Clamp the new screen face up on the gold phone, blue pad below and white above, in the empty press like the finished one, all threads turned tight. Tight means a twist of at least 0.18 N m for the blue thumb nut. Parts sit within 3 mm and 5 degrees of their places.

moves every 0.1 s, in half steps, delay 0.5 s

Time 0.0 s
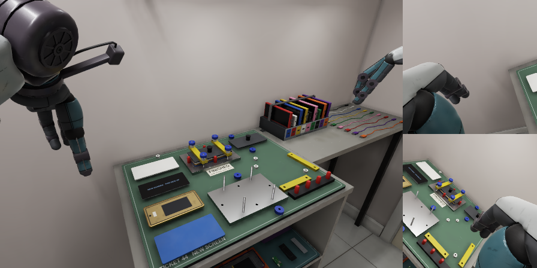C528 R609542364500600500431500572119t521486652i530630654m506630655e702566313 L433556339500600500570500429119t522514652i530370654m506370654e415548220

hold
R497500500 L497500498
R494500498 L495500494 B500499498
R488500496500498500500 L490500487500498500500 B501497497
R485500493 L486500482 B501495495
R479502494500498500500 L481500478500498500500 B501494494
R473502492500496500500 L476500472500496500500 B501492492
R467500487 L470500464 B502491490
R463498486500496500500 L465500460500496500500 B503490489
R458500485500496500500 L463502456498496499500e484502455 B503489488
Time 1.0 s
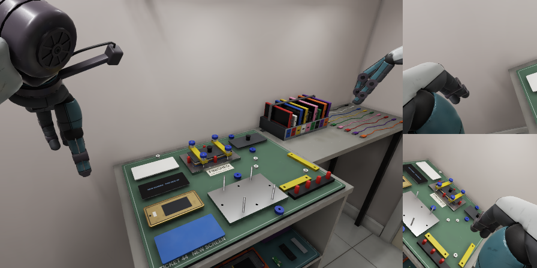C528 R608542364500600500430500572119t521486652i530630654m506630655e703566314 L433556339500600500570500429119t522514652i530370654m506370654e415548220

R454500485500494500500 L459500451498494499500e484500452 B503488487
R452500481499494502500 L458500447500494500500e483500447 B502486485
R450500479499494502500 L456500443500494500500 B503485484
R446500478500492500500 L452498441500494500500 B503485483
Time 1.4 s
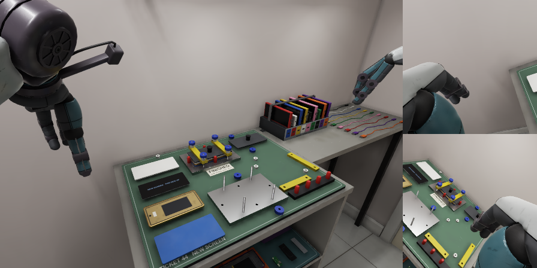C528 R609542364500600500431500572119t521486652i530630654m506630655e705565317 L433556339500600500570501429119t522514652i530370654m506370654e415549220

R442502480500492500500 L448500437500492500500 B503484483
R436500478500492500500 L443502436500492500500 B503484482
R437500477500494500500 L444500432499492502500e484504432 B504483482
R438500475499494502500 L447500431497494500500e485500431 B504483481
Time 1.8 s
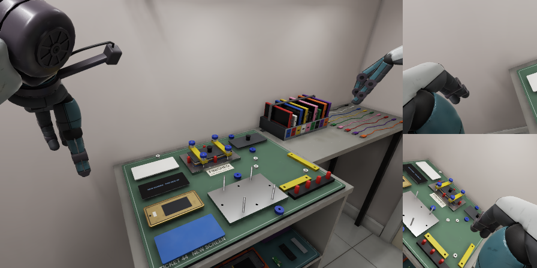C528 R609542364500600500431500572119t521486652i530630654m506630655e710562323 L433557339500600500570500429119t522514652i530370654m506370654e416550221

R437502477499492502500 L444500432498492499500 B503482481
R437500477500492500500 L443500433500492500500 B503482481
R437500477500492500500 L444498432500492500500 B504483481
R438500475500492500500 L444500432500494500500 B504483482
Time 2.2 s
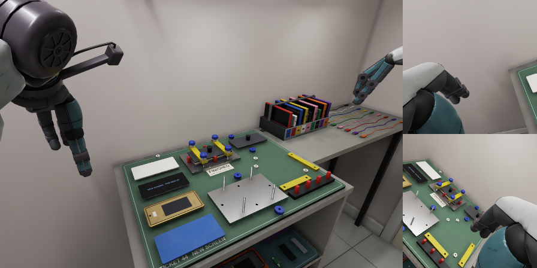C528 R609542364500600500431500572119t521486652i530630654m506630655e714559330 L433556339500600501570501429119t522514652i530370654m506370654e417552222

R439500478499492502500 L444502434498494499500e491506430 B503483482
R441500478500494500500e460486545 L446500436498492499500e494498432 B503484483
R446500478500494500500 L452498438500492500500 B503485483
R447502480500494500500 L452500441500494500500 B503485483
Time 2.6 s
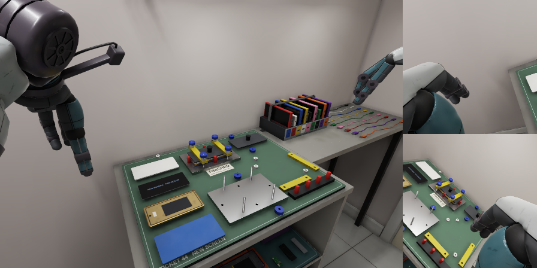C528 R609542364500600500431500572119t521486652i530630654m506630655e719555338 L433556339499600500570501429119t522514652i530370654m506370654e420554222

R448500482500494500500 L453502446500494500500 B503486484
R452500483499494502500 L458500450500494500500 B503487486
R457500484499494502500 L461500455 B503488488
R461500485500496500500 L465500458500496500500 B502489488
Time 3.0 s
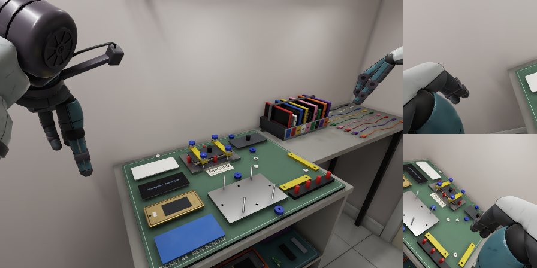C528 R609542364500600500431500572119t521486652i530630654m506630655e722552346 L433556339500600500570500429119t522514652i530370654m506370654e423555222

R466500489500496500500e469490527 L468500463500496500500 B502491489
R470500490500496500500e473496525 L474500468500496500500e501496466 B502492491
R476500492 L478500476 B502493493
R480498493500498500500 L482500481500498500500 B501494495
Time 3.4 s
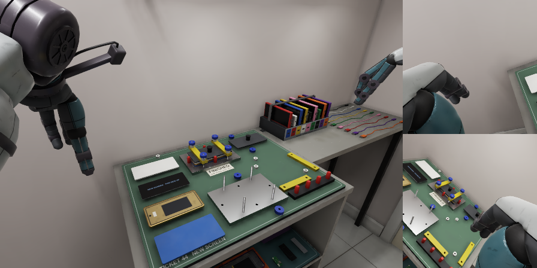C528 R609543364500600500431500572119t521486652i530630654m506630655e725549352 L434556340500600500570500429119t522514652i530370654m506370654e427557222

R486500495 L488502486 B500496496
L493500490500498500500 B500498497
R497500498
R498500499
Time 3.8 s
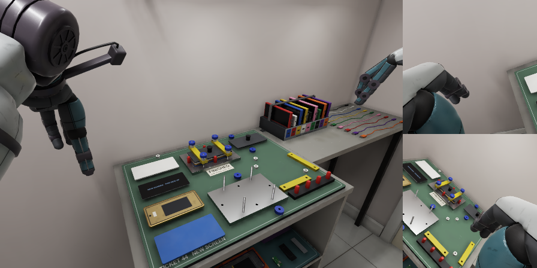C528 R610543364500600500431500572119t521486652i530630654m506630655e725548355 L434556340500600500570500428119t522514652i530370654m506370654e429557222

hold
hold
hold
hold
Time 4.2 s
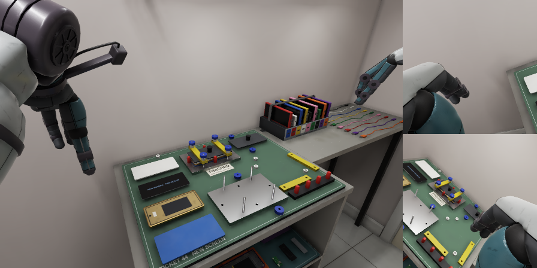C528 R610542364500600500431500573119t521486652i530630654m506630655e726546357 L434556340500600500570500428119t522514652i530370654m506370654e430557222

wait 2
R502500501
hold
R502500501
R503498502501500498500
Re502490494
R503498502
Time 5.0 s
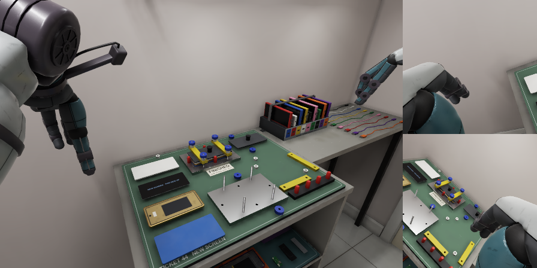C528 R610542364500600500431500573119t521486652i530630654m506630655e726546357 L434556340500600500570500428119t522514652i530370654m506370654e430557222

R505498504
R506498505500500497500e505492494
R506498505e507488490
R506498505501502498500
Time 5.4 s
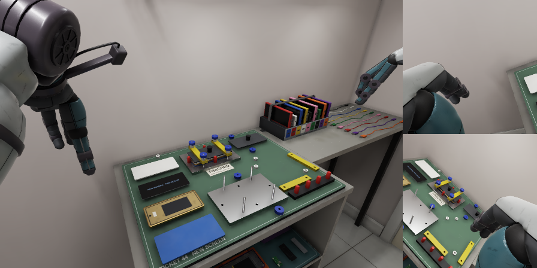C528 R610542365501600500431500573119t521486652i530630654m506630655e726546356 L434556340500600500570500428119t522514652i530370654m506370654e430557222

R508498506501502498500
R510498507e507494490
R510498507e507490488
R510498507501500498500e511490486
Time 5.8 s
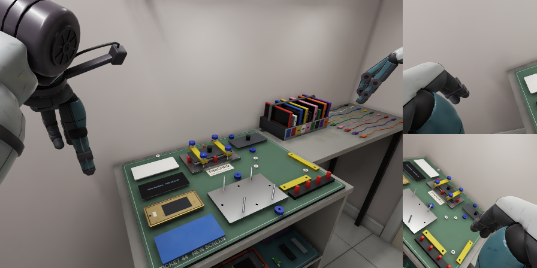C528 R611542366502600500431501573119t521486652i530630654m506630655e728544355 L434556340500600500570500428119t522514652i530370654m506370654e430557222

R510498507e509494489
R512498507500502497500e510492487
R511496509500502497500e507492490
R514496508e510494487
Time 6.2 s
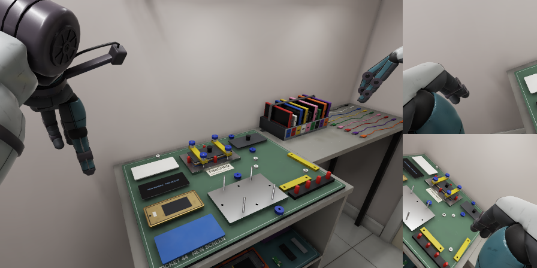C528 R613542367503600500432502573119t521486652i530630654m506630655e729543353 L434556340500600500570500428119t522514652i530370654m506370654e430557222

R515496509e512496484
R515496509501502498500e516494482
R515498509e509492485
R515498509500502497500e512492484
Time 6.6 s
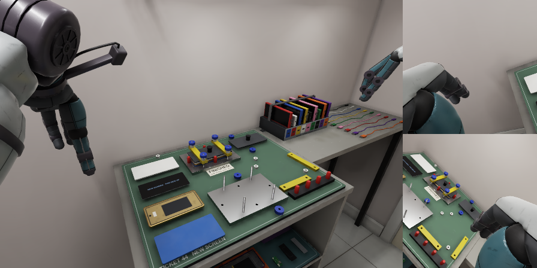C528 R615541368504600500432502574119t521486652i530630654m506630655e731542351 L434556340500600500570500428119t522514652i530370654m506370654e430557222

R517498511e512496484
R519496512e512498484
R520498513e513500483
R520498513500502500500e516502482
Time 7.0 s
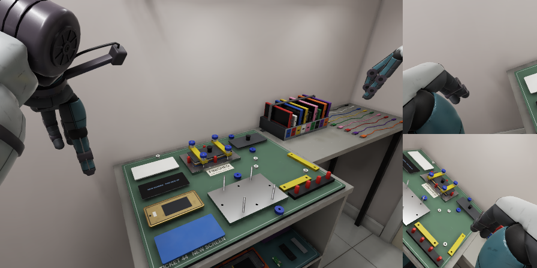C528 R618540370505600501433503574119t521486652i530630654m506630655e734540347 L434556340500600500570500428119t522514652i530370654m506370654e430557222

R521500511e513502483
R521500511498502499500e513500483
R521498511e513500483
R523498513e515502481
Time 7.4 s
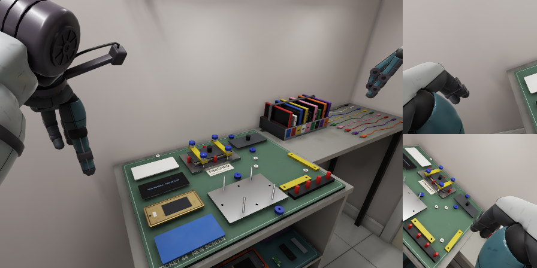C528 R622540372506600500434504575119t521486652i530630654m506630655e736540344 L434556340500600500570500428119t522514652i530370654m506370654e430557222

R523500513499500502500e515506481
R523502513e513508483
R523502513498502503500e512510484
R523502513e512510484
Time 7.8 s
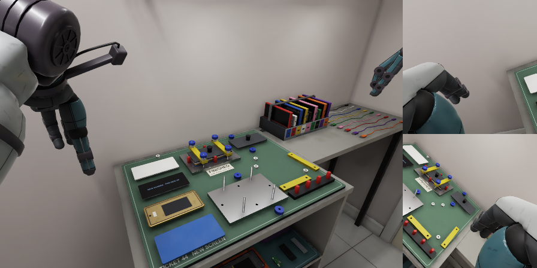C528 R626540375506600499434505575119t521486652i530630654m506630655e738540341 L434556340500600500570500428119t522514652i530370654m506370654e430557222

R522502514499500502500e512508484
R522504514499498502500e514514485
R523504513498498503500e511514486
R523506513498500503500e512514484
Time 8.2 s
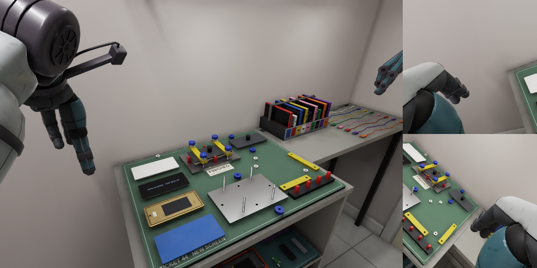C528 R631540377506600498434505575119t521486652i530630654m506630655e742542337 L434556340500600500570500428119t522514652i530370654m506370654e430557222

R522506514498500503500e509514489
R519506515498498503500e510518490
R517508513499498504500e510522490
R517508513498498506500e506520492
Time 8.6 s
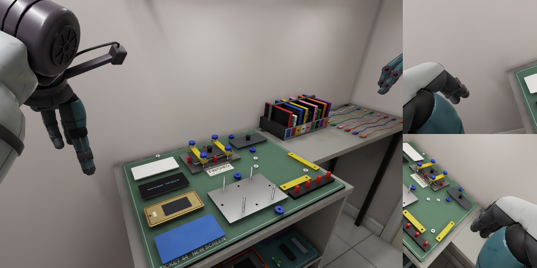C528 R635540380504600497434505575119t521486652i530630654m506630655e744543335 L434556340500600500570500428119t522514652i530370654m506370654e430557222

R516508512496496505500e508520493
R515510514496496505500e505522496
R513510515499496504500e504518495
R512512514499496504500
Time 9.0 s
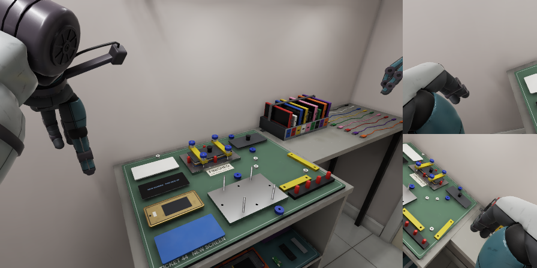C528 R639542383502600495433505574119t521486652i530630654m506630655e746546332 L434556340500600500570500428119t522514652i530370654m506370654e430557222

R510510513499496504500
R507512513498496506500
R506512515498494506500
R503512515498494506500
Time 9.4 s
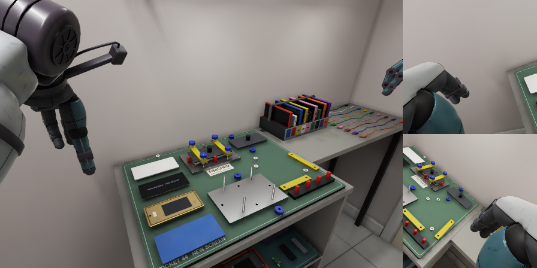C528 R642544386497600493431503573119t521486652i530630654m506630655e748552330 L434556340500600500570500428119t522514652i530370654m506370654e430557222

R501512516498494503500
R497512513499494504500
R497510513499492504500
R495512514498492506500
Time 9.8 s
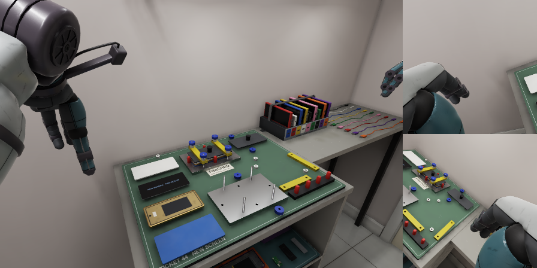C528 R644546388494599492429501570119t521486652i530630654m506630655e748557331 L434556340500600500570500428119t522514652i530370654m506370654e430557222

R493510515498492506500
R492510514499492504500
R490510513499492504500e500496503
R487510513499492504500e500492500
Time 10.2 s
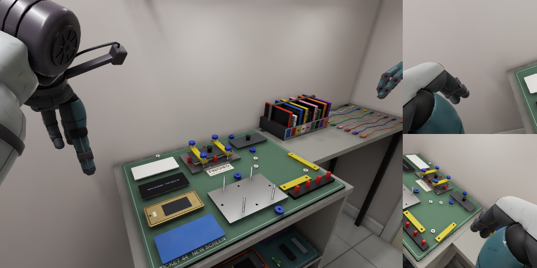C528 R644549391491599490426500567119t521486652i530630654m506630655e748560331 L434556340500600500570500428119t522514652i530370654m506370654e430557222

R486508512499492504500
R485506513502490504500
R483508512502490504500e466574557
R481508511500490503500e464584563
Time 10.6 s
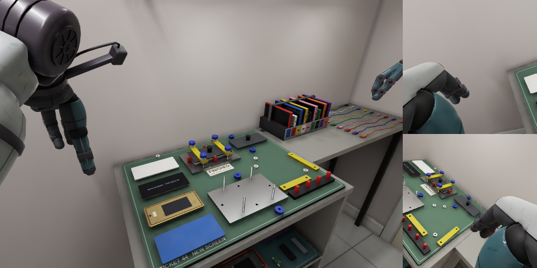C528 R643550394488599488422498563119t521486652i530630654m506630655e748559331 L434556340500600500570500428119t522514652i530370654m506370654e430557222

R475506513500488503500e454580573
R459504517502484501500e449564579
R445502518502480501500e449546579
R434510520503478500500e445538581
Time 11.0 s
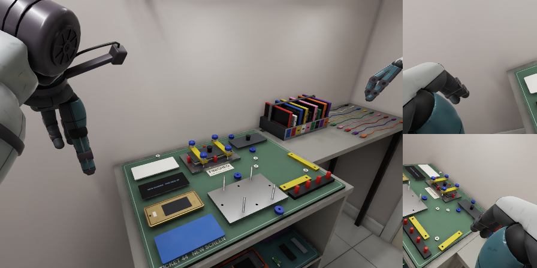C528 R640552396487598488419496558119t521486652i530630654m506630655e748556331 L434556340500600500570500428119t522514652i530370654m506370654e430557222

R431498520506476499500e446514577
R433494519507474498500e449508572
R434502517507474498500e450502568
R440502519507476498500e455492559
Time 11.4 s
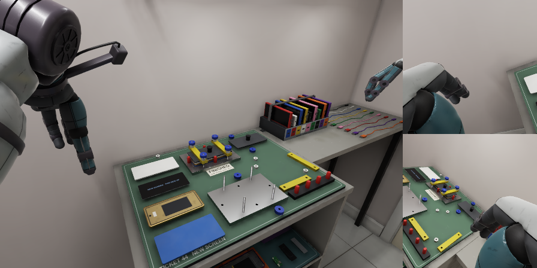C528 R641554398484598487418494557119t521486652i530630654m506630655e746565335 L434556340500600500570500428119t522514652i530370654m506370654e430557222

R447502517505478496500e463486548
R460504512505484496500e476490532
R475504509504488498500e487492517
R482500507506490499500e490492513
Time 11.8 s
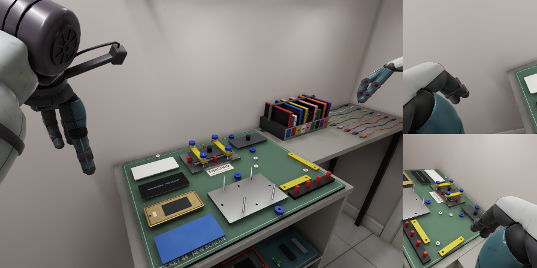C528 R636555399484598487414493551119t521486652i530630654m506630655e742568340 L434556340500600500570500428119t522514652i530370654m506370654e430557222

R482500507504490498500e490488513
R481502505504492498500e486490515
R481500508504492498500e487486513
R482502507504492498500e487488513
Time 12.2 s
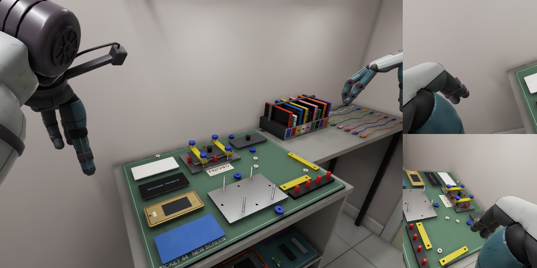C528 R626555402488599488408494539119t521486652i530630654m506630655e735566349 L434557340500600500570500428119t522514652i530370654m506370654e430557222

R484500505504492498500e487486513
R485498506504492498500e489486511
R485498506504494498500e490484510
R486498505504494498500e490488510
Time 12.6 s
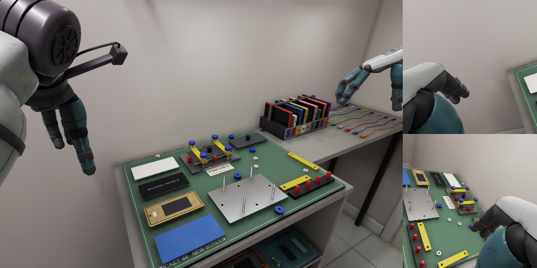C528 R622555404491599491405494532119t521486652i530630654m506630655e732564352 L434556340500600500570500428119t522514652i530370654m506370654e430557222

R488500503502494497500e490486510
R489498504502494497500e490488510
R489498504504494498500e492484507
R489498504504496498500e492486507
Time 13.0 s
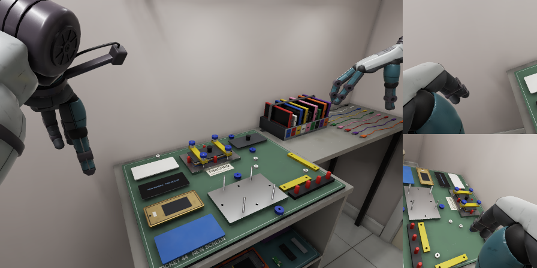C528 R619555405493599493404495526119t521486652i530630654m506630655e730562354 L434556340500600500570500428119t522514652i530370654m506370654e430557222

R490498503504496498500e492490507
R492500504502496497500e496490505
R492498504502496497500e494488505
R492498504501496498500e498488503
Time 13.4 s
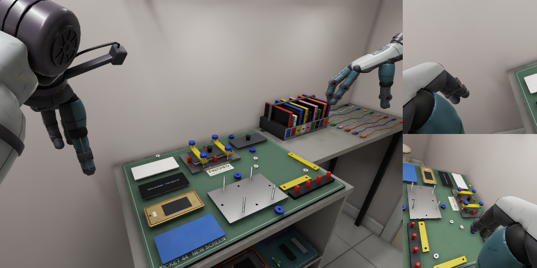C528 R616555406495600495402497522119t521486652i530630654m506630655e728558357 L434556340500600500570500428119t522514652i530370654m506370654e430557222

R493498502503496500500e499490502
R496498502e496492502
R496498502502498497500e495492506
R496500502502498497500e496494505
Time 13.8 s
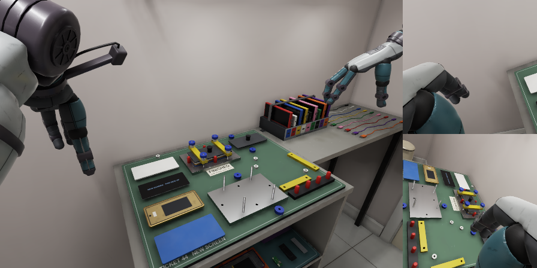C528 R614555407498600497402498519119t521486652i530630654m506630655e727556358 L434556340500600500570500428119t522514652i530370654m506370654e430557222

R496500502501498498500e495496504
R496498502500498500500e498496503
R499498502501498498500e499496502
Re500494500
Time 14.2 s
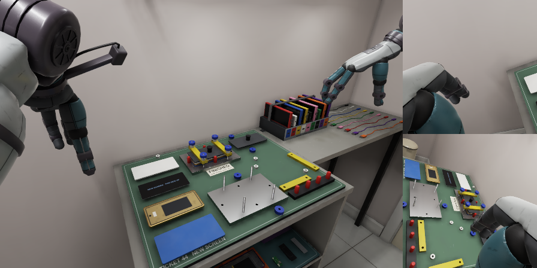C528 R613554408498600498401498516119t521486652i530630654m506630655e726554358 L434556340500600500570500428119t522514652i530370654m506370654e430557222

R500500500
hold
hold
hold
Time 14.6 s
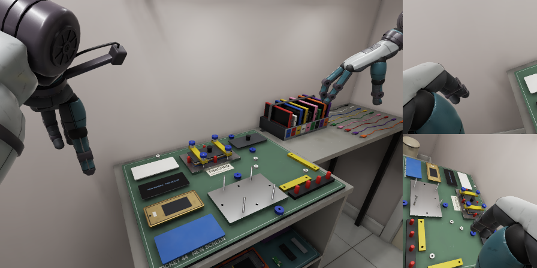C528 R612554408500600499401500515119t521486652i530630654m506630655e725553359 L434556340500600500570500428119t522514652i530370654m506370654e430557222

hold
Ri499500500m500494500
Ri496500500m500465495
Ri494500499m501435470
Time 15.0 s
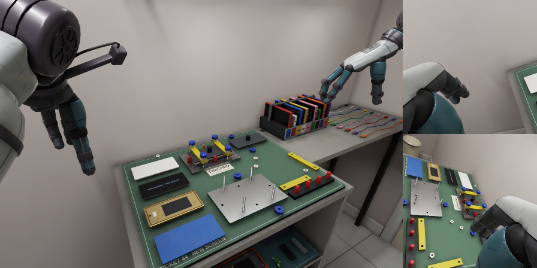C528 R612554408500600500401500515119t521486652i530630654m506630655e725553359 L434557340500600500570500428119t522514652i530370654m506370654e430556221

Ri493500499m502439449
Rm503466449
Rm502490470
hold
hold
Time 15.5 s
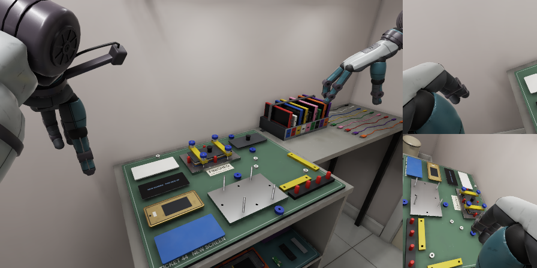C528 R612554408500600500401500515102t521486652i526629653m505589645e725553359 L434556340500600500570500428119t522514652i530370654m506370654e430556221

hold
R482492471500510500500t500503501i500490502 L532494502500520500500
R467490442500520500500t500506501i500486502m500500499 L564488502500540500500
R457510424502528501500t500509501i500486501 L586488500500554500500
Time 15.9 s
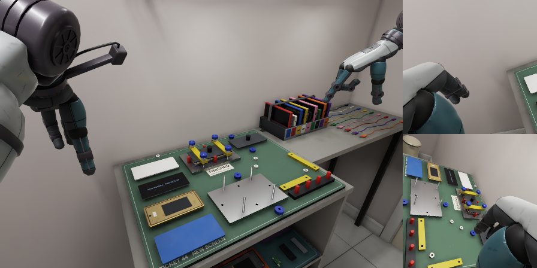C528 R612554408500600500401500515086t521486652i521630653m509555594e725553359 L434556340500600500570500428119t522514652i530370654m506370654e430556221

R461542429502532501500t500510500i500489500 L587492499500558500500
R474578455499534502500t500510500i500490500 L590498504501562498500
R487600480499536502500t500510500i500490500e531518473 L592502505500564497500
R498610496499536502500t500510500i500490500e532520472 L592508505500564497500
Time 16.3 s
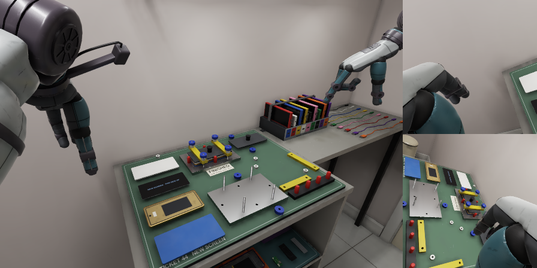C528 R610553405500600500402500519081t521488652i521623654m509555594e725553359 L438556341500600500563500422119t522514652i530370654m506370654e430556221

R498610499500534500500t500511500i500489500e525520474 L590512504501562498500e499510517
R500608500500534500500t499511500i500489500 L586526503501562498500e499516517
R500604500502534501500t500511500i501489500 L576538503498562499500e499518514
R500596500502530501500t500511500i501490500 L553556503498558499500
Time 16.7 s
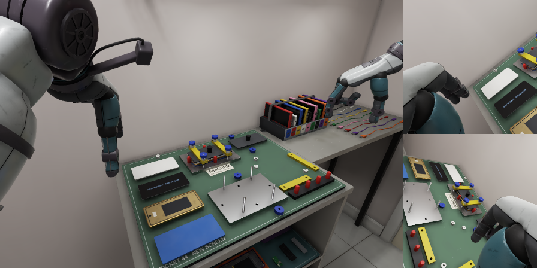C528 R604566393500600500410500544057t522503653i521605654m509555593e730555355 L458555341499600500521500402119t522514652i530370654m506370654e430558222

R500580500502524501500t500510500 L532560502500550497500
R498564499500516500500t500510500i500496500 L513558500500534497500
R498546499500510500500t500510500i500496500 L503546500500518497500
R500524500t500501500 L500526500
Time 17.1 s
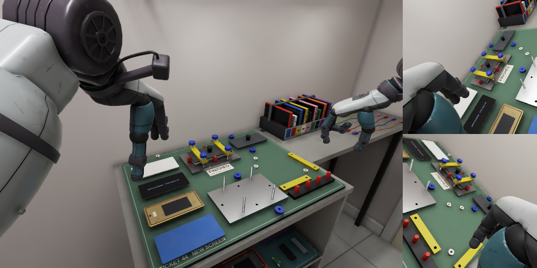C528 R604588393500600500424500565037t521516653i522592655m509555593e734559351 L475559341499600500478500402119t522514652i530370654m506370654e430561226

R502508501t501512497i502484496m500500497 L500510500498502499500
Rt500501500i500499500m499500500
Rt500502500i500501500m500500501
Rt501511498i501492498m500500499
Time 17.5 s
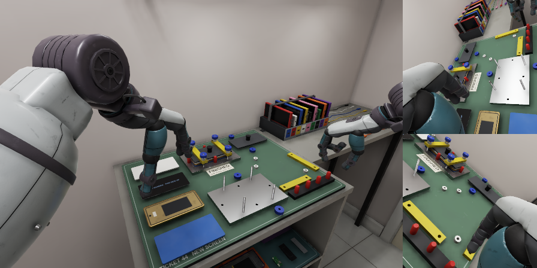C528 R603602393500600500433500574020t521529653i523584655m509555593e734562350 L479570342500600500454500411119t522514652i530370654m506370654e430566225

Rt500500501i500504501m500500501
Ri499506502
hold
hold
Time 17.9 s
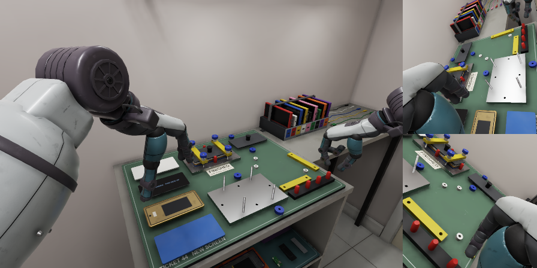C528 R603603393500600500433500574013t521533653i523579654m508555592e735562350 L480572342500600500453500412119t522514652i530370654m506370654e430567225

hold
R492508494
R486518489
R486528489
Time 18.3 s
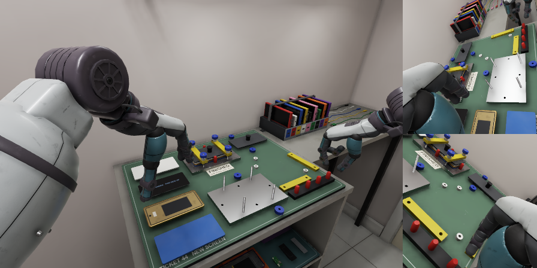C528 R603603393500600500433500574014t521534654i523582655m508555593e735562350 L480572342500600500453500412119t522514652i530370654m506370654e430567225

R489530494
R495528496
R498522499
R500512500
R500504500
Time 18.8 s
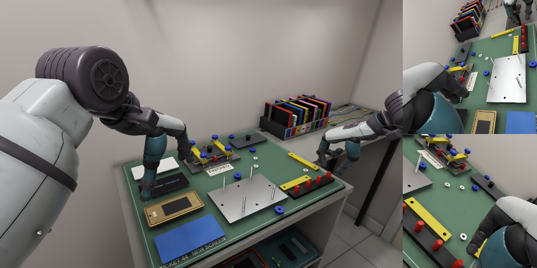C528 R602606391500600500433500574014t521534654i523582655m508555593e734562351 L480572342500600500453500412119t522514652i530370654m506370654e430567225

hold
hold
Rt500506500i500495500
Rt500507500i501494500
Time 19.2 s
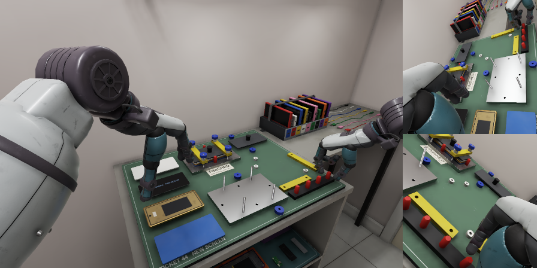C528 R601611391500600500433500574014t521534654i523582655m508555593e733564351 L480572342500600500453500412119t522514652i530370654m506370654e430567225

Rt500507500i501494500
Rt500506500i501494500
Rt500505500i501494500
Rt500506500i501494500
Rt500503499i500496499m500500499
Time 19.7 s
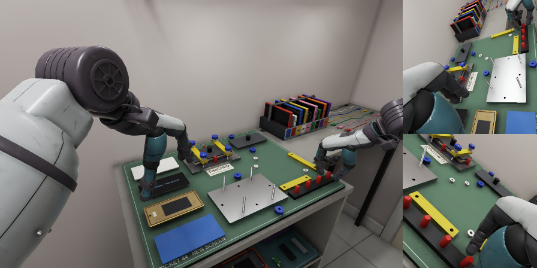C528 R601611391500600500433500574010t521537654i523579655m508555593e733564351 L480572342500600500453500412119t522514652i530370654m506370654e430567225

Rt501507497i501493497m500500497
Rt501511496i502489496m500499496
Rm500500496
R500492500t501511497m500500496
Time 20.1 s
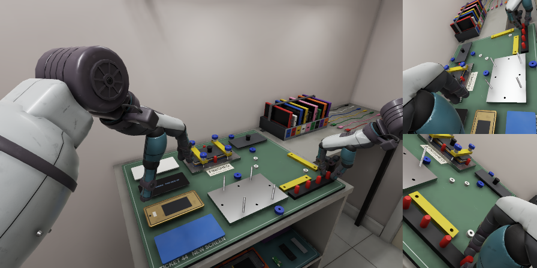C528 R601611391500600500433500574000t521543654i524573656m508555593e733564351 L480572342500600500453500412119t522514652i530370654m506370654e430567225

R500480500m500500496
R487462497m500500496
R466446494500494500500
R437446490500490500500m500500496e447482552
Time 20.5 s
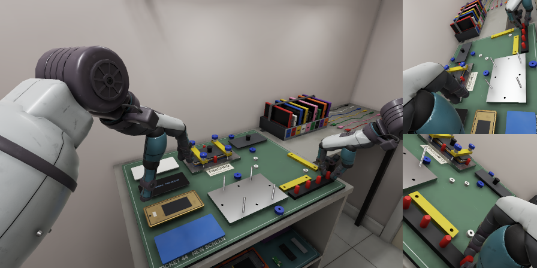C528 R601611391500600500433500574000t521544653i525572655m508554589e733564351 L480572342500600500453500412119t522514652i530370654m506370654e430567225

R410460486498488499500e425478571
R392478483500488497500m500500496
R385490482500486500500
R386500480500486500500m500501498e397498572
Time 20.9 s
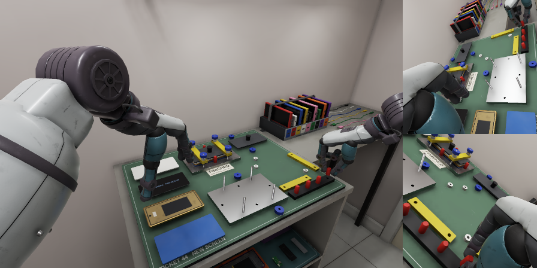C528 R599606390499600500433499574000t521544653i525572655m508555585e732563352 L480571342500600500453500412119t522514652i530370654m506370654e430567225

R388504482502486501500e398496563
R397510483502486501500e401498553
R408516485502488501500e417504542
R433526489499492502500e438510528
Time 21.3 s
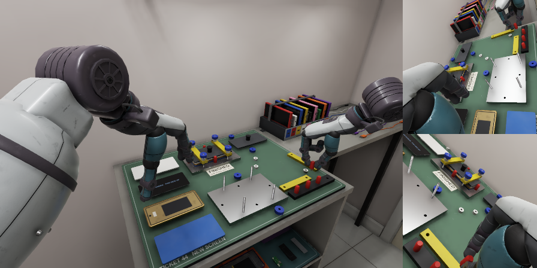C528 R581598387501600500427500568000t521544653i525572655m508555580e718560365 L479572342500600500453500412119t522514652i530370654m506370654e430567225

R458532493
R481528498500498503500
hold
hold
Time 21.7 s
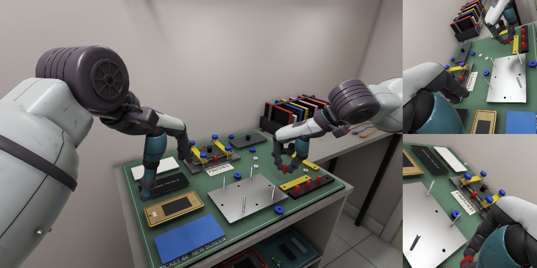C528 R557600383501600500420500560000t521544653i525572655m508556579e693559380 L479572342500600500453500412119t522514652i530370654m506370654e430567225

hold
hold
R498504499
R498508499500500503500
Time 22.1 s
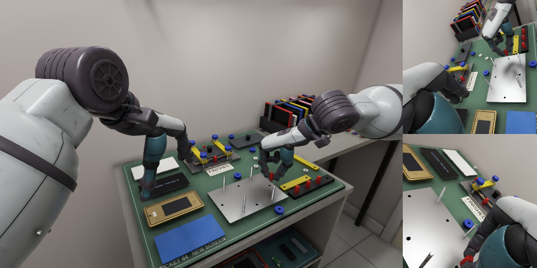C528 R551605382500600500418500558000t521544653i525572655m508556579e687562383 L480572342500600500453500412119t522514652i530370654m506370654e430567225

R500512497502500504500t502511497
R501512498504500505500
R500512500
R500512500
R500512500
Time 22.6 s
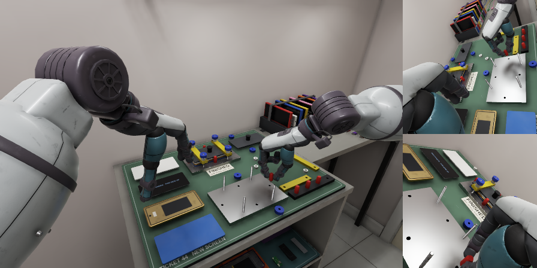C528 R551605382500600500418500558000t521544653i525572655m508556579e688562383 L479572342500600500453500412119t522514652i530370654m506370654e430567225

R500512500
R500512500
R500514500
R500512500
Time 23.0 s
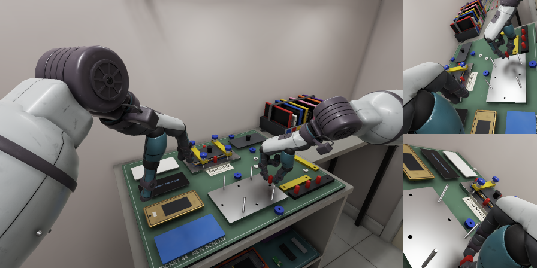C528 R550608382497600502418496558000t522544653i525572655m508556579e689564382 L480572342500600500453500412119t522514652i530370654m506370654e430567225

hold
hold
hold
R500502500t501506498i500494498
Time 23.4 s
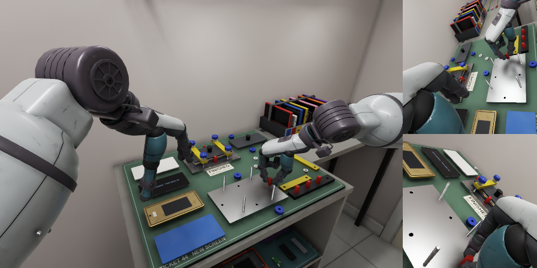C528 R550610382497600502418496558000t522544653i525572655m508556579e689565382 L480571342500600500453500412119t522514652i530370654m506370654e430567225

Rt500501500i500499500
R500500500t500499500i500501500
R500496500
R500486500t500499500i500501500
R500476500e497482500
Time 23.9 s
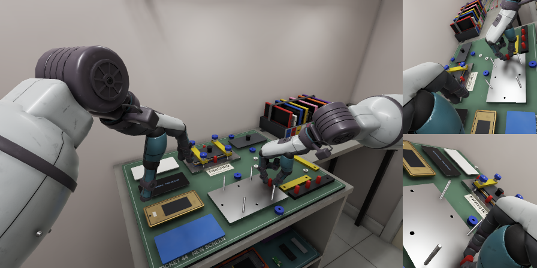C528 R550611382497600502418496558000t522544653i525572655m508556579e689566382 L480572342500600500453500412119t522514652i530370654m506370654e430567225

R499470502498500496500t501497500i500503500
R497472500498500493500i500502500
R496482502496500495500t500499500m500501504
Rm500500506
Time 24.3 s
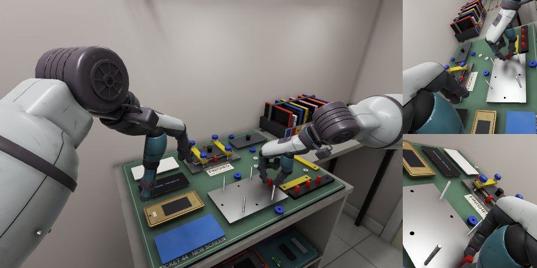C528 R550610382497600502418496558002t521542653i524574655m508556579e689566382 L479572342500600500453500412119t522514652i530370654m506370654e430567225

Ri499500500m500496507
Rm500499507
Rt500503500i500496500m500500508
Rt500506500i501493500
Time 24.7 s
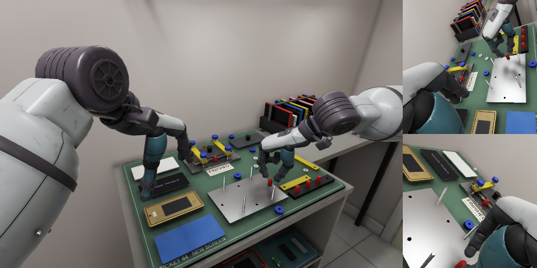C528 R550604382500600500418499558006t522540653i524576655m508556580e687561383 L479572342500600500453500412119t522514652i530370654m506370654e430567225

Ri501493500
Rt500506500i501492500
Rt500505500
R503506500t499505500
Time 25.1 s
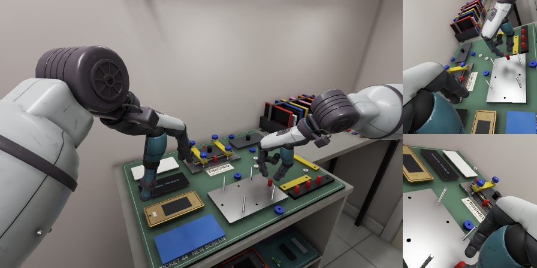C528 R550604382500600500418500558004t522541654i524575656m509554590e687561383 L480572342500600500453500412119t522514652i530370654m506370654e430567225

R503512500t500504499i501495499
R503518500t501509497i502490497m500500497
R500518500t500503499i500495499m500499496
R500520500t500506498i500494498m500500496
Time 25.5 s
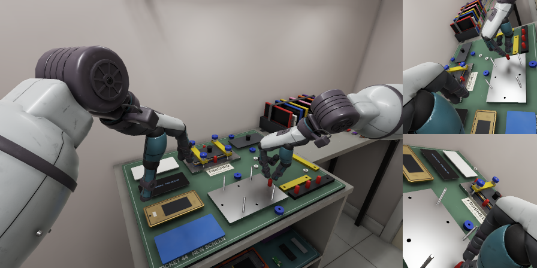C528 R550604382500600500418500558000t522548654i525566655m509554593e687561383 L480572342500600500453500412119t522514652i530370654m506370654e430567225

R500524500t501508498i501493498m500500496
R501524498t501507498
R501522498500500497500i501494498
R500514500i501493498
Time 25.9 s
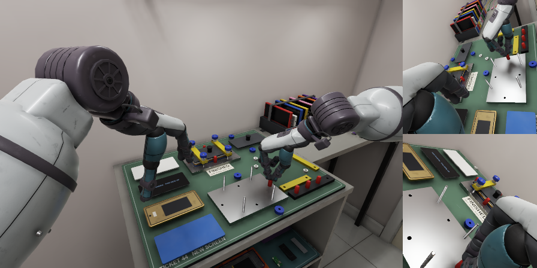C528 R550606382499600500418499558000t521549654i525565655m509554590e687563383 L480571341500600500453500412119t522514652i530370654m506370654e430567225

R500504500
R501496498
R501490498t501504499i500499500m500500502
R501490498t501505499i500498500m500500503e500488500
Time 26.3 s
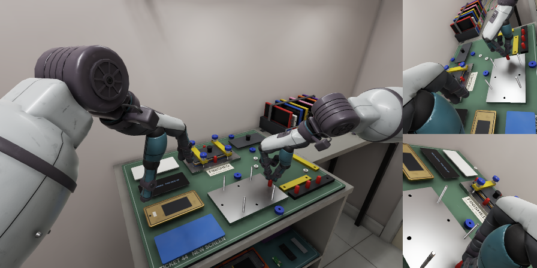C528 R550606382499600500419499558000t521549654i525564655m509554586e687563383 L480571341500600500453500412119t522514652i530370654m506370654e430567225

Rm500500503
R500498500t501508498i501494498m500500502
Rt502511497i502490497m500500498
Rt502511496i502489496m500500496
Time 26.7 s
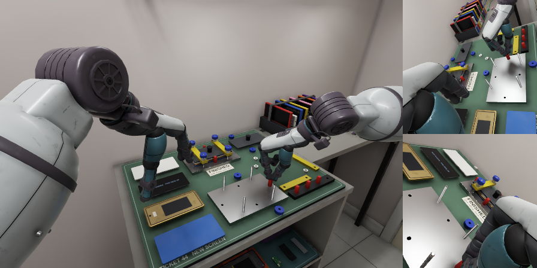C528 R550606382500600500418500558000t521549654i525564655m509554586e687563383 L479572342500600500453500412119t522514652i530370654m506370654e430567225

Rt501509497i501491497
Ri501491497m500500497
Rt501508498i501492498m500500496
Rt501503499i501497499
Rt501501499i501499499m500501500
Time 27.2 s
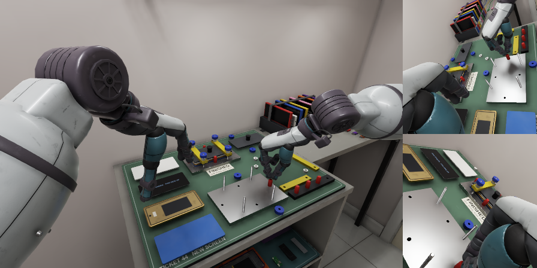C528 R550604382500600500418500558000t521551654i525565655m509554588e687561383 L479572342500600500453500412119t522514652i530370654m506370654e430567225

Rt501501499i500502500m500500505
Rm500500507
Ri500502501m500500506
Rt500504499m500500504
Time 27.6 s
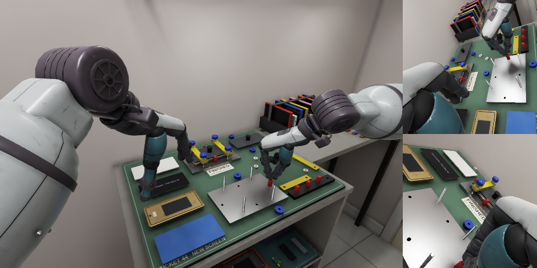C528 R550604382500600500418500558000t521550653i525565655m509554584e687561383 L480572342500600500453500412119t522514652i530370654m506370654e430567225

Rt500505499i500500499
Rt501507498i501495498m500500499
R500496500
R500484500t501498499i500503500m500500499
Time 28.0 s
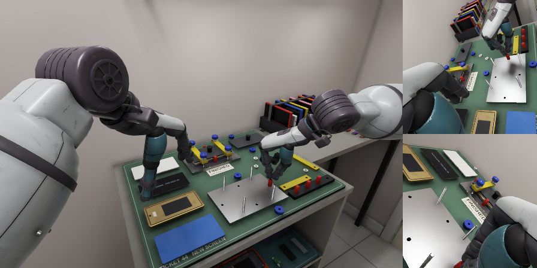C528 R550604382500600500418500558000t521547654i526563655m509554589e687561383 L480572342500600500453500412119t522514652i530370654m506370654e430567225

R512476501t500487500i498513501m500500502
R544476506500506500500t500482500i497519501m500500503
R577482509500512500500i498514500
R600490511500516500500t500493500i499506499e593494455
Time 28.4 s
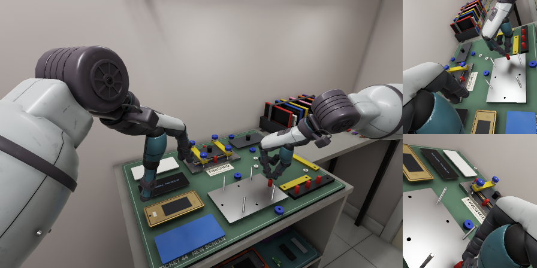C528 R550604382500600500418500558000t521550653i526566655m509554590e687561383 L480572342500600500453500412119t522514652i530370654m506370654e430567225

R608498510500518500500e603494445
R610502511500518500500i499500500
R603504511498516499500t500501500
R588508510498514499500
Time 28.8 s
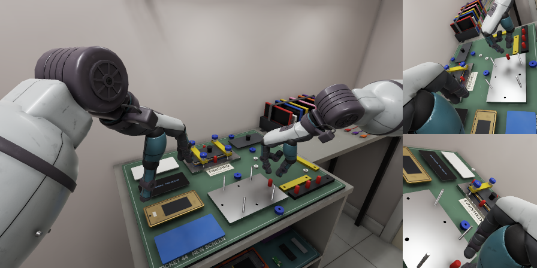C528 R556600383500600500420500560011t521536653i524581656m509554592e694560380 L479572342500600500453500412119t522514652i530370654m506370654e430567225

R569516508498512499500
R548522507
R528522504501504498500
R512514501
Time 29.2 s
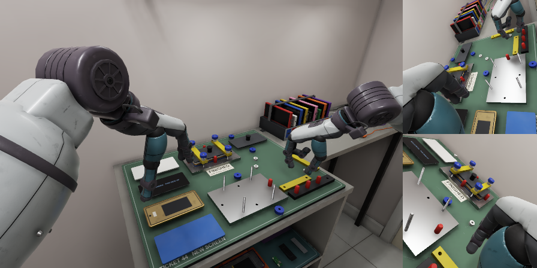C528 R575600385499600501427499568017t521532653i523584655m509554593e710559371 L480572342500600500453500412119t522514652i530370654m506370654e430567225

hold
hold
R494514495
R489528491
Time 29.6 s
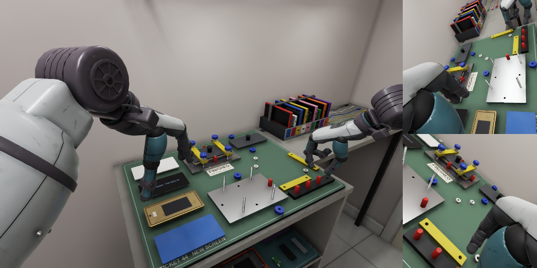C528 R591603387500600500433500574016t521533653i523584655m509554593e725562360 L480571342500600500453500412119t522514652i530370654m506370654e430567225

R490536493
R495532496
R500520497
hold
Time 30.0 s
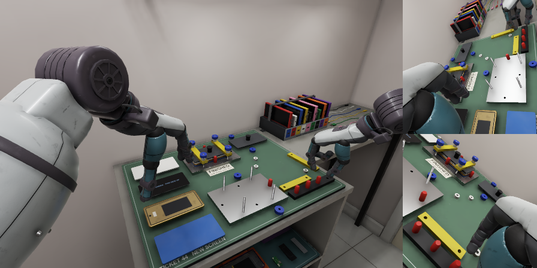C528 R592604387500600501433500574016t521533653i523584655m509554593e725562359 L479572342500600500453500412119t522514652i530370654m506370654e430567225

hold
hold
Ri500497500
Rt501503501i501494500
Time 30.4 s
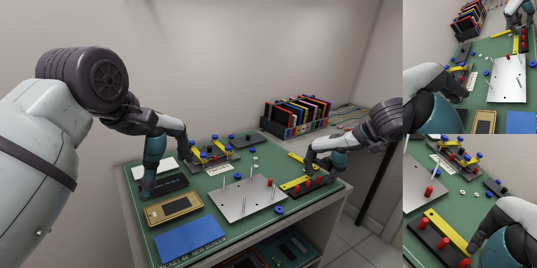C528 R590610386500600501433500574015t521533653i523584655m509554593e724564361 L479572342500600500453500412119t522514652i530370654m506370654e430567225

Ri501494500
Rt500504500i501494500
Rt500505500i501494500
Rt500505500i501494500
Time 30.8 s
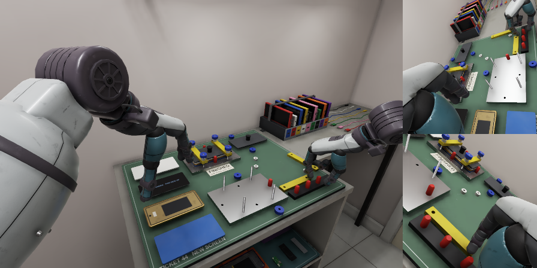C528 R590611385500600501433500574015t521533653i523583655m509554593e724565360 L479572342500600500453500412119t522514652i530370654m506370654e430567225

Rt500505500i501494500
Rt500505500i501494500
Rt500502499i500497499
Rt500506498i500493497m500500499
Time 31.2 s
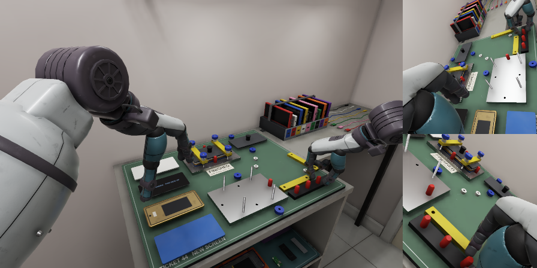C528 R590611385500600501433500574008t522537653i524576655m509554593e724565360 L480572342500600500453500412119t522514652i530370654m506370654e430567225

Rt500510497i501490496m500499496
Rt501511497i502489496
R500498500m500500496
R500486500t502511497m500500496e500486500
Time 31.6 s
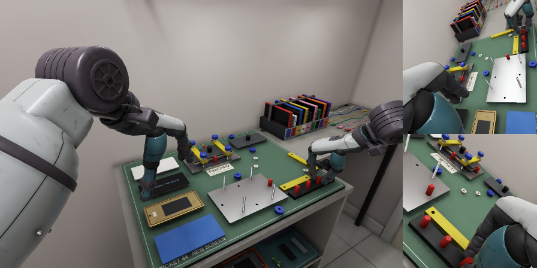C528 R590611385500600501433500574001t522541654i525571656m509554593e724565360 L480572342500600500453500412119t522514652i530370654m506370654e430567225

R497470500i502489497m500500496
R486448499499498502500
R468436498497494500500m500500496
R438442498498492499500
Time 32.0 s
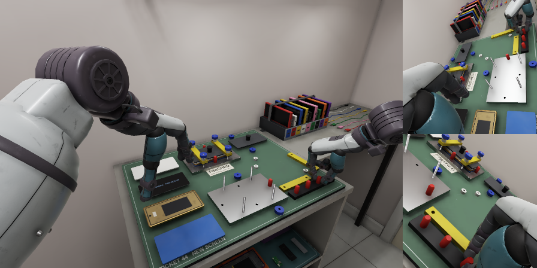C528 R590611385500600501433500574000t521542653i524570655m509554588e724565360 L480572342500600500453500412119t522514652i530370654m506370654e430567225

R411458497501490498500m500500496
R395478495500490500500e400482567
R392488495500490500500i501489496m500501498e397484562
R392494495500490500500e396488556
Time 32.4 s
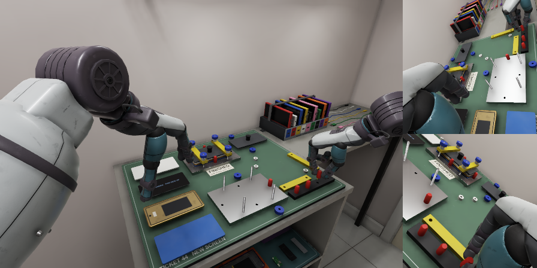C528 R587602385499600500432500573000t521542653i525570655m509554584e721561363 L480571342500600500453500412119t522514652i530370654m506370654e430567225

R392498495500490500500m500502499e395494551
R392502495502490501500e396496543
R392504495502490501500e398498537
R394510494500490503500e403502531
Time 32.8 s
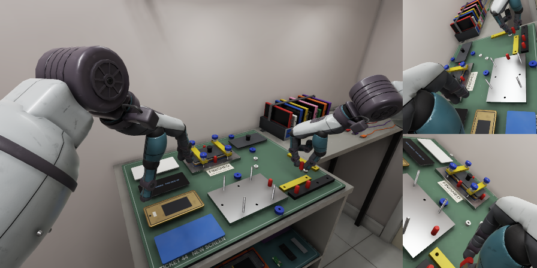C528 R568596384500600500427501568000t521542653i525570655m509554580e702557376 L479572342500600500453500412119t522514652i530370654m506370654e430567225

R398516495500492503500
R415524495502492501500
R435534496502494501500
R461538498502496501500
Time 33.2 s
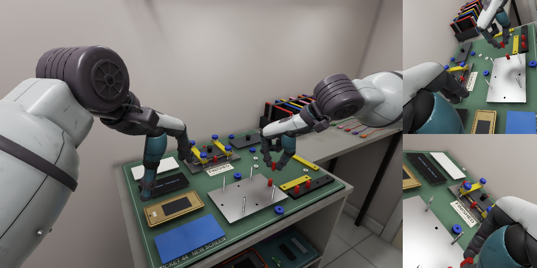C528 R548596383501600500423501564001t521542653i524570655m509556579e685556383 L480572342500600500453500412119t522514652i530370654m506370654e430567225

R483538499
R497524500499498502500
hold
hold
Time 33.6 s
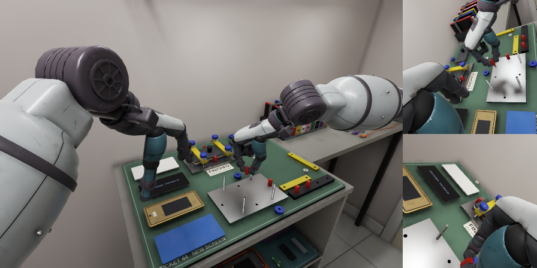C528 R528600382501600500419501559001t521542653i524570655m509556579e663558389 L479572342500600500453500412119t522514652i530370654m506370654e430567225

R498500499502500501500
hold
hold
hold
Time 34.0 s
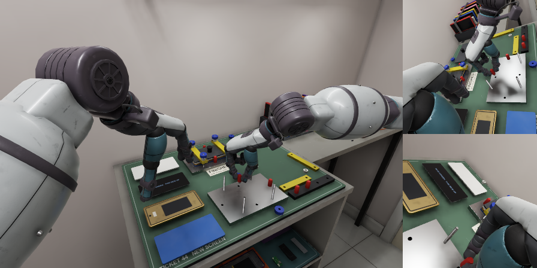C528 R525606382500600500418501558001t521542653i524570655m509556579e661562390 L480572342500600500453500412119t522514652i530370654m506370654e430567225

R500504500e503496500
R500510500500500503500e508500499
R500512500
R500514500500500503500
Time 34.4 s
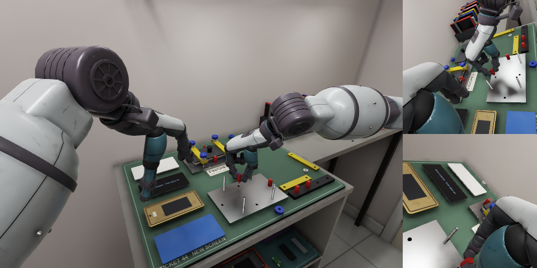C528 R525606382500600500418500558001t521542653i524570655m509556579e661562390 L479572342500600500453500412119t522514652i530370654m506370654e430567225

R500512500
R500512500
R500512500
R500514500
R500514500
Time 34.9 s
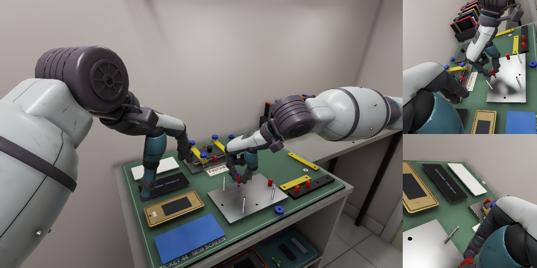C528 R525607382499600500418499558001t521542653i524570655m509556579e662562389 L480572342500600500453500412119t522514652i530370654m506370654e430567225

R500512500
R499502502
R500500500t504511497
hold
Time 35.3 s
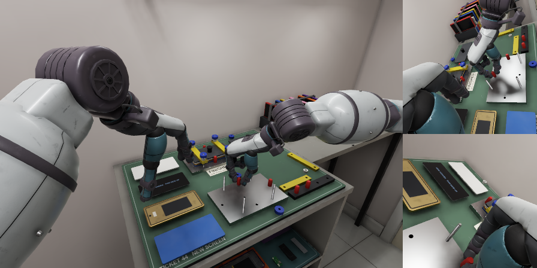C528 R525609382498600500418498558001t521542653i524570655m509556579e662563389 L480572342500600500453500412119t522514652i530370654m506370654e430567225

hold
hold
hold
Rt502510498i501490497
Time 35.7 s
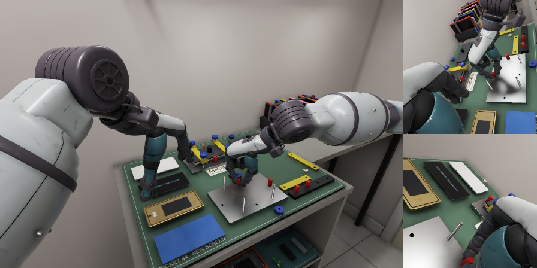C528 R525610382498600500418498558001t521542653i524570655m509556579e662564389 L480572342500600500453500412119t522514652i530370654m506370654e430567225

Rt501504499i501496499
R500502500t501500500i500500499
Rt500499500i500501500
hold
Rt500499500i500501500
Rt500498500i500501500
Rt500497500i499502500
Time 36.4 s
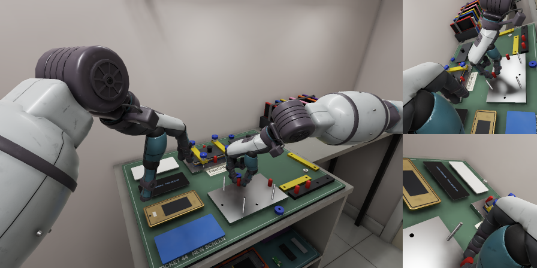C528 R525610382498600500418498557002t521542653i524571655m509556579e662564389 L480572342500600500453500412119t522514652i530370654m506370654e430567225

hold
Rt501500500i499503500m500500502
Rt501502500i500503500m500498508
Rt500503500m500499505
R500498500m500499508
R500488500m500500507
R500476500
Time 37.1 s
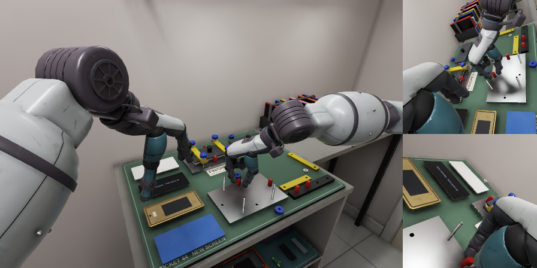C528 R525610382498600500418498558007t521538653i524574655m509556579e662564389 L480572342500600500453500412119t522514652i530370654m506370654e430567225

R500470500
R502472501498500496500
R503480500m500500501
R500492500500500497500
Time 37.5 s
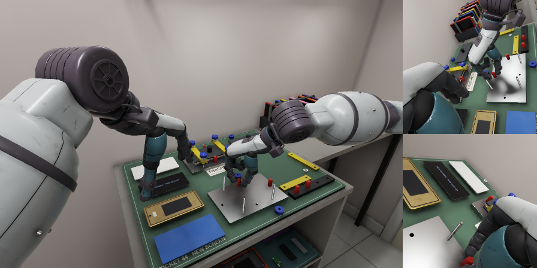C528 R525610382498600500418498558005t521540654i524576655m509554588e662564389 L480572342500600500453500412119t522514652i530370654m506370654e430567225

hold
R500500500
Rt500501500i500498500
Rt500505500i500494500
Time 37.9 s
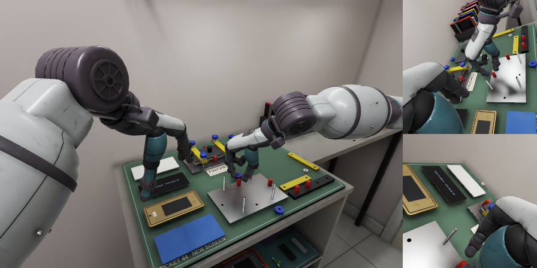C528 R525604382500600500418500558005t521540653i524576655m509554592e661561389 L479572342500600500453500412119t522514652i530370654m506370654e430567225

Rt500506500i501493500
Rt500506500i501493500
Rt500505500i501493500
Rt500505500
Rt500503499i501495499
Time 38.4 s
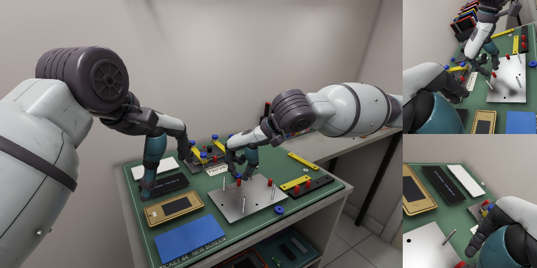C528 R525604382500600500418500558004t521541653i524575656m509554592e661561390 L480572342500600500453500412119t522514652i530370654m506370654e430567225

R500508500t500505498i501494498m500500498
R502516501t500504499i500498499m500500499
R502522501t500506499i500496499m500500498
R502520501i500495499m500500497
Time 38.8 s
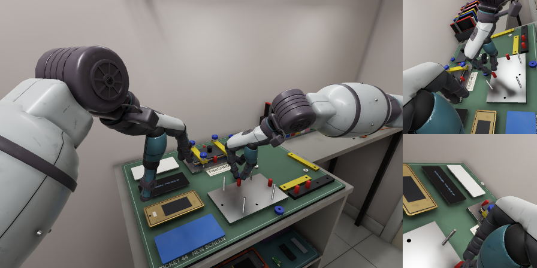C528 R525604382500600500418500558000t522547654i525568656m509554592e661561390 L479572342500600500453500412119t522514652i530370654m506370654e430567225

R500524500t501507498i502491497m500500496
R500526500e500504500
R500526500t501509497i501492497
Rm500500499
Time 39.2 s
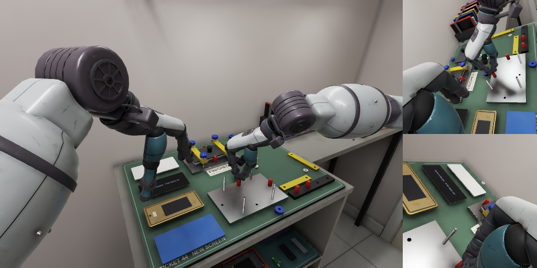C528 R526605382500600500418500558000t521549653i525565655m509554591e661562389 L479572342500600500453500412119t522514652i530370654m506370654e430567225

R501518498
R503508500
R501498498
R501490498
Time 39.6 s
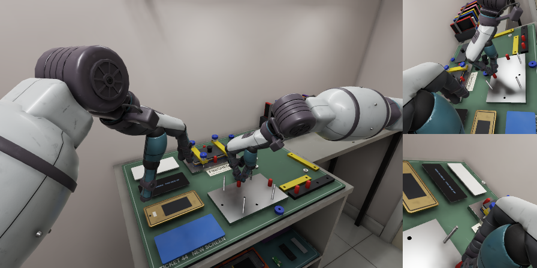C528 R525606382499600500418499558000t521548654i526562654m509554587e662562389 L480571341500600500453500412119t522514652i530370654m506370654e430567225

R501488498
Rt500504499i499503501m500500502
Rm500500504
Rm500500504
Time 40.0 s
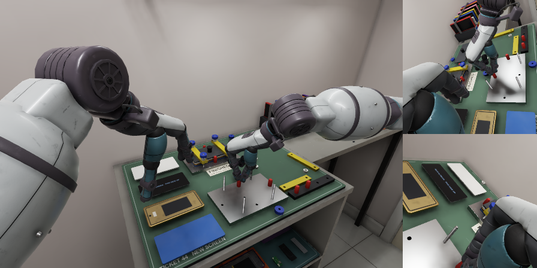C528 R526606382499600500418500558000t521547654i525562654m509554586e662562389 L479572342500600500453500412119t522514652i530370654m506370654e430567225

Rt501508498i501495498
Rt501509498i501493498m500500499
Rt502513496i502488496m500500496
Rt501508498i501492498
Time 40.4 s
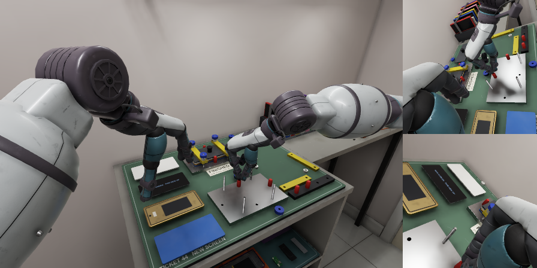C528 R526604382500600500418500558000t521547654i525563654m509554587e662561389 L480571342500600500453500412119t522514652i530370654m506370654e430567225

Rt501502499i501498499m500500496
Rt500500499i501500500m499500500
Ri500501500m500500503
Rm500500505
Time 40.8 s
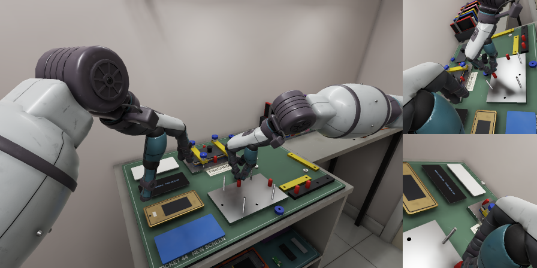C528 R526604382500600500418500558000t521551653i525566655m509554590e661561389 L480572342500600500453500412119t522514652i530370654m506370654e430567225

Rt501504499i500501500m500500504
hold
R500494500t501503499i500503500
R500484500t500496500i498510502m500500501
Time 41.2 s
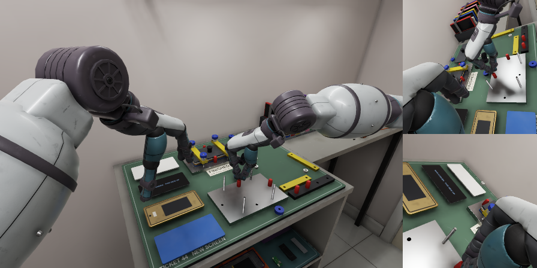C528 R526604382500600500418500558000t521548654i526564655m508554586e661561389 L480572342500600500453500412119t522514652i530370654m506370654e430567225

R510468500500502500500t500488500i498517501
R530454500500504500500t500486500i497520501m500500502
R558452500500508500500i498515499m500500501e551472489
R584464499500510500500i499506499e575474482
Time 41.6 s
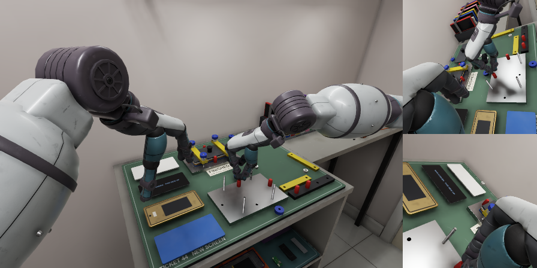C528 R526604382500600500418500558000t521547654i526563655m508554591e661561389 L480572342500600500453500412119t522514652i530370654m506370654e430567225

R602480498501512498500
R608492497498512499500t501500500
R607498499498512499500
R607502499498512499500e602504460
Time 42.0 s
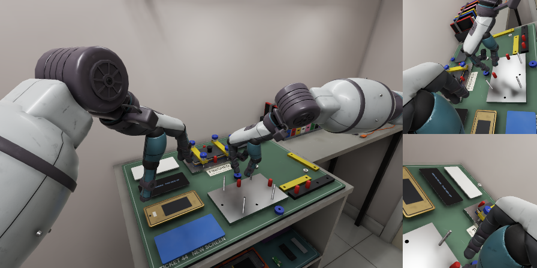C528 R528599382500600500419500559008t521537654i524577656m508554592e663559389 L479572342500600500453500412119t522514652i530370654m506370654e430567225

R607506499500512497500e600504456
R605514498500510497500e602508450
R594524499498510499500e590510448
R574534499498510499500
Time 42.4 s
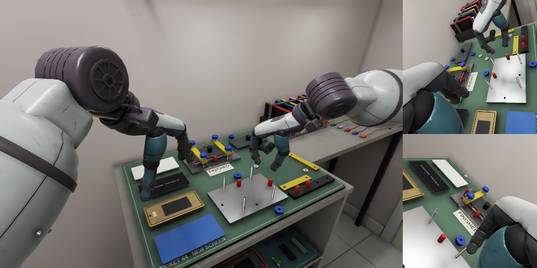C528 R547593381499600500424499565016t521533653i523583655m508554593e681556385 L480572342500600500453500412119t522514652i530370654m506370654e430567225

R551540499498508499500
R527542498
R510532500t500501500
R502518501
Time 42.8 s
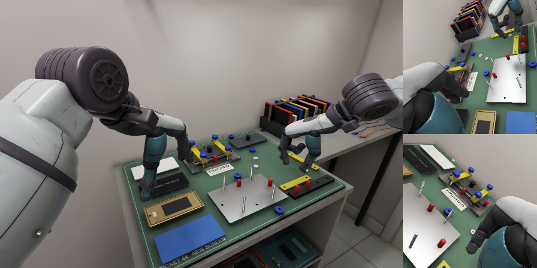C528 R571595381500600500430500571016t521533653i523583655m508554593e707558373 L479572342500600500453500412119t522514652i530370654m506370654e430567225

hold
R500500500
hold
R497506498
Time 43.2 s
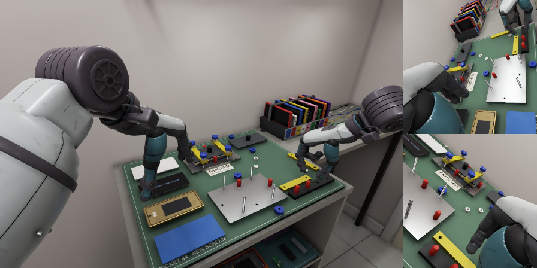C528 R581602381500600500433500574016t521533653i523583655m508554593e714561368 L480572342500600500453500412119t522514652i530370654m506370654e430567225

R492520491
R490530490
R494534495
R498526499
R500514500
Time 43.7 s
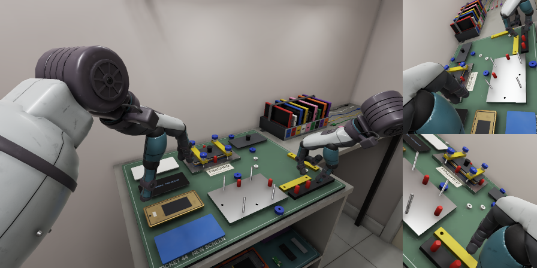C528 R581604381500600500433500574015t521534653i523583655m508554593e714562368 L480572342500600500453500412119t522514652i530370654m506370654e430567225

hold
hold
Rt500502500i500498500
Rt500505500i500495500
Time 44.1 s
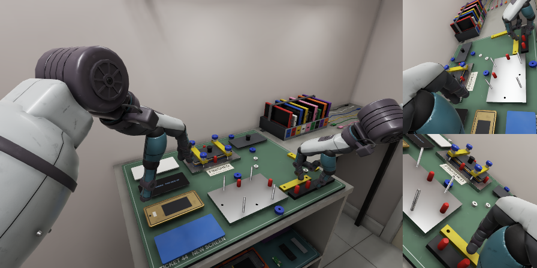C528 R579610380500600500433501574015t522534653i523583655m508554593e713564369 L479572342500600500453500412119t522514652i530370654m506370654e430567225

Rt500505500i500495500
Rt500505500i501495500
Rt500505500i501495500
Rt500504500i501495500
Rt499505500i500495500
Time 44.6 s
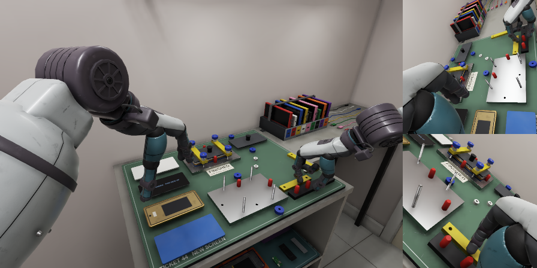C528 R579611380500600500433500574013t522535653i523582655m508554593e713564369 L479572342500600500453500412119t522514652i530370654m506370654e430567225

Rt499505500i500495500
Rt500502499i500497499
Rt501506497i501493497m500500497
Rt502510496i502489496m500499496
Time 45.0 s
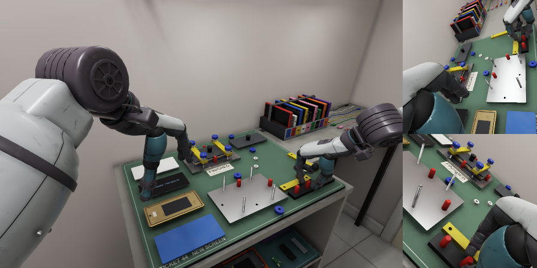C528 R579611380500600500433500574004t522541653i524576655m508554593e713564369 L480572342500600500453500412119t522514652i530370654m506370654e430567225

Rm500500496
R500498500m500500496
R500488500m500500496
R500472500m500500496
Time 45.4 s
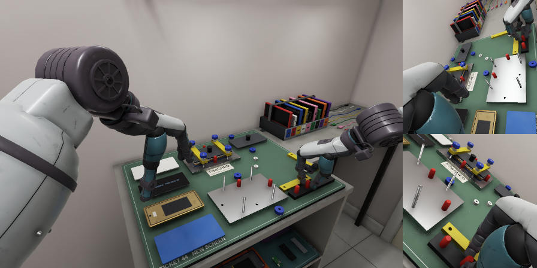C528 R579611380500600500433500574000t521543654i524573655m508554593e713564369 L480572342500600500453500412119t522514652i530370654m506370654e430567225

R497444498500498500500m500500496e495474504
R491422495500494500500e491460505
R465416486500492500500m500500496
R438428475500490500500
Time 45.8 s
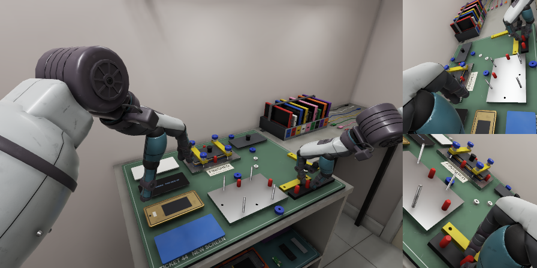C528 R579611380500600500433500574000t522544653i524572655m508554587e713564369 L480572342500600500453500412119t522514652i530370654m506370654e430567225

R412452467501488498500
R398474462501488498500m500501498e393478557
R393492458500488500500e387482552
R395502457499490502500e386484543
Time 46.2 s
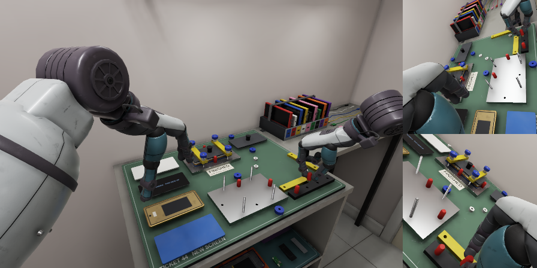C528 R579601380500600500432500573000t522544653i524572655m508554583e712560369 L480572342500600500453500412119t522514652i530370654m506370654e430567225

R398516459500490500500
R404530464500488500500
R426550471499490502500
R452562481500492503500e457534513
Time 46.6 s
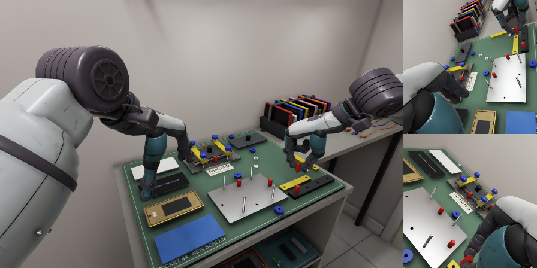C528 R560590372501600500426500567000t522544653i524572655m508555579e689553382 L479572342500600500453500412119t522514652i530370654m506370654e430567225

R479560491500494503500e484532505
R495548496e497522500
R500528500e507518500
Re503508500
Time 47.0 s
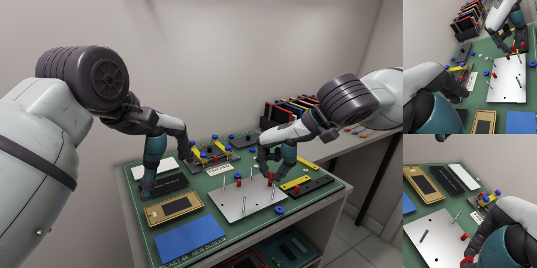C528 R540594364501600500421501561000t522544653i524572655m508555579e668554388 L479572342500600500453500412119t522514652i530370654m506370654e430567225

R500502500
hold
hold
R503504500503500502500
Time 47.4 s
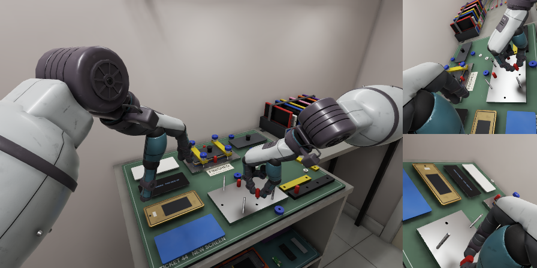C528 R535605362501600500419501558000t522544653i524572655m508555579e666559389 L480572342500600500453500412119t522514652i530370654m506370654e430567225

R503510500505500506500
R504514498507500508500
R504512498505500506500
R501512498
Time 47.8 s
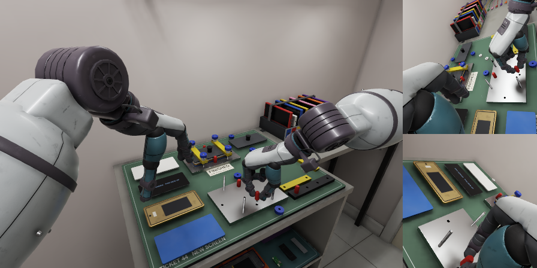C528 R535605362500600500419500558000t522544653i524572655m508555579e666560389 L479572342500600500453500412119t522514652i530370654m506370654e430567225

R501512498
R500512500
R500512500
R500516500
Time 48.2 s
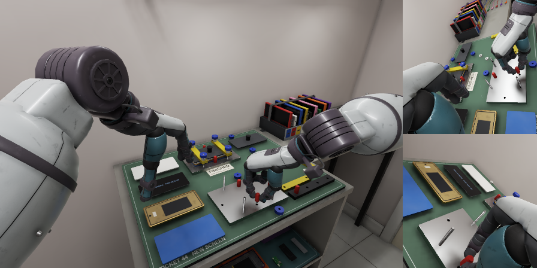C528 R536607362496600503419495558000t522544653i524572655m508555579e667562388 L480572342500600500453500412119t522514652i530370654m506370654e430567225

R500516500
R500512500500500500500
R500500500
hold
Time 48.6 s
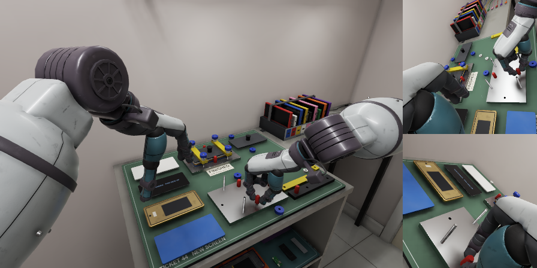C528 R536609362495600504419494558000t522544653i524572655m508555579e668563388 L479572342500600500453500412119t522514652i530370654m506370654e430567225

hold
hold
hold
hold
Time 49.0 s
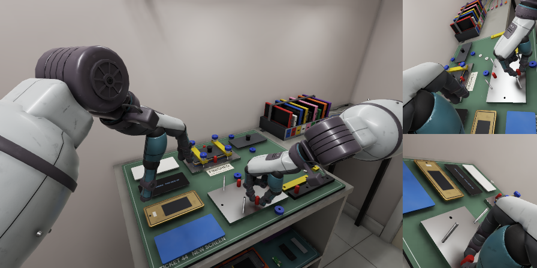C528 R536610362495600504419493558000t521544652i524572655m508555579e668564388 L480572342500600500453500412119t522514652i530370654m506370654e430567225

Rt501506499i501494498
Rt500501500i500499500
Rt500499500i500501500
hold
Rt500499500i500501500
Rt500499500
Ri500501500
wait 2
Ri499501500m500499503
R502494501m500500505
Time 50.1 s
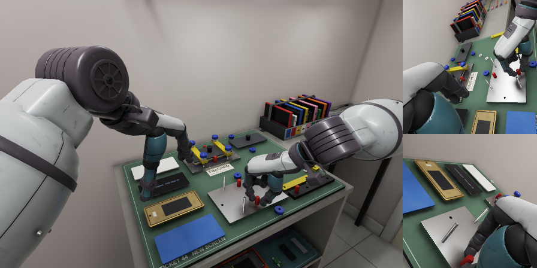C528 R536610362495600504419494558003t521542653i524574655m508555579e668564388 L480572342500600500453500412119t522514652i530370654m506370654e430567225

R500482500t500499500m500497507
R499472502498500499500m500500508
R498468503495500494500m500500506
R498474503493500490500m500502504
R497486500m500500503
Rm500500503
hold
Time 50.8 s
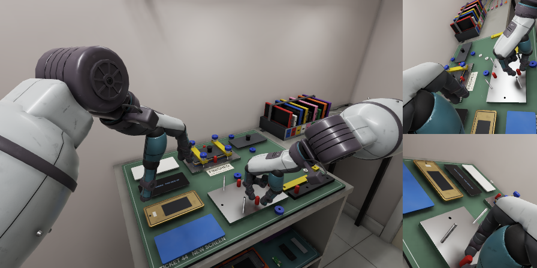C528 R536608362495600504419494558003t521541653i524576655m509553585e668563388 L480572342500600500453500412119t522514652i530370654m506370654e430567225

hold
Rt500502501i500496500
R500500500t501504501i501494500
Rt501505500i501494500
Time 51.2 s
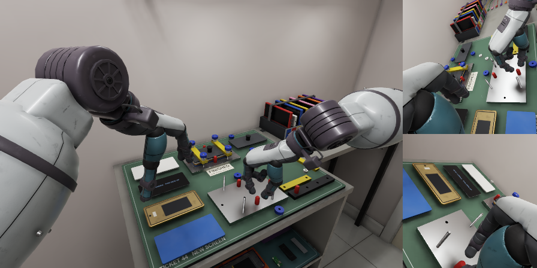C528 R536604362500600501419500558004t521541653i524576655m509554591e666560389 L479572342500600500453500412119t522514652i530370654m506370654e430567225

Rt500506500i501493500
Rt500506500i501494500
Rt500505499
R500502500t500503499i500496499
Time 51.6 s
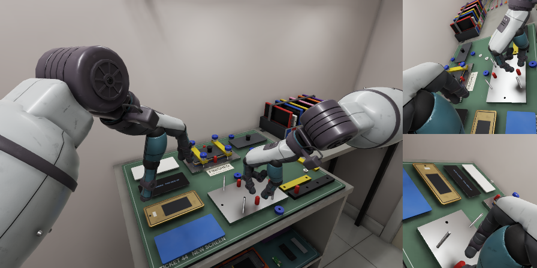C528 R536604362500600501419500558003t521541653i524575655m509554593e666560389 L480572342500600500453500412119t522514652i530370654m506370654e430567225

R501512498498498499500t500504498i500495498m500500498
R503518500m500500496
R503520500
R503522500t500506498i501493498m500500497e503506500
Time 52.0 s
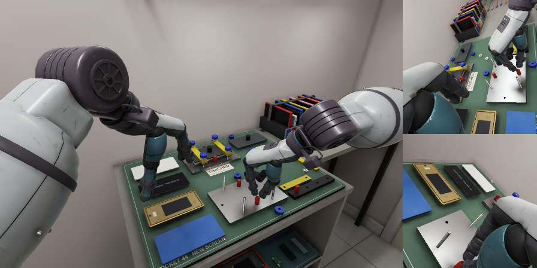C528 R536604362500600501419500558000t521548654i525567656m509554593e666560389 L480572342500600500453500412119t522514652i530370654m506370654e430567225

R501526498m500500497e504508501
R502524501e498506499
R502524501t501508498m500500498
R503520500t501507498
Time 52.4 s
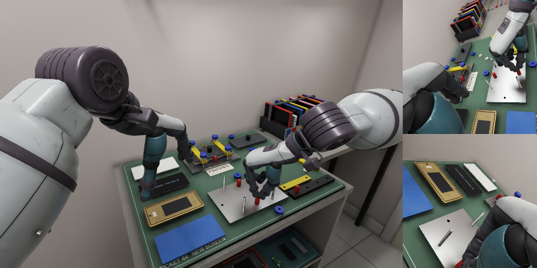C528 R536605362500600500418500557000t521548653i525565655m509554590e666561389 L480571342500600500453500412119t522514652i530370654m506370654e430567225

R503510500
R501500498
R501492498
R501488498
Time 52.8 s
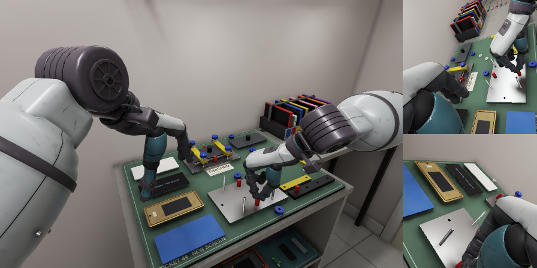C528 R536606362500600500418499557000t521548653i525564655m509554587e666561389 L480571341500600500453500412119t522514652i530370654m506370654e430567225

R501490498t501507498i501493498
R500494500t501508498i501492498m500500499
Rt501509497i501491497m500500498
Rt501510497i502490497
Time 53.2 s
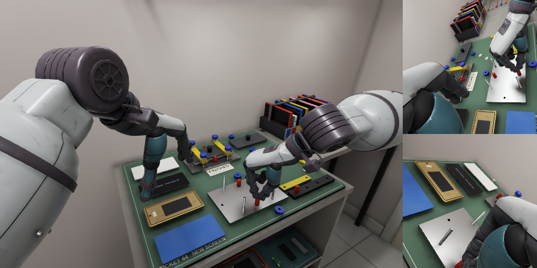C528 R536606362500600500418500557000t521549653i525564655m509554586e666561389 L479572342500600500453500412119t522514652i530370654m506370654e430567225

R500496500t501509497i501492497
R500486500t501501499i500500499m500500503
R509474505500502500500t500490500i498514501m500500507
R533464513500508500500t500486500i498515501m500501508
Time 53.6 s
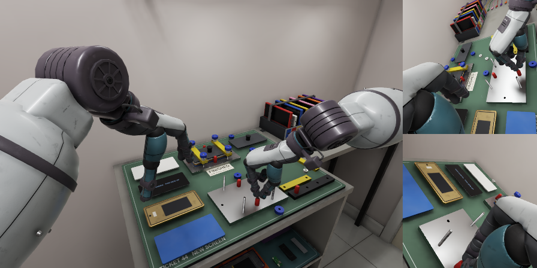C528 R536604362500600500418500557000t521549653i525564655m509554585e666560389 L480571342500600500453500412119t522514652i530370654m506370654e430567225

R562464525500512500500i498518500m500500506e565480484
R586476533500516500500e594486476
R596490539500518500500e604496469
R601502540500518500500e605508462
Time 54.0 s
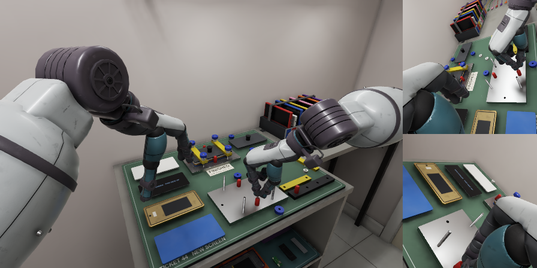C528 R536603362500600500418500557000t521547653i525562654m509554584e666559389 L480572342500600500453500412119t522514652i530370654m506370654e430567225

R593510539500516500500e600510459
R578520530500514500500e585512462
R559530522498512499500
R533536513500508497500t500501500
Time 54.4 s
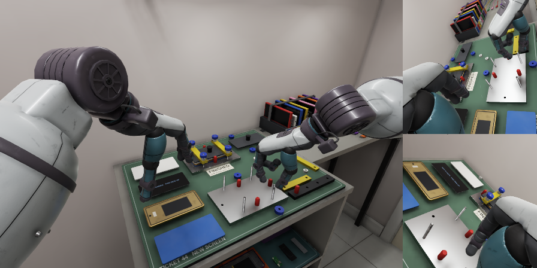C528 R547597366500600500423500563014t521534653i523581655m509554593e678556386 L479572342500600500453500412119t522514652i530370654m506370654e430567225

R514532508
R503520502
hold
hold
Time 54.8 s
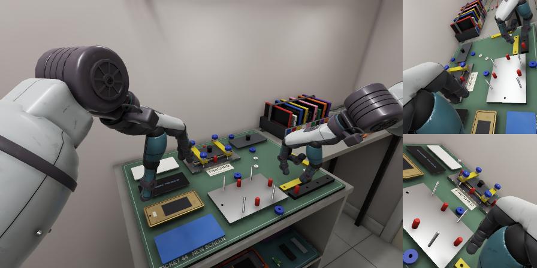C528 R565598374499600500430499572015t521533653i523583655m509554593e698558378 L480571342500600500453500412119t522514652i530370654m506370654e430567225

R495512494
R490528490500502500500
R490536493
R495530496
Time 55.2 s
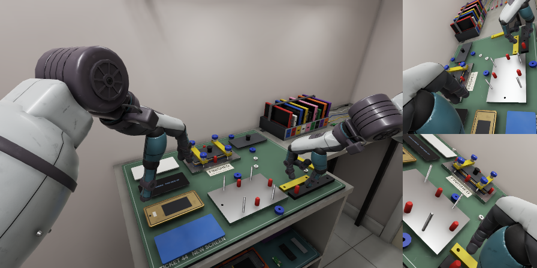C528 R570604376500600500433500574015t521534653i523583655m509554593e703561376 L479572342500600500453500412119t522514652i530370654m506370654e430567225

R500518500
hold
hold
hold
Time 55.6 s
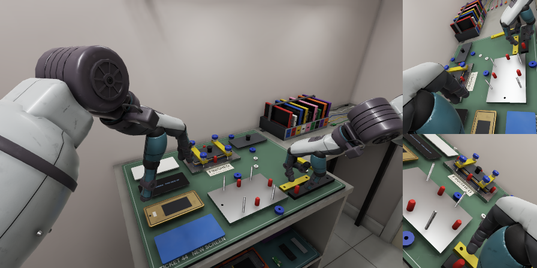C528 R569608375500600500434500575015t521534653i523583655m509554593e701563377 L480572342500600500453500412119t522514652i530370654m506370654e430567225

Rt500502500i500497500
Rt500505500i500494500
Rt500505500
Rt500505500i501494500
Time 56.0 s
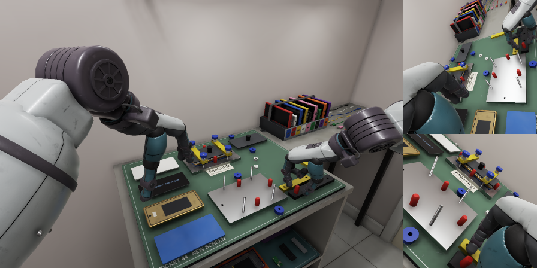C528 R569611374500600500434500575015t521534653i523583655m509554593e701564376 L480572342500600500453500412119t522514652i530370654m506370654e430567225

Rt500504500i501494500
Rt500504500i501494500
Rt500505500i501494500
Rt500501500
Rt501504499i501494498m500500499
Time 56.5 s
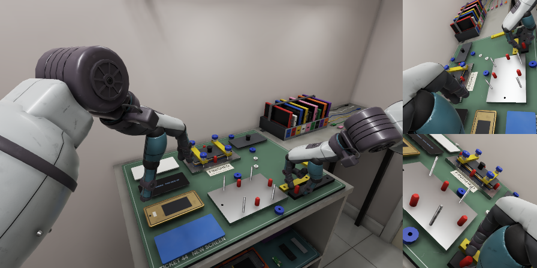C528 R569611374500600500434500575007t521538653i523578655m509554593e701564376 L480572342500600500453500412119t522514652i530370654m506370654e430567225

Rt501508497i501491496m500500496
R500500500t501511496i501489495
R500488500i502490497m500500496
R498470499t501511497i502489497m500500496e502480501
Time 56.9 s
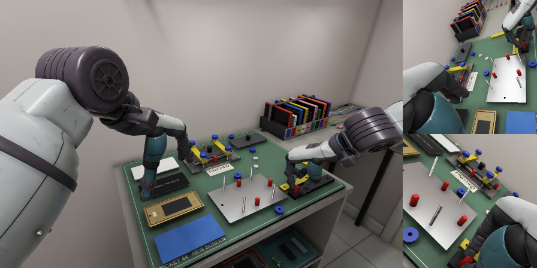C528 R569611374500600500434500575001t521542654i524572656m509554593e701564376 L480572342500600500453500412119t522514652i530370654m506370654e430567225

R492444497500496500500m500500496e492468504
R481428495500494500500m500500496e480462510
R453430492500492500500
R425442485500490500500m500500496
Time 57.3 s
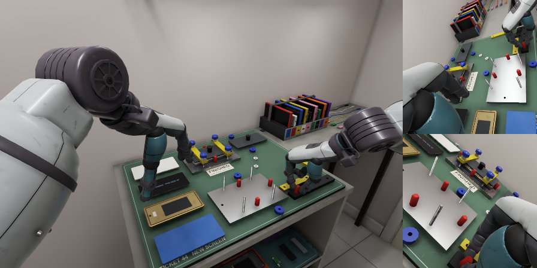C528 R569610375500600500434500575000t521543653i524571655m509554589e701564377 L480572342500600500453500412119t522514652i530370654m506370654e430567225

R403464481500490500500
R397480479500490500500t502510497m500500496e388480537
R396492478500490500500e389486533
R396496478500490500500m500501498e391486527
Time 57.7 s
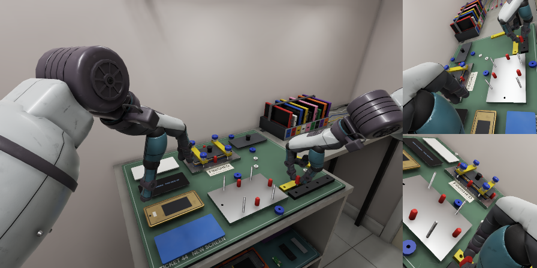C528 R566599374500600500432500573000t521543653i525571655m509554584e699559377 L480572342500600500453500412119t522514652i530370654m506370654e430567225

R396504478500490500500e392498523
R395506479500490503500e397500516
R399516480500490503500e399506510
R406526481500490503500e410508506
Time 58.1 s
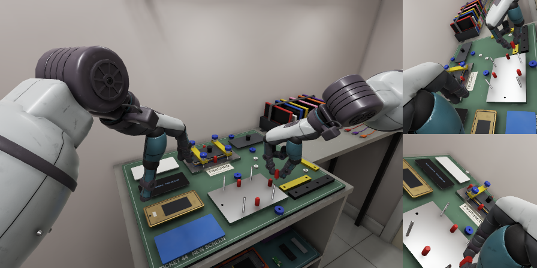C528 R547592370500600500427500568000t521543653i525571655m509554580e680554385 L479572342500600500453500412119t522514652i530370654m506370654e430567225

R427538484502492501500e431522505
R447546490502494501500e450526502
R472548496500496503500e474530500
R488542499e494524501
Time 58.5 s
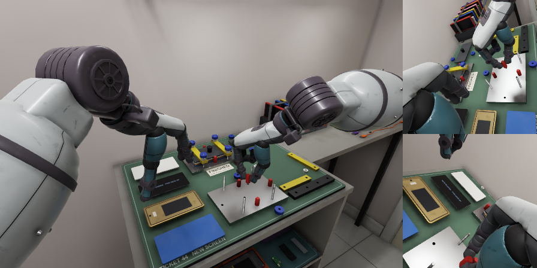C528 R526593365501600500422501563000t521543653i525571655m509555579e657553390 L479572342500600500453500412119t522514652i530370654m506370654e430567225

R498524499
R500508500
R500500500500500500500
hold
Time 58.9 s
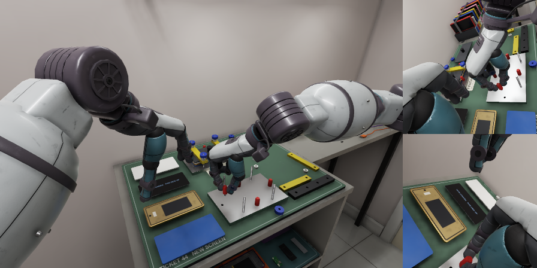C528 R511602362501600500419501558000t521543653i525571655m509555579e640557391 L479572342500600500453500412119t522514652i530370654m506370654e430567225

R502502501
R502506501500500503500
R503510500501500506500
R503512500502500507500
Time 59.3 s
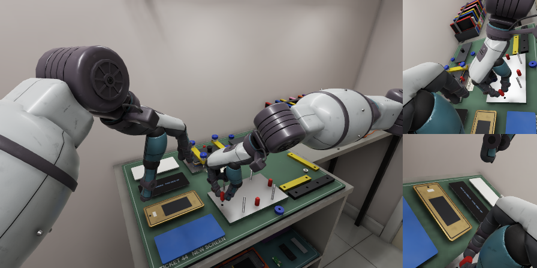C528 R511605362500600500418500558000t521543653i525571655m509555579e641559391 L480572342500600500453500412119t522514652i530370654m506370654e430567225

R503512500502500507500
R500512500
R500512500
R500512500
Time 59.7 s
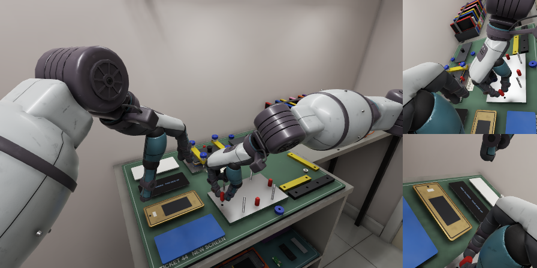C528 R511606362499600500418499558000t521543653i525571655m509555579e641559391 L479572342500600500453500412119t522514652i530370654m506370654e430567225

R500512500
R500514500
R500514500
R499500502
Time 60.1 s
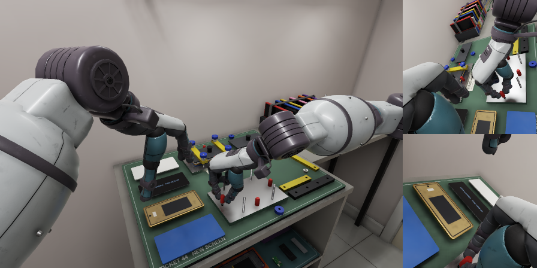C528 R511608362495600501419495558000t521543653i525571655m509555579e643562391 L480572342500600500453500412119t522514652i530370654m506370654e430567225

Rt503510497
hold
R500500500
hold
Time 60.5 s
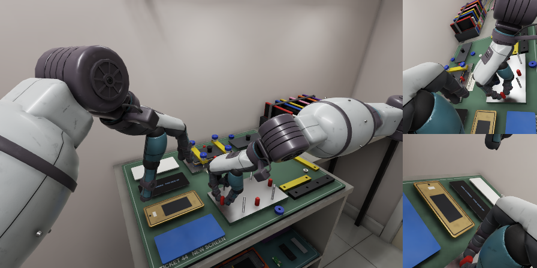C528 R511610362495600501419495558000t521543653i525571655m509555579e643564391 L480571341500600500453500412119t522514652i530370654m506370654e430567225

hold
Rt502509498i501490497
Rt501504499i500496499
R500502500t500500499i501500500
Rt500499500i500501500
hold
Rt501499500i500501499
Rt501498500i500502500
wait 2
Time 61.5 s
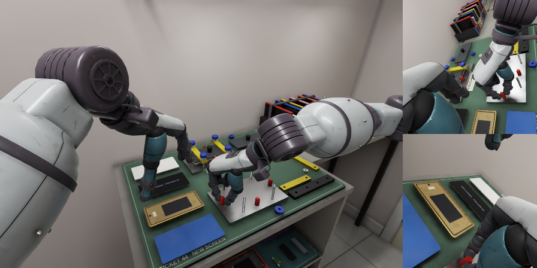C528 R511610362495600501419495558002t521541653i525572656m509555579e643564391 L480572342500600500453500412119t522514652i530370654m506370654e430567225

R500498500t499500500i499503499m500499506
R500496500i499502499m500499505
R500488500t499501501m500499509
R500478500t500501500
R500472500498500496500t500501500m500501505
R498472499497500490500m500500503
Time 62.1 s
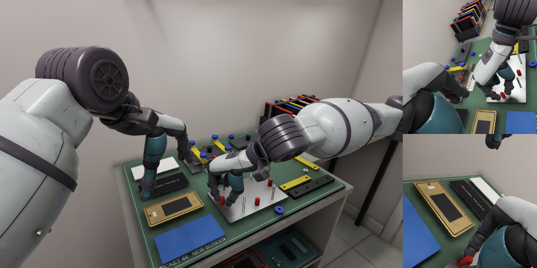C528 R511610362495600501419495558005t522539653i524574656m509555579e643564391 L480572342500600500453500412119t522514652i530370654m506370654e430567225

R498480499m500500503
R498490499499500494500m500500503
hold
hold
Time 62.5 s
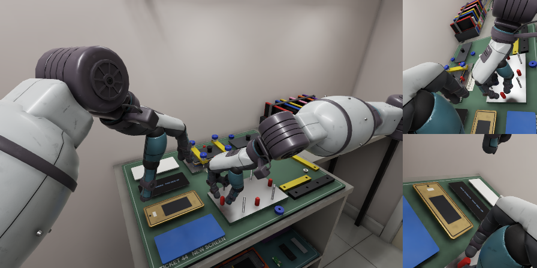C528 R511607362495600501419495558005t521540653i524576655m509554589e643562391 L480572342500600500453500412119t522514652i530370654m506370654e430567225

Ri500501500
Rt500504500i500497500
hold
Rt500504500i500496500
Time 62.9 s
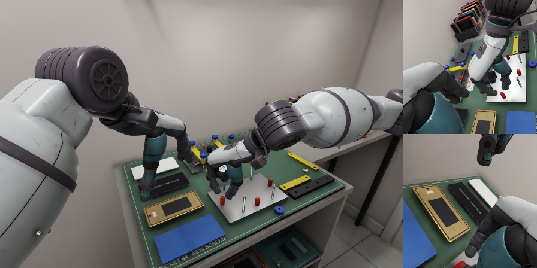C528 R511603362500600500418500558005t521540653i524576655m509554592e640559391 L479572342500600500453500412119t522514652i530370654m506370654e430567225

Rt500504500i501496500
Rt500504500i501496500
Rt500504500i501496500
Rt500504500i500496500
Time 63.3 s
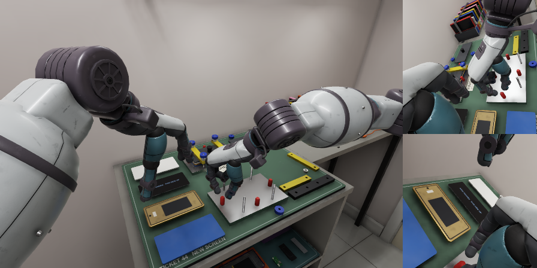C528 R511603362500600500418500558001t521543653i524574655m509554593e640559391 L479572342500600500453500412119t522514652i530370654m506370654e430567225

R500502500t500504500i500496500
R500508500t500501500i500499500
R501518498t500505498i501494498m500500499
R501522498i501495499m500499496e504506501
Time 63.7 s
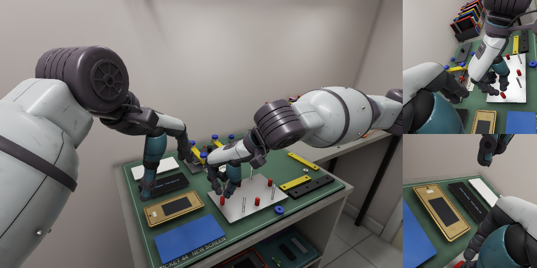C528 R511603362500600500418500558000t522547653i525570655m509554593e640559391 L480572342500600500453500412119t522514652i530370654m506370654e430567225

R500520500
R500524500500500500500t501507498i501494498m500500496
R500528500
R500524500m500501498
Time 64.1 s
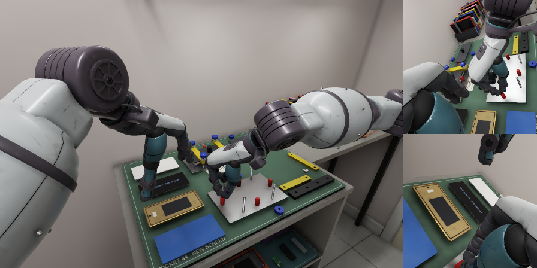C528 R511605362500600500419500558000t522550653i525567655m509554593e640560391 L480572342500600500453500412119t522514652i530370654m506370654e430567225

hold
R502516501
R502506501
R500498500
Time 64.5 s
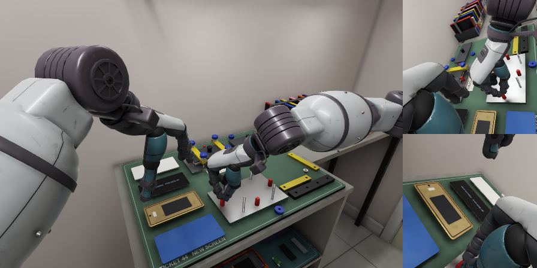C528 R511606362499600500419499558000t521549653i525566655m509554588e641561391 L480571341500600500453500412119t522514652i530370654m506370654e430567225

R500490500
R501488498
Rt501507498i501493498m500500499
Rt501508498i501492498m500500498
Rt501509497i501491497m500500497
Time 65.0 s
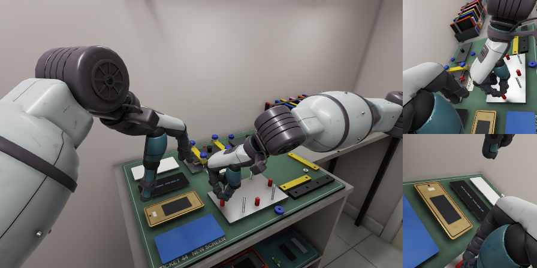C528 R511606362500600500418500558000t521550653i525566655m509555587e641560391 L480572341500600500453500412119t522514652i530370654m506370654e430567225

Rt501510497i502490497
Rt501511496i502490496m500500498 Li499500500m500503500
Rt501512496i502489496m500501498 Li497500500m500524497
Rt502513496i502488496m500501497 Li494500500m501557479
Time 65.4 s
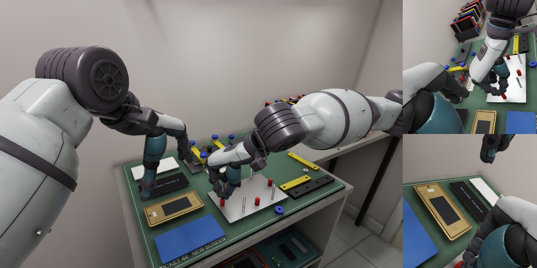C528 R511605362500600500419500558000t521551653i525566655m509555586e641560391 L480572342500600500453500412119t522514652i530370654m506370654e430567225

Rt501513495i502488495 Li493500499m502566451
Rm500500498 Lm502544447
Rt501512495i502488495m500500498 Lm502516464
Ri502488495
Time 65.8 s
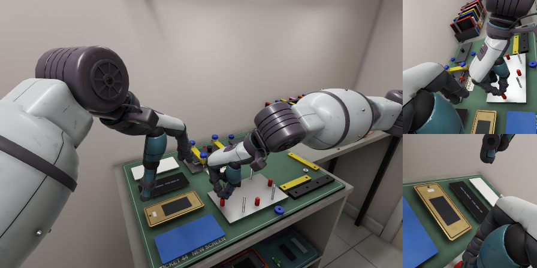C528 R511605362500600500418500558000t521551653i525566655m509555583e641560391 L480572342500600500453500412118t522514652i529370654m506379654e430567225

Rt501511495i502489496 Lm500501495
Lt500499500i500501500
R500492500t501506496i502494497m500500502 L511500486500488500500t500496501i500504500
R500478500t500495499i500504500m500499507 L524500466500470500500t500493501i500506500
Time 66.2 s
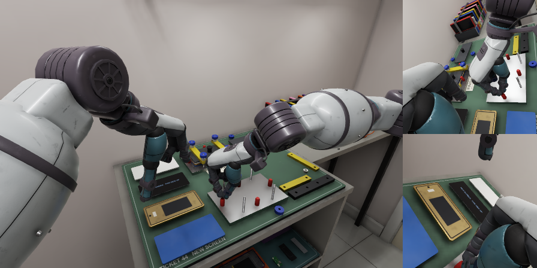C528 R511605362500600500418500558000t521552653i525566655m509556580e641560391 L479572342500600500453500412084t522514652i522374654m508444601e430567225

R500452500500496500500t499485500i498515501m500498510e501470498 L528522461500454500500t500491501i500506499
R501428498500492500500t499484501i498516502m500500508e502456497 L519554472500446500500t500490501i500507499
R500410500500490500500i498511501m500500507e505450496 L510582487500442500500t499490500i499507499
R500402503500488500500t500496501i498503500e504452495 L502590497502442501500t499490500i499504500
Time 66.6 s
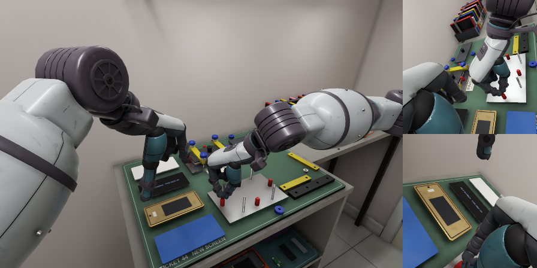C528 R511605362500600500418500558000t521551652i526566655m509556579e641560391 L480572342500600500453500412080t522513652i522378655m508446593e430567225

R515402509500486500500t501500501i499499500e519456495 L500590500502442501500t500496500i500504500
R538410517500486500500e542464495 L500588500502442501500t500497500
R564430529500486500500t501502500e569482495 L502580501502446501500t501500500i500501500
R583454536500486500500i500499499e590496494 L503572500500454500500t501489500i501510500m500500498
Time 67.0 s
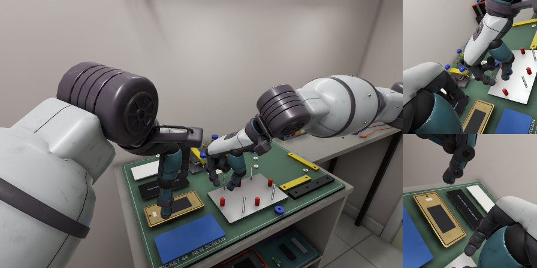C528 R511593361500600500416500555010t520537652i525580656m509554589e641554390 L484578335500600500485500401064t522501654i522387655m508446593e430566217

R594478542498486499500t500501500 L500560500499466502500t500499500i500501500m501500500
R595488543498486499500 L500544503499480502500t499500500i500498500m500500501
R598496543498486499500 L502528501t499502500
R598500543500486500500t500501501i499499500e606526478 L500512500500498500500
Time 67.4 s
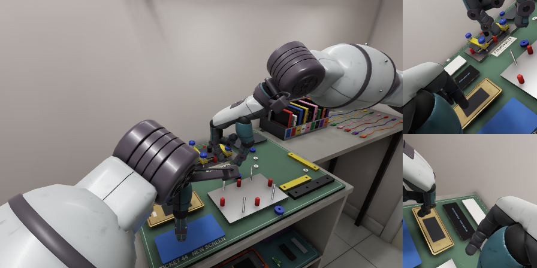C528 R518573365500600501411499546011t521536653i524580656m509554593e649545389 L484598335500600501529501404055t521494653i521392655m508446593e430570214

R598502543500486500500e605522472
R598502543498486499500t500501500e597520469
R598500543498486499500e595520465
R597502545498486499500e587520463 L500502500
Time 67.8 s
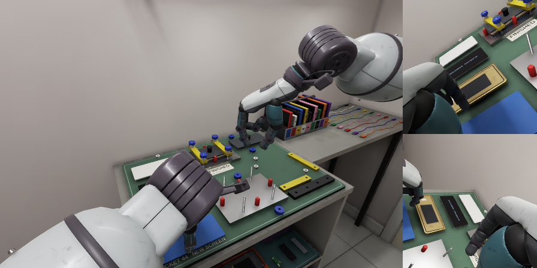C528 R535570372500600500407500538010t521537653i524579655m509554593e665547388 L484608335500600501545501411051t521491654i522394655m508446593e430574217

R595500543500486500500e585516459
R595500540500486497500
R586500536500488497500
R573504533498490499500
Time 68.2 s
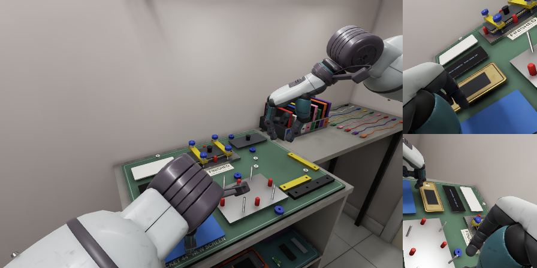C528 R555570381499600500404499528009t521538653i523579655m509554593e686552382 L484608335500600501545501411051t521491654i522393655m508446593e430574217

R555506527500494500500
R543506520
R527502511500498497500
hold
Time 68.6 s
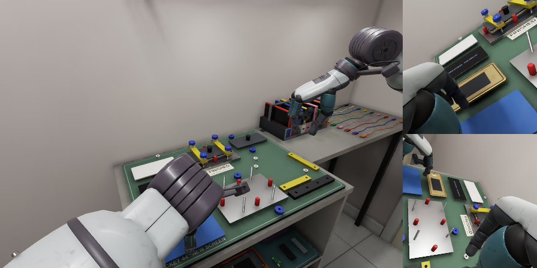C528 R574570390500600500402500518009t521538653i523579655m509554593e704556374 L484608335500600501545501411051t521491654i522393655m508446593e431574216

hold
R497502500500500500500
hold
hold
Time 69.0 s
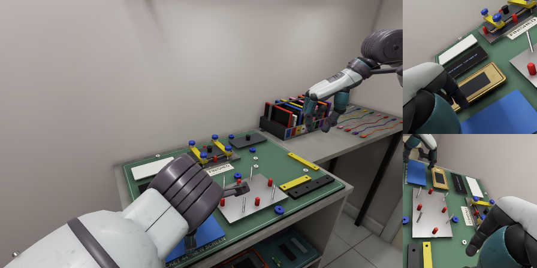C528 R585570395499600500401499515009t521538653i523579655m509554593e713559369 L484608335500600501545501411051t521491654i522393655m508446593e431574216

L501508498
L501520498
L501528498
L501528498
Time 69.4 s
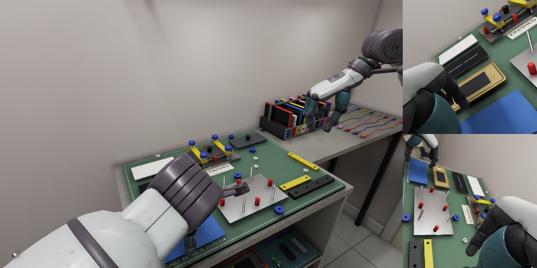C528 R586571395500600500401500514009t521538653i523579655m509554593e714559368 L484608335500600501545501411051t521491654i522393655m508446593e431574217

L501524498
L500520500
L500512500
L500506500
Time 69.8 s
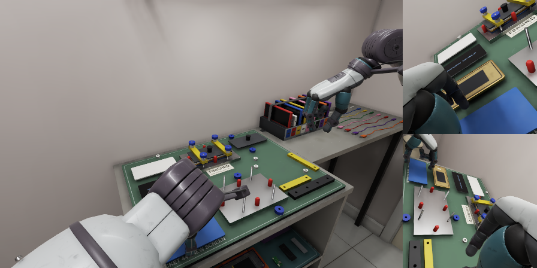C528 R586571395500600500401500514009t521538653i523579655m509554593e714559368 L485611335500600501545501411051t521491654i522393655m508446593e431574216

hold
Lt501500500
hold
Lt501496500i500503500
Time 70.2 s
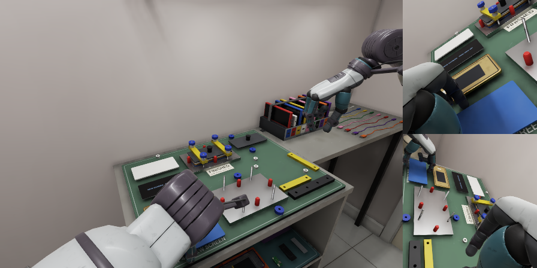C528 R586571395500600500401500514009t521538653i523579655m509554593e714559368 L485615335500600501545501411051t521491654i522393655m508446593e431576215

Lt500496500i500504500
hold
Lt500496500i500504500
Li500504500
Lt501500500i500505500
hold
Li500501500
Lt501493500i501505500m500500498
Lt501488500i501511500m500501496
Lt501484499i502515499
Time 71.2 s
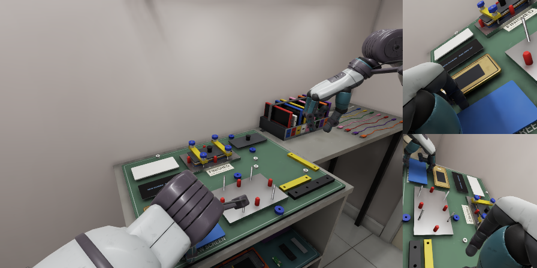C528 R586571395500600500401500514009t521538653i523579655m509554593e714559368 L485615335500600501545501411049t521491653i521396655m508446593e431576215

Lm500500496
L500494500t501484499i502515499m501500496
L500480500i501515499m501500496
L502450501m500500496
L502422501
L511404509m500500496e497470540
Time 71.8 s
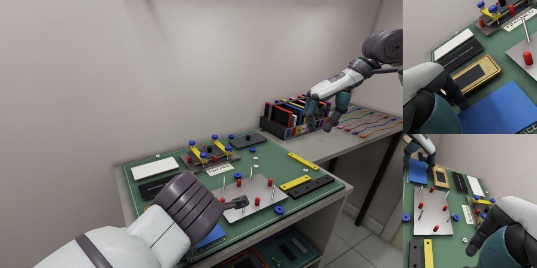C528 R586571395500600500401500514009t521538653i523579655m509554593e714559368 L485615334500600501545501411046t521489653i522398655m508447589e431576215

Re501494498 L525402520499500502500e496466565
L547418541m500499497
L568444560
L585472570
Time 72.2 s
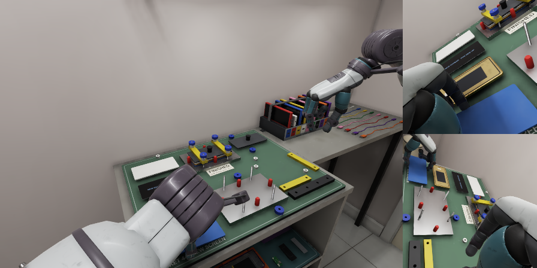C528 R586571395500600500401500514009t521538653i523579655m509554593e714559368 L485609335500600501545501411045t522489653i521399655m509446584e430574217

L588486576m500499499e526498644
L589496574e531494633
L588502573
L586516572
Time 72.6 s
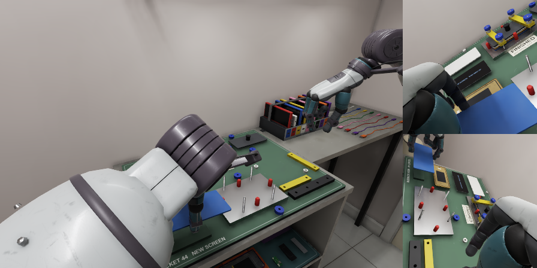C528 R586570395500600500401500514009t521538653i523579655m509554593e714558368 L491591340500600501545501411046t521489653i521399655m509446580e431569235

L583530569
L567546557e539520578
L546558538e526524545
L523558520
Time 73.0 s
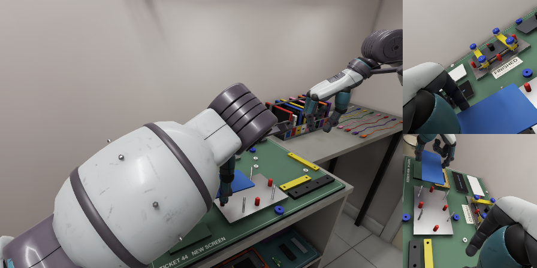C528 R586571395500600500401500514009t521538653i523579655m509554593e714558368 L509588355500600500545501411046t522489653i521399655m509445579e437569264

L508552506
L500534500
hold
hold
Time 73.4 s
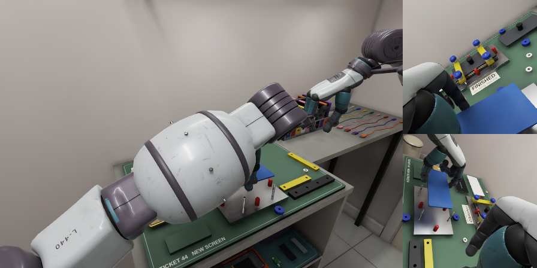C528 R586571395500600500401500514009t521538653i523579655m509554593e714558368 L524595368499600500545500411046t522489653i521399655m509444579e445572281

hold
hold
L500502500500502500500
hold
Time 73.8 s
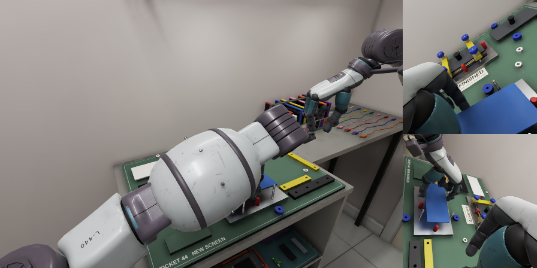C528 R586571395500600500401500514009t521538653i523579655m509554593e714558368 L526604370499600500545501411046t522489653i521399655m509444579e446577281

L501506498500502500500
L501510498
L500512500t500484499i502515499
L500512500
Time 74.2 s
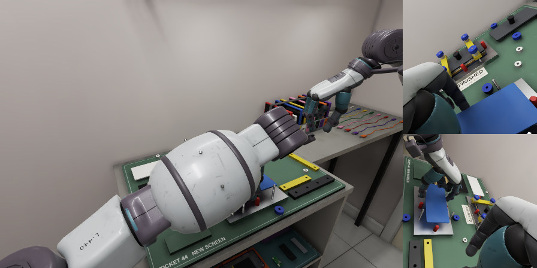C528 R586571395500600500401500514009t521538653i523579655m509554593e714558368 L526604370500600501545501411046t522489653i521399655m509444579e446577281

L500512500
L500514500
L500512500
L500512500
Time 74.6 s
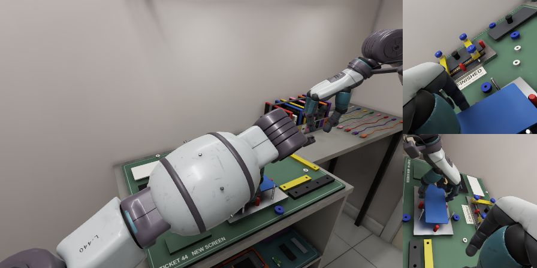C528 R586571395500600500401500514009t521538653i523579655m509554593e714558368 L527605369500600501544501410046t522489653i521399655m509444579e446578281

L500512500
L500512500
L500512500
L500512500e497500498
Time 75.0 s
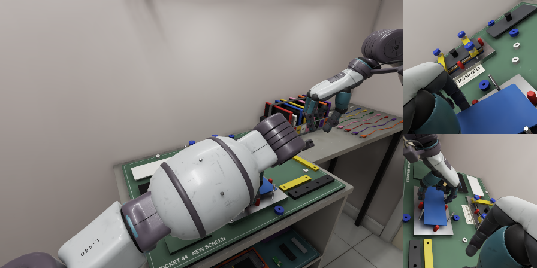C528 R586571395500600500401500514009t521538653i523579655m509554593e714558368 L526608370500600501544501410046t521488653i522399655m509444579e446580280

L500508500
L500500500
hold
hold
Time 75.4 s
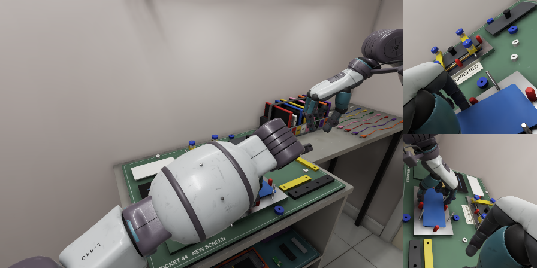C528 R586571395500600500401500514009t521538653i523579655m509554593e714558368 L526611370500600501544501410046t521488653i522399655m509444579e446581280

hold
hold
hold
Lt501485499i501514499
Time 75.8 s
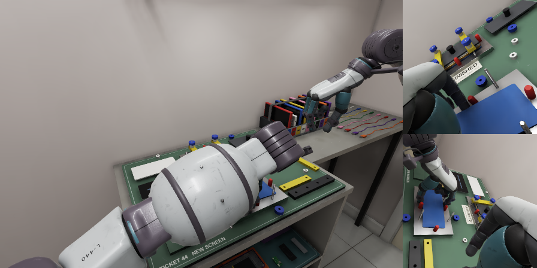C528 R586571395500600500401500514009t521538653i523579655m509554593e714558368 L527612370500600501544501410046t521488653i522399655m509444579e445581280

Lt501493500i501507500
Lt500501500i501500500
Li500499500
hold
Lt500501500i500499500
Li500498500
Lt500504500i500495500
Lt500504500i500495500
Lt500502500m500501502
Lt501499500i500499500m500501507
Lm500500507
L500498500m500500508
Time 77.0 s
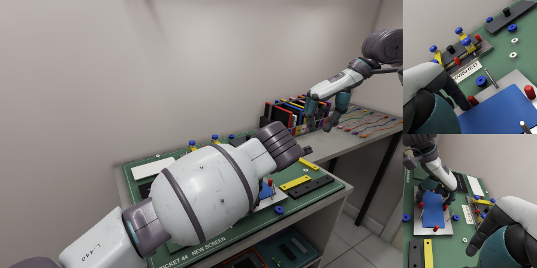C528 R586571395500600500401500514009t521538653i523579655m509554593e714558368 L527612370500600501544501410052t521492653i522395655m509444579e445581280

L500492500t500499500m500500507
L500482500
L498458499m500500503
L494432498
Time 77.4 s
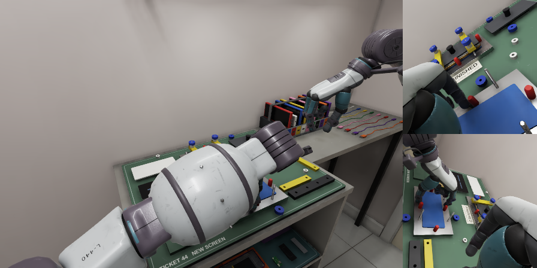C528 R586571395500600500401500514009t521538653i523579655m509554593e714558368 L527612370500600501544501410054t521493653i522392655m509445585e445581280

L472422494
L441428488
L413448481e462472428
L400468479e460482414
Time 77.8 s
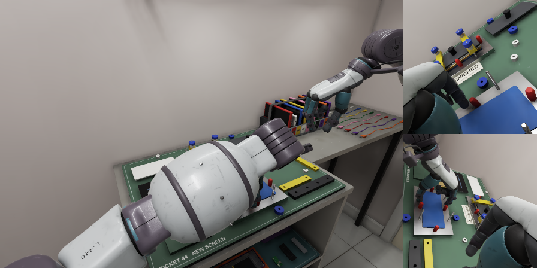C528 R586571395500600500401500514009t521538653i523579655m509554593e714558368 L526608370500600501544501410053t522493653i522392655m509446592e445579280

L393484478500498500500e461492407
L393496478e465500405
L393502478e469502403
L393506478e477502409
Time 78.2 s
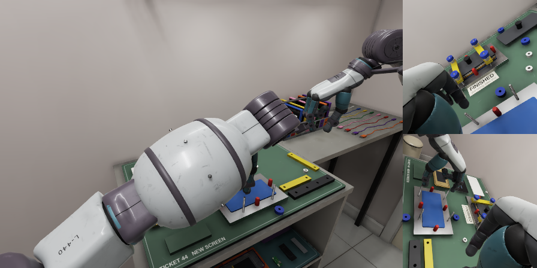C528 R586571395500600500401500514009t521538653i523579655m509554593e714558368 L519595368499600501544501410053t522493653i522392655m509446593e443574277

L399520477e480508411
L402534480e484512412
L424550484e489516426
L452560491503498500500
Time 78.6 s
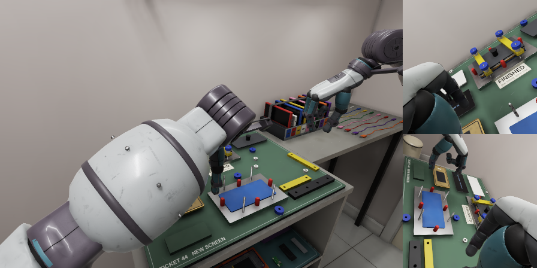C528 R586571395500600500401500514009t521538653i523579655m509554593e714558368 L494592363499600501545501410053t522493653i522392655m509446593e434571254

L478560496
L490550500
L500534500
hold
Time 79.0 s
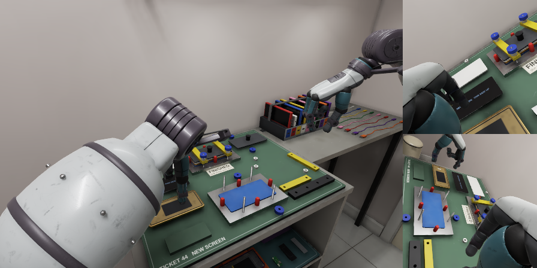C528 R586571395500600500401500514009t521538653i523579655m509554593e714558368 L476597359499600500544501410053t522493653i522392655m509446593e431573241

hold
hold
L500502500
L499512502
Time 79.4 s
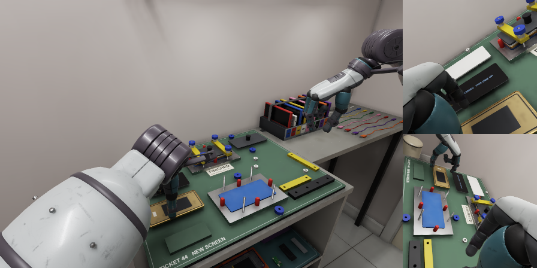C528 R586571395500600500401500514009t521538653i523579655m509554593e714558368 L472608358500600501545501411053t521493653i522392655m509446593e431577233

L497522500
L498526499
L500524500
L502522501
L500518500
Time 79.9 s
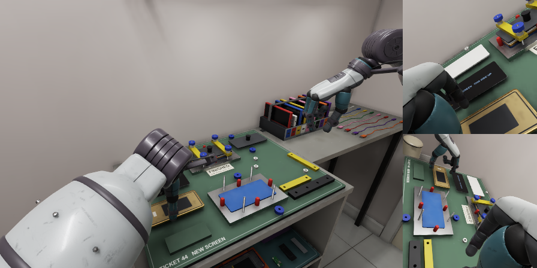C528 R586571395500600500401500514009t521538653i523579655m509554593e714558368 L472609358499600502545502411053t521493653i522392655m509446593e431577232

hold
hold
L500504500499500502500
hold
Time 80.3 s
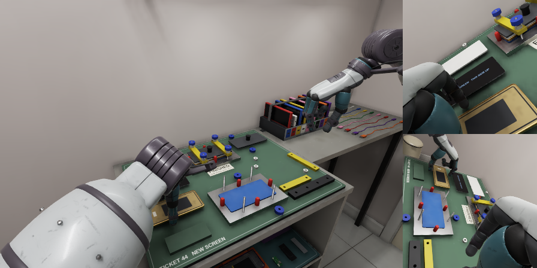C528 R586571395500600500401500514009t521538653i523579655m509554593e714558368 L472614358500600501545502411053t521493653i522392655m509446593e431579232

hold
Lt500498500i500501500
Lt500494500i500505500
hold
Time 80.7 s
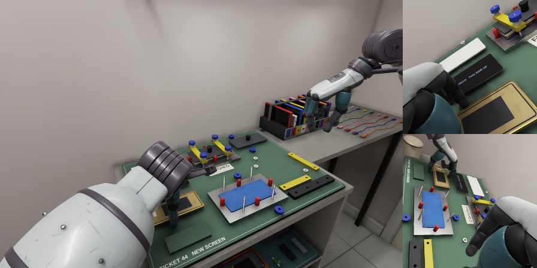C528 R586571395500600500401500514009t521538653i523579655m509554593e714558368 L472615358500600501545501411053t522492653i522392655m509446593e431580232

Li500505500
Lt500494500i500505500
hold
Li499500500
Lt500494500i500505500
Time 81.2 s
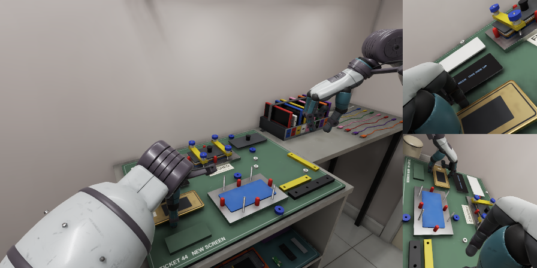C528 R586571395500600500401500514009t521538653i523579655m509554593e714558368 L472616358499600500545501411051t522491653i522394655m509446593e431580232

Lt500485499i501514499m500500497
Lt501476498i502523498m500501496
L499500502t502474498i503523498m500500496
L499490502t501473497i503525497m500500496
L499472502m500500496e497486500
L500440500m500500496e497472508
L503412500t502474497m500500496e498464516
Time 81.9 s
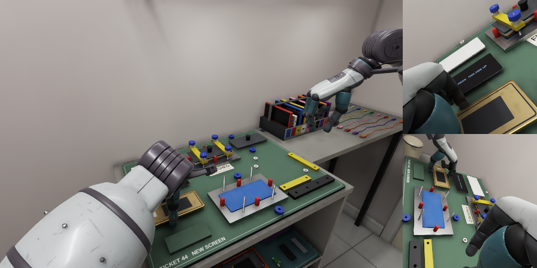C528 R586571395500600500401500514009t521538653i523579655m509554593e714558368 L472616358499600501545501411046t521488653i521399655m509446590e431580232

L520398503e500466533
L541400509m500500496e504468551
L573426516e508476572
L597452522e514484589
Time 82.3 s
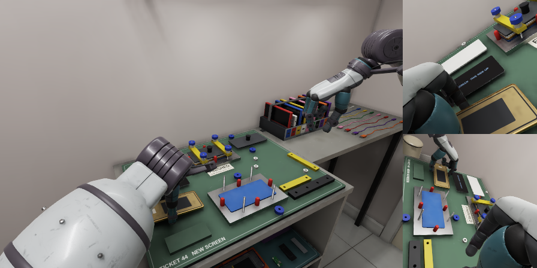C528 R586571395500600500401500514009t521538653i523579655m509554593e714558368 L472610358499600501545501411045t521487653i521398655m509446585e431577233

L610480524m500498498e519488596
L614490525
L614498525
L616506524
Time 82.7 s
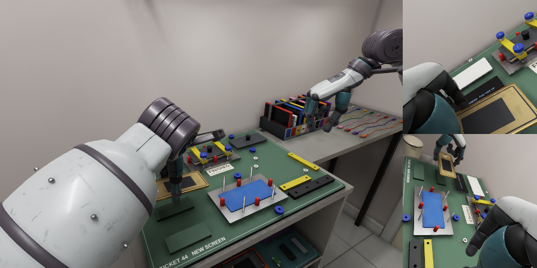C528 R586571395500600500401500514009t521538653i523579655m509554593e714558368 L477593359499600501545502411045t521487653i521398655m509446581e431572238

L611520523e539504596
L604532522e541506587
L579548518e534518564
L553558513e523530538
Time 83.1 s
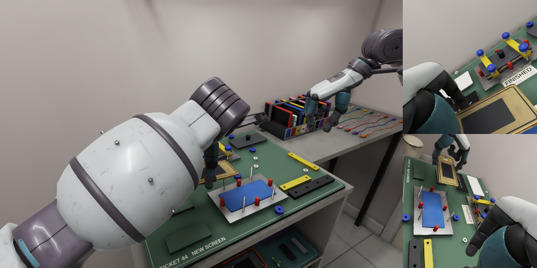C528 R586571395500600500401500514009t521538653i523579655m509554593e714558368 L502588365499600501545502411046t521487653i521398655m509444578e437570262

L525560504e509532512
L507546500
L498526499
hold
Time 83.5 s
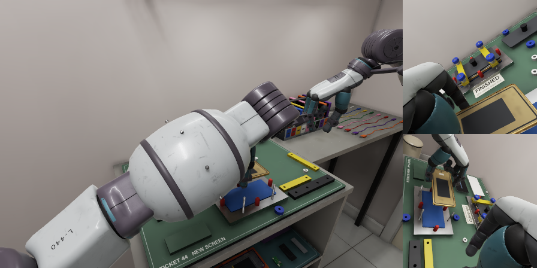C528 R586571395500600500401500514009t521538653i523579655m509554593e714558368 L523594369499600501545502411046t521487653i521398655m509444578e445571280

hold
hold
L500500500
hold
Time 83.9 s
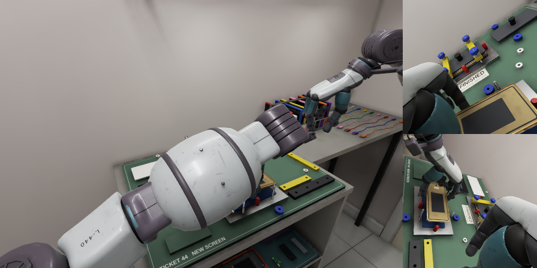C528 R586571395500600500401500514009t521538653i523579655m509554593e714558368 L526604370499600501545501411046t521487653i521398655m509444578e446577281

L501502498
L503502500
L503506500
L500510500
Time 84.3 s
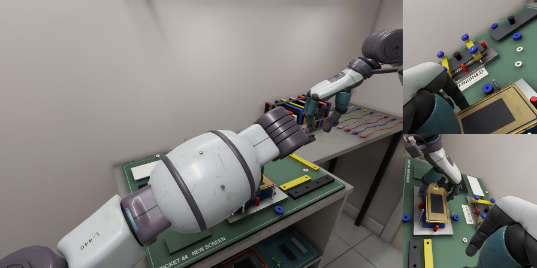C528 R586571395500600500401500514009t521538653i523579655m509554593e714558368 L526604370499600501545501411046t521487653i521398655m509444578e446577281

L500512500
L500512500
L501512498
L501512498
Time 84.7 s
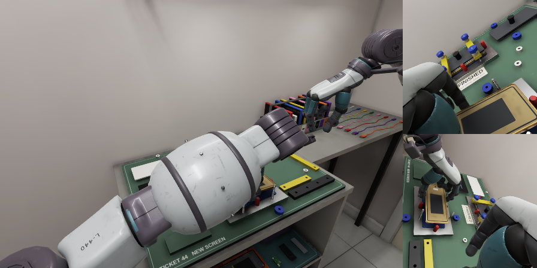C528 R586571395500600500401500514009t521538653i523579655m509554593e714558368 L527605370499600501545501411046t521487653i521398655m509444578e446577281

L500512500
L500510500
L498510499
L500510500
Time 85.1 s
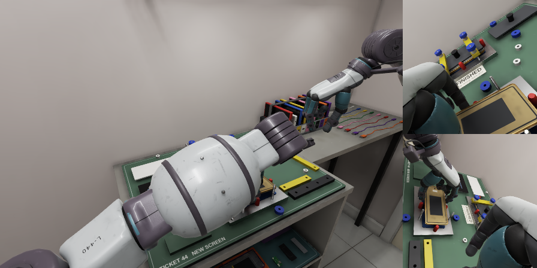C528 R586571395500600500401500514009t521538653i523579655m509554593e714558368 L527608370499600501545501411046t521487653i521398655m509444578e446579281

L500512500t503474497
L500512500
L500508500
L500500500
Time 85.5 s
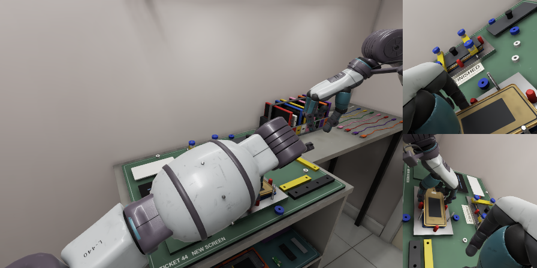C528 R586571395500600500401500514009t521538653i523579655m509554593e714558368 L527610370499600501545501411046t521487653i521398655m509444578e446580281

hold
hold
hold
hold
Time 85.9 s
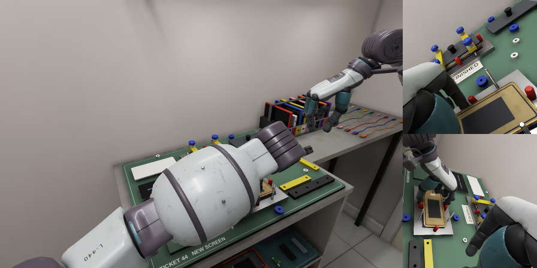C528 R586571395500600500401500514009t521538653i523579655m509554593e714558368 L527612370499600501545501411046t522487653i521398655m509444578e446582280

hold
Lt502477498i502521498
Lt501491500i501509500
Lt500501500i501500500
Li500499500
hold
Lt500501500
Lt500502500i500498500
Lt500505500i500495500m500501503
Li500495500m500502508
Lt500502500i500498500m500502509
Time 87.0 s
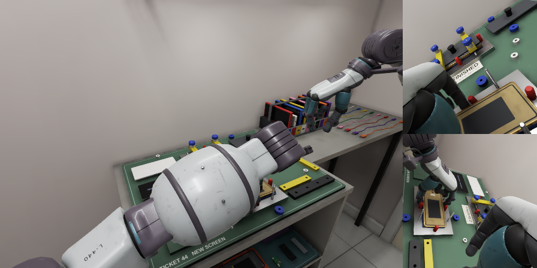C528 R586571395500600500401500514009t521538653i523579655m509554593e714558368 L527612370499600501545501411049t522489653i521396655m509444578e446582280

Lt500499500m500501509
Lm500500506
L500498500m500499504
L500490500
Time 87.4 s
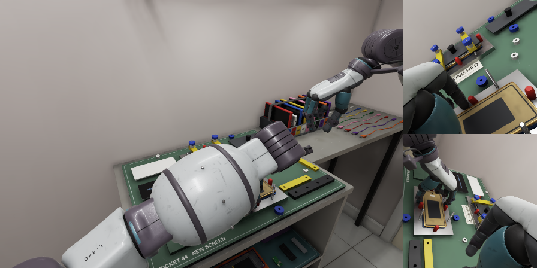C528 R586571395500600500401500514009t521538653i523579655m509554593e714558368 L527612370499600501545501411054t522493653i521392655m509445582e446582280

L499478502m500500501
L490454503m500500501
L476430504
L444428510e483458477
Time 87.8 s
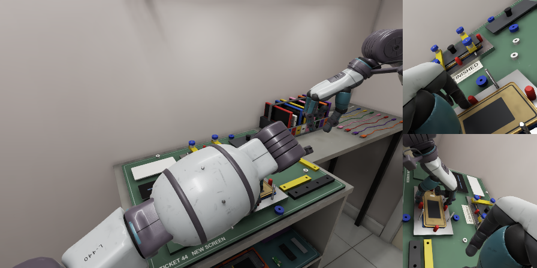C528 R586571395500600500401500514009t521538653i523579655m509554593e714558368 L527612370499600501545501411053t522493653i521392655m509446591e446582280

L415444518e471466452
L393466521
L387482522
L386496523
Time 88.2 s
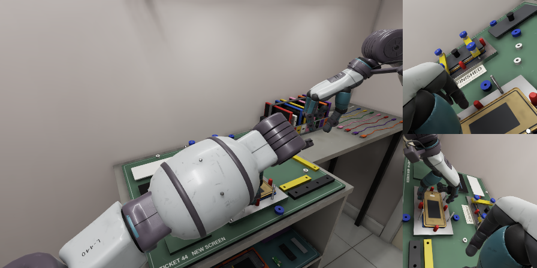C528 R586571395500600500401500514009t521538653i523579655m509554593e714558368 L524603370499600501545501411053t522493653i521392655m509446593e445578280

L385498525e477498444
L386502523e479498446
L386502523e484498455
L389512523e488504460
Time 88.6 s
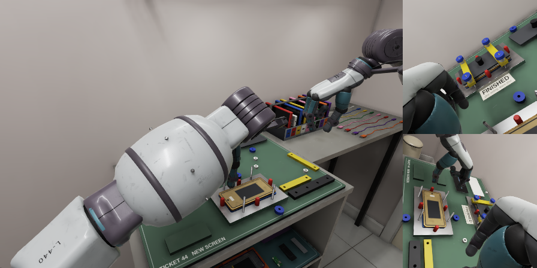C528 R586571395500600500401500514009t521538653i523579655m509554593e714558368 L505595374499600501545501411053t522493653i521392655m509446593e440573270

L392522523e490510464
L408538518e493516470
L433550514e496520476
L461554508e497522480
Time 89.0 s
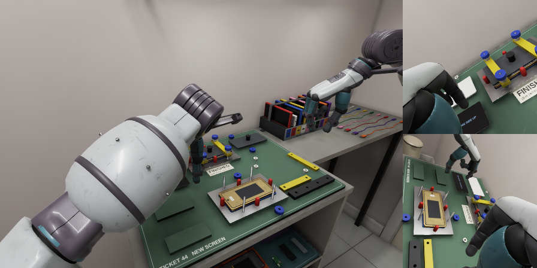C528 R586571395500600500401500514009t521538653i523579655m509554593e714559368 L484595378499600500545501411053t522493653i521392655m509446593e437573262

L482550504e498520486
L497532500
hold
hold
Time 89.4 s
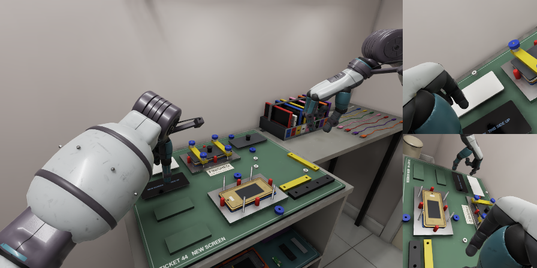C528 R586571395500600500401500514009t521538653i523579655m509554593e714558368 L463602382499600500545500411053t522493653i521392655m509446593e434576254

L502498501
hold
hold
L500512500
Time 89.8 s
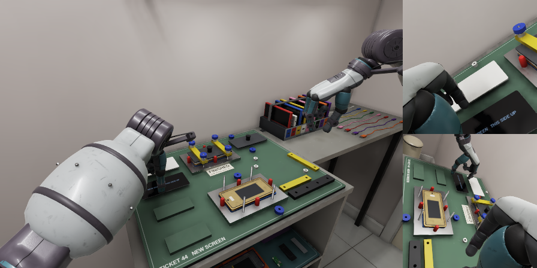C528 R586571395500600500401500514009t521538653i523579655m509554593e714558368 L460609383499600501545501411053t522493653i521392655m509446593e434578252

L500522500501500498500
L500530500
L498528499
L500524500
L500518500
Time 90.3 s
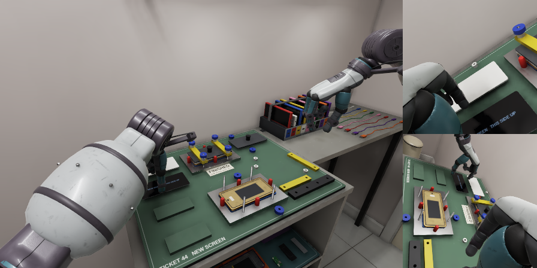C528 R586571395500600500401500514009t521538653i523579655m509554593e714558368 L461609383499600501545501411053t522493653i521392655m509446593e434578252

hold
hold
hold
Lt500498500
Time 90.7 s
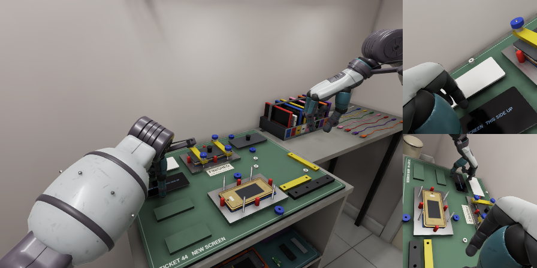C528 R586571395500600500401500514009t521538653i523579655m509554593e714558368 L461614383500600501545501411053t522493653i521392655m509446593e434581251

Lt500494500i500504500
Lt500491500i500508500
Lt500494500i500510500
Lt500495500i500504500
Lt500495500i500504500
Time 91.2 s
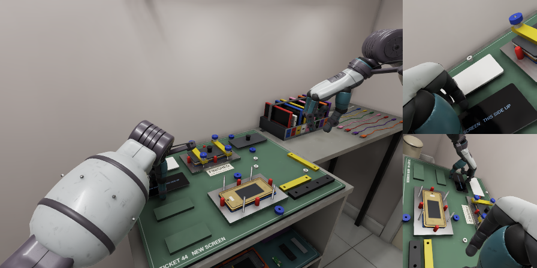C528 R586571395500600500401500514009t521538653i523579655m509554593e714558368 L461616383500600501545501411053t522492653i521392655m509446593e434582251

Lt500498500i501502500
Lt500494500i501506500m500500498
Lt500491500i501508499m500501496
hold
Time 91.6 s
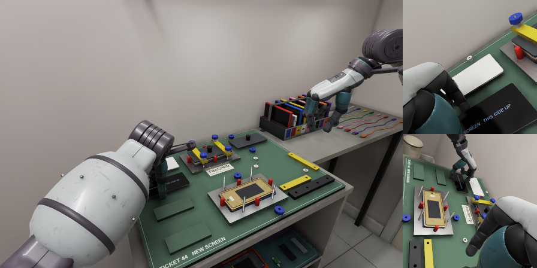C528 R586571395500600500401500514009t521538653i523579655m509554593e714558368 L461616383500600501545501411045t521489653i521400655m509446593e434582251

Lt501490500i501508500m500500496
L499492502t501489500i501508500m500500496
L500474500m500500496
L500444500m500500496
L503422500e499464512
L510406497m500500496e499456517
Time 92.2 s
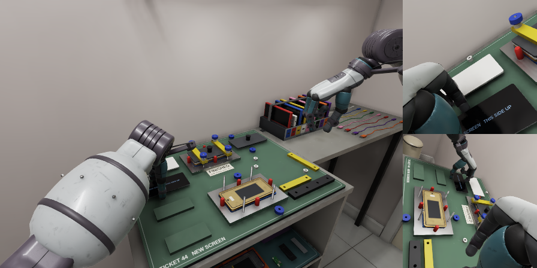C528 R586571395500600500401500514009t521538653i523579655m509554593e714558368 L461616383500600501545501411044t521488653i521402654m509446589e434582251

L524404496e501458521
L551422489m500499497e505468526
L577442486e506476528
L593466481e508484532
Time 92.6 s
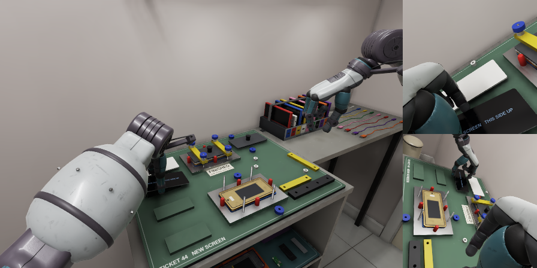C528 R586571395500600500401500514009t521538653i523579655m509554593e714558368 L461606383500600501545501411043t522487653i522401655m509446583e434578252

L601482480e512490537
L604494479e512494537
L604498479
L603502478497502500500
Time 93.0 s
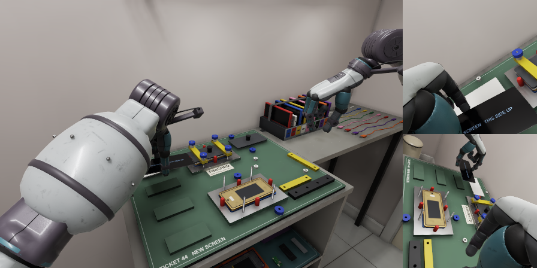C528 R586571395500600500401500514009t521538653i523579655m509554593e714558368 L470590381500600502545502411043t522487653i522401655m509445580e435571257

L604502479
L603504481
L603510481e524494554
L597524482
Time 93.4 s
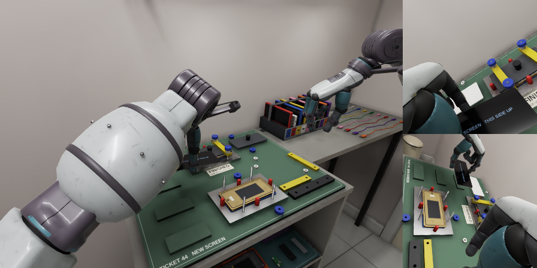C528 R586571395500600500401500514009t521538653i523579655m509554593e714558368 L491587377499600502545502411043t522487653i522401655m509445579e437570264

L587538482
L564552486
L539556492
L517554498
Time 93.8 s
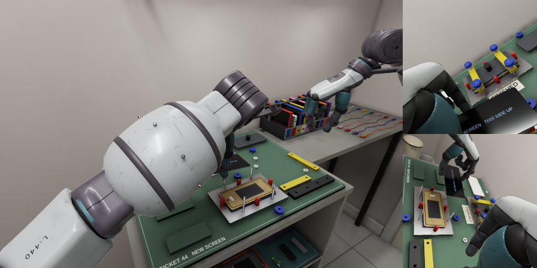C528 R586571395500600500401500514009t521538653i523579655m509554593e714558368 L510588373499600502545502411043t522487653i522401655m509445579e440570272

L504542498
L500524500
L500508500
L500500500
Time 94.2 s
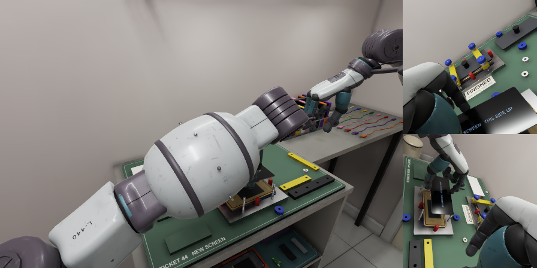C528 R586571395500600500401500514009t521538653i523579655m509554593e714558368 L525596370499600501545502411043t522487653i522401655m509445579e445572281

hold
hold
L500502500500498500500
L500504500
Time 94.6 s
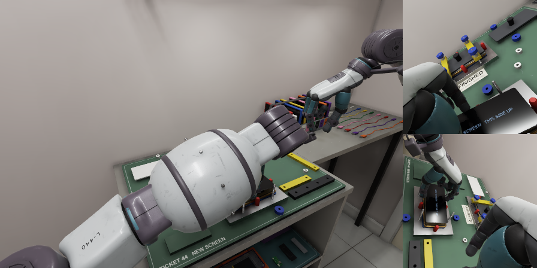C528 R586571395500600500401500514009t521538653i523579655m509554593e714558368 L527603370499600501545501411043t522487653i522401655m509445579e446577282

L500508500e498496499
L499510502
L500512500
L500512500
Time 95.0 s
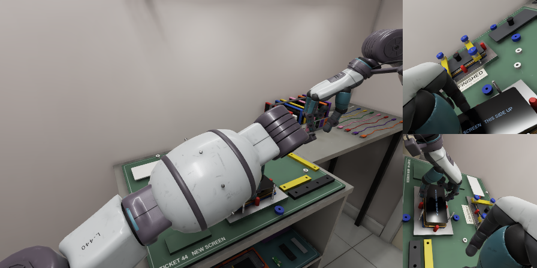C528 R586571395500600500401500514009t521538653i523579655m509554593e714558368 L527603370499600501545501411043t522487653i522401655m509445579e446577282

L500512500
L500512500
L500512500
L498512499
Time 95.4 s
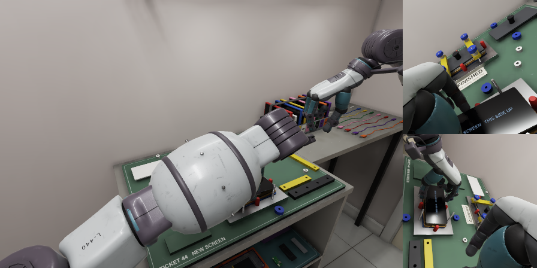C528 R586571395500600500401500514009t521538653i523579655m509554593e714558368 L527606370499600501545501411043t522487653i522401655m509445579e446578281

L498512499
L500512500
L502512501
L502510501
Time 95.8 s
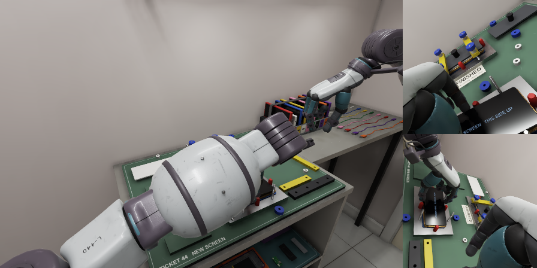C528 R586571395500600500401500514009t521538653i523579655m509554593e714558368 L527608370499600501545501411043t522487653i522401655m509445579e446579281

L500500500
hold
hold
Lt502491499m500499499
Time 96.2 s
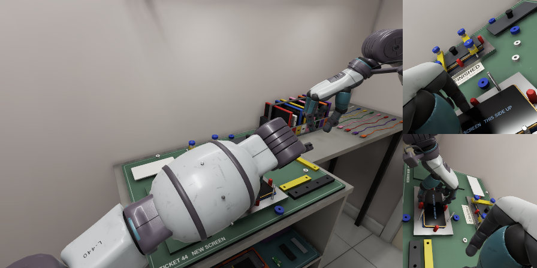C528 R586571395500600500401500514009t521538653i523579655m509554593e714558368 L526610370499600501545501411043t522487653i522401655m509445579e446580280

hold
hold
Lt501491500i500508499
Lt500496500i500504500
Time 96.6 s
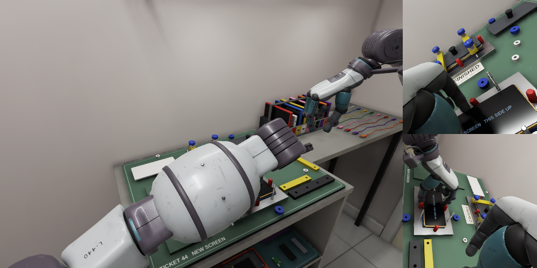C528 R586571395500600500401500514009t521538653i523579655m509554593e714558368 L527610370499600501545501411043t522487653i521401655m509445579e446581280

Lt500500501i501500500
L500500500t500501500i500499500
Li500499500
Lt500501500i500499500
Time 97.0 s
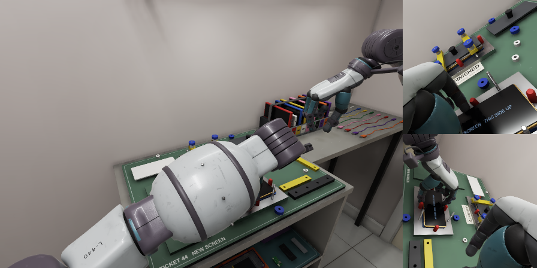C528 R586571395500600500401500514009t521538653i523579655m509554593e714558368 L527610370499600501545501411044t522487653i521401655m509444579e446581280

Lt500501500i500498500
Lt500505500i500494500m500501502
Lt500505500i500493500m500501507
Lt499503500m500502509
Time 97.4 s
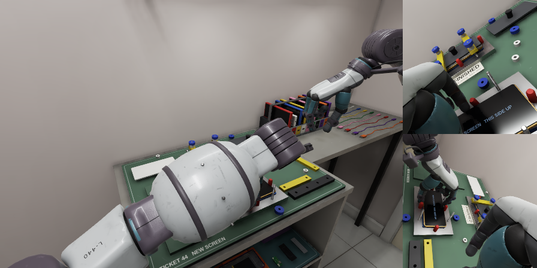C528 R586571395500600500401500514009t521538653i523579655m509554593e714558368 L527610370499600501545501411046t522489653i521400655m509444579e446581280

Lt499500500m500501509
Lm500500507
Lt500499500
L500492500
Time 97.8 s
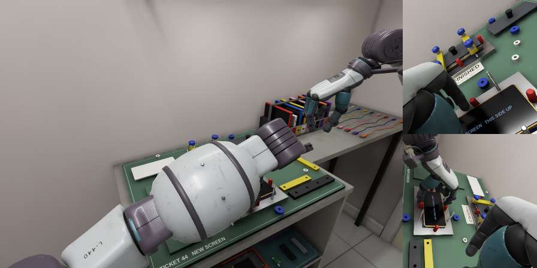C528 R586571395500600500401500514009t521538653i523579655m509554593e714558368 L527610370499600501545501411053t522493653i521394655m509445581e446581280

L500482500m500500501
L484470508
L457464520
L429468533
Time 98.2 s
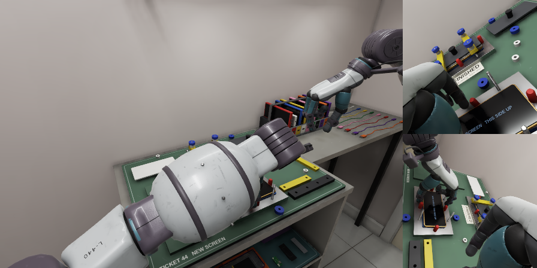C528 R586571395500600500401500514009t521538653i523579655m509554593e714558368 L527610370499600501545501411053t521493653i521392655m509446592e446581280

L409480543e476486459
L399492546e477490457
L398496547e481494463
L398498547e486498469
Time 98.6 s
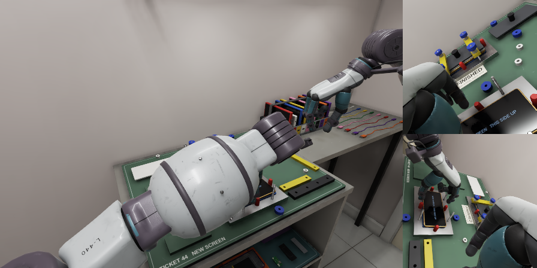C528 R586571395500600500401500514009t521538653i523579655m509554593e714558368 L523605372499600501545501411053t521493653i521392655m509446592e445578280

L398498547e488498473
L399498549503500500500e490500477
L399500549e494500485
L398500547e496496492
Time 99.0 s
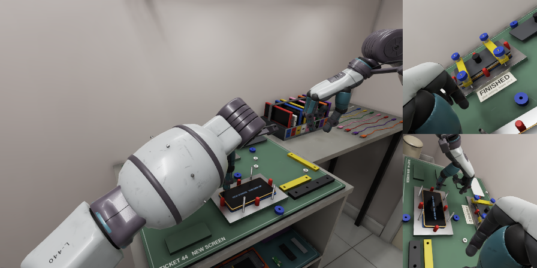C528 R586571395500600500401500514009t521538653i523579655m509554593e714558368 L506603379499600500545501411053t521493653i521392655m509446592e442576274

L398500547e498498496
L399504549e500500503
L399504549e502500504
L409512543e504502508
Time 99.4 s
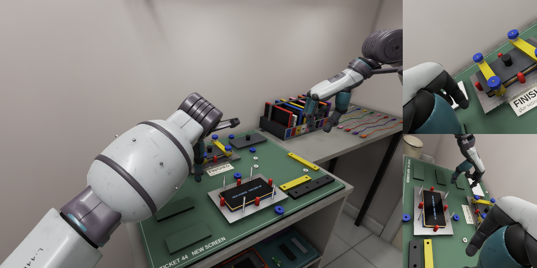C528 R586571395500600500401500514009t521538653i523579655m509554593e714558368 L486602389500600500545500411053t521493653i521392655m509446592e440576269

L423516537e505504509
L446524527e504508508
L467530517
L484526508
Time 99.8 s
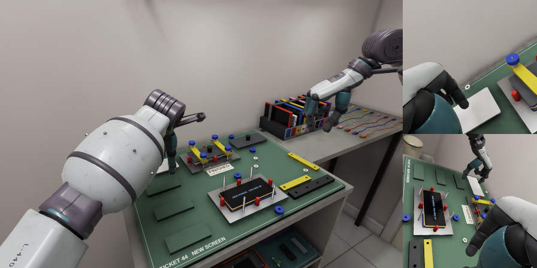C528 R586571395500600500401500514009t521538653i523579655m509554593e714558368 L462603400500600500545500411053t521493653i521392655m509446592e439575269

L495514504
hold
hold
hold
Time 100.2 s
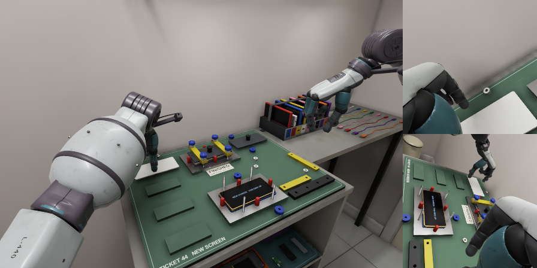C528 R586571395500600500401500514009t521538653i523579655m509554593e714558368 L450606405500600500545500411053t521493653i521392655m509446592e440575270

L500512500
L500524500
L500530500
L499526502
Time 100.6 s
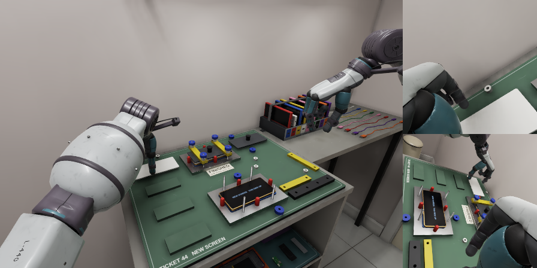C528 R586571395500600500401500514009t521538653i523579655m509554593e714558368 L449609406500600501545501411053t521493653i521392655m509446592e440577270

L500522500
L500518500
L500510500
L500506500
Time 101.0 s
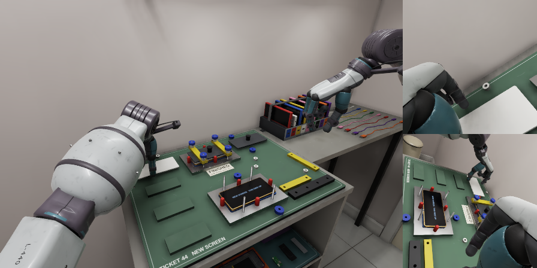C528 R586571395500600500401500514009t521538653i523579655m509554593e714558368 L449613406499600501545501411053t521493653i521392655m509446592e440579270

hold
Lt500499500
Lt500498500i500501500
Lt500495500i500504500
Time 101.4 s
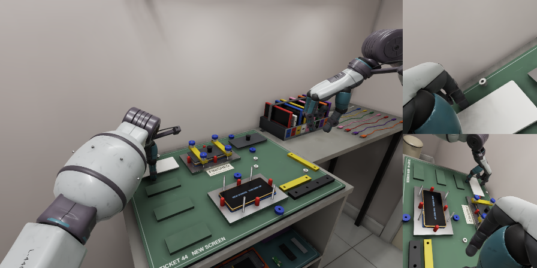C528 R586571395500600500401500514009t521538653i523579655m509554593e714558368 L449616406499600501545501411053t521493653i521392655m509446592e440581270

hold
Li500504500
Lt500495500i500504500
Li500504500
Li500504500
Lt500495500i500504500
hold
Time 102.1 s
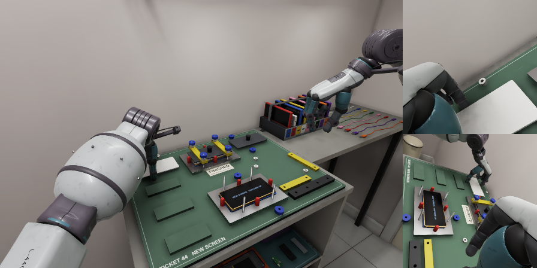C528 R586571395500600500401500514009t521538653i523579655m509554593e714558368 L449616406500600500545501411052t521492653i521394655m509446592e441581270

Lt501498500i501501500
Lt501493500i501506500m500500499
Lt501487500i501511499m500501496
L500502500t501484500i502514499
L500492500m500500496
L499474502t501483499i501514499m500500496
L499442502m500500496e499470504
L504416498m500500496e498456506
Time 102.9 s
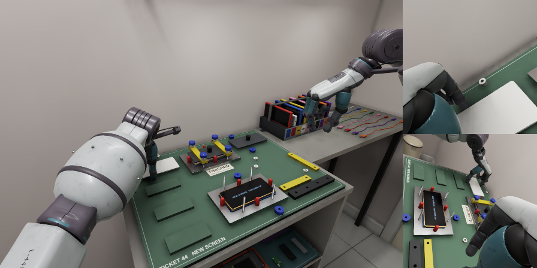C528 R586571395500600500401500514009t521538653i523579655m509554593e714558368 L449616406500600501545501411048t521491653i521398655m509446592e441581270

L516400492m500500496
L532406484
L558424474m500499497
L581450464
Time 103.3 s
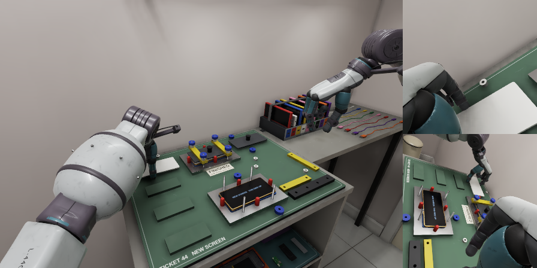C528 R586571395500600500401500514009t521538653i523579655m509554593e714558368 L449614406500600501545501411046t521489653i522399655m509446587e440580270

L595474455e496490492
L601488451m500499498e496490492
L601496451e498494496
L601502451e502500504
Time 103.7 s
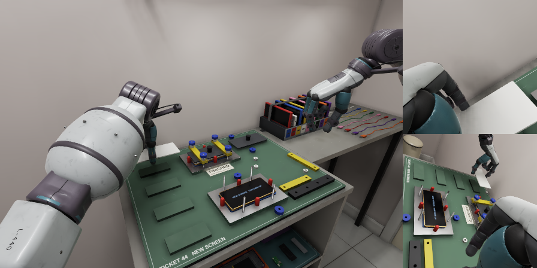C528 R586571395500600500401500514009t521538653i523579655m509554593e714558368 L453594404499600501545501411045t521489653i521399655m509446582e440570271

L601502451e504500508
L602502453e506500515
L602502453e508498519
L602502453e512498527
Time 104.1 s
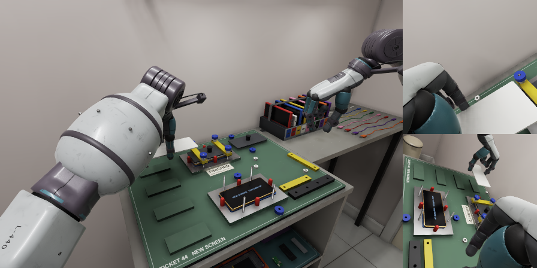C528 R586571395500600500401500514009t521538653i523579655m509554593e714558368 L470588396499600502545502411046t521489653i521399655m509445579e439569270

L602504453e516498532
L602510453e518500536
L598522455e521506539
L591536457e520514536
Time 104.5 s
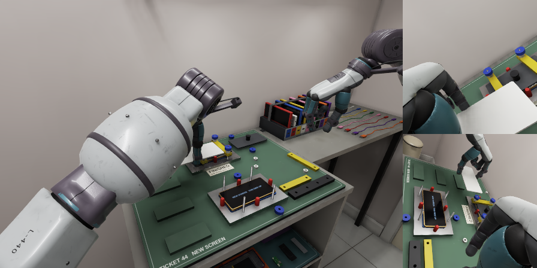C528 R586571395500600500401500514009t521538653i523579655m509554593e714558368 L490588387499600502545502411046t521489653i521399655m509444578e440569271

L568554467497502500500e516524525
L543560480e510530513
L519558492e505530504
L507546498e500524497
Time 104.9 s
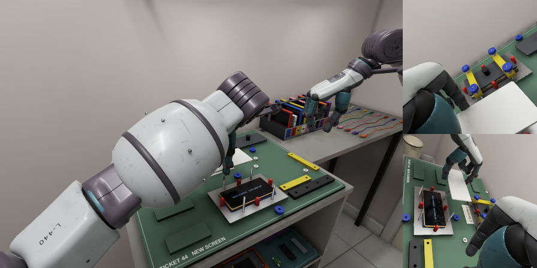C528 R586571395500600500401500514009t521538653i523579655m509554593e714558368 L514589376499600502545502411046t521489653i521399655m509444578e443569278

L500526500
L500508500t499484499i502515499
hold
hold
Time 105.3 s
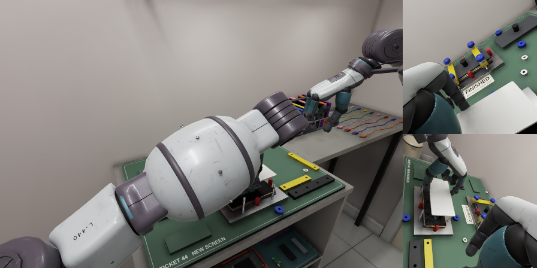C528 R586571395500600500401500514009t521538653i523579655m509554593e714558368 L526600370499600501545502411046t521489653i521399655m509444578e446574282

hold
L500502500
L500504500
L500508500
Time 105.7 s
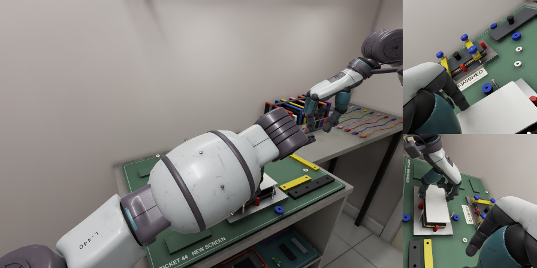C528 R586571395500600500401500514009t521538653i523579655m509554593e714558368 L526605370499600501545501411046t521489653i521399655m509444578e446576281

L500512500t502485499
L500512500
L500512500
L500512500
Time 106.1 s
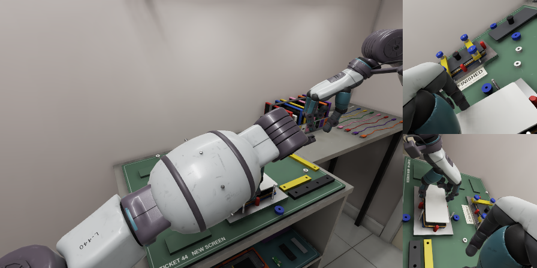C528 R586571395500600500401500514009t521538653i523579655m509554593e714558368 L527605370499600501545501411046t520489653i522399655m509444578e446576281

L500512500
L500512500
L500512500
L500512500
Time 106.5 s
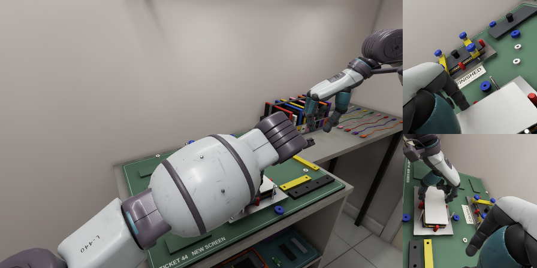C528 R586571395500600500401500514009t521538653i523579655m509554593e714558368 L526607370499600501545501411046t521489653i522399655m509444578e446578281

L500512500
L500510500
L500506500
L500500500
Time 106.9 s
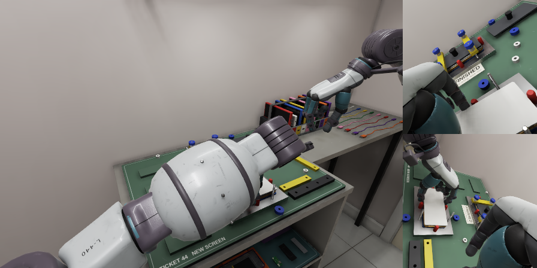C528 R586571395500600500401500514009t521538653i523579655m509554593e714558368 L527610370499600501545501411046t521489653i522399655m509444578e446579280

hold
hold
hold
hold
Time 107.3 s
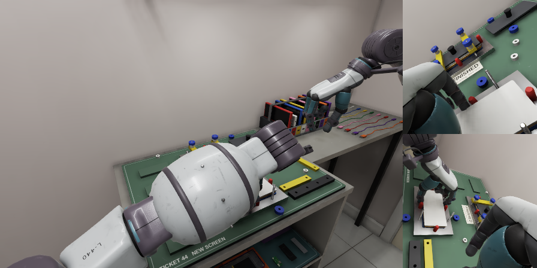C528 R586571395500600500401500514009t521538653i523579655m509554593e714558368 L527611370499600501545501411046t521488653i522399655m509444578e446580280

hold
R481494531500504500500t500497500i500503500 Lt501489500i501511500
R461488563500506500500t500494500i499506500 Lt500497500i500503500
R446490587500510500500t500493500i499507500 Lt500501500i500500499
R441494593500512500500e431488540 L497498500i500500499
R440498598500512500500e427486539 L498488499t500501500i500499500
R440496598502512501500 L501474498500502500500
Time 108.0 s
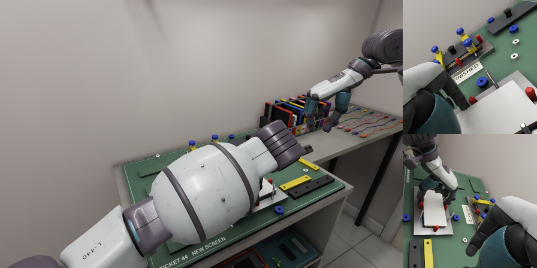C528 R585570397500600500401500515010t521537653i523579655m509554593e713558369 L527611370499600501545501411046t521488653i521398655m509444578e446580280

R440500598503512500500 L500448500500510500500t500503500i500497501
R440500598504512501500 L499422502500520500500t500504500i500496500
R440500598504512501500e420488529 L500402500498530499500t500503500m500501502e489450489
R438502596503512500500e419486526 L500394497500534497500t501500500m500501507e488446483
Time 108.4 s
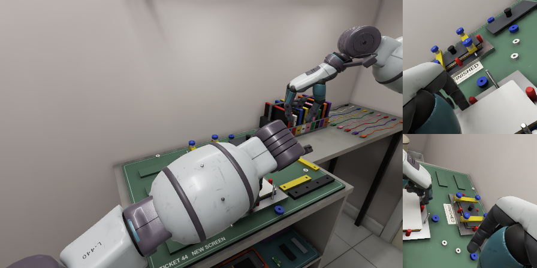C528 R573569415500600499402500522019t521530653i522586655m509554593e698557378 L526610370499600501545501411049t521491653i521397654m509444578e445580280

R440508595503512500500e416488524 L494392495501536498500i500499500m500501510e486450479
R442526592503512500500e421500520 L481400488501536498500m500501509e485460471
R451552581503512502500e438514515 L457418474498536499500t500499500m500500507
R462576562503512502500e459524511 L431438462498534499500
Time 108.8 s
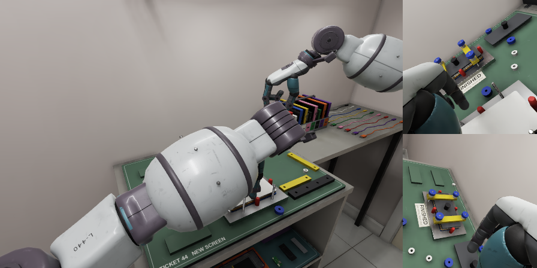C528 R563569432500600499404500529020t521530653i522586655m509554593e686556383 L526599370499600501536501407054t521494653i521393655m509444578e445576280

R480598535503512500500 L415464450498536499500
R492602514503512500500 L408482446500536497500m500500501
R499598502503510500500 L406492445500536497500
R501584498502508501500 L406498445498534499500e473514388
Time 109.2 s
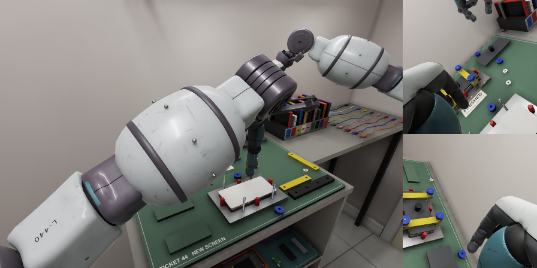C528 R551572451500600499407501536020t521530653i522586655m509554593e668554388 L524578368499600501511501401053t522493653i521392655m509446589e442566276

R503566500502506501500 L408500446500534500500
R500548500 L409502448500534500500
R500526500 L419502455498530499500
L431504462497526500500
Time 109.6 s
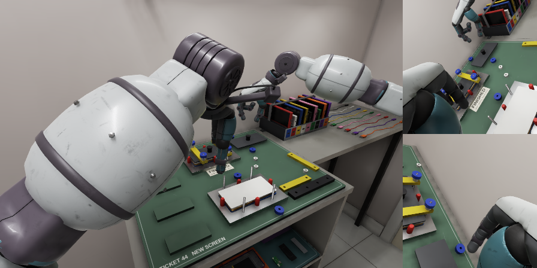C528 R547594457501600499410501544020t521530653i522586655m509554593e665564389 L505571357500600501483501401053t521493653i521392655m509446592e433567252

L449506471497516500500
L463506479499508502500
L481504488
L492502497
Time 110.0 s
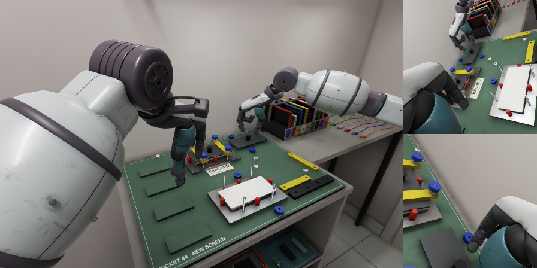C528 R547604457500600500412500547020t521530653i522586655m509554593e667569389 L487571346500600501461501408053t521493653i521392655m509446592e430569233

hold
hold
R499516502e504500498
R497530500500502500500
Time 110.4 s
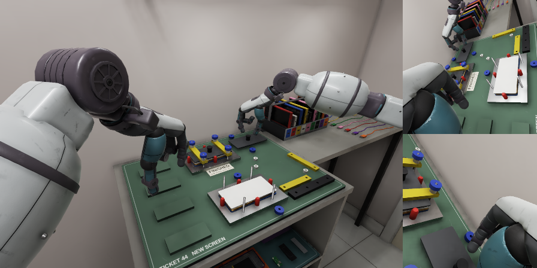C528 R547604457500600500412500547020t521530653i522586655m509554593e667569388 L478572341500600501453500412053t521493653i521392655m509446592e430570226

R499536502
R500530500
R500518500
R500508500
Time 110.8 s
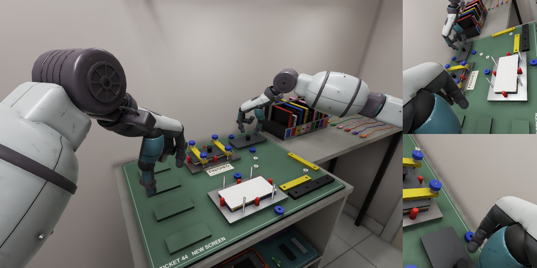C528 R547605457500600500412500547020t521530653i522586655m509554593e667569388 L478572341500600500453500412053t521493653i521392655m509446592e430570226

R500500500
hold
Rt500502500i500498500
Rt500505500i501495500
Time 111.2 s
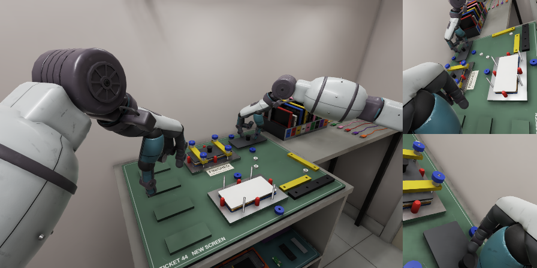C528 R547611457500600500412500547020t521530653i522586655m509554593e667571388 L478572341500600500453500412053t521493653i521392655m509446592e430570226

Ri501495500
Rt500504500i501495500
Rt500503500i500495500
Rt500503500i500495500
Rt500503500i501495500
Rt500504500i501495500
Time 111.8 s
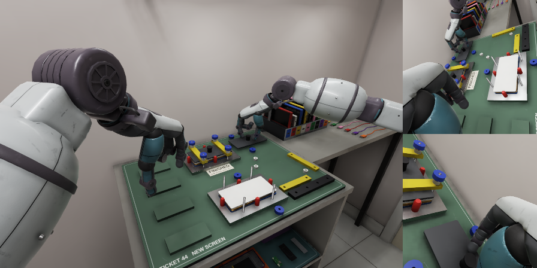C528 R547611457500600500412500547015t521533653i523583655m509554593e667571388 L478572341500600500453500412053t521493653i521392655m509446592e430570226

Rt500504500i501495500
Rt500502499i500497499
Rt501507498i501492497m500500497
Rt501512496i502487495m500499496
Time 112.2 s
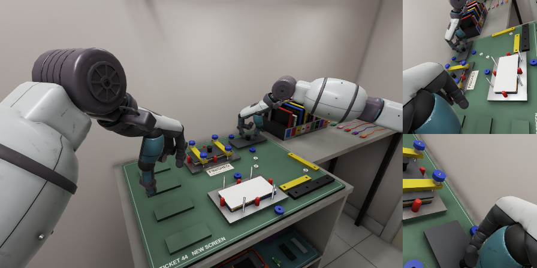C528 R547611457500600500412500547008t522537653i523577655m509554593e667571388 L478572341500600500453500412053t521493653i521392655m509446592e430570226

R500498500t501513496m500500496
R500486500t501513496i502487496m500500496
R500468500m500500496
R500438500m500500496
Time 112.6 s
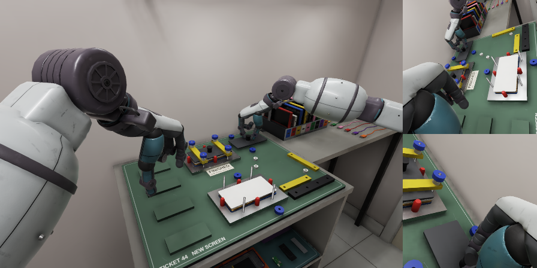C528 R547611457500600500412500547005t522539653i524574655m509554592e667571388 L478572341500600500453500412053t521493653i521392655m509446592e430570226

R500414497t501512497m500500496e493458502
R495398486e493450502
R494400468m500500496e500452500 Le500494497
R487432435e512470497
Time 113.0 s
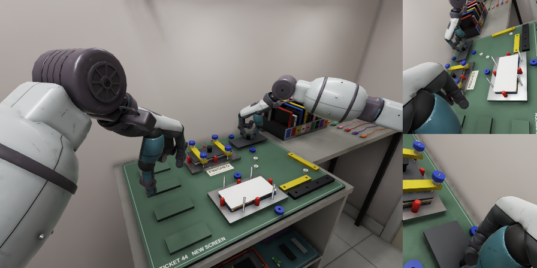C528 R547609457500600500412500547003t522540652i524573655m509554586e667570388 L478572342500600500453500412053t521493653i521392655m509446592e430570226

R482464405e525482494
R478490387m500501498e528494494
R477496386e525496494
R475500385e515496497 L500500500500502500500
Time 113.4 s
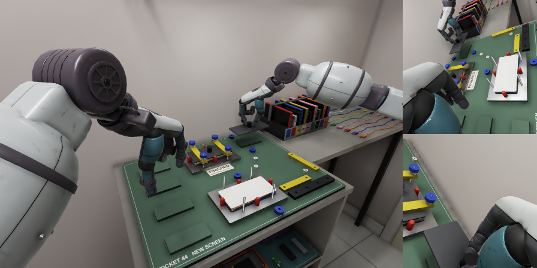C528 R546590454500600500412500547004t522540653i524573655m509554582e666562389 L478572341500600500453500412053t521493653i521392655m509446592e430570226

R478500384e512496497
R478500384e507494498
R478500384e497496500
R475500385e493494502
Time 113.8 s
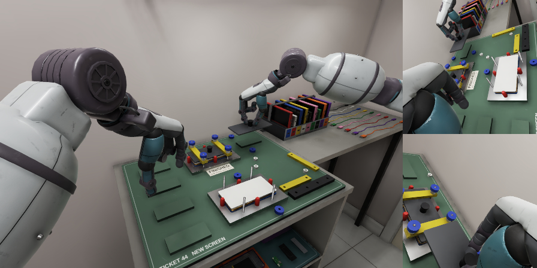C528 R543585437500600501412500548004t522540653i524573655m509555579e670559388 L478572341500600500453500412053t521493653i521392655m509446592e430569226

R475502385e488490503
R477500386
R478500384
R478512387
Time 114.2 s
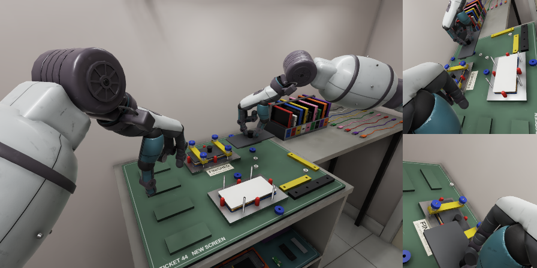C528 R538585410500600501412499548004t522540653i524573655m509555579e673558387 L478572341500600500453500412053t521493653i521392655m509446592e430569226

R480526399e470500507
R486552433e481516505
R493566470e493526502
R499566494
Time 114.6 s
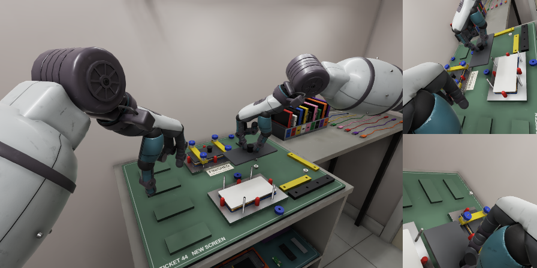C528 R533586387500600501412499548004t522540653i524573655m509555579e669556388 L478572341500600500453500412053t521493653i521392655m509446592e430569226

R502550501
R500528500
hold
hold
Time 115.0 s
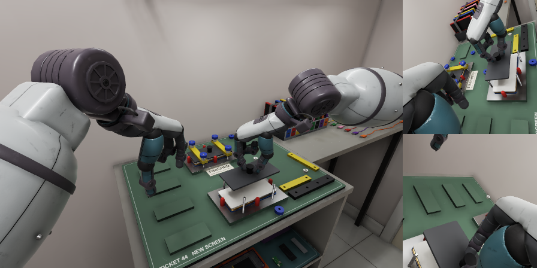C528 R530595372500600501412500548004t522540653i524573655m509555579e665559389 L478572341500600500453500412053t521493653i521392655m509446592e430570226

hold
R500500500
R502502501500500503500
R503504500501500506500
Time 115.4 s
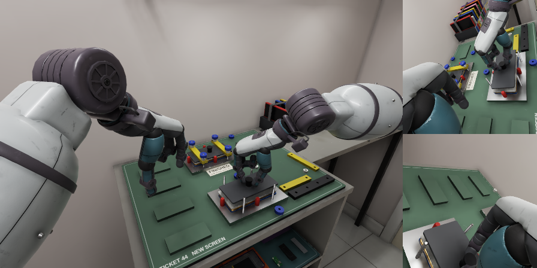C528 R530602372500600500412500548004t522540653i524573655m509555579e665563389 L478572341500600500453500412053t521493653i521392655m509446592e430569226

R503506500
R501510498
R500512500
R499514502
R499512502
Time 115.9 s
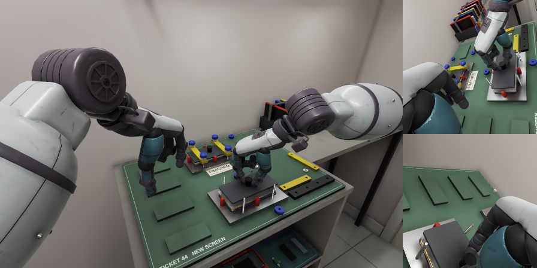C528 R530602372499600500412499548004t522540653i524573655m509555579e666564389 L478572341500600500453500412053t521493653i521392655m509446592e430569226

R500512500
R501510498
hold
R500500500
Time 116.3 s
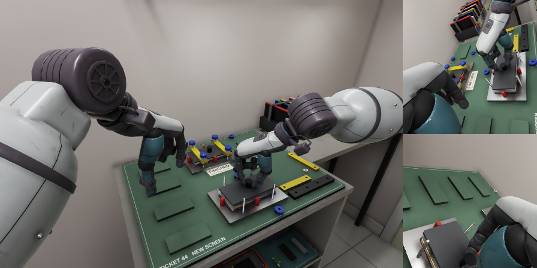C528 R530604372497600500412498547004t522540653i524573655m509555579e667565389 L478572341500600500453500412053t521493653i521392655m509446592e430569226

hold
hold
hold
hold
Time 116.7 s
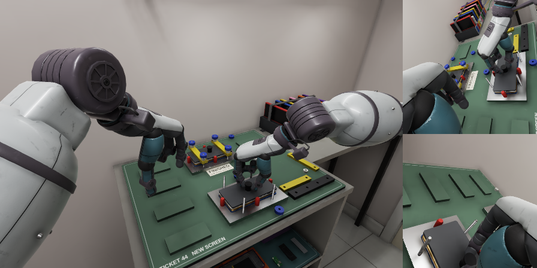C528 R530606372497600500412498547004t522540653i524573655m509555579e667566388 L478572341500600500453500412053t521493653i521392655m509446592e430569226

hold
Rt502512497i502488496m500501500
Rt501506499i501494499
Rt500499500i499500500m500499500
Ri500501500m500499500
hold
Rt500499500i500501500
hold
Rt500494500i499506499m500500502
Rt500489500i498512499m500500505
Rt500488500m500499504
R500500500t500490500i499505500m500499509
Rt500493500m499499509
Rm499501507
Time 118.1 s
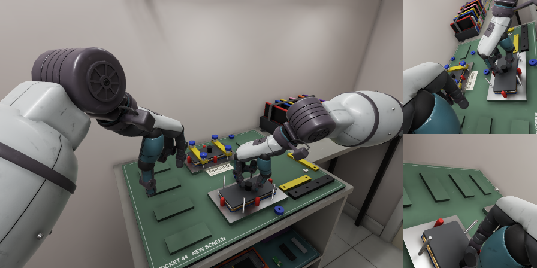C528 R530606372497600500412498548008t521538653i524576655m509555579e667566388 L478572341500600500453500412053t521493653i521392655m509446592e430569226

Rt500499501m500500503
Rm500501502
Rt500502501
Rt500503500
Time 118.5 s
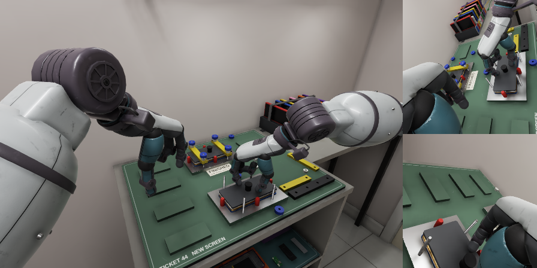C528 R530606372498600500412498548025t521525653i522587654m509553587e667566388 L478572341500600500453500412053t521493653i521392655m509446592e430569226

hold
Rt501504500
hold
Rt500503500
Rt500503499
hold
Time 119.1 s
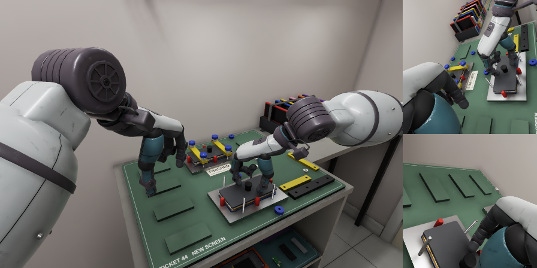C528 R530606372498600500412498548025t521525653i522587654m508554593e667566388 L478572341500600500453500412053t521493653i521392655m509446592e430569226

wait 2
R500492500
R500482500
R500464500
R500446500
R500440500
R500448500
R500468500e497478500
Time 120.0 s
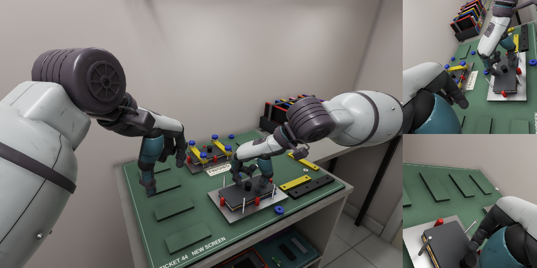C528 R530606372498600500412498547021t522529653i522587654m508554593e667566388 L478572341500600500453500412053t521493653i521392655m509446592e430569226

hold
hold
hold
hold
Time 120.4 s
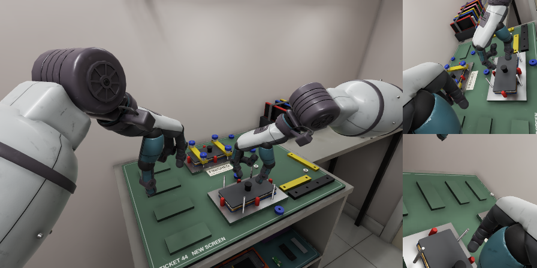C528 R530596372497600500412497548021t522529653i522587654m508554593e666562389 L478572341500600500453500412053t521493653i521392655m509446592e430569226

Rt500499501i500503501
Rt499489503i499514503
Rt499474502i499527501
Rt500466499i500530499
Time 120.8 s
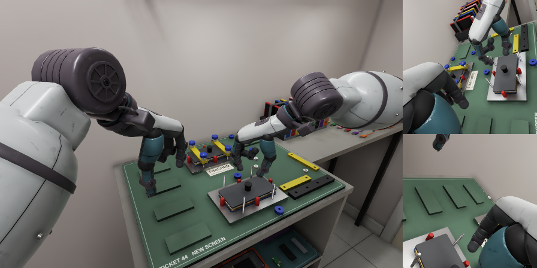C528 R530592372497600500412498548021t522529653i522587654m508554593e666559389 L478572341500600500453500412053t521493653i521392655m509446592e430570226

Rt501470497i500527496
Rt500482497
Rt500492498
hold
Ri500499500
R519496512502492501500t500503501i500496501
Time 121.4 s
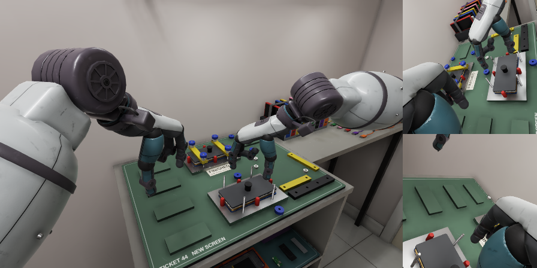C528 R530592372497600500412498548060t521505655i521614656m508555593e666559389 L478572341500600500453500412053t521493653i521392655m509446592e430570226

R548488529500482503500t500506501i500494501
R579486545502472504500t500509501i500494500
R594490555502466504500t500510500i500494499e615514465
R599498559502462504500t500510500i500493499e613514458
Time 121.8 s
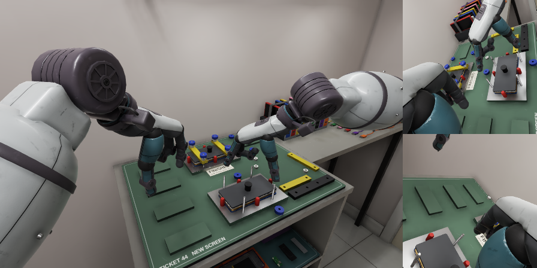C528 R530592372497600500412498548084t521487652i521628653m508555593e666559389 L478572341500600500453500412053t521493653i521392655m509446592e430570226

R598500560499462504500t500511500i500493499
R598502560499462504500t500511500i500492500
R598502560500462503500t500510499i500490496
R598500560500460503500t500510493i500490490
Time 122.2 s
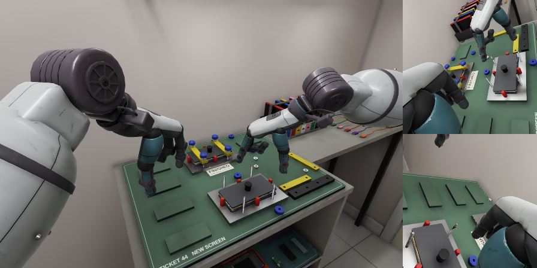C528 R544590380495600501405495531068t522497653i522616655m508555593e683562384 L478572341500600500452500412053t521493653i521392655m509446592e430570226

R598502560499460502500t502511485i502491485e552510469
R598508560498462503500t502510482i502492485e545508471
R596514559498462503500t501506488i502491491
R590532554499462502500t501506494i502491496
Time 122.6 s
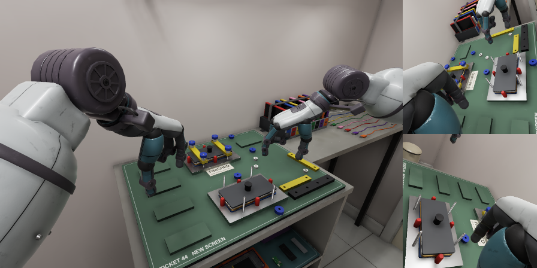C528 R563590392492600501400492505049t522510653i522604654m508555593e703566375 L478572341500600500453500412053t521493653i521392655m509446592e430569225

R579554548499462502500t500504498i500497499
R556570536497464500500i500497500
R528576519497468500500i500498500e487522507
R506570505498476499500t500503500
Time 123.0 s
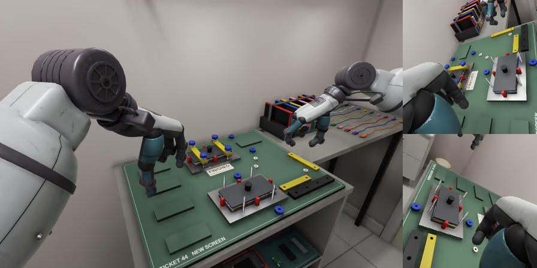C528 R583591404488599498403488478029t524524635i524591636m508555593e712569369 L478572341500600500453500412053t521493653i521392655m509446592e430569226

R500556500500486497500t500501500
R498536499t500503499i500497499m500500499
R500516500500498500500t500501500i500499500m500499500
R500504500m500499500
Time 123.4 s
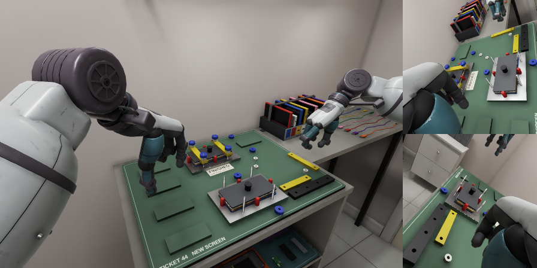C528 R595601411487599494411486457023t524528633i525586635m508555593e714573368 L478572341500600500453500412053t521493653i521392655m509446592e430569226

Rt500501501i500501501m500500501
Ri500501500
R497510500t500501500
R497526500
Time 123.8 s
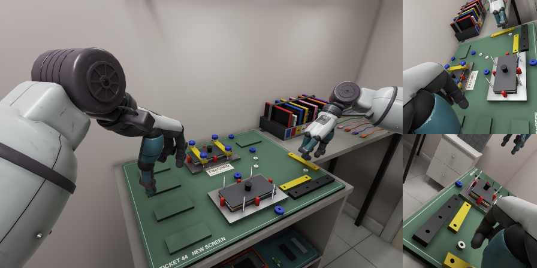C528 R595612411488599493415486449018t524531633i526583635m508554592e712577369 L478572341500600500453500412053t521493653i521392655m509446592e430569226

R499536502
R499536502
R500524500
R500512500
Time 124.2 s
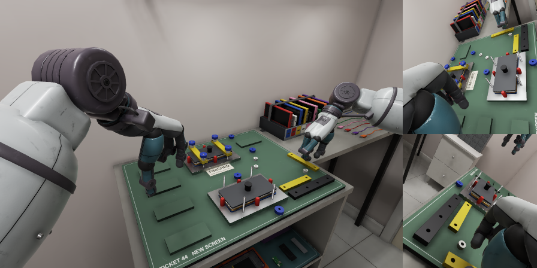C528 R595612411488599493415486449018t524531633i526584635m508554593e712577369 L478572341500600500453500412053t521493653i521392655m509446592e430569226

hold
R500500500
hold
Rt500504500i500496500
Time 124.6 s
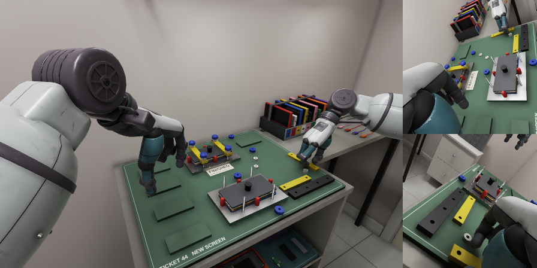C528 R594619411488599493415486449018t524532633i526584635m508554593e712579369 L478572341500600500453500412053t521493653i521392655m509446592e430569226

Rt500505500i500495500
hold
Ri501495500
Rt500501500i501495500
Rt500501500i501495500
Rt500503500i500495500
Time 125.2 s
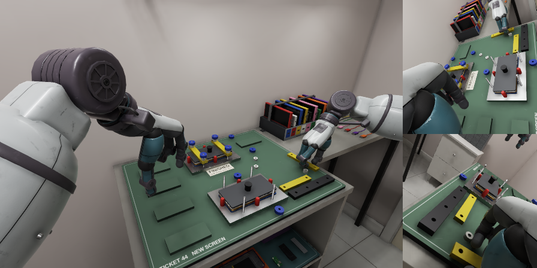C528 R594619411488599493415486449015t524534633i526582635m508554593e712580368 L478572341500600500453500412053t521493653i521392655m509446592e430569226

Rt500503500i499500500
Rt500501499i500498499m500500499
Rt501502498i501497498m500500497
R500492500t501503498i501495498m500500496
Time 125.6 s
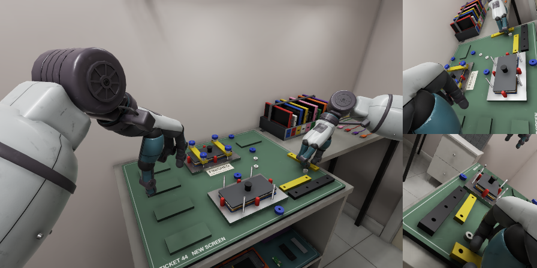C528 R594619411488599493415486449008t524537633i527576635m508554593e712580368 L478572341500600500453500412053t521493653i521392655m509446592e430569226

R500478500t501504498m500500496
R497454498t500505498i501495498m500500496e495480506
R494428495t500506498i501494498m500500496e494472508
R476418482500502500500m500500496
R451426465t501507497i501493497
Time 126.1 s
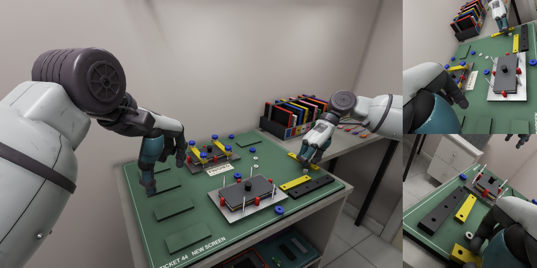C528 R594619411488599493415486449007t524537633i527575635m508554590e712579368 L478572341500600500453500412053t521493653i521392655m509446592e430569226

R428450449498502499500t501508497i501492496m500500498
R416468442500502500500e459490527
R409486438500504500500t501510497i501491496m500501498e458494525
R410492436e455498526
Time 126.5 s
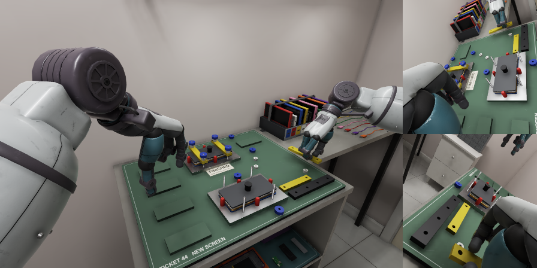C528 R594608411488599493415486449007t524537633i527574636m508554586e711576369 L478572341500600500453500412053t521493653i521392655m509446592e430569226

R410498436t501511496i502490495m500501497e449504527
R409502438499502502500e446504527
R408500436e441498528
R409502435500504503500
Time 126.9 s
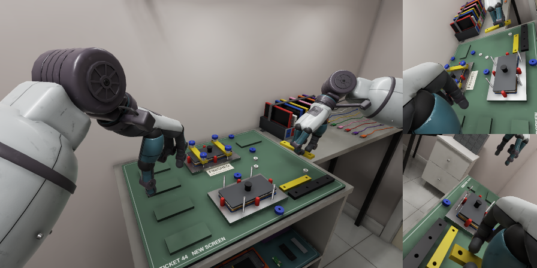C528 R576598399488599493414487451007t524537634i527574636m509555583e703573375 L478572341500600500452500412053t521493653i521392655m509446592e430569226

R409500435
R409500438
R409500438500502500500m500500499e425494525
R411502439e424490523
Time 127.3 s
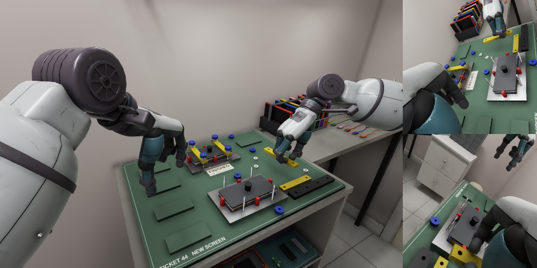C528 R558598385489599493413487452007t524538634i527574636m509556580e692573381 L478572341500600500453500412053t521493653i521392655m509446592e430569226

R418502442502502501500e428492518
R429502451500502503500e435496513
R445502460e450498509
R459504471e462500506
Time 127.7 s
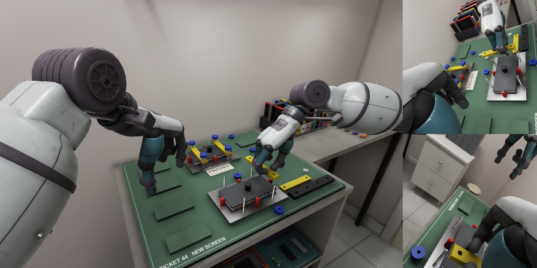C528 R539598372488599493412487454007t524538634i527574636m509556580e677573386 L478572341500600500453500412053t521493653i521392655m509446592e430570226

R473506482
hold
R498500499
hold
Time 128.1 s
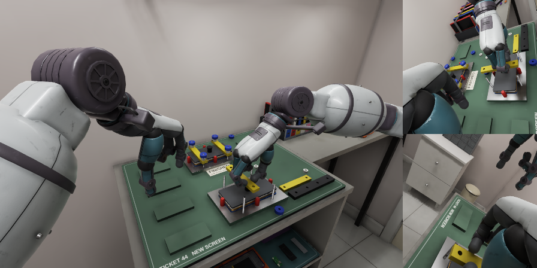C528 R526599362488599494412487454007t524538634i527574636m509556579e665572388 L478572341500600500453500412053t521493653i521392655m509446592e430569226

Rm500498499
Rm499497499
Rm499497500
Rm499497501
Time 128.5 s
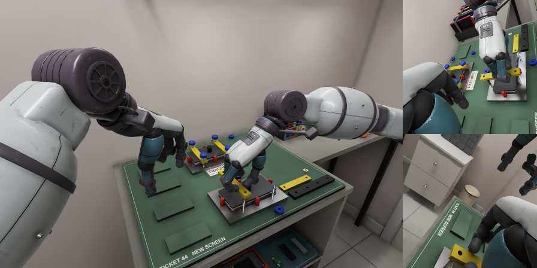C528 R521599359488599494412486455007t524538634i527574636m509556579e659572389 L478572341500600500453500412053t521493653i521392655m509446592e430569226

hold
Rm500498501
hold
hold
hold
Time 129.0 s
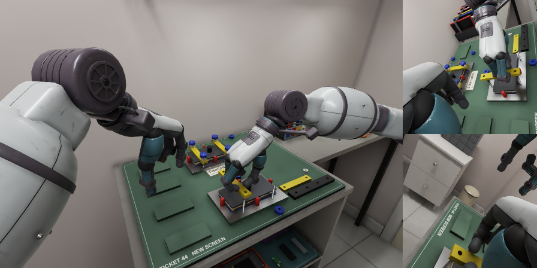C528 R521599359488599494412486455005t524538634i527574636m507551579e660572389 L478572341500600500453500412053t521493653i521392655m509446592e430569226

hold
R500500500500502500500
R498504499500506500500
R498508499502510501500
R500512497
R500512500
R500512500
R500512500
R500512500
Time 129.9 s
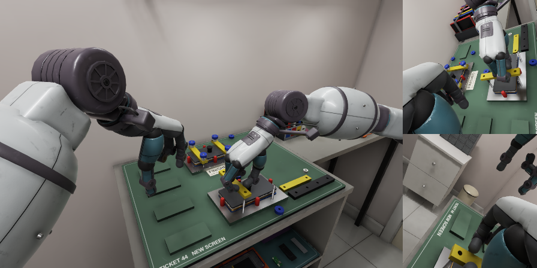C528 R521600359487599494411486457004t524538634i527574636m508550580e660572389 L478572341500600500453500412053t521493653i521392655m509446592e430569226

R500512500
R500512500
R500512500
R500512500
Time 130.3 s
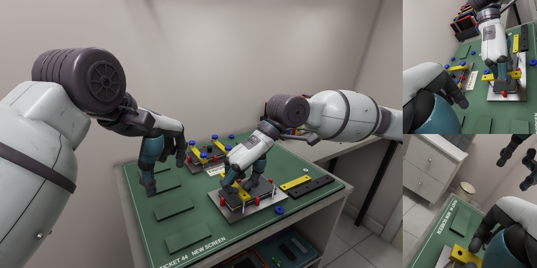C528 R521602359487599495410486459004t524538634i527574636m508550580e661573389 L478572341500600500453500412053t521493653i521392655m509446592e430569226

R500512500
R500512500
R500512500
R500512500
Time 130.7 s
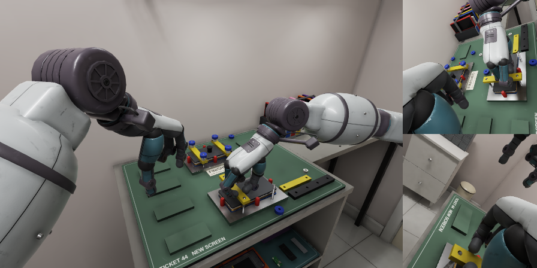C528 R521605359487599495410486459004t524538634i527574636m508550580e661575389 L478572341500600500453500412053t521493653i521392655m509446592e430569226

R500512500e503498500
R500512500
R500512500
hold
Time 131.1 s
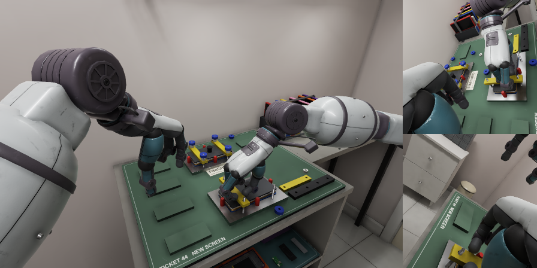C528 R521607359487599495410486459004t524538634i527574636m508550580e661576389 L478572341500600500453500412053t521493653i521392655m509446592e430569226

R500500500
hold
hold
hold
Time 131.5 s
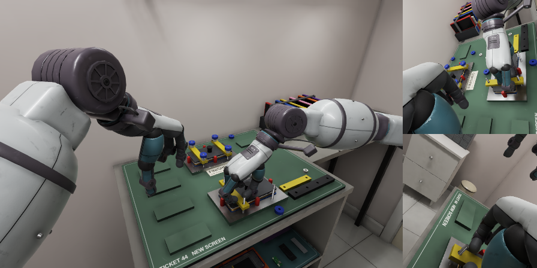C528 R521610359487599495410486459004t524538634i527574636m508550580e662576389 L478572341500600500453500412053t521493653i521392655m509446592e430569226

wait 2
Rt501510496
Rt501505498i501495498
Rt500499500i500500501
Ri500501500
Rt500499500
Rt500499500i500502500
Rt500498500i500502500
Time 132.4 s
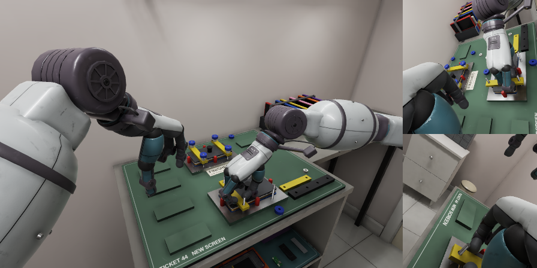C528 R521610359487599495410486459004t524538634i527574636m508550580e662576389 L478572341500600500453500412053t521493653i521392655m509446592e430569226

Rt500493501i499506500m500500501
Rt500495500i499506500m501501506
Rt500499499i499505499m501502509
Rt500503499m501503508
Rm500503506
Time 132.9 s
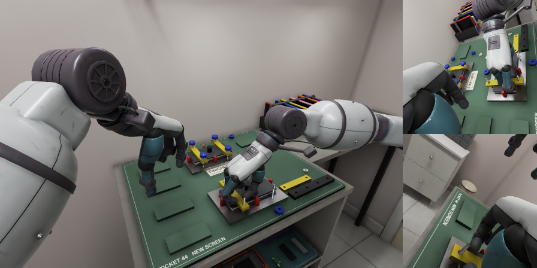C528 R521610359487599495410486459007t524536634i527576636m508550580e662577389 L478572341500600500453500412053t521493653i521392655m509446592e430569226

Rm500502504
hold
hold
R500488500t501498500i500502500
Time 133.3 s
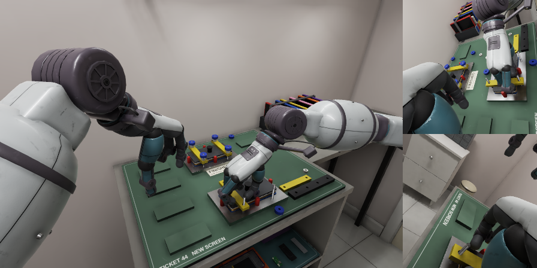C528 R521610359487599495410486459015t524531634i526582636m508551586e662577389 L478572341500600500453500412053t521493653i521392655m509446592e430569226

R503476502501504498500
R517458508501522496500
R533452516500540493500t500499500
R553458526502554491500
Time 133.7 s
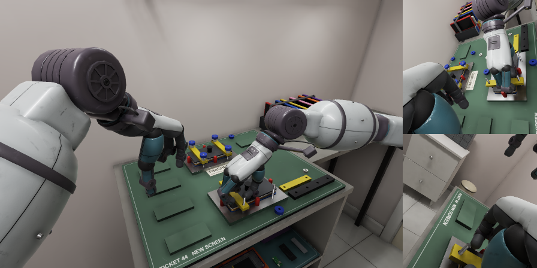C528 R521610359487599495410486459014t524534633i526583635m509554592e662577389 L478572341500600500453500412053t521493653i521392655m509446592e430569226

R566474533501560488500e570450488
R573486536501562488500e568454484
R572492538500562487500e558462484
R572496538499562489500e553472483
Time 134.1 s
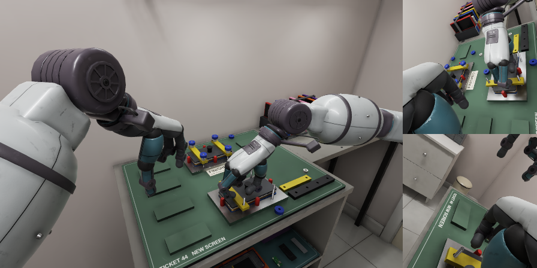C528 R523604360488599497406488468017t524532633i526585635m509554592e663573389 L478572342500600500453500412053t521493653i521392655m509446592e430569226

R571500539496562489500e545478484
R571504539496562489500e537482485
R571508539494564488500e530486488
R571516539494564488500e531492489
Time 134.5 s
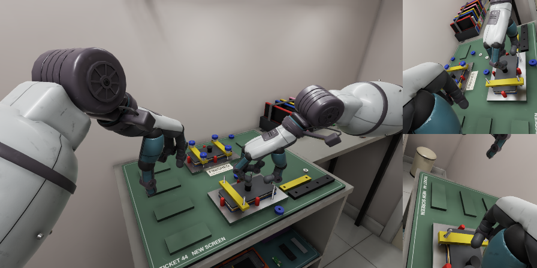C528 R538599368496600501401496514017t524532633i526585635m509554592e679562386 L478572341500600500452500412053t521493653i521392655m509446592e430569226

R569526538493562490500e529496489
R558538532492558491500
R544546524492552491500
R526550515495538494500
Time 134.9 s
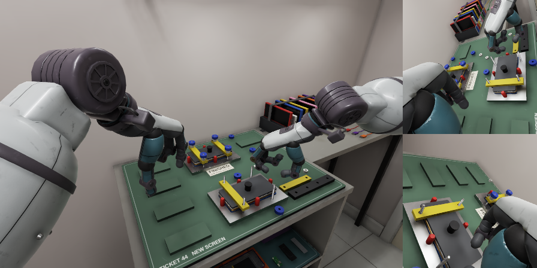C528 R553599376503600497417504556017t524532633i526585635m509554592e688558382 L478572341500600500453500412053t521493653i521392655m509446592e430569226

R512544507496522495500
R502528501
R500510500
hold
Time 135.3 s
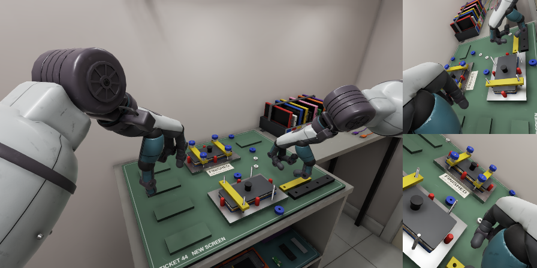C528 R565605382505599490443511581017t524532633i526585635m509554592e692558381 L478572341500600500453500412053t521493653i521392655m509446592e430570226

hold
R498502499
R498506499
R500510500500502500500
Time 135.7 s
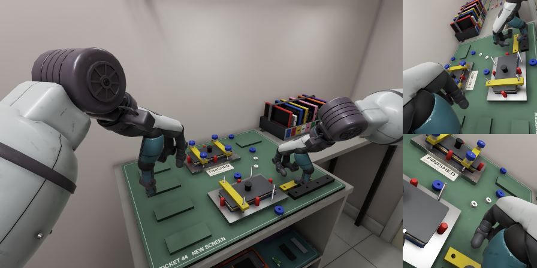C528 R567612384506599487455514588017t524532633i526585635m509554592e691562381 L478572341500600500453500412053t521493653i521392655m509446592e430570226

R501512498
R501512498
R500512500
R500512500e498498499
R500512500
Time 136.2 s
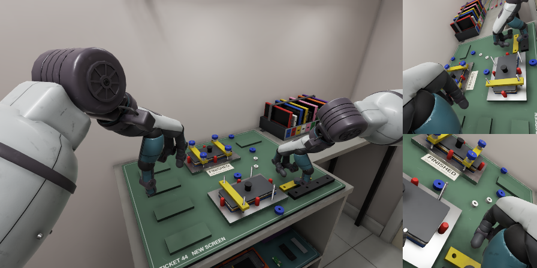C528 R567613383507599487455514588017t524532633i526585635m509554592e691562381 L478572341500600500453500412053t521493653i521392655m509446592e430570226

R500512500
R500514500
R500512500
R500510500
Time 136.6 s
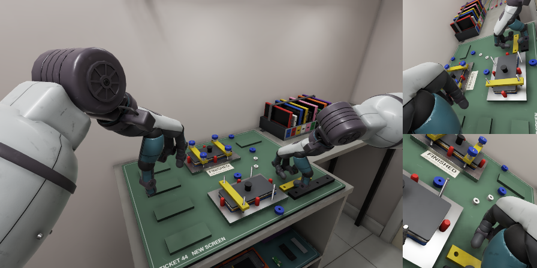C528 R567615383506599487456514589017t524532633i526585635m509554592e691563381 L478572341500600500453500412053t521493653i521392655m509446592e430570226

hold
R500500500
hold
hold
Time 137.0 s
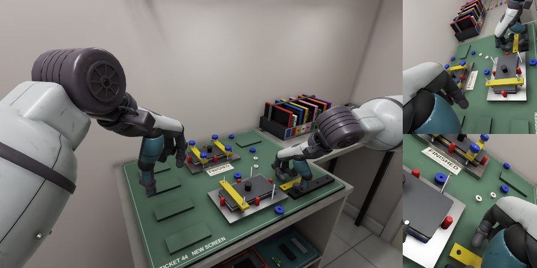C528 R567618383506599487456514589017t524532633i526585635m509554592e691564381 L478572341500600500453500412053t521493653i521392655m509446592e430569225

hold
hold
R500500500
hold
R498504499
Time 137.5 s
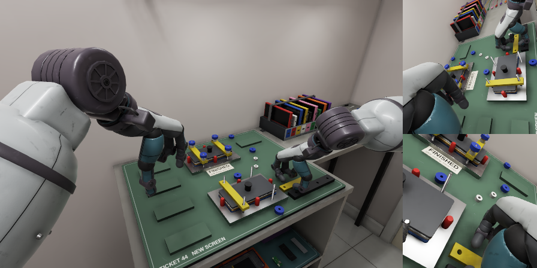C528 R567618383506599487456514589017t524532633i526585635m509554592e691564381 L478572341500600500453500412053t521493653i521392655m509446592e430569225

hold
R500500500t500499501
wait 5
R500498500
R500476500
R500458500
R500462500
Rt500500499
hold
hold
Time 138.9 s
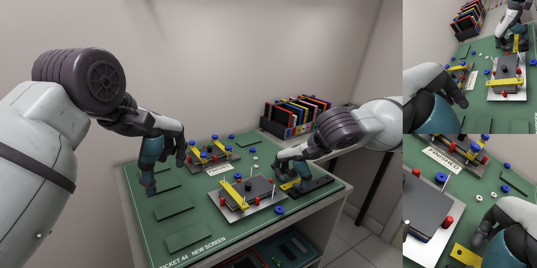C528 R567618383507599487456514589018t524531634i526585635m509554592e691563381 L478572341500600500453500412053t521493653i521392655m509446592e430569225

hold
R512504507503500502500
R525506517508500503500
R533512520509498505500
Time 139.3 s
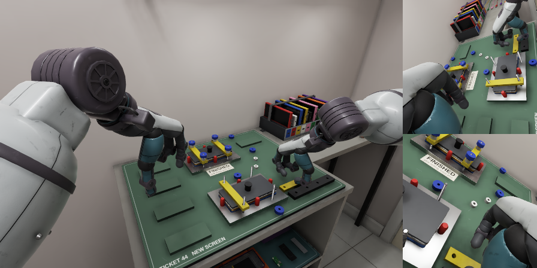C528 R567612383506599487456514589018t524531633i526585635m509554592e691562381 L478572341500600500453500412053t521493653i521392655m509446592e430569225

R529514518508498503500
R519520512505500504500
R508520506e513502493
R503514502
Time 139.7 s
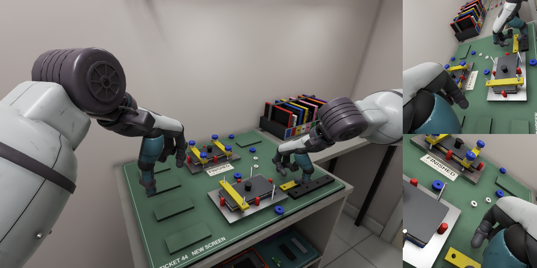C528 R567612384506599488456513589018t524532633i526585635m509554592e692562381 L478572341500600500453500412053t521493653i521392655m509446592e430569225

hold
hold
hold
R500506500
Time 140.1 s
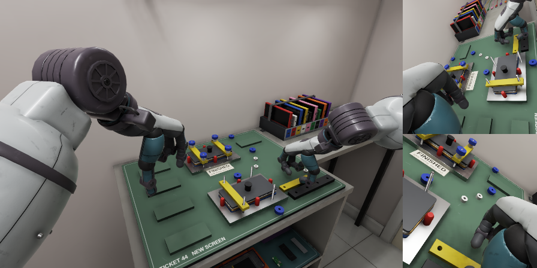C528 R573616388503600493455507589018t524532633i526585635m509554592e700564377 L478572341500600500453500412053t521493653i521392655m509446592e430569225

R498510499
R500512500
R500512500
R500500500t500500501
hold
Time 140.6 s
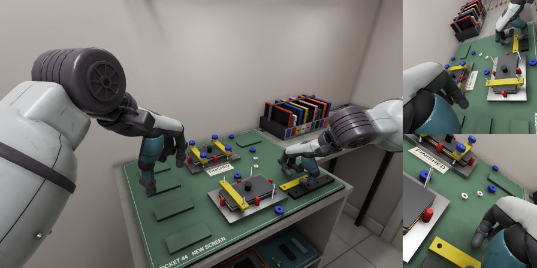C528 R573617388503600493455507589018t524532633i526585635m509554592e700564377 L478572341500600500453500412053t521493653i521392655m509446592e430569226

hold
hold
hold
hold
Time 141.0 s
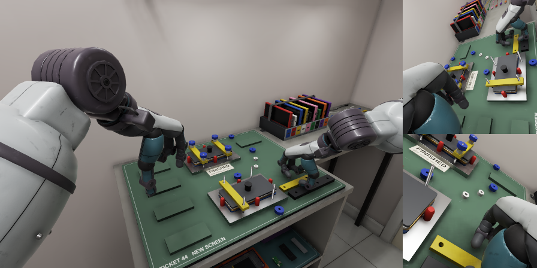C528 R573618388503600493455507589017t524532632i526585635m509554592e700565377 L478572341500600500453500412053t521493653i521392655m509446592e430569225

hold
R499502504
R498504506
R498504506
R498504506
R497504508
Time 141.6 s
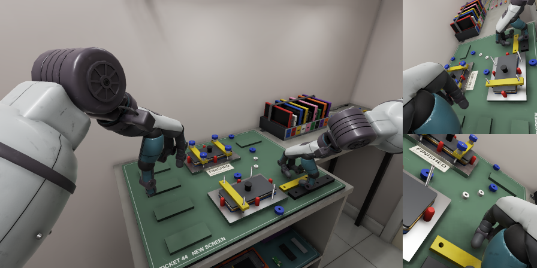C528 R573618388503600493455507589018t524532633i526585635m509554592e700565377 L478572341500600500453500412053t521493653i521392655m509446592e430569226

R495502509
R494502511
R495502514t501500501
R493502515
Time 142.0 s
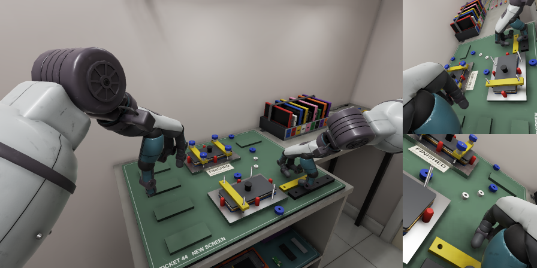C528 R573618389503600493455507589018t524532633i526585635m509554592e700565377 L478572341500600500453500412053t521493653i521392655m509446592e430569226

R492504517
R491504518t500501500
R491504515
R493502512t500502500
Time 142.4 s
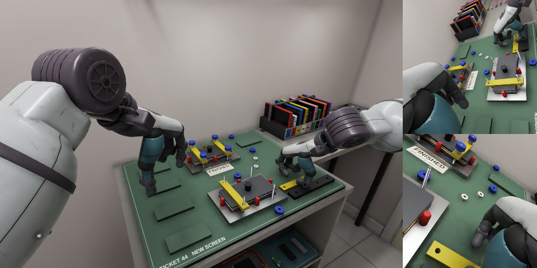C528 R572618391503600493455507589018t524531633i526585635m509554592e699565377 L478572341500600500453500412053t521493653i521392655m509446592e430569226

R495502509
hold
Rt500502500
hold
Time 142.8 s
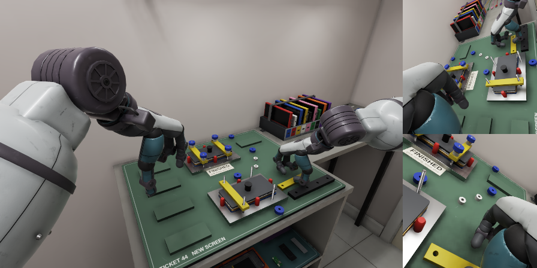C528 R571618393503600493455508589018t524531634i526585635m509554592e698565378 L478572341500600500453500412053t521493653i521392655m509446592e430569226

hold
R499490502t500503500
R497478500500498500500
R488466486497492498500t500501500
R478466470492488494500t500499500
R474480462492488494500
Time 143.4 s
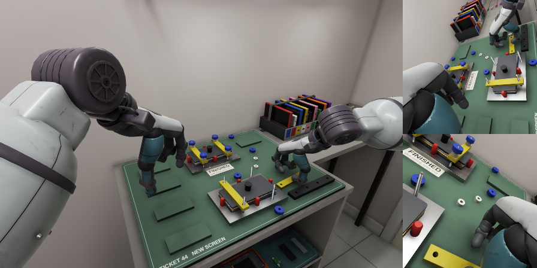C528 R570618394503600493455507589018t524531633i526585635m509554592e697565378 L478572341500600500453500412053t521493653i521392655m509446592e430569226

R477498467492492497500
R487506480t500499500
R496502492
hold
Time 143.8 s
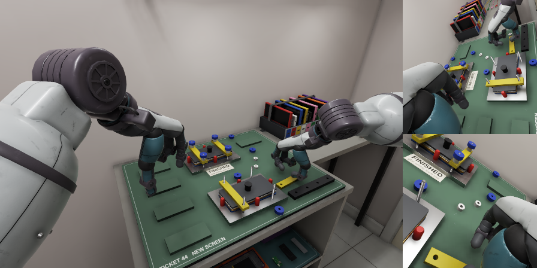C528 R568612392505599491451510587016t524533634i526585635m509554592e695563380 L478572341500600500453500412053t521493653i521392655m509446592e430569226

hold
R500502500
R500506500
R500510500
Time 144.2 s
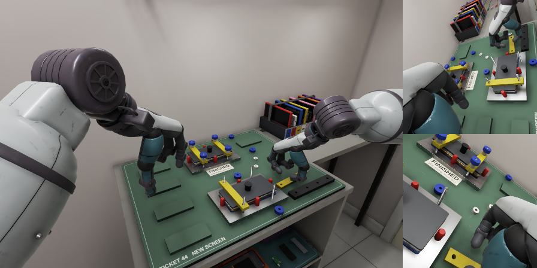C528 R565612387507599488449514585017t524532634i526585635m509554592e691563381 L478572341500600500453500412053t521493653i521392655m509446592e430569226

R500512500e503498500
R500512500
R500512500
R500512500
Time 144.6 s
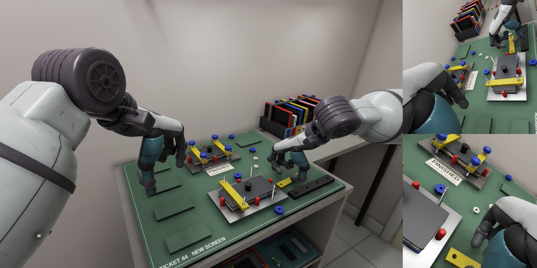C528 R565612387507599488449514585017t524532634i526585635m509554592e691563381 L478572341500600500453500412053t521493653i521392655m509446592e430569226

R500514500
R500512500
R500512500
R500512500
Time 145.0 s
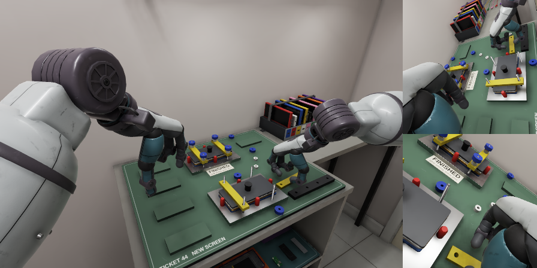C528 R565615387507599488449514585017t524532634i526585635m509554592e691564381 L478572341500600500453500412053t521493653i521392655m509446592e430569226

R500512500
hold
hold
hold
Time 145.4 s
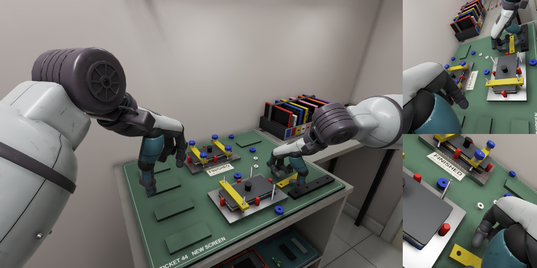C528 R565617387507599488448514585017t524532634i526585635m509554592e691565381 L478572341500600500453500412053t521493653i521392655m509446592e430569226

Rt500503500i500498500
Rt500505500i500495500
hold
Ri501495500
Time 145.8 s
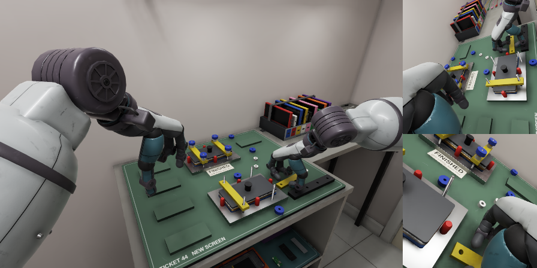C528 R565619387507599488449514585017t524532634i526585635m509554592e691566381 L478572341500600500453500412053t521493653i521392655m509446592e430569226

Ri501495500
Rt500501499i501495500
Rt500502499i500495500
Rt500503500i500495500
Rt500499500i500499500
Rt501504498i501496497m500500498
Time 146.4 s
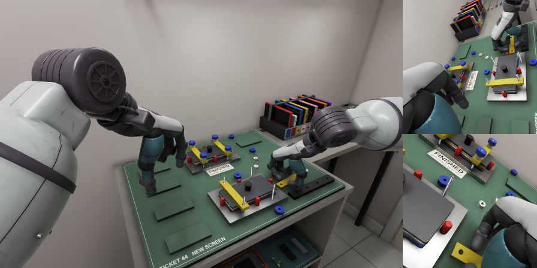C528 R565619387507599488449514585009t524537634i526578635m509554592e691566381 L478572341500600500453500412053t521493653i521392655m509446592e430569226

Rt501507497i501493496m500499496
Rt501509496i501492496
R500496500t501511496i502490496m500500496
R500484500m500500496
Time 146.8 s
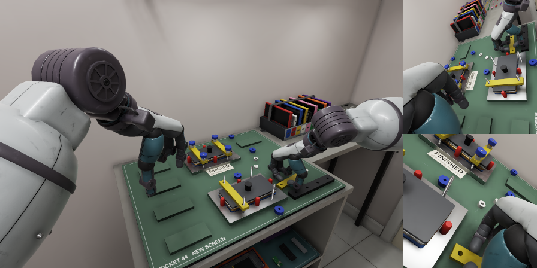C528 R565619387507599488449514585007t524537634i527574636m509554592e691566381 L478572341500600500453500412053t521493653i521392655m509446592e430569226

R500470500500494500500m500500496
R500458500500480500500m500500496
R500452500500464500500e516478492
R498450499500454500500m500500496e519480492
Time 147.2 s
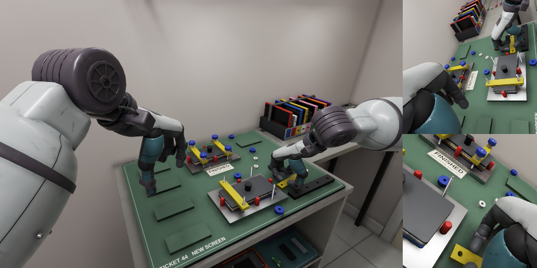C528 R565619387507599488449514585006t524537633i527574635m509553589e691566381 L478572341500600500453500412053t521493653i521392655m509446592e430569226

R497452498500450500500e516480492
R494456495500450500500
R490456493500450500500m500502498
R483462487500448500500
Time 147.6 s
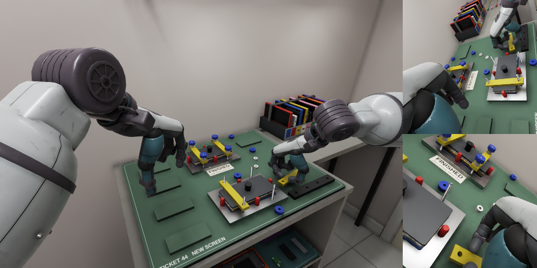C528 R565613387508599489441514580006t524537634i527574636m509554583e693563380 L478572341500600500453500412053t521493653i521392655m509446592e430569226

R476466482498448499500
R470474477497448500500
R468482476499450502500e465494513
R465490473500450500500
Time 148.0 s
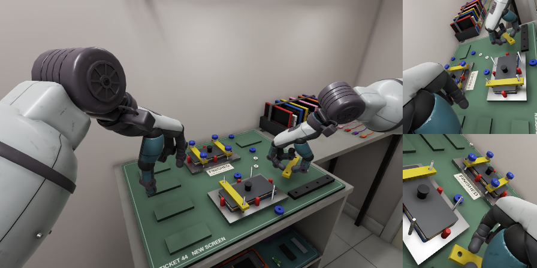C528 R564603386512599493417514555006t524537634i527574636m509554580e695559379 L478572341500600500453500412053t521493653i521392655m509446592e430569225

R465494470500450500500
R463500469498448499500
R464502472498450499500
R464506472500450500500
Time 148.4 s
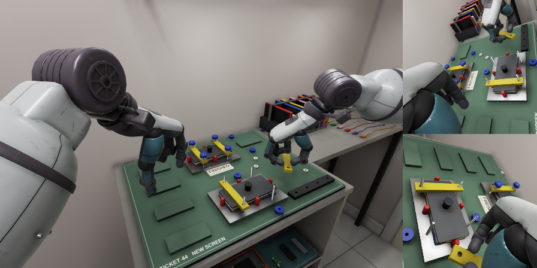C528 R560597383514599497404514525007t524537634i527574636m509556579e691559381 L478572341500600500453500412053t521493653i521392655m509446592e430569225

R468510473500454500500e453510515
R473518476500464500500
R479522484498478499500
R489514491497490500500
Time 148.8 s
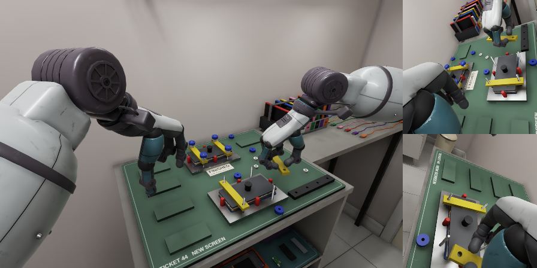C528 R552596376514599503402514485007t524537634i527574636m509556579e679560385 L478572341500600500453500412053t521493653i521392655m509446592e430569225

hold
hold
hold
Rm499497500
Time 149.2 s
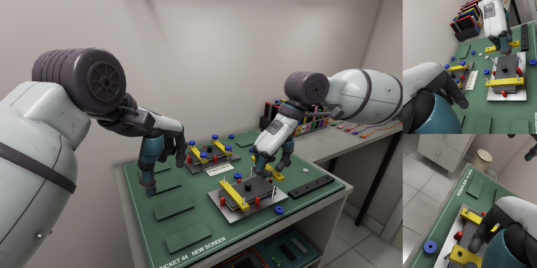C528 R546598371513599507411514458007t524537634i527574636m509556579e670563388 L478572341500600500453500412053t521493653i521392655m509446592e430569226

hold
Rm499497500
Rm500498501
Rm500498501
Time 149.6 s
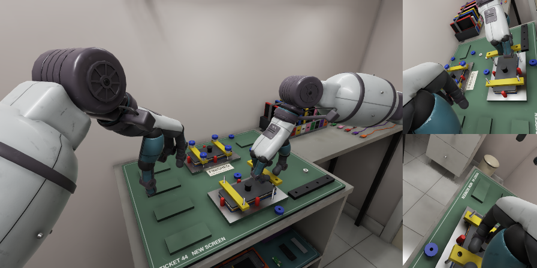C528 R545599371513599506412514455007t524537634i527574636m509556579e670564388 L478572341500600500452500412053t521493653i521392655m509446592e430569226

Rm500498501
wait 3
R497502500502502497500
R496506499505508494500
R496510499505510494500
R497512500
R499512502
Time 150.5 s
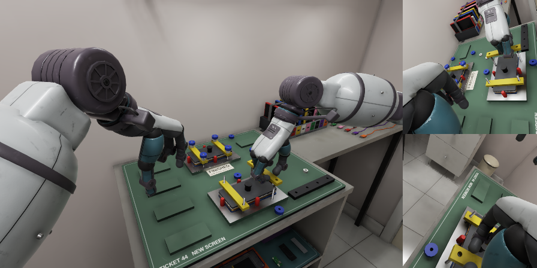C528 R545599371513599506412514455004t524537634i527574636m508550580e670564388 L478572341500600500453500412053t521493653i521392655m509446592e430569226

R500512500
R500512500
R500514500
R500512500
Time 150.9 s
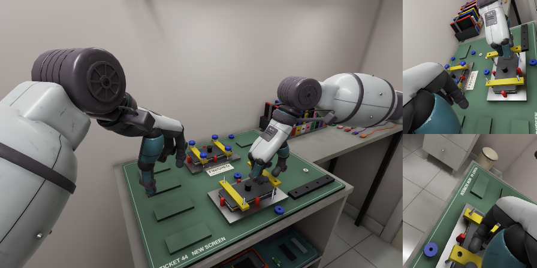C528 R544601371516598508410518460004t524537634i527574636m508550580e668563388 L478572341500600500453500412053t521493653i521392655m509446592e430569226

R501512498
R500512500
R500512500
R500512500
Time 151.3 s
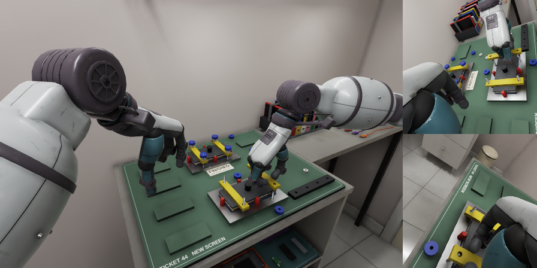C528 R544603371516598508410518460004t524537634i527574636m508550580e669564388 L478572341500600500453500412053t521493653i521392655m509446592e430569226

R500512500e498498499
R500512500
R500510500
R501514498
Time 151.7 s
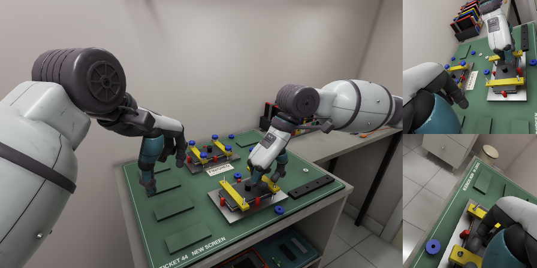C528 R544606371516598507410518460004t524537634i527574636m508550580e669565388 L478572341500600500453500412053t521493653i521392655m509446592e430569226

R500512500
R500512500
hold
R500500500
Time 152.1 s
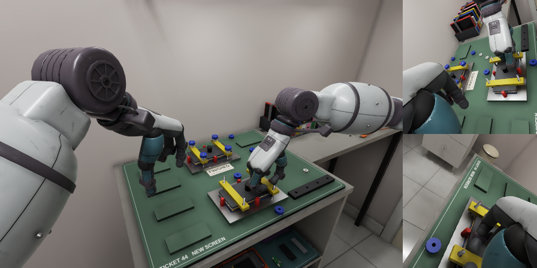C528 R544609371516598508410518460004t524537634i527574636m508550580e669566388 L478572341500600500453500412053t521493653i521392655m509446592e430569225

hold
hold
hold
hold
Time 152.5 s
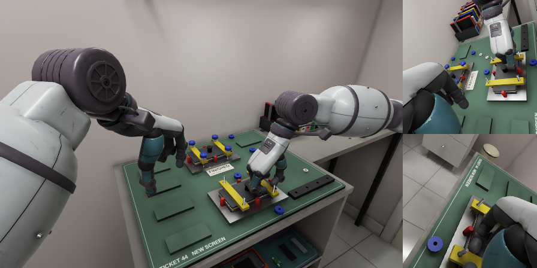C528 R544610371516598508410518460004t524537634i527574636m508550580e669567388 L478572341500600500453500412053t521493653i521392655m509446592e430569225

hold
Rt501510496i501491496
Rt501504498i501496498
Rt500499500i501500500
Ri500501500
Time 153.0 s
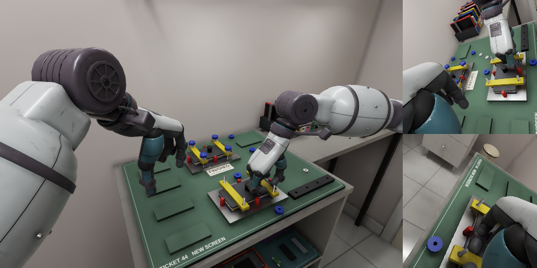C528 R544610371516598508410518460004t524537634i527574636m508550580e669567388 L478572341500600500453500412053t521493653i521392655m509446592e430569225

Rt500499500
Rt500498500i499502500
Rt500497500i500503500
Rt500495500i499507500m500501504
Rt500497500m501502508
Rt500500499i499505500m501503509
Rt500502500i499503500m501503507
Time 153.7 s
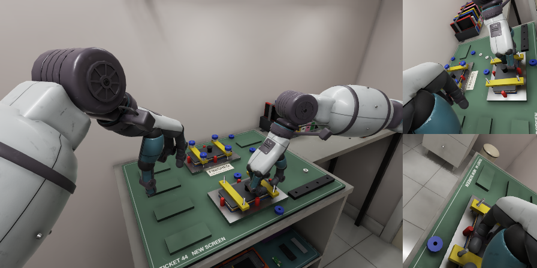C528 R544610371516598508410518460006t524536634i527575636m508550580e669567388 L478572341500600500453500412053t521493653i521392655m509446592e430569225

Ri500501500m500503506
Rt500501500m500503506
R497504500500500497500m500504507
Rm500503505
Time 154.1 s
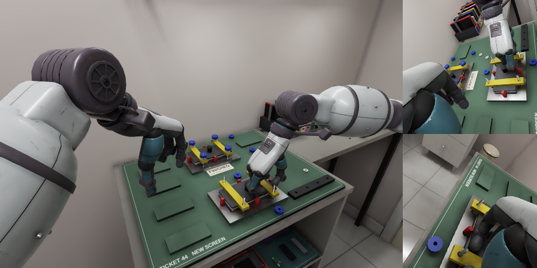C528 R544610371516598508410518460013t524532634i526580635m508550584e669567388 L478572341500600500453500412053t521493653i521392655m509446592e430569225

Rm499504505
R494498501m499504504
R494486501
R496458499500504497500
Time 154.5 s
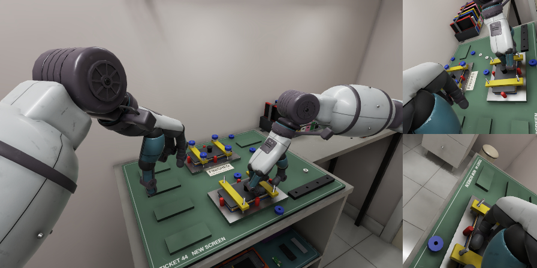C528 R545610371515599508410517460014t524534633i526583636m509552591e670567388 L479572341500600500452500412053t521493653i521392655m509446592e430569226

R500426500499512502500m500501499
R503400500499518504500m500498497e507450498
R504392501498522506500e511444496
R508388503497524508500e518448493
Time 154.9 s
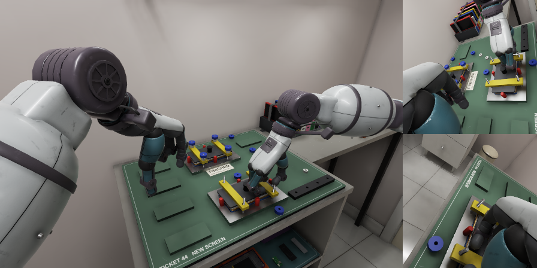C528 R545609371515599508410517460015t524534633i526583636m508556596e669566388 L478572341500600500453500412053t521493653i521392655m509446592e430569225

R517394511497524508500m500499499e525456491
R542412525498524509500e551466483
R568436540500524507500e577482476
R589460551500524507500e596498468
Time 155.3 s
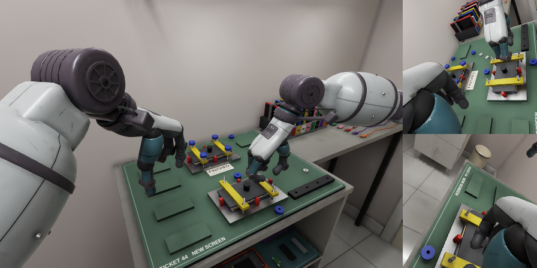C528 R544596371515599506407516466015t524534633i526583636m508556595e670561388 L478572341500600500453500412053t521493653i521392655m509446592e430569225

R597478555500524507500e603508461
R597494557500524507500e605512455
R597498557500524507500
R589502551500520507500
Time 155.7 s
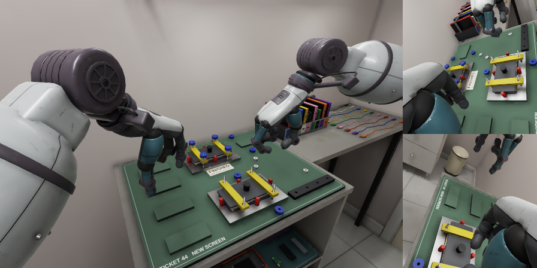C528 R550574374510600502402510485014t524534633i526583636m508554593e680551384 L478572341500600500453500412053t521493653i521392655m509446592e430569225

R577502544501518506500
R560506534500514503500
R543504526
R525504517500504500500
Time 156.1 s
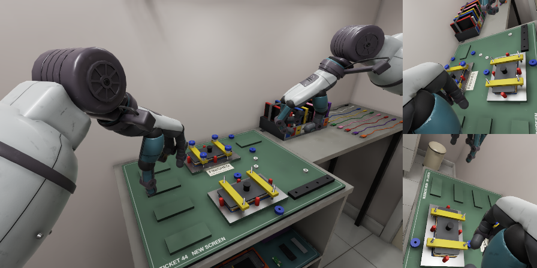C528 R567569384505600501400505500014t524534633i526583636m508554593e696552378 L478572341500600500452500412053t521493653i521392655m509446592e430569225

hold
hold
hold
R500500500 L520494513t500499500i500501500
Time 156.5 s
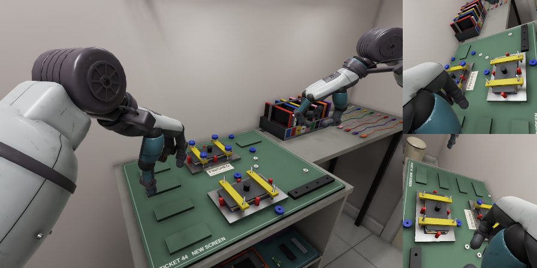C528 R584570394500600500401500513014t524534633i526583636m508554593e714556368 L478572341500600500453500412053t521493653i521392655m509446592e430569226

L542488527t500495500i500504500
L558490537i500505500
L556494538t500495500i500505500
L558498537t500495500i500505500e508494559
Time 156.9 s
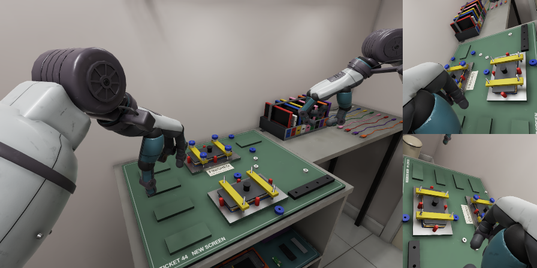C528 R586570395500600500401500514014t524534633i526583636m508554593e714556368 L478572341500600500453500412053t521493653i521392655m509446592e430569226

L556500536i500505500
L556504536t500496500i500505500
L558510537t500496500i500505500
L555518537t500496500i500505500
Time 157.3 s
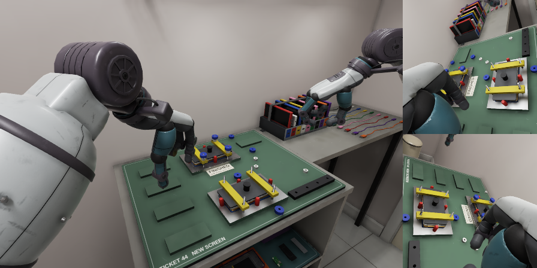C528 R586571395500600500401500514014t524534633i526583636m508554593e714556368 L487570347500600500453500412047t522489653i521396655m509446592e431569237

R500500500 L550526533t500496500i501505500
L540540526t500496500i501505500
L531552519t500496500i501505500e506518515
L517562511t500496500i500505500e503522500
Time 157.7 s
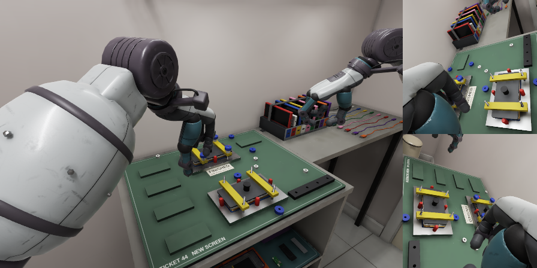C528 R586570395500600500401500514014t524534633i526583636m508554593e714556368 L497570353500600500453500412040t522484653i521402655m509446592e432569245

L506566505500500500500t500496500i500504500e500526490
L502568501t500496500i500504500e499530484
L500568500t500496500i501505500e499530482
L498568499t500496500e499530479
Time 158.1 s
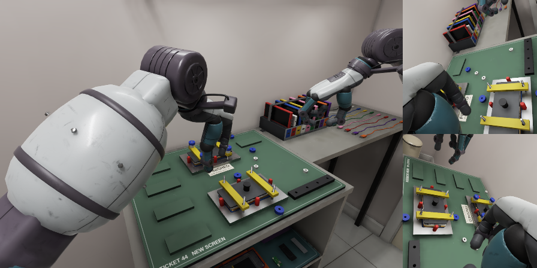C528 R586570395500600500401500514014t524534633i526583636m508554593e715556368 L508577361500600500453500412031t521479653i522409655m509446592e435572256

L497568500t500496500i501504500e499530479
L499558502t500496500i500504500
L500548500t500495500i500504500
L501528498t500495500i500504500
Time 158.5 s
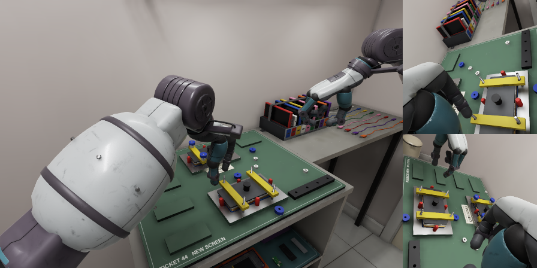C528 R586570395500600500401500514014t524534633i526583636m508554593e715556368 L509590362500600500452499412023t522474653i522414655m509446592e435578253

Lt499495500i500504500
Lt499495500i500504500
Lt500495500i501504500
Lt500495500i500505500
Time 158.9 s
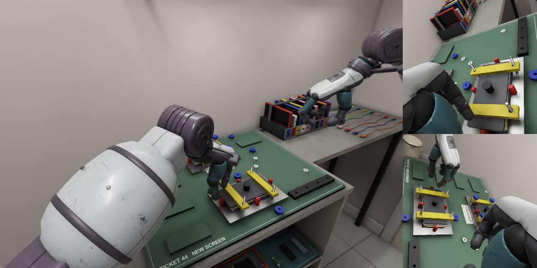C528 R586570395500600500401500514014t524534633i526583636m508554593e715556368 L509603362500600500452500412016t522469653i523419655m509446592e435583250

Lt500495500i500504500
Lt500495500i500505500
Lt500495500i501505500
Lt500495500i501505500
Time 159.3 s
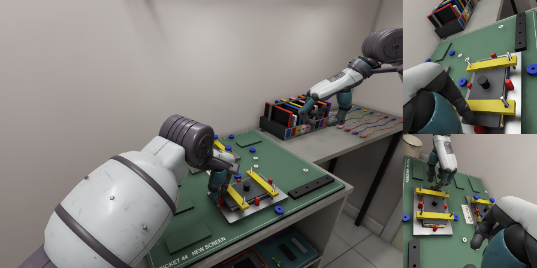C528 R586570395500600500401500514014t524534633i526583636m508554593e715556368 L509605362500600500452500412008t521464653i524423655m509446592e435584249

Lt500495500i501505500
Lt500495500
Lt500499500i500502500
L499504502t501494498i501507498m500500499
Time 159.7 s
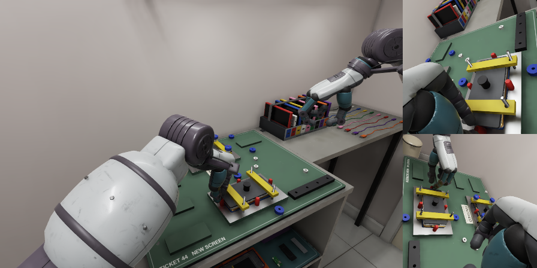C528 R586570395500600500401500514014t524534633i526583636m508554593e715556368 L509605362500600500452500412000t521457653i524430655m509446592e435584249

L500510503t501490497i502511497m500500496
L500512503t501492498i501506498
L503510502t500496499i500502499m500500496
L506514502i500502499m500500496
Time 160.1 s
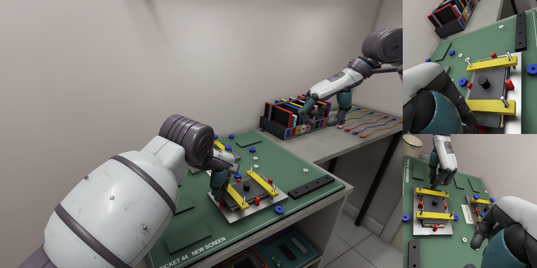C528 R586570395500600500401500514014t524534633i526583636m508554593e715556368 L509605362500600500452500412000t521452654i525434656m509446592e435584249

L508518503t501493497i501506498
L506522502t501487496i502512496m500499497
L503524500t501484495i502514495m500500497
L501526498t502484495m500500496
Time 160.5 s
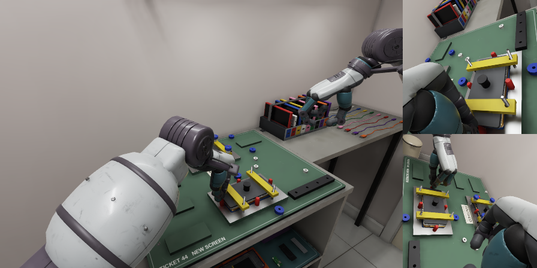C528 R586570395500600500401500514014t524534633i526583636m508554593e715556368 L509606362500600500452500412000t522451653i526436655m509446589e435584250

Lm500500496
L498520499m500499497
L498510499m500499498
L498500499
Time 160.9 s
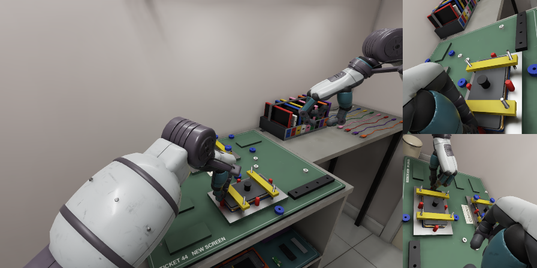C528 R586570395500600500401500514014t524534633i526583636m508554593e715556368 L510607363500600501453501412000t521452653i526437655m509446585e435585250

L498492499
L500490500
L501492498t502485495
hold
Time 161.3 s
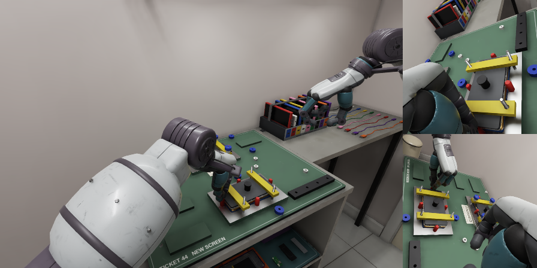C528 R586570395500600500401500514014t524534633i526583636m508554593e715556368 L510607363500600501453501412000t521451653i525437655m509445580e435585250

hold
L514482521
L531468542e513484558
L548472562
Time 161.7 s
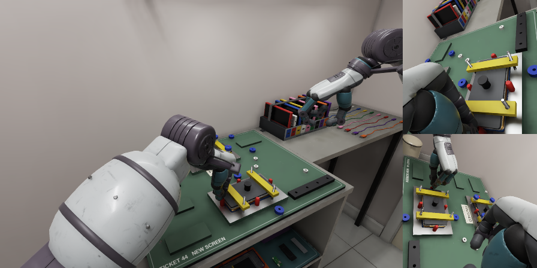C528 R586570395500600500401500514014t524534633i526583636m508554593e715556368 L510606363500600500453500412000t521451653i525436655m509445579e435585251

L555488573t502489496i502510496m500499498
L553502569t501496498i501502499m500499497
L542512557t501498499i501501500m500500501
L528522536m500501504
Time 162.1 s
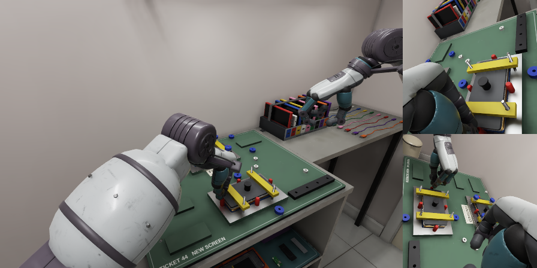C528 R586570395500600500401500514014t524534633i526583636m508554593e715556368 L511604363500600500453500412000t521451653i525436655m509445579e436584252

L516524522m500501506
L507518508m500501505
hold
L500502500
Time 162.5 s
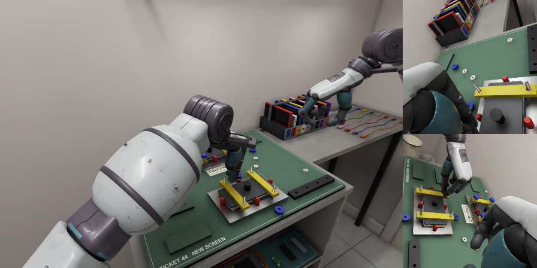C528 R586571395500600500401500514014t524534633i526583636m508554593e715556368 L522601378500600499452499412000t521451653i526435655m509444577e443583273

Lm500500501
L500502500
L500508500
L500512500
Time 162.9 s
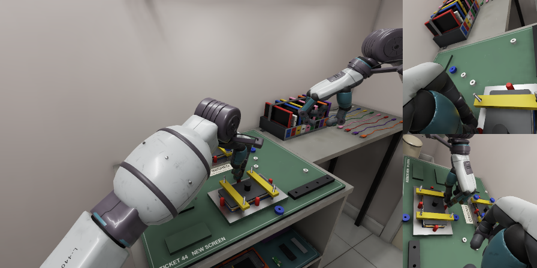C528 R586570395500600500401500514014t524534633i526583636m508554593e715556368 L525605382500600500452499412000t521451653i526435655m509445584e445585276

L500512500e496500495
L500510500
L500512497t501494498i501506498m500500501
L500518497
L500522497
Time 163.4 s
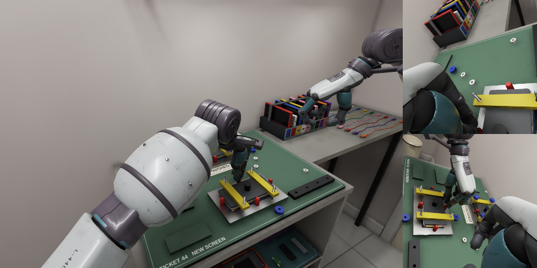C528 R586570395500600500401500514014t524534633i526583636m508554593e715556368 L525606383500600500452500412000t521451653i526435655m509445585e445586275

L498524499
L500526500t501494499i500507498
L500524500
L499516502
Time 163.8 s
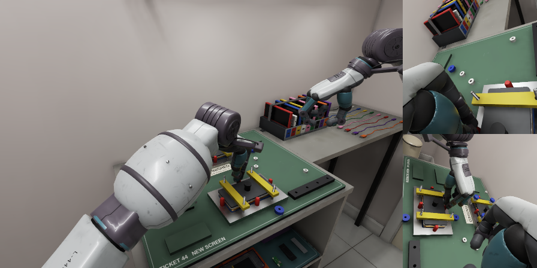C528 R586570395500600500401500514014t524534633i526583636m508554593e715556368 L525607382500600500452500412000t521451653i526435655m509445585e444586275

L497506500
L497496500
L498490499i501506498m500500501
L498490499t502493498
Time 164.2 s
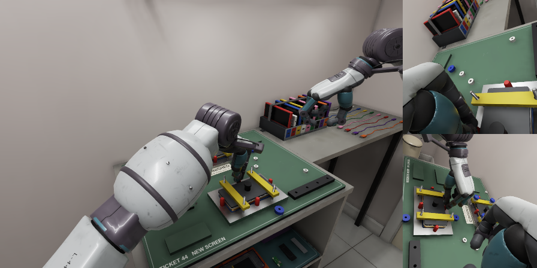C528 R586570395500600500401500514014t524534633i526583636m508554593e715556368 L526607382500600500453500412000t520450653i525435655m509445586e444586275

L500494500t502491497i501508497m500501500
Lt502488496i501511496m500500498
Lt502488496i502512496m500500496
R501500506i500499500 L500498500m500500497
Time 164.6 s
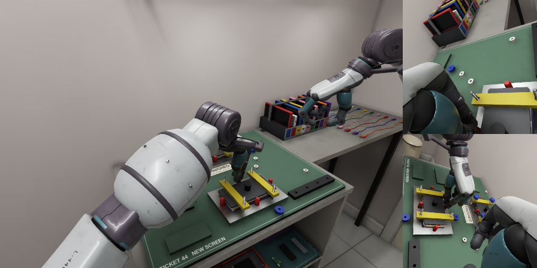C528 R586571395500600500401500514014t524534633i526583636m508554593e715556368 L525606382500600500452500412000t520451653i525436655m509445586e444585275

R505496529 L500488500t502494498i501506498m500500501
R511500554e499498502 L500474500t502504500i499494500m500500506
R511536554 L500448500t501511500i497484501m500500508
R509578537 L500422500t501511501i498487500m500500507e499458514
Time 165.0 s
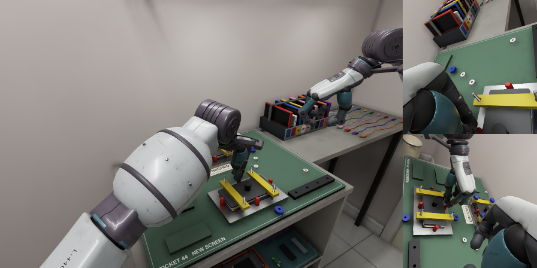C528 R586570395500600500401500514014t524534633i526583636m508554593e715556368 L525605382500600500452500412000t520450653i525435655m509446585e444585275

R505604516 L501400498e501446518
R502608504 L498396496e501444516
R500606500 L481402483
R500604500 L460418464
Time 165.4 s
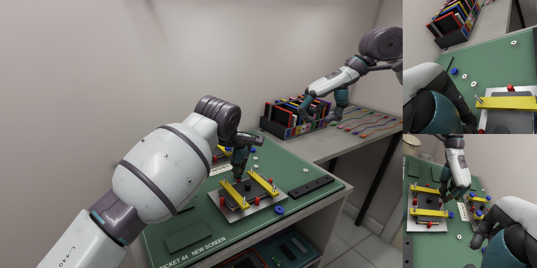C528 R587572403500600500401500514014t524534633i526582636m508554593e714557368 L525600382500600500453500412000t521454653i524429655m509446589e444583276

R498590499 L438442447
R498576499e508518493 L424464434
R500560500e508510493 L418484429e461498409
R500544500 L418494429e465500405
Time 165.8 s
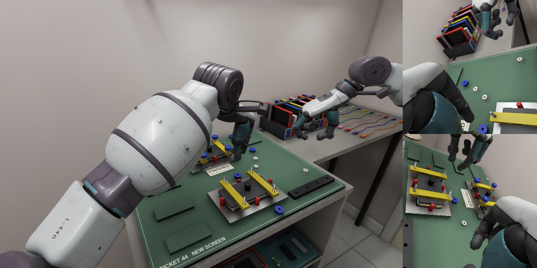C528 R588591406500600500401500514014t524534633i526582636m508554593e717562366 L525582382500600500452500412007t521462654i523422655m509446593e445574279

R500524500 L418498429e469502403
L418500429e473504401
L417502431498500499500e477504399
L420502433e481502400
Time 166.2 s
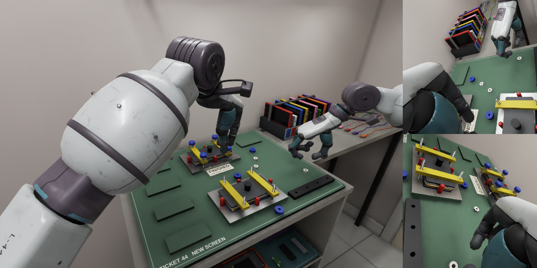C528 R588610406500600500401500514014t524534633i526582636m508554593e719568364 L510571369500600500453500412007t521462654i523422655m509446593e438569265

L430502441
L442502450
L457504461
L466506472
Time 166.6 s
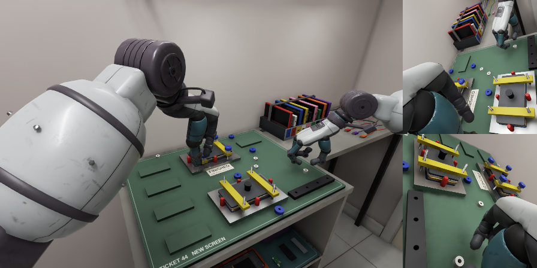C528 R588613406500600500401500514014t524534633i526582636m508554593e720568364 L493571354500600501453501412007t521462654i523422655m509446593e432570244

L481504485
hold
hold
hold
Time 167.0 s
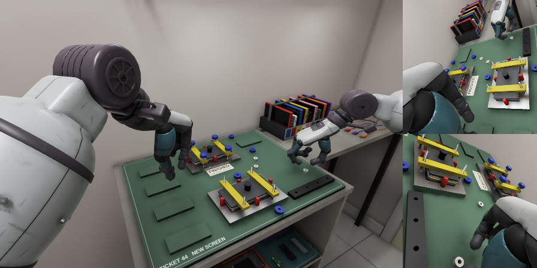C528 R588613406500600500401500514014t524534633i526582636m508554593e719568364 L481571343500600500453500412007t521462654i523422655m509446593e430570229

hold
hold
R500504497
R499508494
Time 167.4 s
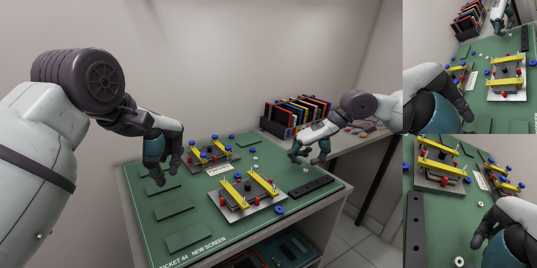C528 R588613406500600500401500514014t524534633i526582636m508554593e719568364 L478572341500600500453500412007t521462654i523422655m509446593e430570226

R499510492
R499510492
R500510493
R501510496
R500510500
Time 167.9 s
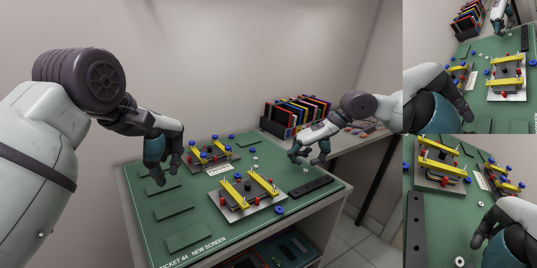C528 R588614405500600500401500514014t524534633i526582636m508554593e719568364 L478572341500600500453500412007t521462654i523422655m509446593e430570226

R500512500
R500514500
R500514500
R500512500
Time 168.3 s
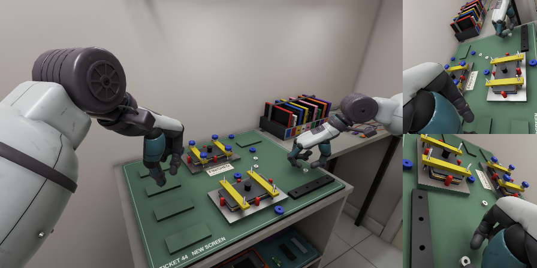C528 R588616404500600500401500514014t524534633i526582636m508554593e720569364 L478572341500600500453500412007t521462654i523422655m509446593e430570226

R500512500
R500512500
R500508500
R500500500
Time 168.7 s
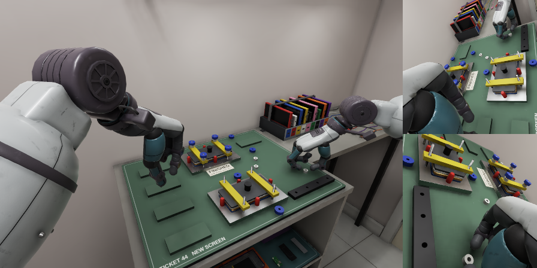C528 R588618404500600500401500514014t524534633i526582636m508554593e720570363 L478572342500600500453500412007t521462654i523422655m509446593e430570226

hold
hold
R500500500i499500500
hold
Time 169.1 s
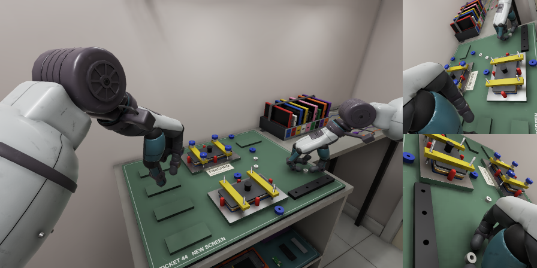C528 R588620404500600500401500514014t524534633i526582635m508554593e720571363 L478572341500600500453500412007t521462654i523422655m509446593e430570226

hold
Rt500502500i500498500
Rt500505500i500495500
Ri501495500
Ri501495500
Ri501495500
Rt500501500i500495500
Rt500503500i500495500
Rt500504500i500495500
Rt500500499i500499499
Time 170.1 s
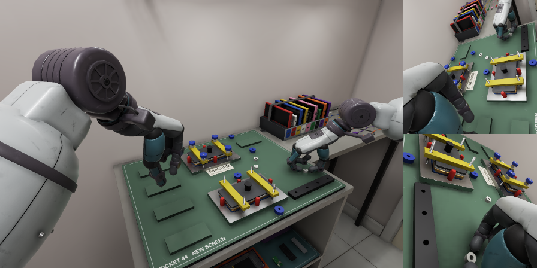C528 R588620404500600500401500514007t524538633i526577635m508554593e720571363 L478572341500600500453500412007t521462654i523422655m509446593e430570226

Rt501502498i501498498m500500497
R500498500m501499496
R500484500t501504499i501496499m501500496
R500464500m500500496
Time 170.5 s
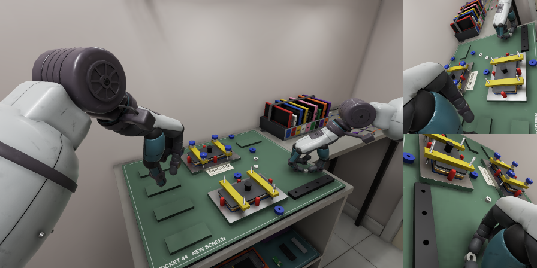C528 R588620404500600500401500514003t524540633i527572636m508554593e720571363 L478572341500600500453500412007t521462654i523422655m509446593e430570226

R498436499i500497499m500500496
R490418497t500504499m500500496
R463414489m500500496
R435426483e445476541
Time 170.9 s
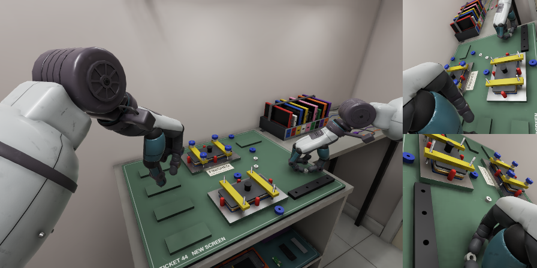C528 R588620404500600500401500514002t524540633i528571635m509554590e720570363 L478572342500600500453500412007t521462654i523422655m509446593e430570226

R409452478m500501497e427482552
R397472473e418488553
R392492470e411496553
R391494471e407494549
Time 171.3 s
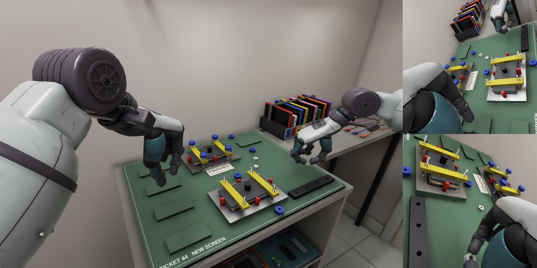C528 R587608403500600500401500514002t524541633i527571635m509554585e719568364 L479572342500600500453500412007t521462654i523422655m509446593e430570226

R392502470e405498545
R395502472e409498539
R408508475e418502530
R425512480e436502521
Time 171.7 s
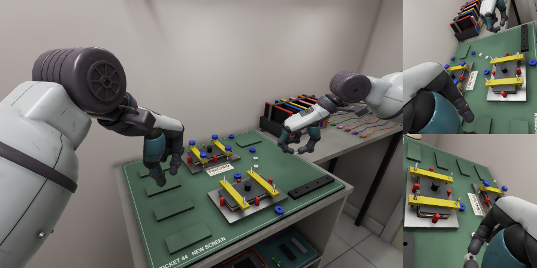C528 R571597399501600500401501514002t524541633i527571635m509555581e705565374 L478572341500600500453500412007t521462654i523422655m509446593e430570226

R448518485
R469518491
R485514496
hold
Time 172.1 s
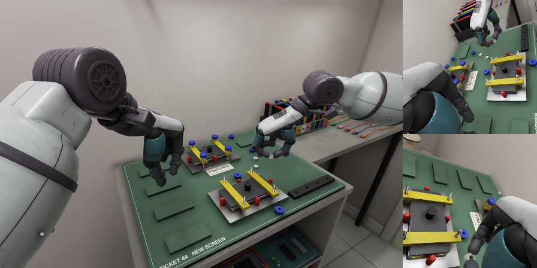C528 R549597393501600500401501514002t524541633i527571635m509555581e686564383 L478572342500600500453500412007t521462654i523422655m509446593e430570227

hold
hold
R501500498501498498500
R498504499503498492500
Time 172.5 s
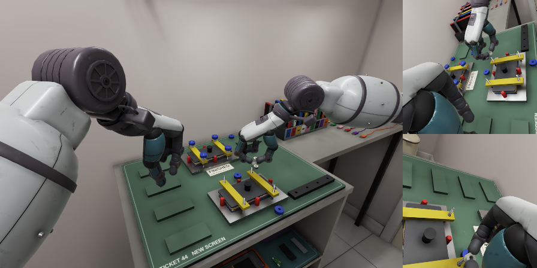C528 R536600389501600500401501514002t524541633i527571635m509555581e675565387 L478572341500600500453500412007t521462654i523422655m509446593e430570226

R497508500505500491500
R497510500503500492500
R500510500
R500512500
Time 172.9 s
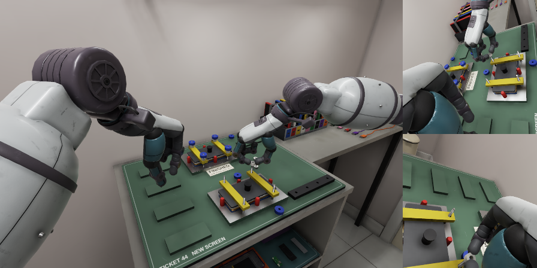C528 R536601389501600500401501514002t524541633i527571635m509555581e675565387 L478572341500600500453500412007t521462654i523422655m509446593e430570226

R500512500
R500512500
R500512500
R500514500
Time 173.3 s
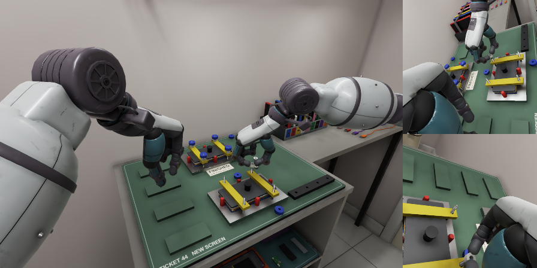C528 R536603389506600503401505514002t524541633i527571635m509555581e672564387 L478572341500600500453500412007t521462654i523422655m509446593e430570226

R500512500
R500512500
R500512500
R500512500
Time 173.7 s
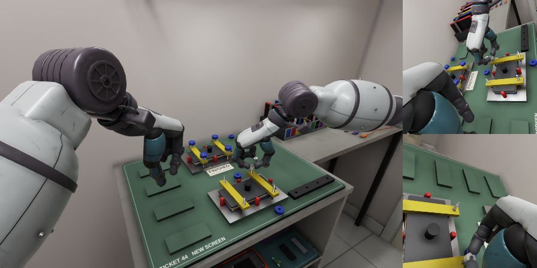C528 R536605390506600503401505514002t524541633i527571635m509555581e672565387 L478572341500600500453500412007t521462654i523422655m509446593e430570226

R500508500
hold
hold
hold
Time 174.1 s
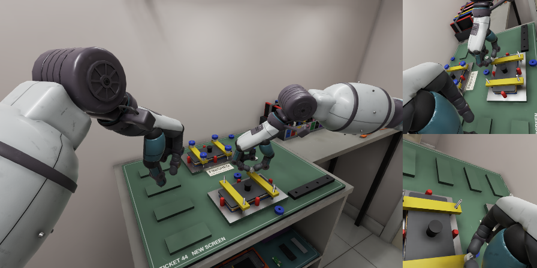C528 R536607390506600503401505514002t524541633i527571635m509555581e672566387 L478572341500600500453500412007t521462654i523422655m509446593e430570226

hold
Rt500502499i500498499
Rt500501500i500499500
Rt500499500i500501500
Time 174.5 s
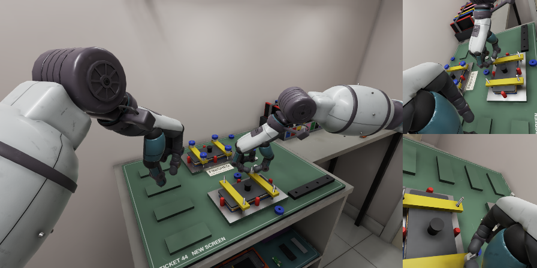C528 R536609390506600503401505514002t524541633i527571635m509555581e673567387 L478572341500600500453500412007t521462654i523422655m509446593e430570226

Rt500499500
Rt500499500i500502500
Rt500498500
Rt500494500i499506500m500500501
Rt500493500i498511499m500499506
Rt501496500i499508500m500500507
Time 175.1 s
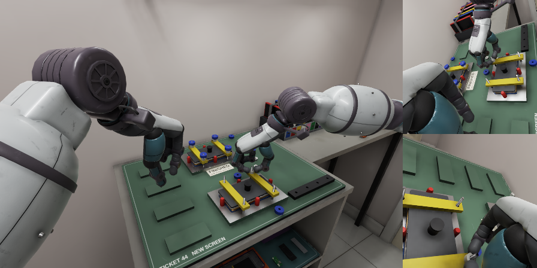C528 R536609389506600503401505514004t524540633i527572635m509555581e673567387 L478572341500600500453500412007t521462654i523422655m509446593e430570226

Rt501500500i500503500m500500507
Rm500500506
Rt500501500
R500492500
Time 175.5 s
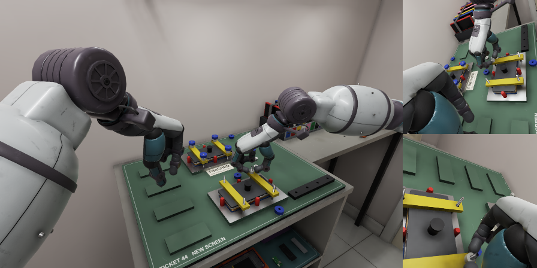C528 R536609390506600503401505514010t524536633i526577635m509555582e673567387 L478572341500600500453500412007t521462654i523422655m509446593e430570226

R500482500m500500501e502484501
R508476516
R520478546499500502500
R532484573496502505500
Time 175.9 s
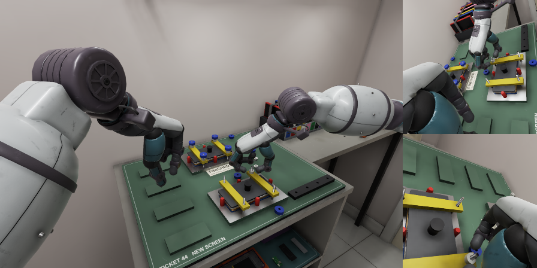C528 R536609390506600503401505514014t524534633i526582635m509554591e673567387 L478572341500600500453500412007t521462654i523422655m509446593e430570226

R540498589497502508500
R540514586498500506500
R530532569499500504500e525516491
R519540545
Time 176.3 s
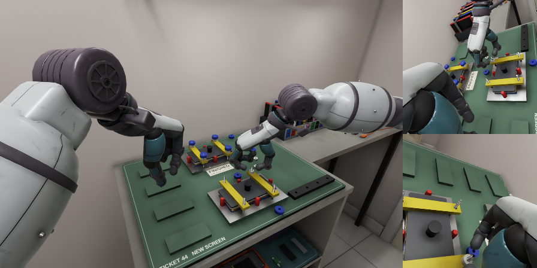C528 R537605391506600503401505514013t524535633i526582635m509554593e674565387 L478572341500600500453500412007t521462654i523422655m509446593e430570226

R509544522500500503500
R502534507
R500516503
hold
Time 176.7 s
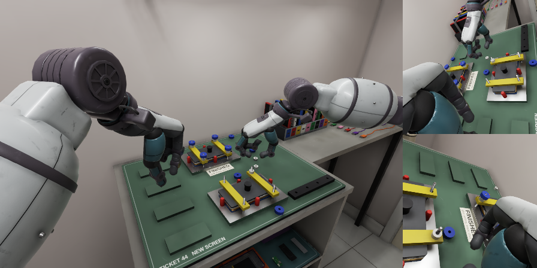C528 R544606408501600500401501514013t524535633i526582635m509554593e680569385 L479572342500600500453500412007t521462654i523422655m509446593e430570226

hold
R501500498
R500504497
R499508494
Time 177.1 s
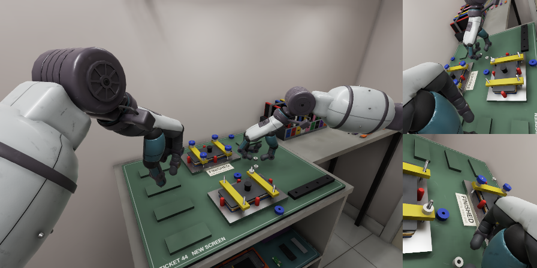C528 R546613413500600500401500514013t524535633i526582635m509554593e682572384 L478572342500600500453500412007t521462654i523422655m509446593e430570226

R499508492
R499508489
R499508492
R499510494
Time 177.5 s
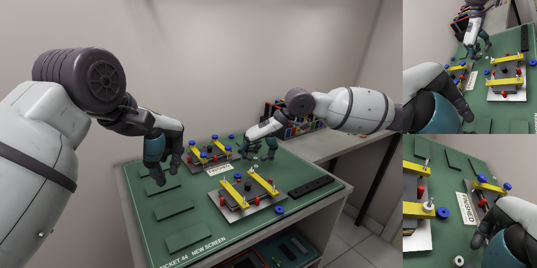C528 R546613413500600500401500514013t524535633i526582635m509554593e682572384 L478572341500600500453500412007t521462654i523422655m509446593e430570226

R500512500
R500512500
R500512500
R500512500
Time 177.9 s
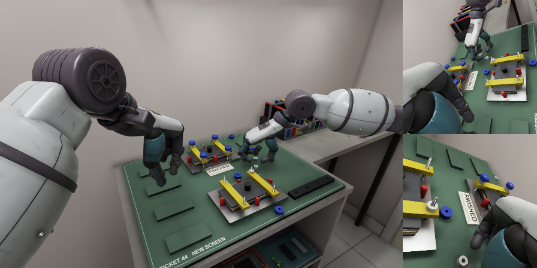C528 R546615411500600500401500514013t524535633i526582635m509554593e682572384 L478572342500600500453500412007t521462654i523422655m509446593e430570226

R500514500
R500512500
R500512500
R500508500
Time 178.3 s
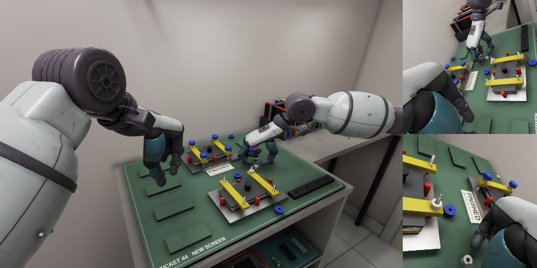C528 R545617410500600500401500514013t524535633i526582635m509554593e682574384 L478572342500600500453500412007t521462654i523422655m509446593e430570226

R500500500
hold
hold
hold
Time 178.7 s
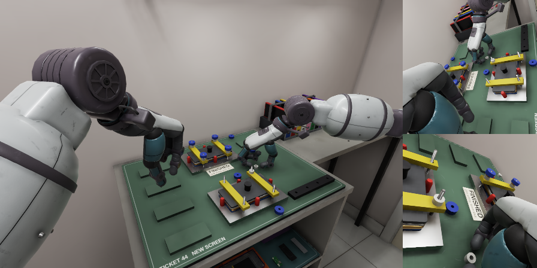C528 R545620410500600500401500514013t524535633i526582635m509554593e682575384 L478572342500600500453500412007t521462654i523422655m509446593e430570226

hold
Ri499500501
hold
Rt500504500i500496500
Rt500505500i501495500
Ri501495500
Ri501495500
Ri501495500
Rt499502500i500495500
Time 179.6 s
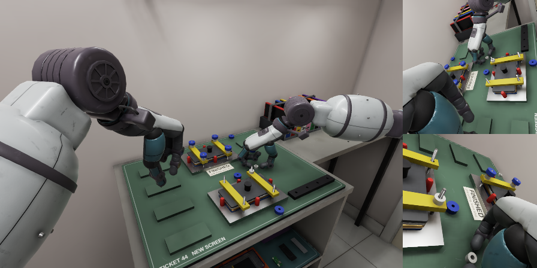C528 R545620410500600500401500514013t524535633i526581635m509554593e682575384 L478572341500600500453500412007t521462654i523422655m509446593e430570226

Rt500503500i500495500
Rt500500499i500499499
Rt501502498i501498498m500500497
Rm500499496
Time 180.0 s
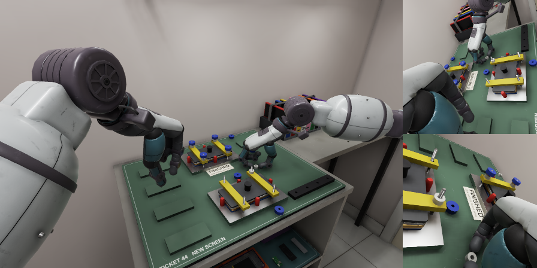C528 R545620410500600500401500514005t524540633i527575635m509554593e682575384 L478572341500600500453500412007t521462654i523422655m509446593e430570226

R500490500t500504499i500497499m500500496
R500476500m500500496
R500452500m500500496
R498432499i500496499m500500496
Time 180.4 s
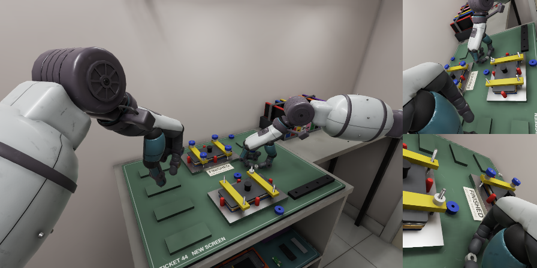C528 R545620410500600500401500514004t524540633i527572635m509554592e682575384 L478572341500600500453500412007t521462654i523422655m509446593e430570226

R487420487i501496499m500500496e484464508
R469420471e474460510
R451436452498500499500m500501497
R436458438
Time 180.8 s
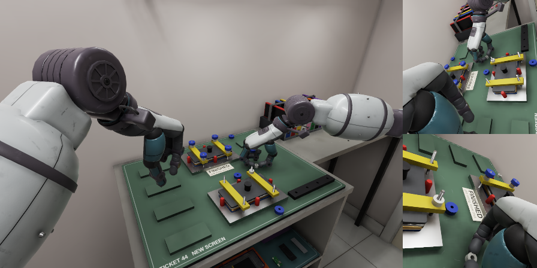C528 R545617410500600500401500514002t524541633i527572635m509554587e682573384 L478572342500600500453500412007t521462654i523422655m509446593e430570226

R430480431
R428492429e438486515
R428498429e435486513
R430502431e436492511
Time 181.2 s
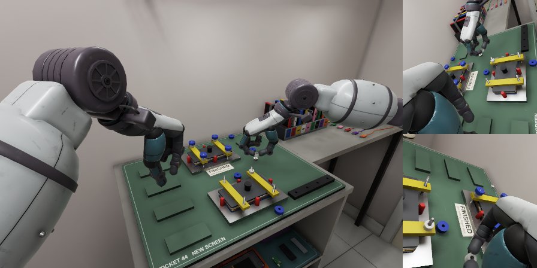C528 R542601407500600500401499514002t524541633i527572636m509554582e677566386 L479572342500600500453500412007t521462654i523422655m509446593e430570226

R436504436e438496508
R448512447
R461514462
R474520475
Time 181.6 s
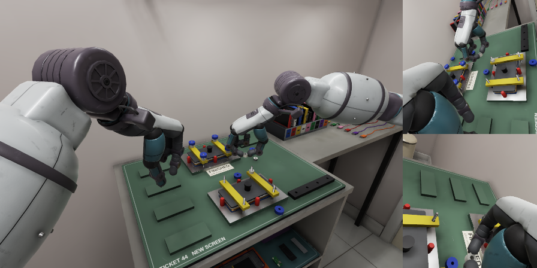C528 R528597393501600500401501514003t524541633i527572636m509555581e664564389 L478572342500600500453500412007t521462654i523422655m509446593e430570226

R485516486
hold
hold
hold
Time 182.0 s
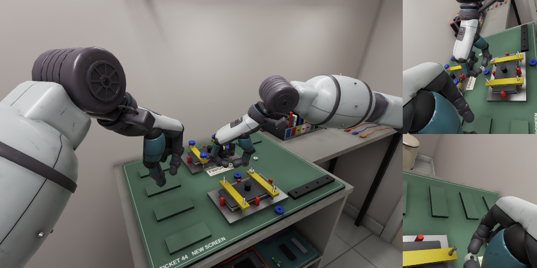C528 R515598380501600500401501514003t524541633i527572636m509555581e653564390 L478572341500600500453500412007t521462654i523422655m509446593e430570226

hold
R500502497503500500500
R500506497
R500508497
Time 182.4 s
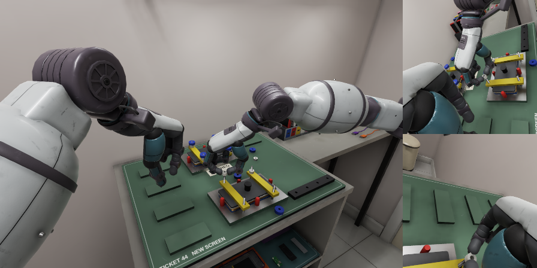C528 R513601378500600500401500514003t524541633i527572636m509555581e651565390 L478572342500600500453500412007t521462654i523422655m509446593e430570226

R500512500
R500512500
R500512500
R500512500
R500514500
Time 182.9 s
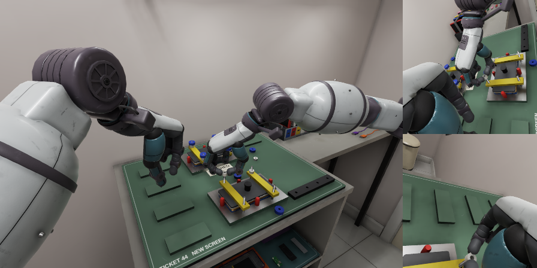C528 R513602378500600501401500514003t524541633i527572636m509555581e651565390 L478572341500600500453500412007t521462654i523422655m509446593e430570226

R500514500
R500512500
R500512500
R500512500
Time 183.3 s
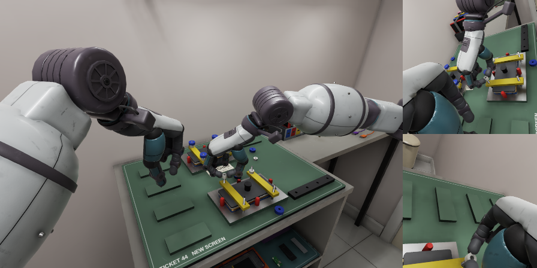C528 R513604378500600501401500514003t524541633i527572636m509555581e651566390 L478572342500600500453500412007t521462654i523422655m509446593e430570226

R500512500e500500500
R500508500e500496500
hold
hold
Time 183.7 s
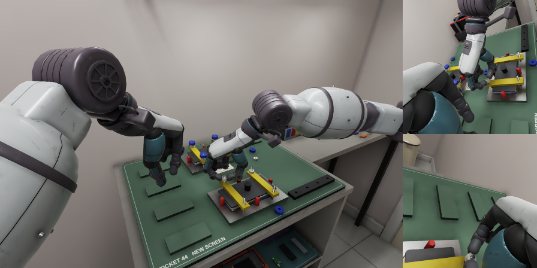C528 R513606377500600501401500514003t524541633i527572636m509555581e651568390 L478572342500600500453500412007t521462654i523422655m509446593e430570226

hold
Rt501502499i500498499
Rt500501500i500499500
Rt500499500i500501500
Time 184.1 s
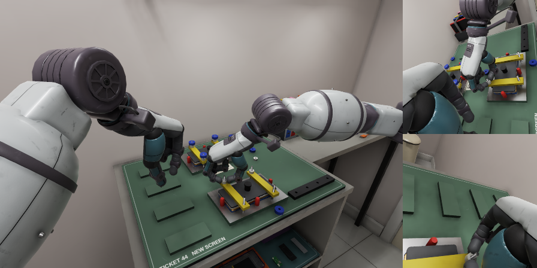C528 R513609377500600501401500514003t524541633i527572636m509555581e652568390 L478572342500600500453500412007t521462654i523422655m509446593e430570226

hold
Rt500499500i500501500
Rt500499500i500501500
Rt500495500i500504500
Rt500492500i499509499m500499505
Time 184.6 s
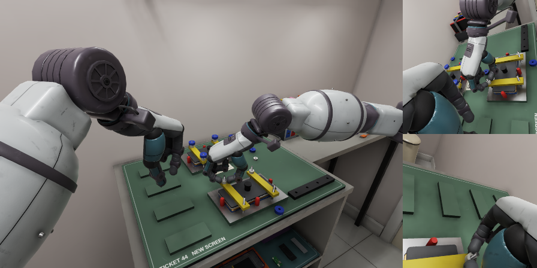C528 R513609377500600501401500514003t524540633i527572636m509555581e652568390 L478572342500600500453500412007t521462654i523422655m509446593e430570226

Rt500495500m500500507
Rt500499500i499504500m500499509
Rt500502500m500500507
R500498500
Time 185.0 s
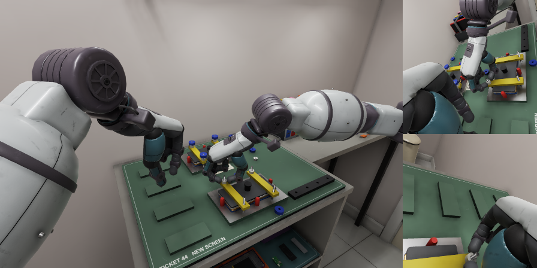C528 R513609377500600501401500514006t524539633i527574636m509555581e652568390 L478572341500600500453500412007t521462654i523422655m509446593e430570226

R500494500
R500484500m500500501
R507474510500502500500
R524466531500506500500
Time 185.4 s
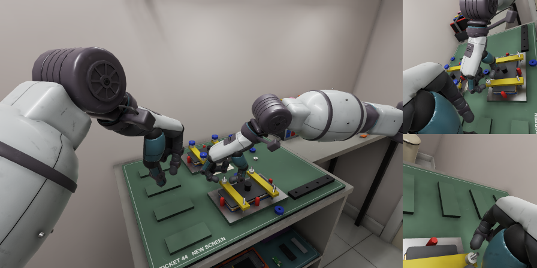C528 R513609377500600501401500514014t524533633i526582635m509554589e652568390 L478572341500600500453500412007t521462654i523422655m509446593e430570226

R544466557500512500500
R560478576500516500500e560488494
R567488587499516502500e570492491
R569496591499518502500e564496489
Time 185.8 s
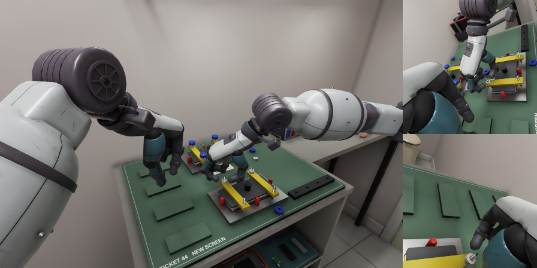C528 R513607377500600501401500514013t524535633i526582635m509554592e652567390 L478572342500600500453500412007t521462654i523422655m509446593e430570226

R569500591500518500500e560500488
R570502589500518500500e555502487
R568506588500518500500e550504488
R568514588500518500500e548506487
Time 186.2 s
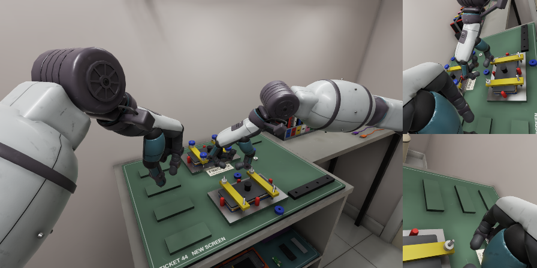C528 R522601390500600501403500523013t524535633i526582635m509554593e663564389 L478572341500600500453500412007t521462654i523422655m509446593e430570226

R562526580500516500500e543510487
R550538566500514500500
R534548544501512498500
R517548523501508498500
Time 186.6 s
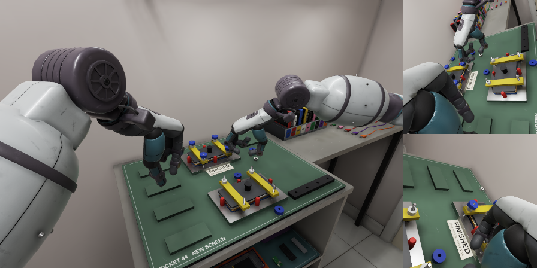C528 R536601408499600500406499535013t524535633i526582635m509554593e675565386 L478572341500600500453500412007t521462654i523422655m509446593e430570226

R507538508
R502522501
hold
hold
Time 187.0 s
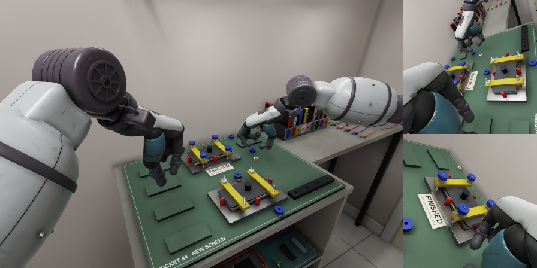C528 R547606422499600500410499544013t524535633i526582635m509554593e681567385 L479572341500600500453500412007t521462654i523422655m509446593e430570226

hold
R497502498
R496506495
R496508492
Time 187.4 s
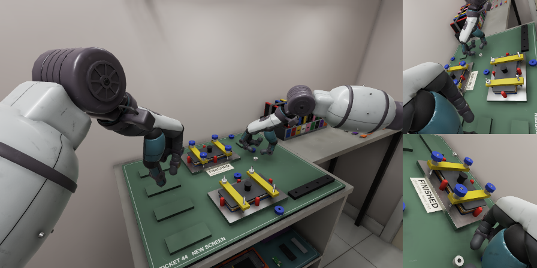C528 R549613425500600500412500547013t524535633i526582635m509554593e683570384 L478572342500600500453500412007t521462654i523422655m509446593e430570226

R496508492
R496508492
R498512496
R500514500
R500514500
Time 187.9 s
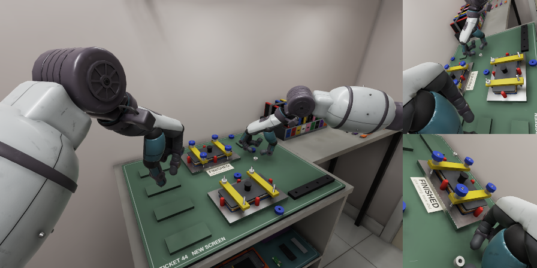C528 R549614425500600500412500547013t524535633i526582635m509554593e683571384 L478572342500600500453500412007t521462654i523422655m509446593e430570226

R500512500
R500512500e500496500
R500512500
R500510500
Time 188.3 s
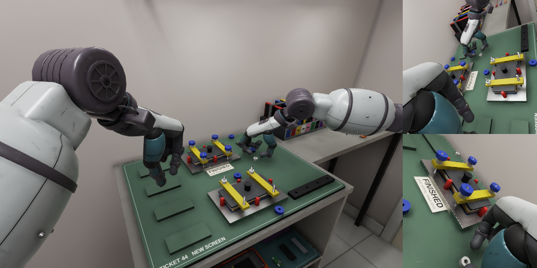C528 R548616424500600500412500547013t524535633i526582635m509554593e683572384 L478572341500600500453500412007t521462654i523422655m509446593e430570226

R500512500
hold
R500500500
hold
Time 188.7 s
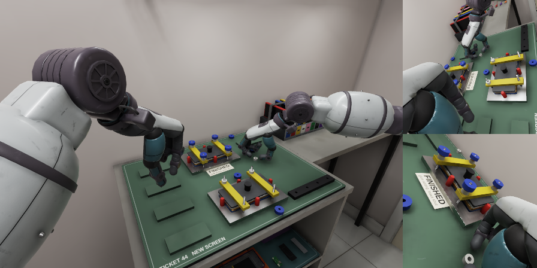C528 R548619424500600500412500547013t524535633i526582635m509554593e683572384 L478572342500600500453500412007t521462654i523422655m509446593e430570226

hold
hold
hold
Ri499501500
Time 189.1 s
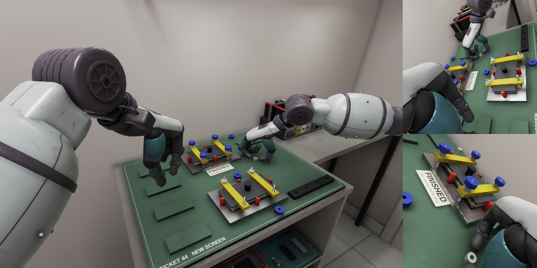C528 R548620424500600500412500547013t524535633i526581635m509554593e683572384 L478572341500600500453500412007t521462654i523422655m509446593e430570226

Ri500499500
Rt500504500i500496500
Ri501495500
Rt500504500i501495500
Ri501495500
Ri500495500
Rt500502500i500495500
Rt500503500i500495500
Rt500500499i500500499
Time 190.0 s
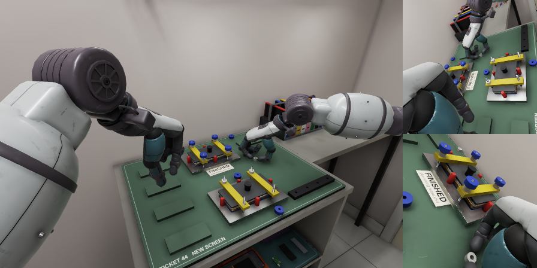C528 R548620424500600500412500547007t524538633i527577635m509554593e683572384 L478572341500600500453500412007t521462654i523422655m509446593e430570226

Rt500502498i500498498m500500498
R502500501m500499496
R502488501t501504499i501497499
R500474500m500500496
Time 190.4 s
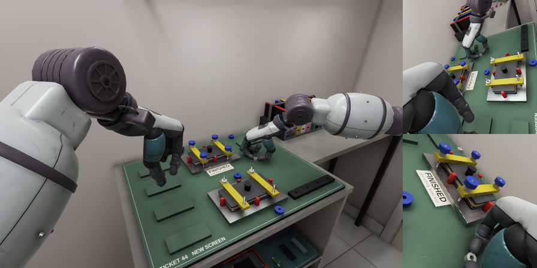C528 R548620424500600500412500547003t524540634i527572636m509554593e683572384 L478572341500600500453500412007t521462654i523422655m509446593e430570226

R500446497m500500496
R499422494500498500500t500503499i500497499m500500496
R500412470500494500500i500496499m500500496e502462501
R499420439500492500500m500500497e506462499
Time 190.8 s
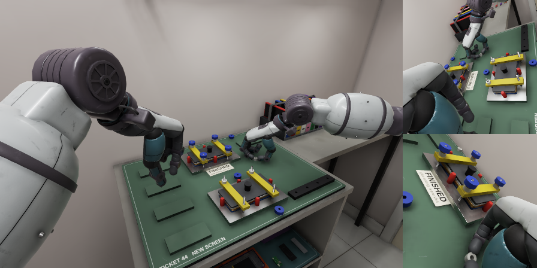C528 R548620424500600500412500547002t524540633i527572635m509554590e683572384 L478572342500600500453500412007t521462654i523422655m509446593e430570226

R498442410498492499500m500501497e510470497
R496464394498494499500e514482495
R498484385498494499500e511490496
R498496382498492499500e510494497
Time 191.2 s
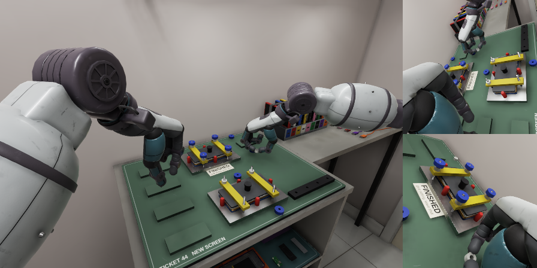C528 R548606422500600500411500545001t524541633i527571635m509554584e683567384 L478572342500600500453500412007t521462654i523422655m509446593e430570226

R499504383498492499500e506500499
R498504385498492499500e502500501
R498506395497494500500e494496501
R497510409497494500500
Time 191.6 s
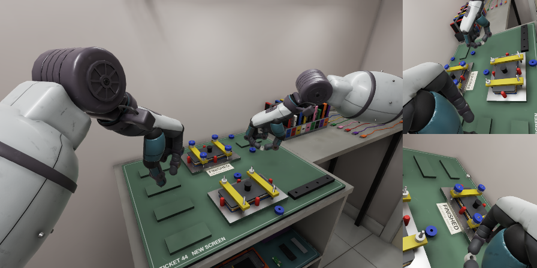C528 R548597401500600501409500541002t524541633i527571635m509555581e685562383 L478572341500600500453500412007t521462654i523422655m509446593e430570226

R499516433
R498522453
R498518476500498500500
hold
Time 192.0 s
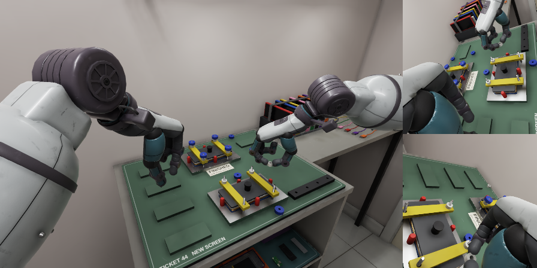C528 R548597378500600501407500537002t524541633i527571635m509555581e686562383 L478572342500600500453500412007t521462654i523422655m509446593e430570226

hold
hold
R500500500
R500502500501500498500
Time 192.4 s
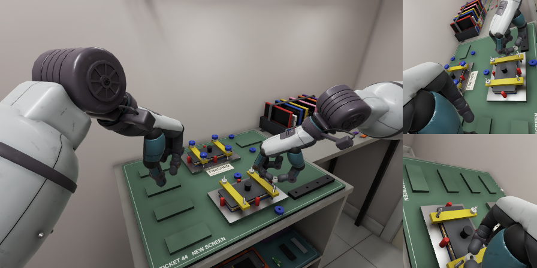C528 R548600368500600500406500535002t524541633i527571635m509555581e685563384 L478572341500600500453500412007t521462654i523422655m509446593e430570226

R499506502
R499510502501500498500
R500512500
R500512500
R500512500
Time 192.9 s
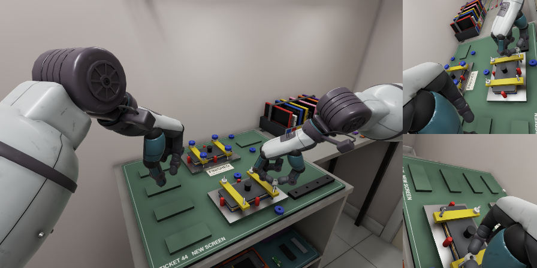C528 R548601367500600501406500534002t524541633i527571635m509555581e684563384 L478572342500600500453500412007t521462654i523422655m509446593e430570226

R500512500
R500512500
R500512500
R500512500
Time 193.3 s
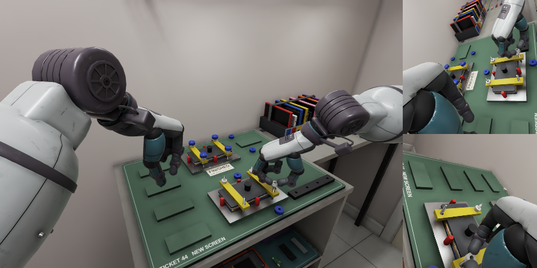C528 R547603368501600501406500534002t524541633i527571635m509555581e684564384 L478572342500600500453500412007t521462654i523422655m509446593e430570226

R500512500
R500512500
R500512500
R500508500
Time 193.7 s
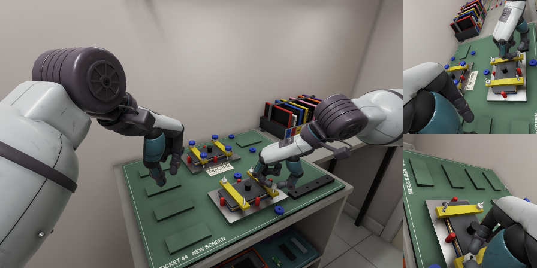C528 R547606368501600501406500534002t524541633i527571635m509555581e684566384 L478572341500600500453500412007t521462654i523422655m509446593e430570226

hold
hold
hold
Lt500505500i499494501
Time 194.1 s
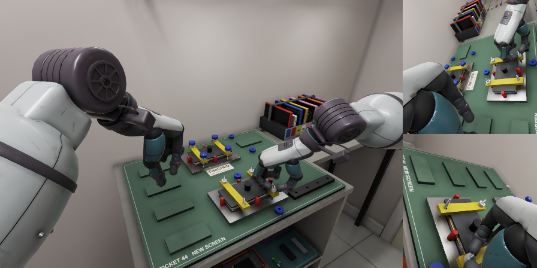C528 R547608368501600501406500534002t524541633i527571635m509555581e684567384 L478572341500600500453500412007t521462654i523422655m509446593e430570226

Lt499519502i498478502
Lt500536502i498462501
Lt501540499i500462498
Lt501532495i501473495
Lt500517496
Li500494498
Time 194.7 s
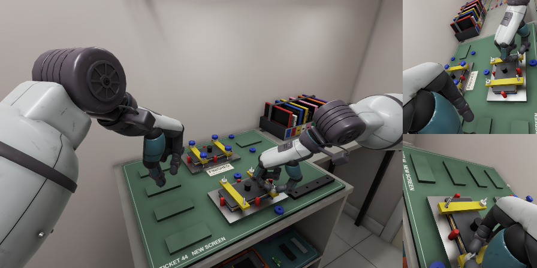C528 R547609368501600501406500534002t524541633i527571635m509555581e684567384 L478572341500600500453500412019t521469655i522413657m509446593e430570226

hold
hold
Rt501503499m500501500 L489510534502504501500i499505502
Rt500501500i500499500 L479520570506508502500t500496501i499511502
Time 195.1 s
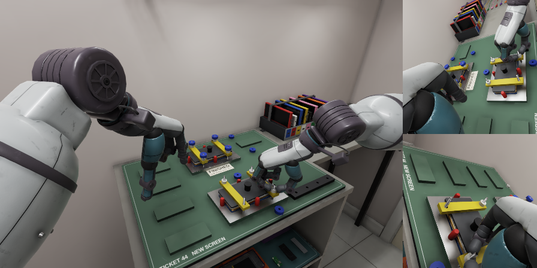C528 R547609368501600501406500534002t524541633i527571635m509555581e684567384 L478572341500600500453500412081t522511653i522373653m509446593e430570226

Rt500499500i500501500m500499500 L472530595506510502500t500493501i500514501
R500500503m500499500 L469530600508510503500t500491501i500512500
R500488500e500486500 L469530600509512505500t500490500i500510500e513516575
R501474498t500499500i500501500 L469528600509512505500t500490500i500510500e514510574
R500446500500498500500t500498500i500503500m500500501 L469528602509510505500t500490500i500510495
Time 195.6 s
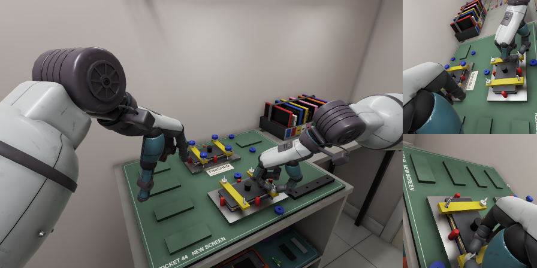C528 R548608367501600501406500534002t524541633i527571635m509555581e684567384 L477573345500600501451501413083t521513652i521373654m509446593e431572231

R500422500500496500500t500495500i499507500m500500506 L469530602509510505500t500490500i501510489
R499400502500492500500t500497500m500500508e496452502 L469530602509512505500t500491499i502509485
R502394501500492500500t500499500m500500508e497448500 L467530601509512505500t501490492i503509486
R510392507499490502500t500501500m500500505e504450495 L467528601509510505500t502488484i502509492
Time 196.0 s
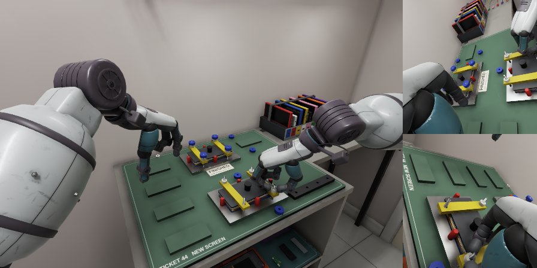C528 R547607368501600501406500534004t524539633i527572635m509554581e684565384 L471579366498600505444503417062t521501653i521390655m509446593e433575247

R523402516497490500500m500500503 L467530601510510503500t502490482i501509497
R549422535497492500500 L468528604512510504500t501492488
R569448551498492499500 L468530604512510504500t500492495i500505500e540496582
R586472562500492500500m500500501 L469528602509510505500t500490499i500503500
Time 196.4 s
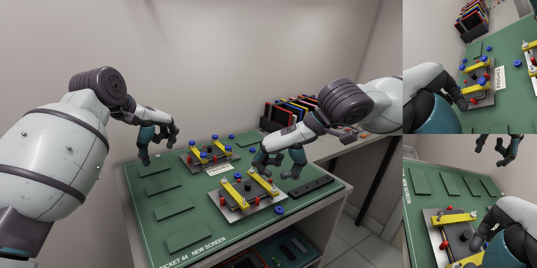C528 R547591368501600502405500531010t524536633i526579635m509554588e683557384 L464585387497599510437506422042t522489652i523405640m509446593e438578263

R590486564500490500500e582514462 L469528600509510505500
R591496562498490499500e578518461 L471538596509510505500t500502500
R586498562498492499500e571512461 L471548586510510503500t500501499i500503499m500500499
R577502554498494499500 L480562555508506503500t500502500i500501500m499500500
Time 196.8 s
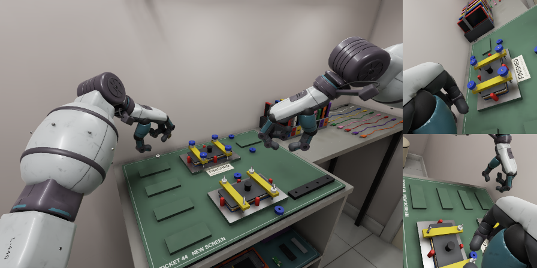C528 R554572372500600501403500525010t524537633i526579635m509554592e690552381 L458592407497599517431510428024t524475634i525416635m509446593e446579280

R563504546500494500500 L490566525t500496500
R547506534 L495560506t500499500i500501500
R534504524500498500500 L497546500t501496499i501504499m501500497
R519504515 L498524499t500498500i500499500m501500500
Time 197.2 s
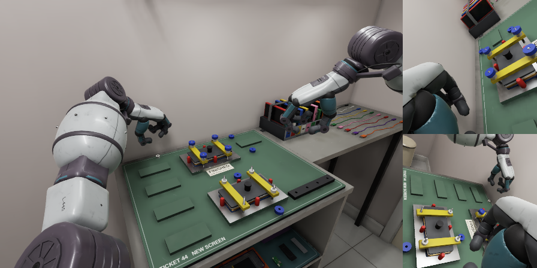C528 R572569385500600500402500518010t524537633i526579635m509554593e706555373 L452599427497598522426513434017t524469633i526418635m509446593e458576299

R508502506
L500500500
hold
hold
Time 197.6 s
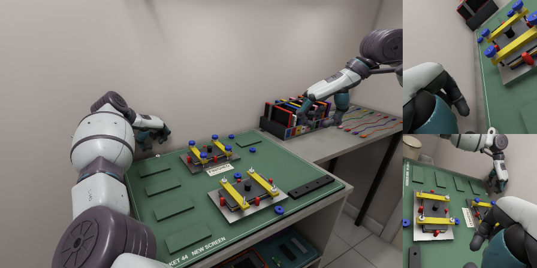C528 R584570394500600500401500515010t524537633i526579635m509554593e714557368 L450611432497597524424513436014t524467633i526420635m508446592e461581301

hold
L501502498
L504506495
L505508494
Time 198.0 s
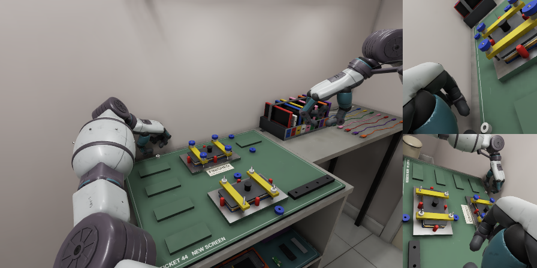C528 R586571395500600500401500514010t524537633i526579635m509554593e715558368 L450614432497597524424513436013t524465633i526419635m509446592e461582301

L505508494
L505508494
L505510494
L505510494
L502512497
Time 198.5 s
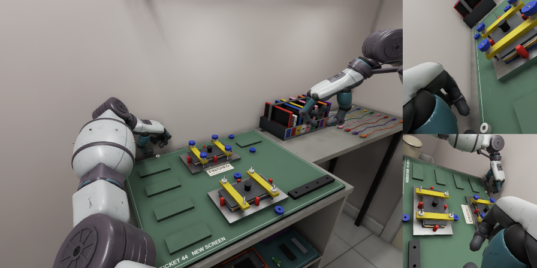C528 R586571395500600500401500515010t524537633i526579635m509554593e714558368 L450614432496597524424513436013t524465633i526418635m509446592e460582300

L501512498
L500512500
L500512500
L500512500
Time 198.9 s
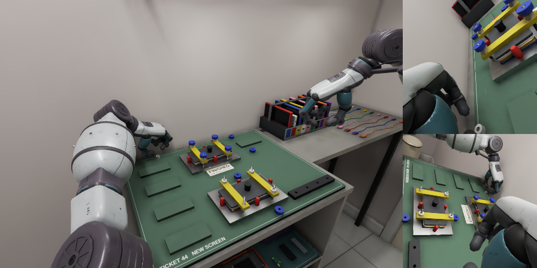C528 R586571395500600500401500515010t524537633i526579635m509554593e714558368 L451616431496597524424513436013t524465633i526418635m509446592e459584298

L500512500
L500512500
L500512500
L500510500
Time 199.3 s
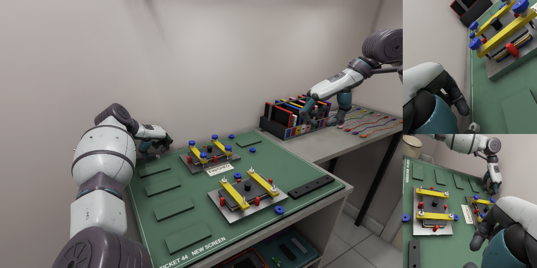C528 R586571395500600500401500515010t524537633i526579635m509554593e714558368 L452618430497597524424513436013t524465633i526418635m509446592e459586297

L500500500
hold
hold
hold
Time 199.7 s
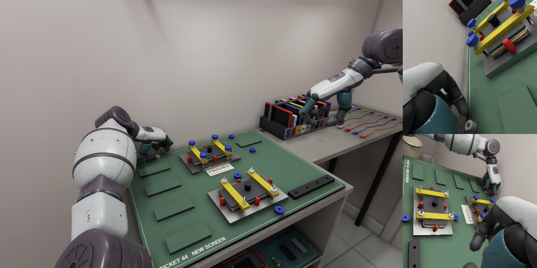C528 R586571395500600500401500515010t524537633i526579635m509554593e714558368 L452621430497597524424513436013t524465633i526418635m509446592e459587297

hold
hold
Lt500499500i500502500
Lt500496500i500505500
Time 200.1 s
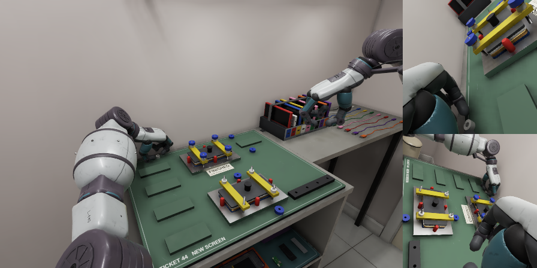C528 R586571395500600500401500515010t524537633i526579635m509554593e714558368 L452621430496597524424513436013t524465633i526418635m509446592e459587297

hold
Lt500497500i500505500
Lt500498500i500505500
Li500505500
Lt500497500i500505500
Lt500496500i500505500
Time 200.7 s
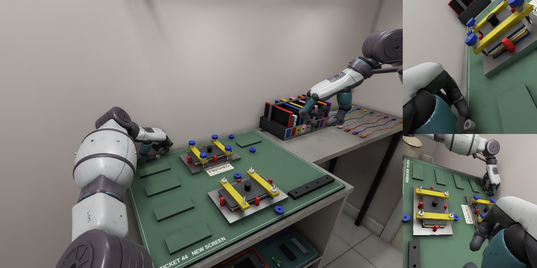C528 R586571395500600500401500515010t524537633i526579635m509554593e714558368 L452621430497597524424513436008t524462633i526422635m509446592e459587297

Lt501500500i500501500
Lt501499499i501501499m500500499
L500498500t501497498i501503498m500501496
L500486500
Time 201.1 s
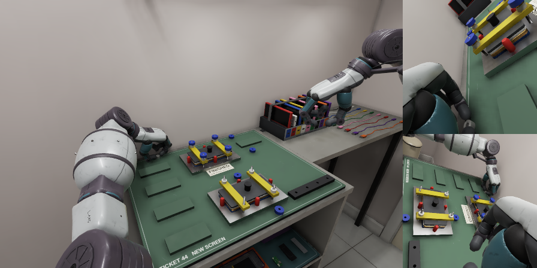C528 R586571395500600500401500515010t524537633i526579635m509554593e714558368 L452621430497597524424513436003t524460633i527428635m509446592e459587297

L500466500t500496499i500504499m500500496
L503438500m500500496
L509416492500498500500t500496499m500500496
L529410472500496500500m500500496
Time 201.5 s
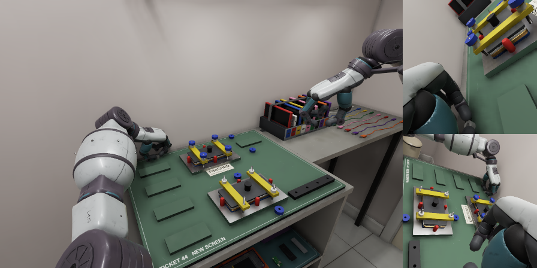C528 R586571395500600500401500515010t524537633i526579635m509554593e714558368 L452621430497597524424513436001t524460633i528429635m509446591e459587297

L548424448500494500500t500497499m500499498e456494446
L567450430e449510425
L575474419498496499500m500499501
L580494415497496498500
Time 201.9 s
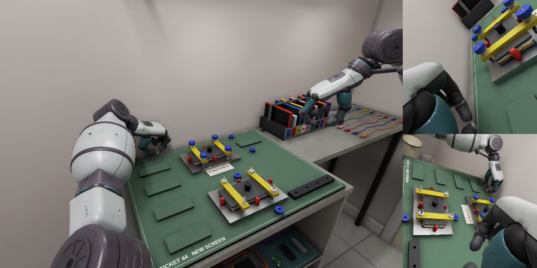C528 R586571395500600500401500515010t524537633i526579635m509554593e714558368 L452609430496597525425513436000t524459633i527430636m509446585e458583297

L582498417500496497500
L583502415500496497500e468520427
L583504415500496497500t501496498i501504498m500500499e471514432
L583502415498496499500t500495498m500500498e476510439
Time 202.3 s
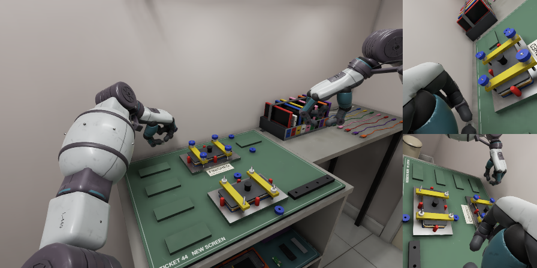C528 R586571395500600500401500515010t524537633i526579635m509554593e714558368 L464598417494597525427513433001t524459634i527430636m509445584e449584284

L583504415497496498500m500500497e480510444
L582502417497496498500e482506448
L582504417500496497500e485504453
L583504415498496499500e486502456
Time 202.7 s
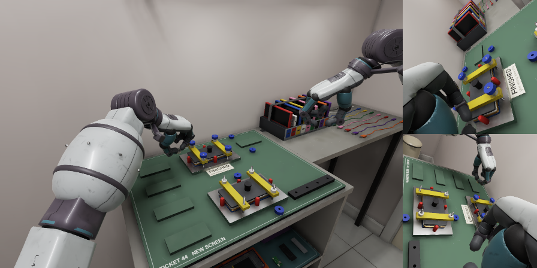C528 R586571395500600500401500515010t524537633i526579635m509554593e715558368 L479597402494597525429513431001t524459634i527430636m509445584e444588273

L582502414498496499500e489500461
L580502415498496499500e492500468
L579504420498496499500e492502474
L571510428e495504481
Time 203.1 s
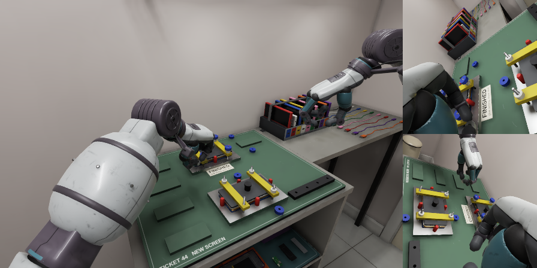C528 R586571395500600500401500515010t524537633i526579635m509554593e714558368 L498597383493597525432513428001t524459634i527430636m509445581e438589258

L558512441498498499500e498504486
L540518458
L528520474
L513514487498500499500
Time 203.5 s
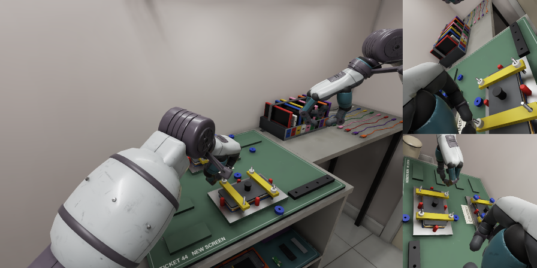C528 R586571395500600500401500515010t524537633i526579635m509554593e714558368 L514597366492597524435514425001t524459634i527430636m509445581e436589251

L505506496
hold
hold
L500498500489500494500
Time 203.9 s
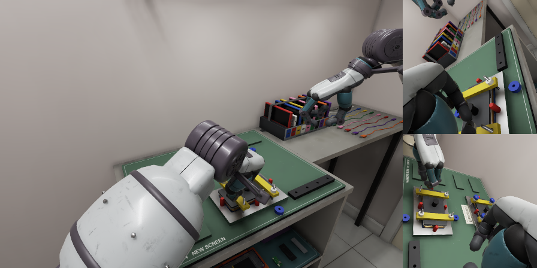C528 R586571395500600500401500515010t524537633i526579635m509554593e714557368 L524600357492597524436514425001t524459634i527430636m509445581e436591249

L500494500479500489500
L500492503474500485500
L502492501475500486500
L500494500485500491500
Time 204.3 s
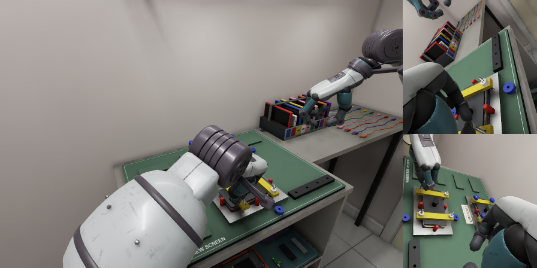C528 R586571395500600500401500515010t524537633i526579635m509554593e714557368 L524601356493597524436513425001t523459633i527430636m509445581e436591249

hold
hold
hold
L502502501
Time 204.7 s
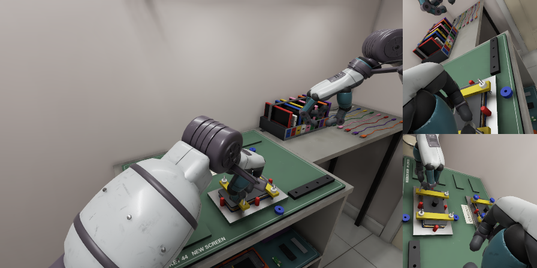C528 R586571395500600500401500515010t524537633i526579635m509554593e714557368 L525600356501600508437507423001t523459634i527430636m509445581e437590253

L500504503494500501500
L499508502492500501500
L499510502
L500512500497500500500t502496499
L500512500
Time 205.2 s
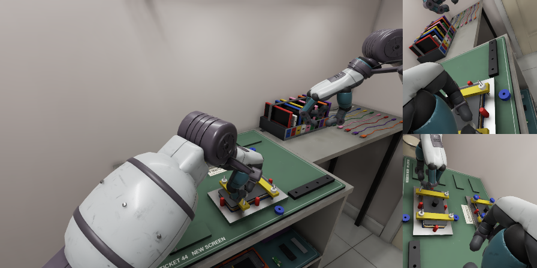C528 R586571395500600500401500515010t524537633i526579635m509554593e714557368 L525600355503600505437506423001t523459634i527430636m509445581e437590254

L500512500
L500514500
L500512500
L500512500
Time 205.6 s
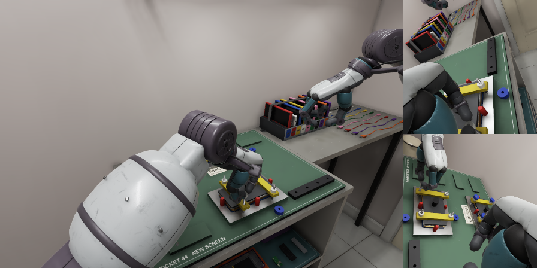C528 R586571395500600500401500515010t524537633i526579635m509554593e714557368 L525602355503600502437503423001t523459634i527430636m509445581e438590255

L500512500
L500512500
L500512500
L500512500
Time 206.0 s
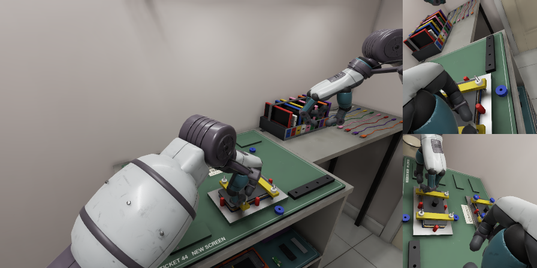C528 R586571395500600500401500515010t524537633i526579635m509554593e714557368 L525604355503600501437503423001t524459634i527430636m509445581e438591255

L500510500
hold
hold
hold
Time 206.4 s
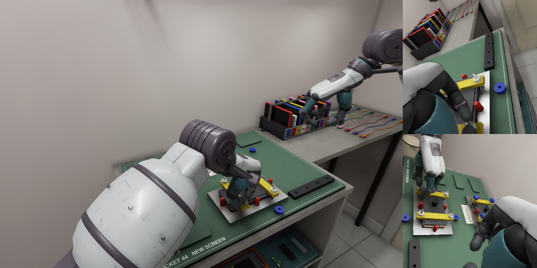C528 R586571395500600500401500515010t524537633i526579635m509554593e714557368 L525606355503600501437503423001t524459634i527430636m509445581e438593254

hold
hold
Lt500498499i500501499
Lt500501500i500499500
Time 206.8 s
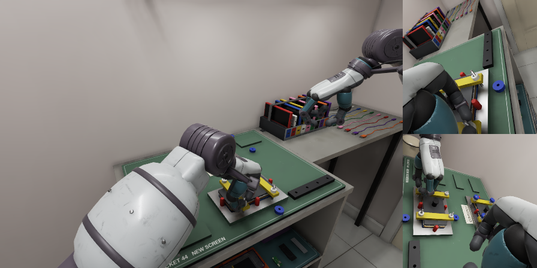C528 R586571395500600500401500515010t524537633i526579635m509554593e714557368 L525608355503600501437503423001t525459634i527430636m509445581e438593254

hold
Lt500502500i500499500
Lt500503500i499495500m500501504
Lt500506499i499492499m500500507
Lt500504499i499493499m500500508
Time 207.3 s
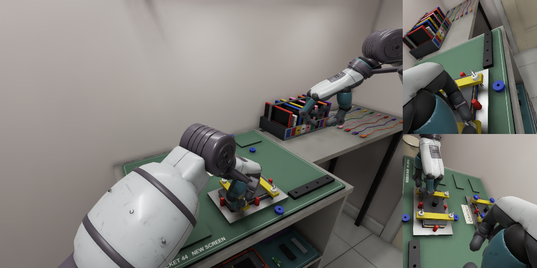C528 R586571395500600500401500515010t524537633i526579635m509554593e714557368 L525608355503600501437503423001t525459634i527430636m509445581e438593254

Lt500501500m500500507
Lt500499500
hold
Lm499500501
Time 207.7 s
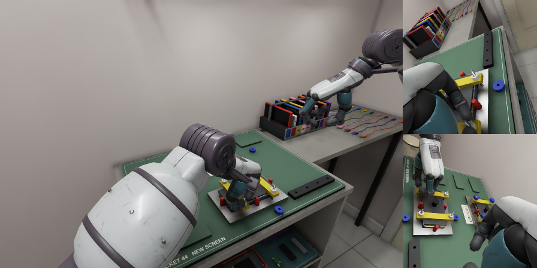C528 R586571395500600500401500515010t524537633i526579635m509554593e714557368 L525608355503600501437503423004t524461634i527428636m509445582e438593254

L500498500
L500488500m500500501e498488503
L500476500
L500456500
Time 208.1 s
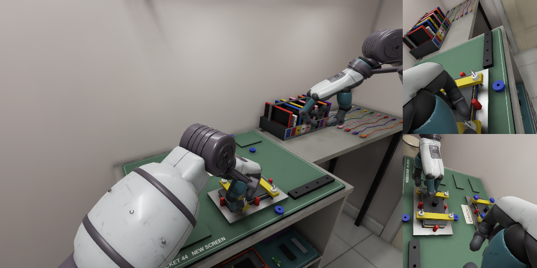C528 R586571395500600500401500515010t524537633i526579635m509554593e714557368 L525608355503600501437503423010t524464633i526421635m509446592e438593254

L501438498
L500438500
L502450501
L502472501
hold
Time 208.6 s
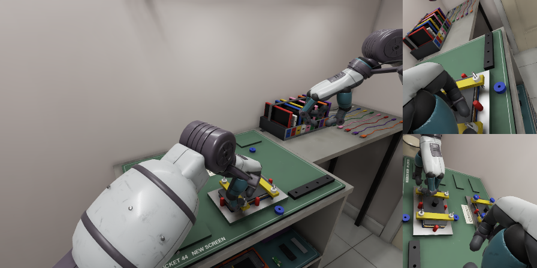C528 R586571395500600500401500515010t524537633i526579635m509554593e714558368 L525605355503600501437503423010t524463633i526421635m509446593e438591255

hold
L498500499i500500501
Lt500503504i499496506m500500504
L500500500t500515515i500481517m499495524
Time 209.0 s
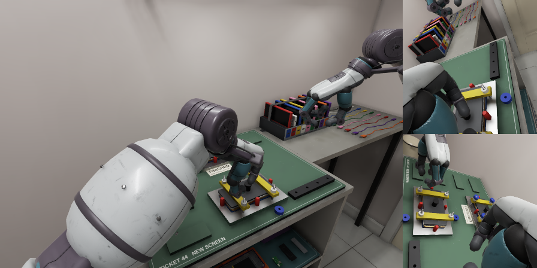C528 R586571395500600500401500515010t524537633i526579635m509554593e714558368 L525593356503600501437503423010t524463633i526421635m509446593e438586258

Lt499532519i500463518m498469550
Lt499538514i507462511m498440552
Lt499530504i507474501m500432532
Lt498517499i507488498m503462509
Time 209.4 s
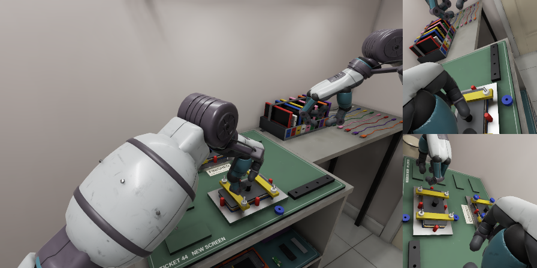C528 R586571395500600500401500515010t524537633i526579635m509554593e714558368 L525593355503600501437503423011t524464634i526419637m509446594e438586258

Lt498509498m503480500
hold
hold
R502466501 L499494534500502500500t500496501i500504501m500506500
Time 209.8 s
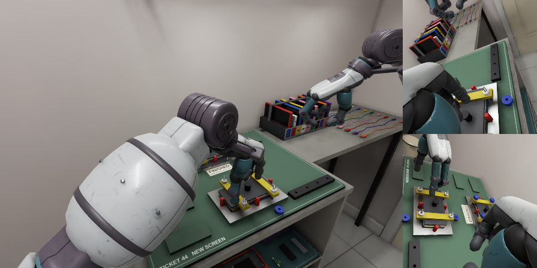C528 R586571395500600500401500515010t524537633i526579635m509554593e714558368 L525593355503600501437503423102t523505654i531375655m506389654e438586258

R506434502 L501486571500506500500t500492501i500508501m500510500e519492560
R525418514 L503488598500508500500t500490501i500509500m500512500e530490582
R549430525 L502494605502508501500t500490500i500505498m500511500e535494582
R572452535 L503502608502510501500t500490500i500503498m500511500e541496585
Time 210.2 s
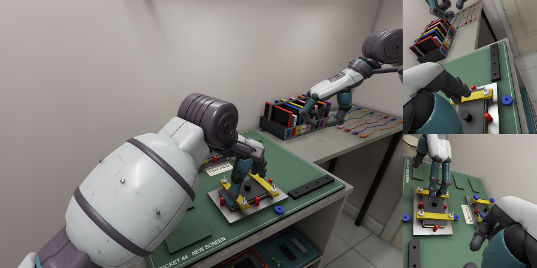C528 R586571395500600500401500515010t524537633i526579635m509554593e714558368 L525593355503600501437503423119t521513652i534371654m509370654e438586258

R581476540 L503510608502510501500t500490500i500504499m500510500
R576492539 L502526602503510502500t500489500i500507500m500510500
R564502532 L500548591503508502500t500489500i500510500m500511500
R547504524 L498562562503508502500t500489500i500510500m500511500
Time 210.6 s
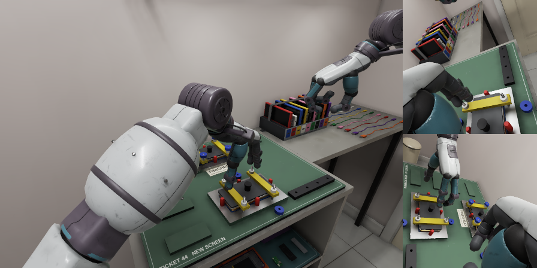C528 R591557398500600500401500514010t524537633i526579635m509554593e714554368 L525591373503600501433503426098t522502653i534384656m509384654e443585273

R535506517 L498568532502506501500t500490500i500511500m500511500
R518504509 L500560510t500491500i500511500m500511500
L499548502503502500500t500491500i500511500m500511500e499520489
R500500500 L498526499t500491500i500510500m500505500
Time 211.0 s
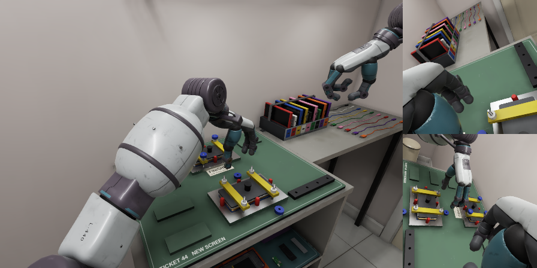C528 R604553404499600500401499515010t524537633i526579635m509554593e719554364 L526594391502600501428502430077t522490653i533389655m509395654e450585285

Lt500491500i500510500m500505500
L500500500t500497500i500505500
Lt500497500i500504500m500502500
L501502498t500498499m500502499
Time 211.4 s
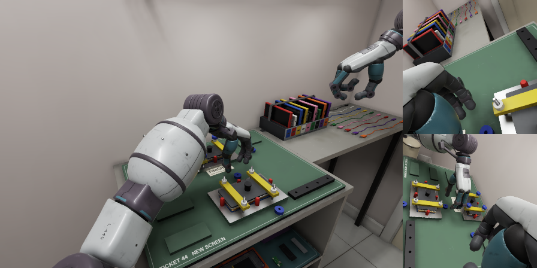C528 R611554408499600500401500515010t524537633i526579635m509554593e723556361 L525608397502600501426502433047t521477653i533405655m509412655e454592288

L508514493t500498500i500502500m500500499
L513526490m500499500
L512534491m500499501
L505532496
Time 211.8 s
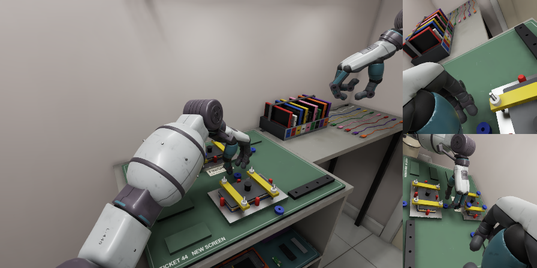C528 R611554408500600500401500515010t524537633i526579635m509554593e723555361 L525609397502600502425503433034t521470653i533414655m509416655e453592287

L500520500
hold
hold
hold
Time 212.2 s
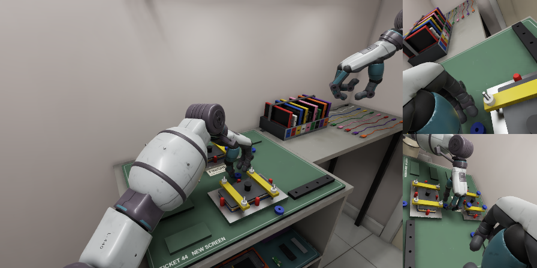C528 R611554408500600500401500515010t524537633i526579635m509554593e723555361 L527613396502600502426503433031t522468653i533416655m509416654e453594287

Lt500497500i500504500m500504500
Lt500495500i500505500m500506500
Li500506500m500506500
Lt500494500i500506500m500506500
L502506501t500494500i500506500m500506500
Lt500493500i500506500m500506500
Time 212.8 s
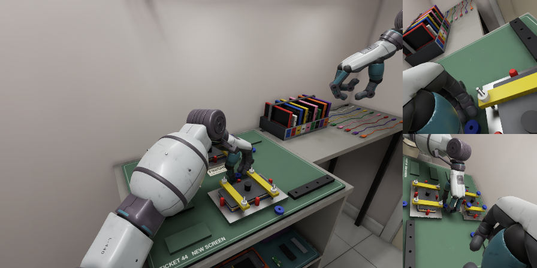C528 R611554408500600500401500515010t524537633i526579635m509554593e723555361 L527615396502600502426503433030t522467653i533416655m509416655e453596286

Lt500496499i500501500m500506500
Lt500492498i500502499m500502499
Lt501487496i499504498m499502497
Lt501483496i499506498m499504497
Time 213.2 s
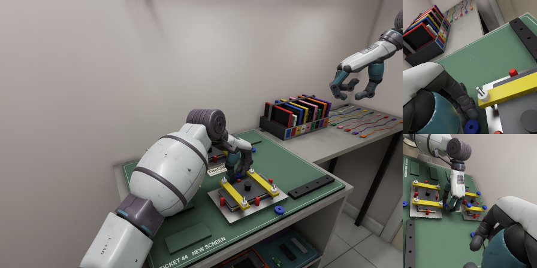C528 R611554407500600500401500515010t524537633i526579635m509554593e723555361 L527615396502600502426502433021t522465654i534424655m509424655e453596286

L502498501t501485496
L502486501
L502460501500498500500
L500432500500496500500
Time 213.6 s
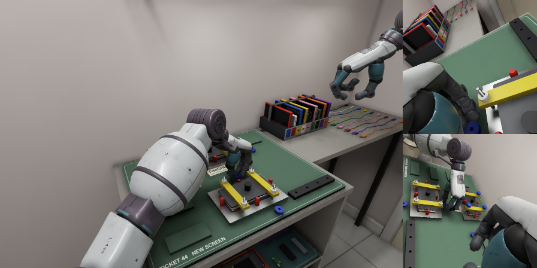C528 R611554407500600500401500515010t524537633i526579635m509554593e723555361 L527615396502600502425502433018t522465654i534426655m509427655e453596286

L507414490500494500500
L518412473500492500500e491452505
L534426453500492500500
L547450433500492500500
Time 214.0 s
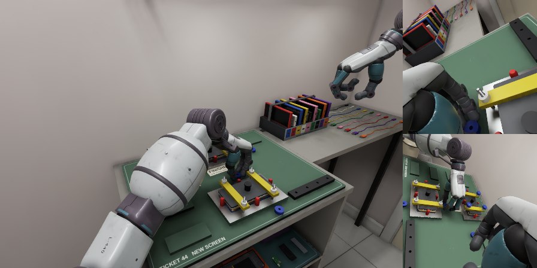C528 R611554408500600500401500515010t524537633i526579635m509554593e723556361 L527615396502600502425502433016t522463654i534426655m509427654e453596286

L557476420500492500500
L556494417500492500500
L554504423498492499500e487500480
L547508433498494499500
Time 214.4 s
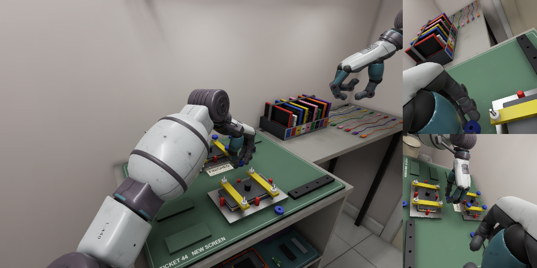C528 R611554408500600500401500515010t524537633i526579635m509554593e723555361 L530597393502600502429502430016t522463654i534426655m509427655e452586288

L536512450498496499500
L524520466
L515520481498498499500
L506512492
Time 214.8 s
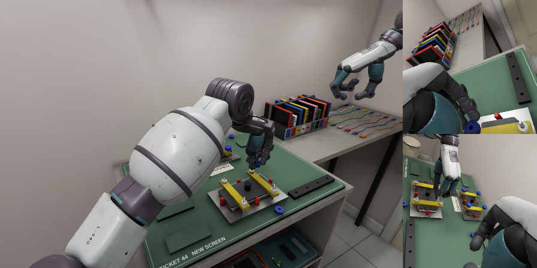C528 R611554408500600500401500515010t524537633i526579635m509554593e723556361 L541592377501600503433503426016t522463654i534426655m509427655e449586283

hold
hold
hold
L500502500498500499500
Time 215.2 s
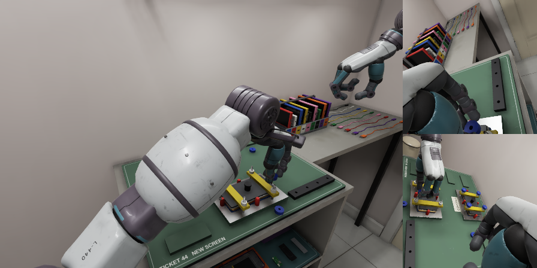C528 R611554407500600500401500515010t524537633i526579635m509554593e723556361 L547595368502600503435503424016t522463654i534426655m509427655e448587282

L500504500496500495500
L500508500496500495500
L500510500
L500512500
L500512500
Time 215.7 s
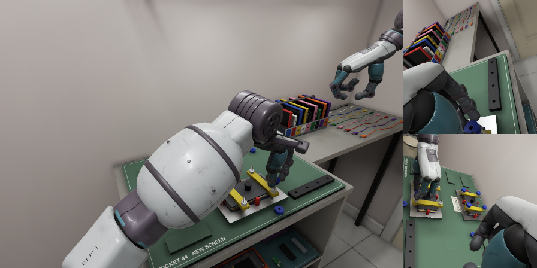C528 R611554408500600500401500515010t524537633i526579635m509554593e723556361 L548596367502600502436503423016t522463654i534426655m509427655e448588281

L500512500
L500512500
L500512500
L500512500
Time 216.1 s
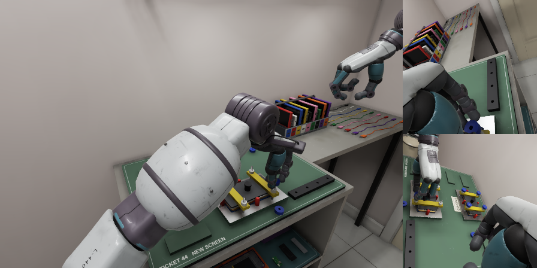C528 R611554408500600500401500515010t524537633i526579635m509554593e723556361 L548598367505600500436503423016t522463654i534426655m509427655e448590280

L500508500
hold
L500500500
hold
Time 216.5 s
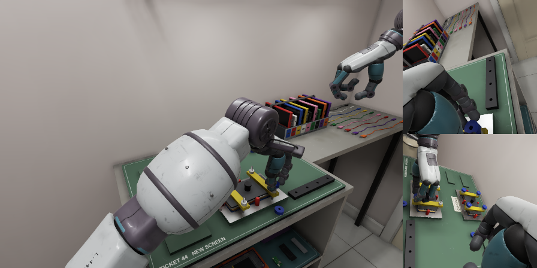C528 R611554408500600500401500515010t524537633i526579635m509554593e723556361 L548600367504600500436503423016t522463654i534426655m509427655e448591280

Li499507497m500505498
hold
hold
hold
L500500500503538500500
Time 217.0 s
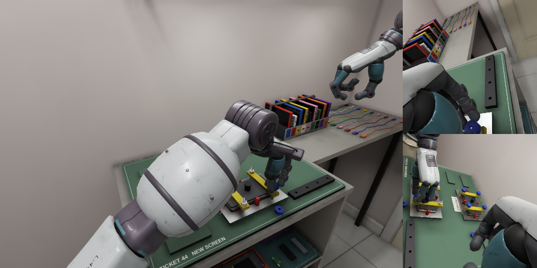C528 R611554408500600500401500515010t524537633i526579635m509554593e723556361 L548601367504600500436503423016t522463654i534426655m509427654e448591279

L500500500503574500500t501486497i498508498
L499500502503596500500
L500500503503600500500m500506498
L500500503504604501500
L499500502504608501500
L499500502504612501500e562484586
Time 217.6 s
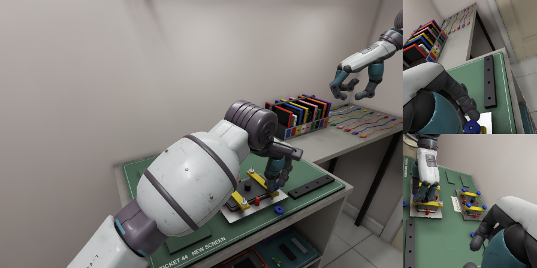C528 R611554407500600500401500515010t524537633i526579635m509554593e723556361 L548601366504600501424504435016t522463653i534425654m509427654e449593281

L500500503504614501500e550440582
L500500503505614504500e535386572
L500500503505614504500e531350564
L498500503503594502500e531368549
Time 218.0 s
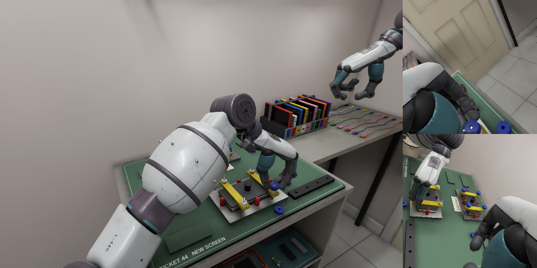C528 R611554408500600500401500515010t524537633i526579635m509554593e723556361 L548601367505600501400505500016t522462654i534425655m509426655e458595293

L498500503500552503500
L498500503
hold
hold
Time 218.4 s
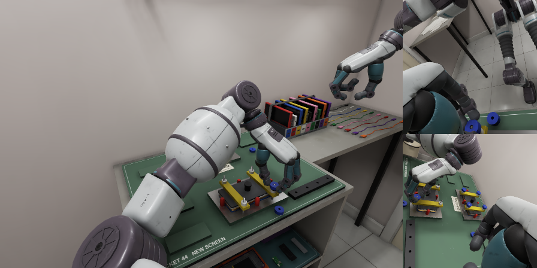C528 R610554408500600500401500515010t524537633i526579635m509554593e723556361 L548601367506600501431503572016t522462654i534424655m509426655e466576308

L500500500500500500500
hold
hold
L499500502
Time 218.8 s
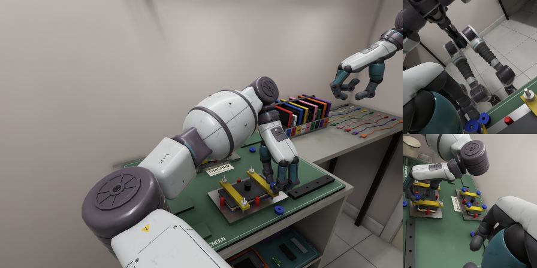C528 R611554407500600500401500515010t524537633i526579635m509554593e723555361 L548601366506600499458503591016t523462654i534424655m509426655e469568311

L500500500500500500500
hold
hold
Lt499488496
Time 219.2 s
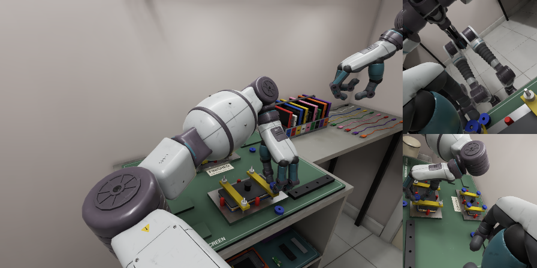C528 R611554408500600500401500515010t524537633i526579635m509554593e723555361 L549601366506600499459503591016t522462654i534425655m509427655e469568311

Lt499491498i499507498m500504498
L499500502502498501500t500497499i500502499m500501499e497488498
L498502503502494504500t501500500i500499500m500499500e495478496
L498506503501494508500t500501500
L500512500500494510500i499500500
L500512500500494507500t500501500i500499500m500500499
L499508502500494503500t500503500i500497500m500498500
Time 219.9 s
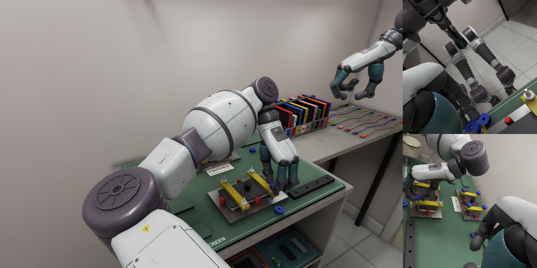C528 R611554408500600500401500515010t524537633i526579635m509554593e723555361 L549601366506600499458503591016t522463654i534425655m509427655e469568311

L499504502500492500500t500506500i500493500m500492500
L500502500500482500500t499504499i500495499m500491499
L501500498500450500500t499501499m500494499e466498469
L500500500500416500500t499499500m500499500
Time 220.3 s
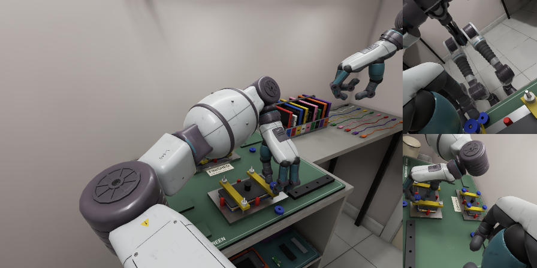C528 R611554407500600500401500515010t524537633i526579635m509554593e723555361 L548602366501600500454500589020t522464654i533423655m509424655e469565311

L498500499500396500500i500501500m500502500e429498422
L498498499501392498500t500499500i500501500
L498498499501392498500e428484407
L500500500501392498500
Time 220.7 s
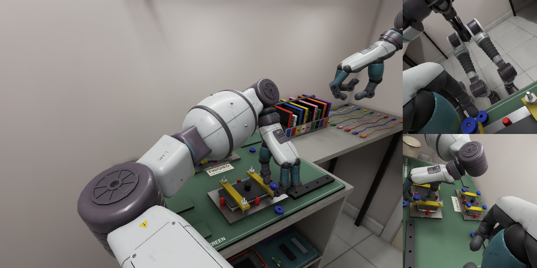C528 R611554408500600500401500515010t524537633i526579635m509554593e723555361 L548603367500600500445500584031t522469653i534417655m509416654e466565308

L500498500502398497500
L501500498502406497500e455462425
L501498498502412497500
L501498498501418498500
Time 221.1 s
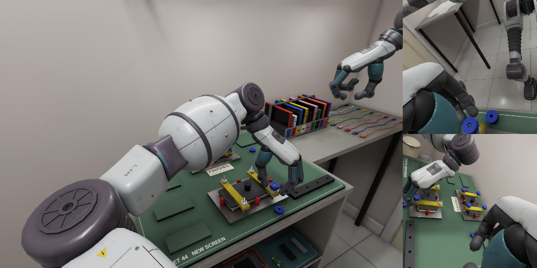C528 R610554408500600500401500515010t524537633i526579635m509554593e723555361 L548603367498600499407499537030t521468654i534417654m509417654e456564297

L500500500503422500500
L500502500503422500500e493478482
L500500500503422500500e500502500
L500500500502422501500
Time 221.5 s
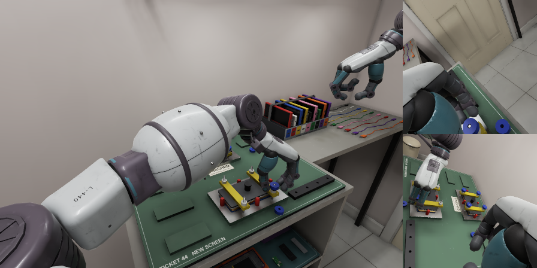C528 R610554408500600500401500515010t524537633i526579635m509554593e723555361 L548603367499600499408498460029t521467653i534417654m509417654e444556279

L500502500502418501500
L502500501502414501500
L502500501500406503500e541472567
L500500500500398503500
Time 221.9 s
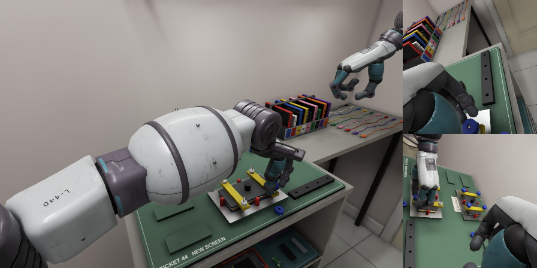C528 R611554408500600500401500515010t524537633i526579635m509554593e723555361 L548603367500600499438499422029t521467653i534417654m509417654e443551275

L502498501502420504500e553468572
L502498501501458506500
hold
hold
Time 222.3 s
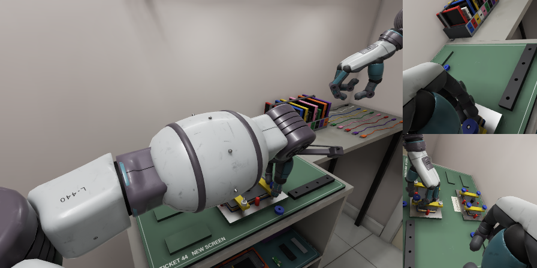C528 R611554408500600500401500515010t524537633i526579635m509554593e723556361 L548603367501600499498499400029t521467653i534417654m509417654e448549284

hold
Lt500496500i500503500m500504500
Lt500495500i500504500m500505500
L500498500t500501500i500504500m500505500
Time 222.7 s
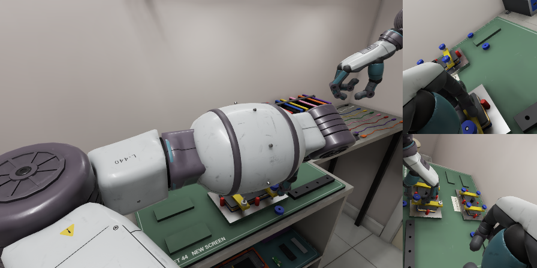C528 R611554408500600500401500515010t524537633i526579635m509554593e723555361 L549603367500600500543500410030t521467653i534417654m509417654e455545293

Lt500501500i500504500m500505500
Li500504500m500505500
Li500505500m500505500
Li500505500m500505500
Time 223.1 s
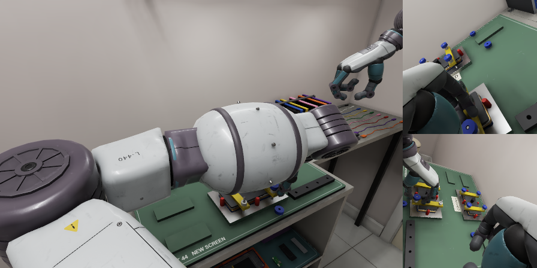C528 R611554408500600500401500515010t524537633i526579635m509554593e723555361 L548603367499600500543500409026t521466653i534419654m509419654e455545294

Li500505500m499500500
Li500505500
Lt501494499i500501500m500503499
Lt501490498i499502499m500505499
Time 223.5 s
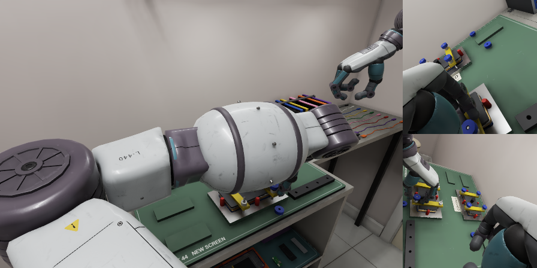C528 R611554408500600500401500515010t524537633i526579635m509554593e723555361 L548603367499600500542500409022t521467654i534424654m509425654e455545294

Lt501492499i499501499m500504499
Lt501492498i499503498m500504498
L497500498t501491498m500505498
L498500496501526498500i499504499
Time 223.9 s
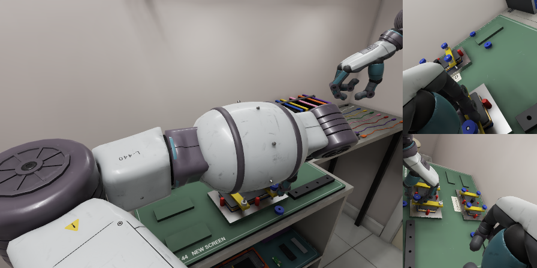C528 R611554408500600500401500515010t524537633i526579635m509554593e723555361 L548603367499600500543500409019t521467654i534428655m509426655e455545294

L500500497500566497500i499504499
L497500498500592497500t500490498i499505499m499506498e444526419
L497500498501596498500t499489497i499506497m499506497e453510423
L498500499501592498500i499507497e465506438
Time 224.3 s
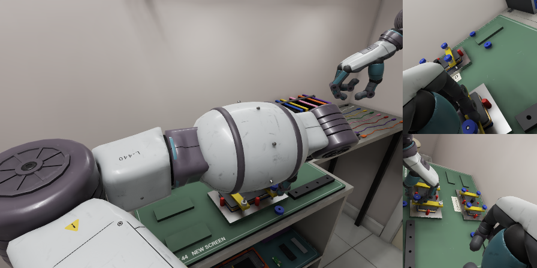C528 R611554408500600500401500515010t524537633i526579635m509554593e723555361 L548603367499600500542500409017t521465653i534428654m509428655e455545293

L500500500500586497500i499508497
L497498500500580497500m500506498e482518468
L497498500501578496500
L499496502500578497500
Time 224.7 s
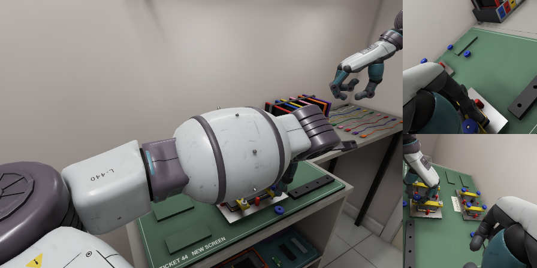C528 R610554408500600500401500515010t524537633i526579635m509554593e723556361 L548603367499600499498499400015t523463653i534426655m509429655e446548281

L497498500500578497500
L499498502498580499500e514536534
L497498500498584499500
L497498500498590499500e534536561
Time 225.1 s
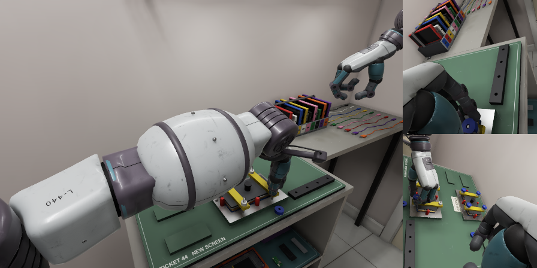C528 R611554408500600500401500515010t524537633i526579635m509554593e723556361 L548603366498600500448499414014t523463653i534427654m508428654e443550275

L497498500498598499500t498492498
L499498502497608500500e560522589
L498498503499612502500
L498496503499612502500e575488593
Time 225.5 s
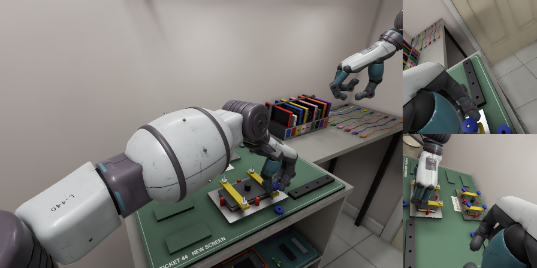C528 R611555408500600500401500515010t524537633i526579635m509554593e723555360 L548603366499600500411500454014t523462653i535427654m509428655e444557278

L498498503499612502500e577478587
L498498503499610502500e576452579
L498498503498578503500e554452552
L498496503499536504500
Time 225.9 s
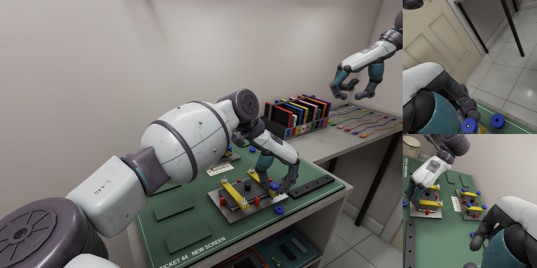C528 R611554408500600500401500515010t524537633i526579635m509554593e723556361 L548603366500600500402500520014t522462653i535427654m509428655e452564292

hold
hold
L498494503
L498492503
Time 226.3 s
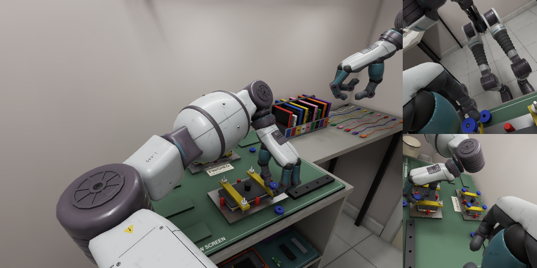C528 R611554408500600500401500515010t524537633i526579635m509554593e723556361 L548603366502600500451501587014t522462653i535426654m509427655e468559310

Lt498493498m500508496
hold
hold
L500500500500500500500
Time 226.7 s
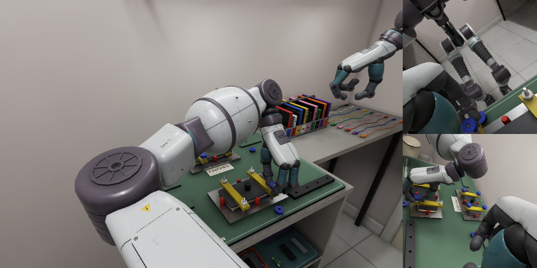C528 R611554407500600500401500515010t524537633i526579635m509554593e723556361 L548603366500600500458500591014t522462653i535427654m509427655e469558311

hold
hold
hold
hold
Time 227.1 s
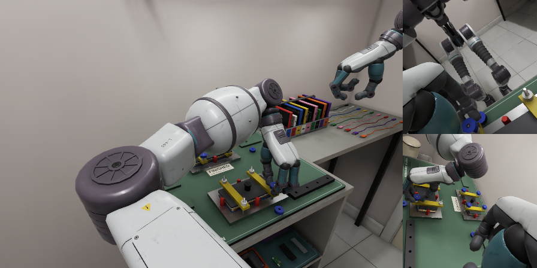C528 R611554408500600500401500515010t524537633i526579635m509554593e723556361 L548603366500600500458500591014t521462653i535427654m509427655e469558311

L500500500
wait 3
L500500500
hold
hold
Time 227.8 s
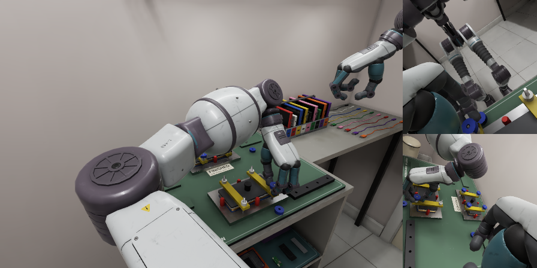C528 R611554408500600500401500515010t524537633i526579635m509554593e723556361 L549603366500600500458500591014t521463653i534428654m509428654e469558311

hold
Lt500492498i498506498m500506497
L499496502t500496499i499502499m500503499
L496492505t500501500i501500500m499500500
L496490505i500499500m500499500
Lt500501500
L499496502t500502500i499500499m500501499
Lt500503500i500499499m500500499
Lt500506500i500494499m500495498
Lt500508500i500488500m500488498
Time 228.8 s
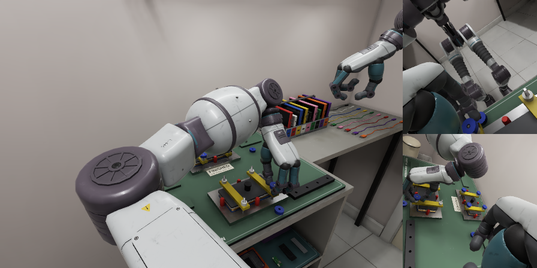C528 R611554408500600500401500515010t524537633i526579635m509554593e723556361 L548603366500600500458500591018t521464653i535425655m509426655e469558311

Lt500505501i499489501m500487499
Li499495501m500493501
Lt501499500i499500500m500500501
Lt501498500
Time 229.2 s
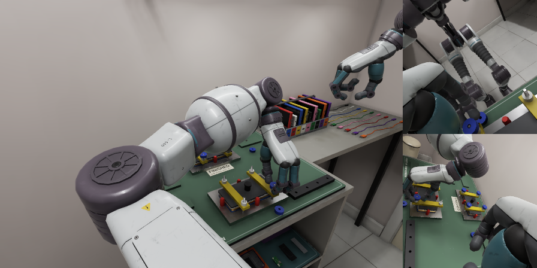C528 R611554408500600500401500515010t524537633i526579635m509554593e723556361 L548602367500600500458500591024t521467653i535423654m509423655e469557311

Li500501500
Lt500499500
hold
L500498500
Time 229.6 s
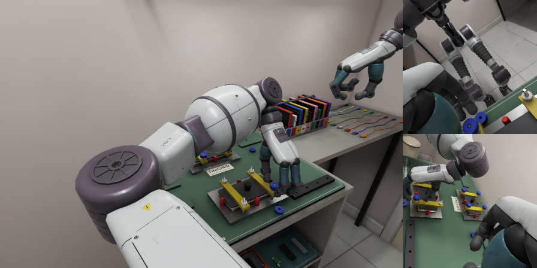C528 R611554408500600500401500515010t524537633i526579635m509554593e723556361 L548602367500600500458500591040t521472653i534413655m509412654e469557311

L500492500
L500482500500498500500
L500468500500484500500
L501454498500466500500e480474480
L500448493500450500500e467468464
L500450487498442499500e459474455
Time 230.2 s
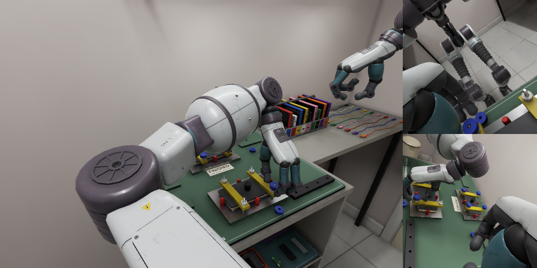C528 R611554408500600500401500515010t524537633i526579635m509554593e723556361 L548602367500600500458500591036t521470653i534414655m509414654e469557311

L504468478500440497500e452488448
L506492469500438497500e445496437
L506516469500438497500e443500430
L501534478500438497500
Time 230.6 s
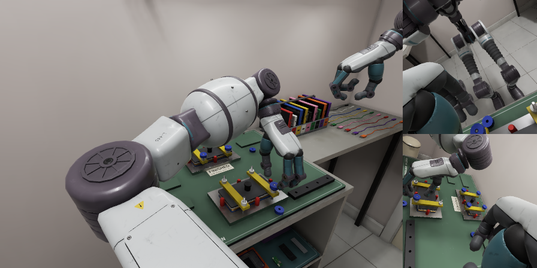C528 R611555408500600500401500515010t524537633i526579635m509554593e723556361 L548595367500600500445500583036t521470653i534414655m509414654e467555310

L501546488500438497500
L500552493500438497500e456516439
L500552497501438496500e461510439
L498550499501438496500e462506438
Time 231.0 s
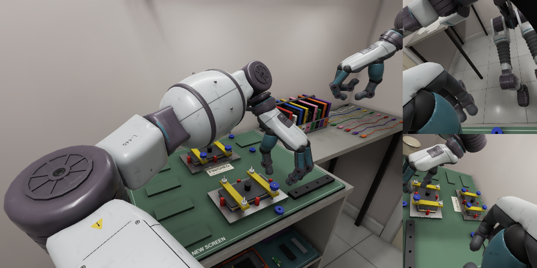C528 R611554408500600500401500515010t524537633i526579635m509554593e723555361 L549591361500600499412500548036t521470653i534414655m509414654e456550296

L500546497502450497500e472502451
L500544497501466498500
L500530500501482498500
L502516501
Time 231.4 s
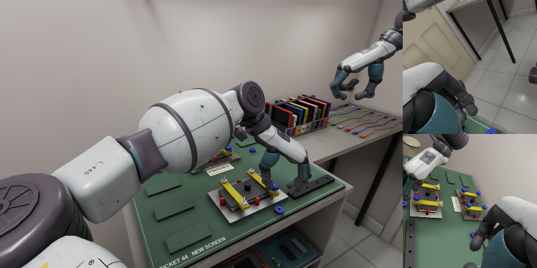C528 R611555408500600500401500515010t524537633i526579635m509554593e723556361 L550600360501600499400501507036t521470653i534414655m509414654e447553284

L500504500
hold
hold
hold
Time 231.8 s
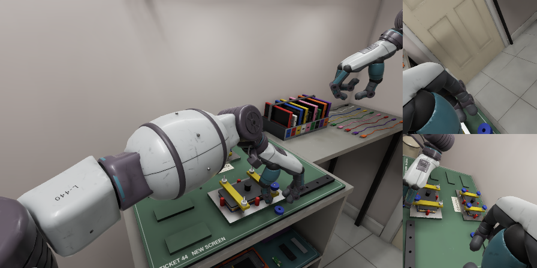C528 R611554407500600500401500515010t524537633i526579635m509554593e723555361 L550608359502600500402502481036t521470653i534414655m509414654e444553278

L503514492
L508528486
L507536488
L502530494
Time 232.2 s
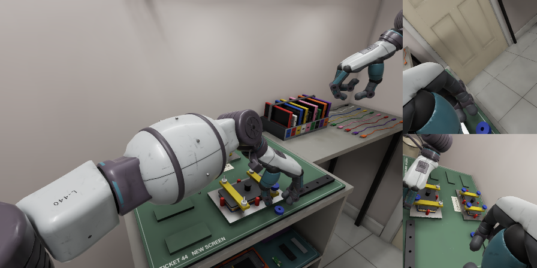C528 R611554408500600500401500515010t524537633i526579635m509554593e723556361 L550609359503600500402503480036t521470653i534414655m509414654e443554277

L500520500
hold
hold
hold
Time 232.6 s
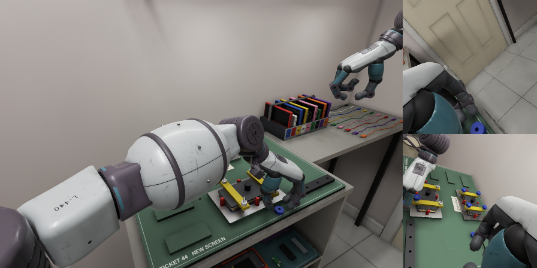C528 R611554408500600500401500515010t524537633i526579635m509554593e723556361 L551613357503600500402503480036t521470653i534414655m509414654e443556277

Lt500499500i500502500m500502500
Lt500496500i500505500m500505500
Li500505500m500505500
Lt500495500i500505500m500505500
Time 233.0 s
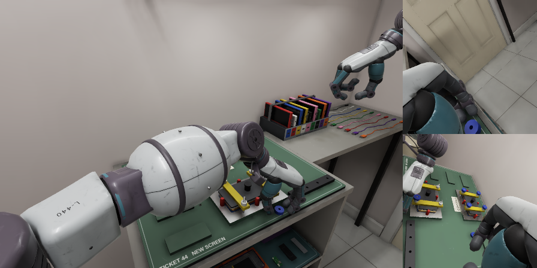C528 R611554407500600500401500515010t524537633i526579635m509554593e723555361 L551615357502600500402502480036t522470653i534414655m509414654e443557277

Li500505500m500505500
Lt499494500i500505500m500505500
Lt499494500i500505500m500505500
Lt499493499i500505500m500505500
Lt500491499i500505500m500505500
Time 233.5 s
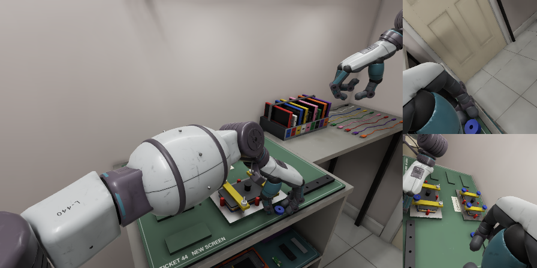C528 R611554407500600500401500515010t524537633i526579635m509554593e723556361 L551615357502600500402502480029t522469653i534419655m509419654e443557277

Lt500491499i500506500m500505500
Lt500495499i500501500m500505500
Lt500493498i500502499m500501499
Lt500489498i499503499m500501499
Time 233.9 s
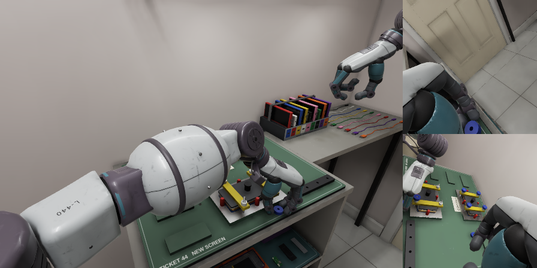C528 R611554407500600500401500515010t524537633i526579635m509554593e723556361 L551615357502600500402502480023t522468654i534425655m509425655e443557277

Lt500485497i499505498m500502498
L502504501t500483496i499506498m500504498
L502492501e498490496
L503474500501498498500
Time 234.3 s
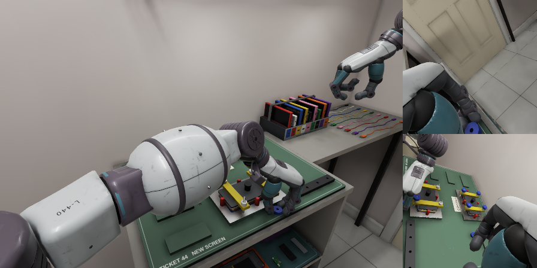C528 R611554407500600500401500515010t524537633i526579635m509554593e723556361 L551615357502600500402502480018t522468654i534428655m509430655e443557277

L503442500501488498500m499505498
L500416500500476500500t501486497i498507498e496450482
L497396508500468500500e499430479
L493398520500462500500e500426480
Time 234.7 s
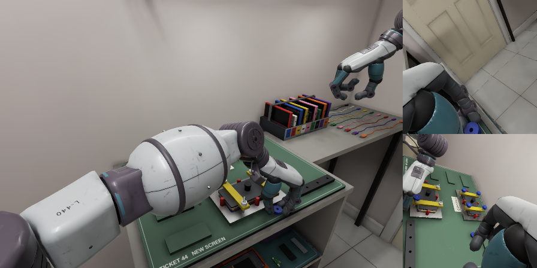C528 R611554408500600500401500515010t524537633i526579635m509554593e723556361 L551615357502600500402502480016t521465654i534429655m509429654e443556277

L478426551500460500500e506446492
L464460583500460500500e510468507
L453488603501460498500e516482522
L453500607501460498500e518482526
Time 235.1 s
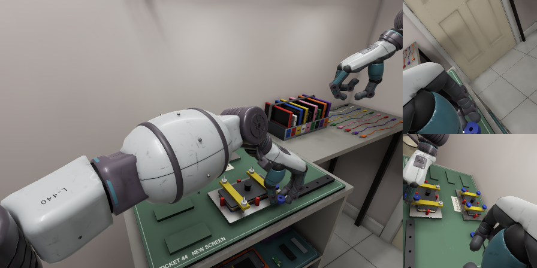C528 R610554408500600500401500515010t524537633i526579635m509554593e723556361 L550600358502600501406502466015t521465654i534428655m509429654e442546274

L456512593500464500500e516486525
L467520573502470501500e513496523
L479534547503480502500e509502517
L489538527503488502500
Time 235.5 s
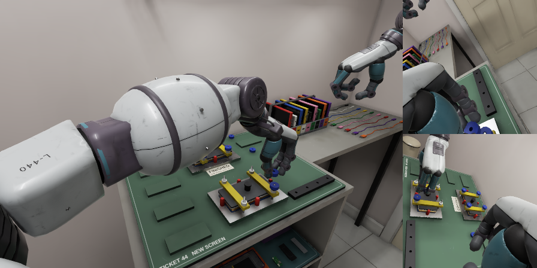C528 R611554407500600500401500515010t524537633i526579635m509554593e723556361 L544589372502600501419502441015t522465654i534428655m509429654e444538275

L494526511
hold
hold
L501502498
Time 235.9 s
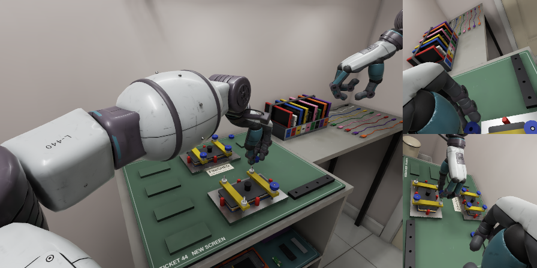C528 R611554407500600500401500515010t524537633i526579635m509554593e723555361 L537592387502600501433502426015t522465654i534428655m509429654e447537278

hold
L502506501498500496500
L504508501498500493500
L504512501498500493500
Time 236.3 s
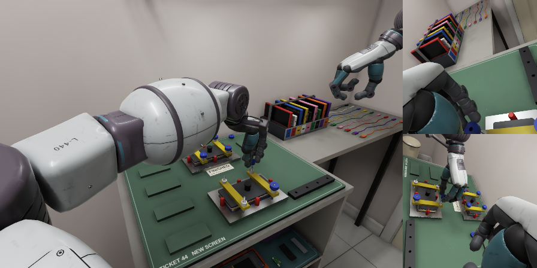C528 R611554408500600500401500515010t524537633i526579635m509554593e723556361 L536596389501600502435502424015t522465654i534428655m509429654e447537280

L503512500
L500512500
L500512500
L500512500
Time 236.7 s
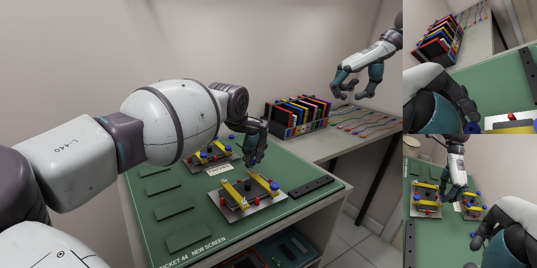C528 R611554408500600500401500515010t524537633i526579635m509554593e723556361 L537597389503600501435503424015t522465654i534428655m509429654e447538280

L500512500
L500512500
L500512500
hold
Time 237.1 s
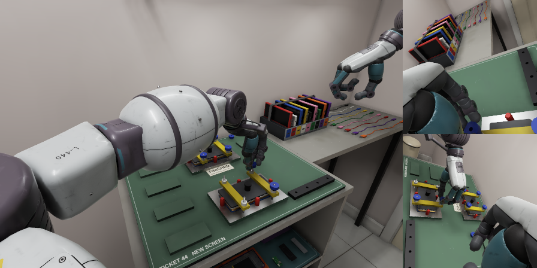C528 R611554408500600500401500515010t524537633i526579635m509554593e723556361 L537599389505600501435504424015t522465654i534428655m509429654e447540280

L500500500
hold
hold
hold
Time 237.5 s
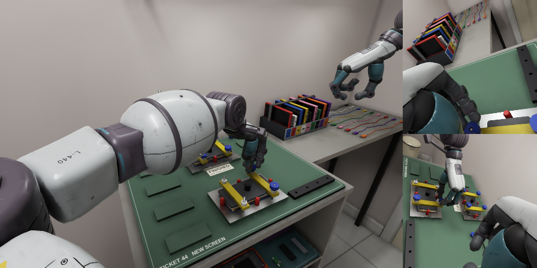C528 R611554408500600500401500515010t524537633i526579635m509554593e723556361 L537601389505600501435504424015t522465654i534428655m509429654e447542280

hold
hold
L500502500500504500500
L500500500502528501500t501486497i498509497
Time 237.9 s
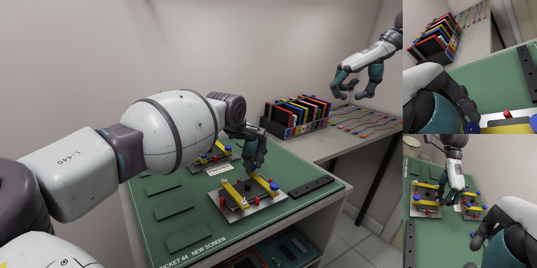C528 R611554408500600500401500515010t524537633i526579635m509554593e723556361 L537601389505600501435504424015t522465654i534428655m509429654e446542280

L500500500502554501500
L500502500503568500500e513552535
L500502500503578500500
L500500500504588501500
L499500502504596501500e550542576
L499502502504604501500e562524583
L499502502504612501500
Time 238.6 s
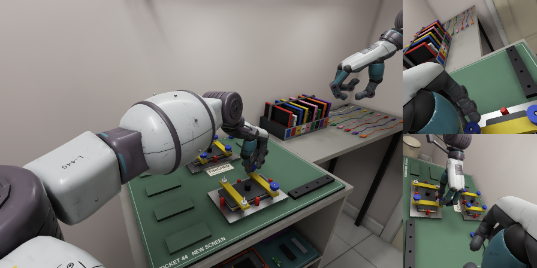C528 R611554408500600500401500515010t524537633i526579635m509554593e723556361 L537601389504600501419504442015t522464654i534428655m509429654e448550284

L499502502505614504500e585504593
L499502502505614504500e588490588
L499502502505614504500e587462577
L499500504504594505500t498488496i498510496e571444555
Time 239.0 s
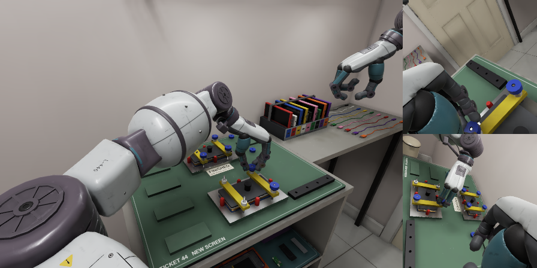C528 R611554408500600500401500515010t524537633i526579635m509554593e723556361 L537601389505600501400505501014t523464654i534428655m509429654e456558297

L499500504501552506500e542452527
hold
hold
hold
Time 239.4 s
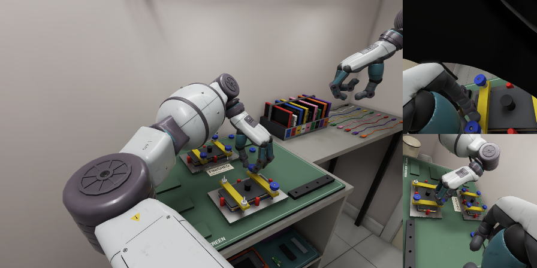C528 R611554407500600500401500515010t524537633i526579635m509554593e723556361 L537602388507600501431504572014t523463654i534428655m509429654e472557314

L499500502500500500500
hold
Lt497488497
hold
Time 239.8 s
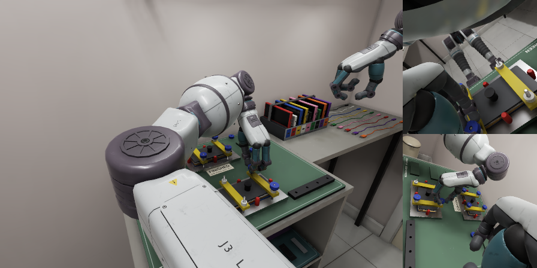C528 R611554407500600500401500515010t524537633i526579635m509554593e723555361 L537601388506600500458503591014t523463653i534427655m509429655e477552317

Lt498492498i499507498m500504498
L500500503500496503500t500498500i500501500m500501500
L500502503502494504500t501500500i500499500m500499500
L500508503501494508500t501501500
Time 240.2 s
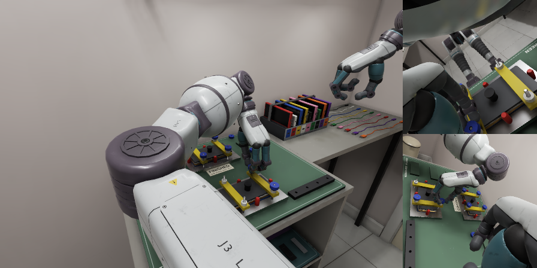C528 R611554408500600500401500515010t524537633i526579635m509554593e723556361 L537602388506600499459503591014t523463653i534428655m509429654e477552318

L502512501500494513500i499500500m500499500
L502512501500494510500t500501500i499499500m500499500
L500506503499492504500t500504500i500497500m500497500
L499502502500490500500t499507499i500491499m500490499
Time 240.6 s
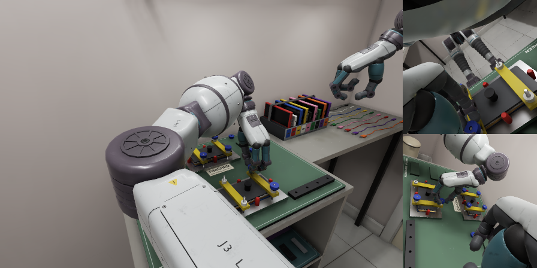C528 R611554407500600500401500515010t524537633i526579635m509554593e723555361 L537601388506600499457503590016t523464654i534427655m509428655e477552317

L500500500500476500500t499504500i499490499
L500500500500438500500t499500500i499494499m500494500e455498463
L497500500500402500500t499498500i500499500
L496498499501384498500t499497500i500502500e409496415
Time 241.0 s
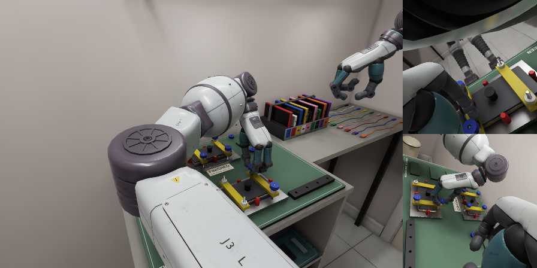C528 R611554408500600500401500515010t524537633i526579635m509554593e723556361 L537603388500600500454500589020t523465654i534424655m509426655e478551318

L497498498501382498500e409486405
L500496497501382498500i500501500m500501500
L501498498502388497500t500499500e429464405
L501498498502398497500
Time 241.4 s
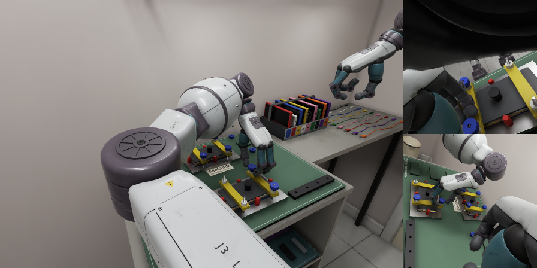C528 R611555408500600500401500515010t524537633i526579635m509554593e723556361 L538604389499600499430500571033t522470653i533415654m509417654e470551312

L498498499502410497500e463442431
L500502497502418497500
L500500500502426497500e491428455
L501498498502432497500
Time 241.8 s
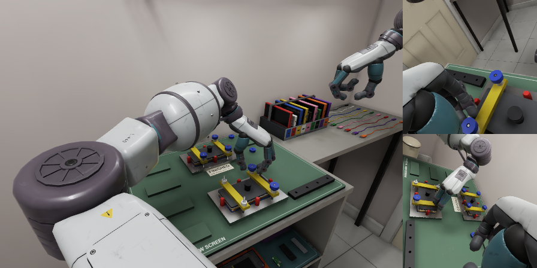C528 R610554408500600500401500514010t524537633i526579635m509554593e723556361 L537603389498600499400498507030t521467653i533417654m509417654e458549298

L501498498503436500500
L500500497502436501500
L500500500502438501500e521444496
L500502500502438501500e508490506
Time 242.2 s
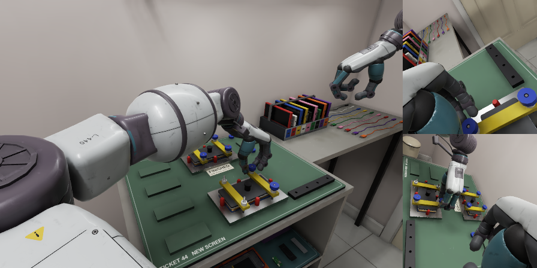C528 R611554408500600500401500515010t524537633i526579635m509554593e723556361 L537603388499600499421499439029t521467653i533417654m509418654e450534283

L500502500500438500500e498528516
L498502499499428502500e497554530
L500502500500416503500e507570550
L502502501500404503500e529548568
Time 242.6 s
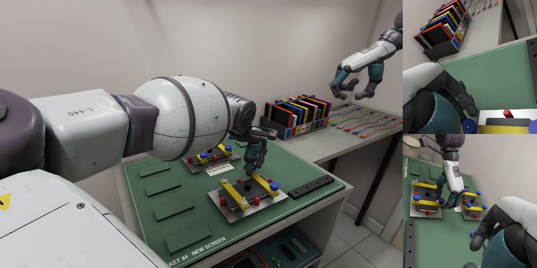C528 R611554407500600500401500515010t524537633i526579635m509554593e723556361 L537603388500600499450499413029t521467653i533417654m509418654e453522280

L502500501500396503500
L503500500499390504500e578480588
L503500500499384504500e594464590
L502498501499382504500e598464586
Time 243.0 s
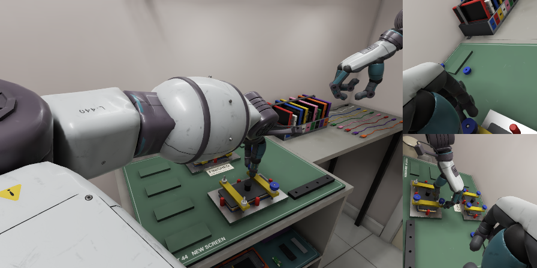C528 R610554407500600500401500515010t524537633i526579635m509554593e723555361 L537603388501600499494499400029t521467653i533417654m509418654e453525283

L500498500496382505500e602470581
L500498500496396505500e592468564
L500498500498436503500
hold
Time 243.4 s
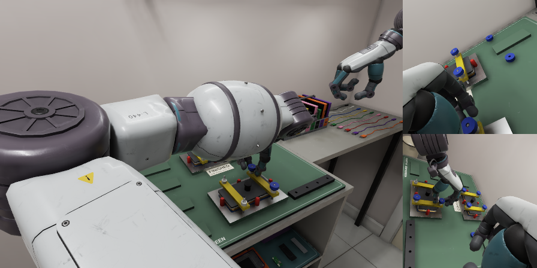C528 R611554407500600500401500515010t524537633i526579635m509554593e723556361 L537603388502600500568499427029t521467653i533417654m509418654e466528301

L500500497498496503500
hold
hold
L500500500500500500500t500497500i500502500m500502500
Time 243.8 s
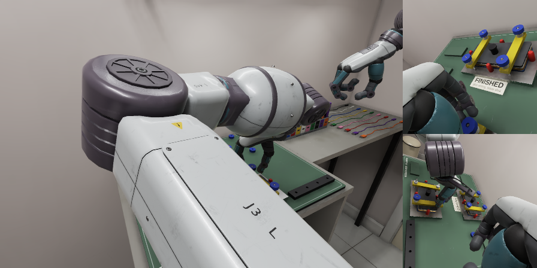C528 R611555408500600500401500515010t524537633i526579635m509554593e723556361 L537603389501600501600499494029t521467653i533417654m509418654e482523313

L500500500t500495500i500504500m500505500
Lt500495500i500504500
Lt500495500i500504500m500505500
Lt500501500i500504500m500505500
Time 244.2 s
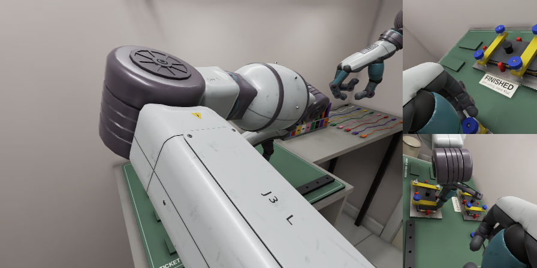C528 R610554407500600500401500515010t524537633i526579635m509554593e723556361 L537603388500600500600500498029t521467653i533417654m509418654e483522314

Lt500501500i500504500m500505500
Lt500497499i500500499m500501499
Lt501491498i500501499m500501498
Lt501487497i499503499m500503498
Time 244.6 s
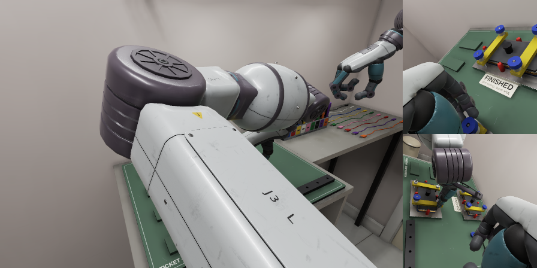C528 R611554408500600500401500515010t524537633i526579635m509554593e723556361 L537603388500600500600500498021t521463654i533421654m509422654e483523314

Lt501486496i499505499m500505498
L497500500t501488497
L496500502t501491498i500504499m500505499
L494500501500512500500m500504499
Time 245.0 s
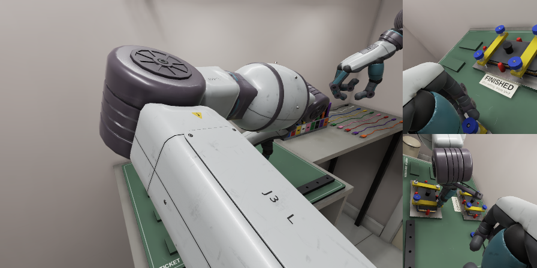C528 R610554408500600500401500515010t524537633i526579635m509554593e723556361 L537603388500600500600500498019t521463653i534423654m509424655e483523314

L494500501500552500500t501489497m500504498e466488469
L494500501500588500500t501487497m500505498e440482444
L494500501501606498500
L496500502501610498500i499503499m500504498e414506421
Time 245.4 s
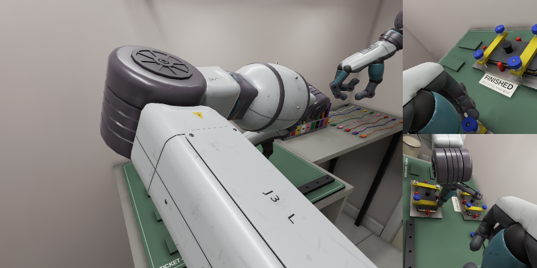C528 R611554408500600500401500515010t524537633i526579635m509554593e723556361 L537603388500600500600500498017t521461653i533423654m509424654e483523314

L496502502501612498500
L498500503501612498500e416524415
L498500503502608497500
L498500503502602497500e441522429
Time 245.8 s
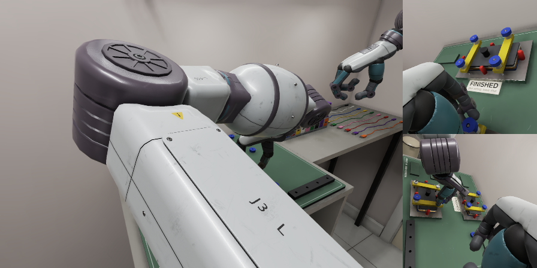C528 R611554407500600500401500515010t524537633i526579635m509554593e723555361 L537603388499600499591500459017t521462653i534424654m509425654e477521308

L498500503502590497500e456518443
L499498502502578497500
L500500503501572496500e471534472
L500500503500570497500
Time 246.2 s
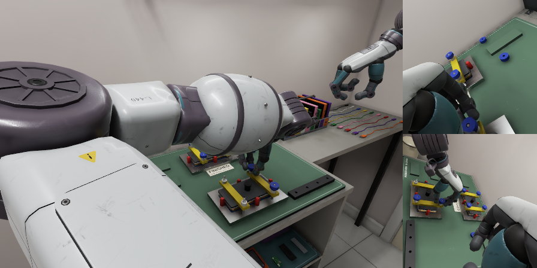C528 R611554407500600500401500514010t524537633i526579635m509554593e723555361 L537603388499600499528499404017t522462654i533424654m509425654e457525289

L500498503501570498500
L502498504501570498500e481594508
L500500503500572497500
L500500503500574497500
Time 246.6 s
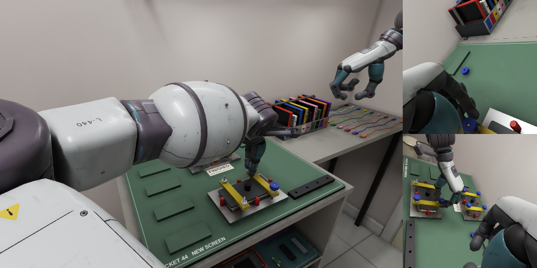C528 R611554407500600500401500515010t524537633i526579635m509554593e723556361 L537603388499600500477499403017t522461654i533423654m509425654e452528282

L502498501500578497500
L504498501498586499500
L502500501498594499500e541546567
L504498501500602500500
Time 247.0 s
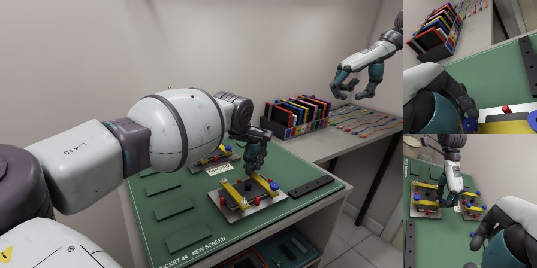C528 R611554407500600500401500515010t524537633i526579635m509554593e723555361 L537603389499600500434499425017t522462654i533423654m509425654e448539281

L503498500500608500500e570520589
L503498500499610502500e578504588
L503498500499612502500e584484585
L504500498499612502500t499489497i499506499m500505499e586480579
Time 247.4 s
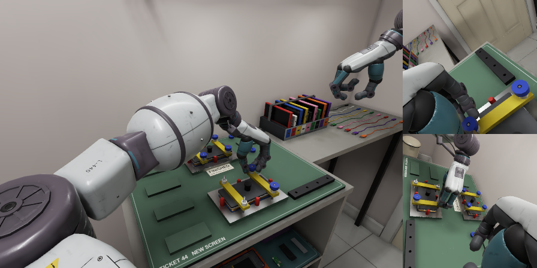C528 R611554408500600500401500515010t524537633i526579635m509554593e723555361 L537604389499600500404499472017t523461654i533423654m509425654e450554289

L504500498498612503500e586452569
L501498498498584503500e566446549
L501498498498542503500
hold
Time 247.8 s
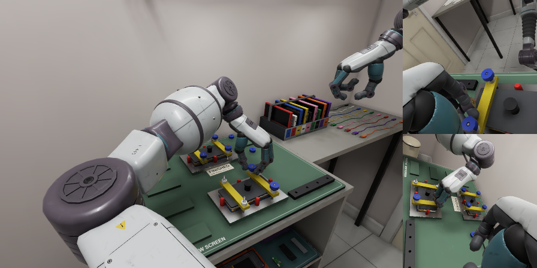C528 R611554408500600500401500515010t524537633i526579635m509554593e723555361 L537604389501600501415500553016t522460654i533422654m509424654e466558309

hold
Lm499504498
Lt500494498i500502499m500502499
L500500497500498500500t501500500i500499500m501500500
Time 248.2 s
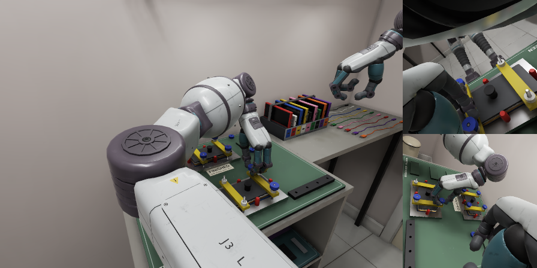C528 R611555408500600500401500515010t524537633i526579635m509554593e723555361 L537603389501600500456500590016t522461654i533423655m509425655e477551318

L500500497500496500500t500501500m500499500
L501500498500494500500i500499500m500499500
L501500498500494500500t500500499i500499500m500499500e497494498
L500500500500494500500t500501500i500498500m500498500
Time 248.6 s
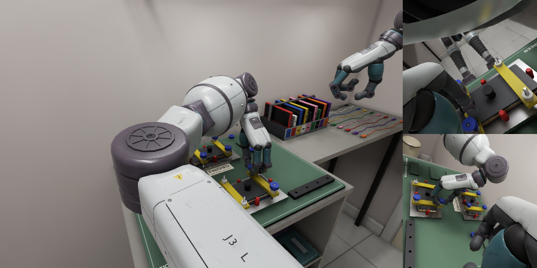C528 R611554408500600500401500515010t524537633i526579635m509554593e723555361 L537604389500600500457500590016t522461654i533423655m509425654e479550319

L500498500500492500500t500504500i500495500m500494500
L500498500500482500500t500505500m500494500
L500500500500446500500t500503500i500498500e460502467
L500502500500408500500t500500499e433500443
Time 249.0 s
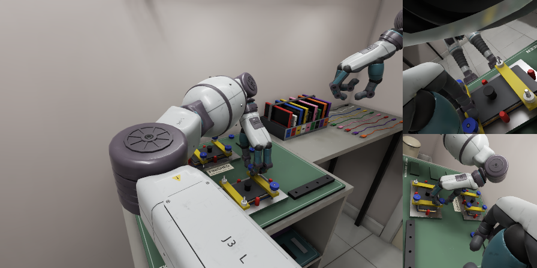C528 R611554408500600500401500515010t524537633i526579635m509554593e723555361 L537603389500600500454500589020t522464654i533422655m509424655e478551318

L496500499501386498500e413496420
L496496499501382498500t500499500e410492408
L498496499502382497500e415478401
L500498500502386497500
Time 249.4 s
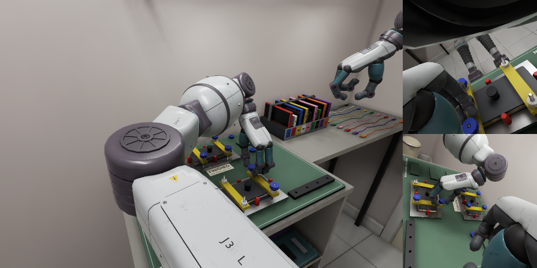C528 R611554408500600500401500515010t524537633i526579635m509554593e723556361 L538604389499600500439500580030t522468654i533417655m509417655e475550316

Re499500502 L500498500502396497500e445454414
L500498500502408497500
L501498498502416497500e478428440
L501500498502426497500
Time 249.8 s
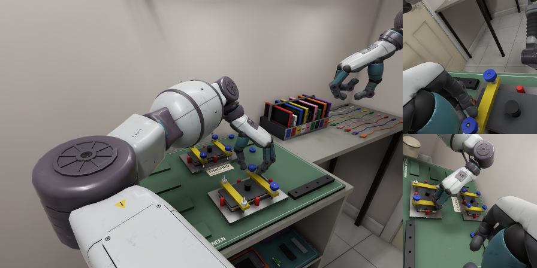C528 R610554407500600500401500515010t524537633i526579635m509554593e723556361 L537604389498600499401498511029t522467653i533417655m509417655e459547299

L501498498504434498500e505414464
L500502500503436500500
L500500500502438501500
L500500500500440500500e518450493
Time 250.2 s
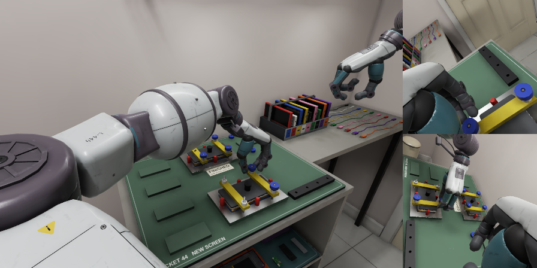C528 R611554408500600500401500515010t524537633i526579635m509554593e723556361 L537604389499600499412498453029t522467653i533417655m509417655e452540288

L498500499500442500500e504492501
L497502500502440501500e495522509
L497500500502436501500e495538519
L500500500500424503500e499558537
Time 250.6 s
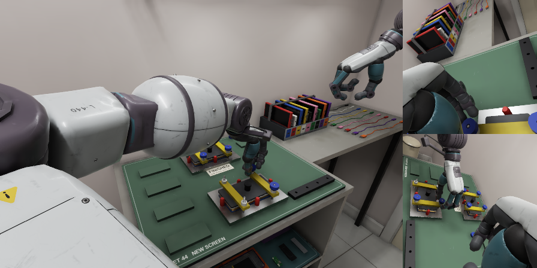C528 R611554408500600500401500515010t524537633i526579635m509554593e723556361 L537604389500600499448499415029t522467653i533417655m509417655e454519280

L501500498500412503500e520544556
L503502500500400503500
L502500501500392503500e572476581
L503500500498388503500
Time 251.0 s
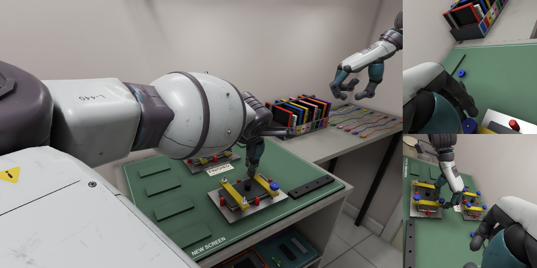C528 R610554408500600500401500515010t524537633i526579635m509554593e723556361 L537604389501600499482500402029t522467653i533417655m509417655e455519281

L503498500498384503500e594480590
L503500500496382505500e602476587
L502498501496382505500e595484576
L503498500496416505500
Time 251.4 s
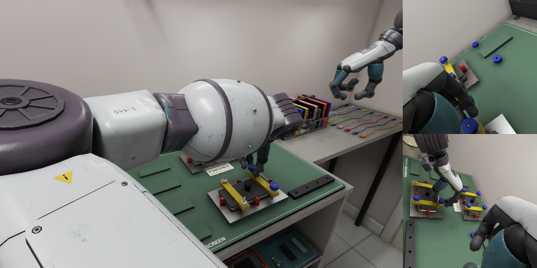C528 R610554408500600500401500515010t524537633i526579635m509554593e723556361 L537604389502600500544499410029t522467653i533417655m509417655e457526290

L501500498498460503500
hold
hold
L500498500499500502500
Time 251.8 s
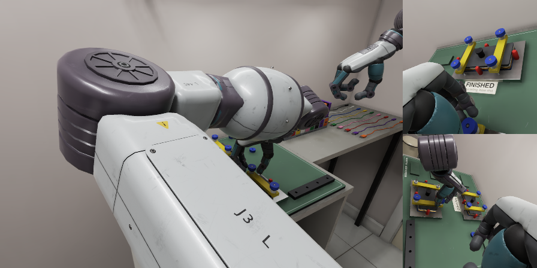C528 R611554408500600500401500514010t524537633i526579635m509554593e723556361 L537603389502600501598499481029t522467653i533417655m509417655e479521310

hold
Lt500497500i500503500m500503500
Lt500495500i500505500m500505500
Lt500495500i500505500m500505500
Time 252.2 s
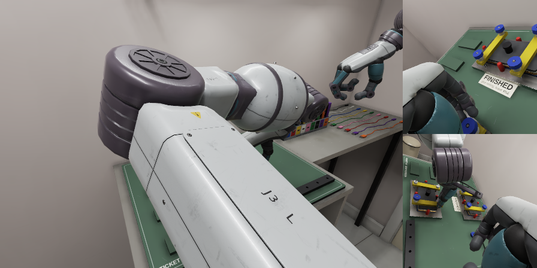C528 R610554408500600500401500515010t524537633i526579635m509554593e723556361 L537604388501600500600499498029t522467653i533417655m509417655e482522313

Lt500495500i500505500m500505500
Lt499500500i500505500m500505500
Li500506500m500506500
Lt500495499i500502499m500501499
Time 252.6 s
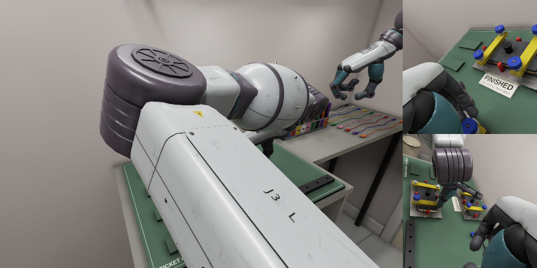C528 R611554408500600500401500515010t524537633i526579635m509554593e723556361 L537603389500600500600500498026t522465653i533419655m509419655e483522314

Lt501489497i500502498m499502498
Lt501485496i499503498m499504497
Lt501486496i499505499
L497500500500514500500
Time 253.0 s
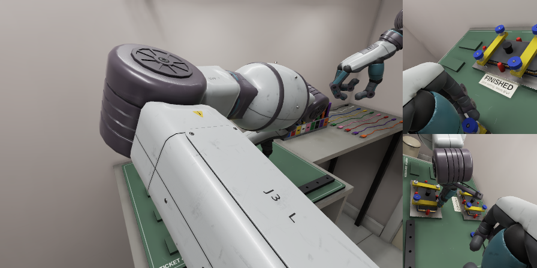C528 R611554408500600500401500515010t524537633i526579635m509554593e723556361 L537603389500600500600500498018t522464654i534425655m509425655e483522314

L497500500500552500500i499506498e469488471
L497500500500588500500
L497500500501606498500e427490431
L497500500501610498500
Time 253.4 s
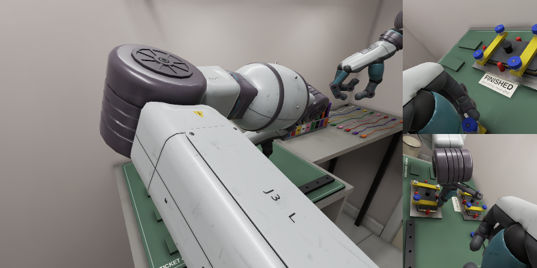C528 R611554408500600500401500515010t524537633i526579635m509554593e723556361 L537603389500600500600500498015t522461653i534425654m509425654e483522314

L497500500501612498500e412514414
L497500500501610498500
L499500502502606497500e420534418
L499500502501602496500e438526430
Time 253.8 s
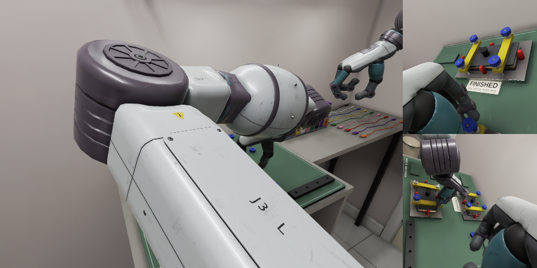C528 R611554408500600500401500515010t524537633i526579635m509554593e723555361 L537604389499600499591500458015t521461653i534426654m508425654e477521309

L499500502501592496500e454516442
L500498503502580497500
L500498503502572497500
L500498503501568496500e480538487
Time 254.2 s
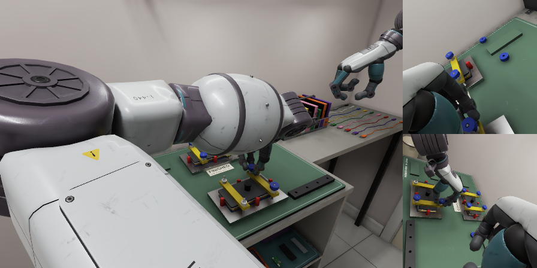C528 R611554407500600500401500515010t524537633i526579635m509554593e723556361 L537604388498600499537500407015t522461653i534426654m508425654e461523293

L500498503501566496500e486534495
L500498503500566497500e494532505
L502498501501568498500
L503498502501570498500
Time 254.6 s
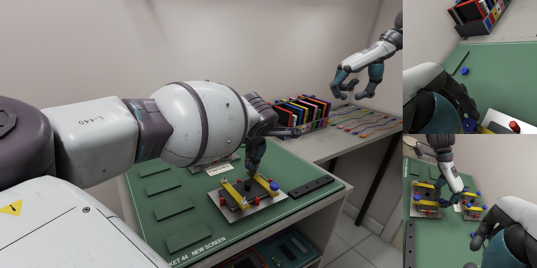C528 R611554407500600500401500515010t524537633i526579635m509554593e723556361 L537604388498600500476499403015t522461653i534426654m508425654e452527282

L503498502500574497500e508566536
L503498502498580499500
L503498502498590499500e534558564
L503498502498600499500e548548575
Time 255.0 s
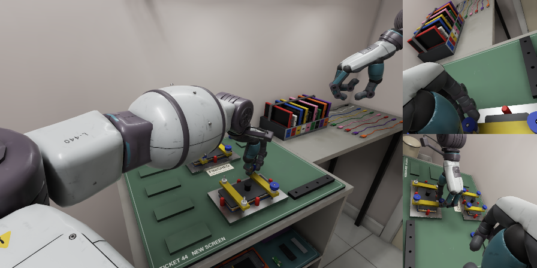C528 R611554408500600500401500515010t524537633i526579635m509554593e723555361 L537604388499600500431499428015t522461653i534426654m508425654e449536282

L503498502500606500500
L504498501500610500500e576520591
L504498501499610502500
L504498501499612502500e588496586
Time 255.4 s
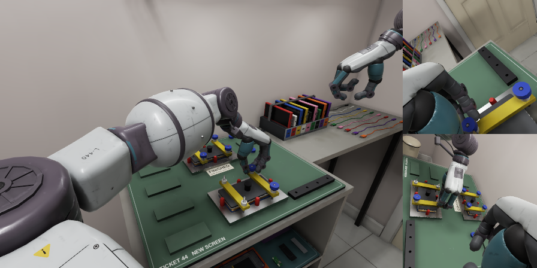C528 R610554408500600500401500515010t524537633i526579635m509554593e723556361 L537604388499600500403500475015t522461653i534425654m508425654e452549290

L504498501498612503500e588484576
L503498500498596503500e576460559
L503498500498556503500
hold
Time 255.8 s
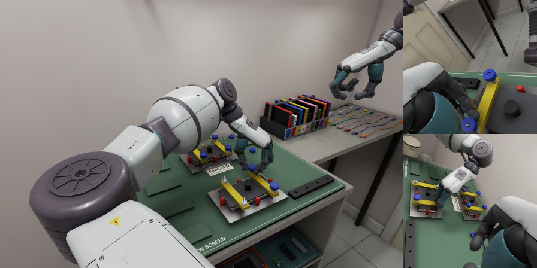C528 R610554408500600500401500515010t524537633i526579635m509554593e723555361 L537604389501600501412500548015t522461653i534425654m508425654e465555307

hold
hold
L503498500500498500500t500493498i499504499m500502499
L503498500500496500500t500499500i500501500m500501500
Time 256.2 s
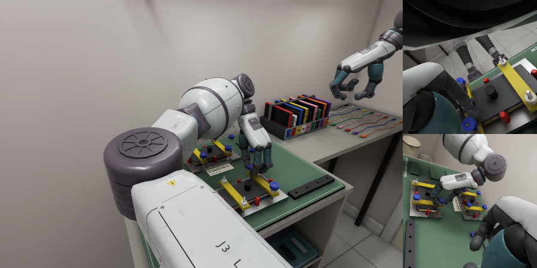C528 R611554408500600500401500515010t524537633i526579635m509554593e723555361 L537604389501600500457500590015t523461653i534425654m508425654e478550318

L502496497500496500500t500501500i500499500m500499500
L504494495500496500500
L502494497500494500500t500500499i500499500m500499500
L501498498500494500500i500498500m500498500e497492498
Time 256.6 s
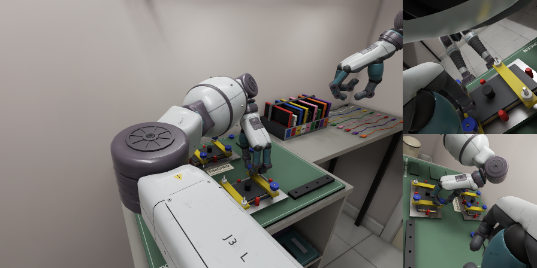C528 R610554408500600500401500515010t524537633i526579635m509554593e723556361 L537604389500600500458500591015t522461653i534425654m508425654e479550319

L500500500500492500500t500502499i500496500m500495500
L500500500500482500500t500503500i500495500m500494500
L500498500500444500500t499503500i500496500e462504471
L498498499500408500500t499501500i500497500e433500443
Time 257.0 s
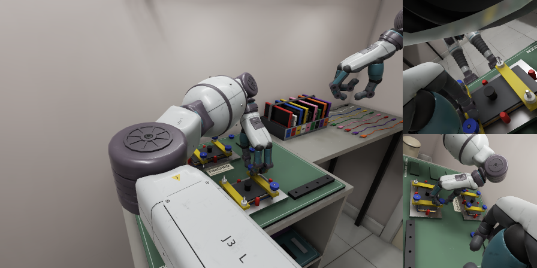C528 R611554408500600500401500515010t524537633i526579635m509554593e723556361 L537603388500600500455500589020t522464654i534424654m508424654e478550318

L496498499501386498500e414492421
L497500500501382498500t500499500
L500498500502382497500e418478406
L500500500502386497500
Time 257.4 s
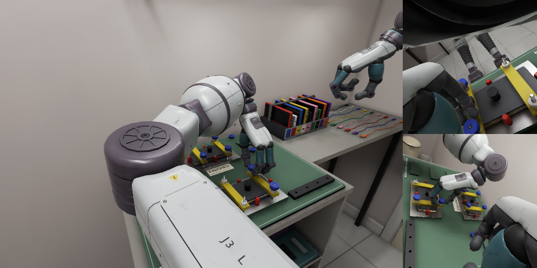C528 R611554408500600500401500515010t524537633i526579635m509554593e723556361 L538603388499600500439500579028t522467653i534419654m508418654e475550315

L498498499502396497500e443454413
L500498497502408497500e464442429
L501498498502416497500
L500500500504426498500e494422455
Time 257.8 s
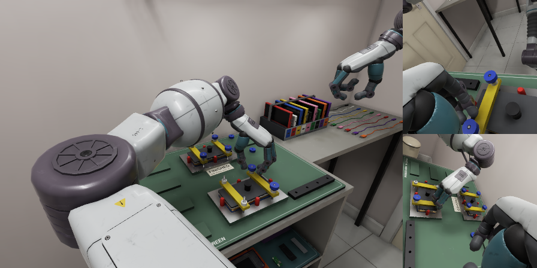C528 R610554407500600500401500514010t524537633i526579635m509554593e723556361 L537603388498600499402498521029t522467653i534417654m508418654e462548304

L500500500504434498500
L500498500503438500500e521406476
L500502497500438500500e528416486
L500500500500440500500e520446493
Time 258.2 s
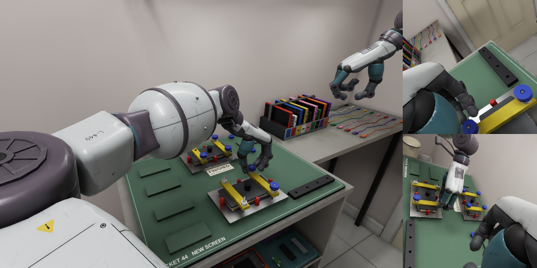C528 R611554407500600500401500515010t524537633i526579635m509554593e723556361 L537603388499600499416498446028t522467653i534417654m508418654e451535285

L500500500502440501500e506490502
L498502499502442501500e497520510
L498502499502436501500e494542521
L500502500500424503500e498562539
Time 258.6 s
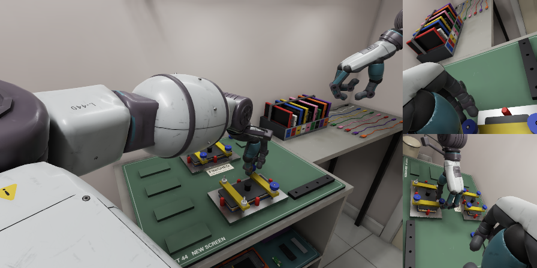C528 R611554407500600500401500515010t524537633i526579635m509554593e723556361 L537603388500600499443499418028t522467653i534417654m508418654e453522281

L500500500500410503500e520542556
L499500502500400503500
L502500501500394503500e570478579
L503500500499388504500e585470586
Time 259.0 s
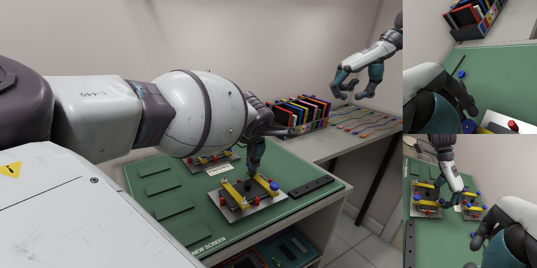C528 R610554407500600500401500515010t524537633i526579635m509554593e723556361 L537603388501600499488500401028t522467653i534417654m508418654e454520282

L503500500498384503500
L501500498498382503500e602474584
L500502500496382505500
L500496500496414505500e570494554
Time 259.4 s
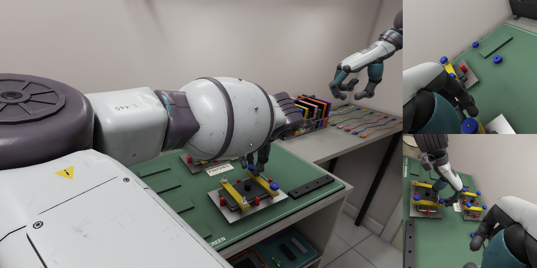C528 R610554408500600500401500515010t524537633i526579635m509554593e723556361 L537603388501600500544499410028t522467653i534417654m508418654e458525290

L503500500498460503500
hold
L500500497
hold
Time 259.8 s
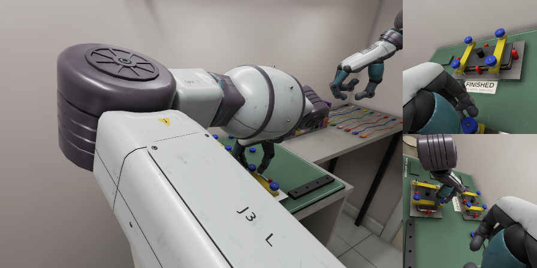C528 R610554408500600500401500514010t524537633i526579635m509554593e723556361 L537603388501600501598499481028t522467653i534417654m508418654e479520310

hold
Lt500499500i500502500m501501500
Lt500496500i500504500m501504500
Li500504500
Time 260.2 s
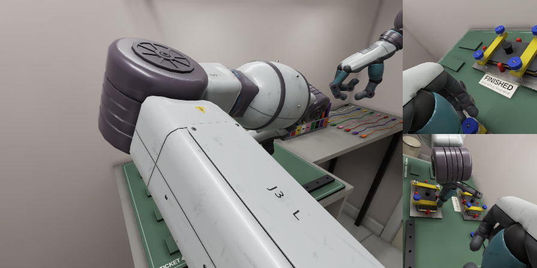C528 R610554407500600500401500515010t524537633i526579635m509554593e723556361 L537603388500600501600500498028t522467653i534417654m508418654e483520313

Lt500497500i500505500m500504500
Lt500497500i500505500m500504500
Lt500497500i499500500m500504500
Lt500502501i500499500m500504501
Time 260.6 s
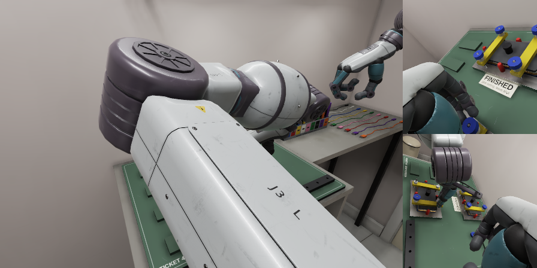C528 R611554408500600500401500515010t524537633i526579635m509554593e723556361 L537603388500600500600500498025t522465653i534419654m509419654e483520313

Lt500502500m500501500
Lt500496499i500504499
Lt500491498i499506499m499502498
hold
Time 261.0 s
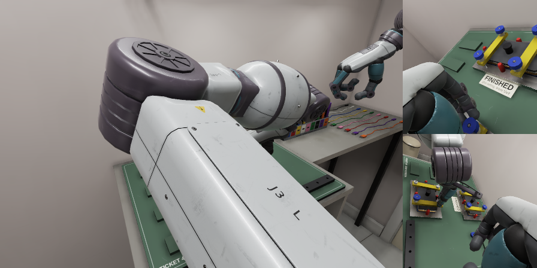C528 R611554408500600500401500515010t524537633i526579635m509554593e723556361 L537603388500600500600500498018t522462653i534422655m509424654e483520313

Lt501492498i499505499m500503499
hold
L499502502i499506498
L496504502498512499500
L496504502498550499500
L496504502500588500500e445490450
L497504500501608498500t501490498m500503499
L499504502501612498500t501488497i499505499e416504422
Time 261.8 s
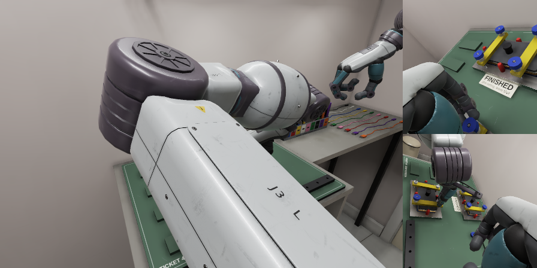C528 R611554408500600500401500515010t524537633i526579635m509554593e723556361 L537603388500600500600500498016t521461653i534423655m509425654e483520313

L499504502501612498500
L499502502501610498500e417526418
L499504502501606498500
L499504502502600497500e440526431
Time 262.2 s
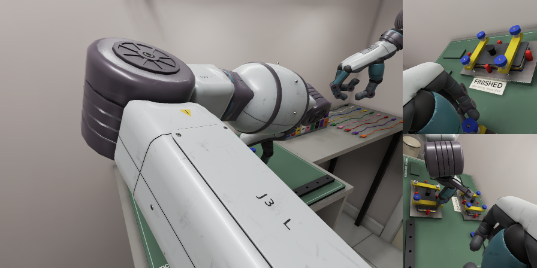C528 R611554408500600500401500515010t524537633i526579635m509554593e723556361 L537603389500600499595500467016t521462653i534425654m509426654e478520308

L499502502501590496500e454516442
L500502503501580496500
L500502503501574496500e472532474
L500502503501570496500
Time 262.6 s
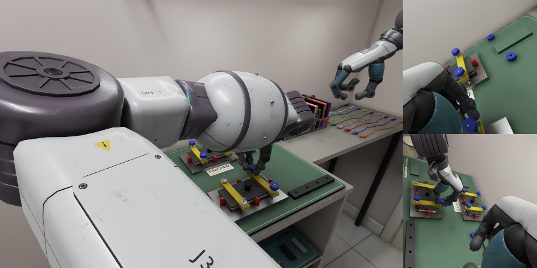C528 R611554407500600500401500515010t524537633i526579635m509554593e723556361 L537603388499600499545499411015t521461653i534424655m509426654e462522293

L500502503500566497500e485538496
L502502501501566498500e492538507
L502502501501568498500
L502502501500570497500
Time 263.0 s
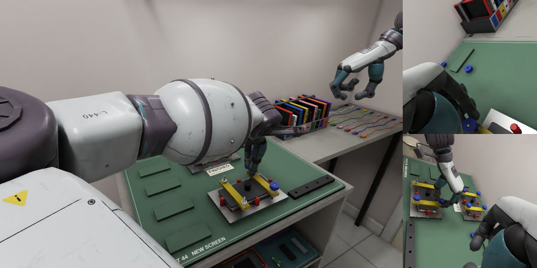C528 R611554407500600500401500515010t524537633i526579635m509554593e723556361 L537603388498600499483499402015t522461653i533424655m509426654e452526282

L502502501498572499500e506570535
L503502502498580499500e519560547
L503500502500590500500
L503500502498600499500e548546575
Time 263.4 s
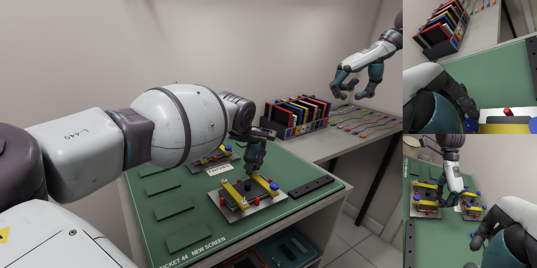C528 R610554407500600500401500515010t524537633i526579635m509554593e723556361 L537604388499600500440499420015t522461653i533424655m509427654e449533281

L503502500498606499500
L503500500499610502500e576518591
L503502500499612502500
L503500500499612502500e586502584
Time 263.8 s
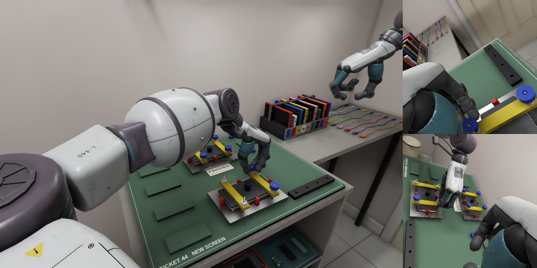C528 R610554408500600500401500515010t524537633i526579635m509554593e723556361 L537604389499600500408499460015t522461653i534424655m509426654e450546287

L503502500499612502500e585486573
L503500500498596503500e574460555
L503500500498556503500
hold
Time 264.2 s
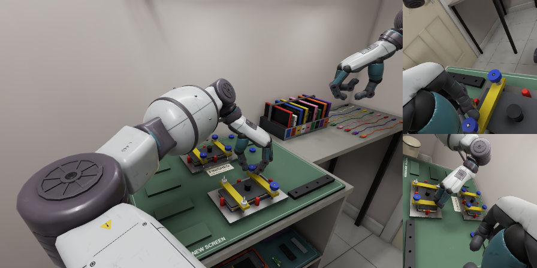C528 R610554408500600500401500515010t524537633i526579635m509554593e723555361 L537604389500600501408500539015t522461653i534424655m509426654e465554307

Lt498489497i499507498
hold
Lt499494499i499504499m500502500
L501500498500498500500t501499500i500501500m500501500
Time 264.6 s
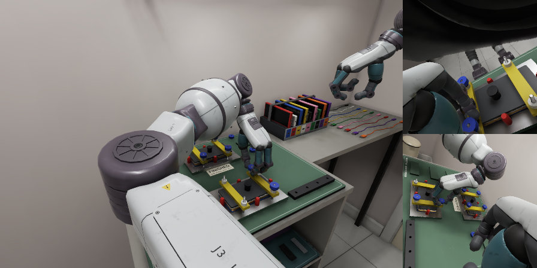C528 R611554408500600500401500515010t524537633i526579635m509554593e723556361 L537604389501600500450500587015t522461653i534424655m509426654e476552317

L501502498500496500500t501500500i500499500m500499500
L501502498500494500500t501500500i500499500
Lt500500499i500498500m500498500
L500500500500496500500t500500499e498494499
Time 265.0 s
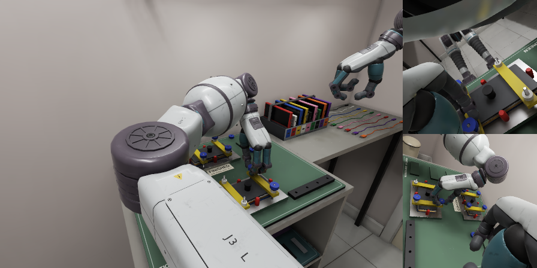C528 R610554408500600500401500515010t524537633i526579635m509554593e723556361 L537604389500600500458501591015t522461653i534424655m509426654e479550319

L500500500500494500500t500503500i500496500m500496500e498490499
L500500500500490500500t500505500i500495500m500493500e494498495
L500500500500472500500e481502485
L500500500500432500500t499501500
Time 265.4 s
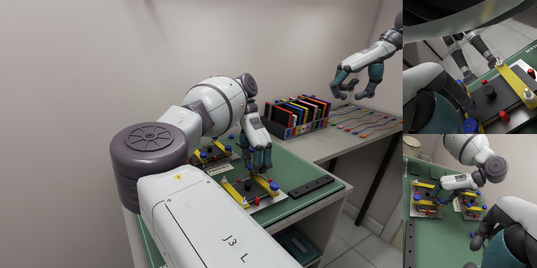C528 R611554408500600500401500515010t524537633i526579635m509554593e723556361 L537604388500600500455500589018t522463653i534423655m509426654e478550318

L497498500500398500500e424496434
L496498499501384498500
L497496500501382498500t500499500e412484407
L500498500501384498500e419474402
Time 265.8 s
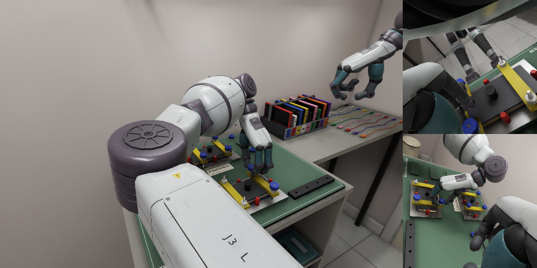C528 R611554408500600500401500515010t524537633i526579635m509554593e723556361 L537604388500600500451500587025t522466653i534419655m509421654e478549318

L500498500502388497500e434458409
L498498499502400497500
Re500498500 L498498499502410497500e467438432
L498502499502418497500
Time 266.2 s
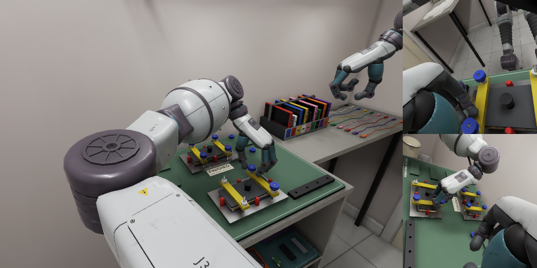C528 R610554408500600500401500515010t524537633i526579635m509554593e723556361 L537604389498600499406499535029t521467653i534417655m509418654e461548303

L500498500504428498500e497420458
L500498500503434500500
L501498498503438500500e526404480
L501500498503440500500e529422489
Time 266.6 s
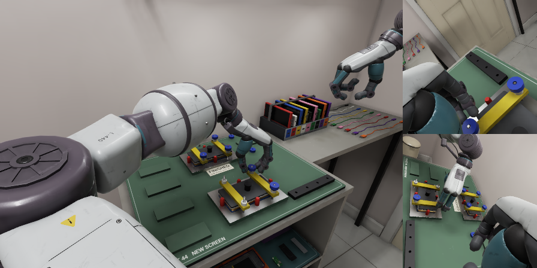C528 R611554407500600500401500515010t524537633i526579635m509554593e723555361 L537604389499600498407498462029t521467653i534417655m509418654e452538287

L501500498502442501500e518456496
L498500499500442500500e505496504
L499500502502442501500e499518512
L499502502500434503500e496542525
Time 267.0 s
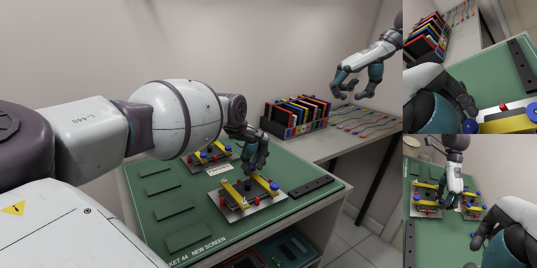C528 R611554408500600500401500515010t524537633i526579635m509554593e723555361 L537604389500600499437499422029t521467653i534417655m509418654e454521281

L500500500500422503500e501560541
L500500500500410503500e518542555
L500500500500398503500
L503500500500390503500e576472581
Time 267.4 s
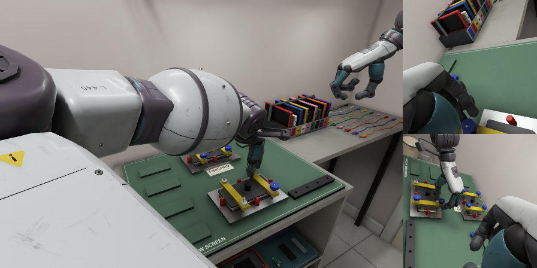C528 R611554408500600500401500515010t524537633i526579635m509554593e723556361 L537604389501600499474499403029t521467653i534417655m509418654e455517281

L503500500499386504500
L502500501498384503500e598474589
L501500498498382503500e600478583
L501498498496386505500e593486572
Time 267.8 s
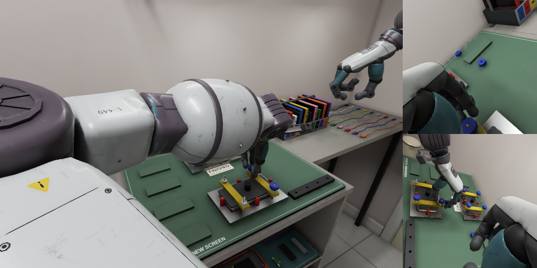C528 R610554408500600500401500515010t524537633i526579635m509554593e723556361 L537604389501600499521499402029t521467653i534417655m509418654e456525287

L501500498496424505500
L502500501498468503500
hold
L500498497
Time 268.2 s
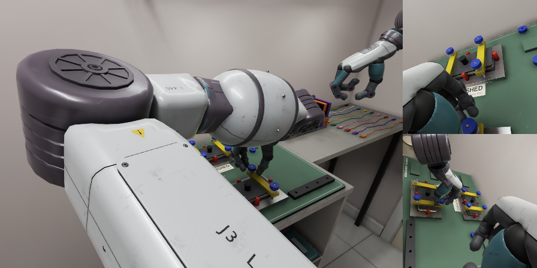C528 R611554408500600500401500515010t524537633i526579635m509554593e723555361 L537604389502600501589499455029t521467653i534417655m509418654e476520307

L501500498499500502500
hold
Lt500498500i500505499m500503500
Lt500496500i500507499m500504500
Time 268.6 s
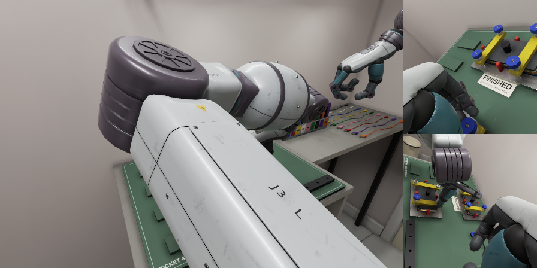C528 R611555408500600500401500515010t524537633i526579635m509554593e723556361 L537604389500600500600500498029t521467653i534417655m509418654e483520313

Lt500496500i500506500m500504500
Lt500496500i500504500m500505500
Lt500501500i500505500m500505500
Li499500500m500505500
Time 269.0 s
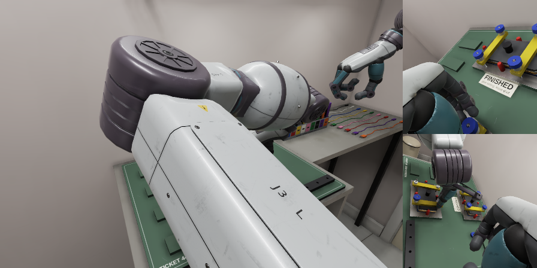C528 R611554408500600500401500515010t524537633i526579635m509554593e723556361 L537604388499600500600501498029t521467653i534417655m509418654e484520314

Lt500497500i499501500m500500499
L500500500t500492498i499503499m500501499
Lt501488497i499505498m499503498
hold
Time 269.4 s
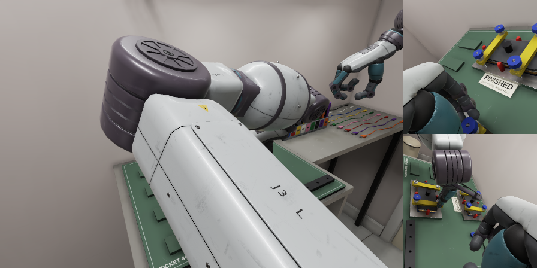C528 R611554408500600500401500515010t524537633i526579635m509554593e723556361 L537604388499600500600501498019t522464653i534424655m509423654e484520313

L500500500500520500500i499506499m500504499
L497500500500560500500t501490498i500506499m500504499e463488466
L497500500501594498500
L497498500501606498500t501489498i499506498e421496429
L497500500501610498500t501488497e414508421
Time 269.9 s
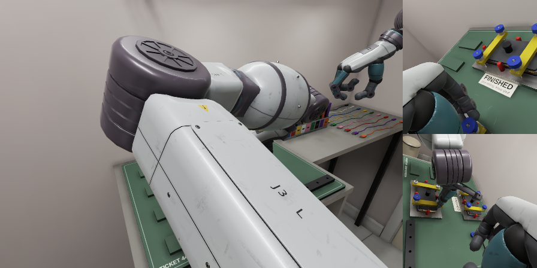C528 R611554408500600500401500515010t524537633i526579635m509554593e723556361 L537604388500600500600500498017t522463653i533425655m509424654e484520313

L499500502501610498500e412518417
L499500502500608497500e414532418
L499500502501602496500e425536424
L499500502502596497500e439530432
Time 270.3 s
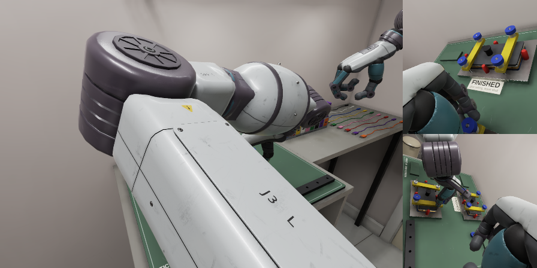C528 R611554408500600500401500515010t524537633i526579635m509554593e723555361 L537604389499600499593500463016t522462653i534425655m509425654e477519308

L499498502502586497500e458518447
L500498503501578496500
L500498503501572496500e472530474
L500498503501568496500
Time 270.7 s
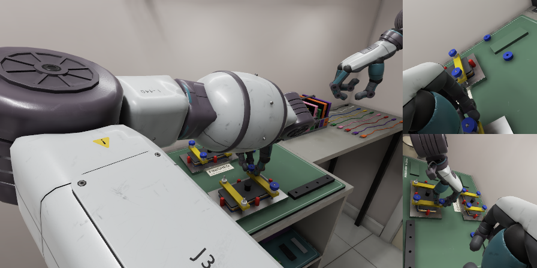C528 R611554407500600500401500515010t524537633i526579635m509554593e723555361 L537604388498600498533499406016t522462653i534425655m509425654e458523289

L502498504500566497500
Re501500498 L503498502500566497500e480592510
L503498502500570497500t499489497
L500498503500574497500
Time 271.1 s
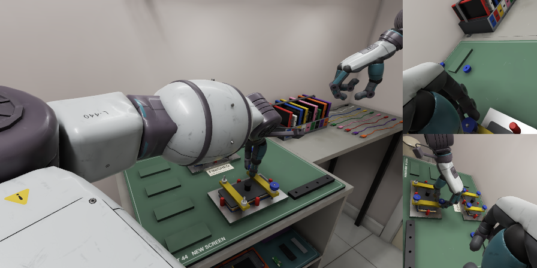C528 R611554408500600500401500515010t524537633i526579635m509554593e723556361 L537604388498600499475499403016t522462653i534425655m509426654e451528281

L502498501498576499500
L503498502498584499500
L503498502498594499500e541550567
L503498502498602499500
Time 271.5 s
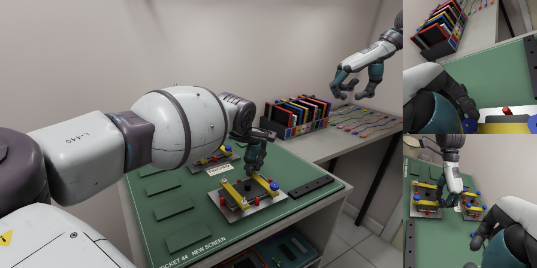C528 R611554407500600500401500515010t524537633i526579635m509554593e723555361 L537604388498600500438499421016t522462653i534425655m509426654e448537281

L504498501498606499500e568522588
L504498501497610500500e580504592
L504498501497612500500e587486590
L504498501498612503500
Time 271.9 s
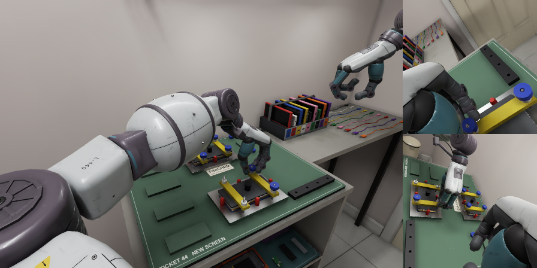C528 R611554407500600500401500515010t524537633i526579635m509554593e723555361 L537604388499600501404499472016t522462653i534425655m509426654e452555292

L504498501498610503500e588470573
L504498501498584503500e566456549
L503496500498542503500
hold
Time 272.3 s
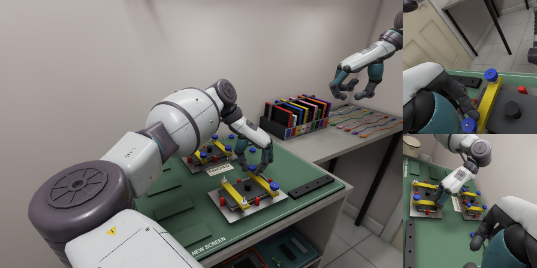C528 R610554408500600500401500515010t524537633i526579635m509554593e723556361 L537604388500600501407500536016t522462653i534425655m509426654e462558304

hold
L503498500499498502500t498493498i499505498m500502499
L503498500500496500500t500498500i500501500m500501500
L503498500500496500500t500501500i500499500m500499500
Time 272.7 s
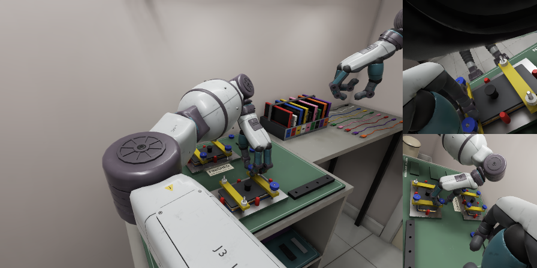C528 R611554408500600500401500515010t524537633i526579635m509554593e723556361 L537604389501600500453500588016t522462653i534425655m509426654e477553318

L501498498500496500500
L501498498500494500500t500500499i500499500m500499500
L500498500500494500500t500500499i500499500m500498500
L500500500500492500500t500503500i500497500m500496500
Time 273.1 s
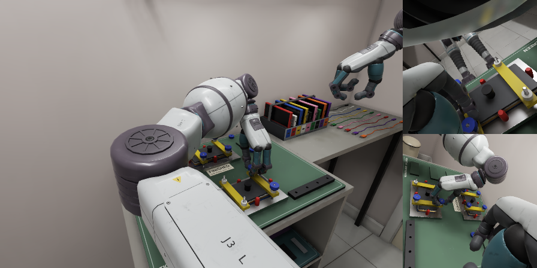C528 R610554408500600500401500515010t524537633i526579635m509554593e723556361 L537604389500600500457500590016t522462653i534425655m509426654e478552318

L500500500500482500500t500505500i500494500m500494500e489498491
L500500500500444500500m500495500e464498472
L499498502500406500500t500501500m500496500
L496500499501386498500t500498500e413496420
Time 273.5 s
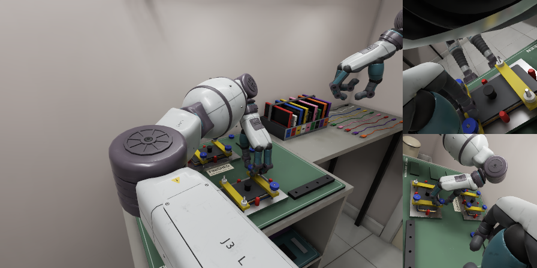C528 R611554408500600500401500515010t524537633i526579635m509554593e723556361 L537604388500600500454500589019t522464653i534423655m509425654e478552318

L496500499501382498500
L498498499501384498500e418476406
L501500498501386496500
L500498500504396495500t499500500e444454416
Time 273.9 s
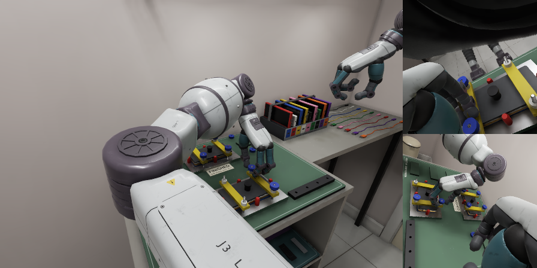C528 R611555408500600500401500515010t524537633i526579635m509554593e723555361 L538604389499600500432499573030t522469653i534417655m509419654e471552312

L498498499502408497500
L498498499502416497500
L501500498502426497500e490428454
L501500498503434500500
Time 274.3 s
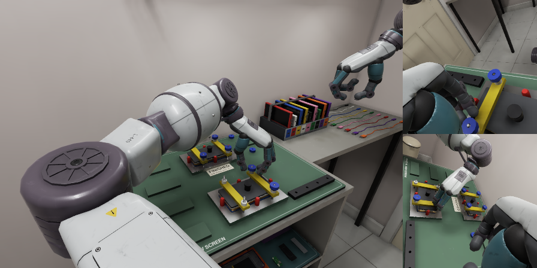C528 R610554408500600500401500515010t524537633i526579635m509554593e723556361 L537604389498600499400498501029t522467653i534417655m509417654e455547295

L500498500503436500500
L498502499502438501500
L498502499502440501500e512462494
L500500500502440501500e502502504
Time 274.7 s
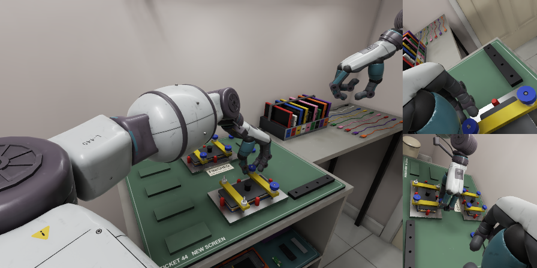C528 R611554408500600500401500515010t524537633i526579635m509554593e723556361 L537604389500600499419499441029t521467653i534417655m509417654e450535283

L500502500502438501500e496528512
L497502500502432501500e497544523
L500504500499420502500e504566544
L500500500499406502500e523544558
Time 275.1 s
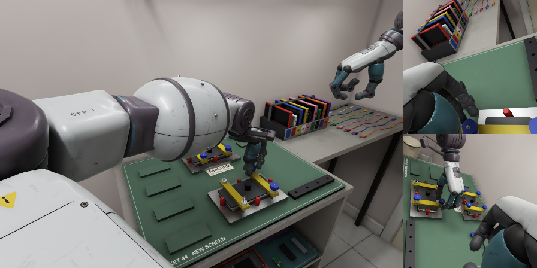C528 R611554408500600500401500515010t524537633i526579635m509554593e723555361 L537604389500600499452499412029t521467653i534417655m509417654e453521280

L500502500500396503500
L503498500501390506500e574476585
L503498500499386504500e587470590
L503500500499384504500e600464590
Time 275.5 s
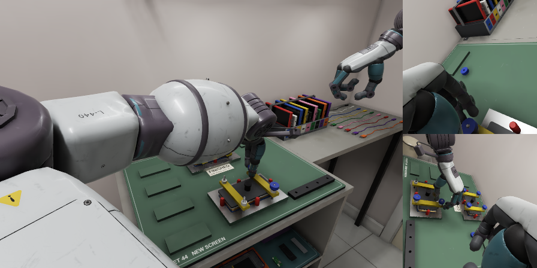C528 R610554408500600500401500515010t524537633i526579635m509554593e723556361 L537604389501600500496500400029t521467653i534417655m509417654e453530285

L500502500496382505500e601476585
L500500500496386505500e599468571
L501498498498422503500e568470543
hold
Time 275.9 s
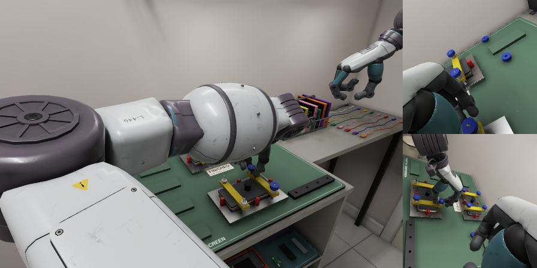C528 R610554408500600500401500515010t524537633i526579635m509554593e723555361 L537604389502600500564499423029t521467653i534417655m509417654e464529300

L500500497498494503500
hold
Lt500499500i500503499
Lt500496500i500507499m500504500
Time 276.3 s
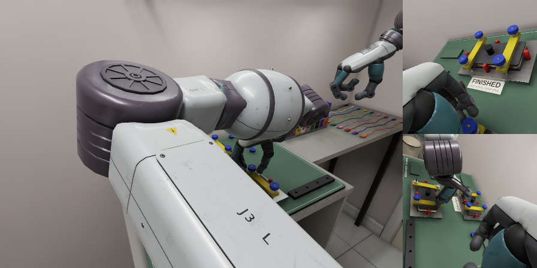C528 R611555408500600500401500515010t524537633i526579635m509554593e723555361 L537604389501600500600499492029t521467653i534417655m509417654e481523313

hold
Lt500496500i500504500m500504500
Lt500502500i500504500m500504500
Lt500502500i500504500m500504500
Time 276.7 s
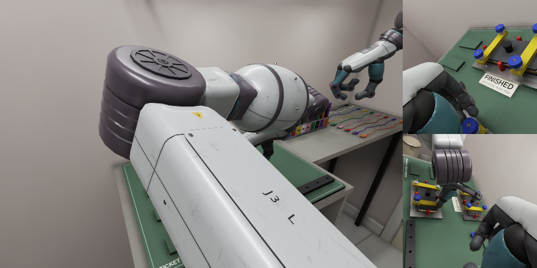C528 R610554407500600500401500515010t524537633i526579635m509554593e723555361 L537604388500600500600500498029t521467653i534417655m509417654e483523314

Li499500500m500504500
Lm500504500
Lm500504500
Lt501493499i500504499m500502499
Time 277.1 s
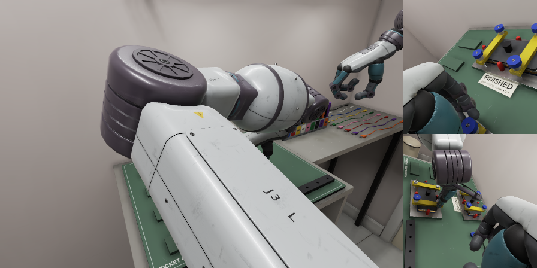C528 R611554408500600500401500515010t524537633i526579635m509554593e723555361 L537604388500600500600500498021t521464653i534424654m509422654e483523314

Lt501487497i500507498m500504497
Li499506499m500504498
Lt501488497m500505498
L497498500t501486497i499507498m500506498
L494498501500504500500
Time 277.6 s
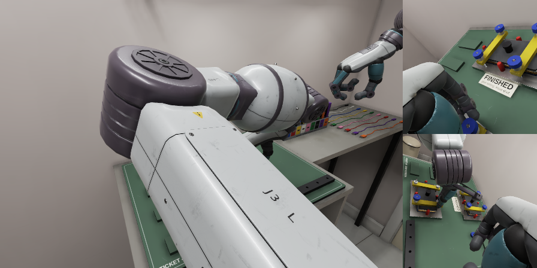C528 R611554408500600500401500515010t524537633i526579635m509554593e723555361 L537604388500600499600500498020t521466653i533424654m509426655e483523314

L494498501500538500500t501485496i499509497m499507497
L496498502500578500500t502482495m499508497e448486452
L496498502501604498500t503480494i498509497m499509496
L497498500501610498500t503477493i498510497e416500422
L497500500501612498500e411514416
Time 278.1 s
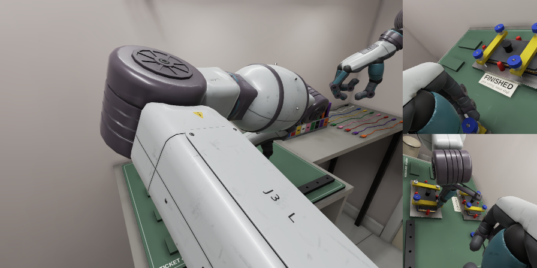C528 R611554408500600500401500515010t524537633i526579635m509554593e723555361 L537604388500600499600500498016t522463653i533426655m509426654e483523314

L497500500501612498500e413520413
L497498500501608496500
L497498500501604496500e433526423
L496498502502594497500e450516437
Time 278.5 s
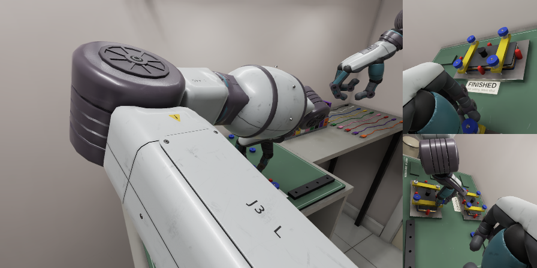C528 R611554407500600500401500515010t524537633i526579635m509554593e723555361 L537604389499600499585500447015t521463653i534427654m508428654e470522303

L499498502502582497500
L499498502502574497500e472530471
L499498502501572496500
L499496502500570497500
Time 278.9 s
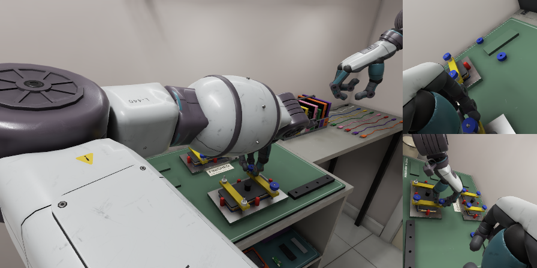C528 R611554408500600500401500515010t524537633i526579635m509554593e723556361 L537604389499600498525499403014t521462653i534427655m508428653e456526287

Re501500498 L499496502501570498500t502479493i497512495m500507497e481580505
L499498502501570498500e486598515
L499498502500574497500
L499496502498576499500
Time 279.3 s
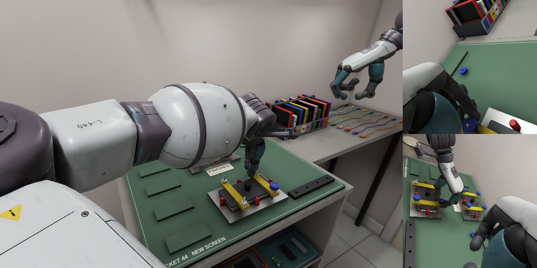C528 R611554408500600500401500515010t524537633i526579635m509554593e723556361 L537604389499600500468499405014t522462653i534427655m508428653e450531281

L500496503498582499500
L502496501500590500500e536546561
L500496500500600500500
L500496500498606499500e567522587
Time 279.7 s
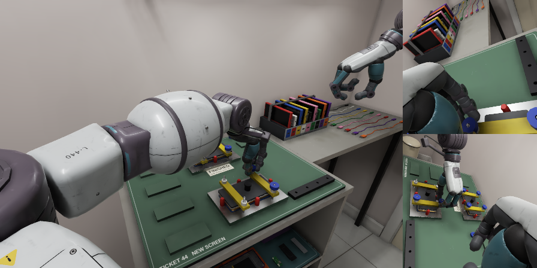C528 R611554408500600500401500515010t524537633i526579635m509554593e723556361 L537604389499600500432499427014t522462653i534426655m508428653e447543282

L500496500497610500500
L500496500499610502500e582486586
L501496498499610502500e585476580
L501496498499612502500e587456574
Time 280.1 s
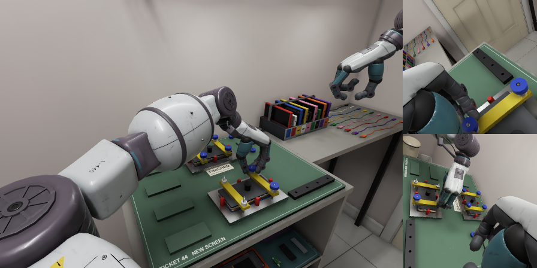C528 R611555408500600500401500515010t524537633i526579635m509554593e723556361 L537605389499600500401499483014t522461653i534425655m508427654e454558295

L498496499499596502500e571440552
L498496499499556504500
Lt502482495
Lm500508497
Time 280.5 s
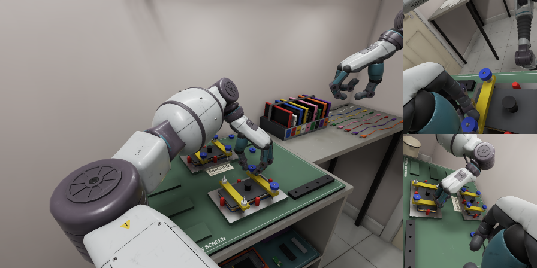C528 R611555408500600500401500515010t524537633i526579635m509554593e723556361 L537605389501600501417500556014t521461652i534425655m508427654e469558311

L498496499t503480494i498514496
L500500500500500500500
hold
hold
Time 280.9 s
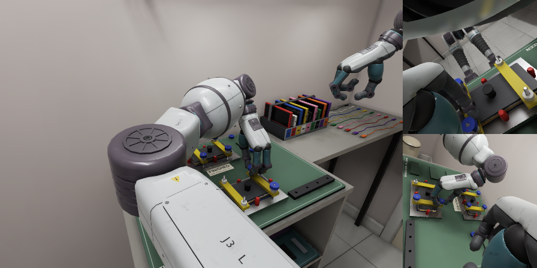C528 R611554408500600500401500515010t524537633i526579635m509554593e723556361 L537605389500600500458500591014t521461653i533426654m508427654e478550318

hold
hold
hold
hold
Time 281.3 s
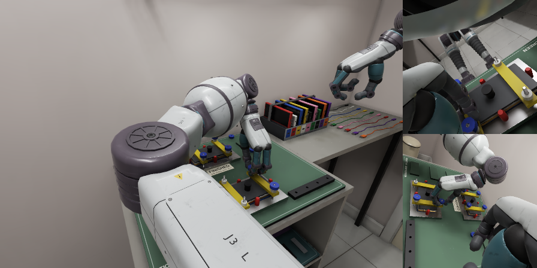C528 R611554408500600500401500515010t524537633i526579635m509554593e723556361 L537605389500600500458500591014t520461653i534427655m509427654e479550318

hold
L498498499500498500500t503484495i498510496m500506497
L498496499500496500500t501494498i499504498m500502499
L498496499500494500500t500501500i500499500m500499500
hold
L500498500500496500500i500499500
L500498500500494500500t501500500m500499500
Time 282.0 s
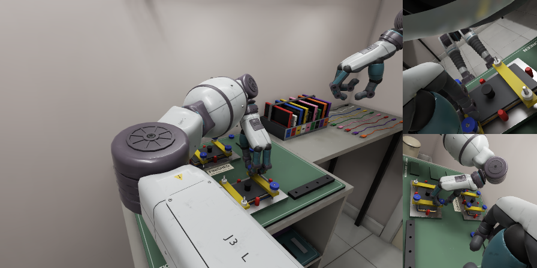C528 R611554408500600500401500515010t524537633i526579635m509554593e723556361 L537605389500600500457500590014t520461653i534427655m509427654e478550318

L500498500500490500500t500502500i500498500m500498500
L500500500500482500500t501506500i499492500m500492500
L500500500500446500500i499492500m500491500e464502472
L498500499500408500500t501503500i499495500m500495500e433498443
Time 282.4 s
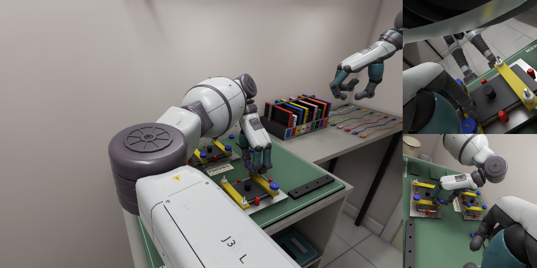C528 R611554408500600500401500515010t524537633i526579635m509554593e723556361 L537604388500600500455500589017t520463653i534425655m508425654e478550318

L496498499500386500500t501499500i500499500e414494421
L498498499501382498500e411488409
L500498500502384497500
L500498500502386497500e428468407
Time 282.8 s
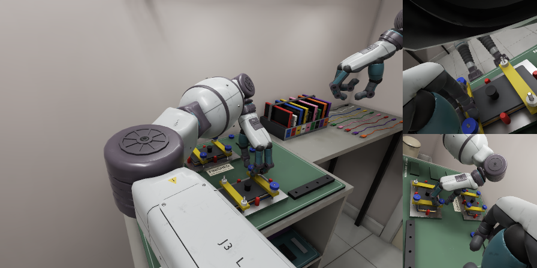C528 R611554408500600500401500515010t524537633i526579635m509554593e723556361 L537604389499600500439500579029t521468653i534418655m509418654e475551316

L498500499502396497500
L500498500502408497500e459440428
L500500500502416497500
L500498500504424498500e493420454
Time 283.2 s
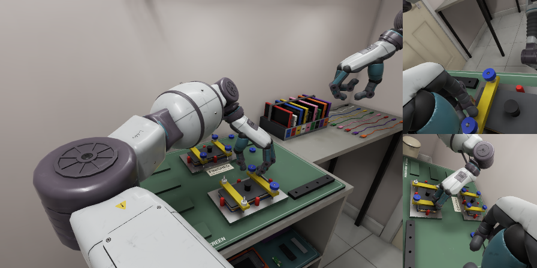C528 R610554408500600500401500515010t524537633i526579635m509554593e723556361 L537604389498600499401498511030t521467653i534417655m509417654e459548299

L501498498503434500500
L501498498503438500500e517410475
L500500500503438500500e524420486
L498500499502440501500e516452492
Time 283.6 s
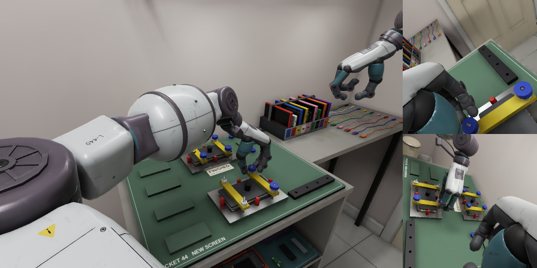C528 R611554407500600500401500515010t524537633i526579635m509554593e723556361 L537604389499600498415498447030t522467653i534417655m509417654e451537285

L501500498500442500500e503496502
L500500500502442501500e497520510
L497502500500434503500e496540522
L498502499500420503500e501560538
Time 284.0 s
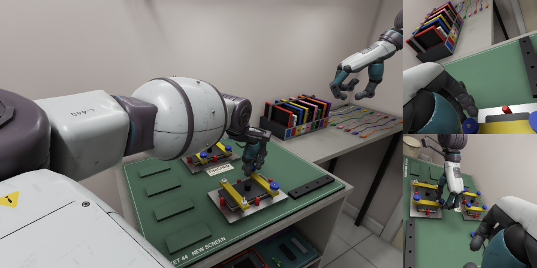C528 R611554408500600500401500515010t524537633i526579635m509554593e723556361 L537604389500600499443499418030t522467653i534417655m509417654e452524281

L500500500500408503500e518546555
L502502501500398503500
L503500500500392503500e572480583
L503500500499386504500e587472590
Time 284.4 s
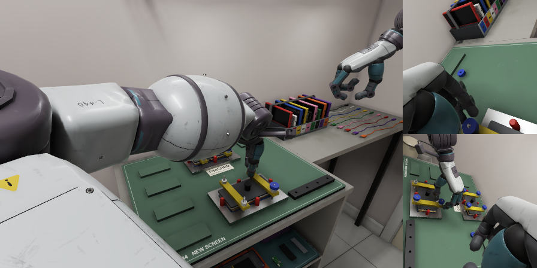C528 R610554408500600500401500515010t524537633i526579635m509554593e723556361 L537604389500600499482499402030t522467653i534417655m509417654e454521281

L501498498498384503500e597466587
L501502498496382505500e602476587
L503500500496384505500e594484575
L503500500496420505500e569488551
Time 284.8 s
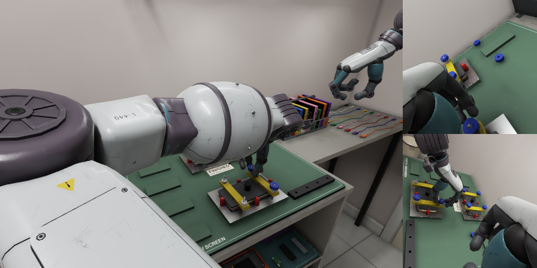C528 R610554408500600500401500515010t524537633i526579635m509554593e723556361 L536604389502600500555499416030t521467653i534417655m509417654e460528295

L501498498498464503500
hold
hold
Li500502500m501501500
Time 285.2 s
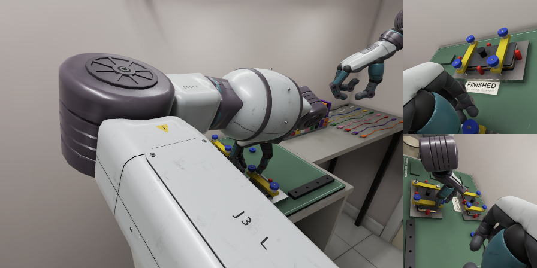C528 R611554408500600500401500515010t524537633i526579635m509554593e723556361 L536604389501600501598499483030t521467653i534417655m509417654e478523311

Lt500496500i500506500m501504500
Li500506500m500505500
Lt500496500i500506500m500505500
Lt500502500i500506500m500505500
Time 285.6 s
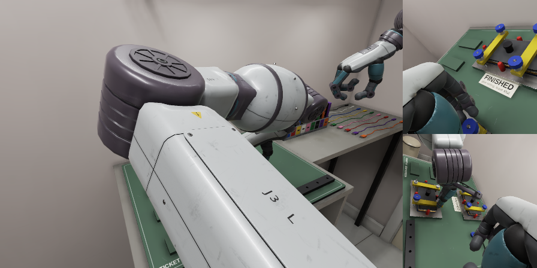C528 R611554407500600500401500515010t524537633i526579635m509554593e723556361 L536604388500600500600500499030t522467653i534417655m509417654e482522313

Lt500502500i500506500m500505500
Li500501499m500505500
Lm500505500
L502500501m500505500
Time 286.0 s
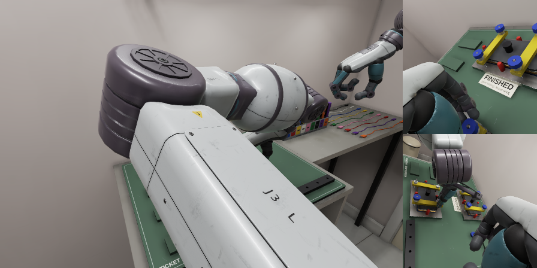C528 R611554408500600500401500515010t524537633i526579635m509554593e723556361 L537604388500600500600500498022t521465653i534424655m509422654e482522313

Lm500502500
Lt500493498i499503499m500503498
Lt501485496i499507498m499506496
Lt502478494i498510497m499510495
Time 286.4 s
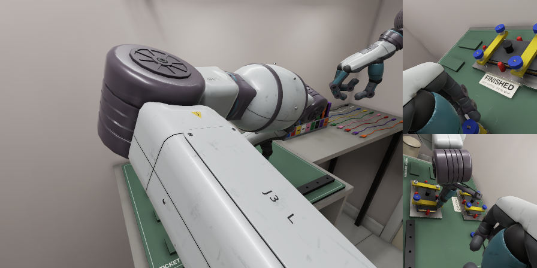C528 R610554408500600500401500515010t524537633i526579635m509554593e723556361 L536604388500600500600500498020t521467653i534426655m509428655e482522313

Lt502484496i499508498m499508496
Lt502486497i499507498m499507497
L500498500
L500496500500502500500
L500496500500530500500
L500498500500566500500e459484461
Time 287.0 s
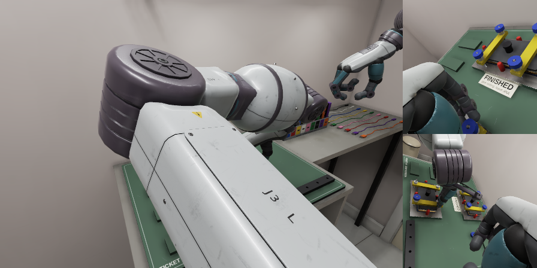C528 R611554408500600500401500515010t524537633i526579635m509554593e723556361 L537604388500600500600500498015t521464652i534427654m509429654e482522313

L498498499500588500500t502484495i498507497m500508496
L498498499501592498500t501482495i498508497m500509496e434496439
L500498500501566498500t500480494i498510497
L498498499501530498500t499481494
L500498500t498481494i498511496
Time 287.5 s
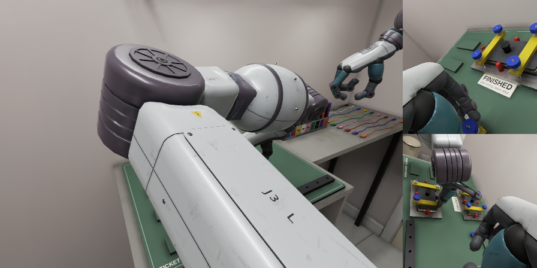C528 R611555408500600500401500515010t524537633i526579635m509554593e723556361 L537604389500600499600500491014t521463653i534428654m508429654e481522312

Lt497481494
hold
L500498500500506500500t498479493m500509495
L500498500500528500500t498478493i497511496m500510495
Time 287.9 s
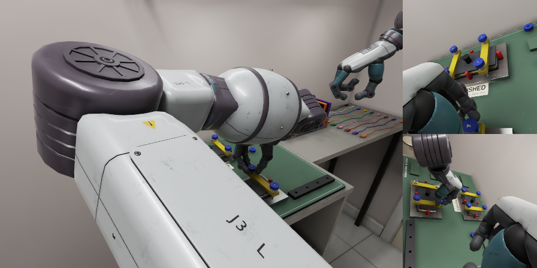C528 R610554407500600500401500515010t524537633i526579635m509554593e723556361 L537604389499600500578500437013t524462653i534427654m509430654e470521302

L500498500500550500500e459508461
L498498499501562498500t498481494i498510496m499509496e452510451
L498498499500566497500t498479493i498511496
L500498500500566497500t498477492m499510495e449522448
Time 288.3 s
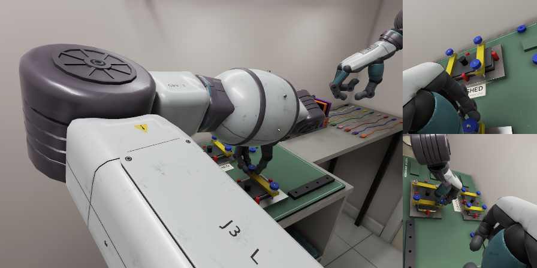C528 R611554408500600500401500515010t524537633i526579635m509554593e723556361 L537604389500600500577500436013t523463653i534428654m509430654e469521301

L500498500501566498500
L500498500501566498500e460518454
L500498500500566497500
L500496500500564497500
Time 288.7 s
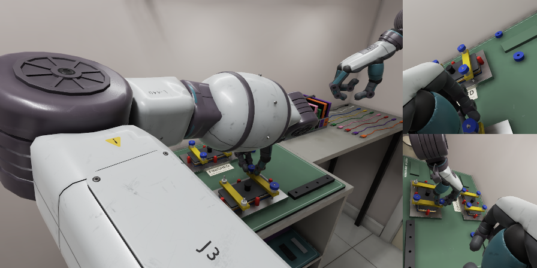C528 R610554408500600500401500515010t524537633i526579635m509554593e723556361 L537604389499600500551500414013t523462653i534427654m509430654e461523293

L500496500500564497500e474526472
L500496500500566497500
L500496500500566497500
L500496500500564497500e488538499
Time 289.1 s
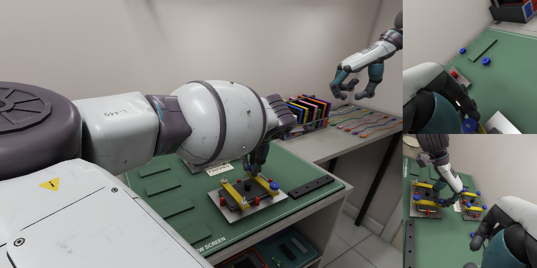C528 R610554408500600500401500515010t524537633i526579635m509554593e723556361 L537604389499600500507500400013t523462653i534427654m509430654e453527285

L500496500500564497500t498479493i497512495
L500496500500566500500
L500496500500560500500
L500494500498538499500
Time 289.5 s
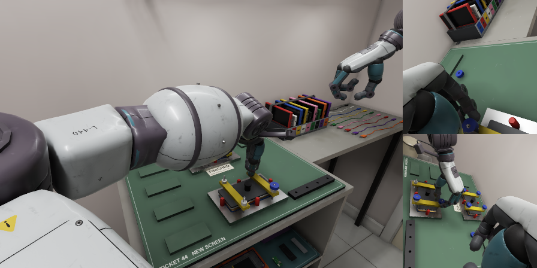C528 R610555408500600500401500515010t524537633i526579635m509554593e723556361 L537604389499600499468499405013t522462653i534427654m509429654e450531281

hold
hold
Lt497479493
L500494500500506500500e502494501
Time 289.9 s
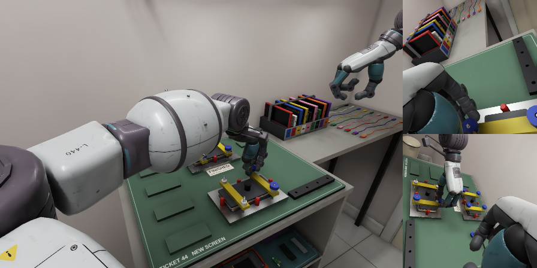C528 R611554408500600500401500515010t524537633i526579635m509554593e723556361 L537604389499600500426499433013t523462653i533427654m509429654e448544283

L500494500500526500500
L500494500500548500500
L500496500498560499500
L500494500497562500500e529528548
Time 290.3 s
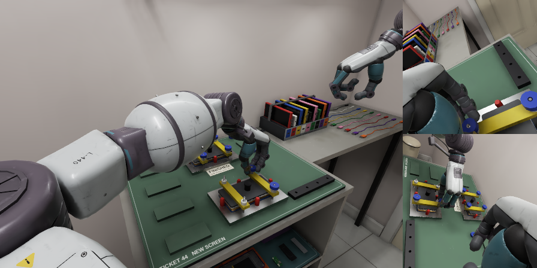C528 R611554408500600500401500515010t524537633i526579635m509554593e723556361 L537604389500600500419500442013t523462653i533427654m509429654e448546284

L500494500499564502500t496479493
L500494500499564502500e538514552
L498494499500562500500
L500494500499562502500e542506550
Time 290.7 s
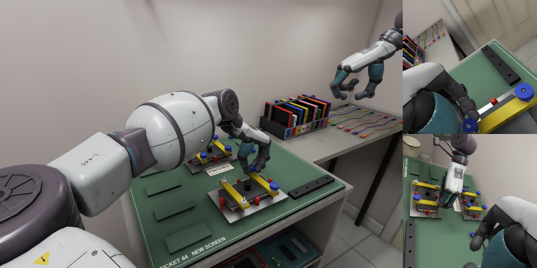C528 R611554408500600500401500515010t524537633i526579635m509554593e723556361 L537604389500600500406500466013t522462653i533427654m509429654e450551289

L500494500499562502500
L500494500499564502500e550498553
L500494500499564502500
L500494500498564503500
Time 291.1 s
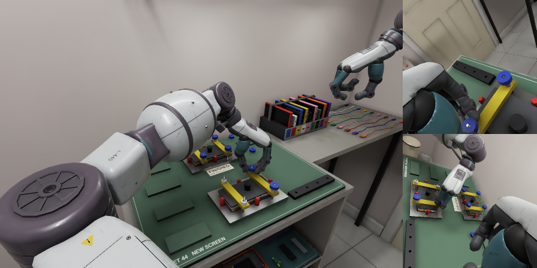C528 R611554408500600500401500515010t524537633i526579635m509554593e723556361 L537604389500600500400500504013t522462652i533426654m509429654e455555296

L500494500498562503500e551492545
L498494499499562502500
L500494500500562503500e548466537
L500494500500558503500e544444529
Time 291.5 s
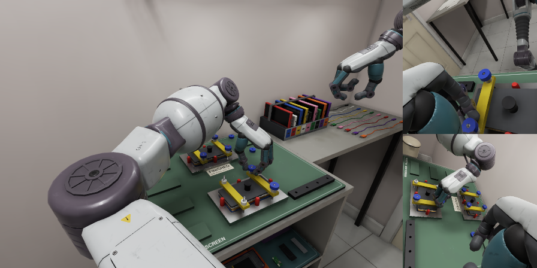C528 R611554408500600500401500515010t524537633i526579635m509554593e723556361 L537604389501600501411500546013t522461652i533426654m509429654e463557306

L500494500500536503500
hold
hold
L498494499499502502500
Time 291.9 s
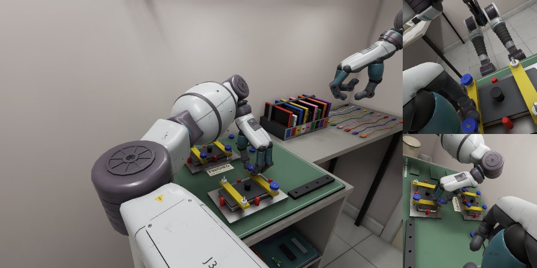C528 R611555408500600500401500515010t524537633i526579635m509554593e723556361 L537605388501600500443501582013t521461652i533426654m509429654e475556316

hold
hold
L500500500500500500500t496480493i498514495
hold
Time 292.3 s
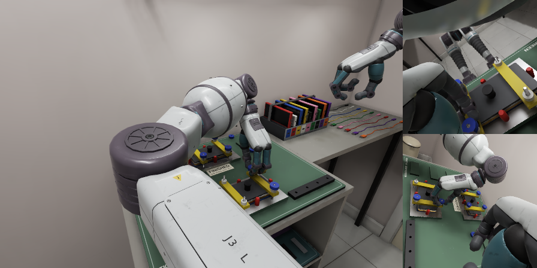C528 R611554408500600500401500515010t524537633i526579635m509554593e723556361 L537604388501600500457500590013t521461652i533426654m509429654e478550318

hold
L500498500
Lt497484495i498510497m500508497
L498496499502498501500t499494499i499504499m500503499
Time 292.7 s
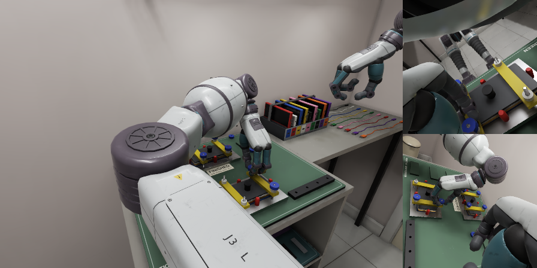C528 R611554408500600500401500515010t524537633i526579635m509554593e723556361 L537604388500600499457501591013t521461652i533426654m509429654e478551318

L498494499t500501500i500500499m500500499
L498496499500496503500i500500499m500500499
L500496500499496502500i500499500m500499500
L500498500500496500500t500500499
L500498500500496500500t500502500i500498500m500498500
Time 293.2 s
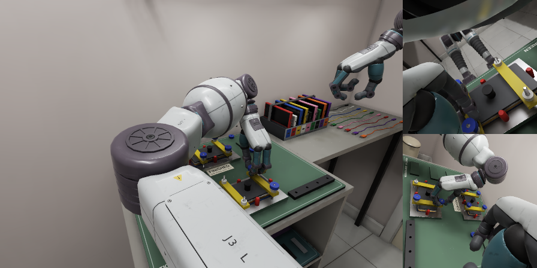C528 R611554408500600500401500515010t524537633i526579635m509554593e723556361 L537604388500600500457500590014t521462653i534426654m509428655e478551318

L500500500500492500500t500506500i499493500m500493499
L500500500500482500500i499493500m500489499
L500500500500448500500t500503501m500492500e465500473
L497500500500412500500t501499500m500497500e436498446
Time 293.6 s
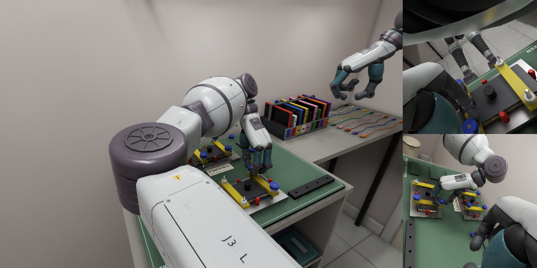C528 R611554408500600500401500515010t524537633i526579635m509554593e723556361 L537604388500600500454500589018t521464653i534424654m509426655e478550318

L496498499501388498500t501498500m500501500e414492421
L497498498501382498500
L500496500502382497500e415482404
L502498501502386497500e426470405
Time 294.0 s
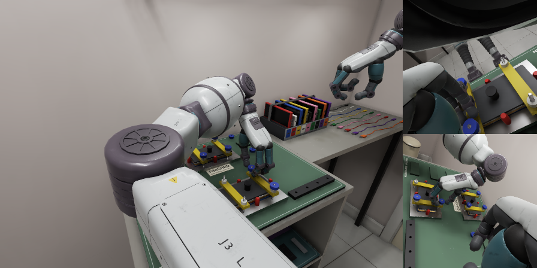C528 R611554408500600500401500515010t524537633i526579635m509554593e723556361 L537604388499600500446500584031t521469653i533418654m509418654e477551317

L500498500502396497500e442454412
L498498499502406497500
L498498499502414497500e475432438
L501500498502424497500
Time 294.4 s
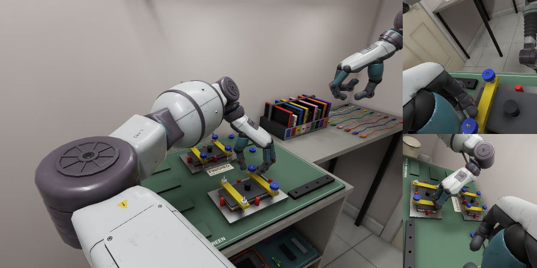C528 R610554408500600500401500514010t524537633i526579635m509554593e723556361 L537604389497600499403498523030t521467653i533417654m509417654e463549304

L501498498504434498500e502420464
L500500500503438500500
L500498500502438501500
L501500498500440500500e519448495
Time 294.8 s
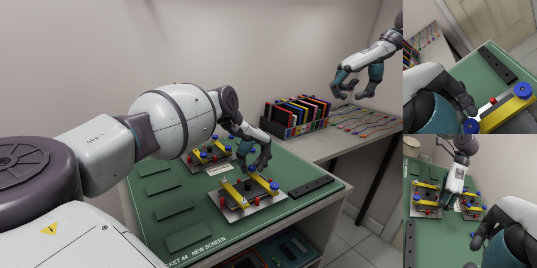C528 R611554408500600500401500515010t524537633i526579635m509554593e723556361 L537604389498600499411498454029t521467653i533417654m509417654e452540288

L501500498502440501500e506486499
L497502500502440501500e497518508
L497502500502436501500e497538520
L500502500500424503500e498560536
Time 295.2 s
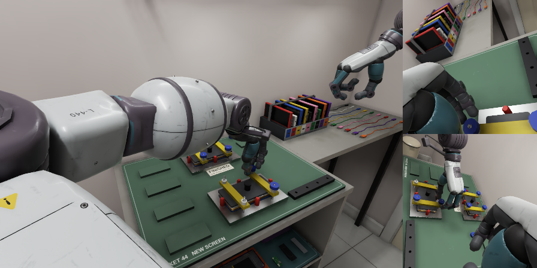C528 R611554408500600500401500515010t524537633i526579635m509554593e723556361 L537604389500600499447499415029t521467653i533417654m509417654e453521281

L500502500500410503500e516552555
L500500500500398503500
L503498500500392503500e570480582
L503500500499386504500e589472591
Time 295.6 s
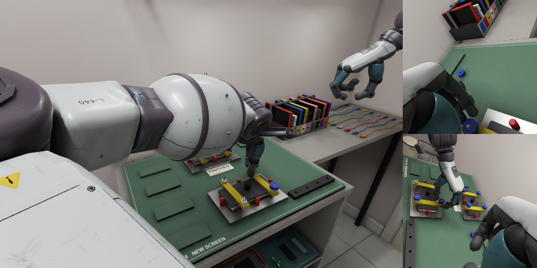C528 R610554408500600500401500515010t524537633i526579635m509554593e723556361 L537604389500600499487499401029t521467653i533417654m509417654e454522282

L503500500499384504500e600464590
L501502498496382505500e601474585
L501496498496384505500e595484576
L502500497496414505500e571488552
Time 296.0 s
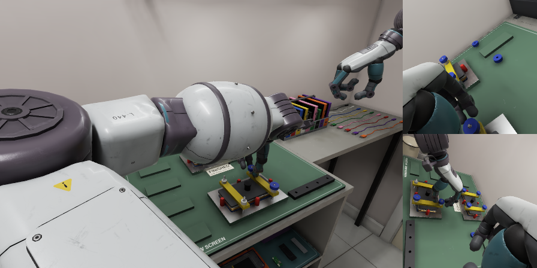C528 R610554408500600500401500515010t524537633i526579635m509554593e723556361 L536604389502600500553499415029t521467653i533417654m509417654e460527294

L503500500498460503500
L500498500
hold
hold
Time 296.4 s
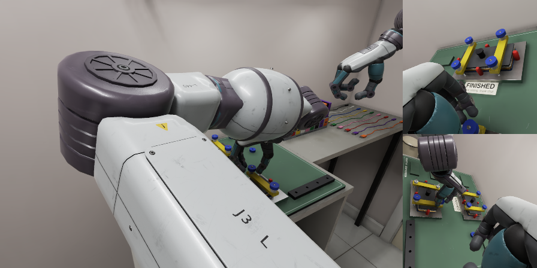C528 R611554408500600500401500515010t524537633i526579635m509554593e723556361 L537604389501600501598499481029t521467653i533417654m509417654e478523310

hold
Lt500499500i500501500m500502500
Lt500496500i500504500m500504500
Lm500504500
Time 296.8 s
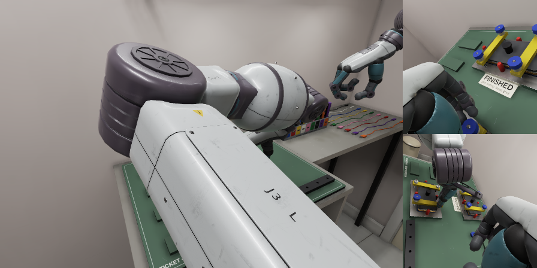C528 R611554408500600500401500515010t524537633i526579635m509554593e723556361 L537604388500600500600500498029t521467653i533417654m509417654e483522313

Li500504500m500504500
Lt500502500i500504500m500504500
Li500504500m500504500
Li500504500m500504500
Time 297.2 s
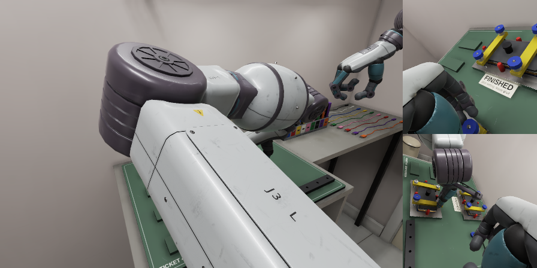C528 R611554408500600500401500515010t524537633i526579635m509554593e723556361 L537604389500600500600500498028t521467653i533418654m509419654e483522313

Li500504500m500504500
Li500499500m500504500
Li500499500m500505500
Lt500493499i500504499m500502499
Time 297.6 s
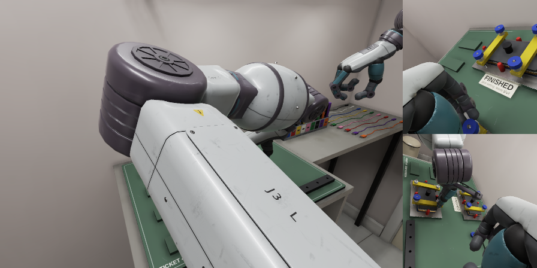C528 R611554408500600500401500515010t524537633i526579635m509554593e723556361 L537604388500600500600500498022t522466653i533423654m509424654e483522313

Lt501484496i499509497m500506496
Lt502478494i498511497m499509495
Lt502484496i498508497m499507496
hold
L502502501t502483495i499509497m500508496
L502502501500506500500t503480494i499511496m500509496
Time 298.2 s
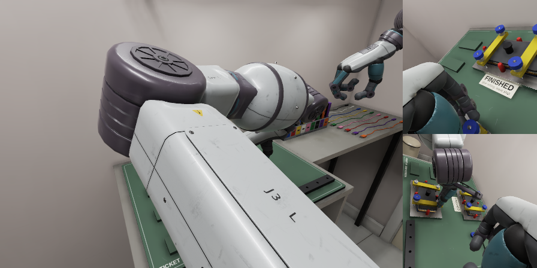C528 R611554408500600500401500515010t524537633i526579635m509554593e723556361 L537604388500600500600500498016t521464652i534427654m509428654e483522313

L502502501500530500500t503478493i498512496m500510495
L502502501500552500500t503478493m499511495e471490472
L500502500500564500500
L500502500501564498500t501481494i498511496m499508496e456492459
L500502503500564497500t498484496m500506498
L500502503500566497500t497482495i498512496m500506497
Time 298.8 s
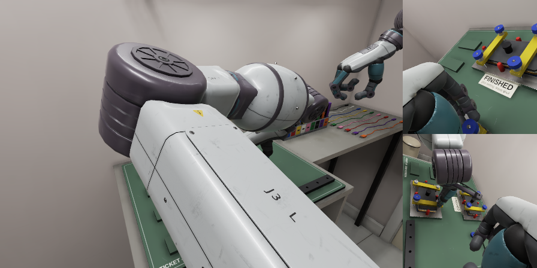C528 R611554407500600500401500515010t524537633i526579635m509554593e723556361 L537604388499600500600501495015t521463652i534427654m509429654e482522312

L500502503501566498500t497480494i498513496m500507497e448508452
L500502503501566498500t497479493m500508496
L502502501501564498500
L502502501501564498500t497482494i498511496m500506497e449522451
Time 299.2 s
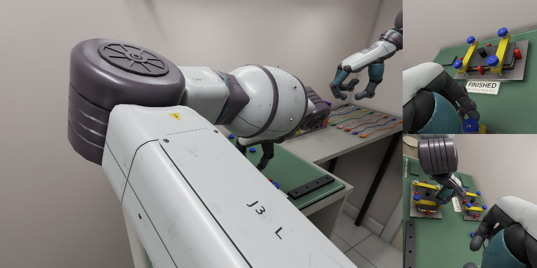C528 R611554407500600500401500515010t524537633i526579635m509554593e723556361 L537604388499600500588500453013t525462652i533426654m508431653e473520305

L502502501500564497500t497480493i498512495m500507496
L502502501500566497500t496479493i498513495m500507497e458518453
L502500501500566497500
L503500502501560498500t494480493
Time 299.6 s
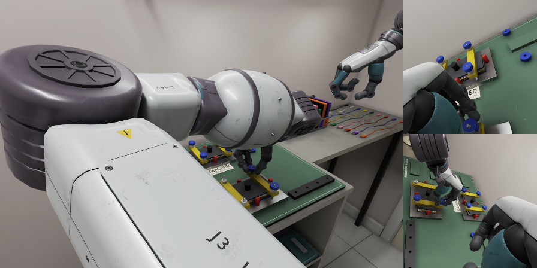C528 R610554407500600500401500515010t524537633i526579635m509554593e723556361 L537604389499600499563500422013t525462652i534427655m508430653e466521298

L502500501500488500500e507496508
Lt489480493m501502499
hold
hold
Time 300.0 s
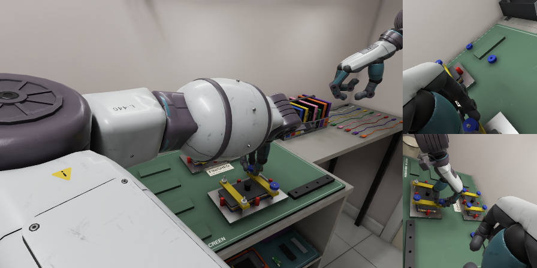C528 R610554407500600500401500515010t524537633i526579635m509554593e723556361 L537604389499600499517500401012t527462652i534427654m508432652e455526286

hold
L502500501500510500500
L502500501500518500500t490480493
L502500501500524500500
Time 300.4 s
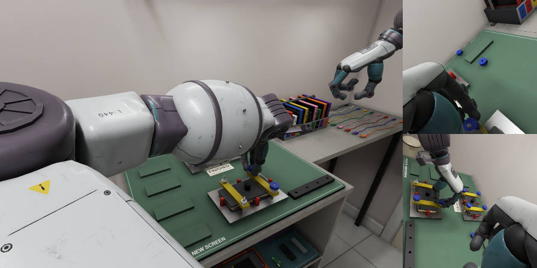C528 R611554408500600500401500515010t524537633i526579635m509554593e723556361 L537604389499600499516500401012t526462652i535427654m508432653e455525287

L502500501500526500500
L500500500500494500500
Lt488479493m500502499
hold
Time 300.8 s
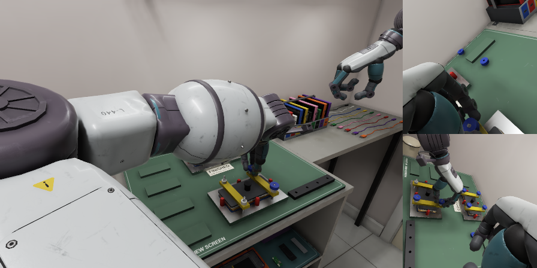C528 R610554407500600500401500515010t524537633i526579635m509554593e723556361 L537604389499600500514500401012t527462652i535427654m508432653e455526287

hold
Lt488479493
Lt493487496i498510497m500502499
Lt498497499i499502499m500501500
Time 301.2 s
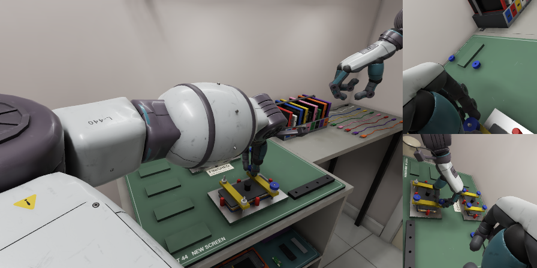C528 R610554407500600500401500515010t524537633i526579635m509554593e723556361 L536604389499600500509500400012t527462652i535426655m508432653e454527286

Lt500501500i500499500m500499500
hold
Lt499501500m500498500
Li500499500m500498500
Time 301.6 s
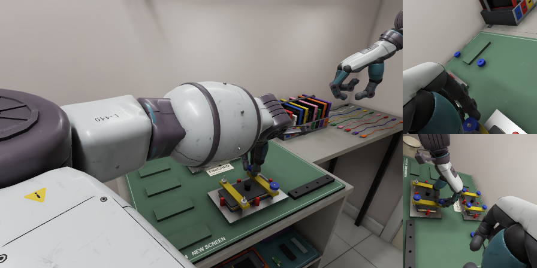C528 R611554408500600500401500515010t524537633i526579635m509554593e723556361 L537604389499600500510500401013t526462653i535426655m508432653e454527286

Lt499503499i500496499m500495500
Lt497507500i500491500m501486501
Lt495509500i499491500m501481501
Lt496505500m501487501
Lt498501501i499498500m501496501
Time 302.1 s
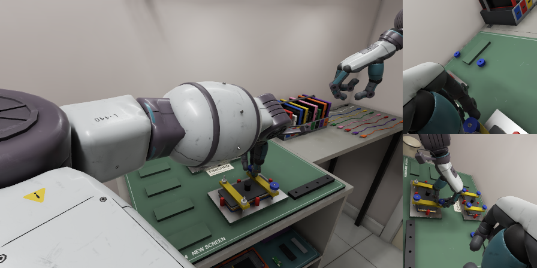C528 R610554408500600500401500515010t524537633i526579635m509554593e723556361 L536604389499600500510500400016t527464653i535424655m508431653e454527286

Lt499498501m500501501
Lm500502500
hold
hold
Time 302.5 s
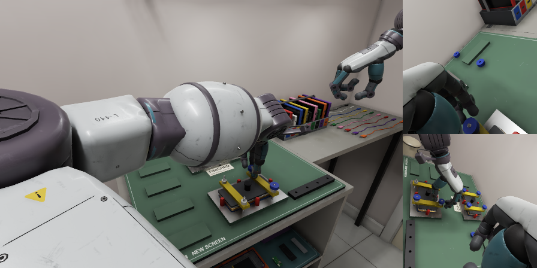C528 R611554408500600500401500515010t524537633i526579635m509554593e723556361 L536604389499600500510500400036t523472653i534415655m509414654e454527286

Ri500501500
Rt501495507i499508509m499501508
Rt500479518i500525519m498508531
Rt500465519i503539517m498538553
Rt498460510i507534507m500567549
Rt498471501i507518500m502559526
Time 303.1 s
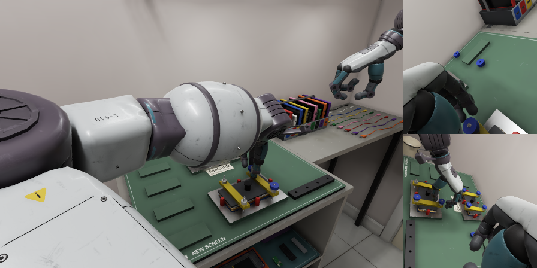C528 R611554408500600500401500515010t524537633i526579635m509554593e723556361 L536604389499600500510500400036t522471654i534414655m509414654e454527286

Rt498486498i505509498m503537505
Rt499495499i502506499m501516500
Ri501504499m501507499
Rt500502501i500500501m500501500
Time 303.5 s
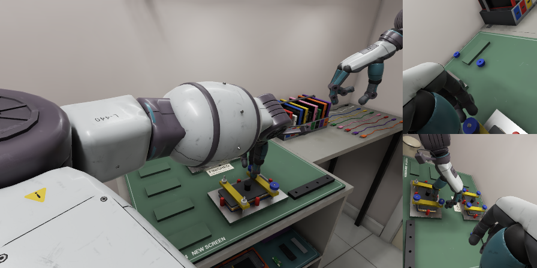C528 R611554408500600500401500515051t524515651i526607655m507565629e723556361 L536604389499600500510500400036t522470654i534414655m509414654e454527286

R479496511t500508501i500492501m500495500 L500494500
R448490528t500511501i500489501m500492500 L500486500e502488497
R416488544t500512501i500490500m500490500 L499478502e504482495
R400492551t500509501i500491500m500490500 L499474502e502484494
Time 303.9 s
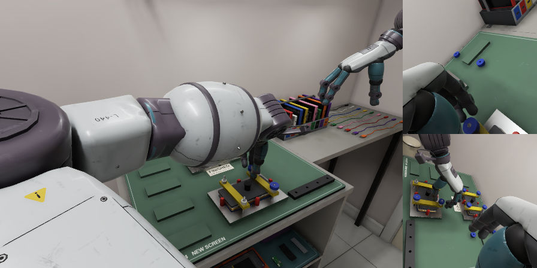C528 R611554408500600500401500515119t522487652i533629654m509629655e723556361 L536604389499600500510500400036t522470654i534414655m509414654e454527286

R394498555502500501500i500491500m500489500 L500454500500504500500e501478488
R394500555i500490500m500489500 L500426500500508500500e502468481
R397498555t499501498i501490500m500489500 L500400500500510500500e493484480
R397500555t499505499i501489500m500490500 L501390498500512500500e492494484
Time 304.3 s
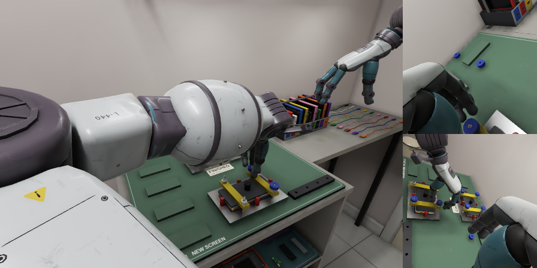C528 R606553410500600500401500515110t522493653i533621655m509625655e719555364 L537603388499600500510500400036t522470654i534414655m509414654e454526285

R394504555t500508499i500489500m500490500 L498388499500514497500e494494485
R394508555t500510500i500489500m500489500 L497384500501516498500e495504494
R400522551t500510500i500489500m500489500 L484394488500516500500
R405540551502500504500t500511500i500489500m500489500 L462410471500514500500
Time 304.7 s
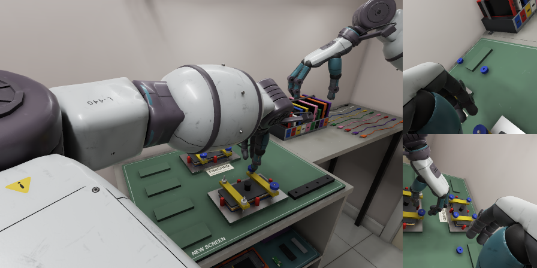C528 R583552422500600499401500514085t522503654i533607655m509609655e695552379 L536591389498600500506500400036t522470654i534414655m509414654e454521282

R428570538t500511500i500494500m500495500e448524515 L435434453498514499500
R457594523t500510500i500496500m500495500e489540504 L418458442498514499500
R485612509t500510500m500496500e516554499 L409478438498514499500
R498618503t500501499i500498499m500498499e525558497 L409490435500514500500
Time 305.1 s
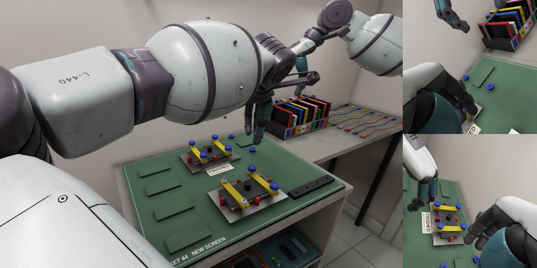C528 R564553431500600499401500514065t521511653i534595655m509597655e679551385 L536570389499600500498500400036t522470654i534414655m509414654e453521280

R503620502t500504499i499497499m500496499e526558495 L407500434500514500500
R500618500t500502500i500501500m500499500e526558492 L406502432498514499500
R500608500t500504500i500501500e520550493 L404500434498514499500
R500594500t500500501e519542492 L406502435498514499500
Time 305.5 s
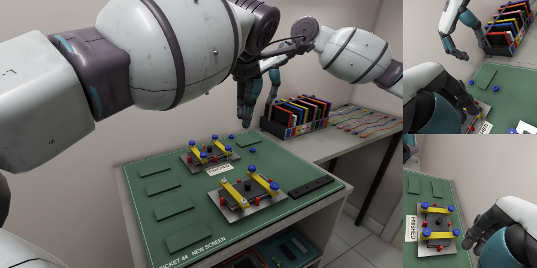C528 R549568439499600500401499514040t521526653i534584655m509586655e668558388 L522555379499600500486500401036t522470654i534414655m509414654e444523264

R500574500t500503500i500498500m500498500e512534494 L406500435498514499500
R500558500t499500500i500501500m501500500e509526495 L407500434497514500500
R500538500502500501500t500501500i500501500m500501500 L406500432497516500500
L404500434500514500500e491532423
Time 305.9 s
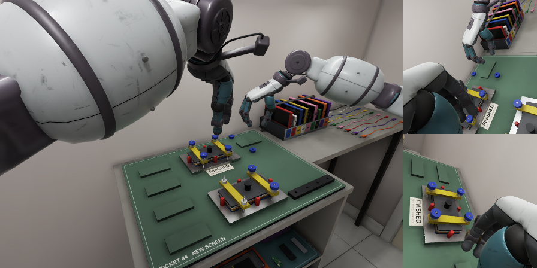C528 R549593439498600500401498514033t522530653i533583654m509583654e673569387 L504554365499600501476500403036t522470654i534414655m509414654e436532244

Rt500501500 L406502435500514500500e495530425
L406502435498514499500e499522433
L414500441497514500500
L426502448497512500500
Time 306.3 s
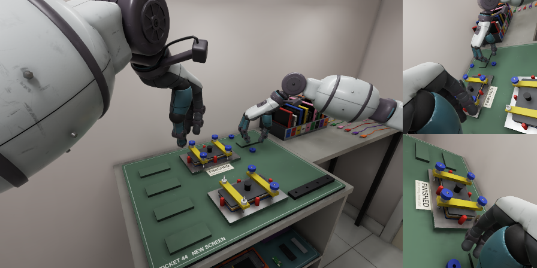C528 R549606439498600500401498514031t521532653i534583654m509582654e674574386 L487554353500600500468500405036t522470654i534414655m509414654e433537231

R500502500 L442504460497508500500
L455506470
L473504482499502502500
L489502491
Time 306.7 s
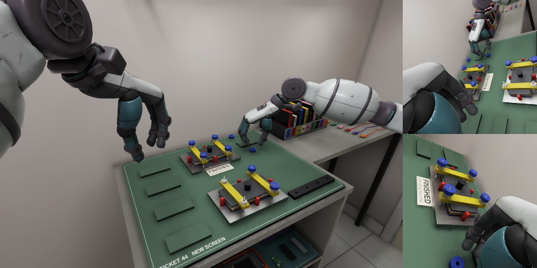C528 R549608439497600501401497514032t521532653i534584654m509584654e675574386 L465554338500600501457501410036t522470654i534414655m509414654e432545212

hold
hold
R499514492
R497526485
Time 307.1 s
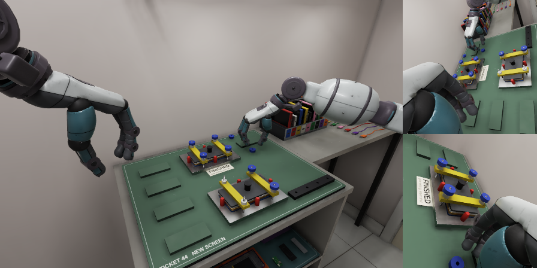C528 R549608439497600501401497514032t521532653i534584654m509584654e675574386 L455555331500600500453500412036t522470654i534414655m509414654e432547207

R497536488
R500530497
R500520500
hold
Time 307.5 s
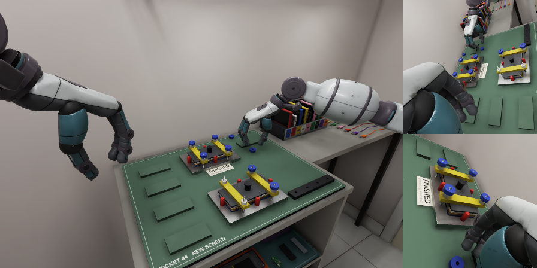C528 R549608439497600501401497514032t521532653i534584654m509584654e675575386 L453555330500600500452500412036t522470654i534414655m509414654e432548207

hold
hold
hold
Rt500504500i500497500m500496500
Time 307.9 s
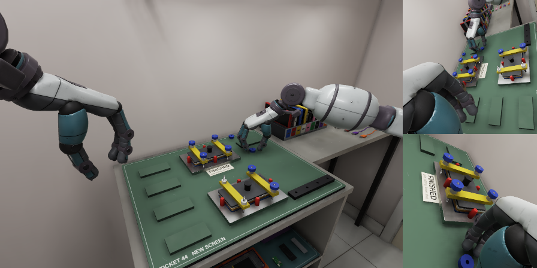C528 R548614437497600501401497514032t521532653i534584654m509584654e676578385 L453555330500600500452500412036t522470654i534414655m509414654e432548207

Rt500505500i500496500m500495500
Rt500505500i500496500m500495500
Rt500505500i500496500m500495500
Rt500504500i500496500m500495500
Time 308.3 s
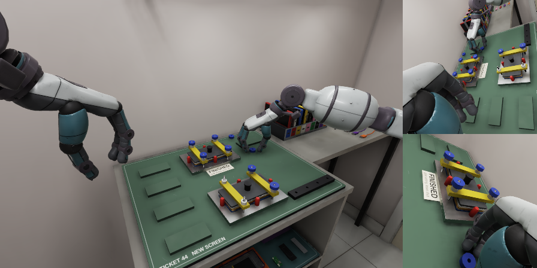C528 R548615437497600501401497514032t521532653i534584654m509584654e676578385 L453555329500600500452500412036t522470654i534414655m509414654e432548207

Rt500505500i500496500m500495500
Rt500500499i500496501m500500499
R500502500t500504499i499500500m500499499
Rt501508498i499499499m500497499
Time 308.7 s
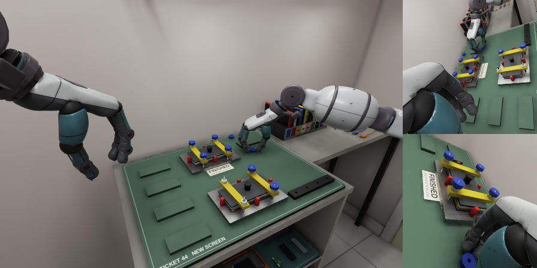C528 R548615437497600501401497514023t521536653i534580654m509579654e676578385 L453555330500600500452500412036t522470654i534414655m509414654e432548207

Rt501510498i499498498m500496499
R500492500
R500478500i500496499
R500452500m500496498
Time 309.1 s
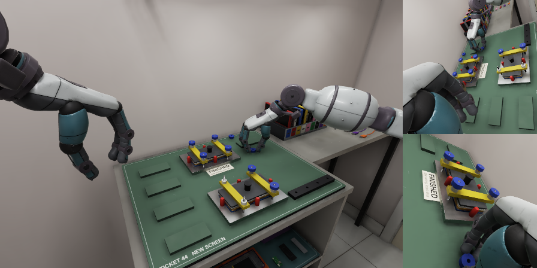C528 R548614437497600501401497514019t521537653i534576655m509576654e676578385 L453555329500600500452500412036t522470654i534414655m509414654e432548207

R498428499e494468505 L500500500
R491416483e492456507
R477418462
R462438438498500499500m500496499
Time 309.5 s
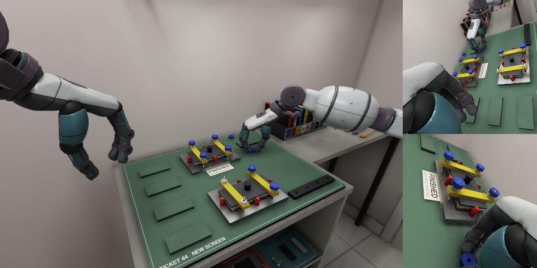C528 R548614437497600501401497514017t522540653i533577654m509576655e676577385 L453555330500600500452499412036t522470654i534414655m509414654e432548207

R453458423t501509498
R449480412i499496499
R448490410t501510497m499495498e485490503
R447498408e475490506
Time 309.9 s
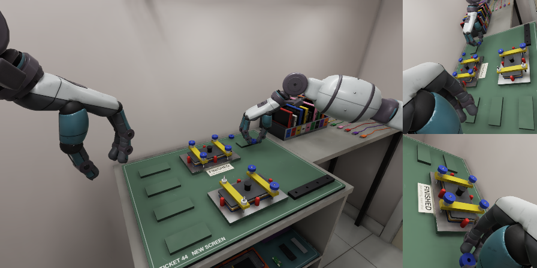C528 R547600435497600501401497514016t521540653i534577654m509575654e674570387 L454555330500600500452499412036t522470654i534414655m509414654e432548207

R447498408e472492506
R446500410t500509498i499495498e467496507
R446500410e462494506
R446502410e460496507
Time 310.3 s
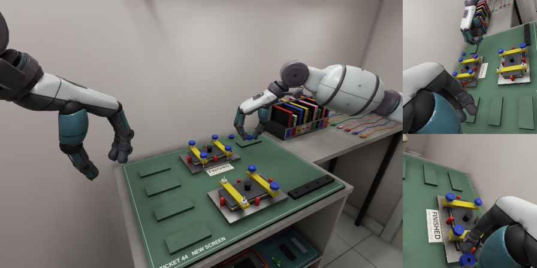C528 R539592422498600500401498515016t522540653i534577654m509576655e671568387 L453555330500600500452499412036t522470654i534414655m509414654e432548207

R447502411e460496507
R453506421e458498505
R461510432e466500504
R472514451
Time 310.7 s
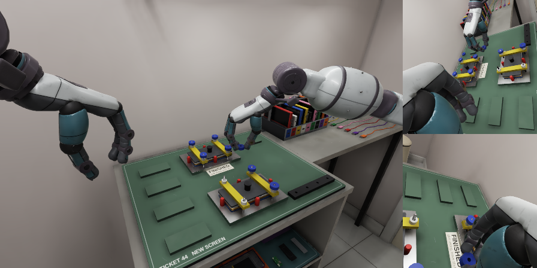C528 R529591403498600501401498515016t521541653i534577654m508575654e666566389 L453555330500600500452499412036t522470654i534414655m509414654e432548207

R481518465
R489514481
hold
R500502500499500502500
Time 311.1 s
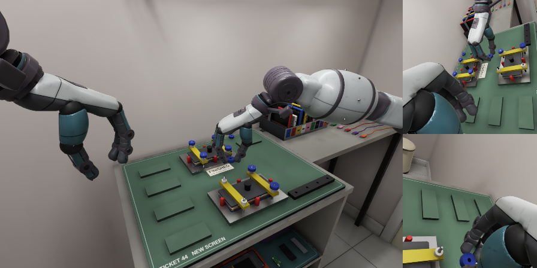C528 R517592383498600500401498515016t521540653i533577654m508575654e655565390 L453555330500600500452499412036t522470654i534414655m509414654e432548207

hold
hold
R498502499504500498500
R500506497508500496500
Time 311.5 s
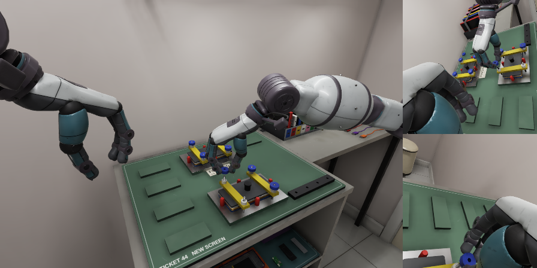C528 R514595377498600500401498514016t521540653i533577654m508575654e652566390 L453555330500600500452499412036t522470654i534414655m509414654e432548207

R499508494508500496500
R501510496
R501512498
R502514501
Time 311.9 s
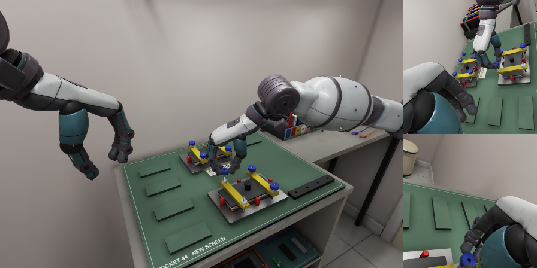C528 R514595377497600500401497515016t521540653i533577654m508575654e652566390 L453555330500600500452500412036t522470654i534414655m509414654e432548207

R500514500
R500512500
R500512500
R500510500
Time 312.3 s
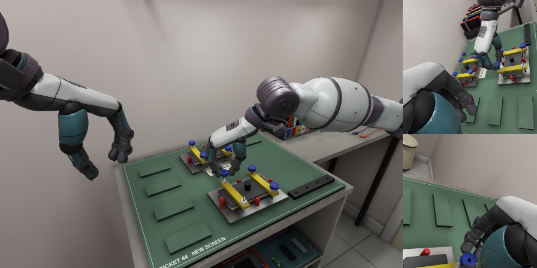C528 R514597376499600504401499515016t521540653i533577654m508575654e651566390 L453555330500600500452500412036t522470654i534414655m509414654e432548207

hold
R500504500
hold
hold
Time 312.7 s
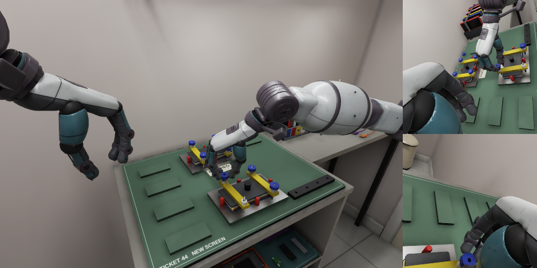C528 R514600377499600504401499514016t521540653i533577654m508575654e652567390 L453555330500600500452500412036t522470654i534414655m509414654e432548207

R500500500
Rt502509497
hold
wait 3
R500502500499534502500e490512500
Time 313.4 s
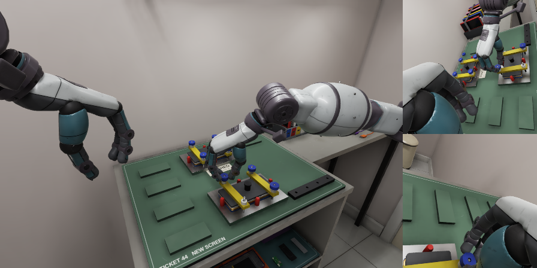C528 R514600376499600504401499514016t521540653i533577654m508575654e652568390 L453555330500600500452500412036t522470654i534414655m509414654e432548207

R500502500500570503500t502510498i499495499
R498502499500590503500m500495498
R497502500500598503500
R497502500499604504500i499494498e417484499
R497502500502612504500
R496502502502610504500e385488489
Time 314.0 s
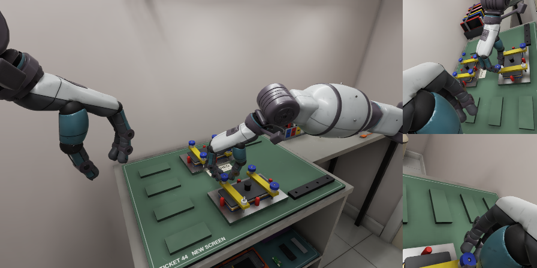C528 R514601376499600504404498529015t521540653i534577654m508575654e651568390 L454555330500600500452499412036t522470654i534414655m509414654e432548207

R496502502502596501500
R496502502500580500500e417460486
R496502502500574500500e429398483
R498500503502580501500e436350476
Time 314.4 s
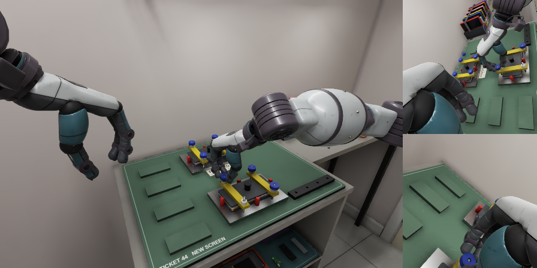C528 R514601376498600503453497588015t521540653i534576654m508574654e635567390 L454555330500600500452499412036t522470654i534414655m509414654e432548207

R498500503502590501500e428346462
R499500504500576500500t504512496i499496499m500497499e438388462 Le500502500
R499500504500542500500
hold
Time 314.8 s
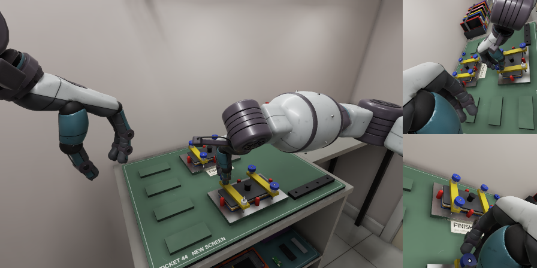C528 R513601376498600503512497599015t520540653i533575654m508574654e618558388 L454555330500600500452499412036t522470654i534414655m509414654e432548207

hold
hold
R500500500
hold
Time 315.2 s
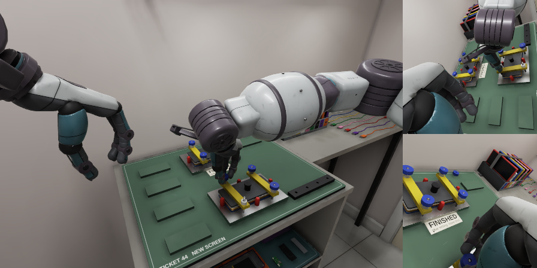C528 R513601376499600504557497582015t520540653i533576654m508575654e607537382 L453556329500600500452500412036t522470654i534414655m509414654e432548207

hold
hold
R500500500
hold
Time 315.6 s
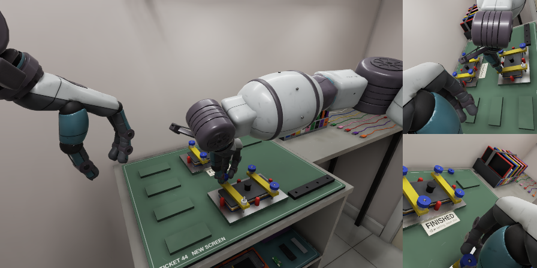C528 R513601376499600505557497582015t521540653i533576654m508574654e607537382 L453555329500600500452500412036t522470654i534414655m509414654e432548207

hold
hold
R500500503500498500500t502508498i499497499m500498499e502488497
R499502504498496499500t500502500i500499500m500499500e501482496
R502506504494496498500t500499500i500501500m500501500e505480496
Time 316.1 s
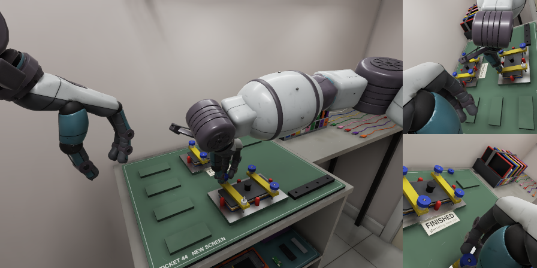C528 R513601376499600505557497582015t521540653i533576654m508574654e607537382 L453555330500600500452500412036t522470654i534414655m509414654e432548207

R505510504491496498500e508486499
R505510504493496500500i500501500m500502500e511482499
R503508502496494499500t500500499i500502500m500502500e510480497
R502500501500490500500t500498499i500504500m500504500e510480497
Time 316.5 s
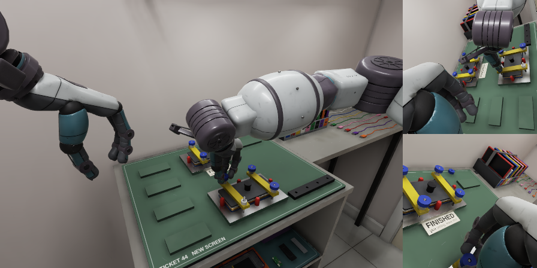C528 R513601376499600504556497583016t521539653i533576654m508574654e607535381 L453555330500600500452500412036t522470654i534414655m509414654e432548207

R501500498500482500500t500498499i500503500e514488501
R502500501500450500500t500498500
R500498503500416500500t500499500m500502500e575492517
R502498501500396503500i500501500m500503500e598494520
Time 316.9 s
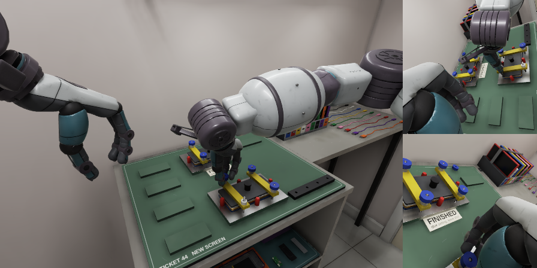C528 R514602376500600500553500585021t521536653i533578654m508576654e609531381 L453556330500600500452499412036t522470654i534414655m509414654e432548207

R503498500500392503500t500500501
R503498500500392503500i500501501m501502501e618514520
R500500500499392502500
R499498502498396503500i500501500e606534513
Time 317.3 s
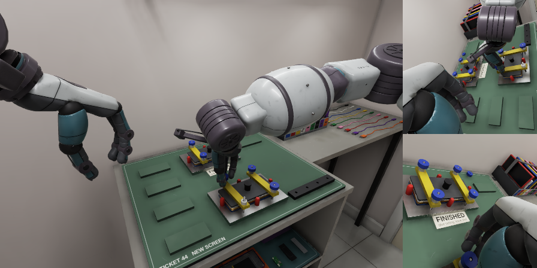C528 R514602377501600499523500597026t521534652i533581654m508580654e616529382 L453556330500600500452500412036t522470654i534414655m509414654e432548207

R499500502498402503500
R500498503499412504500e571536507
R499498502498420503500
R500498500498424503500e536534505
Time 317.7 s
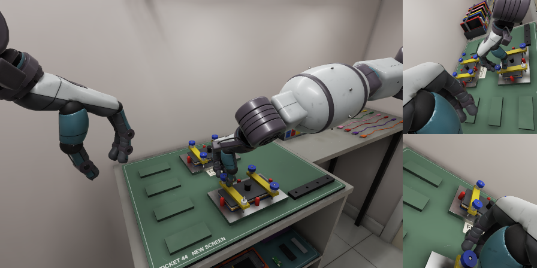C528 R514602376501600500458500591029t521533653i533582655m509582654e632530385 L454555330500600500452500412036t522470654i534414655m509414654e432548207

R499500502498426503500
R499500502498426503500
R499500502497428500500e491548508
R499500502497426500500
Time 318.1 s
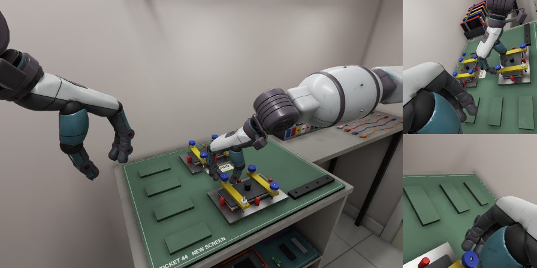C528 R514602376501600501408501540029t521534653i533583654m509583655e651538388 L454555330500600500452500412036t522470654i534414655m509414654e432548207

R497500500499422502500
R500502500498418499500e447554507
R498500499498410499500
R498498499498408499500e416534501
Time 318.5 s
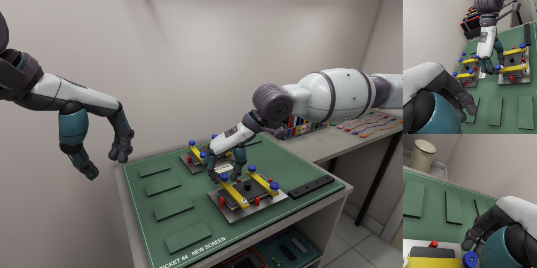C528 R514602376500600501400500495029t521534653i533583654m509583655e653544389 L453555330500600500452500412036t522470654i534414655m509414654e432548207

R498502499498438499500
R497500500498474499500
R500498500
hold
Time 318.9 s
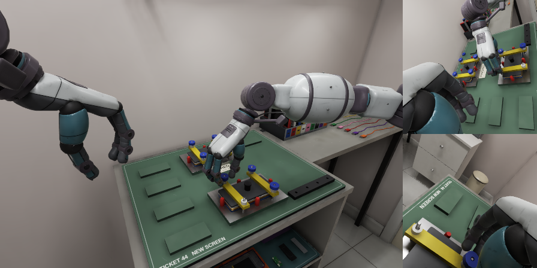C528 R514602377500600501417500444029t521534653i533583654m509583655e647555390 L454555330500600500452499412036t522470654i534414655m509414654e432548207

hold
hold
hold
hold
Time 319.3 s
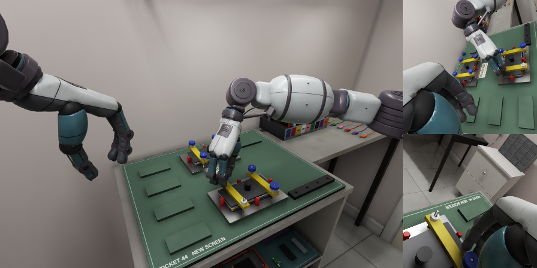C528 R513602376499600499443499418029t521534653i533583654m509583655e636560390 L453555330500600500452500412036t522470654i534414655m509414654e432548207

R500500500
hold
hold
Rt500504500i500497500m500496500
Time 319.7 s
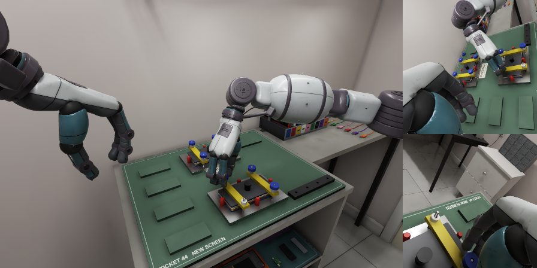C528 R513602376500600499443499418029t521534653i533583654m509583655e636560390 L453555330500600500452500412036t522470654i534414655m509414654e432548207

Rt500506500i500496500m500494500
Ri500496500m500494500
Rt501500500i500496500m500494500
Ri500496500m500499499
Ri500496500
Ri500495500
Rt500501500i500495500
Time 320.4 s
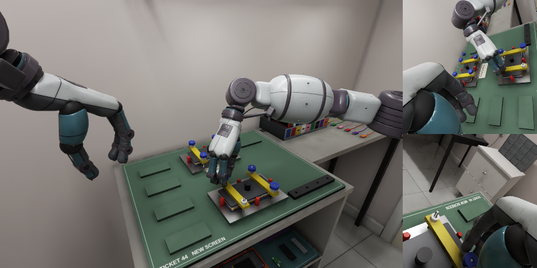C528 R513602376500600499443499418022t521537654i533580654m509578655e635560390 L453555330500600500452500412036t522470654i534414655m509414654e432548207

Rt500504499i500500499m500499500
Rt500509498i499499499m499497499
Rt501513497i499496498m499495498
Rt501510498
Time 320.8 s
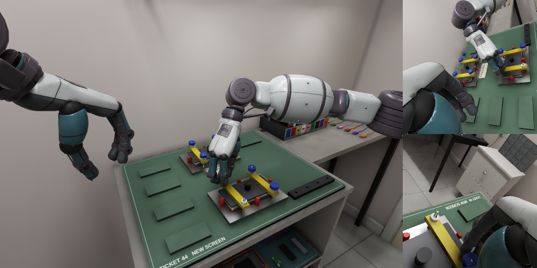C528 R513602376500600499443499418019t522536654i534575655m509577654e635560390 L453555330500600500452500412036t522470654i534414655m509414654e432548207

R497498500t501507498i499496499m500496499
R494498501
R494500501501522498500m500497499
R496500502501560498500t500508498e557476501
R498498503502586501500t500511497i499495498m500498499
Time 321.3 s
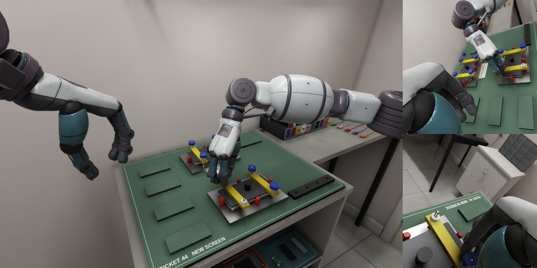C528 R513602376500600499443499418016t521539653i534575654m509576654e636560390 L453555330500600500452499412036t522470654i534414655m509414654e432548207

R500498503500590503500e574450496
R500500503500584503500t499511497i499494498
R499498502500580503500
R499498502500576503500e529438489
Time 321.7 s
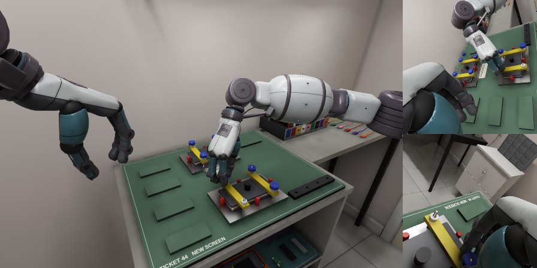C528 R513602376501600500439500421016t522538653i533574654m509575654e636560390 L453555330500600500452500412036t522470654i534414655m509414654e432548207

R499498502500572503500
R500500503502572501500e502478494
R500500503502576501500e489508501
R499500504502580501500
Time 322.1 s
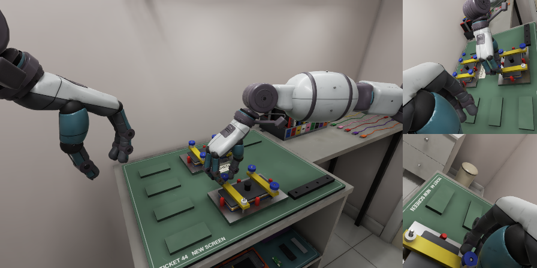C528 R513602377501600500403501475016t522539653i534574654m509575653e651547389 L454555329500600500452500412036t522470654i534414655m509414654e432548207

R500498503500584500500
R500500503501590498500e434470497
R500500503501598498500e418462492
R502500501502606497500
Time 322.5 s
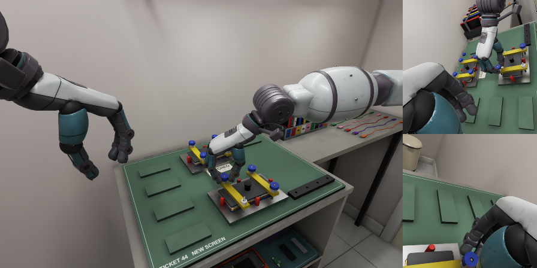C528 R513602376500600499402501520016t521539653i534574654m509575654e653541388 L454555329500600500452500412036t522470654i534414655m509414654e432548207

R503500502502610497500e387470483
R502500501502612497500
R502500501501612496500e384454466
R501500498500612497500e383412445
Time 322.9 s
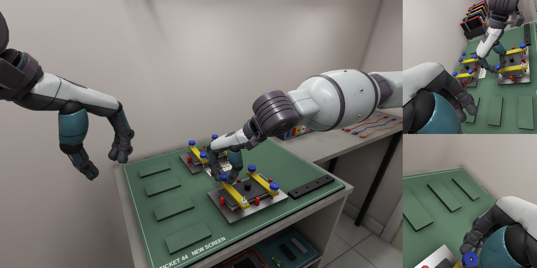C528 R513602376500600499429501571016t521539653i534574654m509575654e645540388 L453555329500600500452499412036t522470654i534414655m509414654e432548207

R504498498501594496500e405424450
R503498500501554496500
R503500500500520497500
R504500501
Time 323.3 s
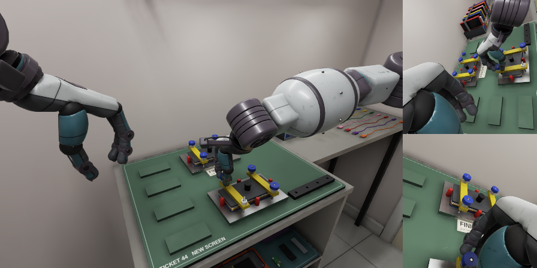C528 R513602376499600499497501600016t521539653i534574654m509575653e624535386 L453556329500600499452499412036t522470654i534414655m509414654e432549207

hold
hold
hold
hold
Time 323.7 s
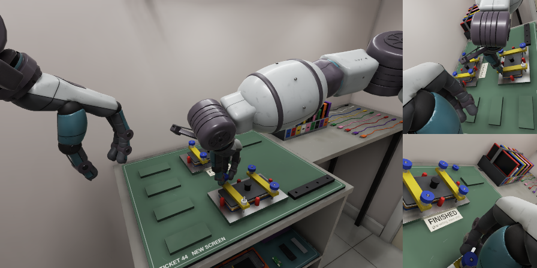C528 R513602376500600500557500582016t521539653i534574654m509575654e607523377 L453556329500600500452500412036t522470654i534414655m509414654e432548207

R503498500
R503494500
hold
hold
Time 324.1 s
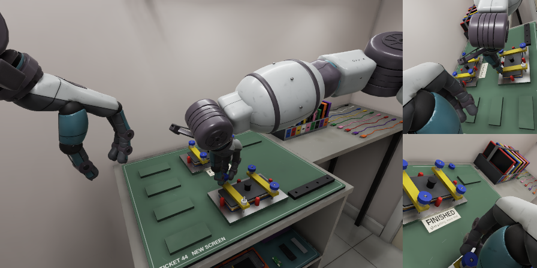C528 R513602376500600500558500581016t521538653i534574654m509574653e606523377 L453556330500600500452500412036t522470654i534414655m509414654e432548207

hold
R501498498500500500500
hold
hold
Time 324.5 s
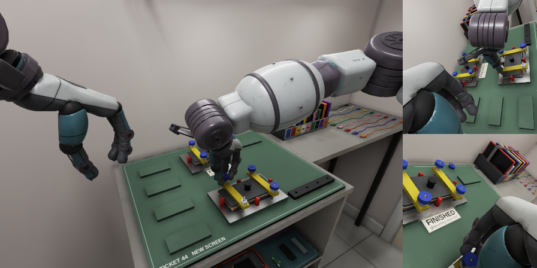C528 R513602376500600500558500581016t521538653i534574654m509574653e606523377 L453556330500600500452500412036t522470654i534414655m509414654e432548207

R503498500
R500500500500500500500
hold
hold
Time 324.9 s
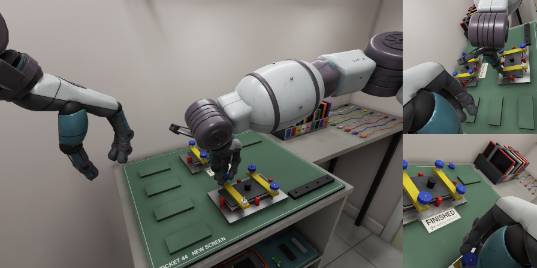C528 R513602376500600501558500581016t521538653i534574654m509574653e606523377 L453556330500600500452500412036t522470654i534414655m509414654e432548207

Rt502511497
R500500500500500500500
hold
hold
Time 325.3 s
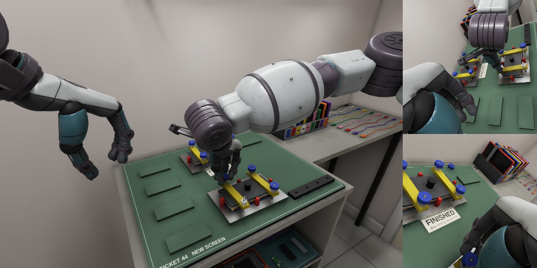C528 R513602376500600501559499581015t520539653i534574654m509575653e606524377 L453555330500600500452500412036t522470654i534414655m509414654e432548207

hold
Rt502509498i499496499
R503496500499498502500t501503500i500498500m500499500
R504494501497496500500t500499500i500501500m500501500
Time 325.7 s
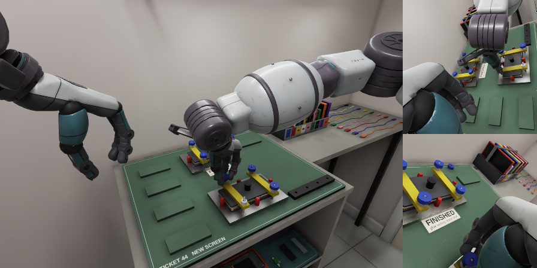C528 R513602376500600501559499581015t521539653i534574654m509575654e605524377 L453555330500600500452500412036t522470654i534414655m509414654e432548207

R504494501
Rm500501500
Rt500500499i500501500m500502500
Rt500499500i500503500m500503500
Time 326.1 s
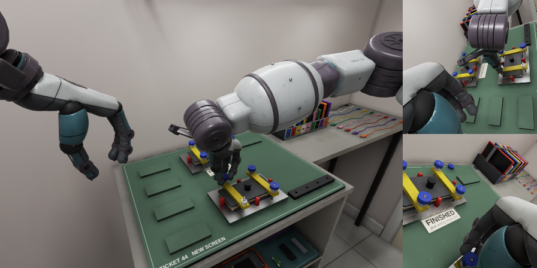C528 R513602376500600501559499581015t521539653i534574654m509575654e605524377 L453555330500600500452500412036t522470654i534414655m509414654e432548207

Rt500494500i500508500m500507501
Rt500492500i500510500m500508501
Rt500495500i500507500
Rm500503500
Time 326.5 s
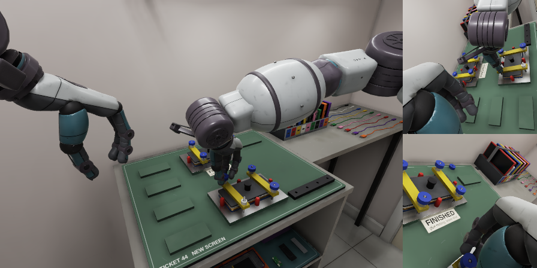C528 R514602376500600500557500582020t521536653i534576654m509576654e607523377 L453555330500600500452500412036t522470654i534414655m509414654e432548207

Rt501501500m500502500
hold
hold
hold
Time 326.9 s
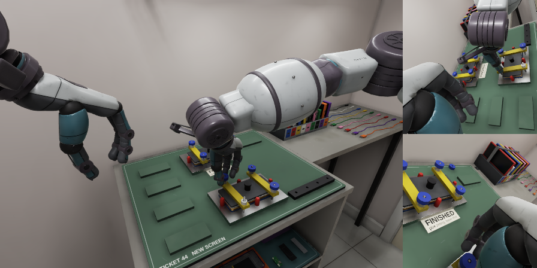C528 R514601376500600500557500582032t521531653i534583654m509583654e607523377 L453555330500600500452500412036t522470654i534414655m509414654e432548207

hold
R500498500
R500490500
R500478503
R506460522
R512448547
R517456579e536478502
R521474600500498500500
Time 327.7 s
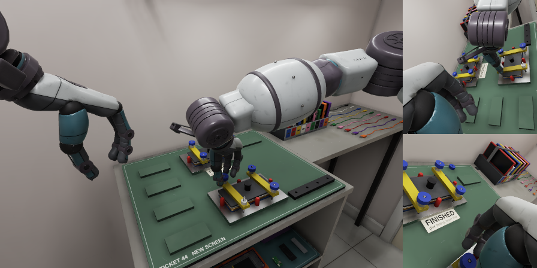C528 R514601376500600500557500582036t521530653i534586654m509586655e607523377 L453555330500600500452500412036t522470654i534414655m509414654e432548207

R524490610
R524496612503498500500
R524500612e527510511
R524500612e524508508
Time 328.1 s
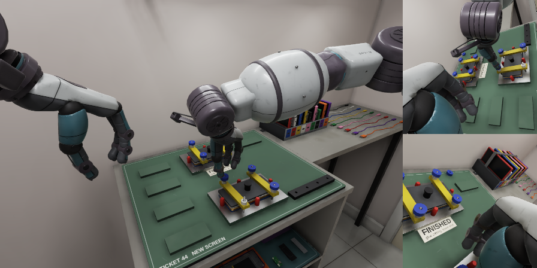C528 R514594381500600500557500582036t521530653i534586654m509586655e610520377 L453555329500600500452500412036t522470654i534414655m509414654e432548207

R524502612e518512509
R526502614e513516510
R526502614503498500500e511516509
R524504612e507518508
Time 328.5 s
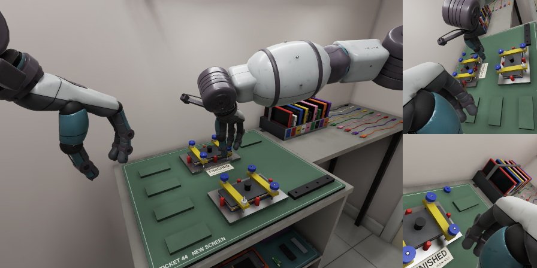C528 R519591402501600500557500583036t521530653i534586654m509586655e617520379 L453555330500600500452500412036t522470654i534414655m509414654e432548207

R523504611e501518506
R523508611e496522505
R521522610503498500500e488530506
R521534604
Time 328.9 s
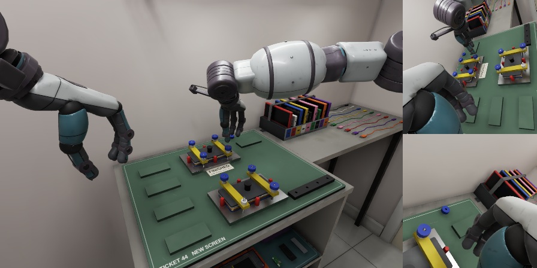C528 R524590425501600500556500583036t521530653i534586654m509586655e621523381 L453555330500600500452500412036t522470654i534414655m509414654e432548207

R516552578
R509564550504500501500
R503562522
R501550508e499520504
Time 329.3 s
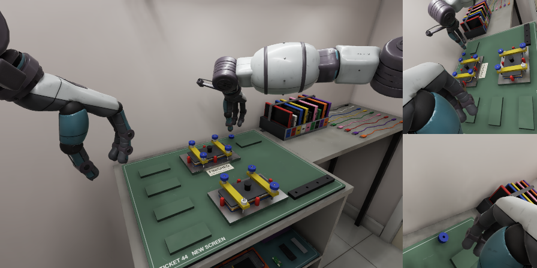C528 R529591450501600500556499583036t521530653i534586654m509586655e620528383 L453555330500600500452500412036t522470654i534414655m509414654e432548207

R500530500
hold
hold
hold
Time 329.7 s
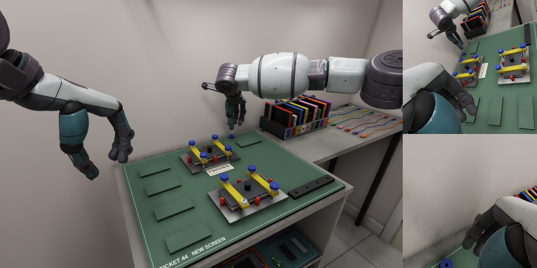C528 R532602465502600501555498583036t521530653i534586654m509586655e617537385 L453555330500600500452499412036t522470654i534414655m509414654e432548207

hold
R500500500
hold
R503500500
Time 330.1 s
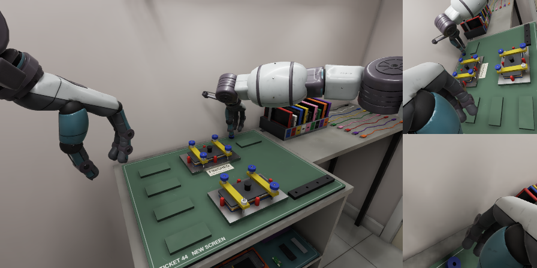C528 R532607465501600502555498583036t521530653i534586654m509586655e617538385 L453555330500600500452500412036t522470654i534414655m509414654e432548207

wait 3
R491508505
R485518509
R485528509
R490532507
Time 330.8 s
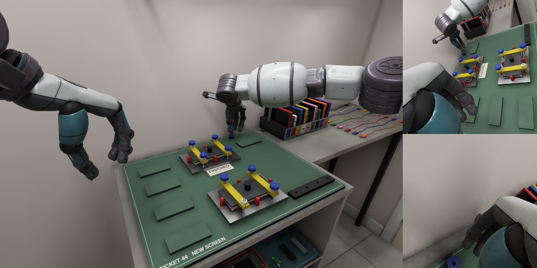C528 R533607465501600502555498583036t521530653i534586654m509586655e618538385 L453555330500600500452500412036t522470654i534414655m509414654e432548207

R495528504
R499522502
R501514498
hold
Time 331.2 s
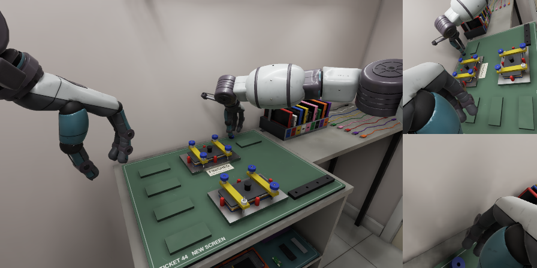C528 R531609466501600502555498583036t521530653i534586654m509586655e615539385 L453555330500600500452500412036t522470654i534414655m509414654e432548207

R500504500
hold
Rt499499500
Rt500502500i500498500m500497500
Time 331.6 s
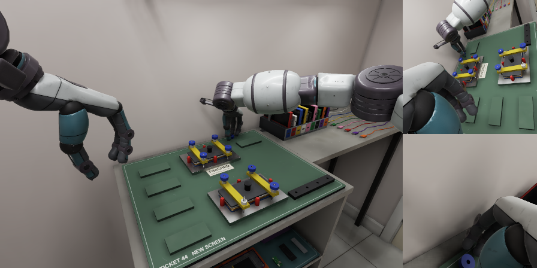C528 R530614467501600502555498583036t521530653i534586654m509586655e613543385 L453555330500600500452500412036t522470654i534414655m509414654e432548207

Rt500504500i500495500m500495500
Rm500495500
Rt500504500i500495500m500495500
Rt500505500i500495500m500495500
Rt500505500i500495500m500495500
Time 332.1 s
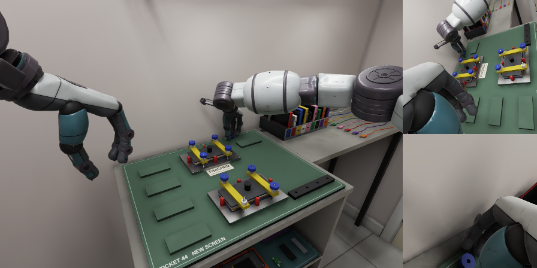C528 R530614467501600502555498583036t522530653i534586654m509586655e614543385 L453555330500600500452500412036t522470654i534414655m509414654e432548207

Rt500506500i500495500m500495500
Rt500507500i500495500m500495500
Rt500508499i500495500m500495500
Rt500506499i500495500m500494500
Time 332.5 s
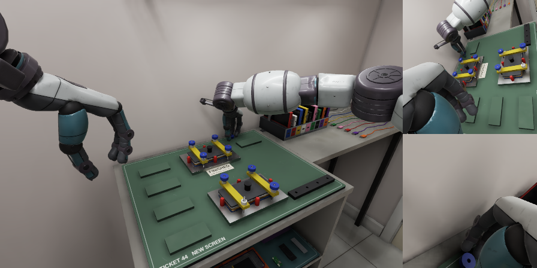C528 R530614467501600502555498583028t521532653i534580655m509580655e614543385 L453555329500600500452500412036t522470654i534414655m509414654e432548207

Rt500506498i499499499m500499499
Rt501511497i499498498m500498498
Rt501515496i499496498m500497497
Rm500495498
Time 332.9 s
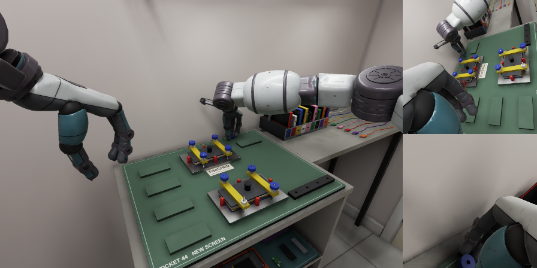C528 R530614467501600502555498584020t521534654i534575655m509574655e614543385 L453555329500600500452500412036t522470654i534414655m509414654e432548207

R502500501i499494499
R502486501
R502464501e501476496
R500434500e498462493
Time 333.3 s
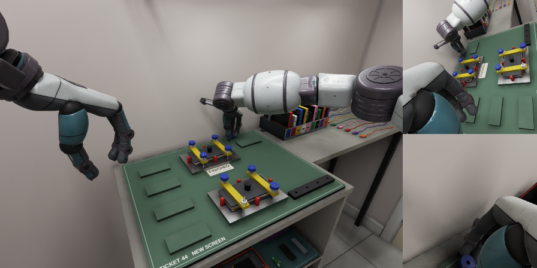C528 R530614467501600502555498583017t521536653i534573654m509572654e614543385 L453555329500600500452500412036t522470654i534414655m509414654e432548207

R499414494501496498500e506456492
R498404483500492500500e516448492
R498416463500482500500
R498450430500468500500
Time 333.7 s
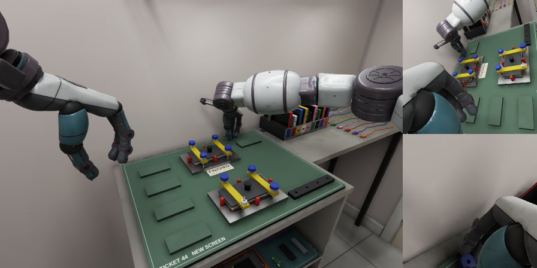C528 R530613467501600502555498583016t521537653i534573655m509573655e614542385 L453555330500600500452499412036t522470654i534414655m509414654e432548207

R496478404500456500500
R496496391497450500500e590470504
R494498390497450500500e581472500
R494502390497450500500t503512497m499494497e572478498
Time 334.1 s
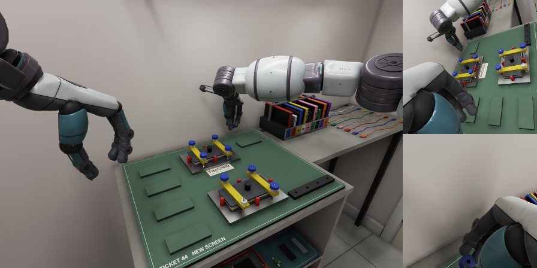C528 R530598466501600503553497585016t521537653i534573655m509573655e615534383 L453555330500600500452500412036t522470654i534414655m509414654e432548207

R494502390497450500500
R494502390497450500500
R494500390497450500500e560496498
R494500390497450500500e552498498
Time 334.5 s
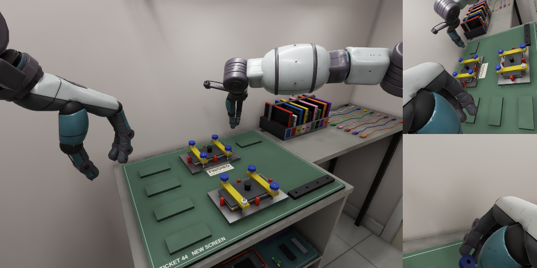C528 R529591446501600503523497597016t521537653i534573655m509573655e635524384 L454555330500600500452500412036t522470654i534414655m509414654e432548207

R494500390497450500500e548498497
R494502390497450500500e542502497
R493502391497450500500i498493497m500496498e537504498
R493500391497450500500e531506499
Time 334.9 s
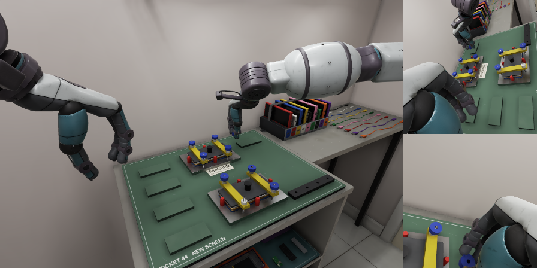C528 R528591424500600504489496599015t522537653i534573655m509572654e648523384 L453555330500600500452500412036t522470654i534414655m509414654e432548207

R493500391497450500500e527502498
R493500391497450500500e521504499
R494500390497450500500e516506499
R495502392497450500500e510506500
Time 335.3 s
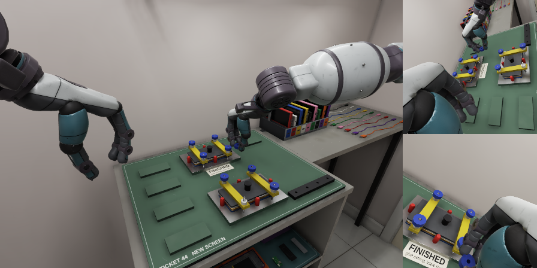C528 R527591404499600503459497591015t522537653i534574655m509572654e654522383 L453555330500600500452500412036t522470654i534414655m509414654e432548207

R494502400497452500500e506508502
R494504412497460500500e500506503
R495512431497468500500e496512505
R495520454497476500500e498514506
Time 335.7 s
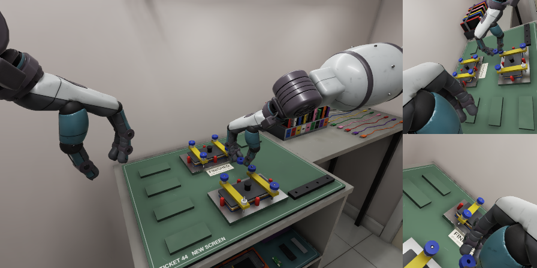C528 R526591379498600503427497569015t522537653i534574654m509572654e660523382 L453555330500600500452500412036t522470654i534414655m509414654e432548207

R498524473497484500500
R499516489
hold
hold
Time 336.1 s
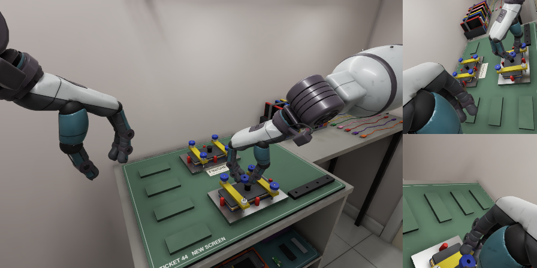C528 R525592360498600502410497544015t522537653i534574654m509572654e660523383 L453555330500600500452500412036t522470654i534414655m509414654e432548207

Rt501511498m500496499
R499504502497500500500
R499508504495500504500
R499512504495500504500
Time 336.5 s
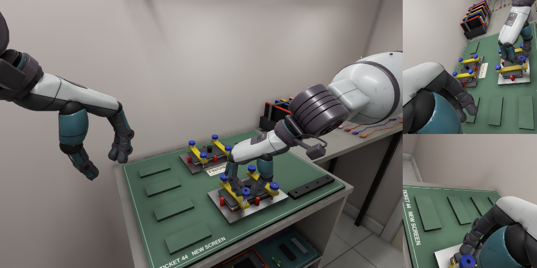C528 R525595354498600501406497535015t522537653i534574654m509572654e660526384 L453555330500600500452499412036t522470654i534414655m509414654e432548207

R500512503
R498512499499500502500
R498512499
R500514500
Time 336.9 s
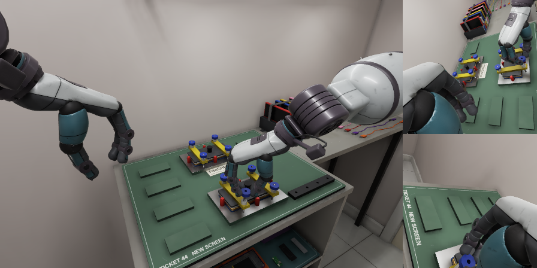C528 R525596354497600500406498535015t521537654i534573654m509572654e660527384 L453555330500600500452500412036t522470654i534414655m509414654e432548207

R500512500
R500512500
R500512500
hold
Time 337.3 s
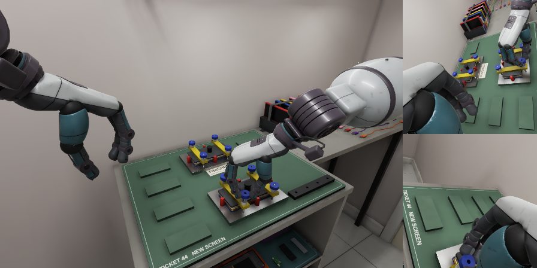C528 R524598355495600498406497535015t521537654i534573654m509572654e661529385 L453555330500600500452500412036t522470654i534414655m509414654e432548207

R500500500
hold
hold
hold
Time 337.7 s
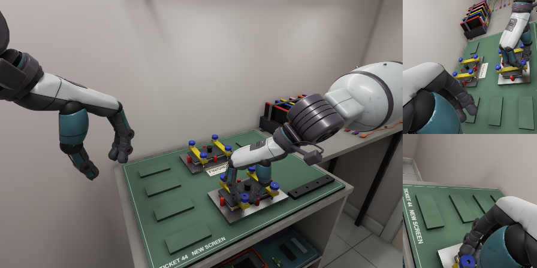C528 R524600355495600498406497535015t521537654i534573654m509572654e661530385 L453555330500600500452500412036t522470654i534414655m509414654e432548207

hold
hold
R502502501498536499500e477542513
R502502501497574498500t502513497i499493498m500495498e449556521
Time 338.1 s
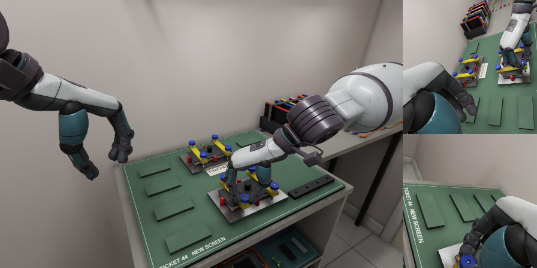C528 R524600355496600498406497535015t521537654i534573654m509572654e661531385 L453555330500600500452500412036t522470654i534414655m509414654e432548207

R503502502495596496500t502511497
R502502501497602498500t503512497i498492498e397476499
R502502501498604496500t502512497
R502502501498604496500i498492497e383456485
R502502501496604495500e383454478
R503502500496604495500e387438466
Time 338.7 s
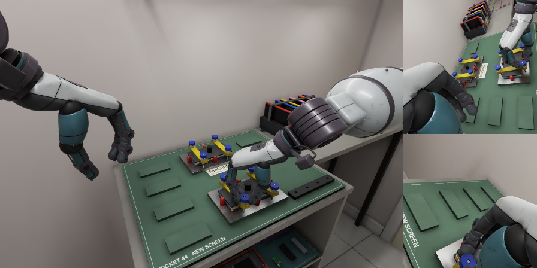C528 R525600355496600497422499563015t521538654i534574655m509572654e652537388 L453555330500600500452499412036t522470654i534414655m509414654e432548207

R503502500496604492500e397436461
R504502498496600492500e409420450
R503502500498570496500e441438459
R503500500500532497500
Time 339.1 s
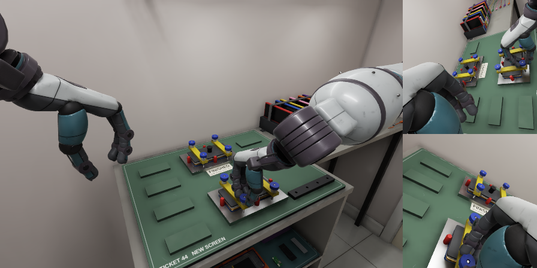C528 R525600355494600497483502599015t522537654i534573654m509571654e630530385 L453555330500600500452499412036t522470654i534414655m509414654e432548207

hold
hold
hold
Rt501515496i499494498m500498499
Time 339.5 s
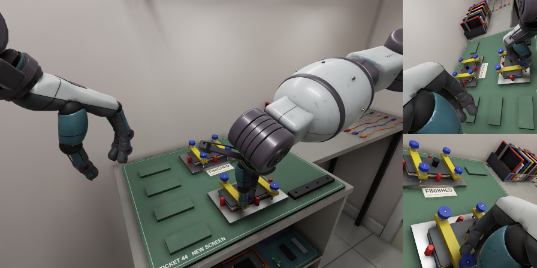C528 R525601354495600497551505586015t522536654i534573654m509571654e613516377 L453556330500600500452499412036t522470654i534414655m509414654e432548207

hold
R502500501500500500500
hold
hold
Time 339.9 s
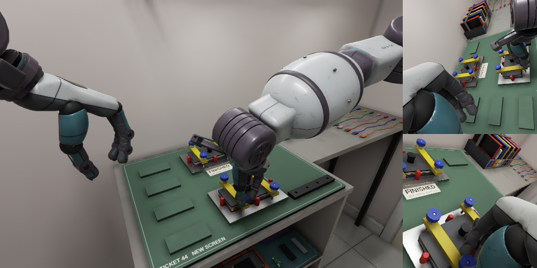C528 R525601354496600498557504582015t522536654i534572654m509570654e612515376 L453555330500600500452499412036t522470654i534414655m509414654e432548207

R502500501
Rt501512497i499495499
R502500501499496502500t500505499i499498500m500499500
R502502501499494502500t500499500i500500499m500501500
R500506500502494497500i500500499
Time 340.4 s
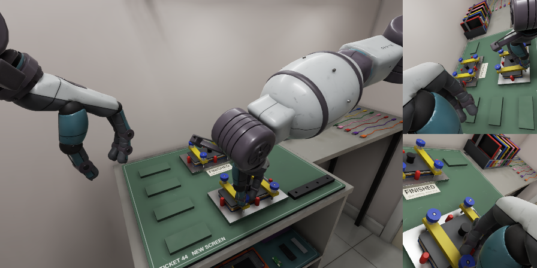C528 R525601354496600498558504581015t522536654i534572654m509571654e612515376 L453555330500600500452500412036t522470654i534414655m509414654e432548207

R497508498503494492500i500501500m500501500
R495508496503494492500t500500499i500502500m500502500
R497504498502494497500t500499500i500503500m500503500
R498502499501490498500t500495500i500507500m500508500
R500500500500484500500t499497500i499508501m500512501
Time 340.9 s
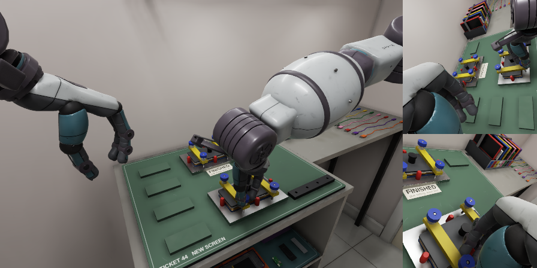C528 R525601354497600498556503583018t522534654i534573654m509571654e612515376 L454555330500600500452500412036t522470654i534414655m509414654e432548207

R500500500499452502500t499500500i499505501m500509501
R500500503499414502500m500503500e571496517
R502498501500390500500e601494523
R502498501500382503500m500499500
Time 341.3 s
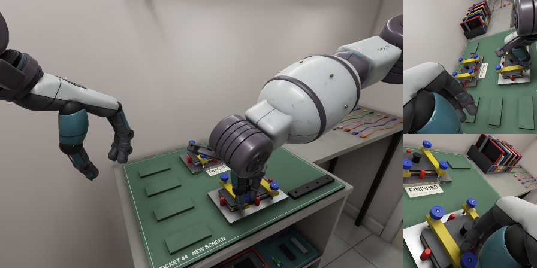C528 R525602354500600500552500585024t522533654i535578654m509576654e609515375 L453555330500600500452500412036t522470654i534414655m509414654e432548207

R502498501500382503500t500501499e634528530
R500500503499386502500e634536525
R499500502499394502500
R499500502498404503500e606540513
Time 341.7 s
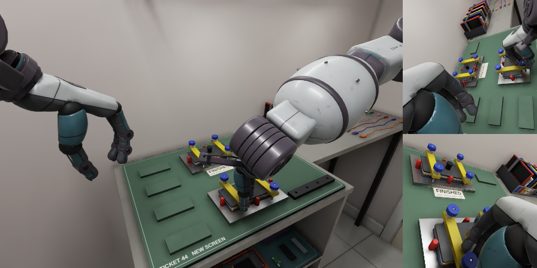C528 R525602354501600500514500599031t521532654i534583655m509584654e616515377 L453556330500600500452500412036t522470654i534414655m509414654e432548207

R499498502498410503500e586520503
R499498502498420503500
R497498500498428503500e548524504
R499500502498432503500
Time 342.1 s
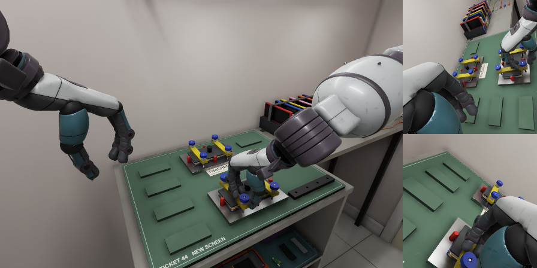C528 R525602355502600501438501579030t521533653i534583655m509583655e640518382 L454555330500600500452500412036t522470654i534414655m509414654e432548207

R499500502498432503500
R499500502497432500500e510574520
R497500500497432500500e496598525
R497502500497432500500
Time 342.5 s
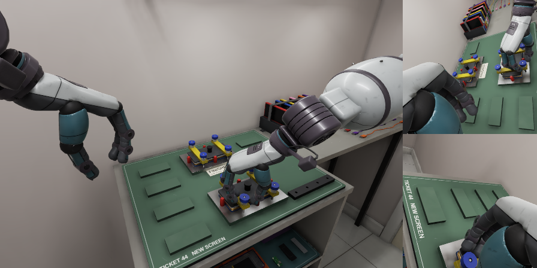C528 R524602354501600501403501524030t521533653i534583655m509583655e658525384 L454555329500600500452500412036t522470654i534414655m509414654e432548207

R499504502497426500500
R497498500500420500500
R497500498498412499500e435560513
R497500498498402499500
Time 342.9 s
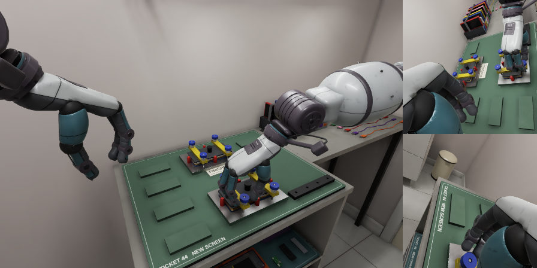C528 R524601355500600501402501483030t521533653i534583655m509583655e660532385 L454555330500600500452500412036t522470654i534414655m509414654e432548207

R497502498498392499500e394538504
R497502498500386497500
R498498496501382498500e376500490
R498500496501380498500e374484483
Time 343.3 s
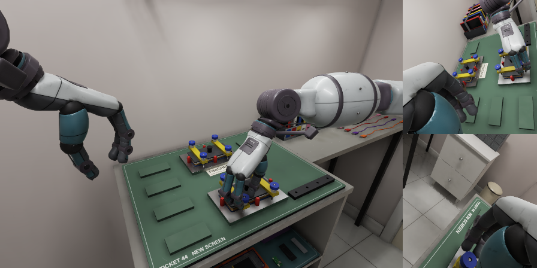C528 R524602354500600501429500429030t521533653i534583655m509583655e652552390 L454555330499600500452499412036t522470654i534414655m509414654e432548207

R500498497502392497500
R500498497501432496500e428490485
R500498500
hold
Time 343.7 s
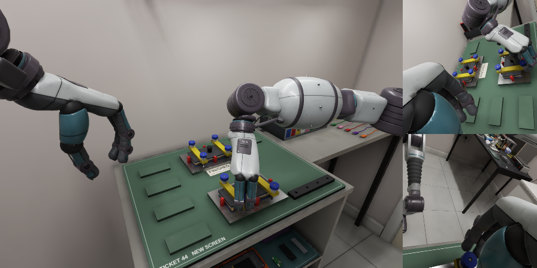C528 R524602354498600500500500400030t521533653i534583655m509583655e630558390 L453555330499600500452499412036t522470654i534414655m509414654e432548207

R502500501501500498500
R500500500t500501500i500497500m500498500
Rt500504500i500494500m500495500
Ri500494500m500495500
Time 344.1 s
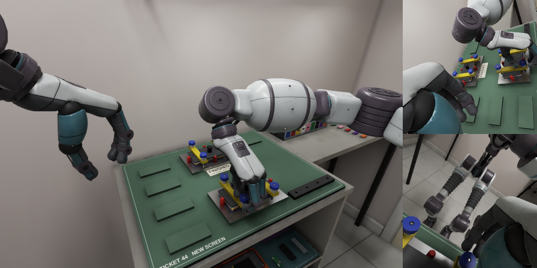C528 R524602354499600499548500413030t521533653i534583655m509583655e616556387 L453555330500600500452500412036t522470654i534414655m509414654e432548207

Rt500504501i500494500m500495500
R500500500t500498500i500494500m500495500
Rt500498500i500499500m500495500
Rm500495500
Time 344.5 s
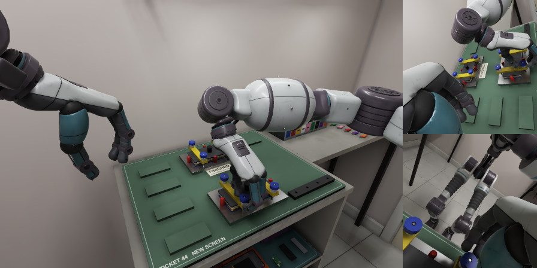C528 R524602354500600500549500413026t521535653i534580655m509581655e616556387 L453555330500600500452500412036t522470654i534414655m509414654e432548207

Ri500500499m500494500
Rt500505499i499494499m500498499
Rt501509498i499492498m499497497
Rt501513497i499491498m499495497
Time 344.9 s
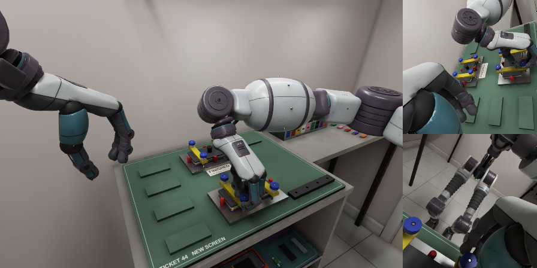C528 R524602354500600500548500413020t521535653i534575656m509575655e616556387 L454555330500600500452500412036t522470654i534414655m509414654e432548207

hold
hold
R502500501
R502500504500510500500m500496498
R502500504500546500500i498492497e545502510
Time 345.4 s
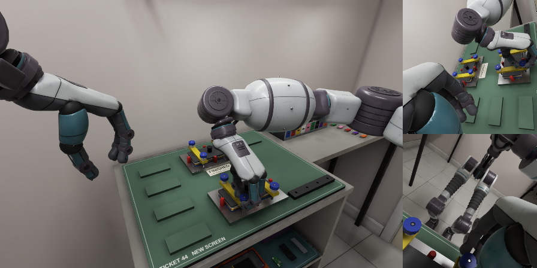C528 R524602354500600500549500413017t521536653i534574655m509572654e616556387 L453555330500600500452500412036t522470654i534414655m509414654e432548207

R502502504502586501500e579498515
R502500504502606501500e606494516
R502500504499610502500e617488512
R502500504499612502500
R504500505499610502500e614470500
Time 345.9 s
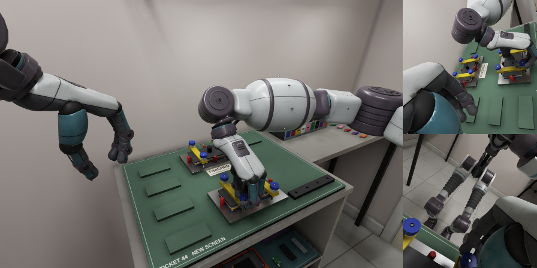C528 R524602354500600500544500410016t520537653i534574655m509572654e616556387 L453555329500600500452500412036t522470654i534414655m509414654e432548207

R505500504499604504500t504510497
R503500502499596504500e590448488
R504500501499586504500
R504500501500576503500e549432482
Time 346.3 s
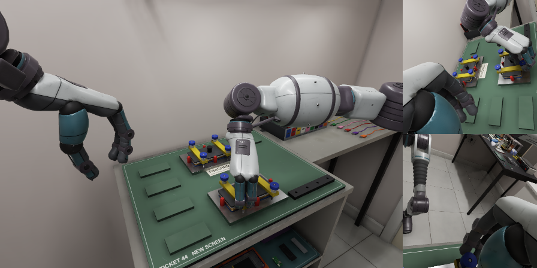C528 R524602354502600501464502407016t519537653i534574655m509573654e639553390 L453555330500600500452500412036t522470654i534414655m509414654e432548207

R503500500500572503500
R503500500499570502500
R503500500499568502500t504510498i498490497
R504500498502566501500e500492497
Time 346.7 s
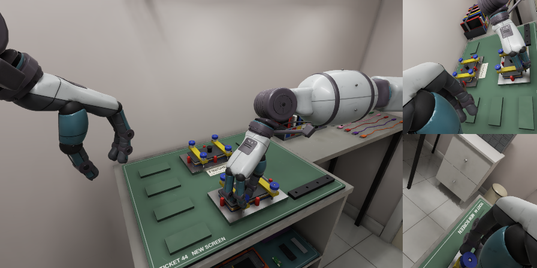C528 R524602355501600500413501450016t520538652i534575655m509573654e656543388 L453555330500600500452500412036t522470654i534414655m509414654e432548207

R504500498503570500500e490542513
R504502498500580500500e470566520
R503502500500588500500e446538514
R502500497503596500500
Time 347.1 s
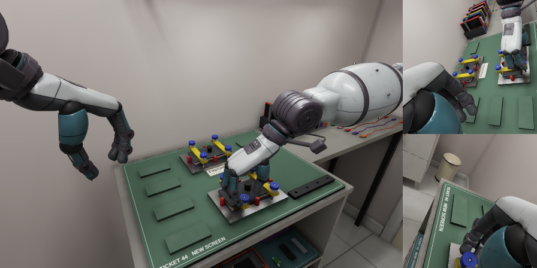C528 R524602355501600499400500491016t520538652i534575655m509573654e660533386 L453555330500600500452500412036t522470654i534414655m509414654e432548207

R502500497504602498500e398468497
R502500497501606498500
R501502498501608498500t502510498m500497499e374468486
R500502497502610497500e367448473
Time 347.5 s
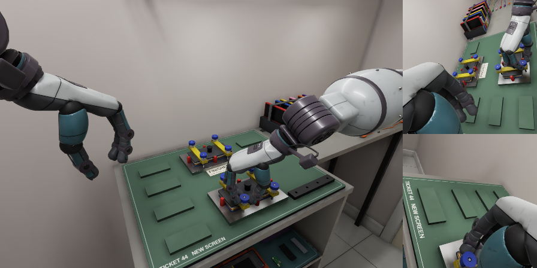C528 R525602355500600499413501549016t522538653i534575655m509572654e656539388 L454555330500600500452499412036t522470654i534414655m509414654e432548207

R499500494504610495500e370414455
R498500496502612497500e382412447
R500500497502610497500e396424445
R501500498501580496500e431454462
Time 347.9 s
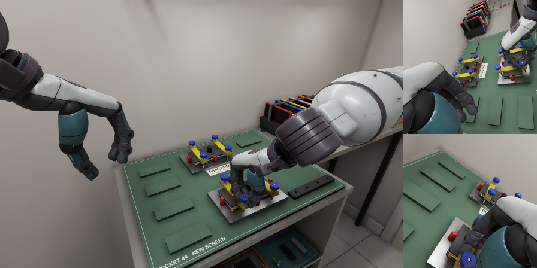C528 R525602355499600498458501591016t522538653i534575655m509572654e641535387 L453555330500600500452499412036t522470654i534414655m509414654e432548207

R498500499501538496500
hold
R500500500500502500500t503509498m500499500
hold
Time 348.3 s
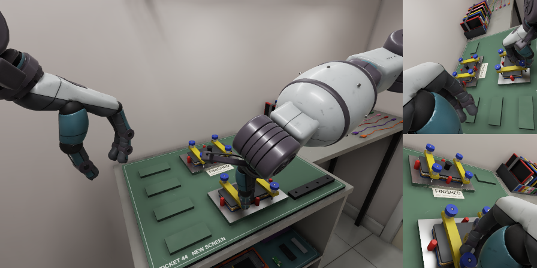C528 R525602354499600500542501591016t521537653i534574655m509572654e613519378 L453555329500600500452499412036t522470654i534414655m509414654e432548207

Rt502507498i499492497
Rt501504499i499496499m500499500
R500502500500498500500t500501500i500499500m500499500
R500500500500496500500t500499500i500501500m500501500
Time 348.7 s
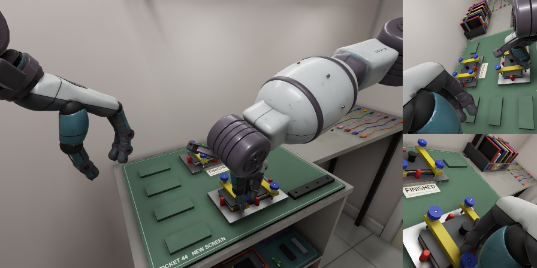C528 R525602354500600500557500582016t521537653i534574655m509572654e609517375 L454555330500600500452499412036t522470654i534414655m509414654e432548207

R498500499500494500500
R498502499500494500500t500499500i499501500m500502500
R498502499500494500500i499501500
R500500500500494500500t500496500i499504500m500505500
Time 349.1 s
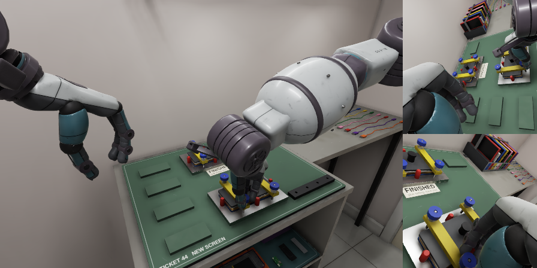C528 R525602354500600500557500582017t521536653i534574655m509572655e609517375 L453555330500600500452500412036t522470654i534414655m509414654e432548207

R500500500500490500500t501495500i500508499m500511499
R499500502500468500500t501497500m500509500
R499500502500430500500t501500500i500503499m500504500e556490513
R502500501500398500500t500502500
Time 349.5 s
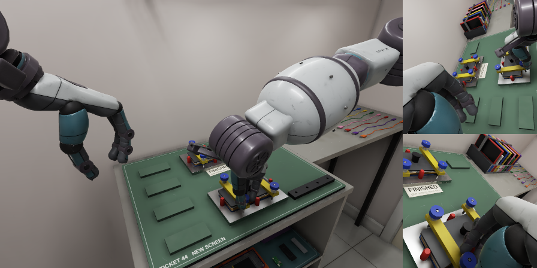C528 R525602354500600500553500585020t521535653i534577655m509574655e609517376 L453555330500600500452500412036t522470654i534414655m509414654e432548207

R504498501499384502500i500499500e616506526
R504500501499382502500e629522529
R500498503500384503500e634530525
R499500502499390504500
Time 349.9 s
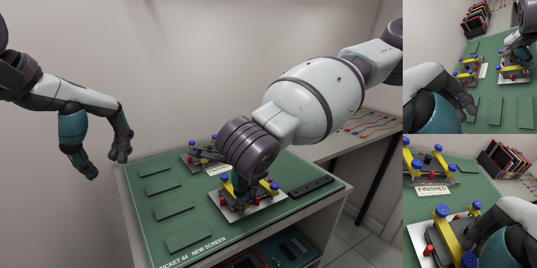C528 R524602354501600500531500595033t521531653i534584654m509584654e614516377 L453556330500600500452500412036t522470654i534414655m509414654e432548207

R499500502498398503500e616544516
R500500503498404503500e598524505
R499498502498414503500
R499498502498426503500e550520501
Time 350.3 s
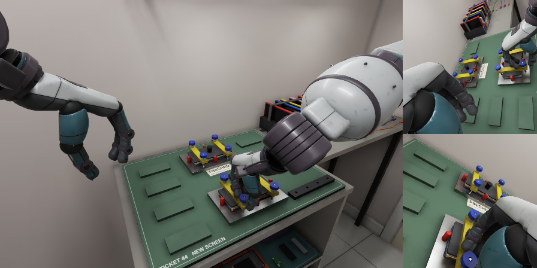C528 R525602354502600500462500592030t521533653i534583654m509583654e631517381 L454555330500600500452500412036t522470654i534414655m509414654e432548207

R499500502498432503500
R499498502499432502500
R499500502497432500500e511560516
R497500500497432500500e500596526
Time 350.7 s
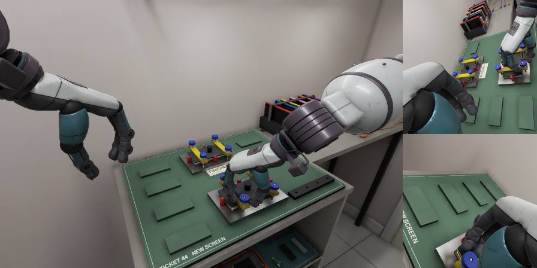C528 R525602355501600501411501545030t521533653i534583654m509583654e652523384 L454555330500600500452500412036t522470654i534414655m509414654e432548207

R499502502497432500500
R499502502497428500500
R497500500498422499500
R497500498498416499500
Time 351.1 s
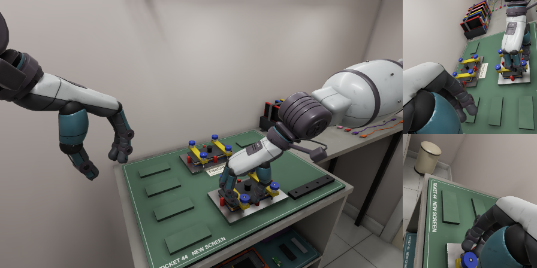C528 R525602354501600501400501492030t521533653i534583654m509583654e660531385 L453555330500600500452500412036t522470654i534414655m509414654e432548207

R498500499498406499500e421552510
R498500499500396497500
R497500498500386497500e382526500
R498500496500382497500e372510492
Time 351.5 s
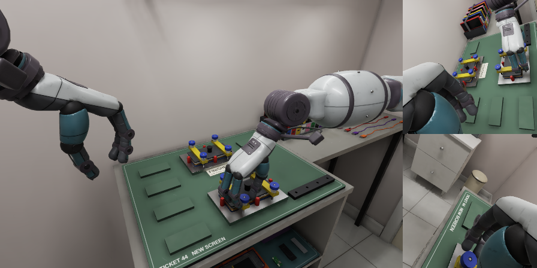C528 R524602355500600501413500451030t521533653i534583654m509583654e658545388 L454555330500600500452499412036t522470654i534414655m509414654e432548207

R498500496500382497500e373488485
R498500496501384496500e382484480
R500498497501418496500
hold
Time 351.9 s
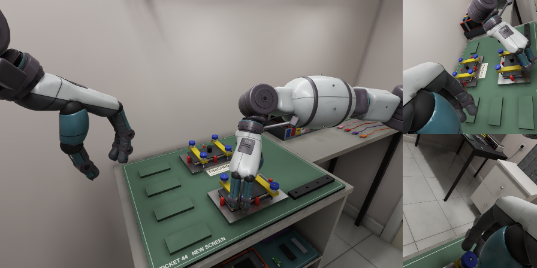C528 R524602355499600501463500407030t521533653i534583654m509583654e644556390 L454555330499600500452499412036t522470654i534414655m509414654e432548207

R502500501502492497500
hold
Rt500501500
Rt500504500i500496500m500496500
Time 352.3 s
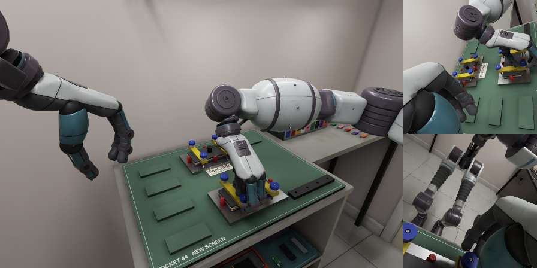C528 R524602354499600499542500409030t521533653i534583654m509583654e621557388 L453555330500600500452499412036t522470654i534414655m509414654e432548207

Rt500505500
R500500500t500504500i500496500m500495500
Rt500504500i500496500m500495500
Rt500499500i500496500m500495500
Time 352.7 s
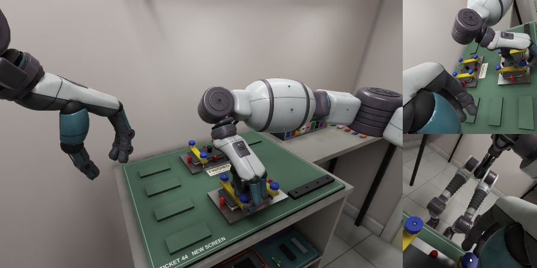C528 R524602354500600500549500413030t521533653i534583654m509583654e616556387 L454555330500600500452499412036t522470654i534414655m509414654e432548207

Ri500495500m500495500
Ri500501500m500495500
Rm500495500
Rt500504499i499497499m500499499
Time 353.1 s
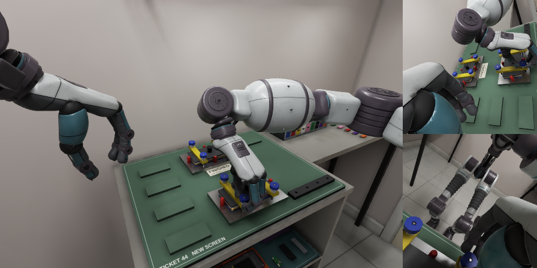C528 R524602354500600500549500413021t521537653i534579654m509578654e616556387 L453555330500600500452500412036t522470654i534414655m509414654e432548207

Rt501508498i499494499m500498498
Rt501507498i500495499
R500500500500504500500
R500500500500536500500t500507499m500497499e532498507
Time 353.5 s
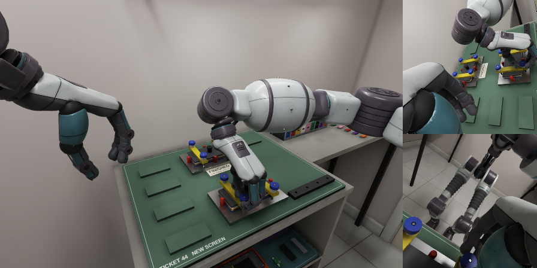C528 R524602354500600500549500413019t521536653i534577655m509573655e616556387 L453555330500600500452500412036t522470654i534414655m509414654e432548207

R500500503500576500500i499496499
R500500503499602502500t501508499i499495499e601496517
R502500501499610502500t502509498m499496499
R502500501500610503500t502510497i498494498m499495498e622482508
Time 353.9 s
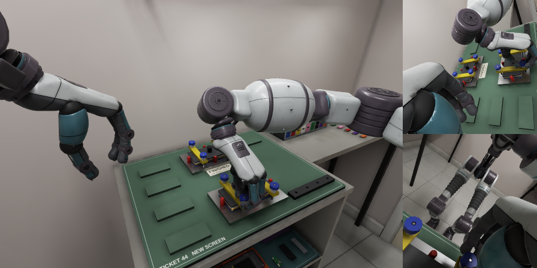C528 R524602354500600500549500413017t522537653i534576655m509573654e616556387 L453555330500600500452500412036t522470654i534414655m509414654e432548207

R502502501500610503500t502510497e617474502
R502500501499604504500e605460495
R502500501498598503500i499493498m500496498
R502500501499590504500e574442486
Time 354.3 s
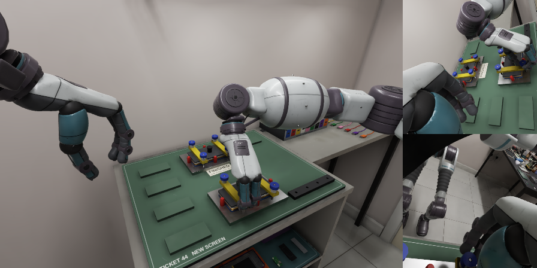C528 R524602354501600501488501401016t521538653i534576655m509573654e632555390 L454555330500600500452500412036t522470654i534414655m509414654e432548207

R503500500499580504500
R503500500500572503500e539432482
R501500498499568502500
R501500498502568501500
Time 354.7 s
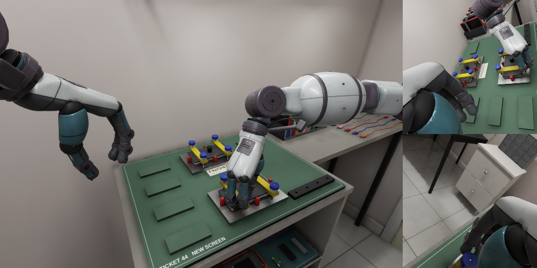C528 R524602354502600501425502434015t521538653i534576655m508572654e652547389 L454555330500600500452500412036t522470654i534414655m509414654e432548207

R501500498502568501500e504480495
R501500498502568501500e495528509
R503502500500576500500e477568520
R501500498500584500500e454550517
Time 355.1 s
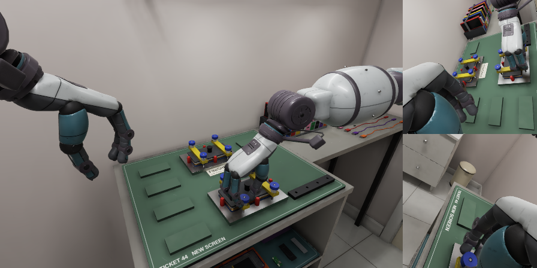C528 R524602355501600500402501482015t521538653i534575655m509572654e660534386 L453555330500600500452500412036t522470654i534414655m509414654e432548207

R501500498503594500500
R501500496503600500500
R501500496504606498500e385464495
R501502498502608497500e373466488
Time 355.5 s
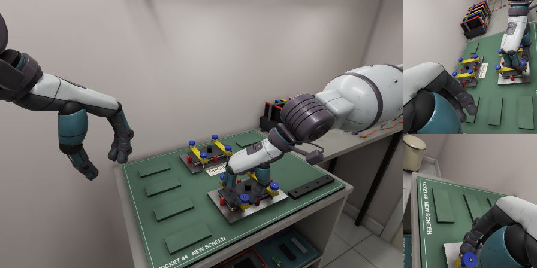C528 R525602355500600500403500523015t521538653i534575655m509573654e660533386 L453555330500600500452500412036t522470654i534414655m509414654e432548207

R500502497502610497500e366456477
R500502497502610497500e373414458
R500500497502610497500e382396444
R500500497501612496500e393414443
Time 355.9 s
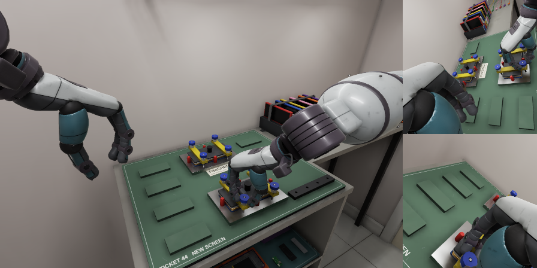C528 R525602354499600499445501584015t521539653i534576655m509573654e642537388 L453555330500600500452499412036t522470654i534414655m509414654e432548207

R500500497501592496500m500497500
R500500497501552496500
hold
hold
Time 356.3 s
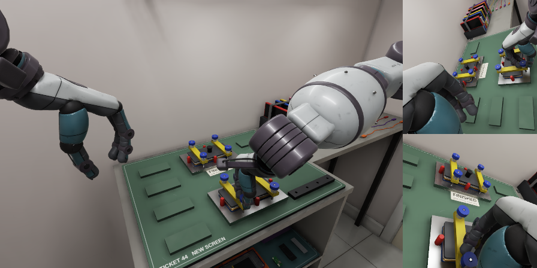C528 R525602354498600499519501598015t521538653i534575655m509572654e619522381 L454555330500600500452499412036t522470654i534414655m509414654e432548207

Rt502508498m500498498
Rt501509498
Rt501510498i498492498m500497499
Rt501509498i498493498m500497499
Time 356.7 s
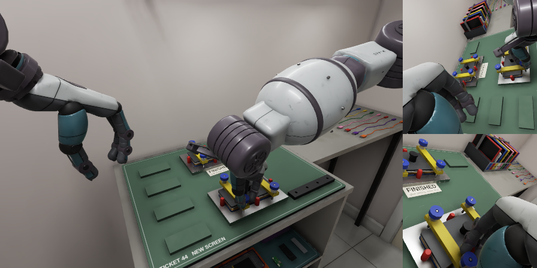C528 R525602354500600500558500582015t521538653i534575655m509572655e609518376 L453556330500600500452499412036t522470654i534414655m509414654e432548207

R500500500500498500500t500504499i499497499m500499499
R500500500500496500500t500499500i501500500m500500499
R501500498500496500500m500501500
R501500498500496500500t500499500i500501500m500501500
R500500500500496500500t500499500m500501500
R500500500500494500500t500498500i499502500m500502500
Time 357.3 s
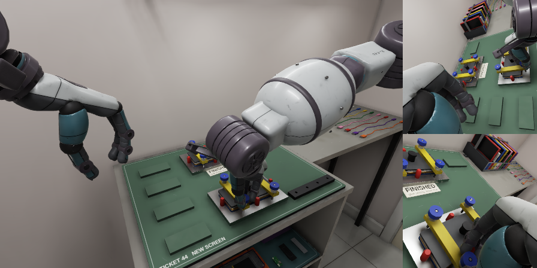C528 R525602354500600500557500582016t522539653i534576655m509573654e608518376 L453555330500600500452500412036t522470654i534414655m509414654e432548207

R500500500500492500500t500495500i499506499m500507500
R500500500500488500500i499506499m500508500
R502500501500458500500t500498500e532488504
R502500501500418500500i500501500
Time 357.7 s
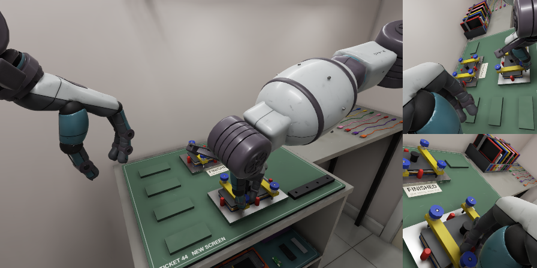C528 R525602354500600500555500583018t522537653i535577655m509574654e609518376 L453555330500600500452500412036t522470654i534414655m509414654e432548207

R502498501500390500500t500501500i500499500e598496523
R502498501499382502500e620508527
R502498501499382502500
R502500501499384502500e636538527
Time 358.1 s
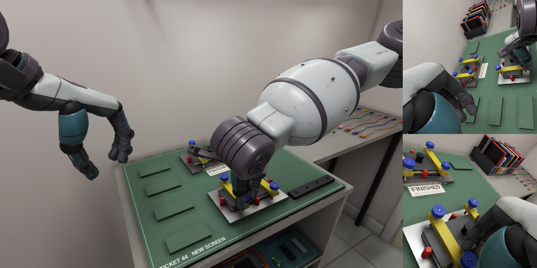C528 R525602354500600500548500588030t521532653i533583654m509581654e611517376 L453555330500600500452500412036t522470654i534414655m509414654e432548207

R500500503498392503500e631540520
R500500503498400503500e610538511
R500500503498408503500e590526504
R499498502498418503500e566518500
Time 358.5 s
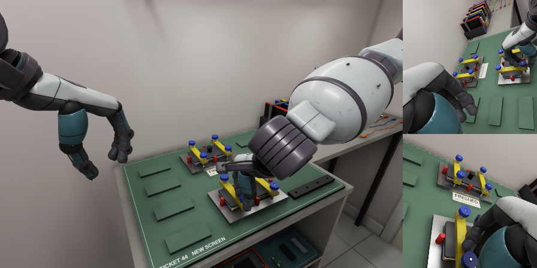C528 R525602354502600500476500597030t522533653i533583654m509583654e632518381 L454555330500600500452500412036t522470654i534414655m509414654e432548207

R499498502498426503500
R497500500498432503500e532526504
R498500503498434503500
R499500502497434500500e507528508
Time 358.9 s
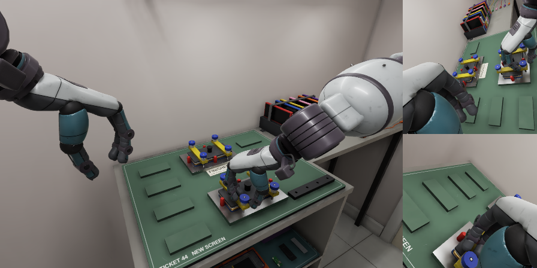C528 R525602354502600501416501555029t522533653i533583654m509583654e653524384 L454555330500600500452500412036t522470654i534414655m509414654e432548207

R499500502497434500500
R497500500497434500500
R499502502498428499500e473566519
R499500502498422499500
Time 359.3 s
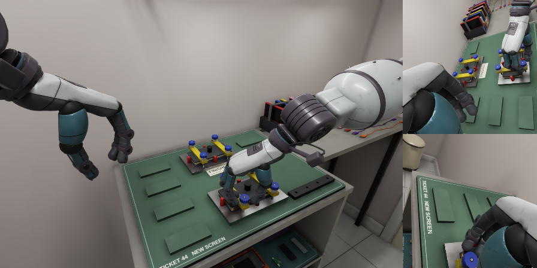C528 R525602354501600501400501507029t522533653i533583654m509583654e660529385 L453555330500600500452500412036t522470654i534414655m509414654e432548207

R497500500498418499500e445560516
R497502498498406499500
R497500498498394499500e395546508
R497500498500386497500
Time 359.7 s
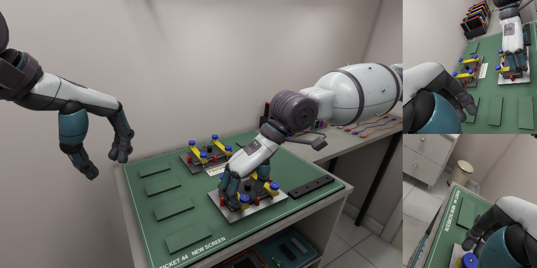C528 R524602354500600501406500467029t522533653i533583654m509583654e659536387 L453555329500600500452500412036t522470654i534414655m509414654e432548207

R497500498500384497500e376518493
R498502496500382497500e374508486
R498500499501386496500
R500498497501422496500e421498485
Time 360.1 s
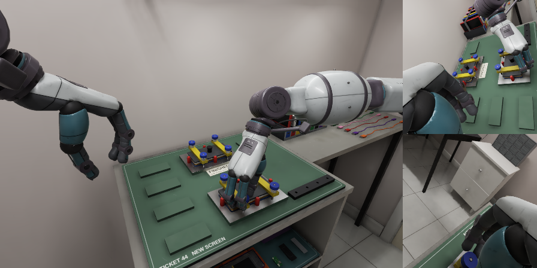C528 R524602354500600501440501420029t522533653i533583654m509583654e649549390 L454555330499600500452499412036t522470654i534414655m509414654e432548207

R498498499
R500498500502494497500
hold
R500500500
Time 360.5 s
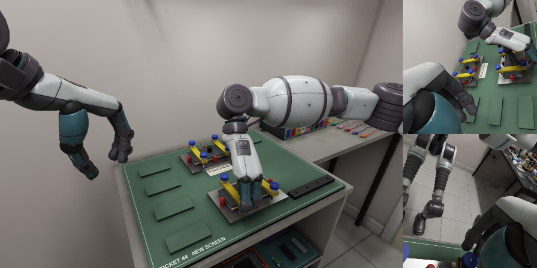C528 R524602354499600500516500401029t522533653i533583654m509583654e626554389 L453555330500600500452499412036t522470654i534414655m509414654e432548207

R500500500500500500500t500504500i500497500m500496500
R500500500
Rt500504500i500496500m500496500
Rt500499500i500496500m500496500
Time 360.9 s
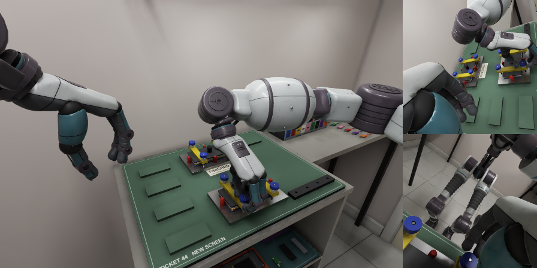C528 R524602354500600500549500413029t522533653i533583654m509583654e616554387 L454555330500600500452499412036t522470654i534414655m509414654e432548207

Rt500498500i500496500m500496500
Ri500496500m500496500
Ri500496500m500496500
Ri500501500m500496500
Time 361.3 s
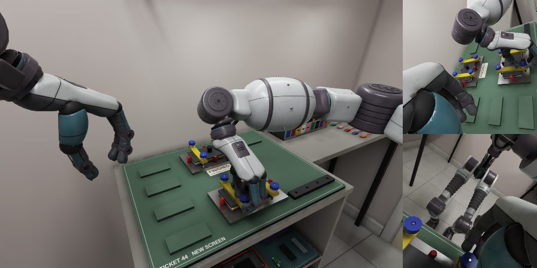C528 R524602354500600500549500413025t522535653i533581654m509580654e616554387 L453555330500600500452500412036t522470654i534414655m509414654e432548207

Rt500501500i501500500m500501500
Rt500506499i500498499m500499499
Rt501508499m500498499
R500500500500504500500t500506499
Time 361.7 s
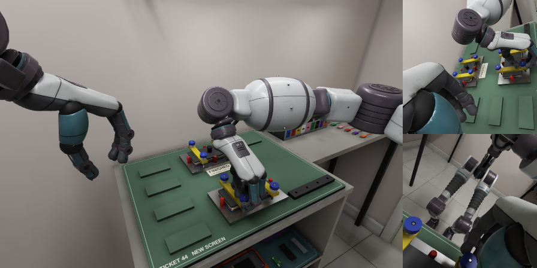C528 R524602354500600500549500413021t521534653i533575655m509574654e616554387 L453555330500600500452500412036t522470654i534414655m509414654e432548207

R500500500500538500500i499497500
R502500501500580500500t500506498i499496499m500497498e575498515
R502500501500604500500t501507498
R502500501500610503500t502508498i499496499e614486512
R502500501500610503500t503509498i499495499m500496499
R502500501499610504500e618470500
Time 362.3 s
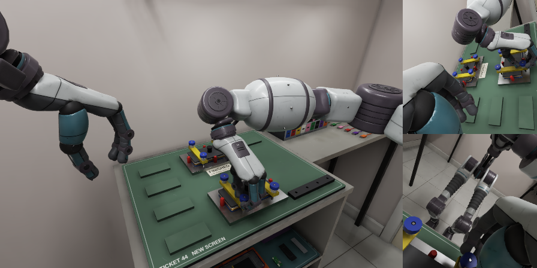C528 R524602354500600500546500411018t521536653i534575654m509573654e618554387 L453555330500600500452500412036t522470654i534414655m509414654e432548207

R502500501498602503500i499495498
R502500501499594504500e585442488
R503500500500586503500
R503498500500576503500
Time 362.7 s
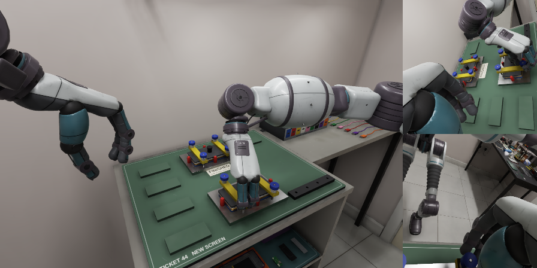C528 R524602354502600501486501401016t520537653i534574654m509573653e633553390 L454555330500600500452500412036t522470654i534414655m509414654e432548207

R501500498500570503500e537432481
R501500498500566503500
R502500497500566503500
R502500497502564501500e503466490
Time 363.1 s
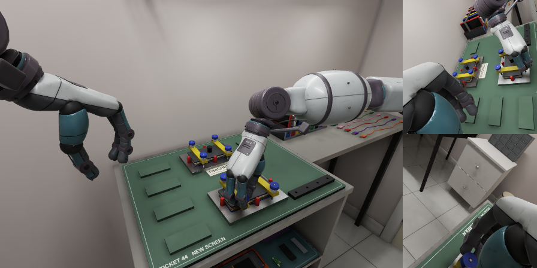C528 R524602354502600501419502441016t521538653i534574654m509573654e655540388 L453555330500600500452500412036t522470654i534414655m509414654e432548207

R502500497502564501500e495510504
R501500498500572500500e485554519
R501502498500580500500e465580526
R501502498503588500500e439558521
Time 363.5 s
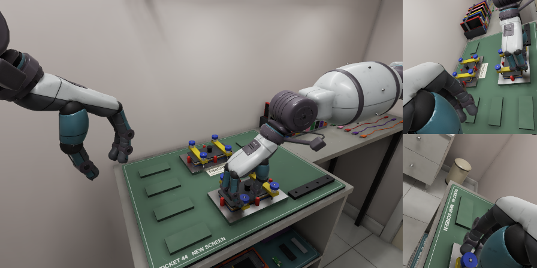C528 R524602355501600500401501486016t520538653i534574654m509573654e660528384 L454555330500600500452500412036t522470654i534414655m509414654e432548207

R502500497503596500500
R501500496502604497500e388476497
R500502497502608497500
R500502497502610497500e371466484
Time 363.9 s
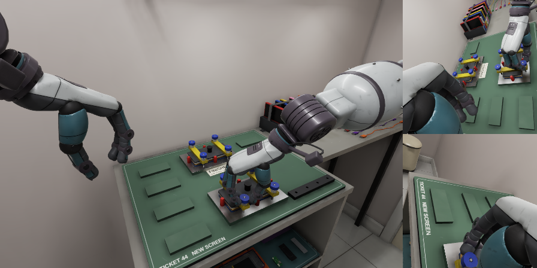C528 R525602355500600499404500527016t520538652i534575654m509573654e659531385 L453555330500600500452500412036t522470654i534414655m509414654e432548207

R500500497502610497500e373436468
R500500497504610495500e377406450
R498500496504610495500e385398439
R500500497502602497500e407438451
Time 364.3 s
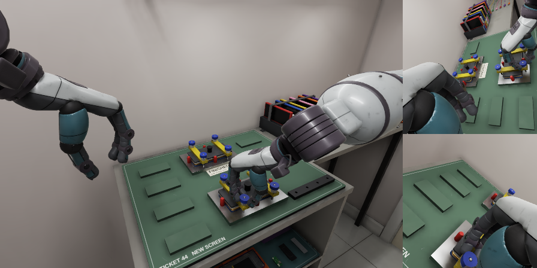C528 R525602354499600499441501580016t521539652i534575654m509573654e644537388 L453555330500600500452499412036t522470654i534414655m509414654e432548207

R500500497501564496500
hold
R501500498500504497500
hold
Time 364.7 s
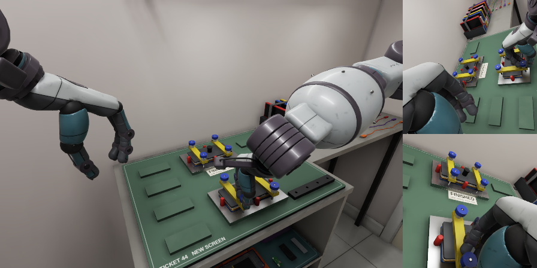C528 R525602354499600499522501597016t521538652i534575654m509573654e615520379 L453555330500600500452499412036t522470654i534414655m509414654e432548207

hold
hold
hold
hold
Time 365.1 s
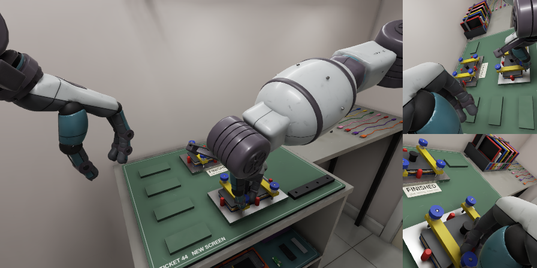C528 R525602354500600500557500582016t521538652i534575654m509573654e608518376 L453556330500600500452499412036t522470654i534414655m509414654e432548207

hold
R500500500500498500500t501506499i499495499
R500500500500496500500t500502499i500498499m500499499
R501500498500494500500t500499500i500501500m500501500
hold
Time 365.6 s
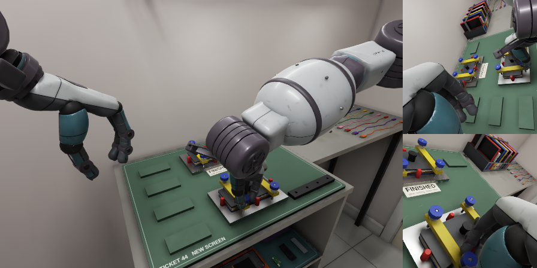C528 R525602354500600500557500582016t522538652i534575654m509573654e608518376 L453555330500600500452500412036t522470654i534414655m509414654e432548207

R500500500500496500500i500501500m500501500
R502500501500494500500t500499500i500501500m500501500
R502500501500490500500t500497500i500502500m500503500
R500500500500482500500t500495500i500504500m500505500
R500500500500446500500m500503500e539490508
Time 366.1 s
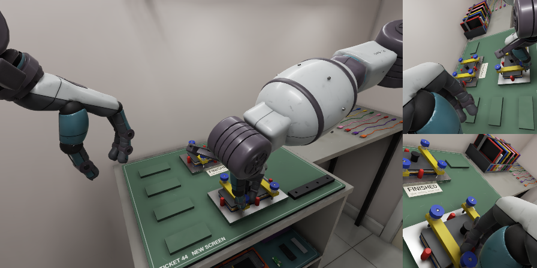C528 R525602354500600500555500584018t522537653i534577654m509574654e609518376 L453555330500600500452500412036t522470654i534414655m509414654e432548207

R502500501500408500500t500499500m500505500
R503498502500386500500i499501500e607500525
R503500502499382502500i499501500e626510527
R502498501499384502500
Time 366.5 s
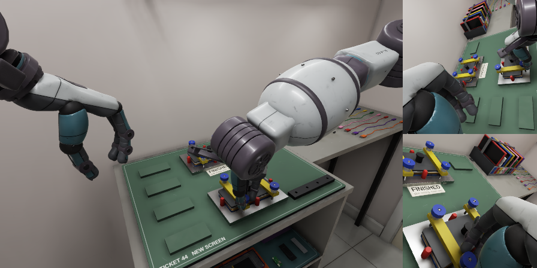C528 R525602354500600500548500588024t522534653i534579654m509577654e610518376 L453555330500600500452500412036t522470654i534414655m509414654e432548207

R500498500499386502500i500501500m500501500e637536525
R499498502498392503500
R500500503498400503500e610540511
R500500503498410503500e584520502
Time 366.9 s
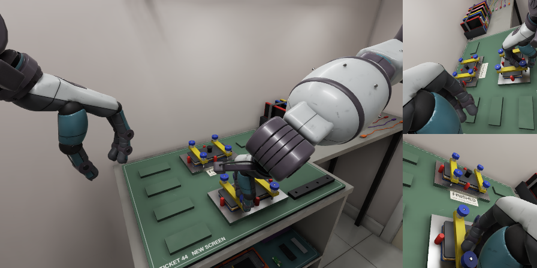C528 R525603354502600500479500598029t522533653i533582654m509582654e628517380 L454555330500600500452500412036t522470654i534414655m509414654e432548207

R499498502498420503500
R499498502498428503500e542522502
R499500502496432502500
R498498503497434500500
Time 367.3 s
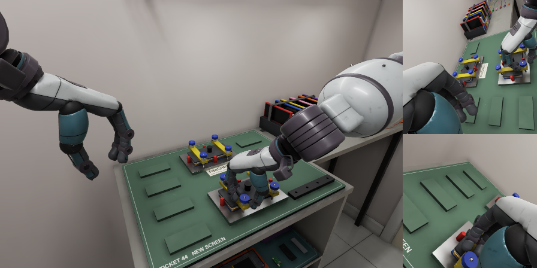C528 R525602354502600501423501563030t522533653i533583654m509583654e646522384 L453555330500600500452500412036t522470654i534414655m509414654e432548207

R498500503497434500500e506586522
R498500503499432502500e496604525
R499504502497430500500
R497500500498424499500
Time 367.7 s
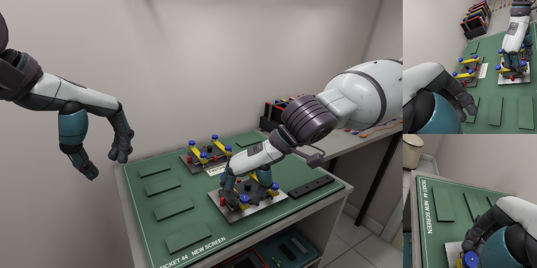C528 R525602354501600501400501507030t522533653i533583654m509583654e660528384 L453555329500600500452500412036t522470654i534414655m509414654e432548207

R497500498498418499500e445558513
R498500499498408499500
R497500500500398497500e404542507
R497500500500390497500
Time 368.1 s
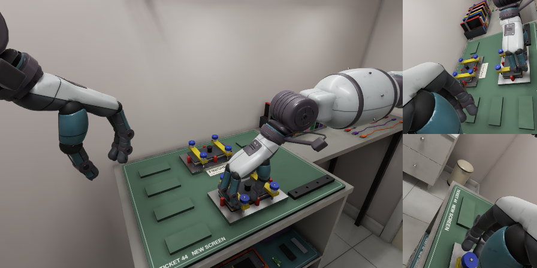C528 R525602355500600501406500466030t522533653i533583654m509583654e660541387 L453555330500600500452500412036t522470654i534414655m509414654e432548207

R497500498500384497500e375518495
R498502496500382497500e373494488
R498500496501380496500e373478481
R498498496501406496500
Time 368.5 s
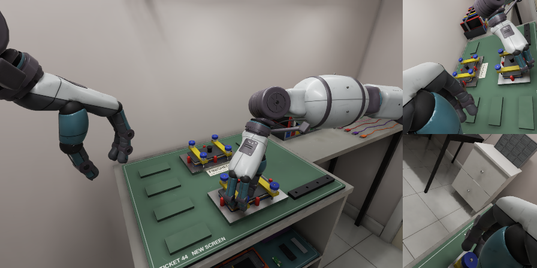C528 R525602354499600501442500419030t522533653i533583654m509583654e650553390 L453555330499600500452499412036t522470654i534414655m509414654e432548207

R498498499501450496500
R502498501
hold
hold
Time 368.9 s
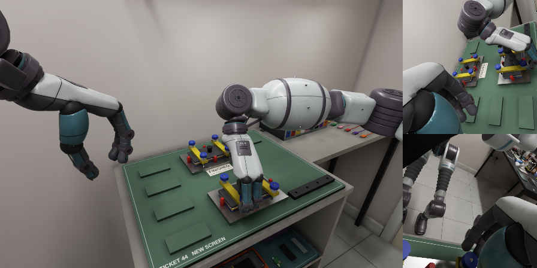C528 R524603354498600500518500402030t522533653i533583654m509583654e628558389 L453556330500600500452499412036t522470654i534414655m509414654e432548207

R498500499t499502500i500497500m500497500
Rt499504500i500496500m500496500
Ri500496500m500496500
Rt500503500i500495500m500496500
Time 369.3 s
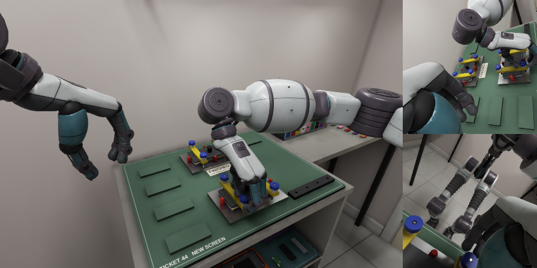C528 R524602354500600500549500413030t522533653i533583654m509583654e616557387 L454555330500600500452499412036t522470654i534414655m509414654e432548207

Rt500498500i500495500m500496500
Ri500495500m500496500
Ri501500500m500496500
Ri500501500m500496501
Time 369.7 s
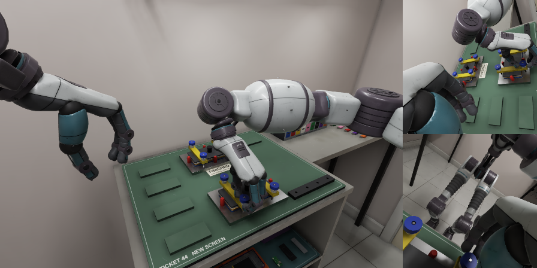C528 R524602354500600500549500413024t521535653i533579654m509579654e616556387 L453555330500600500452500412036t522470654i534414655m509414654e432548207

Rm500499500
Rt501504500i499496499m500499499
Rt501509499i499494499m500497498
Rt501510498i499494498
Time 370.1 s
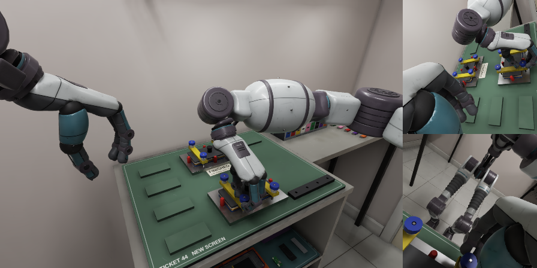C528 R524602354500600500549500413021t521534653i534575655m509575654e616556387 L453555330500600500452500412036t522470654i534414655m509414654e432548207

R499500502500524500500t501506499e519496505
R499500502500564500500t501507498i499494498m499495498
R500500503502596501500e593496516
R502500504499608502500t501509498e610488514
R503500502499612502500t501510498i499493498m500495498
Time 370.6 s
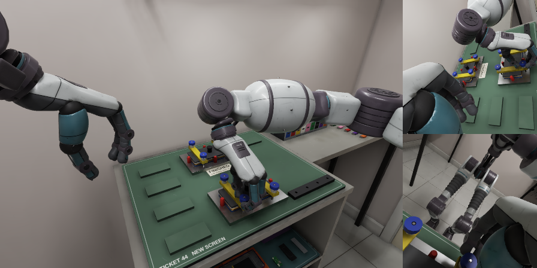C528 R524602354500600500549500413018t521536653i533575655m509574654e616556387 L453555330500600500452500412036t522470654i534414655m509414654e432548207

R503500502499612502500i499492498e620482504
R503500502499606504500e611466497
R502500501499598504500t503510498m500494498
R503500502499590504500
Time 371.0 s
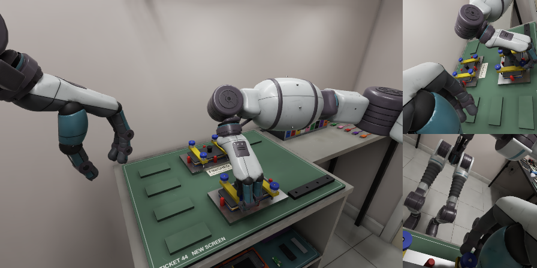C528 R524602354501600501504501400017t521537653i534575654m509573654e631555390 L453555330500600500452500412036t522470654i534414655m509414654e432548207

R503500500500582503500e559438485
R503500500500574503500
R503500500500570503500
R503500500500568503500e516438482
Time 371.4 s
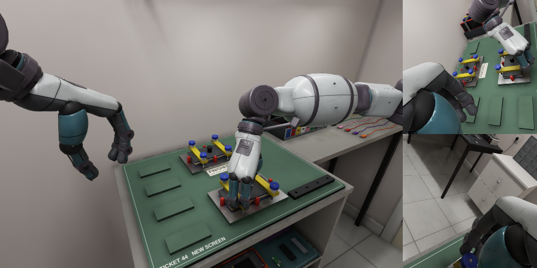C528 R524602354501600501434502424017t520537653i534574655m509574654e651548389 L453555330500600500452500412036t522470654i534414655m509414654e432548207

R504500498499568502500e506464489
R504502498500566500500e498510503
R504502498500572500500e483552515
R504502498503582500500t504510498e463560519 Le500500500
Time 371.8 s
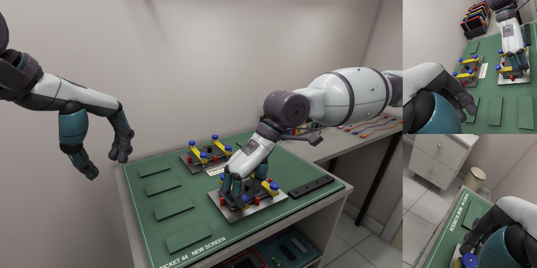C528 R524602354501600501404501471017t520537653i534574655m509574655e660536387 L453555330500600500452500412036t522470654i534414655m509414654e432548207

R504502498503590500500
R502502497503598500500
R501502496503604500500e396466498
R501502496501608498500
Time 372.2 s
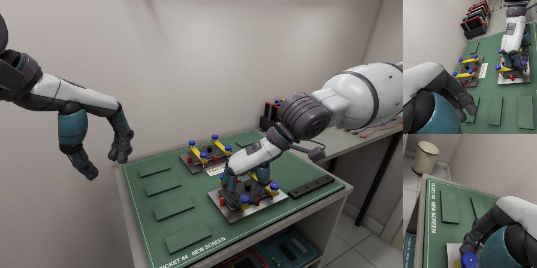C528 R524602355501600500401501512017t520537653i534574655m509574655e660533386 L453555330500600500452500412036t522470654i534414655m509414654e432548207

R501502496501610498500e368472484
R501502496502610497500e369436467
R500502497502610497500e375404449
R498500496501610496500e384398438
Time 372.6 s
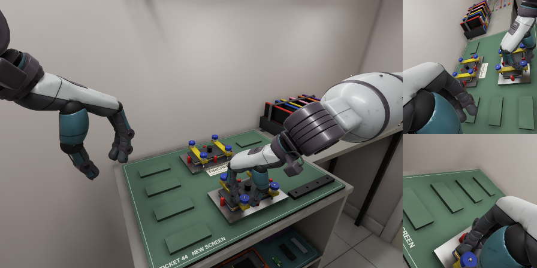C528 R525602355500600499432500573016t521538653i534575655m509574655e645537388 L453555330500600500452499412036t522470654i534414655m509414654e432548207

R500500497501604496500e404438451
R500500497501568496500
R500502497501528496500
R500502497501506498500
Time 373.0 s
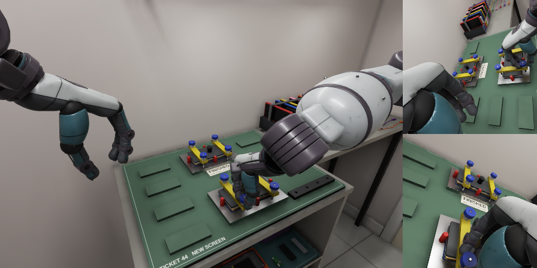C528 R525602354499600499501501600016t521537653i534574655m509573654e621526382 L454556330500600499452499412036t522470654i534414655m509414654e432548207

hold
hold
hold
hold
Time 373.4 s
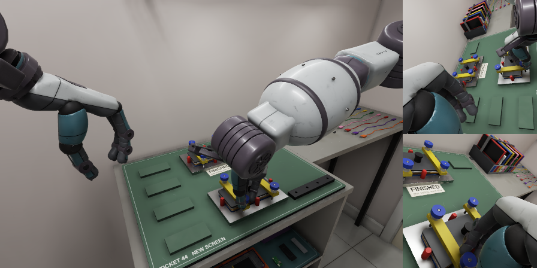C528 R525602354499600500555500583016t521537653i534574655m509573654e610518376 L453555329500600500452500412036t522470654i534414655m509414654e432548207

R500502500498498499500t501506499i499495499m500497499
R500502500498496499500t500501500i500499500m500499500
R500500500500494500500t500499500i500501500m500501500
hold
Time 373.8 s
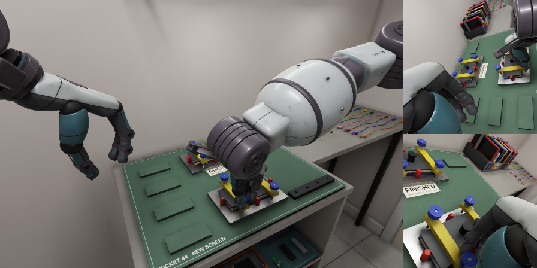C528 R525602354500600501557499582016t521537653i534574655m509573654e608518376 L453555330500600500452499412036t522470654i534414655m509414654e432548207

R498502499500496500500t500499500i500501500m500501500
R500502500500494500500t500499500i500501500m500501500
R500500500500490500500t500496500i500504500m500505500
R500500500500480500500t500496500i499508499m500510499
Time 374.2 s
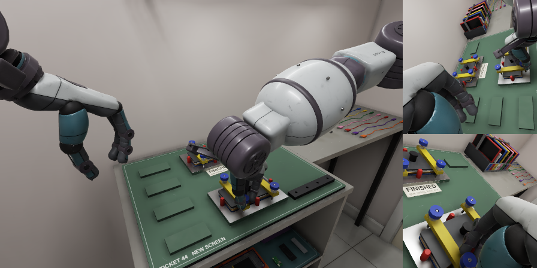C528 R525602354500600500555500583019t521536653i535575655m509574655e609518376 L453555330500600500452500412036t522470654i534414655m509414654e432548207

R500500500500446500500t500498500i499506500m500508500e539490508
R500500500500408500500t500501500i499503500m500503500
R502498501500388500500e603500524
R503500502499382502500i500499500e626510527
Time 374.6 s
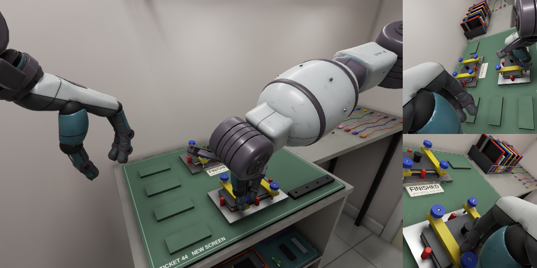C528 R525603354500600501552499585021t521535653i535577655m509575655e609518376 L453555330500600500452500412036t522470654i534414655m509414654e432548207

R503500502499384502500
R502500501499386502500e637538525
R502498501499392502500
R500498503498400503500e608540510
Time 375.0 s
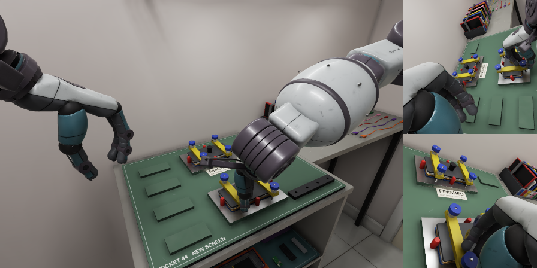C528 R525603354501600501500499600030t521533653i533584655m509583654e622517379 L453555329500600500452500412036t522470654i534414655m509414654e432548207

R500500503498410503500e584522502
R498498503498420503500
R499498502496426502500e542522502
R499500502496430502500
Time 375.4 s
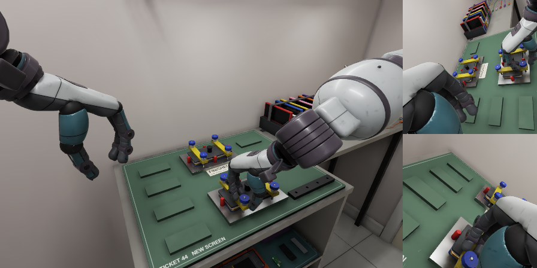C528 R525603354502600501429501570030t521533653i534583655m509583654e646523384 L453555330500600500452500412036t522470654i534414655m509414654e432548207

R499500502497432500500e511526506
R498500503497434500500e501528508
R497500500497434500500
R497500500497432500500
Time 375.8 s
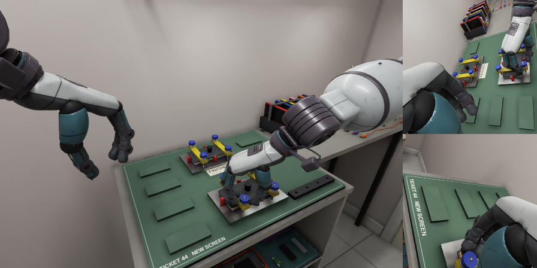C528 R525602354501600502403501525029t521533653i534583655m509583654e657526384 L454555330500600500452500412036t522470654i534414655m509414654e432548207

R499502502497426500500e465570519
R499502502498422499500
R497500500498412499500e433558514
R497500498500400497500
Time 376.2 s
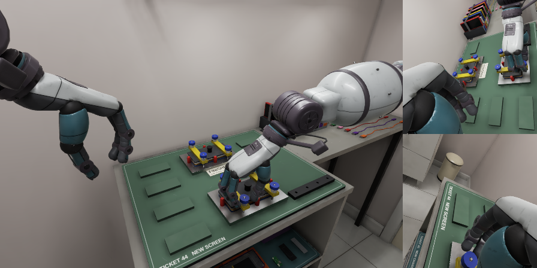C528 R525602355501600501403501477029t521533653i534583655m509583654e660531385 L453555330500600500452500412036t522470654i534414655m509414654e432548207

R497500498500390497500e392542505
R497502498500384497500e376528498
R497500498498382496500e372514489
R498500496501382496500e377506483
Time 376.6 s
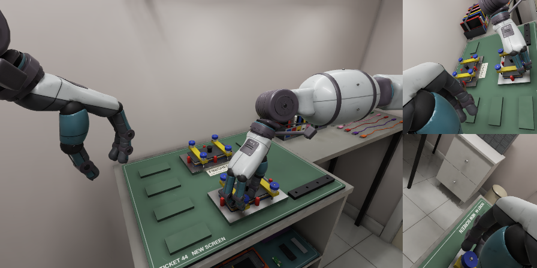C528 R525603355500600501433501426029t521533653i534583655m509583654e651547389 L454555330500600500452499412036t522470654i534414655m509414654e432548207

R500498497501402496500
R500498497501446496500
R500500500
hold
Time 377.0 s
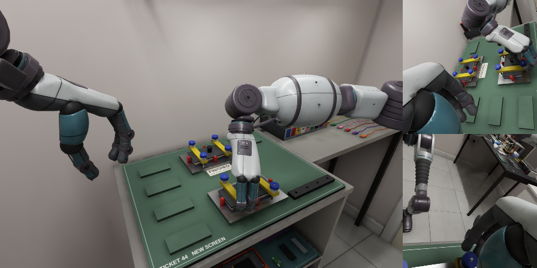C528 R524603354499600501496500400029t521533653i534583655m509583654e635553390 L453555330500600500452499412036t522470654i534414655m509414654e432548207

R500500500501500498500
Rt500504500i500495500m500497500
Rt500505500i500494500m500495500
Rt500505500i500493500m500495500
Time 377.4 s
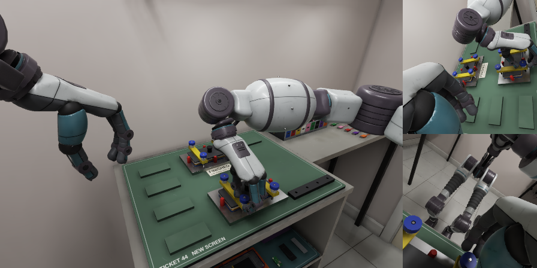C528 R524603354500600500548500413029t521533653i534583655m509583654e616555387 L453555330500600500452500412036t522470654i534414655m509414654e432548207

Rt500505500i500493500m500495500
Rt500500499i500498499m500495500
Rm500495500
Rm500495500
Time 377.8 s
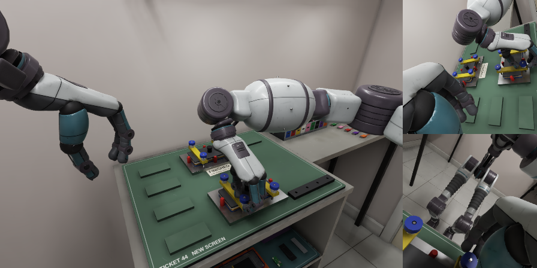C528 R524603354500600500549500413023t521536653i534579655m509580654e616555387 L453555330500600500452500412036t522470654i534414655m509414654e432548207

Rt501504499i499497499m500499499
Rt501512498i499493499m499496498
Rt502517496i499491498m499494497
R500500500500520500500e518492503
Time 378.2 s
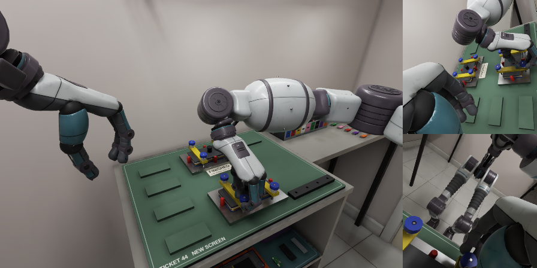C528 R524603354501600500548500413019t521536653i534576655m509574655e616555387 L453555330500600500452500412036t522470654i534414655m509414654e432548207

R500500500502560501500i498490497m500493497
R502500501502594501500t502516496e589492516
R503500502499608502500t502517495m500493497
R502500504499610502500t502520494i498489496m499492496e614484510
R502500504500610503500t503522493i498488496m499491496
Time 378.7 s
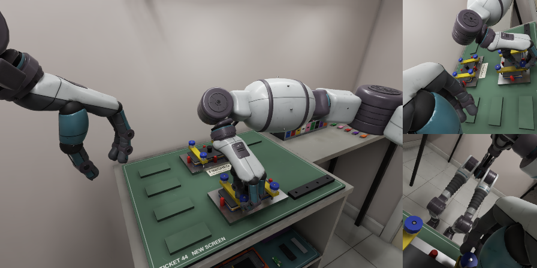C528 R524603354501600500548500412015t521539653i534575655m509573654e617554387 L453555330500600500452500412036t522470654i534414655m509414654e432548207

R502498501499606504500e611464497
R502498501499598504500
R503500500499590504500e579438485
R503500500500580503500
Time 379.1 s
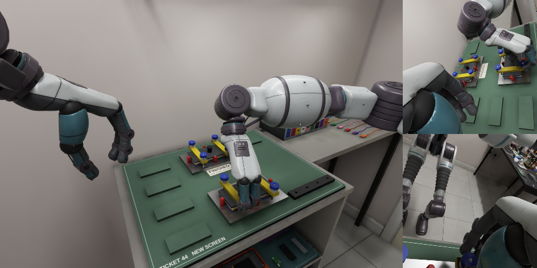C528 R524603354501600501495501400015t520538653i534575655m509572654e630553389 L454555330500600500452500412036t522470654i534414655m509414654e432548207

R503498500500572503500
R501500498500568503500e529428479
R501500498502566501500
R501498498502566501500e507450485
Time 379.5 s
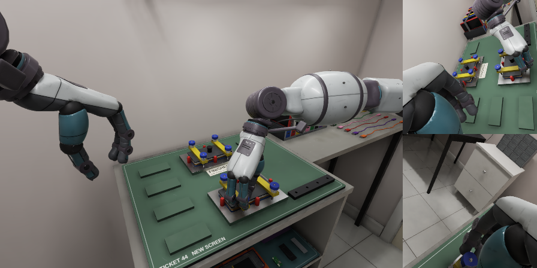C528 R524603354502600500424502435014t520539653i534575655m509572654e654543388 L454555330500600500452500412036t522470654i534414655m509414654e432548207

R501500498502564501500e498496499
R503500500502566501500e491534511
R503500500503576500500e470560520
R501500498503586500500
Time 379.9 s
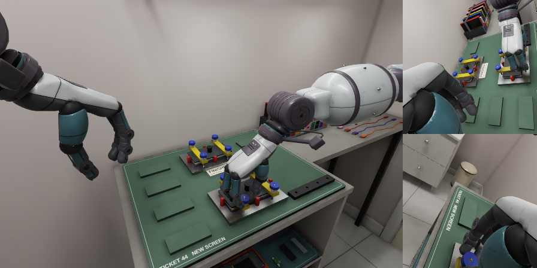C528 R524603355501600500402501481014t520539653i534575655m509572654e660528384 L453556330500600500452499412036t522470654i534414655m509414654e432548207

R501500498503594500500
R501500498503598500500
R501500498502604497500t504521493i497487495e385466492
R501500498502608497500e371462484
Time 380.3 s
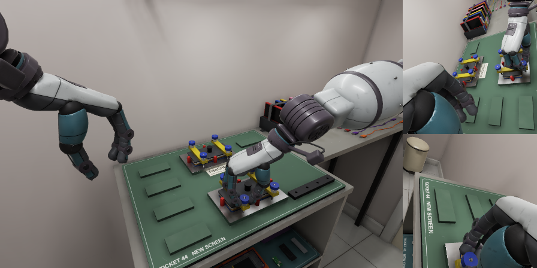C528 R525603355500600499404500527014t520540653i534575655m509573654e658533386 L453555330500600500452500412036t522470654i534414655m509414654e432548207

R500500497502612497500
R500500497502612497500e370456465
R500500497501610496500e381430451
R500500497502610494500e396428448
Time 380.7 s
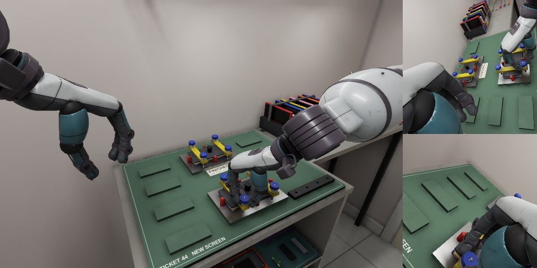C528 R525603354499600499440500580014t520540653i535575655m509573654e641531386 L453555329500600500452499412036t522470654i534414655m509414654e432548207

R501498498504584495500
R501500498502542497500
hold
hold
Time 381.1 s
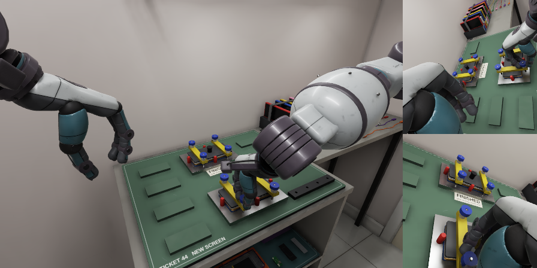C528 R525603354498600499513501599014t521539653i534575655m508572654e618522380 L454556330500600499452499412036t522470654i534414655m509414654e432548207

hold
hold
hold
hold
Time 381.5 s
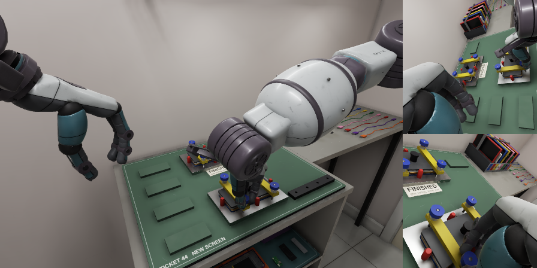C528 R525603354499600501557500582014t521540653i534575655m508572654e608518376 L453556330500600500452499412036t522470654i534414655m509414654e432548207

hold
Rt501513497i498492498m500495498
R500500500500496500500t500502500i500499500m500499500
R502500501500494500500t500499500i500501500m500501500
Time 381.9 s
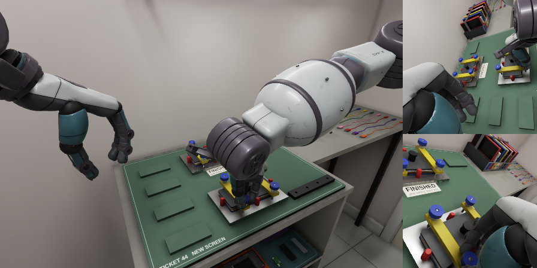C528 R525603354500600501557500582014t522540653i534575655m508572654e608518376 L453555330500600500452500412036t522470654i534414655m509414654e432548207

R502500501500494500500
R500500500500496500500t500500499i500500499m500501499
R500500500500496500500t500500499i500501500m500501500
R500500500500492500500t500497500i500504500m500505500
R500498500500480500500t499494500i499507499m500510500
R500500500500444500500i499505499e539490508
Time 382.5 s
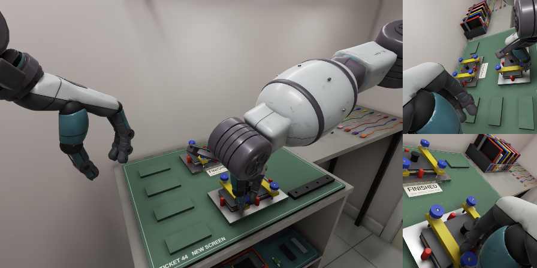C528 R525603354500600501555499584018t522537653i535577655m509573654e609518376 L453555330500600500452500412036t522470654i534414655m509414654e432548207

R502500501500408500500t500498500i499502500m500504500
R503500502500388500500t500501501m500501501e606498523
R503500502500382500500
R502498501499382502500t500501500e634524525
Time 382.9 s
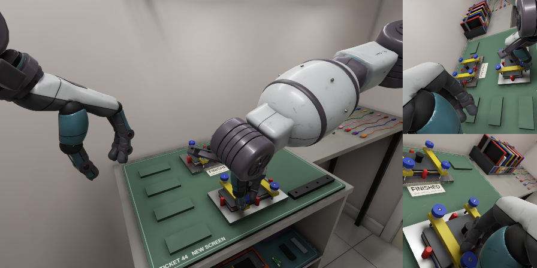C528 R525603354500600501548499588025t522534653i534581655m509579654e610518376 L453555330500600500452500412036t522470654i534414655m509414654e432548207

R502498501499386502500
R502498501498394503500e622540516
R500500503498400503500
R499498502498408503500e583520501
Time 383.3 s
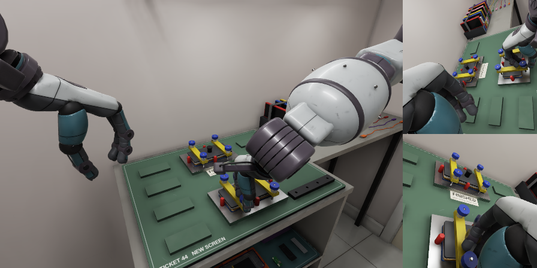C528 R525603354501600501490499599031t521532653i533583654m509583654e622517379 L453555330500600500452500412036t522470654i534414655m509414654e432548207

R499500502498420503500
R499498502497430500500e540514501
R499500502497432500500
R496498502497432500500
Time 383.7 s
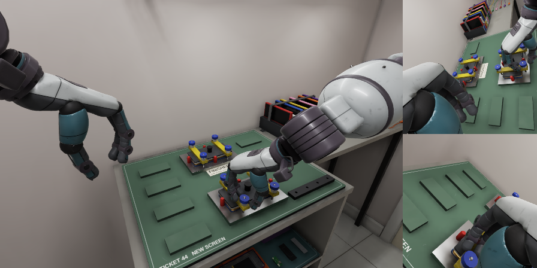C528 R525603354502600501418501557030t521533653i533583655m509583655e651524384 L454555330500600500452500412036t522470654i534414655m509414654e432548207

R498500503496434502500e504586521
R498500503497434500500e496604525
R500504503497430500500
R497500500498424499500
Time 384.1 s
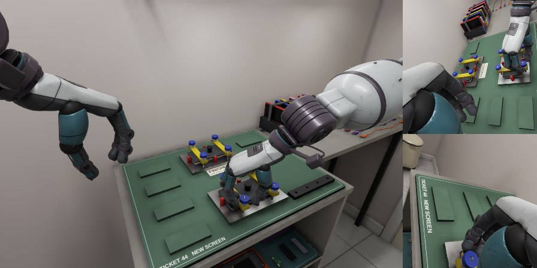C528 R525603354501600502400501507030t521533653i533583655m509583655e659528384 L453555330500600500452500412036t522470654i534414655m509414654e432548207

R497500498498420499500e447556512
R497500498498412499500
R497500500498400499500e411542507
R497502500498390496500
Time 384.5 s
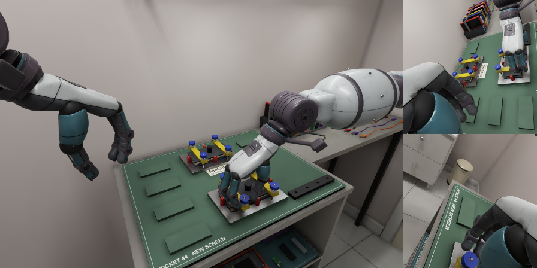C528 R525603355500600501408501461030t521533653i533583655m509583655e659545388 L454555330500600500452500412036t522470654i534414655m509414654e432548207

R497500498500384497500e377520496
R496500495500382497500e377496489
R498498496501382496500e378480482
R498498496501402496500
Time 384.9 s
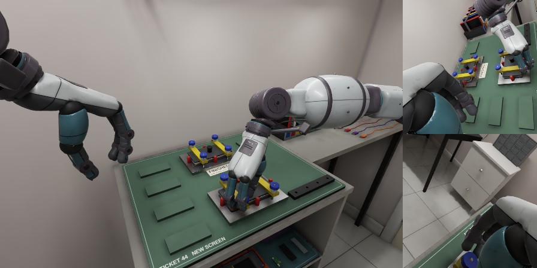C528 R525603355499600501448501415030t521533653i533583655m509583655e646555390 L453555330499600500452499412036t522470654i534414655m509414654e432548207

R498498499501446496500
R500500500
hold
R500500500501500498500
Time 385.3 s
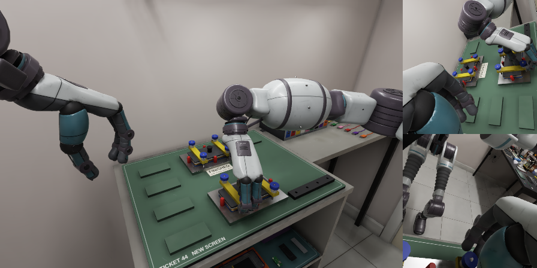C528 R524603354499600500526500404030t521533653i533583655m509583655e623557389 L453555330500600500452499412036t522470654i534414655m509414654e432548207

Rt500502500i500497500m501496500
Rt500504500i500495500m501495500
Rt500504500i500495500m500494500
Rt500504500i500495500m500494500
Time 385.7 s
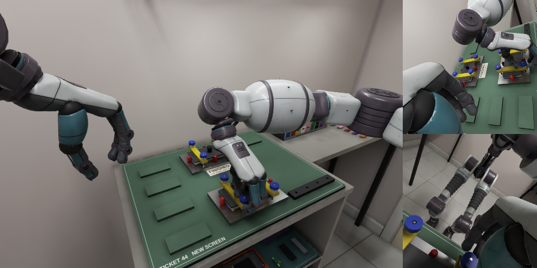C528 R524603354500600500548500412030t521533653i533583655m509583655e616557387 L454555330500600500452499412036t522470654i534414655m509414654e432548207

Rt500499500i500495500m500494500
Ri500495500m500499500
Rt500504499i500499499m500498498
Rt501513497i499495498m499494497
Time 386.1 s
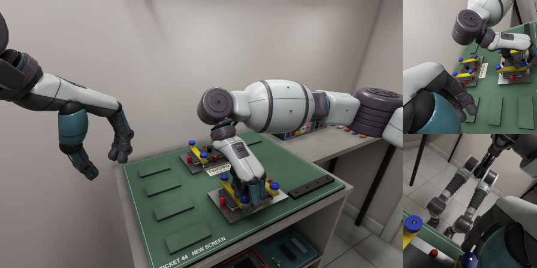C528 R524603354501600500548500412022t521536653i533579655m509578655e616557387 L453555330500600500452500412036t522470654i534414655m509414654e432548207

Rt502517496i499493498m499492497
Ri499493498
R501500498500518500500i499492497m500493497e518494503
R500500500502556501500t501514496
R502500501502590501500e586496516
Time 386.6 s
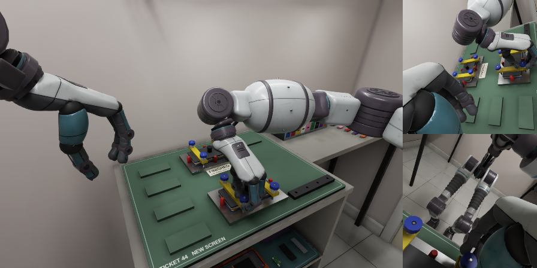C528 R524603354501600500548500412019t521536653i534575655m509575654e616557387 L453555330500600500452500412036t522470654i534414655m509414654e432548207

R503500502499604502500i498493498e602494515
R502498501498588503500t504516496i498492498m499493498
R500498500498548503500t505518495i498491497m499492497
R500500500499516502500t505520494i498490497m499490496
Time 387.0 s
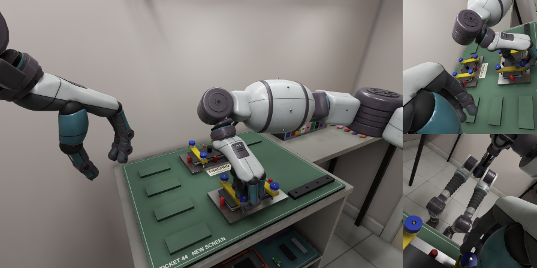C528 R524603354501600500545500411015t522538653i534575654m509573654e617556387 L453555330500600500452500412036t522470654i534414655m509414654e432548207

Rt505518495i498491497m500492496
Rt505520494i498490497m500491496
Ri498490496
hold
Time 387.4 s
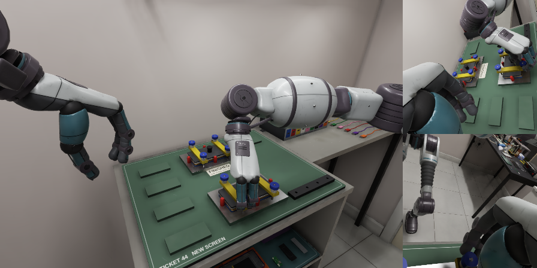C528 R524603354501600501479501402014t519539653i534574654m509573654e636555390 L454555330500600500452500412036t522470654i534414655m509414654e432548207

hold
R500500500500526500500t505519494i498491497m500492497e527492501
R500500500500550500500t505516495i498492497m500494497
R502498501500564503500t505518494m500493497e564478499
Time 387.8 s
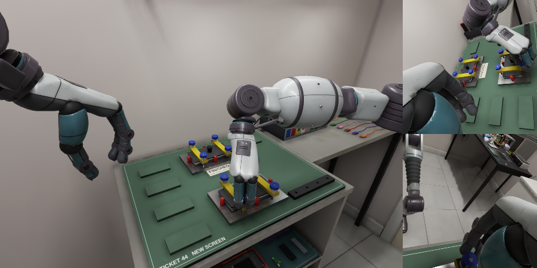C528 R524603354501600501477501403014t520539653i534574654m509572654e636555390 L453555330500600500452500412036t522470654i534414655m509414654e432548207

R502500501500566503500t505520494i497490497m499492497
R501498498499566502500t505523493i497489496m499490496e565468494
R501498498499566502500t505524492i497487495
R500500500500564503500t505521493i498489496m500491496e551452489
R500498500502564501500t506524492i498488496m500490496
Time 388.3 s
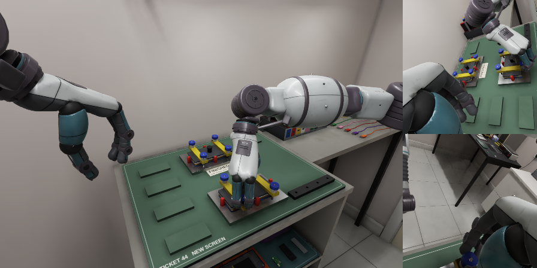C528 R524603354501600501456501410014t520539653i534574654m509573654e644553390 L453555330500600500452500412036t522470654i534414655m509414654e432548207

R501498498502564501500t506521493i498489496m500491496
R501498498499566502500t505518495i498491497m499493497
R501498498499566502500t506520493i497490496m499492496e518438483
R501498498502564501500t506523493i497488496m499490496
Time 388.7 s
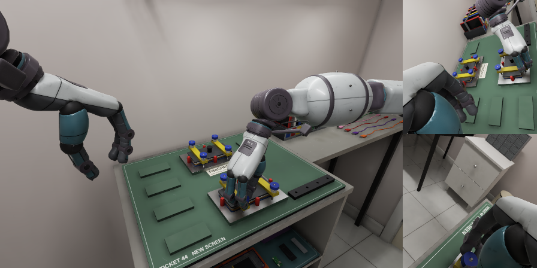C528 R524603354501600500420501439014t520539653i534574654m509572654e655545389 L453555330500600500452500412036t522470654i534414655m509414654e432548207

R501498498503564500500t506524492
R501500498502566501500e483460489
R500500500502566501500m500490495
R500498500502562501500
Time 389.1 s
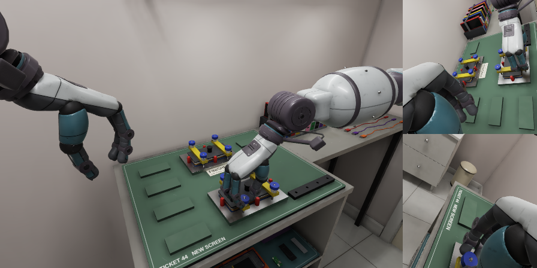C528 R525603355501600500403501475014t520539653i534574654m509573654e660537387 L453555330500600500452500412036t522470654i534414655m509414654e432548207

R500498500501540498500e472480496
hold
hold
hold
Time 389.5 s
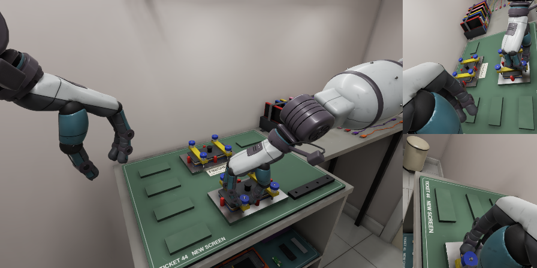C528 R525603354500600500402500520014t520540652i534575654m508573654e659526384 L453555330500600500452500412036t522470654i534414655m509414654e432548207

hold
hold
hold
R500500500500528500500
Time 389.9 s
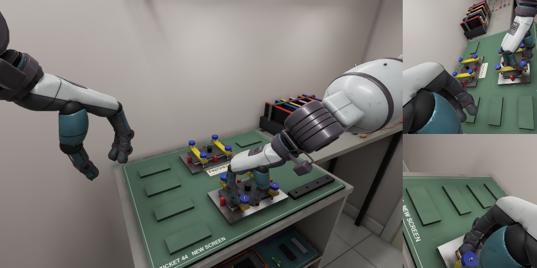C528 R525603354500600500412500547014t521540653i534575654m509573654e655523383 L453556330500600500452499412036t522470654i534414655m509414654e432548207

R500500500500554500500t505521493m500492496e453498502
R501500498501568498500t504517495i498489496m500493497e437510507
R501500498501568498500t505520494i497488496m499492497
R500500500501570498500t505522492i497487495m499490496
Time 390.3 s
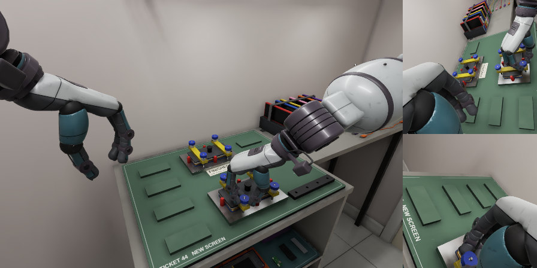C528 R525603355500600500412500547014t521540653i534575654m509573654e654523383 L453555330500600500452500412036t522470654i534414655m509414654e432548207

R501500498501570498500t506524492i497486495e419474488
R501500498501568498500t505518494i498489496m500494497
R500498500501568498500m500493497e421476482
R500500500501568498500t504516495i498490496m500494497
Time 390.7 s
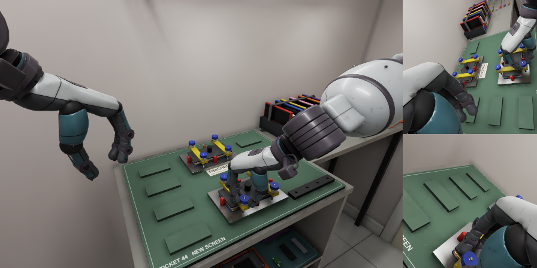C528 R525603354500600500430500571014t521540653i534575654m509573654e647523384 L453555329500600500452499412036t522470654i534414655m509414654e432548207

R500500500501568498500e421476475
R501498498501568498500t506519494i497490496m499492497e428478475
R503498500501566498500t509521493i497489496m499490496
R503500500500476500500t511521493m499488495
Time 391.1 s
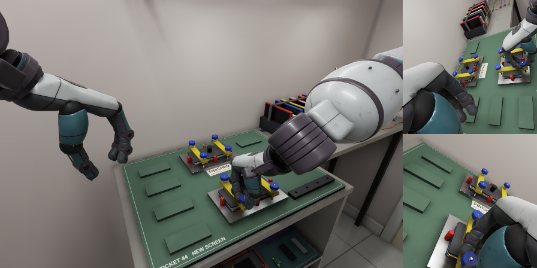C528 R525603354500600500476500597014t521540653i534575654m509573654e629520381 L453555329500600500452499412036t522470654i534414655m509414654e432548207

hold
hold
Rm500492497
hold
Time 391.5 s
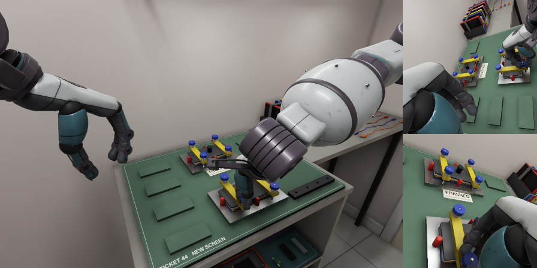C528 R524603354499600500523500597014t516540652i534574654m509575655e615517377 L453556330500600500452499412036t522470654i534414655m509414654e432548207

Rt507524492i497485495m500491496
hold
R497500500499502502500
R498500499500512500500
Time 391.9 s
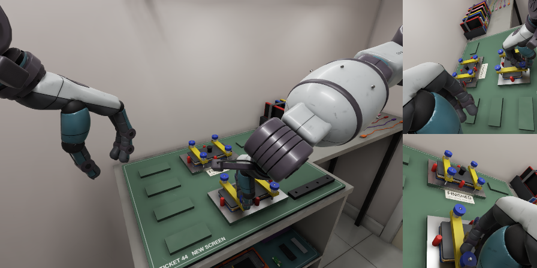C528 R525603354499600500507500600014t521539652i534576654m508572654e621518379 L454555330499600500452499412036t522470654i534414655m509414654e432548207

R498500499498520499500
R498500499498524499500
R498500499500526500500e476500494
R498500499500526500500
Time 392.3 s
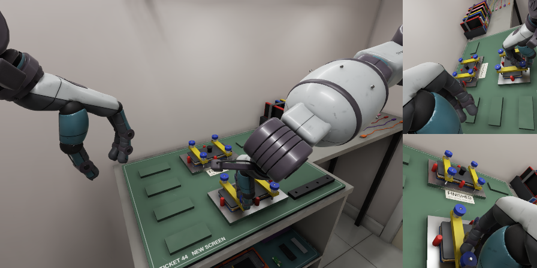C528 R525603354499600500507500600014t520540652i534575654m509572654e621518379 L454555330500600500452499412036t522470654i534414655m509414654e432548207

R498500499500524500500t510524492
hold
hold
R498500499498512499500t512524492e488498496
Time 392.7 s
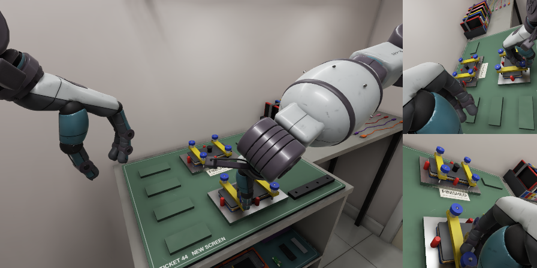C528 R525603354499600500520500598014t519540652i534575654m509573654e617519379 L453555330500600500452499412036t522470654i534414655m509414654e432548207

R497500500498522499500
R497500500500526500500
R497500500500526500500t513524492
R497500500500526500500
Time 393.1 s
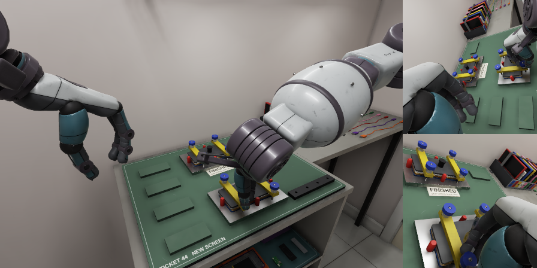C528 R525603354499600500532500595014t518540652i534575654m509573654e614519378 L453555330500600500452499412036t522470654i534414655m509414654e432548207

R497500500500524500500
R497500500500516500500t516524492
hold
Rt518524492i497485495
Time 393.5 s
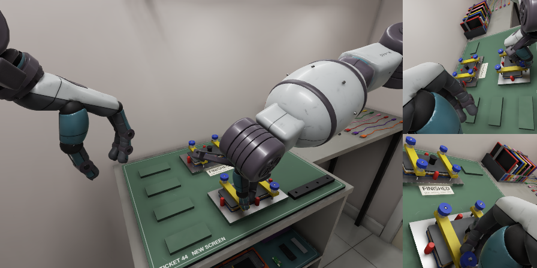C528 R525603354500600500542500591013t517540652i534575654m509572654e612519377 L454555330500600500452499412036t522470654i534414655m509414654e432548207

hold
Rt514518495i497489496m499493497
Rt505506499i499496499m500498499
Rt500499500i499500500m500501500
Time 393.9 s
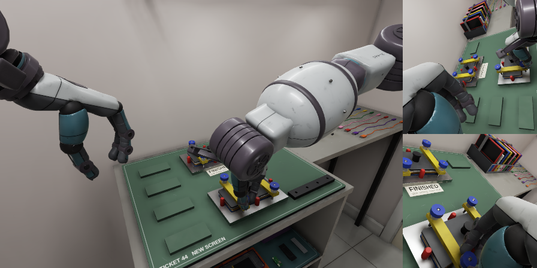C528 R525603354500600501555500584012t515541652i534575654m509572654e609520377 L453555330500600500452499412036t522470654i534414655m509414654e432548207

Ri500501500
Rt501499500m500501500
R499500502499502502500t502499500i500501500
Rt502497500i500503500m500503500
Rt504493501i499507500m500509500
Rt506493501m500511500
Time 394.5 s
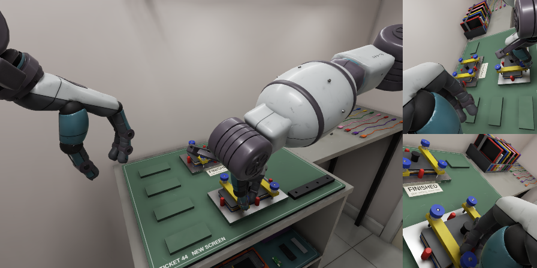C528 R525603354500600500555500583016t514539652i534576655m509573654e609520377 L453555330500600500452500412036t522470654i534414655m509414654e432548207

Rt504497501i500503500m500507500
Rt503500500m500501500
R498500499500492497500e500492497
R497498498500478497500t501501500
R496498499498444499500
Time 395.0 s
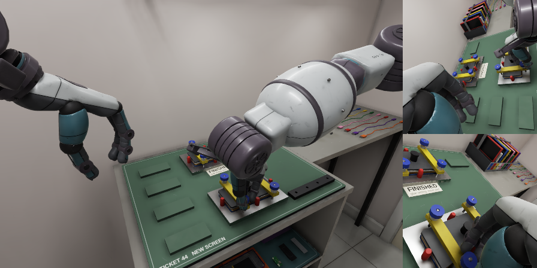C528 R525603354499600500556501583023t516535652i534580655m509577654e609520377 L453555330500600500452500412036t522470654i534414655m509414654e432548207

R500500500499410502500e575492517
R503500502499390502500
R504498501500386503500e619508526
R502498501500386503500e630522527
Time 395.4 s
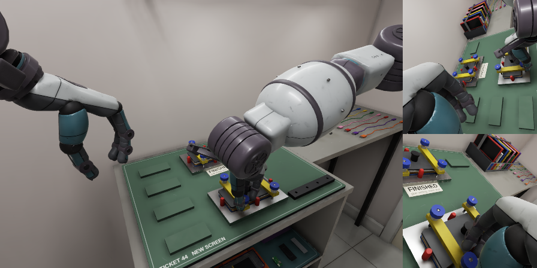C528 R524603354500600500553500585030t521533653i534583655m509583654e609519377 L453555330500600500452500412036t522470654i534414655m509414654e432548207

R502500501499386504500e634534523
R502500501498392503500
R502498501498400503500e610546514
R500498503498426503500
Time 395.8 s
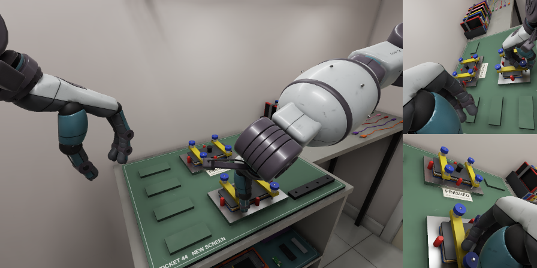C528 R524603354501600499493501600030t521533653i534583655m509583654e626519381 L453555330500600500452500412036t522470654i534414655m509414654e432548207

R499500502499464504500
R499500502498490503500
R498500499
hold
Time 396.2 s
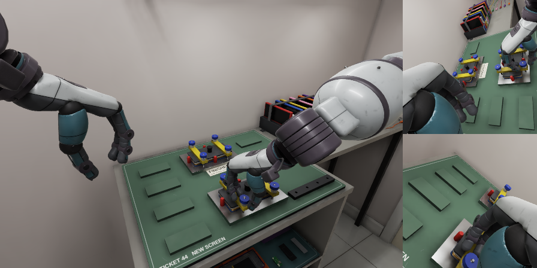C528 R524603354502600500432501573030t521533653i534583655m509583654e645524384 L453555330500600500452500412036t522470654i534414655m509414654e432548207

hold
hold
Rt500501500i500497500m500499500
Rt500504500i500494500m500496500
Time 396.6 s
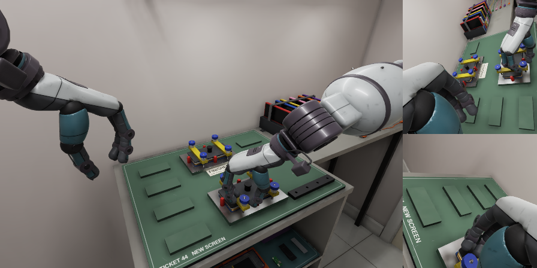C528 R524602354500600500412500547030t521533653i534583655m509583654e654529385 L453555330500600500452500412036t522470654i534414655m509414654e432548207

Rm500496500
Rt500504500i500494500m500496500
Rt500499500i500494500m500496500
Rt500498500i500494500m500496500
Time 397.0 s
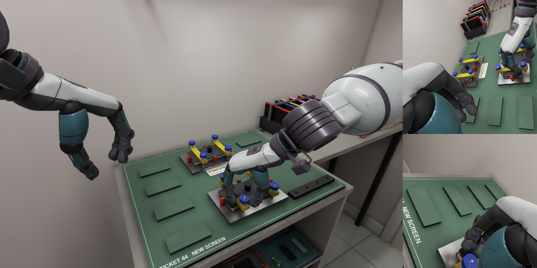C528 R524603354500600499412500547030t521533653i534583655m509583654e655529385 L453555330500600500452500412036t522470654i534414655m509414654e432548207

Ri499494500m500496500
Rm500501500
Rt501511498i499495498m500497498
Rt502520495i498491496m499492497
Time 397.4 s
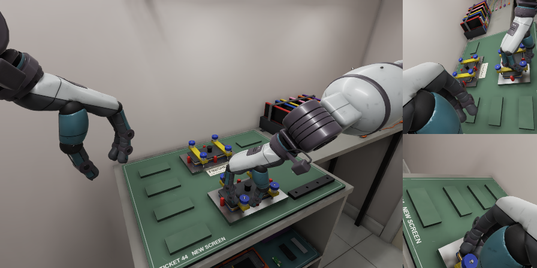C528 R524603354500600499412500547022t521536653i534577655m509579654e655529385 L453555330500600500452500412036t522470654i534414655m509414654e432548207

Rt502522493i498490495m499490496
R505500504t501516495i498491496m500493497
R508500503500502500500t501517495i498490496m500492497
R508500503500510500500t501518495i498488496m500491497
R505500504501520498500t501520494i497486495m499489496e487486497
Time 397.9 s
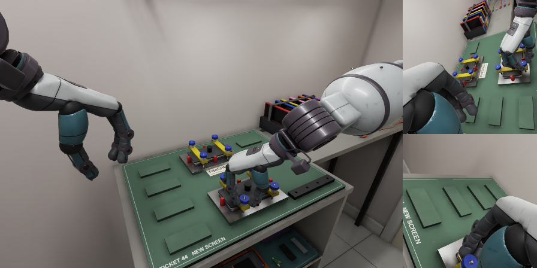C528 R524602354500600499412500547018t521535653i534571655m509576654e654529385 L453555330500600500452500412036t522470654i534414655m509414654e432548207

R503500502501524498500t501522493i497485495m499488495
R503500502501526498500t501523493
R505500504500526500500
R505500504500526500500t503522493
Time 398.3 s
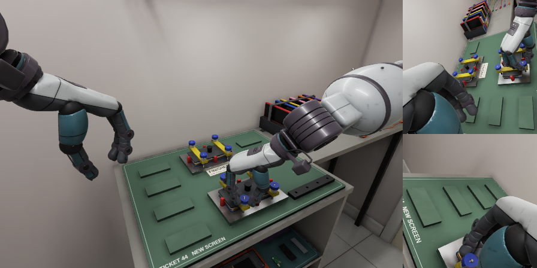C528 R524603354500600499412500548015t522538652i534572655m509575654e655529385 L453555329500600500452500412036t522470654i534414655m509414654e432548207

R505500504501526498500e474482495
R505500504501526498500
R505500504501526498500
R505500504500526497500t507522493m499488495
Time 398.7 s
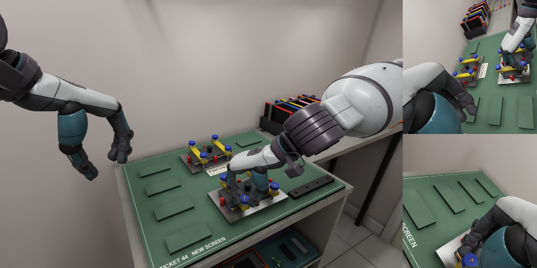C528 R524603354500600500420500560013t520539652i535571655m509574654e652527385 L453555329500600500452500412036t522470654i534414655m509414654e432548207

R505500504500526497500
R506500505501526498500e474486495
R506500505501528498500e474484495
R506500505501528498500t511522493m499486494e474484495
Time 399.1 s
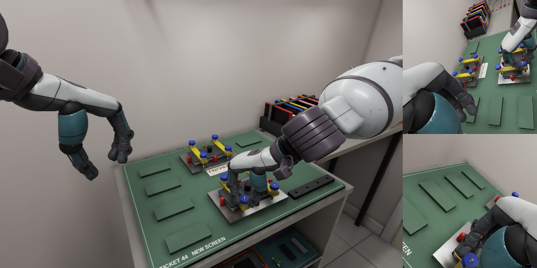C528 R524603354500600500431500573013t518540652i535570655m509574654e647525384 L453555329500600500452500412036t522470654i534414655m509414654e432548207

R506500505501528498500e471490495
R508500503501528498500e469490494
R509500505498528499500t514522493m499485493e471492492
R509500505498526499500
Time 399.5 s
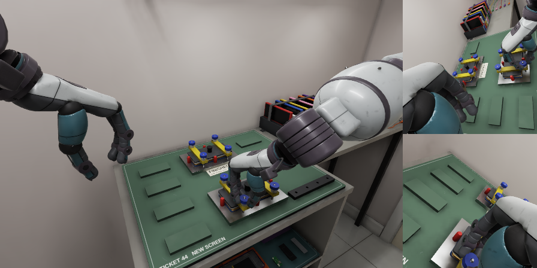C528 R524603354500600500446500584012t516540652i535569654m509575654e640522383 L453555329500600500452500412036t522470654i534414655m509414654e432548207

R509500505501518498500t517522493
R509500505501510498500
Rt519523493m498483492
hold
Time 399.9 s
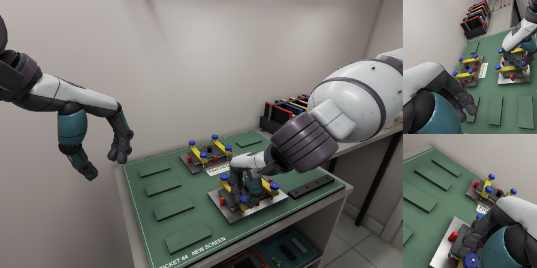C528 R524603354500600500459500591012t514540652i535568654m509576655e636521383 L453556329500600500452500412036t522470654i534414655m509414654e432548207

hold
Rt500524492m500484494
R503500500500500500500
R502500501
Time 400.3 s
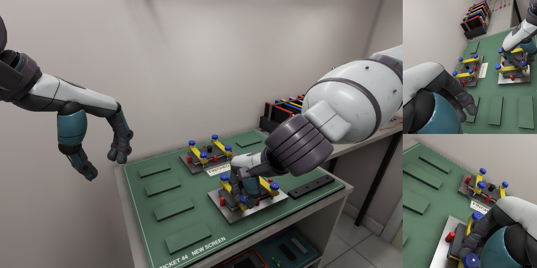C528 R524603354499600500468500595012t513540652i535567654m509577655e632520382 L453556329500600500452500412036t522470654i534414655m509414654e432548207

R502500501
hold
hold
R500500500500500500500
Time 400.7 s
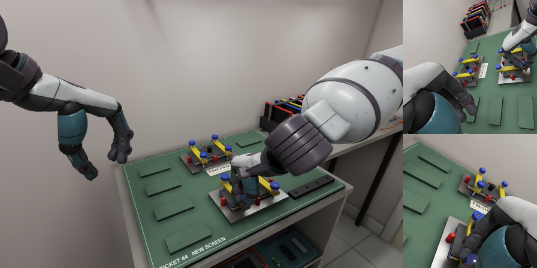C528 R524603354500600500469500595010t524541653i534565653m508577655e632520382 L453556330500600500452500412036t522470654i534414655m509414654e432548207

hold
hold
hold
Rt500521492i498493497m499485494
Rt500510497i499497499m499493498
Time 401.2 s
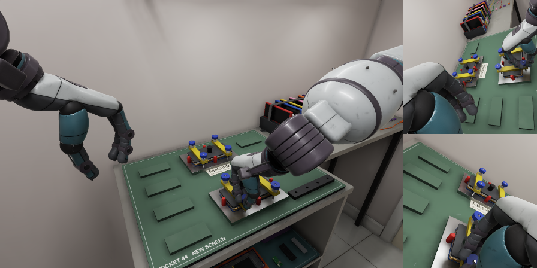C528 R524603354500600500468500595010t523541653i534565653m509577655e632520382 L453555330500600500452500412036t522470654i534414655m509414654e432548207

Rt500499500i500501500m500499500
Rm500501500
hold
Rt501500500i500501500m500501500
Rt500498500i500502500m500501500
Rt500494500i500508500m500505499
Rt499491500i500515500m500508499
Ri500519500
Rt499497500i500512501m500502500
Ri500504501m500499500
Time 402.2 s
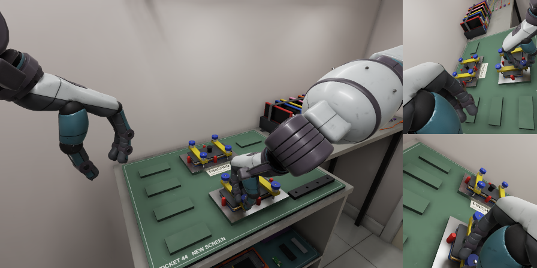C528 R524603354500600500468500595015t523539653i534567654m509580656e632520382 L453555330500600500452500412036t522470654i534414655m509414654e432548207

hold
hold
R503492502500502500500
R506482502498504499500
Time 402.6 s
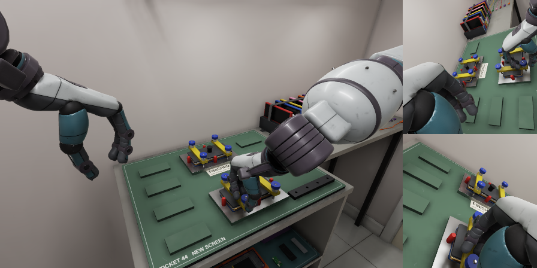C528 R524603354500600500468500595036t522530653i534585653m509587655e632520382 L453555330500600500452500412036t522470654i534414655m509414654e432548207

R505472504498504499500
R502470504500500500500
R497474508500480500500
R495480514500460500500e549506505
R494488518500444500500e567514509
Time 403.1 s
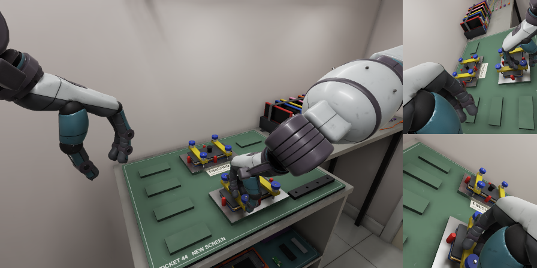C528 R524602354500600500469500595036t521530653i534586654m509586655e633520382 L453555330500600500452500412036t522470654i534414655m509414654e432548207

R493494520500438500500e570524511
R493498520499436502500e570532511
R493498520499436502500
R493498520499436502500
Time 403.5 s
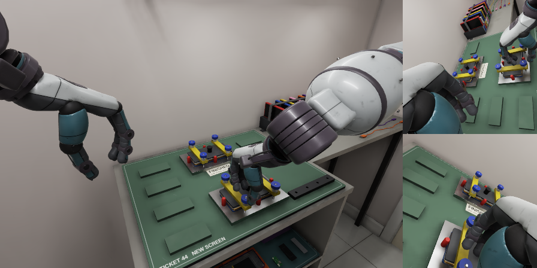C528 R524596355500600500462500592036t521530653i534586654m509586655e638519382 L453555329500600500452500412036t522470654i534414655m509414654e432548207

R493498520499436502500
R493500520498436503500e542538507
R493500520498436503500e531534506
R493502520499436502500
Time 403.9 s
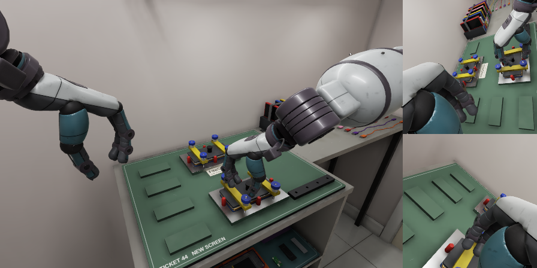C528 R523595358501600500431501572036t521530653i534586654m509586655e648522383 L454555330500600500452500412036t522470654i534414655m509414654e432548207

R491500521499436502500
R491500521499436502500
R493502520499436502500
R493502520499436502500e470552512
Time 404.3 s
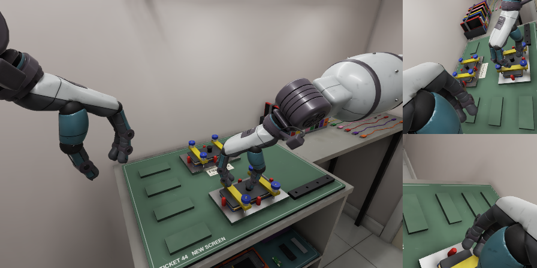C528 R521594362501600500405501530036t521530653i534586654m509586655e658531385 L453555330500600500452500412036t522470654i534414655m509414654e432548207

R493502520500436500500e459546511
R491500518498436499500e447544510
R491502518498436499500e438540508
R490502520500436500500
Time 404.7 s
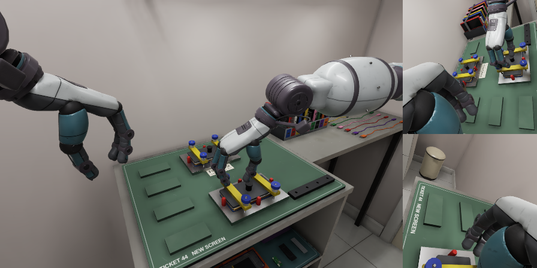C528 R520594366500600500401500485036t521530653i534586654m509586655e657542388 L453555330500600500452500412036t522470654i534414655m509414654e432548207

R493504520501436498500
R491502518501436498500
R491502518501440498500e424510497
R490504520501452498500e435502496
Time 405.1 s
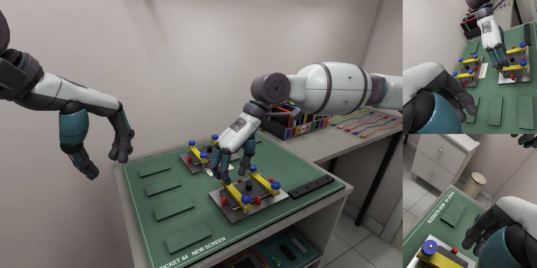C528 R518594370500600499418500443036t521530653i534586654m509586655e648551390 L453555330500600500452499412036t522470654i534414655m509414654e432548207

R490506523501468498500e448500495
R492504517502484497500
hold
R500500500501500498500
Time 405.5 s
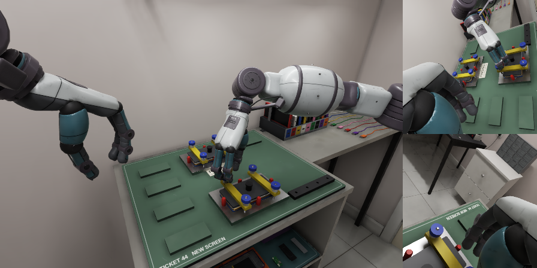C528 R517595374499600499446499416036t521530653i534586654m509586655e638556390 L453555330499600500452499412036t522470654i534414655m509414654e432548207

hold
R500504500
R495514496
R492526494
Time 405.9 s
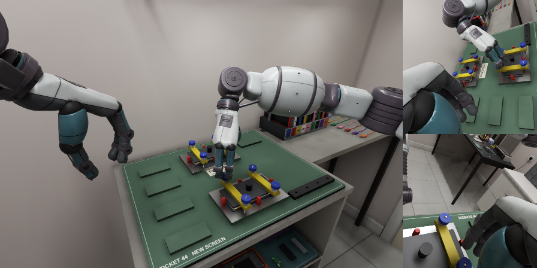C528 R515595378500600499469499405036t521530653i534586654m509586655e627556389 L453555330500600500452499412036t522470654i534414655m509414654e432548207

R494532495
R498530499
R500518500
hold
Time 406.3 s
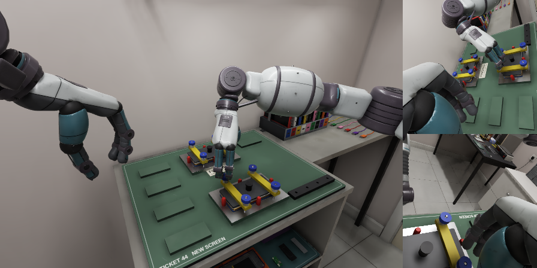C528 R515596378500600500469500405036t521530653i534586654m509586655e628557389 L453555330500600500452500412036t522470654i534414655m509414654e432548207

hold
hold
Rt500503500i500497500m500496500
Rt500505500i500496500m500495500
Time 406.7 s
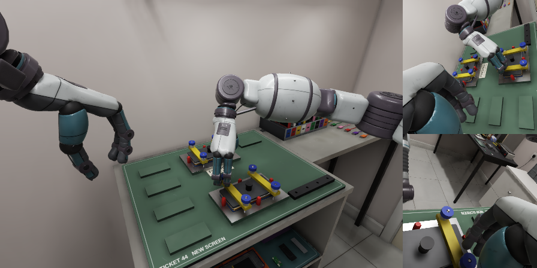C528 R514602377500600500469500405036t521530653i534586654m509586655e627560389 L453555330500600500452500412036t522470654i534414655m509414654e432548207

Ri500496500m500495500
Rt500504500i500496500m500495500
Ri500496500m500495500
Rt500503500i500495500m500495500
Rt500498500i500495500m500495500
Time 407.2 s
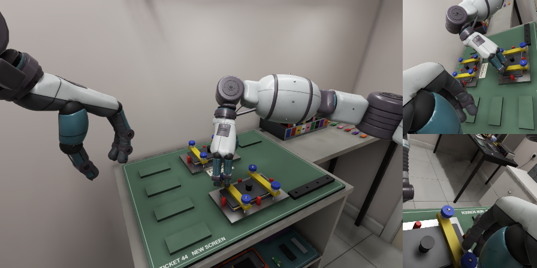C528 R514602377500600500469500405030t521533653i534583654m509583655e627560389 L453555330500600500452500412036t522470654i534414655m509414654e432548207

Rt500498500i500495500m500494500
Ri500495500m500500499
Rt500504499i499499499m500498498
R502502501t501509499i499498499m500496498
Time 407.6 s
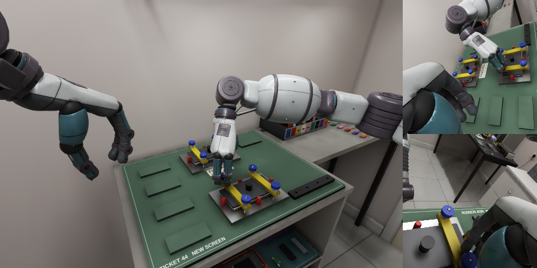C528 R514602377500600500469500405021t521536653i534578654m509577655e627560389 L453555330500600500452500412036t522470654i534414655m509414654e432548207

hold
R502500501500522500500i499497499e528490504
R502502501501564498500t500508498i499496498m499495498
R503500502500592500500t501509498e596474506
R503500502500598503500t501510497i499495498m499494497
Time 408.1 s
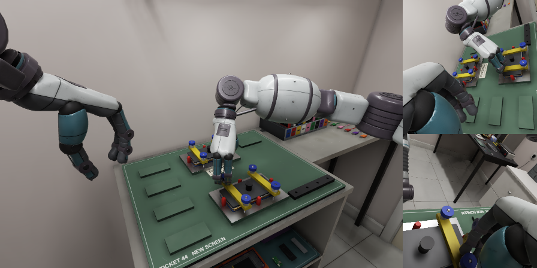C528 R514602376500600500469500405019t521535653i534575655m509575654e627560389 L453555330500600500452500412036t522470654i534414655m509414654e432548207

R503500500500594503500t502509498m500494498
R501500498500586503500t502508498e568450494
R501500498500580503500
R503500500500576503500
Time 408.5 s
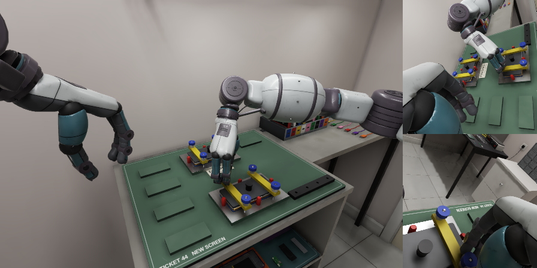C528 R514602377502600500444501417017t521538653i533575654m509574654e637557390 L453556330500600500452500412036t522470654i534414655m509414654e432548207

R503500500500572503500e524440488
R501500498500570503500
R501500498500572500500e496472495
R501500498500576500500e485522506 Le500500500
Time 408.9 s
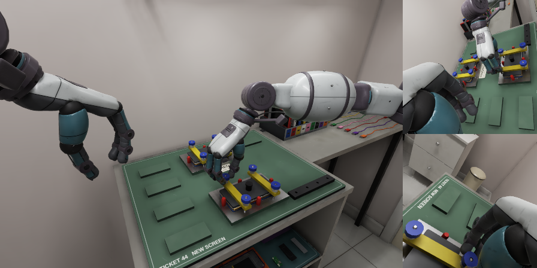C528 R514602377502600500406501467016t520538653i533575654m509574654e651547389 L453556330500600500452500412036t522470654i534414655m509414654e432548207

R503500500502582501500e473540509
R503500500503588500500
R501500498501594498500
R500500497501600498500e411470494
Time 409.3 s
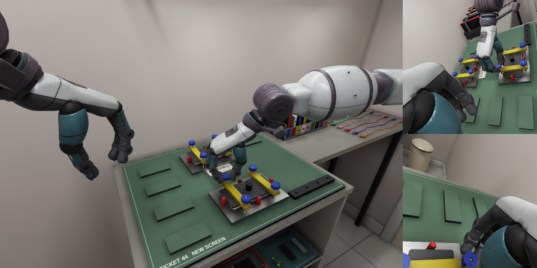C528 R514602377500600499401501517016t520539653i533575654m509574655e654538388 L453555330500600500452500412036t522470654i534414655m509414654e432548207

R501500498502604497500
R501500498502608497500e384474486
R500502497502610497500e380454473
R500502497502610497500e380418456
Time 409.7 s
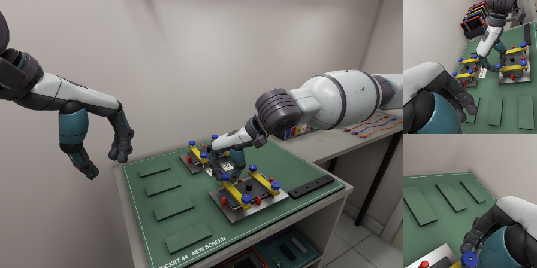C528 R514602377500600499427501568016t521539653i534576654m509574654e645541389 L454555330500600500452499412036t522470654i534414655m509414654e432547207

R500500497501608496500e387422450
R500500497501590496500
R501500498501550496500e451492482
hold
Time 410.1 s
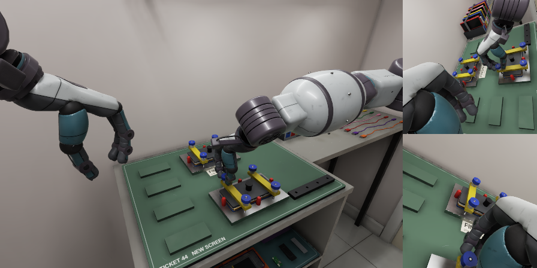C528 R514602377499600498482502598016t522539653i534576654m509573654e630538387 L453555330500600500452499412036t522470654i534414655m509414654e432548207

hold
hold
hold
hold
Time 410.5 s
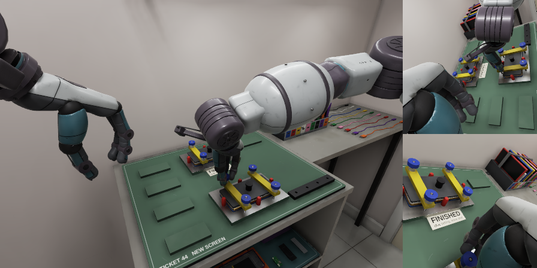C528 R514602376499600499552501585016t521538653i534575654m509573654e610526379 L453555329500600500452500412036t522470654i534414655m509414654e432547207

hold
hold
hold
R500500500500500500500
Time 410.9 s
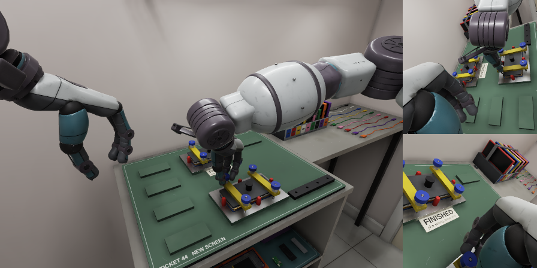C528 R514602376500600500558500581016t522538653i534575654m509572654e607526378 L453555330500600500452500412036t522470654i534414655m509414654e432548207

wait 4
R500500500500500500500t500509497i499496499
hold
hold
hold
R503500500500498500500t500506499i500497500m500497499
R503500500500494500500t500501500i500499500m500499500
R503500500500494500500t500499500i500501500m500501500
R503500500500494500500
R502500501500494500500i500501500m500501500
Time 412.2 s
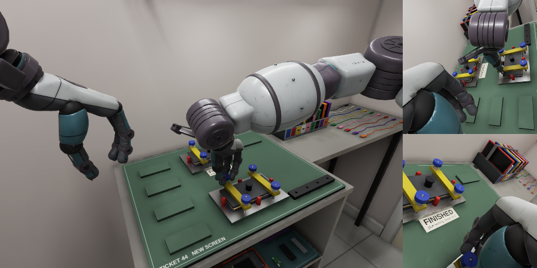C528 R514602376500600500558500581016t521538652i534575654m509573654e607526378 L453555330500600500452500412036t522470654i534414655m509414654e432548207

R502500501500494500500t500499500i500501500m500502500
R502500501500492500500t500497500i500504500m500504500e507488498
R502500501500482500500t499497500e514476495
R500500500500446500500
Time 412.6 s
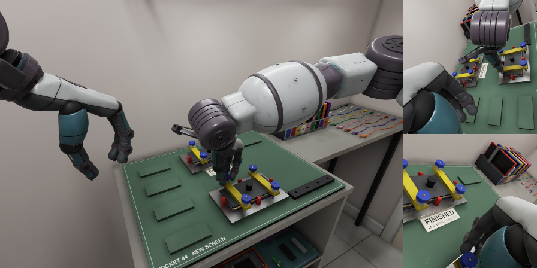C528 R515602376500600500556500583019t522536653i534576654m509573654e608525379 L453555330500600500452500412036t522470654i534414655m509414654e432548207

R500500500499408502500t500499500m500503500e585486518
R503500502499386502500t501500500i500502500m500505500
R504498501499382502500t500501500e624510525
R502500501499384502500m500503500e623526524
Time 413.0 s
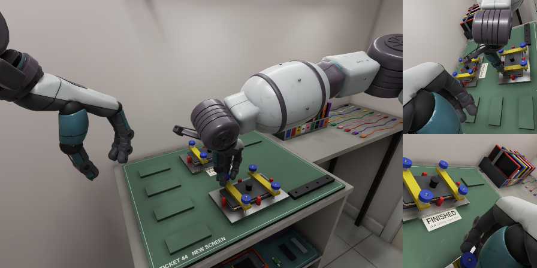C528 R515602377501600500549500587025t521533653i534580654m509577654e610523378 L453556330500600500452500412036t522470654i534414655m509414654e432548207

R499498502499390504500e621532520
R500498503499400504500
R502500501498408503500e584540512
R499500502498414503500
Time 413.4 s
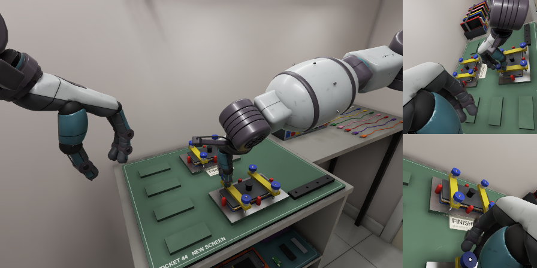C528 R515602377502600500480500598029t521533653i534582654m509581654e628522382 L454555330500600500452500412036t522470654i534414655m509414654e432548207

R498500503498422503500e549536508
R499500502498428503500
R499498502496430502500
R499502502497430500500e504538508 Le500500500
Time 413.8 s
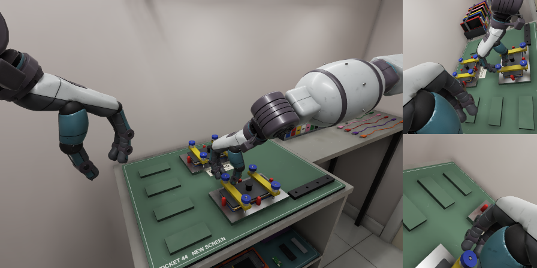C528 R515602377502600501425501567029t521533653i534582654m509583654e644527385 L453555330500600500452500412036t522470654i534414655m509414654e432548207

R498500503497432500500
R497500500499432502500e481550511
R497502500497430500500
R499500502497424500500
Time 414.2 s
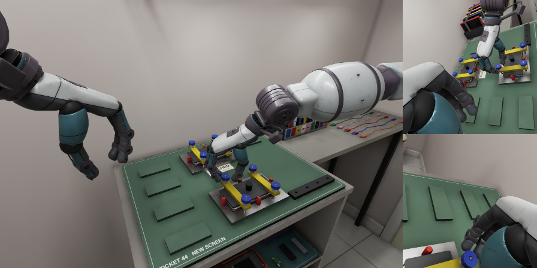C528 R515602377501600501402501518029t521533653i534582654m509583654e654534387 L453555330500600500452500412036t522470654i534414655m509414654e432547207

R497500500498416499500e435556508
R497502500498404499500e412540503
R497500498500392497500
R497500498500384497500e376526490
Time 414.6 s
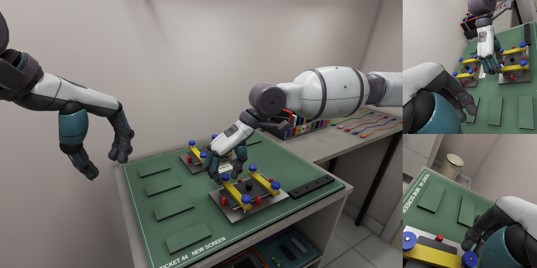C528 R514602377500600501407500464029t521533653i534582654m509583654e651546389 L453556330500600500452499412036t522470654i534414655m509414654e432548207

R497502498500382497500e369512483
R497500498500382497500
R498498496501382496500e378490469
R500500497501406496500
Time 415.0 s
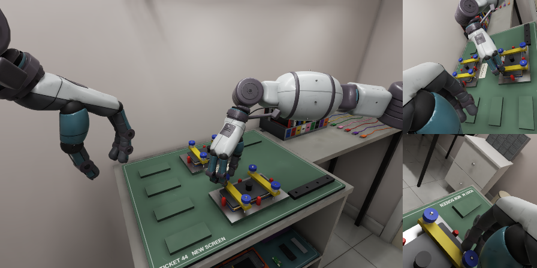C528 R514602377499600500440500420029t521533653i534582654m509583654e641554390 L454555330499600500452499412036t522470654i534414655m509414654e432548207

R498498499501450496500
hold
R502500501
hold
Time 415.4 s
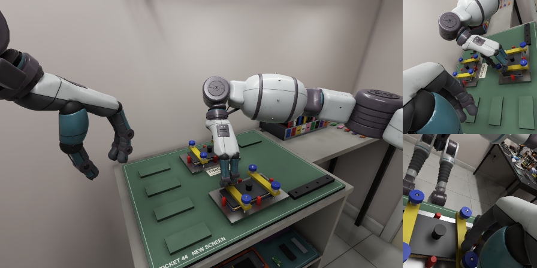C528 R514602377498600499518500402029t521533653i534582654m509583654e617558387 L453555330500600500452499412036t522470654i534414655m509414654e432548207

Rt500503500i500497500m500497500
Rt500504500i500496500m500495500
Ri500495500
Rt500499500i500495500m500495500
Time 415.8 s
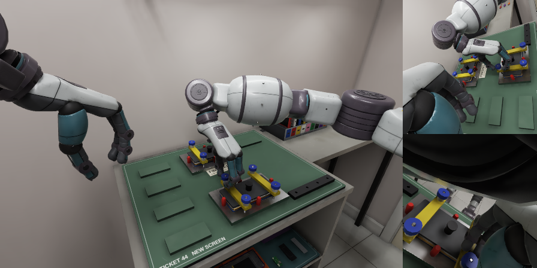C528 R514602377500600499548499412029t521533653i534582654m509583654e605557384 L454555330500600500452499412036t522470654i534414655m509414654e432548207

Ri500495500m500495500
Ri500495500m500495500
Ri499500500m500500499
Rt501505499i499498499m500499499
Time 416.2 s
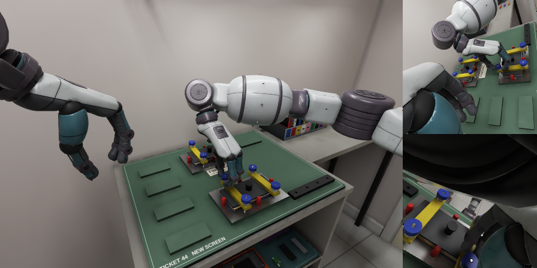C528 R514602376500600499548499412023t521536653i534578654m509578654e605557384 L453555330500600500452500412036t522470654i534414655m509414654e432548207

Rt501509498i499496498m500497498
Rt501511498i499495498m500495498
R500500500502522501500i499495498e524474506
R500500500502564501500i499494498m500495498e556466516
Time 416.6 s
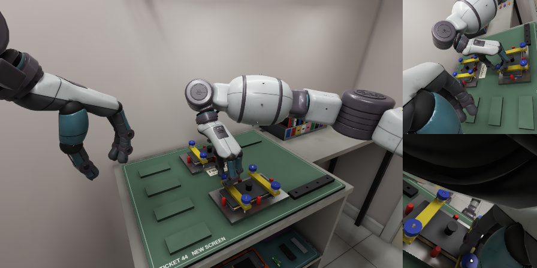C528 R514602376500600499548499412021t521534653i534575655m509575654e605557384 L453555330500600500452500412036t522470654i534414655m509414654e432548207

R500498503500596500500
R502500504499610502500t501509498
R502500504499612502500
R502500504499612502500e623494517
R502500504498608503500
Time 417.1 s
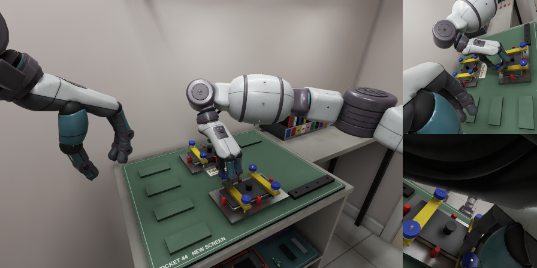C528 R514602376501600501531501405017t521537653i534575654m509575654e610553385 L453556330500600500452500412036t522470654i534414655m509414654e432548207

R503500502499604504500e610462501
R503500502499598504500
R503500502500588503500e574436489
R503500502500578503500
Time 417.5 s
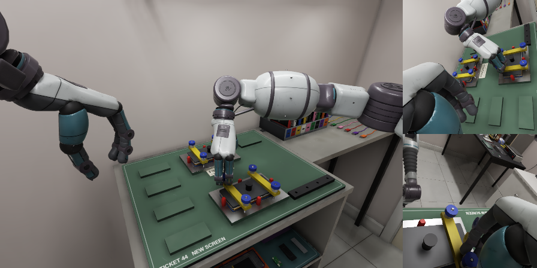C528 R514602377502600501465501406017t521538653i534575654m509575654e625554389 L453555330500600500452500412036t522470654i534414655m509414654e432548207

R502500501500574503500e535422481
R503500502500570503500
R503500502502566501500
R504500501502564501500e499442482
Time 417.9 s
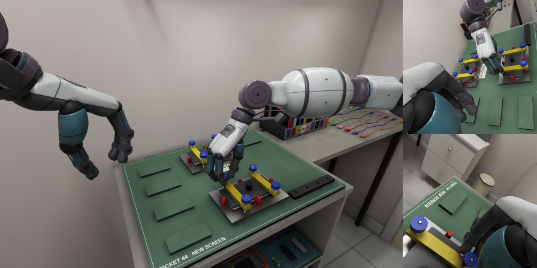C528 R514602377502600500409501458017t521538653i534576654m509576654e649543389 L453555329500600500452500412036t522470654i534414655m509414654e432548207

R504500501502568501500e496484495
R504500501500570500500e486514505
R503500502500572500500m499493497
R504502501501580498500
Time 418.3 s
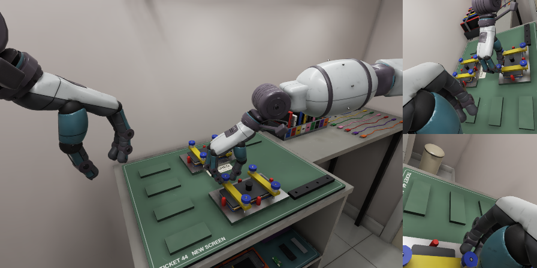C528 R514602377501600499400501506017t522538653i534576654m510575654e653528385 L453555329500600500452500412036t522470654i534414655m509414654e432547206

R503500500504590498500e430464489
R503500500502598497500e411458484
R503500500502604497500
R503502500502610497500e386470478
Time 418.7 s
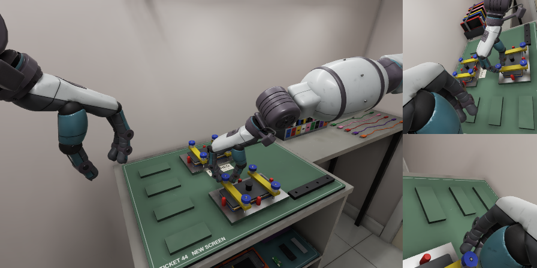C528 R514602377500600499411501546017t522539653i534576654m510576654e652527385 L453555330500600500452500412036t522470654i534414655m509414654e432548207

R503502500502610497500e380480473
R503500500502610497500m500496499
R501500498501610496500e396504475
R501500498501586496500
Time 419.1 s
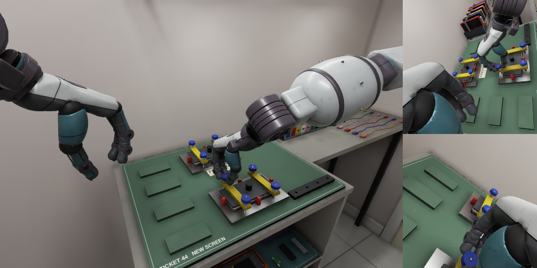C528 R514602377499600498464501593017t522538653i534576654m509574653e634520382 L453555330500600500452500412036t522470654i534414655m509414654e432547207

R501500498501544496500
hold
hold
hold
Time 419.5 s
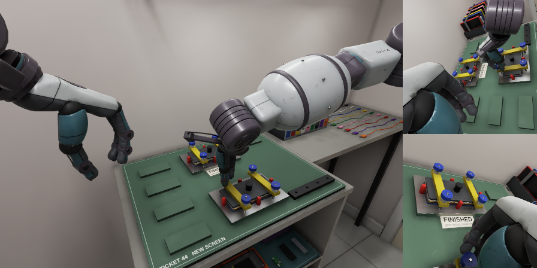C528 R515602377499600499531501595017t522537653i534575654m509573653e618518379 L453556329500600500452499412036t522470654i534414655m509414654e432548207

R503500500500500500500
hold
hold
hold
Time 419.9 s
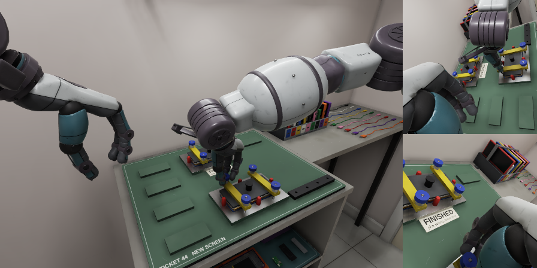C528 R515602376500600500558500582017t522537653i534575654m509573653e607520376 L453555330500600500452499412036t522470654i534414655m509414654e432548207

hold
R500500500500500500500
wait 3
R503500500500496500500t500507498i499496499m500498499
R503500500500492500500t500502500i500499500m500499500
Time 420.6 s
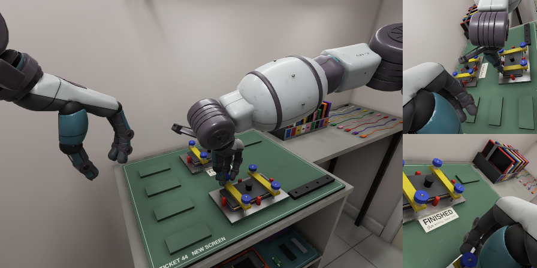C528 R515602376500600500558500581017t522537653i534574654m509573653e607520376 L453555330500600500452500412036t522470654i534414655m509414654e432548207

R503500500500492500500t500499500i500501500m500501500
R503500500500492500500
R500500500502494501500i500501500m500502500
R500500500502494501500t500499500i500501500
R500500500500490500500t500497500i500503500m500504500
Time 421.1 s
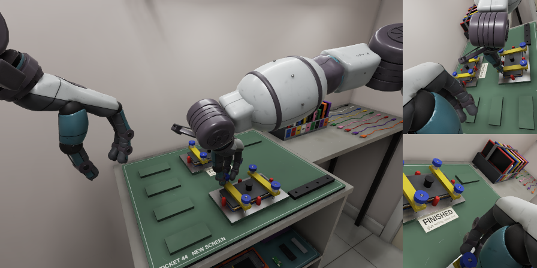C528 R515602377501600500558500581017t522536653i534575654m509573653e607520376 L453555330500600500452500412036t522470654i534414655m509414654e432548207

R500500500500480500500t500496500i500504500
R499500502500444500500t500498500i500504500m500505500e545490510
R502500501499408502500t500501500i500503500m500505501
R503498502499386502500i500502500e612500526
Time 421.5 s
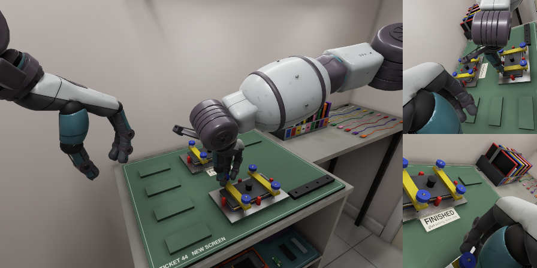C528 R515602376500600500555499584021t522535653i534576654m509574654e608519376 L454555330500600500452500412036t522470654i534414655m509414654e432548207

R504500501499382502500
R502500501499386502500m500501500e623522524
R500502500499390502500
R499498502498400503500e602534515
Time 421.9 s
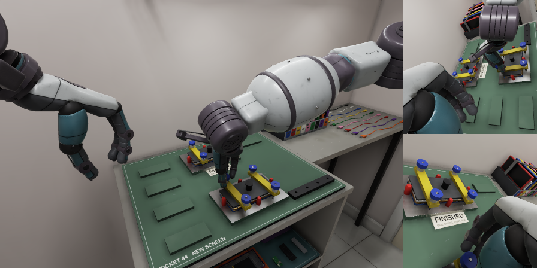C528 R515603377501600500521499598029t522532653i534581654m509580654e616518378 L453556330500600500452500412036t522470654i534414655m509414654e432548207

R500500503498410503500e582522508
R499498502498416503500e560516504
R499498502498424503500
R499498502498430503500
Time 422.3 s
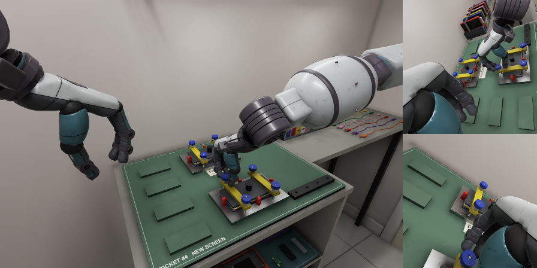C528 R515603377502600501453500588029t522533653i534582654m509582654e634520382 L454555330500600500452500412036t522470654i534414655m509414654e432548207

R498500503498434503500e521544511
R498500503499434502500e505534509
R499500502497434500500
R497498500497432500500
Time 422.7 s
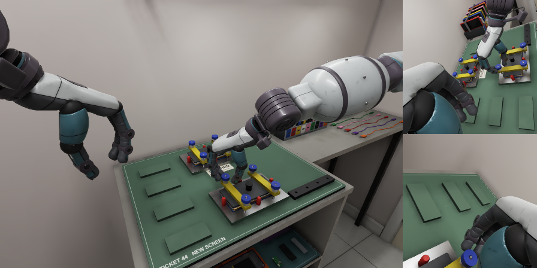C528 R515603377502600501410501543029t522533653i534582654m509582654e649525384 L454555330500600500452500412036t522470654i534414655m509414654e432548207

R498504499497432500500e475568516
R497502500497426500500
R497500500498416499500
R497502500498406499500e421554507
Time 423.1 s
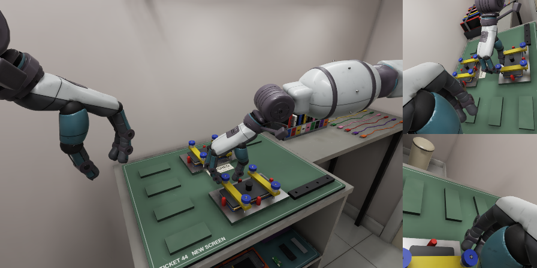C528 R515602377501600501400501497029t522533653i534582654m509582654e654532386 L454555330500600500452500412036t522470654i534414655m509414654e432548207

R496500499498396499500
R497500498500388497500e381530494
R497500498500382497500e370518485
R497500498500380497500e369502477
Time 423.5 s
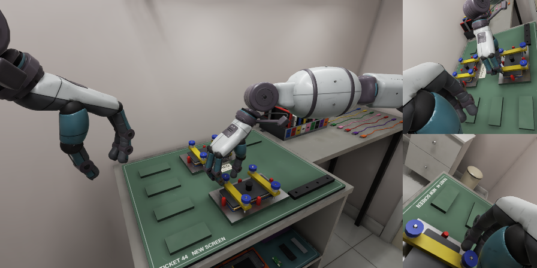C528 R515602377500600501418501443029t522533653i534582654m509582654e646548390 L454555330499600500452499412036t522470654i534414655m509414654e432547207

R498500496501380496500
R498500496501396496500e398494472
R498498496501438496500
R498498499501476496500
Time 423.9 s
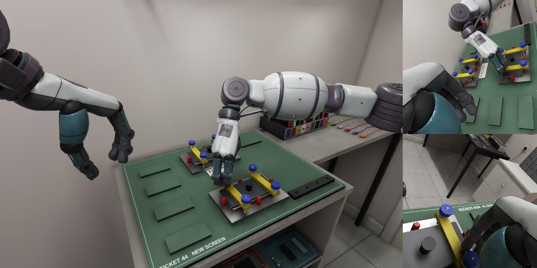C528 R514603377499600501470500405029t522533653i534582654m509582654e631554390 L453555330499600500452499412036t522470654i534414655m509414654e432548207

hold
hold
Rt500503500i499498500m500498500
Rt500505500i499496500m500495500
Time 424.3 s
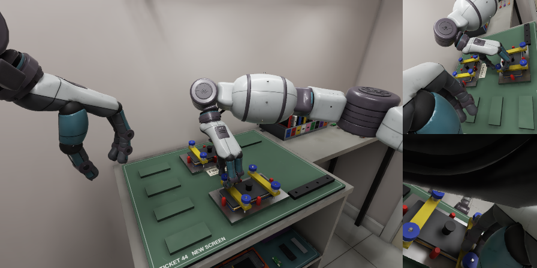C528 R514603377499600499544500410029t522533653i534582654m509582654e609555385 L453556330500600500452499412036t522470654i534414655m509414654e432548207

Ri500496500
Rt500504500i500496500m500495500
Rt500499500i500496500m500495500
Ri500496500m500495500
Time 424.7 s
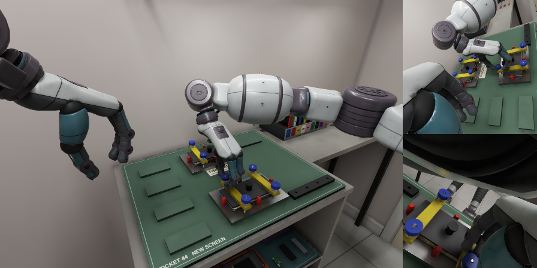C528 R514602377501600500548500412028t522534653i534582654m509582654e605554384 L453555330500600500452499412036t522470654i534414655m509414654e432548207

Ri500495500m500501500
Ri500495500
Rt500504499i500499499m500497499
Rt500508498i499498498m500494498
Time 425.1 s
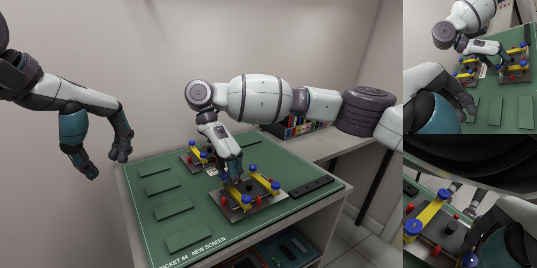C528 R514602377501600500548500412020t522537653i534577654m509577655e605554384 L453555330500600500452500412036t522470654i534414655m509414654e432548207

Rt500507499i499499499m500495499
R498500499t500507499i499498500e501488498
R498500499502512501500t501507498i499497499m499495498e512474501
R498500499502552501500e544474511
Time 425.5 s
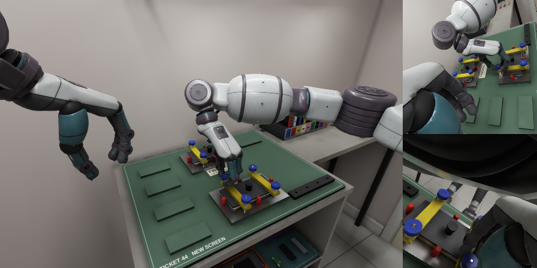C528 R514602376501600500548500412019t522535653i534573655m509577655e605554384 L453555330500600500452500412036t522470654i534414655m509414654e432548207

R500500500502590501500t500507498
R500500503499608502500i500496499
R500500503498610503500t500509498
R500500503498610503500t500510498i499495499m500495499e618490518
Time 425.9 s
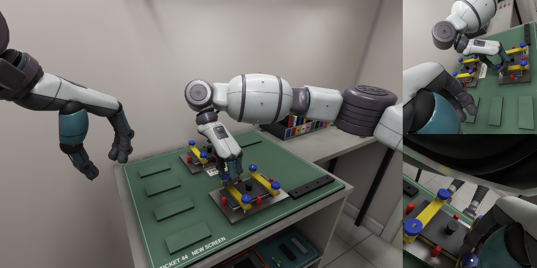C528 R514602376501600500546500411016t522538653i533574655m509574655e606552384 L453555330500600500452500412036t522470654i534414655m509414654e432548207

R502500501500608503500i499494498m500494498
R502498501500606503500e610460501
R502500501499600504500
R502500501499590504500t501510497e576440490
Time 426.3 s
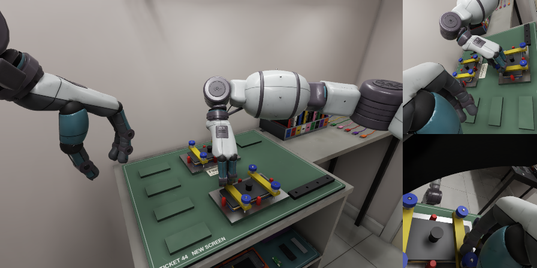C528 R514603377501600501479501402016t522538653i534574654m509574654e624552388 L454555330500600500452500412036t522470654i534414655m509414654e432548207

R502500501502580504500
R502500501502574504500e537416478
R502500501500568503500
R502500501500564503500
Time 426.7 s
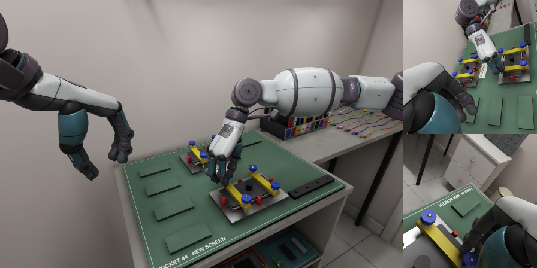C528 R514603377502600500419502442015t521538653i534573654m509574655e644544389 L453555329500600500452500412036t522470654i534414655m509414654e432547206

R502500501502560501500e497434478
R503500500503562500500e495472491
R503500500501566498500e492516507
R502500501500570500500e488550519
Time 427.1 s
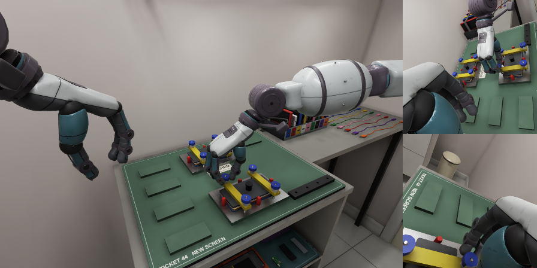C528 R514603377501600500400501491015t521539653i534574654m509574655e652528385 L453555329500600500452500412036t522470654i534414655m509414654e432548207

R503500502503576500500e471560521
R503500500503586500500
R503500500501596498500
R503500500501604498500e399472487
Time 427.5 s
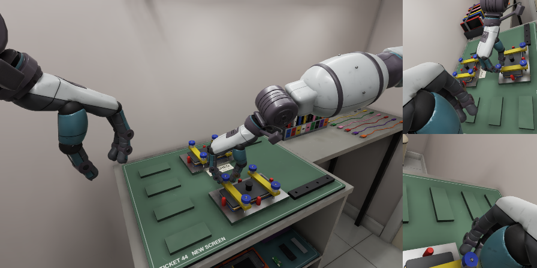C528 R514603377500600500404500529015t521539653i534574654m509575655e651521383 L453555329500600500452500412036t522470654i534414655m509414654e432548207

R503500500502608497500
R503500500502610497500e377476476
R501502498501610496500e380470468
R501500498501610496500
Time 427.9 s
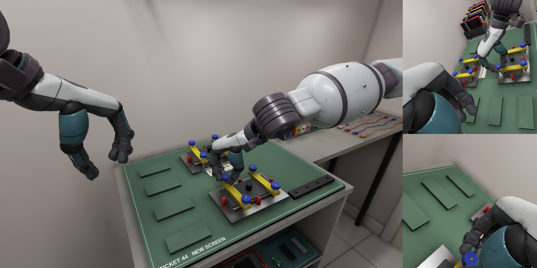C528 R514603377499600499441500581015t522539652i535574654m509574655e642529386 L453555330500600500452499412036t522470654i534414655m509414654e432548207

R502500497501600496500e406502475
R504500498501564498500
hold
R504500498
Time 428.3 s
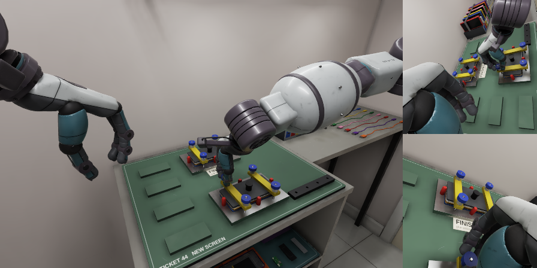C528 R514603377499600500514501599015t522539653i535574654m509573654e620524381 L453556330500600500452499412036t522470654i534414655m509414654e432548207

hold
hold
hold
hold
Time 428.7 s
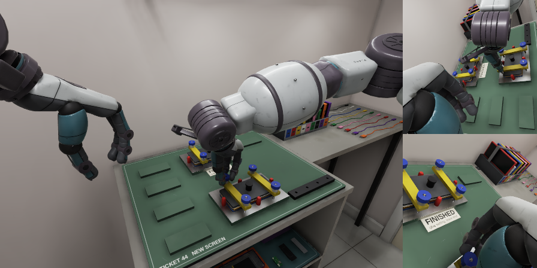C528 R514603376500600501558500581015t522538653i534574654m509573654e608524378 L453556330500600500452499412036t522470654i534414655m509414654e432548207

hold
hold
hold
R501500498500500500500
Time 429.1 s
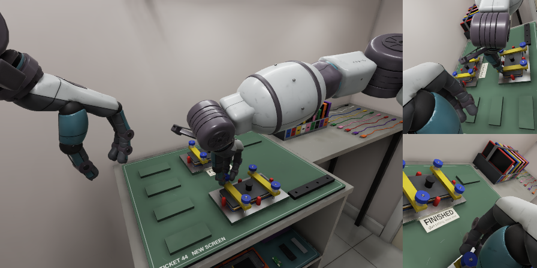C528 R514603376500600501558499581015t522538653i535574654m509573654e607524378 L453556330500600500452500412036t522470654i534414655m509414654e432548207

hold
hold
hold
hold
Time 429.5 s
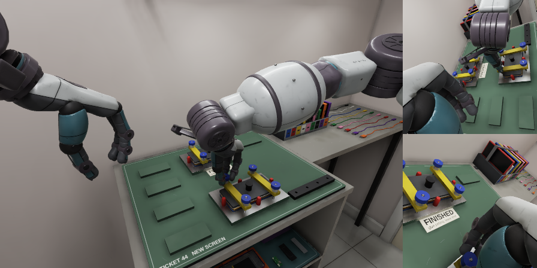C528 R514603376500600501558499581015t522538653i535574654m509573654e607524378 L453556330500600500452500412036t522470654i534414655m509414654e432548207

R503500500500496500500t500506499i499497499m500497499
R503500500498494499500t500501500i500499500m500499500
R503500500498492499500t500499500i500501500m500501500
hold
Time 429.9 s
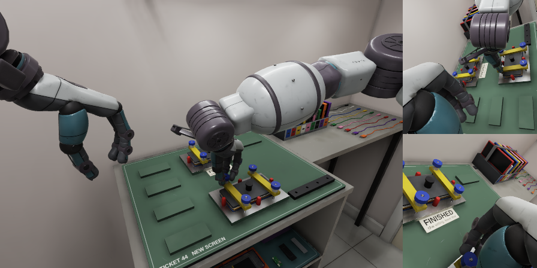C528 R514603376500600501559499581015t522538653i535574654m509573654e607524378 L453555330500600500452500412036t522470654i534414655m509414654e432548207

R503500500499494502500t499500500i500501500m500501500
R503500500499492502500t500500499i500501500m500502500
R502500501500488500500t500496500i500505500m500505500
R500500500500480500500t499495500i499508500m500508500
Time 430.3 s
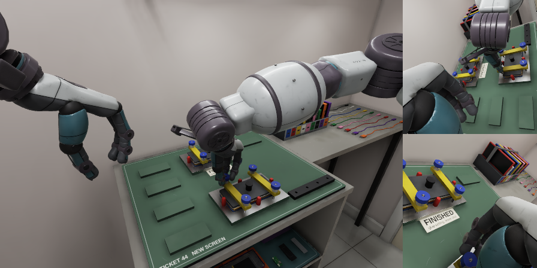C528 R514603376501600501557499582017t523537653i535574654m509573655e607524378 L453555330500600500452500412036t522470654i534414655m509414654e432548207

R500500500499446502500t499495500e547492511
R500500500499408502500t499499500i499503500e587488519
R503498502500386500500t499501500
R503498502499382502500t499503500i500499500e624510525
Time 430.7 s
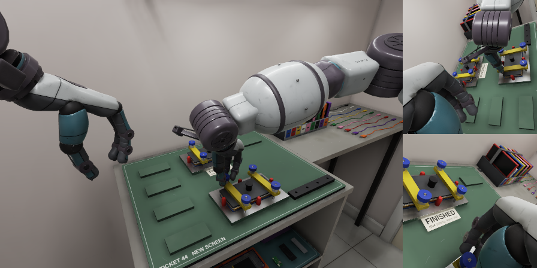C528 R515603377501600500552499585022t523534653i535577654m509576654e609524378 L453555330500600500452500412036t522470654i534414655m509414654e432548207

R502500501499384502500t500502500
R499498502499388504500e618530518
R500500500499400504500
R500498503498410503500e579520505
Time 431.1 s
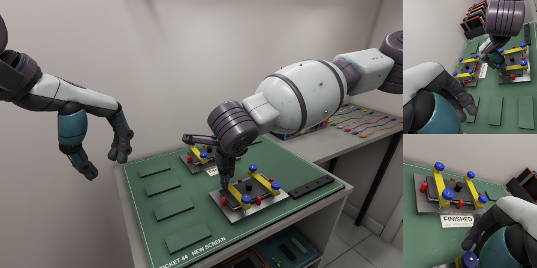C528 R515603377501600500501500600032t522531653i534583654m509582654e622523382 L453555330500600500452500412036t522470654i534414655m509414654e432548207

R499498502498416503500e559516502
R498498503498422503500
R499500502498428503500
R499500504499430502500
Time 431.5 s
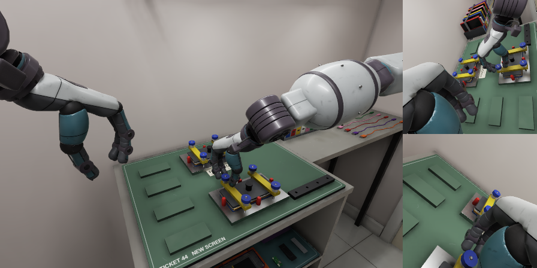C528 R515603377502600501431500572029t521533653i534583654m509582654e644528385 L453556330500600500452500412036t522470654i534414655m509414654e432548207

R499500502499430502500e507534508
R497500500497432500500
R497498500497432500500e481548511
R497500500497430500500
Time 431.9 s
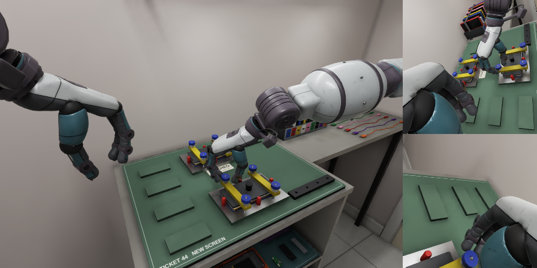C528 R515603377501600501405501531029t521533653i534582654m509582654e652530386 L453555329500600500452500412036t522470654i534414655m509414654e432548207

R498500503499424502500
R497502500498416499500e437558510
R497502500498406499500
R497500498500392497500e392538500
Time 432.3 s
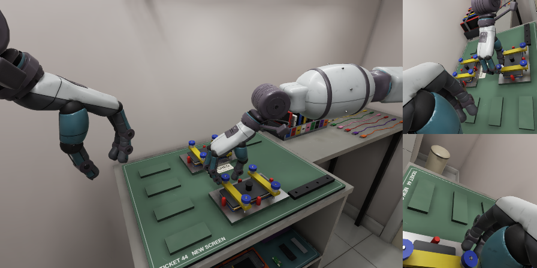C528 R514603377501600501401501484029t521533653i534582654m509582654e653538388 L454555330500600500452500412036t522470654i534414655m509414654e432547207

R497500498500384497500e378526492
R497498498500382497500e369508483
R497498498500382497500
R497498498501380496500e378494469
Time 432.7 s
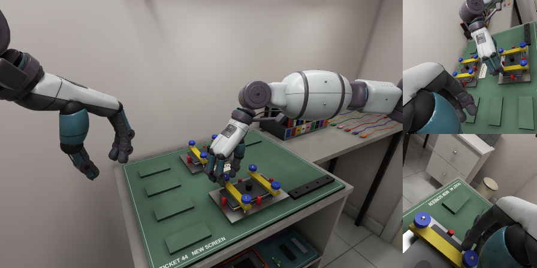C528 R514603377500600501431500428029t521533653i534582654m509582654e641553390 L454556330499600500452499412036t522470654i534414655m509414654e432548207

R498502496501402496500
R497498498501446496500
R500498500502482497500
R502498501
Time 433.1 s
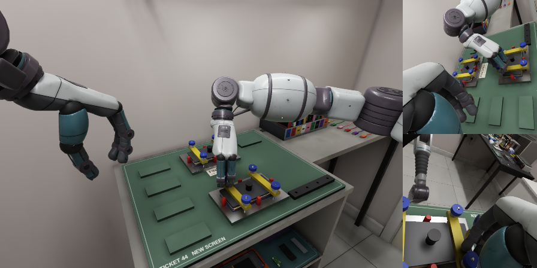C528 R514603377499600500505500400029t521533653i534582654m509582654e618557387 L453555330500600500452499412036t522470654i534414655m509414654e432547207

R502500501
Rt500502500i500497500m500497500
Rt500504500i500496500m500495500
Ri500495500m500495500
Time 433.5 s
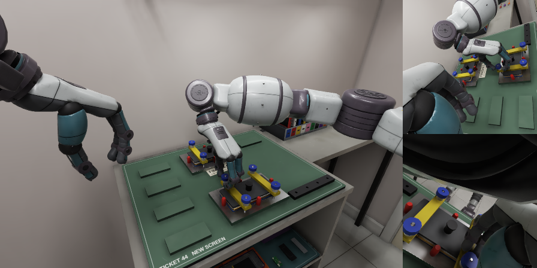C528 R514603376500600499548500412029t521533653i534582654m509582654e606557384 L453556329500600500452500412036t522470654i534414655m509414654e432548207

Rt500504500i500495500m500495500
Rt500499500i500495500m500495500
Ri500495500m500499500
Rt500501500i499500500m500499499
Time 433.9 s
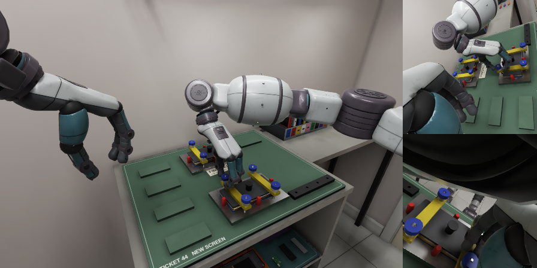C528 R514603376500600500548500412027t522534653i534581654m509581655e605556384 L453555330500600500452500412036t522470654i534414655m509414654e432548207

Rt501509498i499497499m500496498
Rt501516496i499494498m499492497
Rt501516496i499493497m499492497
R500500500500520500500i499492497m499492497e518474503
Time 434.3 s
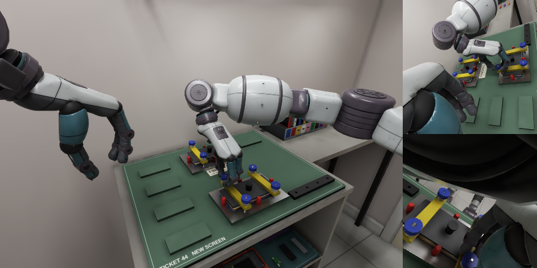C528 R514603376500600500548500412020t521535653i534574655m509576655e605556384 L453555330500600500452500412036t522470654i534414655m509414654e432548207

R500500500500560500500m500492497e553466513
R500500500502594501500t501515496m500492497
R502500501499608502500t502517495i498492497m500491496
R500500503498610503500t503519494i498491497m499490496
R500500503499612504500t504520494e623492517
R500500503499610504500m500489495
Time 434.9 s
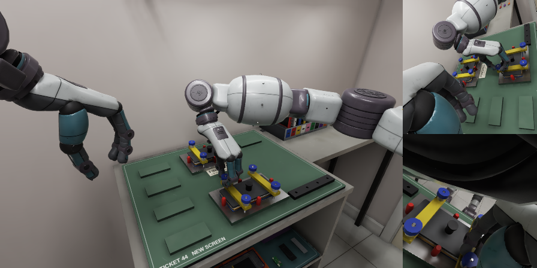C528 R514603377501600501540500408016t521539653i534574654m508575654e609552385 L453555330500600500452500412036t522470654i534414655m509414654e432548207

R502500501499606504500i497490496e610460501
R502500501499598504500
R502498501500588503500e574436489
R502500501500580503500
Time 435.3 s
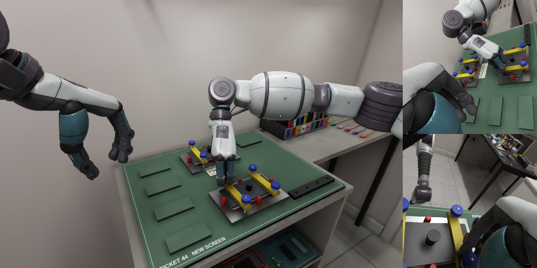C528 R514603377502600501477501403014t520539652i534573654m509574654e624553389 L454555330500600500452500412036t522470654i534414655m509414654e432548207

R502500501500574503500e536418480
R502498501500570503500
R502500501500566503500
R502500501502564501500e501454486
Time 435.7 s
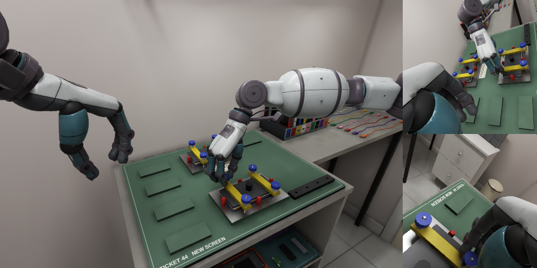C528 R514603377502600501413502450014t520540653i534574654m509574654e648542389 L453555330500600500452500412036t522470654i534414655m509414654e432548207

R502500501502566501500e497500500
R502500501502570501500e492542514
R503500502502574501500e480564520
R503500502503582500500e458550515
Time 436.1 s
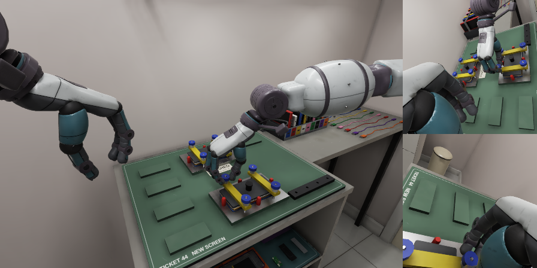C528 R514603377501600500400501500014t521540653i534574654m509574654e652526385 L453555329500600500452500412036t522470654i534414655m509414654e432548207

R502500501501592498500
R502500501501602498500
R502500501501608498500e391472487
R503500500501610498500e382460477
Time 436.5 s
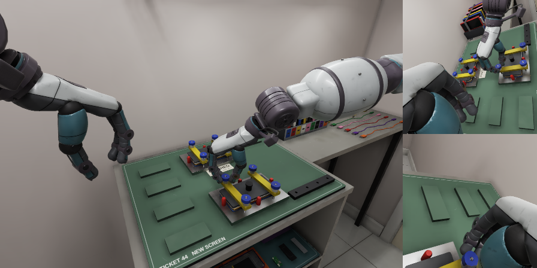C528 R514603377500600500408501539014t521540652i534574654m509574654e652528385 L453555329500600500452500412036t522470654i534414655m509414654e432548207

R503500500502610497500e381460471
R503500500502610497500e383464465
R503500500502610497500e392468463
R503500500502582497500
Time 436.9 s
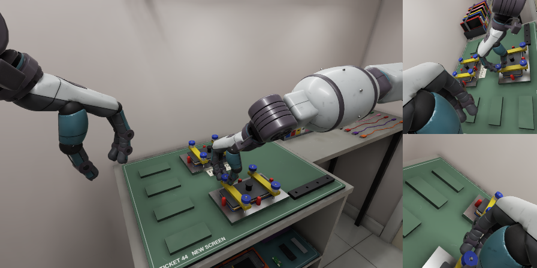C528 R514603377500600499457501590014t522540653i534575654m509574654e634532386 L453555329500600500452500412036t522470654i534414655m509414654e432548207

R503500500500540497500
R504500501
hold
R501500498500500500500t503521493i498490497m499492496
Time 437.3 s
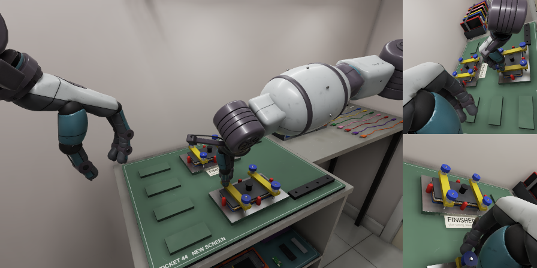C528 R514603376499600500533500594014t522539653i534574654m509573654e612525380 L453556330500600500452499412036t522470654i534414655m509414654e432548207

hold
hold
hold
hold
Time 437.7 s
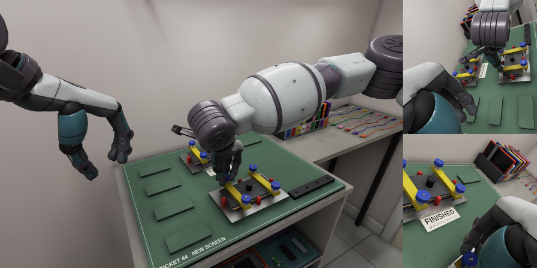C528 R514603376500600500558500582015t521538653i534574654m509573654e607525378 L453555330500600500452499412036t522470654i534414655m509414654e432548207

R500500500500500500500
hold
hold
hold
R500500500500500500500
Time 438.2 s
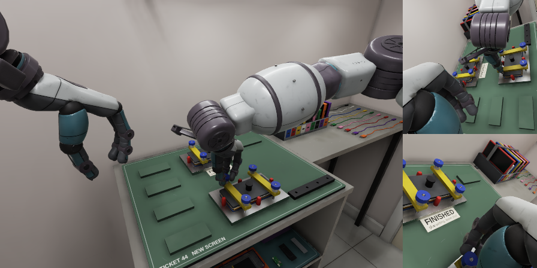C528 R514603376500600501558500581014t521539653i534574654m509573654e607525378 L453555330500600500452500412036t522470654i534414655m509414654e432548207

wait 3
R504500501498496499500t503515495i498492497m500493497
R506500502498494499500t501505499i499497499m500497499
R506500502498494499500t499500500i500501500m500501500
R504500501500496500500t499500500
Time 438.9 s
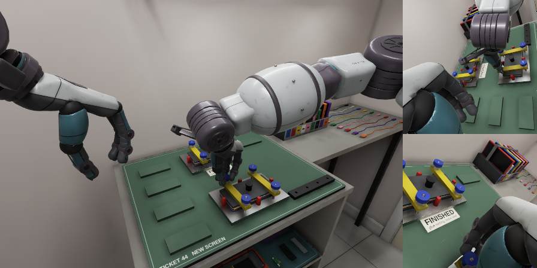C528 R514603376500600501558499581014t521539653i534574654m509574654e607525378 L453555330500600500452500412036t522470654i534414655m509414654e432548207

R503500500500496500500i500501500m500502500
R503500500500494500500t500501499i500501500m500502500
R503500500500490500500t499499499i500503500m500503500
R502502501500480500500t499496499i500507500m500507500
R502502501500444500500t499496500e545490510
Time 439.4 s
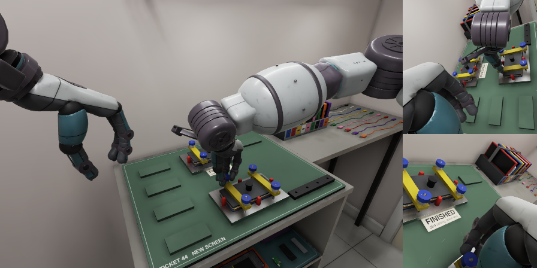C528 R514603377500600500556500583018t521537653i534575654m509574654e608525379 L453555330500600500452500412036t522470654i534414655m509414654e432548207

R502500501500408500500
R502498501500386500500t500500501e607496522
R502498501499382502500t501502500
R500498500499384502500t501502500e627520522
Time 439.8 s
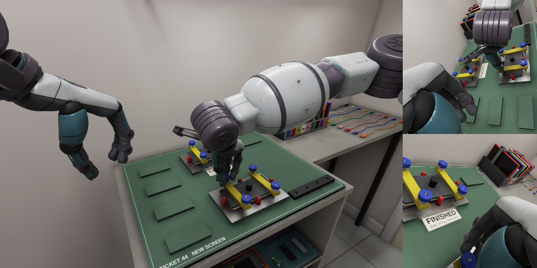C528 R515603377500600500551500586023t521534653i534578654m509577654e610525379 L453555330500600500452500412036t522470654i534414655m509414654e432548207

R500498500499390502500
R500500500499400502500e601528513
R500500503498410503500e580514504
R499498502498416503500
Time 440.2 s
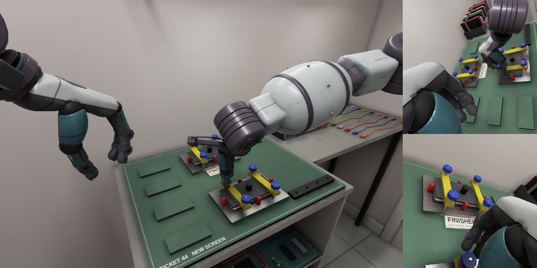C528 R515603377502600501490500599031t521532653i534583654m509582654e628524383 L454555330500600500452500412036t522470654i534414655m509414654e432548207

R499498502498422503500e546528505
R498500503498428503500
R498500503498430503500
R497502500497430500500e505538509 Le500502500
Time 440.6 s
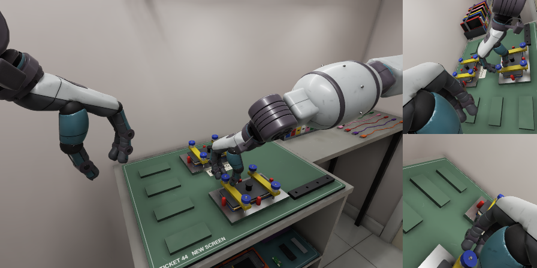C528 R515603377502600501425501567029t521533653i534583654m509582654e647528385 L453555330500600500452500412036t522470654i534414655m509414654e432548207

R497500500497432500500
R497498500497432500500e481548511
R497500500497430500500
R497498500498424499500
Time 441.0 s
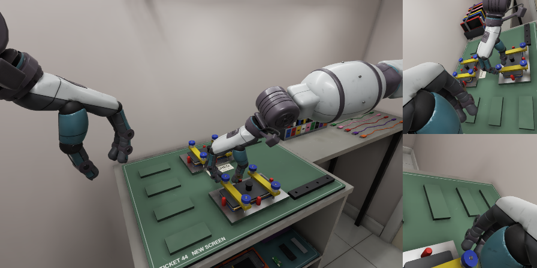C528 R515603377501600502402501519029t521533653i534583654m509582654e654535387 L453555330500600500452500412036t522470654i534414655m509414654e432547207

R498502499498416499500e437560510
R497500500498406499500
R496502499498394499500e394540499
R497500498500384497500e376520490
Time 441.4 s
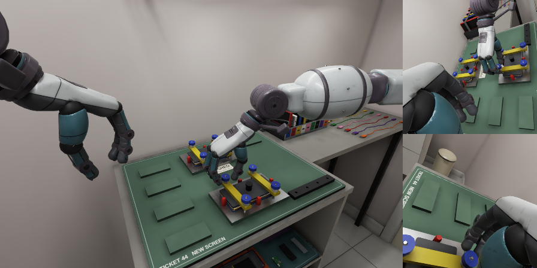C528 R515603377501600501403501477029t521533653i534583654m509582654e652541388 L453555330500600500452500412036t522470654i534414655m509414654e432547207

R497500498500382497500
R495498496500382497500e370500475
R498502496501382496500
R498498496501402496500e402484473
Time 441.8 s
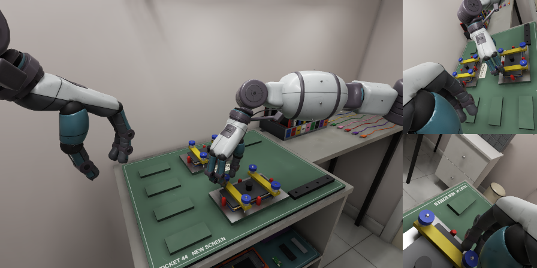C528 R514603377500600501438501422029t521533653i534583654m509582654e636555390 L454555330499600500452499412036t522470654i534414655m509414654e432547207

R500498497501444496500
R500498500
hold
hold
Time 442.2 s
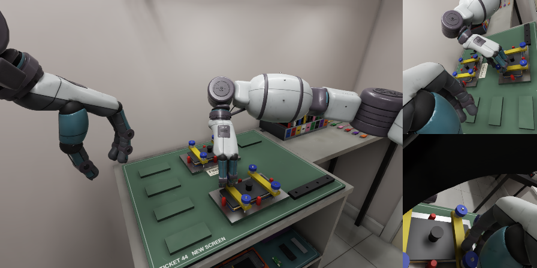C528 R514603377498600500516500401029t521533653i534583654m509582654e612557386 L453555330500600500452499412036t522470654i534414655m509414654e432547207

Rt500502500i500498500m500498500
Rt500504500i500496500m500496500
Ri500496500
Rt500504500i500496500m500496500
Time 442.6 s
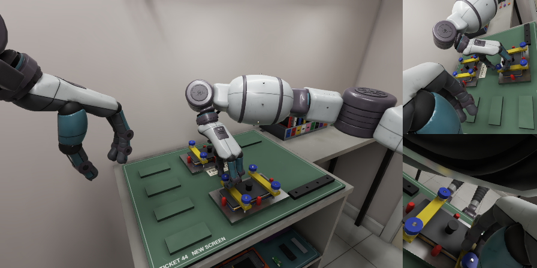C528 R514603376500600500549500413029t521533653i534583654m509582654e606555384 L453555329500600500452500412036t522470654i534414655m509414654e432547206

Rt500498500i500496500m500496500
Rt500498500i500496500m500496500
Ri500496500m500496500
Ri500495500m500501500
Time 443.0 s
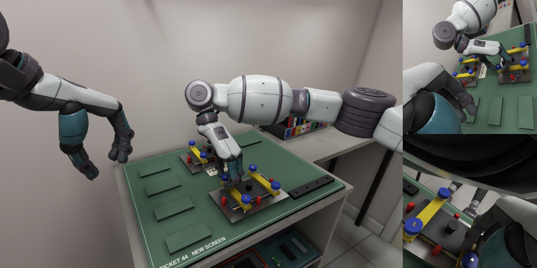C528 R514603376500600500548500412026t522535653i534581654m509580654e605555384 L453555330500600500452500412036t522470654i534414655m509414654e432547206

Rt501507499i499498499m500498499
Rt501516496i498495497m500494497
Rt501517495i498493497m500493497
Rt501514497i499493498
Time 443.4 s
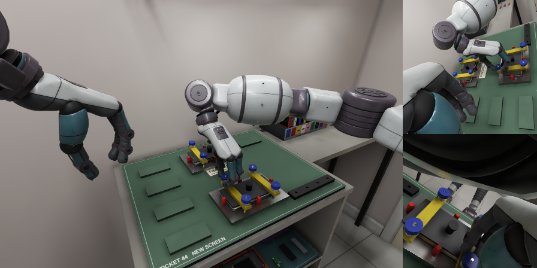C528 R514603376500600500548500412021t521535653i534576654m509576654e605555384 L453555330500600500452500412036t522470654i534414655m509414654e432547207

Rt501513497m499493498
R498498499e498488499
R496498499500520500500e513476503
R496498499502560501500e547478514
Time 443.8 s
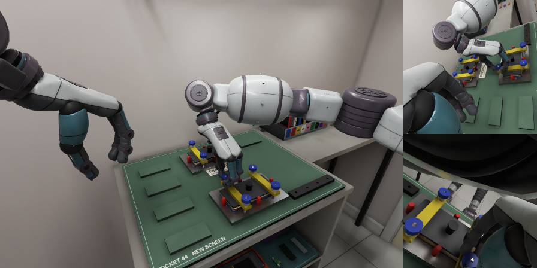C528 R514603377500600500548500412017t521537653i533575654m509575654e605555384 L453555330500600500452500412036t522470654i534414655m509414654e432547206

R499498502502592501500t501516495i498491497
R500498503499606502500t501518495i498490497m500492496
R500498503499610502500t502520494i498489497m500490496
R499498502500610503500i498489496e621492517
R499498502499608504500t503519494m499490495e617472509
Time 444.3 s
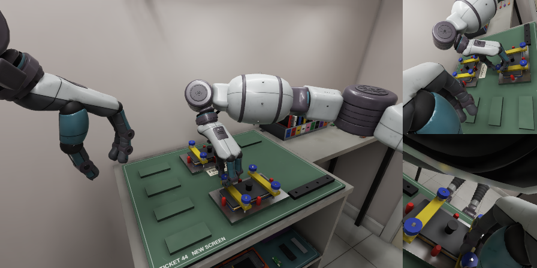C528 R514603376501600500540500408017t522538653i534575654m509574654e609552385 L453556330500600500452500412036t522470654i534414655m509414654e432548207

R502498501499604504500
R502498501499600504500e595448495
R500498500499590504500
R499496502502580504500
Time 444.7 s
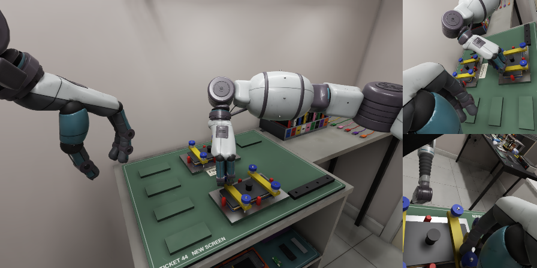C528 R514603377502600501468502405016t521538653i534574655m509574654e630552389 L454555330500600500452500412036t522470654i534414655m509414654e432548207

R499498502502574504500e537422481
R500496500500568503500
R500496500500566503500
R502498501502564501500e497438480
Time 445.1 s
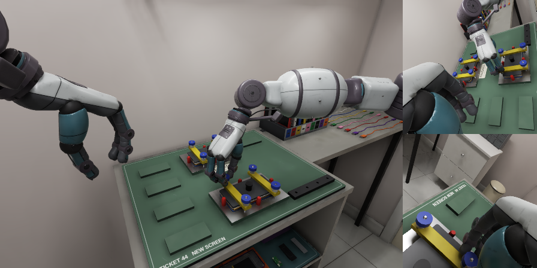C528 R514603377502600501414502449015t520539653i534573654m508574653e647542389 L454555330500600500452500412036t522470654i534414655m509414654e432547206

R502498501502566501500t505517495i498492498m500492497e496482495
R502498501502568501500t505519494i497491497e493526510
R502498501502568501500m500491496e484554518
R500498503502548501500
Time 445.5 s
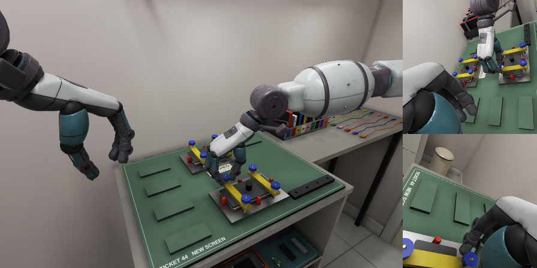C528 R514603377501600500400501497014t520539653i534573654m508573653e652527385 L453555330500600500452500412036t522470654i534414655m509414654e432548207

R499498502500522500500i498490496
Re496506502
hold
hold
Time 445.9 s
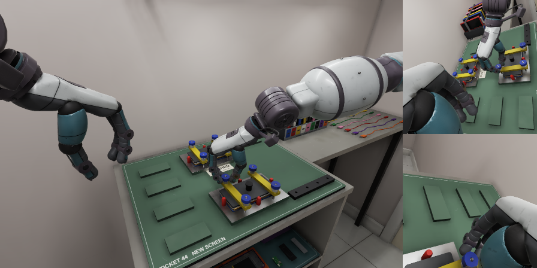C528 R514603377501600500407500537015t520539652i534573654m508574654e651526385 L453555329500600500452500412036t522470654i534414655m509414654e432547206

R502498501500526500500
R502498501500550500500t504522493i497489496m499490496e464478495
R500498500501564498500i497488496
R500498500501564498500t504516495i498491497m500493497e439472491
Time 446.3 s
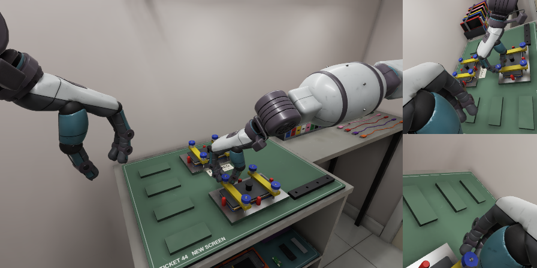C528 R514603377500600500417500556015t521539653i534574654m509574654e649531386 L453555329500600500452500412036t522470654i534414655m509414654e432547207

R502498501501564498500t504514496i498492497
R502498501501564498500t504515496e431476487
R501498498501564498500
R501498498501564498500t503517495i498491497e430486486
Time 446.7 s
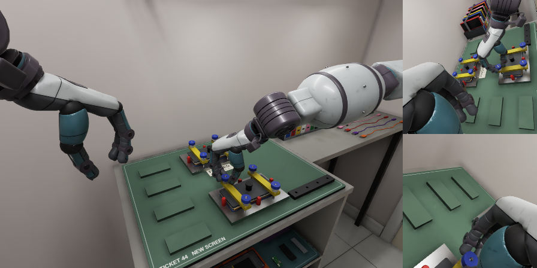C528 R514603377500600500428500569015t521539652i534574654m509573653e646531386 L453555330500600500452499412036t522470654i534414655m509414654e432547206

R501498498501564498500t503515495i498492497
R501498498501564498500e431492485
R501498498501564498500
R501498498501564498500e438500485
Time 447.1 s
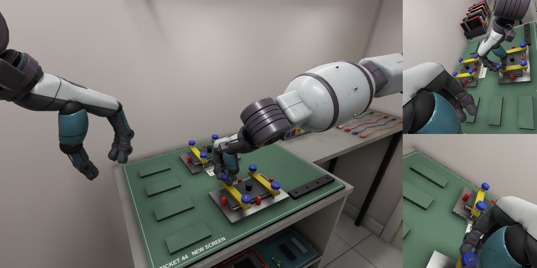C528 R514603377500600500465500594015t521538653i534574654m509573654e634526384 L453555330500600500452499412036t522470654i534414655m509414654e432547207

R501498498501564498500
R501498498501560498500t503518495i498490497m499492497e445492480
R501498498498540499500t503517496i498491498m499493497
Rt503515496i498492498
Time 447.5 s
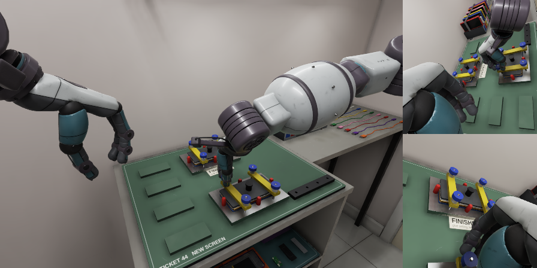C528 R514603377500600500515500599015t521538652i534574654m509573654e617525381 L453555330500600500452499412036t522470654i534414655m509414654e432547207

R503498500500502500500t504517495i498491497m500492497
Rt504520494i498489496m500491496
Rt504523492i497488495m500491495
R500500500500500500500
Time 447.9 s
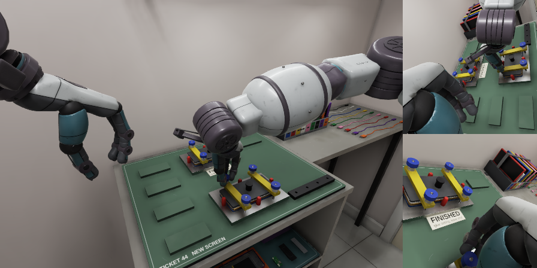C528 R514603376500600501555499583015t521539652i534574654m508573653e607524378 L453556330500600500452499412036t522470654i534414655m509414654e432547207

Rm500491496
hold
hold
R500500500500500500500
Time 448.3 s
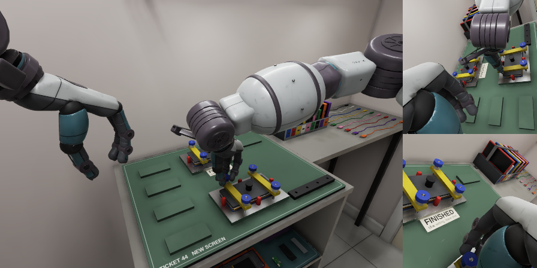C528 R514603376500600501558499581014t521539653i534574654m508573654e607525378 L453555330500600500452500412036t522470654i534414655m509414654e432547207

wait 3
Rt504521493i498489496
R503498500500496500500t502510497i499495498m500495498
R503498500498494499500t500499500i499500500m500499500
R503498502498494499500i500501500m500501500
R503498502500496500500
R502498501500496500500t500501500i500501500m500502500
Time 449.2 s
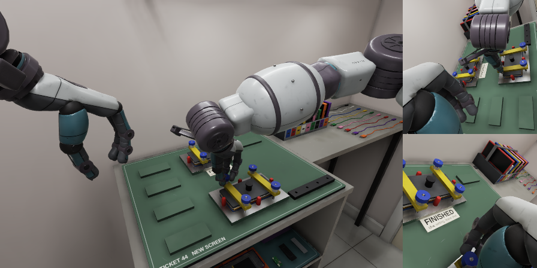C528 R514603376500600501558499581014t521539652i534574654m509573653e606525378 L453555330500600500452500412036t522470654i534414655m509414654e432547207

R500500500500494500500t500500499i500502500m500502500
R500500500500490500500t500497499i500506500m500506500
R502500501500480500500t500496500m500507501
R502500501500446500500e545490510
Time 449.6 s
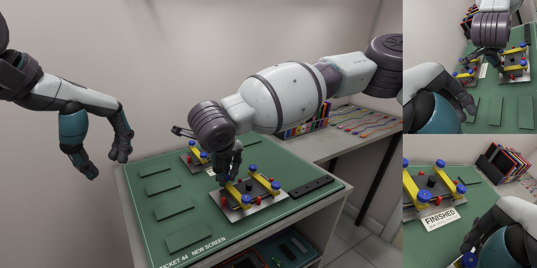C528 R514603377501600500556499583018t521536653i534575654m509574654e607525378 L453555330500600500452500412036t522470654i534414655m509414654e432547207

R502500501499408502500t500499501e587488519
R502498501499386502500t501501500i500501500m500501500
R503496502499382502500e624510525
R502500501499386502500
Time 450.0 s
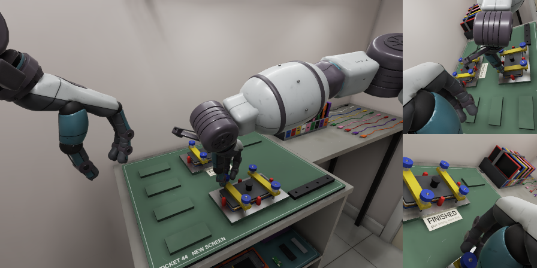C528 R514603377501600501549499587027t521533652i534581654m509580654e609524379 L453555330500600500452500412036t522470654i534414655m509414654e432547207

R500498500499390502500e617532519
R500500500499400502500e599530513
R500498503498410503500e578516504
R499500502498418503500e563516503
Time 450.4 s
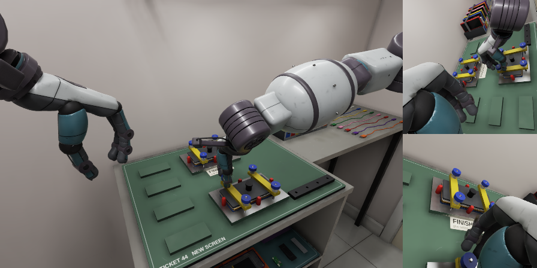C528 R514603377501600500490500599029t521533653i534582654m509582654e622523382 L453555329500600500452500412036t522470654i534414655m509414654e432547206

R499500502498422503500
R499500502498428503500
R498500503496430502500e515542509
R499500502497430500500e504534508
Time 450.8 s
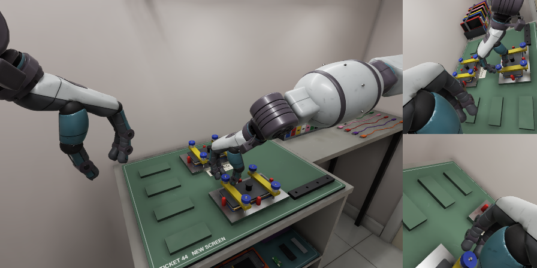C528 R515603377502600501421501561029t522533653i534582654m509582654e647528385 L453555330500600500452500412036t522470654i534414655m509414654e432547206

R497500500497432500500
R497500500497434500500e486552512
R497502500497432500500
R496500502498424499500
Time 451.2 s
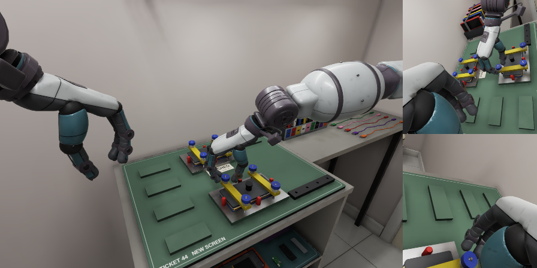C528 R514603377501600502402500519029t522533653i534583654m509582654e653532386 L453555330500600500452500412036t522470654i534414655m509414654e432548206

R497500500498414499500e437560510
R498500499498404499500
R497500498500394497500e393534498
R497500498500386497500
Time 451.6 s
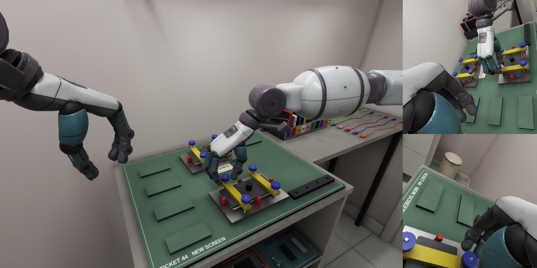C528 R514603377500600501404501472029t522533653i534583654m509582654e652541388 L453555329500600500452499412036t522470654i534414655m509414654e432547206

R497500498500382497500e369508483
R498502496499382494500
R498498496501382496500e376488470
R498498496501402496500
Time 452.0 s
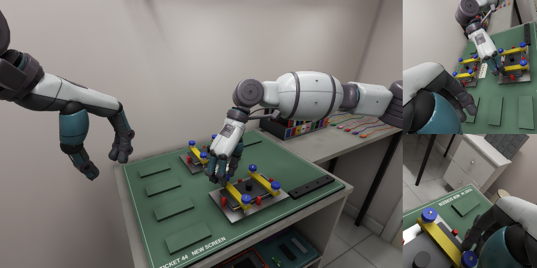C528 R514603377499600501446501416029t522533653i534583654m509582654e636555390 L454555330499600500452499412036t522470654i534414655m509414654e432547207

R500498497501446496500
R500500500504482495500
hold
R500498500501500498500
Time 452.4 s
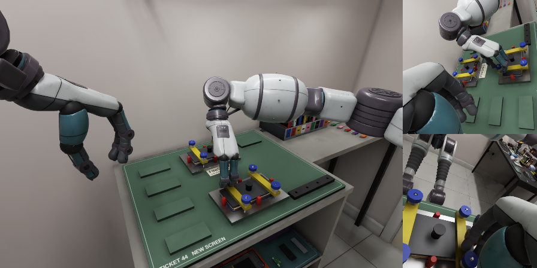C528 R514603377499600500516500401029t522533653i534583654m509582654e617557387 L453555330500600500452499412036t522470654i534414655m509414654e432547207

Rt500502500i499498500m500497500
Rt500504500i499496500m500495500
Ri500496500
Rt500503500i500496500m500495500
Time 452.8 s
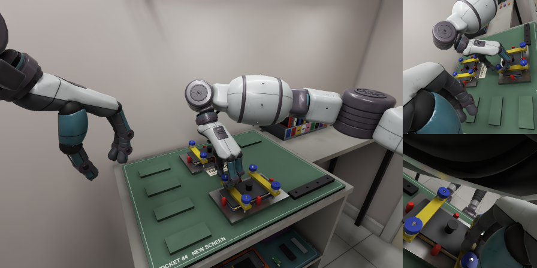C528 R514603377500600500548500412029t522533653i534583654m509582654e605556384 L454555330500600500452499412036t522470654i534414655m509414654e432547207

Rt500498500i500496500m500495500
Ri500496500m500495500
Rt500502500i500499500m500499499
Rt501513497i499496498m500495497
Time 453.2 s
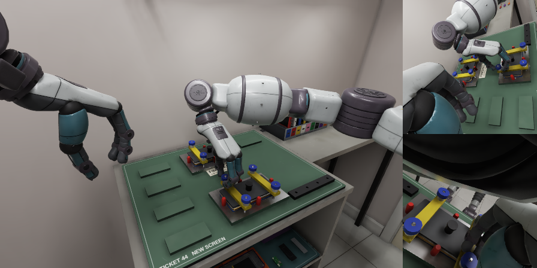C528 R514603376500600500548500412023t522536653i533580654m509579654e605556384 L453555330500600500452500412036t522470654i534414655m509414654e432547207

Rt502522494i498491497m500491495
Rt502524492i498489496m499489495
R500500500500512500500i498488496m499488495e509482502
R500500500500536500500e529470508
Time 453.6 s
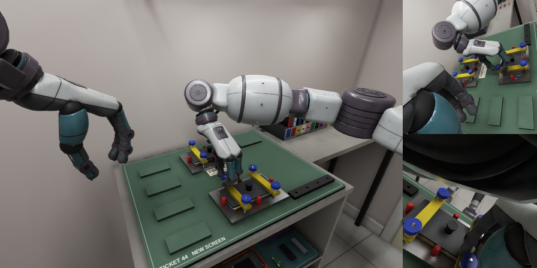C528 R514603376501600500548500412020t522535653i534576655m509574655e605555384 L453555330500600500452500412036t522470654i534414655m509414654e432547207

R500500500502556501500t503522493
R502500501500564503500e559492518
R500500503499566502500
R500500503499566502500
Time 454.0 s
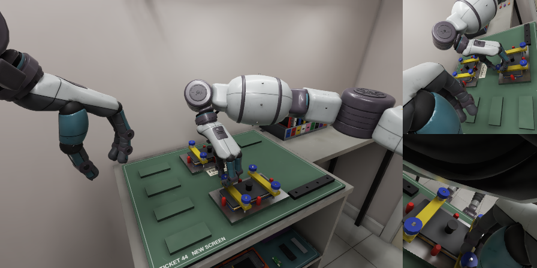C528 R514603377501600500546500411015t521539652i533576654m509574654e605554384 L453555330500600500452500412036t522470654i534414655m509414654e432547207

R500500503499566502500
R502500501500566503500
R502500501500566503500
R500500503499566502500e571490507
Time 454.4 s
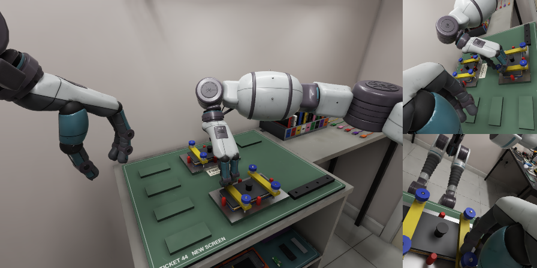C528 R514603377501600501506501400016t520539652i533575654m509574654e616551387 L454555330500600500452500412036t522470654i534414655m509414654e432548207

R500500503499566502500
R500500503500566503500
R502500501500566503500e567470499
R500500500500566503500t506522493
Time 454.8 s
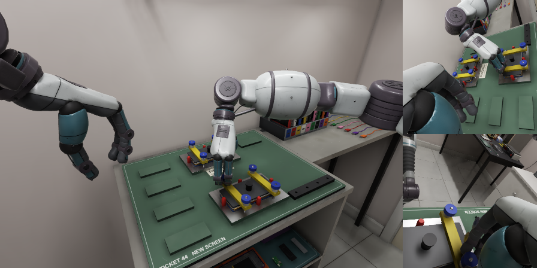C528 R514603377501600501462502408016t520539652i533575654m509574654e629552389 L453555330500600500452500412036t522470654i534414655m509414654e432548207

R500500500500566503500
R500500500500566503500e546446490
R499498502500554503500t508522493
R499498502500530503500
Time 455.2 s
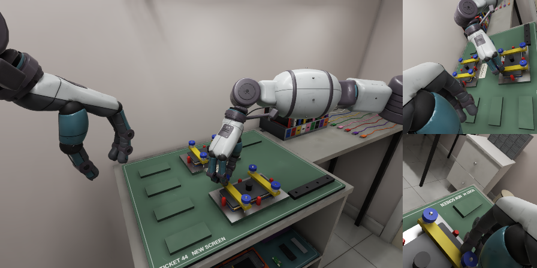C528 R514603377502600501425502434015t518540652i534575654m509574654e642548390 L454555330500600500452500412036t522470654i534414655m509414654e432547206

hold
hold
hold
R499500502500526500500t509522492e503460490
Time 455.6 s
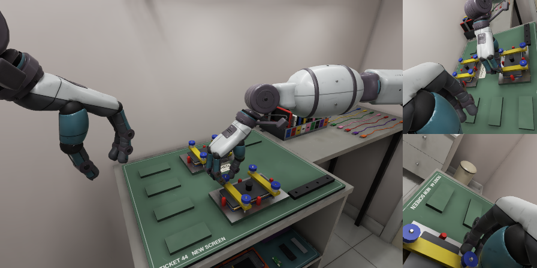C528 R514603377501600500405501468014t518540652i534575654m509573654e649541388 L454555330500600500452500412036t522470654i534414655m509414654e432547206

R499500502500552500500
R500498500501564498500
R501498498501564498500t507516495i498491497m500494497e496442482
R501500498502566501500t506515496m500495498e490470490
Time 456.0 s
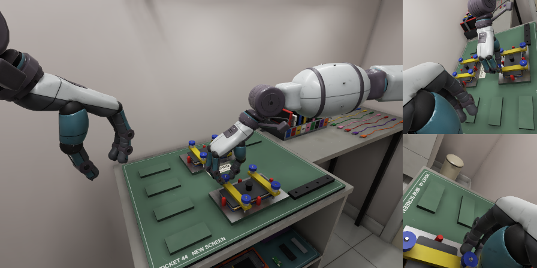C528 R514603377500600500403500476014t518539652i534574654m509573654e652537387 L453555330500600500452500412036t522470654i534414655m509414654e432547206

R500500500502566501500t506518495i498490497m500493497
R500500500502566501500t506520494i498489497m499492497e480502503
R498500499501566498500t506519495m499493497
R500500500501566498500t506520494i498489496m499492496
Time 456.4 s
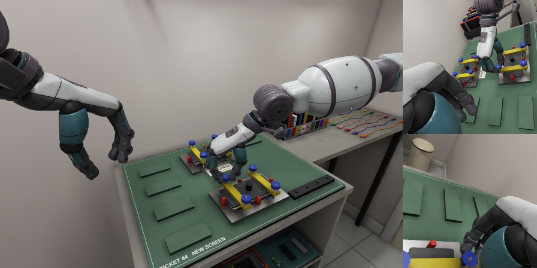C528 R514603377501600500401501515014t521539652i534576654m509572653e652524384 L453555330500600500452500412036t522470654i534414655m509414654e432548207

R500500500501566498500t507523492i498488495m500492496
R500500500501566498500
R500500500501566498500i497488496e431476487
R500500500501566498500
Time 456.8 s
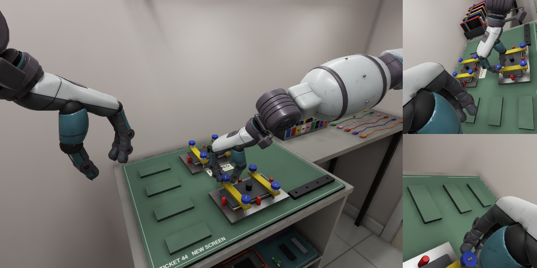C528 R515603377500600500415500552014t521539652i534575654m508572654e650522383 L453555329500600500452500412036t522470654i534414655m509414654e432547207

R500500500501566498500e427478484
R499500502501566498500
R500500500501562498500
R502500501500542497500e451492488
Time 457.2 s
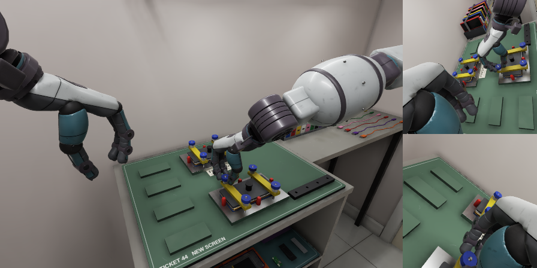C528 R515603377500600500447500585013t521539652i535575654m508571653e641520383 L453555329500600500452499412036t522470654i534414655m509414654e432547207

hold
R503500500500498500500t511522493m499488495
R503500500
hold
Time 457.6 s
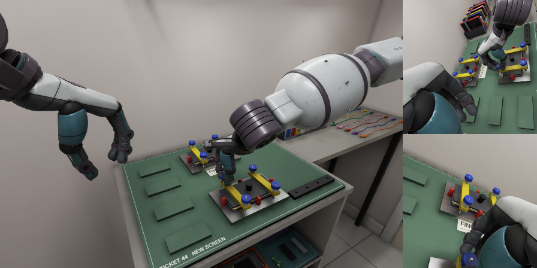C528 R514603377499600500489500599013t520540652i534574654m508573654e627516380 L453555329500600500452499412036t522470654i534414655m509414654e432547206

hold
hold
R503500500500512500500
R503500500500522500500t512523492
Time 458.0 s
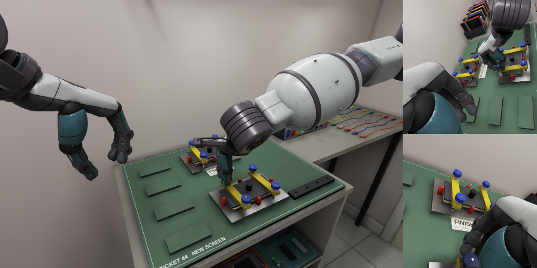C528 R514603377499600501498499600013t518540652i534573654m508574654e623516379 L453555330500600500452500412036t522470654i534414655m509414654e432547206

R503500500498526499500
R500500500500498500500
hold
hold
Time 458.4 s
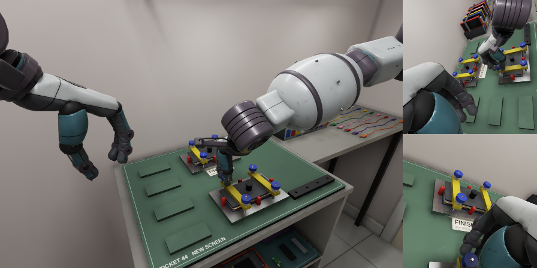C528 R514603377499600501498499600013t518540652i534573654m508574654e623516379 L453555330500600500452500412036t522470654i534414655m509414654e432547207

hold
hold
R502500501500514500500t513523492
R502500501500522500500e478494493
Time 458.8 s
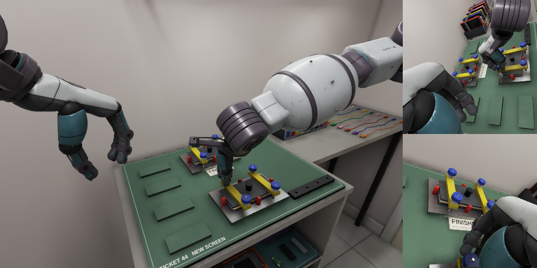C528 R514603376498600501503499600014t519540652i534573654m508574654e621516379 L453555330500600500452500412036t522470654i534414655m509414654e432547207

R500500500498526499500
R500500500498526499500
R500500500500492500500
hold
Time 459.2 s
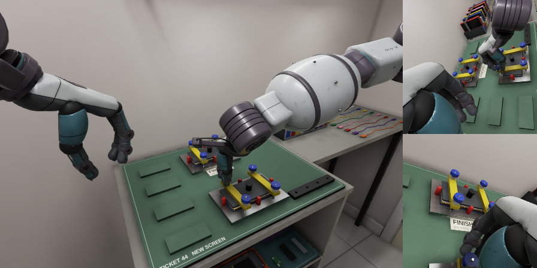C528 R514603376498600501505499600014t519540652i534573654m508574654e621516379 L453555330500600500452500412036t522470654i534414655m509414654e432547206

Rt507523493i498490497m500484494
Rt500521493
R501500498500502500500
R500500500500500500500
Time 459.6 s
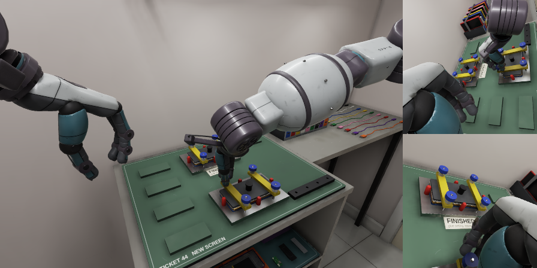C528 R513603377499600501514499599013t524540652i533572653m508575654e618516378 L453556330500600500452500412036t522470654i534414655m509414654e432547206

Rt498521493
hold
hold
R500500500500500500500t497521493
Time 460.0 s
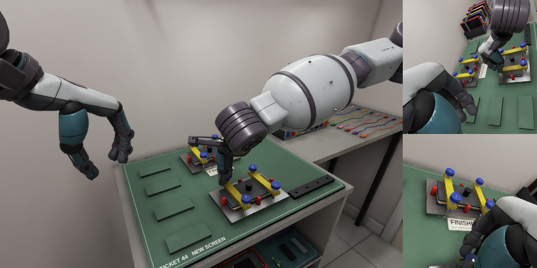C528 R513603377498600502509499600011t530542652i534571654m508574655e619516378 L453555330500600500452500412036t522470654i534414655m509414654e432547206

hold
Rt496521493i498492497
hold
Rt496516495i499494498m500489496
Rt499506498i500498499m500496498
Rt501500500i500501500m500500499
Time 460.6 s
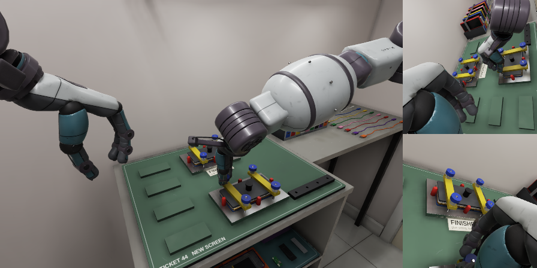C528 R513603377498600502509498600012t529541653i534571654m508575655e619516378 L453555330500600500452500412036t522470654i534414655m509414654e432547206

Rt500499500m500501500
hold
Rt500499500i500501500m500501500
Rt500497500i500503500m500502500
Rt497493500i500509500m500508500
Rt495493500i500511500m501508499
Rt494497500i500507500m501504499
Ri500502501m501500500
R504500498498494499500t497501500
R507500498497482498500
R507500500497450498500e554504512
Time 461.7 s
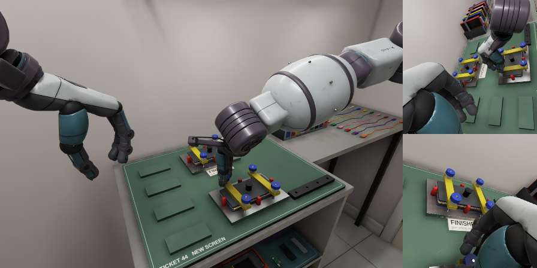C528 R513603377498600502509498600022t528536653i534576654m508579655e619516378 L453555330500600500452500412036t522470654i534414655m509414654e432547206

R503500502498418499500
R503500502500398500500e607524522
R502500501499396502500
R502498501500402503500e595532515
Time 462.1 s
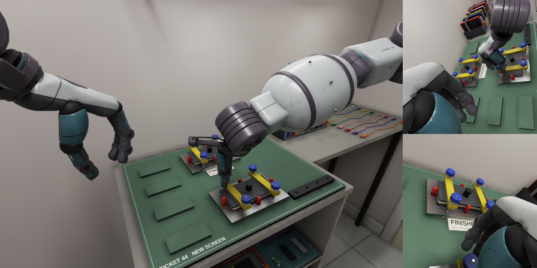C528 R514603376499600501506499600030t522533653i534583655m509583654e621517379 L453555330500600500452500412036t522470654i534414655m509414654e432547206

R499500502500408503500e578518507
R499500502500432503500
R499498502498468503500
hold
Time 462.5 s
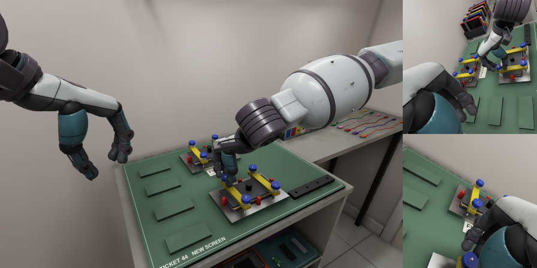C528 R514603377501600500451500587029t522533653i534583655m509583655e639521383 L454555330500600500452500412036t522470654i534414655m509414654e432547206

hold
Rt500499500i500499500
Rt500503500i500495500m500496500
Rt500504500i500494500m500495500
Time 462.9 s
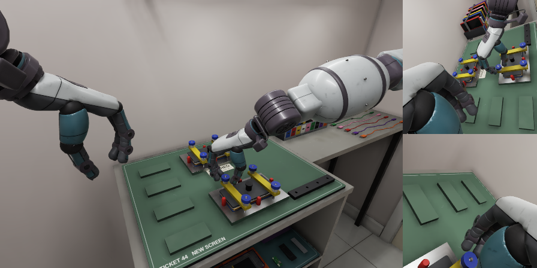C528 R514603377501600502414500551029t522533653i534583655m509583655e649523384 L454555330500600500452500412036t522470654i534414655m509414654e432547206

R500502500500498500500i500494500m500495500
Rt500503501i500494500m500495500
R500500500500500500500t500503501i500494500m500495500
Rt500499500i500499499m500495500
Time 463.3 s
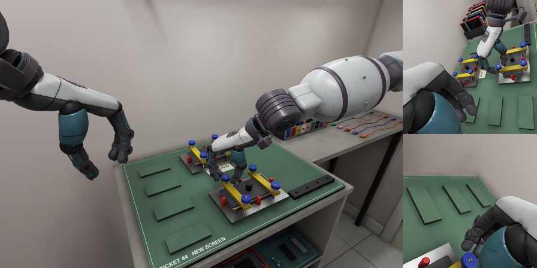C528 R514603377500600500412500548028t522534653i534581655m509582655e650524384 L453555330500600500452500412036t522470654i534414655m509414654e432547206

Rt500507498i499495498m500497499
Rt501520494i498489496m499493496
Rt503529490i497485495m499488494
Rt502523492i498488496m499491495
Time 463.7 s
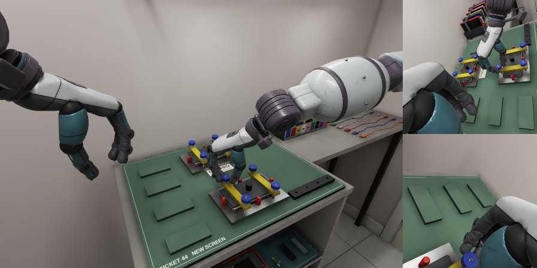C528 R514603377500600500412500548018t522537654i534575656m509576655e650524384 L453555330500600500452500412036t522470654i534414655m509414654e432547206

Rt502522493
R500500503t502521493
R502502504500506500500e497492498
R500502503500516500500
R500500503500522500500t502524491i497486495m500491496
R500502503500524500500t503527490i497485495m500489496
R500502503500526500500t504530489i496484494m500488495
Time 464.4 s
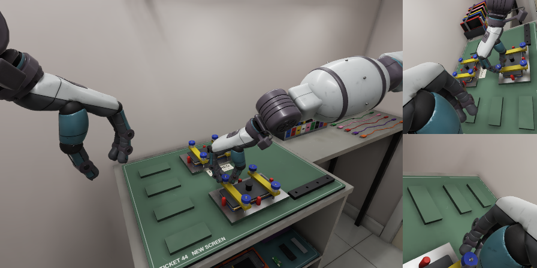C528 R514603377500600500412500548014t522540653i534574655m508573653e650524384 L453555330500600500452500412036t522470654i534414655m509414654e432547206

R502500501501526498500t505530489e479482494
R502502501500526497500m499487494
R502502504500526497500t507530489
R502502504500526500500
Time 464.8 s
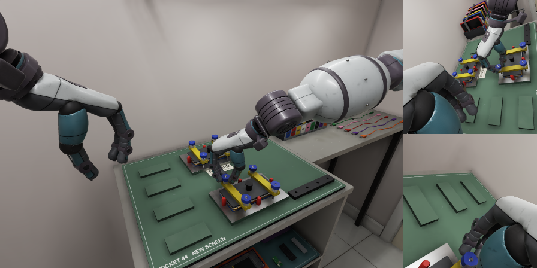C528 R514603377499600500419499559013t520540653i535573655m509573654e648523384 L453555329500600500452500412036t522470654i534414655m509414654e432547206

R505502504500526500500t510530488
R505502504501526498500
R505502504501528498500e475484493
R504502505501528498500t513529489m498484492
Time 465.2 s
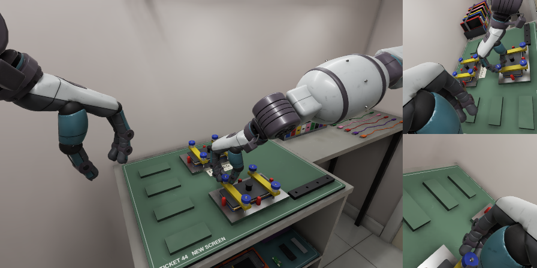C528 R514603377500600500429500570013t517540653i534572654m509574654e645520383 L453555329500600500452500412036t522470654i534414655m509414654e432547206

R506502505498528499500t515529489
R506500505498528499500e476502499
R506500505500528497500t518530489e480520507
R506500505500528497500e475522506
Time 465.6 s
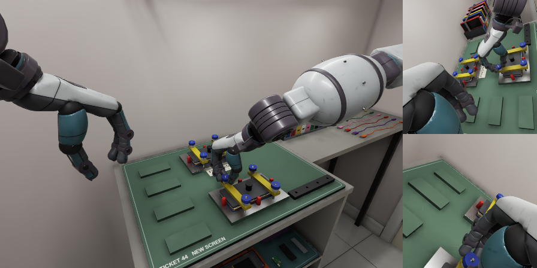C528 R514603376499600500443499582013t514541652i534572654m510576654e639519382 L453555329500600500452500412036t522470654i534414655m509414654e432547206

R502500501500528500500t517530489i496482493m500489496
R500500500501522498500i496480492m500494498
R500500500501512498500
hold
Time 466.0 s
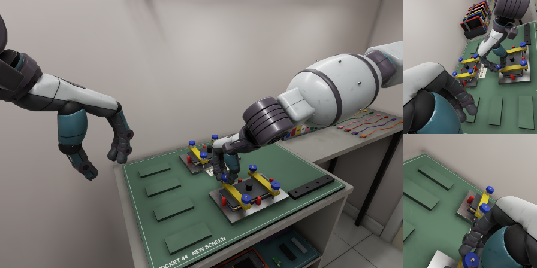C528 R514603377500600500458500591011t515541652i535573655m508572652e635519382 L453555330500600500452500412036t522470654i534414655m509414654e432547206

Rt517530488i494480492
hold
R497500500500508500500t518530488
R497500500500518500500
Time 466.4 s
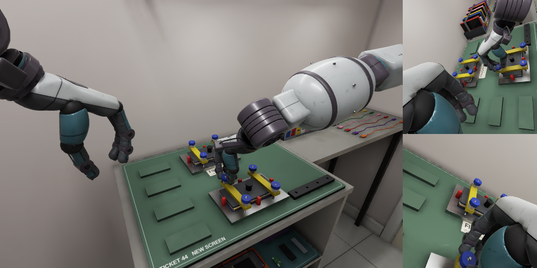C528 R515603377500600500470500596010t516541652i536574655m508569652e633521382 L454555330500600500452499412036t522470654i534414655m509414654e432547207

R497500500498520499500
R500500500500500500500t520530488
hold
Rt522531488i495479492
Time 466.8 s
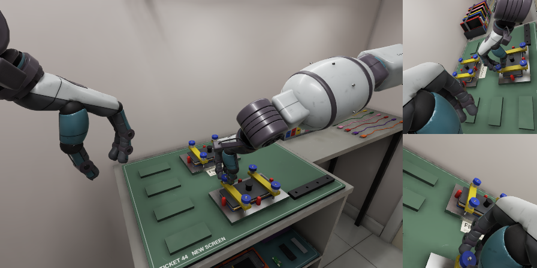C528 R515603377500600500472500596010t516541652i535574655m508569652e632521382 L454555330500600500452499412036t522470654i534414655m509414654e432547206

hold
hold
Rt517529489i494478491m500494498
Rt510514496i497489496m500497499
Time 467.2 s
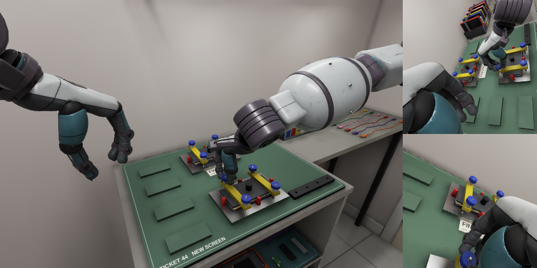C528 R515603377499600501474499597010t516542652i535574655m508569652e631521382 L453555330500600500452500412036t522470654i534414655m509414654e432547206

Rt500499500i500499500m500500499
Ri500501500m500501500
Rt501500500
Rt502500500i500501500m500501500
Rt502499500i500502500m500502500
Rt503495500i499506499m500506500
Rt505491501i498510499m500513502
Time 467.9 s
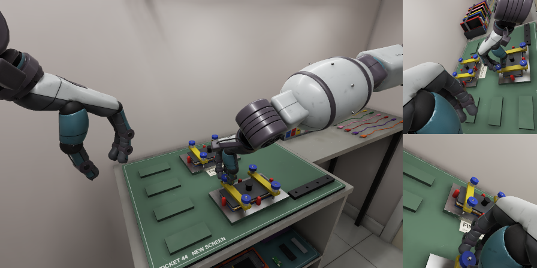C528 R515603377499600501474499597012t515540652i536575655m508570652e631521382 L453555330500600500452500412036t522470654i534414655m509414654e432547206

Rt505490501i498509499m500513502
Rt503495501i499504500m501508502
Rt501499500
Rt501501500
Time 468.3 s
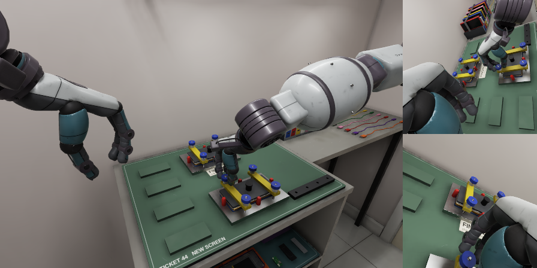C528 R515603377499600500475499597016t515538652i536578655m508572652e631521382 L453555330500600500452500412036t522470654i534414655m509414654e432547206

hold
hold
R500492500i500499500
R500482500
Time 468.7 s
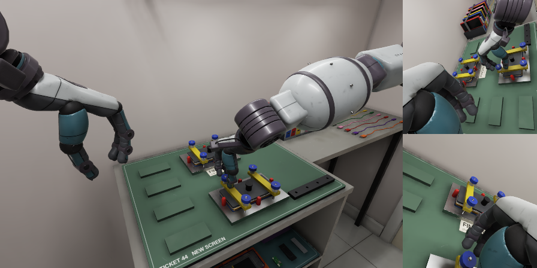C528 R515603377499600500475500597036t521530653i534586655m509586655e631521382 L453555330500600500452500412036t522470654i534414655m509414654e432547206

R500472500
R500470500500496500500e508482493
R503472502500478500500e528486496
R508474506500458500500
R514478508500444500500
R518486509499438502500e584520509
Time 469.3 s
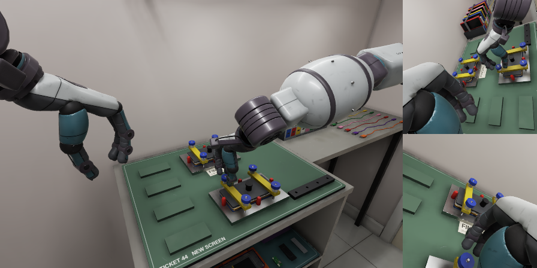C528 R515600377499600500475499597036t521530653i534586655m509586655e631520382 L453555330500600500452500412036t522470654i534414655m509414654e432547206

R518490509499436502500
R520494510499434502500
R520496510499434502500
R521498511499434502500e562538505
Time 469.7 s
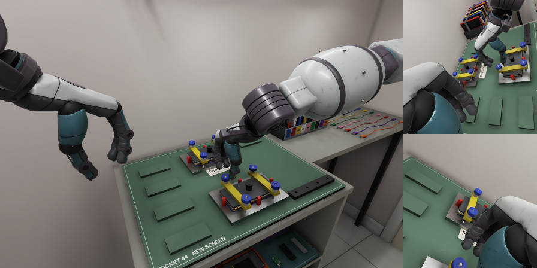C528 R516594378500600501452499588035t521530653i534585655m509586655e641519382 L453555330500600500452500412036t522470654i534414655m509414654e432547206

R520496513499436502500e553534503
R520498510497436500500e544542506
R520500510497434500500e527548508
R519500512499434502500
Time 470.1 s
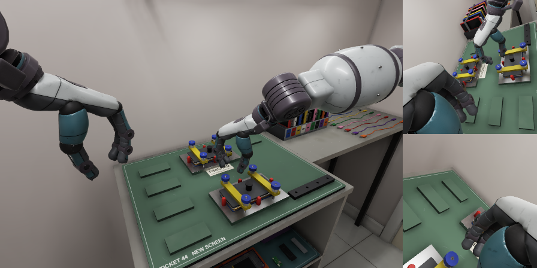C528 R520593380500600500418500558035t521530653i534585655m509586655e656525384 L453555329500600500452500412036t522470654i534414655m509414654e432547206

R520502513500434500500
R520502513498436499500
R519502512498436499500e486550512
R518502509497434500500e476546512
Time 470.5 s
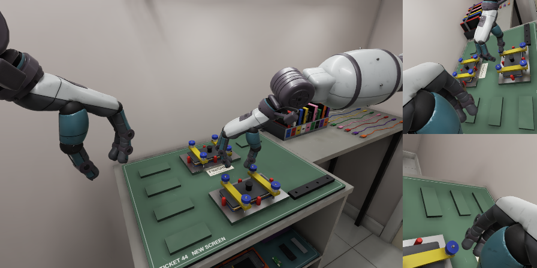C528 R524592381500600500402500522035t521530653i534585655m509586655e663530385 L453555330500600500452500412036t522470654i534414655m509414654e432547206

R520502510498434499500e469540511
R520504510498434499500e463530509
R520504510498434499500
R518504509500434497500
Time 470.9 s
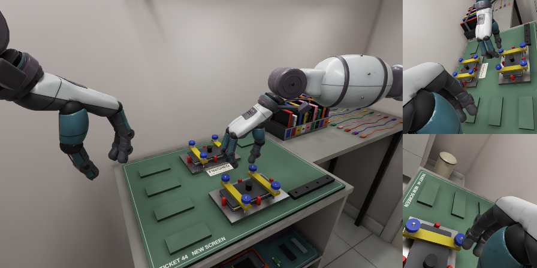C528 R528592384500600500403500476035t521530653i534585655m509586655e666541387 L454555330500600500452500412036t522470654i534414655m509414654e432547206

R518508509500436497500
R517510511500438497500e448512505
R515516509500450497500e463508502
R515520507500466497500
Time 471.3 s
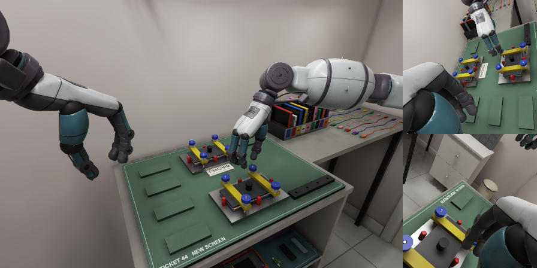C528 R532592386499600500427499431035t521530653i534585655m509586655e659550389 L453555330500600500452500412036t522470654i534414655m509414654e432547206

R510514503
R506508502501494498500
hold
hold
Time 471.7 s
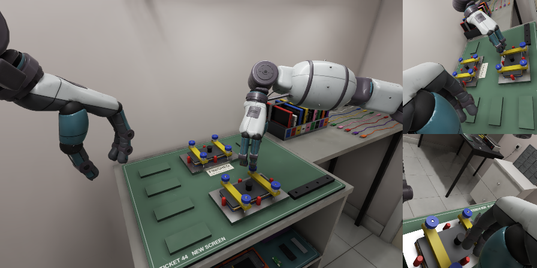C528 R535594388499600500458499409035t521530653i534585655m509586655e651554390 L453556330500600500452499412036t522470654i534414655m509414654e432547206

R497514500
R497526500
R498534499
R498528499
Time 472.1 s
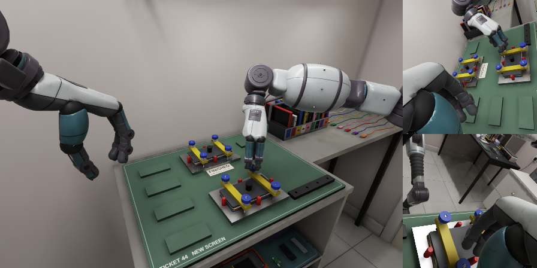C528 R537596389500600500469500405035t521530653i534585655m509586655e648555390 L454555330500600500452499412036t522470654i534414655m509414654e432547206

R500518500
R500506500
hold
hold
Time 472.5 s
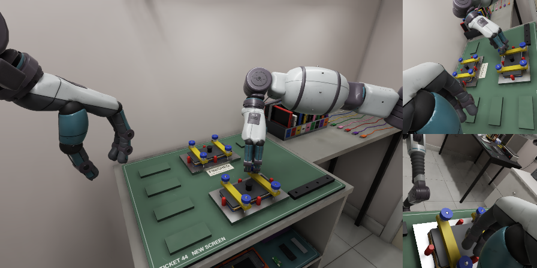C528 R537600389500600500469500405035t521530653i534585655m509586655e648557390 L453555330500600500452500412036t522470654i534414655m509414654e432547206

Rt500503500i500497500m500496500
Rt500505500i500495500m500495500
Rt500505500i500495500m500494500
Rt500504500i499495500m500494500
Rt500504500i499495500m500494500
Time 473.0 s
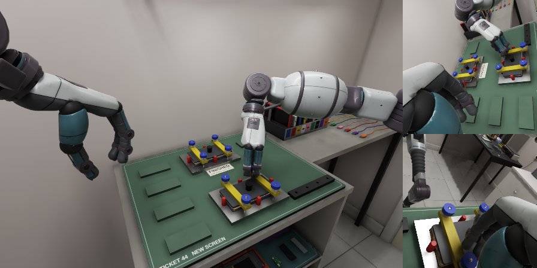C528 R537603389500600500469500405035t521530653i534585655m509586655e648559390 L453555330500600500452500412036t522470654i534414655m509414654e432547206

Rt500504500i500495500m500494500
Rt500499500i500495500m500494500
Rt500501500i500499500m500499500
Rt501511497i499496498m499496497
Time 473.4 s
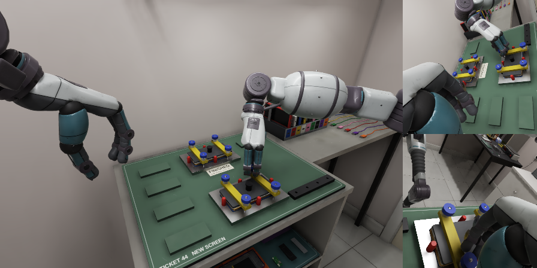C528 R537603389500600500469500405025t522535653i534580655m509580655e648559390 L453555330500600500452500412036t522470654i534414655m509414654e432547206

Rt502519495i499493497m499493496
R500500500500510500500t502519494i499492497m499492496e510492500
R500500500500526500500t501519495e526490500
R501500498500540500500i498491497
R501500498499546502500m500492497
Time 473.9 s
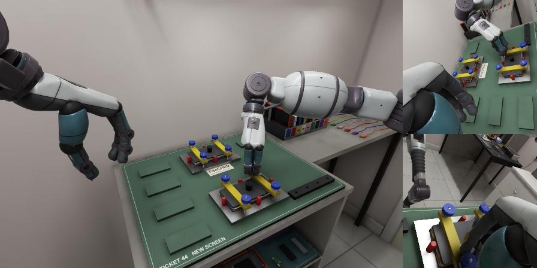C528 R537603389500600500469500405019t522536654i534575655m509574655e648559390 L453555330500600500452500412036t522470654i534414655m509414654e432547206

R500500500499546502500t503519494e553494493
R500500500499546502500t504521493i498490497m500491496
R500500500500546500500t505523492m499490496
R500500500500546500500i498489496
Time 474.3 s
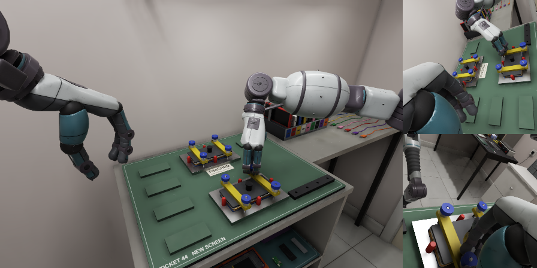C528 R537603389501600500458500409014t521539653i534575654m508573654e653557390 L453556330500600500452500412036t522470654i534414655m509414654e432547207

R500500500502546501500t505524492i498488496m499489495e545482491
R500500500500548503500
R500500500500546503500
R500500500500546500500e536476490
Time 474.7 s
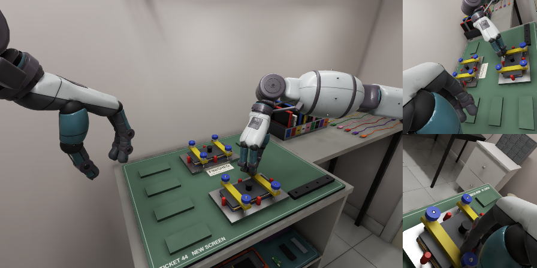C528 R537603389501600500434500425014t520539653i534574654m509573654e660556389 L454555330500600500452500412036t522470654i534414655m509414654e432547206

R498500499500546500500
R500500500500546500500
R500500500502546501500e523470490
R500500500502546501500
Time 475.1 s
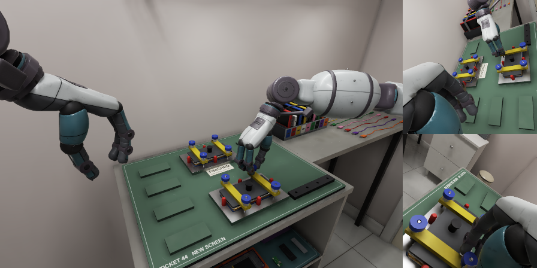C528 R537603389501600500413501451014t521540653i534574654m508572654e669553388 L454555330500600500452500412036t522470654i534414655m509414654e432547206

R500498500502536501500
R500500500500520500500
hold
hold
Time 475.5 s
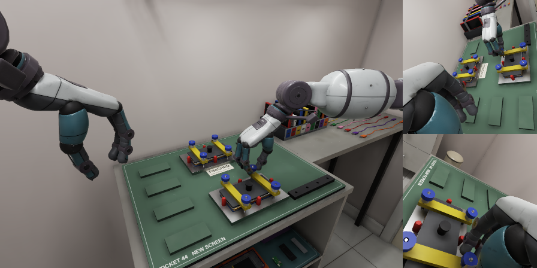C528 R537603389501600499401501485013t520540653i534574654m508572654e676547385 L453555330500600500452500412036t522470654i534414655m509414654e432547206

hold
R500500500500524500500
R500500500500548500500e502470494
R501500498500562500500
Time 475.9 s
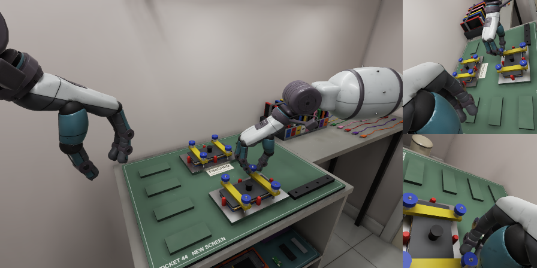C528 R537603389500600500400500505013t520540653i534574654m508572654e677544384 L453555330500600500452500412036t522470654i534414655m509414654e432547206

R501500498500562500500
R500500500500562500500t506524492e480472500
R500500500501562498500
R503500500501564498500t509524492
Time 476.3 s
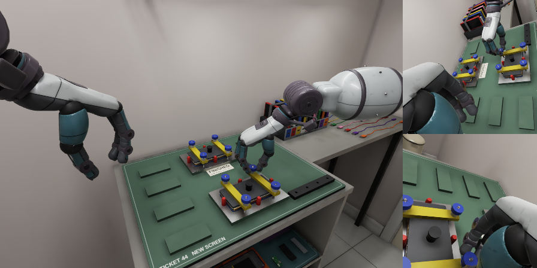C528 R537603389500600500401500516013t520540653i534574654m508572654e677543384 L453555330500600500452499412036t522470654i534414655m509414654e432547207

R502500501501562498500e458476505
R500500500500478500500t514524492i497489496m499486494
hold
Rt514524492i497487495m500491496
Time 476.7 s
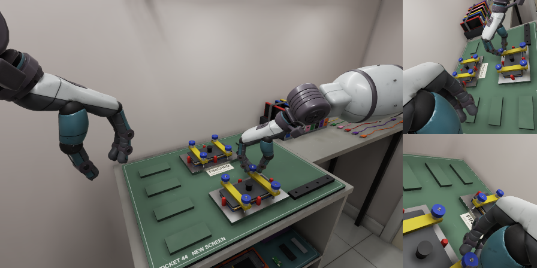C528 R537603389500600499417500556013t517540652i534573654m508574654e676538384 L453555330500600500452499412036t522470654i534414655m509414654e432547206

hold
hold
R496500495500508500500i496484494m500494497
R496500495500518500500
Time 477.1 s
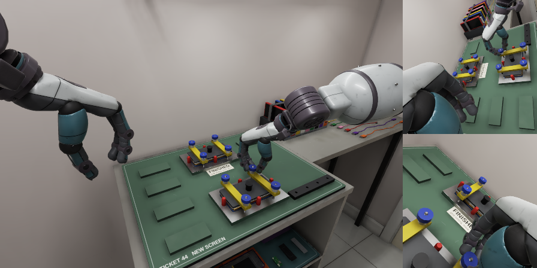C528 R538603389500600500423500563012t518541652i534576655m508570653e674536384 L454556330500600500452499412036t522470654i534414655m509414654e432547207

R496500495500524500500e479486501
R496500495498526499500
R496500495498526499500
R497500498500524500500t514523492m500492497
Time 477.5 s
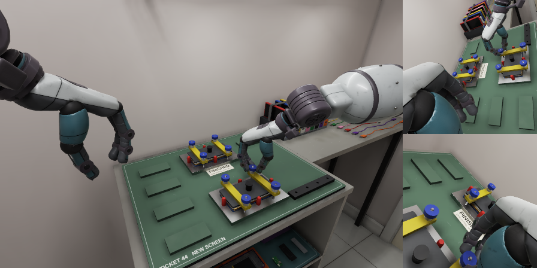C528 R538603389500600500422500563012t519541652i534576655m508570653e674536384 L454555330500600500452499412036t522470654i534414655m509414654e432547206

R497498498500516500500
hold
R497500498
Rt517524492
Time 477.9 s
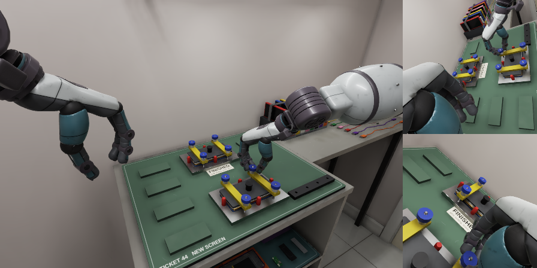C528 R538603389500600499434501575012t516541652i533575654m508572653e671534384 L453555330500600500452500412036t522470654i534414655m509414654e432547206

R497500498500504500500
R497500498500512500500
R498500496500520500500
R497500498498524499500
R495500496498526499500t519524491i497484494e470486502
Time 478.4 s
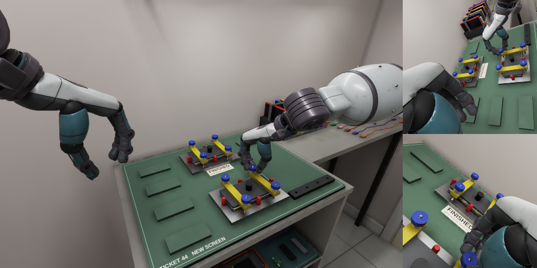C528 R538603389500600499439500579012t516541652i533575654m508571654e669534384 L454555330500600500452499412036t522470654i534414655m509414654e432547207

R500500500500500500500
hold
R500500500
hold
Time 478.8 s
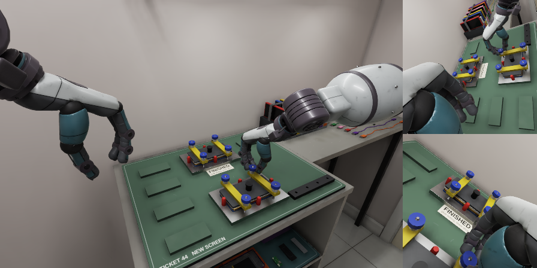C528 R538603389500600500447500585012t515541652i533575654m508571654e667534385 L454555330500600500452499412036t522470654i534414655m509414654e432547207

hold
R498500499500500500500
hold
hold
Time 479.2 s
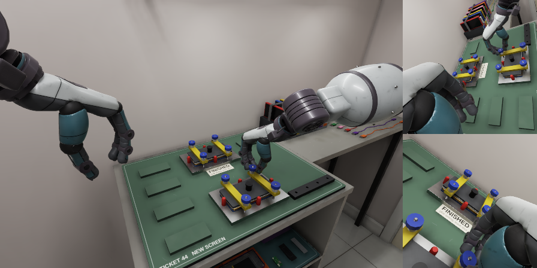C528 R538603389500600500446500584011t516541652i534576654m508570653e667533385 L454555330500600500452499412036t522470654i534414655m509414654e432547206

hold
hold
Rt509512497i498492498m500497499
Rt500501500i500499500m500499500
Rt500499500i500501500m500501500
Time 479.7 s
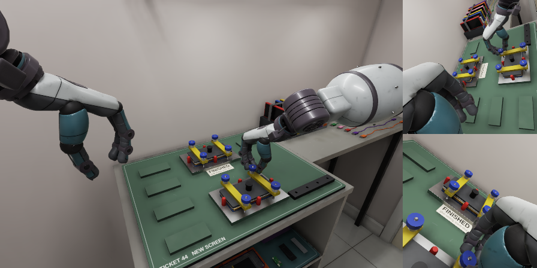C528 R538603389499600500445500584012t516541652i534576655m508570653e668534385 L454555330500600500452499412036t522470654i534414655m509414654e432547206

hold
Rt502499500i500501500m500501500
Ri500501500m500501500
Rt503495500i500505500m500506500
R500500500t505491500i499510499m500514500
Rt505490501i499509500m501517500
Rt503495501i500504500m501508501
Rt501499501i500499501
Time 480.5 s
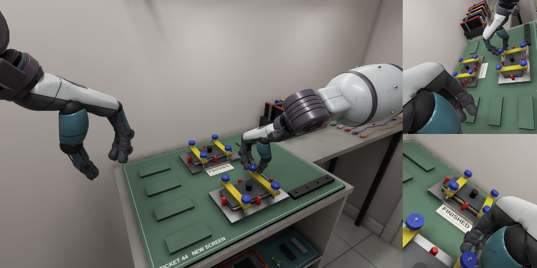C528 R538603389499600500446500584016t515539652i534578655m508572654e667533385 L453555330500600500452499412036t522470654i534414655m509414654e432547206

Ri500498500
Rm500499500
hold
hold
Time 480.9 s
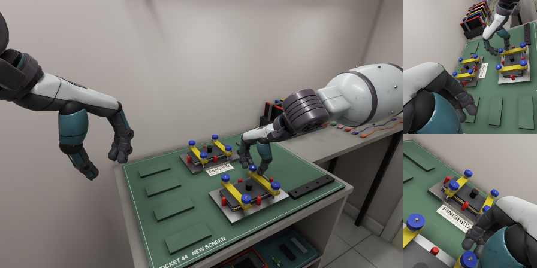C528 R538603389499600500446500584035t520531652i533587654m509585654e667533385 L453555330500600500452500412036t522470654i534414655m509414654e432547206

R500492500
R498482499500502500500
R498472499
R500470497500496500500
R503472492500476500500
R508478486500456500500e543502490
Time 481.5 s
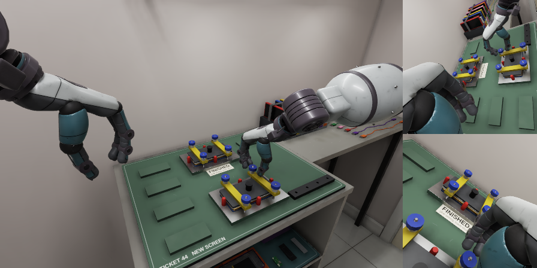C528 R538603389500600500446500584036t521530653i533585655m509586655e667533385 L453555330500600500452500412036t522470654i534414655m509414654e432547206

R511486483500440500500e549510489
R510492480500434500500e550516491
R510496480499432502500e543526493
R511498479499430502500e539530495
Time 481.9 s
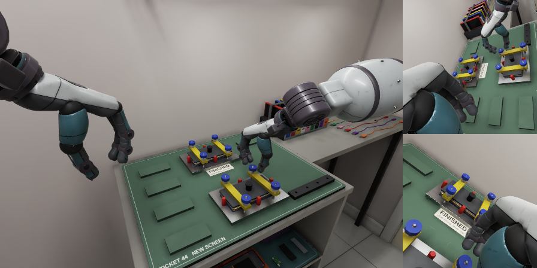C528 R538598389500600500444500583036t521530653i533585655m509586655e669532384 L453555330500600500452500412036t522470654i534414655m509414654e432547206

R510498480497430500500e527528498
R509498479497430500500
R509500479497430500500
R511500479499430502500
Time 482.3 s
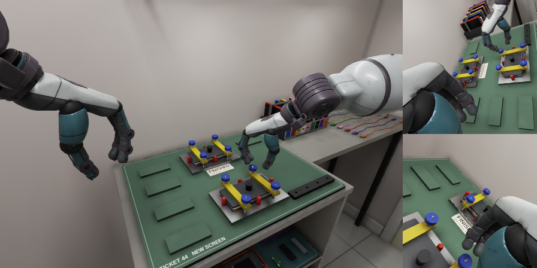C528 R540595385500600501416500553036t521530653i533585655m509586655e678534382 L454555330500600500452500412036t522470654i534414655m509414654e432547206

R511502479500432500500e487534510
R510502477498432499500e477532513
R508502476498430499500e465532516
R509504479498430499500e457534517
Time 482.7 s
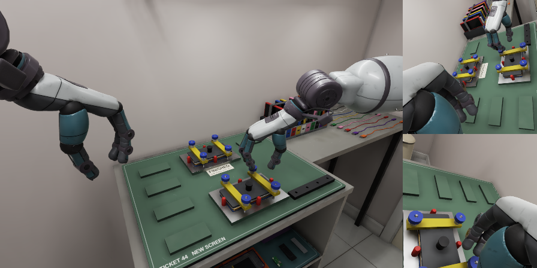C528 R542594381500600500400500507036t521530653i533585655m509586655e682541382 L453555330500600500452500412036t522470654i534414655m509414654e432548207

R509502482498430499500e452528516
R509500479498430499500e448520515
R511504476498430499500e443516514
R511502476500432497500e442512513
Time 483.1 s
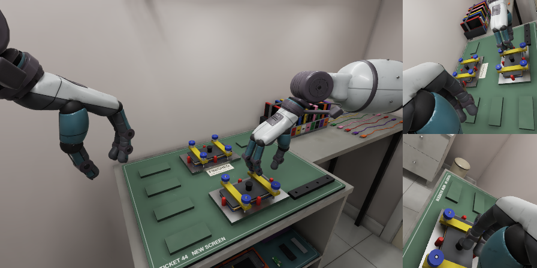C528 R544594377500600501406500466036t521530653i533585655m509586655e680546384 L454555330500600500452500412036t522470654i534414655m509414654e432547206

R511504476500446497500e455508509
R511508476500464497500
R509504482498480499500
R505504491
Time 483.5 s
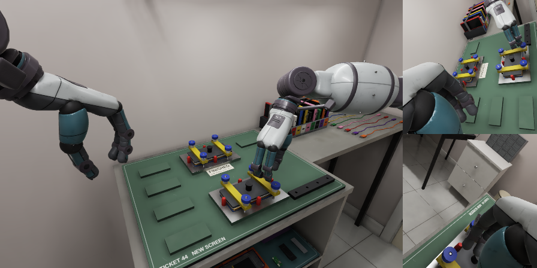C528 R546594373499600500433500426036t521530653i533585655m509586655e672552387 L453555330500600500452499412036t522470654i534414655m509414654e432547207

hold
hold
hold
hold
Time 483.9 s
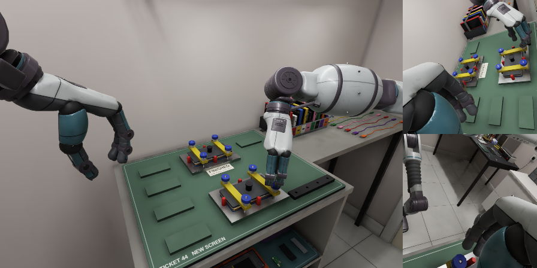C528 R548595367500600500467500406036t521530653i533585655m509586655e663554389 L453555330500600500452499412036t522470654i534414655m509414654e432547206

R500514500
R498526499
R498534499
R499528502
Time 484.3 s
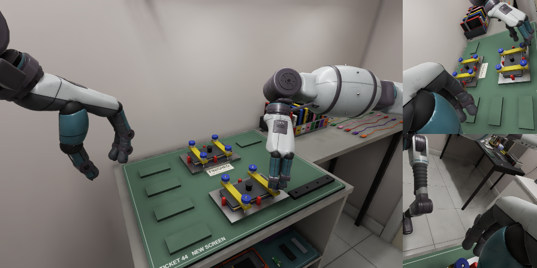C528 R548595367500600499469499405036t521530653i533585655m509586655e663554389 L453555330500600500452499412036t522470654i534414655m509414654e432547206

R500518500
R500506500
hold
hold
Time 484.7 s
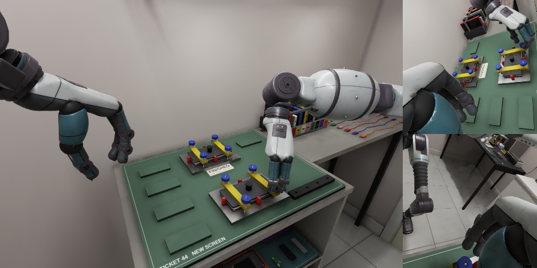C528 R548599366500600499469499405036t521530653i533585655m509586655e663556389 L453555330500600500452500412036t522470654i534414655m509414654e432547206

Rt500504500i500497500m500496500
Rt500506500i500495500m500495500
Rm500495500
Rt500505500i500495500m500495500
Rt500505500i500495500m500495500
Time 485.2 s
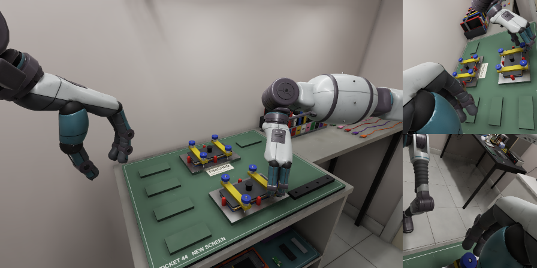C528 R548602367500600499469499405036t521530653i533585655m509586655e663558389 L453555330500600500452500412036t522470654i534414655m509414654e432547206

Rt501500500i500495500m500495500
Rt500499500i500495500m500495500
R500500500501500498500i500499500m500495500
Rm500495500e500488500
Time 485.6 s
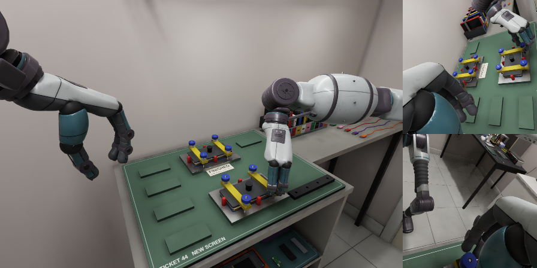C528 R548602367500600499469499405026t521535653i533581655m509581655e663558389 L453555330500600500452500412036t522470654i534414655m509414654e432547206

Rt500503499i500498499m500499499
Rt501508498i500496499m500498498
Rt501512497i499494498m499496497
R500500500t501509498i499495499m499496498
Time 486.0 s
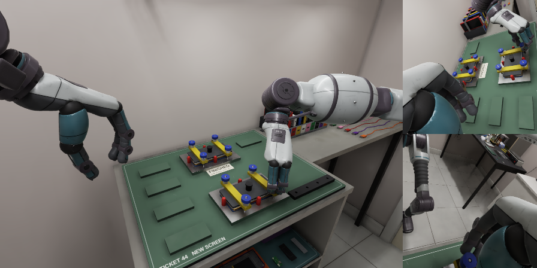C528 R548602367500600500469500405020t521535654i534576655m509574655e663558389 L453555330500600500452500412036t522470654i534414655m509414654e432547206

hold
R500500500500522500500
R500500500500564500500m500497499
R502500501502594501500e593478478
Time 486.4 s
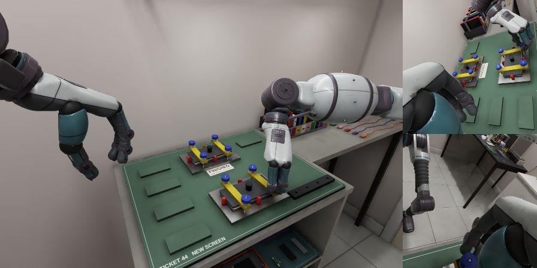C528 R548602367501600500469500405017t521537653i534575655m509573654e663556389 L453555330500600500452500412036t522470654i534414655m509414654e432547206

R503500500500602503500t501510498i499494499
R503500500500596503500t501511497i499493498m500497499e585466472
R503500500500586503500t502511497m500496498
R500500500500578503500e547462478
R501500498500574503500m500496499
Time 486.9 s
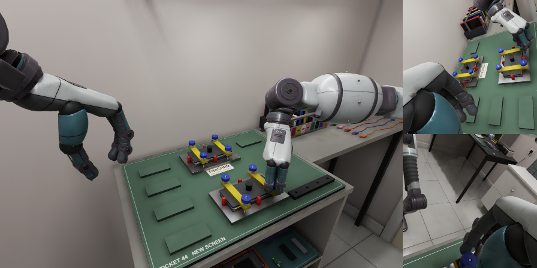C528 R548602367502600500443501418016t521537653i534575655m509572654e673555387 L453556330500600500452500412036t522470654i534414655m509414654e432547206

R501500498502574501500
R501500498502572501500
R501500498502574501500
R501500498500576500500
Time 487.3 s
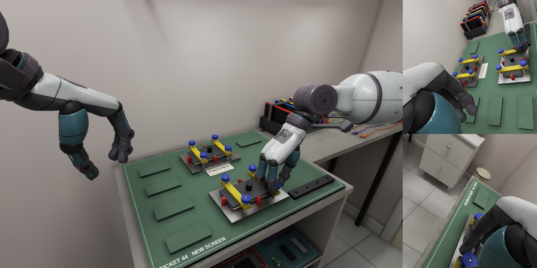C528 R548602367501600500405501468015t520538653i534574655m509572654e686548382 L453555330500600500452500412036t522470654i534414655m509414654e432547206

R501500498501578498500
R501502498501584498500
R501502496503590500500e420470519
R501502496501596498500
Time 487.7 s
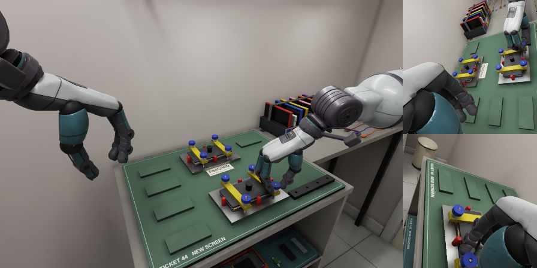C528 R549602367501600500401501513015t520538653i534574655m509572654e688543380 L453555330500600500452500412036t522470654i534414655m509414654e432547206

R500502497502602497500e374458519
R500502497501608496500
R500500497501608496500t504511497i498493497e361460507
R500502497501608496500e368438491
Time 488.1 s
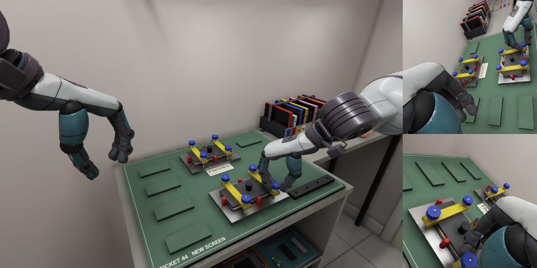C528 R549602367499600499428500569015t520538653i534574655m509572654e678538383 L453555330500600500452499412036t522470654i534414655m509414654e432547206

R498502496501608496500e376418478
R498500496502590494500e396422471
R500500497499550494500
hold
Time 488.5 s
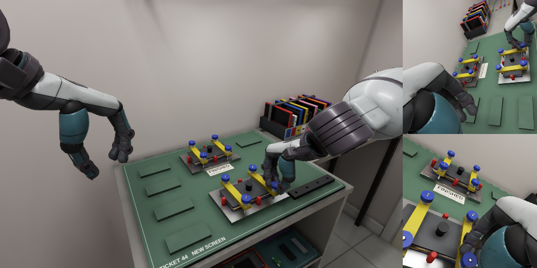C528 R549602367498600499492501600015t520538653i534574655m509572654e654532386 L453555330500600500452499412036t522470654i534414655m509414654e432547206

R500500500500502497500
Rt502508498i498492498m500497499
Rt502507499i498493499m500498500
Rm500498499
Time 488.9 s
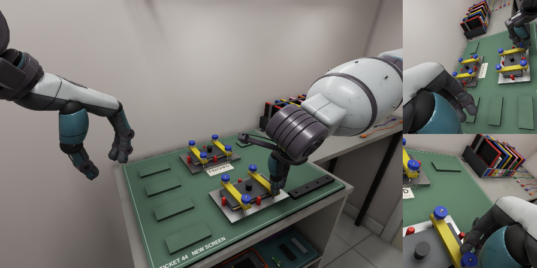C528 R549602366498600500551501586015t521538653i534575654m509572654e638520382 L453555330500600500452499412036t522470654i534414655m509414654e432547207

Rt501506499i499494498m500498499
Rt501503499i500498499m500499499
R501502498500496500500t500500499i500501500m500501500
Ri500501500
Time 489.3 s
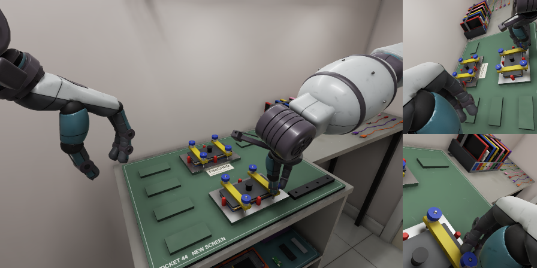C528 R549602366500600501558499582015t522538653i534575655m509572654e635518382 L454555330500600500452499412036t522470654i534414655m509414654e432547206

R502500501500496500500t500499500i500501500m500501500
R502500501500494500500t500499500m500501500
R500500500500494500500t500497500i500502499m500503500e506496499
R500500500499492502500t500494500i499507499m500508500e505494496
R500500500500484500500m500508500
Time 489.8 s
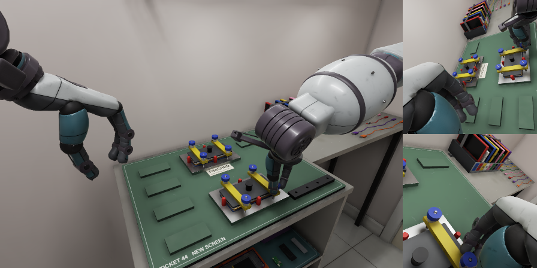C528 R549602366500600501556499583017t522537653i534576655m509573654e636518382 L453555330500600500452500412036t522470654i534414655m509414654e432547206

R502500501500450500500t500498500i500503500
R502500501500410500500t500501500e586508503
R503500502499388502500t500502500e623514501
R504498501499382502500
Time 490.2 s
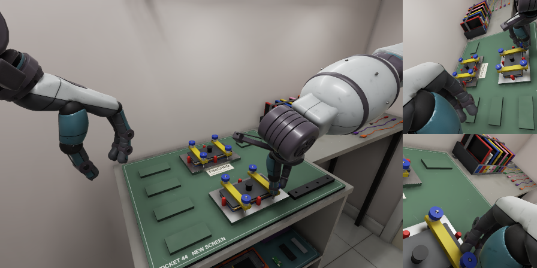C528 R549602366500600501553499585022t521535653i534578654m509575654e637518381 L453555330500600500452500412036t522470654i534414655m509414654e432547206

R502498501499386502500e643540494
R499500502500392503500
R499500502499402504500e618544485
R500500503498410503500e596524481
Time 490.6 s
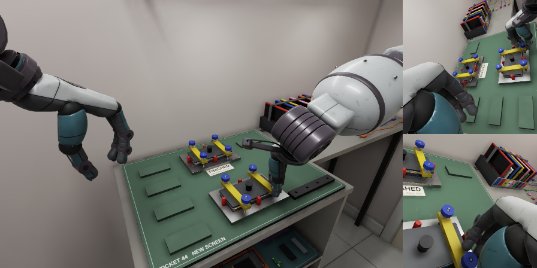C528 R549602367501600500513500599031t522532653i534583654m509582654e651518382 L453556330500600500452500412036t522470654i534414655m509414654e432547206

R500498503498416503500
R499498502498422503500e555522487
R499500502498428503500
R498500503498432503500e519510495
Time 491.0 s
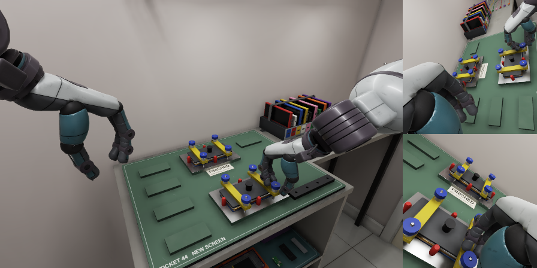C528 R549602367502600501447500585030t522533653i534583654m509582654e671524381 L454555330500600500452500412036t522470654i534414655m509414654e432547206

R499500502499434502500
R499498502499434502500
R499500502497432500500e488540516
R498500503497432500500
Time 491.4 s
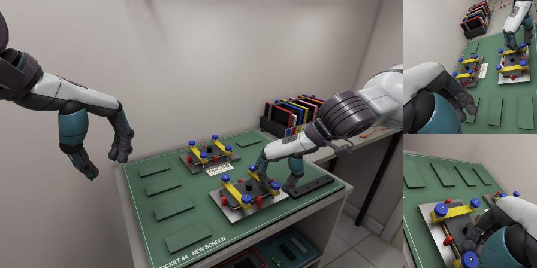C528 R549602367501600501408501539030t522533653i534583654m509582654e685529378 L454555329500600500452500412036t522470654i534414655m509414654e432547206

R497500500498426499500
R498502499498420499500e448548531
R497502500498412499500
R497500500498402499500e411534530
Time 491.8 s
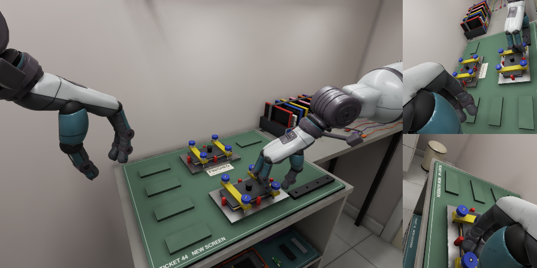C528 R549602367500600501401500487030t522533653i534583654m509582654e687535379 L453555329500600500452500412036t522470654i534414655m509414654e432547206

R498500499500390497500e391526530
R497500498500384497500e379518526
R497502498498382496500e371514519
R497498498501380496500e373500511
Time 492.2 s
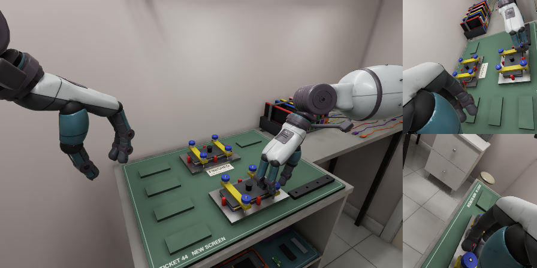C528 R549602367500600501417500444030t522533653i534583654m509582654e681542383 L454555330499600500452499412036t522470654i534414655m509414654e432547206

R500498497501388496500
R500500497501428496500e429496501
R500500500501470496500
hold
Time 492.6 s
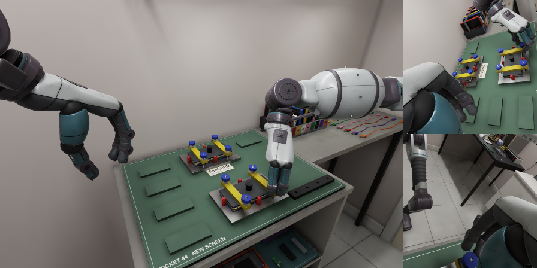C528 R549602367499600501476500403030t522533653i534583654m509582654e662548388 L454556330499600499452499412036t522470654i534414655m509414654e432548207

hold
Rm500499500
Rt500504500i500496500m500495500
hold
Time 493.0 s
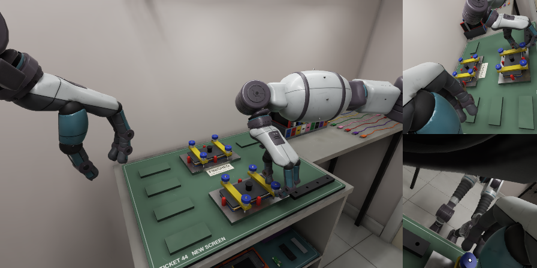C528 R548602366499600499546500411030t522533653i534583654m509582654e642549390 L453556329500600500452499412036t522470654i534414655m509414654e432547206

Ri500496500m500495500
Rt500498500i500496500m500495500
Ri500496500m500495500
Ri500496500m500495500
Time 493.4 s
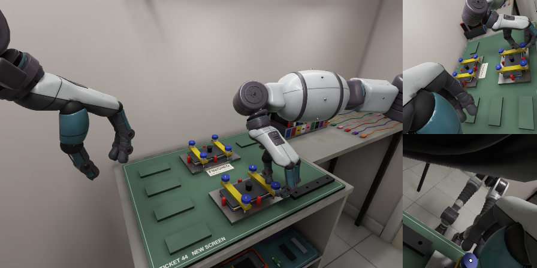C528 R548602366500600500548500412029t522533653i534582654m509582654e641548390 L453555330500600500452499412036t522470654i534414655m509414654e432547206

Ri500496500m500501499
Rt500502500i499500500m500499499
Rt500506499i499499499m500497498
Rt501511498i499496498m500494498
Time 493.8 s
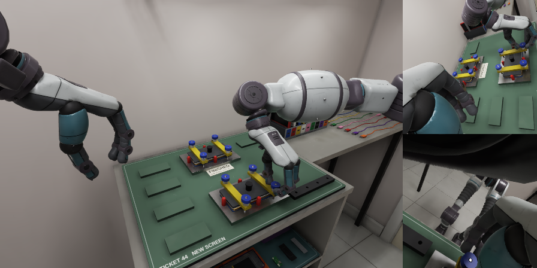C528 R548602366500600500548500412021t522535653i534577654m509575655e641548390 L453555330500600500452500412036t522470654i534414655m509414654e432547206

Rt501509498
R500500500500508500500
R500500500502544501500m500494498
R500502503502582501500e574502499
R500500503500604500500t500509498e598494495
R500500503499610502500t501509498i499495499m499494498
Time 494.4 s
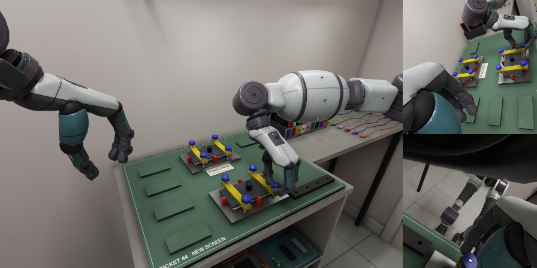C528 R548602366500600500548500412018t522536653i533575654m509574654e641548390 L453555330500600500452500412036t522470654i534414655m509414654e432547206

R500500503499612502500e619492483
R503500502500610503500e617482476
R503500502500606503500e606468471
R503500502499600504500
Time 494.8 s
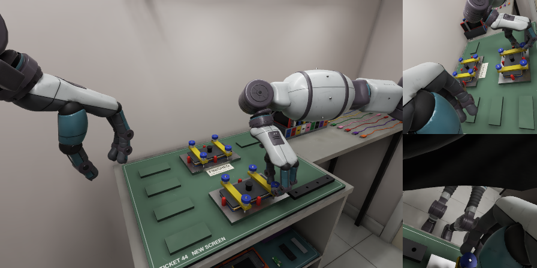C528 R548602366500600501522501402017t522537653i534575654m509573654e648549390 L453556330500600500452500412036t522470654i534414655m509414654e432547206

R502500501499590504500e574458469
R502502501500580503500
R502500501500574503500
R503500500500572503500e532448474
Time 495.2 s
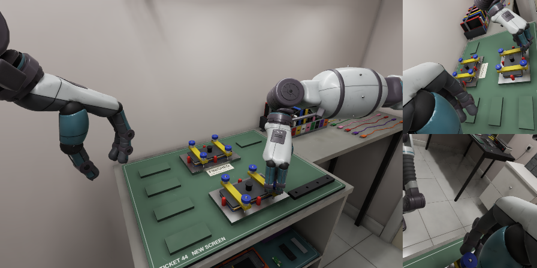C528 R548602367502600501440502420017t521537653i534574654m509573654e674544385 L453555330500600500452500412036t522470654i534414655m509414654e432547206

R503500500502570501500
R501502498502566501500e509482492
R501502498502568501500e502528507
R503502500500574500500e488554519
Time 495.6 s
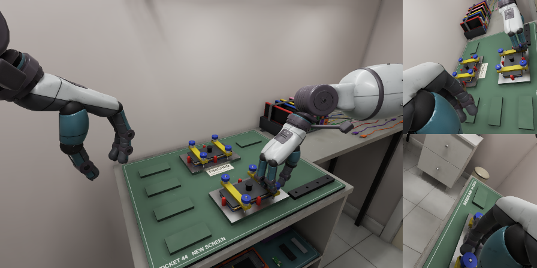C528 R548602367501600500405501469017t521537653i534574654m509573654e685535380 L453555330500600500452500412036t522470654i534414655m509414654e432547206

R503502500501578498500e471566528
R503502500503582500500e451546528
R501502498503590500500
R501502498501596498500
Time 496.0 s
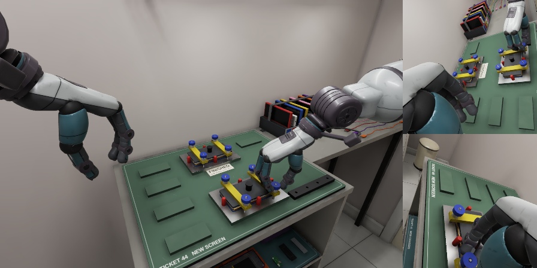C528 R549602367501600500401501511016t520537653i534574654m509573654e687530378 L453555329500600500452500412036t522470654i534414655m509414654e432547206

R501502498502604497500e377460522
R501502498501608496500
R500502497501610496500t503509498e357458508
R500502497501610496500e362424489
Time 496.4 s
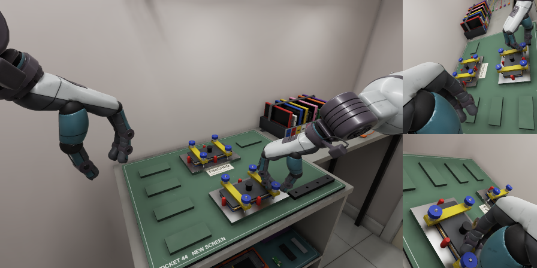C528 R549602367500600499420500561016t521537653i534574654m509573654e683540382 L453555330500600500452499412036t522470654i534414655m509414654e432547206

R500502497502610494500e370404475
R500500497502594494500e395414469
R500500497501556496500e439446478
hold
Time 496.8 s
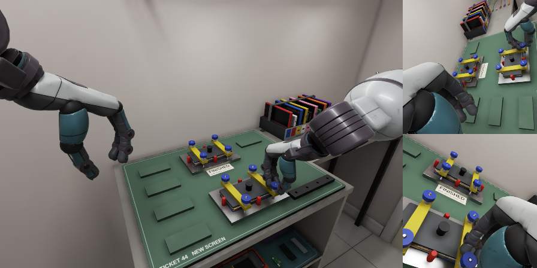C528 R549602367498600499489501599016t521537653i534575654m509572654e656534386 L453555329500600500452499412036t522470654i534414655m509414654e432547207

hold
hold
R500502500500498497500t501507499i499496499m500497499
R500502500500496497500t500502500i500499500m500499500
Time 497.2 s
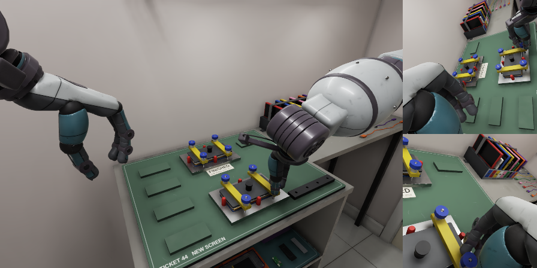C528 R549602366499600500555500584016t521537653i534574654m509572654e637518382 L453555329500600500452499412036t522470654i534414655m509414654e432547206

R500502500500496500500t500499500i500501500m500501500
R503502500500496500500
R502502501500494500500i500501500m500501500
R500500500500494500500t500499500m500502500
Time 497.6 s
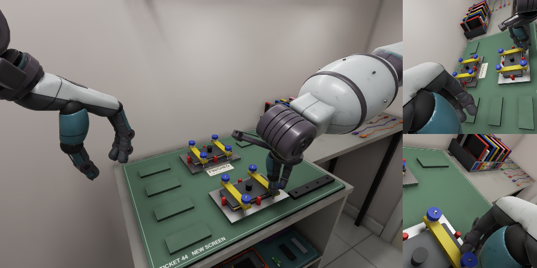C528 R549602366499600500558500582016t522537653i534575654m509572654e636517381 L454555330500600500452499412036t522470654i534414655m509414654e432547206

R500500500500490500500t500497500i500503500m500504500
R500500500500482500500t500496500i500504500m500505500
R500500500500446500500i500504500m500504500e547498501
R502500501500408500500t500499500i500504500m500506500
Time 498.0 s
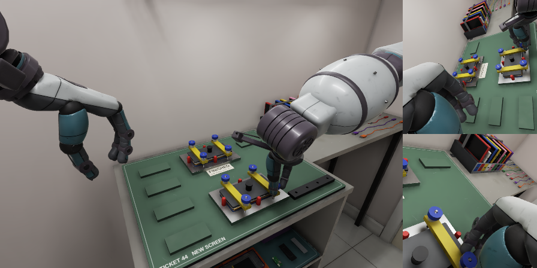C528 R549602366500600500556500583019t522536653i534576655m509573654e636518381 L453555330500600500452500412036t522470654i534414655m509414654e432547206

R504498501500386500500t500501500e626514501
R503500502499382502500t500502500
R502498501499388502500e643538494
R500500503498394503500e631544487
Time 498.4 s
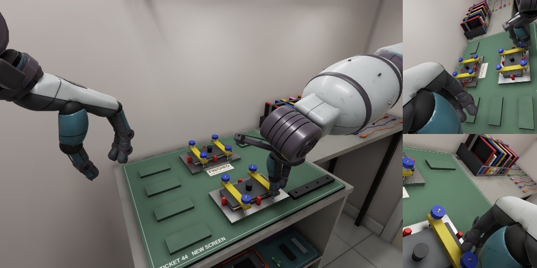C528 R549602366501600500549500587025t522533653i534579655m509577654e638518382 L453555330500600500452500412036t522470654i534414655m509414654e432547206

R499498502498402503500
R500500500498410503500e593526481
R499500502498416503500
R499500502498422503500e553520488
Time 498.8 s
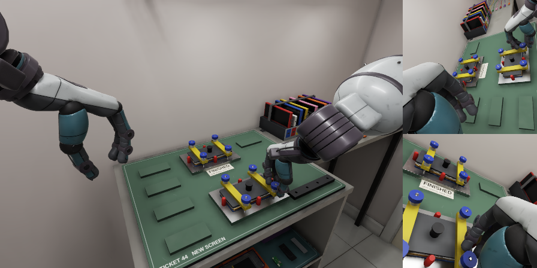C528 R549602367502600500480500598030t522532653i534583655m509582654e658520382 L454555330500600500452500412036t522470654i534414655m509414654e432547207

R500500503498428503500
R499500502498432503500e521512496
R498500503498434503500
R496498502499434502500e495526509
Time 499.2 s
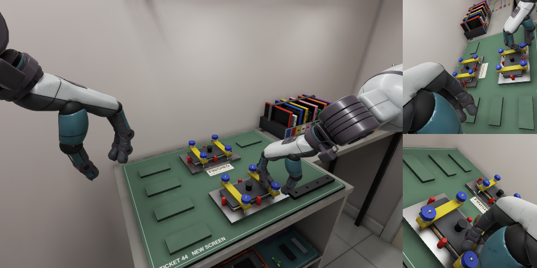C528 R549603367502600501422501562029t522533653i534583655m509583654e680527379 L454555330500600500452500412036t522470654i534414655m509414654e432547206

R499500502497432500500
R499500502497432500500
R499502502498426499500e462544523
R498502499498418499500
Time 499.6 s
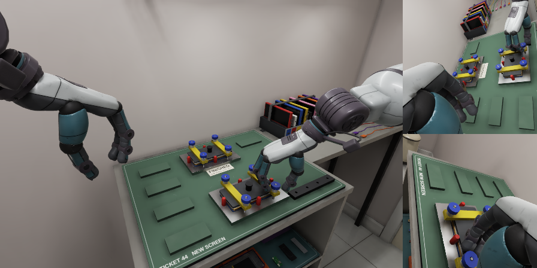C528 R549602367501600501400501509029t522533653i534583655m509583654e688531378 L454555330500600500452500412036t522470654i534414655m509414654e432547206

R497500498497412498500e427538529
R497500498497400498500
R498500499500388497500e387522529
R498504499500382497500
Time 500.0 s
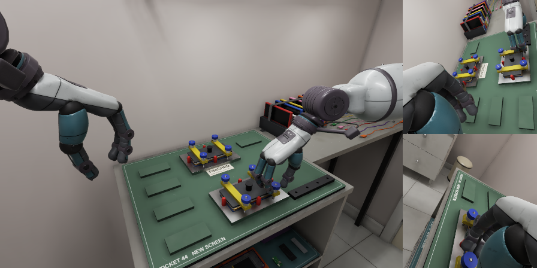C528 R549602367500600501407500462029t522533653i534583655m509583654e683540382 L453555330500600500452499412036t522470654i534414655m509414654e432547207

R496498499500382497500e375508518
R497502498498382496500e376502510
R500498497501392496500
R500498497501432496500
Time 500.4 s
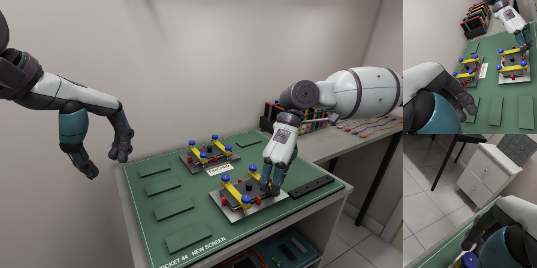C528 R549602367499600501450500414029t522533653i534583655m509583654e667547387 L454555330499600500452499412036t522470654i534414655m509414654e432547206

R500500500501472496500
hold
hold
Rt499502500i500497500m500499500
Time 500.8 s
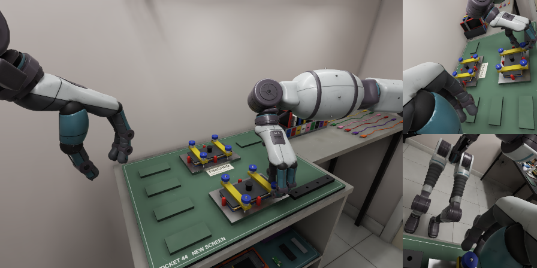C528 R548603367499600500520500402029t522533653i534583655m509583654e650549390 L453556330500600500452499412036t522470654i534414655m509414654e432547206

Rt499504500i500495500m500496500
Rt500504500i500494500
Rt500504500i500494500m500496500
Rt500499500i500494500m500496500
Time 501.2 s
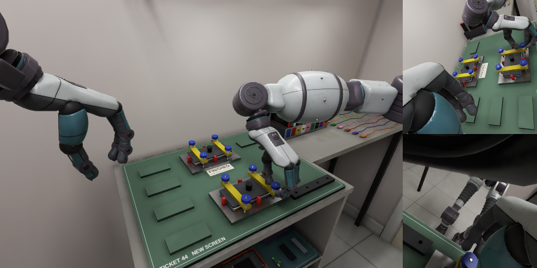C528 R548602366500600500549500413029t522533653i534583655m509583654e641549390 L453555330500600500452499412036t522470654i534414655m509414654e432547206

Ri499499500m501496500
Rm501496500
R500500500m500495500
Rt500501500i500497499m499500500
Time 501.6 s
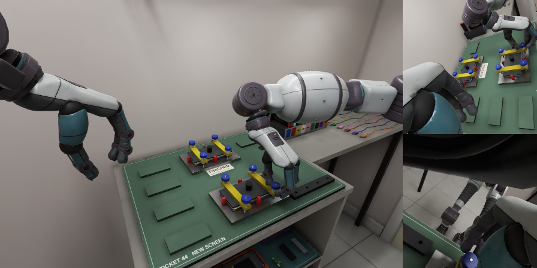C528 R548602366501600500548500413022t521536653i534577655m509579654e641549390 L453555330500600500452500412036t522470654i534414655m509414654e432547206

Rt501506499i500495499m499499499
Rt501510498i499493498m500497498
Rt501510498m500496498
R500500500500510500500t501507499i499495499m500497499
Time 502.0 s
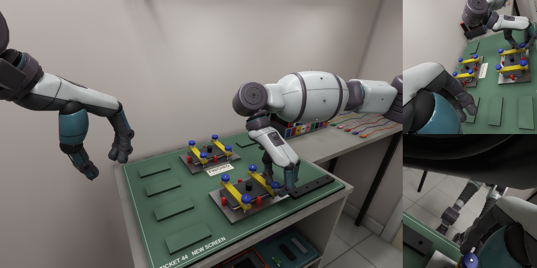C528 R549602366501600500548500413020t521535653i533576655m509574655e641549390 L453555330500600500452500412036t522470654i534414655m509414654e432547206

R500500500502548501500e543496500
R500500500502586501500i499495498e580494498
R500500503499606502500t501507498i499494498e603494494
R500500503499610502500t501509498
R500500503500610503500t502510497i499494498m500496498e615490482
R502500501500610503500i499493498e615478475
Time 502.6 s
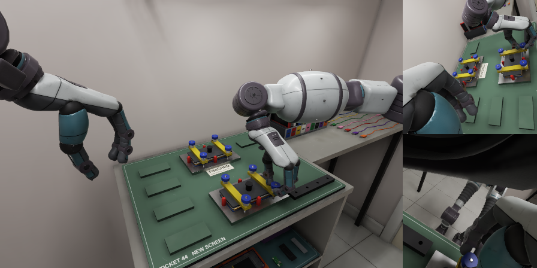C528 R549602366501600500547500411017t521537653i534575655m509574654e641549390 L453555330500600500452500412036t522470654i534414655m509414654e432547206

R502500501499606504500
R502500501499602504500e593464468 Le500500500
R502500501500592503500i498493498
R502500501500582503500
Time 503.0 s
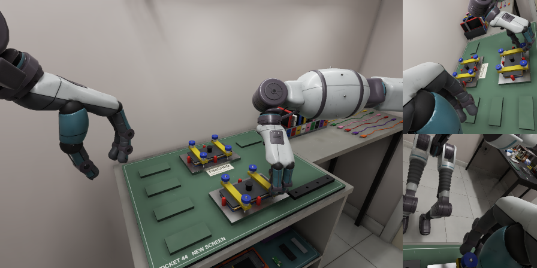C528 R548602367502600501482501402017t520538653i534575655m509574654e659548389 L454555330500600500452500412036t522470654i534414655m509414654e432547206

R502500501502574504500e542446472
R502498501502570504500
R503500500502568501500e515454481
R503500500500566500500e506494495
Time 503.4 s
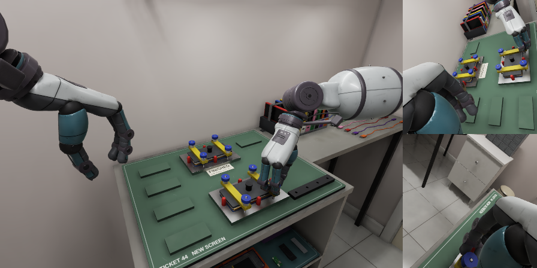C528 R548603367502600500420502440016t521538653i534574655m509574654e678542384 L454555330500600500452500412036t522470654i534414655m509414654e432547206

R503500500503570500500e500532510
R503500500503574500500e489558521
R503500500503578500500e471564528
R503500500503584500500
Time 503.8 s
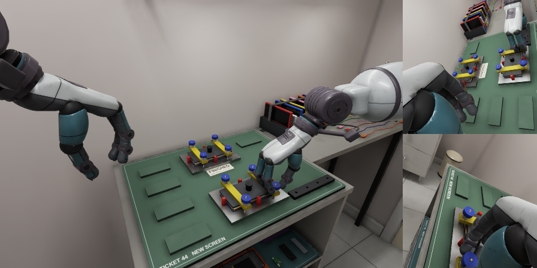C528 R549603367501600500400501496016t521538653i534575655m509574654e687530378 L453555329500600500452500412036t522470654i534414655m509414654e432547206

R503500500503592500500
R503500500502598497500
R503500500502604497500e377468522
R501500498502610497500
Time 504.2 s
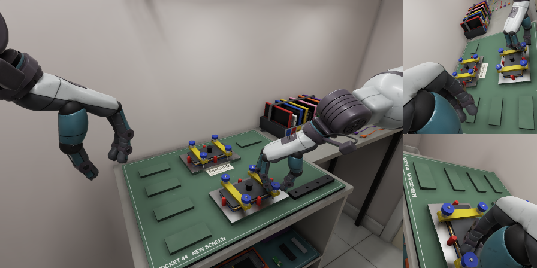C528 R549603367500600499410501544016t521538652i534575655m509574654e685539381 L453555330500600500452499412036t522470654i534414655m509414654e432547206

R502500497502612497500e363458508
R502502497501610496500e365414485
R502500497502610494500e372396469
R501498498502588494500i498491497m500498500e405416470
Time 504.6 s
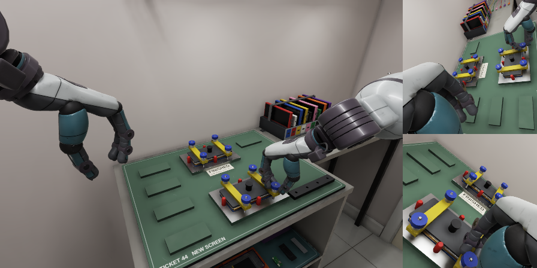C528 R549603367500600499455501589016t521538653i534575655m509574654e667537385 L453555330500600500452499412036t522470654i534414655m509414654e432547206

R501500498501546496500
hold
hold
hold
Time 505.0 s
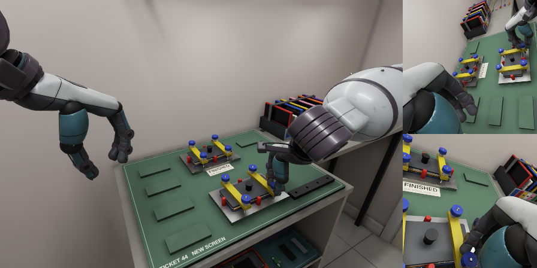C528 R549603367499600499531501595016t522538653i534575655m509573653e642523384 L453555330500600499452499412036t522470654i534414655m509414654e432547207

R500500500500500500500
hold
hold
hold
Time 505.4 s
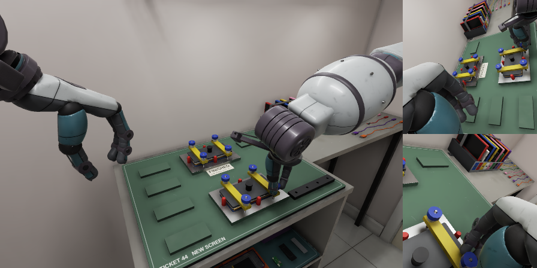C528 R549603367500600500558500582016t521537653i534575655m509573654e636518382 L453556330500600500452499412036t522470654i534414655m509414654e432547206

R500500500500500500500
hold
hold
hold
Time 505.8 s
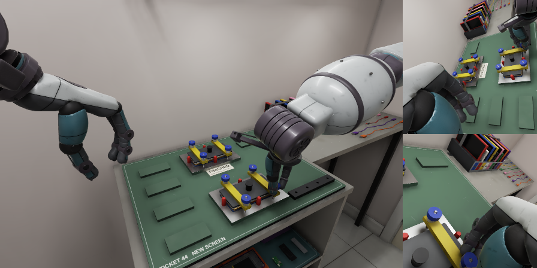C528 R549603367500600501558499581016t521537653i534574655m509573654e635518382 L453555330500600500452500412036t522470654i534414655m509414654e432547206

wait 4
R501500498500498500500t502508498i499494498
R501500498500494500500t501503499i500498499m500499499
R501500498500494500500t500499500i500501500m500501500
R503500500500494500500
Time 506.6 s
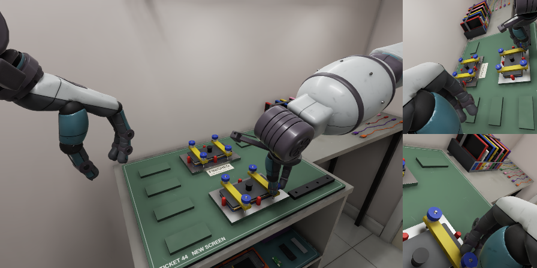C528 R549603367500600501558499581016t521537653i534574655m509573654e635518382 L453555330500600500452500412036t522470654i534414655m509414654e432547206

R503500500500494500500t499499500m500501500
R501500498500494500500i500501500m500502500
R500500500500492500500t500498500i500502500m500503500
R500500500500482500500t500495500i499506499m500506500
R500500500500446500500t500496500i499507499m500507500e547498501
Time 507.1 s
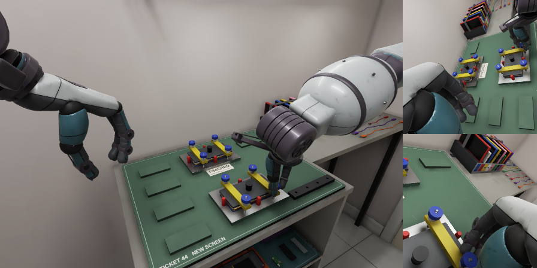C528 R549603366501600501555499583019t521536653i534576655m509574654e636518382 L453555330500600500452500412036t522470654i534414655m509414654e432547206

R502500501499408502500t500499500i500504500
R503498502499386502500t500501500e628514501
R503498502499382502500t500502500
R502498501499388502500e640536492
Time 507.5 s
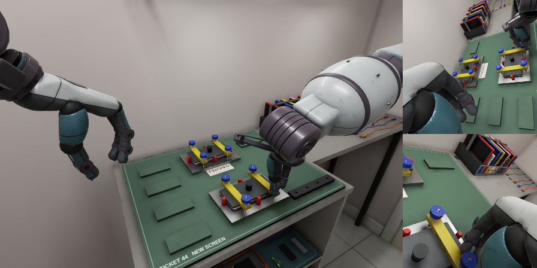C528 R549603366501600500549499587025t521533653i534579655m509578654e638518382 L453555330500600500452500412036t522470654i534414655m509414654e432547206

R500500500499394502500
R499500502499402504500e613544484
R499500502499410504500e593526481
R500500503498416503500e570516481
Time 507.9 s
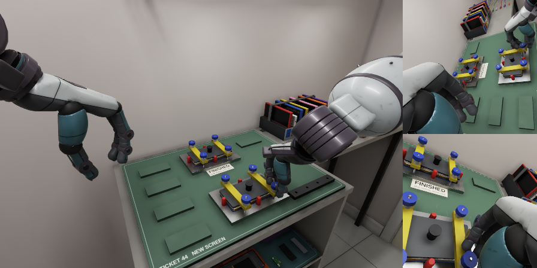C528 R549603367501600500490500599031t521532653i534583655m509583654e652519382 L454555330500600500452500412036t522470654i534414655m509414654e432547206

R499500502496422502500
R499500502496428502500
R498500503498432503500e521512496
R499500504498434503500
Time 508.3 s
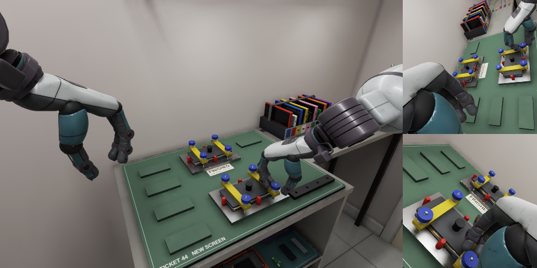C528 R549603367502600501421501562029t521533653i534583655m509583654e680527379 L453555330500600500452500412036t522470654i534414655m509414654e432547206

R499498502499434502500e497522508
R499500502497434500500
R497500500498432499500
R497502500498426499500e460546525
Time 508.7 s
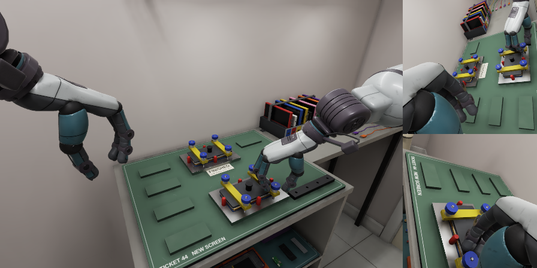C528 R549603367501600501401501514029t521533653i534583655m509583654e687531378 L453555330500600500452500412036t522470654i534414655m509414654e432547206

R497502500498418499500
R497500500498412499500e430540529
R498502499497400498500
R498500499497388498500e391530530
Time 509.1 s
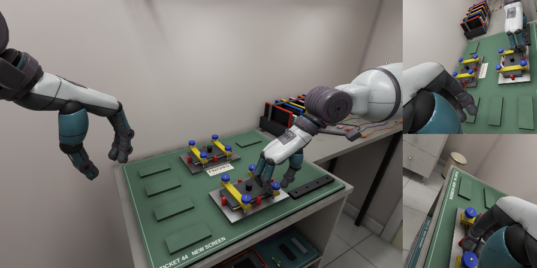C528 R549602367500600501405501468029t521533653i534583655m509583654e685537380 L453555330500600500452500412036t522470654i534414655m509414654e432547206

R497502498498382496500e378514524
R497500498500382497500
R498500496500382497500e373504511
R500500497501392496500
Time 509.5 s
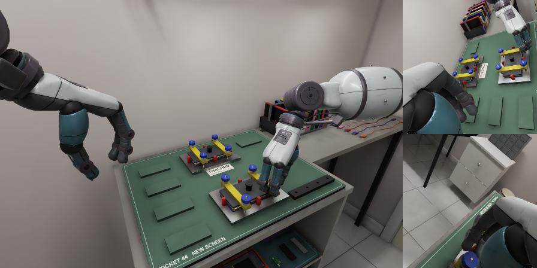C528 R549602367500600501441501419029t521533653i534583655m509583654e673546386 L454555330499600500452499412036t522470654i534414655m509414654e432547207

R498500499501430496500
hold
hold
hold
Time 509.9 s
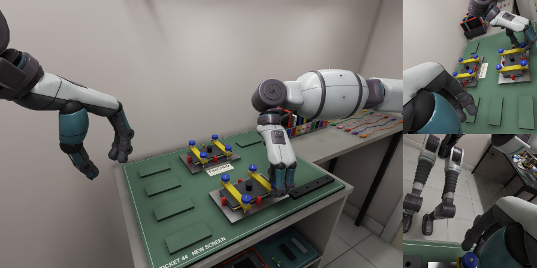C528 R549603367499600500520500402029t521533653i534583655m509583654e650549390 L453555330500600500452499412036t522470654i534414655m509414654e432547206

hold
Ri500498500m500499501
Rt500504501i500495500m500496501
Ri500495500m500495500
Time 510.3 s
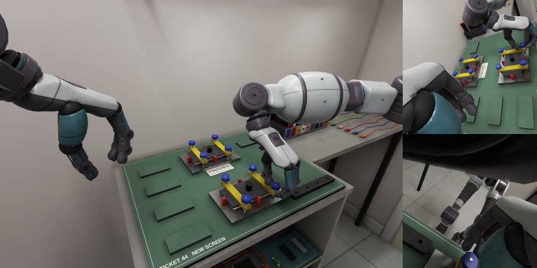C528 R548603366500600500548500412029t521533653i534583655m509583654e641550390 L453556330500600500452499412036t522470654i534414655m509414654e432547206

Rt500504500i500495500m500494500
Rt500506500i500495500m500494500
Rt500501500i500495500m500495500
Ri500494500m500499500
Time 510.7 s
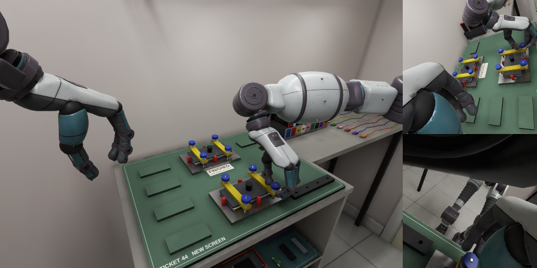C528 R548603366500600500548500412027t521534653i534581655m509581655e641550390 L453555330500600500452500412036t522470654i534414655m509414654e432547206

Rt501508498i499497499m500497498
R500500500t502517496i499495498m499493497
Rt502520494i498494497m499492496e498490499
R500500500500510500500t502518495
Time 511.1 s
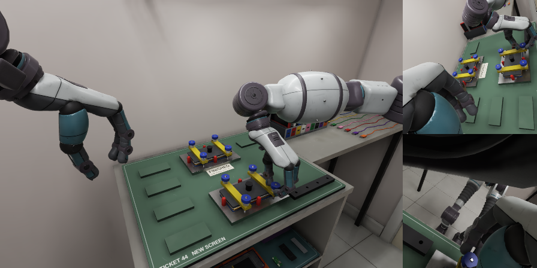C528 R549603366501600500548500412018t521537654i534575655m509575655e641549390 L453555330500600500452500412036t522470654i534414655m509414654e432547206

R501500498500546500500t502519494i498492497m500492497
R501500498500584500500t501516495i499492497m500494497e577500499
R500498500500606503500t502518495m500494498
R500498500500612503500t502520494i499491497m500492497e613492488
R502498501499612502500t503522493i498490497m499491496
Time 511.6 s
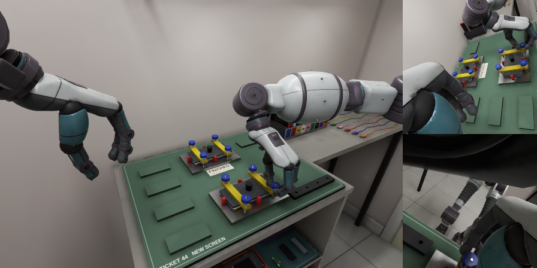C528 R548603367501600500548500412015t521539654i534574655m509574654e641549390 L453555330500600500452499412036t522470654i534414655m509414654e432547206

R502498501499610502500t504523493m499490496e612476476
R502498501499604504500
R500498500502598504500e592462470 Le500500500
R500500500500590503500
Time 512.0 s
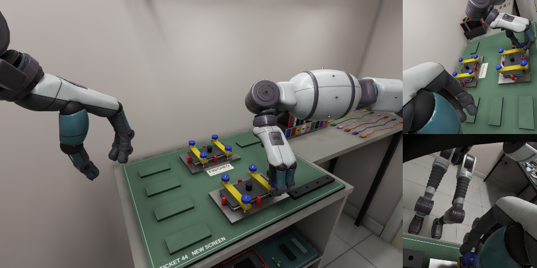C528 R548603367501600501502501400014t520539653i534574654m509574654e653548389 L454556330500600500452500412036t522470654i534414655m509414654e432547207

R500498500500582503500e555454472
R500498500500576503500e544448473
R500498500502570504500
R500500500500568503500
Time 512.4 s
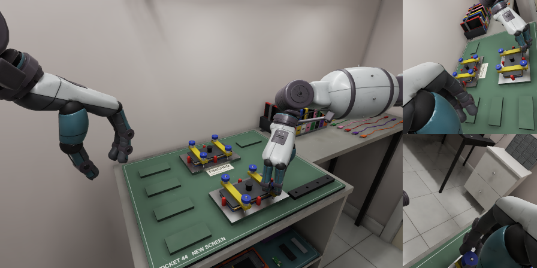C528 R549603367502600500426502432014t520540653i534574655m509574654e678542384 L453555330500600500452500412036t522470654i534414655m509414654e432547206

R500500500502566501500e509490495
R500500500500570500500e500522507
R502500501500574500500i497489496e488552519
R502500501502578501500e472566526
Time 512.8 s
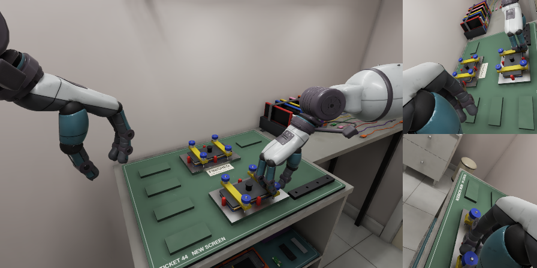C528 R549603367502600500403502477014t520540653i534574655m509574654e686535380 L453555330500600500452500412036t522470654i534414655m509414654e432548207

R502500501503584500500
R502500501501590498500
R502500501501598498500
R502500501501604498500
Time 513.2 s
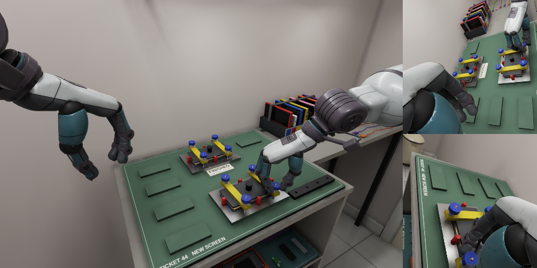C528 R549603367501600500405501531014t520540653i534574655m509574654e687535379 L453555330500600500452500412036t522470654i534414655m509414654e432547206

R502500501501608498500e370470518
R502500501501610496500e364460509
R501500498501610496500e366418487
R503500500501610496500e375402472
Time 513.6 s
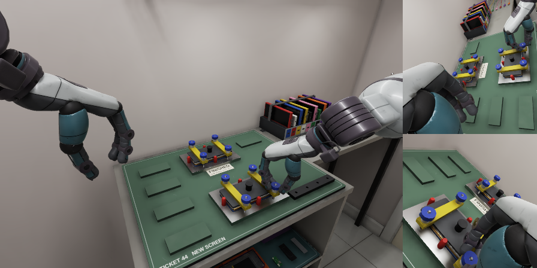C528 R549603367500600500432500574014t522540653i534575655m509574654e678539383 L453555330500600500452500412036t522470654i534414655m509414654e432548207

R503500500502590497500e406410468
R504500501502550497500
R504500501500518497500t501522492m500492496
hold
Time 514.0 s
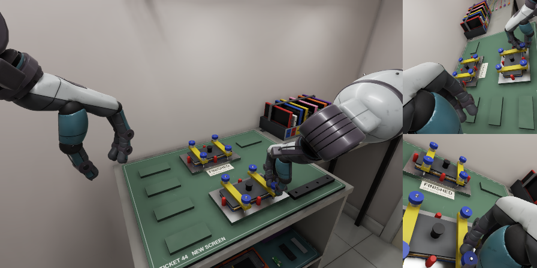C528 R549603366499600499510501600014t522540653i534575655m509573654e648530386 L453555330500600500452499412036t522470654i534414655m509414654e432548207

hold
R503500500500500500500
hold
R503500500
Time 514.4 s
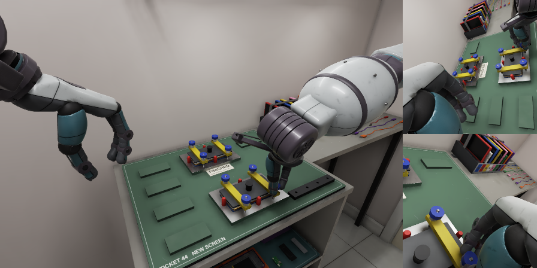C528 R549603366500600501556499583014t522540653i534575655m509573654e636519382 L453556329500600500452500412036t522470654i534414655m509414654e432547207

hold
Rt501515496i499492498m500495498
R504500501500496500500t500504499i500498499m500499499
R504500501497494500500t500499500i500501500m500501500
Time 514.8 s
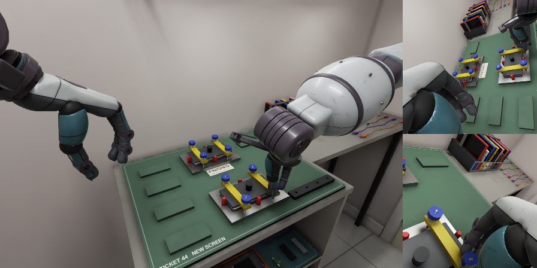C528 R549603366500600501558499581014t521539653i534574654m509573654e635519382 L453556330500600500452500412036t522470654i534414655m509414654e432548207

R504500501497492500500
R503500500t499500500i499501500m500501500
R501500498500494500500i499501500m500501500
R501500498500492500500t499498499i500504500m500504500
R500500500500488500500t499496499i500507500m500508500
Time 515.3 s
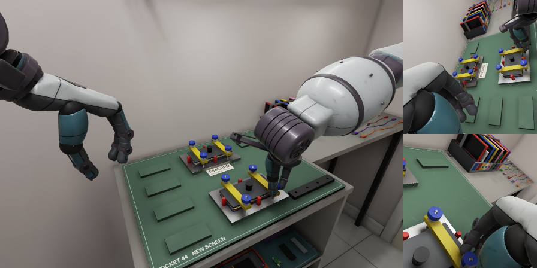C528 R549603366500600501557499582016t521538654i534574655m509573654e635518382 L453555330500600500452500412036t522470654i534414655m509414654e432548207

R500500500499474502500t499495499i500507499
R500502500497436500500t500498500i500503500e559502502
R502502501497402500500t500501500e597508502
R502500501500384500500e624516500
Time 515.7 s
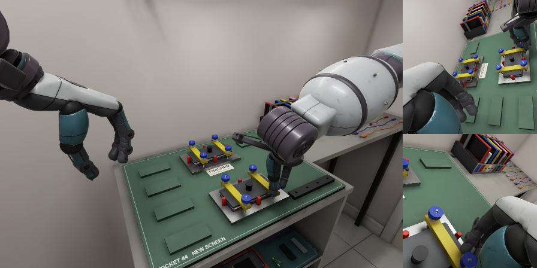C528 R549603366501600501554499584021t522535654i534578655m509576654e636519382 L453555330500600500452500412036t522470654i534414655m509414654e432548207

R502498501500384503500e639530496
R502498501500388503500
R502500501498394503500e634548487
R502500501498402503500e610540481
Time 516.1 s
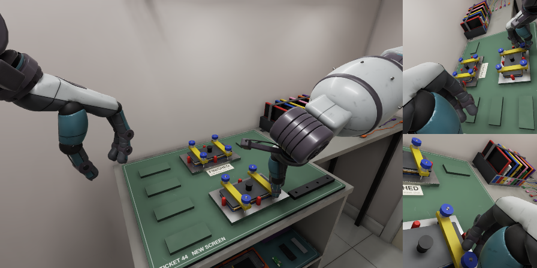C528 R549603367501600500526500596031t521532653i534583654m509582654e641519382 L453556330500600500452500412036t522470654i534414655m509414654e432548207

R499498502498412503500e589520480
R499498502498418503500
R499500502498424503500e547520488
R499500502498428503500
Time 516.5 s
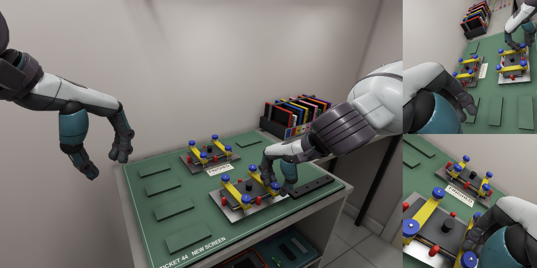C528 R549603367502600501450500586030t521533653i534583655m509582654e666523382 L454555330500600500452500412036t522470654i534414655m509414654e432548207

R498498503498432503500
R498500503498432503500e509562512
R497500500497430500500e494578521
R499502502497428500500
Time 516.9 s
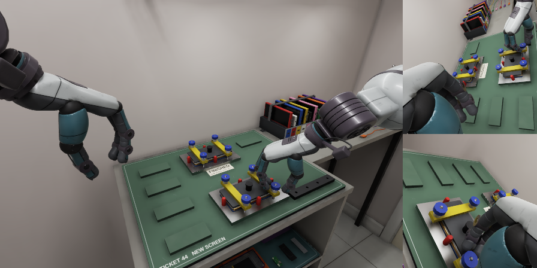C528 R549603367502600501407501536030t521533653i534583655m509582654e686530378 L453555329500600500452500412036t522470654i534414655m509414654e432548206

R499500502497426500500
R499502502498420499500
R497500500498414499500e435534526
R496500499498402499500
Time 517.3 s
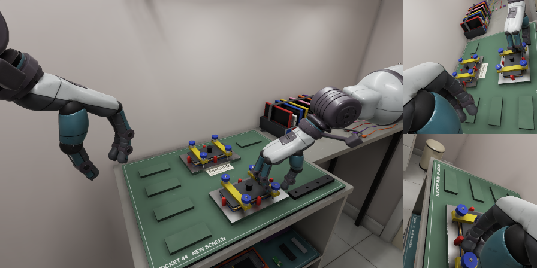C528 R549603367501600501401501488030t521533653i534583655m509582654e687540380 L453555329500600500452500412036t522470654i534414655m509414654e432548207

R497500498498392499500e397528529
R497502498498384499500e381522527
R496500499500382497500
R497498498500380497500e375486512
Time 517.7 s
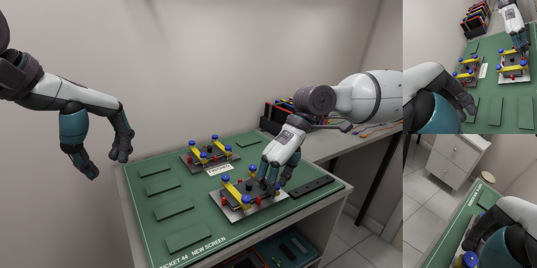C528 R549603367500600501417501444029t521533653i534583655m509582654e682547383 L454555330499600500452499412036t522470654i534414655m509414654e432547207

R500502497501382496500e380482506
R500498497501410496500
R500500497499454494500
R500500500
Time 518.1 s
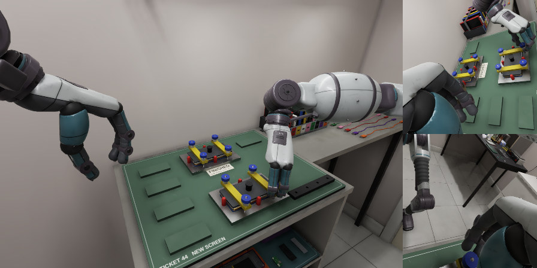C528 R548603367499600501489501401029t521533653i534583655m509582654e658554389 L453555330500600500452499412036t522470654i534414655m509414654e432547207

hold
Ri500499500
Rt500503500i500496500m500497500
Rt500504500i500495500m500496500
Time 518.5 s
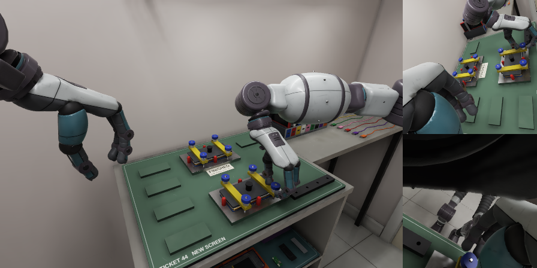C528 R548603366500600500548500412029t521533653i534583655m509582654e641552390 L453556329500600500452500412036t522470654i534414655m509414654e432548207

Rt500504500i500495500m500496500
Rt500499500i500495500m500496500
Ri500494500m500496500
Ri500494500m500496500
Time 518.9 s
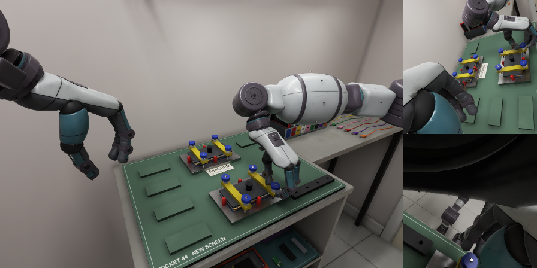C528 R549603366501600500548500412028t521534653i534582655m509582654e641552390 L453555330500600500452500412036t522470654i534414655m509414654e432548207

Ri500499499m500496500
Rm500496500
Rt500502500i499497499m500501500
Rt501510498i499493499m500497498
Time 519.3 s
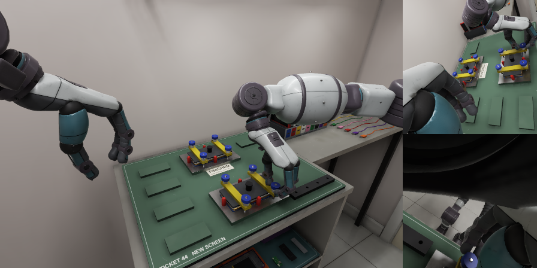C528 R548603366501600500548500412021t521534653i534575655m509576654e641552390 L453555330500600500452500412036t522470654i534414655m509414654e432548207

Rt502518495i498489497m499493496
Rt501515496m499493497
R499500502502528501500e526494500
R499500502502570501500t502515497i498490497m500493498e564494499
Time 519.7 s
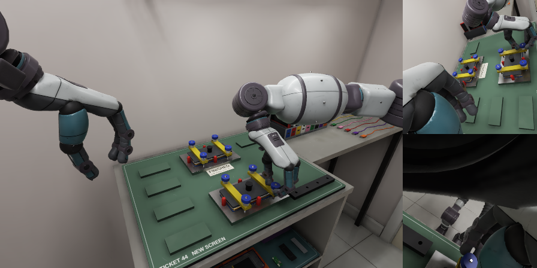C528 R549603366501600500548500412020t521534653i534575654m509574655e641552390 L453555330500600500452500412036t522470654i534414655m509414654e432548207

R500500503500600503500t502516496i498489497e596496496
R500500503499612502500t503518495i498488496m500492497
R500500503500614503500t504520494i498487496m499491496e618492485
R500500503500614503500e618480478
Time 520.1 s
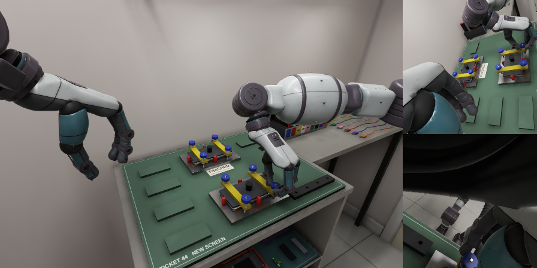C528 R548603366501600501543500410016t521537653i534573655m508573653e642552390 L453555330500600500452500412036t522470654i534414655m509414654e432548207

R500500503499610504500t506520494
R500500503499604504500i497488495m500491496e600474471
R502500504499596504500 Le499504504
R500500503500586503500
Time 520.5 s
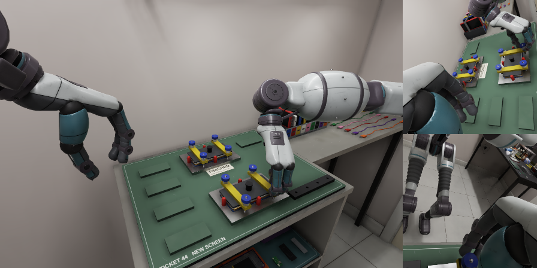C528 R549603366502600501481501402015t519537653i534571655m509573654e656551389 L454555330500600500452500412036t522470654i534414655m509414654e432547207

R502500501502578504500
R503500500502572504500
R502500501502570501500
R502500501500568500500t507519494i496487495e510474490
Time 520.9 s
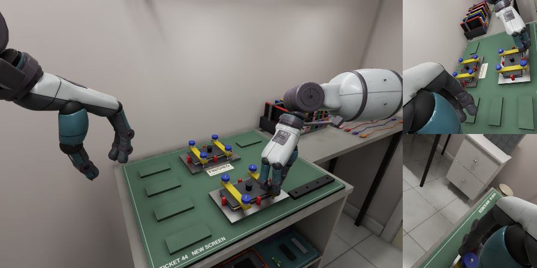C528 R549603367502600500419502441013t518538652i535571655m508572654e677546385 L454556329500600500452500412036t522470654i534414655m509414654e432548206

R503500500502568501500e504508501
R503500500502574501500e489546514
R504500501503580500500e472564526
R504500501503574500500e459562527 Le500498500
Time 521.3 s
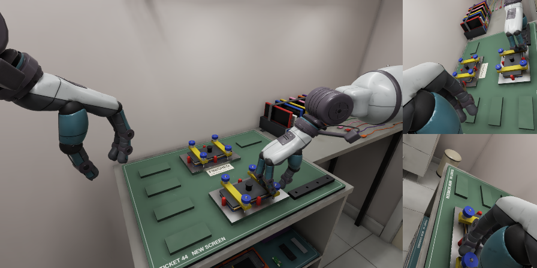C528 R549603367501600500400501491013t519538652i535571655m509572654e687538380 L453555329500600500452500412036t522470654i534414655m509414654e432548207

R502500501503546500500t507518495i496485495
hold
Rt506516495i497487495m500493497
Rt506519494i497485494m500493497
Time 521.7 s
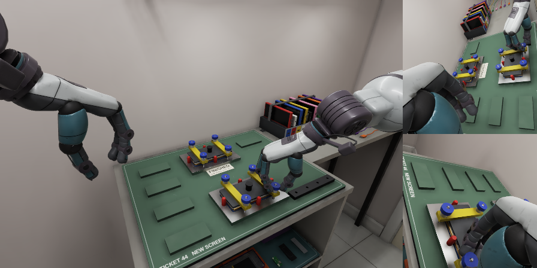C528 R549603367500600499412500547014t520539652i535572655m509573654e686542381 L453556330500600500452499412036t522470654i534414655m509414654e432548207

R503500500500506497500t506522493i497484494m500491496
R503500500500528497500i496484494
R503500500501548498500i496483494m499491496
R503500500501558498500
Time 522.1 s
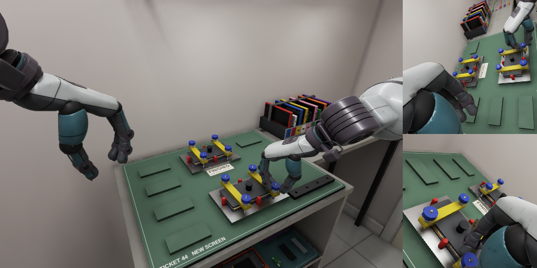C528 R549603367499600500423499564014t521538653i534573655m509572654e682546383 L453555330500600500452500412036t522470654i534414655m509414654e432548207

R503500500501560498500
R503502500501562498500e426478514
R503502500501562498500
R503500500500560497500
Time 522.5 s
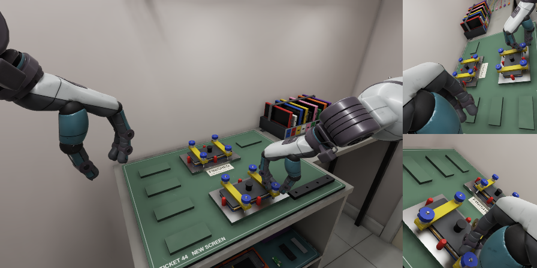C528 R549603367500600500435500576014t522538653i534573655m509572654e677545385 L453555330500600500452499412036t522470654i534414655m509414654e432548207

R502502497500560497500e423458501 Le500500500
R502502497500560497500e425420490
R502500497500560497500t505521493m500493497e423412481
R501500498500560497500t505523493i496483493e427422479
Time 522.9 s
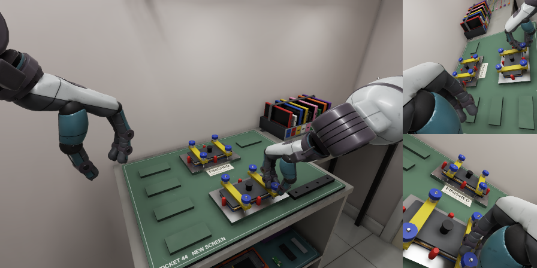C528 R549603367499600500473499596013t522538653i535572655m508571654e663542387 L453556330500600500452499412036t522470654i534414655m509414654e432548207

R501500498500560497500e433436481
R502500497500562497500e437440480
R502500497500554497500
R502500497500532497500
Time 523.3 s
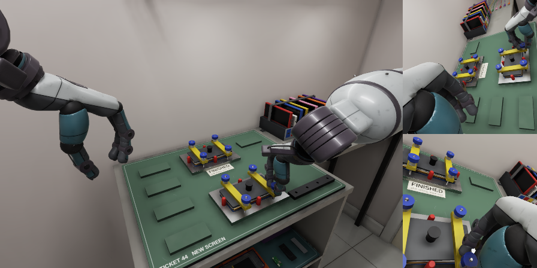C528 R549603367499600500509500600013t522538653i535572655m508571653e652535387 L453556330500600500452499412036t522470654i534414655m509414654e432548207

hold
Re497494498
hold
hold
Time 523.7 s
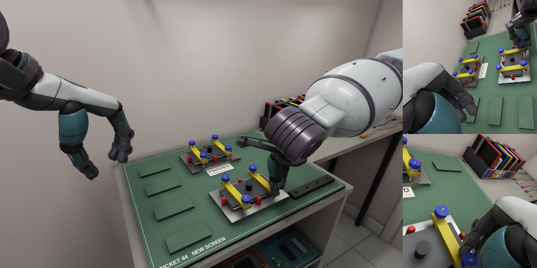C528 R549603367500600501553499585014t521538653i535572655m509571654e637520382 L453556330500600500452499412036t522470654i534414655m509414654e432548207

R501500498500500500500
hold
hold
hold
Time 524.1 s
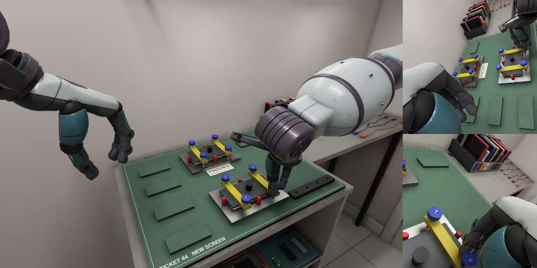C528 R549603367500600501558499582014t521538653i535572655m509571654e635520382 L453555330500600500452499412036t522470654i534414655m509414654e432548207

R500500500500500500500
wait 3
Ri496482493
hold
hold
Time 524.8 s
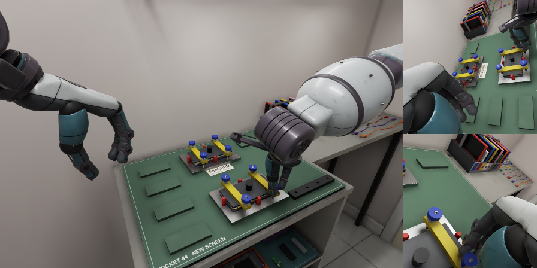C528 R549603367500600502558498581013t521538653i534572655m509571654e635519382 L453555330500600500452500412036t522470654i534414655m509414654e432548207

hold
Rt506522493i496483493m500493497
R501500498500498500500t503511497i498492497m500497499
R501500498497496500500t500499500i499500500m499500500
R501500498497494500500i500501500m500501500
R503502500498494499500
R502502497500494500500t500499500i500500499m500501500
R501500498500494500500i499501500m500502500
R501500498500492500500t500495500i499505500m500507500
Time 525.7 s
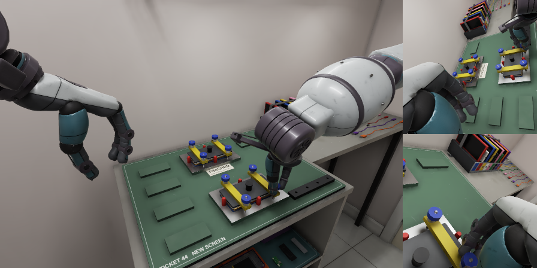C528 R549603367500600501558499582014t521538653i535572655m509572654e635519382 L453555330500600500452500412036t522470654i534414655m509414654e432548207

R500500500500482500500t500494500i500510499m500509500
R500500500500446500500t500496500i499510499e547498501
R502500501499408502500t501500500i499505499m501503500e593502501
R503500502499386502500t500502500i499500500
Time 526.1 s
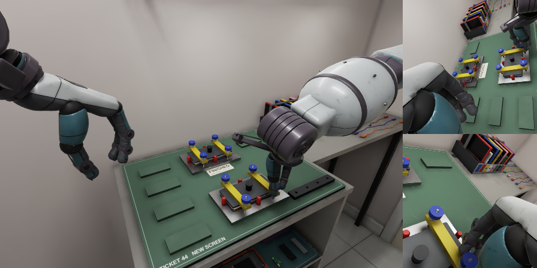C528 R549603366500600500554499584018t521535653i536575655m508573654e637519382 L453555330500600500452500412036t522470654i534414655m509414654e432548207

R503498502499382502500t500503500e641530498
R502498501500386503500e641536490
R500498500500392503500i500499500
R499498502499402504500e616542484
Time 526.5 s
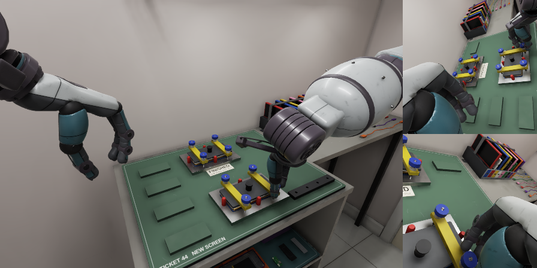C528 R549603366501600500530499595033t521530653i534585654m508582654e645519382 L453556330500600500452500412036t522470654i534414655m509414654e432548207

R500498503498412503500e591522480
R500498503498418503500
R499498502498422503500e551518486
R498500503498428503500
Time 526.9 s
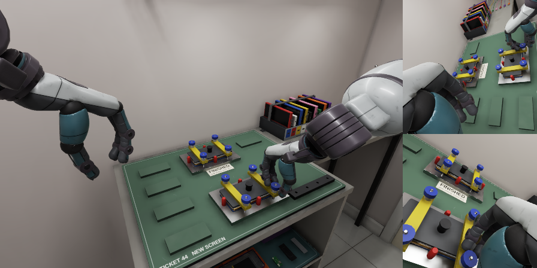C528 R549603367502600501453500588030t521533653i534583654m509582654e671526381 L454555330500600500452500412036t522470654i534414655m509414654e432548207

R498498503498432503500
R499498502499432502500e508550509
R499498502499432502500e497574518
R499500502497430500500
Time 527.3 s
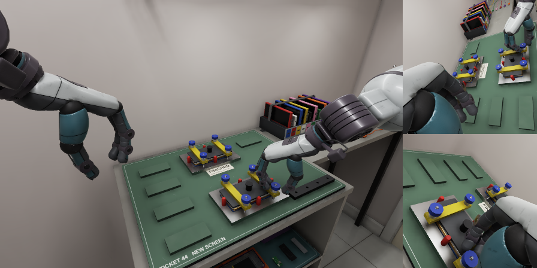C528 R549603367502600501410501544029t521533653i534583654m509582654e686530378 L454555329500600500452500412036t522470654i534414655m509414654e432548207

R499500502497428500500
R497500500498420499500
R497500500498414499500e439540526
R497500500498404499500
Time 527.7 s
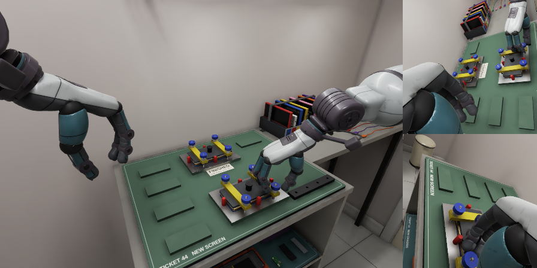C528 R549603367501600502400501497029t521533653i534583654m509582654e688539380 L453555329500600500452500412036t522470654i534414655m509414654e432548207

R497500500498394499500e400528529
R497500498500386497500
R497498498500382497500e374510522
R498502496501380496500e371488514
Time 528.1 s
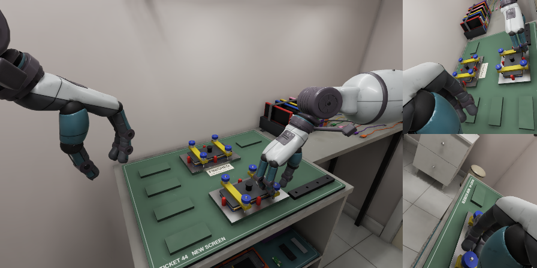C528 R549603367500600501412501453029t521533653i534583654m509582654e683547383 L454555330500600500452499412036t522470654i534414655m509414654e432548207

R497498498501380496500e381478507
R497496498501402496500
R500500497499446494500
hold
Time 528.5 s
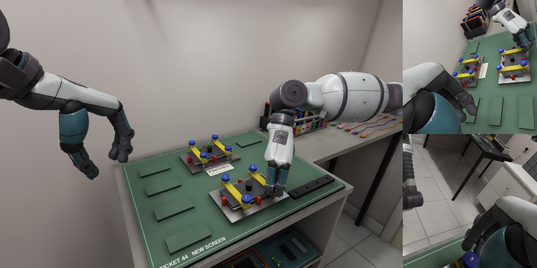C528 R549603367499600501465501406029t521533653i534583654m509582654e666553388 L454555330499600500452499412036t522470654i534414655m509414654e432547207

hold
hold
Rt500502500i500498500m500497500
Rt500504500i500496500m500496500
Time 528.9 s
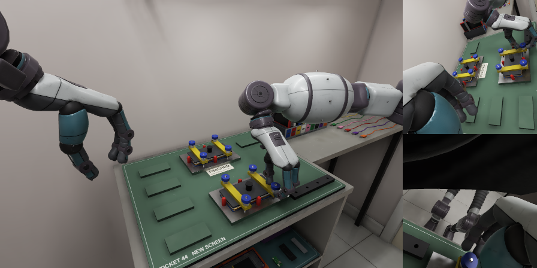C528 R548603366499600500542501409029t521533653i534583654m509582654e644552390 L453556330500600500452499412036t522470654i534414655m509414654e432548207

Rm500496500
Rt500499500i500496500m500495500
Ri500496500m500496500
Ri500496500m500495500
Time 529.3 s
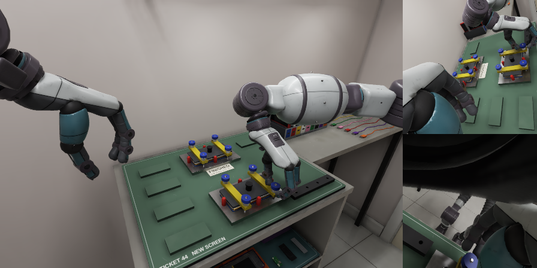C528 R549603366500600500548500412029t521533653i534583654m509582654e641552390 L454555330500600500452499412036t522470654i534414655m509414654e432548207

Ri500496500m500495500
Ri500496500m499500500
Rt500501500i499500500m500499500
Rt501510498i499497499m499495498
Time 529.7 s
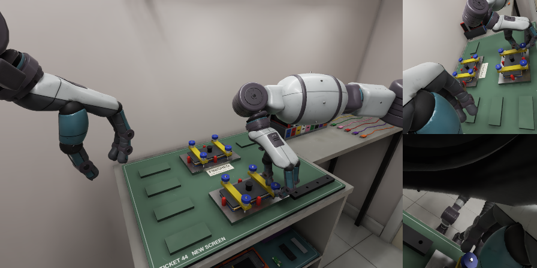C528 R549603366501600500548500412022t521535653i534578654m509576654e641552390 L453555330500600500452500412036t522470654i534414655m509414654e432548207

Rt502518495i499493497m499491496
Rt501515496
R500500500502512501500t502516495i499492497m500492496e513494500
R500500500502536501500t502516496
R500498503500556500500e548496499
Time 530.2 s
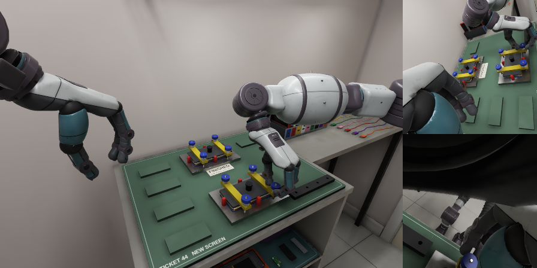C528 R549603366501600500548500412019t521535653i533575654m509573655e641552390 L453555330500600500452500412036t522470654i534414655m509414654e432548207

R500498503499564502500t502518495i498492497m499491496
R500498503499564502500t503521494i498491497m499489495e564496496
R502500501499566502500t504523493i497489497m499487495
R500498500499566502500t505522493
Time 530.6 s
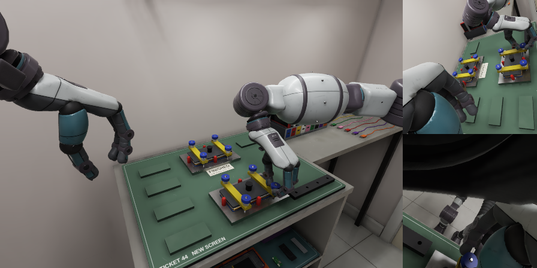C528 R548603366501600501539501408016t521537652i534574654m509573654e643552390 L453556330500600500452500412036t522470654i534414655m509414654e432548207

R500498500500566503500i498490496m499487494e569492490
R499500502500566503500t507522493
R499498502500566503500
R500498503499558502500e561492486
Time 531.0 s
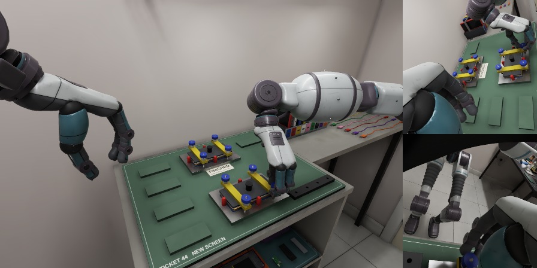C528 R548603366501600501501500400016t519538652i534573654m509573654e652552390 L453555330500600500452500412036t522470654i534414655m509414654e432548207

R498498503500542503500t511521494
R499500502500498500500
Rt514521494i498493498m499485493
hold
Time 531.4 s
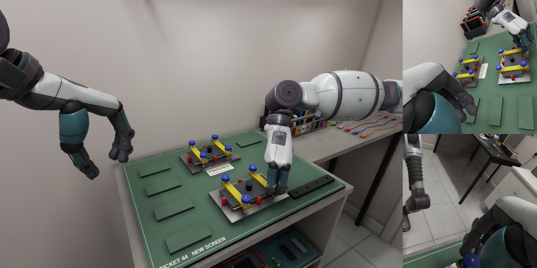C528 R549603366501600500452501412013t515539652i534571653m509573654e669550387 L454555330500600500452500412036t522470654i534414655m509414654e432547207

hold
Rt513521493i497492497
Rt512519494i498493497m499486494
Rt506509498i499497499m499494498
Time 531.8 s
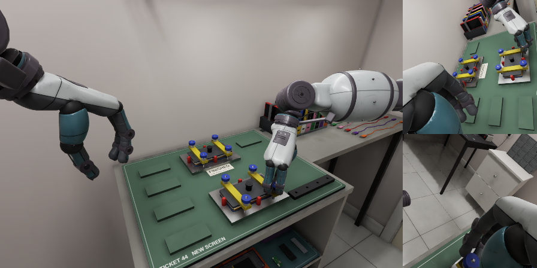C528 R549603366501600500445501416013t516539652i534571653m509574654e671550387 L453555329500600500452500412036t522470654i534414655m509414654e432548207

Rt499500500i501500500m499500500
Rt500499500i500501500m500501500
hold
Rt501499500i499502500m501500499
Rt501498500i500502500m500501499
Rt502494500i500507500m500506499
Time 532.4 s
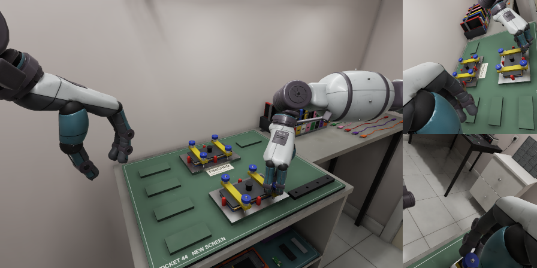C528 R549603366501600500445501416015t515538652i535571653m508575655e671550387 L454555330500600500452500412036t522470654i534414655m509414654e432548207

Rt504495501i500510501m500508500
Rt504497501i499509501m500505501
Rt503501501i499504501
R498500499500494500500t502502500i499500500
R496498502500486503500t502501500
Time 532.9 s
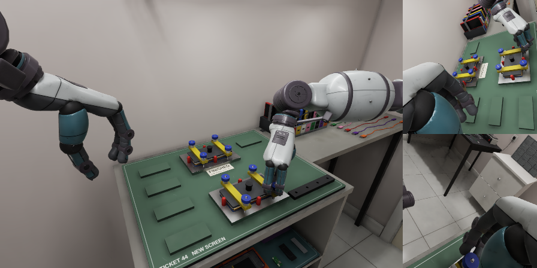C528 R549603366501600500445501417020t515536652i535574654m509577654e671550387 L453555330500600500452500412036t522470654i534414655m509414654e432548207

R496498502500470503500
R499500502500452500500e450502509
R498502499500440497500
R497500500501436498500
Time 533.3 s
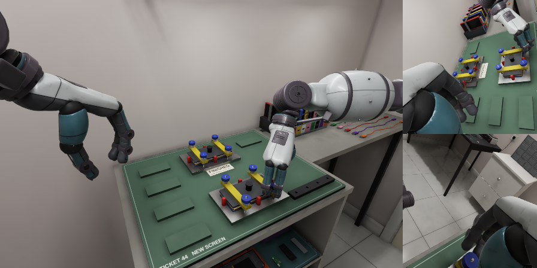C528 R549603367501600500445501416030t520533653i534583655m509583655e671550387 L454555330500600500452500412036t522470654i534414655m509414654e432548207

R498502499500452500500
hold
hold
R502500501501500498500
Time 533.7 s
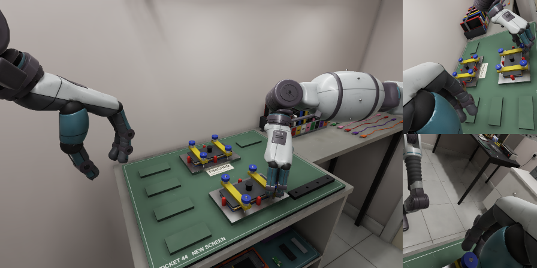C528 R548603367500600500472500404030t521533653i534583654m509583655e662551389 L454555330499600500452499412036t522470654i534414655m509414654e432547207

R500500500m500499499e497492500
Rt500503500i500496500m500495499e500494500
Rt500504500m500495500
Ri500496500m500496500
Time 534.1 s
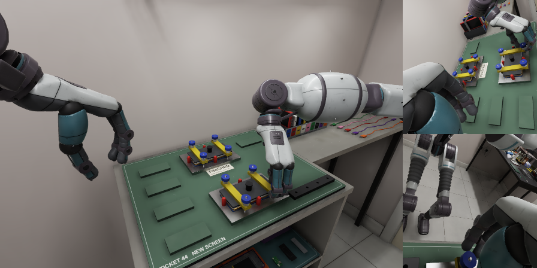C528 R548603367499600500493500400030t521533653i534583654m509583655e656553389 L453556330500600500452499412036t522470654i534414655m509414654e432547206

Rt500503500i500495500m500496500
Rt500498500m500495500
Ri500495500
Ri500501500m500495500
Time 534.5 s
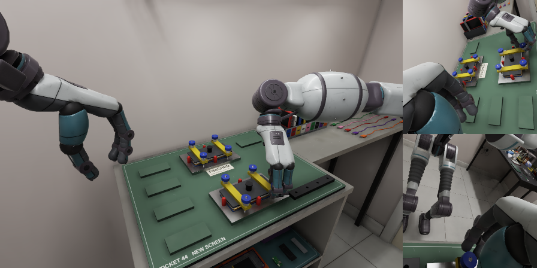C528 R548603367500600500493500400024t521535653i534580654m509579654e656552390 L453555330500600500452500412036t522470654i534414655m509414654e432548207

Rt501509499i499496499m500497499
Rt502520495i498491497m499493496
Rt502522494i498489496m499492495
R500500500500506500500t502521494i498488496m499491496
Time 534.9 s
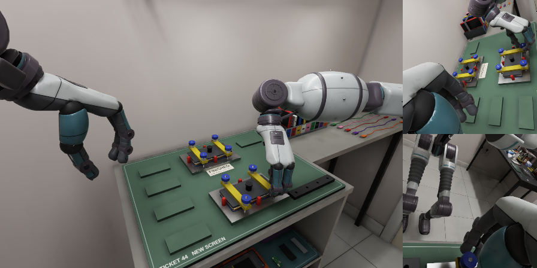C528 R548603367500600500493500400020t521535653i534576655m509575655e656552389 L453555330500600500452500412036t522470654i534414655m509414654e432548207

R500500500500516500500
R500500500500522500500
R500500500500524500500e525496497
R500500500500526500500
R500500500499526502500t504521493i498488496
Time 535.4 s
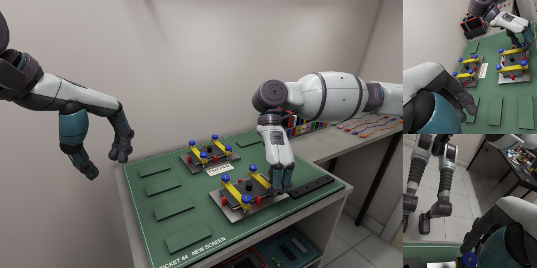C528 R548603367500600500493500400015t521538653i533575655m509572653e656552390 L453555330500600500452500412036t522470654i534414655m509414654e432548207

R500500500499524502500t505524492i498487496m500490496
R499500502500524500500t507527490i497486495m500488494e526494495
R497500500500526500500t508529490i497485495m499487494
R497500500500526500500
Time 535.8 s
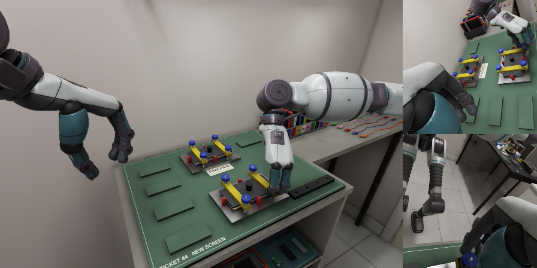C528 R548603367500600501478501402014t520539653i534574654m508572653e661552389 L454555330500600500452500412036t522470654i534414655m509414654e432548207

R499500502499520502500
R499500502502514501500t511529490
R496500502502512501500e511490496
R496500502500510500500
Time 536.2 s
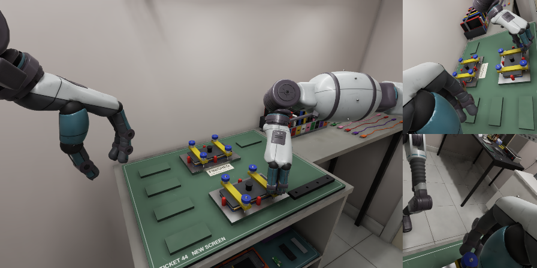C528 R548603367501600500461500408013t517540652i534573654m509573654e666551388 L454555330500600500452500412036t522470654i534414655m509414654e432548207

R496500502500510500500t513529489
R500500500500498500500
hold
Rt515529489i496486494m500485493
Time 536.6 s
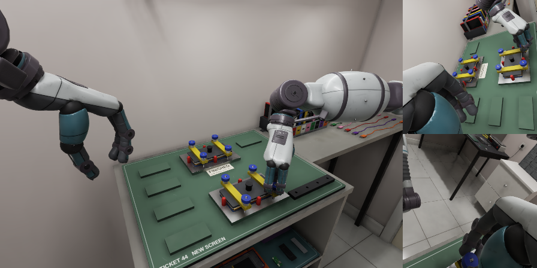C528 R549603367500600500451500413012t515540652i534572654m508573654e669551387 L454555330500600500452500412036t522470654i534414655m509414654e432548207

hold
hold
Rt508515496i498493498m499492497
Rt500501500i501500500m499500500
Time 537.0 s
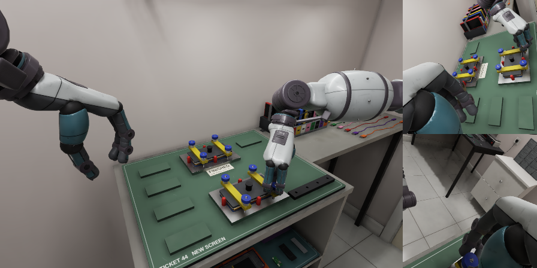C528 R549603367500600500450500414012t515540652i535572654m508573654e669550387 L454555330500600500452499412036t522470654i534414655m509414654e432547206

Rt500500499
Rt501500500i500501500m500501500
Rt501500500i499501500
Rt501500500i499502500m500501500
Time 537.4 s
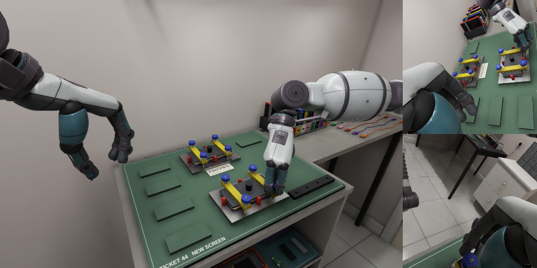C528 R549603367500600500450500413013t515540652i534572654m509573654e669550387 L453555330500600500452500412036t522470654i534414655m509414654e432547206

Rt501496500i499505500m500505500
Rt505492500i500511499m501511499
Rt506491501i499512500m501511500
Rt504496501i499507500m501506500
Ri499501500
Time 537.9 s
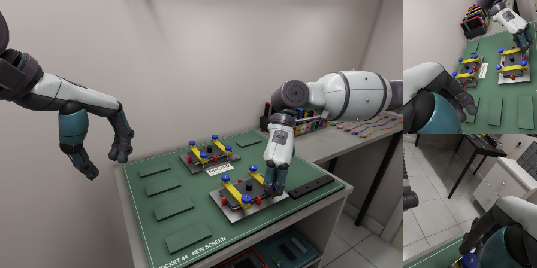C528 R549603367500600500449500414017t514537652i535575655m508575655e670550387 L453555330500600500452500412036t522470654i534414655m509414654e432547206

Rt501501500i500499500
Rt501501500
hold
hold
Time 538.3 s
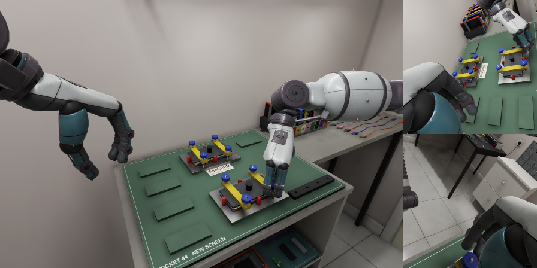C528 R549603367500600500449500414036t520529653i534586654m509586654e670550387 L453555330500600500452500412036t522470654i534414655m509414654e432547206

R500492500e499506502 Le499514504
R500482500
R500474500
R497462500
R500444497500510500500e506472495
R501420498500520500500e516454489
R501400498500528500500e524446486 Le501496496
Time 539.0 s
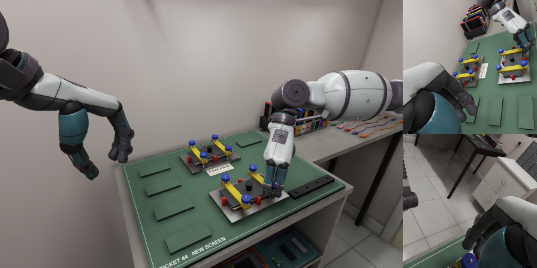C528 R549602366501600500449500414036t521530653i534586654m509586654e670551387 L453556329500600499452499412036t522470654i534414655m509414654e432549207

R500392500500532500500e525446484
R500390500500534500500e523448483
R503388502500534500500e526444480
R522398514500534500500e542450475
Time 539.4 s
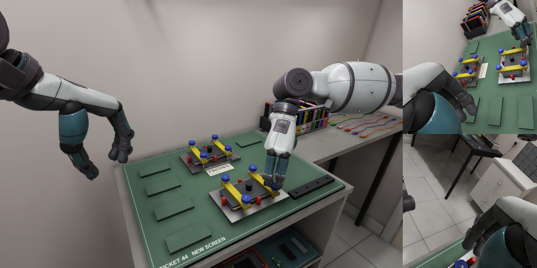C528 R548593366500600500446500416036t521530653i534586654m509586654e670548387 L453555330500600500452499412036t522470654i534414655m509414654e432549207

R544414529500534500500e556466473
R569440545499536502500e571506477
R583464556499534502500e582524475
R594486562500534500500e590526468
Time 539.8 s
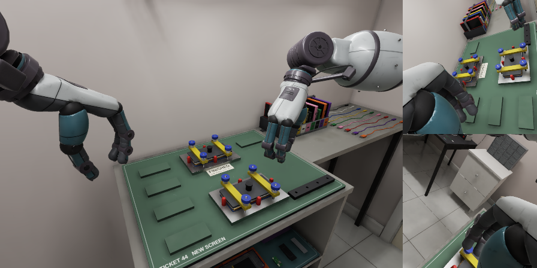C528 R549568367501600500426501433036t521530653i534586654m509586654e675534383 L453556330500600500452499412036t522470654i534414655m509414654e432549207

R594492562500534500500e591518461
R593496559501534498500e587520459
R592498561501534498500
R592502564501534498500e570538465
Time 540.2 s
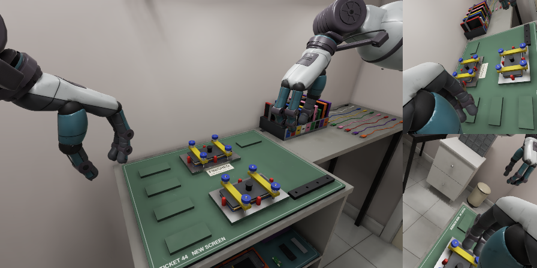C528 R561554375500600500412500453036t521530653i534586654m509586654e689532378 L453555329500600500452500412036t522470654i534414655m509414654e432549207

R592502564500534500500
R592502561500534500500
R589500558501534498500
R579500551501530498500
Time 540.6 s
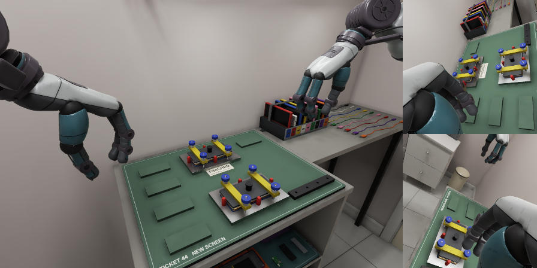C528 R578553386500600500404500473036t521530653i534586654m509586654e703535372 L454555330500600500452500412036t522470654i534414655m509414654e432549207

R566502546501524498500e540510468
R550504536501516498500
R538504527501510498500
R520504513
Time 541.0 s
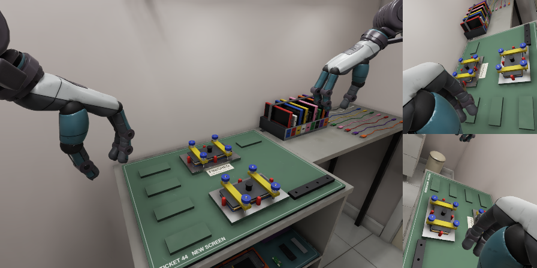C528 R599553400500600500400500500036t521530653i534586654m509586654e719544362 L454555330500600500452500412036t522470654i534414655m509414654e432549207

hold
hold
hold
hold
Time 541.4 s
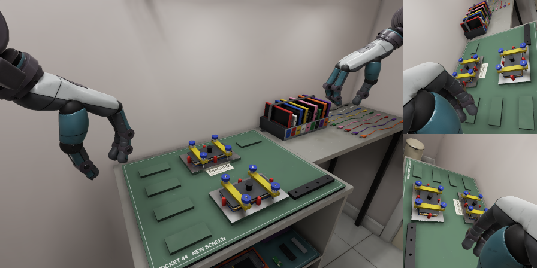C528 R610554408500600500401500513036t521530653i534586654m509586654e726546357 L454555330500600500452500412036t522470654i534414655m509414654e432548207

hold
hold
hold
hold
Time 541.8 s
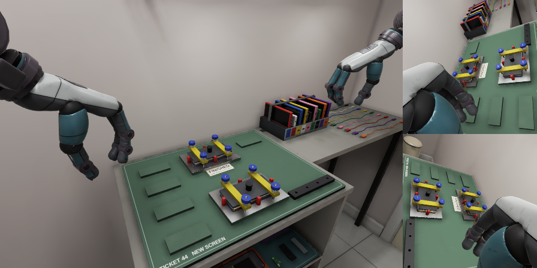C528 R611554409500600500401500513036t521530653i534586654m509586654e726546357 L453555330500600500452500412036t522470654i534414655m509414654e432548207

hold
hold
hold
hold
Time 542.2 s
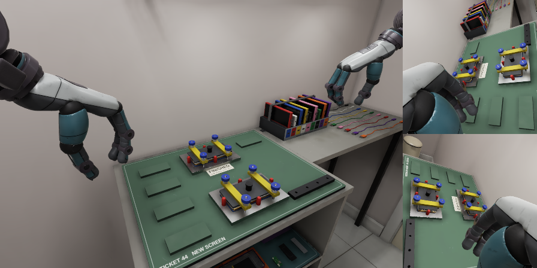C528 R611554409500600500401500513036t521530653i534586654m509586654e726546357 L453555330500600500452500412036t522470654i534414655m509414654e432548207

hold
hold
hold
hold
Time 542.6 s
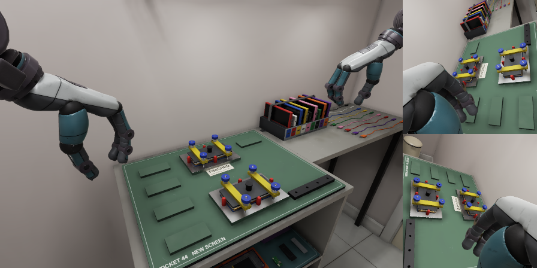C528 R611554409500600500401500513036t521530653i534586654m509586654e726546357 L453555330500600500452500412036t522470654i534414655m509414654e432548207

done
